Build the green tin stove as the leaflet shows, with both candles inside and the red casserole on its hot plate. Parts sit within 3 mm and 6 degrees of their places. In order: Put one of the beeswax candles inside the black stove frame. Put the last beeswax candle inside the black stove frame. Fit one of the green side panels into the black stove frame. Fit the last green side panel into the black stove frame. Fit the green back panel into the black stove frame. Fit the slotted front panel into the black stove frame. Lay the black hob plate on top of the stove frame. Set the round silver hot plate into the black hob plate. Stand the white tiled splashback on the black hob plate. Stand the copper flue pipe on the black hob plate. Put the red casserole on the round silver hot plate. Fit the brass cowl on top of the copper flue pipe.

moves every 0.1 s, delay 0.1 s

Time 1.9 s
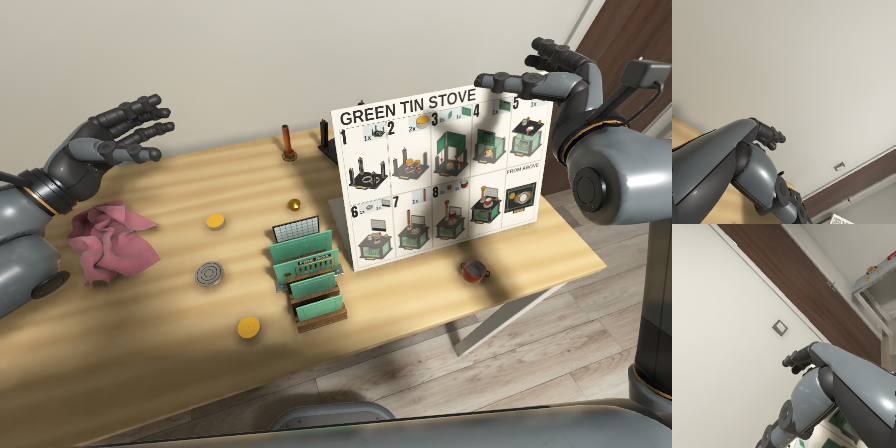C555 R561553352440510579580499561096t517487622i529606624m506607625r482607621e595612240 L437570338595494530529493405096t517513622i529394624m506393625r482393621e375562215

hold
R500498500 L500499500
R500494500e500495500 L500495500e500495500
R500489500e500489499 L500489500e500489500
R500485500e500484498 L500484500e500484500
R500481499e500481500 L500480500e500480500
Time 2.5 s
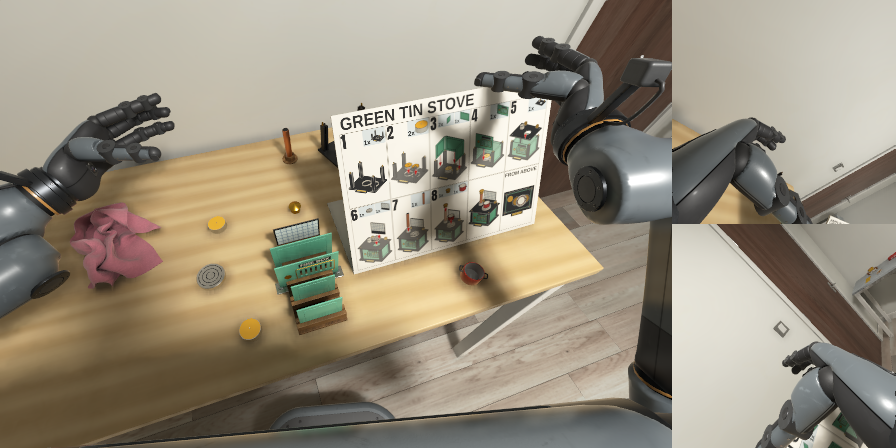C555 R561553352440510579580499561096t517487622i529606624m506607625r482607621e595613240 L437570338595494530529493405096t517513622i529394624m506393625r482393621e375563215

R500476500e501479504 L500476500e500477500
R500474500e502478505 L500475499e500477499
R500478500e501479501 L500478500e500479499
R500479500e500480500 L500479500e500480500
R500479500e500480501 L500478500e500479500
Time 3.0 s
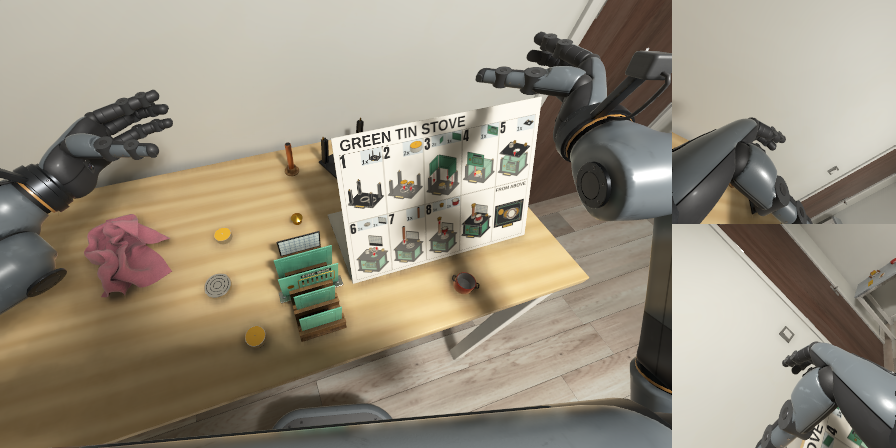C555 R561552352440510579580499561096t517487622i529606624m506607625r482607621e596613242 L437568338595494530529493405096t517513622i529394624m506393625r482393621e375563215

R500480500e500480500 L500480500e500480500
R500482500e499480498 L501482500e500481500
R500481500e499480498 L500481500e500481500
R500479500e500479500 L500479500e500479500
R500478499e500479501 L500478500e500479500
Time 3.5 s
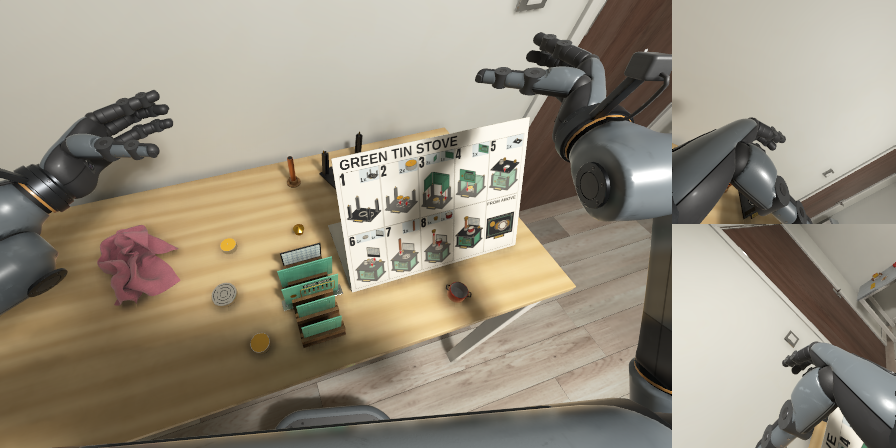C555 R560552352440510579580499561096t517487622i529606624m506607625r482607621e596613241 L437568338595494530529493405096t517513622i529394624m506393625r482393621e375563215

R501480500e500480499 L500480500e500480500
R501480500e500480499 L500480499e500480500
R500480500e500480500 L500480499e500480500
R499480500e500480500 L500480500e500480500
R500480500e500479500 L500480500e500480500
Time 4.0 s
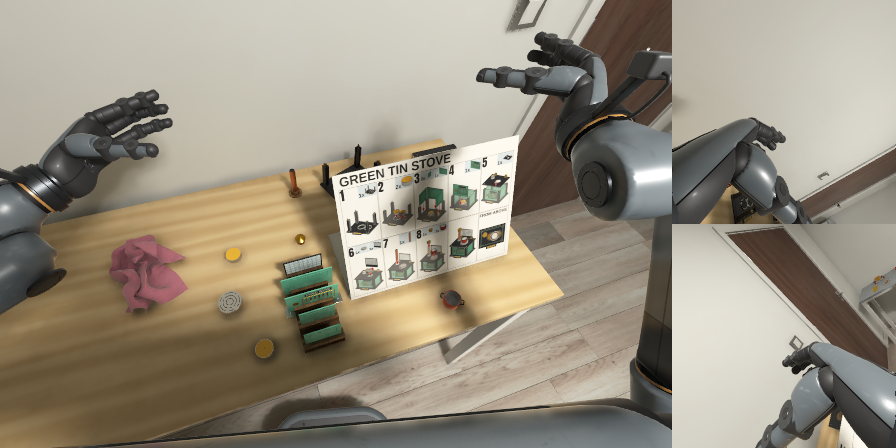C555 R561552352440510579580499561096t517487622i529606624m506607625r482607621e596612242 L437568338595494530529493405096t517513622i529394624m506393625r482393621e375562215

R500480500e500480499 L500480500e500480500
R500480500e500480500 L500480500e500480500
R500479499e500480500 L500479500e500479500
R500480499e500480499 L500481500e500480500
R500484500e499481496 L500484500e500482500
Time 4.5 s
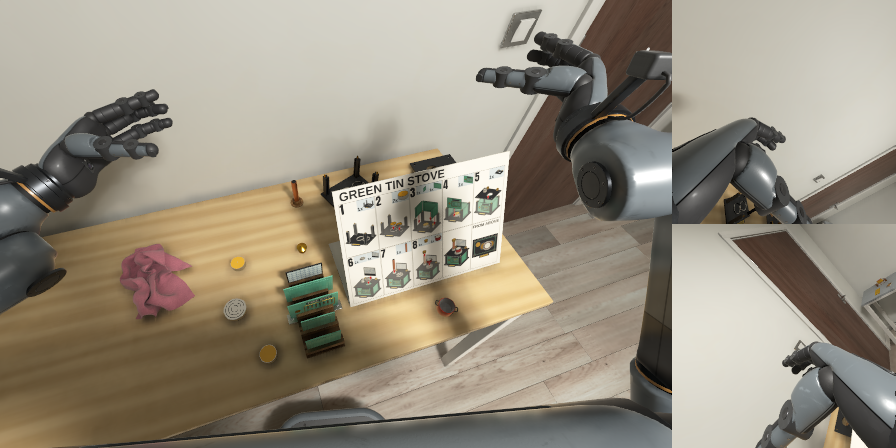C555 R561551351440510579580499561096t517487622i529606624m506607625r482607621e596613242 L437568338595494530529493405096t517513622i529394624m506393625r482393621e375563215

R500489500e498484494 L500489500e501486500
R500495500e498491496 L500494500
hold
hold
hold
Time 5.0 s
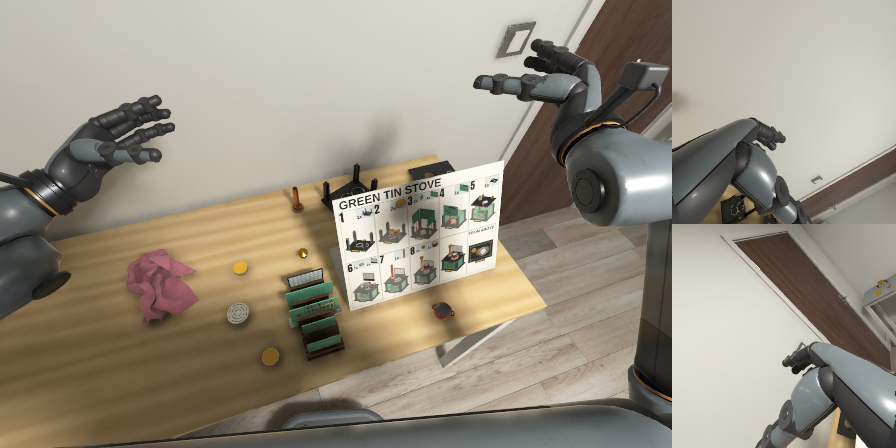C555 R561554352440510579580499561096t517487622i529606624m506607625r482607621e595612240 L437570338595494530529493405096t517513622i529394624m506393625r482393621e375562215

hold
hold
B500500496
B500500487
B500500474
R502500500 L502499501 B500500460
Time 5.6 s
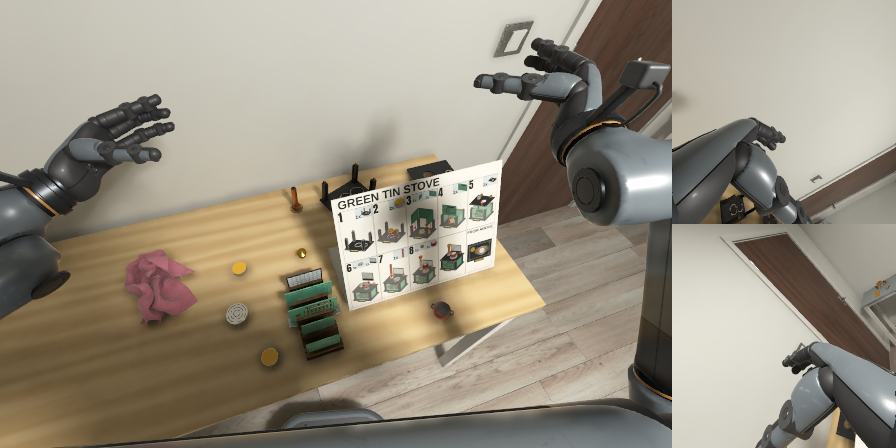C555 R561553352440510579580499560096t517487622i529606624m506607625r482607621e595612240 L437570338595494530529493405096t517513622i529394624m506393625r482393621e375562215

B500500449
R503500500 B500500440
L502500500 B500500433
B500500428
R500499499 B500500424
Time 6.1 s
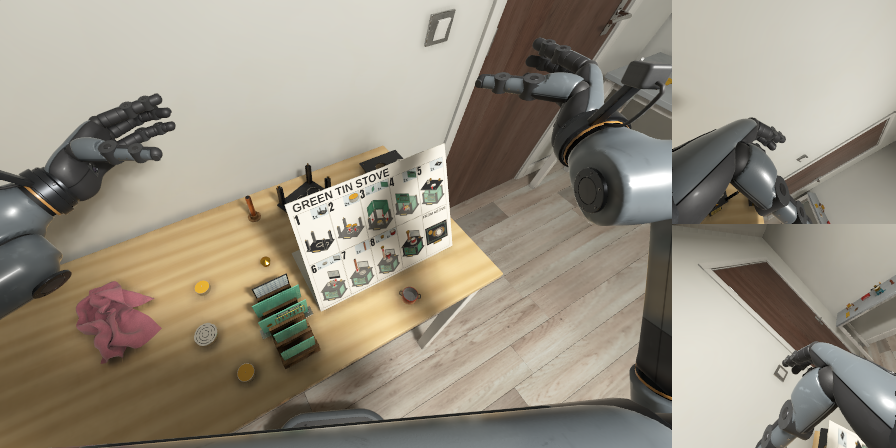C555 R561553351440510579580499561096t517487622i529606624m506607625r482607621e595612239 L437570338595494530529493405096t517513622i529394624m506393625r482393621e375563215

B500500423
B500500425
B500500429
B500500435
B500500443
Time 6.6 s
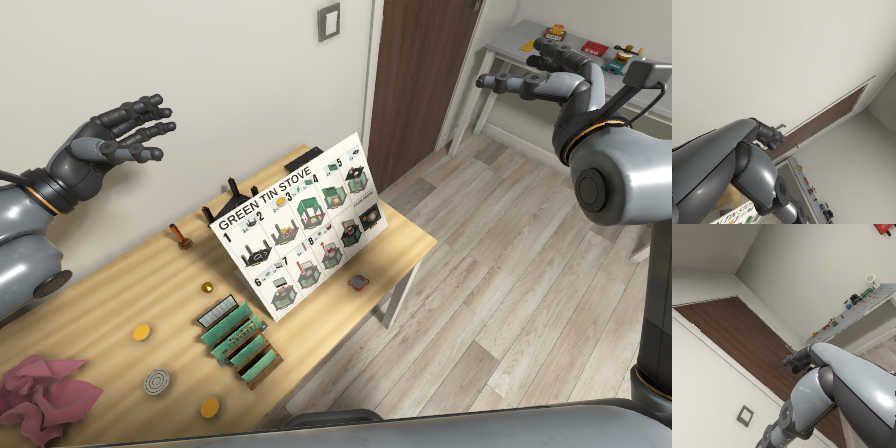C555 R561553351440510579580499561096t517487622i529606623m506607625r482607621e596612237 L437570338595494530529493405096t517513622i529394624m506393625r482393621e375563219

B500500453
R499500500 B500500465
L498500499 B500500477
R498500500 B500500490
L498500499 B505500500
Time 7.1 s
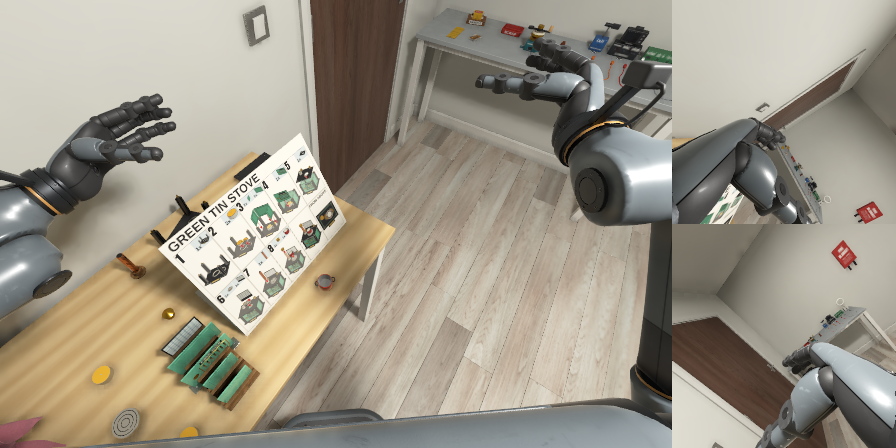C555 R561553351440510579580499561096t517487622i529606623m506607625r482607621e595612239 L437570338595494530529493405096t517513622i529394624m506393625r482393621e375563216

R498499500 B517500506
B531500510
B543501513
B551501515
B558501516
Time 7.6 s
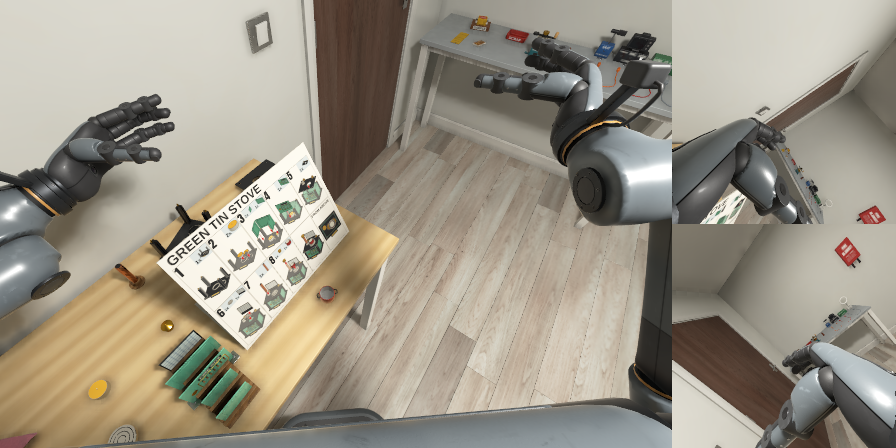C554 R561553352440510579580499561096t517487622i529606623m506607625r482607621e595612245 L437569339595494530529494405096t517513622i529394624m506393625r482393621e375563219

B561501515
B561501516
B555501515
B548501513
B539500510
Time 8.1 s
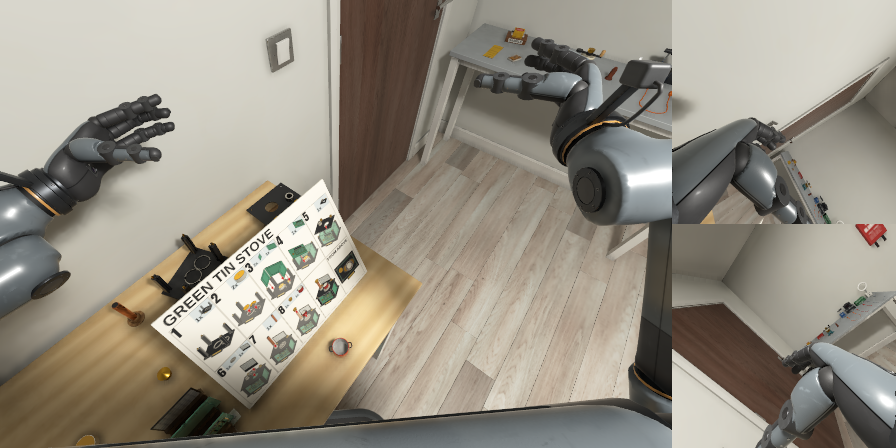C555 R561553351440510579580499561096t517487622i529606623m506607625r482607621e595612239 L437570338595494530529493405096t517513622i529394624m506393625r482393621e375562215

B527500506
B513500504
hold
hold
hold
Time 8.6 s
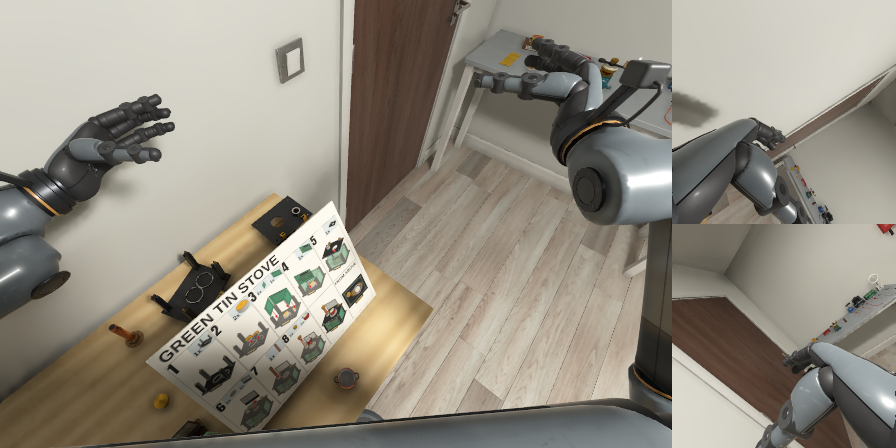C555 R561554351440510579580499561096t517487622i529606623m506607625r482607621e595612239 L437570338595494530529493405096t517513622i529394623m506393625r482393621e375562214

hold
hold
hold
hold
hold
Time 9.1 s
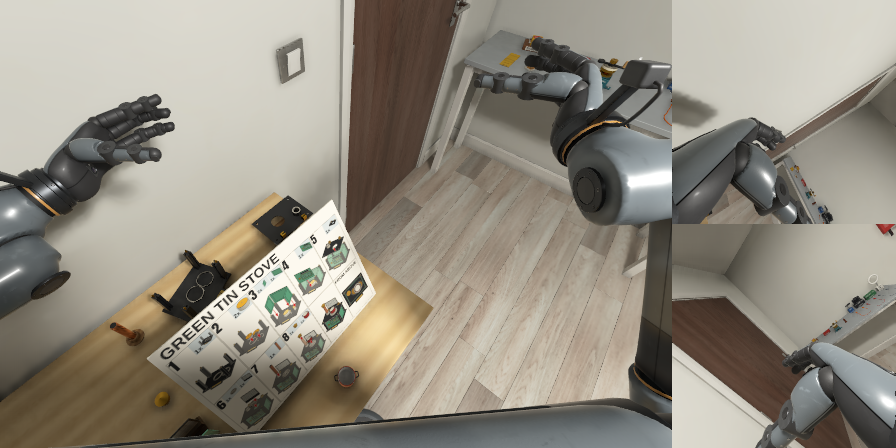C555 R561553351440510579580499561096t517487622i529606623m506607625r482607621e595612239 L437570338595494530529493405096t517513622i529394623m506393625r482393621e375562215

hold
Lm500509501r500504501
Lm500534493r502523500
Li500501500m500555472r505557482
Lm500551457r505560457
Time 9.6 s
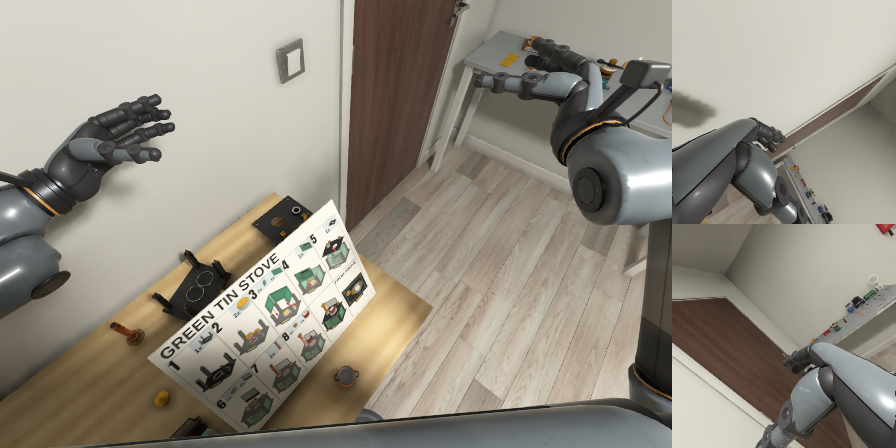C555 R561553351440510579580499561096t517487622i529606623m506607625r482607621e595612240 L437570338595494530529493405096t517513622i529394623m506405625r483400622e375562215

Lm500529461r503541450
hold
hold
Lm500501495r500501494
L499498498500501500500t500496501i499509501r500499496
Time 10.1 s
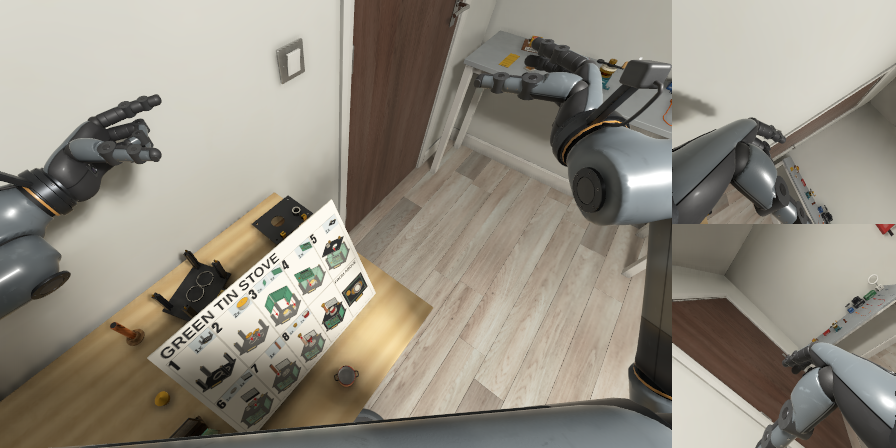C555 R561553352440510579580499561096t517487622i529606623m506607625r482607621e595612240 L437570338595494530529493405071t517513622i529395624m506456579r487460572e375562215

L497493491501504500500t500491502i499514502m500500497
L495488483502508501500t500489501i499516501
L494484477503512501500t500488500i499513500
L495482472505515502500t500488500i499511500
L495481469506518503500t500487500i500505500
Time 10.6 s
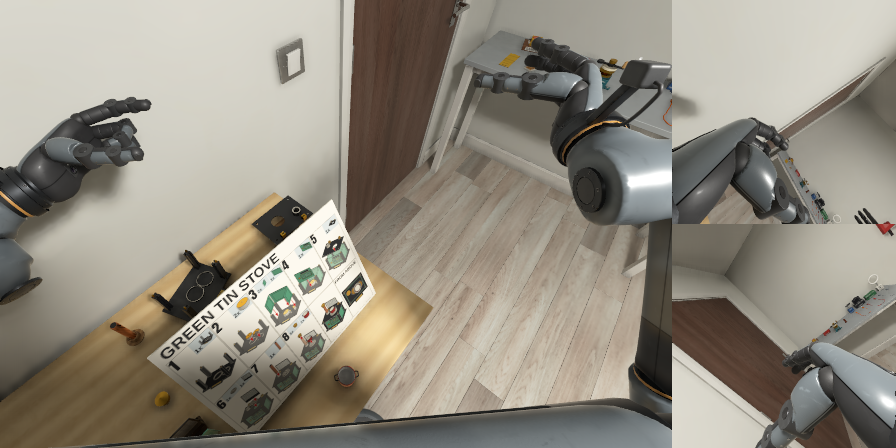C555 R561553351440510579580499561096t517487622i529606623m506607625r482607621e595612240 L435566333597495522522495402054t517503624i527410625m506456575r487459567e374549213

L494481466506521505500t500493500i500505500e502489493
L494483464507522506500t500495500e502497496
L494485463508522507500t499500500i500501500e501501496
L495488464509522508500t500489500i499511499m500500498r500500498e500505498
L496491465510522509500t500498500i500501500m500501500r500501500e499505500
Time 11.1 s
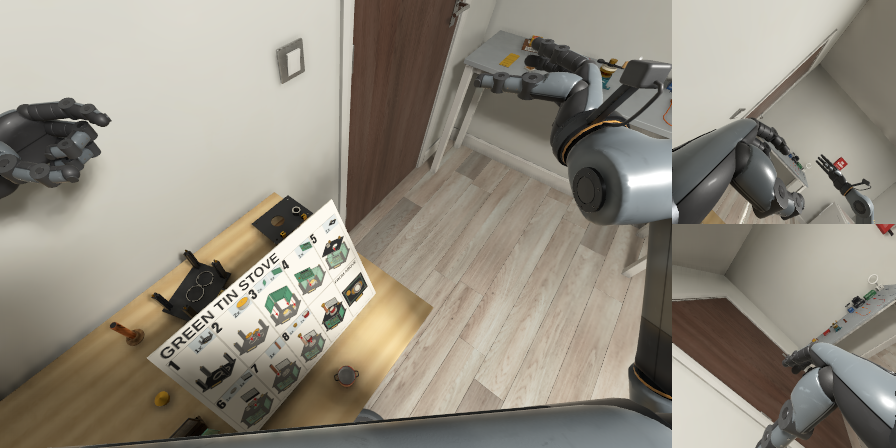C555 R561553351440510579580499561096t517487622i529606623m506607625r482607621e595612240 L432556312598504483482508402036t517490623i527420625m506456575r487459567e376544209

L497495466510521509500t501493500i500507500m500500499r500500499e499501501
Re500500500 L499497466511521509500t500503500i501494500m500500501r500500501
L500501465512521509500t500502500i500496500
L500503465512520509500e500500499
L500506466512520508500e500499499
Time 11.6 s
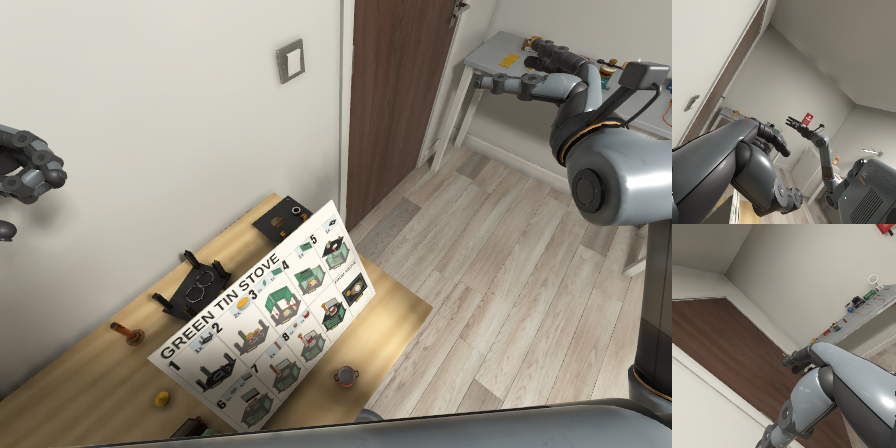C555 R561553352440510579580499561096t517487622i529606623m506607625r482607621e595612240 L431555292582527450445520419031t517486624i526422625m506456575r487460567e376546209

L501510465513521507500
L502513466513521506500
L503516466513520506500
L503521466512520505500
L504524466512520504500
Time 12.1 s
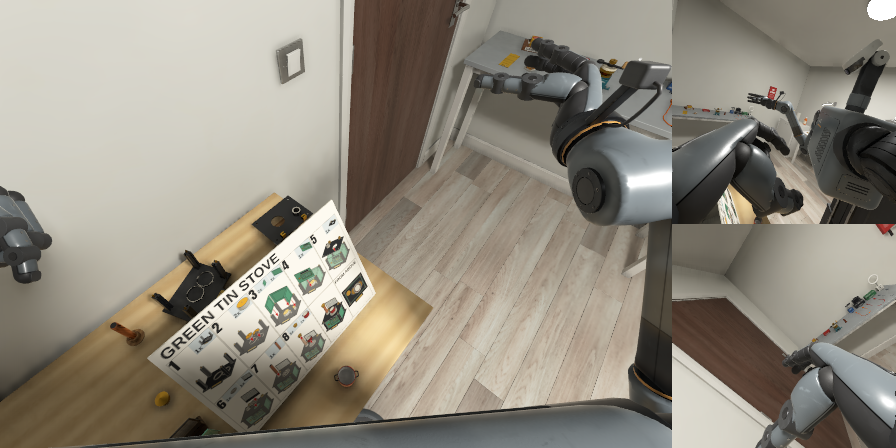C555 R561553351440510579580499561096t517487622i529606623m506607625r482607621e595612240 L431562272555550433417526450033t517487624i527420625m506456575r487460567e376547207

L504528466513520502500e501505491
L504532466512520501500
L504535467511519500500
L505537468511518499500
L505541468510517498500
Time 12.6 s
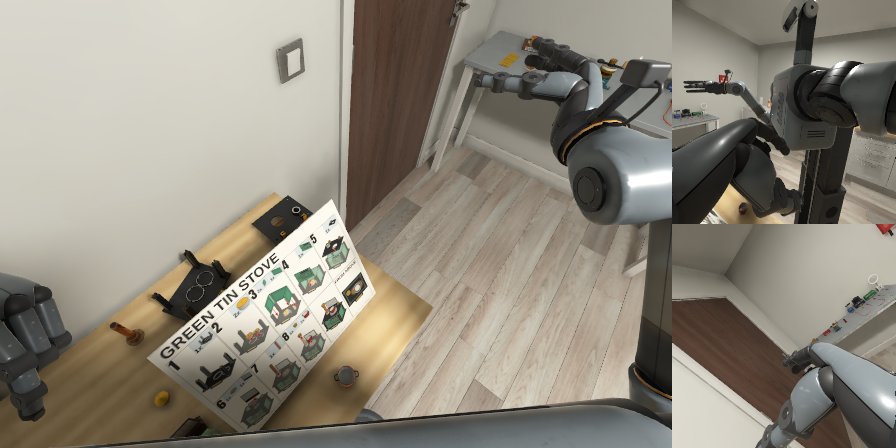C555 R561553351440510579580499561096t517487622i529606623m506607625r482607621e595612240 L432578254528567431405529490033t517487624i527420625m506456575r487460567e377551203

L504543470509516498500
L505546471509515497500
L505547472508514497500
L505548474508513498500
L505549475508513499500e498496502
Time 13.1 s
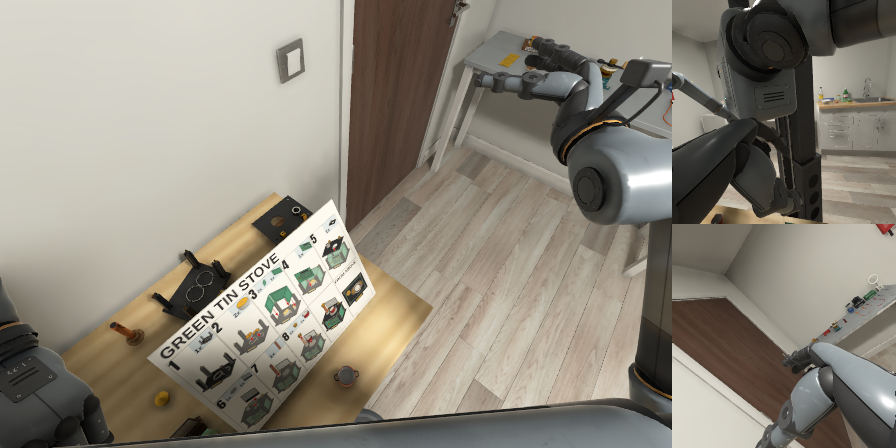C555 R561553352440510579580499561096t517487622i529606623m506607625r482607621e595612240 L434600238513577437408533520033t517487624i527420625m506456575r487460567e380555197

L505550476509512500500e497495507
L505551477509511501500
L505552478510510502500
L505552478510510503500
L505552479510509505500e505522495
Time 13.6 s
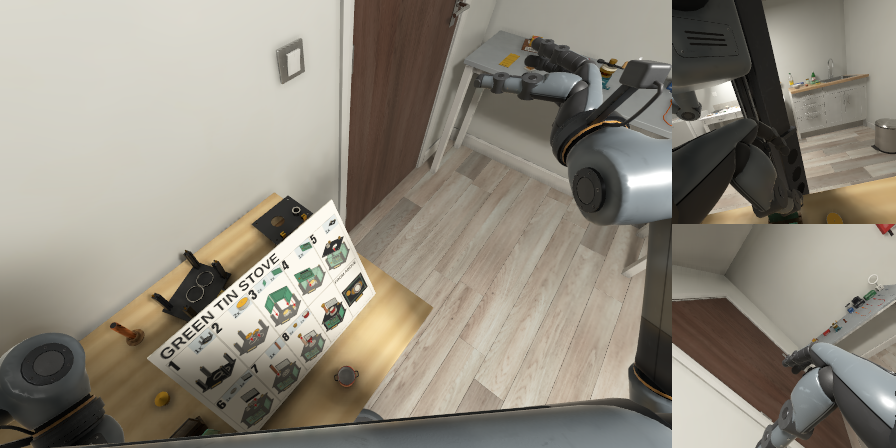C555 R561553351440510579580499561096t517487622i529606623m506607625r482607621e595612240 L436629225500585448416528546033t517487624i527420625m506456575r487460567e379556200

L506551480511508506500e509525492
L506548482510508506500
L505546484509507506500
L504542486508505505500
L504537488507504505500
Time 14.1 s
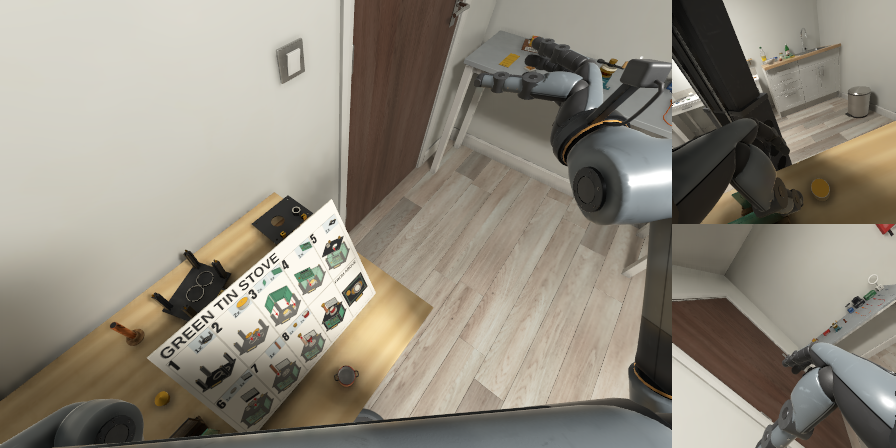C555 R561553352440510579580499561096t517487622i529606623m506607625r482607621e595612240 L438657214484593466423510563033t517487624i527420625m506456575r487460567e383569197

L503531489506503504500
L502526491504502503500
L502521493503502502500
L502515496502501502500
L501507498501501501500
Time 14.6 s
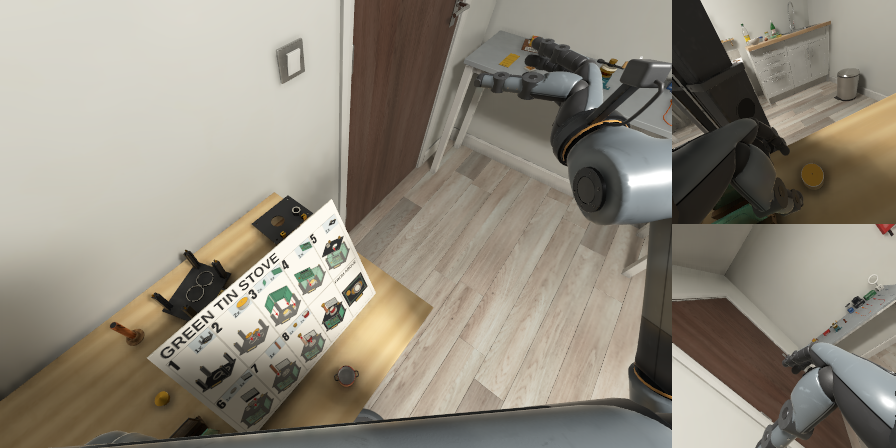C555 R561553352440510579580499561096t517487622i529606623m506607625r482607621e595612240 L440676208475594477427497569033t517487624i527420625m506456575r487460567e388578194

hold
hold
L495504496
L492508492
L490510490
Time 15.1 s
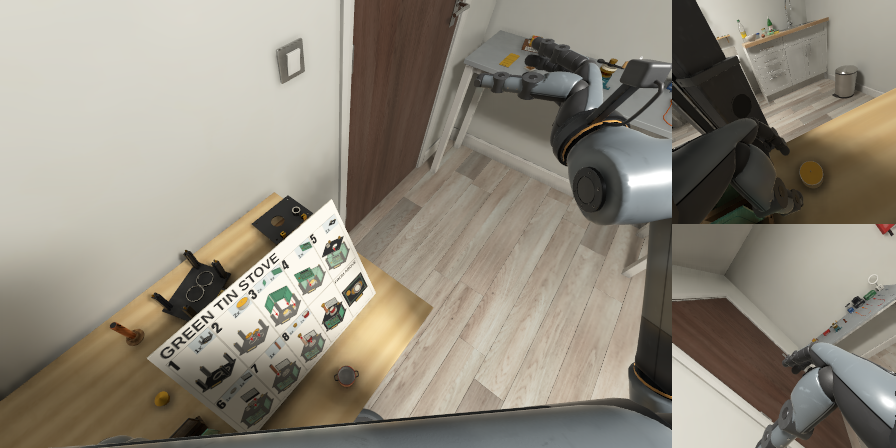C555 R561553351440510579580499561096t517487622i529606623m506607625r482607621e595612240 L439679207473594478428496569033t517487624i527420625m506456575r487460567e388578194

L491511490500499500500
L493512493
L495511495
L498510498
L499508499
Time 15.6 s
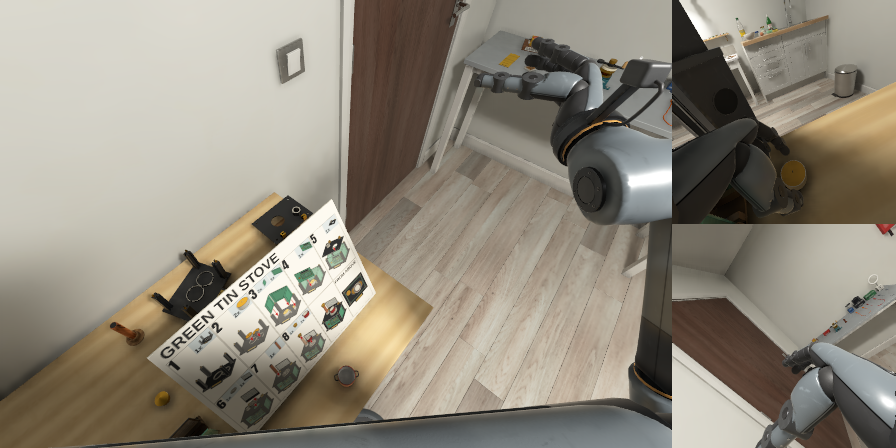C555 R561553352440510579580499561096t517487622i529606623m506607625r482607621e595612240 L435684203474594478427496569033t517487624i527420625m506456575r487460567e389578193

hold
L500501500
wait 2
Lt500496500i500503500
Lt500494500i500505500
hold
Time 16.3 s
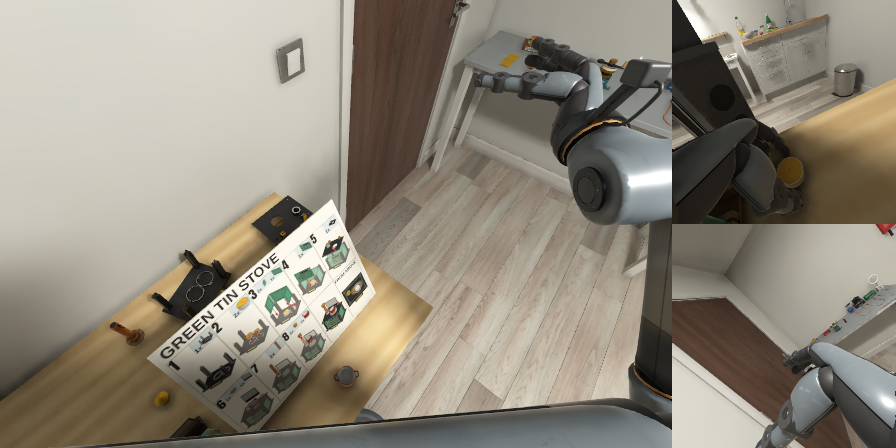C555 R561553351440510579580499561096t517487622i529606623m506607625r482607621e595612240 L435687203474594478427496569032t517487624i527421625m506456575r487460567e389580193

Lt500496500i500505500
Lt500496500i500505500
Li500505500
Lt500496500i500505500
Lt500499500i500500501
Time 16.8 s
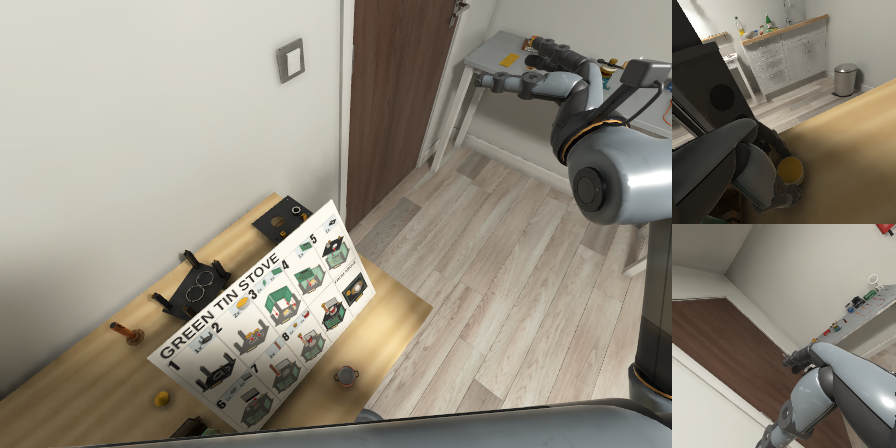C555 R561553351440510579580499561096t517487622i529606623m506607625r482607621e595612240 L435687203474594478427496569021t517480624i526428625m506456575r487460567e389580193

Lt500495499i499505499m500500499r500500499
Lt501489498i499511497m500500497r500500497
L500499500t501485496i499516495
L500494500t502485497i499514496m500500497r500500497
L500487499t503484497i499515496m500500497r500500497
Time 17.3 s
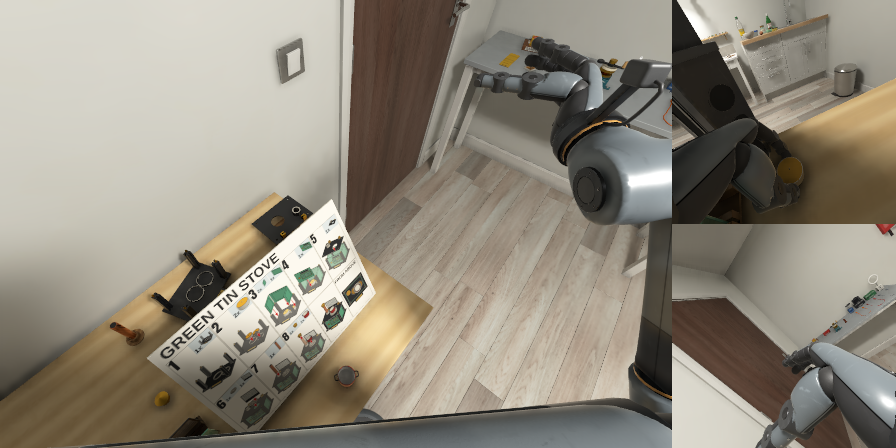C555 R561553351440510579580499561096t517487622i529606623m506607625r482607621e595612240 L435687203474594478428496569019t516478623i526431625m506456572r487460565e389579193

L498480498m500500497r500500497e494483497
L495474497m500500497r500500497e492476497
L492469494m500500497r500500497
L488465494
L480463500500501498500m500500497r500499497e479451523
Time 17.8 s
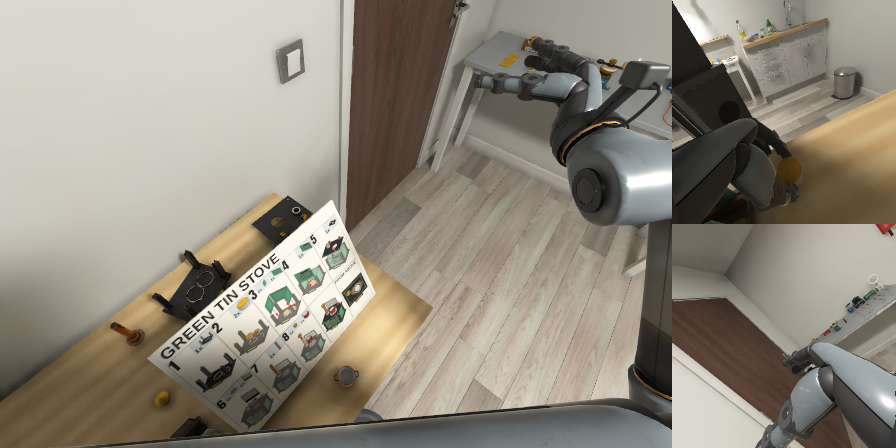C555 R561553352440510579580499561096t517487622i529606623m506607625r482607621e595612240 L433675201474594478427496569018t516478623i526431625m506456568r487459560e385569192

L473462509498502497500e473445547
L470467526497503496500e480452553
L469473541497504496500m500499498r500499499e489464546
L472480549498505495500e496482530
L475486553499506496500e498500513
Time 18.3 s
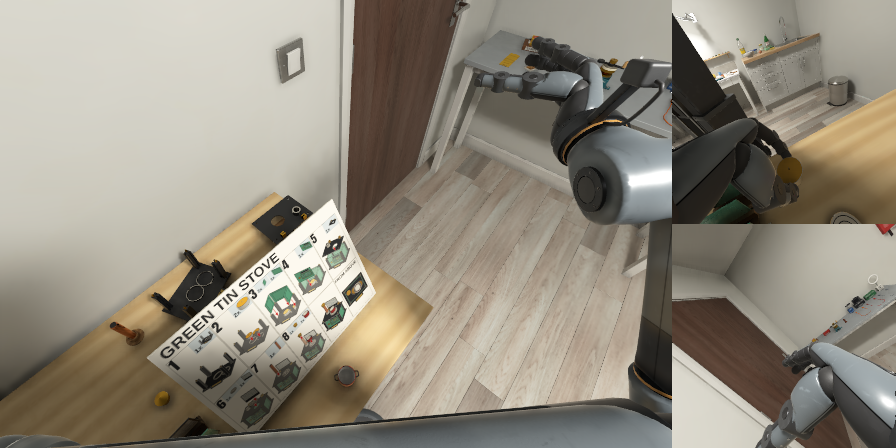C555 R561553351440510579580499560096t517487622i529606623m506607625r482607621e595612240 L420656210478595476430502572018t516478623i526431625m506456565r487458557e375543213

L479491554500507497500e498517504
L482493556501509498500
L484496557502511499500
L487498556503513500500
L490499555505514502500
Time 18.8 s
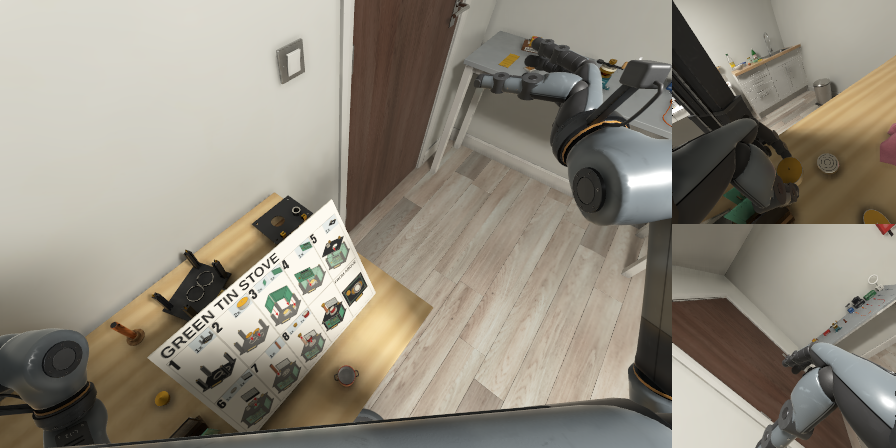C555 R561553352440510579580499561096t517487622i529606623m506607625r482607621e595612240 L408651240480596480442505582019t516478623i526431625m506455564r487458557e374552217

L492499553506516503500
L493500551506518504500
L494501549505519504500
L496502547505520504500
L497503545505521505500
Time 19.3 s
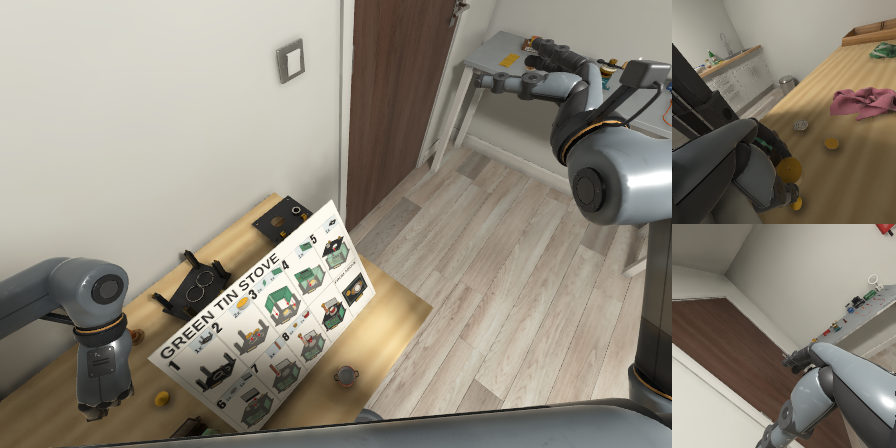C555 R561553351440510579580499560096t517487622i529606623m506607625r482607621e595612240 L403651269472596496471495596019t516478623i526431625m506455564r487458557e375569230

L498503542504523505500t505484497i499516496r500499499e506509534
L498502540503523504500e506505532
L499502538502523504500e506502530
L500503535501524504500e506500528
L500503533500524503500
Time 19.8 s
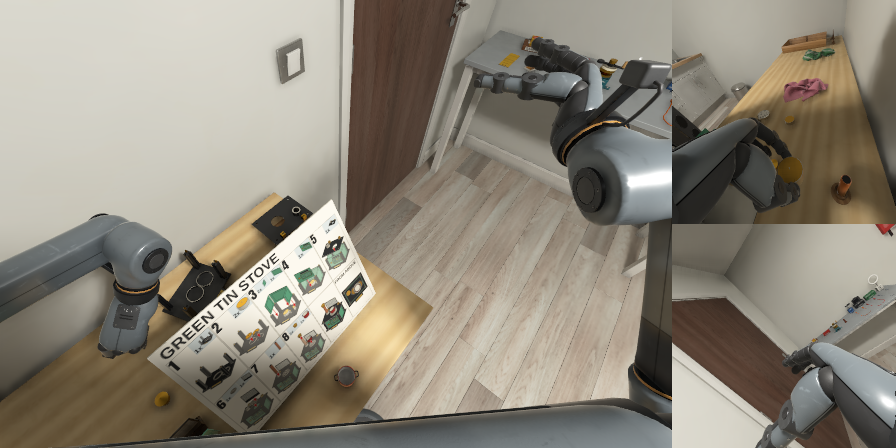C555 R561553351440510579580499560096t517487622i529606623m506607625r482607621e595612240 L402653293467593515514489598019t517478624i526430625m506455564r486457556e378574247

L500503531500524503500
L501503530500525503500
L502503528499525502500
L502503527499525501500
L503503526499524501500
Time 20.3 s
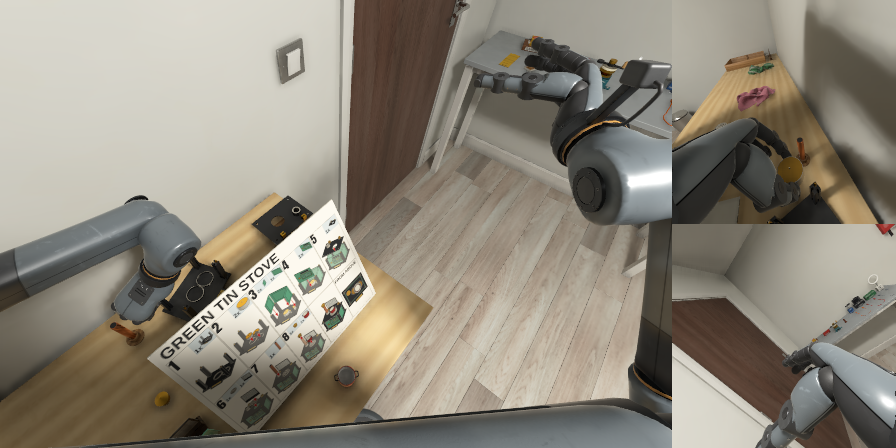C555 R561553351440510579580499560096t517487622i529606623m506607625r482607621e595612240 L402655311473592528557492581019t517478624i526430625m506455564r486457556e382574257

L504503525498524501500t502484496
L504503525498525501500
L506502525499525501500
L507502523499524500500
L509503521498522500500
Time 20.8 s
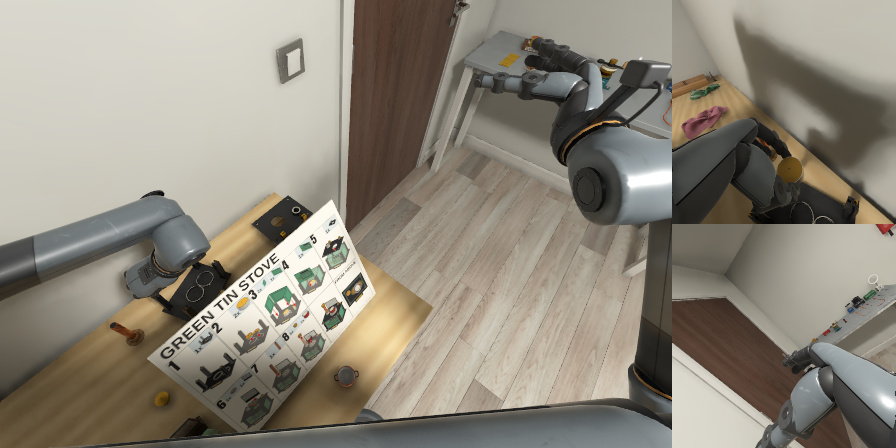C555 R561553351440510579580499561096t517487622i529606623m506607625r482607621e595612240 L405657325487593535588495546019t516478623i526430625m506455564r486457556e383572262

L510502519499520500500
L512502515499518500500
L513502511499516500500
L513502507500513499500
L512502503500510499500
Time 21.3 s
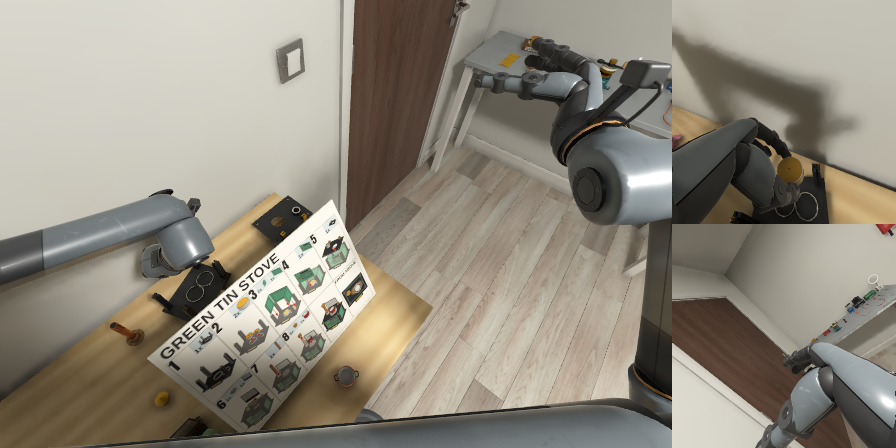C555 R561553351440510579580499561096t517487622i529606623m506607625r482607621e595612240 L411658335500594535599496511019t516478623i526430625m506455564r486457556e384571265

L507505501500506500500
L503510500
L500508500
hold
hold
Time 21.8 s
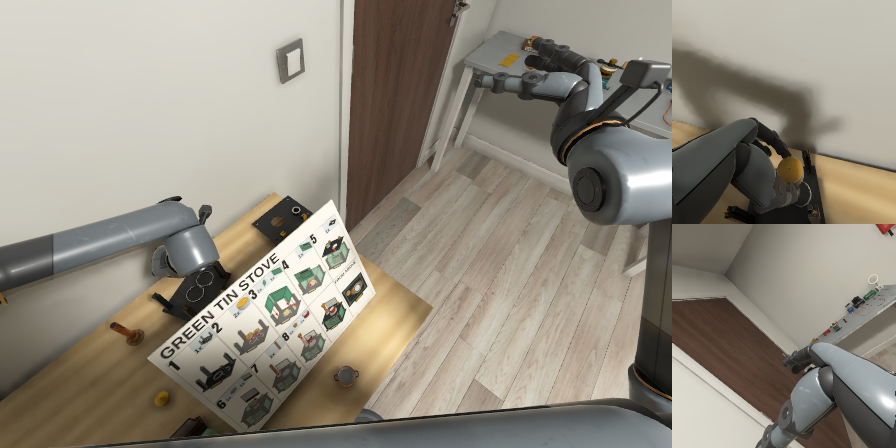C555 R561553351440510579580499561096t517487622i529606623m506607625r482607621e595612240 L415661336504594534600496501019t516478623i526430625m506455564r486457556e384572265

hold
L500505499
L499510499
L498515498500500499500
L498518498
L499522499
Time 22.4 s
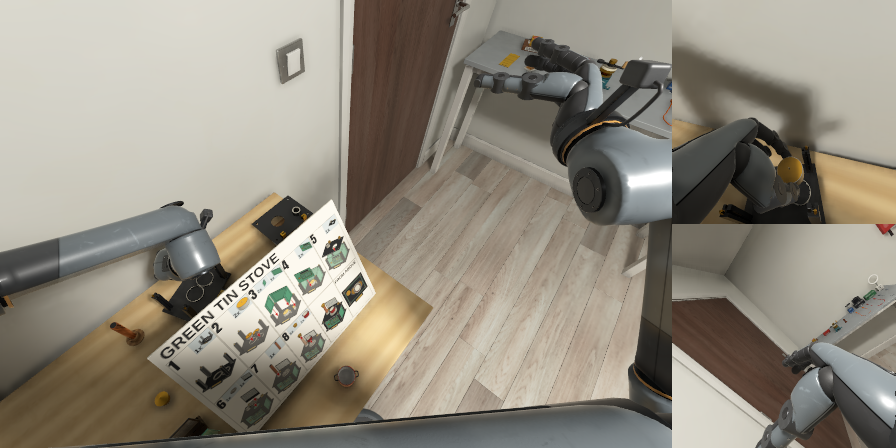C555 R561553351440510579580499561096t517487622i529606623m506607625r482607621e595612240 L415664335504594534600495502019t516478623i526430625m506455564r486457556e385574265

L500524499
L500523499
L500519500
L500517500
L500514500
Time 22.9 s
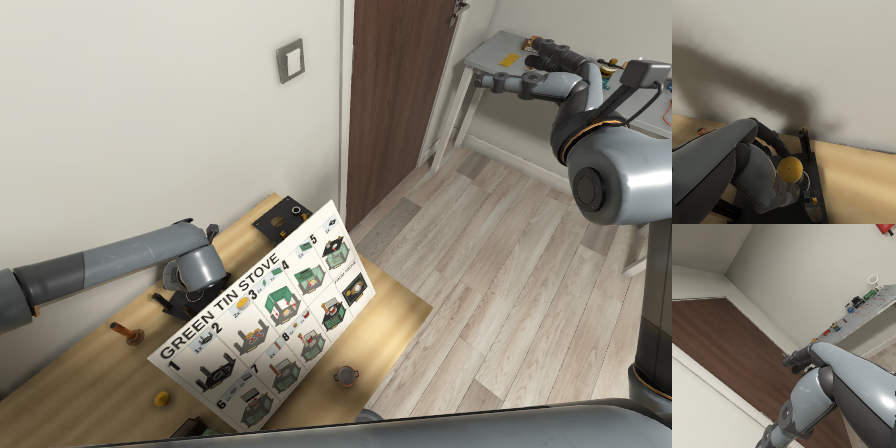C555 R561553351440510579580499561096t517487622i529606623m506607625r482607621e595612240 L414676335504594534600495502019t516478623i526430625m506455564r486457556e389581266

L500511499
L500509499
L500505500
hold
hold
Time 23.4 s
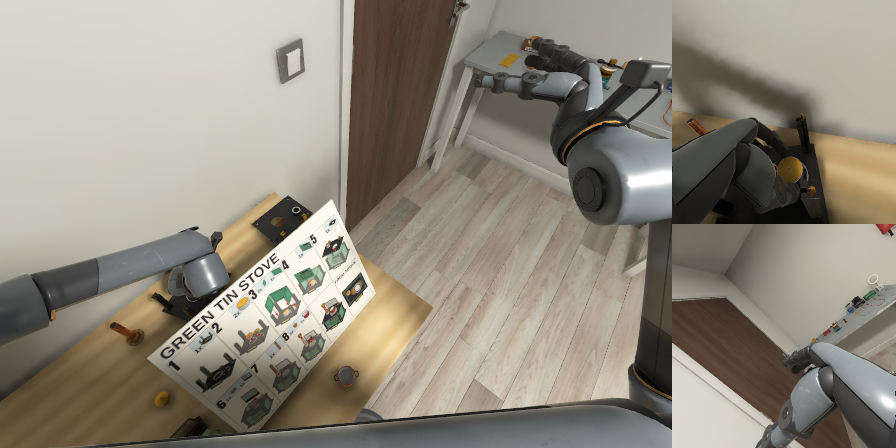C555 R561553351440510579580499561096t517487622i529606623m506607625r482607621e595612240 L414683335504594534600495502019t516478623i526430625m506455564r486457556e391584267

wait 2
L500500501
L500501501501500500500
L501501501
L500502500
L500504500
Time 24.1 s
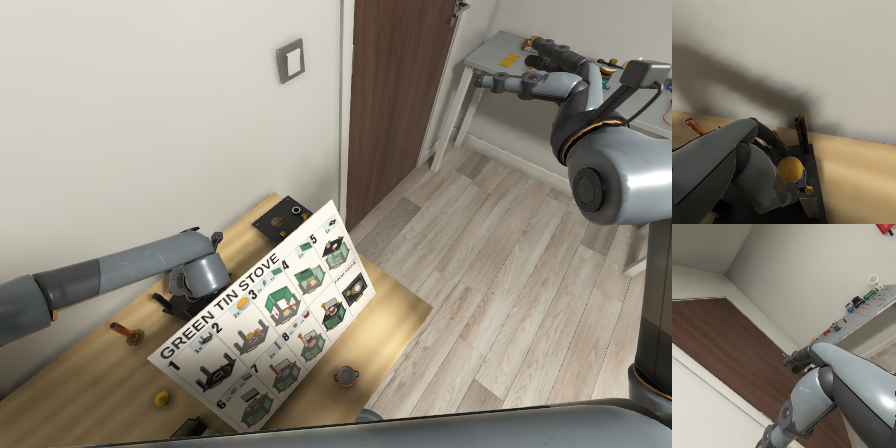C555 R561553351440510579580499561096t517487622i529606623m506607625r482607621e595612240 L414683335505593535600495501019t516478623i526430625m506455564r486457556e391584267

L500505500
L500504500
L500503500
L500502500t504485497
L500502499
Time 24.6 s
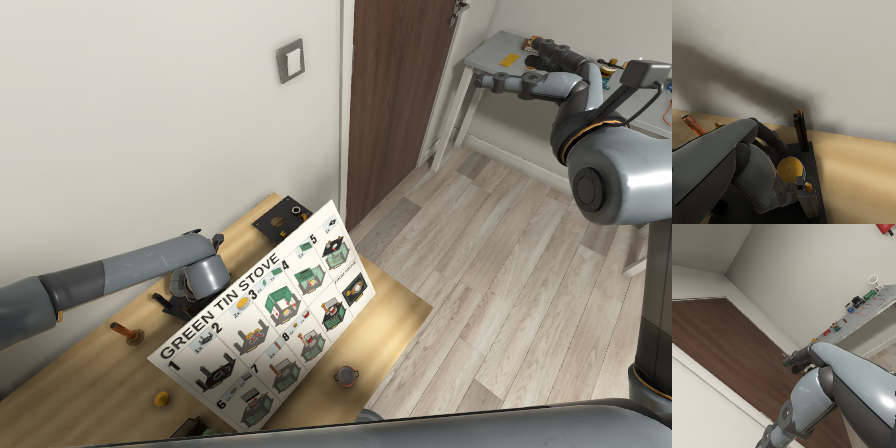C555 R561553351440510579580499561096t517487622i529606623m506607625r482607621e595612240 L414685335504593535600495501019t516478623i526430625m506455564r486457556e392585267

hold
L500500500
hold
hold
hold
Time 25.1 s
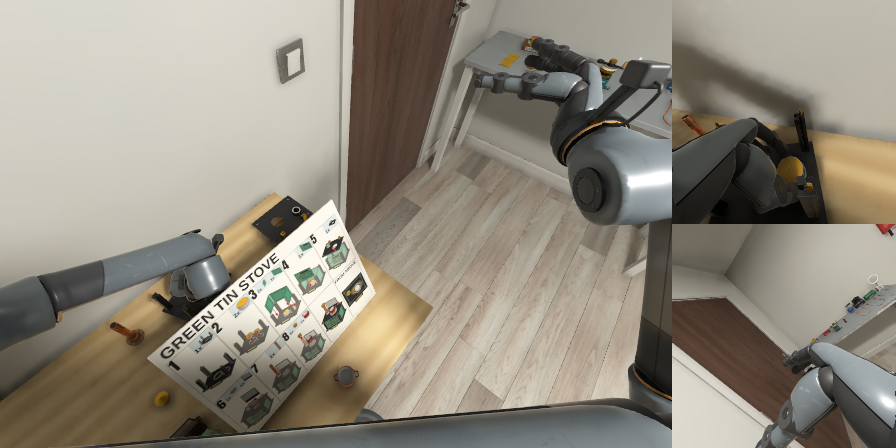C555 R561553351440510579580499561096t517487622i529606623m506607625r482607621e595612240 L414685335504593535600495501019t518478623i526430625m506455564r486457556e392585267

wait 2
Lt502488498i499513497
Lt501495499i500505499
Lt500501500i500499500
Lt500501500i500499500
Lt500502500i500498500
Lt500502500i500498500
Lt500505500i500495500m500500501r500501501
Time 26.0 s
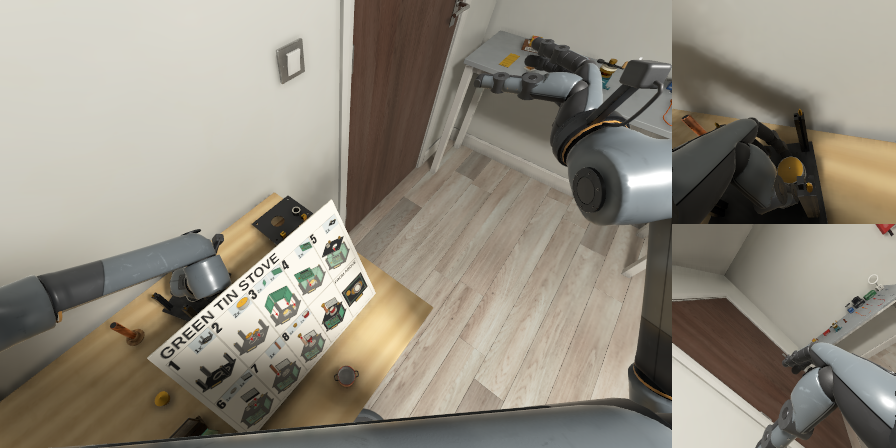C555 R561553351440510579580499561096t517487622i529606623m506607625r482607621e595612240 L414685335504593535600495501022t517480624i526428625m506455564r486457556e392585267

Lt500506500i501493500m500501505r500501505
Lt500504500i501493500m500500506
Lt500501500m500500506r500501505
Lm500500506r500501505
Lm500501505r500501505
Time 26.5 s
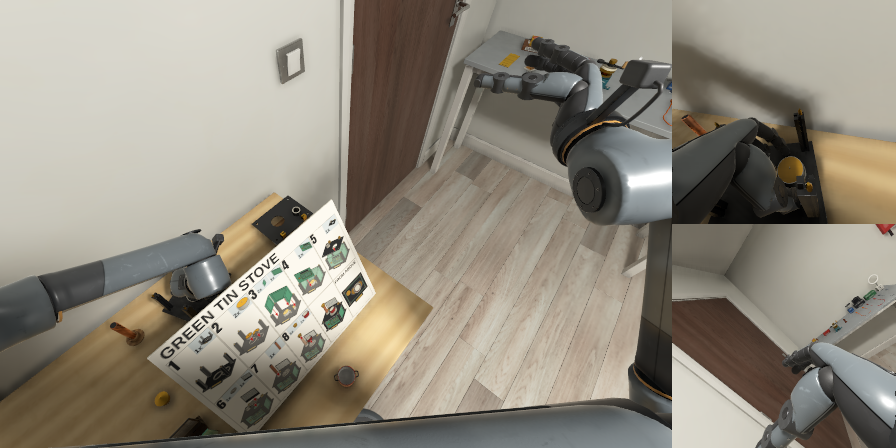C555 R561553351440510579580499561096t517487622i529606623m506607625r482607621e595612240 L414686335504593535600495501031t517485624i526421625m506455569r487458561e392585267

Lr500501504
Li500500499
L500498500i500501499m500500501
L500489500i500502500
L500478500
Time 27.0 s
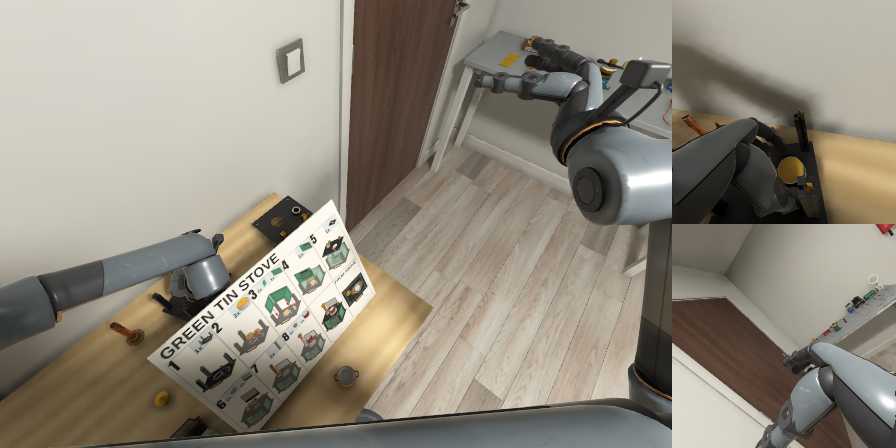C555 R561553351440510579580499561096t517487622i529606623m506607625r482607621e595612240 L414685335504593535600495502030t517485624i527421624m506456575r487460566e392585267

L499467499
L498460499
L490454496
L481451492
L475453484499498500500
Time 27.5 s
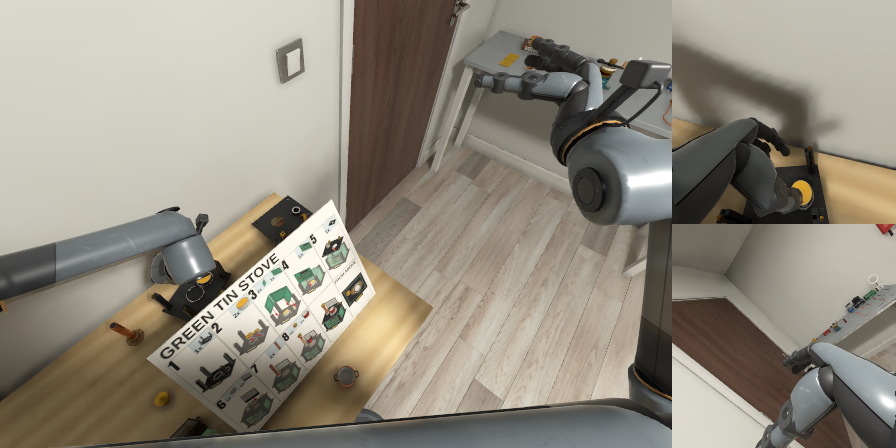C555 R561553351440510579580499561096t517487622i529606623m506607625r482607621e595612240 L411664334504593535600495502029t517485624i526422625m506456575r487460566e384574264

L473456476498496501500
L476468464497493501500
L480481453496490500500
L484492446495487500500
L487499445494486500500
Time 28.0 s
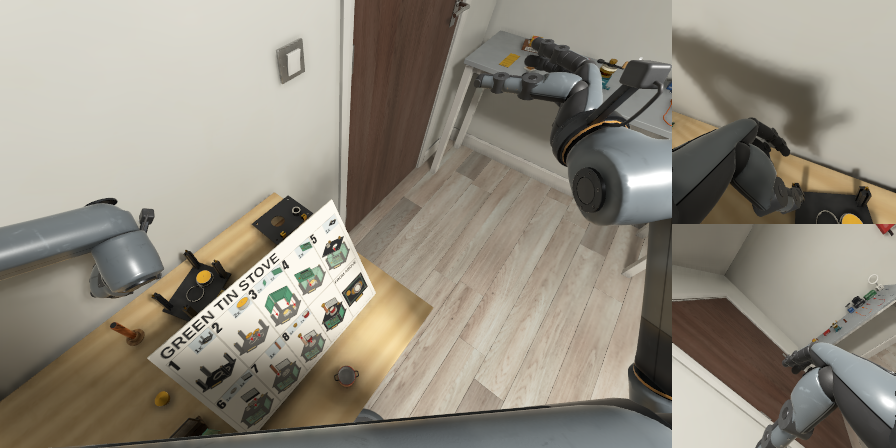C555 R561553352440510579580499561096t517487622i529606623m506607625r482607621e595612240 L398646315500595531599496515029t517485624i526422625m506456575r487460566e375554251

L489505445494484500500
L490509445493483499500
L491513447493483499500
L491515448493482499500
L491517449493482498500
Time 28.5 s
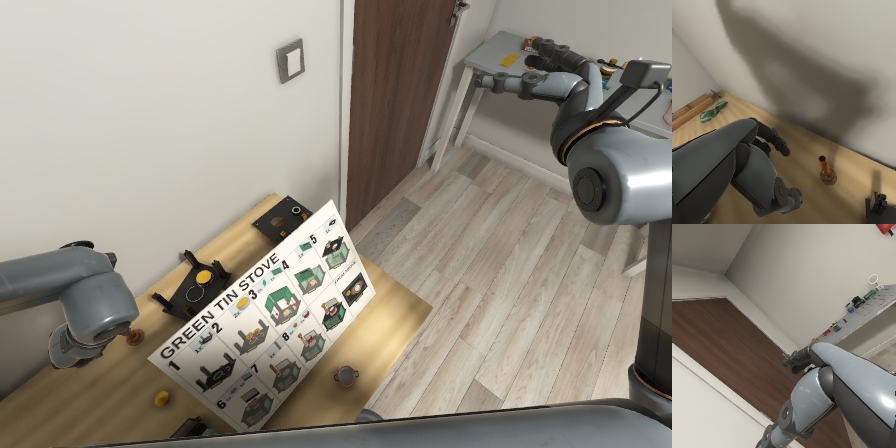C555 R561553351440510579580499561096t517487622i529606623m506607625r482607621e595612240 L393650285493598519590498544029t517485624i526422625m506456575r487460566e373547241

L491518450493482497500
L492521450494483497500
L492523451494484497500
L492525453495485497500
L492526456495486497500
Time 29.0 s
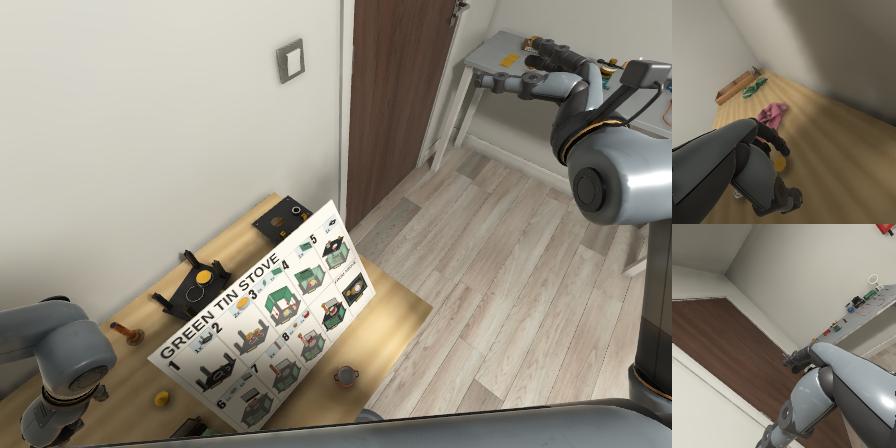C555 R561553351440510579580499561096t517487622i529606623m506607625r482607621e595612240 L388661257494600505571501571029t517485624i526422625m506456575r487460566e373546235

L493525461496489497500
L494524466497491498500
L494522472498494498500
L495520477499496498500
L496516482499497499500
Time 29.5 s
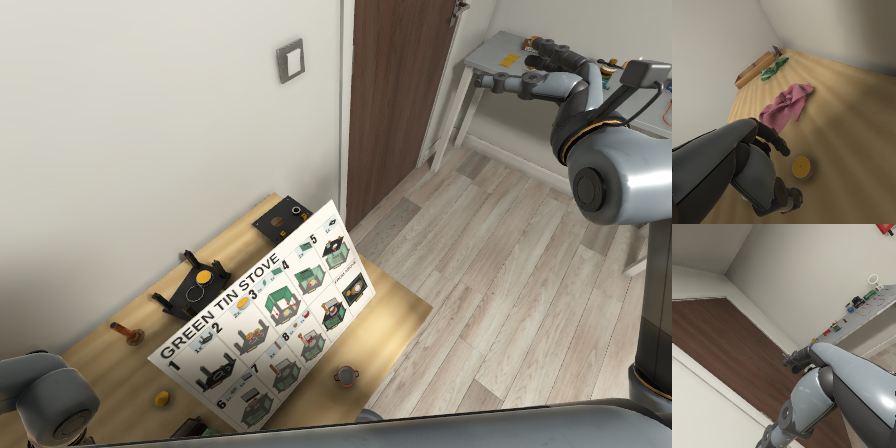C555 R561553351440510579580499561096t517487622i529606623m506607625r482607621e595612240 L385674238498600499558502582029t517485624i526422625m506456575r487460566e373551232

L497513486499498500500
L499508492
L500502498500499500500
hold
hold
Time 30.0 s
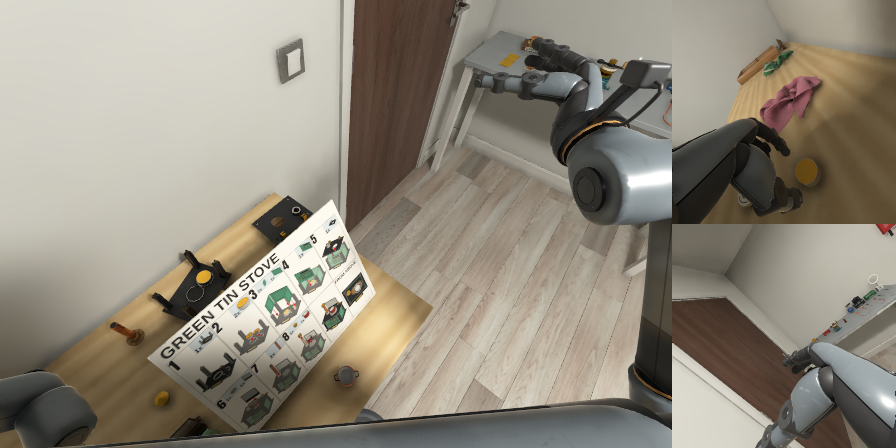C555 R561553351440510579580499561096t517487622i529606623m506607625r482607621e595612240 L384679233499600498555502584029t517485624i526422625m506456575r487460566e373554231

L496505501t499503500i500498500
L493511502500501500500
L493514502t500502500
L495513502t500501500
L498511502
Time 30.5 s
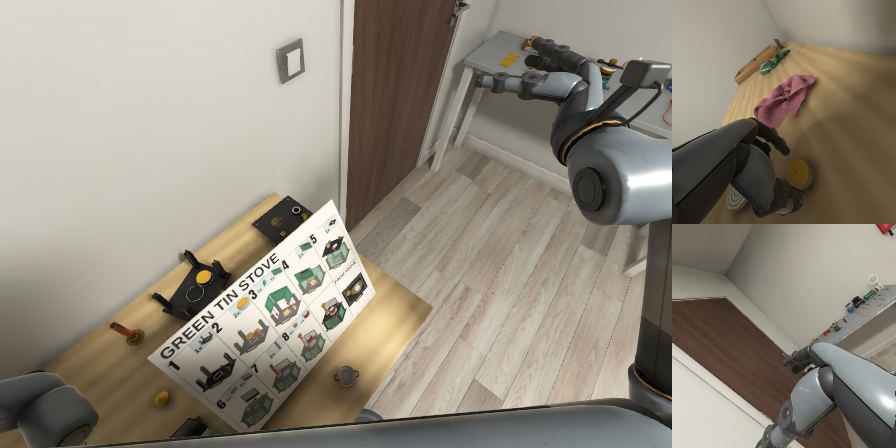C555 R561553351440510579580499561096t517487622i529606623m506607625r482607621e595612240 L381684234499600498555502583032t517487624i527420625m506456575r487460566e373557231

L499509501
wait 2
L500500500
hold
Lt500497500i500503500
Lt500495500i499505500
Lt500495500
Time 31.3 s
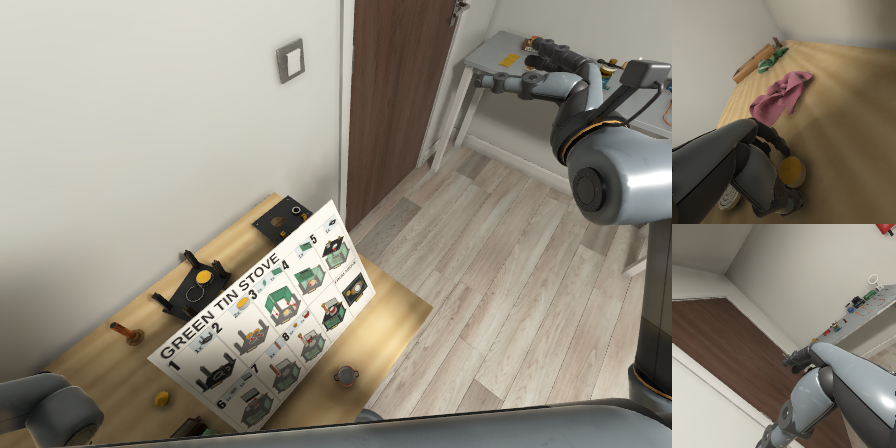C555 R561553351440510579580499561096t517487622i529606623m506607625r482607621e595612240 L381687234498600498555502583032t517487624i527421625m506456575r487460566e373561232

Lt500496500i499505500
Lt500496500i499505500
Lt500496500i500505500
Lt500496500i500505500
Lt500496500i500505500
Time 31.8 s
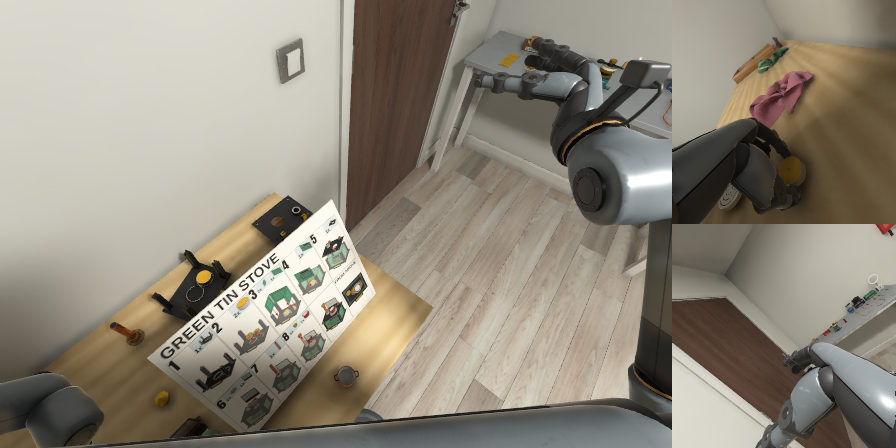C555 R561553351440510579580499561096t517487622i529606623m506607625r482607621e595612240 L381687234498600498555502583022t517481624i526429625m506456575r487460566e373561232

Li500503499
Lt501491499i499509498m500500497r500500498
Lt502485497i499514496r500500497
Lt502484496i499514496m500500497
L500499500t502483496i499516496m500500497r500500497
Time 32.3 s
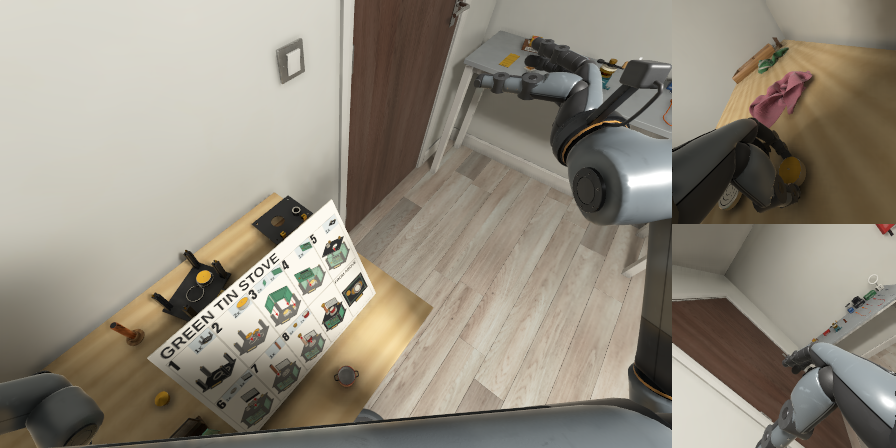C555 R561553351440510579580499561096t517487622i529606623m506607625r482607621e595612240 L381687234498600498555502583019t516479624i526431625m506456573r487460565e373561232

L500493500m500500497r500500497
L500486500m500500497
L500479502500502500500m500500497r500500497
L501474505500503500500
L503469510500505499500t504484497m500500497r500499497
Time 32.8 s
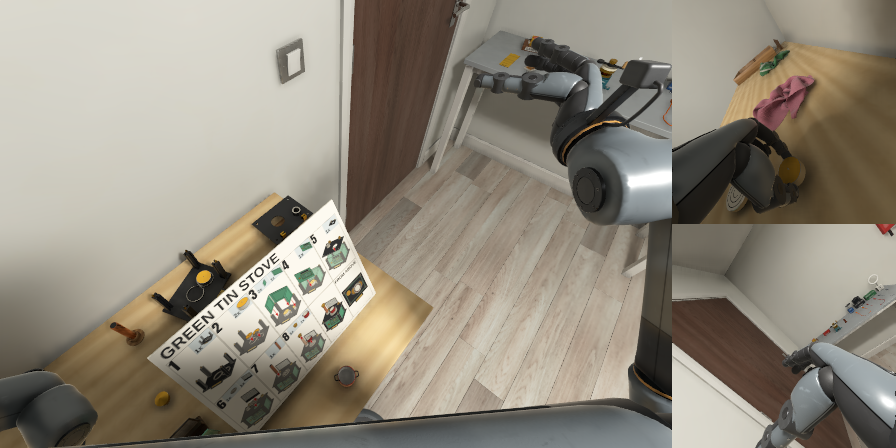C555 R561553351440510579580499561096t517487622i529606623m506607625r482607621e595612240 L381681234498600498556502583018t515478623i526431625m506456568r487460561e373556231

L506466517500507499500
L509465526500509500500m500500497r500499498
L512467535500511500500
L514471542500514500500
L515475547500516500500m500499499r500499499
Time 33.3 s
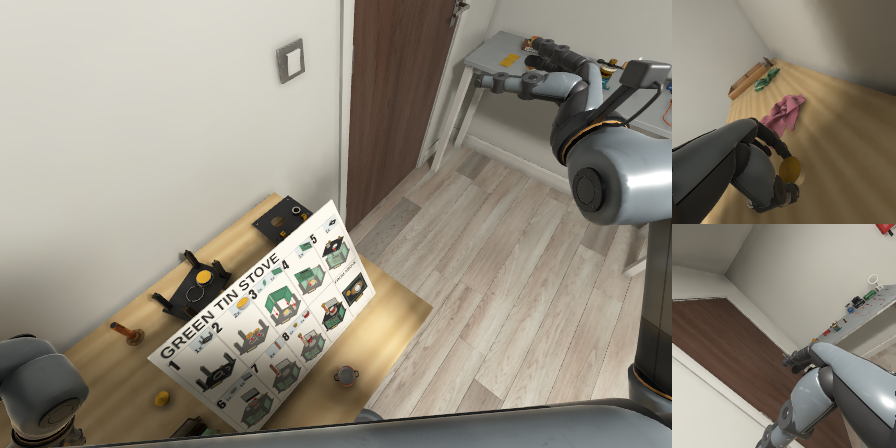C555 R561553352440510579580499560096t517487622i529606623m506607625r482607621e595612240 L385663246499600499568502573018t516478623i526431625m506456565r487458557e373543232

L516480551500517500500
L517484552500517500500e500513518
L517488552500517500500
L517491552500518500500
L518494552500518500500
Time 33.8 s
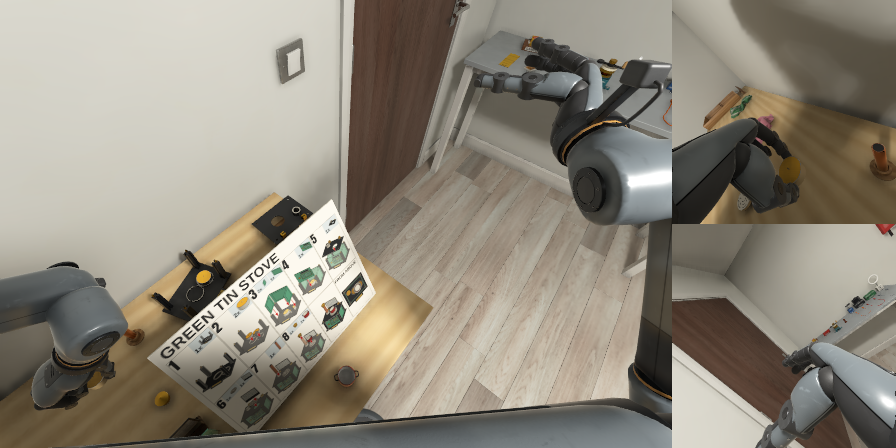C555 R561553351440510579580499560096t517487622i529606623m506607625r482607621e595612240 L393653273499600499588502548019t516478623i526431625m506455564r486457556e373547239

L518496553500517500500
L517499553501516500500
L517501553501515500500
L516503550500514500500
L515505545500511500500
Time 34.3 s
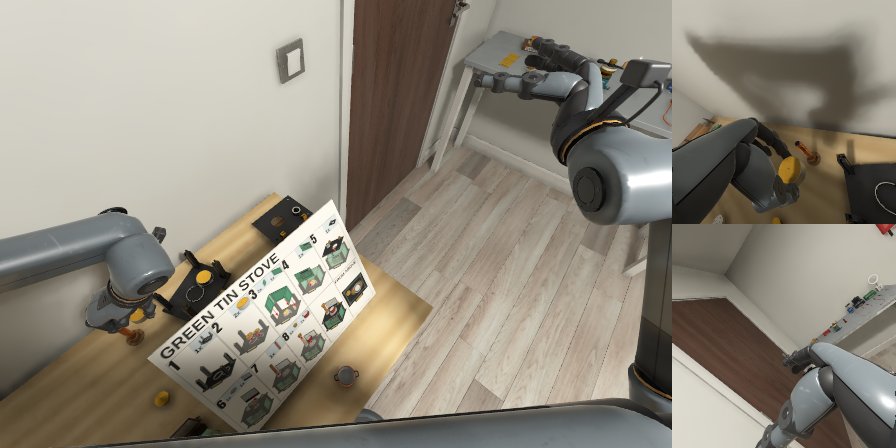C555 R561553351440510579580499560096t517487622i529606623m506607625r482607621e595612240 L403651302499600499598501518019t516478623i526431625m506455564r486457556e376559253

L514508540501508500500
L511510534501507500500
L508513526501505500500
L506515517501503499500
L503515509
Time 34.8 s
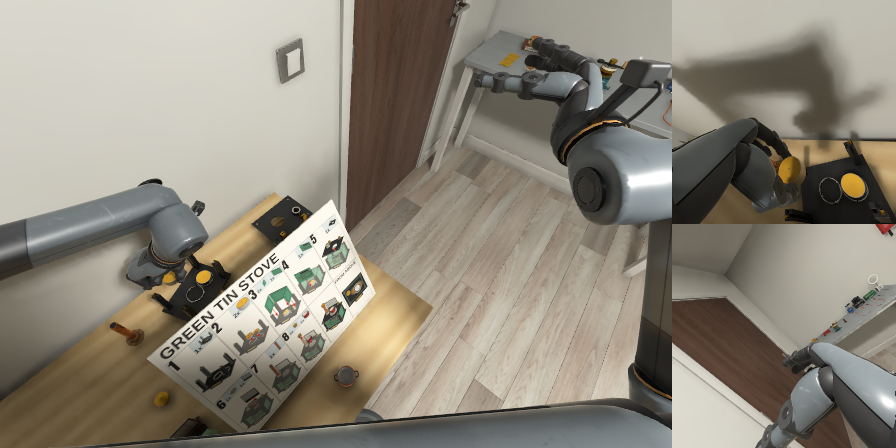C555 R561553351440510579580499560096t517487622i529606623m506607625r482607621e595612240 L409656323498600499600502503019t516478623i526431625m506455564r486457556e383568266

L501513502
L500508499
hold
hold
L500504500
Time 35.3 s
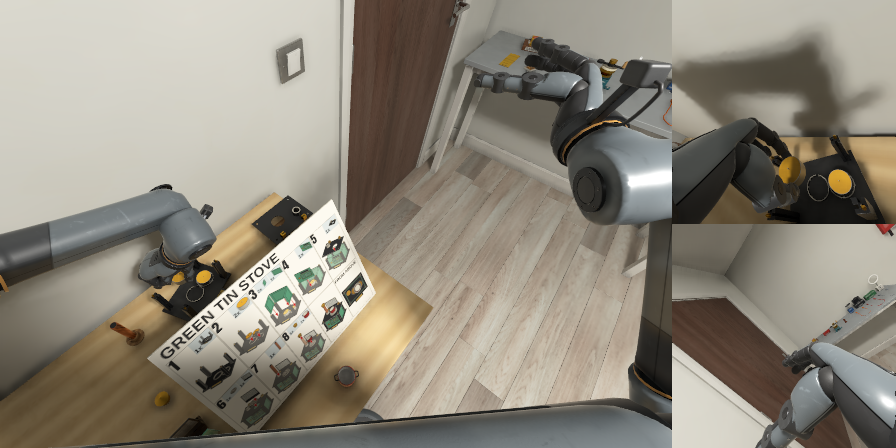C555 R561553351440510579580499561096t517487622i529606623m506607625r482607621e595612240 L411662325499600499600501501019t516478623i526431625m506455564r486457556e385571268

L500509500
L500515499501500501500
L500518499
L500521499t505484497i499517495
L500522499
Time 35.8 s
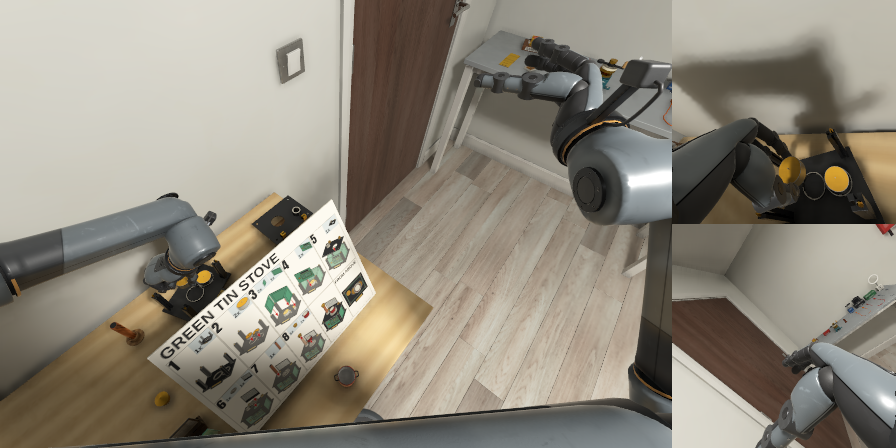C555 R561553351440510579580499561096t517487622i529606623m506607625r482607621e595612240 L410668325498600500600502501019t516478623i526431625m506455564r486457556e387574268

L500521500
L500518500
L500516499
L500514500
L500511500
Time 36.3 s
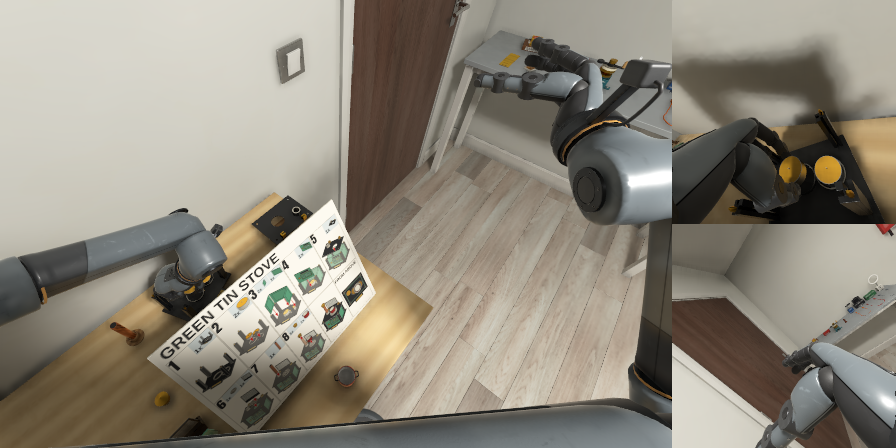C555 R561553351440510579580499561096t517487622i529606623m506607625r482607621e595612240 L410678325498600500600502501019t518479624i525431625m506455564r486457556e390580270

L500508500t502483496
L500505500
hold
hold
hold
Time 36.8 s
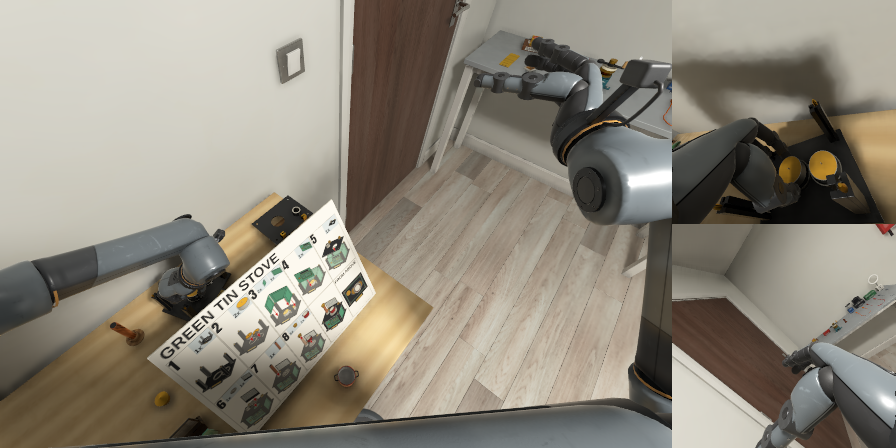C555 R561553351440510579580499561096t517487622i529606623m506607625r482607621e595612240 L410682325498600500600502501019t517478624i526431625m506455564r486457556e392582270

hold
L501501500501500500500
L501503500
L500504499
L500504500
L500504500
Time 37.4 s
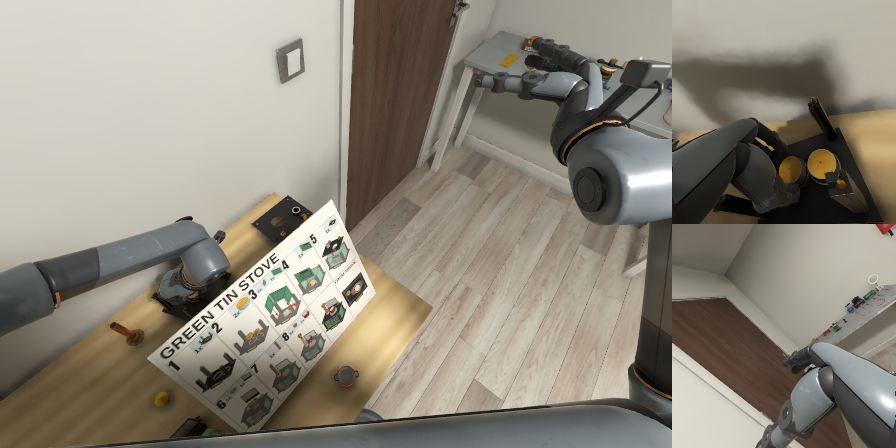C555 R561553351440510579580499561096t517487622i529606623m506607625r482607621e595612240 L410684325498600501600502501019t517478624i526431625m506455564r486457556e392583270

L500503500
L500502499
L500502499
hold
hold
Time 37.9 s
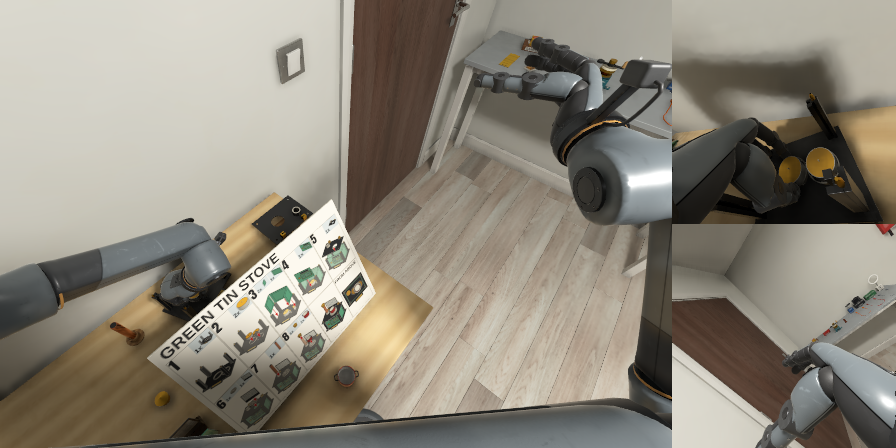C555 R561553352440510579580499561096t517487622i529606623m506607625r482607621e595612240 L410685325498600501600502501019t517478624i526431625m506455564r486457556e393583270

L500500500
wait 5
Lt501492499i499509498
Lt499500500i500501500
Lt500501500i500499500
Lt500501500i500498500
Lt501501500i500498500
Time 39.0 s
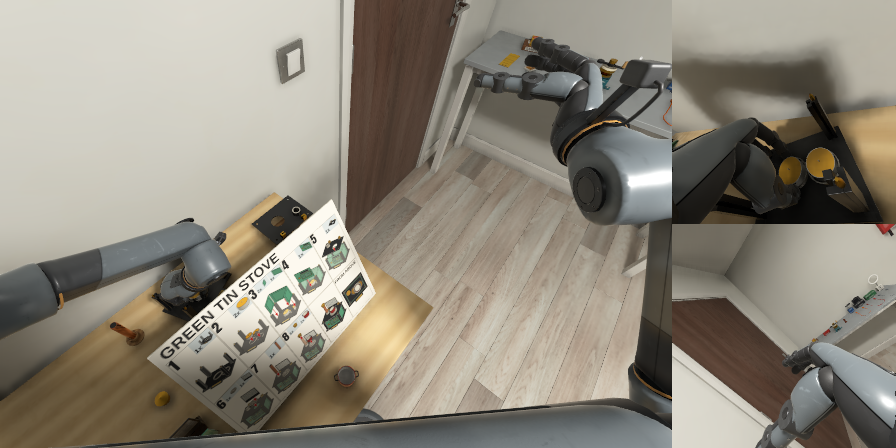C555 R561553351440510579580499561096t517487622i529606623m506607625r482607621e595612240 L410685325498600501600502501021t516480624i526430625m506455564r486457556e393583270

Lt501502500i500497500
Lt501507500i501492500m500501504r500501504
Li501493500m500501507r500501505
Lt500503500i500496500m500501509r500500506
Lm500500506r500501506
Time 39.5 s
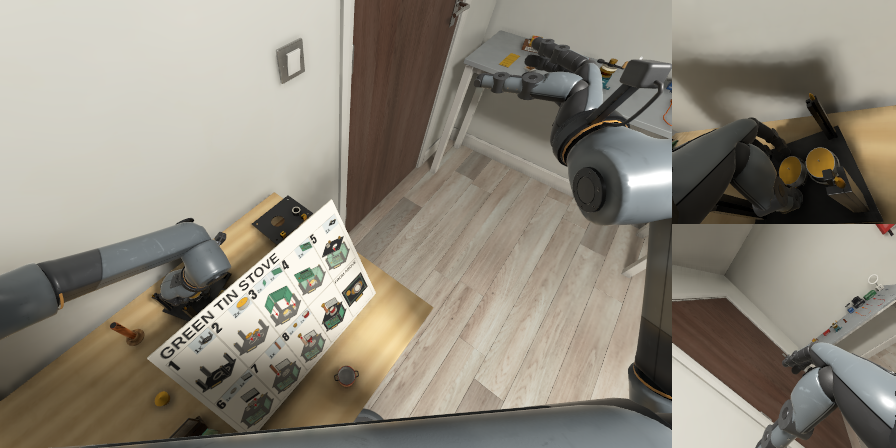C555 R561553351440510579580499561096t517487622i529606623m506607625r482607621e595612240 L410685325498600501600502501031t517486624i526422625m506456568r487458560e393583270

Lm500500504r500501505
Lt500499500m500500502
Lm500500502r500501502
hold
L500494500
L500483500
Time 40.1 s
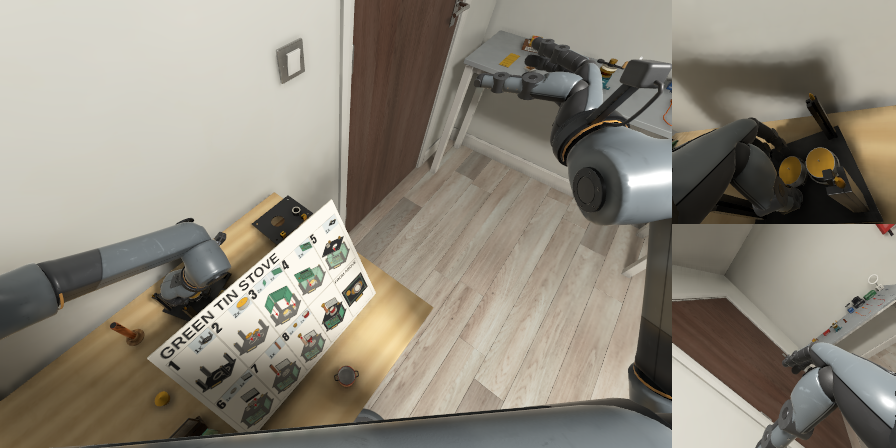C555 R561553351440510579580499561096t517487622i529606623m506607625r482607621e595612240 L411685325498600501600502501030t517485624i526422625m506457575r487460566e393583270

L500472500
L500464500
L500462500
L500463500
L500468500
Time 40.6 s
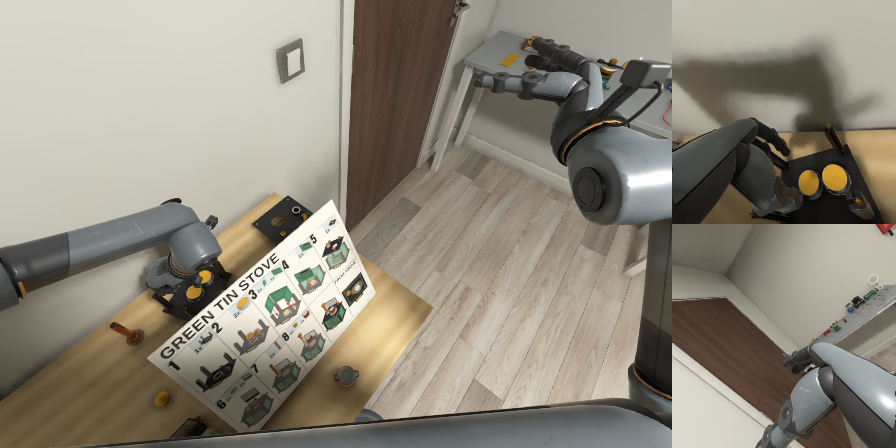C555 R561553352440510579580499561096t517487622i529606623m506607625r482607621e595612240 L410667325498600502600502501030t517485624i526422625m506456575r487460566e387575269

L500472500
L500481500
L500492500
hold
hold
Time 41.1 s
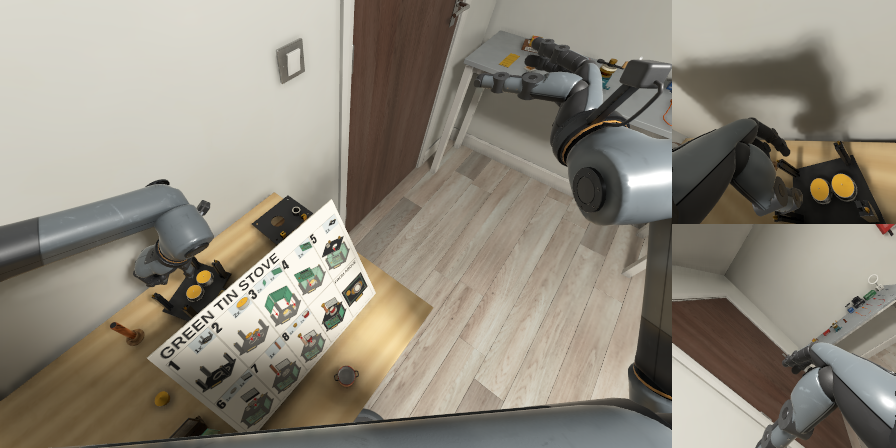C555 R561553351440510579580499561096t517487622i529606623m506607625r482607621e595612240 L410657325498600501600502501030t517485624i526422625m506456575r487460566e384568267

L500500500
R500496500e500496500 L500496500e500497499
R500489500e500489500 L500490500e500490499
R500482499e500482500 L500483500e500483499
R500477499e501479502 L500477500e499478499
R500474500e502478505 L500473499e498476499
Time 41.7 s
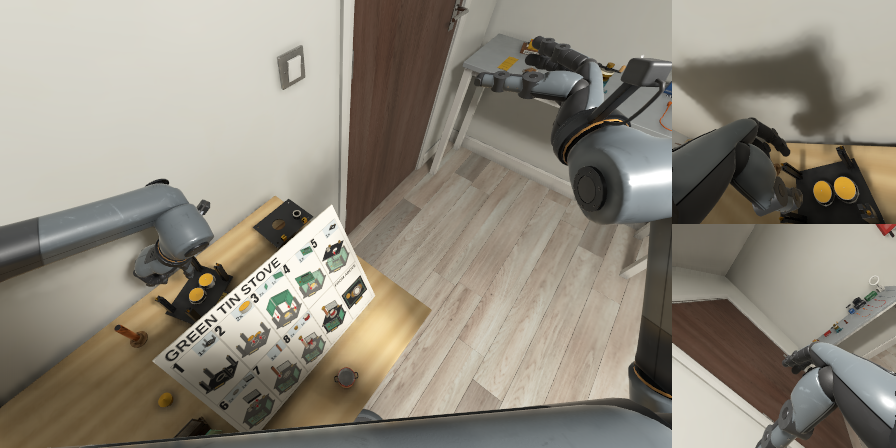C555 R561553351440510579580499561096t517487622i529606623m506607625r482607621e595613240 L411657325498600501600502501030t517485624i526422625m506456575r487460566e384570267

R500477500e501479503 L500477500e499478499
R500479500e500480501 L500479500e500479500
R500480500e500480500 L500480500e500479500
R500480500e500480499 L500480500e500480500
R500480500e500480499 L500480500e500480499
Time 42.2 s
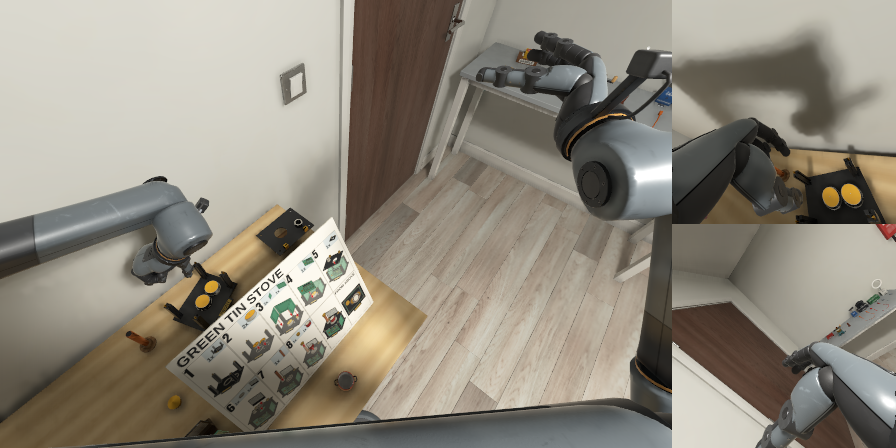C555 R560551351440510579580499561096t517487622i529606623m506607625r482607621e596611242 L410655325498600501600502501030t517485624i526422625m506456575r487460566e384567267

R500480500e499480499 L500480500e500480500
R500480499e499480499 L500480500e500479500
R500482500e500480498 L500482500e500480500
R500486500e499481494 L500485500e501483500
R500493500e498488494 Le501490500
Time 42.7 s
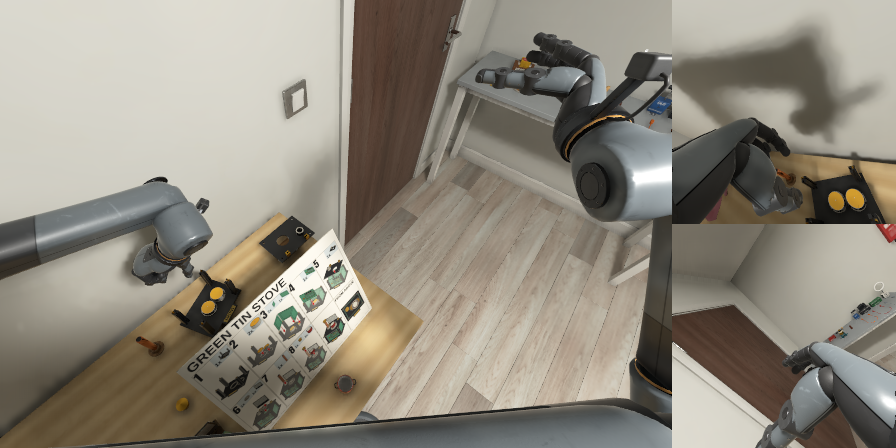C555 R560552352440510579580499561096t517487622i529606623m506607625r482607621e596613241 L410656325498600501600502501030t517485624i526422625m506456575r487460566e384569267

hold
R500499500 L500500500
hold
hold
hold
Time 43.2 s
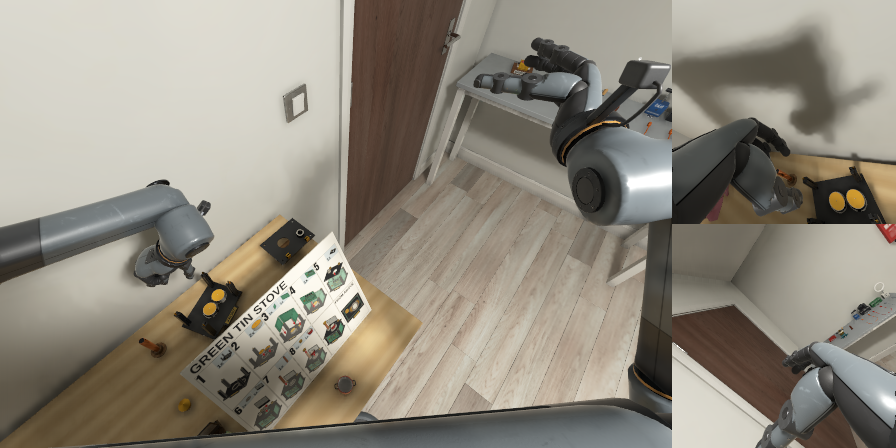C555 R561553351440510579580499561096t517487622i529606623m506607625r482607621e595612240 L410658325498600501600502501030t517485624i526422625m506456575r487460566e384569267

L500499499t500501500i500498500m500500502
Lt500508501i501490501m500498515r500501508
Lt500518500i502483501m500480538r500497529
Lt500524499i502477499m500456546r498469551
Lt500520497m500446533r496442546
Li501489497m500458513r495441526
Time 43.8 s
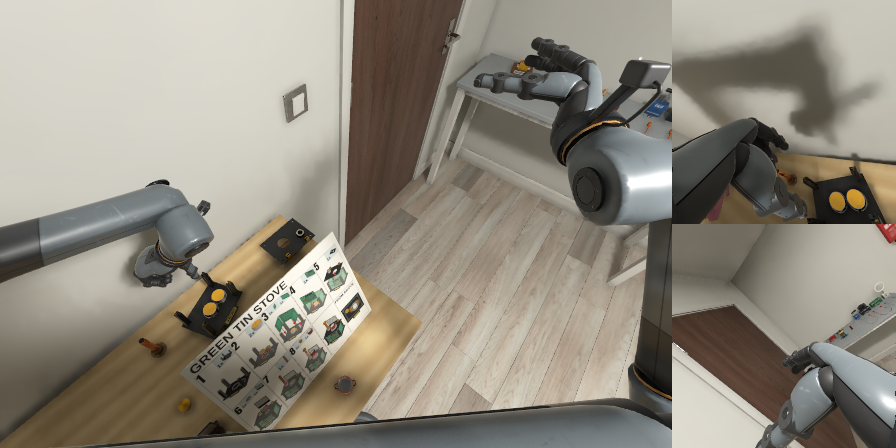C555 R561553352440510579580499561096t517487622i529606623m506607625r482607621e595612240 L410657325498600501600502501051t517496625i528409627m506449602r487461585e384569267

Lm500474501r496459504
hold
Lt500499501i500501501m500498500r499494499
L498500493500499500500t500487502i499510501m500510500r501506500
L494499483500496500500t500482502i498516501m500512500r501511500
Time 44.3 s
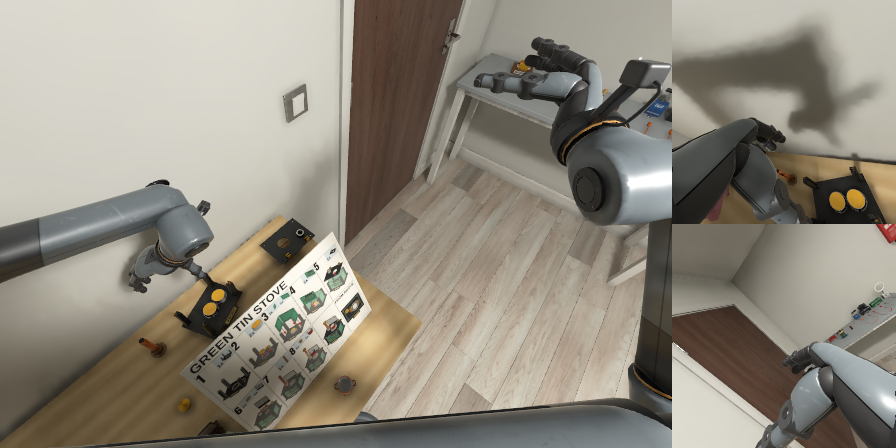C555 R560553352440510579580499561096t517487622i529606623m506607625r482607621e595612240 L410657325498600501600502501096t517512622i529394623m506395624r482395621e384569267

L491498471500492500500i499511500m500512500r501511500
L489498462500489500500t500489500i499509500m500512500r501510499
L490498456500485501500t500489500i499511500m500512500r501511500
L492497452499481501500t500486500i499512500m500512500r501511500
L495496452499479501500t500488500i499511500m500512500r501512500
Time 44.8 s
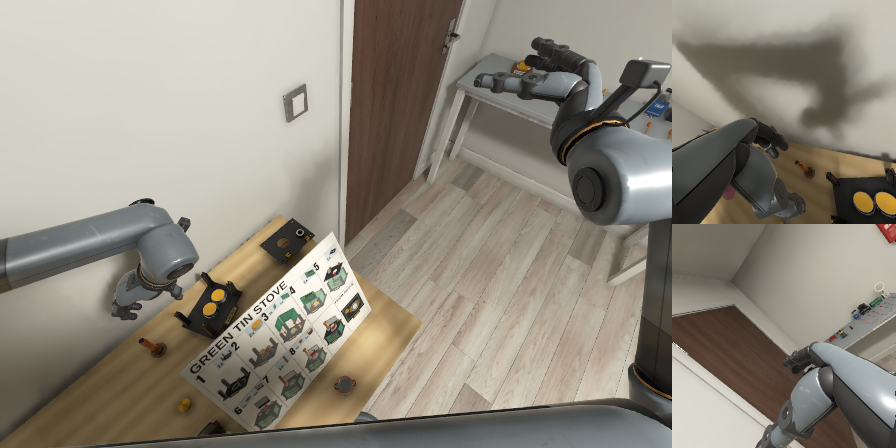C555 R561553352440510579580499561096t517487622i529606623m506607625r482607621e595612240 L406657308498600501598502519062t517491624i527413625m506414625r484411621e379565259

L498496453499477501500t500491500i499512500m500512500r501512500
L501497455499476501500t500492500i499512500m500512500r501512500
L504498456499476500500t500491500i499512500m500512500r501512500
L507499458499475500500t500490500m500507500r501512500
L508500460498475500500t500496500i499506500m500505500r500506500
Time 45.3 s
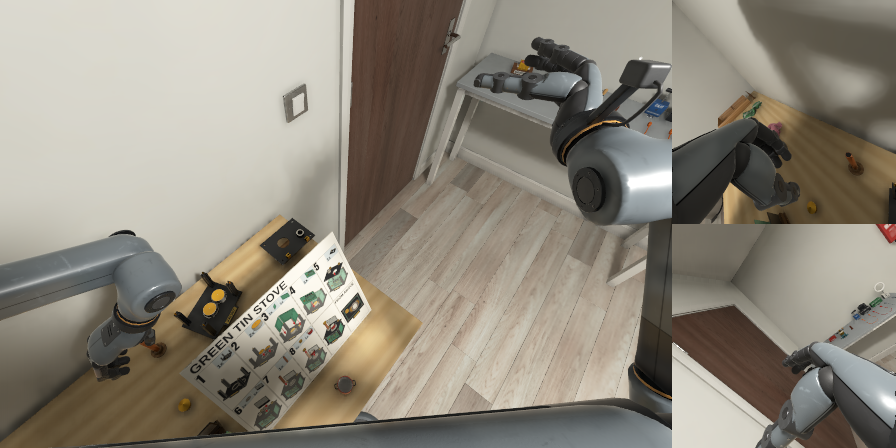C555 R560553352440510579580499561096t517487622i529606623m506607625r482607621e595612240 L406655283496600499581504558028t517476624i525432625m506432625r485429621e375562249

L511501462498475500500t500496500i500504500m500503500r500505500
L513502463499475501500t500498499
L515504464499475500500t501492498i500505499m500503499
L516505466498475500500t500498500i500501500m500501500
L518507468498475500500
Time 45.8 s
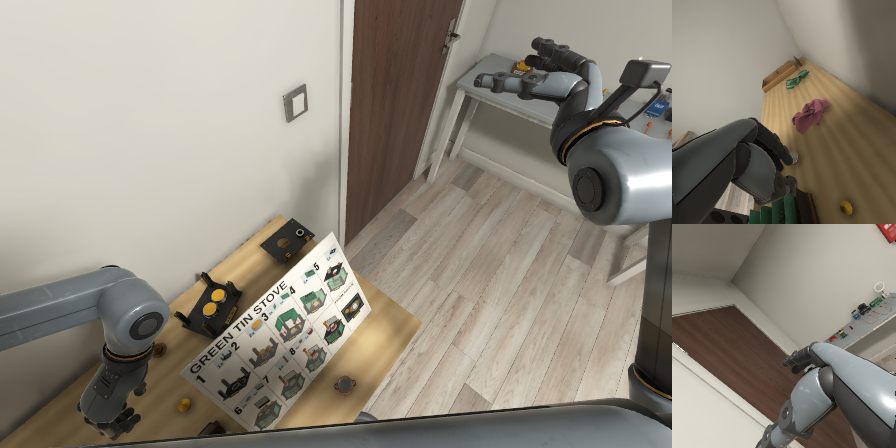C555 R561553352440510579580499561096t517487622i529606623m506607625r482607621e595612240 L411655263496600496550506587015t517469624i525438625m506438625r486438621e374560241

L520509469499475500500
L522512470499475499500i500499500
L523514471499475499500
L524516473499476499500
L526518474499476499500
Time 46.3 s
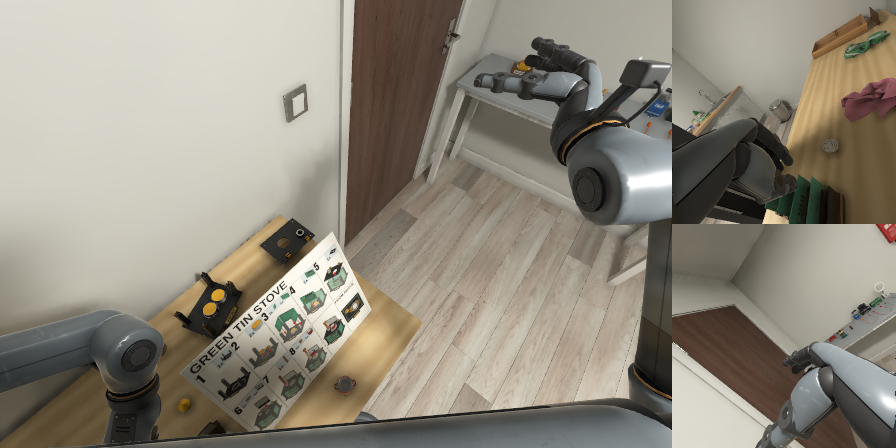C555 R561553352440510579580499561096t517487622i529606623m506607625r482607621e595612240 L422660246499600492504508600013t517468624i525439625m506438625r486438621e374562234

L528521475499476499500
L528523476499476499500
L529525478500477499500
L530527479500479499500
L529527482500482499500
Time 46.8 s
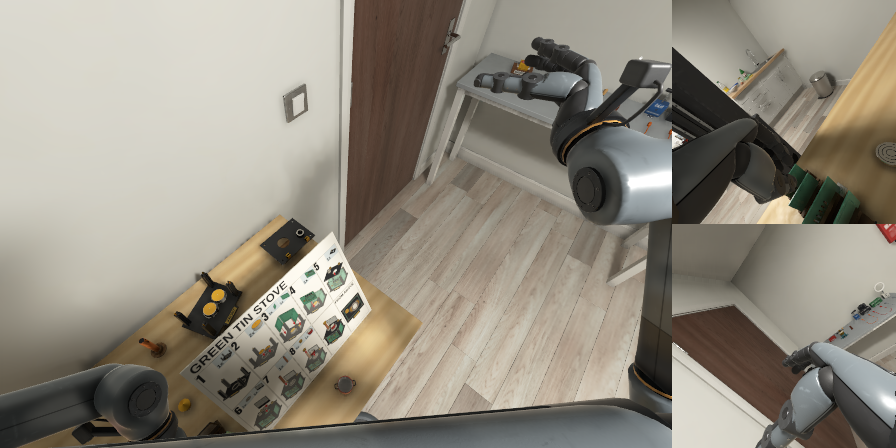C555 R561553352440510579580499561096t517487622i529606623m506607625r482607621e595612240 L439673231504599491455510589013t517468624i525439625m506438625r486438621e375570227

L526526485500484499500
L524525488500487499500
L521522490500490499500
L517518492500493500500
L514515494500496500500
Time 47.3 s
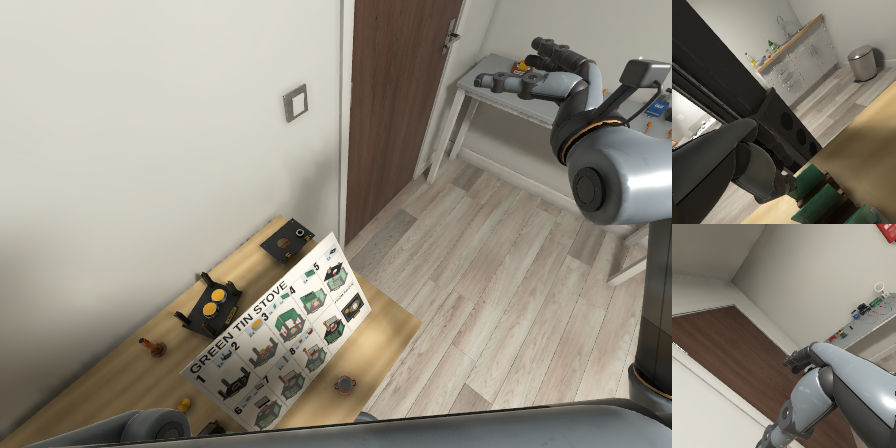C555 R560553352440510579580499561096t517487622i529606623m506607625r482607621e595612240 L452686224508599492434511574013t517468624i525439625m506438625r486438621e381582221

L509510496500498500500
hold
hold
L500500500
L499505499500499499500
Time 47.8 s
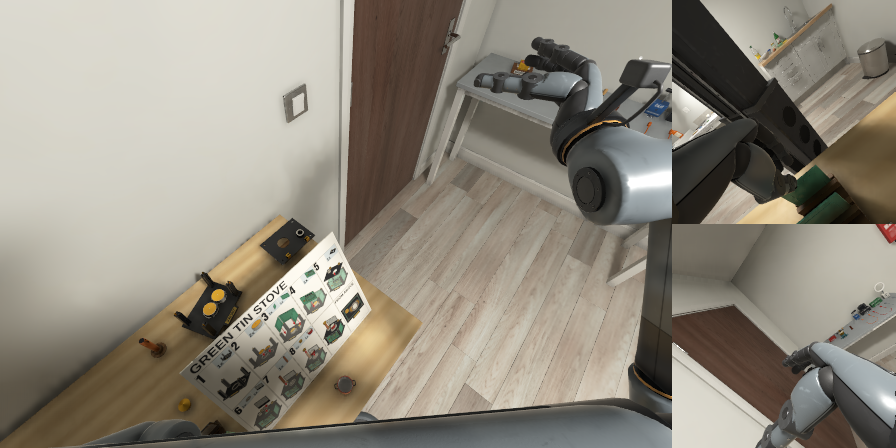C555 R560553352440510579580499561096t517487622i529606623m506607625r482607621e595612240 L457692222508599492429511570013t517468624i525439625m506438625r486438621e383587219

L498511499
L497514499
L497514498
L498513498
L499511499
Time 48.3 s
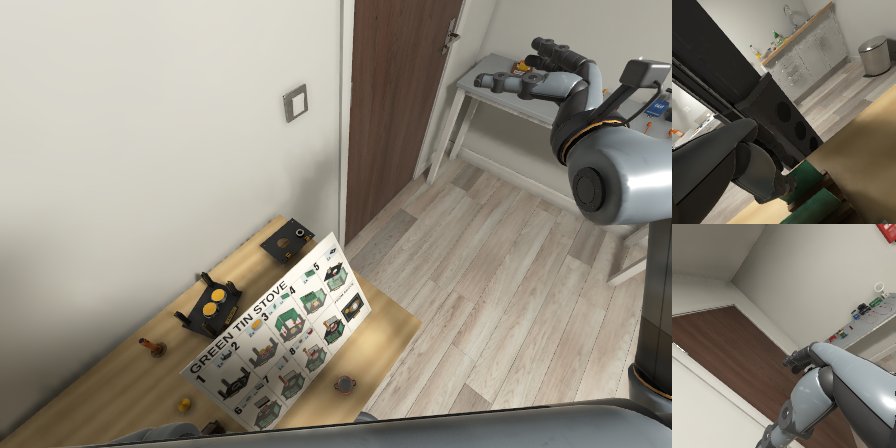C555 R561553352440510579580499561096t517487622i529606623m506607625r482607621e595612240 L456698221509599492429512569013t517468624i525439625m506438625r486438621e385589219

L499509500
L500508500
hold
hold
hold
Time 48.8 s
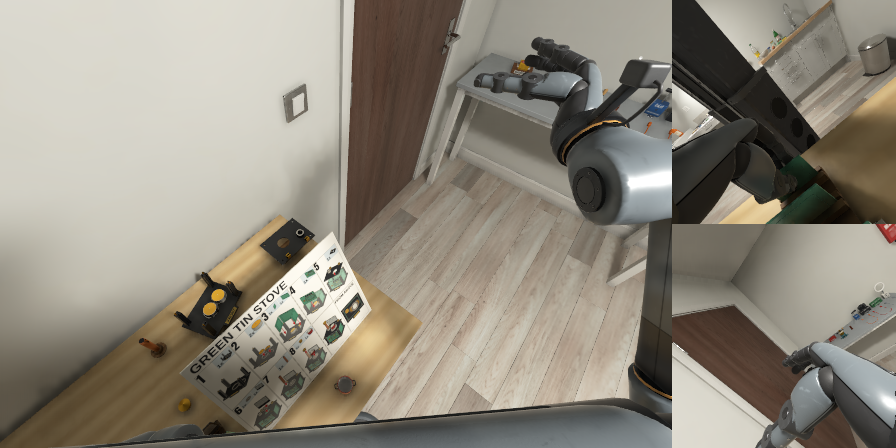C555 R560553352440510579580499561096t517487622i529606623m506607625r482607621e595612240 L456702221509599492429512569013t517468624i525439625m506438625r486438621e387592218

Lt500494500i500505500m500505500r500506500
hold
Lt500494500i499506500m500506500r501506500
Lt500494500i499506500m500506500r501506500
L500497500t500495500i499506500m500506500
L500491500t501491497i500505498m500502499r500505500
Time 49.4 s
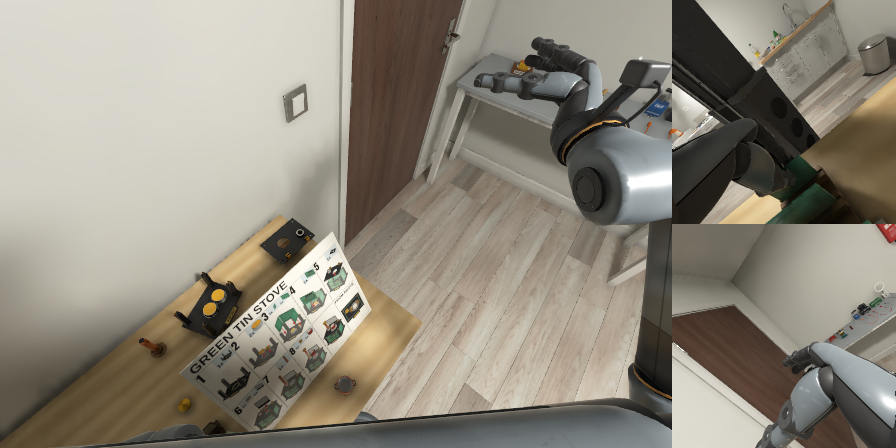C555 R560553352440510579580499561096t517487622i529606623m506607625r482607621e595612240 L456702221509599492429512569000t517462624i524445625m506445625r487446622e387592218

L499484500t503476489i499512494m500505496
L497477499500499500500t505463479i499519489m500508494r501506497
L493472498498498500500t506462477i498521488m500510494r501508496
L486469496496496500500t506463478i498524488m500511494
L480465497494494500500t506464479
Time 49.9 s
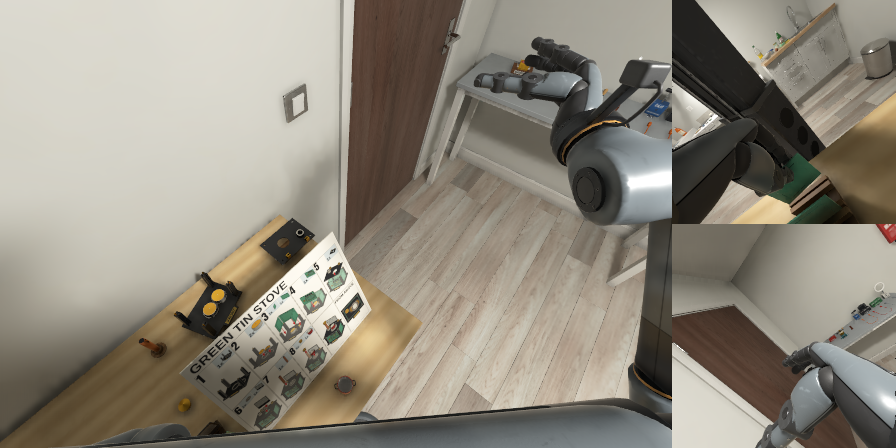C555 R560553352440510579580499561096t517487622i529606623m506607625r482607621e595612240 L454690220509599491427513567000t517458623i524445625m506446624r487449621e382585218

L475462501492492501500
L472459507492489501500
L470458515492487502500
L469460521493485502500
L469463527495483503500
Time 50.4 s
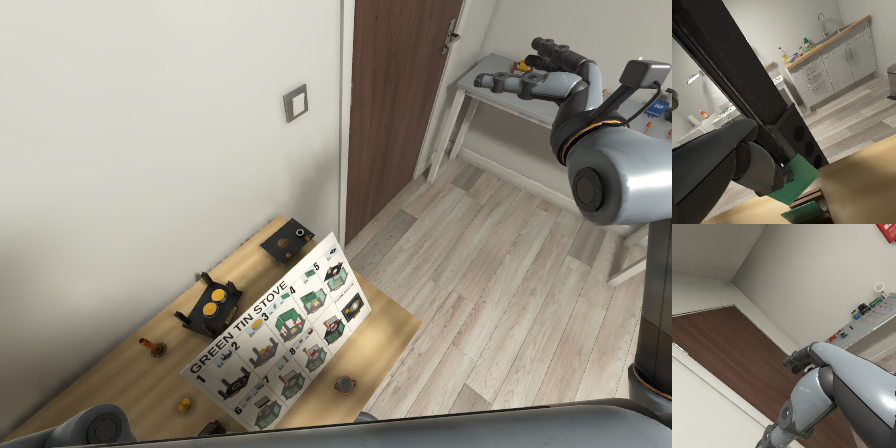C555 R561553352440510579580499561096t517487622i529606623m506607625r482607621e595612240 L441671222509598480417518553000t517458623i524445625m506447624r487449621e374561219

L470468532497482503500
L472473536499482503500
L474477539502481503500
L476480540505480503500
L478485541507480503500
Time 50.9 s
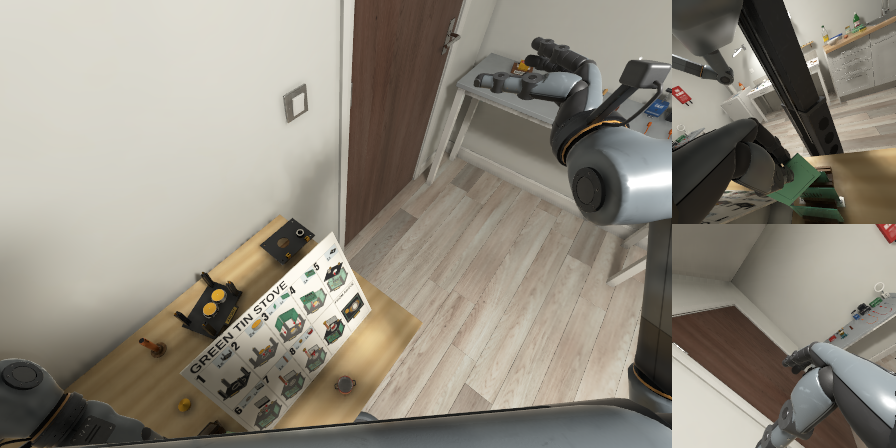C555 R561553352440510579580499560096t517487622i529606623m506607625r482607621e595612240 L424653242511597480403514518000t517458623i524445625m506447624r487449621e374536225

L480488542508480502500
L481490542509480501500
L482492542510479501500
L484495542511479501500
L485497543511480500500
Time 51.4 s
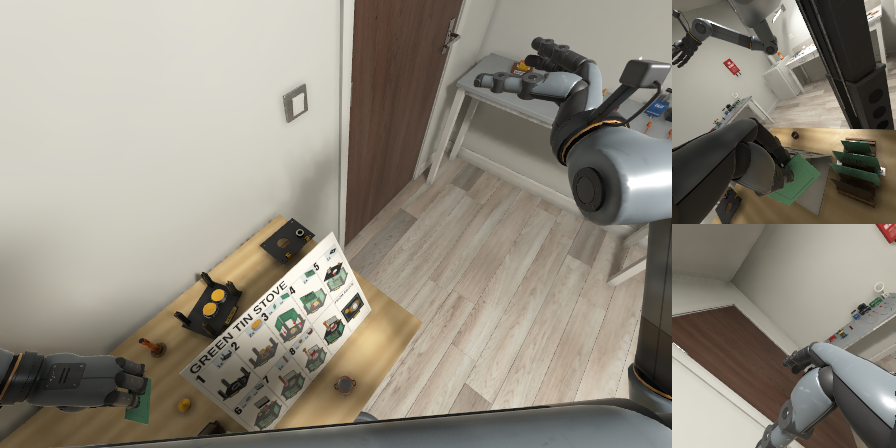C555 R560553351440510579580499561096t517487622i529606623m506607625r482607621e595612240 L414647265512599499402511482000t517458623i524445625m506447624r487449621e378523230

L487499545510480499500
L489500546509479498500
L490502547509479498500
L491505549507479498500
L493508550505480497500
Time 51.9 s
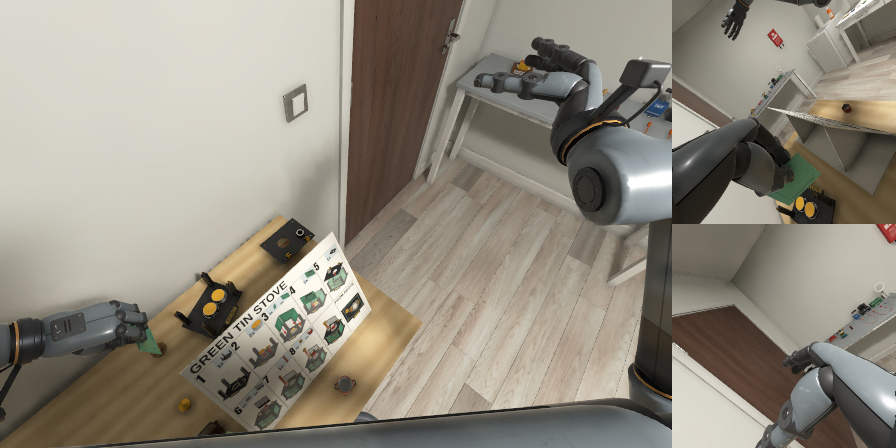C555 R561553352440510579580499561096t517487622i529606623m506607625r482607621e595612240 L408647290511597520416520449000t517458623i524445625m506447624r487449621e377527228

L494510552503480497500
L497512553501481497500i498525487m500510495
L501515554498482498500
L505519554496483499500
L508522551494484499500
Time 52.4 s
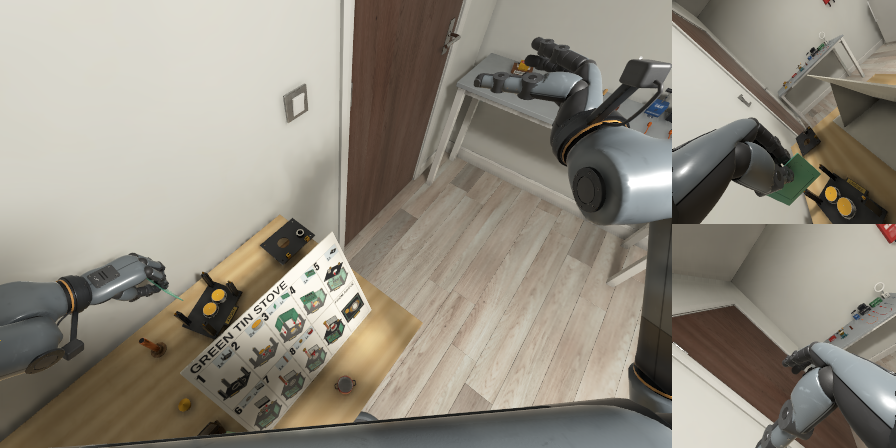C555 R561553352440510579580499561096t517487622i529606623m506607625r482607621e595612240 L407654318508597523439523424000t517458623i524445625m506447624r487449621e373547229

L511524545493486499500e514578500
L515526539493488500500e521575505
L517527530494490500500
L519525523495492501500
L517525515496495501500
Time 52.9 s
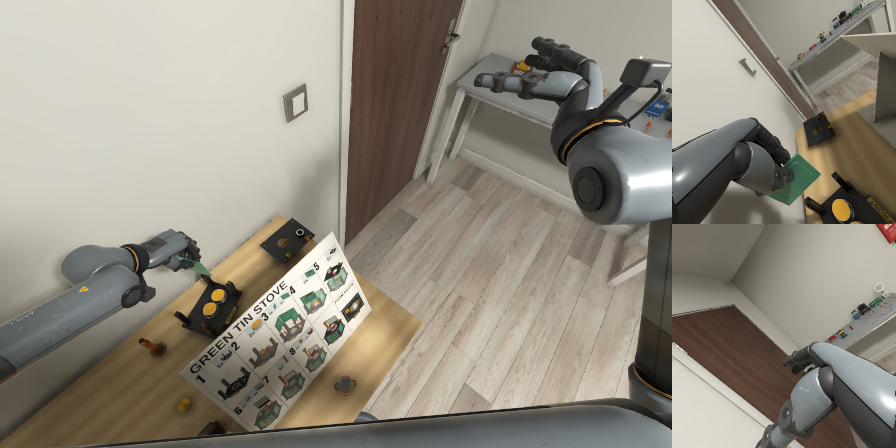C555 R561553351440510579580499561096t517487622i529606623m506607625r482607621e595612240 L415667339505599512458513410000t517458623i524445625m506447624r487449621e380582233

L511524508498497500500
L505521503
L501517501
L500511500
hold
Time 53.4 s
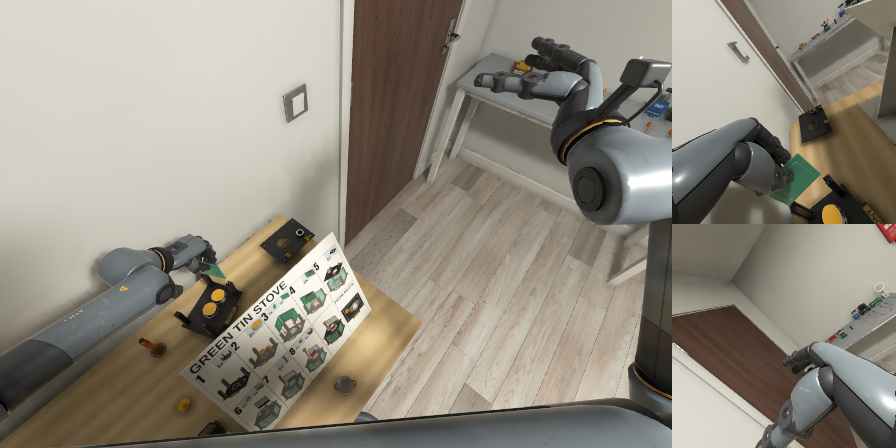C555 R560553352440510579580499561096t517487622i529606623m506607625r482607621e595612240 L419678342505599509461510409000t517458623i524445625m506447624r487449621e388594237

hold
hold
L500501500500502501500
L500502500501504501500
L500502501501506501500
R500500500 L500503500500506501500
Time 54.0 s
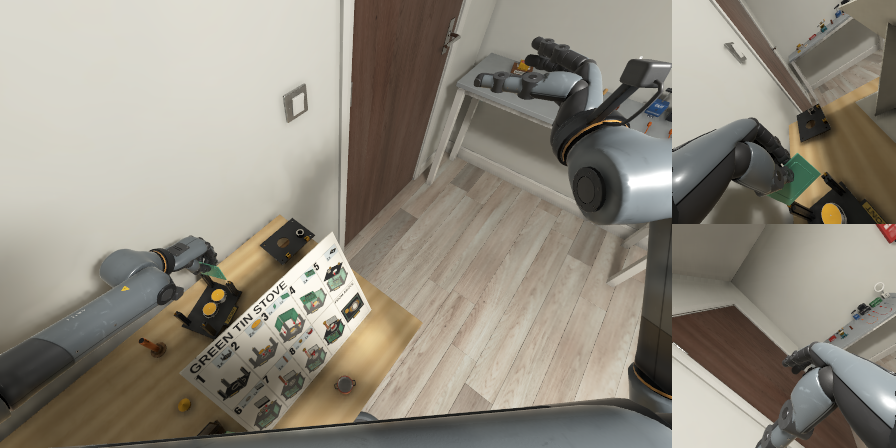C555 R560553352440510579580499561096t517487622i529606623m506607625r482607621e595612240 L419679342504599510458511410000t517458623i524445625m506447624r487449621e387594239

L499505500
L500507500500501500500
hold
L501501500
hold
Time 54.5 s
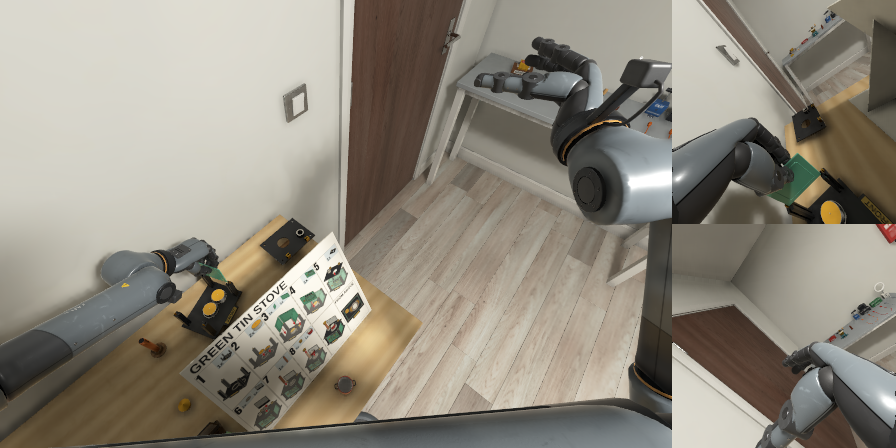C555 R561553351440510579580499561096t517487622i529606623m506607625r482607621e595612240 L418682342504599510453510412000t517458623i524445625m506447624r487449621e386592242

Lt506465480i498526486m500509496
hold
L500501500
L499502500
L499502501
L500503502
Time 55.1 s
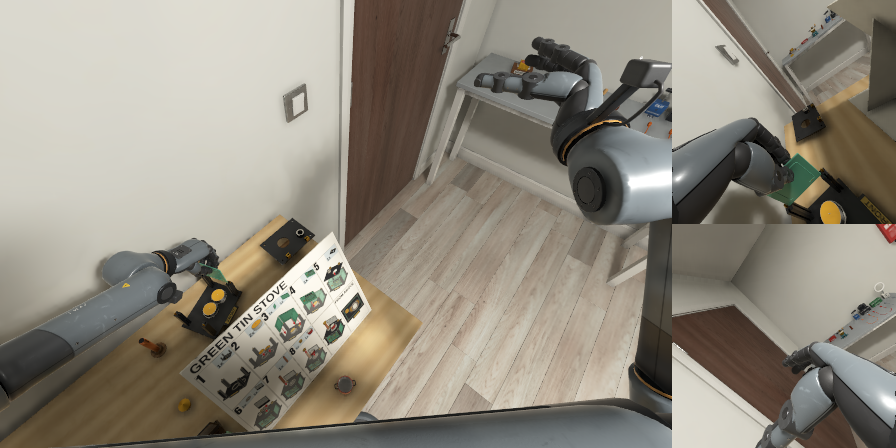C555 R561553352440510579580499561096t517487622i529606623m506607625r482607621e595612240 L418683342504599510453510412000t517458623i524445625m506447624r487449621e387592242

L500504501
L500504499
L500504499500501500500
L500505499
L499505500
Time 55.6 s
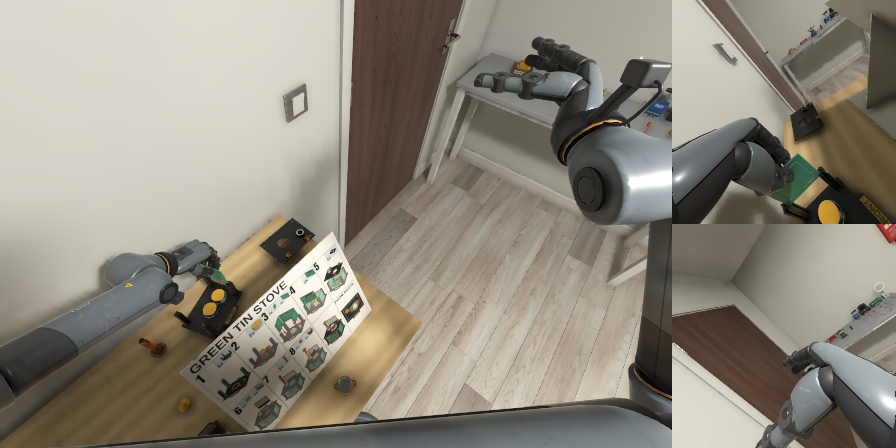C555 R561553352440510579580499561096t517487622i529606623m506607625r482607621e595612240 L419685342504599510452511413000t517458623i524445625m506447624r487449621e387592243

L500506500
L500505500
L500505500
L500505500
L500505500
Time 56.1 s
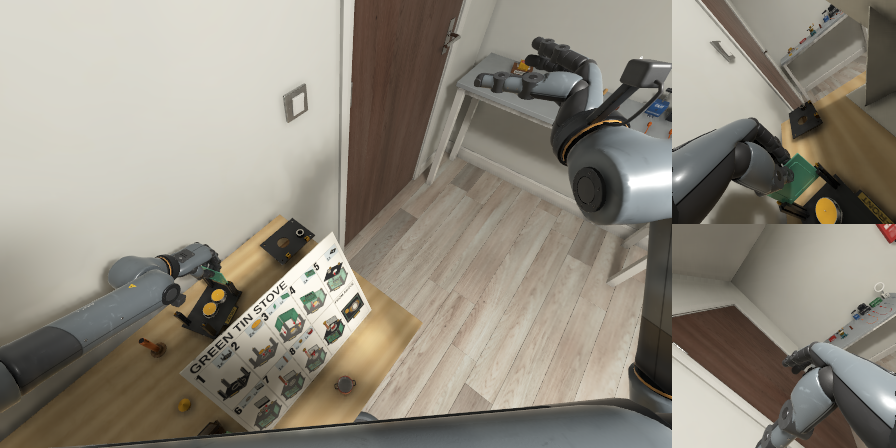C555 R561553351440510579580499561096t517487622i529606623m506607625r482607621e595612240 L418688342504599510452511413000t517458623i524445625m506447624r487449621e388593245

L500505500
L500506500
L500506500
L500505500
L500505500
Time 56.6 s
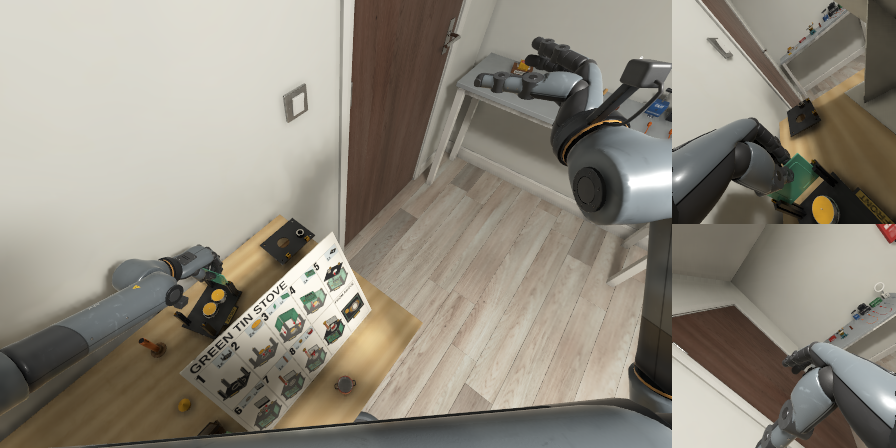C555 R561553351440510579580499561096t517487622i529606623m506607625r482607621e595612240 L418691342504599510452510413000t517458623i524445625m506447624r487449621e389594246

L500505499
L500505500
L500505500
L499505500
L499506500
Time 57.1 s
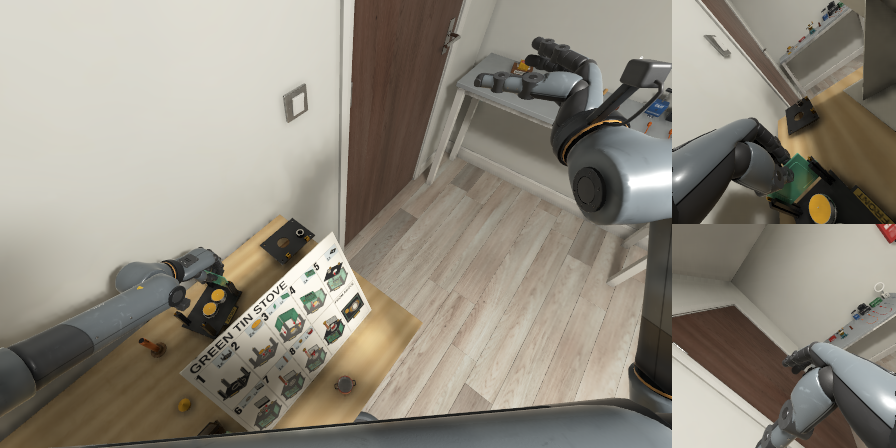C555 R561553351440510579580499561096t517487622i529606623m506607625r482607621e595612240 L418694342504599510452510413000t517458623i524445625m506447624r487449621e390595247

L500506500
L499505499
L500505500
L500505500
L500506500
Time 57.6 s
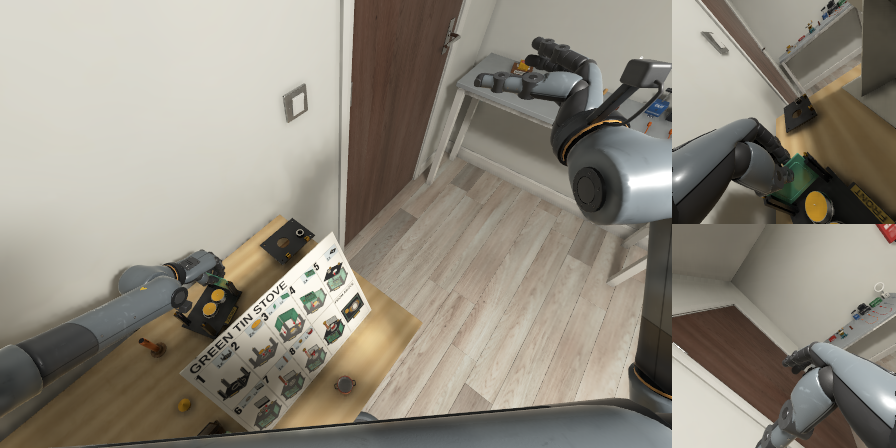C555 R561553352440510579580499561096t517487622i529606623m506607625r482607621e595612240 L418697342504599510452510413000t517458623i524445625m506447624r487449621e391596249

L499506500
L499505500
L500505500
L499506500
L499505500
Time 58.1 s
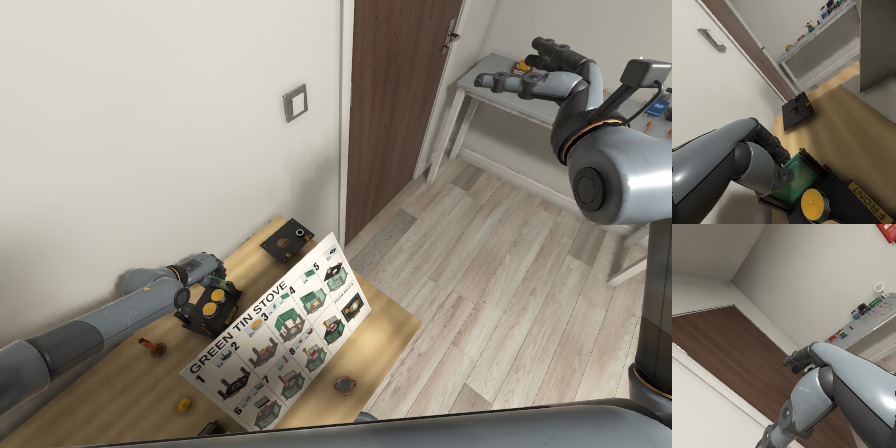C555 R561553352440510579580499561096t517487622i529606623m506607625r482607621e595612240 L418700342504599510452510413000t517458623i524445625m506447624r487449621e392596251

L499504500
L499504500
L500503500
L500502500
hold
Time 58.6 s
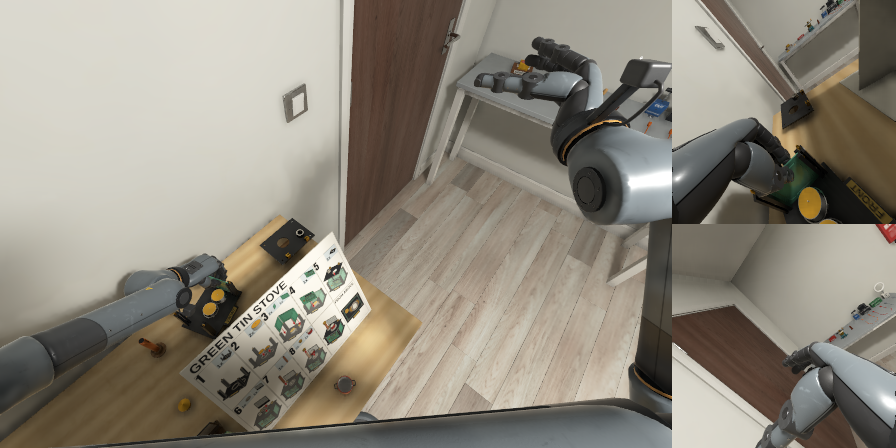C555 R561553352440510579580499561096t517487622i529606623m506607625r482607621e595612240 L418702342504599510452510413000t517458623i524445625m506447624r487449621e393596253

L500500500
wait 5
Lt503476489i499518492m500506497r500504498
Lt501494498i500504498m500501499r500501500
Lt500501500i500499500m500499500r500499500
Lt500501500i500498500m500498500r500498500
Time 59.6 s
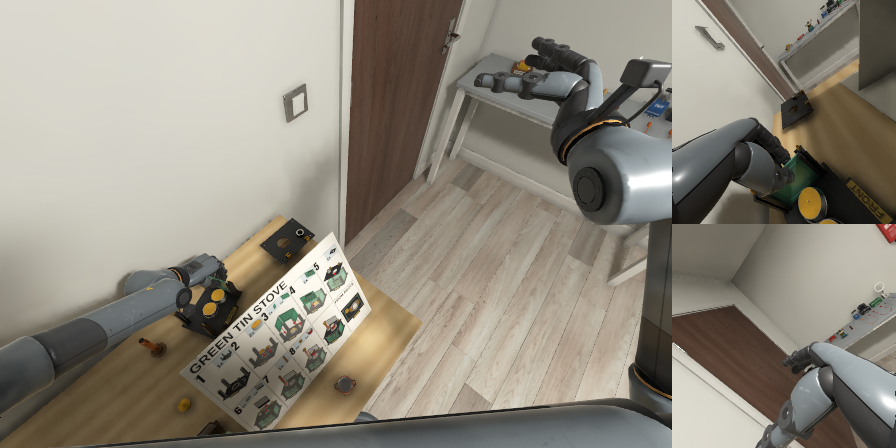C555 R561553352440510579580499561096t517487622i529606623m506607625r482607621e595612240 L418702342504599510452510413000t517460623i524444625m506446624r487449621e393596253

Lt500501500i500498500m500498500r500498500
Lt500502500i500498500m500498500r500497500
Lt500507500i501494500m500494500r499491500
L500500500t500507500
Li500497500
hold
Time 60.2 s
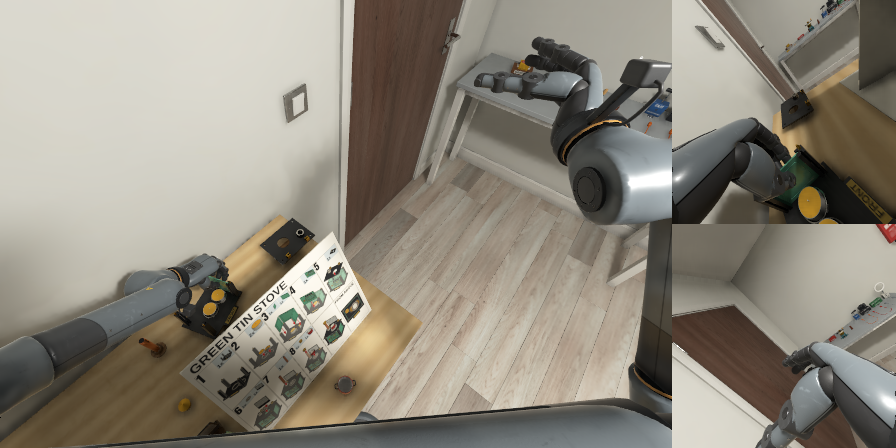C555 R561553351440510579580499561096t517487622i529606623m506607625r482607621e595612240 L418702342504599510452510413010t517466623i525438625m506440624r486441621e393596253

Li500501500r500499500
hold
hold
hold
L500496499
L499486499
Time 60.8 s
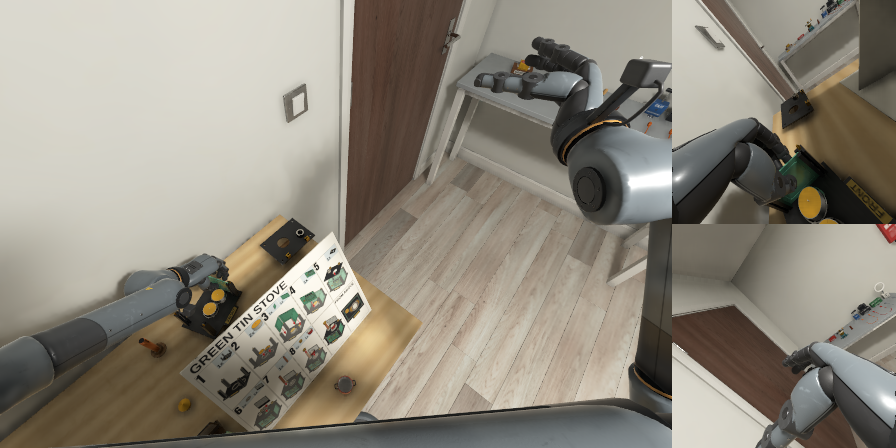C555 R561553352440510579580499561096t517487622i529606623m506607625r482607621e595612240 L418702342504599510452510413013t517468623i525438625m506439624r486438621e393596253

L495475499500501499500
L487467495500504499500
L481463491500507500500e472456501
L479462485500509500500e475459493
L482461481499511500500e480466484
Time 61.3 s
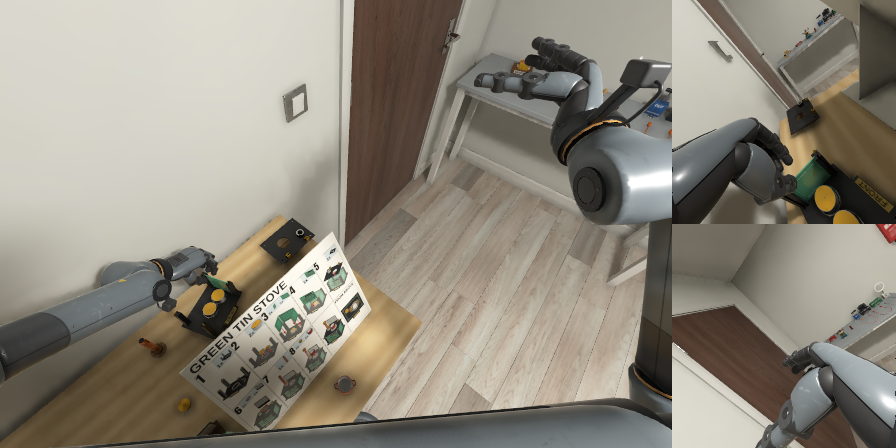C555 R561553352440510579580499561096t517487622i529606623m506607625r482607621e595612240 L413688340505599510448511415013t517468623i525438625m506439624r486438621e384585250

L484459475499514500500
L485458468500517500500
L487461462500519499500
L490465458499520499500
L494470456499522500500
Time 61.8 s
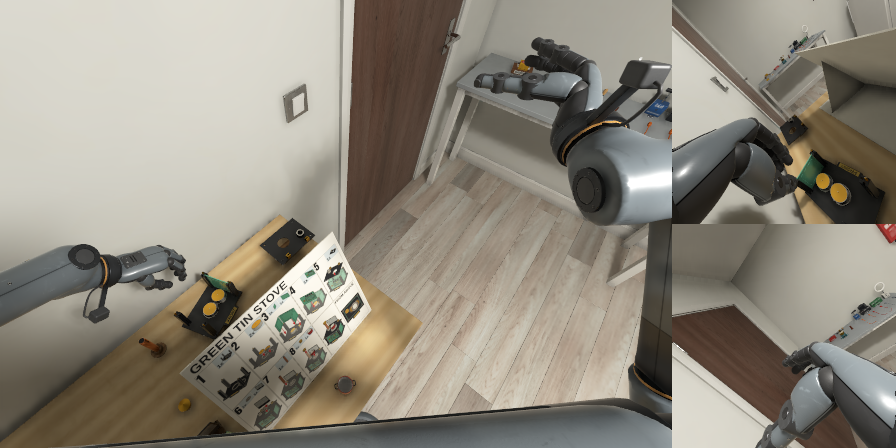C555 R561553352440510579580499561096t517487622i529606623m506607625r482607621e595612240 L405669327506599509430511430013t517468623i525438625m506439624r486438621e375568237

L497475454499522500500e495466482
L500479453499522499500e497466487
Re501499499 L503483452499523499500e499468491
L506487451499523499500
L508491451499523499500
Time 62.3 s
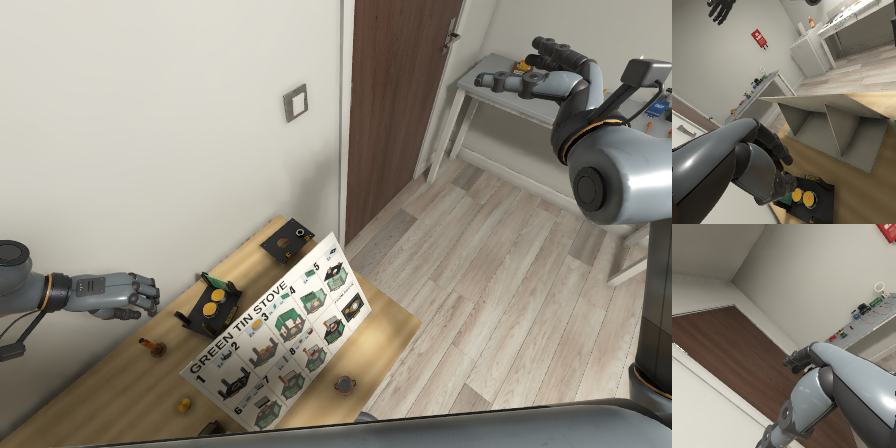C555 R561553351440510579580499561096t517487622i529606623m506607625r482607621e595612240 L403653300510599505406511467013t517468623i525438625m506439624r486438621e373549227

L510494450500523500500
L512497450500523500500
L515500451499523500500
L517504452499522500500
L519508452499522500500
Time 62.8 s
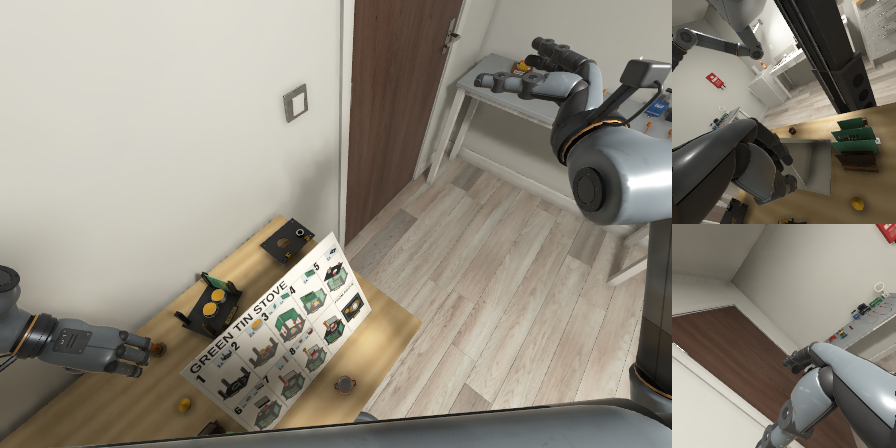C555 R561553352440510579580499561096t517487622i529606623m506607625r482607621e595612240 L409650273511599500401511509013t517468623i525438625m506439624r486438621e375534228

L521511453499521500500
L524516454499520500500
L527520456499520500500
L531525461500518500500
L534530466500517500500
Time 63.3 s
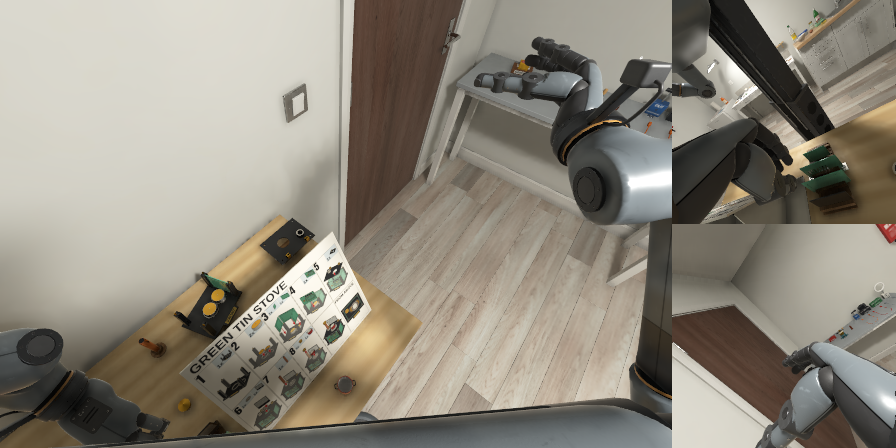C555 R561553351440510579580499561096t517487622i529606623m506607625r482607621e595612240 L420656249510599495411511543013t517468623i525438625m506439624r486438621e374537225

L534534474500514500500
L534538481500512501500
L531537488500509501500
L527534492501506500500
L522531493
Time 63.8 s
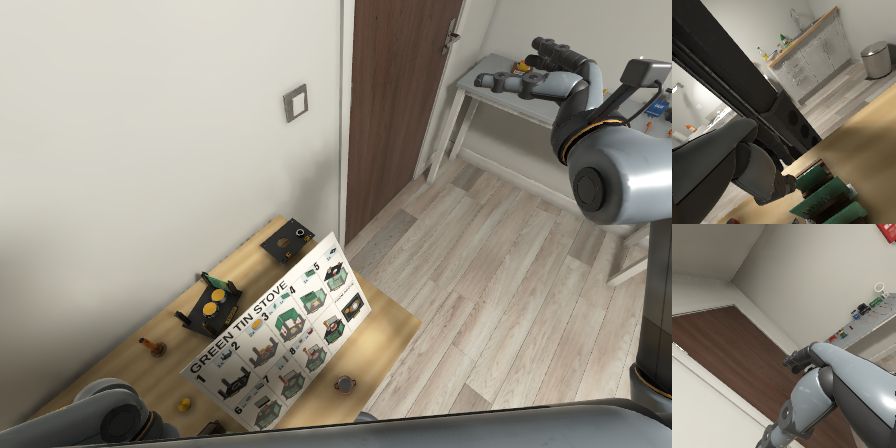C555 R561553352440510579580499561096t517487622i529606623m506607625r482607621e596612240 L440677234509599492427512567013t517468623i525438625m506439624r486438621e377569214

L518527492
L513521493500500501500
L510517494
L506511496500500500500
hold
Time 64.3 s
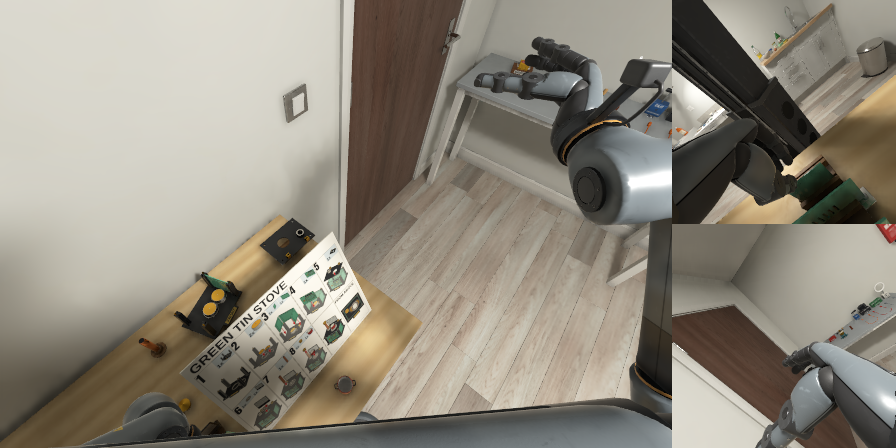C555 R561553352440510579580499561096t517487622i529606623m506607625r482607621e595612240 L449690230508599492429511569013t517468623i525438625m506439624r486438621e384584211

hold
hold
hold
L498505497
L496511495
L496514495
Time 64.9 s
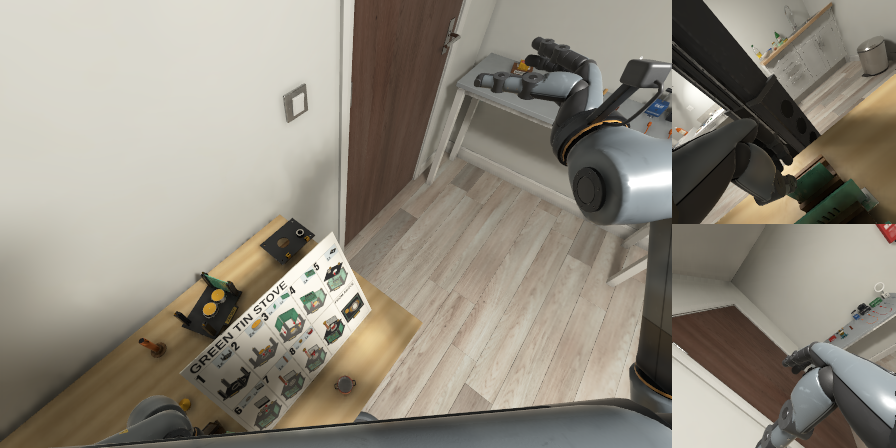C555 R561553352440510579580499561096t517487622i529606623m506607625r482607621e595612240 L450692229508599492429511569013t517468623i525438625m506439624r486438621e384585211

L496515496500501501500
L497514496
L498512498500500500500
L499510499
L499508499
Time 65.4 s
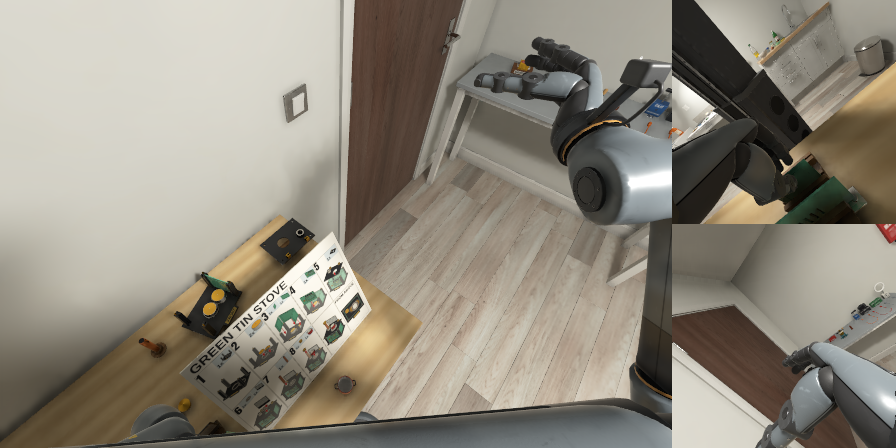C555 R561553352440510579580499561096t517487622i529606623m506607625r482607621e595612240 L448700227508599492429511570013t517468623i525438625m506439624r486438621e387589211

L500504500
hold
L500500500
hold
Lt499498500i500504500m500502500r500503500
Lt499495500i499506500m500505500r500505500
Li499506499r500505500
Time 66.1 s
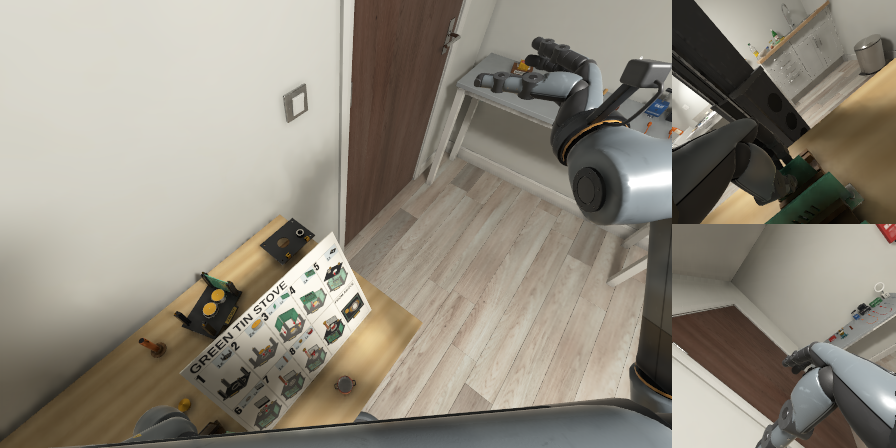C555 R561553352440510579580499561096t517487622i529606623m506607625r482607621e595612240 L448702227508599492429511570013t517468623i525439625m506439624r486439621e387590211

Lt500495500i499507499m500505500r501506500
Lt500496500i499506500m500505500r501506500
Lt500496500m500505500
Lt501493498i500503498m500501499r500504500
Lt503478491i499511494m500504497
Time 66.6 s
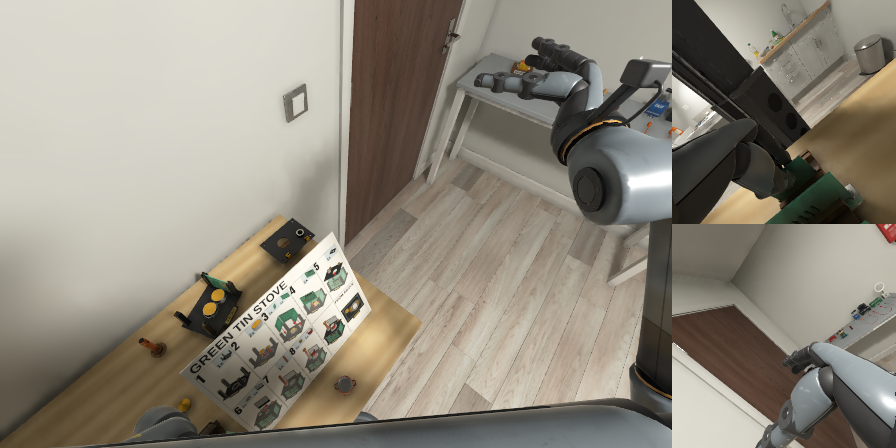C555 R561553352440510579580499561096t517487622i529606623m506607625r482607621e595612240 L448702227508599492429511570000t516463624i524446626m506447625r487447621e387590211

Lt505465481i499518489m500507495
Lt506464479i498521488m500509494r501508496
L500499500t506465480i498523489m500511495r501509496
L500493499i498523489
L500486499
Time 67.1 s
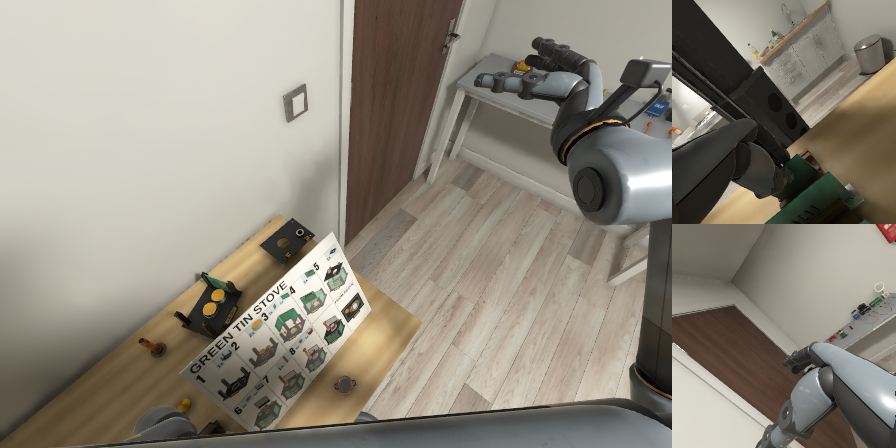C555 R561553351440510579580499561096t517487622i529606623m506607625r482607621e596612240 L448702227508599492429511570000t516459622i524446624m506446623r487448622e387590211

L500479500i498523488
L500473501
L500467500
L499463500
L490462502500498500500
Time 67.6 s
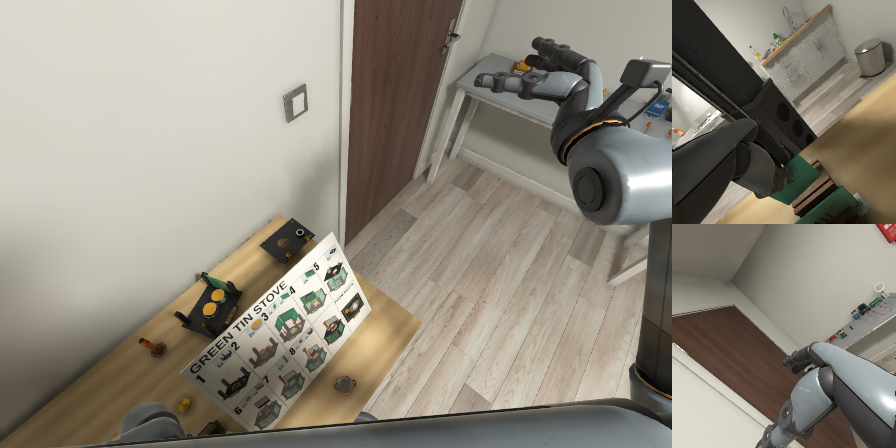C555 R561553352440510579580499561096t517487622i529606623m506607625r482607621e595612240 L448691227508599492429511570000t516459623i524446625m506448624r487450621e382581210

L479465503499494501500
L467474511498488503500
L459483520497483504500
L460489527497480505500
L464492530497479506500
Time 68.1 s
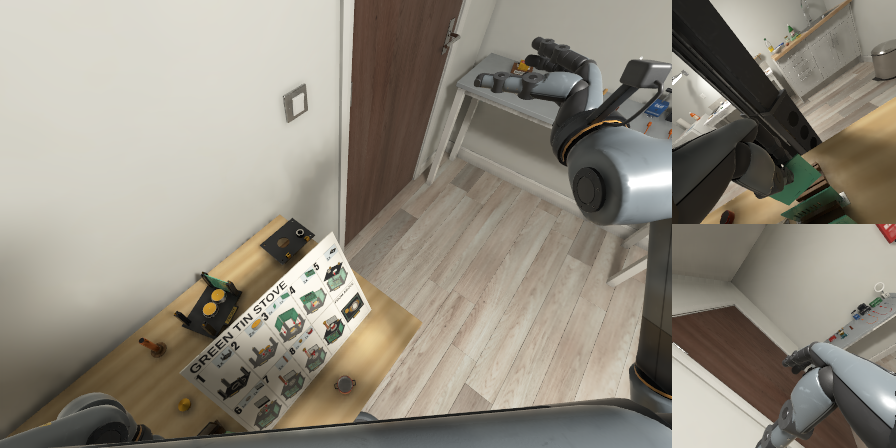C555 R561553352440510579580499561096t517487622i529606623m506607625r482607621e595612240 L437674230506599491420510560000t516459623i524446625m506448624r487450621e375559215

L470493531498478508500
L474494530499478509500
L477496530500478509500
L478497530501478509500
L480497531503477508500
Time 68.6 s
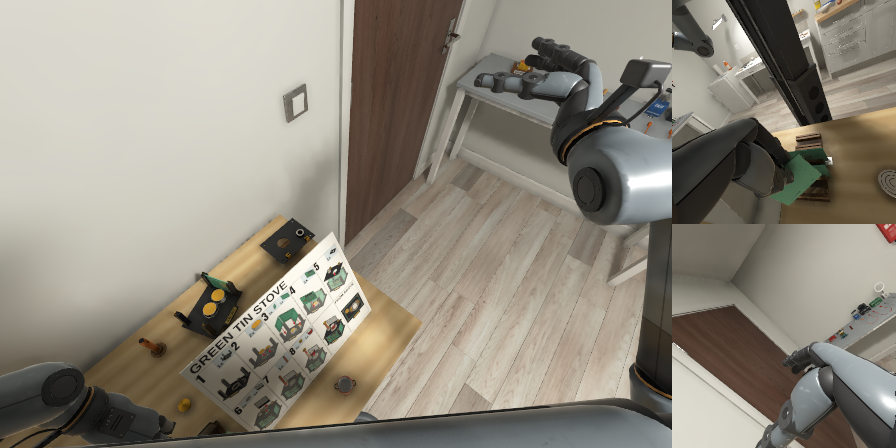C555 R561553352440510579580499561096t517487622i529606623m506607625r482607621e595612240 L418669248495599488402497518000t516459623i524446625m506448624r487450621e373547220

L481497531504477508500
L483498531504477508500
L484498531505478507500
L485498532506478506500
L485499534507477505500
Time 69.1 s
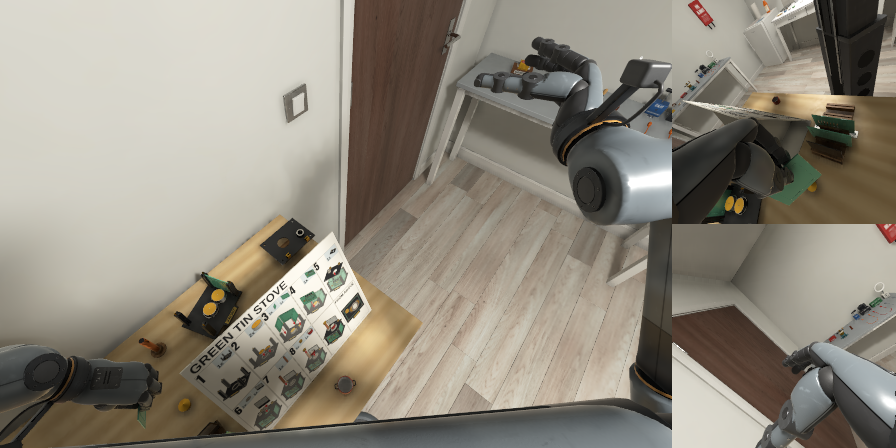C555 R561553351440510579580499561096t517487622i529606623m506607625r482607621e596612240 L408668263485598489404483479000t516459623i524446625m506448624r487450621e374542223

L486500535508477504500
L487500536509478502500
L489500537509478499500i498524487m500509495r501508496
L489501538509479497500
L491502540509479495500
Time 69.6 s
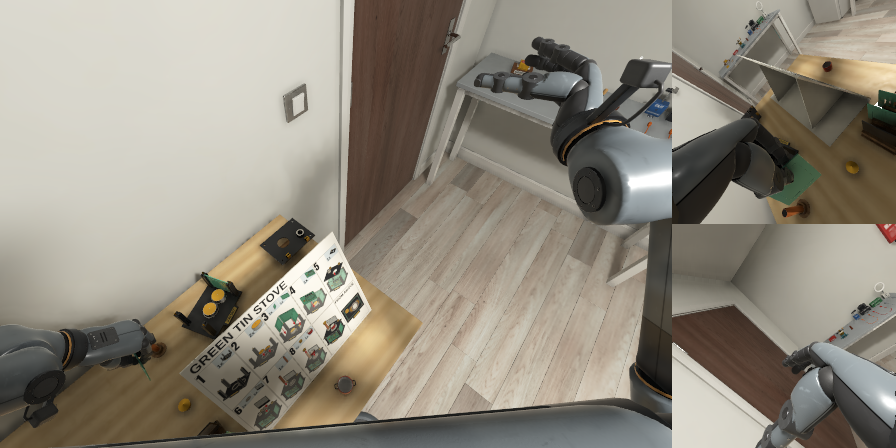C555 R561553351440510579580499561096t517487622i529606623m506607625r482607621e595612240 L400668285483598495426484435000t516459623i524446625m506448624r487450621e373548219

L494504541508480493500
L501505540508483492500
L508506537507485491500
L516507528505488492500
L522508519504491493500
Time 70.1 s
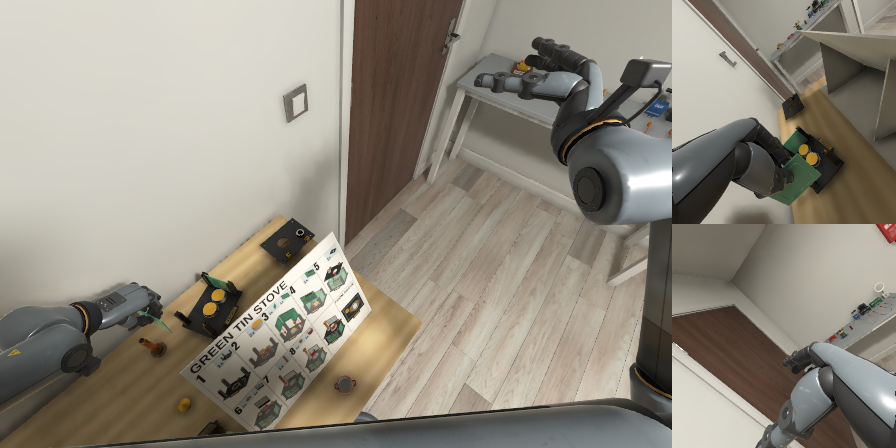C555 R561553351440510579580499561096t517487622i529606623m506607625r482607621e596612240 L400670307497600505452503412000t516459623i524446625m506448624r487450621e378571213

L520511510503494495500
L514514504
L507515501501499499500
L502513500
L500508500
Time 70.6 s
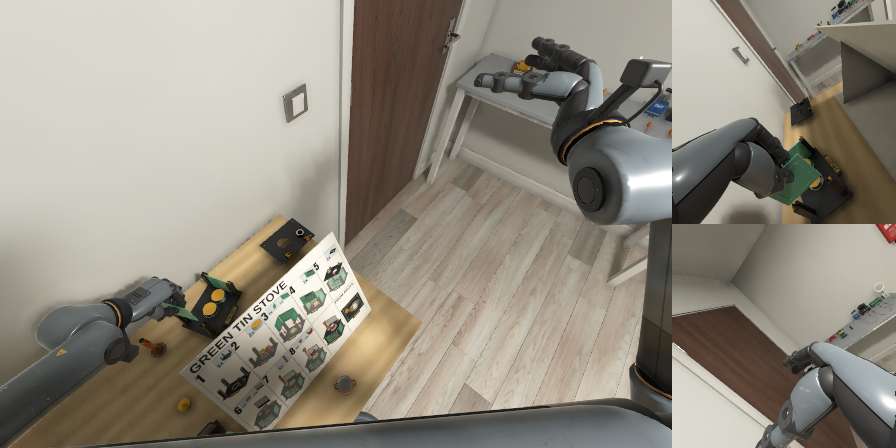C555 R561553352440510579580499561096t517487622i529606623m506607625r482607621e595612240 L408677313504599510461510409000t516459623i524446625m506448624r487450621e385587211

Lm500508496
hold
hold
hold
L500501500499501501500
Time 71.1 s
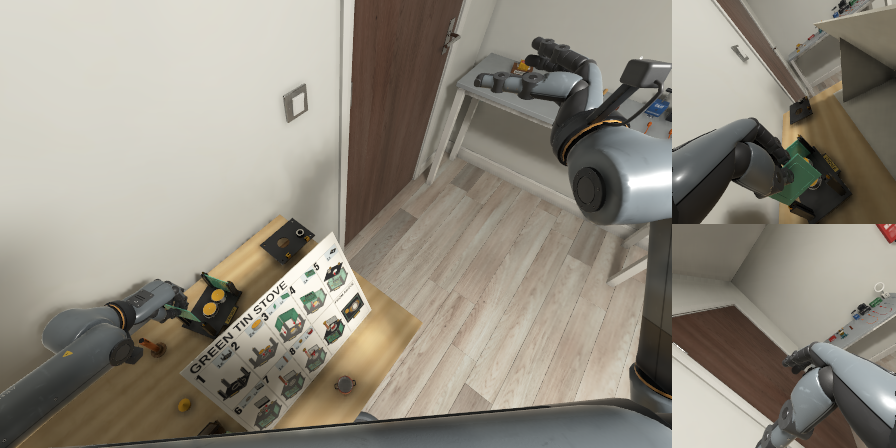C555 R561553352440510579580499561096t517487622i529606623m506607625r482607621e596612240 L408679313504599510461511409000t516459623i524446625m506448624r487450621e386588211

L500502500498503501500
L501502501498504500500
L501504501498504500500
L500505500499503501500
L501506500
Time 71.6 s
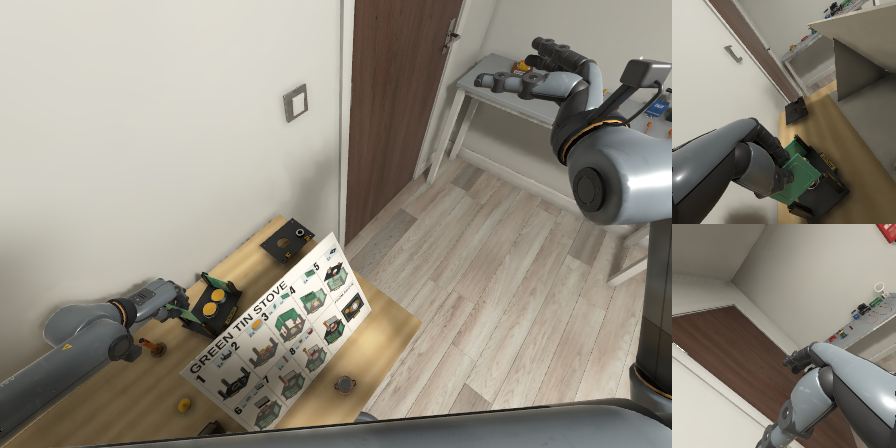C555 R561553351440510579580499561096t517487622i529606623m506607625r482607621e596612240 L409680313504600507456508410000t516459623i524446625m506448624r487450621e383585215

L501504499
hold
hold
hold
hold
L499500501500500499500
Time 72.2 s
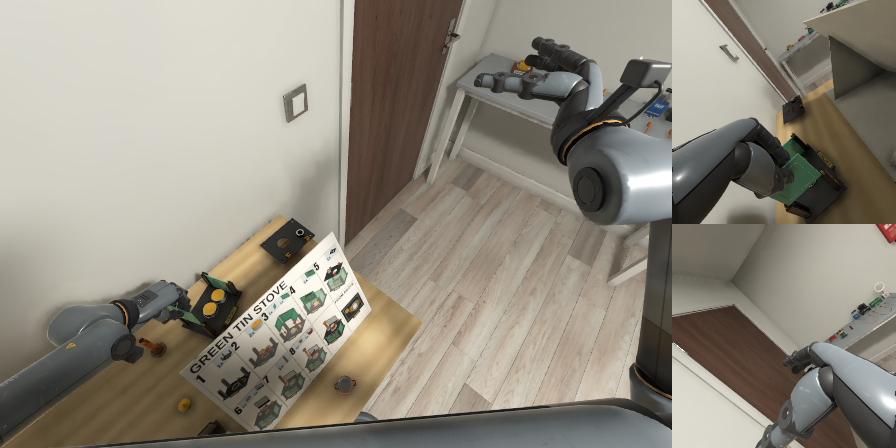C555 R561553352440510579580499561096t517487622i529606623m506607625r482607621e596612240 L409682313503600507455507411000t516459623i524446625m506448624r487450621e383586216

hold
L500501501
L500502501
L500503502
L500503501
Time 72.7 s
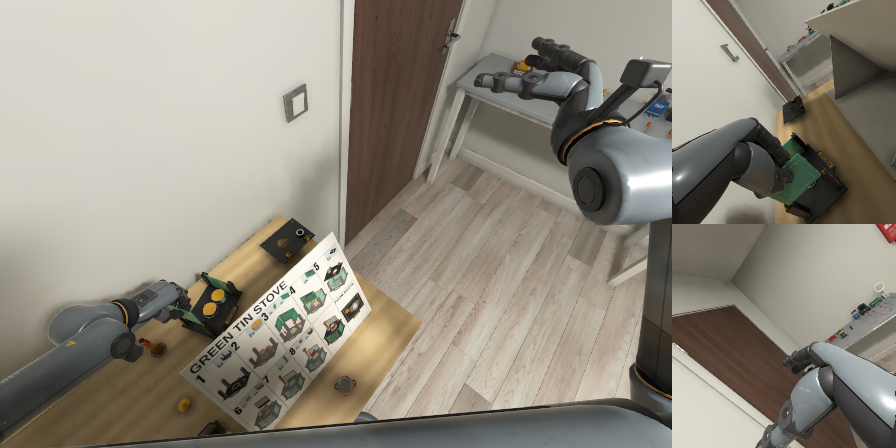C555 R561553352440510579580499561096t517487622i529606623m506607625r482607621e596612240 L408683313504600507455508411000t516459623i524446625m506448624r487450621e383586217

L500504500
L500504499
L500505499t506466481i498525486m500507496
L500505500
L500505500
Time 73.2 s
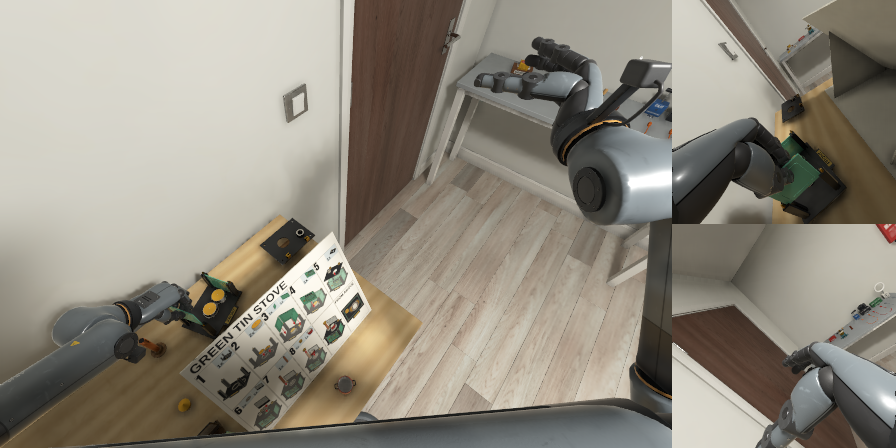C555 R561553352440510579580499561096t517487622i529606623m506607625r482607621e595612240 L408685313504600507455508411000t517459623i524446625m506448624r487450621e383587218

L500505500
L500506500
L500505500
L500505500
L500505500
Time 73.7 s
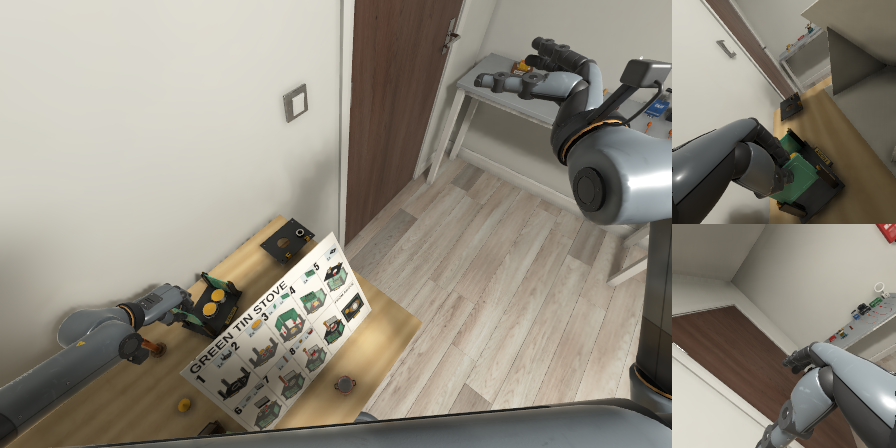C555 R561553351440510579580499561096t517487622i529606623m506607625r482607621e595612240 L408688314504600507455508411000t517459623i524446625m506448624r487450621e384588219

L500505500
L500505500
L500506500
L500506500
L500505499
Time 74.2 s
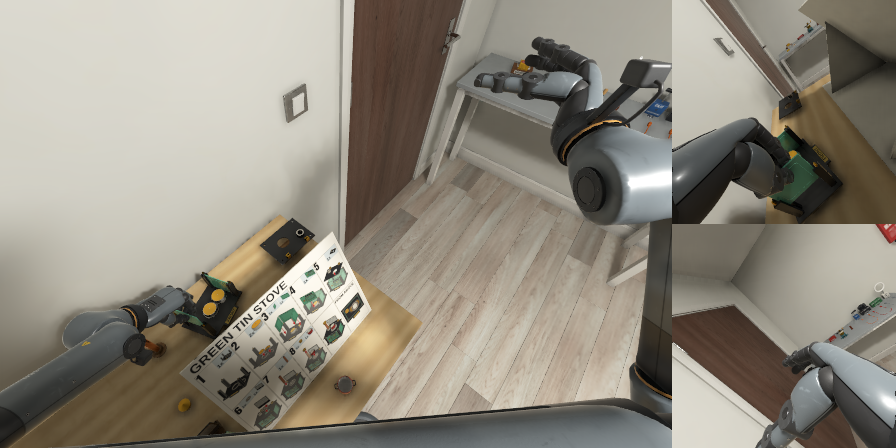C555 R561553351440510579580499561096t517487622i529606623m506607625r482607621e595612240 L409691314504600507455508411000t517459623i524446625m506448624r487450621e385590221

L500505499
L500505500
L500505500
L500505500
L500505500499500500500m500506497
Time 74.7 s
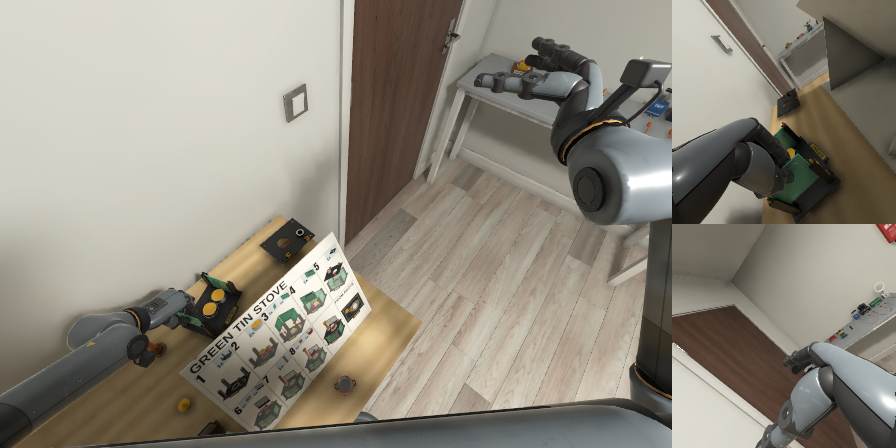C555 R561553351440510579580499561096t517487622i529606623m506607625r482607621e595612240 L408694313504600507455508411000t517459623i524446625m506448624r487450621e385591222

L500505500
L500506500
L500506500
L500505500
L500505499
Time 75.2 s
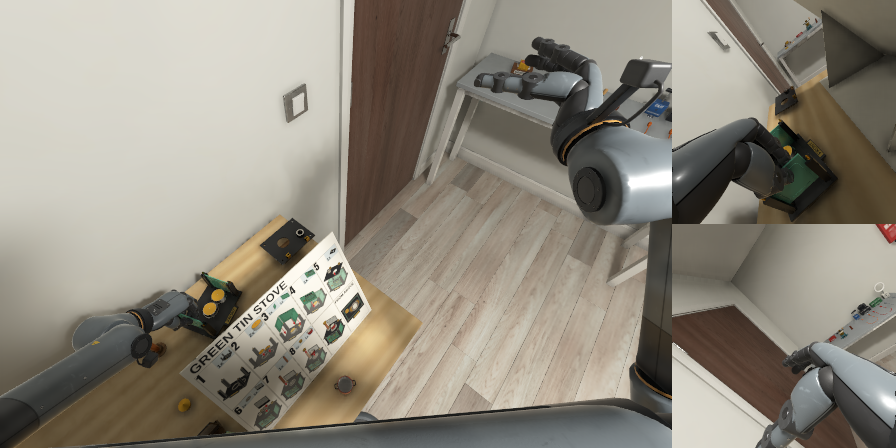C555 R561553351440510579580499561096t517487622i529606623m506607625r482607621e595612240 L409697313504600506455507411000t517459623i524447625m506448624r487450621e386592224

L500506500
L500506500
L500505500
L500505500
L500504500
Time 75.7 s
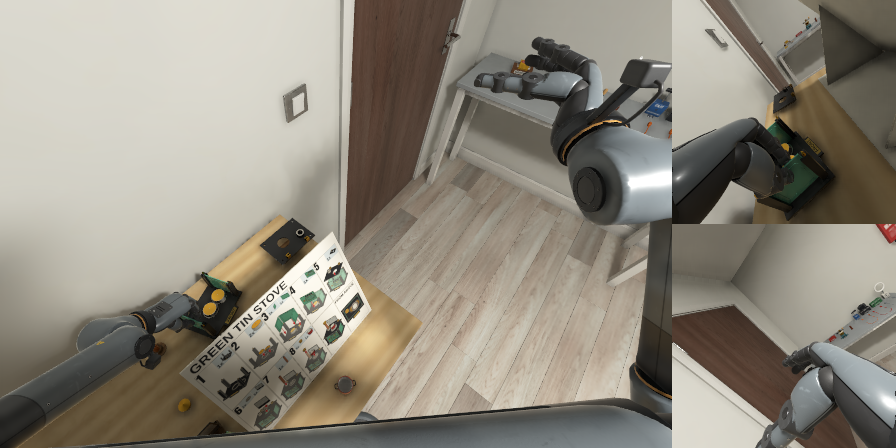C555 R561553351440510579580499561096t517487622i529606623m506607625r482607621e595612240 L409700313504600506455507411000t517459623i524446625m506448624r487450621e387593225

L500503500
L500503500
L500503500
L500502500
hold
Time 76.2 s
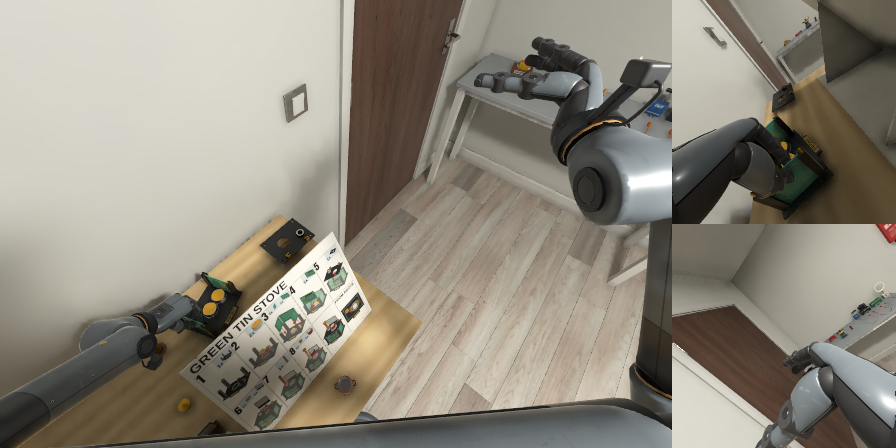C555 R561553352440510579580499561096t517487622i529606623m506607625r482607621e595612240 L409702313504600506455507411000t517459623i524446625m506448624r487450621e387593227

hold
Lt503482493i499514494m500503499r500504498
Lt500501500i500501500m500501500r500501500
Li500499500m500499500r500499500
Lt500501500i500498500m500498500r500498500
Lt500501500i500498500m500497500r500497500
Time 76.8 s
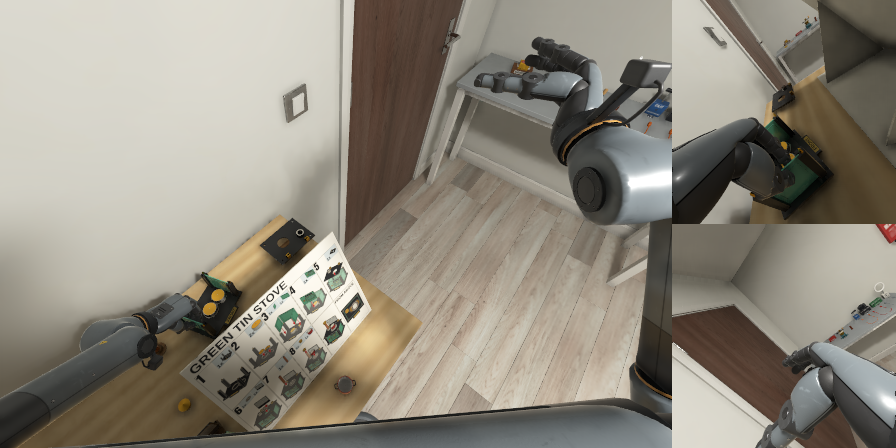C555 R561553352440510579580499561096t517487622i529606623m506607625r482607621e595612240 L408702313504600506455507411000t517462623i524445625m506447624r487449621e387593227

Lt500502500i500498500m500497500r500497500
Lt500506499i501494499m500494500r499492499
Lt500505500m500494500r499492499
Li500496500r499492500
hold
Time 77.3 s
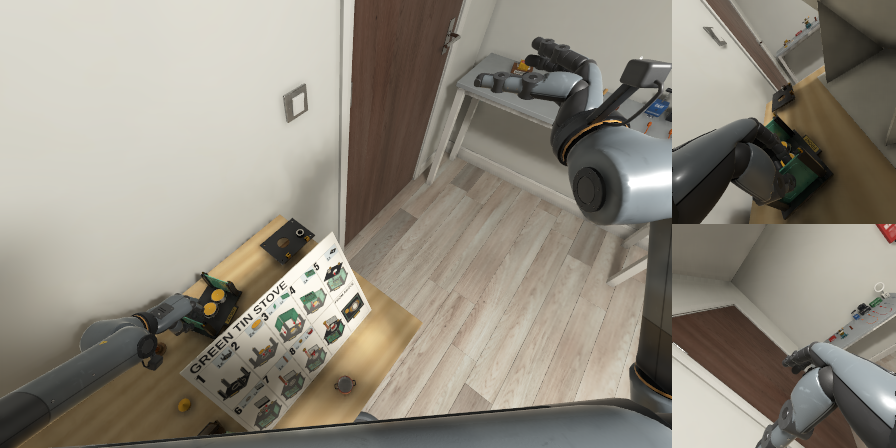C555 R561553352440510579580499561096t517487622i529606623m506607625r482607621e595612240 L409702313504600506455507411011t517467623i525439624m506440624r486441620e387594227

hold
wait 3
L500494500
L499483500
L497477493501498498500
L493478482503494494500
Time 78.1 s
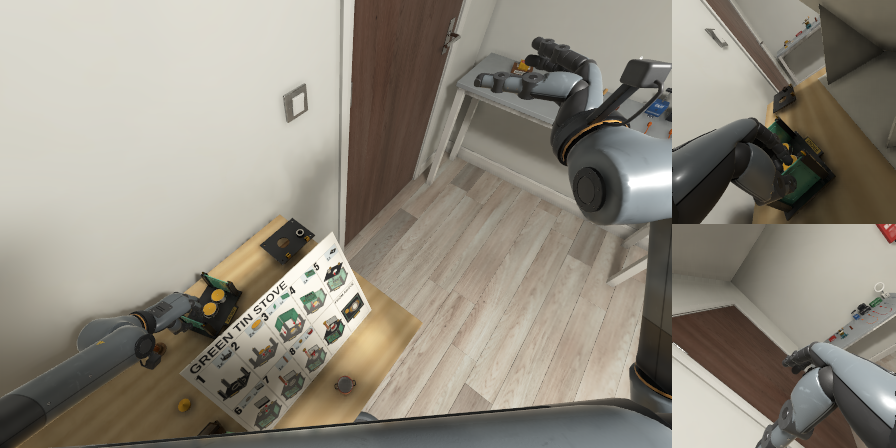C555 R561553351440510579580499561096t517487622i529606623m506607625r482607621e596612240 L408699313504600506455507411013t517468623i525438625m506439624r486438621e386592225

L493483473505491489500
L495487468507487486500
L496490466506484485500
L499493464504484484500
L502495464503483484500
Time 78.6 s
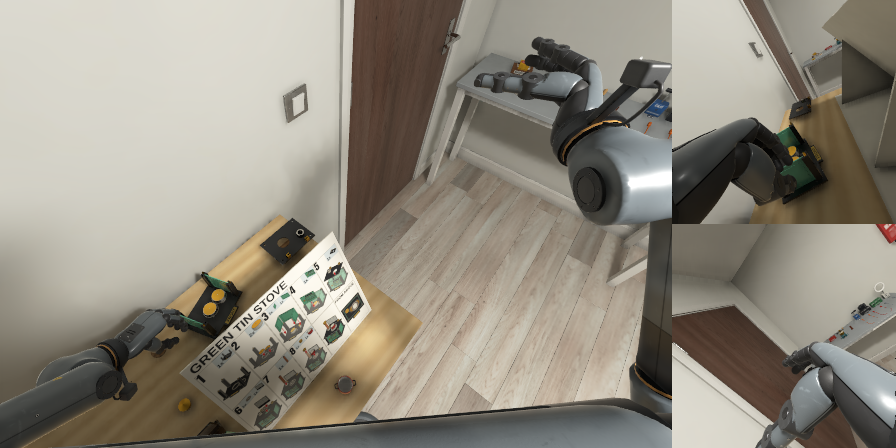C555 R561553352440510579580499561096t517487622i529606623m506607625r482607621e596612240 L406690300521596517476522405013t517468623i525438625m506439624r486438621e379577218

L504498464501482484500
L505500464500481485500
L507501464499481488500e504496481
L509502463497480489500
L510503462496479491500
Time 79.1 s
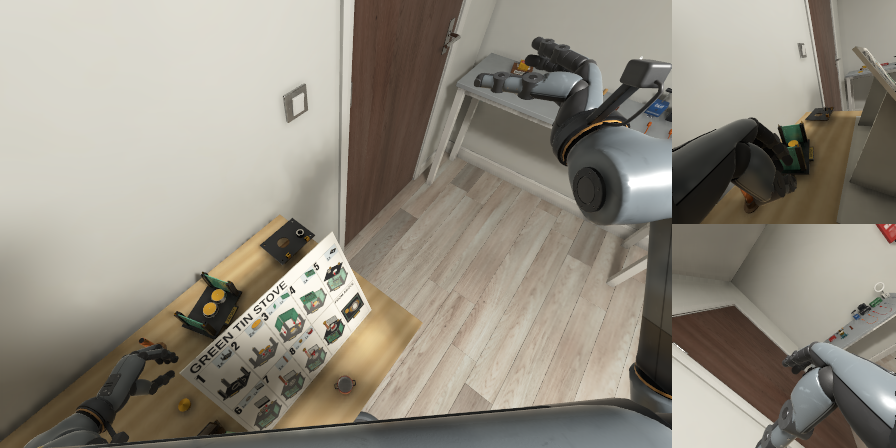C555 R561553352440510579580499561096t517487622i529606623m506607625r482607621e595612240 L409688281538588530517525405013t517468623i525438625m506439624r486438621e379573208

L513503461497479492500
L515504460498479493500
L517505459499480494500
L518505461500482495500
L518505464502485495500e514509482
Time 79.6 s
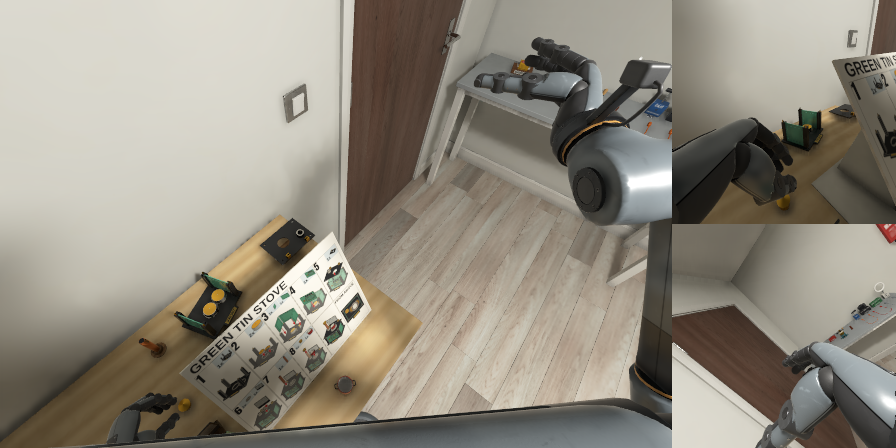C555 R561553352440510579580499561096t517487622i529606623m506607625r482607621e595612240 L416689260537583541556515418013t517468623i525438625m506439624r486438621e385573195

L518505467503488494500e513510487
L518504473503491495500e514510487
L519503477503492496500e515511487
L517502481503494497500e513509489
L515502486502497498500
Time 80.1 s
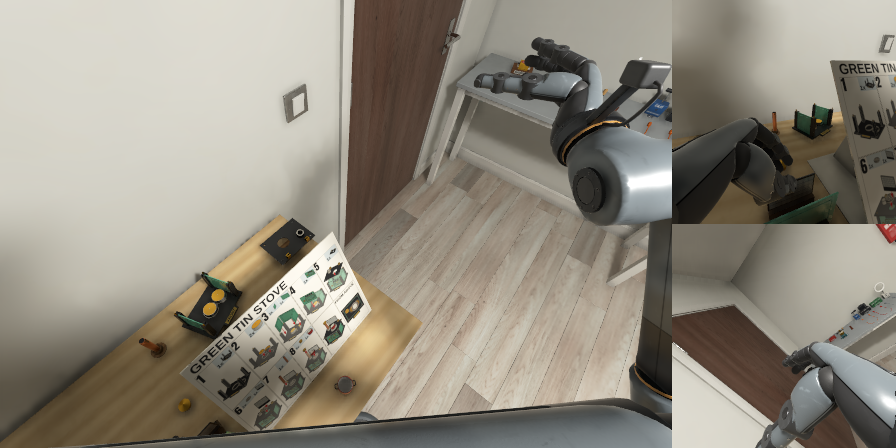C555 R561553352440510579580499561096t517487622i529606623m506607625r482607621e596612240 L426691243534578553574513434013t517468623i525438625m506439624r486438621e393579186

L511501492501499498500
hold
hold
hold
hold
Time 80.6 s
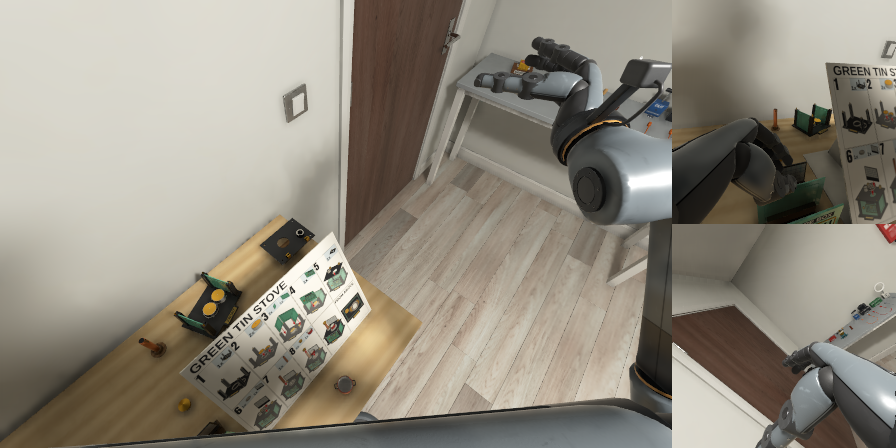C555 R561553352440510579580499561096t517487622i529606623m506607625r482607621e595612240 L431692239534576555576512436013t517468623i525438625m506439624r486438621e396580184

L503505503500499500500
L506511506
L508514507
L508515507
L506515506
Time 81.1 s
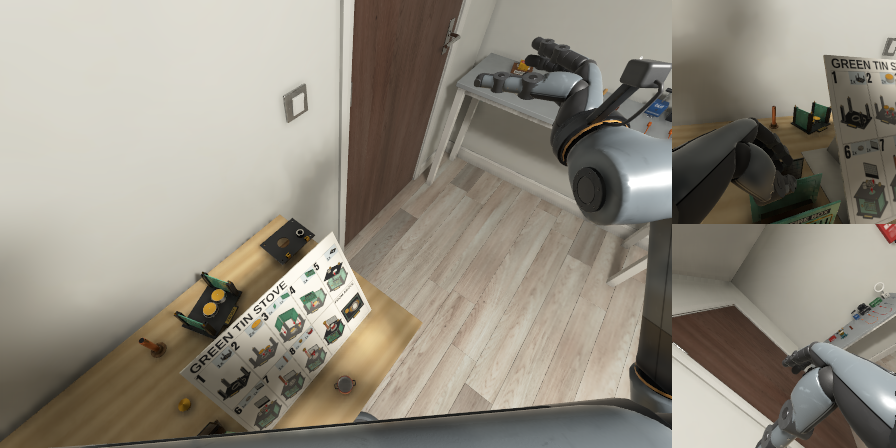C555 R561553352440510579580499561096t517487622i529606623m506607625r482607621e595612240 L432696241534576556577512437013t517468623i525438625m506439624r486438621e399585184

L503514504500499500500
L502511502
L501508501
L500505500
hold
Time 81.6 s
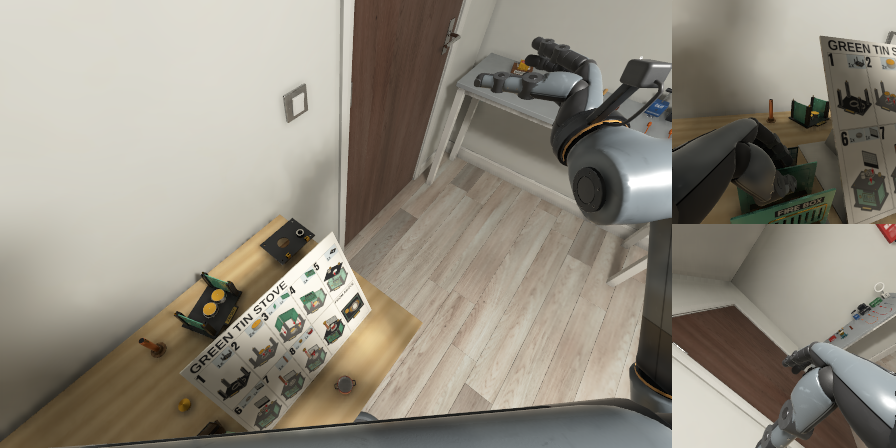C555 R561553352440510579580499561096t517487622i529606623m506607625r482607621e595612240 L435702244533576556577512438013t517468623i525438625m506439624r486438621e403591186

hold
hold
Lt500495500i500505500m500504500r500505500
hold
Lt500495500i499506499r500505500
Lt500496500i499506499m500504500r500505500
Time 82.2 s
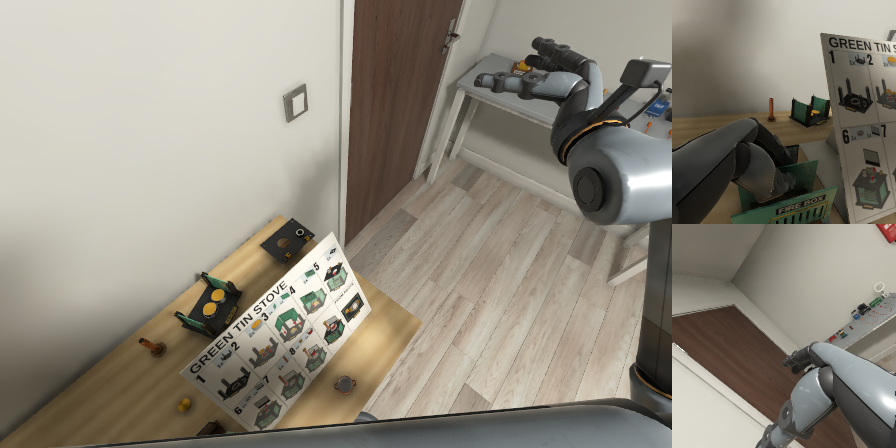C555 R561553352440510579580499561096t517487622i529606623m506607625r482607621e595612240 L434703243533576556577512438006t517464623i524442625m506442624r486442621e403591186

Lt500496500i500505500m500504500r500505500
Lt500496500m500504500r500505500
Lt500501500i500498500m500504500
Lt502486495i499508497m500503499r500504500
Lt504471486i499516492m500506496r500505498
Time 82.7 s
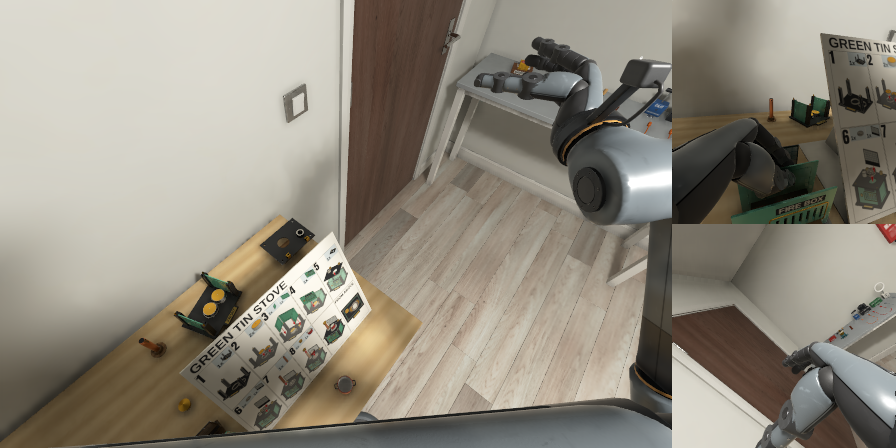C555 R561553352440510579580499561096t517487622i529606623m506607625r482607621e595612240 L434703243533576556577512438000t517463624i524445625m506447625r487447621e403591186

Lt506461478i498523489m500509494r501507497
L501496500r501508496
L500490500i498522489m500509495r501507497
L499482499i498522488
L499475499
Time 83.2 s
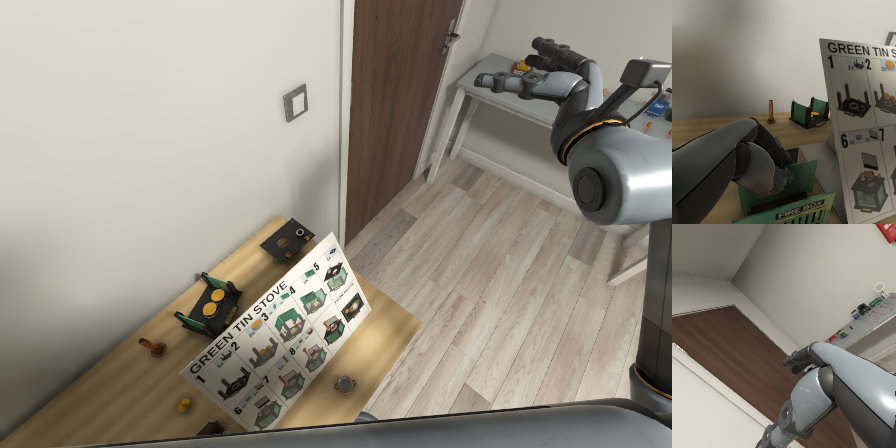C555 R561553351440510579580499561096t517487622i529606623m506607625r482607621e595612240 L434700243533576556577512438000t516459623i524447625m506447624r487448621e402590185

L494471496499500500500t506464480
L485468491498500499500
L476465492496500498500e472458507
L468461499495499498500e468452516
L464461513495498499500e468453527
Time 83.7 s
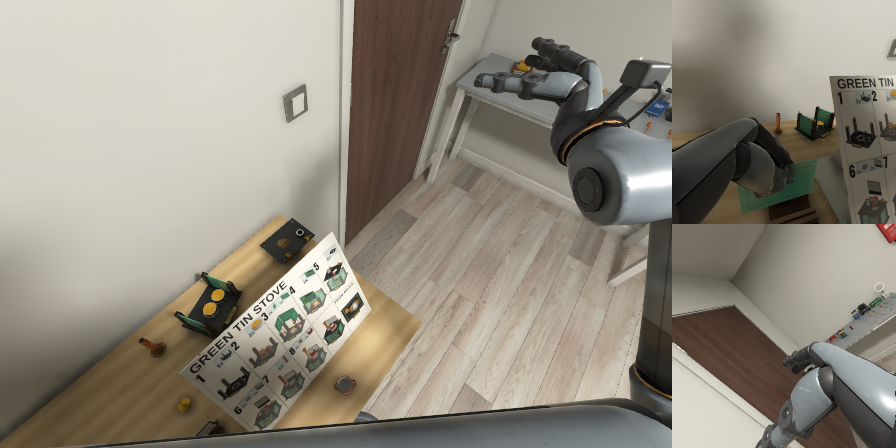C555 R561553352440510579580499561096t517487622i529606623m506607625r482607621e595612240 L426682240534578552578508437000t516459623i524447624m506447624r487449621e392573185

L463465528495497500500e467457543
L466471540497495501500e474468546
L469478548499494502500e484479537
L473484553501493504500e491490525
L477489554502492505500e495500514
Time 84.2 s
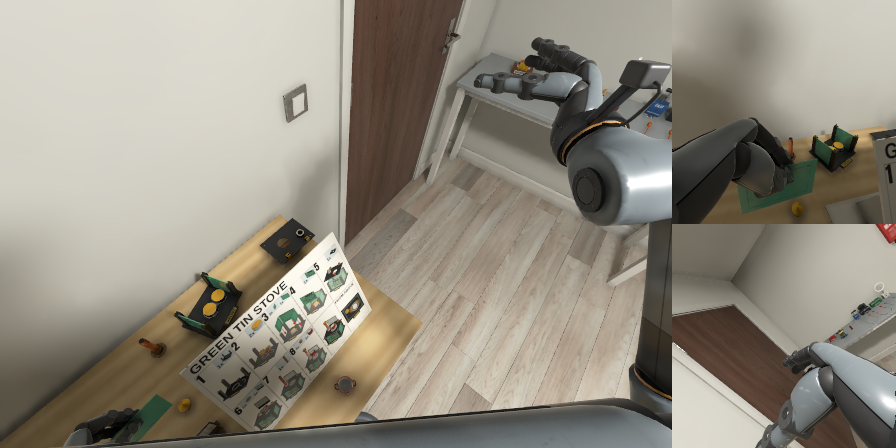C555 R561553351440510579580499560096t517487622i529606623m506607625r482607621e595612239 L407667259529582550583505444000t516459623i524446624m506447624r487449621e377552204

L480493554504491505500e499513505
L482497556505491505500
L485500557506491504500
L488502559506492503500
L492505560504493502500
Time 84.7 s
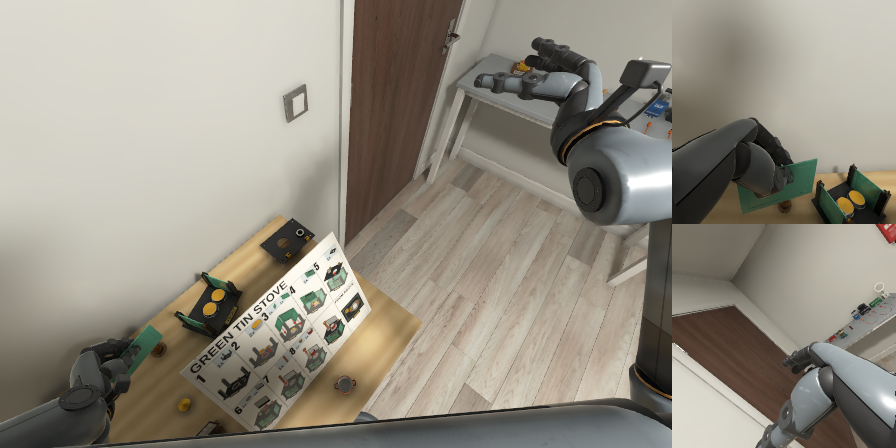C555 R561553352440510579580499561096t517487622i529606623m506607625r482607621e595612240 L397665290513579560590517459000t516459623i524446624m506447624r487449621e377561209

L496508559503494500500t507465480i498523488r501507496
L501510556502495498500
L505511551500496497500
L508512545500497497500
L511513538499499497500
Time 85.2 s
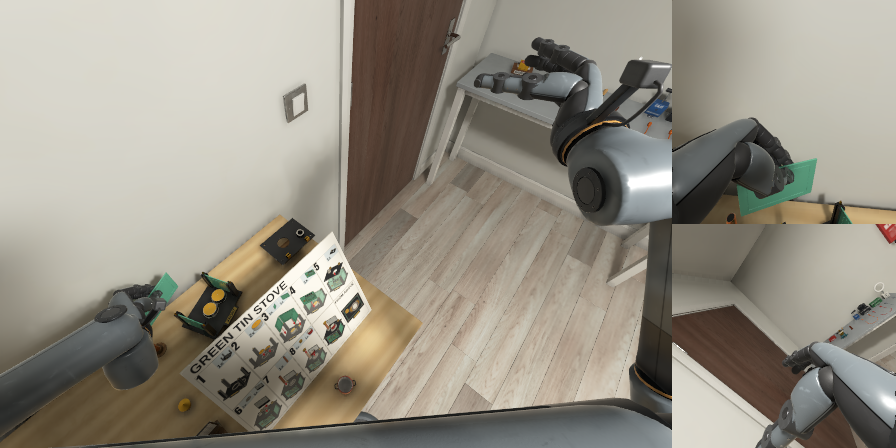C555 R561553351440510579580499561096t517487622i529606623m506607625r482607621e595612240 L397670322509576564594516468000t517459623i524446625m506448623r487450620e381583219

L513513529499499497500
L512513521
L509514512
L504514504
L501510500
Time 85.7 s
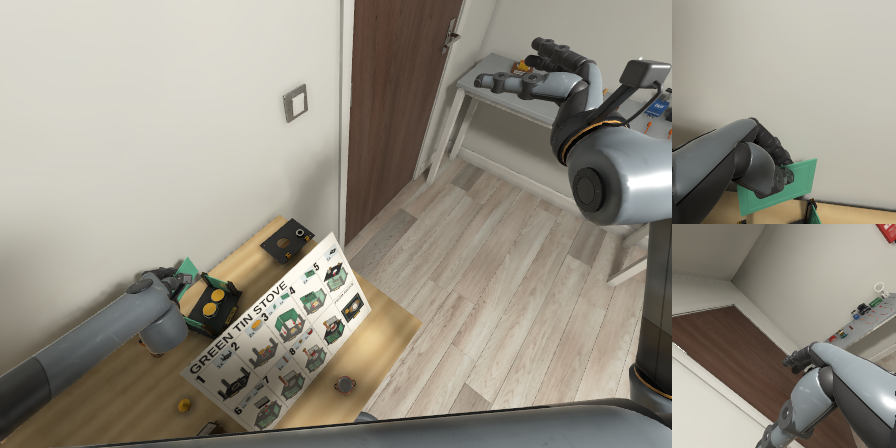C555 R561553351440510579580499560096t517487622i529606623m506607625r482607621e595612240 L402677334510576564594513470000t517459623i524446625m506448623r487450620e388595229

L499504500
hold
L500500499
hold
Lm500508496r500505498
hold
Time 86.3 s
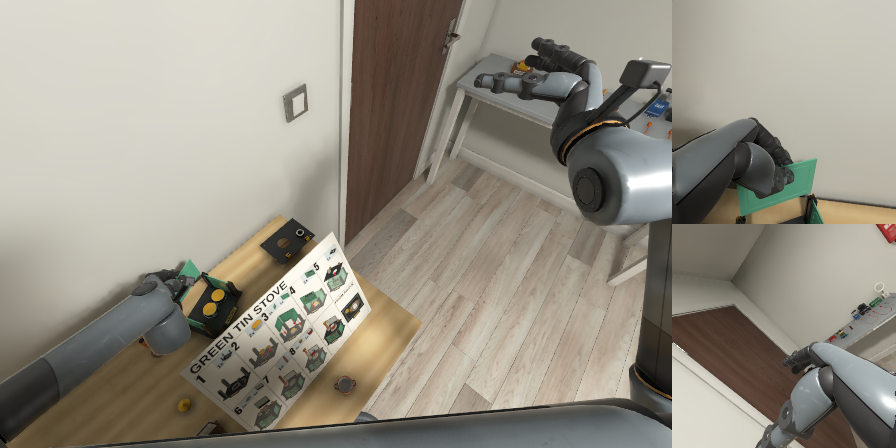C555 R561553351440510579580499561096t517487622i529606623m506607625r482607621e595612240 L402680334510576564594513469000t517459623i524446625m506448623r487450620e389597229

L500500499501502500500
L501501498502503501500
L502503497502504501500
L502504497502504501500
L500505498
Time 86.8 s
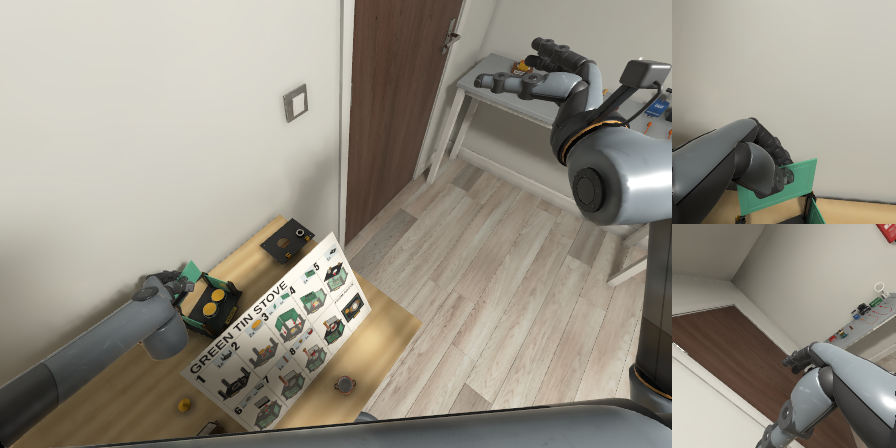C555 R561553351440510579580499561096t517487622i529606623m506607625r482607621e595612240 L403680333512575565593514466000t517459623i524446625m506447623r487449621e389597228

L500506499
L500504500
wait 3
L500500500
hold
L499501501500500501500
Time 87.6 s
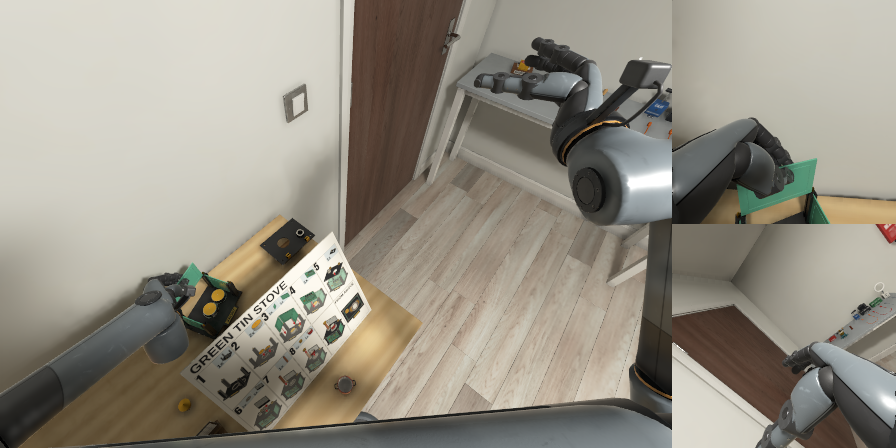C555 R561553352440510579580499561096t517487622i529606623m506607625r482607621e595612240 L403683333513574566592516465000t517459623i524446625m506447623r487449621e390598228

L499503501
L499504501
L500503500
L501504500
L501505499
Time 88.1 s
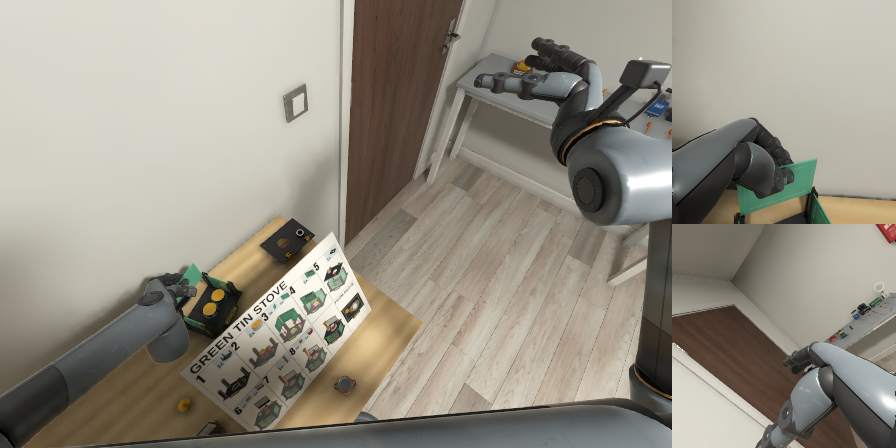C555 R561553351440510579580499561096t517487622i529606623m506607625r482607621e595612240 L403684333512574566592516465000t517459623i524446625m506447623r487449621e391599229

L500506499
L500500500
L499498499
L499499499
Lt505465480i498524487r500506497
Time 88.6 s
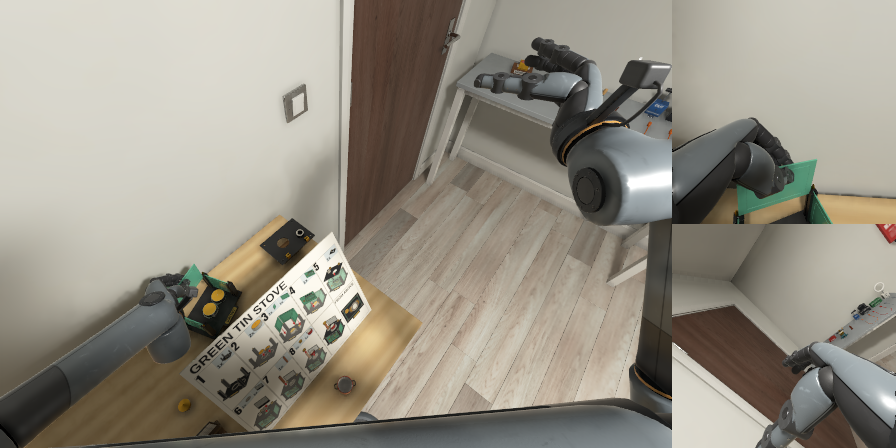C555 R561553351440510579580499561096t517487622i529606623m506607625r482607621e595612240 L403685333512575565592516464000t517459623i524446625m506447623r487450621e391599229

hold
hold
L499497499
L499494499
L500493500
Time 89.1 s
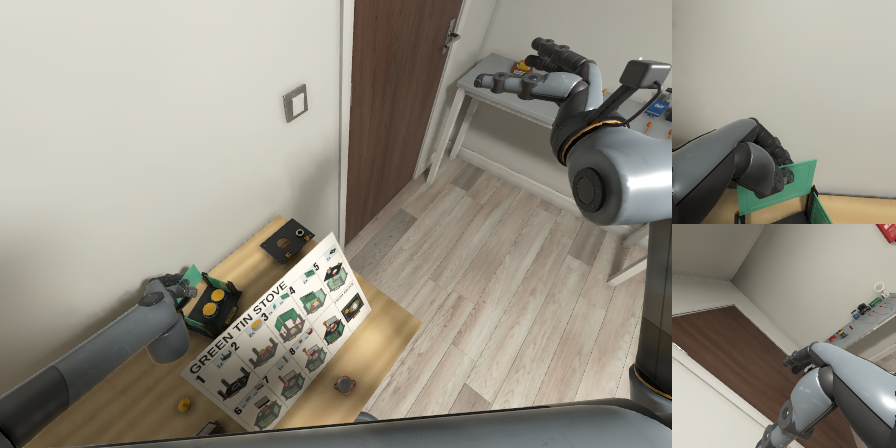C555 R561553351440510579580499561096t517487622i529606623m506607625r482607621e595612240 L403684333512575565592516465000t517459623i524446625m506447623r487450621e391599229

L500494500
L500496500
hold
hold
hold
L500500499502500499500
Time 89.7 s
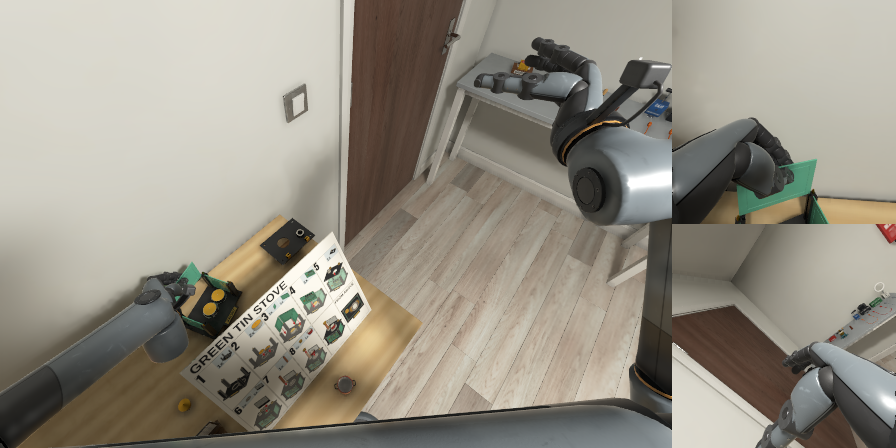C555 R561553351440510579580499561096t517487622i529606623m506607625r482607621e595612240 L403682333512575566592516465000t517459623i524446625m506447623r487449621e390598228

L501500499503501499500
L501500498503501499500
L501500498503501499500
L501500499502500500500
hold
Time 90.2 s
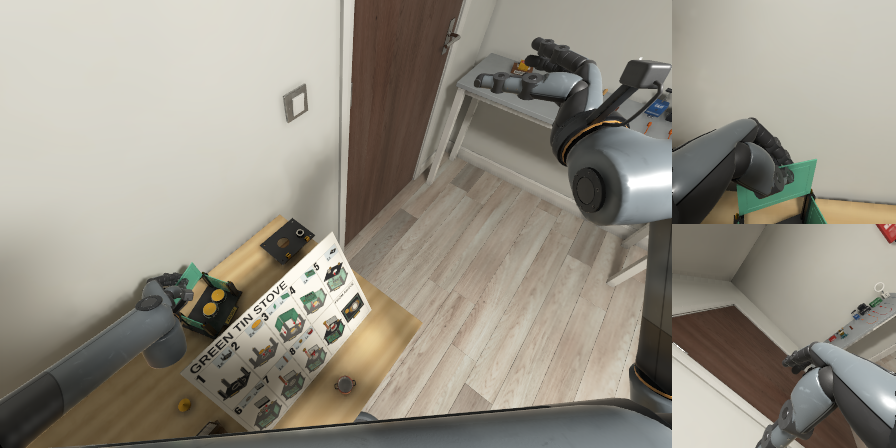C555 R561553352440510579580499561096t517487622i529606623m506607625r482607621e595612240 L403682333514571569592516464000t517459623i524446625m506447623r487449621e391598227

hold
hold
L500501500
L500502501
L499503501
L499504501
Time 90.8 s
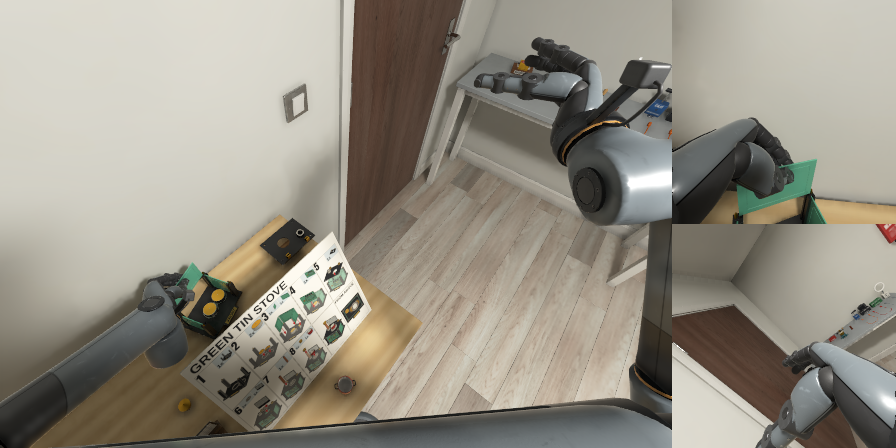C555 R561553352440510579580499561096t517487622i529606623m506607625r482607621e595612240 L403682333514571569592517465000t517459623i524446625m506447623r487449621e391599227

L499504500
L500504500
L500504500
L500505500t505466481m500507496
L500506500
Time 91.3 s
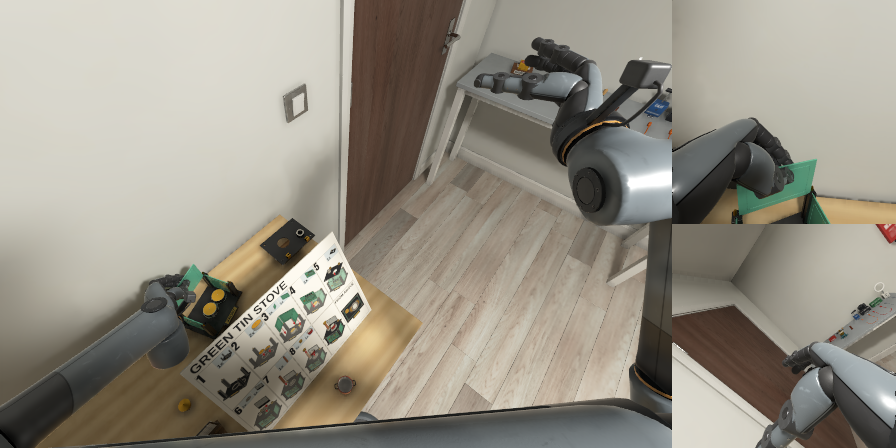C555 R561553351440510579580499561096t517487622i529606623m506607625r482607621e595612240 L403685333514571569592517465000t517459623i524446625m506447623r487450621e392600227

L500505500
L500505500
L500505500
L500505500
L500505500
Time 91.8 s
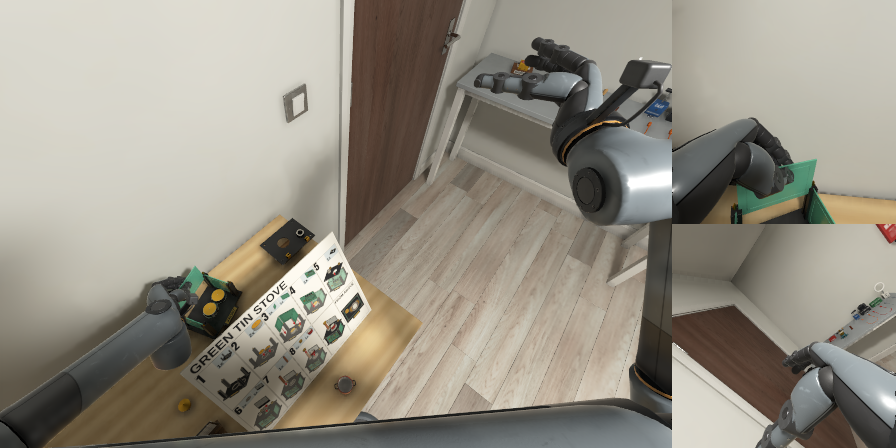C555 R561553351440510579580499561096t517487622i529606623m506607625r482607621e595612240 L403688333514571569592517465000t517459623i524446625m506447623r487450621e394602228

L500506499
L500506499
L500505500
L500505500
L500506500
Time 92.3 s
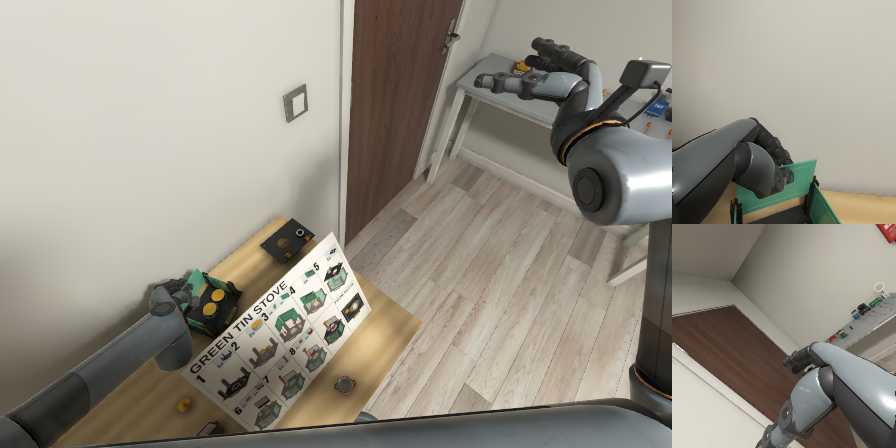C555 R561553352440510579580499561096t517487622i529606623m506607625r482607621e595612240 L403691333514571569592517465000t517459623i524446625m506447623r487450621e395603229

L500505500
L500505500
L500505500
L500505500
L500505500
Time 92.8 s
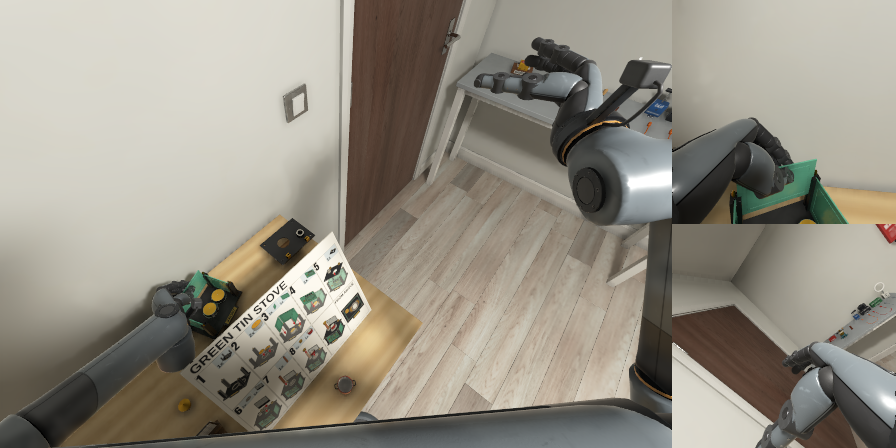C555 R561553351440510579580499561096t517487622i529606623m506607625r482607621e595612240 L403694333514571569592517465000t517459623i524446625m506447623r487450621e397605230

L500506500
L500506500
L500505499
L500505500
L500505500
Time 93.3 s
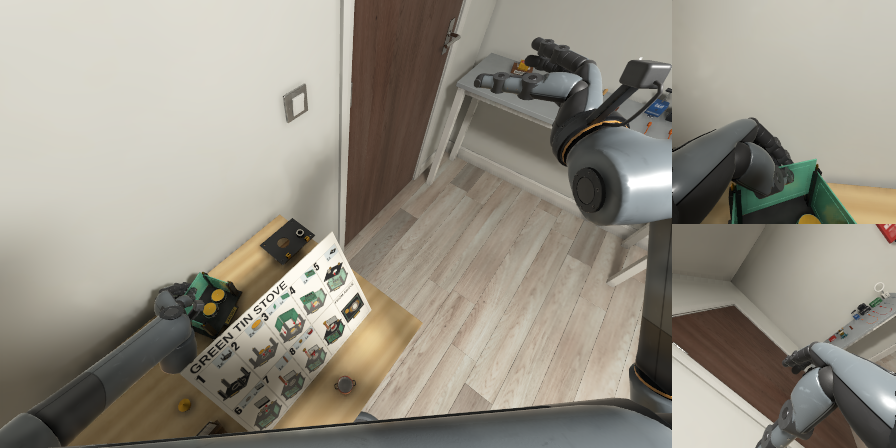C555 R561553351440510579580499561096t517487622i529606623m506607625r482607621e595612240 L403697333514571569592517465000t517459623i524446625m506447623r487450621e399606230

L500505499
L500505500
L500506500
L500506500i498525486m500507497r500507496
L500505500
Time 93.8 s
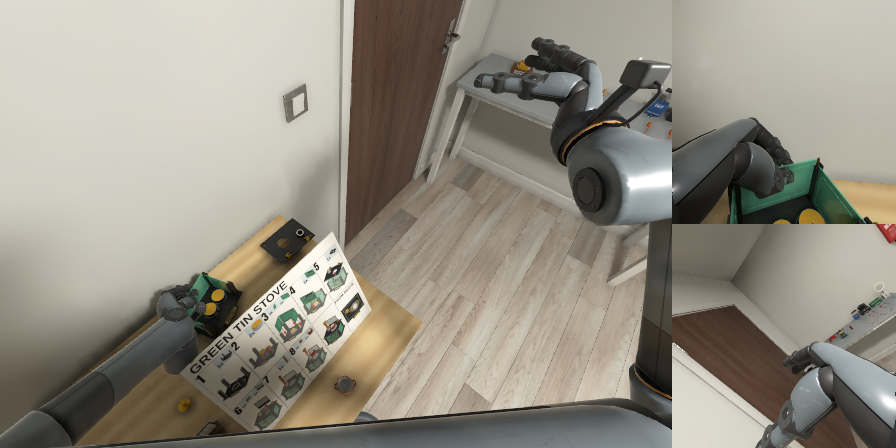C555 R561553351440510579580499561096t517487622i529606623m506607625r482607621e595612240 L403700333514571569592517465000t517459623i524446625m506447623r487450621e401608232

L500504500
L500503500
L500502499
L500502499
hold
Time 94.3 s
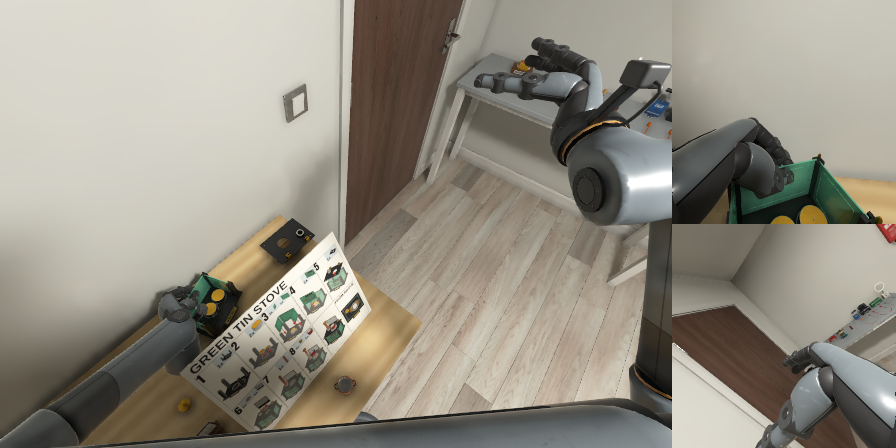C555 R561553351440510579580499561096t517487622i529606623m506607625r482607621e595612240 L403702333514571569592517465000t517459623i524446625m506448624r487450620e402609232

L500501500
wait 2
Lt504473488i498519491m500505498r500504498
Lt501491497i499507497m500502499r500501499
Lt500501500i500499500m500499500r500499500
Lt500501500i500499500r500499500
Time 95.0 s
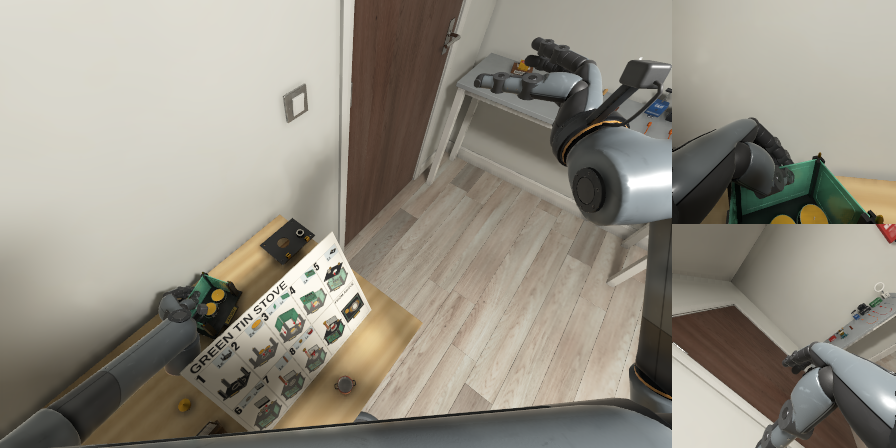C555 R561553352440510579580499561096t517487622i529606623m506607625r482607621e595612240 L403703333513571569592517465000t517460623i524446625m506447624r487449620e403609233

Lt500501500i500498500m500498500r500498500
Lt500502500i500498500m500497500r500498500
Lt500505500i501494500m500494500r499493500
Lt500506500r499491500
Lm500495501
Lt500502500
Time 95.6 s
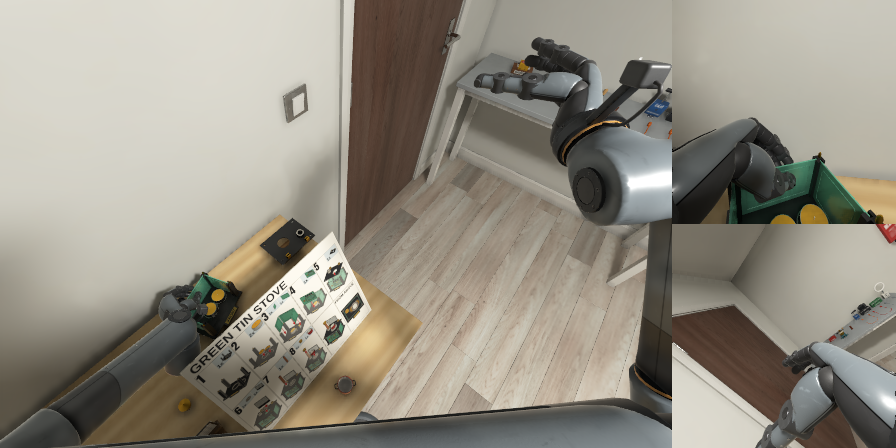C555 R561553352440510579580499561096t517487622i529606623m506607625r482607621e595612240 L403703333514571569592517465007t517465623i525441625m506442624r487444620e403609233

hold
hold
hold
hold
L500498500
L500489500
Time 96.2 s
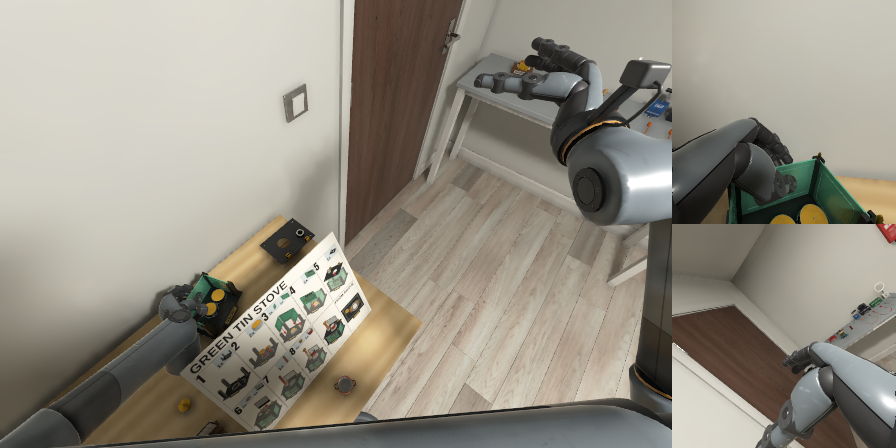C555 R561553352440510579580499561096t517487622i529606623m506607625r482607621e595612240 L403703333514571569592517465013t517468623i525438625m506439625r486438620e403609233

L497480498
L488476490
L480475480
L474471473e472469477
L470467470
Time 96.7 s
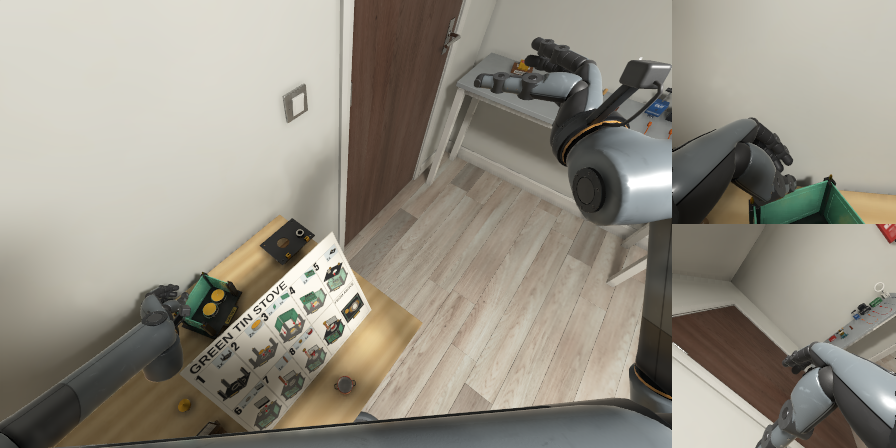C555 R561553351440510579580499561096t517487622i529606623m506607625r482607621e595612240 L397691327513571569592517465013t517468623i525438625m506439625r486438620e395602226

L469466467499501501500
L472468465497501502500
L484474460493501505500
L497481455489502508500
L511489454486502510500
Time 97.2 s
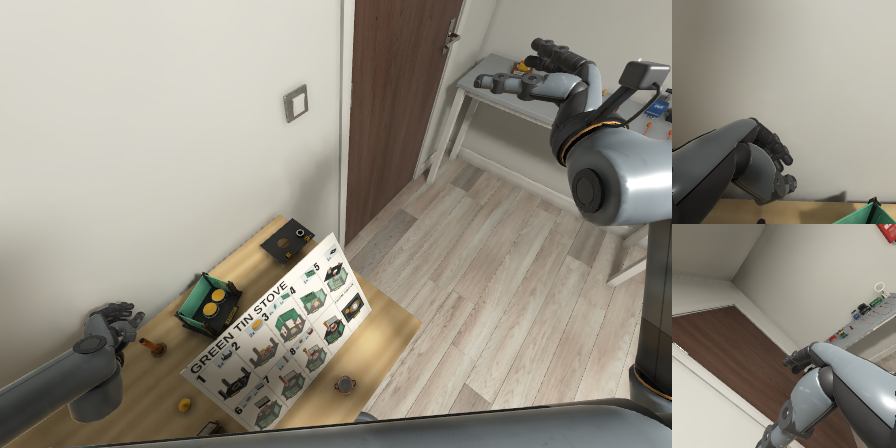C555 R561553352440510579580499561096t517487622i529606623m506607625r482607621e596612240 L384675307510577563591519462013t517468623i525438625m506439625r486438620e381579214

L520495455486501512500
L526500457486501514500
L529503460487502516500
L530505462487502516500
L532507462487502516500
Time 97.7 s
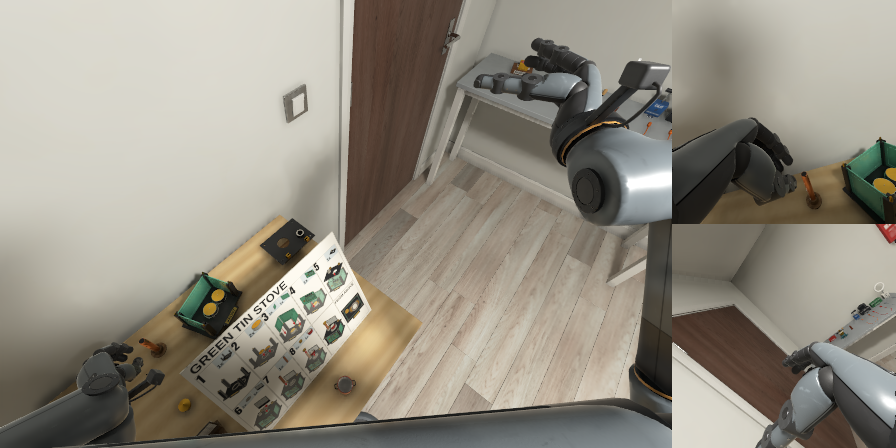C555 R561554352440510579580499561096t517487622i529606623m506607625r482607621e595612240 L394674284493590543584529454013t517468623i525438625m506439625r486438620e379571209

L533508464488502516500
L534509465487502516500
L535511465485502514500
L534512466484502511500
L534513468482501509500e518525495
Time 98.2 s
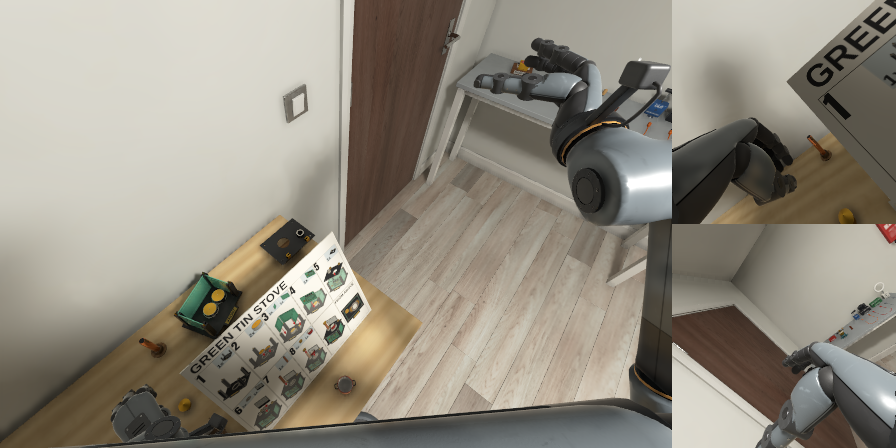C555 R561553352440510579580499561096t517487622i529606623m506607625r482607621e595612240 L413679262465592518571538440013t517468623i525438625m506439625r486438620e387584202

L534513470481501506500e520524496
L532514472481501503500e524521488
L529514473482500502500e529517479
L526513476484499500500e529514479
L524512479486499499500e527511482
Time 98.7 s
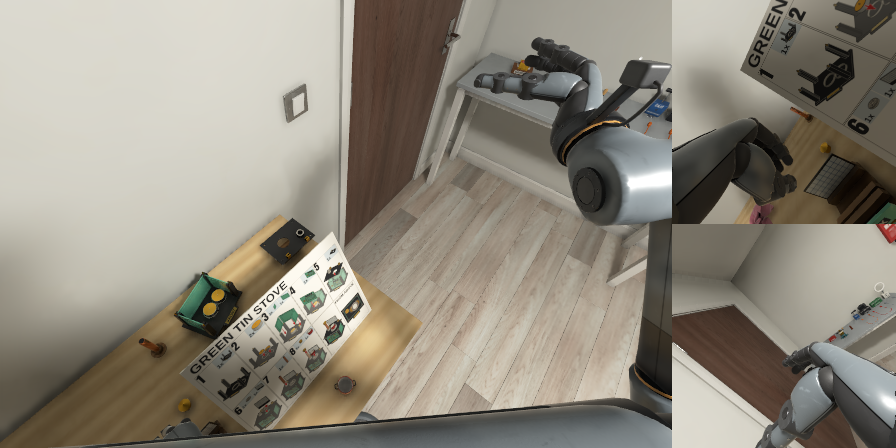C555 R561553351440510579580499561096t517487622i529606623m506607625r482607621e595612240 L430685245457589487567522429013t517468623i525438625m506439625r486438620e400597196

L521512483489499499500e525509485
L518511485491499498500e520507490
L514510488494499498500
L511508491496500499500
L506504495
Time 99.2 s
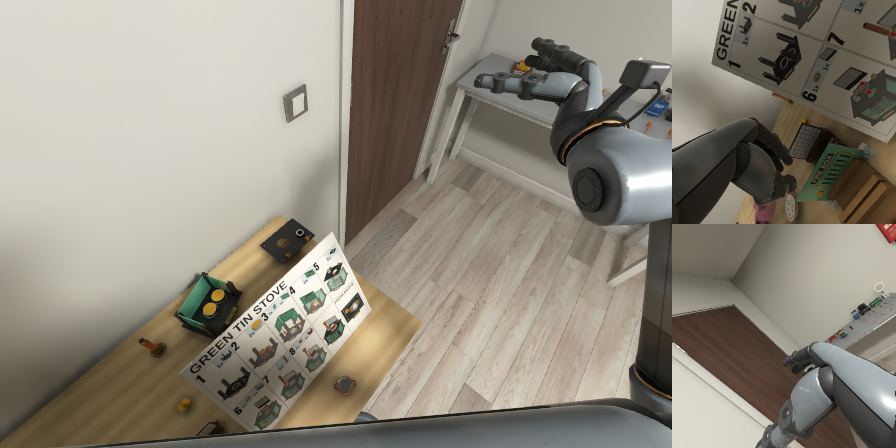C555 R561553352440510579580499561096t517487622i529606623m506607625r482607621e595612240 L440691236459587471568508427013t517468623i525438625m506439625r486438620e412601189

L502501498499500500500
hold
hold
L502505503
L503510505
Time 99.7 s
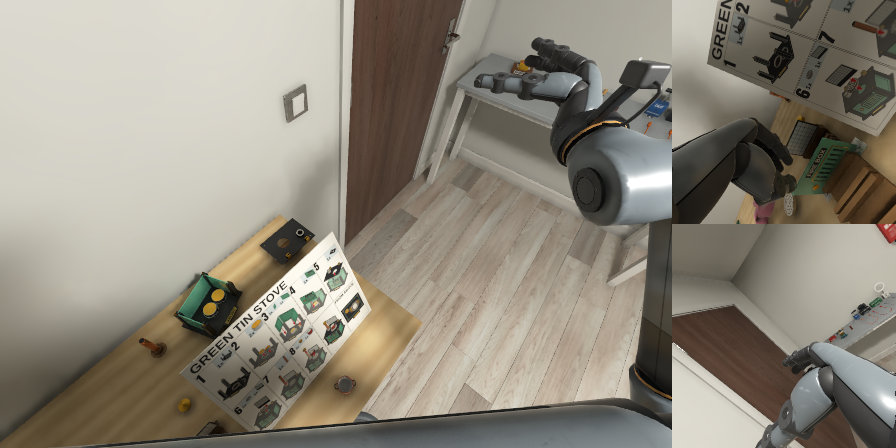C555 R561553352440510579580499561096t517487622i529606623m506607625r482607621e595612240 L441692235459586470568506427013t517468623i525438625m506439625r486438620e413602189

L504513505
L504513504
L503512503
L502512502
L501510501
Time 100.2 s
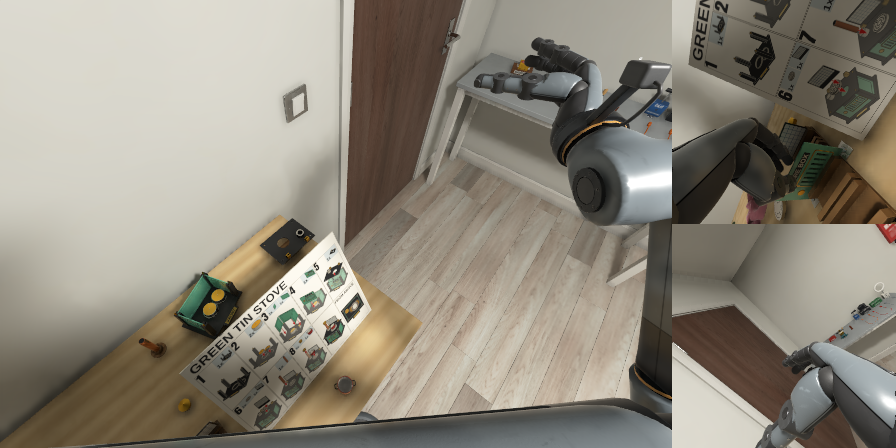C555 R561553351440510579580499561096t517487622i529606623m506607625r482607621e595612240 L443698237459586470568507427013t517468623i525438625m506439625r486438620e417606192

L500507500
L500504500
hold
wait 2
Lt500495500i499506500m500505500r500504501
hold
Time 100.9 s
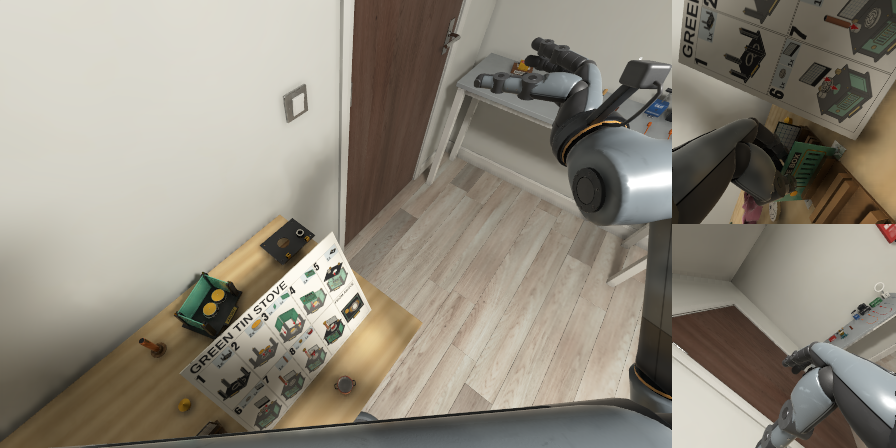C555 R561553352440510579580499561096t517487622i529606623m506607625r482607621e595612240 L443702238459586470568507427013t517468623i525438625m506439625r486438620e419607193

Li499507500m500505500r500504500
Lt500496500i499507499m500506499r501506500
Lt500496500m500505500r501506500
Li500502499m500504500
L500500500t501493498i500506498m500501499r501506500
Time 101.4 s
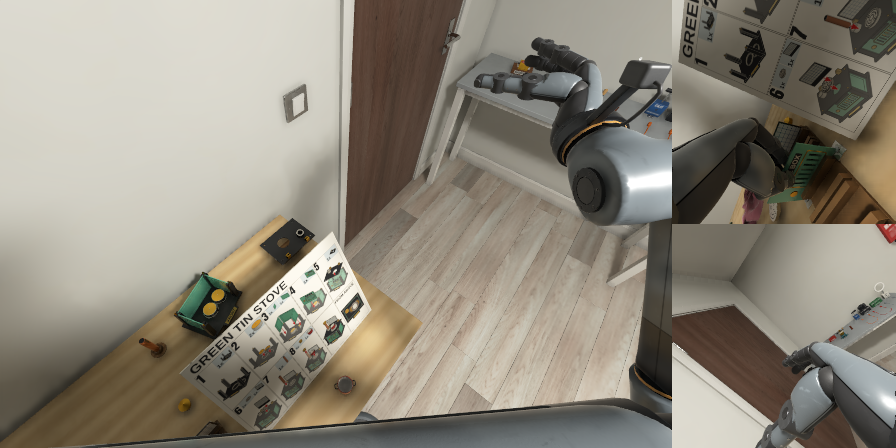C555 R561553352440510579580499561096t517487622i529606623m506607625r482607621e595612240 L443702238459586470568507427000t517462624i524446625m506446625r487446621e419607193

Lt503478490i499514494m500505496
Lt505466481i498522489m500509494
Lt506465479i498524488m500511494
L500496500t506466480i498525487m500512494r500501499
L500490500t506467481
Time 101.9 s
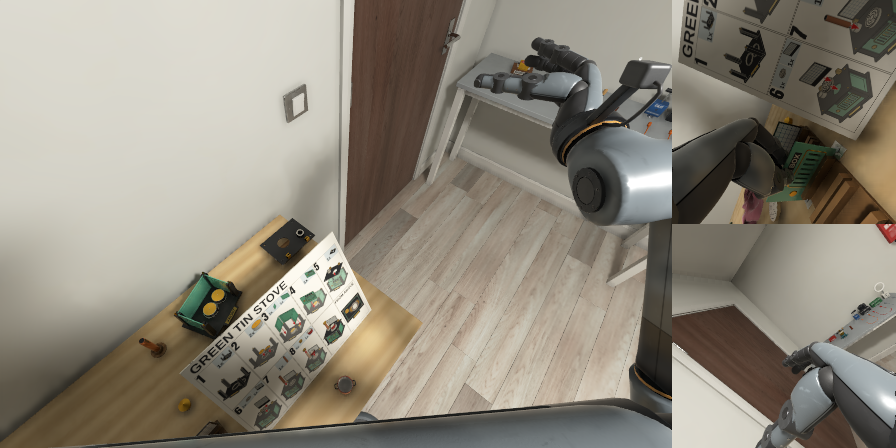C555 R561553352440510579580499561096t517487622i529606623m506607625r482607621e595612240 L443702238459586470568507427000t517459622i524446625m506446624r487451621e419607193

L500483500
L500477500r500501500
L494474498e494486484
L483472497499499501500r500506497e491481481
L473471498498497502500e490478480
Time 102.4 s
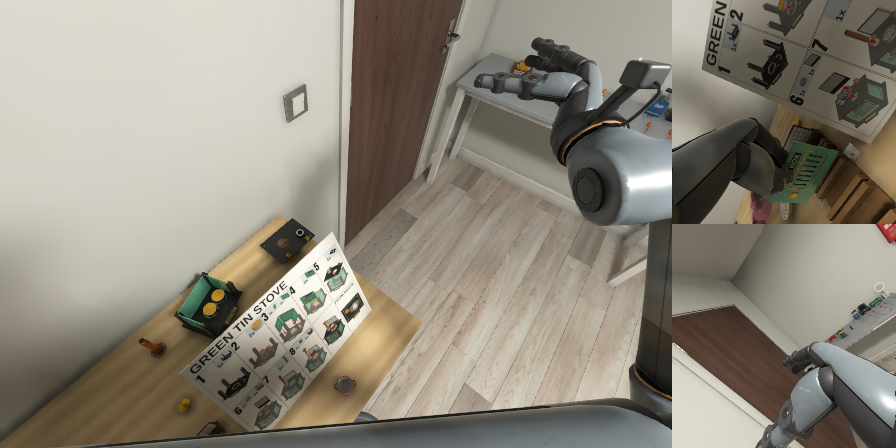C555 R561553351440510579580499561096t517487622i529606623m506607625r482607621e595612240 L442692237460586470568506427000t516459622i524447625m506446624r487451621e416603188

L465469502498495503500e490477482
L460468510498494503500e487479489
L458468519499494503500e485485497
L460472528500494503500e496493496
L463474537502494503500e503502500
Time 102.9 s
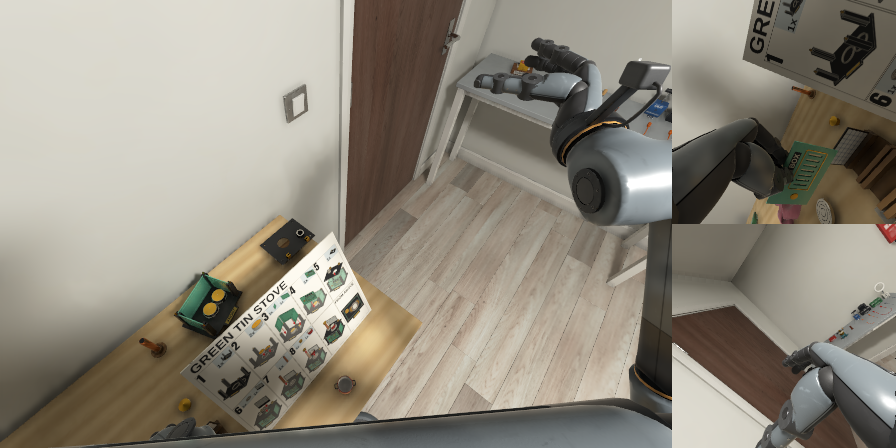C555 R561553352440510579580499561096t517487622i529606623m506607625r482607621e595612240 L424675241459584464574507433000t516459622i524447625m506447624r487452621e409592181

L468479543504494502500e512513503
L472483547506495501500e522522505
L477487550507495500500e524528512
L481491554508495499500e524532522
L486495556507496498500e521533532
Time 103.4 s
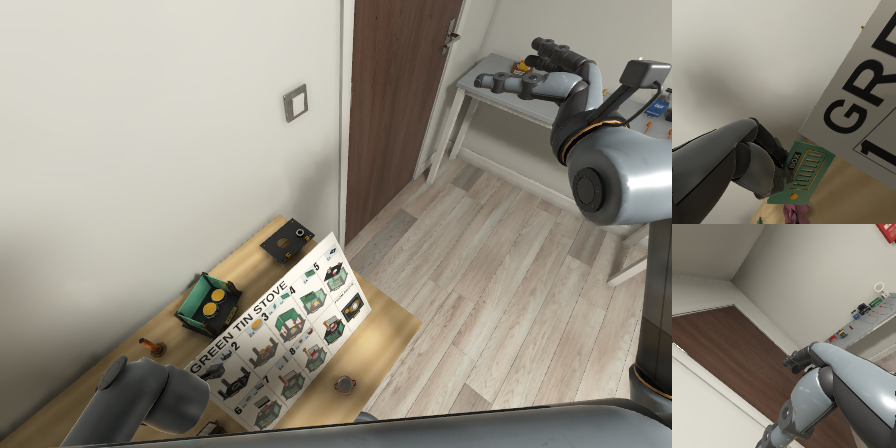C555 R561553352440510579580499561096t517487622i529606623m506607625r482607621e595612240 L406664265462586466581513443000t516459622i524447625m506447624r487452621e417600184

L491498558506496497500e522533539
L496501558505496497500e522532547
L502504559503497498500e525529553
L509508557500497498500
L516511556498497498500e507515563
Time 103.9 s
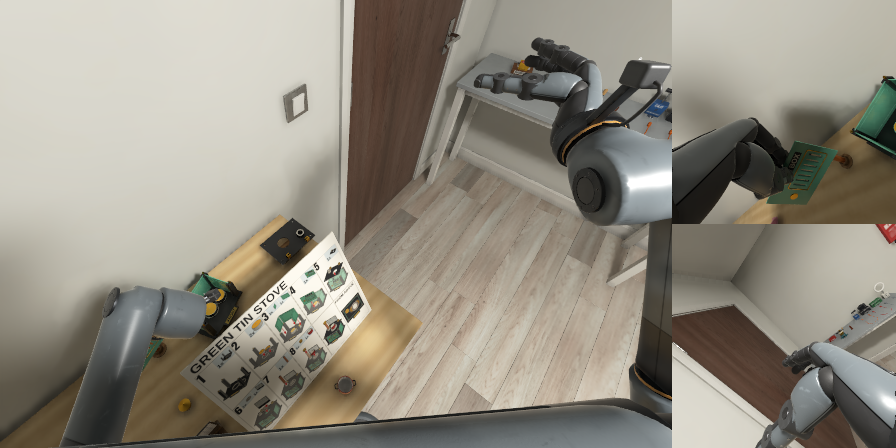C555 R561553351440510579580499560096t517487622i529606623m506607625r482607621e596612240 L402664296468590471586514451000t516459622i524447625m506447624r487452621e429618207

L520513550496497499500e504508561
L524514542495497500500
L527514533495498500500
L528513525495499500500
L526512518497499500500
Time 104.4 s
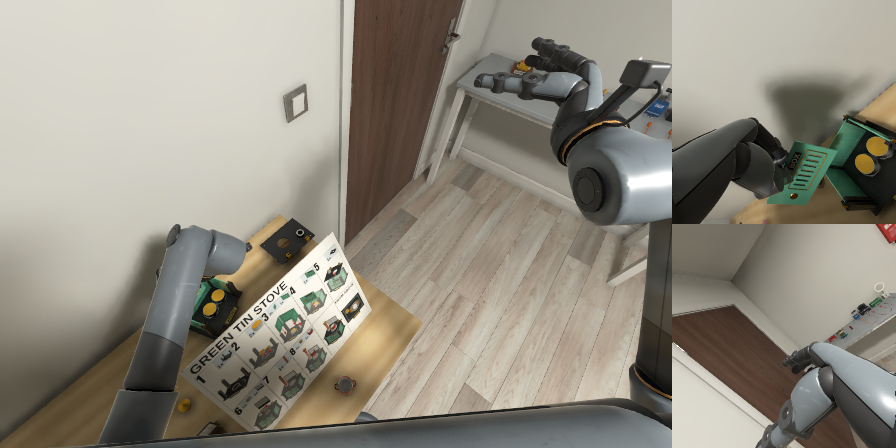C555 R561553351440510579580499560096t517487622i529606623m506607625r482607621e596612239 L414671321472588462589509455000t516459622i524447625m506447624r487452621e435622238

L522512511498499499500
L514512506
L506513502500500500500
L501511500
hold
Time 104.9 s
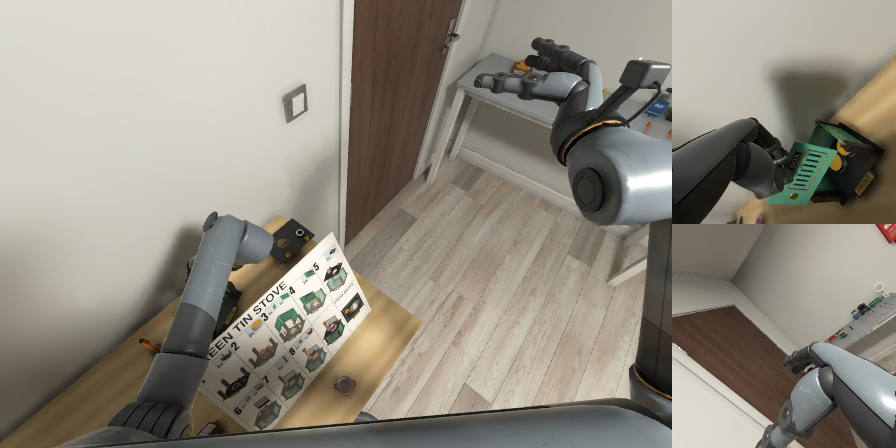C555 R561553351440510579580499561096t517487622i529606623m506607625r482607621e595612240 L423678327472586458589507456000t516459622i524447625m506447624r487452621e441621248

hold
hold
L500500501500500502500
L500501503500500504500
L500503504501500505500
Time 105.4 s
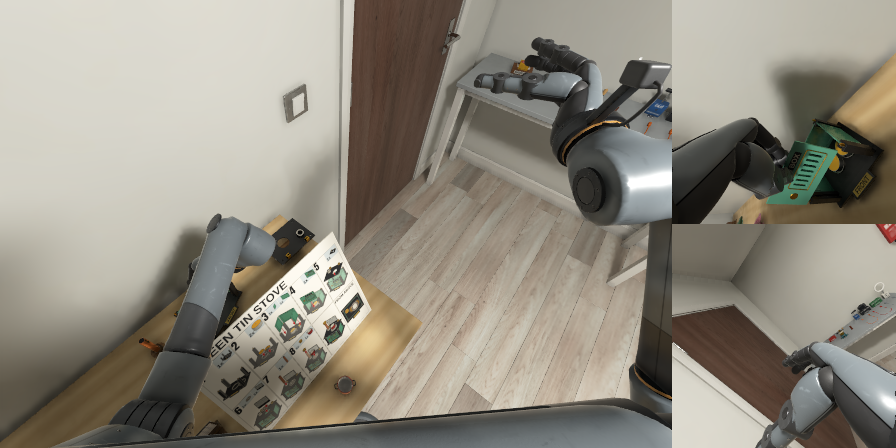C555 R561553352440510579580499561096t517487622i529606623m506607625r482607621e595612240 L423679328471586458589509456000t516459622i524447625m506447624r487452621e441621248

L500504504501500505500
L500505502
L500506501
L499504500
hold
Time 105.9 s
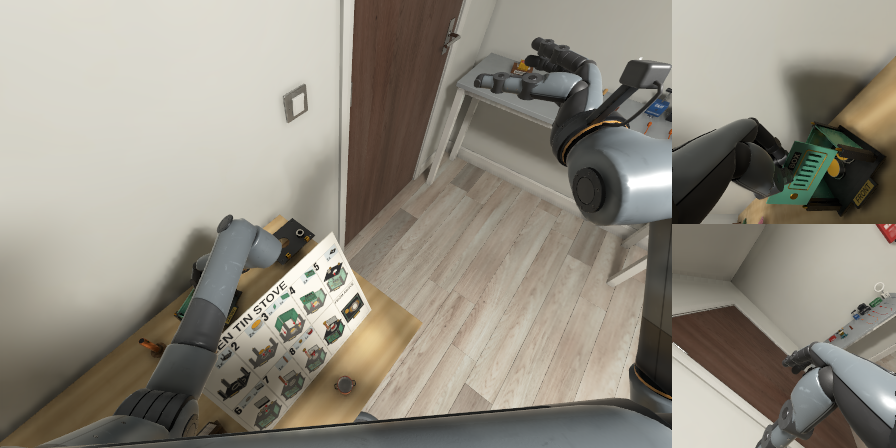C555 R561553351440510579580499561096t517487622i529606623m506607625r482607621e595612240 L423682329466584459589514456000t516459622i524447625m506447624r487452621e442620251

Lt507467482m500513493r500506497
hold
hold
L501501500499500501500
L501502499
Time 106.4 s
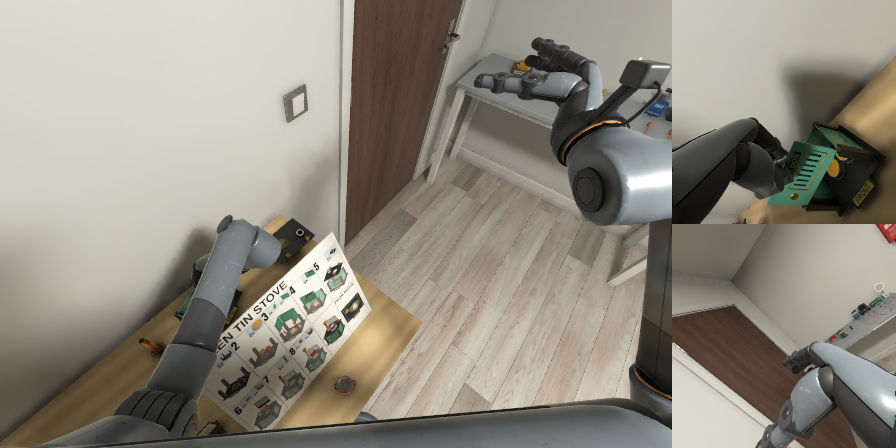C555 R561553352440510579580499561096t517487622i529606623m506607625r482607621e595612240 L423682329466584459589514456000t517459622i524447625m506447624r487453621e442620251

L500503499
L500500500
hold
hold
hold
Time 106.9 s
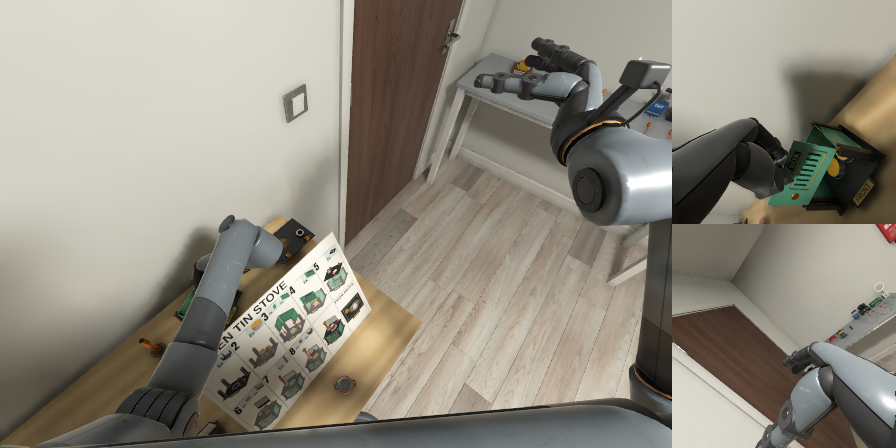C555 R561553352440510579580499561096t517487622i529606623m506607625r482607621e595612240 L423682329465584458588514456000t517459622i524447625m506447624r487453620e443620252

hold
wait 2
L500499500
L500497500
hold
hold
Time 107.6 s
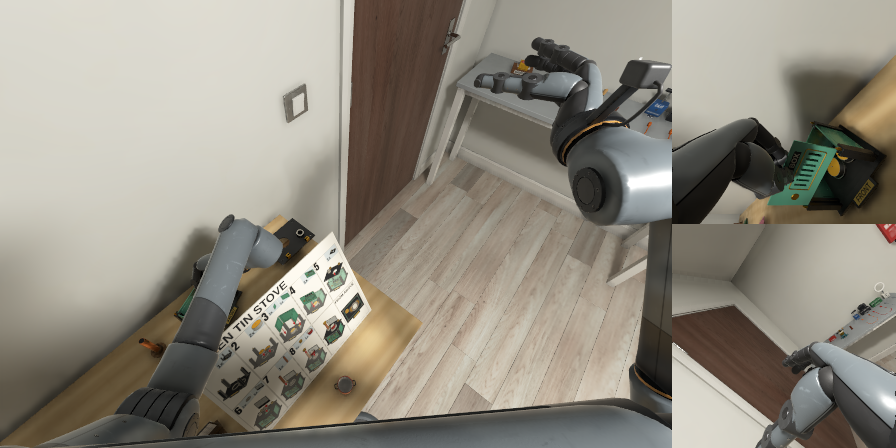C555 R561553351440510579580499561096t517487622i529606623m506607625r482607621e595612240 L423681329465584458589514456000t517459622i524447625m506447624r487453620e443620251

hold
L501499500500501500500
L502499501500502500500
L502499501500503500500
L502498500
L501499500500501500500
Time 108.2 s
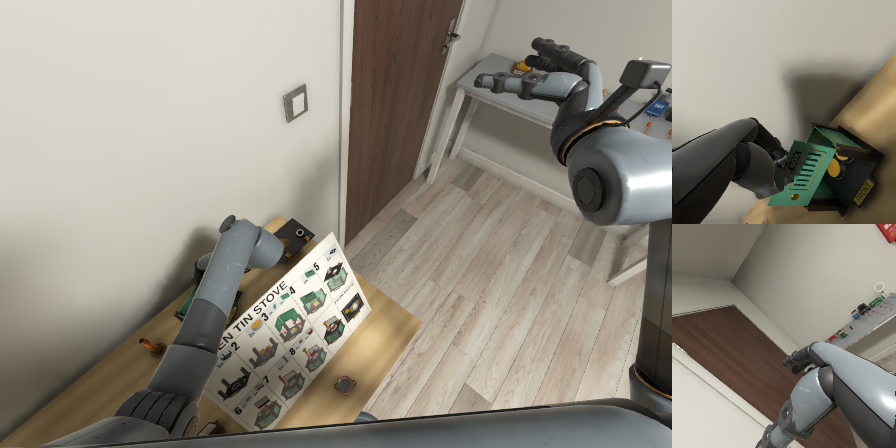C555 R561553351440510579580499561096t517487622i529606623m506607625r482607621e595612240 L424681329464584459587514453000t517459622i524447625m506447624r487454620e442620251

hold
hold
hold
L500499501500501499500
L501499501500502498500
hold
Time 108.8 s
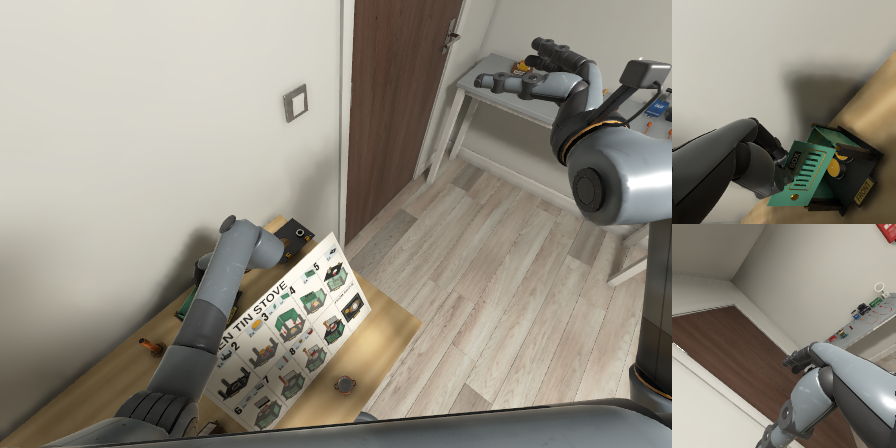C555 R561553352440510579580499561096t517487622i529606623m506607625r482607621e595612240 L424681329464584459587514452000t517459622i524447625m506448624r487454620e442620250

hold
L500500500
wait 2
L500500499501501499500
L500500499502502498500
L500499499502502498500
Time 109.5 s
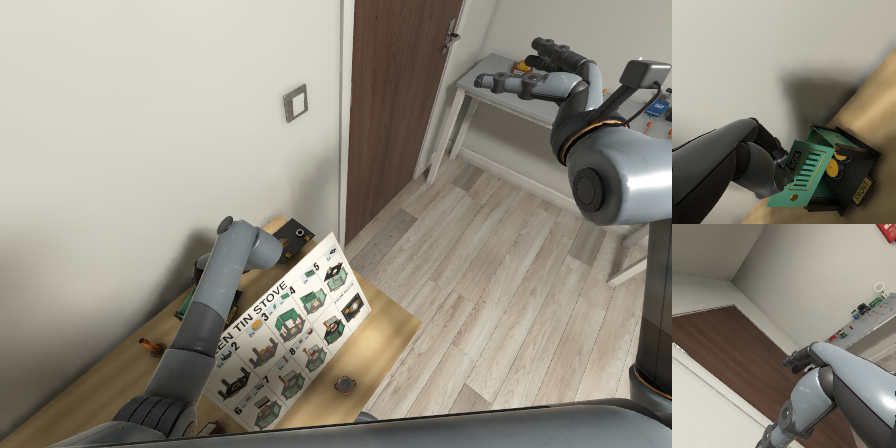C555 R561553351440510579580499561096t517487622i529606623m506607625r482607621e595612240 L424681329465585461586512450000t517459622i524446625m506448624r488454620e442621249

L500499500501501498500
hold
hold
Lt505467482i498526486r500503499
L500500500
L500500500501501499500
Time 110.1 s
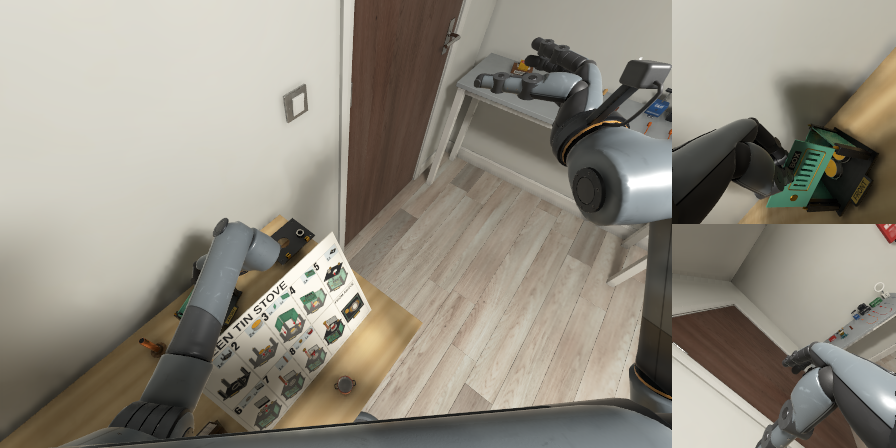C555 R561553352440510579580499561096t517487622i529606623m506607625r482607621e595612240 L424681329466586462586511449000t517459622i524446625m506448624r488454620e441621248

hold
L500499500501501499500
hold
L500500500
hold
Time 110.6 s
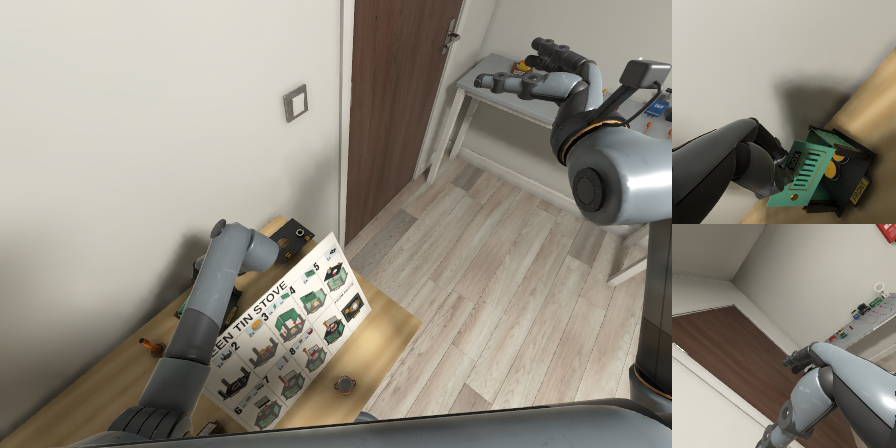C555 R561553352440510579580499561096t517487622i529606623m506607625r482607621e595612240 L424681329467587464585511448000t517459622i524446625m506448624r488454620e441621246

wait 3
L500500499
L499501499
L498502499
L497503499
L498504499
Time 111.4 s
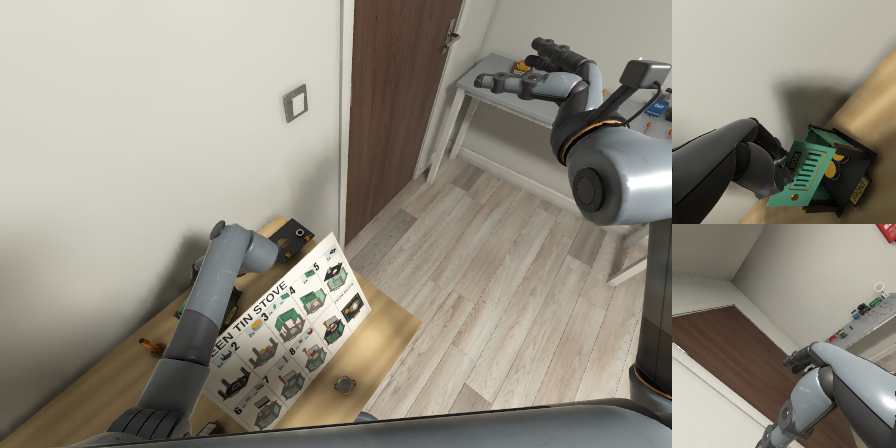C555 R561553352440510579580499561096t517487622i529606623m506607625r482607621e595612240 L424681329467587464585511448000t517459622i524447625m506448624r488454620e441621246

L500504500
L500500500
hold
hold
hold
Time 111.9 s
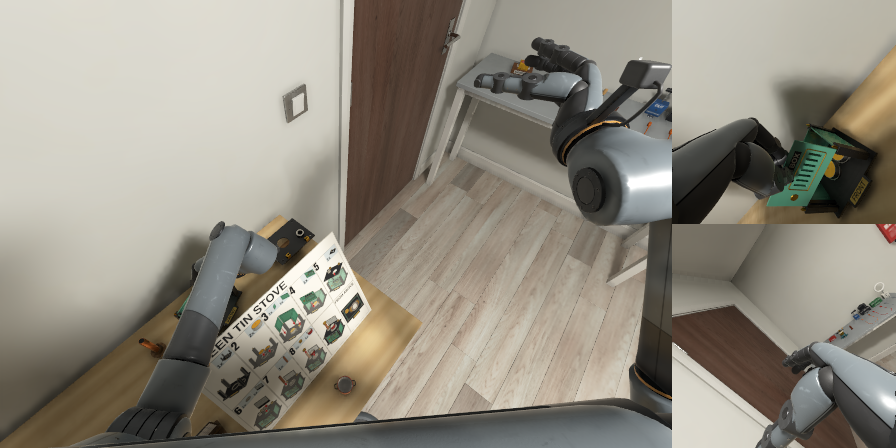C555 R561553351440510579580499561096t517487622i529606623m506607625r482607621e595612240 L423682329467587464585511448000t517459622i524447625m506448624r488454620e441621246

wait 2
L501499500
L501496500
L500494500
hold
L500498500
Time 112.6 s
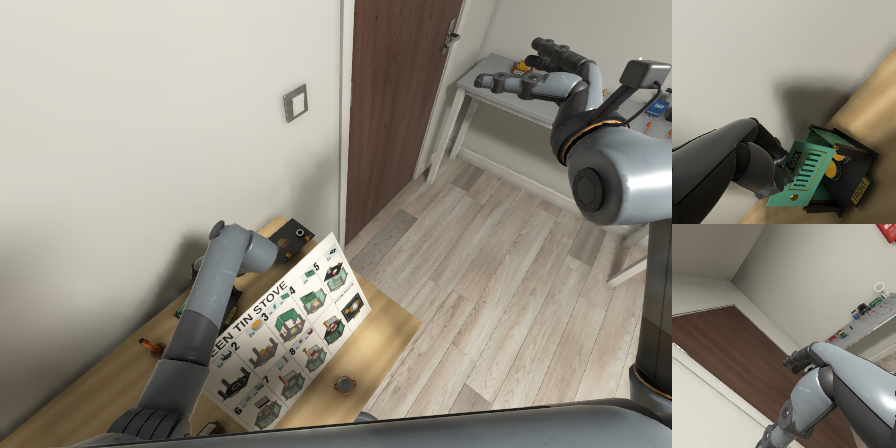C555 R561553351440510579580499561096t517487622i529606623m506607625r482607621e595612240 L423681329467587464585511448000t517459622i524447625m506448624r488454620e441621246

hold
hold
L501501500499499501500
L502501501499498502500
L502501501499498502500
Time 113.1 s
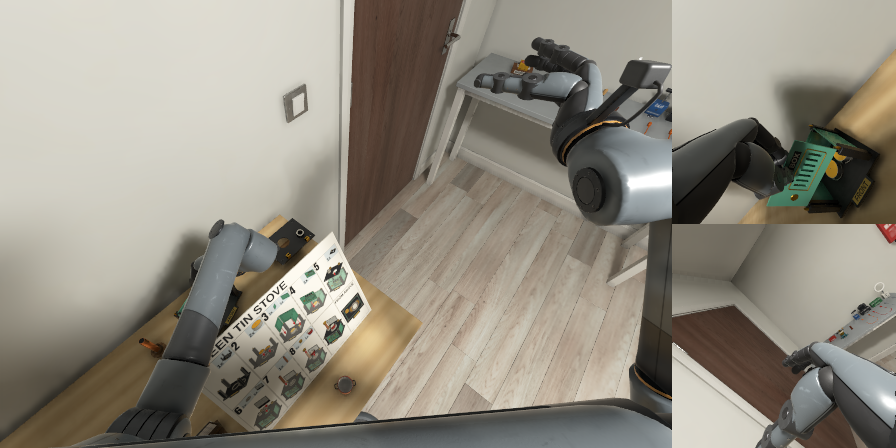C555 R561553351440510579580499561096t517487622i529606623m506607625r482607621e595612240 L423680329467587463585511448000t517459622i524447625m506448624r488454620e441621246

L502502501499498502500
L501501501499499501500t505468483m500512492r500504497
hold
hold
L499500500501500500500
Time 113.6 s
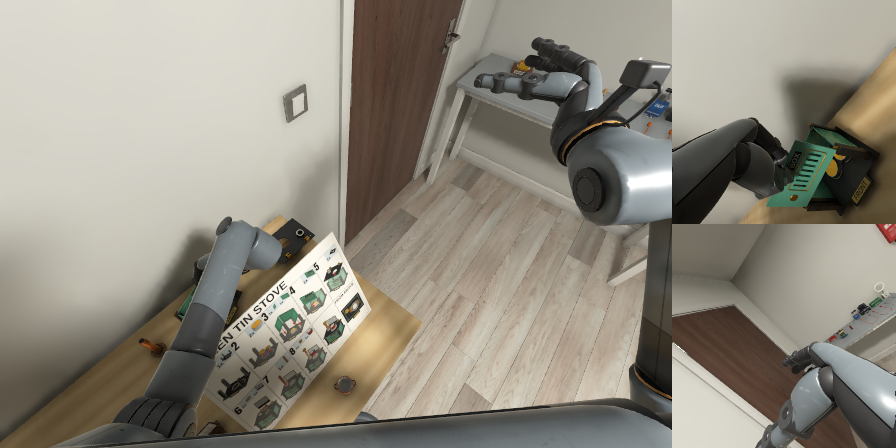C555 R561553351440510579580499561096t517487622i529606623m506607625r482607621e595612240 L424681329465585461586512451000t517459623i524447625m506448624r488454620e442621249

hold
L500500500501500501500
hold
hold
hold
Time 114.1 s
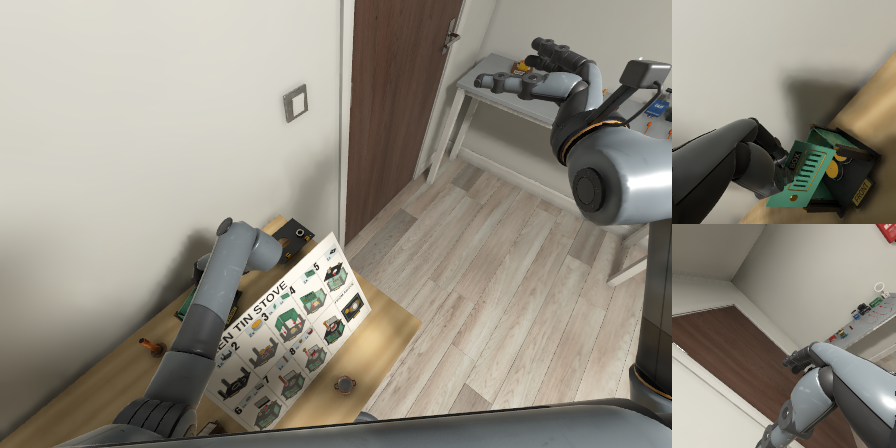C555 R561553352440510579580499561096t517487622i529606623m506607625r482607621e595612240 L424681329465585462586514451000t517459623i524447625m506448624r487454620e442621248

L500499499501500499500
L500499499502501498500
Lm500512493r500503499
hold
hold
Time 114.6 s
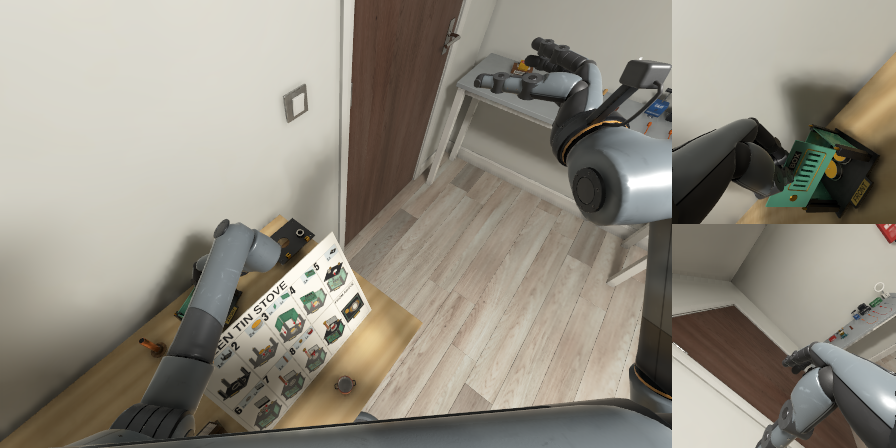C555 R561553352440510579580499561096t517487622i529606623m506607625r482607621e595612240 L424681329466587463586513450000t517459623i524447625m506448623r488454620e442621247

hold
L500501500
L499501500500499499500
L498502500
L497503499
L497504499
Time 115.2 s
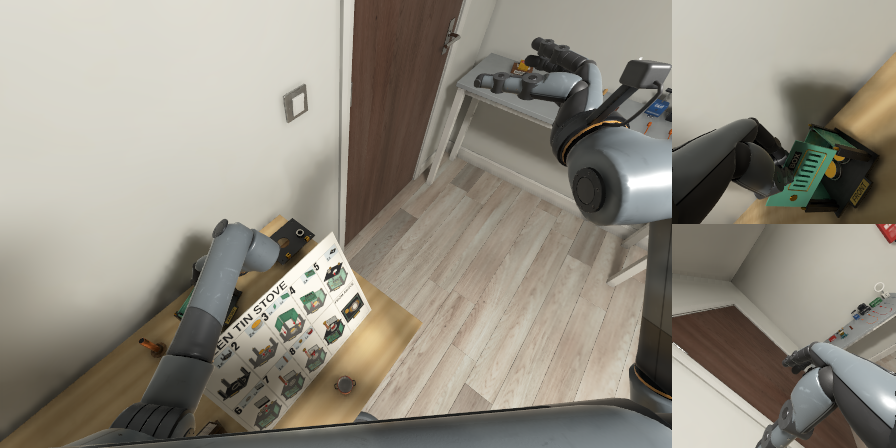C555 R561553352440510579580499561096t517487622i529606623m506607625r482607621e595612240 L424681329467587463586512451000t517459623i524447625m506448624r487454620e442621247

L499505499
L501505500
L500500500
hold
hold
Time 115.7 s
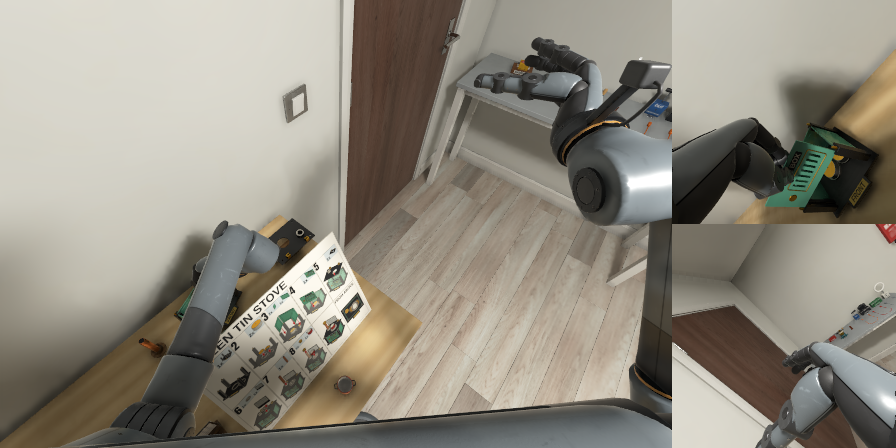C555 R561553352440510579580499561096t517487622i529606623m506607625r482607621e595612240 L423682329467587463586512451000t517459623i524447625m506448624r487454620e442621247

hold
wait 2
L500499500
L500496500
L500493500
hold
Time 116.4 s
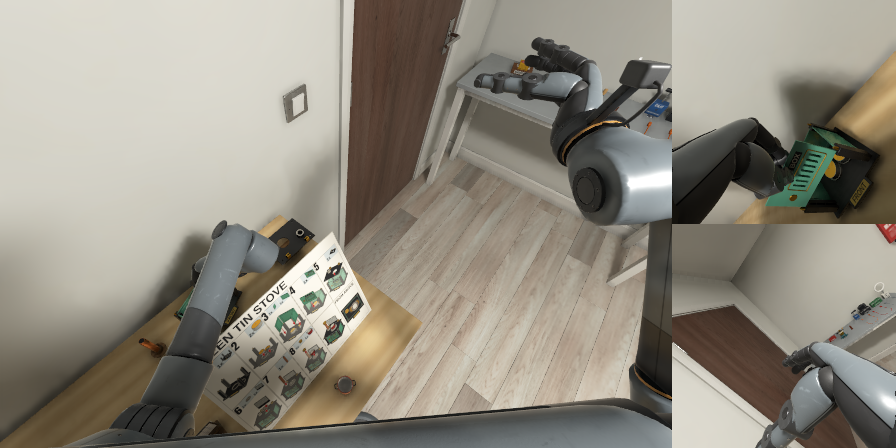C555 R561553352440510579580499561096t517487622i529606623m506607625r482607621e595612240 L423682329467587463586512451000t517459623i524447625m506448624r487454620e442621247

L500498500
hold
hold
L501501500500499501500
L501503500500498501500t506468483i498526486r500504498
hold
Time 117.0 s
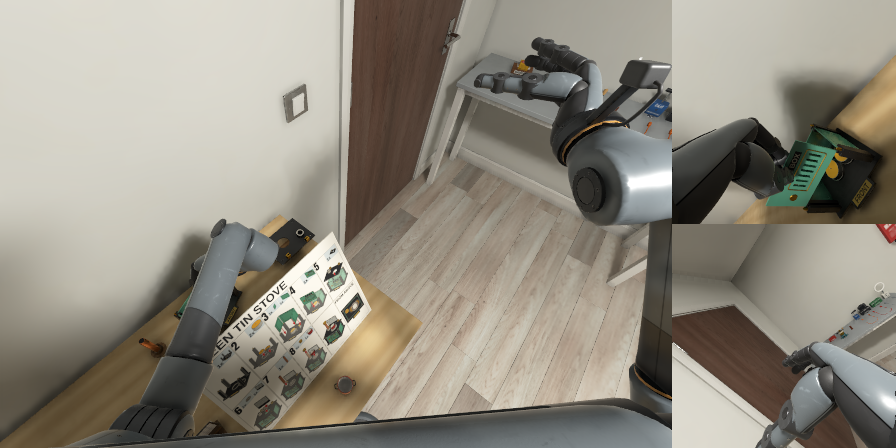C555 R561553352440510579580499561096t517487622i529606623m506607625r482607621e595612240 L423681329467587463587513452000t517459623i524447625m506448624r487454620e442621247

hold
hold
L501499501500501500500
L502499501
L501499501500501500500
hold
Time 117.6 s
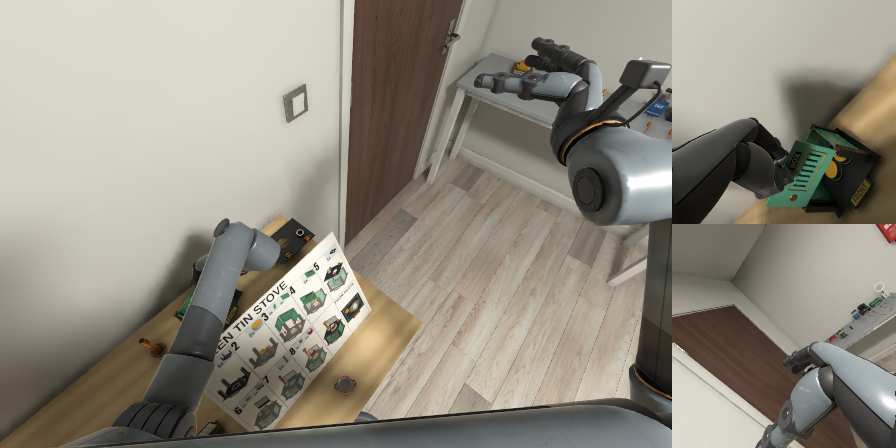C555 R561553352440510579580499561096t517487622i529606623m506607625r482607621e595612240 L424681329466586463587513452000t517459623i524447625m506448624r488454620e442621248

hold
L501499500501501499500
hold
L500499499501501499500
hold
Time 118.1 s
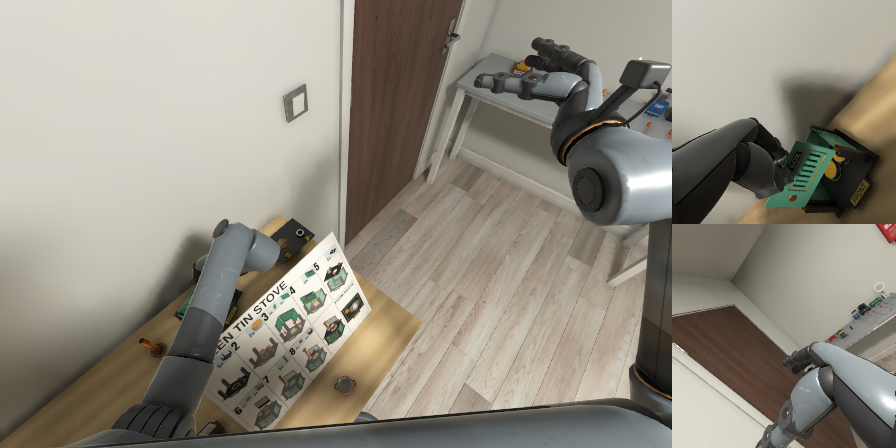C555 R561553352440510579580499561096t517487622i529606623m506607625r482607621e595612240 L424681329467587464586513451000t517459623i524447625m506448624r488454620e442621247

hold
hold
hold
L499501500501500500500
L498502499
L497503499
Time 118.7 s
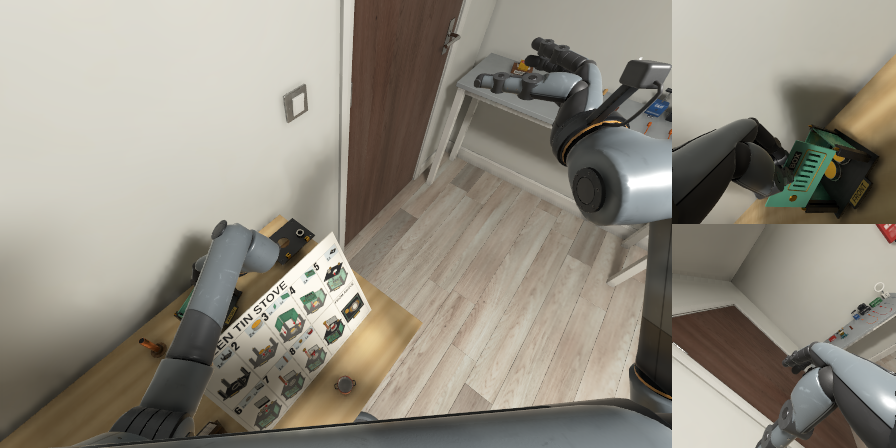C555 R561553352440510579580499561096t517487622i529606623m506607625r482607621e595612240 L424681329467587464586512450000t517459623i524447625m506448624r488454620e442621246

L498504499
L500505500
L501505500
L500499500
L501498501
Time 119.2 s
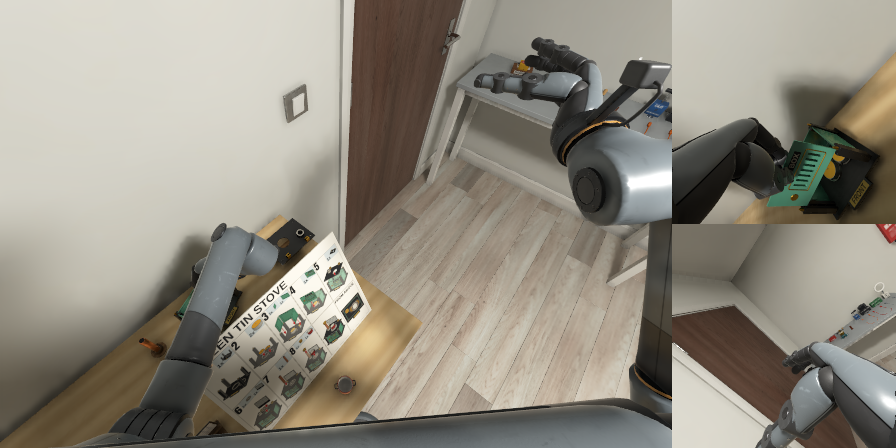C555 R561553352440510579580499561096t517487622i529606623m506607625r482607621e595612240 L423683329467588465586513450000t517459623i524447625m506448624r488454620e442621246

L500500502
hold
Lm500511494
hold
hold
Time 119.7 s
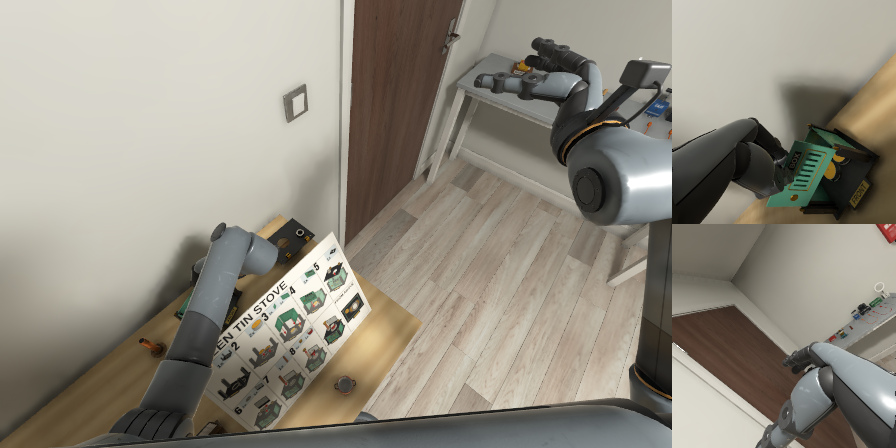C555 R561553352440510579580499561096t517487622i529606623m506607625r482607621e595612240 L423682329467588465586513450000t517459623i524447625m506448624r488454620e442621246

L501496500
L501493500
L500495500
hold
hold
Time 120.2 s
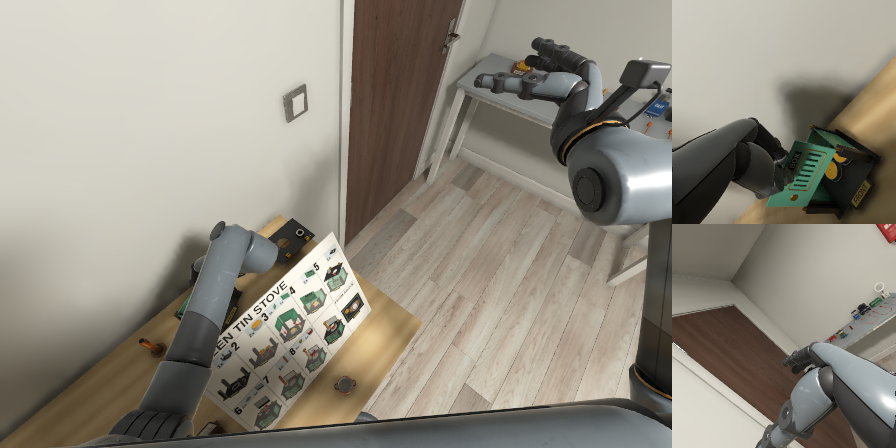C555 R561553351440510579580499561096t517487622i529606623m506607625r482607621e595612240 L423680329467588465586513450000t517459623i524447625m506448624r488454620e442621245

hold
L500500501499500500500
L501500501498500501500
L502501501498499501500
L501501501498499501500
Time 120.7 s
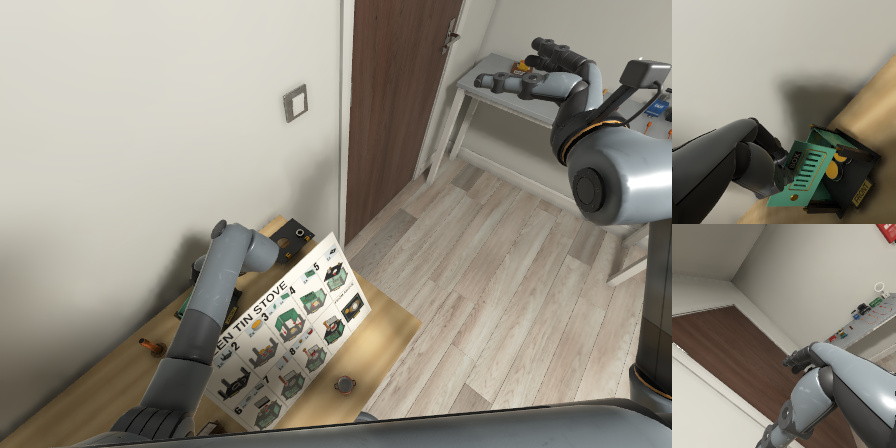C555 R561553351440510579580499561096t517487622i529606623m506607625r482607621e595612240 L424681329466587463586513450000t517459623i524447625m506448624r488454620e442621246

L501501501
hold
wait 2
L500500500
L499501500
L498502499
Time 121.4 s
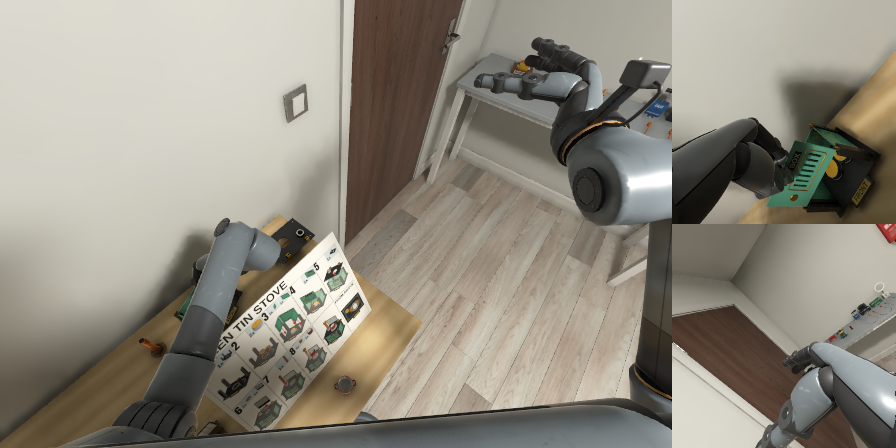C555 R561553352440510579580499561096t517487622i529606623m506607625r482607621e595612240 L424681329466586462586512451000t517459623i524447625m506448624r488454620e442621248

L497504498
L498504499
L500504500
L501504500
L500505500
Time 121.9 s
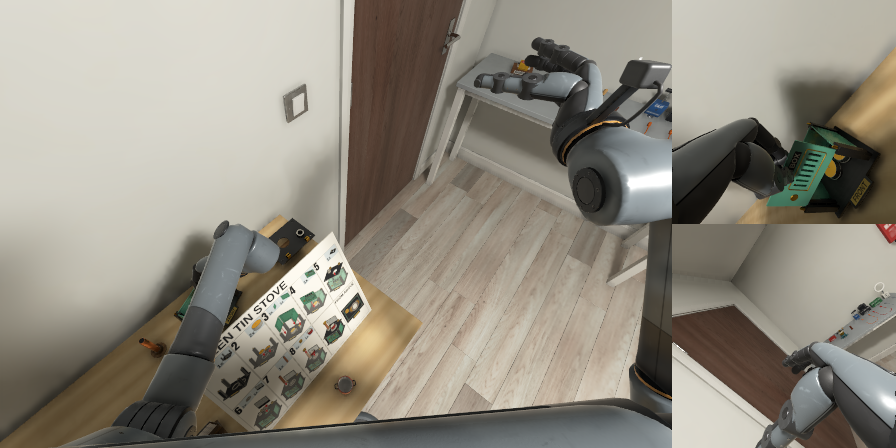C555 R561553352440510579580499561096t517487622i529606623m506607625r482607621e595612240 L423683329466586462586512451000t517459623i524447625m506448624r488454620e442621248

L500505500
L500505500
L500505500
L500505500
L501505500
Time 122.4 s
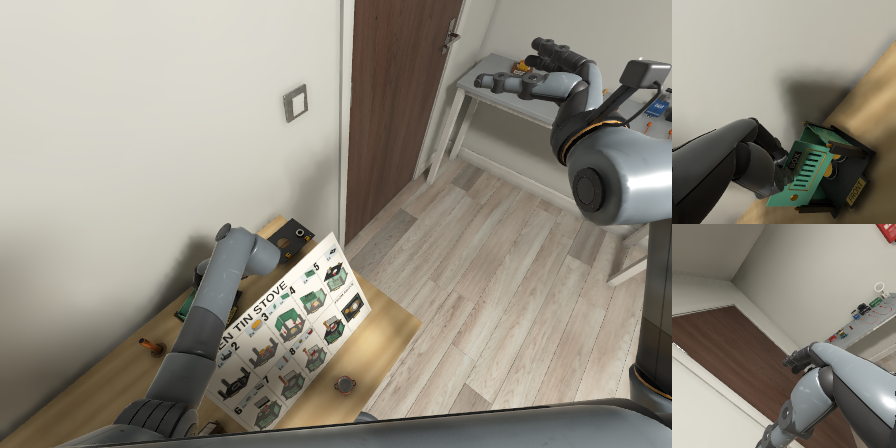C555 R561553351440510579580499561096t517487622i529606623m506607625r482607621e595612240 L423686329466586462586512451000t517459623i524447625m506448624r488454620e443621248

L501506500
L500506500
L500505500
L500505500
L500505500
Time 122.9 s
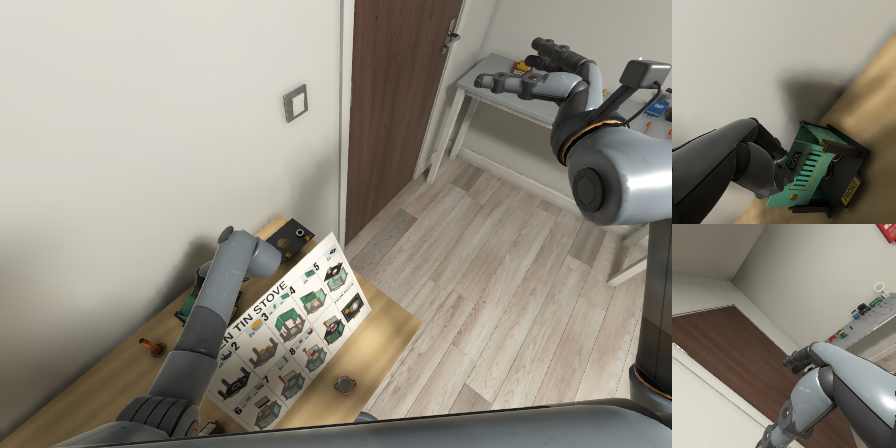C555 R561553352440510579580499561096t517487622i529606623m506607625r482607621e595612240 L423689329466586462586512451000t517459623i524447625m506448624r488454620e443621249

L500506500t505469483i498527485
L500506500
L500505501
L500505501
L500505500
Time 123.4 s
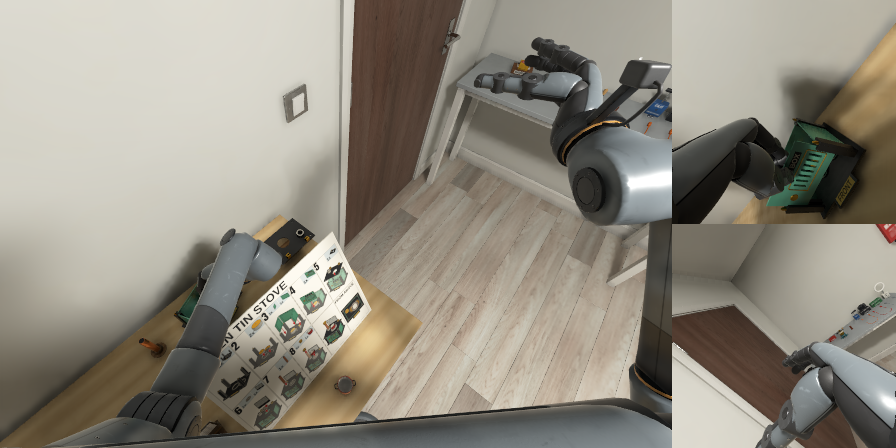C555 R561553352440510579580499561096t517487622i529606623m506607625r482607621e595612240 L423692329466586462586512451000t517460623i524447625m506448624r488454620e443620251

L501505500
L500505501
L500505501
L501506500
L501506500
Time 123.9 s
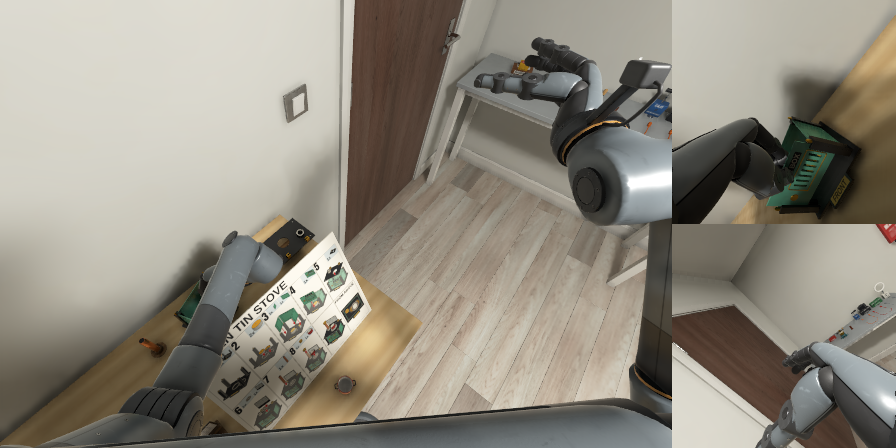C555 R561553352440510579580499561096t517487622i529606623m506607625r482607621e595612240 L423695329466586462586512451000t517460623i524447625m506448624r488454620e444620252

L500505501
L500505501
L500505500
L501505500
L501506501
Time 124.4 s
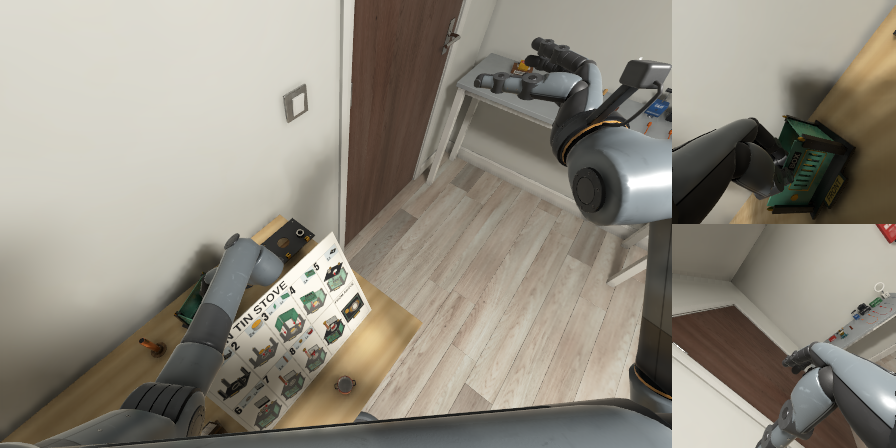C555 R561553352440510579580499561096t517487622i529606623m506607625r482607621e595612240 L423698329466586462586512451000t517460623i524447625m506448624r488454620e444620253

L500506501
L500498500
hold
hold
hold
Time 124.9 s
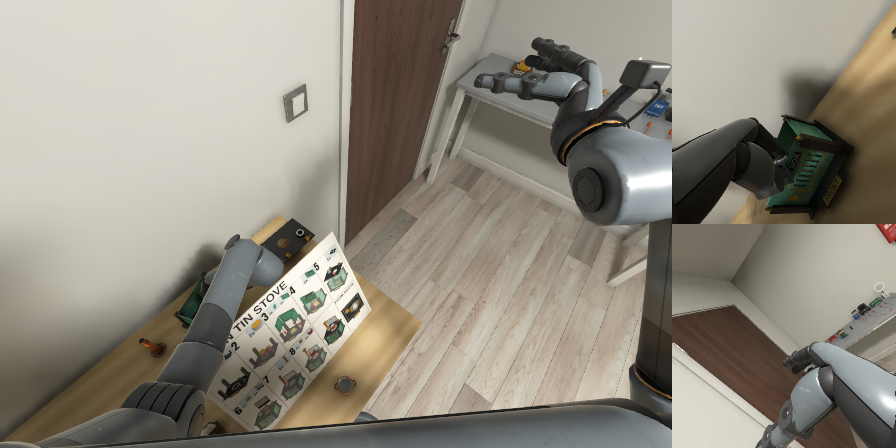C555 R561553352440510579580499561096t517487622i529606623m506607625r482607621e595612240 L423699329466586462586512451000t517460623i524447625m506448624r488454620e445619254

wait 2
L501500501
L501502501
L501503501
L501504501
L501504501
L501504500
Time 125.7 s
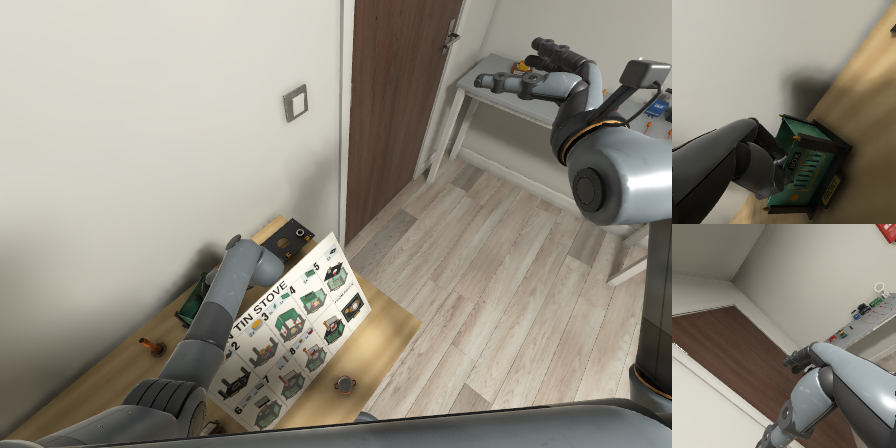C555 R561553352440510579580499561096t517487622i529606623m506607625r482607621e595612240 L423700329466586462586512451000t517460623i524447625m506448624r488454620e445619255

L501504500
hold
hold
hold
R498500500500499502500
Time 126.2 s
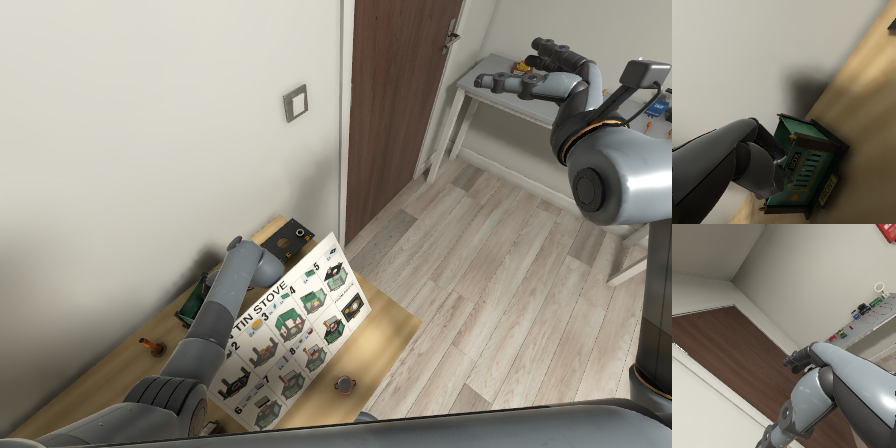C555 R561553352440510579580499561096t517487622i529606623m506607625r482607621e595612240 L423701329466586462586513451000t517460622i524447625m506448624r488454620e445619255

R495498499500497506500e502499499
R492497497501495510500e505497497
R488495496501493514500e505497496
R485493494500491519500e506496495
R484492492499489525500e508494493
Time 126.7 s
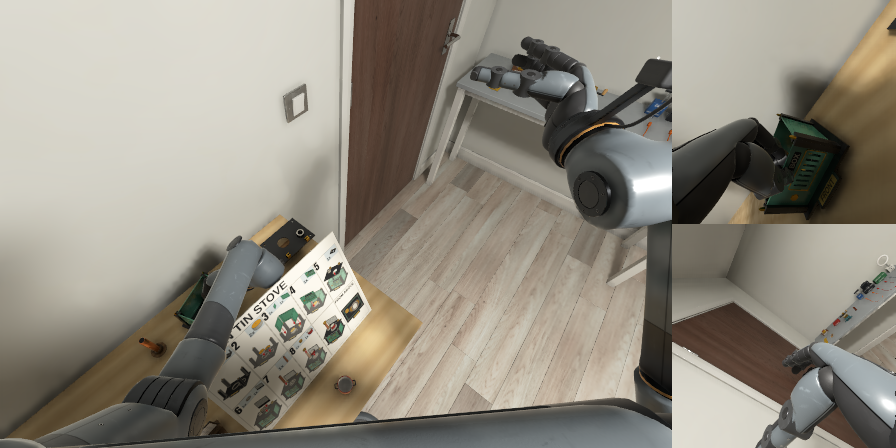C555 R557551350434500575574510566096t517487622i529606623m506607625r482607621e597611239 L423701329466586462586513451000t517460622i524447625m506448624r488454620e445619255

R483490490498487530500e509494492
R484488488497485534500e510493492
R487486488495484539500e511492491
R491485488492484544500e512490490
R496485488488483548500e513488489
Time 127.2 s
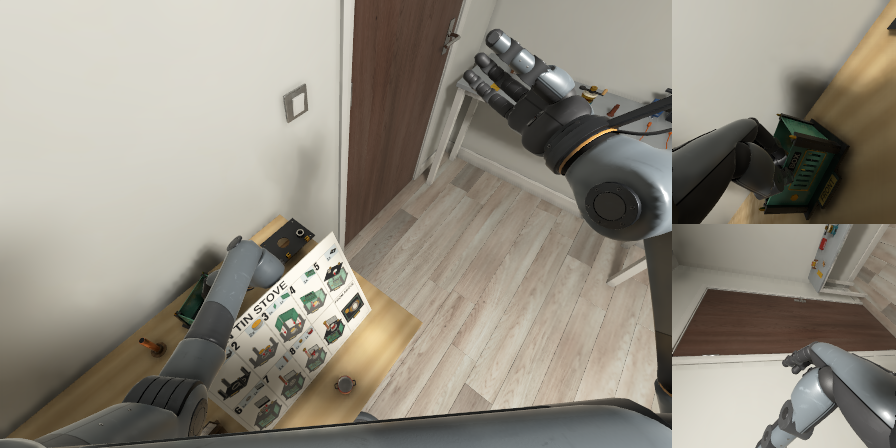C555 R547543343430456556531553579096t517487622i529606623m506607625r482607621e601607235 L423701329466586462586513451000t517460622i524447625m506448624r488454620e445619255

R502485490485483552500e513488489
R509486494482483555500e513487490
R515489498479483558500e513485489
R520493503476484560500e513484490
R526499508474486562500e512484490
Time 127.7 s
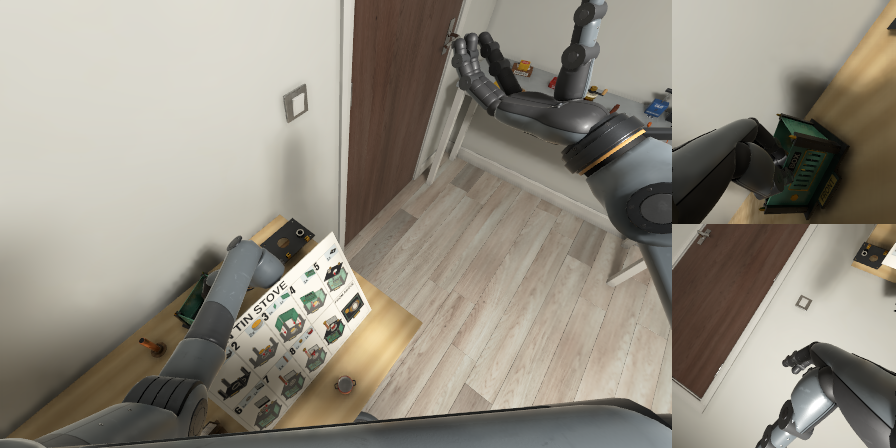C555 R553535339479425563441561553096t517487622i529606623m506607625r482607621e609600229 L423701329466586462586513451000t517460622i524447625m506448624r488454620e445619255

R529506512472487563500e511485491
R532513515471489565500
R535520518471492565500
R535527519471495564500
R534534518472498563500e510482493
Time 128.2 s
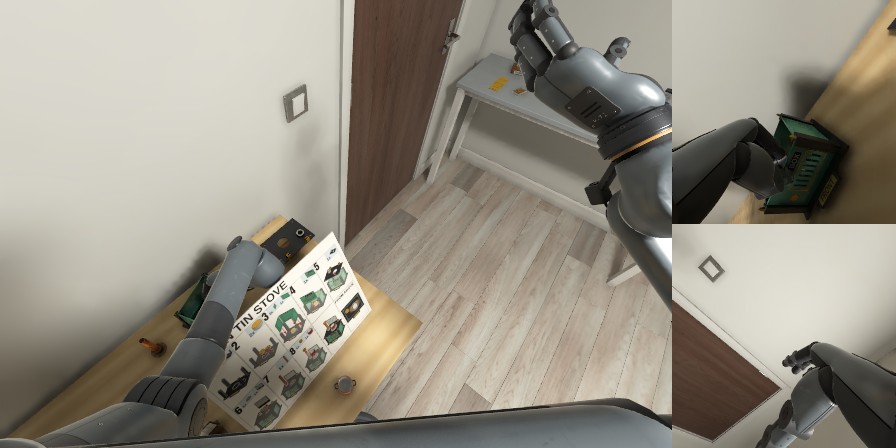C555 R572543348529480594406474523096t517487622i529606623m506607625r482607621e615591225 L423701329466586462586513451000t517460622i524447625m506448624r488454620e445619256

R534539516473502561500e509482494
R533543514474506560500e509483495
R531546511476509557500e508483496
R529547507478512552500e507484497
R526548503479514547500e506485498
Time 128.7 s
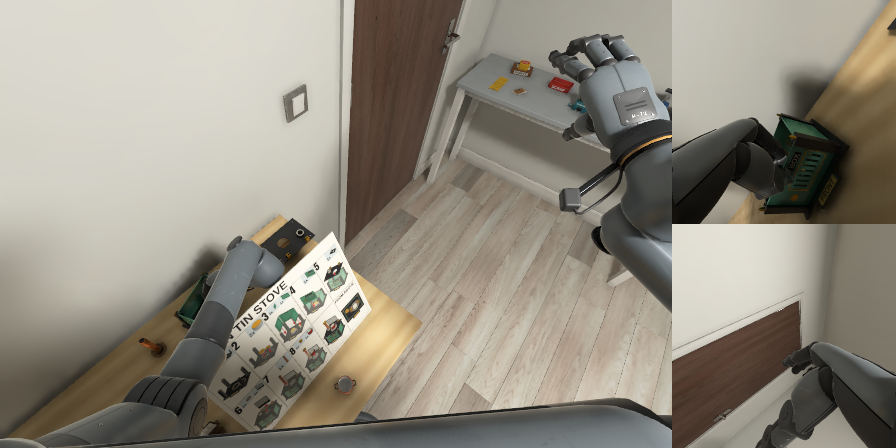C555 R590569355514555582479420557096t517487622i529606623m506607625r482607621e620582222 L423701329466586462586513451000t517460622i524447625m506448624r488454620e445619255

R523546500481516542500e506486498
R521543497483517537500e505487499
R519540494485517532500e505487498
R516535493487517527500e504490500
R514530493489515521500e503492501
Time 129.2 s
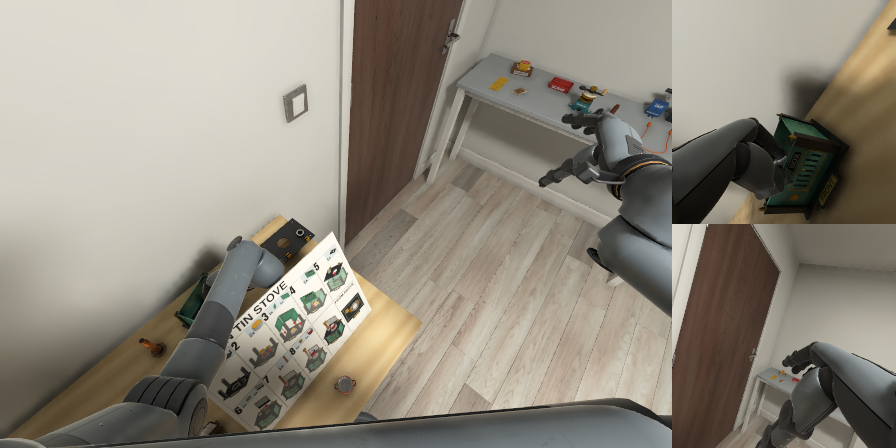C555 R601594353484579560549454574096t517487622i529606623m506607625r482607621e623574220 L423701329466586462586513451000t517460622i524447625m506448624r488454620e445619255

R510523493491512516500e503492500
R508518494493509512500e502493500
R505511496496506507500e501496500
R502505498498503503500e501497501
R501502500
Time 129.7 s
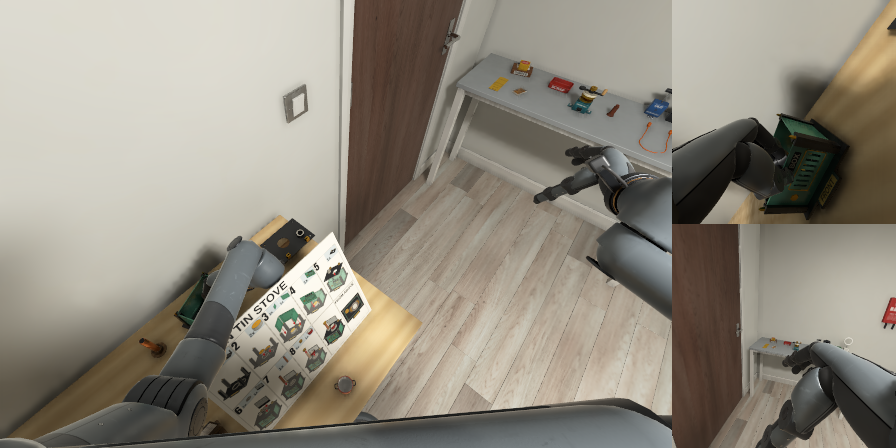C555 R605604350475581553571478567096t517487622i529606623m506607625r482607621e624571220 L423701329466586462586513451000t517460622i524447625m506448624r488454620e445619255

hold
R500500501500500500500 Lt506469484
hold
L500500500
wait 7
Lt504476489i498521489m500508495r500503498
Lt501492497i499507497m500503498r500501499
L501501501t500501500i500499500m500499500r500499500
Lt500501500i500499500m500499500r500498500
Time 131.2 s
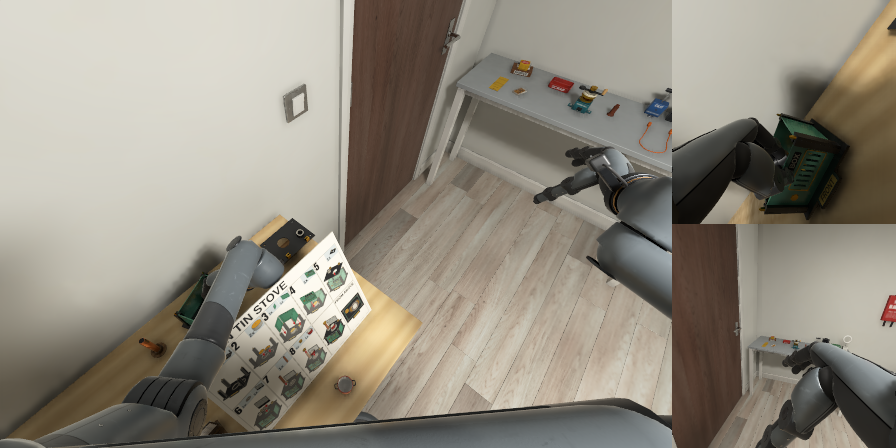C555 R605604350475581553571478567096t517487622i529606623m506607625r482607621e624571220 L423701329466586462586512451000t517460623i524447625m506448624r488454620e445619255

Lt500501500i500498500m500498500r500497500
Lt500502500i500498500m500498500r500497500
Lt500506500i501494499m500494500r499493501
Lt501507500i501493499m500494500r499489501
Lt500504500i500495499r499489501
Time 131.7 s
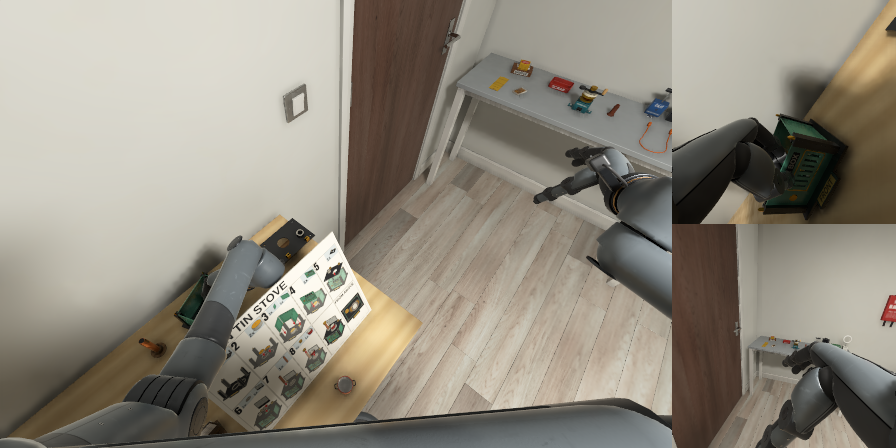C555 R605604350475581553571478567096t517487622i529606623m506607625r482607621e624571220 L423701329466586462586512451004t516464623i524443625m506444624r487450620e445619255

Li500498500r499492500
Lt500500501
hold
hold
hold
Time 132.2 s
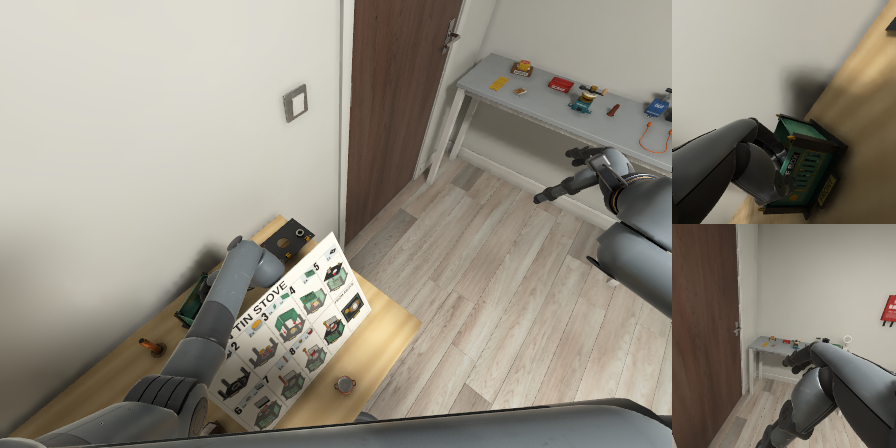C555 R605604350475581553571478567096t517487622i529606623m506607625r482607621e624571220 L423701329466586462586512451013t517468624i525438624m506439624r486438621e445619255

L500498500
L500489499
L500478499
L499468500
L499461500
L499453499
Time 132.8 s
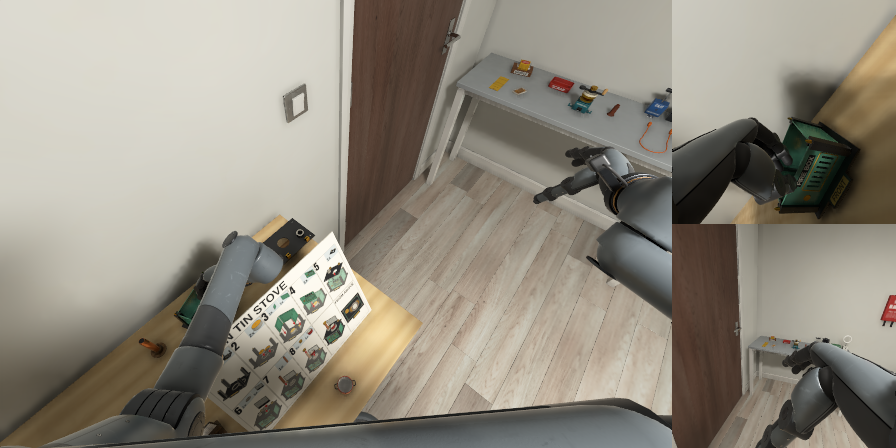C555 R605604350475581553571478567096t517487622i529606623m506607625r482607621e624571220 L423692329466586462586512451013t517468624i525438624m506439624r486438621e444620250

L499447500e493503488
L500443500e492501493
L500444500501501500500e493500495
L500448500504503499500e493501491
L502455501509506498500e493502487
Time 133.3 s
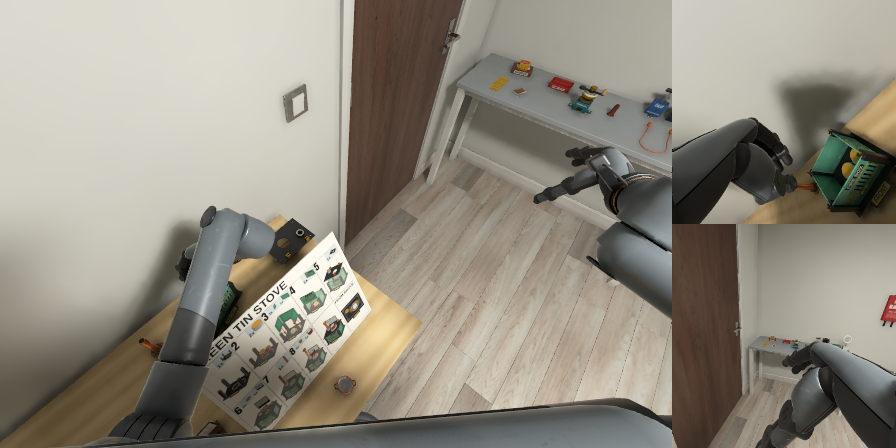C555 R605604350475581553571478567096t517487622i529606623m506607625r482607621e624571220 L423664329466587464586513450013t517468624i525438624m506439624r486438621e441622244

L506467504514509496500e493502480
L509479506518511495500
L510489508519512494500e489501472
L510496509519513493500e478498474
L511501509519513491500e478496472
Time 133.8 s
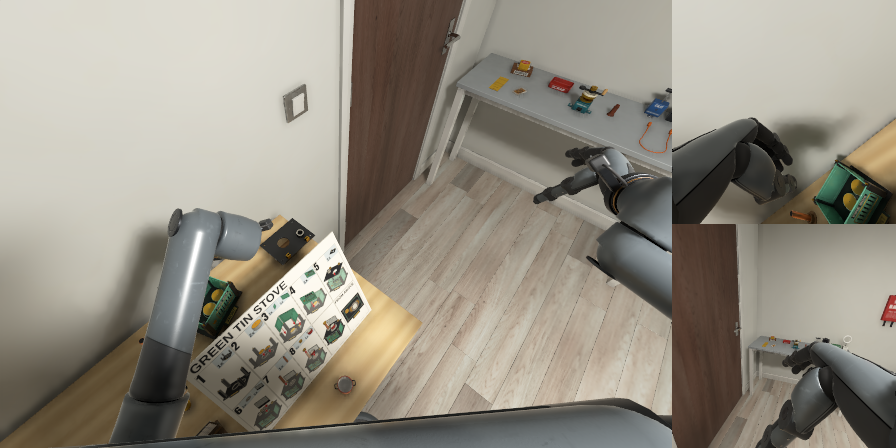C555 R605604350475581553571478567096t517487622i529606623m506607625r482607621e624571221 L427648332470595494577521440013t517468624i525438624m506439624r486438621e437623233

L510505508519513490500e490497469
L508509507519512490500e494496468
L508511507518512490500e491494471
L507512506516511491500e488493477
L505513505514510491500e481492484
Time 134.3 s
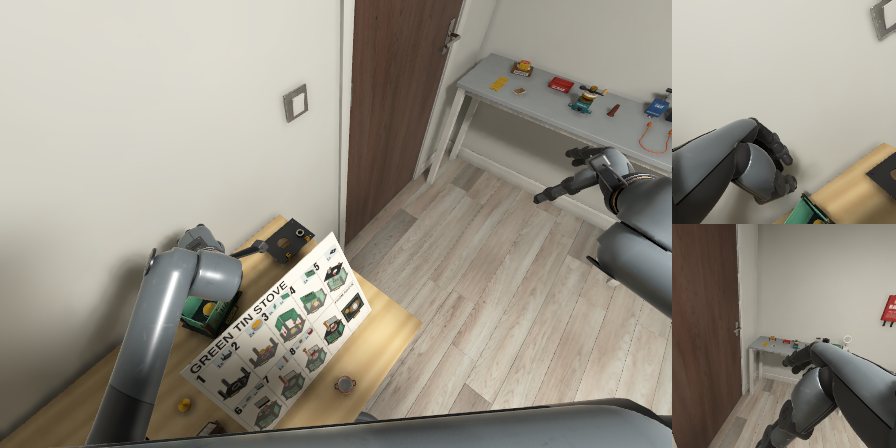C555 R605604350475581553571478567096t517487622i529606623m506607625r482607621e624571220 L433650337488595529568530432013t517468624i525438624m506439624r486438621e430620217

L503514506513509491500e481492489
L502515505511508492500
L503515504508506494500
L504514503506505495500
L502508502504503497500
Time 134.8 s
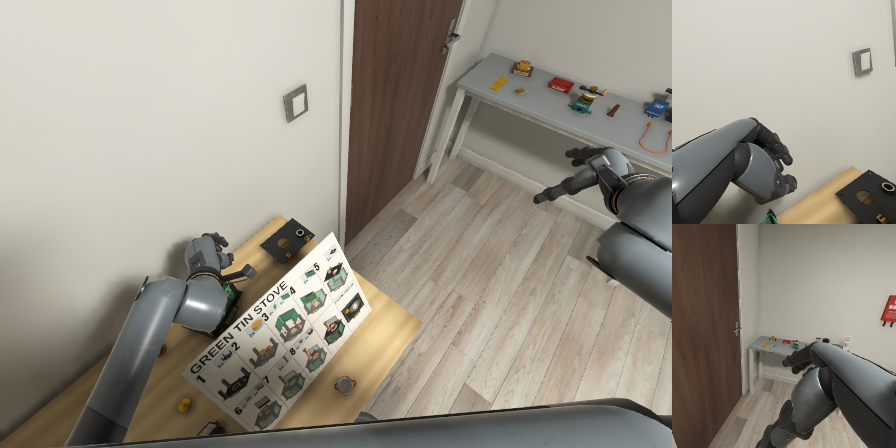C555 R605604350475581553571478567096t517487622i529606623m506607625r482607621e625571220 L437658341510585552560536429013t517468624i525438624m506439624r486438621e423617212

L500503500
hold
hold
hold
B500500506
B500500516
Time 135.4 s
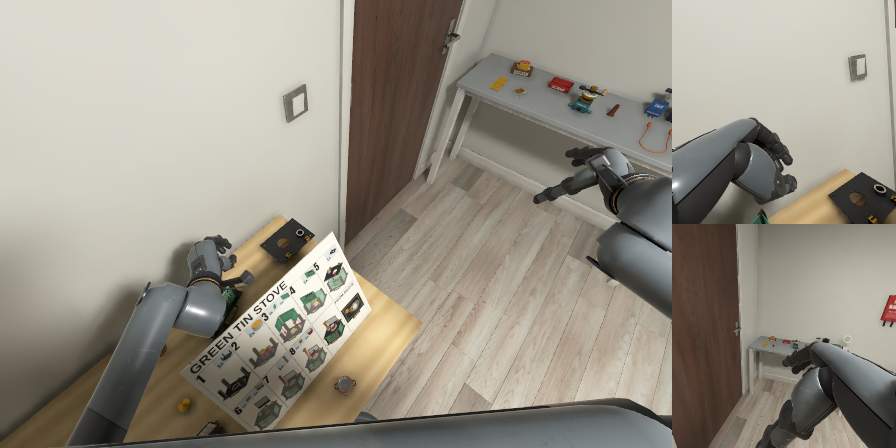C555 R605604350475581553571478567096t517487622i529606623m506607625r482607621e624571220 L438660342514583555560537429013t517468624i525438624m506439624r486438621e422617211

B500500529
R498499501 B500500540
L498500500 B500500550
R498500501 B500500558
B500500566
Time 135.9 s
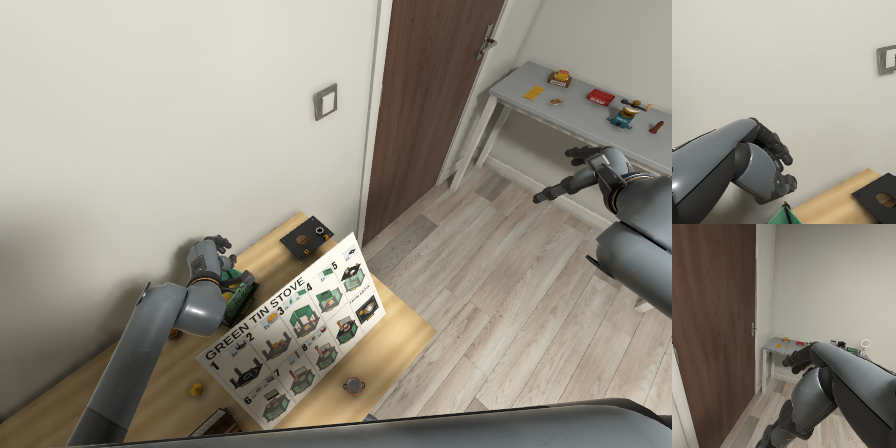C555 R605604350475581553571478567096t517487622i529606623m506607625r482607621e624571221 L437660342514583555560537429013t517468624i525438624m506439624r486438621e422617211

R499500500 L499500499 B500500571
B500500576
B500500578
B500500579
B500500578
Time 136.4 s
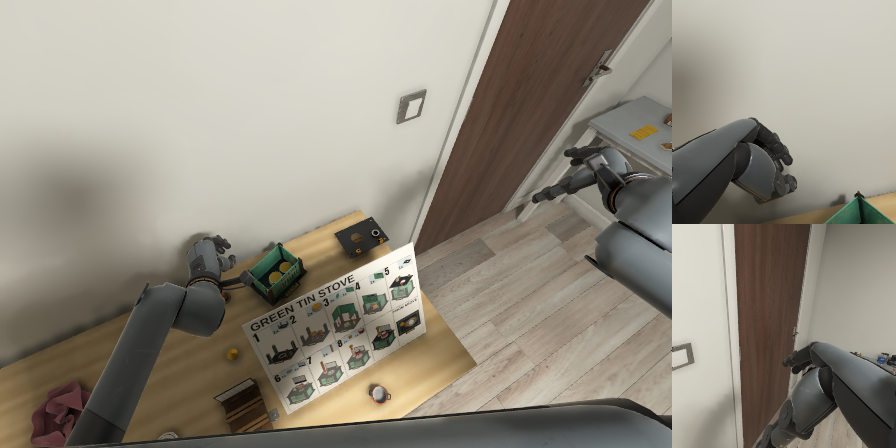C555 R604604350475581553571478567096t517487622i529606623m506607625r482607621e624571221 L437660341514583555560537429013t517468624i525438624m506439624r486438621e421617211

B500500575
B500500571
B500500564
B500500556
B500500547
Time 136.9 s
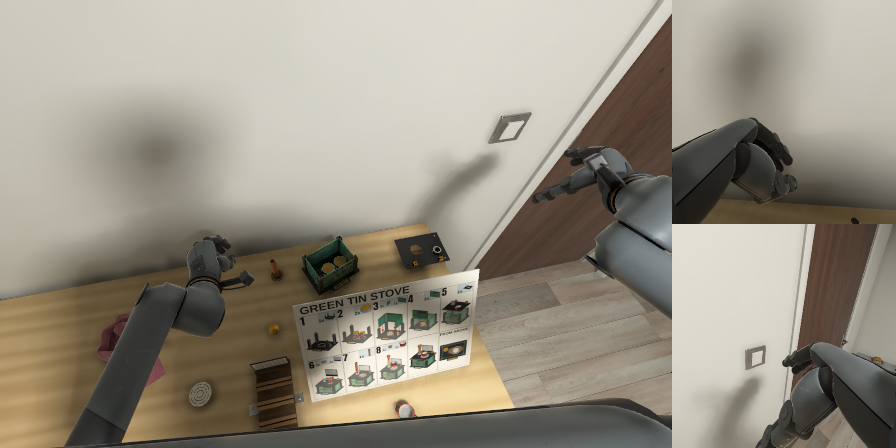C555 R604604350475581553571478567096t517487622i529606623m506607625r482607621e624571221 L437660341514583555560537429013t517468624i525438624m506439624r486438621e422617211

R501500499 L501500500 B500500538
B500500527
R501500499 B500500516
R502500499 L502499501
hold
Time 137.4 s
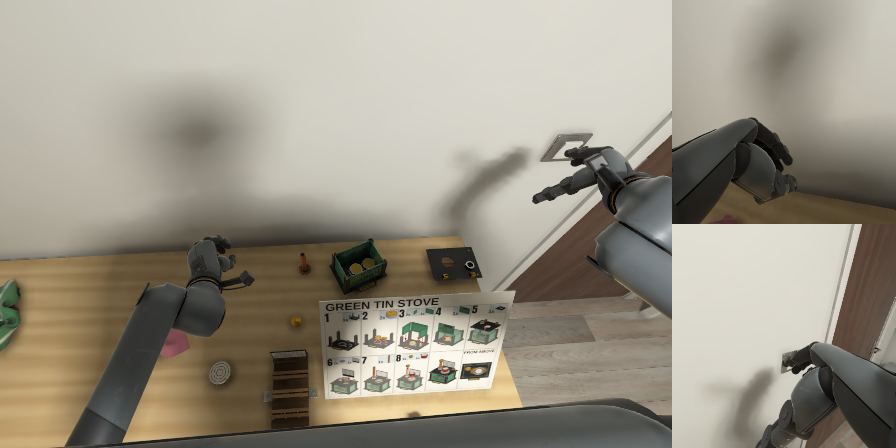C555 R605604350475581553571478567096t517487622i529606623m506607625r482607621e624571221 L437660341514583555560537429013t517468624i525438624m506439624r486438621e422617211

hold
hold
hold
hold
hold
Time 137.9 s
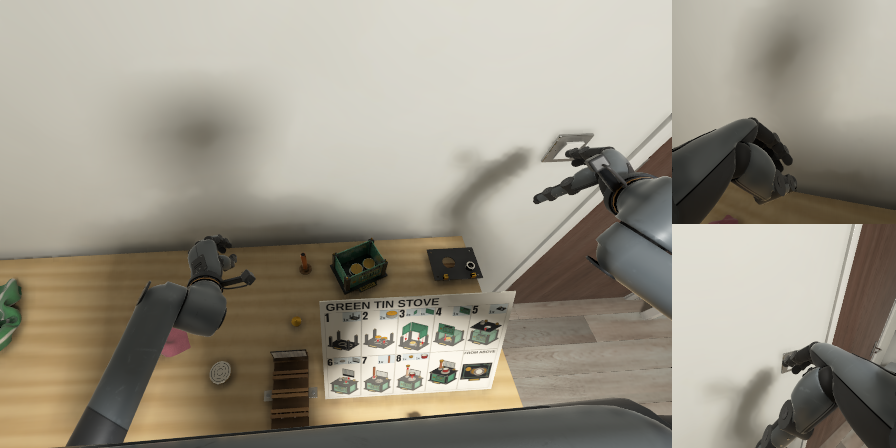C555 R605604350475581553571478567096t517487622i529606623m506607625r482607621e624571220 L438660342514583555560537429013t517468624i525438624m506439624r486438621e422617211

R500504500e500504500 L500504500e500504500
R500510500e500510500 L500510500e500510500
R500516500e500516500 L500516500e500516500
R500521500e500520500 L500520500e500520500
R500525500e499524500 L500525500e501522500
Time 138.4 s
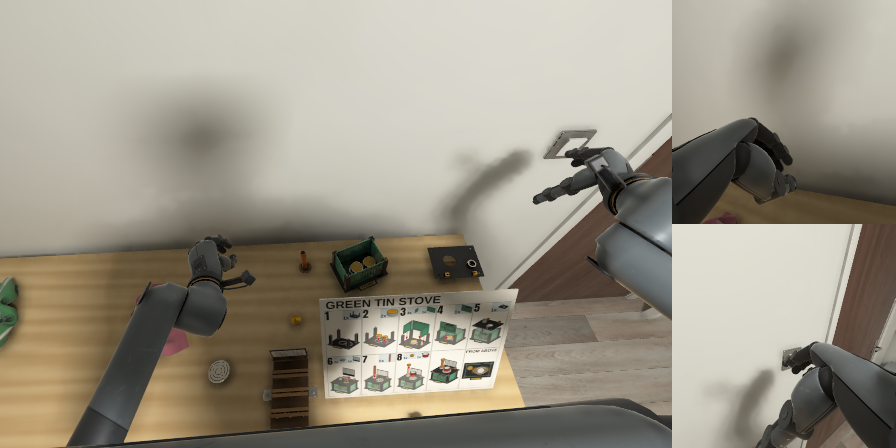C555 R605605350475581553571478567096t517487622i529606623m506607625r482607621e624571221 L438660342514583555560537429013t517468624i525438624m506439624r486438621e422617212

R500526500e499525500 L500526500e501522501
R500523500e499523500 L500523500e500521500
R500520500e500521500 L500520500e500521500
R500519500e500520500 L500520500e500521500
R500520500e500520500 L500520500e500521500
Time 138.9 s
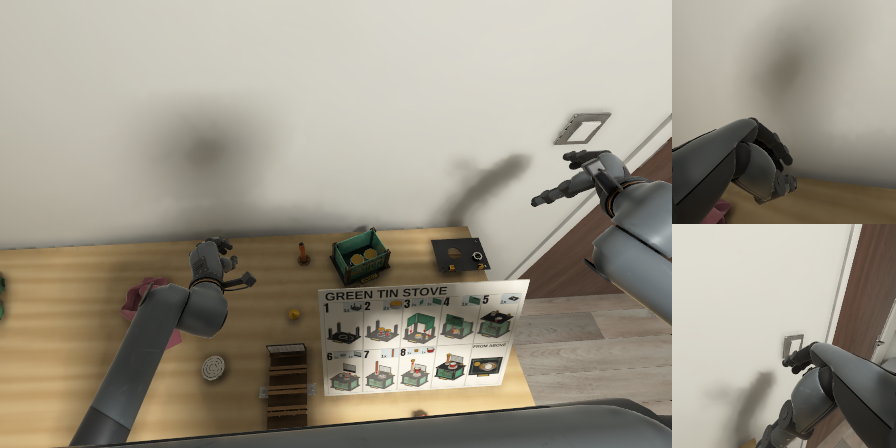C555 R605606350475581553571478567096t517487622i529606623m506607625r482607621e624572220 L438662342514583555560537429013t517468624i525438624m506439624r486438621e422617212

R500521500e500520500 L500521500e500521500
R500521500e500521500 L500521500e500521500
R500520500e500520500 L500520500e500520500
R500519500e500520500 L500519500e500520500
R500519500e500520500 L500519500e500520500
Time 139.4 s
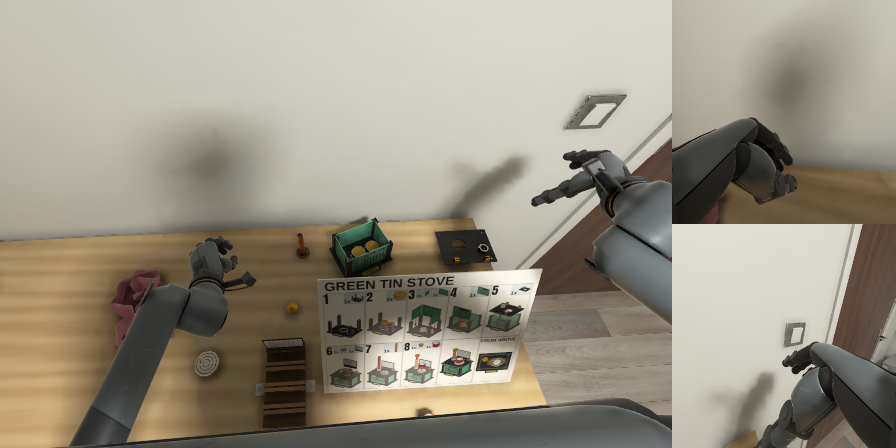C555 R605606350475581553571478567096t517487622i529606623m506607625r482607621e624572220 L438662342514583555560537429013t517468624i525438624m506439624r486438621e422617212

R499519500e500520500 L500519500e499520500
R499519500e500519500 L500519500e499520500
R500519500e500519500 L500520500e500520500
R500517500e501517500 L500517500e499519499
R500512499e501514500 L500511500e498517499
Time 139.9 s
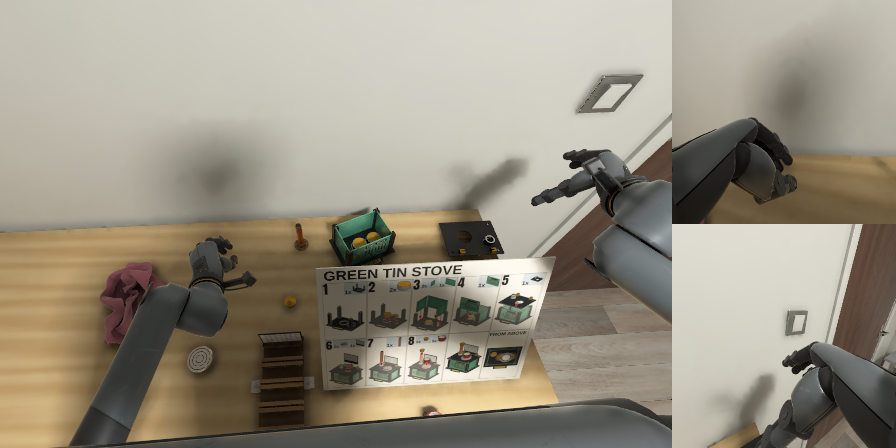C555 R605606350475581553571478567096t517487622i529606623m506607625r482607621e624573220 L438662342514583555560537429013t517468624i525438624m506439624r486438621e422618212

R500505499 L500505500e499509499
hold
hold
hold
hold
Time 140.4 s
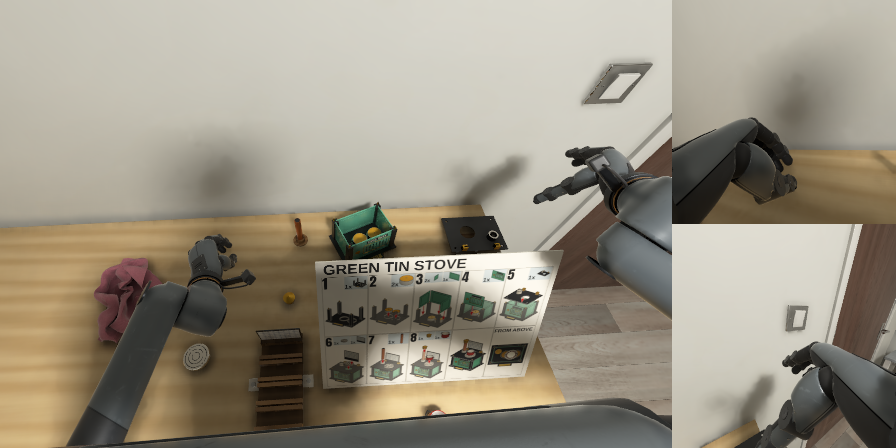C555 R605604350475581553571478567096t517487622i529606623m506607625r482607621e624571220 L438660342514583555560537429013t517468624i525438624m506439624r486438621e422617212

hold
Rr500495501
Rr502473499
Rr505441478
Rr504440453
Rr502463448
hold
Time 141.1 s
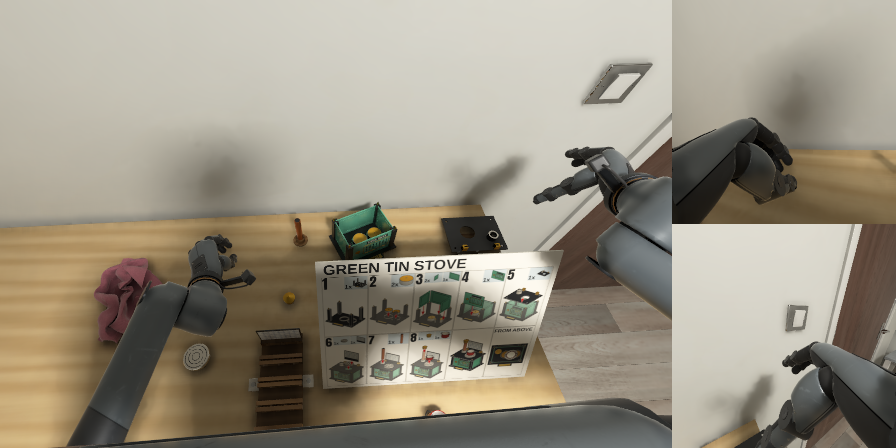C555 R605604350475581553571478567096t517487622i529606623m506607625r487550602e624571220 L438660342514583555560537429013t517468624i525438624m506439624r486438621e422617212

Rr500499490
Rr500500496
R498501504499499500500t500504501i500496501m500496500r500500498
R494505512498497500500t500510502i499491501m500490500
R491510518495494499500t500511502i499489501m500488500 L499500500
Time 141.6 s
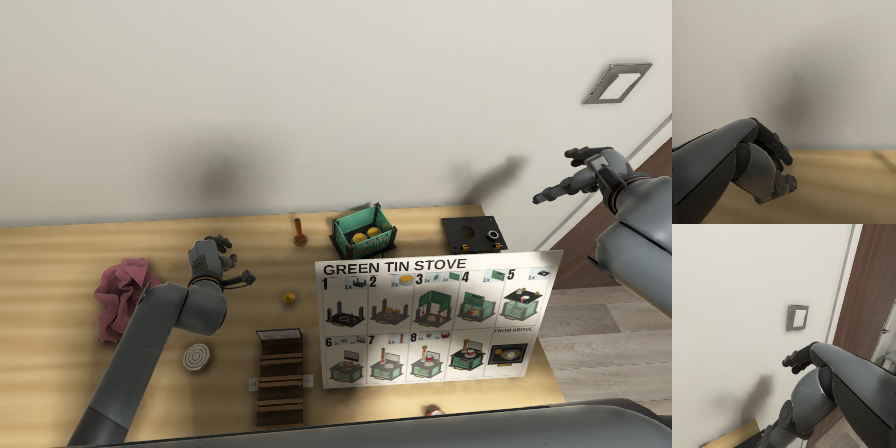C555 R605604350474581552571479567096t517488622i529605624m506606625r487540567e624571221 L438660342514583555560537429013t517468624i525438624m506439624r486438621e422617212

R491515520491491498500t500511501i499488500m500488500
R492519518488488497500t500511500i499488500m500488500
R494521515485486496500t500509500i499488500m500488500
R496521513483486495500t500510500i500495500m500494500
R499518511482486494500t500504500i500495500m500495500
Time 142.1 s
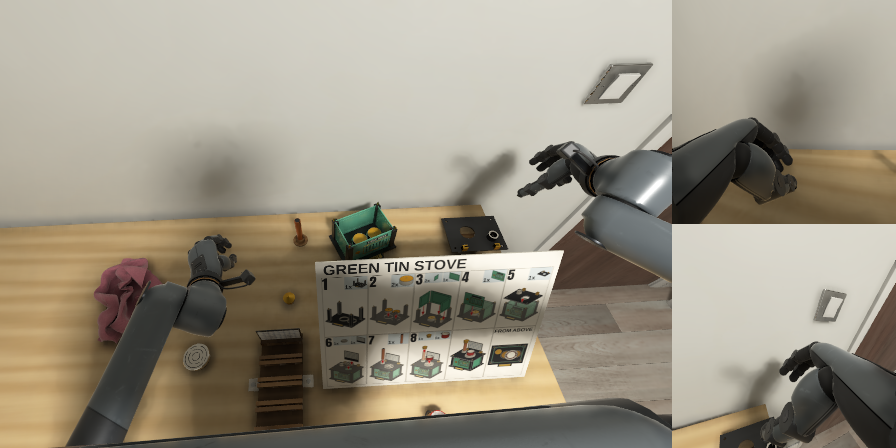C555 R600614359470590531556490582066t517505624i527586625m506587625r487540567e629558238 L438660342514583555560537429013t517468624i525438624m506439624r486438621e422617211

R501516509481486493500t500503500m500497500
R500515508481485494500t500502500m500497500
R498516507481484495500t500505500i500497500m500497500
R498517507482483496500t500499500i500500499m500499500
R498516506483482497500t500502500i500499500m500498500
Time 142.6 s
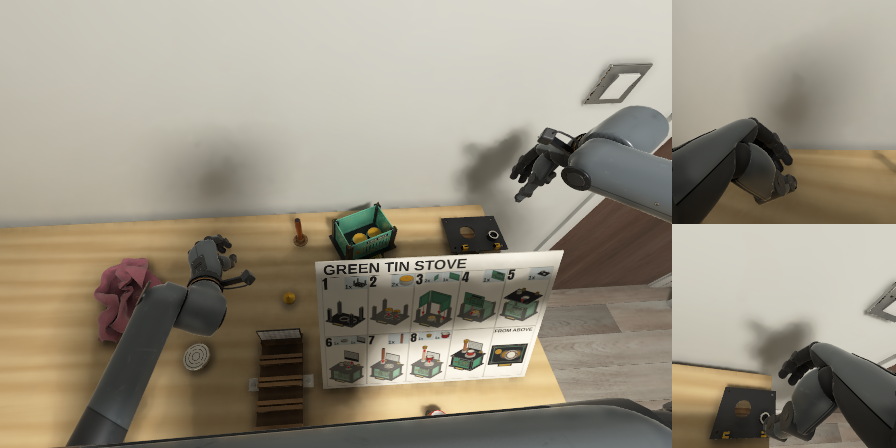C555 R600624363478597490531517594054t517511624i527581625m506582625r487540567e627555258 L438660342514583555560537429013t517468624i525438624m506439624r486438621e422617211

R498517506483481497500t500500499i500501500m500501500 L500500500
R498517506483481498500
R499518505485480500500m500501500
R500519504487479502500
R500519503490478504500
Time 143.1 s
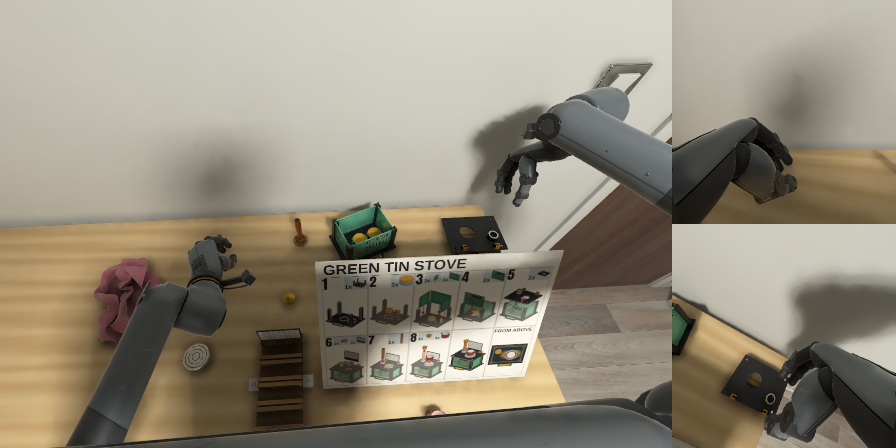C555 R600632364490590457502543590053t517512623i527581625m506582625r487540567e618566276 L438660342514583555560537429013t517468624i525438624m506439624r486438621e422617211

R501519503494477505500
R502519501497477507500
R502518500501477509500
R503516500505478509500
R504516499508478509500
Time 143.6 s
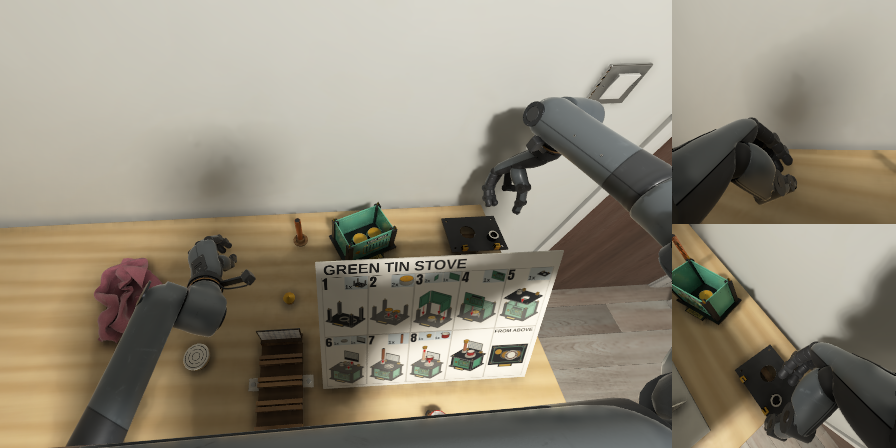C555 R601643365503583444457551574053t517512623i527581625m506582625r487540567e607573288 L438660342514583555560537429013t517468624i525438624m506439624r486438621e422617211

R504515498510479510500
R503514497512480510500
R504513497514481509500
R504512497514482507500
R505512497514483506500
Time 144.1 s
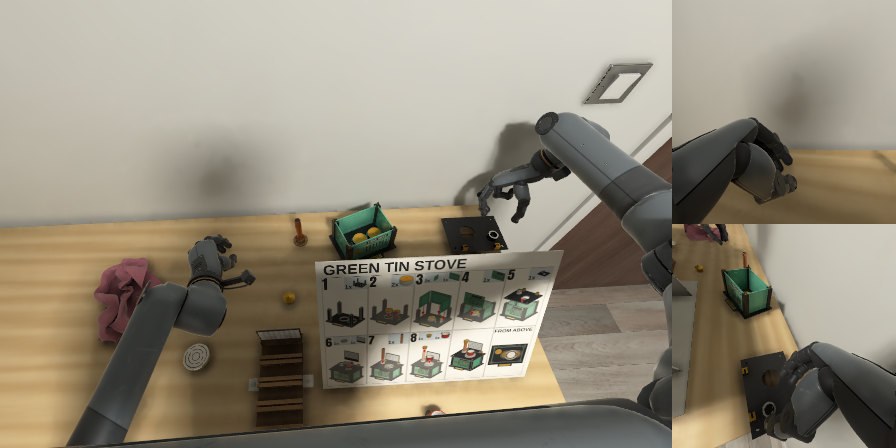C555 R602652365506593464423527558053t517512623i527581625m506582625r487540567e606577287 L438660342514583555560537429013t517468624i525438624m506439624r486438621e422617211

R505511497513484506500
R504510496512486505500
R504509496511488504500
R505509496510490503500
R504508497508492503500
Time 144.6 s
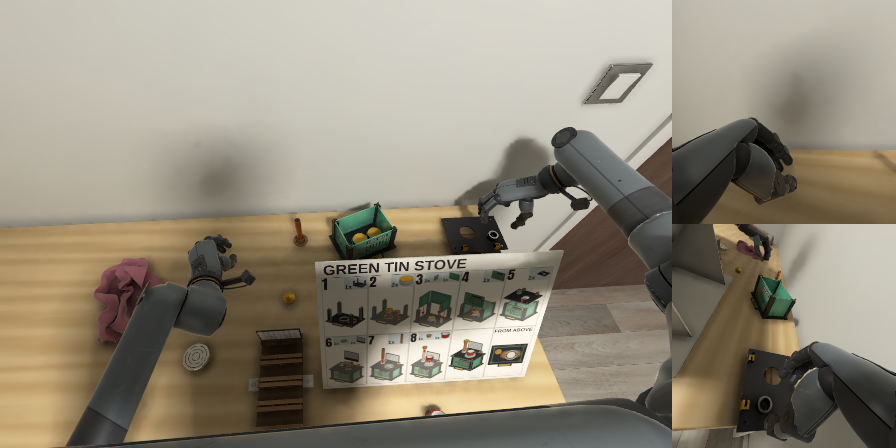C555 R604657364503599487409508540053t517512623i527581625m506582625r487540567e607581282 L438660342514583555560537429013t517468624i525438624m506439624r486438621e422617211

R503507497506494502500
R502504498505495501500
hold
hold
R500500500
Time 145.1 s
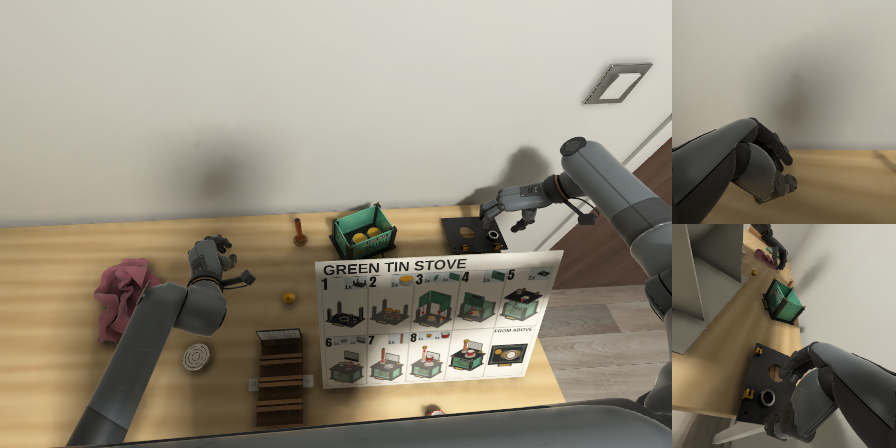C555 R606661363500600500404500528053t517512623i527581625m506582625r487540567e607583281 L438660342514583555560537429013t517468624i525438624m506439624r486438621e422617211

hold
R499503500
R498508499
R497513498
R498515497
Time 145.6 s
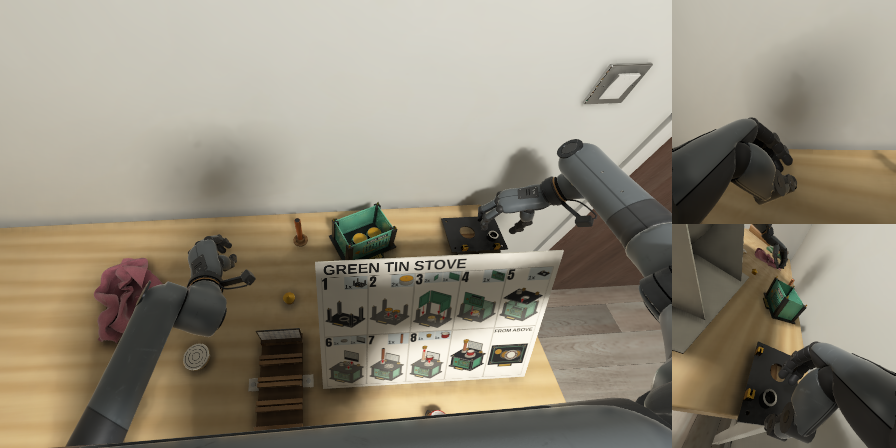C555 R606663363500600500404500528053t517512623i527581625m506582625r487540567e606583281 L438660342514583555560537429013t517468624i525438624m506439624r486438621e422617211

R498514497
R499511498
R499508499
R500504499
hold
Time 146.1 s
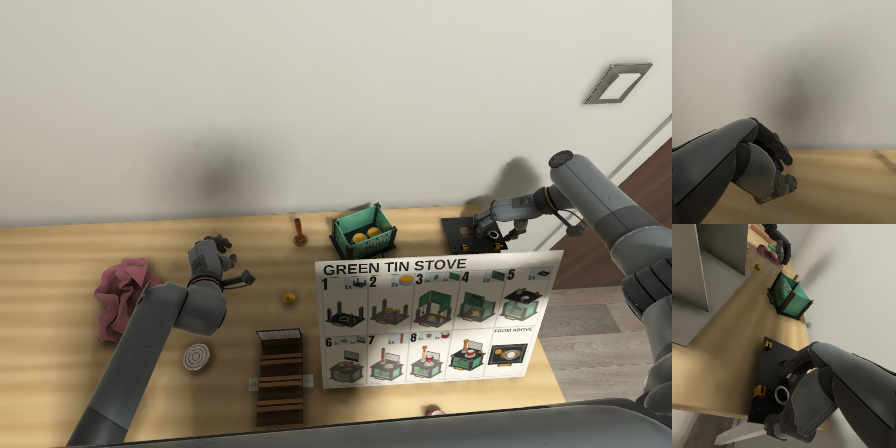C555 R605669362500600500404500528053t517512623i527581625m506582625r487540567e603586283 L438660342514583555560537429013t517468624i525438624m506439624r486438621e422617211

hold
Rt499502500i500498500m500498500
Rt499505500i500495500m500495500
Rm500495500
Rt500505500i500495500m500495500
Rt500504500i500495500m500495500
Ri500495500m500495500
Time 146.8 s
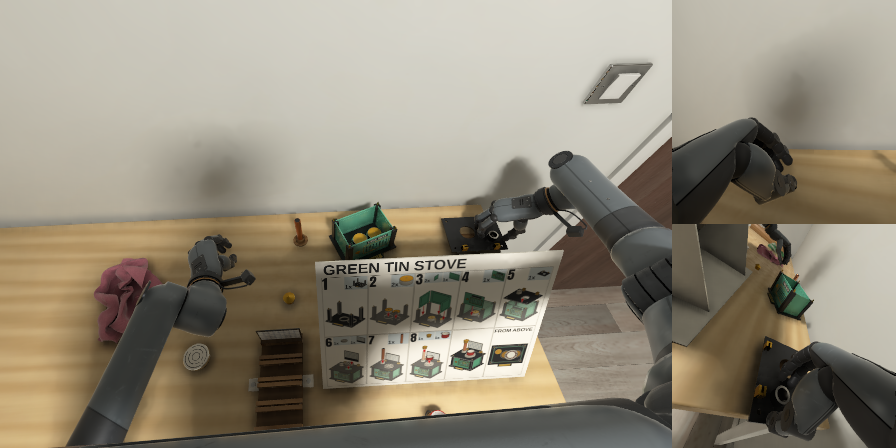C555 R605670362500600500404500528043t516517623i526576625m506577625r487540567e603586283 L438660342514583555560537429013t517468624i525438624m506439624r486438621e422617211

Rt500503500i500495500m500495500
Rt500503500i500495500m500495500
Rt500503500i500495500m500495500
Rt500503500i500495500m500495500
Rt500504500i500495500m500495500
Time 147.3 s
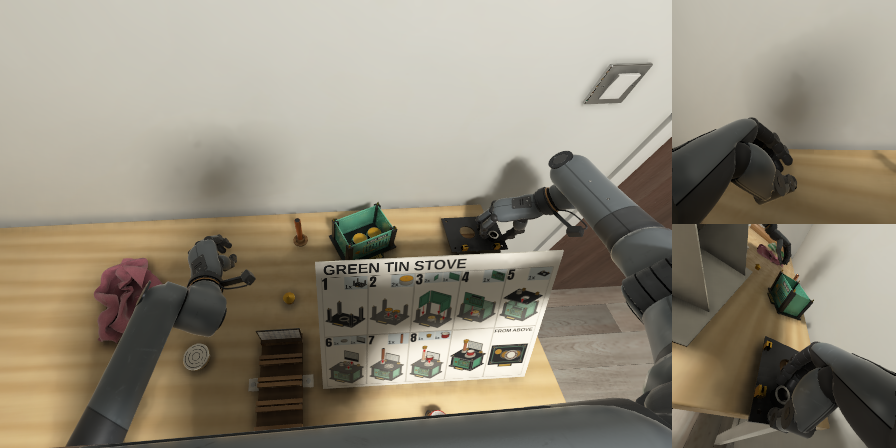C555 R605670362500600500404500528032t517521623i526569625m506570625r487540567e603586283 L438660342514583555560537429013t517468624i525438624m506439624r486438621e422617211

Ri500495500m500495500
Rt500504500i500495500m500495500
Rt500504501i500501500m500495500
Ri500502500m500495500
Rt500501499i500497499m500499499
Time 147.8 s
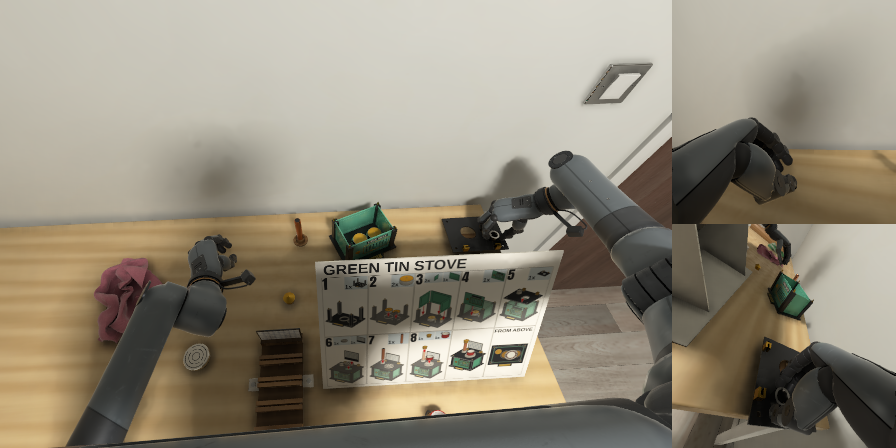C555 R605670362500600500404500528021t517525623i525563625m506562625r487540567e604586283 L438660342514583555560537429013t517468624i525438624m506439624r486438621e422617211

Rt501510497i499492498m500495497r500500498
Rt502519494i499488497m500491495r500500497
Rt502522494i499489497m500490496
R500494500t502515496i499493498m500493497r500500497
R500486501r500500497e510493494
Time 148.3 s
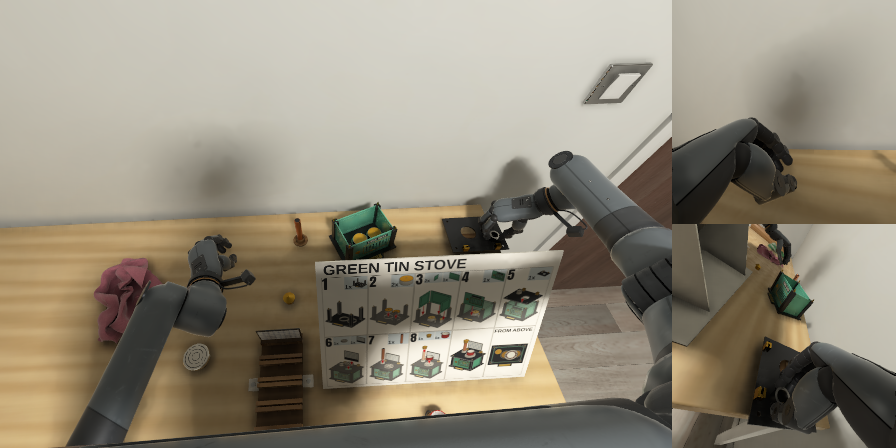C555 R605670362500600500404500528016t516528623i525561624m506560624r487540564e603586283 L438660342514583555560537429013t517468624i525438624m506439624r486438621e422617211

R500477500i499492497e515489490
R500470500r500500497e516488488
R500462500t501515496i499491497e517486487
R499455500t501517495i499490497m500491496r500500497e518483487
R499447500t502519494i499488496m500490496r500501498e518478488
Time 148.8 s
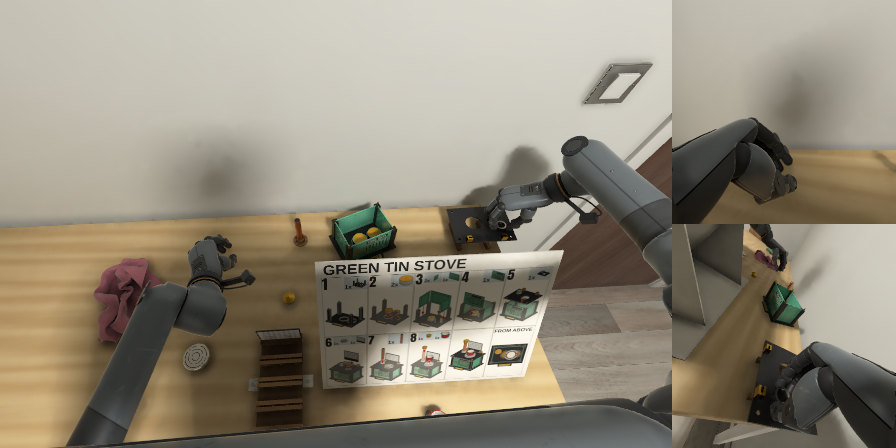C555 R605657362501600500404501528016t517528623i525562625m506561624r487540560e611580277 L438660342514583555560537429013t517468624i525438624m506439624r486438621e422617211

R499442499t502520493m500490495r500501498e517475489
R492446498498505500500
R482456496495512498500r500501499
R475466495492518497500
R471475494491522496500
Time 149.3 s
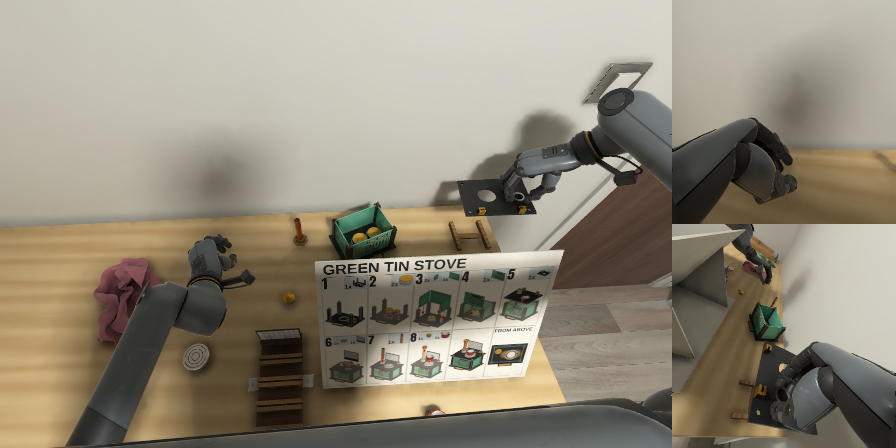C555 R602631361502600498406502533016t517529623i525562625m506560624r487541557e620568270 L438660342514583555560537429013t517468624i525438624m506439624r486438621e422617211

R470480494491524495500
R472483495491525494500
R473484496492525494500
R472485496493525494500
R471486496493526494500
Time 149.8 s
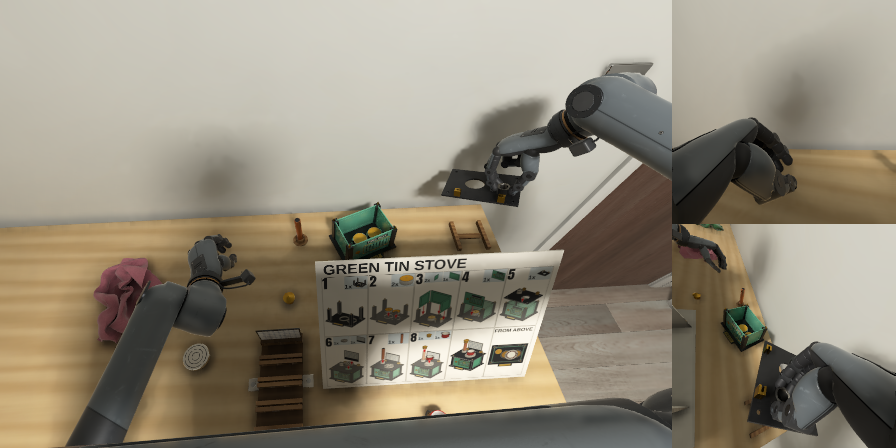C555 R586618357508597478432521570016t517529623i525562625m506561624r487542557e623559267 L438660342514583555560537429013t517468624i525438624m506439624r486438621e422617211

R472487497494526493500
R472487497495525493500
R471487496495526494500
R469488496495526494500
R468489497496526495500
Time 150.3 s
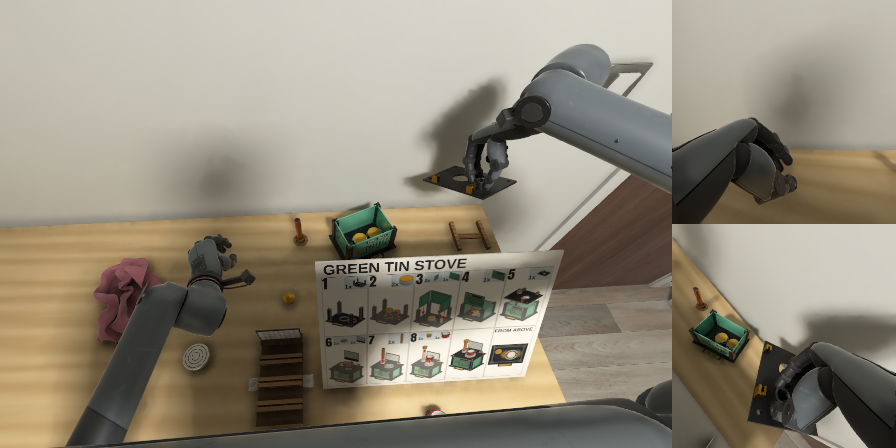C555 R572611355506593465471536589016t517529623i525562625m506561624r487542557e621558273 L438660342514583555560537429013t517468624i525438624m506439624r486438621e422617211

R467489497497527496500
R466489496498527496500
R466490496499526497500e483506523
R464490496499526499500e482504523
R463491496500526501500
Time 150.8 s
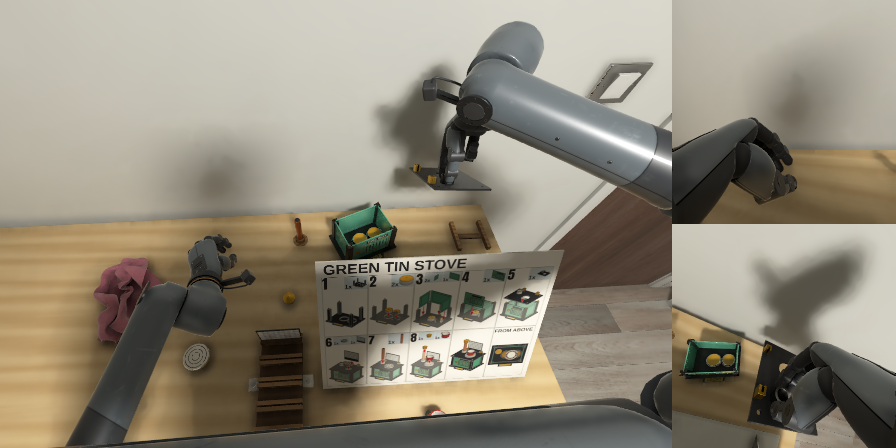C555 R552605352493591459525542587016t517529623i525562625m506561624r487542557e613562285 L438660342514583555560537429013t517468624i525438624m506439624r486438621e422617211

R461492496501526502500e480504521
R460494497501526503500t501519494i499487496r500501499e480494522
R458495497502526503500e481486522
R455497497502525503500e479486522
R452499498503525504500e474488523
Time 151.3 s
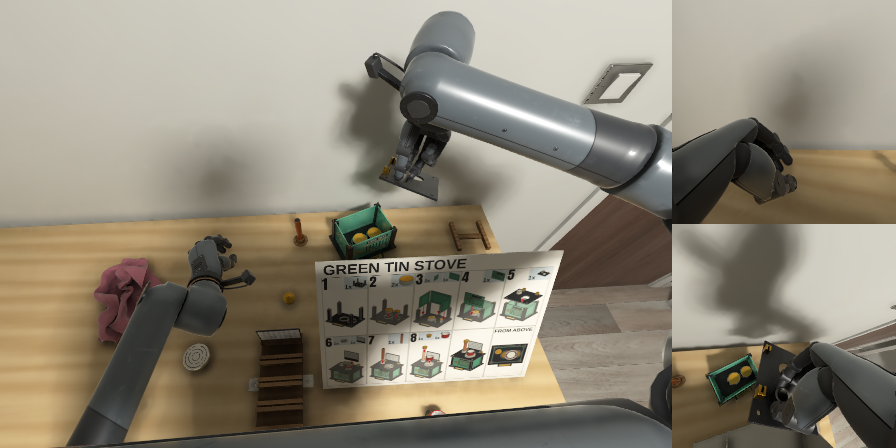C555 R530601351472591469562542566016t517529623i525562625m506561624r486543556e602561297 L438660342514583555560537429013t517468624i525438624m506439624r486438621e422617211

R450504499504524502500e465493525
R449510500504522499500e457501525
R450519503504520495500e448507524
R454529507504519491500e442511520
R469539510503516487500e445513513
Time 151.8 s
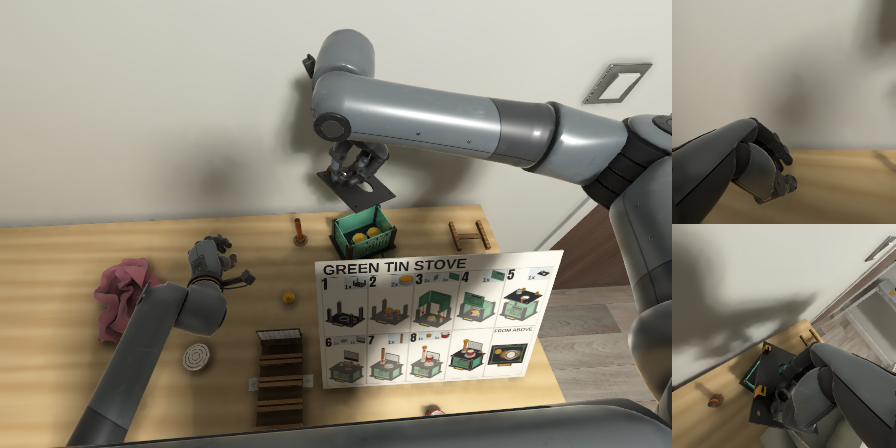C555 R502606352463592490585538537016t516529623i525562625m506561624r486543556e581559310 L438660342514583555560537429013t517468624i525438624m506439624r486438621e422617211

R487546512503514484500e451514507
R502547513502512483500e459513502
R513543512501509483500
R519537510501507483500
R520532509501505485500
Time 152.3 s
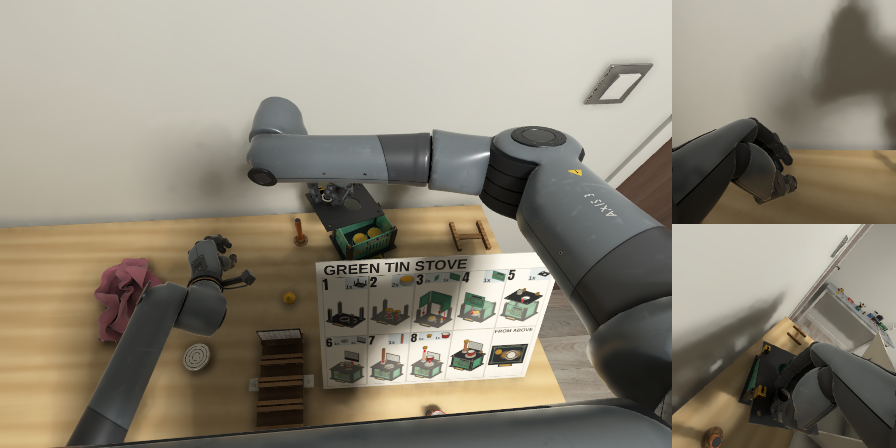C555 R497630358490600500598510515016t516529623i525562625m506561624r486543556e556566313 L438660342514583555560537429013t517468624i525438624m506439624r486438621e422617211

R519526507500504488500
R517522505500503491500
R511518503501501495500
R505515502501500498500
R502509500500500499500
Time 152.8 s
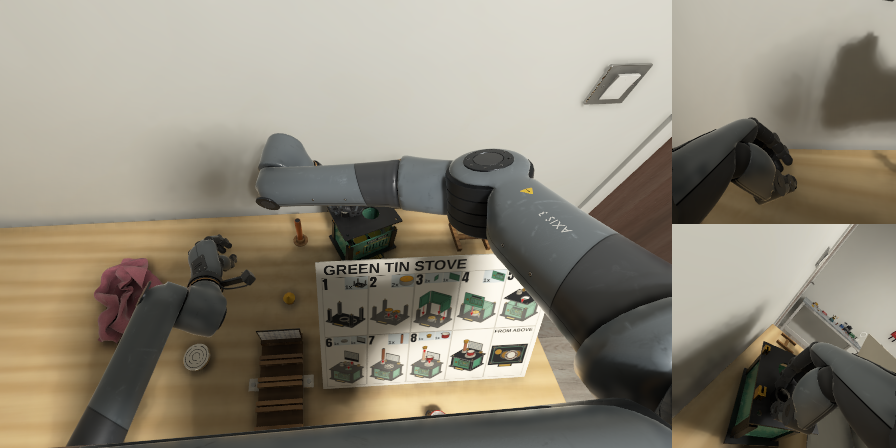C555 R506644362510599501599490508016t516529623i525562625m506561624r486543556e547572311 L438660342514583555560537429013t517468624i525438624m506439624r486438621e422617211

R500503499
hold
hold
R500499498502500500500
R501500496503499501500
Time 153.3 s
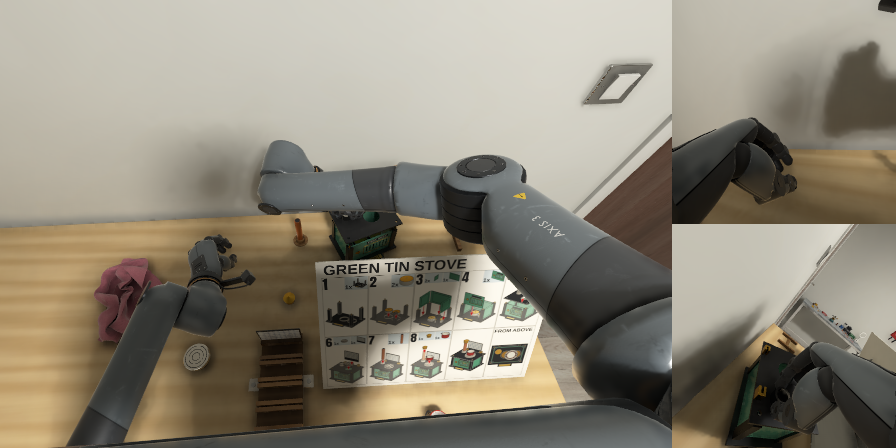C555 R507647362511599500599489508016t516529623i525562625m506561624r486543556e546574310 L438660342514583555560537429013t517468624i525438624m506439624r486438621e422617211

R501501494503498501500
R501500494503498501500e510498502
R501502496502499501500e507499501
R501503498e503500500
R500503499
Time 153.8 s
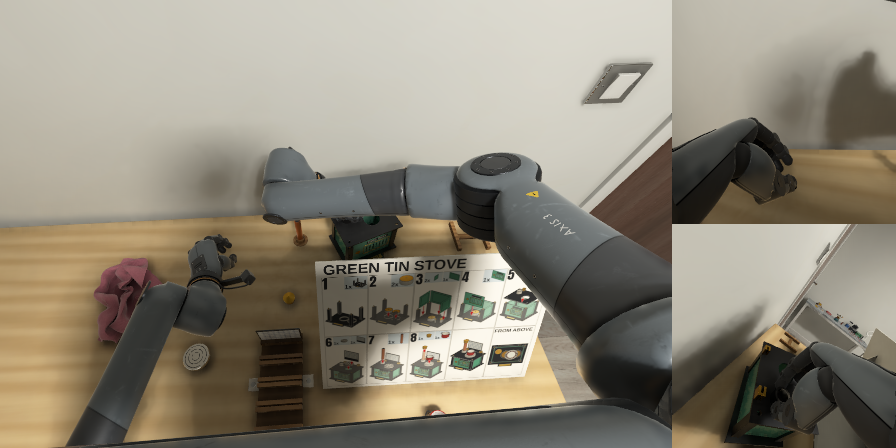C555 R507647360509599506599491510016t516529623i525562625m506561624r486543556e551573311 L438660342514583555560537429013t517468624i525438624m506439624r486438621e422617211

hold
hold
hold
R500499500501499500500
R499499500i499486495m500490496
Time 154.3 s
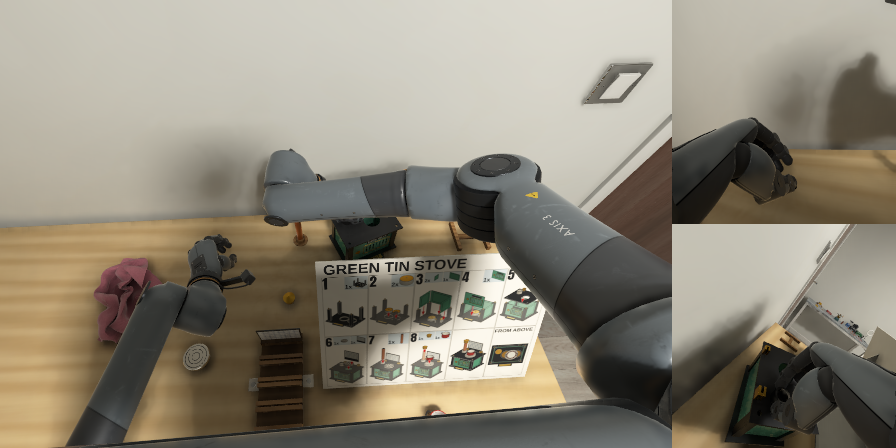C555 R507648360509599506599491510016t516529623i525562625m506561624r486543556e551574311 L438660342514583555560537429013t517468624i525438624m506439624r486438621e422617211

R499500500500499499500
R500501499
R500502499
R500503500
R500503500
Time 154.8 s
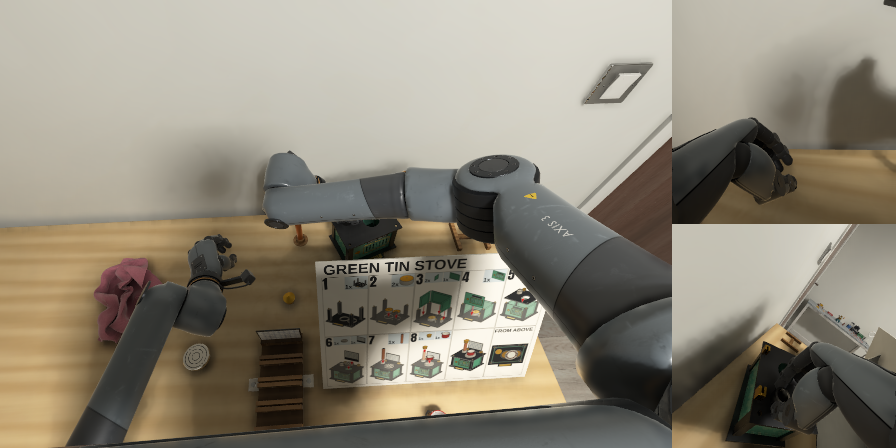C555 R507649360509599507599490512016t516529623i525562625m506561625r486543556e551574311 L438660342514583555560537429013t517468624i525438624m506439624r486438621e422617211

R501503500
R501503500
R500503500
R500503499
R500502499
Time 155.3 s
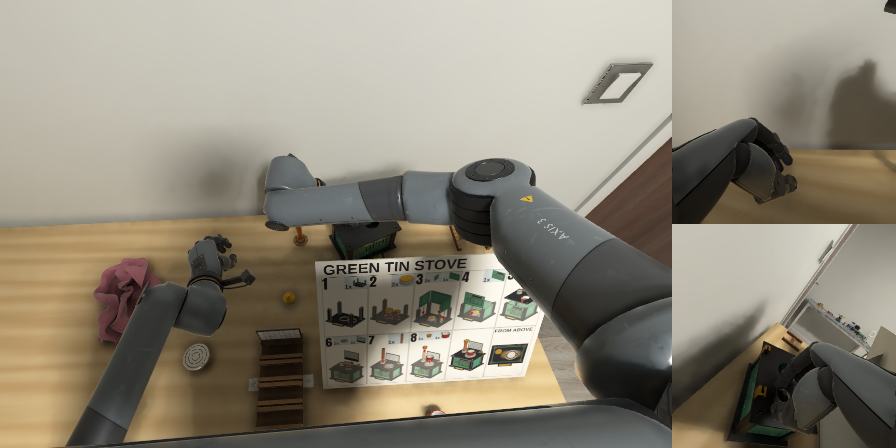C555 R507651360509599507599490511016t516529623i525562625m506561625r486543556e550575310 L438660342514583555560537429013t517468624i525438624m506439624r486438621e422617211

R500501500
hold
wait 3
L498498501502500500500
L495495502504499500500e499499498
L493492502506498500500e497498498
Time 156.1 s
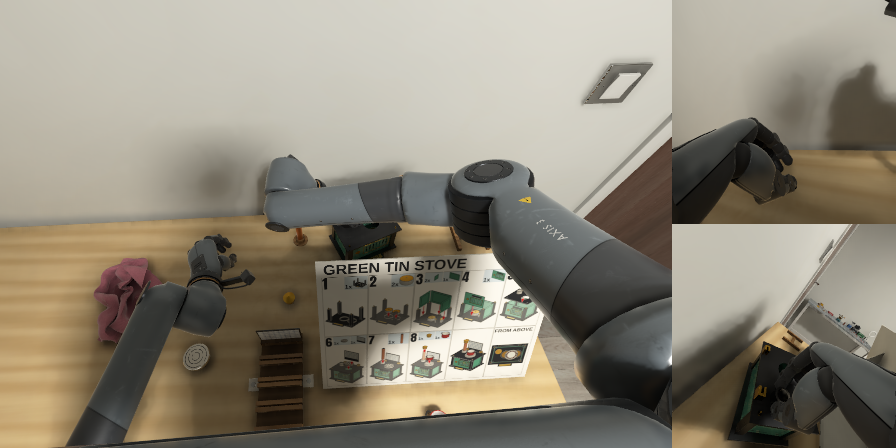C555 R507652360509599507599490511016t516529623i525562625m506561625r486543556e550575310 L437660342514582556560538429013t517468624i525438624m506439624r486438621e422617211

Rt503519494 L492490503508499501500e496498497
L491487503510499501500e496498496
L490484504512500500500e496497495
L491482503513501499500e495496495
L492480502513503499500e495496494
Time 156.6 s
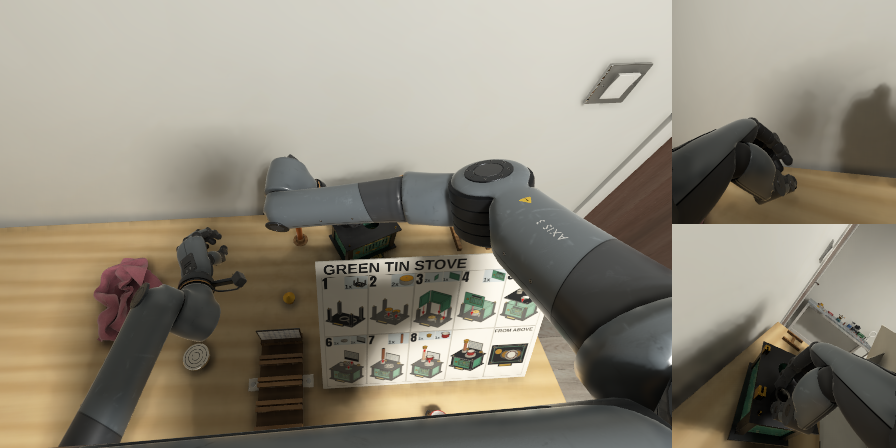C555 R507652360509599507599490511016t517529623i525562625m506561625r486543556e550575310 L433653344513572568561549437013t517468624i525438624m506439624r486438621e420615210

L494478501514505499500e495496494
L496477500514507499500e494495494
L500477499513510498500e494495493
L503478496511512497500e493494493
L506480494509514497500e493494492
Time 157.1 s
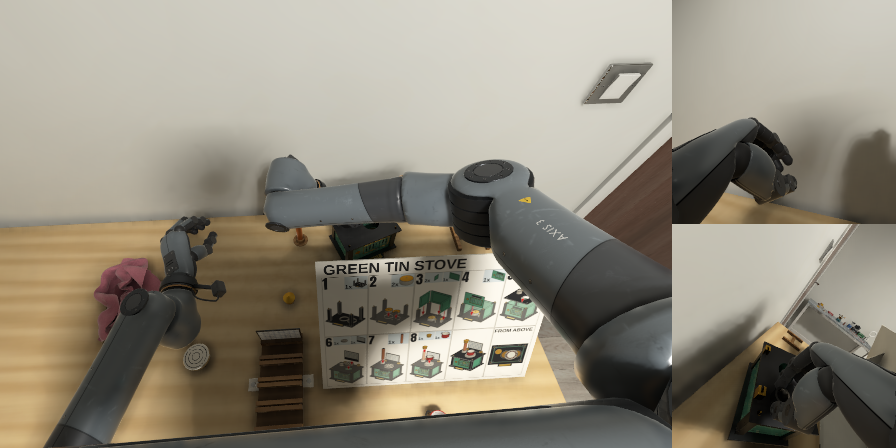C555 R507652360509599507599490511016t517529623i525562625m506561625r486543556e550575310 L430642345521554581556561444013t517468624i525438624m506439624r486438621e416613206

L508483492506516498500e493493492
L510486490502517498500
L510490488498516497500e493492492
L509493486494515498500e492492492
L508497486491514499500e491491493
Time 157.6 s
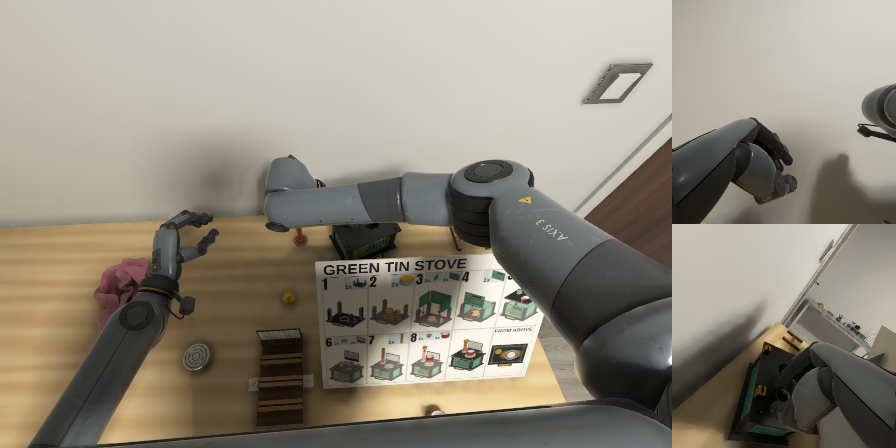C555 R507652360509599507599490511016t517529623i525562625m506561625r486543556e550575310 L436632340549545574541564435013t517468624i525438624m506439624r486438621e411609202

L505500486488512499500e490491494
L501503485485508500500e490490493
L498504485484505501500e491490493
L495504487483501502500e492491494
L491503489484497503500e492491495
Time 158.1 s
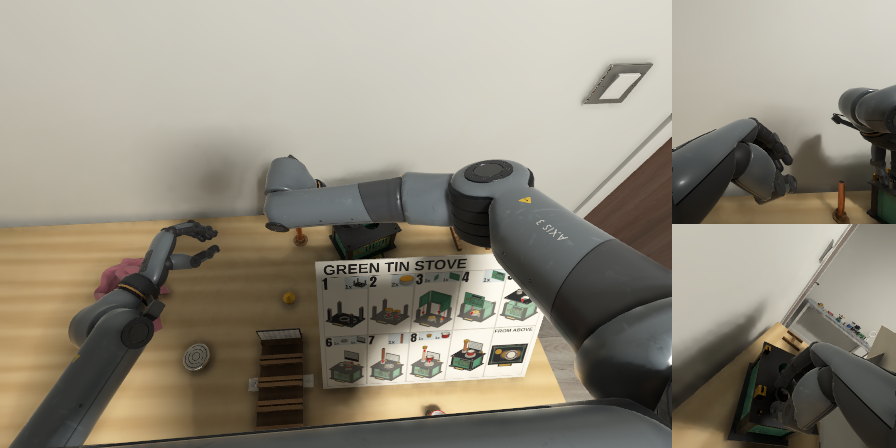C555 R507652360509599507599490511016t517529623i525562625m506561625r486543556e550575310 L438634331562560551526545415013t517468624i525438624m506439624r486438621e407603198

L488502490485494503500e492491495
L486500491487491503500e493491495
L484498493489489503500e494492495
L484496494492488503500e495492496
L484494495494488503500e495493496
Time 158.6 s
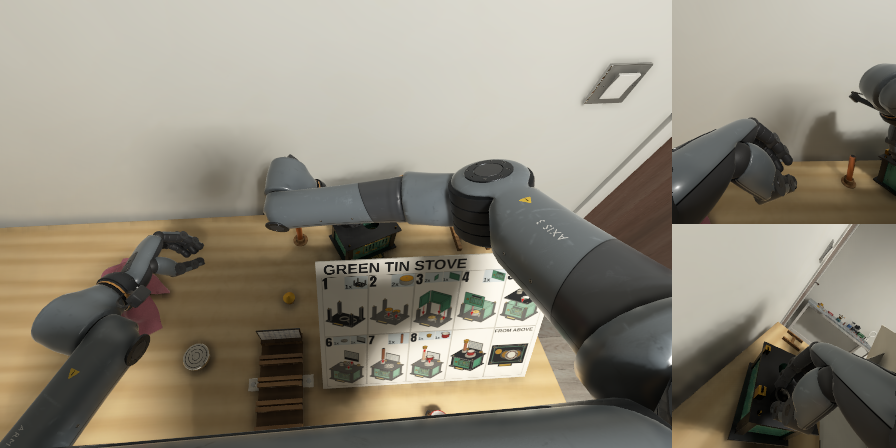C555 R507652360509599507599490511016t517529623i525562625m506561625r486543556e550575310 L431635325552576539536523409013t517468624i525438624m506439624r486438621e403598195

Rt502518495i499486494 L485492496496488503500e495493497
L487491498498488503500e496494498
L488491498500489503500e497495498
L490491498500491502500e497496498
L492492499501493501500e498497499
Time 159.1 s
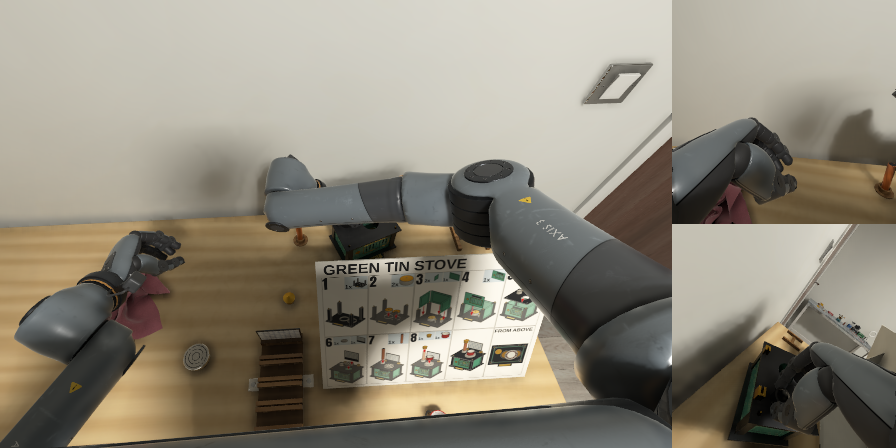C555 R507652360509599507599490511016t517528623i525561624m506560624r486543556e550575310 L423631323539581544553519417013t517468624i525438624m506439624r486438621e400595193

L494493500501494501500e499498499
L496495500501496501500e499498499
L498497500501498501500e499499500
hold
hold
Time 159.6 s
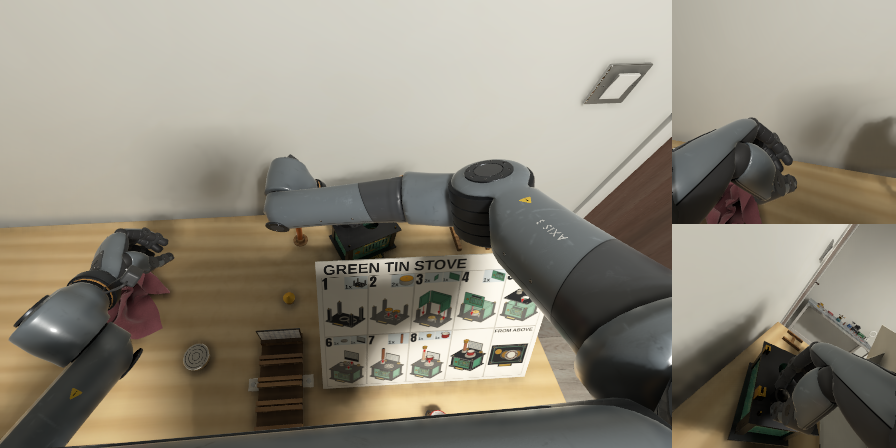C555 R507652360509599507599490511016t517528623i525561624m506560624r486543556e550575310 L419628323532581549561522424013t517468624i525438624m506439624r486438621e399593193

hold
Lt500502500i500497501
Lt499512502i501486503m500507494r500505497
Lt500528502i503471503m500518475r501518483
Lt500538499i503463499m500518459r501524462
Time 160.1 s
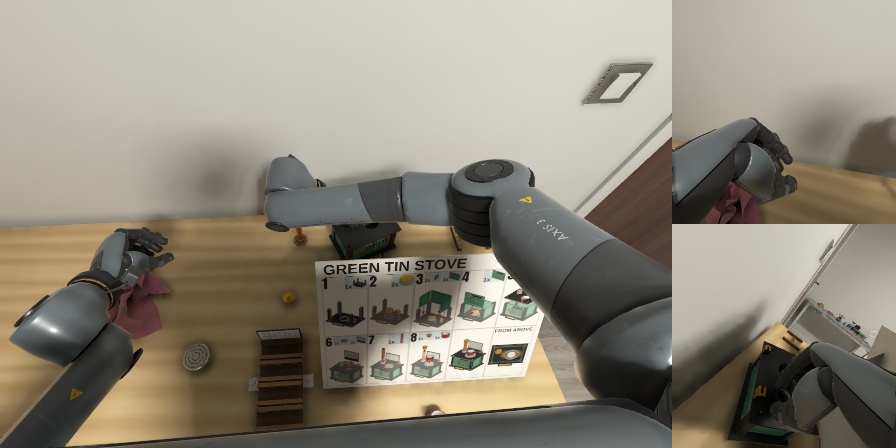C555 R507652360509599507599490511016t517528623i525561624m506560624r486543556e550575310 L419628323532581549561522424017t517471624i525434626m506440623r486439620e399593193

Lt501534496i503471496m500507462r500515457
Lm500501478r500504467
Lm500500492r500500484
Lm500500495r500501494
Lr500499496
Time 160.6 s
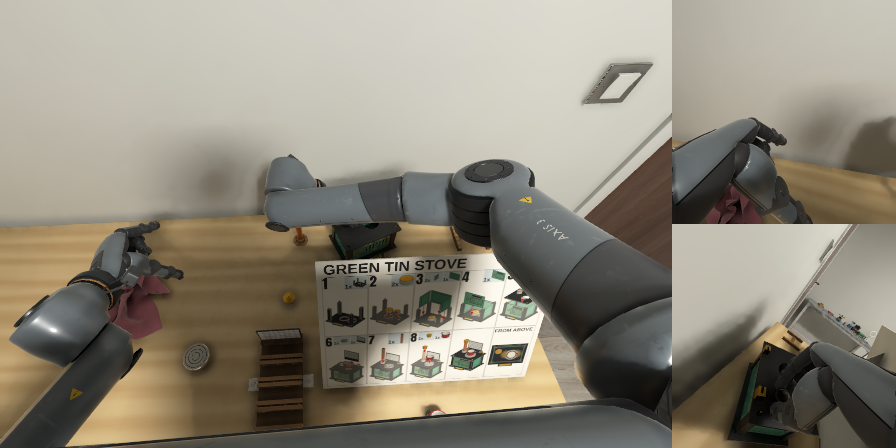C555 R507652360509599507599490511016t517528623i525561624m506560624r486543556e550575310 L419628323532581549561522424068t517512622i529399625m506457578r487461571e399593193

R500501500t501510498i500493498m500496498 L501500494499501500500t500489502i500503500
Rt501500500i500499500m500499500 L501501484498503501500t500483502i499509500
Rt500499500i500501500m500501500 L502503474496505502500i499510499
Rt500498500i500501500m500502500 L503505468495508503500t500496500
Rt500498500i500502500m500502500 L504511466493512505500t500497500i500500499
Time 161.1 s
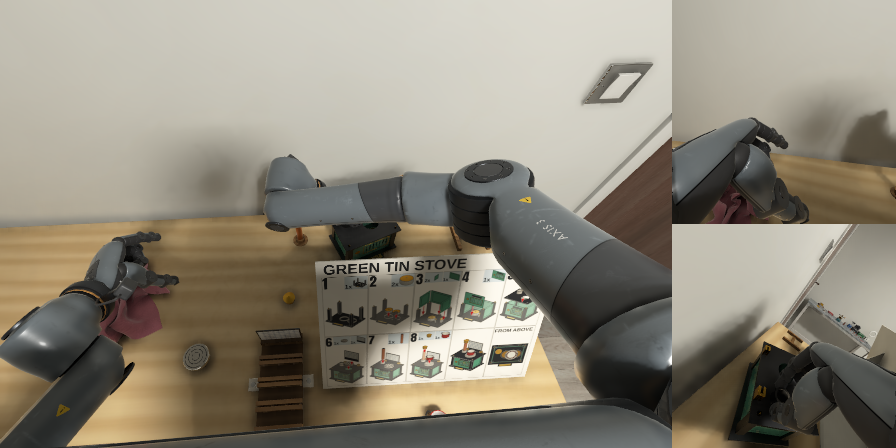C555 R507652360509599507599490511019t517526623i525562625m506561625r486543556e550575310 L419628317533583545558520421050t517498624i528408626m506456575r487460567e398588188

Rt500497500i500502500m500503500 L503518466490515507500i500501500
R500495500t500491500i501510500m500511500r500499504 L503525469489516508500t500492500i500506501m500500499r500500499e479458501
R500484500t500484500i501515500m500516500r500499505 L504530473490517509500t500499500i500503500m500501500e478464510
R501473500501499500500t500486500i501515500m500516500r500500506 L504532477490517509500t500494500i500508500m500500499e480475517
R502465500502497499500t500493500i501510500r500499506 L503533480491516509500t499503500i500499500m500500501e483484517
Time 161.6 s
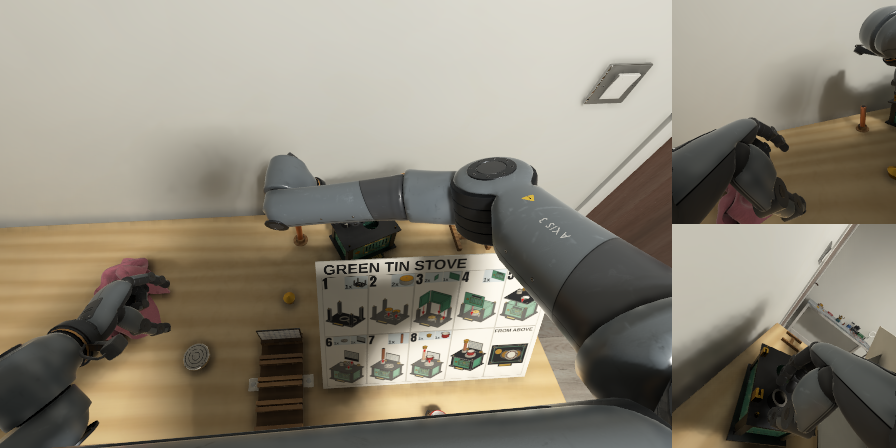C555 R507649360509599507599490512037t517518623i526571625m506571625r487542559e551574311 L421640298530593522532512406042t517493624i527413625m506456574r487460567e390567184

R504457500503494499500t500499500r500499505 L503532483493515509500i500498500
R508452499504491498500e524472507 L502531486494513508500
R513449499505488497500r500499502e526458508 L502529489495510506500t500501500
R518450499506486497500e530446505 L502526491496507505500
R525454499506485498500e535450500 L501523492498505504500
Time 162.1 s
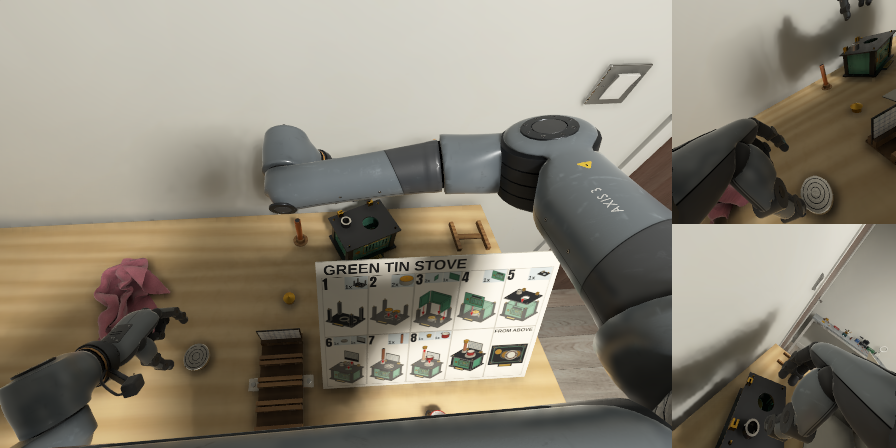C555 R511625360510598515596486524053t517512623i527581625m506581625r487541566e563559315 L422657288519598503505502400045t516496624i527412625m506456575r487460566e384565193

R531459498506484498500 L501518493499504503500
R537464499508484498500 L502512495
R542470499508483498500 L501505498
R544476499508483499500
R547481499508483500500
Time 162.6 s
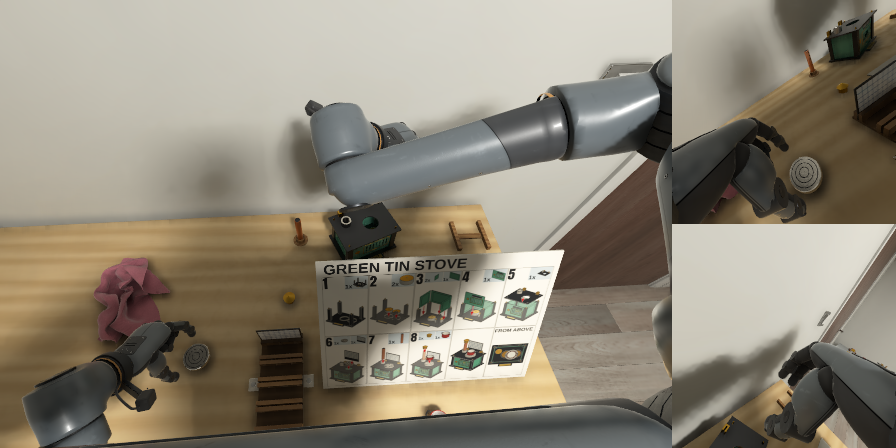C555 R528603360506595532584477550053t517512623i527581625m506581625r487540566e587539308 L422666285514599500499500400045t516495624i527412625m506456575r487460566e384569194

R550485499508483500500
R552489500509484501500
R552493500508485501500
R553495500507485502500
R551497500507487502500
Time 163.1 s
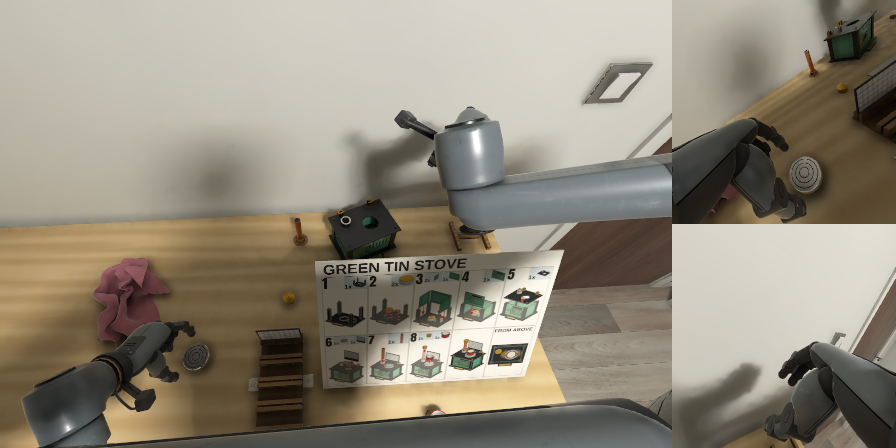C555 R554595360493589546565469570053t517512623i527581625m506581625r487540566e617533279 L422666285514599499499500400045t516495624i527412625m506456575r487460566e384569194

R547499499506489502500
R543500500504491502500
R539501501503493501500
R532501501502495501500
R527501500502496501500
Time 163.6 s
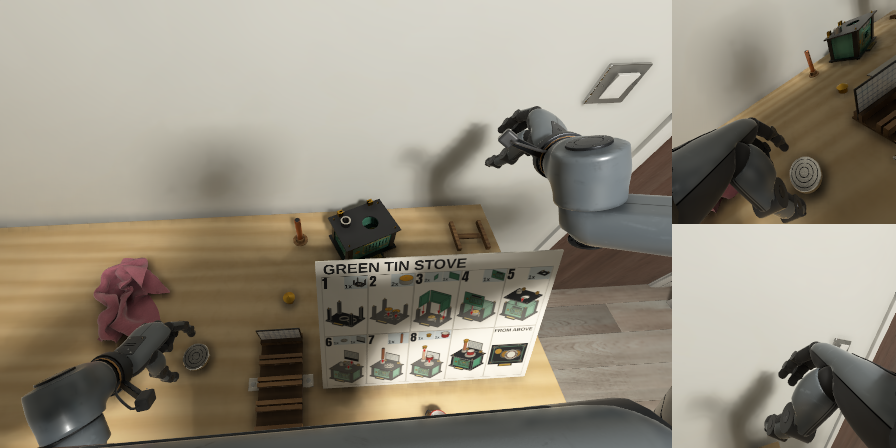C555 R579595361481584551551463578053t517512623i527581625m506581625r487540566e625528251 L422666285514599500499500400045t516495624i527412625m506456575r487460566e384569194

R519501500
R508501500
hold
hold
hold
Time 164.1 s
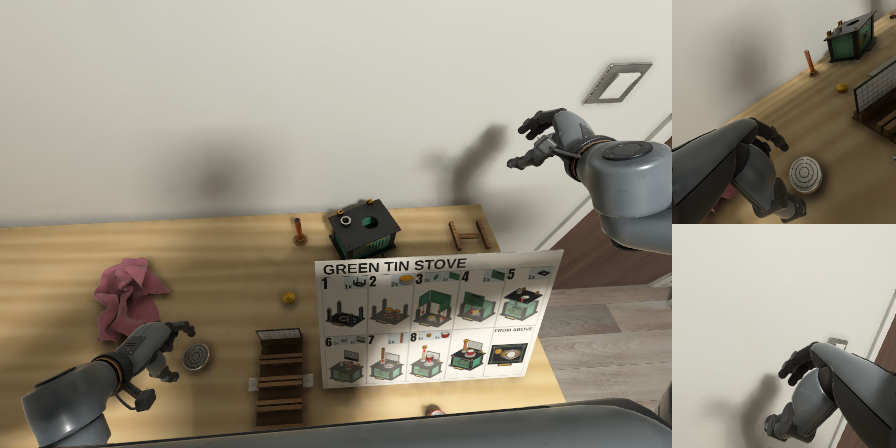C555 R587595360478583552548463579053t517512623i527581625m506581625r487540566e625527246 L422666285514599500499500400045t516495624i527412625m506456575r487460566e384569194

hold
R500499500
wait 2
R499500500
hold
L501501500
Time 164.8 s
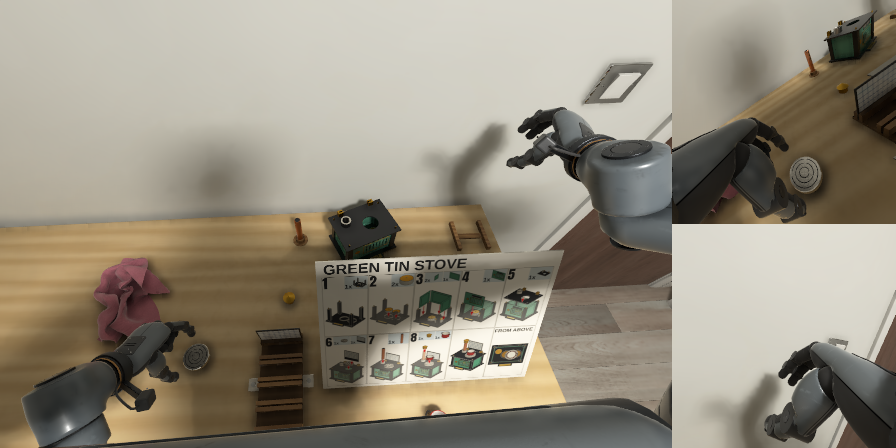C555 R586595361479583552548463579053t517512623i527581625m506581625r487540566e625527246 L422666285514599500499500400045t516495624i527412625m506456575r487460566e384569194

L504505501499501500500
L507510501
L506513501
L505513501
L503511500
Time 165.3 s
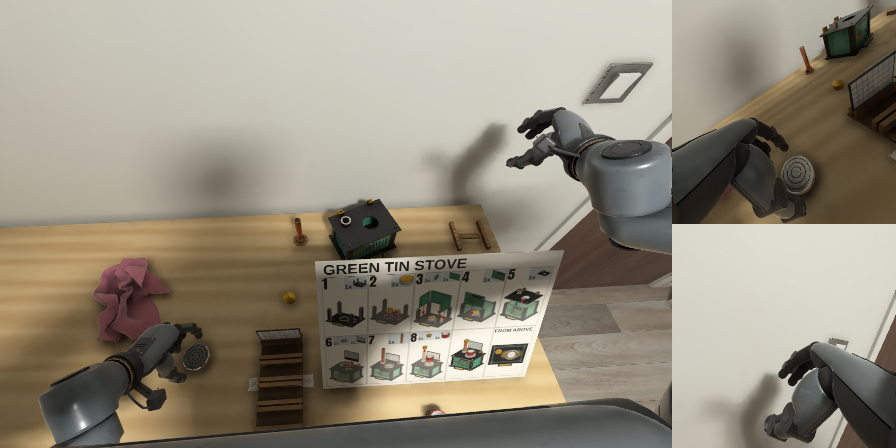C555 R586595361479583552548463579053t517512623i527581625m506581625r487540566e625527246 L425670286514599498498499400045t517495624i527412625m506456575r487460566e385573195

L501509499
L501505500
hold
hold
hold
Lt500498500i499504500
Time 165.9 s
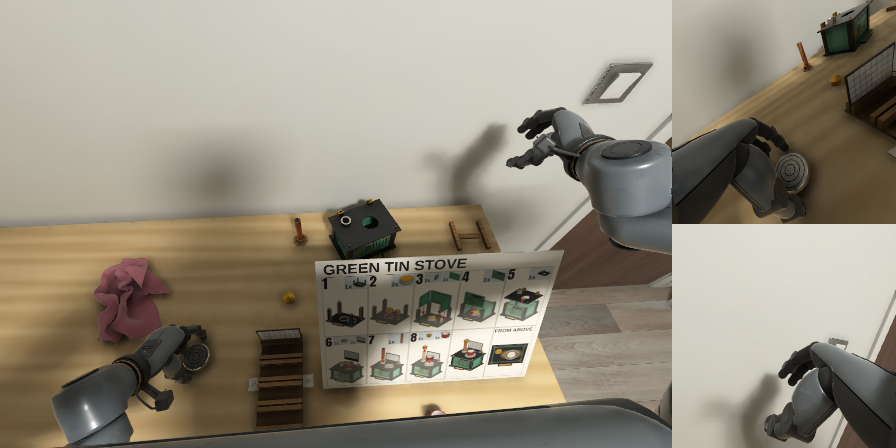C555 R586595361479583552548463579053t517512623i527581625m506581625r487540566e625527246 L426673286514599499499499400045t517495624i527412625m506456575r487460566e387577195

hold
Li499504500
Lt500498500i499504500
Li499504500
Li499505500
Lt500498500i499505500
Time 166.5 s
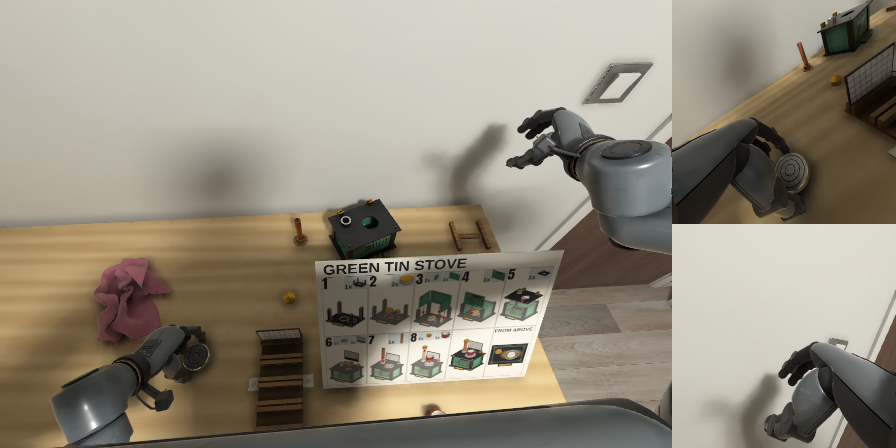C555 R586595361479583552548463579053t517512623i527581625m506581625r487540566e625527246 L426673286514599499498499400039t517493624i527418625m506456575r487460566e387577195

Li499505500
Lt500498500i499505500
Lt500498500i499506500
Lt500501500i500502500
Lt500493499i499508498m500500498r500500499
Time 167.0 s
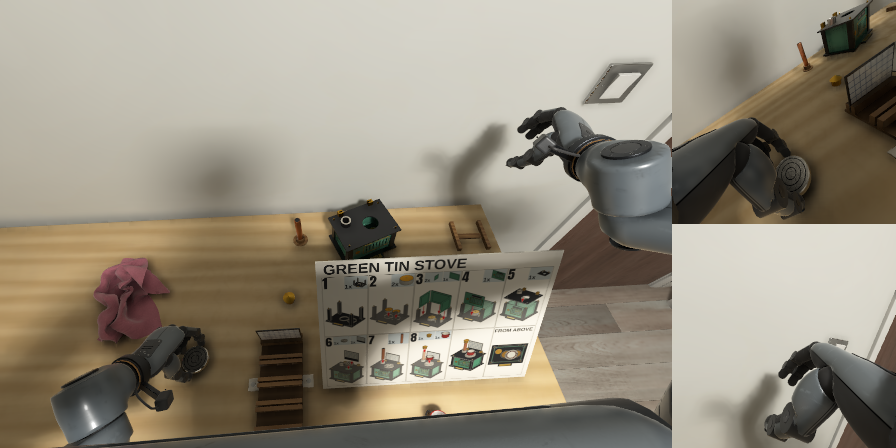C555 R586595361479583552548463579053t517512623i527581625m506581625r487540566e625527246 L426673286514599499498499400035t517492624i526425625m506456575r487460566e387577195

Lt501485499i499514497m500500497r500500497
Lt501479498i498518495
L499497500m500500497r500500497
L499491501t502478497i498520495m500500497r500500497
L497486505t503482498i499517496m500500497
L495481512500501500500t503482498i499519495m500500497r500500497
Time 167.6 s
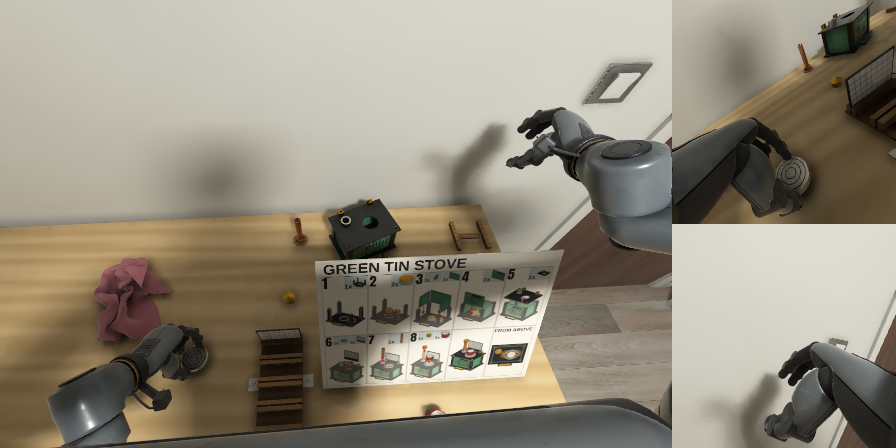C555 R586595361479583552548463579053t517512623i527581625m506581625r487540566e625527246 L425672286514599499498499400028t515488624i526430624m506456571r487460563e386575195

L494477518500502500500i499521494m500500497r500500497
L495473524500503500500t502481497i498522493m500500497
L500471529500504500500m500500497r500499498
L506469536500506500500
L514471541500507500500t504480497m500500497r500499498
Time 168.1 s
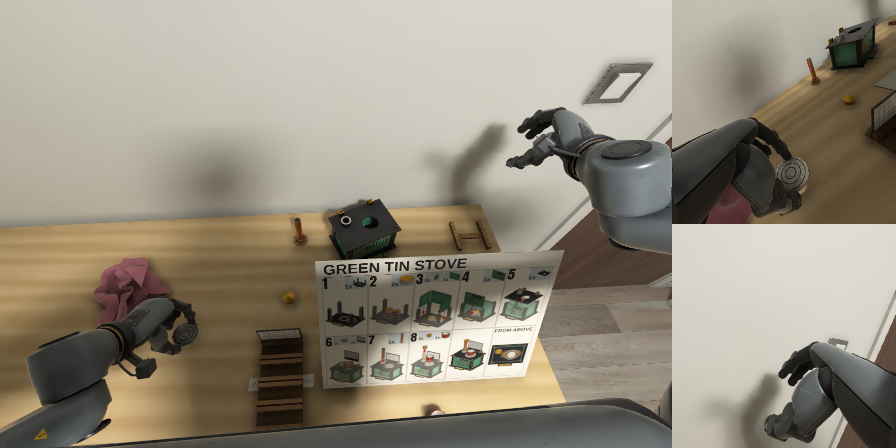C555 R586595361479583552548462579053t517512623i527581625m506581625r487540566e625527246 L423659297514599498494499400027t515486623i526430625m506456566r487459558e378564206

L521472545500508500500
L526475546500509500500
L530478545501509500500m500499499r500499499
L535481544501510500500
L538484542500511500500
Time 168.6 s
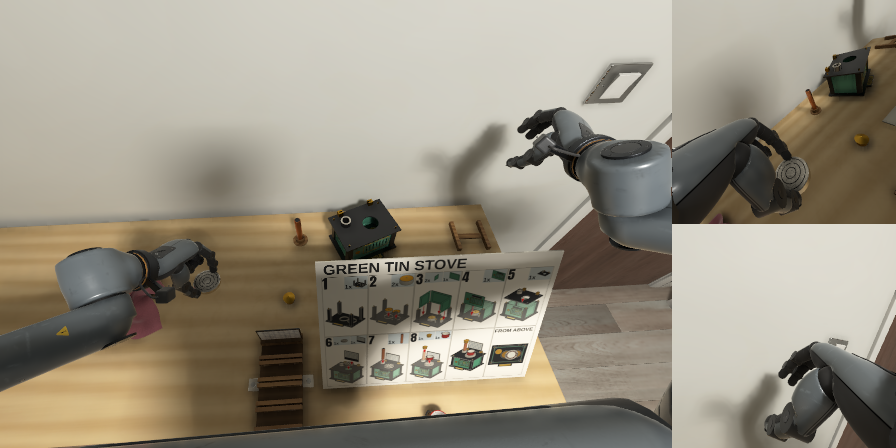C555 R586595361479583552548463579053t517512623i527581625m506581625r487540566e625527246 L435645320513599496479499402027t515486623i526430625m506456563r487458556e374564230

L541487541500511500500
L543489540501511500500
L545491539501511500500
L546493537501511499500
L547495534501511499500
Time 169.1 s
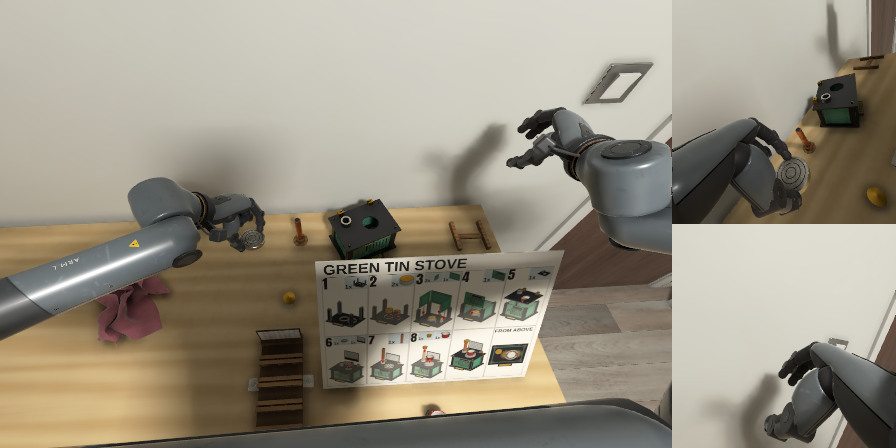C555 R586595361479583552548463579053t517512623i527581625m506581625r487540566e625527246 L457639342512599493458498409028t515486623i526430625m506455563r486457556e382577256

L548497532501510500500
L550499530500510500500
L552500528500510500500
L552502524501509500500
L553504520501508499500e542501531
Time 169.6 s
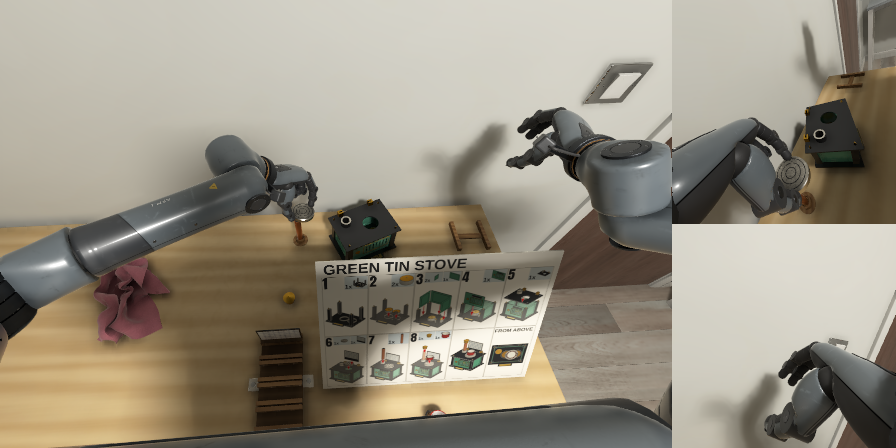C555 R586595361479583552548463579053t517512623i527581625m506581625r487540566e625527246 L484638359510599490441498420028t515486623i526430625m506455563r486457556e402583281

L551506514501507499500
L547508509501506500500
L542509502501504500500
L537509495501503499500
L529509490500502499500
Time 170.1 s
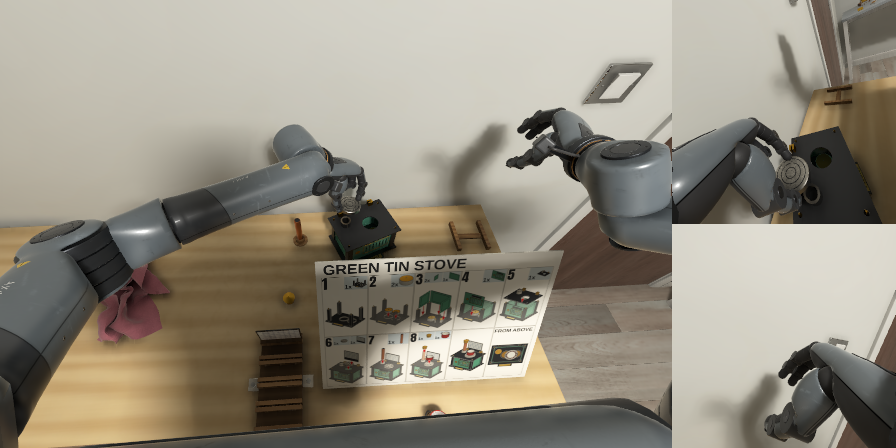C555 R586595361479583552548463579053t517512623i527581625m506581625r487540566e625527246 L511642366508599489430498428028t515486623i526430625m506455563r486457556e424584293

L522508486500502500500
L514509488
L506512494
L501510499500500499500
L499504500
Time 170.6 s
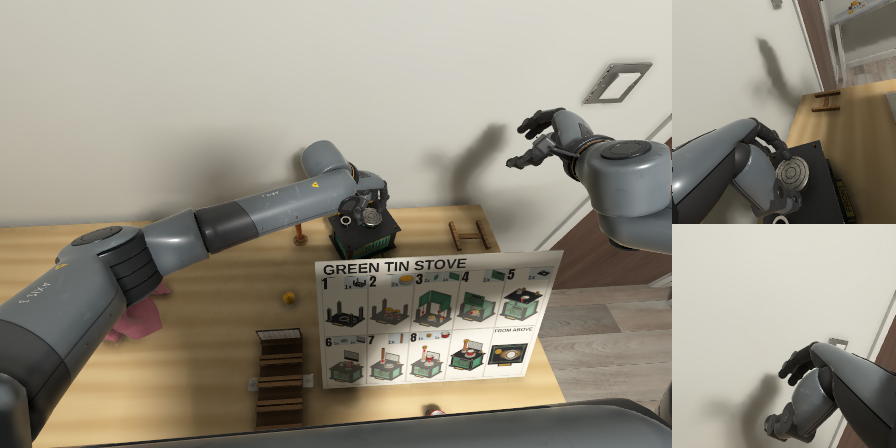C555 R586595361479583552548463579053t517512623i527581625m506581625r487540566e625527246 L522648361508599489428498430028t515486623i526430625m506455563r486457556e431588293

hold
hold
hold
L501500501502500500500
L502501503
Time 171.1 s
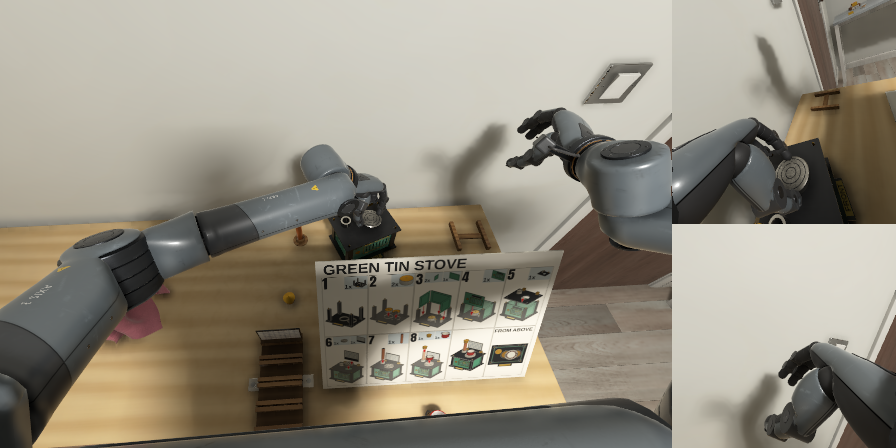C555 R586595361479583552548463579053t517512623i527581625m506581625r487540566e625527246 L522649361509599490428499430028t515486623i526430625m506455563r486457556e431589293

L502503502502500500500
L501503501
L501502500
hold
hold
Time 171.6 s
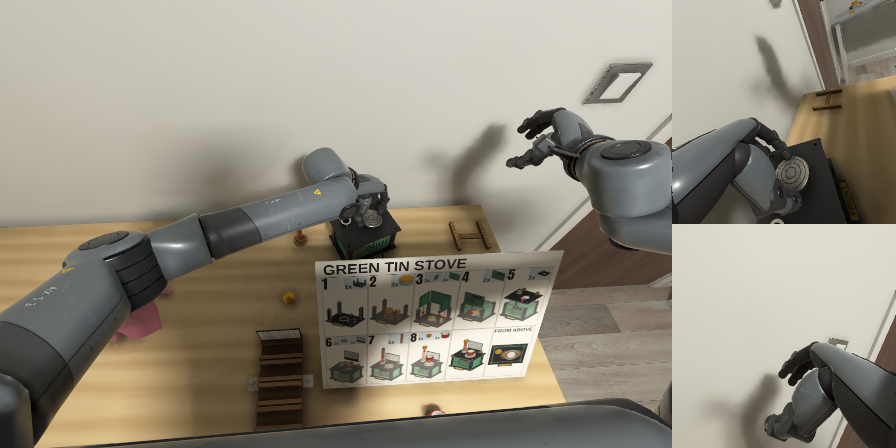C555 R586595361479583552548463579053t517512623i527581625m506581625r487540566e625527246 L522650362509599492428501430028t515486623i526430625m506455563r486457556e432589293

hold
L500500500
L500501500
L500502499
L500503499
L500504500
L500503500501500500500
L500500500500500500500
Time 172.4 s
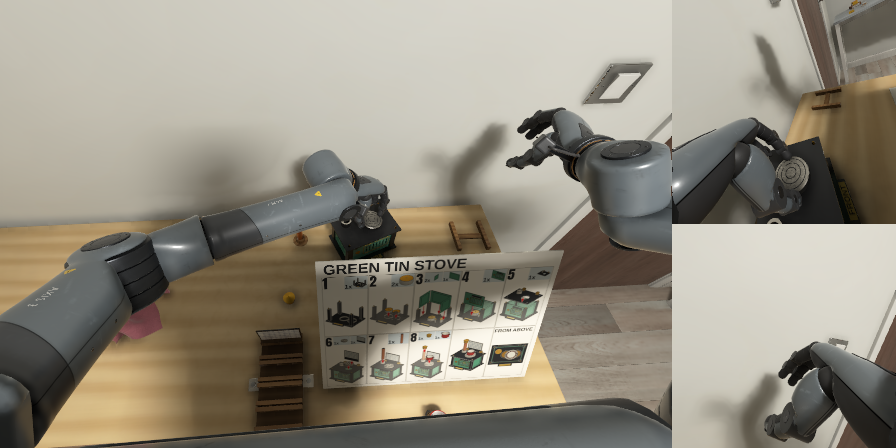C555 R586595361479583552548463579053t517512623i527581625m506581625r487540566e625527246 L523651362509599492428501430028t515486624i526430625m506455563r486457556e432590293

hold
hold
hold
hold
hold
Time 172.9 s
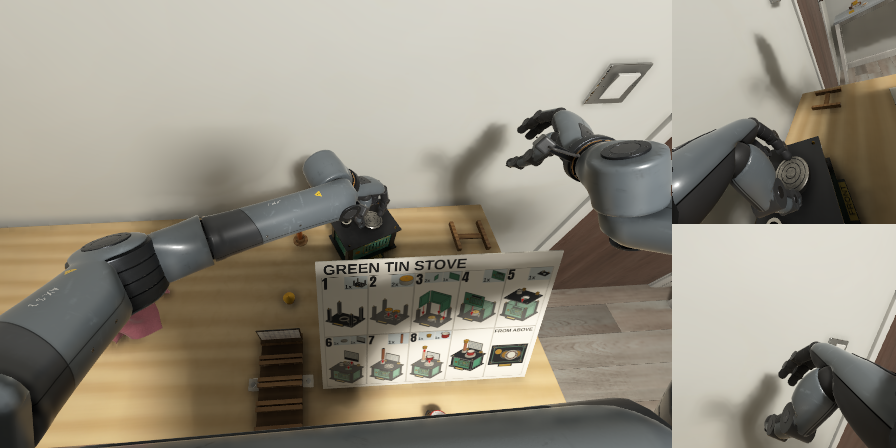C555 R586595361479583552548463579053t517512623i527581625m506581625r487540566e625527246 L523651362509599492428501430028t515486624i526430625m506455563r486457556e432590292

Lt504482498i498520494
Lt502492499i499509498
Lt500501500i500499500
hold
Lt499502500i500498500
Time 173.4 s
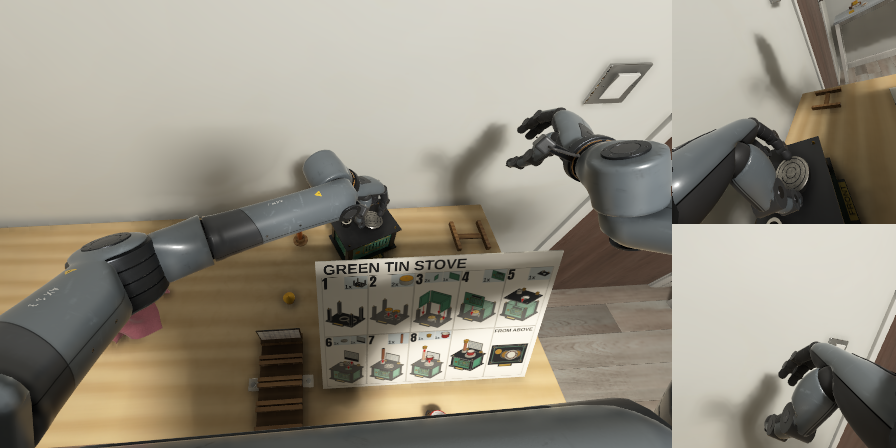C555 R586595361479583552548463579053t517512623i527581625m506581625r487540566e625527246 L523651362509599492428501430029t516487623i526429625m506455563r486457556e432590293

Lt500502500i500497500
Lt500504500i501492500m500501503r500501503
Lt501508500i501487500m500500506r500502506
Lt501508500i501486500m500500506r500502508
Lt501505500m500500506
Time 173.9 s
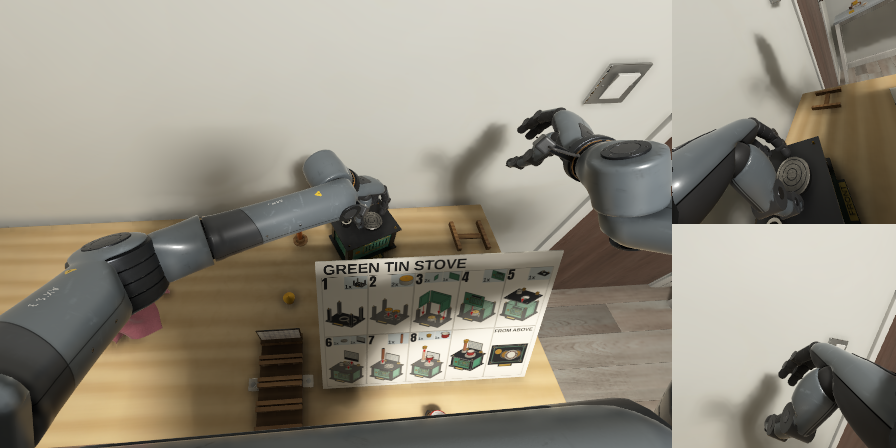C555 R586595361479583552548463579053t517512623i527581625m506581625r487540566e625527246 L523651362509599492428501430037t515492624i526421625m506456566r487459559e432590292

Lt501501500m500500505r500500505
Lm500501505r500500503
hold
hold
Lm500500501
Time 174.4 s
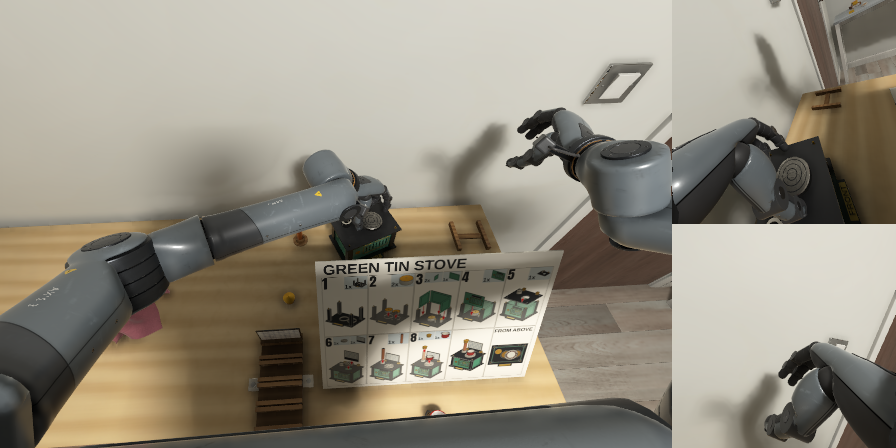C555 R586595361479583552548463579053t517512623i527581625m506581625r487540566e625527246 L523651362509599492428501430046t517496624i527412625m506456573r487460566e432590293

hold
L499499500
L499491500
L499481500501499500500
L497470499501497499500
L492463498500493497500
L483460495500488495500
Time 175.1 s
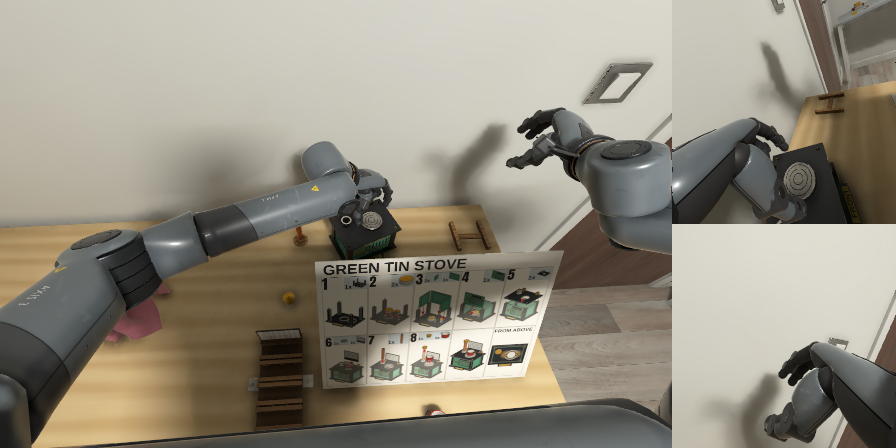C555 R586595361478583552548463579053t517512623i527581625m506581625r487540566e625527246 L522646362509599493429502429046t517496624i527412625m506456575r487460566e429588293

L472461492501484494500
L463467491501482494500
L459474490502480493500
L458481489503479493500
L458486489503478493500e471511466
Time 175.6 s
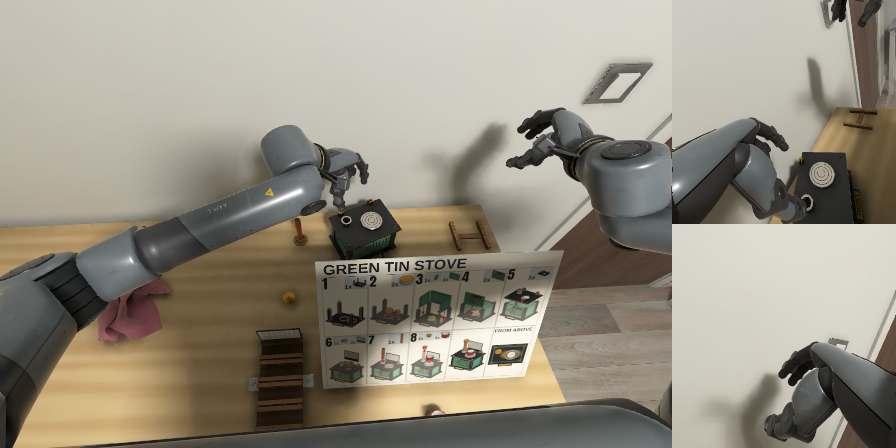C555 R586595361478583552548463579053t517512623i527581625m506581625r487540566e625527246 L507625358522598501455511411046t517496624i527412625m506456575r487460566e413591283

L459490489503478493500
L458493489504478494500
L458496489505478495500
L459497488506477495500
L459498488506477495500e491512462
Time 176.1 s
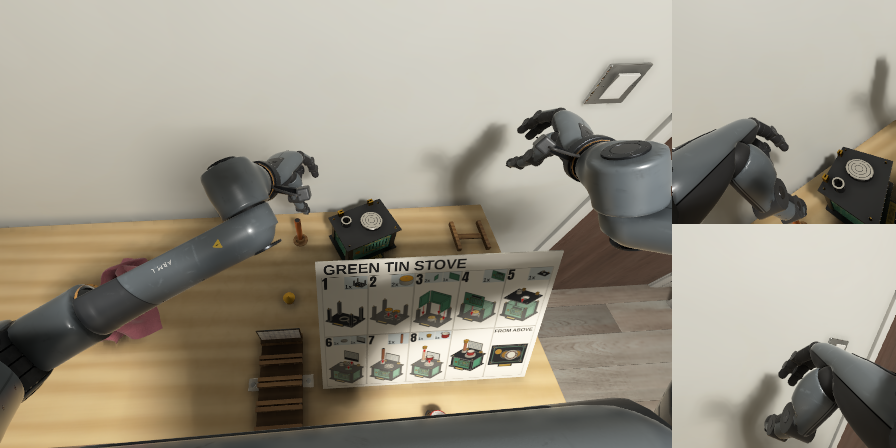C555 R586595361478583552548463579053t517512623i527581625m506581625r487540566e625527246 L484619353530593519497521402046t517496624i527412625m506456575r487460566e400598263

L458500488506478496500
L458501489506479496500
L456501488506479497500
L457502488506480498500e497504466
L459502489506483499500e496500470
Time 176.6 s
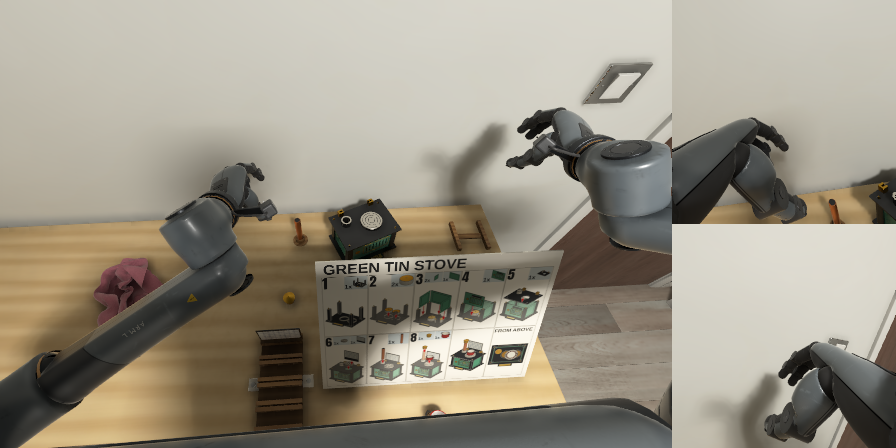C555 R586595361478583552548463579053t517512623i527581625m506581625r487540566e625527246 L461617347525587542537531413046t517496624i527412625m506456575r487460566e397603242

L462502490505486499500e496498473
L466502491503489499500e495497476
L471502493502492500500e495495481
L475502494502494501500
L484501496
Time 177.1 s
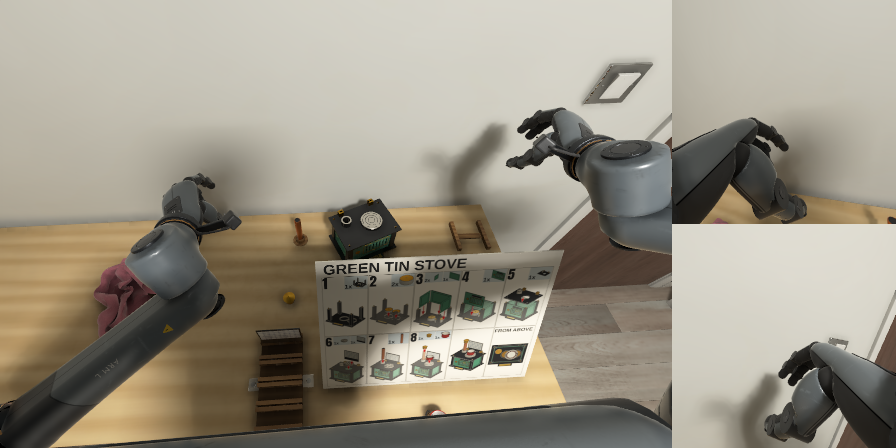C555 R586595361478583552548463579053t517512623i527581625m506581625r487540566e625527246 L443617343516583553557536426046t517496624i527412625m506456575r487460566e394602228

L494500499500499500500
L499500500
hold
hold
R500496500e500497500 L500497500e500497500
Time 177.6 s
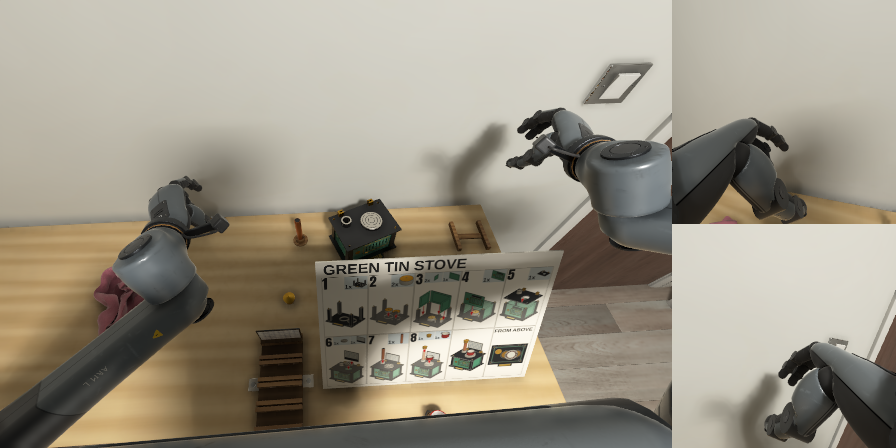C555 R586595361479583552548463579053t517512623i527581625m506581625r487540566e625527246 L437618342514583555560537429046t517496624i527412625m506456575r487460566e393601225

R500489500e500489500 L500489500e500489500
R500481500e500481500 L500481500e500481500
R500477499e500478499 L500477500e500478500
R500477499e500478500 L500477499e500478500
R500482500e500480501 L500482499e500480499
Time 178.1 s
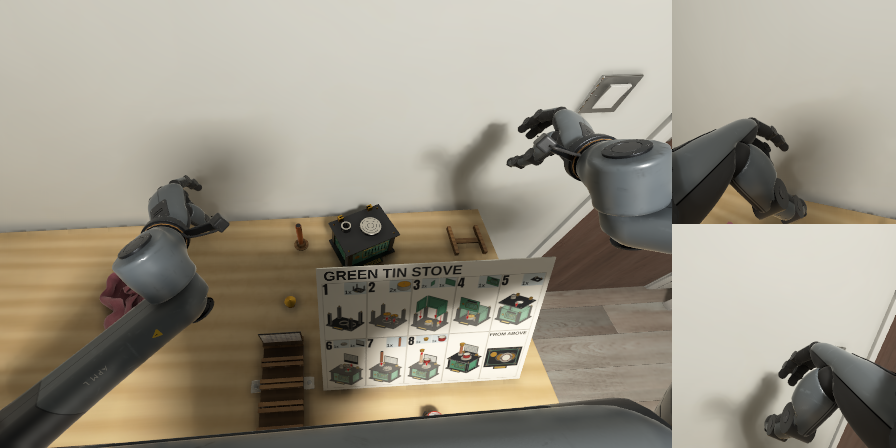C555 R586594361479583552548463579053t517512623i527581625m506581625r487540566e625527245 L437617342514583555560537429046t517496624i527412625m506456575r487460566e393601225

R500490500e500488502 L500490500e500488500
Le500496500
hold
hold
hold
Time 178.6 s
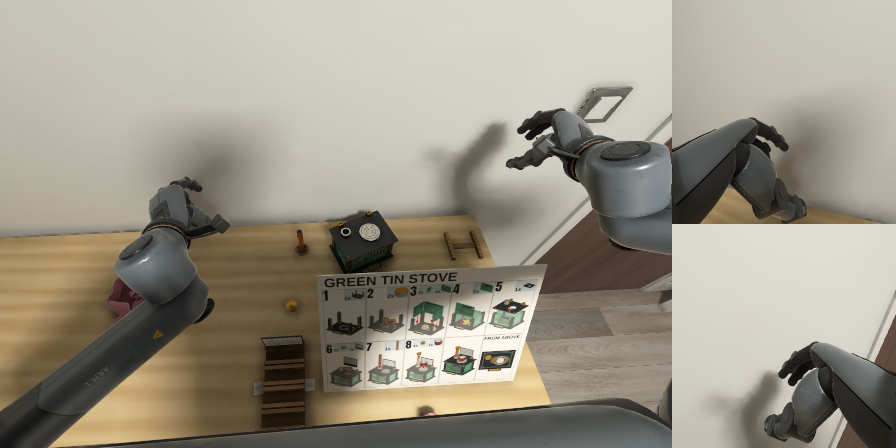C555 R586595361479583552548463579053t517512623i527581625m506581625r487540566e625527246 L437618342514583555560537429046t517496624i527412625m506456575r487460566e393601225

hold
B495500500
B482500500
B466500500
B455500500
B451500499
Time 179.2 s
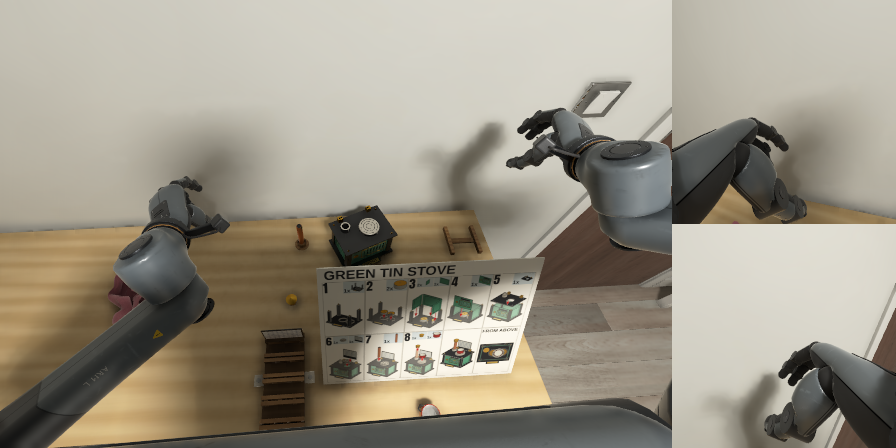C555 R586596360479583551548463579053t517512623i527581625m506581625r487540566e625526243 L437619341514583554560536429046t517496624i527412625m506456575r487460566e393601222

B453500499
B464500499
B480500500
B494500505
B501500519
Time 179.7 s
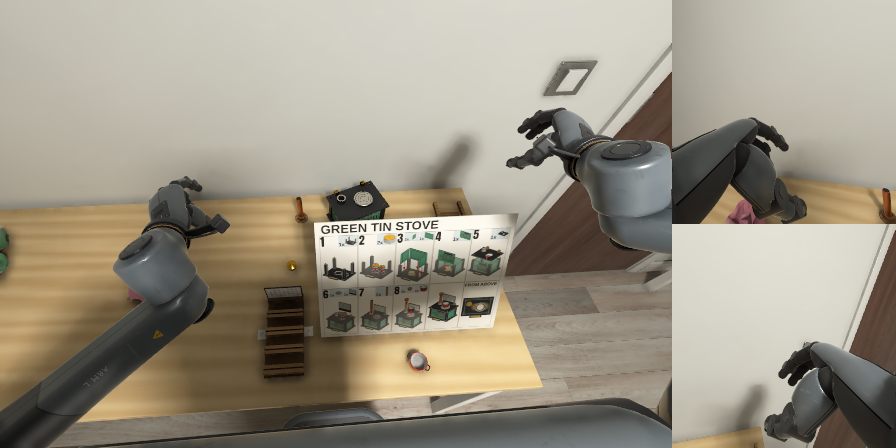C554 R586594361479582553548462579053t517512623i527581625m506581625r487540566e625527248 L437617342514582555560538429046t517496624i527412625m506456575r487460566e393601227

R498502504 B502500538
R497499500 L498500499 B500500554
L497499496 B499500561
R498498498 B500500560
B500500551
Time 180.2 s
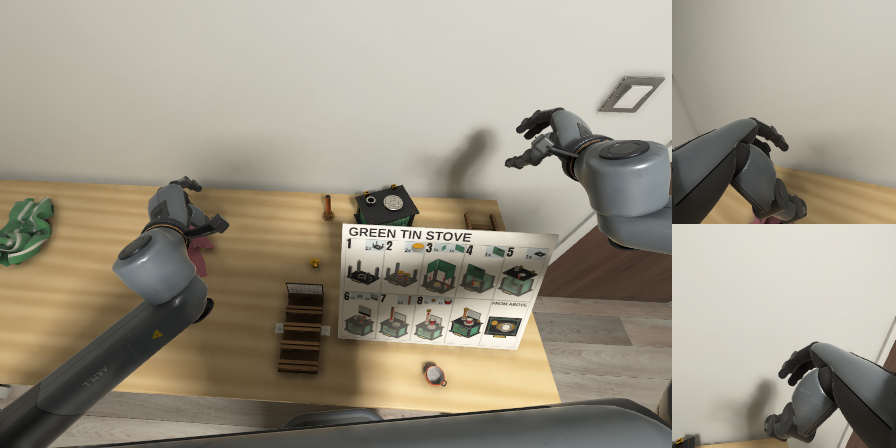C555 R586595361478583552548463579053t517512623i527581625m506581625r487540566e625527246 L437618342514583555560537429046t517496624i527412625m506456575r487460566e393601225

B500500536
R503501500 L502500502 B500500516
R503500498 L503499500
R502499497 L502499499
hold
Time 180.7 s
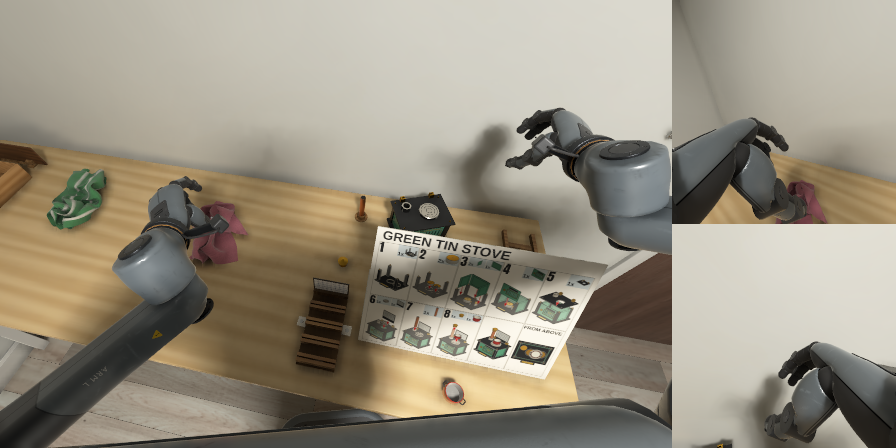C555 R586595361479583552548463579053t517512623i527581625m506581625r487540566e625527246 L437618342514583555560537429046t517496624i527412625m506456575r487460566e393601225

hold
hold
hold
hold
hold
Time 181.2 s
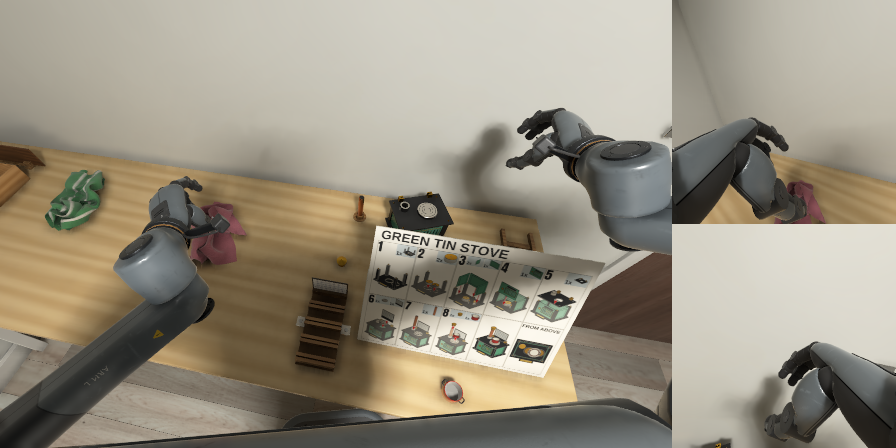C555 R586595360479583552548463579053t517512623i527581625m506581625r487540566e625527246 L437618342514583555560537429046t517496624i527412625m506456575r487460566e393601225

Ri500501500
Rt500496501i501506501m500503500r500499503
Rt500487501i501512501m500511501r500499519
Rt500480500i502519500m500519501r499521546
Rt500480498i502518498m500522500r496555551
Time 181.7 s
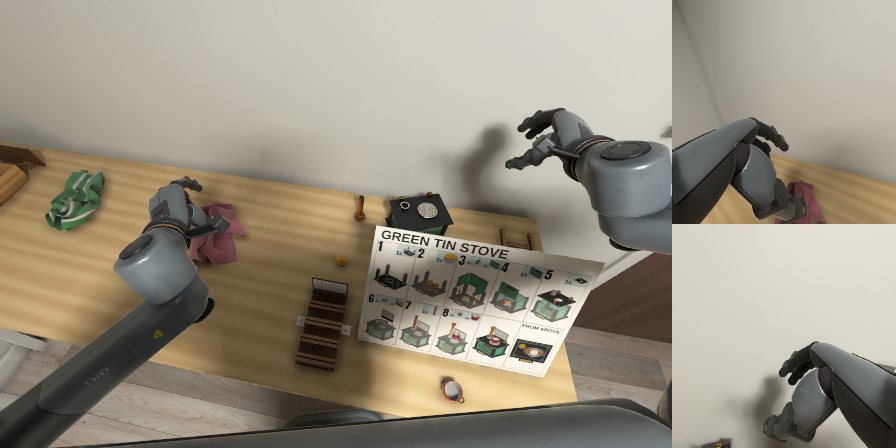C555 R586595361479583552548463579062t517507624i527587626m506585625r487538571e625527246 L437618342514583555560537429046t517496624i527412625m506456575r487460566e393601225

Ri501512497r495561536
Rr496548510
Rm500503499r498520499
Rr499510498
R496500502t500504501i500498500m500496499r500498499
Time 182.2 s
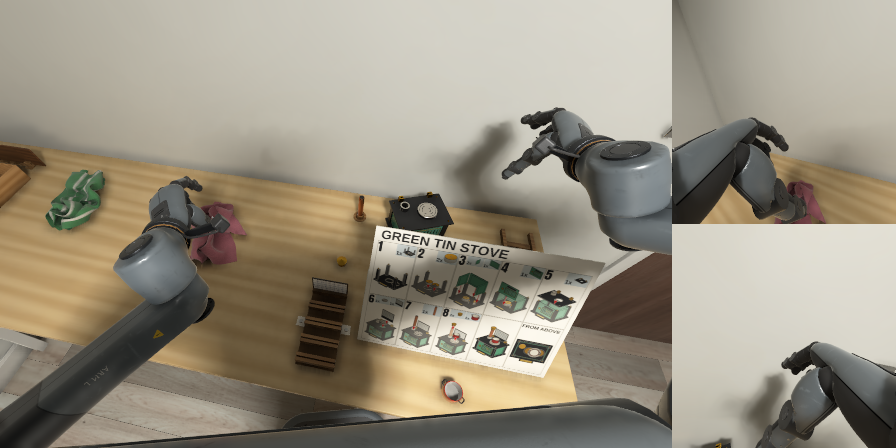C555 R586595361479583552548463579096t517488622i529602625m506607625r482602622e625527246 L437618342514583555560537429046t517496624i527412625m506456575r487460566e393601225

R486500506499500500500t500509502i499493500m500490500r501491499
R475499512499499499500t500511501i499490499m500488500r501490499
R465498517498499498500t500513501i499493499m500487501r501489500
R456497518497499498500t500511500i499493499m500488500r501488500
R447495517496498498500t500511500i499490500m500488500r501488500
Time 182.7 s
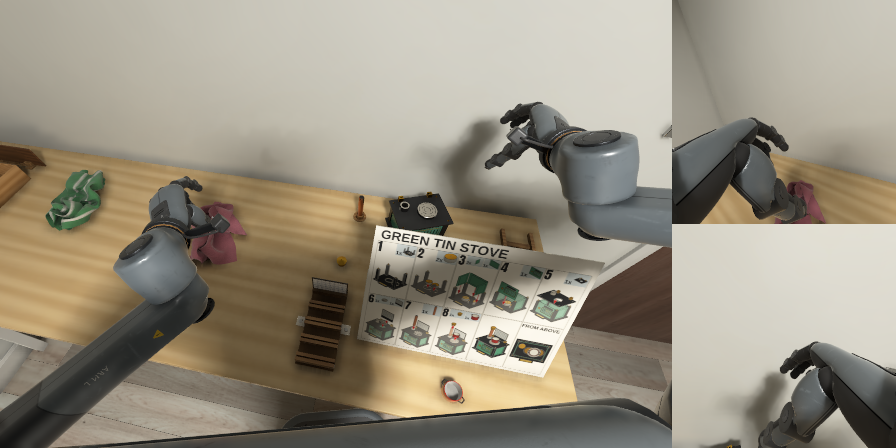C555 R576595365479584550547463580078t517499624i528591625m506595625r483594621e624529255 L437618342514583555560537429046t517496624i527412625m506456575r487460566e393601225

R442495513496497497500t500511500i499489500m500488500r501488500
R439497507495496496500t500511500i499489500m500488500r501488500e483505547
R439500500494496496500t500510500i499488500m500488500r501488500e478503546
R440505493494496495500t500509500i499488500m500487500r501488500e475504544 L500500500
R444513486494496495500t500509500i499487500m500487500r501488500e472507541
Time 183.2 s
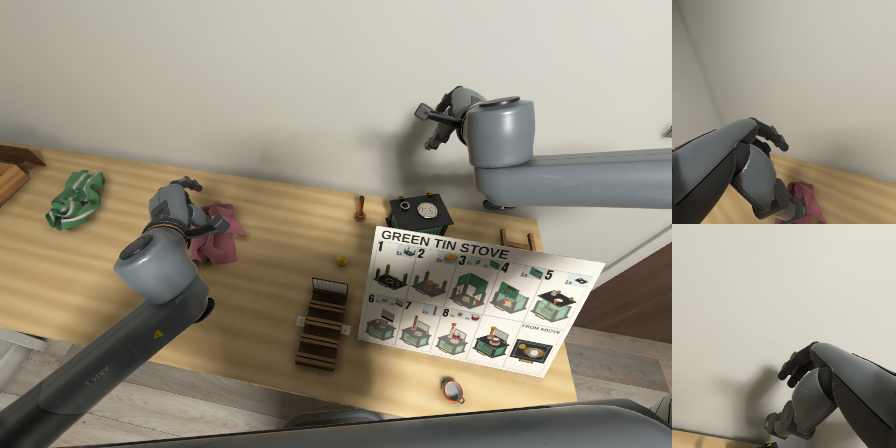C555 R549593370481588543541468585048t517514624i526578625m506578625r485577621e616534280 L437618342514583555560537429046t517496624i527412625m506456575r487460566e393601225

R448521480493495495500t500510500i499492500m500492500r500495500e471510537
R454529476493495495500t500511500i499494500m500494500r500495500e471512533
R460536473493495495500t500502499i500497499m500498499r500497500
R465540472494495495500t501507498i499492498m500495499
R470544472494495494500t500503500i500498500m500499500
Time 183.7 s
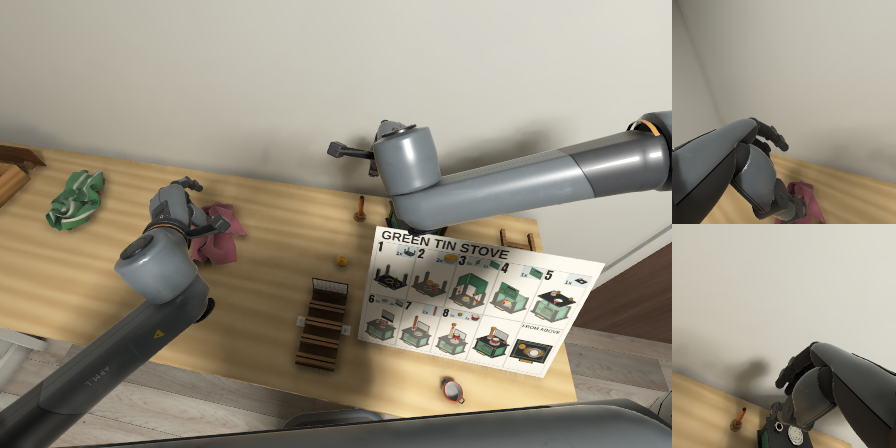C555 R519607358488595528530476593018t517528624i525563625m506563625r486564621e601540299 L437618342514583555560537429046t517496624i527412625m506456575r487460566e394601225

R473547472494496494500t500506499i500498500m500499500e471525519
R477549472494496495500t501513496i500495498m500497498e471526516
R480549472495496495500t500500501i500502500m500501500e474526512
R484548474496496496500i500503501m500501501e475528508
R487546476496497497500m500502501e478527505
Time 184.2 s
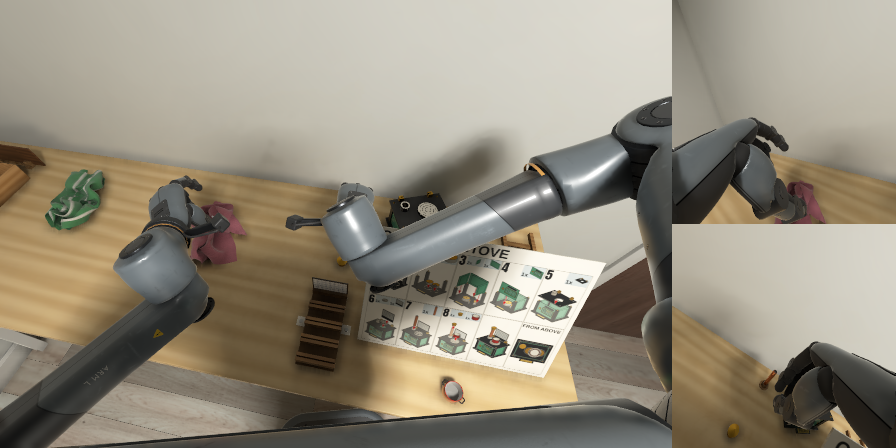C555 R505633342496598517520484597004t518538621i524557623m506560623r486562621e585554309 L437618342514583555560537429046t517496624i527412625m506456575r487460566e393601225

R490543478496498497500
R491538481498498497500
R493531485499498498500
R495526487499499499500e488517498
R496521490e490511499
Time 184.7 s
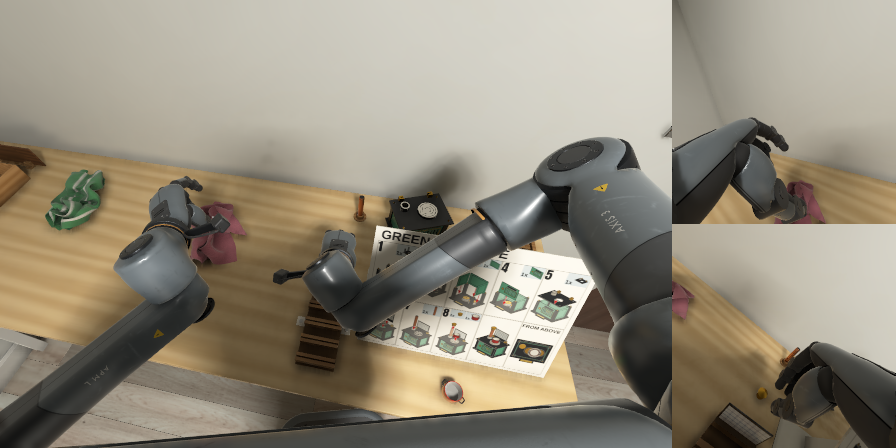C555 R499653332501599512515488598014t517532624i525562625m506561624r486562621e575569310 L437618342514583555560537429046t517496624i527412625m506456575r487460566e393601225

R497515493499499500500
R499507496
hold
hold
hold
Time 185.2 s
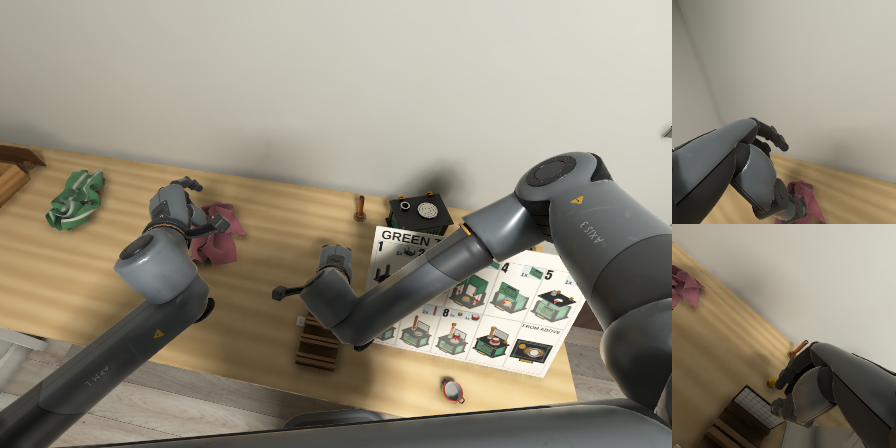C555 R498662328502599511514489598014t517532624i525562625m506562624r486562621e572572309 L437618342514583555560537429046t517496624i527412625m506456575r487460566e393601225

hold
hold
hold
R501500500
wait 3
R498505501
R496511502
R495515502
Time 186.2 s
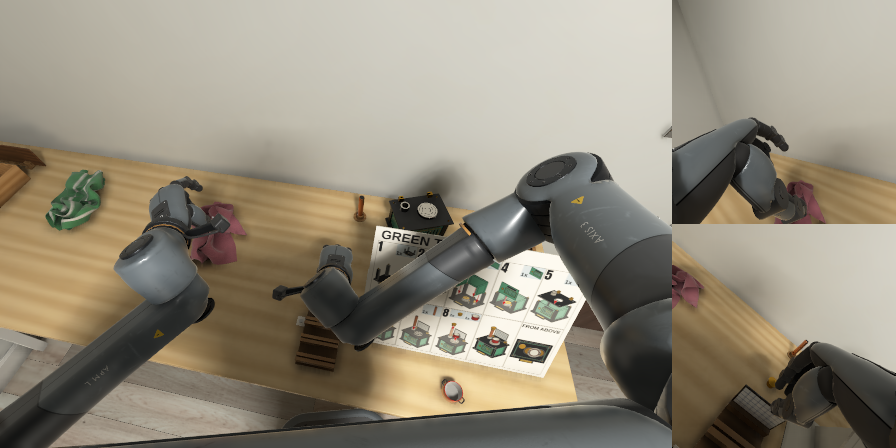C555 R498662328502599511514489598014t517532624i525562625m506562624r486562621e572573309 L437618342514583555560537429046t517496624i527412625m506456575r487460566e393601225

R495516501500499500500
R496514501
R498512500
R499510500e495504499
R499508500e496502500
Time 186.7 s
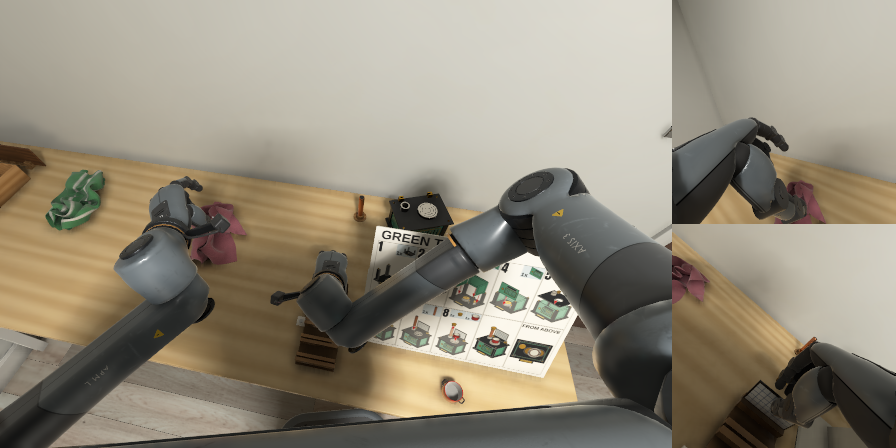C555 R496670329502599511513489599014t517532624i525562625m506562624r486562621e568578308 L437618342514583555560537429046t517496624i527412625m506456575r487460566e393601225

R500504500
hold
R500500500
R500500500
Rt500505499i500497500m500498500r500497500
Rt500507500i499494500m500496501r500495500
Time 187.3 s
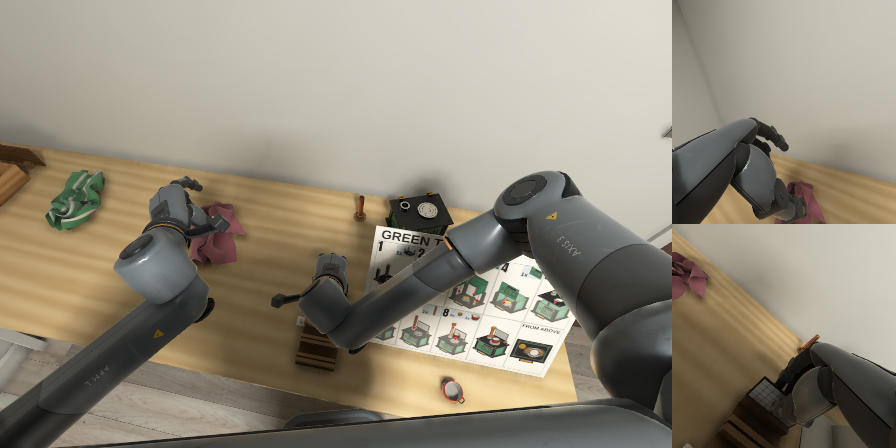C555 R495672329502599511513489599014t517532624i525562625m506562624r486562621e567579308 L437618342514583555560537429046t517496624i527412625m506456575r487460566e393601225

Rr500495500
Rt500505500i499494500m500495500r500495500
R500499500t500505499i499494499m500494499r500495500
R500494500t500501499m500494499r500495500
R500487501t501516494i499492496m500497498r501494500
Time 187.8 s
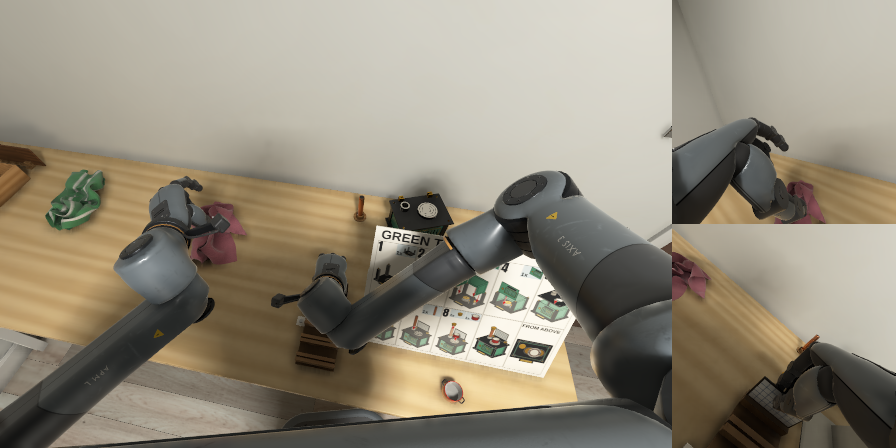C555 R495672329502599511513489599000t517538624i524555625m506555625r487554621e567579308 L437618342514583555560537429046t517496624i527412625m506456575r487460566e393601225

R499481502t504530486i499485493m500494496
R496476503t506540477i498479489m500492494r501493497e503486505
R492474511500499500500t506538478m500491495r501492496e499483507
R488472520500498500500t506537479i498478488e497480508
R488470528499498500500i498477488
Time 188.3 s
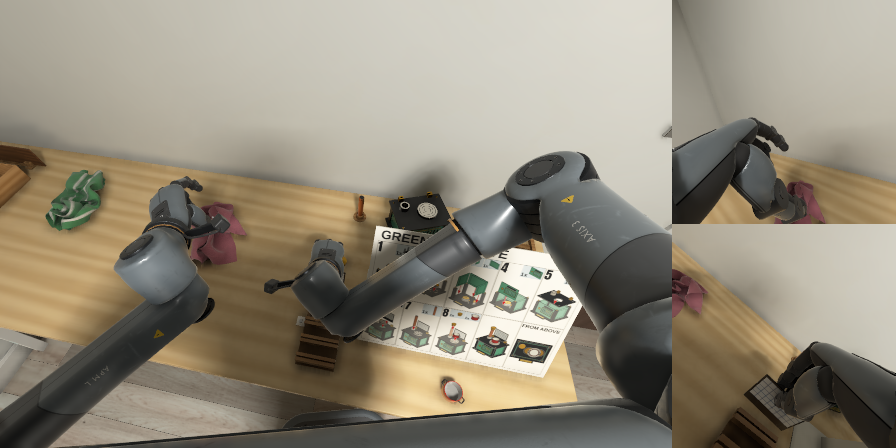C555 R494662331501599511512489599000t517541623i524554625m506553623r487551621e568573310 L437618342514583555560537429046t517496624i527412625m506456575r487460566e393601225

R492467535500497500500
R500467541500496500500
R507469546500495500500e513473503
R515474548500494500500e516473501
R521477549500494501500e520476498
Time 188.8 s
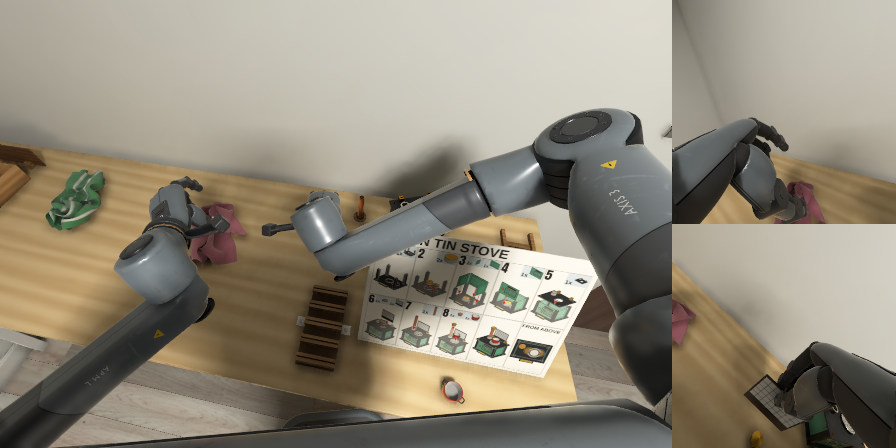C555 R492643354501599511504489599000t517541623i524554625m506553623r487551621e571560313 L437618342514583555560537429046t517496624i527412625m506456575r487460566e393601225

R528482547500494501500e523481495
R533487546501493500500e521484494
R538491543501493500500
R540493540500494501500
R543497538500494501500
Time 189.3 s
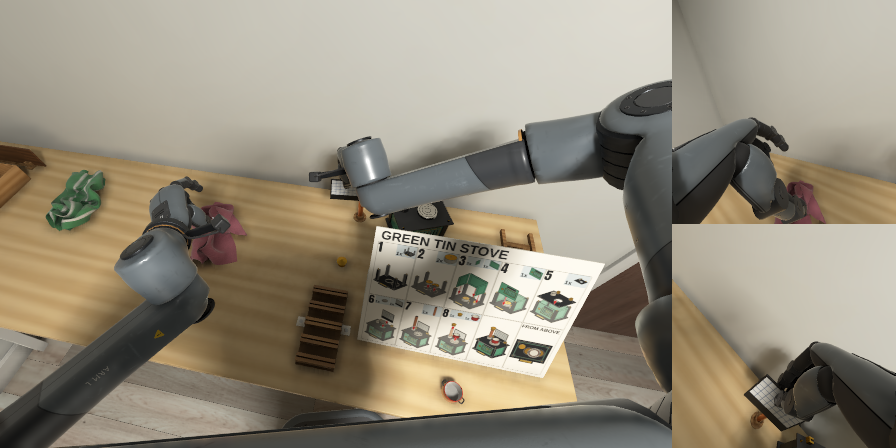C555 R507636377499599511493489599000t517541623i524554625m506553623r487551621e582550311 L437618342514583555560537429046t517496624i527412625m506456575r487460566e393601225

R546500534501494500500e516496493
R549503528501494500500e516496492
R549504522500495500500e516499491
R548507514500496500500e516500490
R545510506500496500500e516502490
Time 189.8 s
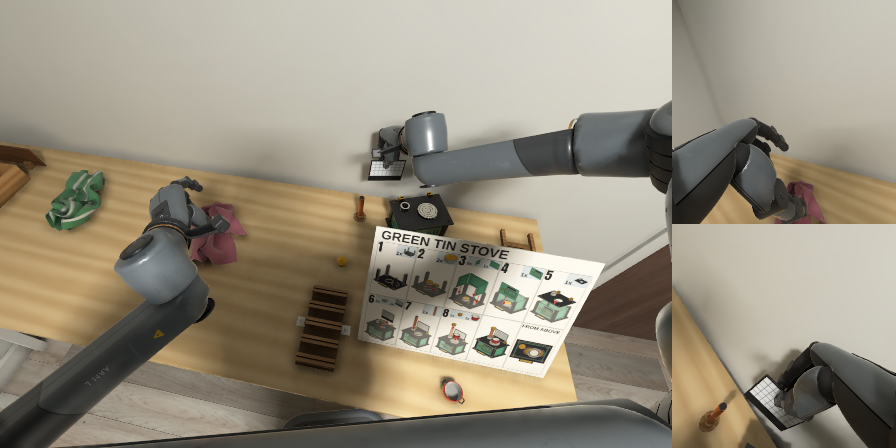C555 R535637395498599511481489598000t517541623i524554625m506553623r487551621e592548306 L437618342514583555560537429046t517496624i527412625m506456575r487460566e393601225

R539510498e517504489
R532510492501498500500e518505487
R525509489e517506487
R519509488
R511510493t507536479m500492496r501492496
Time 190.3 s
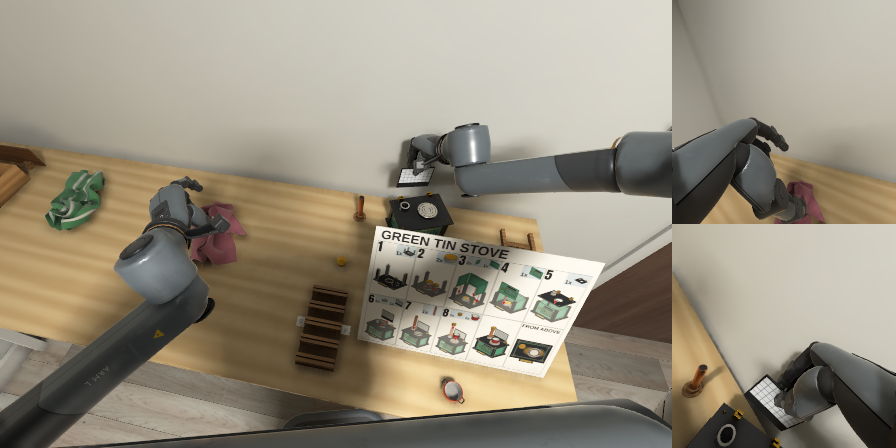C555 R552642393497599511477488597000t517541623i524554625m506553623r487551621e601550300 L437618342514583555560537429046t517496624i527412625m506456575r487460566e393601225

R503511498
R499508499
R499502500
hold
hold
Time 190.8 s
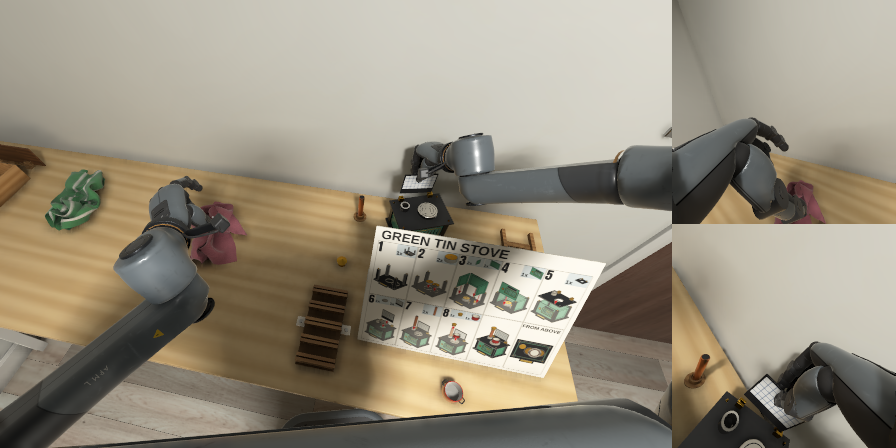C555 R555646391497599511477488597000t517541623i524554625m506553623r487550621e603553298 L437618342514583555560537429046t517496624i527412625m506456575r487460566e393601225

hold
hold
R500500500499498500500
R501501499500496499500
R501501499500494498500
R501502499500494498500
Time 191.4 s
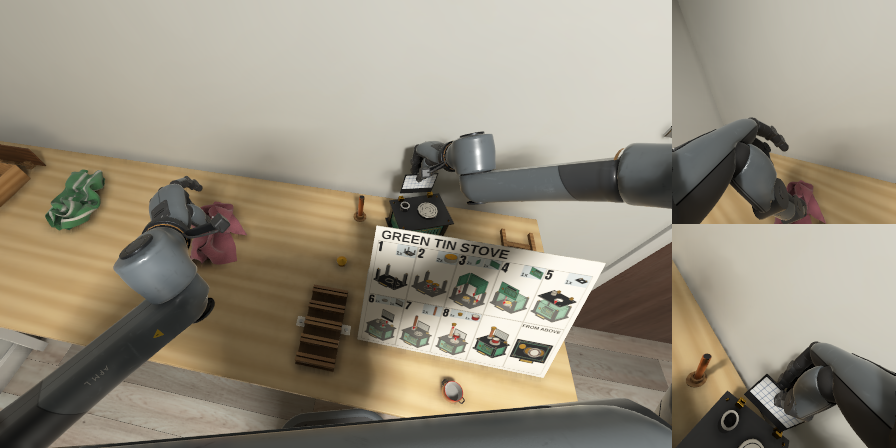C555 R555646391497599511474489596000t517541623i524554625m506553623r487550621e603553298 L437618342514583555560537429046t517496624i527412625m506456575r487460566e393601225

R500503499500496498500
R500505499
R499503500
hold
R500500500
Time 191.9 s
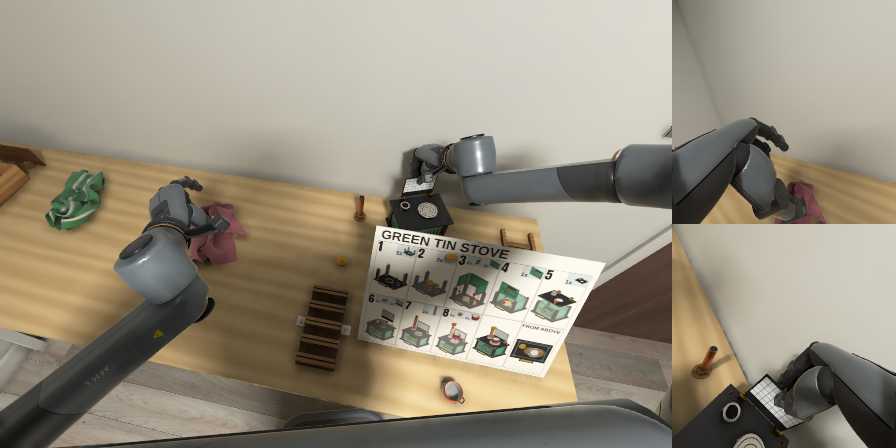C555 R555648391499599511468490594000t517541623i524554625m506553623r487550621e602553299 L437618342514583555560537429046t517496624i527412625m506456575r487460566e393601225

hold
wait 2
R500501500
R500501500501499500500t507536480i498476488m500493497
R500502501
R501503501
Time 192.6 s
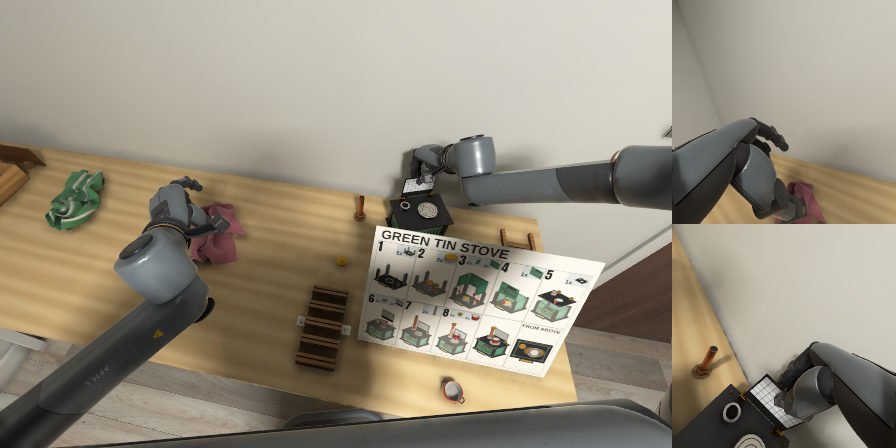C555 R555648391499599511468490594000t517541623i524554625m506553623r487550621e602554298 L437618342514583555560537429046t517496624i527412625m506456575r487460566e393601225

R500504501
R500505500
R500500499
hold
hold
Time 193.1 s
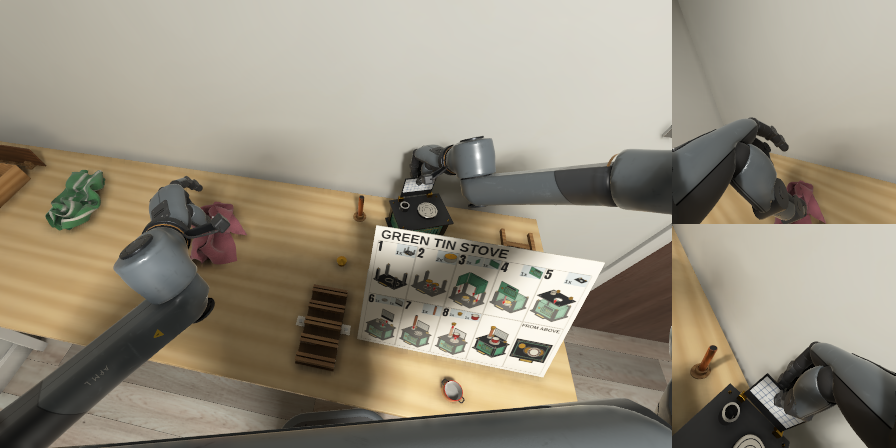C555 R555649392499599512467489594000t517541623i524555625m506553624r487550621e602555299 L437618342514583555560537429046t517496624i527412625m506456575r487460566e393601226

R500500500
hold
hold
R500496499
R500494499
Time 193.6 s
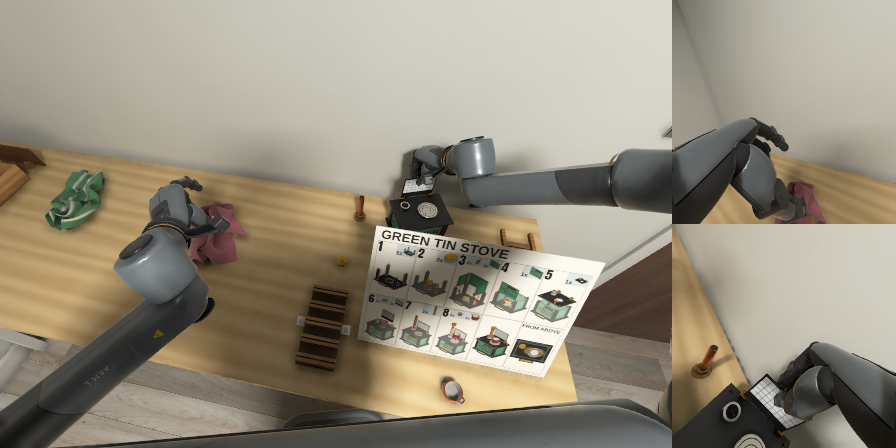C555 R555649391499599511467489594000t517541623i524555625m506553624r487550621e602555298 L437618342514583555560537429046t517496624i527412625m506456575r487460566e393601225

hold
hold
hold
R500501500
R500502500499499500500
R500501500
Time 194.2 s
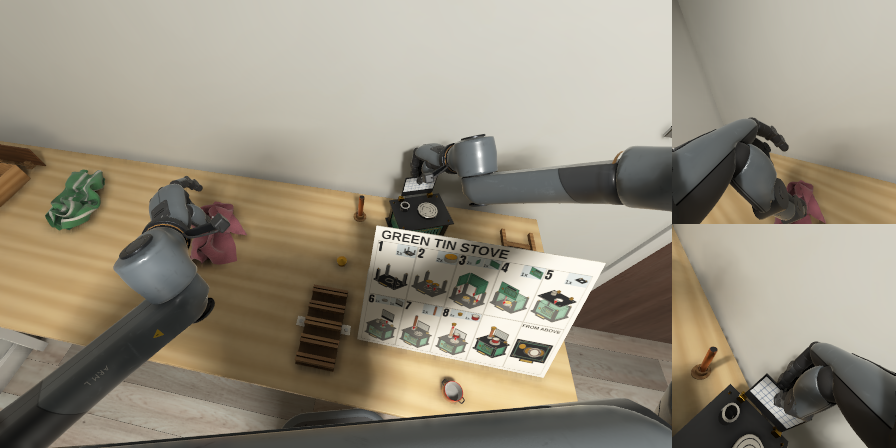C555 R555647391499599511468489594000t517541623i524555625m506553624r487550621e602554298 L437618342514583555560537429046t517496624i527412625m506456575r487460566e393601225

hold
hold
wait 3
R499500499
hold
R500500500
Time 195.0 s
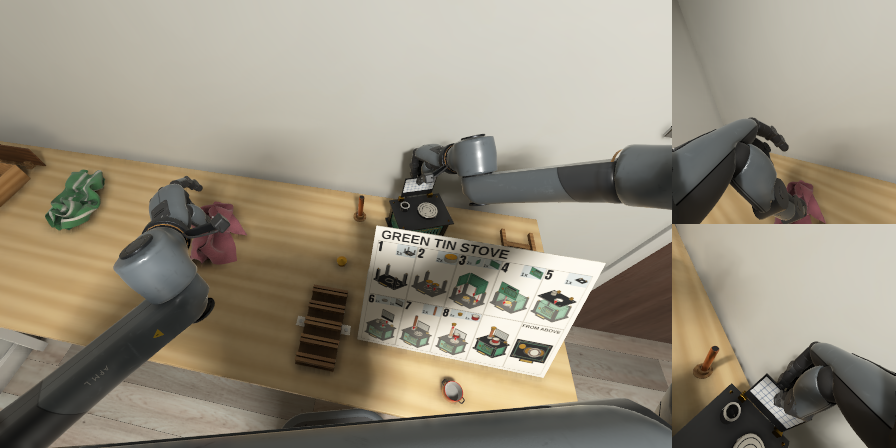C555 R555648391499599511467490594000t517541623i524555625m506553624r487550621e602553298 L437618342514583555560537429046t517496624i527412625m506456575r487460566e393601225

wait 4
R500500500t506535480i498475486m500494497r501492496
R501501500
R501502501
R500503502
R500504501
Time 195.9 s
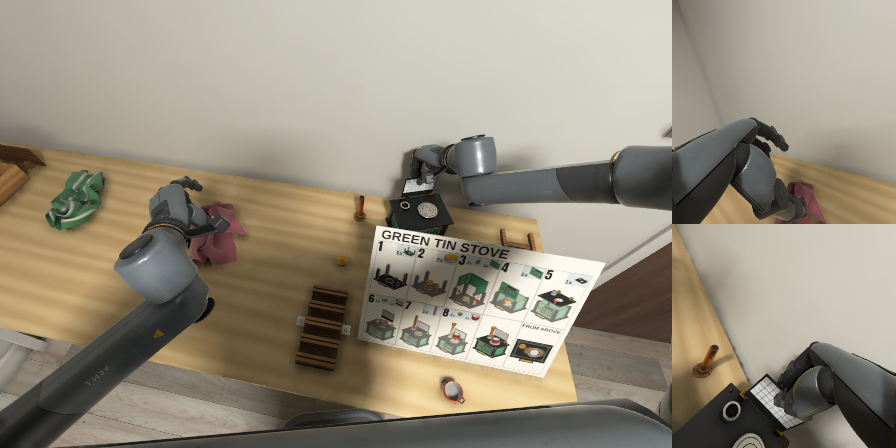C555 R555649391499599511467490594000t517541623i524554625m506553624r487550621e602554299 L437618342514583555560537429046t517496624i527412625m506456575r487460566e393601225

R501504500
R500503500
R500503501
R500503501499500500500
R500504501
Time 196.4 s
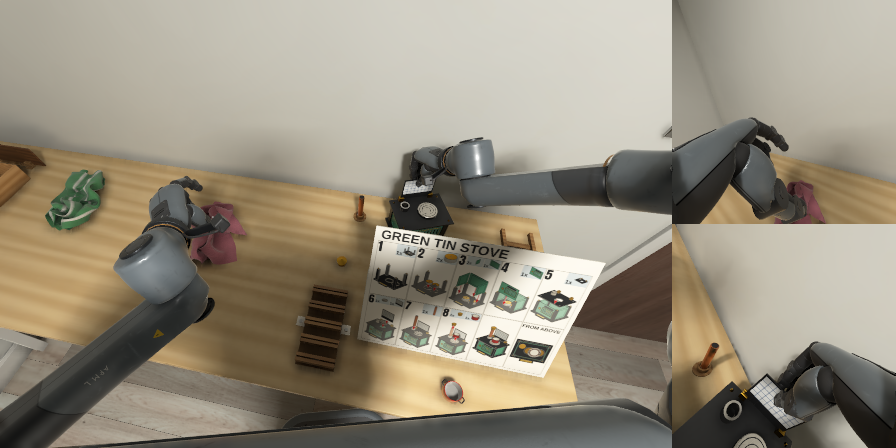C555 R555651392499599510467490594000t517541623i524554625m506553624r487550621e601556299 L437618342514583555560537429046t517496624i527412625m506456575r487460566e393601225

R499503501499500500500
R500503501
R500502500
R500503499
R500500500
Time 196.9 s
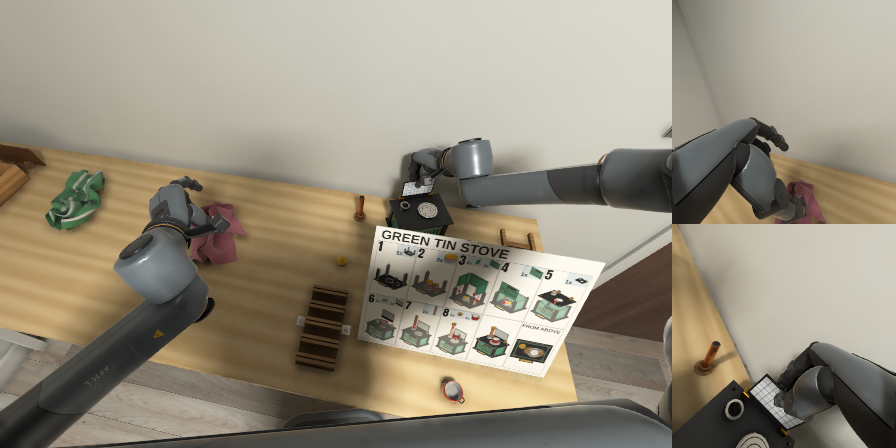C555 R555652392499600509467491594000t517541623i524554625m506553624r487550621e600556300 L437618342514583555560537429046t517496624i527412625m506456575r487460566e393601225

hold
hold
hold
hold
hold
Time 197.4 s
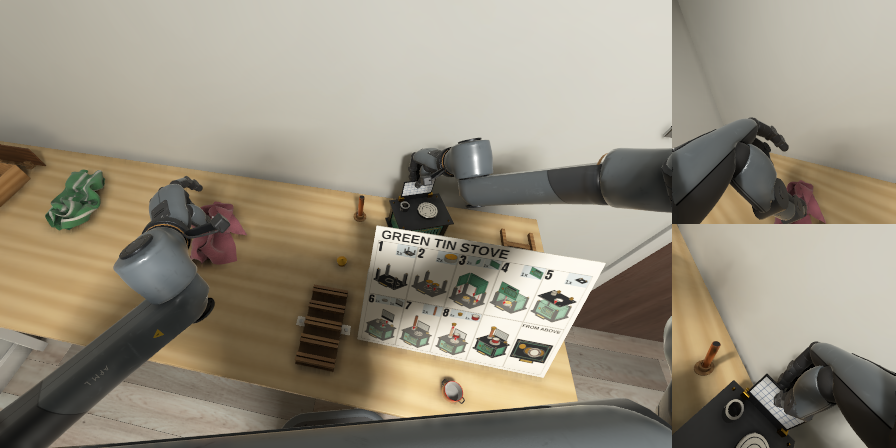C555 R555652392499600509467491594000t517541623i524554625m506553624r487550621e600556300 L437618342514583555560537429046t517496624i527412625m506456575r487460566e393601225

Rt503522490i499485493m500497498r500495497
Rt500504499i500497499m500499500r500499500
Rt500499500i500501500m500501500r500501500
Rt500499500i500501500m500502500r500502500
Rt500499500i500502500m500502500r500502500
Rt500498500i500502500m500503500r500503500
Rt500493499i501506499m500506500r499509500
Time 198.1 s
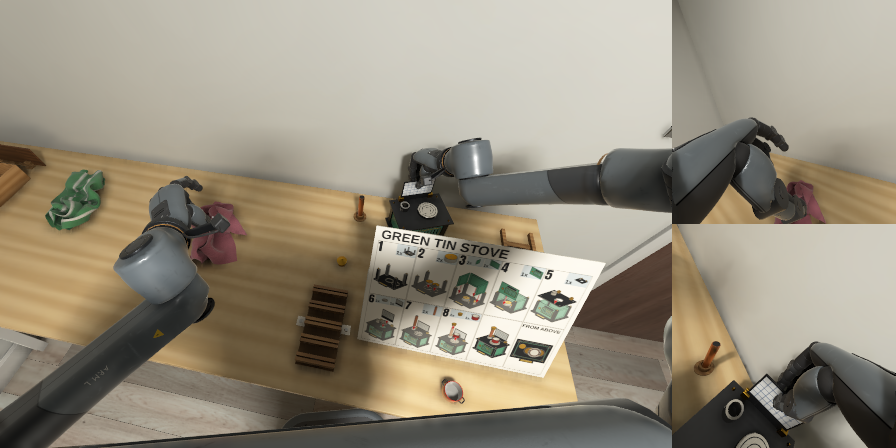C555 R555652392499600509467491594001t517538623i524557625m506555624r487552621e600556300 L437618342514583555560537429046t517496624i527412625m506456575r487460566e393601225

Rt500493500
Rt500495500i500503500m500504501r499507500
hold
hold
hold
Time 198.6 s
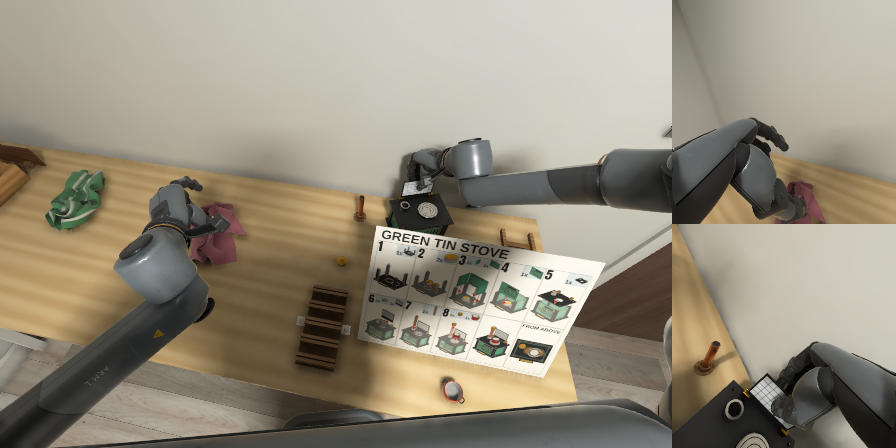C555 R555652392499600509467491594013t517532623i525562625m506561625r486562621e600556300 L437618342514583555560537429046t517496624i527412625m506456575r487460566e393601225

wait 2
R501496500
R501488499
R499480500500499499500
R495476500500497499500
R490477500499495499500
R486484501499494499500
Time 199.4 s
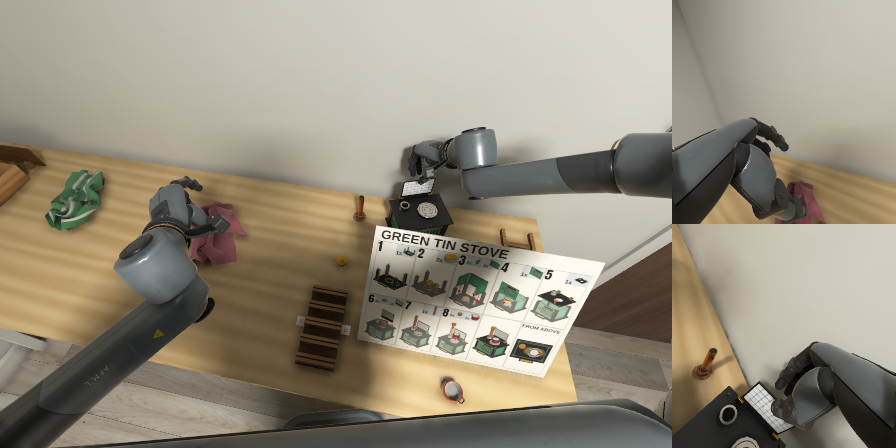C555 R555646392500600509466491593013t517532623i525562625m506561625r486562621e600549300 L437618342514583555560537429046t517496624i527412625m506456575r487460566e393601225

R486490501499495499500
hold
R498499500500499500500
R500500500
hold
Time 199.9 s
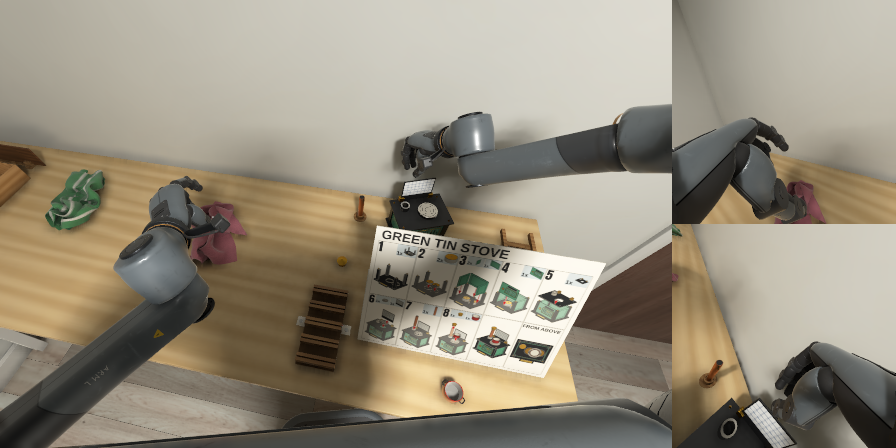C555 R550640392500600508458493591013t517532623i525562625m506561625r486562621e597543302 L437618342514583555560537429046t517496624i527412625m506456575r487460566e394601225

Ri500501500
Rt500492502i501510502m500506501r500498498
Rt499477503i502524503m500519503r501485488
Rt500464500i504538500m500532502r501478470
Rt500463497i503531498m500534500r501480457
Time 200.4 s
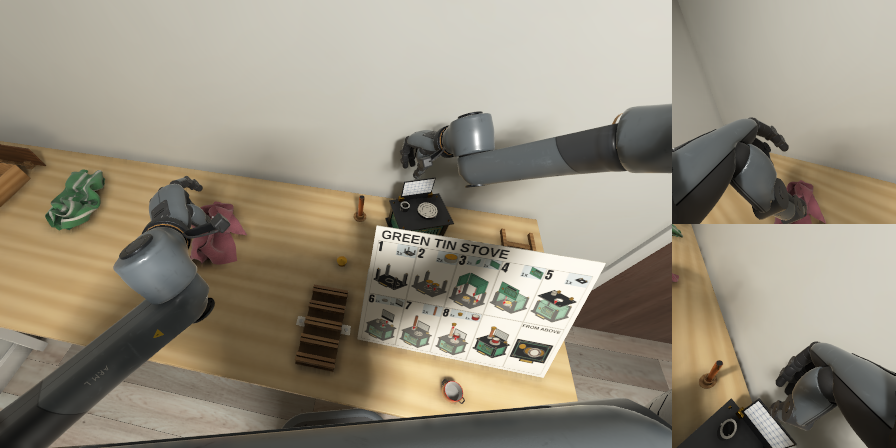C555 R550640392500600508458493591021t517528624i525567626m506564625r486560620e597543302 L437618342514583555560537429046t517496624i527412625m506456575r487460566e393601225

Ri502522496m500529497r500494461
Rr500500479
Rr500500491
Rr500500495
R496500500500499500500t500510502i500496501m500496500
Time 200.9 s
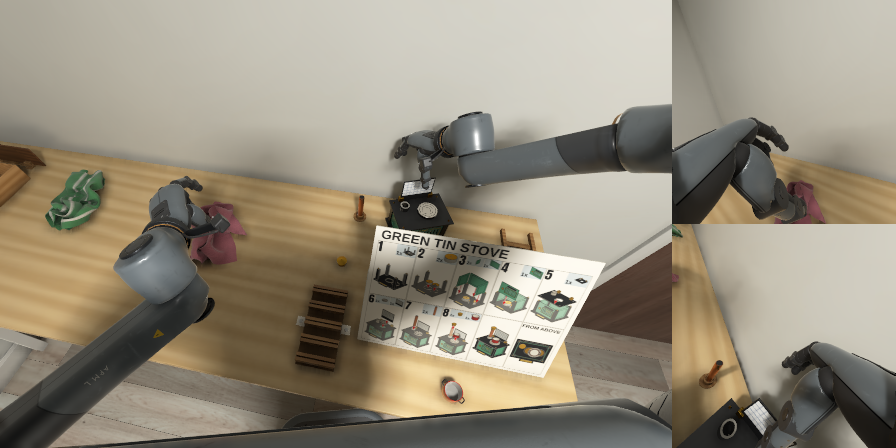C555 R550640392500600508458493591096t517488622i529604624m506607625r487539570e597543302 L437618342514583555560537429046t517496624i527412625m506456575r487460566e393601225

R485499500500497500500t500516502i499490501m500490500
R474498501500493499500t500516501i499490500m500488500
R466500502499489498500t500511500i499492499m500488500
R462506503499485497500t500509500i499493499m500488500
R464516503499482497500t500512500i499489500m500488500
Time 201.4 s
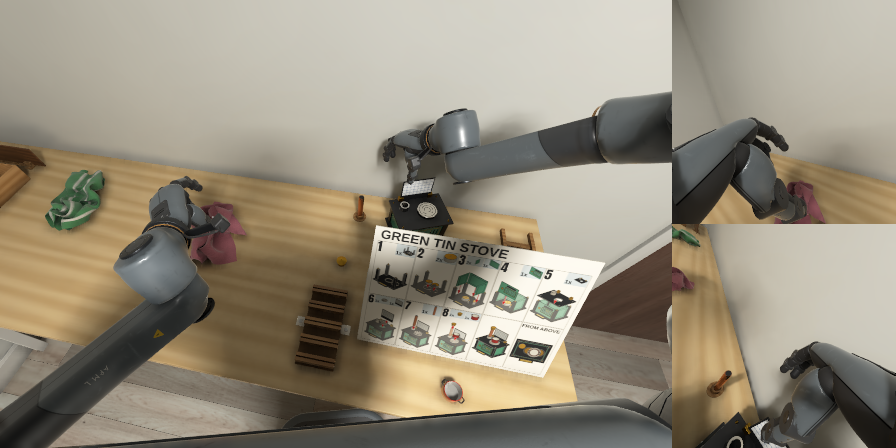C555 R540640393501600507449494586073t517504624i528593625m506595625r487540566e590541307 L437618342514583555560537429046t517496624i527412625m506456575r487460566e393601225

R469524502499481497500t500515500i499488500m500488500
R477528502500482497500i499489500m500488500
R483529501500484498500t500509500i499489500m500488500
R488528500500488498500t500499500i500498500m500499500
R490524500500491499500t501512497i499493499m500494498r500501499
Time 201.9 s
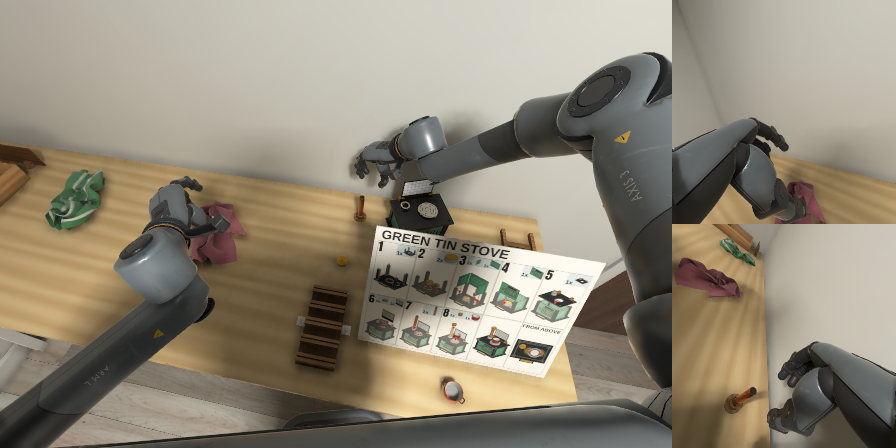C555 R525652394504600507424499564039t517521624i526577625m506576625r487540566e572548314 L437618342514583555560537429046t517496624i527412625m506456575r487460566e393601225

R492521500500494499500t500501500i500496500m500496500r500501500
R495515500501497500500t501510498i499493499m500493499r500500499
R498507500501499500500t499496501i500500501m500501501r500500501
Rt500501500i500498500m500499500
R500499500500500500500t499496501i500501500
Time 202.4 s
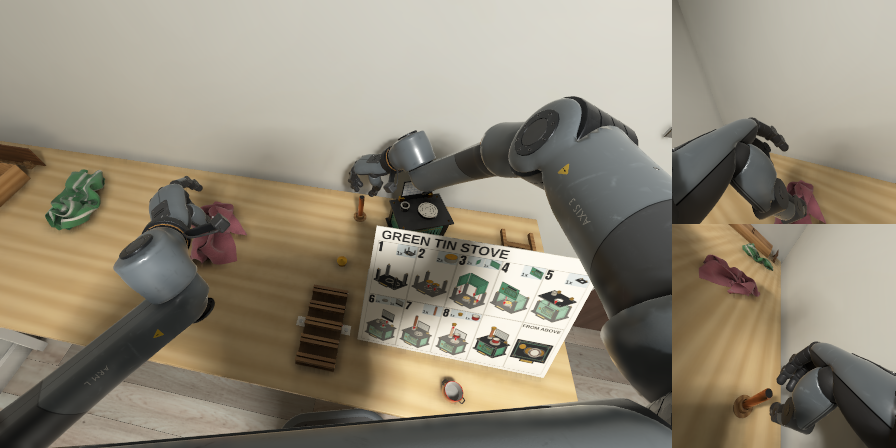C555 R521662394505600508417500556026t517528623i526570624m506570624r487540566e565558314 L437618342514583555560537429046t517496624i527412625m506456575r487460566e394601225

hold
hold
R497506499
R495512497t500499500
R496515495
R497514496
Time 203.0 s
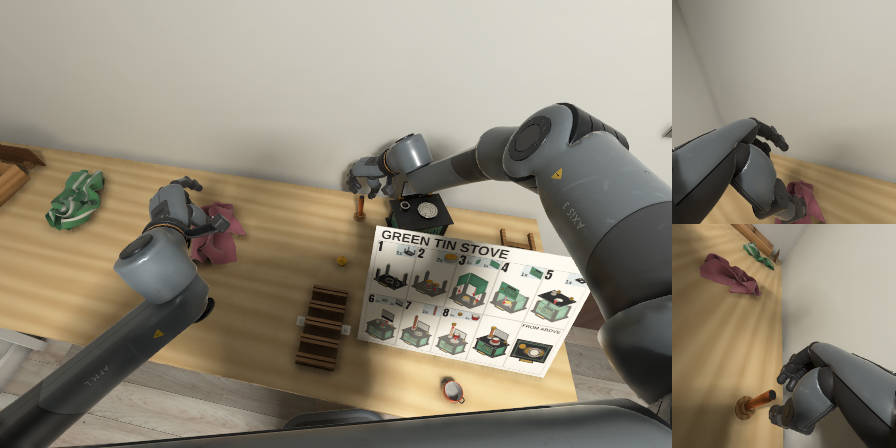C555 R520664393505600507417500556030t517524624i526571624m506570624r487541567e564560314 L437618342514583555560537429046t517496624i527412625m506456575r487460566e393601225

R498512498
R499509499
R500505499
hold
hold
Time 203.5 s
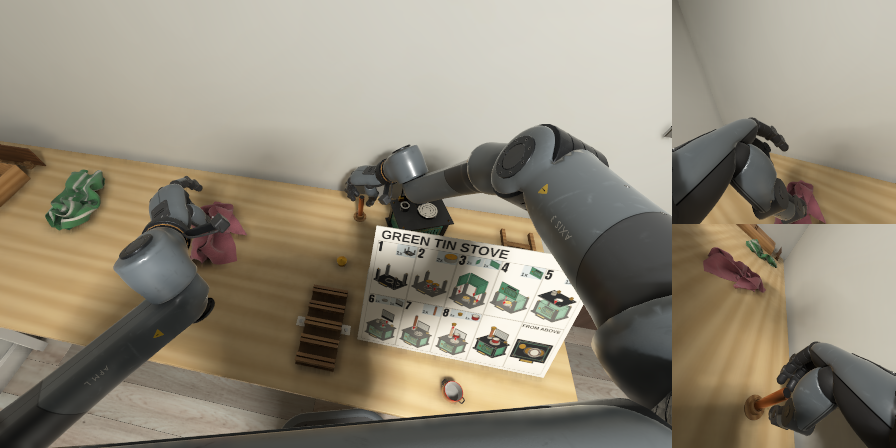C555 R519670392505600507417500556030t517524624i526571624m506570624r487541567e563566313 L437618342514583555560537429046t517496624i527412625m506456575r487460566e393601225

Rt500503500i500498500m500498500
Rt500505500i500496500m500496500
Rt500505500
Rt500504500i500496500m500496500
Rt500504500i500496500m500496500
Rt500504500i500496500m500496500
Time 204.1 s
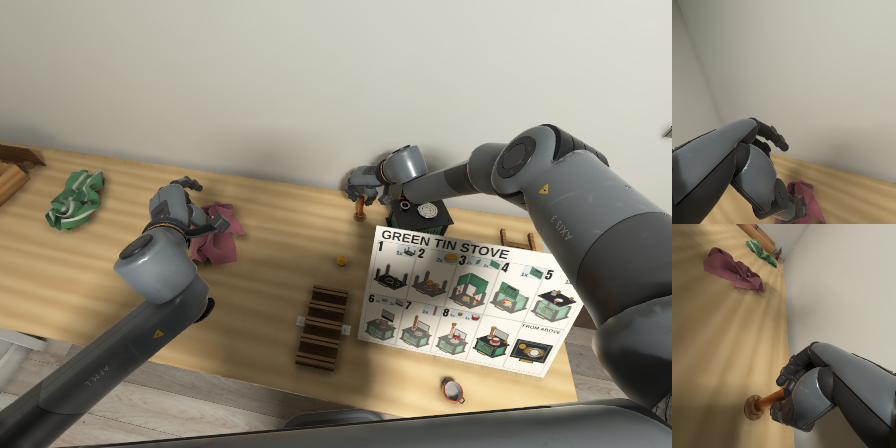C555 R519670392505600508417500556021t517529624i525567624m506566624r487541567e563565313 L437618342514583555560537429046t517496624i527412625m506456575r487460566e393601225

Rt500504500i500496500m500496500
Rt500504500i500496500m500496500
Rt500504500i500496500m500496500
Rt500502500i500495500m500496500
Rt500499500i500501500m500496500
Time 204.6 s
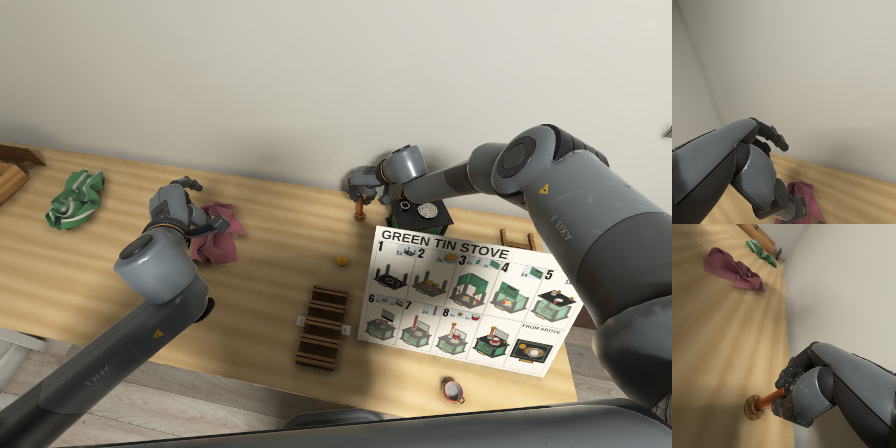C555 R519670392505600508417500556011t517533624i525561625m506560624r487541567e563565313 L437618342514583555560537429046t517496624i527412625m506456575r487460566e393601225

Rm500495500
Rt501504499i500498499m500500499
Rt501511497i499494499m500499499r500500498
R500499500t501511497r500500497
R500493500t501511497i499493498m500497499
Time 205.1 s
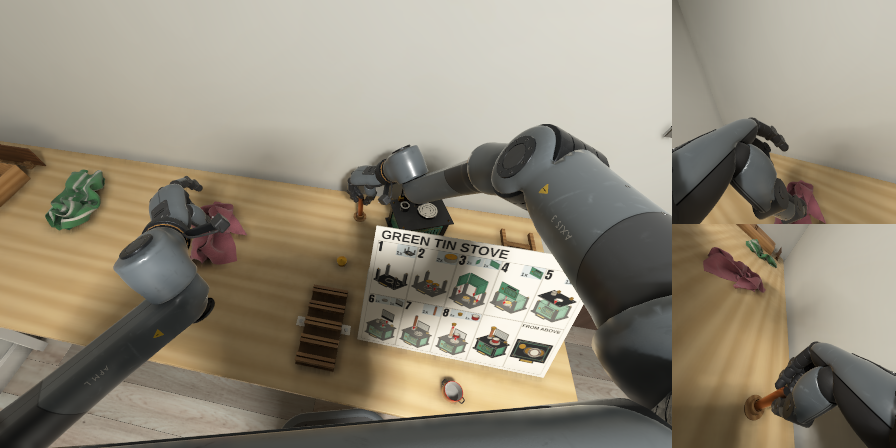C555 R519670392505600508417500556009t517533624i525561625m506557624r487541567e563565313 L437618342514583555560537429046t517496624i527412625m506456575r487460566e393601225

R500486500r500500497
R500478500r500500497
R501472500499499500500
R504465499499497500500r500500497
R508460497500495499500
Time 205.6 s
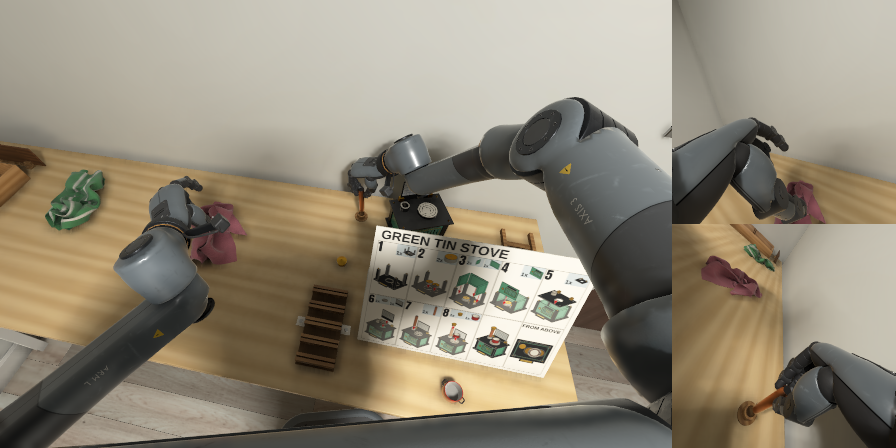C555 R519661392505600507417500556007t516535623i525561625m506557624r487541562e566556315 L437618342514583555560537429046t517496624i527412625m506456575r487460566e393601225

R516455494500493500500t502511497i499492498r500500497e522461496
R525454491500491500500t502512496i499491497m500496498r500501497e529465492
R533460488499490500500t502514496i499490497m500495498e533473488
R538469486499490500500e535482485
R539479487499492500500r500501499e534491484
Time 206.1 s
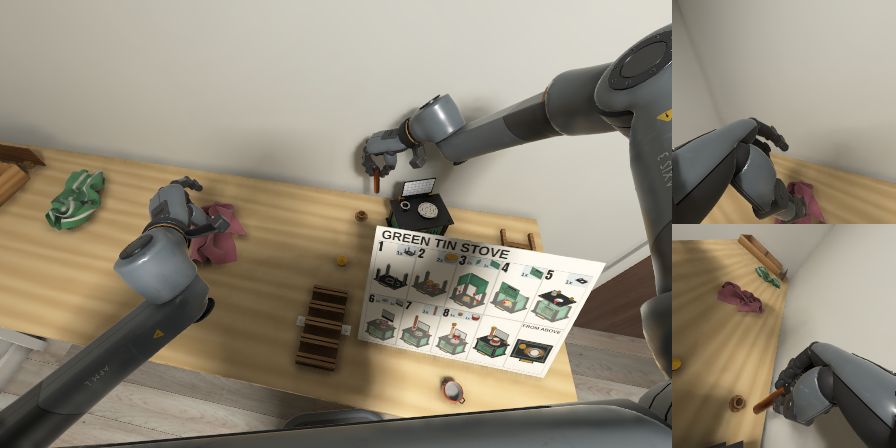C555 R527640389504599509411500546006t516536623i525561625m506557624r487541558e579537312 L437618342514583555560537429046t517496624i527412625m506456575r487460566e394601225

R537488488499494500500e530497484
R532497489499495500500e524502486
R525503492e518507490
R514508496e511512495
R505511498
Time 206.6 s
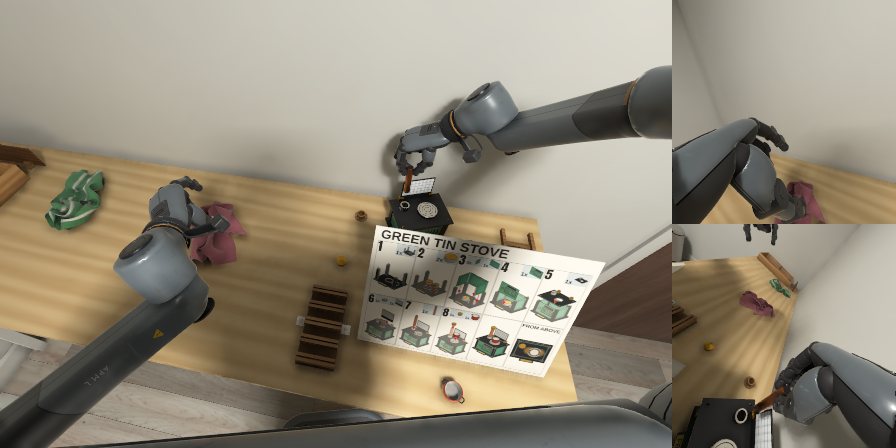C555 R547632382503600509406500534006t516536624i525561625m506556624r486542557e594536304 L437618342514583555560537429046t517496624i527412625m506456575r487460566e393601225

R501509499500499499500
hold
R499500500500500500500
R499499500
R500499500
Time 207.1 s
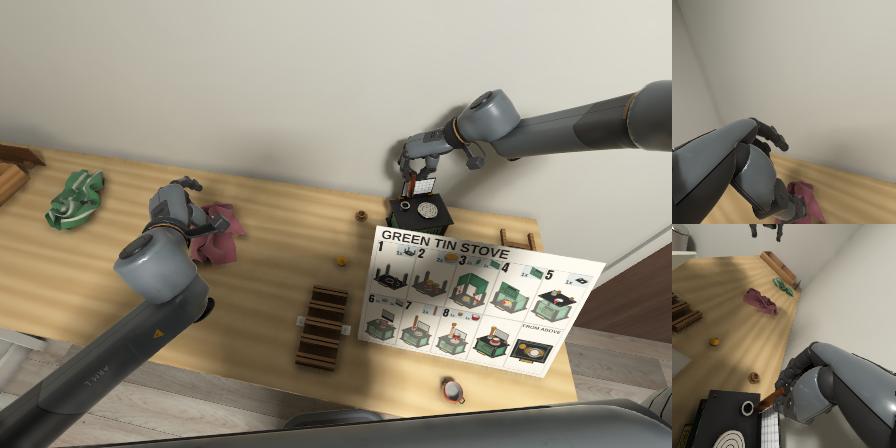C555 R549636382504600509406501533006t516536624i525561625m506556624r486542557e595539304 L437618342514583555560537429046t517496624i527412625m506456575r487460566e393601225

hold
hold
R500499501
hold
hold
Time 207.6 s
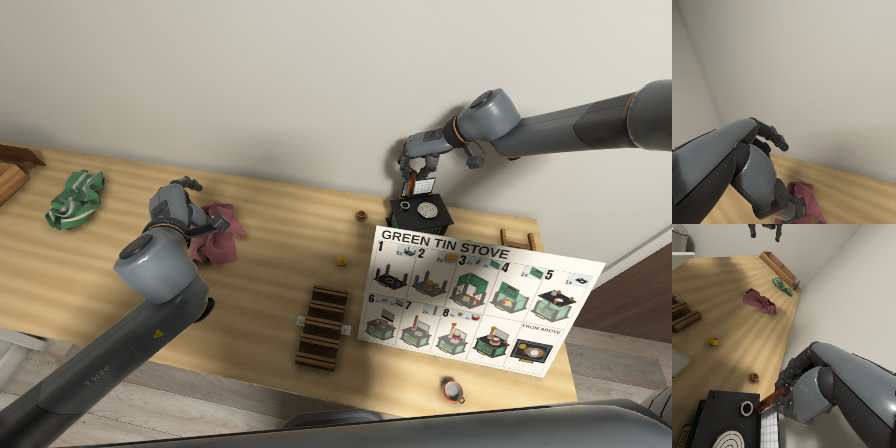C555 R549635382504600509406501533006t516536624i525561625m506556624r486542557e595539304 L437618342514583555560537429046t517496624i527412625m506456575r487460566e393601225

hold
R501502499499500502500
R501504499498500504500
R502507500498500506500
R502509500497500506500
R501511500498500504500
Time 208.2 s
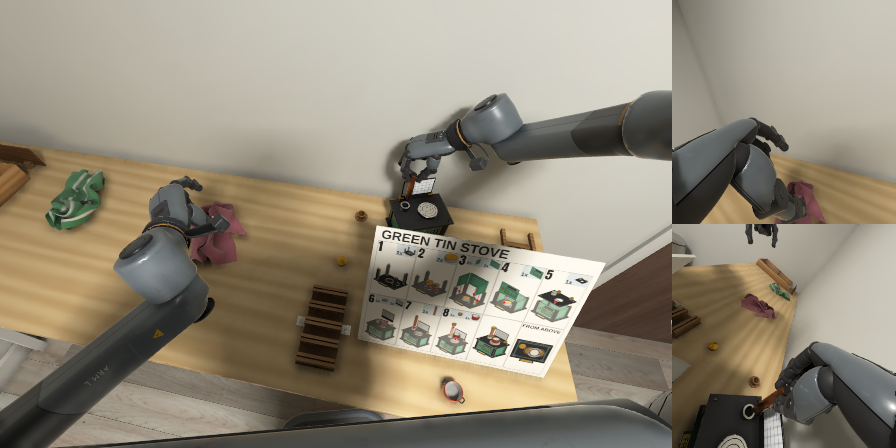C555 R549638382497600506406495533006t516536624i525561625m506556624r486542557e595543304 L437618342514583555560537429046t517496624i527412625m506456575r487460566e393601225

R500513500
R500512499
R500510499
R500505500i499489496m500497498
hold
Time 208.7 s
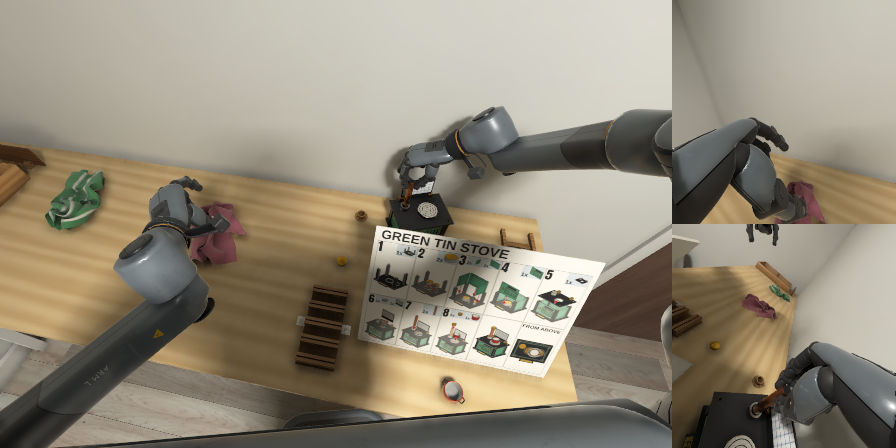C555 R549643382495600505406493533006t516536624i525561625m506556624r486542557e595548304 L437618342514583555560537429046t517496624i527412625m506456575r487460566e393601225

hold
hold
R500500500
R500501501
R500502501
R499503501
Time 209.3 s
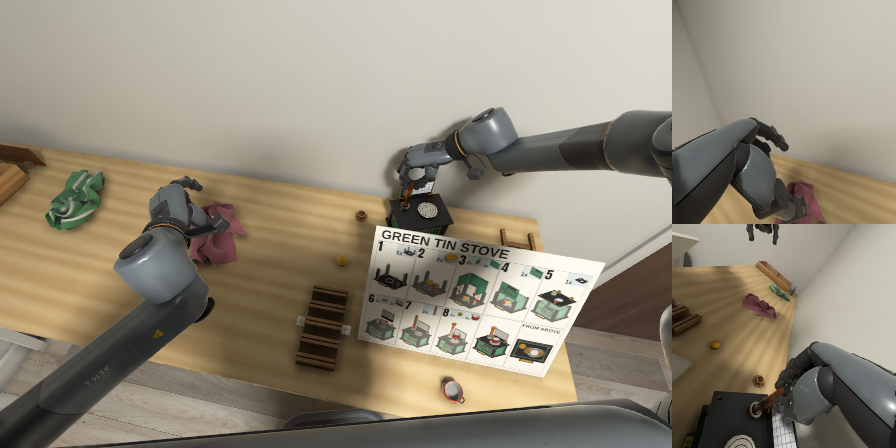C555 R549644382495600505406493533006t516536624i525560625m506556624r486542557e594549305 L437618342514583555560537429046t517496624i527412625m506456575r487460566e393601225

R499503501
R499502501t503513496m500497499
R499502501
R499504501
R500504500
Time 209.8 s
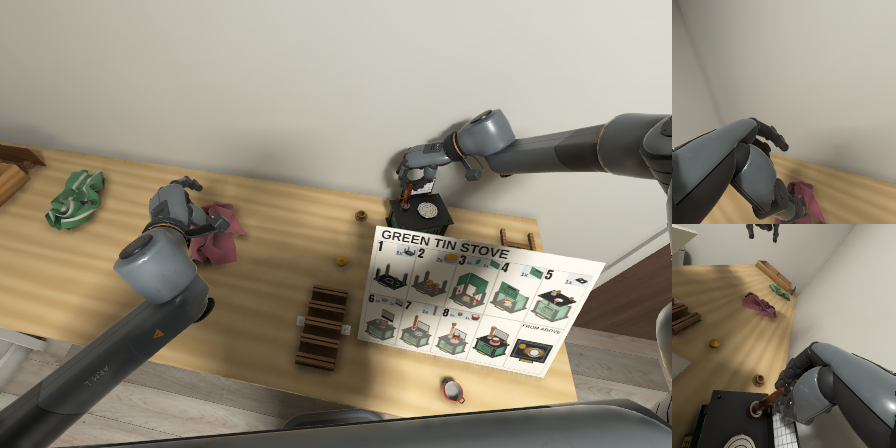C555 R548645383495600505406493533006t516536624i525560625m506557624r486542557e593550305 L437618342514583555560537429046t517496624i527412625m506456575r487460566e393601225

R500504499
R501503499
R500503500
R500503500
R500503499
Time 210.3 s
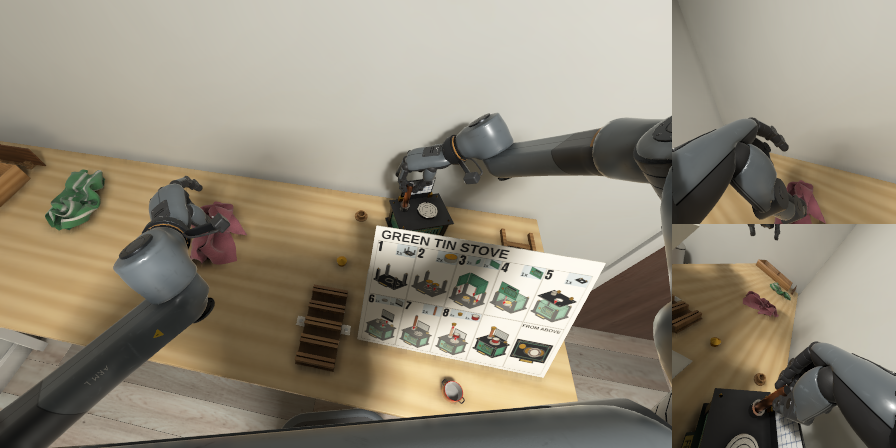C555 R548648383495600505406493534006t516536624i525560625m506557624r486542557e593552305 L437618342514583555560537429046t517496624i527412625m506456575r487460566e393601225

R500503499
R500503500
hold
R500500500
hold
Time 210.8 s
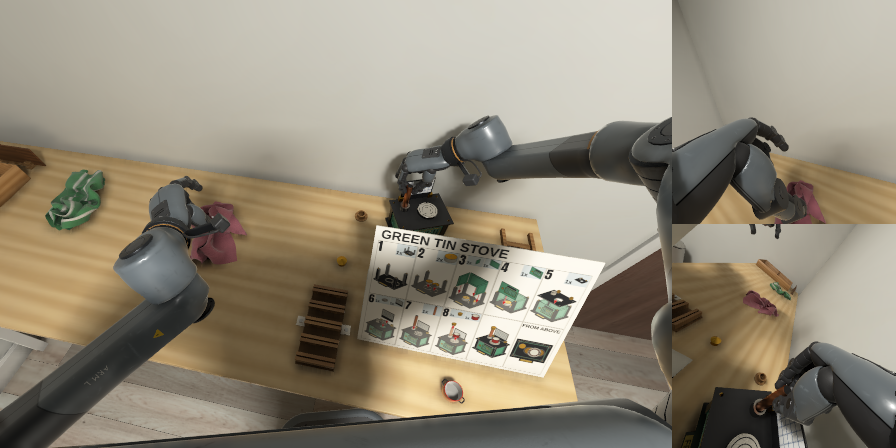C555 R549649383495600505406493533006t516536624i525560625m506556624r486542557e593553305 L437618342514583555560537429046t517496624i527412625m506456575r487460566e393601226

R500500500
hold
hold
hold
L493494501
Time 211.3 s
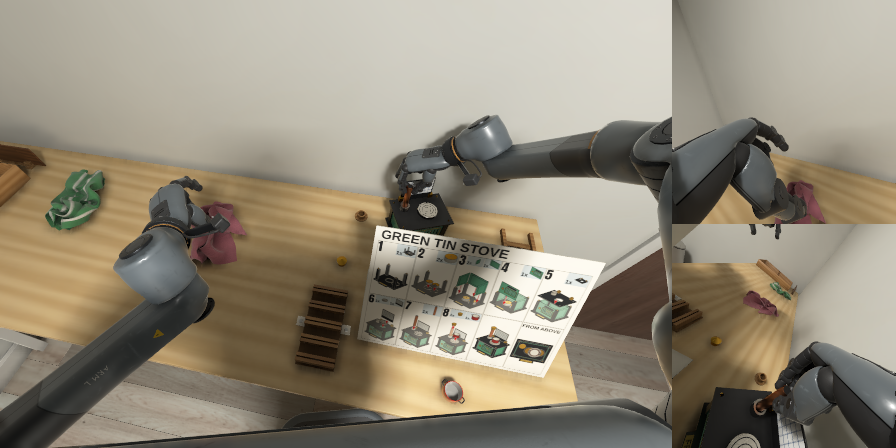C555 R549648383495600505406493533006t516536624i525560625m506556624r486542557e593553305 L437618342514583555560537429046t517496624i527412625m506456575r487460566e393601225

L484487502
L476484502
L470484502e485481492
L462485504e484477490
L457488505e485477488
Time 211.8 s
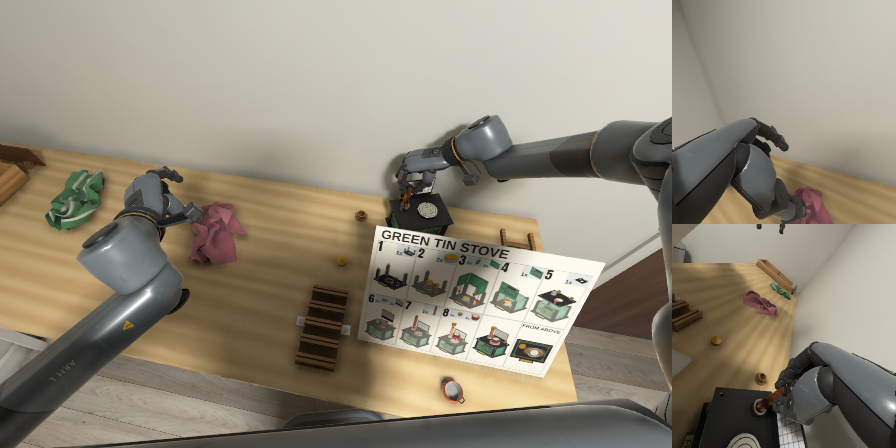C555 R549648383495600505406493533006t516536624i525560625m506556624r486542557e593553305 L428612343514583555560537429046t517496624i527412625m506456575r487460566e388595223

R500500500 L458492504e489480488
L461495504e492483489
L466497504
L470499503
L474500502
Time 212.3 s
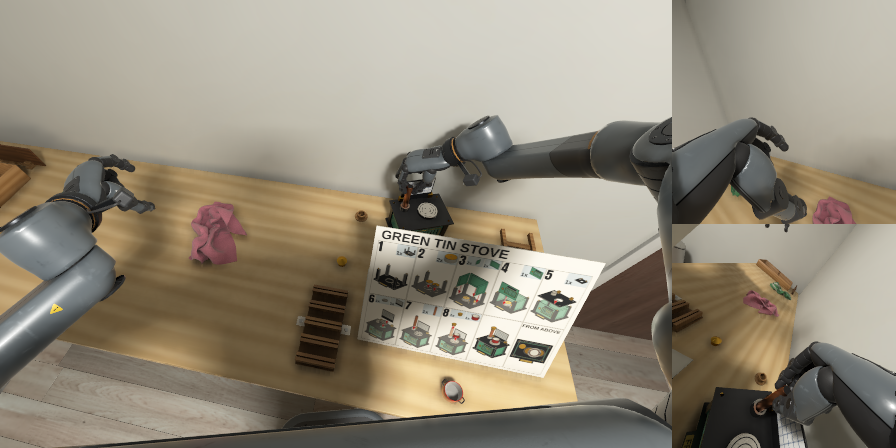C555 R549649383495600505406494533006t516536624i525560625m506556624r486542557e593553305 L408608345514583554560537429046t517496624i527412625m506456575r487460566e383585217

L479500502
L488500501
hold
hold
hold
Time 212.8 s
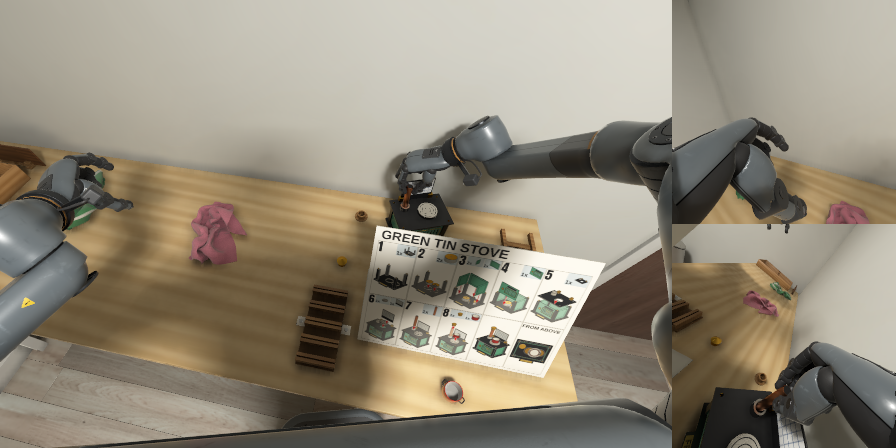C555 R549649383495600505406493533006t516536624i525560625m506556624r486542557e593553305 L397608346514583555560537429046t517496624i527412625m506456575r487460566e382583215

hold
Rt503510497i499491497m500498499
Rt501503499i500497499m500499500
Rt500499500i500501500m500501500
Rt500499500i500501500m500502500
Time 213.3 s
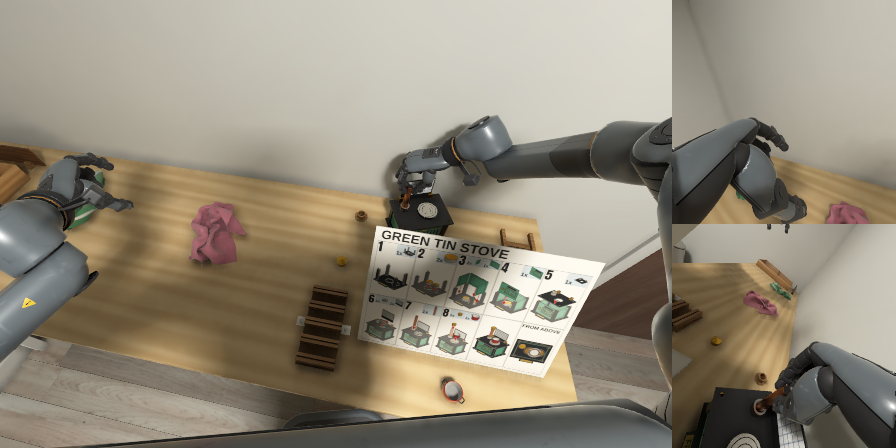C555 R549649383495600505406493533007t517535624i525561625m506557624r486542557e593553305 L397608346514583555560537429046t517496624i527412625m506456575r487460566e382583215

Rt500498500i500502500m500502500
Rt500498500i500502500m500503500
Rt500494500i501505500m500506500r500499502
Rt500490499i501510499m500512500r500499505
Rt500485500i501514500m500516501r500498506
Rt500483500i501516500m500517501r500498506
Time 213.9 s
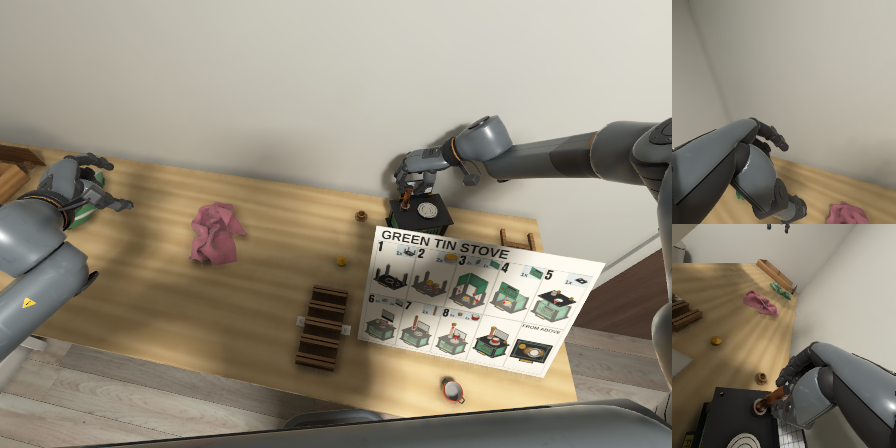C555 R549649383495600505406493533020t516529624i525567625m506564624r487541558e593553305 L397608346514583555560537429046t517496624i527412625m506456575r487460566e382583215

Ri501510500m500512500r500499505
Rr500500504
hold
hold
hold
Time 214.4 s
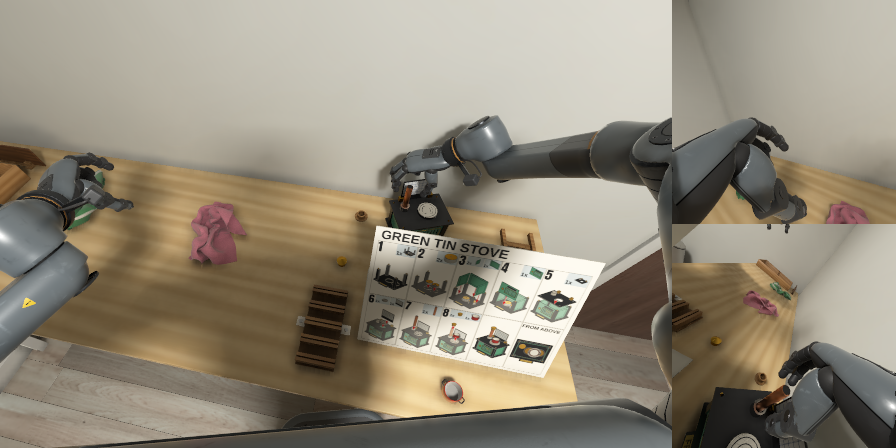C555 R549649383495600505406493533053t516512624i527582625m506581624r487540566e593553305 L397608346514583555560537429046t517496624i527412625m506456575r487460566e382583215

hold
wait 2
R500498500
R500488500
R501476500
R502465501501497501500
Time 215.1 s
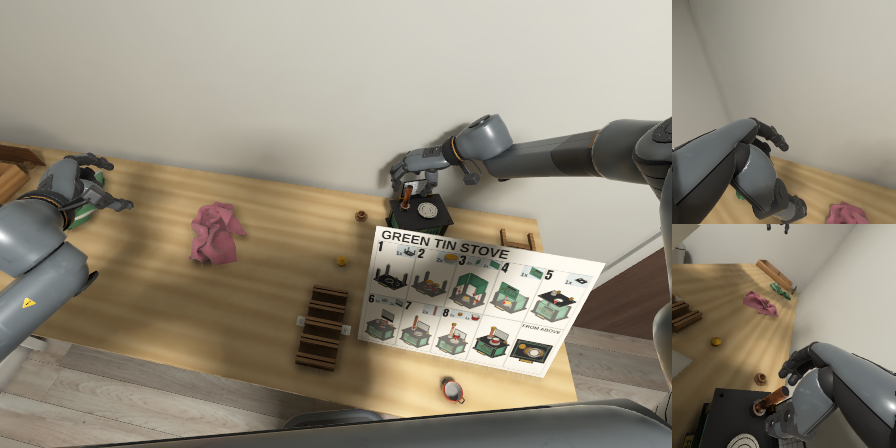C555 R548647382495600505406493533053t516512624i527582625m506581624r487540566e593551305 L397608346514583555560537429046t517496624i527412625m506456575r487460566e382583215

R503458500502494503500
R505451495504490504500
R507448488507487505500
R508452478509484505500
R509460469510482505500
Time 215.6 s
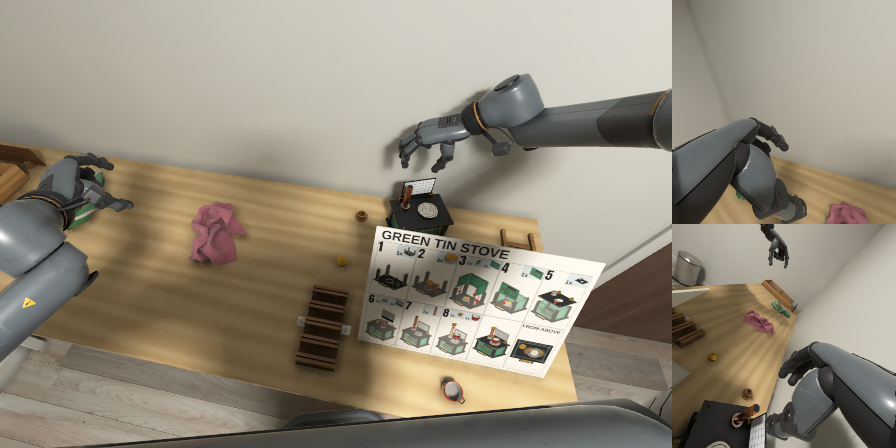C555 R551623380488599511403486519053t516512624i527582625m506581624r487540566e601538299 L397608346514583555560537429046t517496624i527412625m506456575r487460566e382583215

R509468462512481505500
R508477459513481505500
R507485458513480504500e521491467
R507491458514479503500
R507497459514479503500
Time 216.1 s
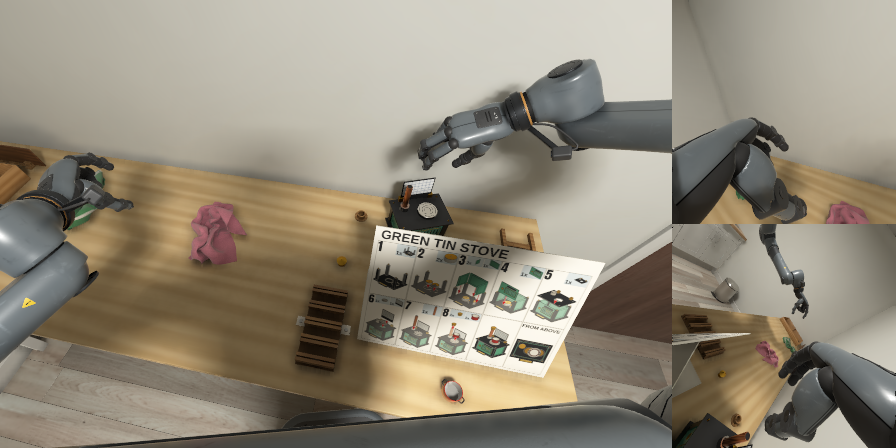C555 R554607364475594525403479485053t516512624i527582625m506581624r487540566e615531282 L397608346514583555560537429046t517496624i527412625m506456575r487460566e382583215

R507501460514480502500
R507505461514479501500
R506507462513479501500
R505509463512478500500
R505511464512478499500
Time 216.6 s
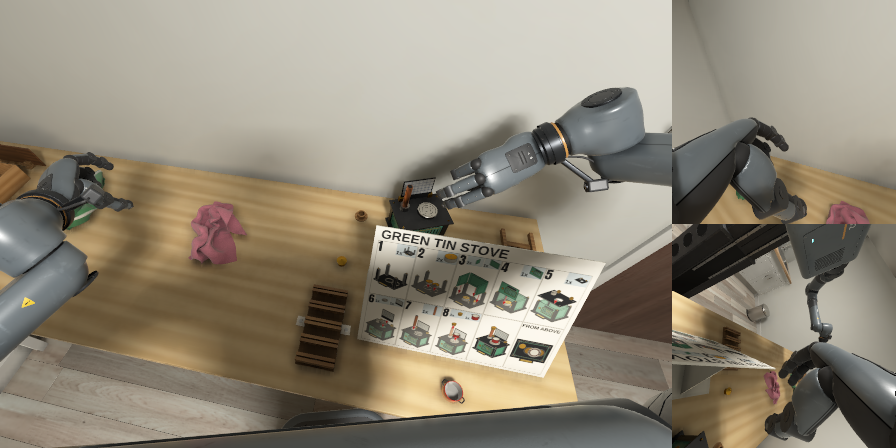C555 R557606342460584537418486444053t516512624i527582625m506581624r487540566e622530266 L397608346514583555560537429046t517496624i527412625m506456575r487460566e382583215

R505513465511477499500
R505515466510476498500
R505516469508476497500
R504517470507476496500
R503517472506476494500
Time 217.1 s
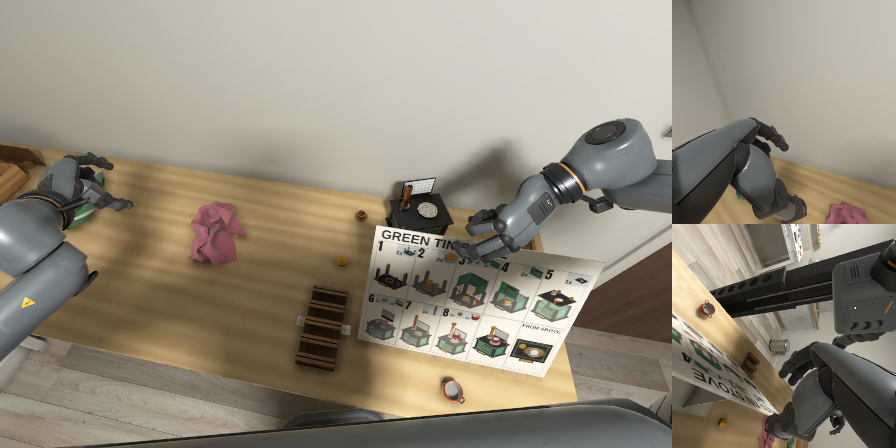C555 R560613321444576533453504412053t516512624i527582625m506581624r487540566e624530260 L397608346514583555560537429046t517496624i527412625m506456575r487460566e382583215

R503517473506476493500
R503518474506476493500
R502518475505476492500e497498509
R501518477505477491500
R501518478506477491500
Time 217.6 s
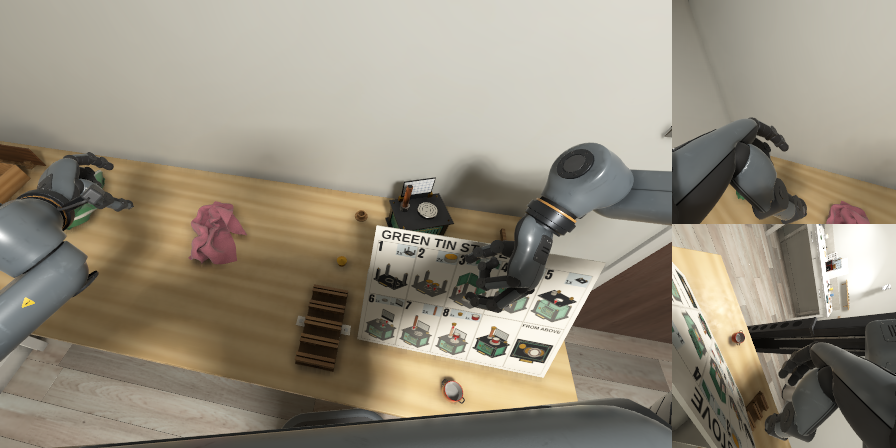C555 R561623306443580516498519402053t516512624i527582625m506581624r487540566e623530261 L397608346514583555560537429046t517496624i527412625m506456575r487460566e382583215

R501519478506477490500
R501519479506477490500
R500519480507478490500
R500520480508478489500
R500520481509478489500
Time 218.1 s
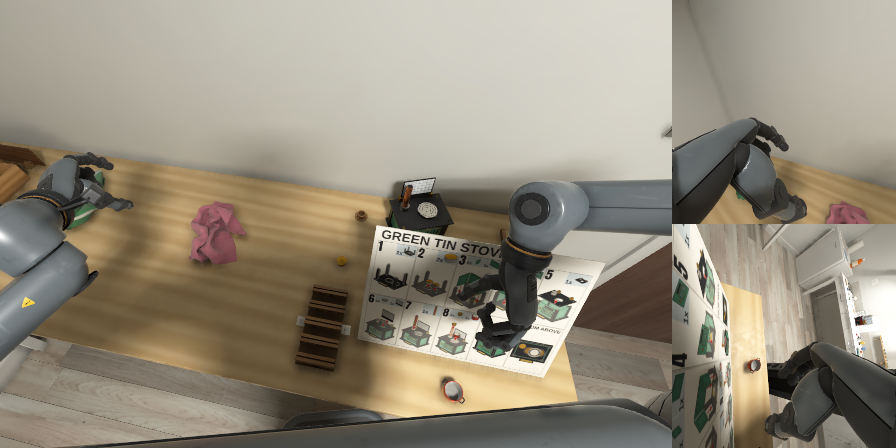C555 R562634294453588504543527414053t516512624i527582625m506581624r487540566e622531267 L397608346514583555560537429046t517496624i527412625m506456575r487460566e382583215

R500521481510478489500
R500521481510479489500
R500521481511479489500e485510531
R501522481511480489500e481513536
R501523482511480490500
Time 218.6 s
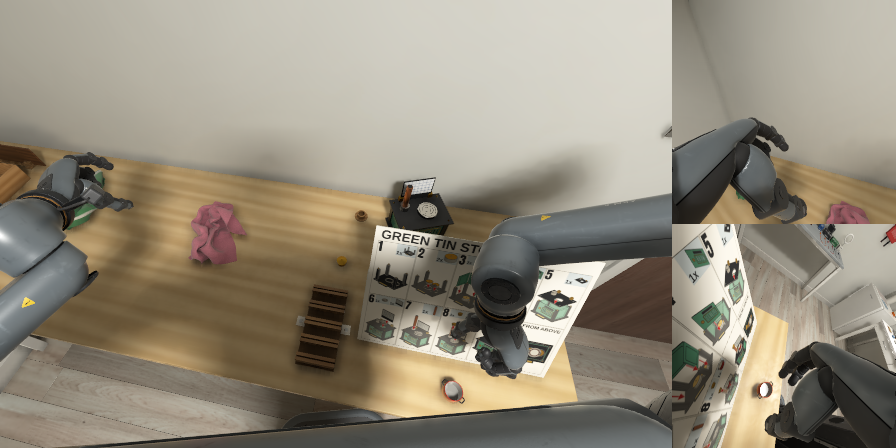C555 R563646283470595506579528445053t516512624i527582625m506581624r487540566e617535279 L397608346514583555560537429046t517496624i527412625m506456575r487460566e382583215

R500525482512479489500
R500525482512480489500
R500526482512481490500
R500524484511483491500
R499515490507490494500
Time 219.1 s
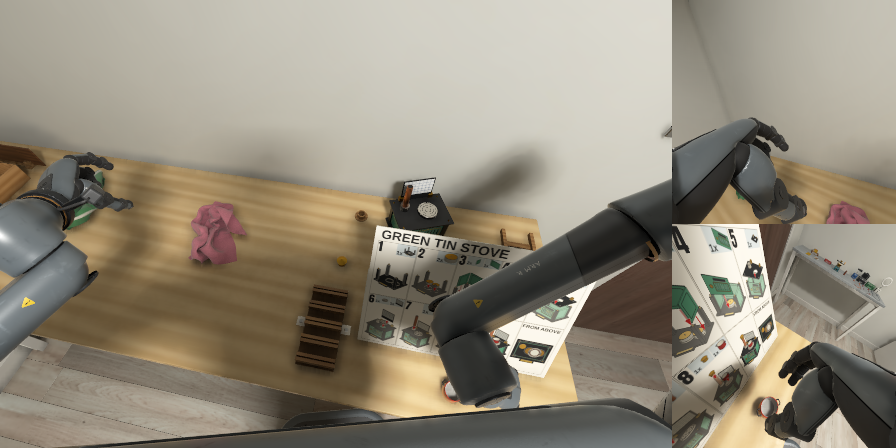C555 R564660273484597519597519484053t516512624i527582625m506581624r487540566e601553299 L397608346514583555560537429046t517496624i527412625m506456575r487460566e382583215

hold
hold
hold
R501511494503495496500
R500521488506489493500
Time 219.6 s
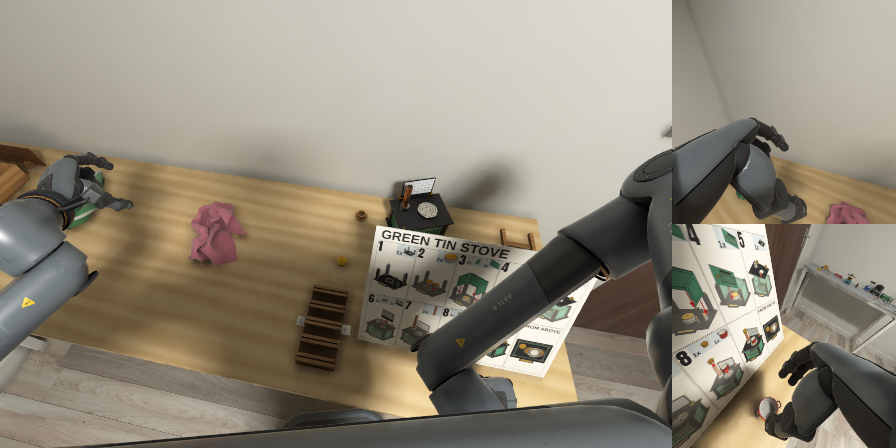C555 R563663271487596523599515494053t516512624i527582625m506581624r487540566e595562302 L397608346514583555560537429046t517496624i527412625m506456575r487460566e382583215

R499522486507488493500
R499520488506491494500
R500517489505493495500
R500514492503495496500
R500508496
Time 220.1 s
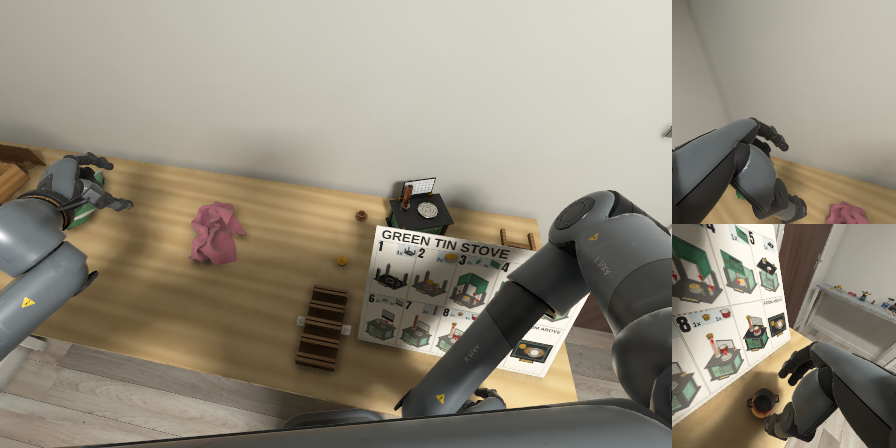C555 R564674265493594532599503513053t516512624i527582625m506581624r487540566e584582301 L397608346514583555560537429046t517496624i527412625m506456575r487460566e382583215

R500503498500499499500
hold
R500499500
R500500501
R501504505
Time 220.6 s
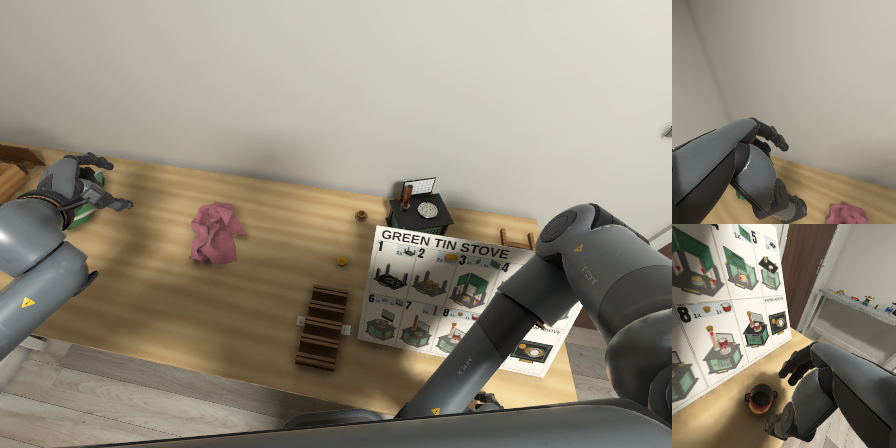C555 R564676264495594533599500515053t516512624i527582625m506581624r487540566e582585300 L397608346514583555560537429046t517496624i527412625m506456575r487460566e382583215

R501508510
R501510512501499500500
R501511511
R500512509
R499512506
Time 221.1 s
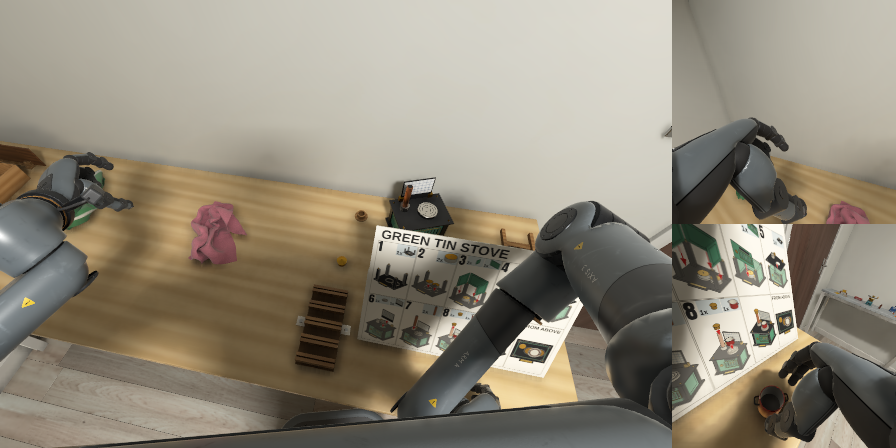C555 R564680269494594534599500516053t516512624i527582625m506581624r487540566e582584300 L397608346514583555560537429046t517496624i527412625m506456575r487460566e382583215

R499510503
R500508501
hold
R500501500
hold
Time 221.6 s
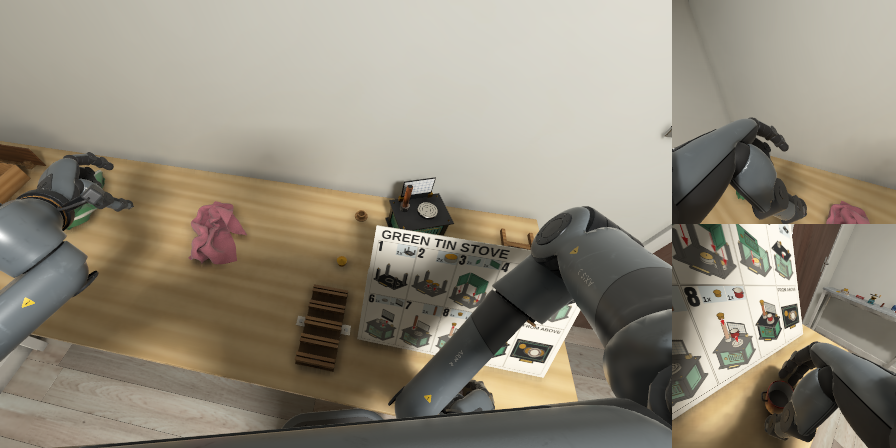C555 R564685271494594534599500516053t516512624i527582625m506581624r487540566e581586299 L397608346514583555560537429046t517496624i527412625m506456575r487460566e382583215

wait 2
Rt500505500i500497500m500497500
Rt500507500i500495500m500495500
hold
Rt500505500i500495500m500495500
Rt500504500i500495500m500495500
Rt500504500i500495500m500495500
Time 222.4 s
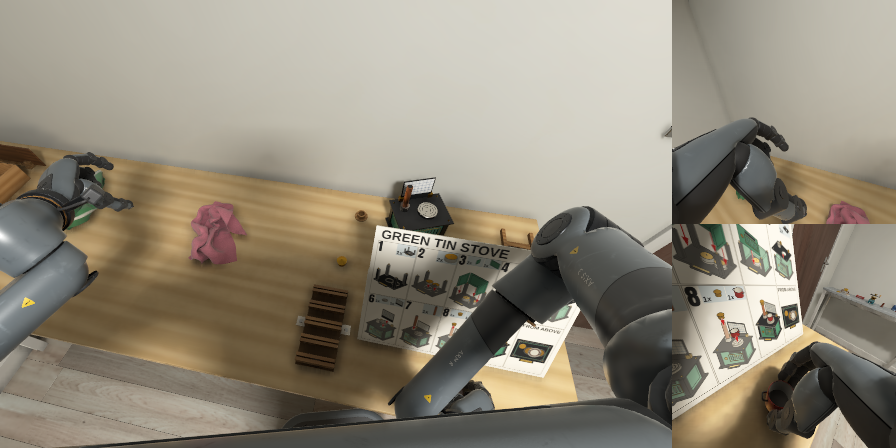C555 R564685271494594534599500516042t516519624i526577625m506576624r487540566e581586299 L397608346514583555560537429046t517496624i527412625m506456575r487460566e382583215

Rt500504500i500495500m500495500
Rt500504500i500495500m500495500
Rt500499500i500499500m500495500
Rt501503499i500498499m500500499
Rt501508498i500497499m500499499r500500498
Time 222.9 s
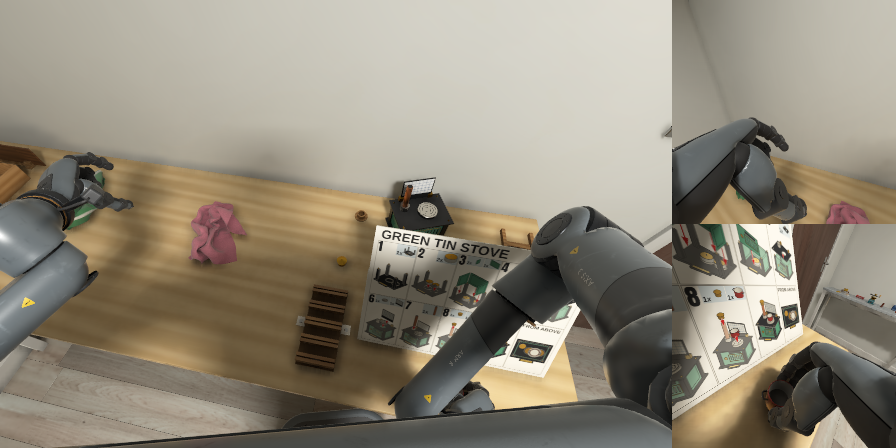C555 R564685271494594534599500516033t516521624i526572625m506570625r487540566e581586299 L397608346514583555560537429046t517496624i527412625m506456575r487460566e382583215

Rt501513497i500495499m500498499r500500497
R500499500t501511498m500496499
R500493500r500500497
R499487501i500494499r500500497
R491486504
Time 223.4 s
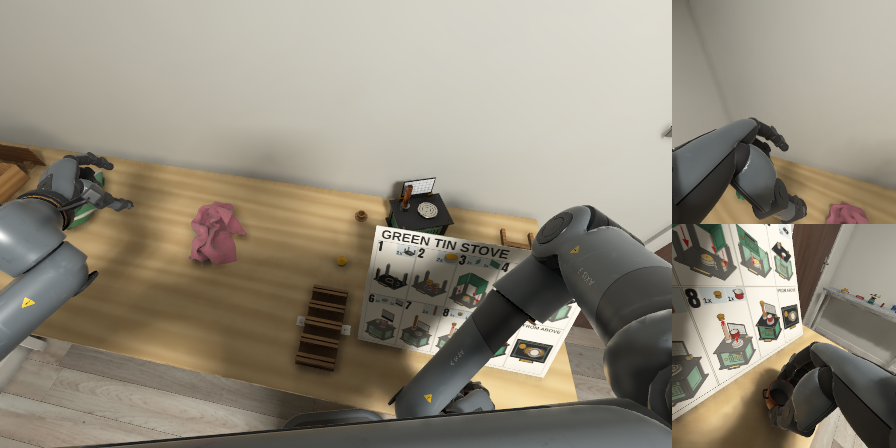C555 R564685271494594534599500516032t517523623i526572625m506571624r487540564e581585300 L397608346514583555560537429046t517496624i527412625m506456575r487460566e382583215

R481486507500499499500r500500497
R473484510500497499500
R468481514501497498500
R462478518501496498500r500501498e472490514
R459477521501495498500e462484518
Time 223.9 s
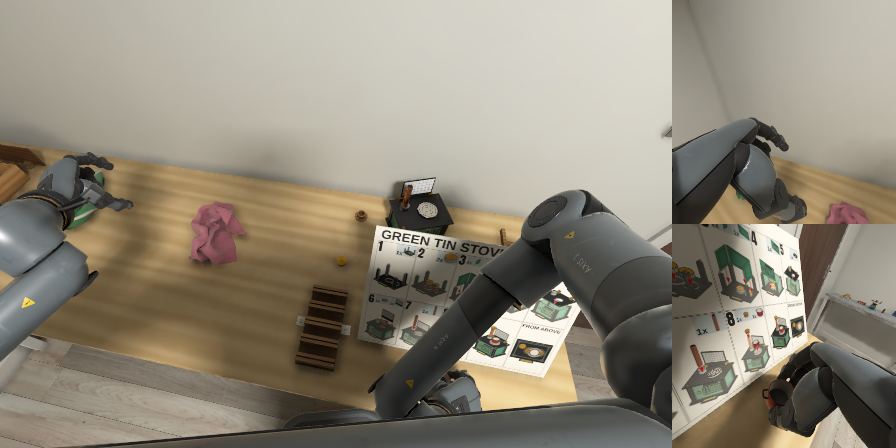C555 R553675275495594534598498519032t517523623i526572625m506570624r487540559e576582304 L397608346514583555560537429046t517496624i527412625m506456575r487460566e382583215

R456475524500494498500e456476519
R454474527500494498500r500501498e462475515
R454474530500493497500e463469513
R457475531500492498500e466467510
R459476534500491499500
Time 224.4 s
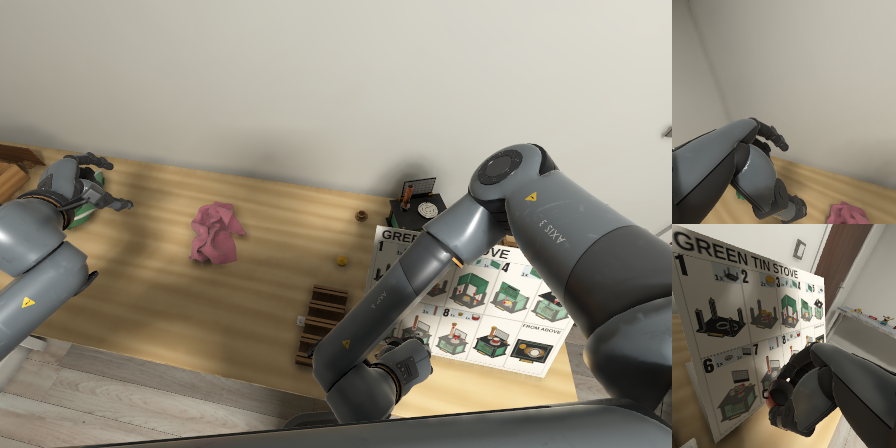C555 R529661289495594534595494530032t517523623i526572625m506570624r487542557e555569312 L397608346514583555560537429046t517496624i527412625m506456575r487460566e382583215

R460476537499491499500
R462477539498490499500
R464478541498490499500
R466479543498490500500 L500500500
R469479546498489501500
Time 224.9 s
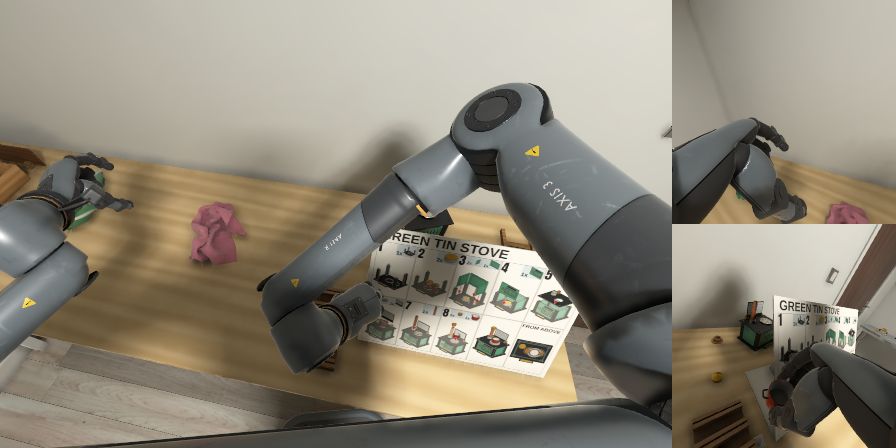C555 R507649309492595530588492547032t517523623i526572625m506570624r487542556e546553315 L397608346514583555560537429046t517496624i527412625m506456575r487460566e382583215

R472480548498489501500
R476482550498489501500
R480483553498489502500
R485484554498488502500e517493501
R492486556499488503500
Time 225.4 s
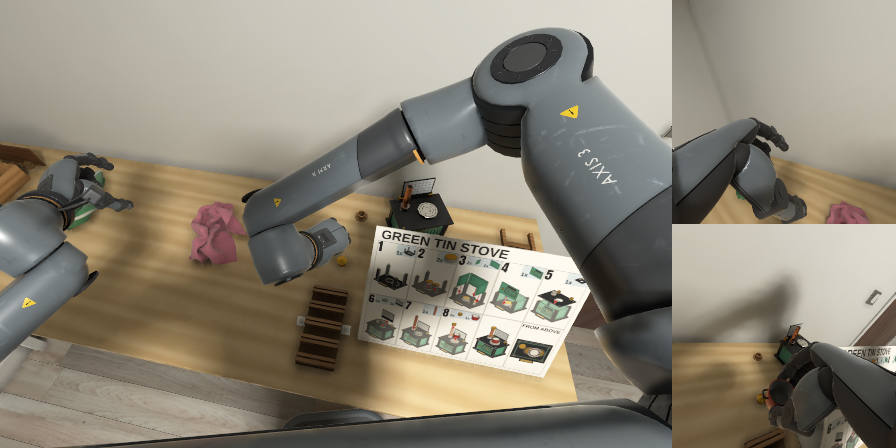C555 R492638336486596524577496564032t517523623i526572625m506570624r487542556e548542316 L397608346514583555560537429046t517496624i527412625m506456575r487460566e382583215

R499488558499489503500
R507490558499490503500
R516492556499490503500
R527494552499490503500
R537496547500490503500
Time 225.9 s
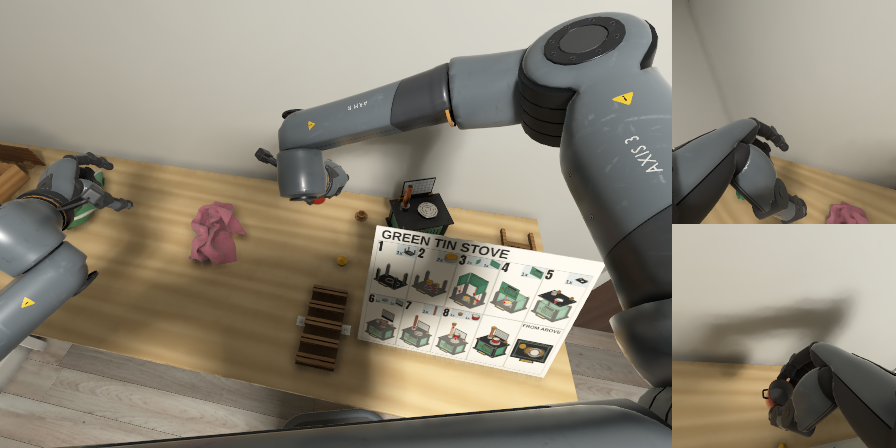C555 R491632367477596517562501578032t517523623i526572625m506570624r487542556e559539316 L397608346514583555560537429046t517496624i527412625m506456575r487460566e382582215

R547499538501490502500
R554501529501491502500
R558502519501492502500
R560501512501493502500
R561501504501493501500
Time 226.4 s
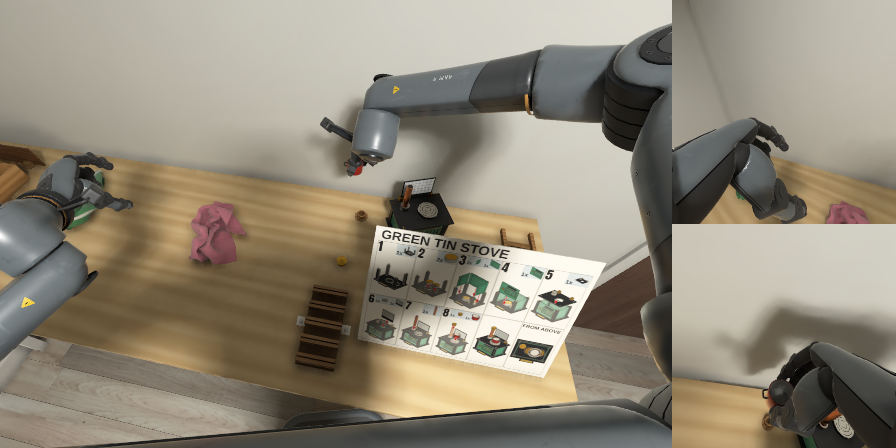C555 R513630385471595513548503587032t517523623i526572625m506570624r487542556e579538311 L397608346514583555560537429046t517496624i527412625m506456575r487460566e382582215

R561501498501494501500
R560501493502495501500
R559502488502495501500t500509499m500495499r500501500e534492474
R558501485501495500500
R553503484501497500500
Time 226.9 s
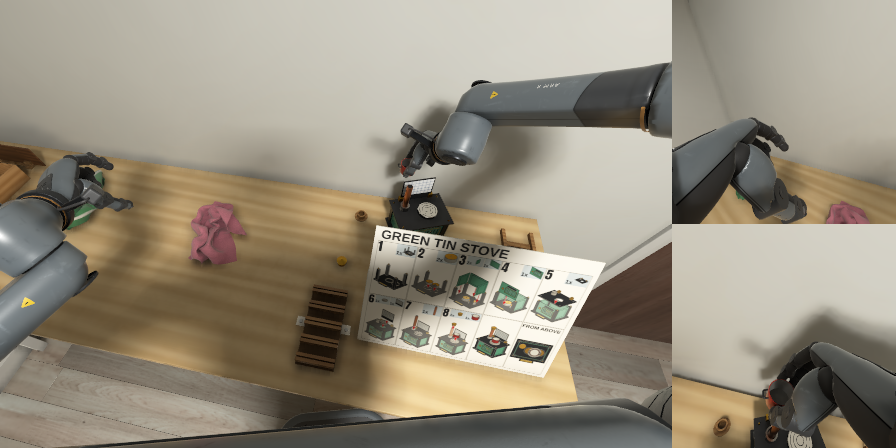C555 R545631385468594512538501593032t517523623i526572625m506570624r487542556e601535299 L397608346514583555560537429046t517496624i527412625m506456575r487460566e382582215

R533520490
R512537496500499500500
R501542500
R499539501
R499532501
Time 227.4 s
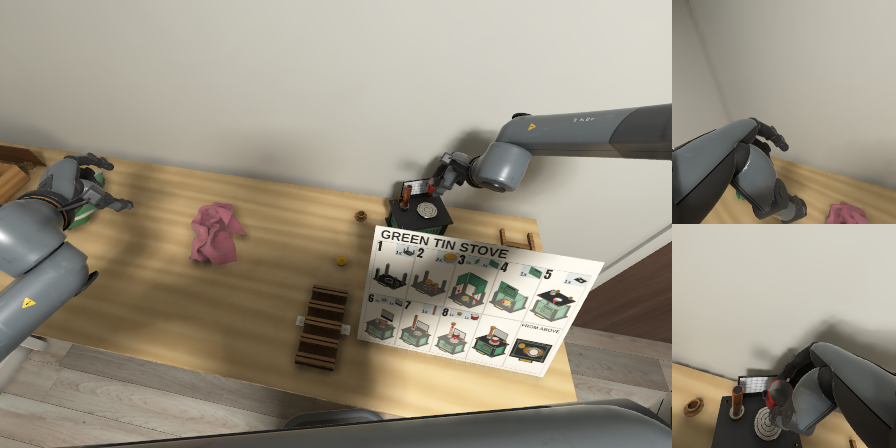C555 R564644380467594512533500594032t516522624i526571625m506570624r486543556e606541295 L397608346514583555560537429046t517496624i527412625m506456575r487460566e382583215

R500525499
R501519499
R501514500
R499508500
hold
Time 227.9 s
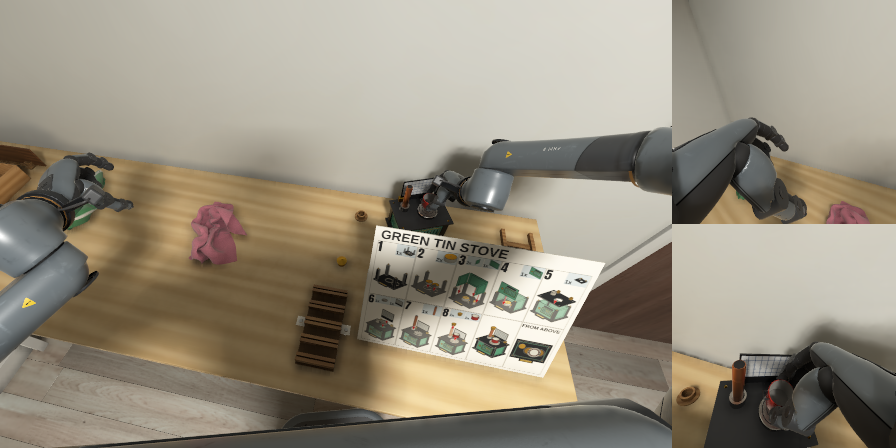C555 R564657380467594512533500594032t516522624i526571625m506570624r486543556e603551298 L397608346514583555560537429046t517496624i527412625m506456575r487460566e382583215

hold
hold
R501501498500501499500
R502503498
R501505498
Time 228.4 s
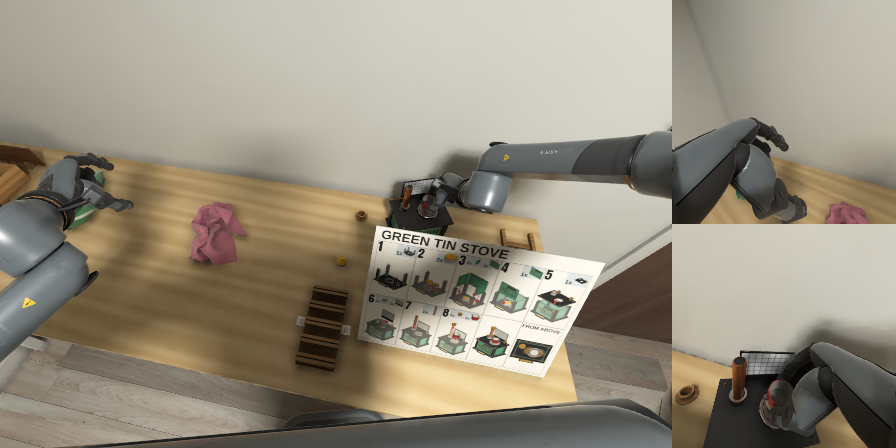C555 R564658380467594512534500594032t516522624i526571625m506570624r486543556e604552297 L397608346514583555560537429046t517496624i527412625m506456575r487460566e382583215

R501505499500500499500
R500503500
hold
hold
hold
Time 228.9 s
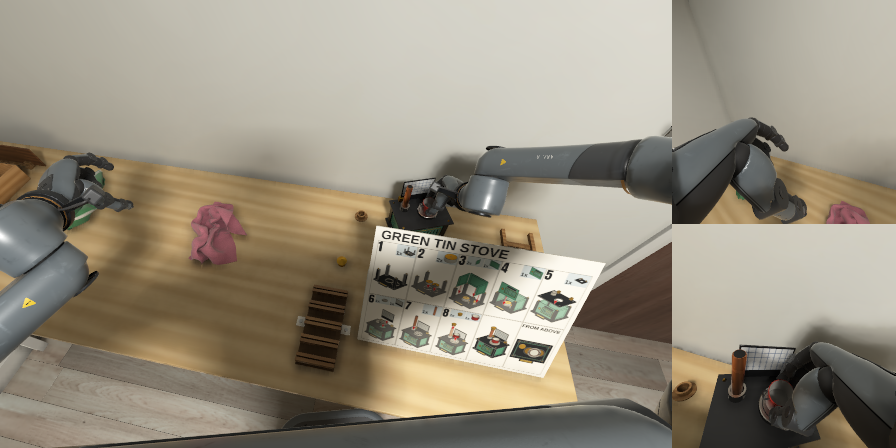C555 R564660379469594512534499594032t516522624i526571625m506570624r486543556e603553297 L397608346514583555560537429046t517496624i527412625m506456575r487460566e382583215

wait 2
R500500500t502510498
R500501500499499500500
R500502500
R500502500
R500502499
R500502500
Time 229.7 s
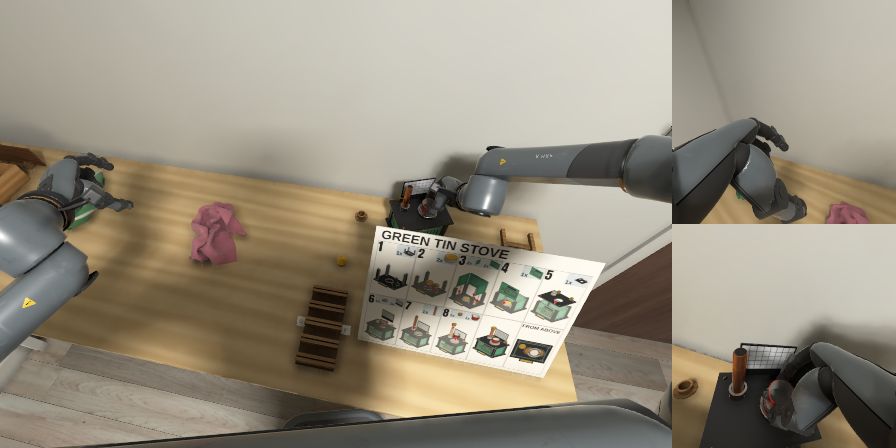C555 R564661379469594511533500594031t517523624i526571625m506570624r486543556e603553298 L397608346514583555560537429046t517496624i527412625m506456575r487460566e382583215

hold
R500500500
hold
hold
hold
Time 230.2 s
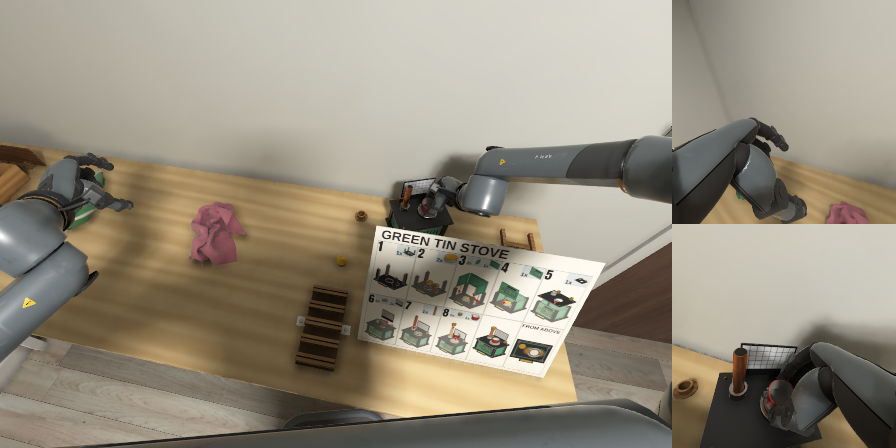C555 R564661379469594511533500594031t517523624i526571625m506570624r486543556e603553298 L397608346514583555560537429046t517496624i527412625m506456575r487460566e382583215

hold
hold
R501500499
R501500498
hold
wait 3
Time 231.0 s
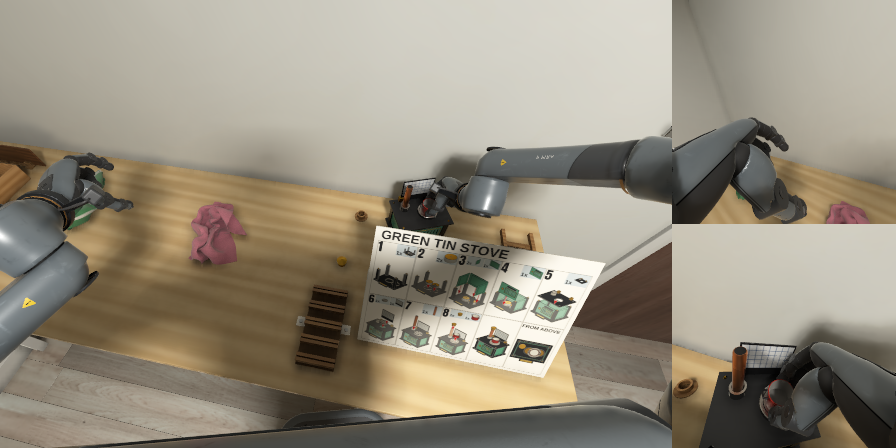C555 R564661379469594511533500594031t517523624i526571625m506570624r486543556e603553298 L397608346514583555560537429046t517496624i527412625m506456575r487460566e382583215

hold
Rt500510498
R499501500
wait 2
Rt500507499i500496500m500497499 L512500500t500498500i500503500
Rt500502500i500499500m500499500 L524499499499501499500t500493500i499509500
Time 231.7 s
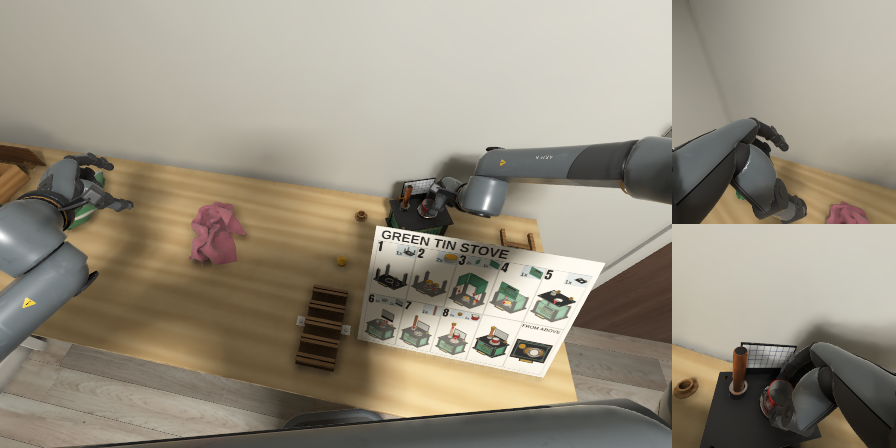C555 R564661379469594511533500594031t516523624i526571625m506570624r486543556e603553298 L397608346514583555560537429046t517496624i527412625m506456575r487460566e382583215

Rt500499500i500501500m500501500 L535498500499501498500t500489500i499512500
Rt500499500i500501500m500501500 L542498501499501498500t500489500i499512500e502509516
Rt500498500i500502500m500502500 L549499501497502497500t500491500i500505500
R500498500t500498500i500502500m500503500 L555500500496503496500t500503500i500501500
R500489500t500494500i501506500m500506500r500499502 L558502500496503495500t500499500i499506499m500500499
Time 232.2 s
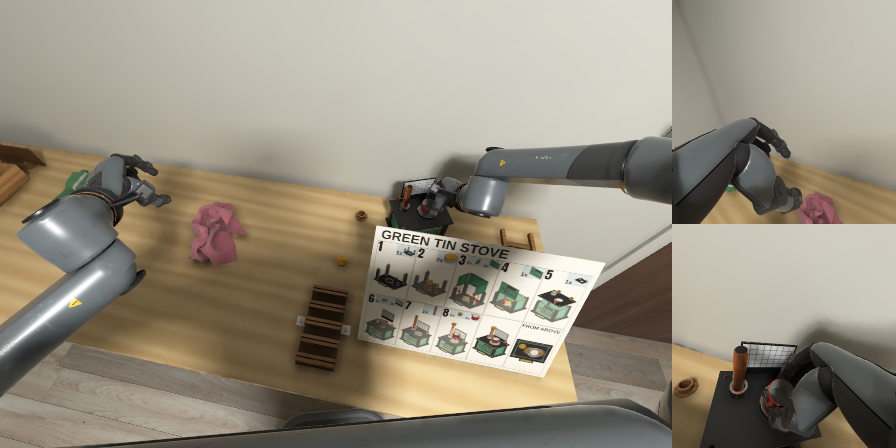C555 R564661379469594511533500594036t516521624i526573625m506572625r486543556e603553298 L420607346518584551560532426026t517483624i526425625m506456575r487460566e383588222

R501478500t501494500m500507500r500499505 L558506500496503494500t500501500i500502500m500500501e514520531
R501468500r500499505 L557511501495503494500t500496500i500502500m500500501e517521530
R500460500r500499505 L555517501495504494500t500499500m500500501e521522527
R500453499501500500500r500499505 L552524501495504494500t500492499i499507499m500500498r500500499e523521521
R501447497503501500500r500499505 L548530500495504493500t500498500i500499500m500500499r500500501e524520517
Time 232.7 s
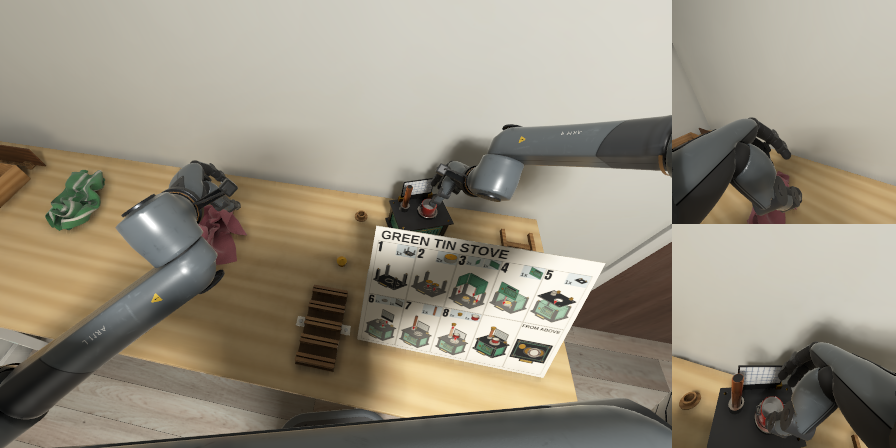C555 R564645379469594512533499594048t517515624i526579625m506579625r487541562e606544295 L452614346530585543558520421025t517483624i526428625m506456575r487460566e392600238

R505444494506502500500 L546535500494504493500t500495500i500503500r500500501e524519512
R508445491508504500500 L542539500494504493500t500500501i500496500m500500501r500500501e523517509
R512446488510505499500 L539543501495504493500i500498500e522514505
R515449486511505499500 L536547501495504494500t500501500e521513503
R517451484512505499500 L532549500495504494500e520512502
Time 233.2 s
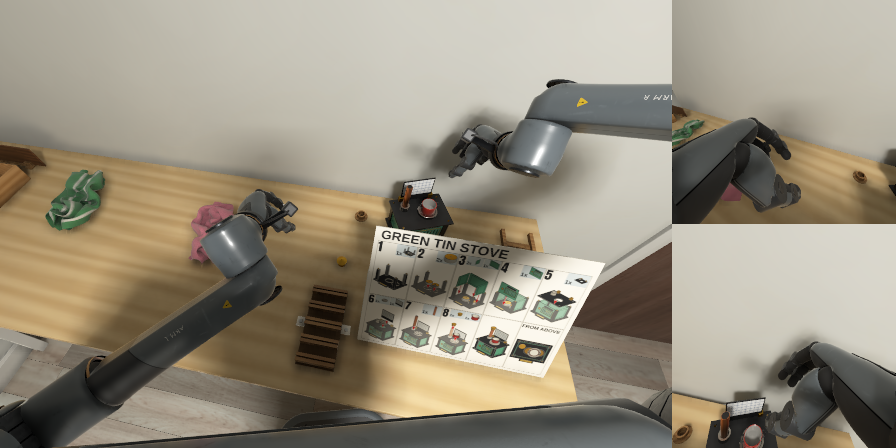C555 R569615375471592527539485591048t517514624i526579625m506579625r487541566e616530280 L476635346543585531553504416021t517480624i526428625m506456575r487460567e405610245

R519455483512505499500 L528550500496503494500e519511501
R520459483510505499500 L525549500496503495500
R520464482508504499500 L522547501496503496500
R519471483507503499500 L518544501497502496500
R518477485505502499500 L515539501498501497500e516506502
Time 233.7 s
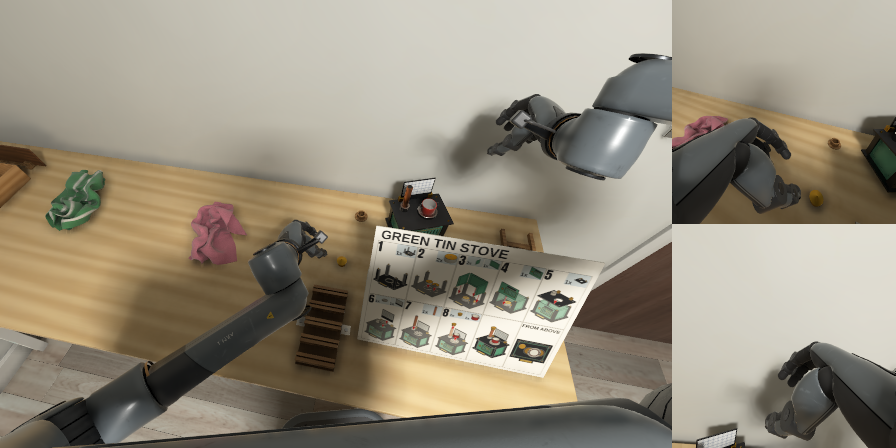C555 R579592366476585547547468582048t517514624i526579625m506579625r487541566e623525256 L491661346552582522548493413022t517480624i526428625m506456575r487460567e417615246

R517485486503502499500 L512534500499501498500e514504503
R515490488502501500500 L509528501499501499500e513504503
R509495493 L507523500499500499500e511504502
L506518500
R500501500500500500500 L503510500
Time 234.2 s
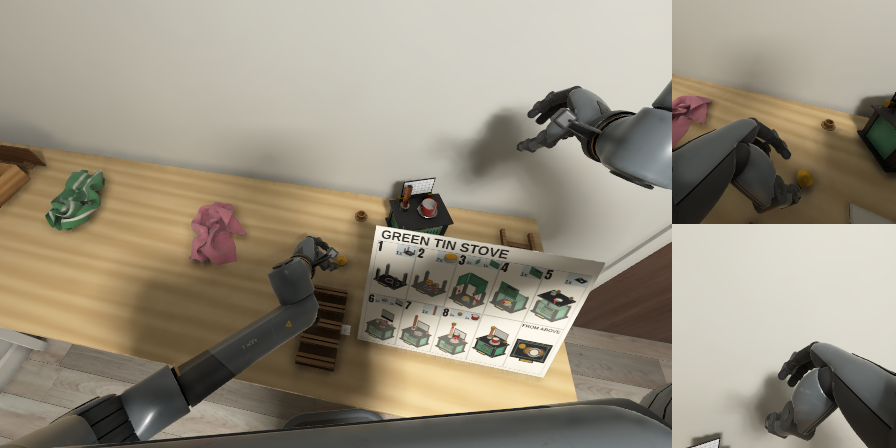C555 R587586361478583552548463580048t517514624i526579625m506579625r487541566e624525242 L497677346555581519547489412022t517480624i526428625m506456575r487460567e425618248

hold
hold
hold
hold
hold
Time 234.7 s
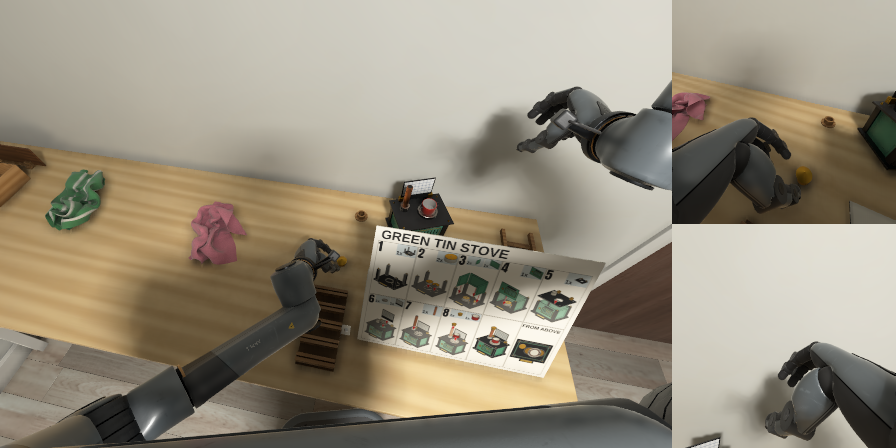C555 R587586360478583552548463580048t517514624i526579625m506579625r487541566e624525242 L498678346555581519547489412022t517480624i526428625m506456575r487460567e426618248

L504504503
L509508505499501500500
L511510506
L510511507
L508512505
L506512503
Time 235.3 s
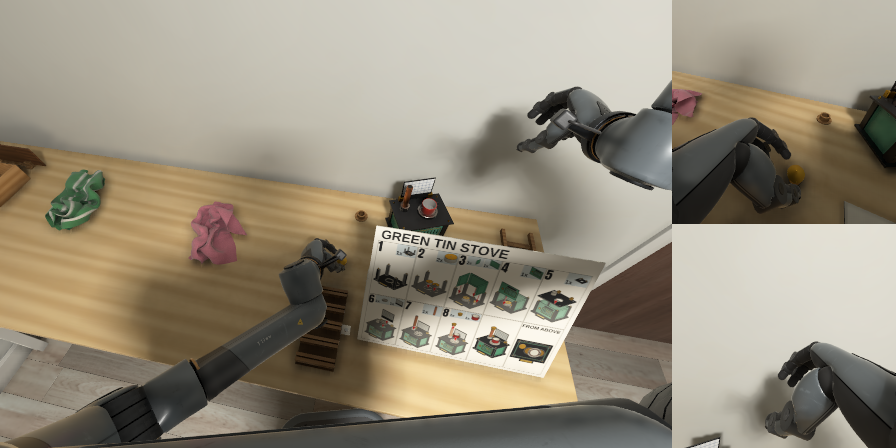C555 R587586360478583552548463580048t517514624i526579625m506579625r487541566e624525242 L502683349555581518546488412022t517480624i526428625m506456575r487460567e431619251

L503510502
L501508501
L500504500
hold
hold
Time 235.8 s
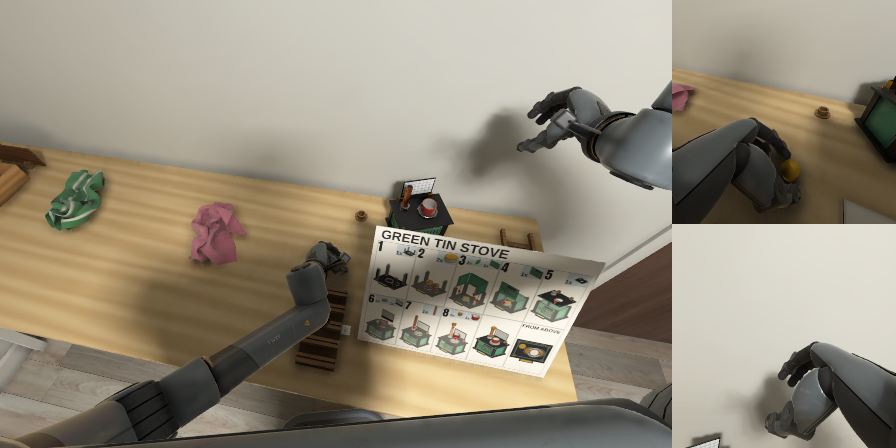C555 R587586360478583552548463580048t517514624i526579625m506579625r487541566e624525242 L504688350555581518546489412022t517480624i526428625m506456575r487460567e435619252

hold
L500500500t500494500i500504500
hold
Lt500494500i500504500
Lt500495500i500504500
Lt500496500i500504500
Lt500496500i500504500
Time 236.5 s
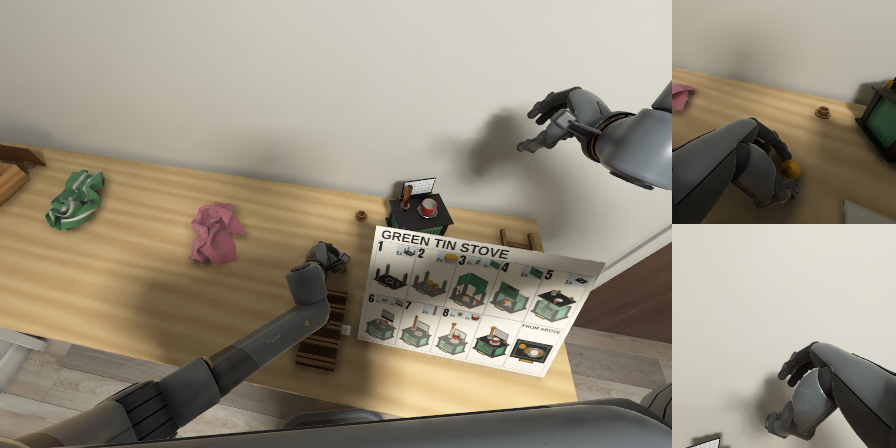C555 R587586360478583552548463580048t517514624i526579625m506579625r487541566e624525242 L503688350555581518546489412013t517474624i525432625m506456575r487460567e435619252

Lt500499499i500501499
Lt500497499i500503499m500500498r500500498
L500496500m500500497r500500497
L500490500t501495499i500504499
L500482500500501500500m500500497r500500497e489497502
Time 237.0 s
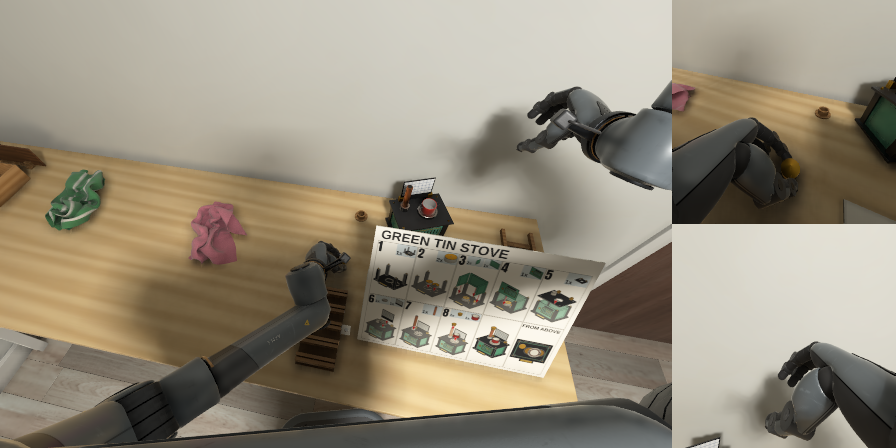C555 R587586360478583552548463580048t517514624i526579625m506579625r487541566e624525242 L504687350555581518546489412010t517472623i525434624m506456573r487460565e435619252

L500475501500502499500m500500497r500500497
L501468503500504499500i500503500m500500497r500500497
L503462504500506500500m500500497r500499498
L507457507501509499500t500497499i500504499r500499498e482489516
L511452512501512499500t500496499m500500498e481485525
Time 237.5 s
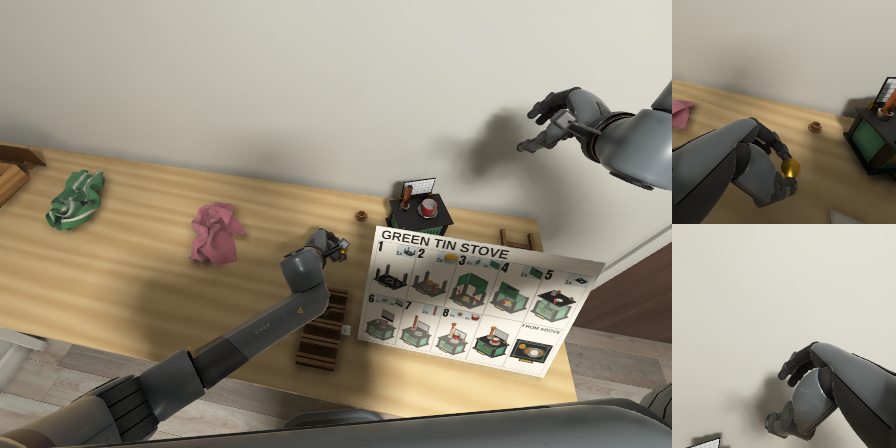C555 R587586361478583552548463580048t517514624i526579625m506579625r487541566e624525242 L504672351557581515541488410008t517470623i525435625m506456569r487459561e428617254

L515451517500513499500i500505499r500499498e487481533
L522451524500515498500m500500498e495477540
L528457529500516498500t501495499e504474545
L533465534500516498500i500505499r500500499e514471547
L535474536500515498500t501494499i499506498m500499498r500500499
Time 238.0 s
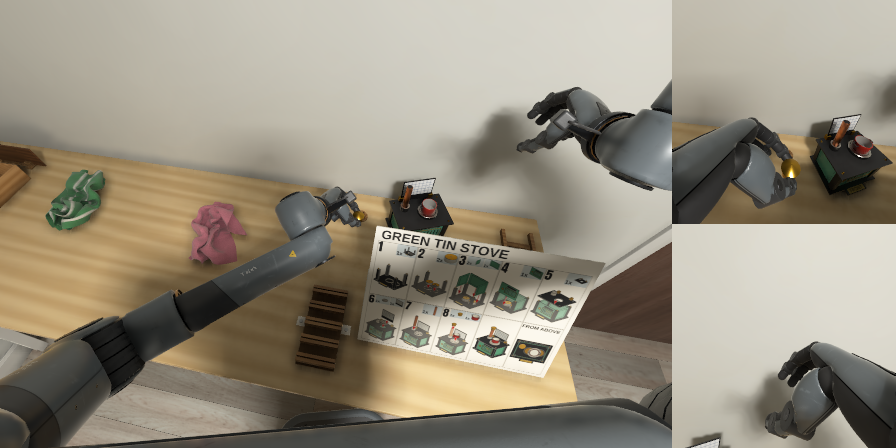C555 R587586360478583552548463580048t517514624i526579625m506579625r487541566e624525242 L514647361561579501516489402008t516470623i525436625m506456566r487458559e424606273

L535482536501513498500r500499498
L533489533501511499500t501493499
L529494530500509499500m500500499
L525497526500506499500
L522499522500504499500
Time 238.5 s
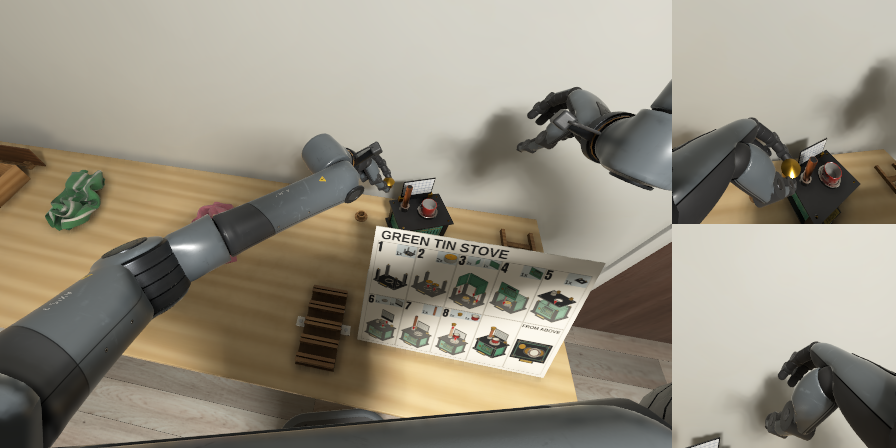C555 R587586360478583552548463580048t517514624i526579625m506579625r487541566e624525242 L532638379562578486492489401007t516469623i525436624m506455564r486457557e440590293

L517501517
L512501513500501500500
L508501508
hold
hold
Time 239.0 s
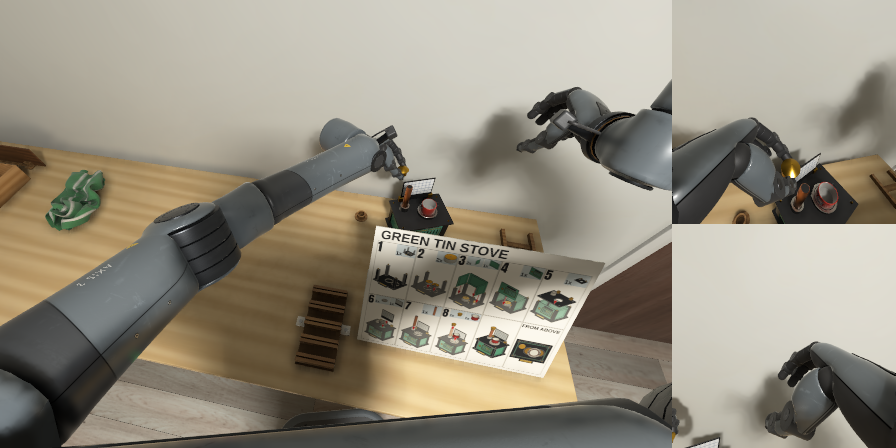C555 R587586360478583552548463580048t517514624i526579625m506579625r487541566e624525242 L541638388561577482486488402007t516469623i525436624m506455564r486457557e458581298

hold
hold
hold
L503501496
L506502492
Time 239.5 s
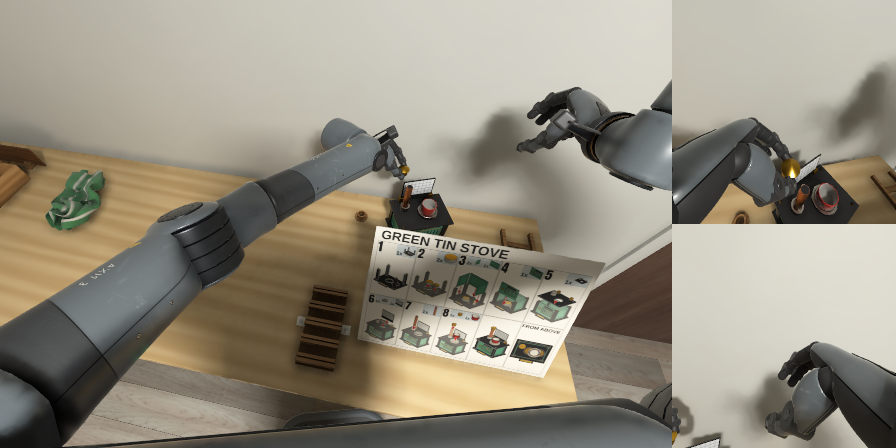C555 R587586360478583552548463580048t517514624i526579625m506579625r487541566e624525242 L541638388561577483487489402007t516469623i525436624m506455564r486457557e459581298

L508502489
L508503487499500501500
L507506489
L505509494
L502509498
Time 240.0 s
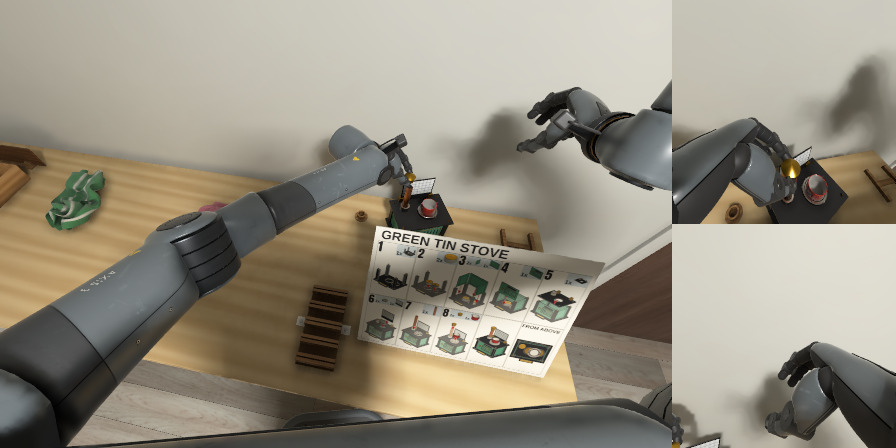C555 R587586361478583552548463580048t517514624i526579625m506579625r487541566e624525242 L545640382561577482487487402007t516469623i525436624m506455564r486457557e457584296

L500508499
L500505499
hold
L500500500
hold
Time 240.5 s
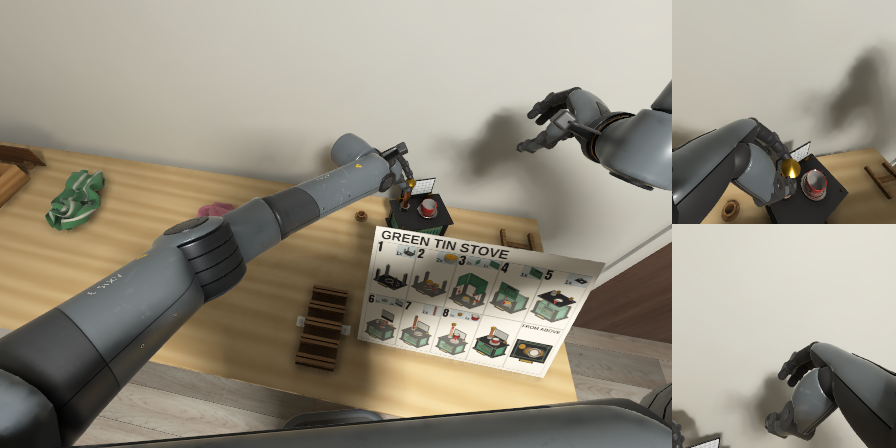C555 R587586360478583552548463580048t517514624i526579625m506579625r487541566e624525242 L546643382561577482487487402007t516469623i525436624m506455564r486457557e459585296

Lt503494498
hold
L500500500500500501500
L500501501
L500503501
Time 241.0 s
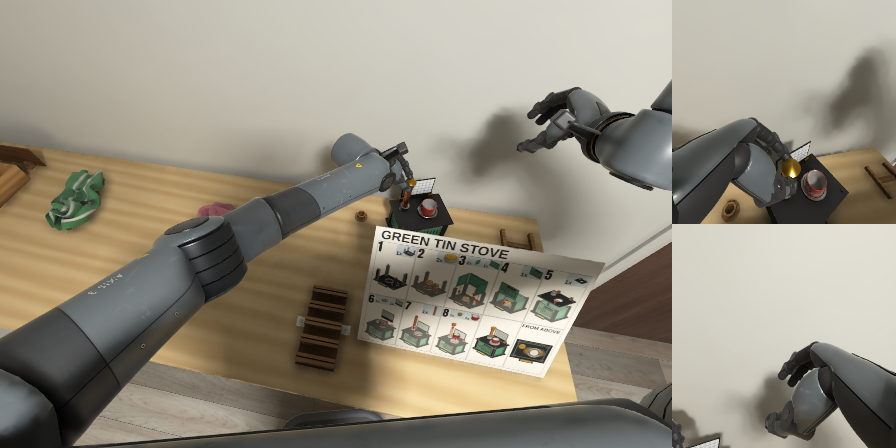C555 R587586360478583552548463580048t517514624i526579625m506579625r487541566e624525242 L546643382560578482487487402007t517469623i525436624m506455564r486457557e459585296

L501503501
L501502501e502496502
L501502501e501495503
L500503500e501496502
L500504499e502497501
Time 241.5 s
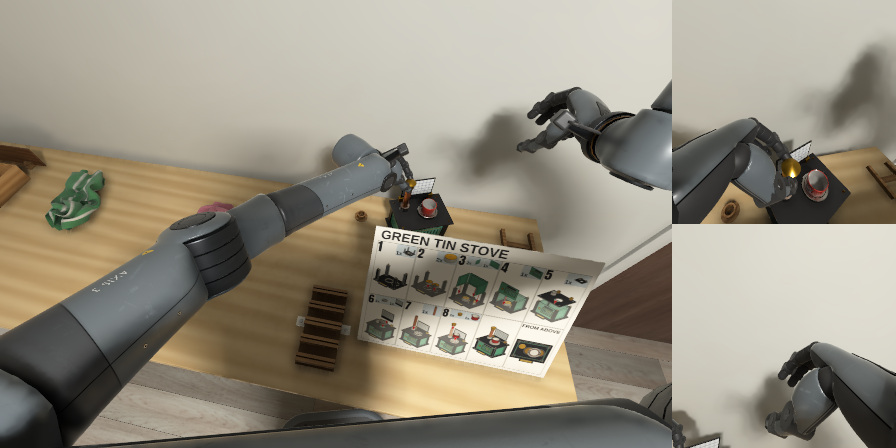C555 R587586360478583552548463580048t517514624i526579625m506579625r487541566e624525242 L546645382560578482487487402007t517469623i525436624m506455564r486457557e461583296

L500504500t500494499i499507498e502497501
L500505499e501498501
L499504499e500498501
L499502500e500498501
L499502500
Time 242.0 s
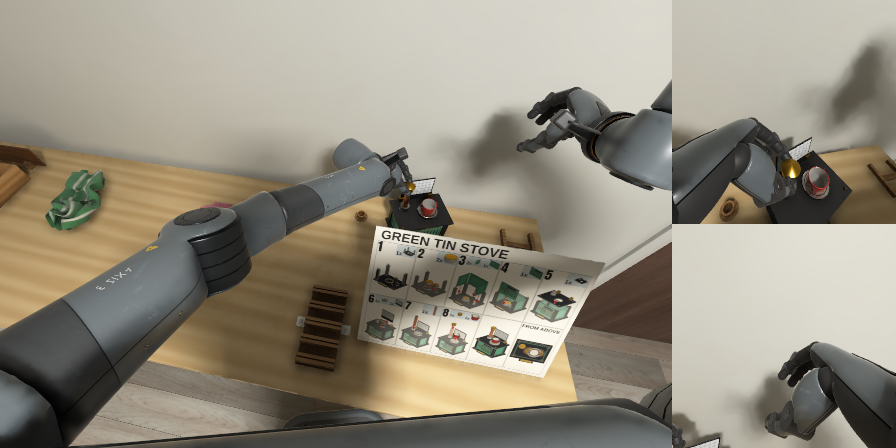C555 R587586360478583552548463580048t517514624i526579625m506579625r487541566e624525242 L546647382560578482487487402007t516470623i525436624m506455564r486457557e461582297

L499503500
L500502499
hold
hold
hold
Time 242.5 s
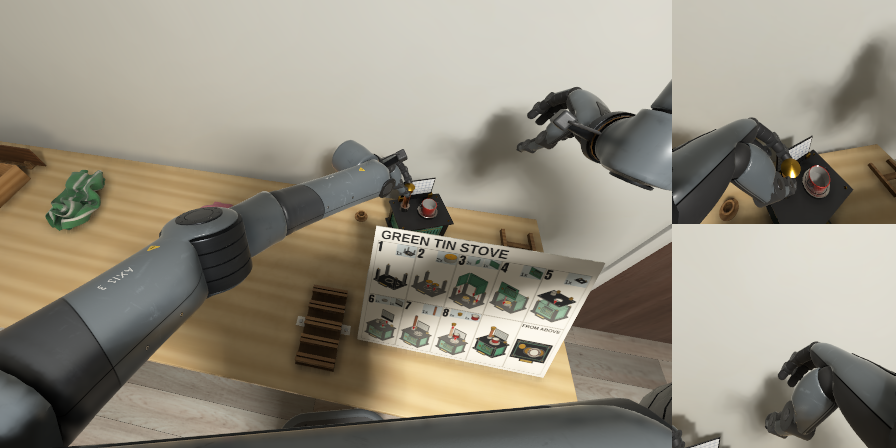C555 R587586361478583552548463580048t517514624i526579625m506579625r487541566e624525242 L546648382560578482487487402007t516470623i525437624m506455564r486457557e462582297

hold
L501500500
L501501500e502496502
Le502495503
hold
L500501500
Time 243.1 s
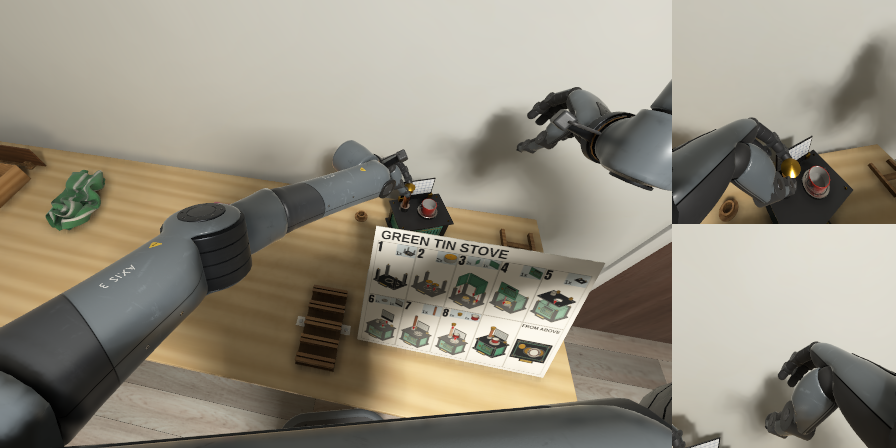C555 R587586361478583552548463580048t517514624i526579625m506579625r487541566e624525242 L546648382560578482487487402007t516470623i525437624m506455564r486457557e462581297

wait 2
Lt501497499i500503499
Lt501500500i500501500
Lt500501500i500499500
Lt500502500i500498500
Li500498500
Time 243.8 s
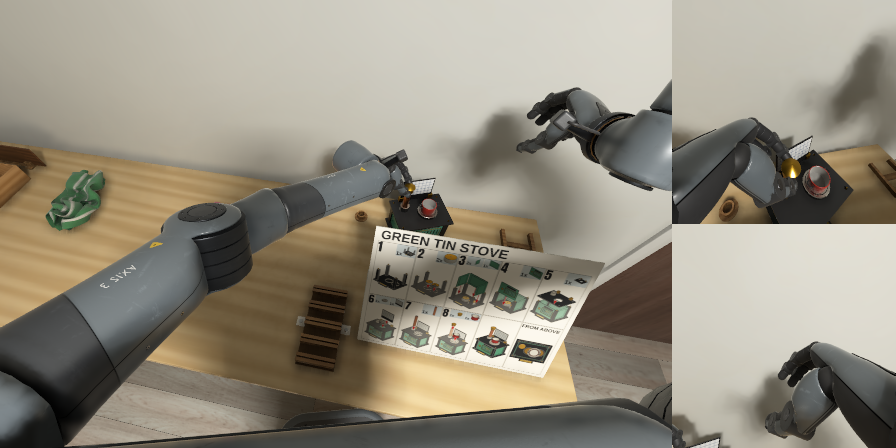C555 R587586361478583552548463580048t517514624i526579625m506579625r487541566e624525242 L546648382560578482487487402009t517471623i525436624m506455564r486457557e463581297

Lt499503500i500497500
Lt500508500i501494500m500501504r500501504
Lm500501507r500501505
Lm500502508r500501505
L500500500i500498500m500500506r500501505
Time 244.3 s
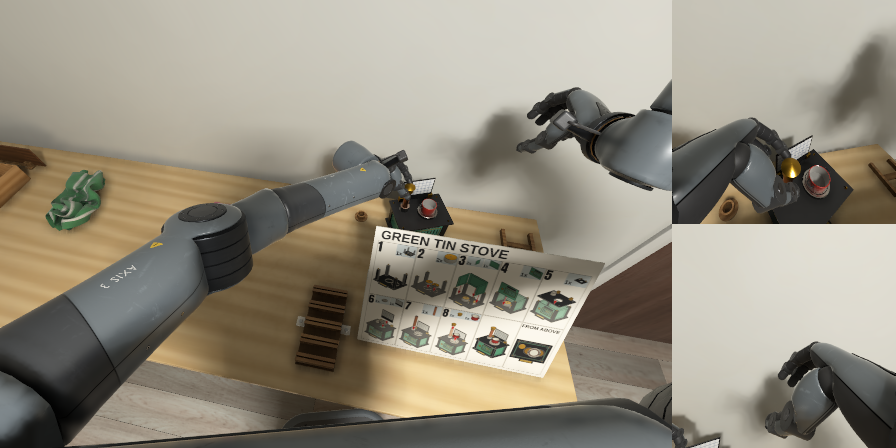C555 R587586360478583552548463580048t517514624i526579625m506579625r487541566e624525242 L546649382560578482487487402019t516478623i526429624m506456569r487458561e463581297

Lm500500504r500501504
Lm500499503r500501504
hold
hold
L500493500
L500482500
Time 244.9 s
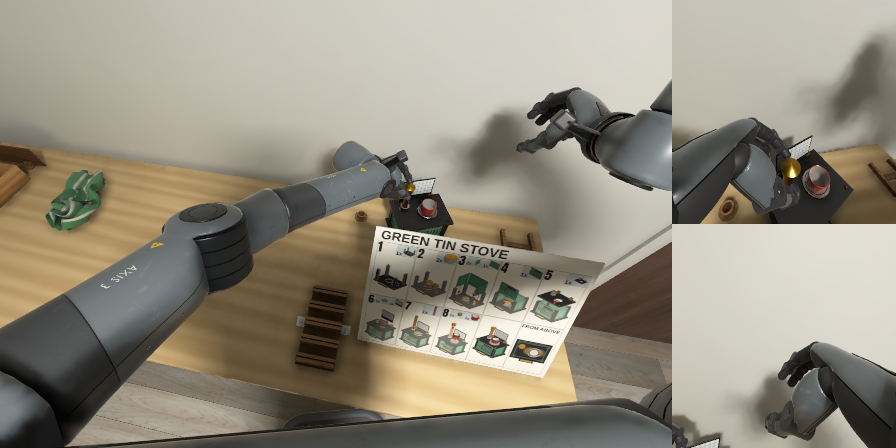C555 R587586360478583552548463580048t517514624i526579625m506579625r487541566e624525242 L546649382560578482487487402021t516480623i526428624m506456575r487459566e463581297

L500470500
L499459500e475486511
L498451498e473482512
L497445495e472480511
L493445488
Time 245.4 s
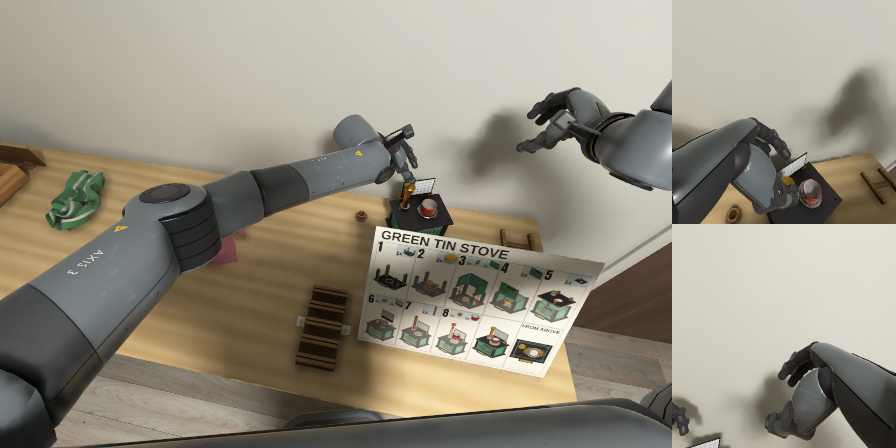C555 R587586360478583552548463580048t517514624i526579625m506579625r487541566e624525242 L546631382560578483488487402021t516480623i526428624m506456575r487459566e451575302

L485453478500501500500
L479466470
L476480466
L478491467
L481498470e469502490
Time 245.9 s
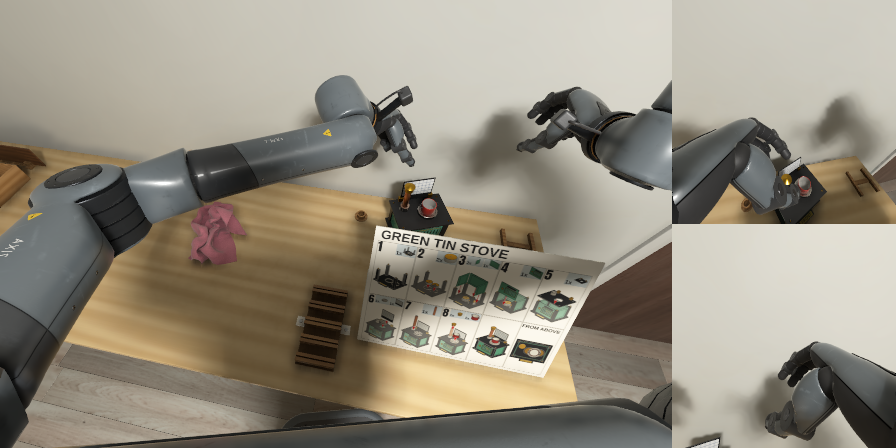C555 R587586361478583552548463580048t517514624i526579625m506579625r487541566e624525242 L539610372560578483488488401021t516480623i526428624m506456575r487459566e430570302

L485501476
L488502481
L492502487
L496501494
hold
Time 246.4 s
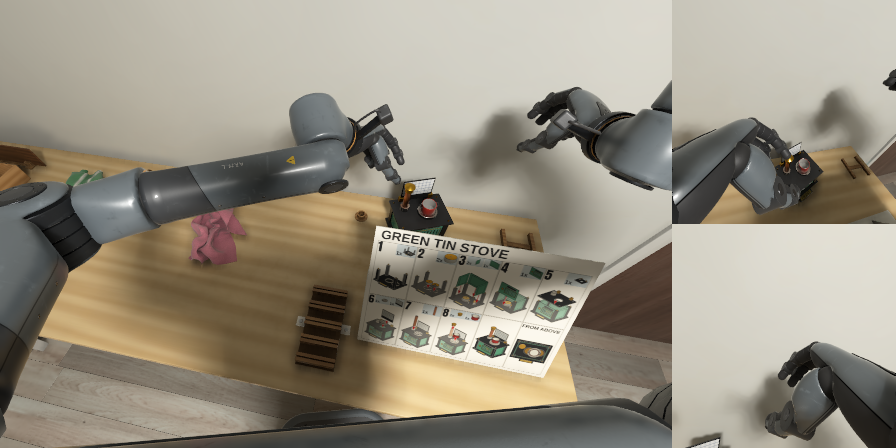C555 R587586361478583552548463580048t517514624i526579625m506579625r487541566e624525242 L530608358560578483487488402021t516480623i526428624m506456575r487459566e418572297

hold
hold
hold
hold
hold
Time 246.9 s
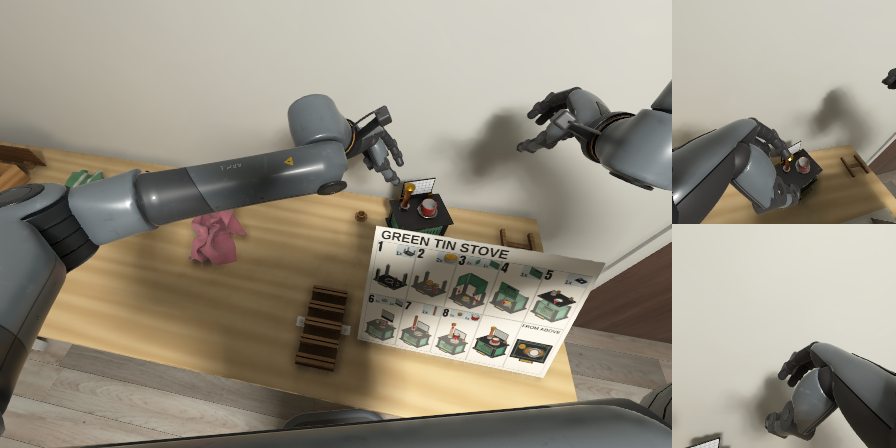C555 R587586360478583552548463580048t517514624i526579625m506579625r487541566e624525242 L530609357560578482487487402021t516480623i526428624m506456575r487459566e417572297

hold
hold
hold
hold
hold
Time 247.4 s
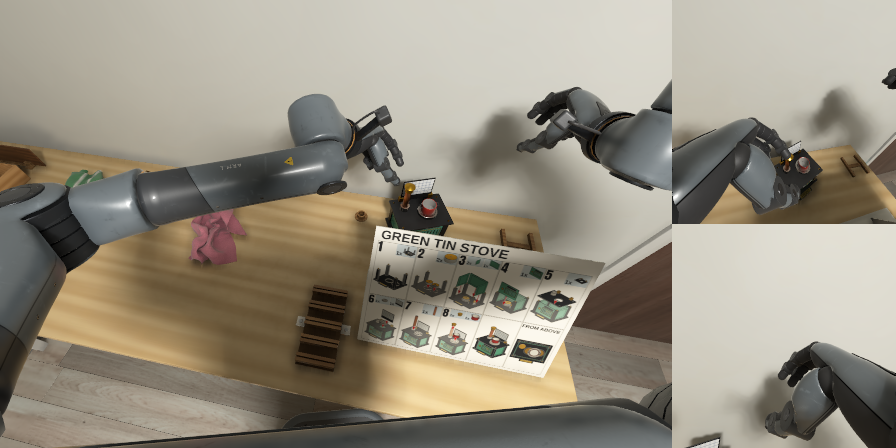C555 R587586360478583552548463580048t517514624i526579625m506579625r487541566e624525242 L530609357560578482487487402021t516480623i526428624m506456575r487459566e417572297

done
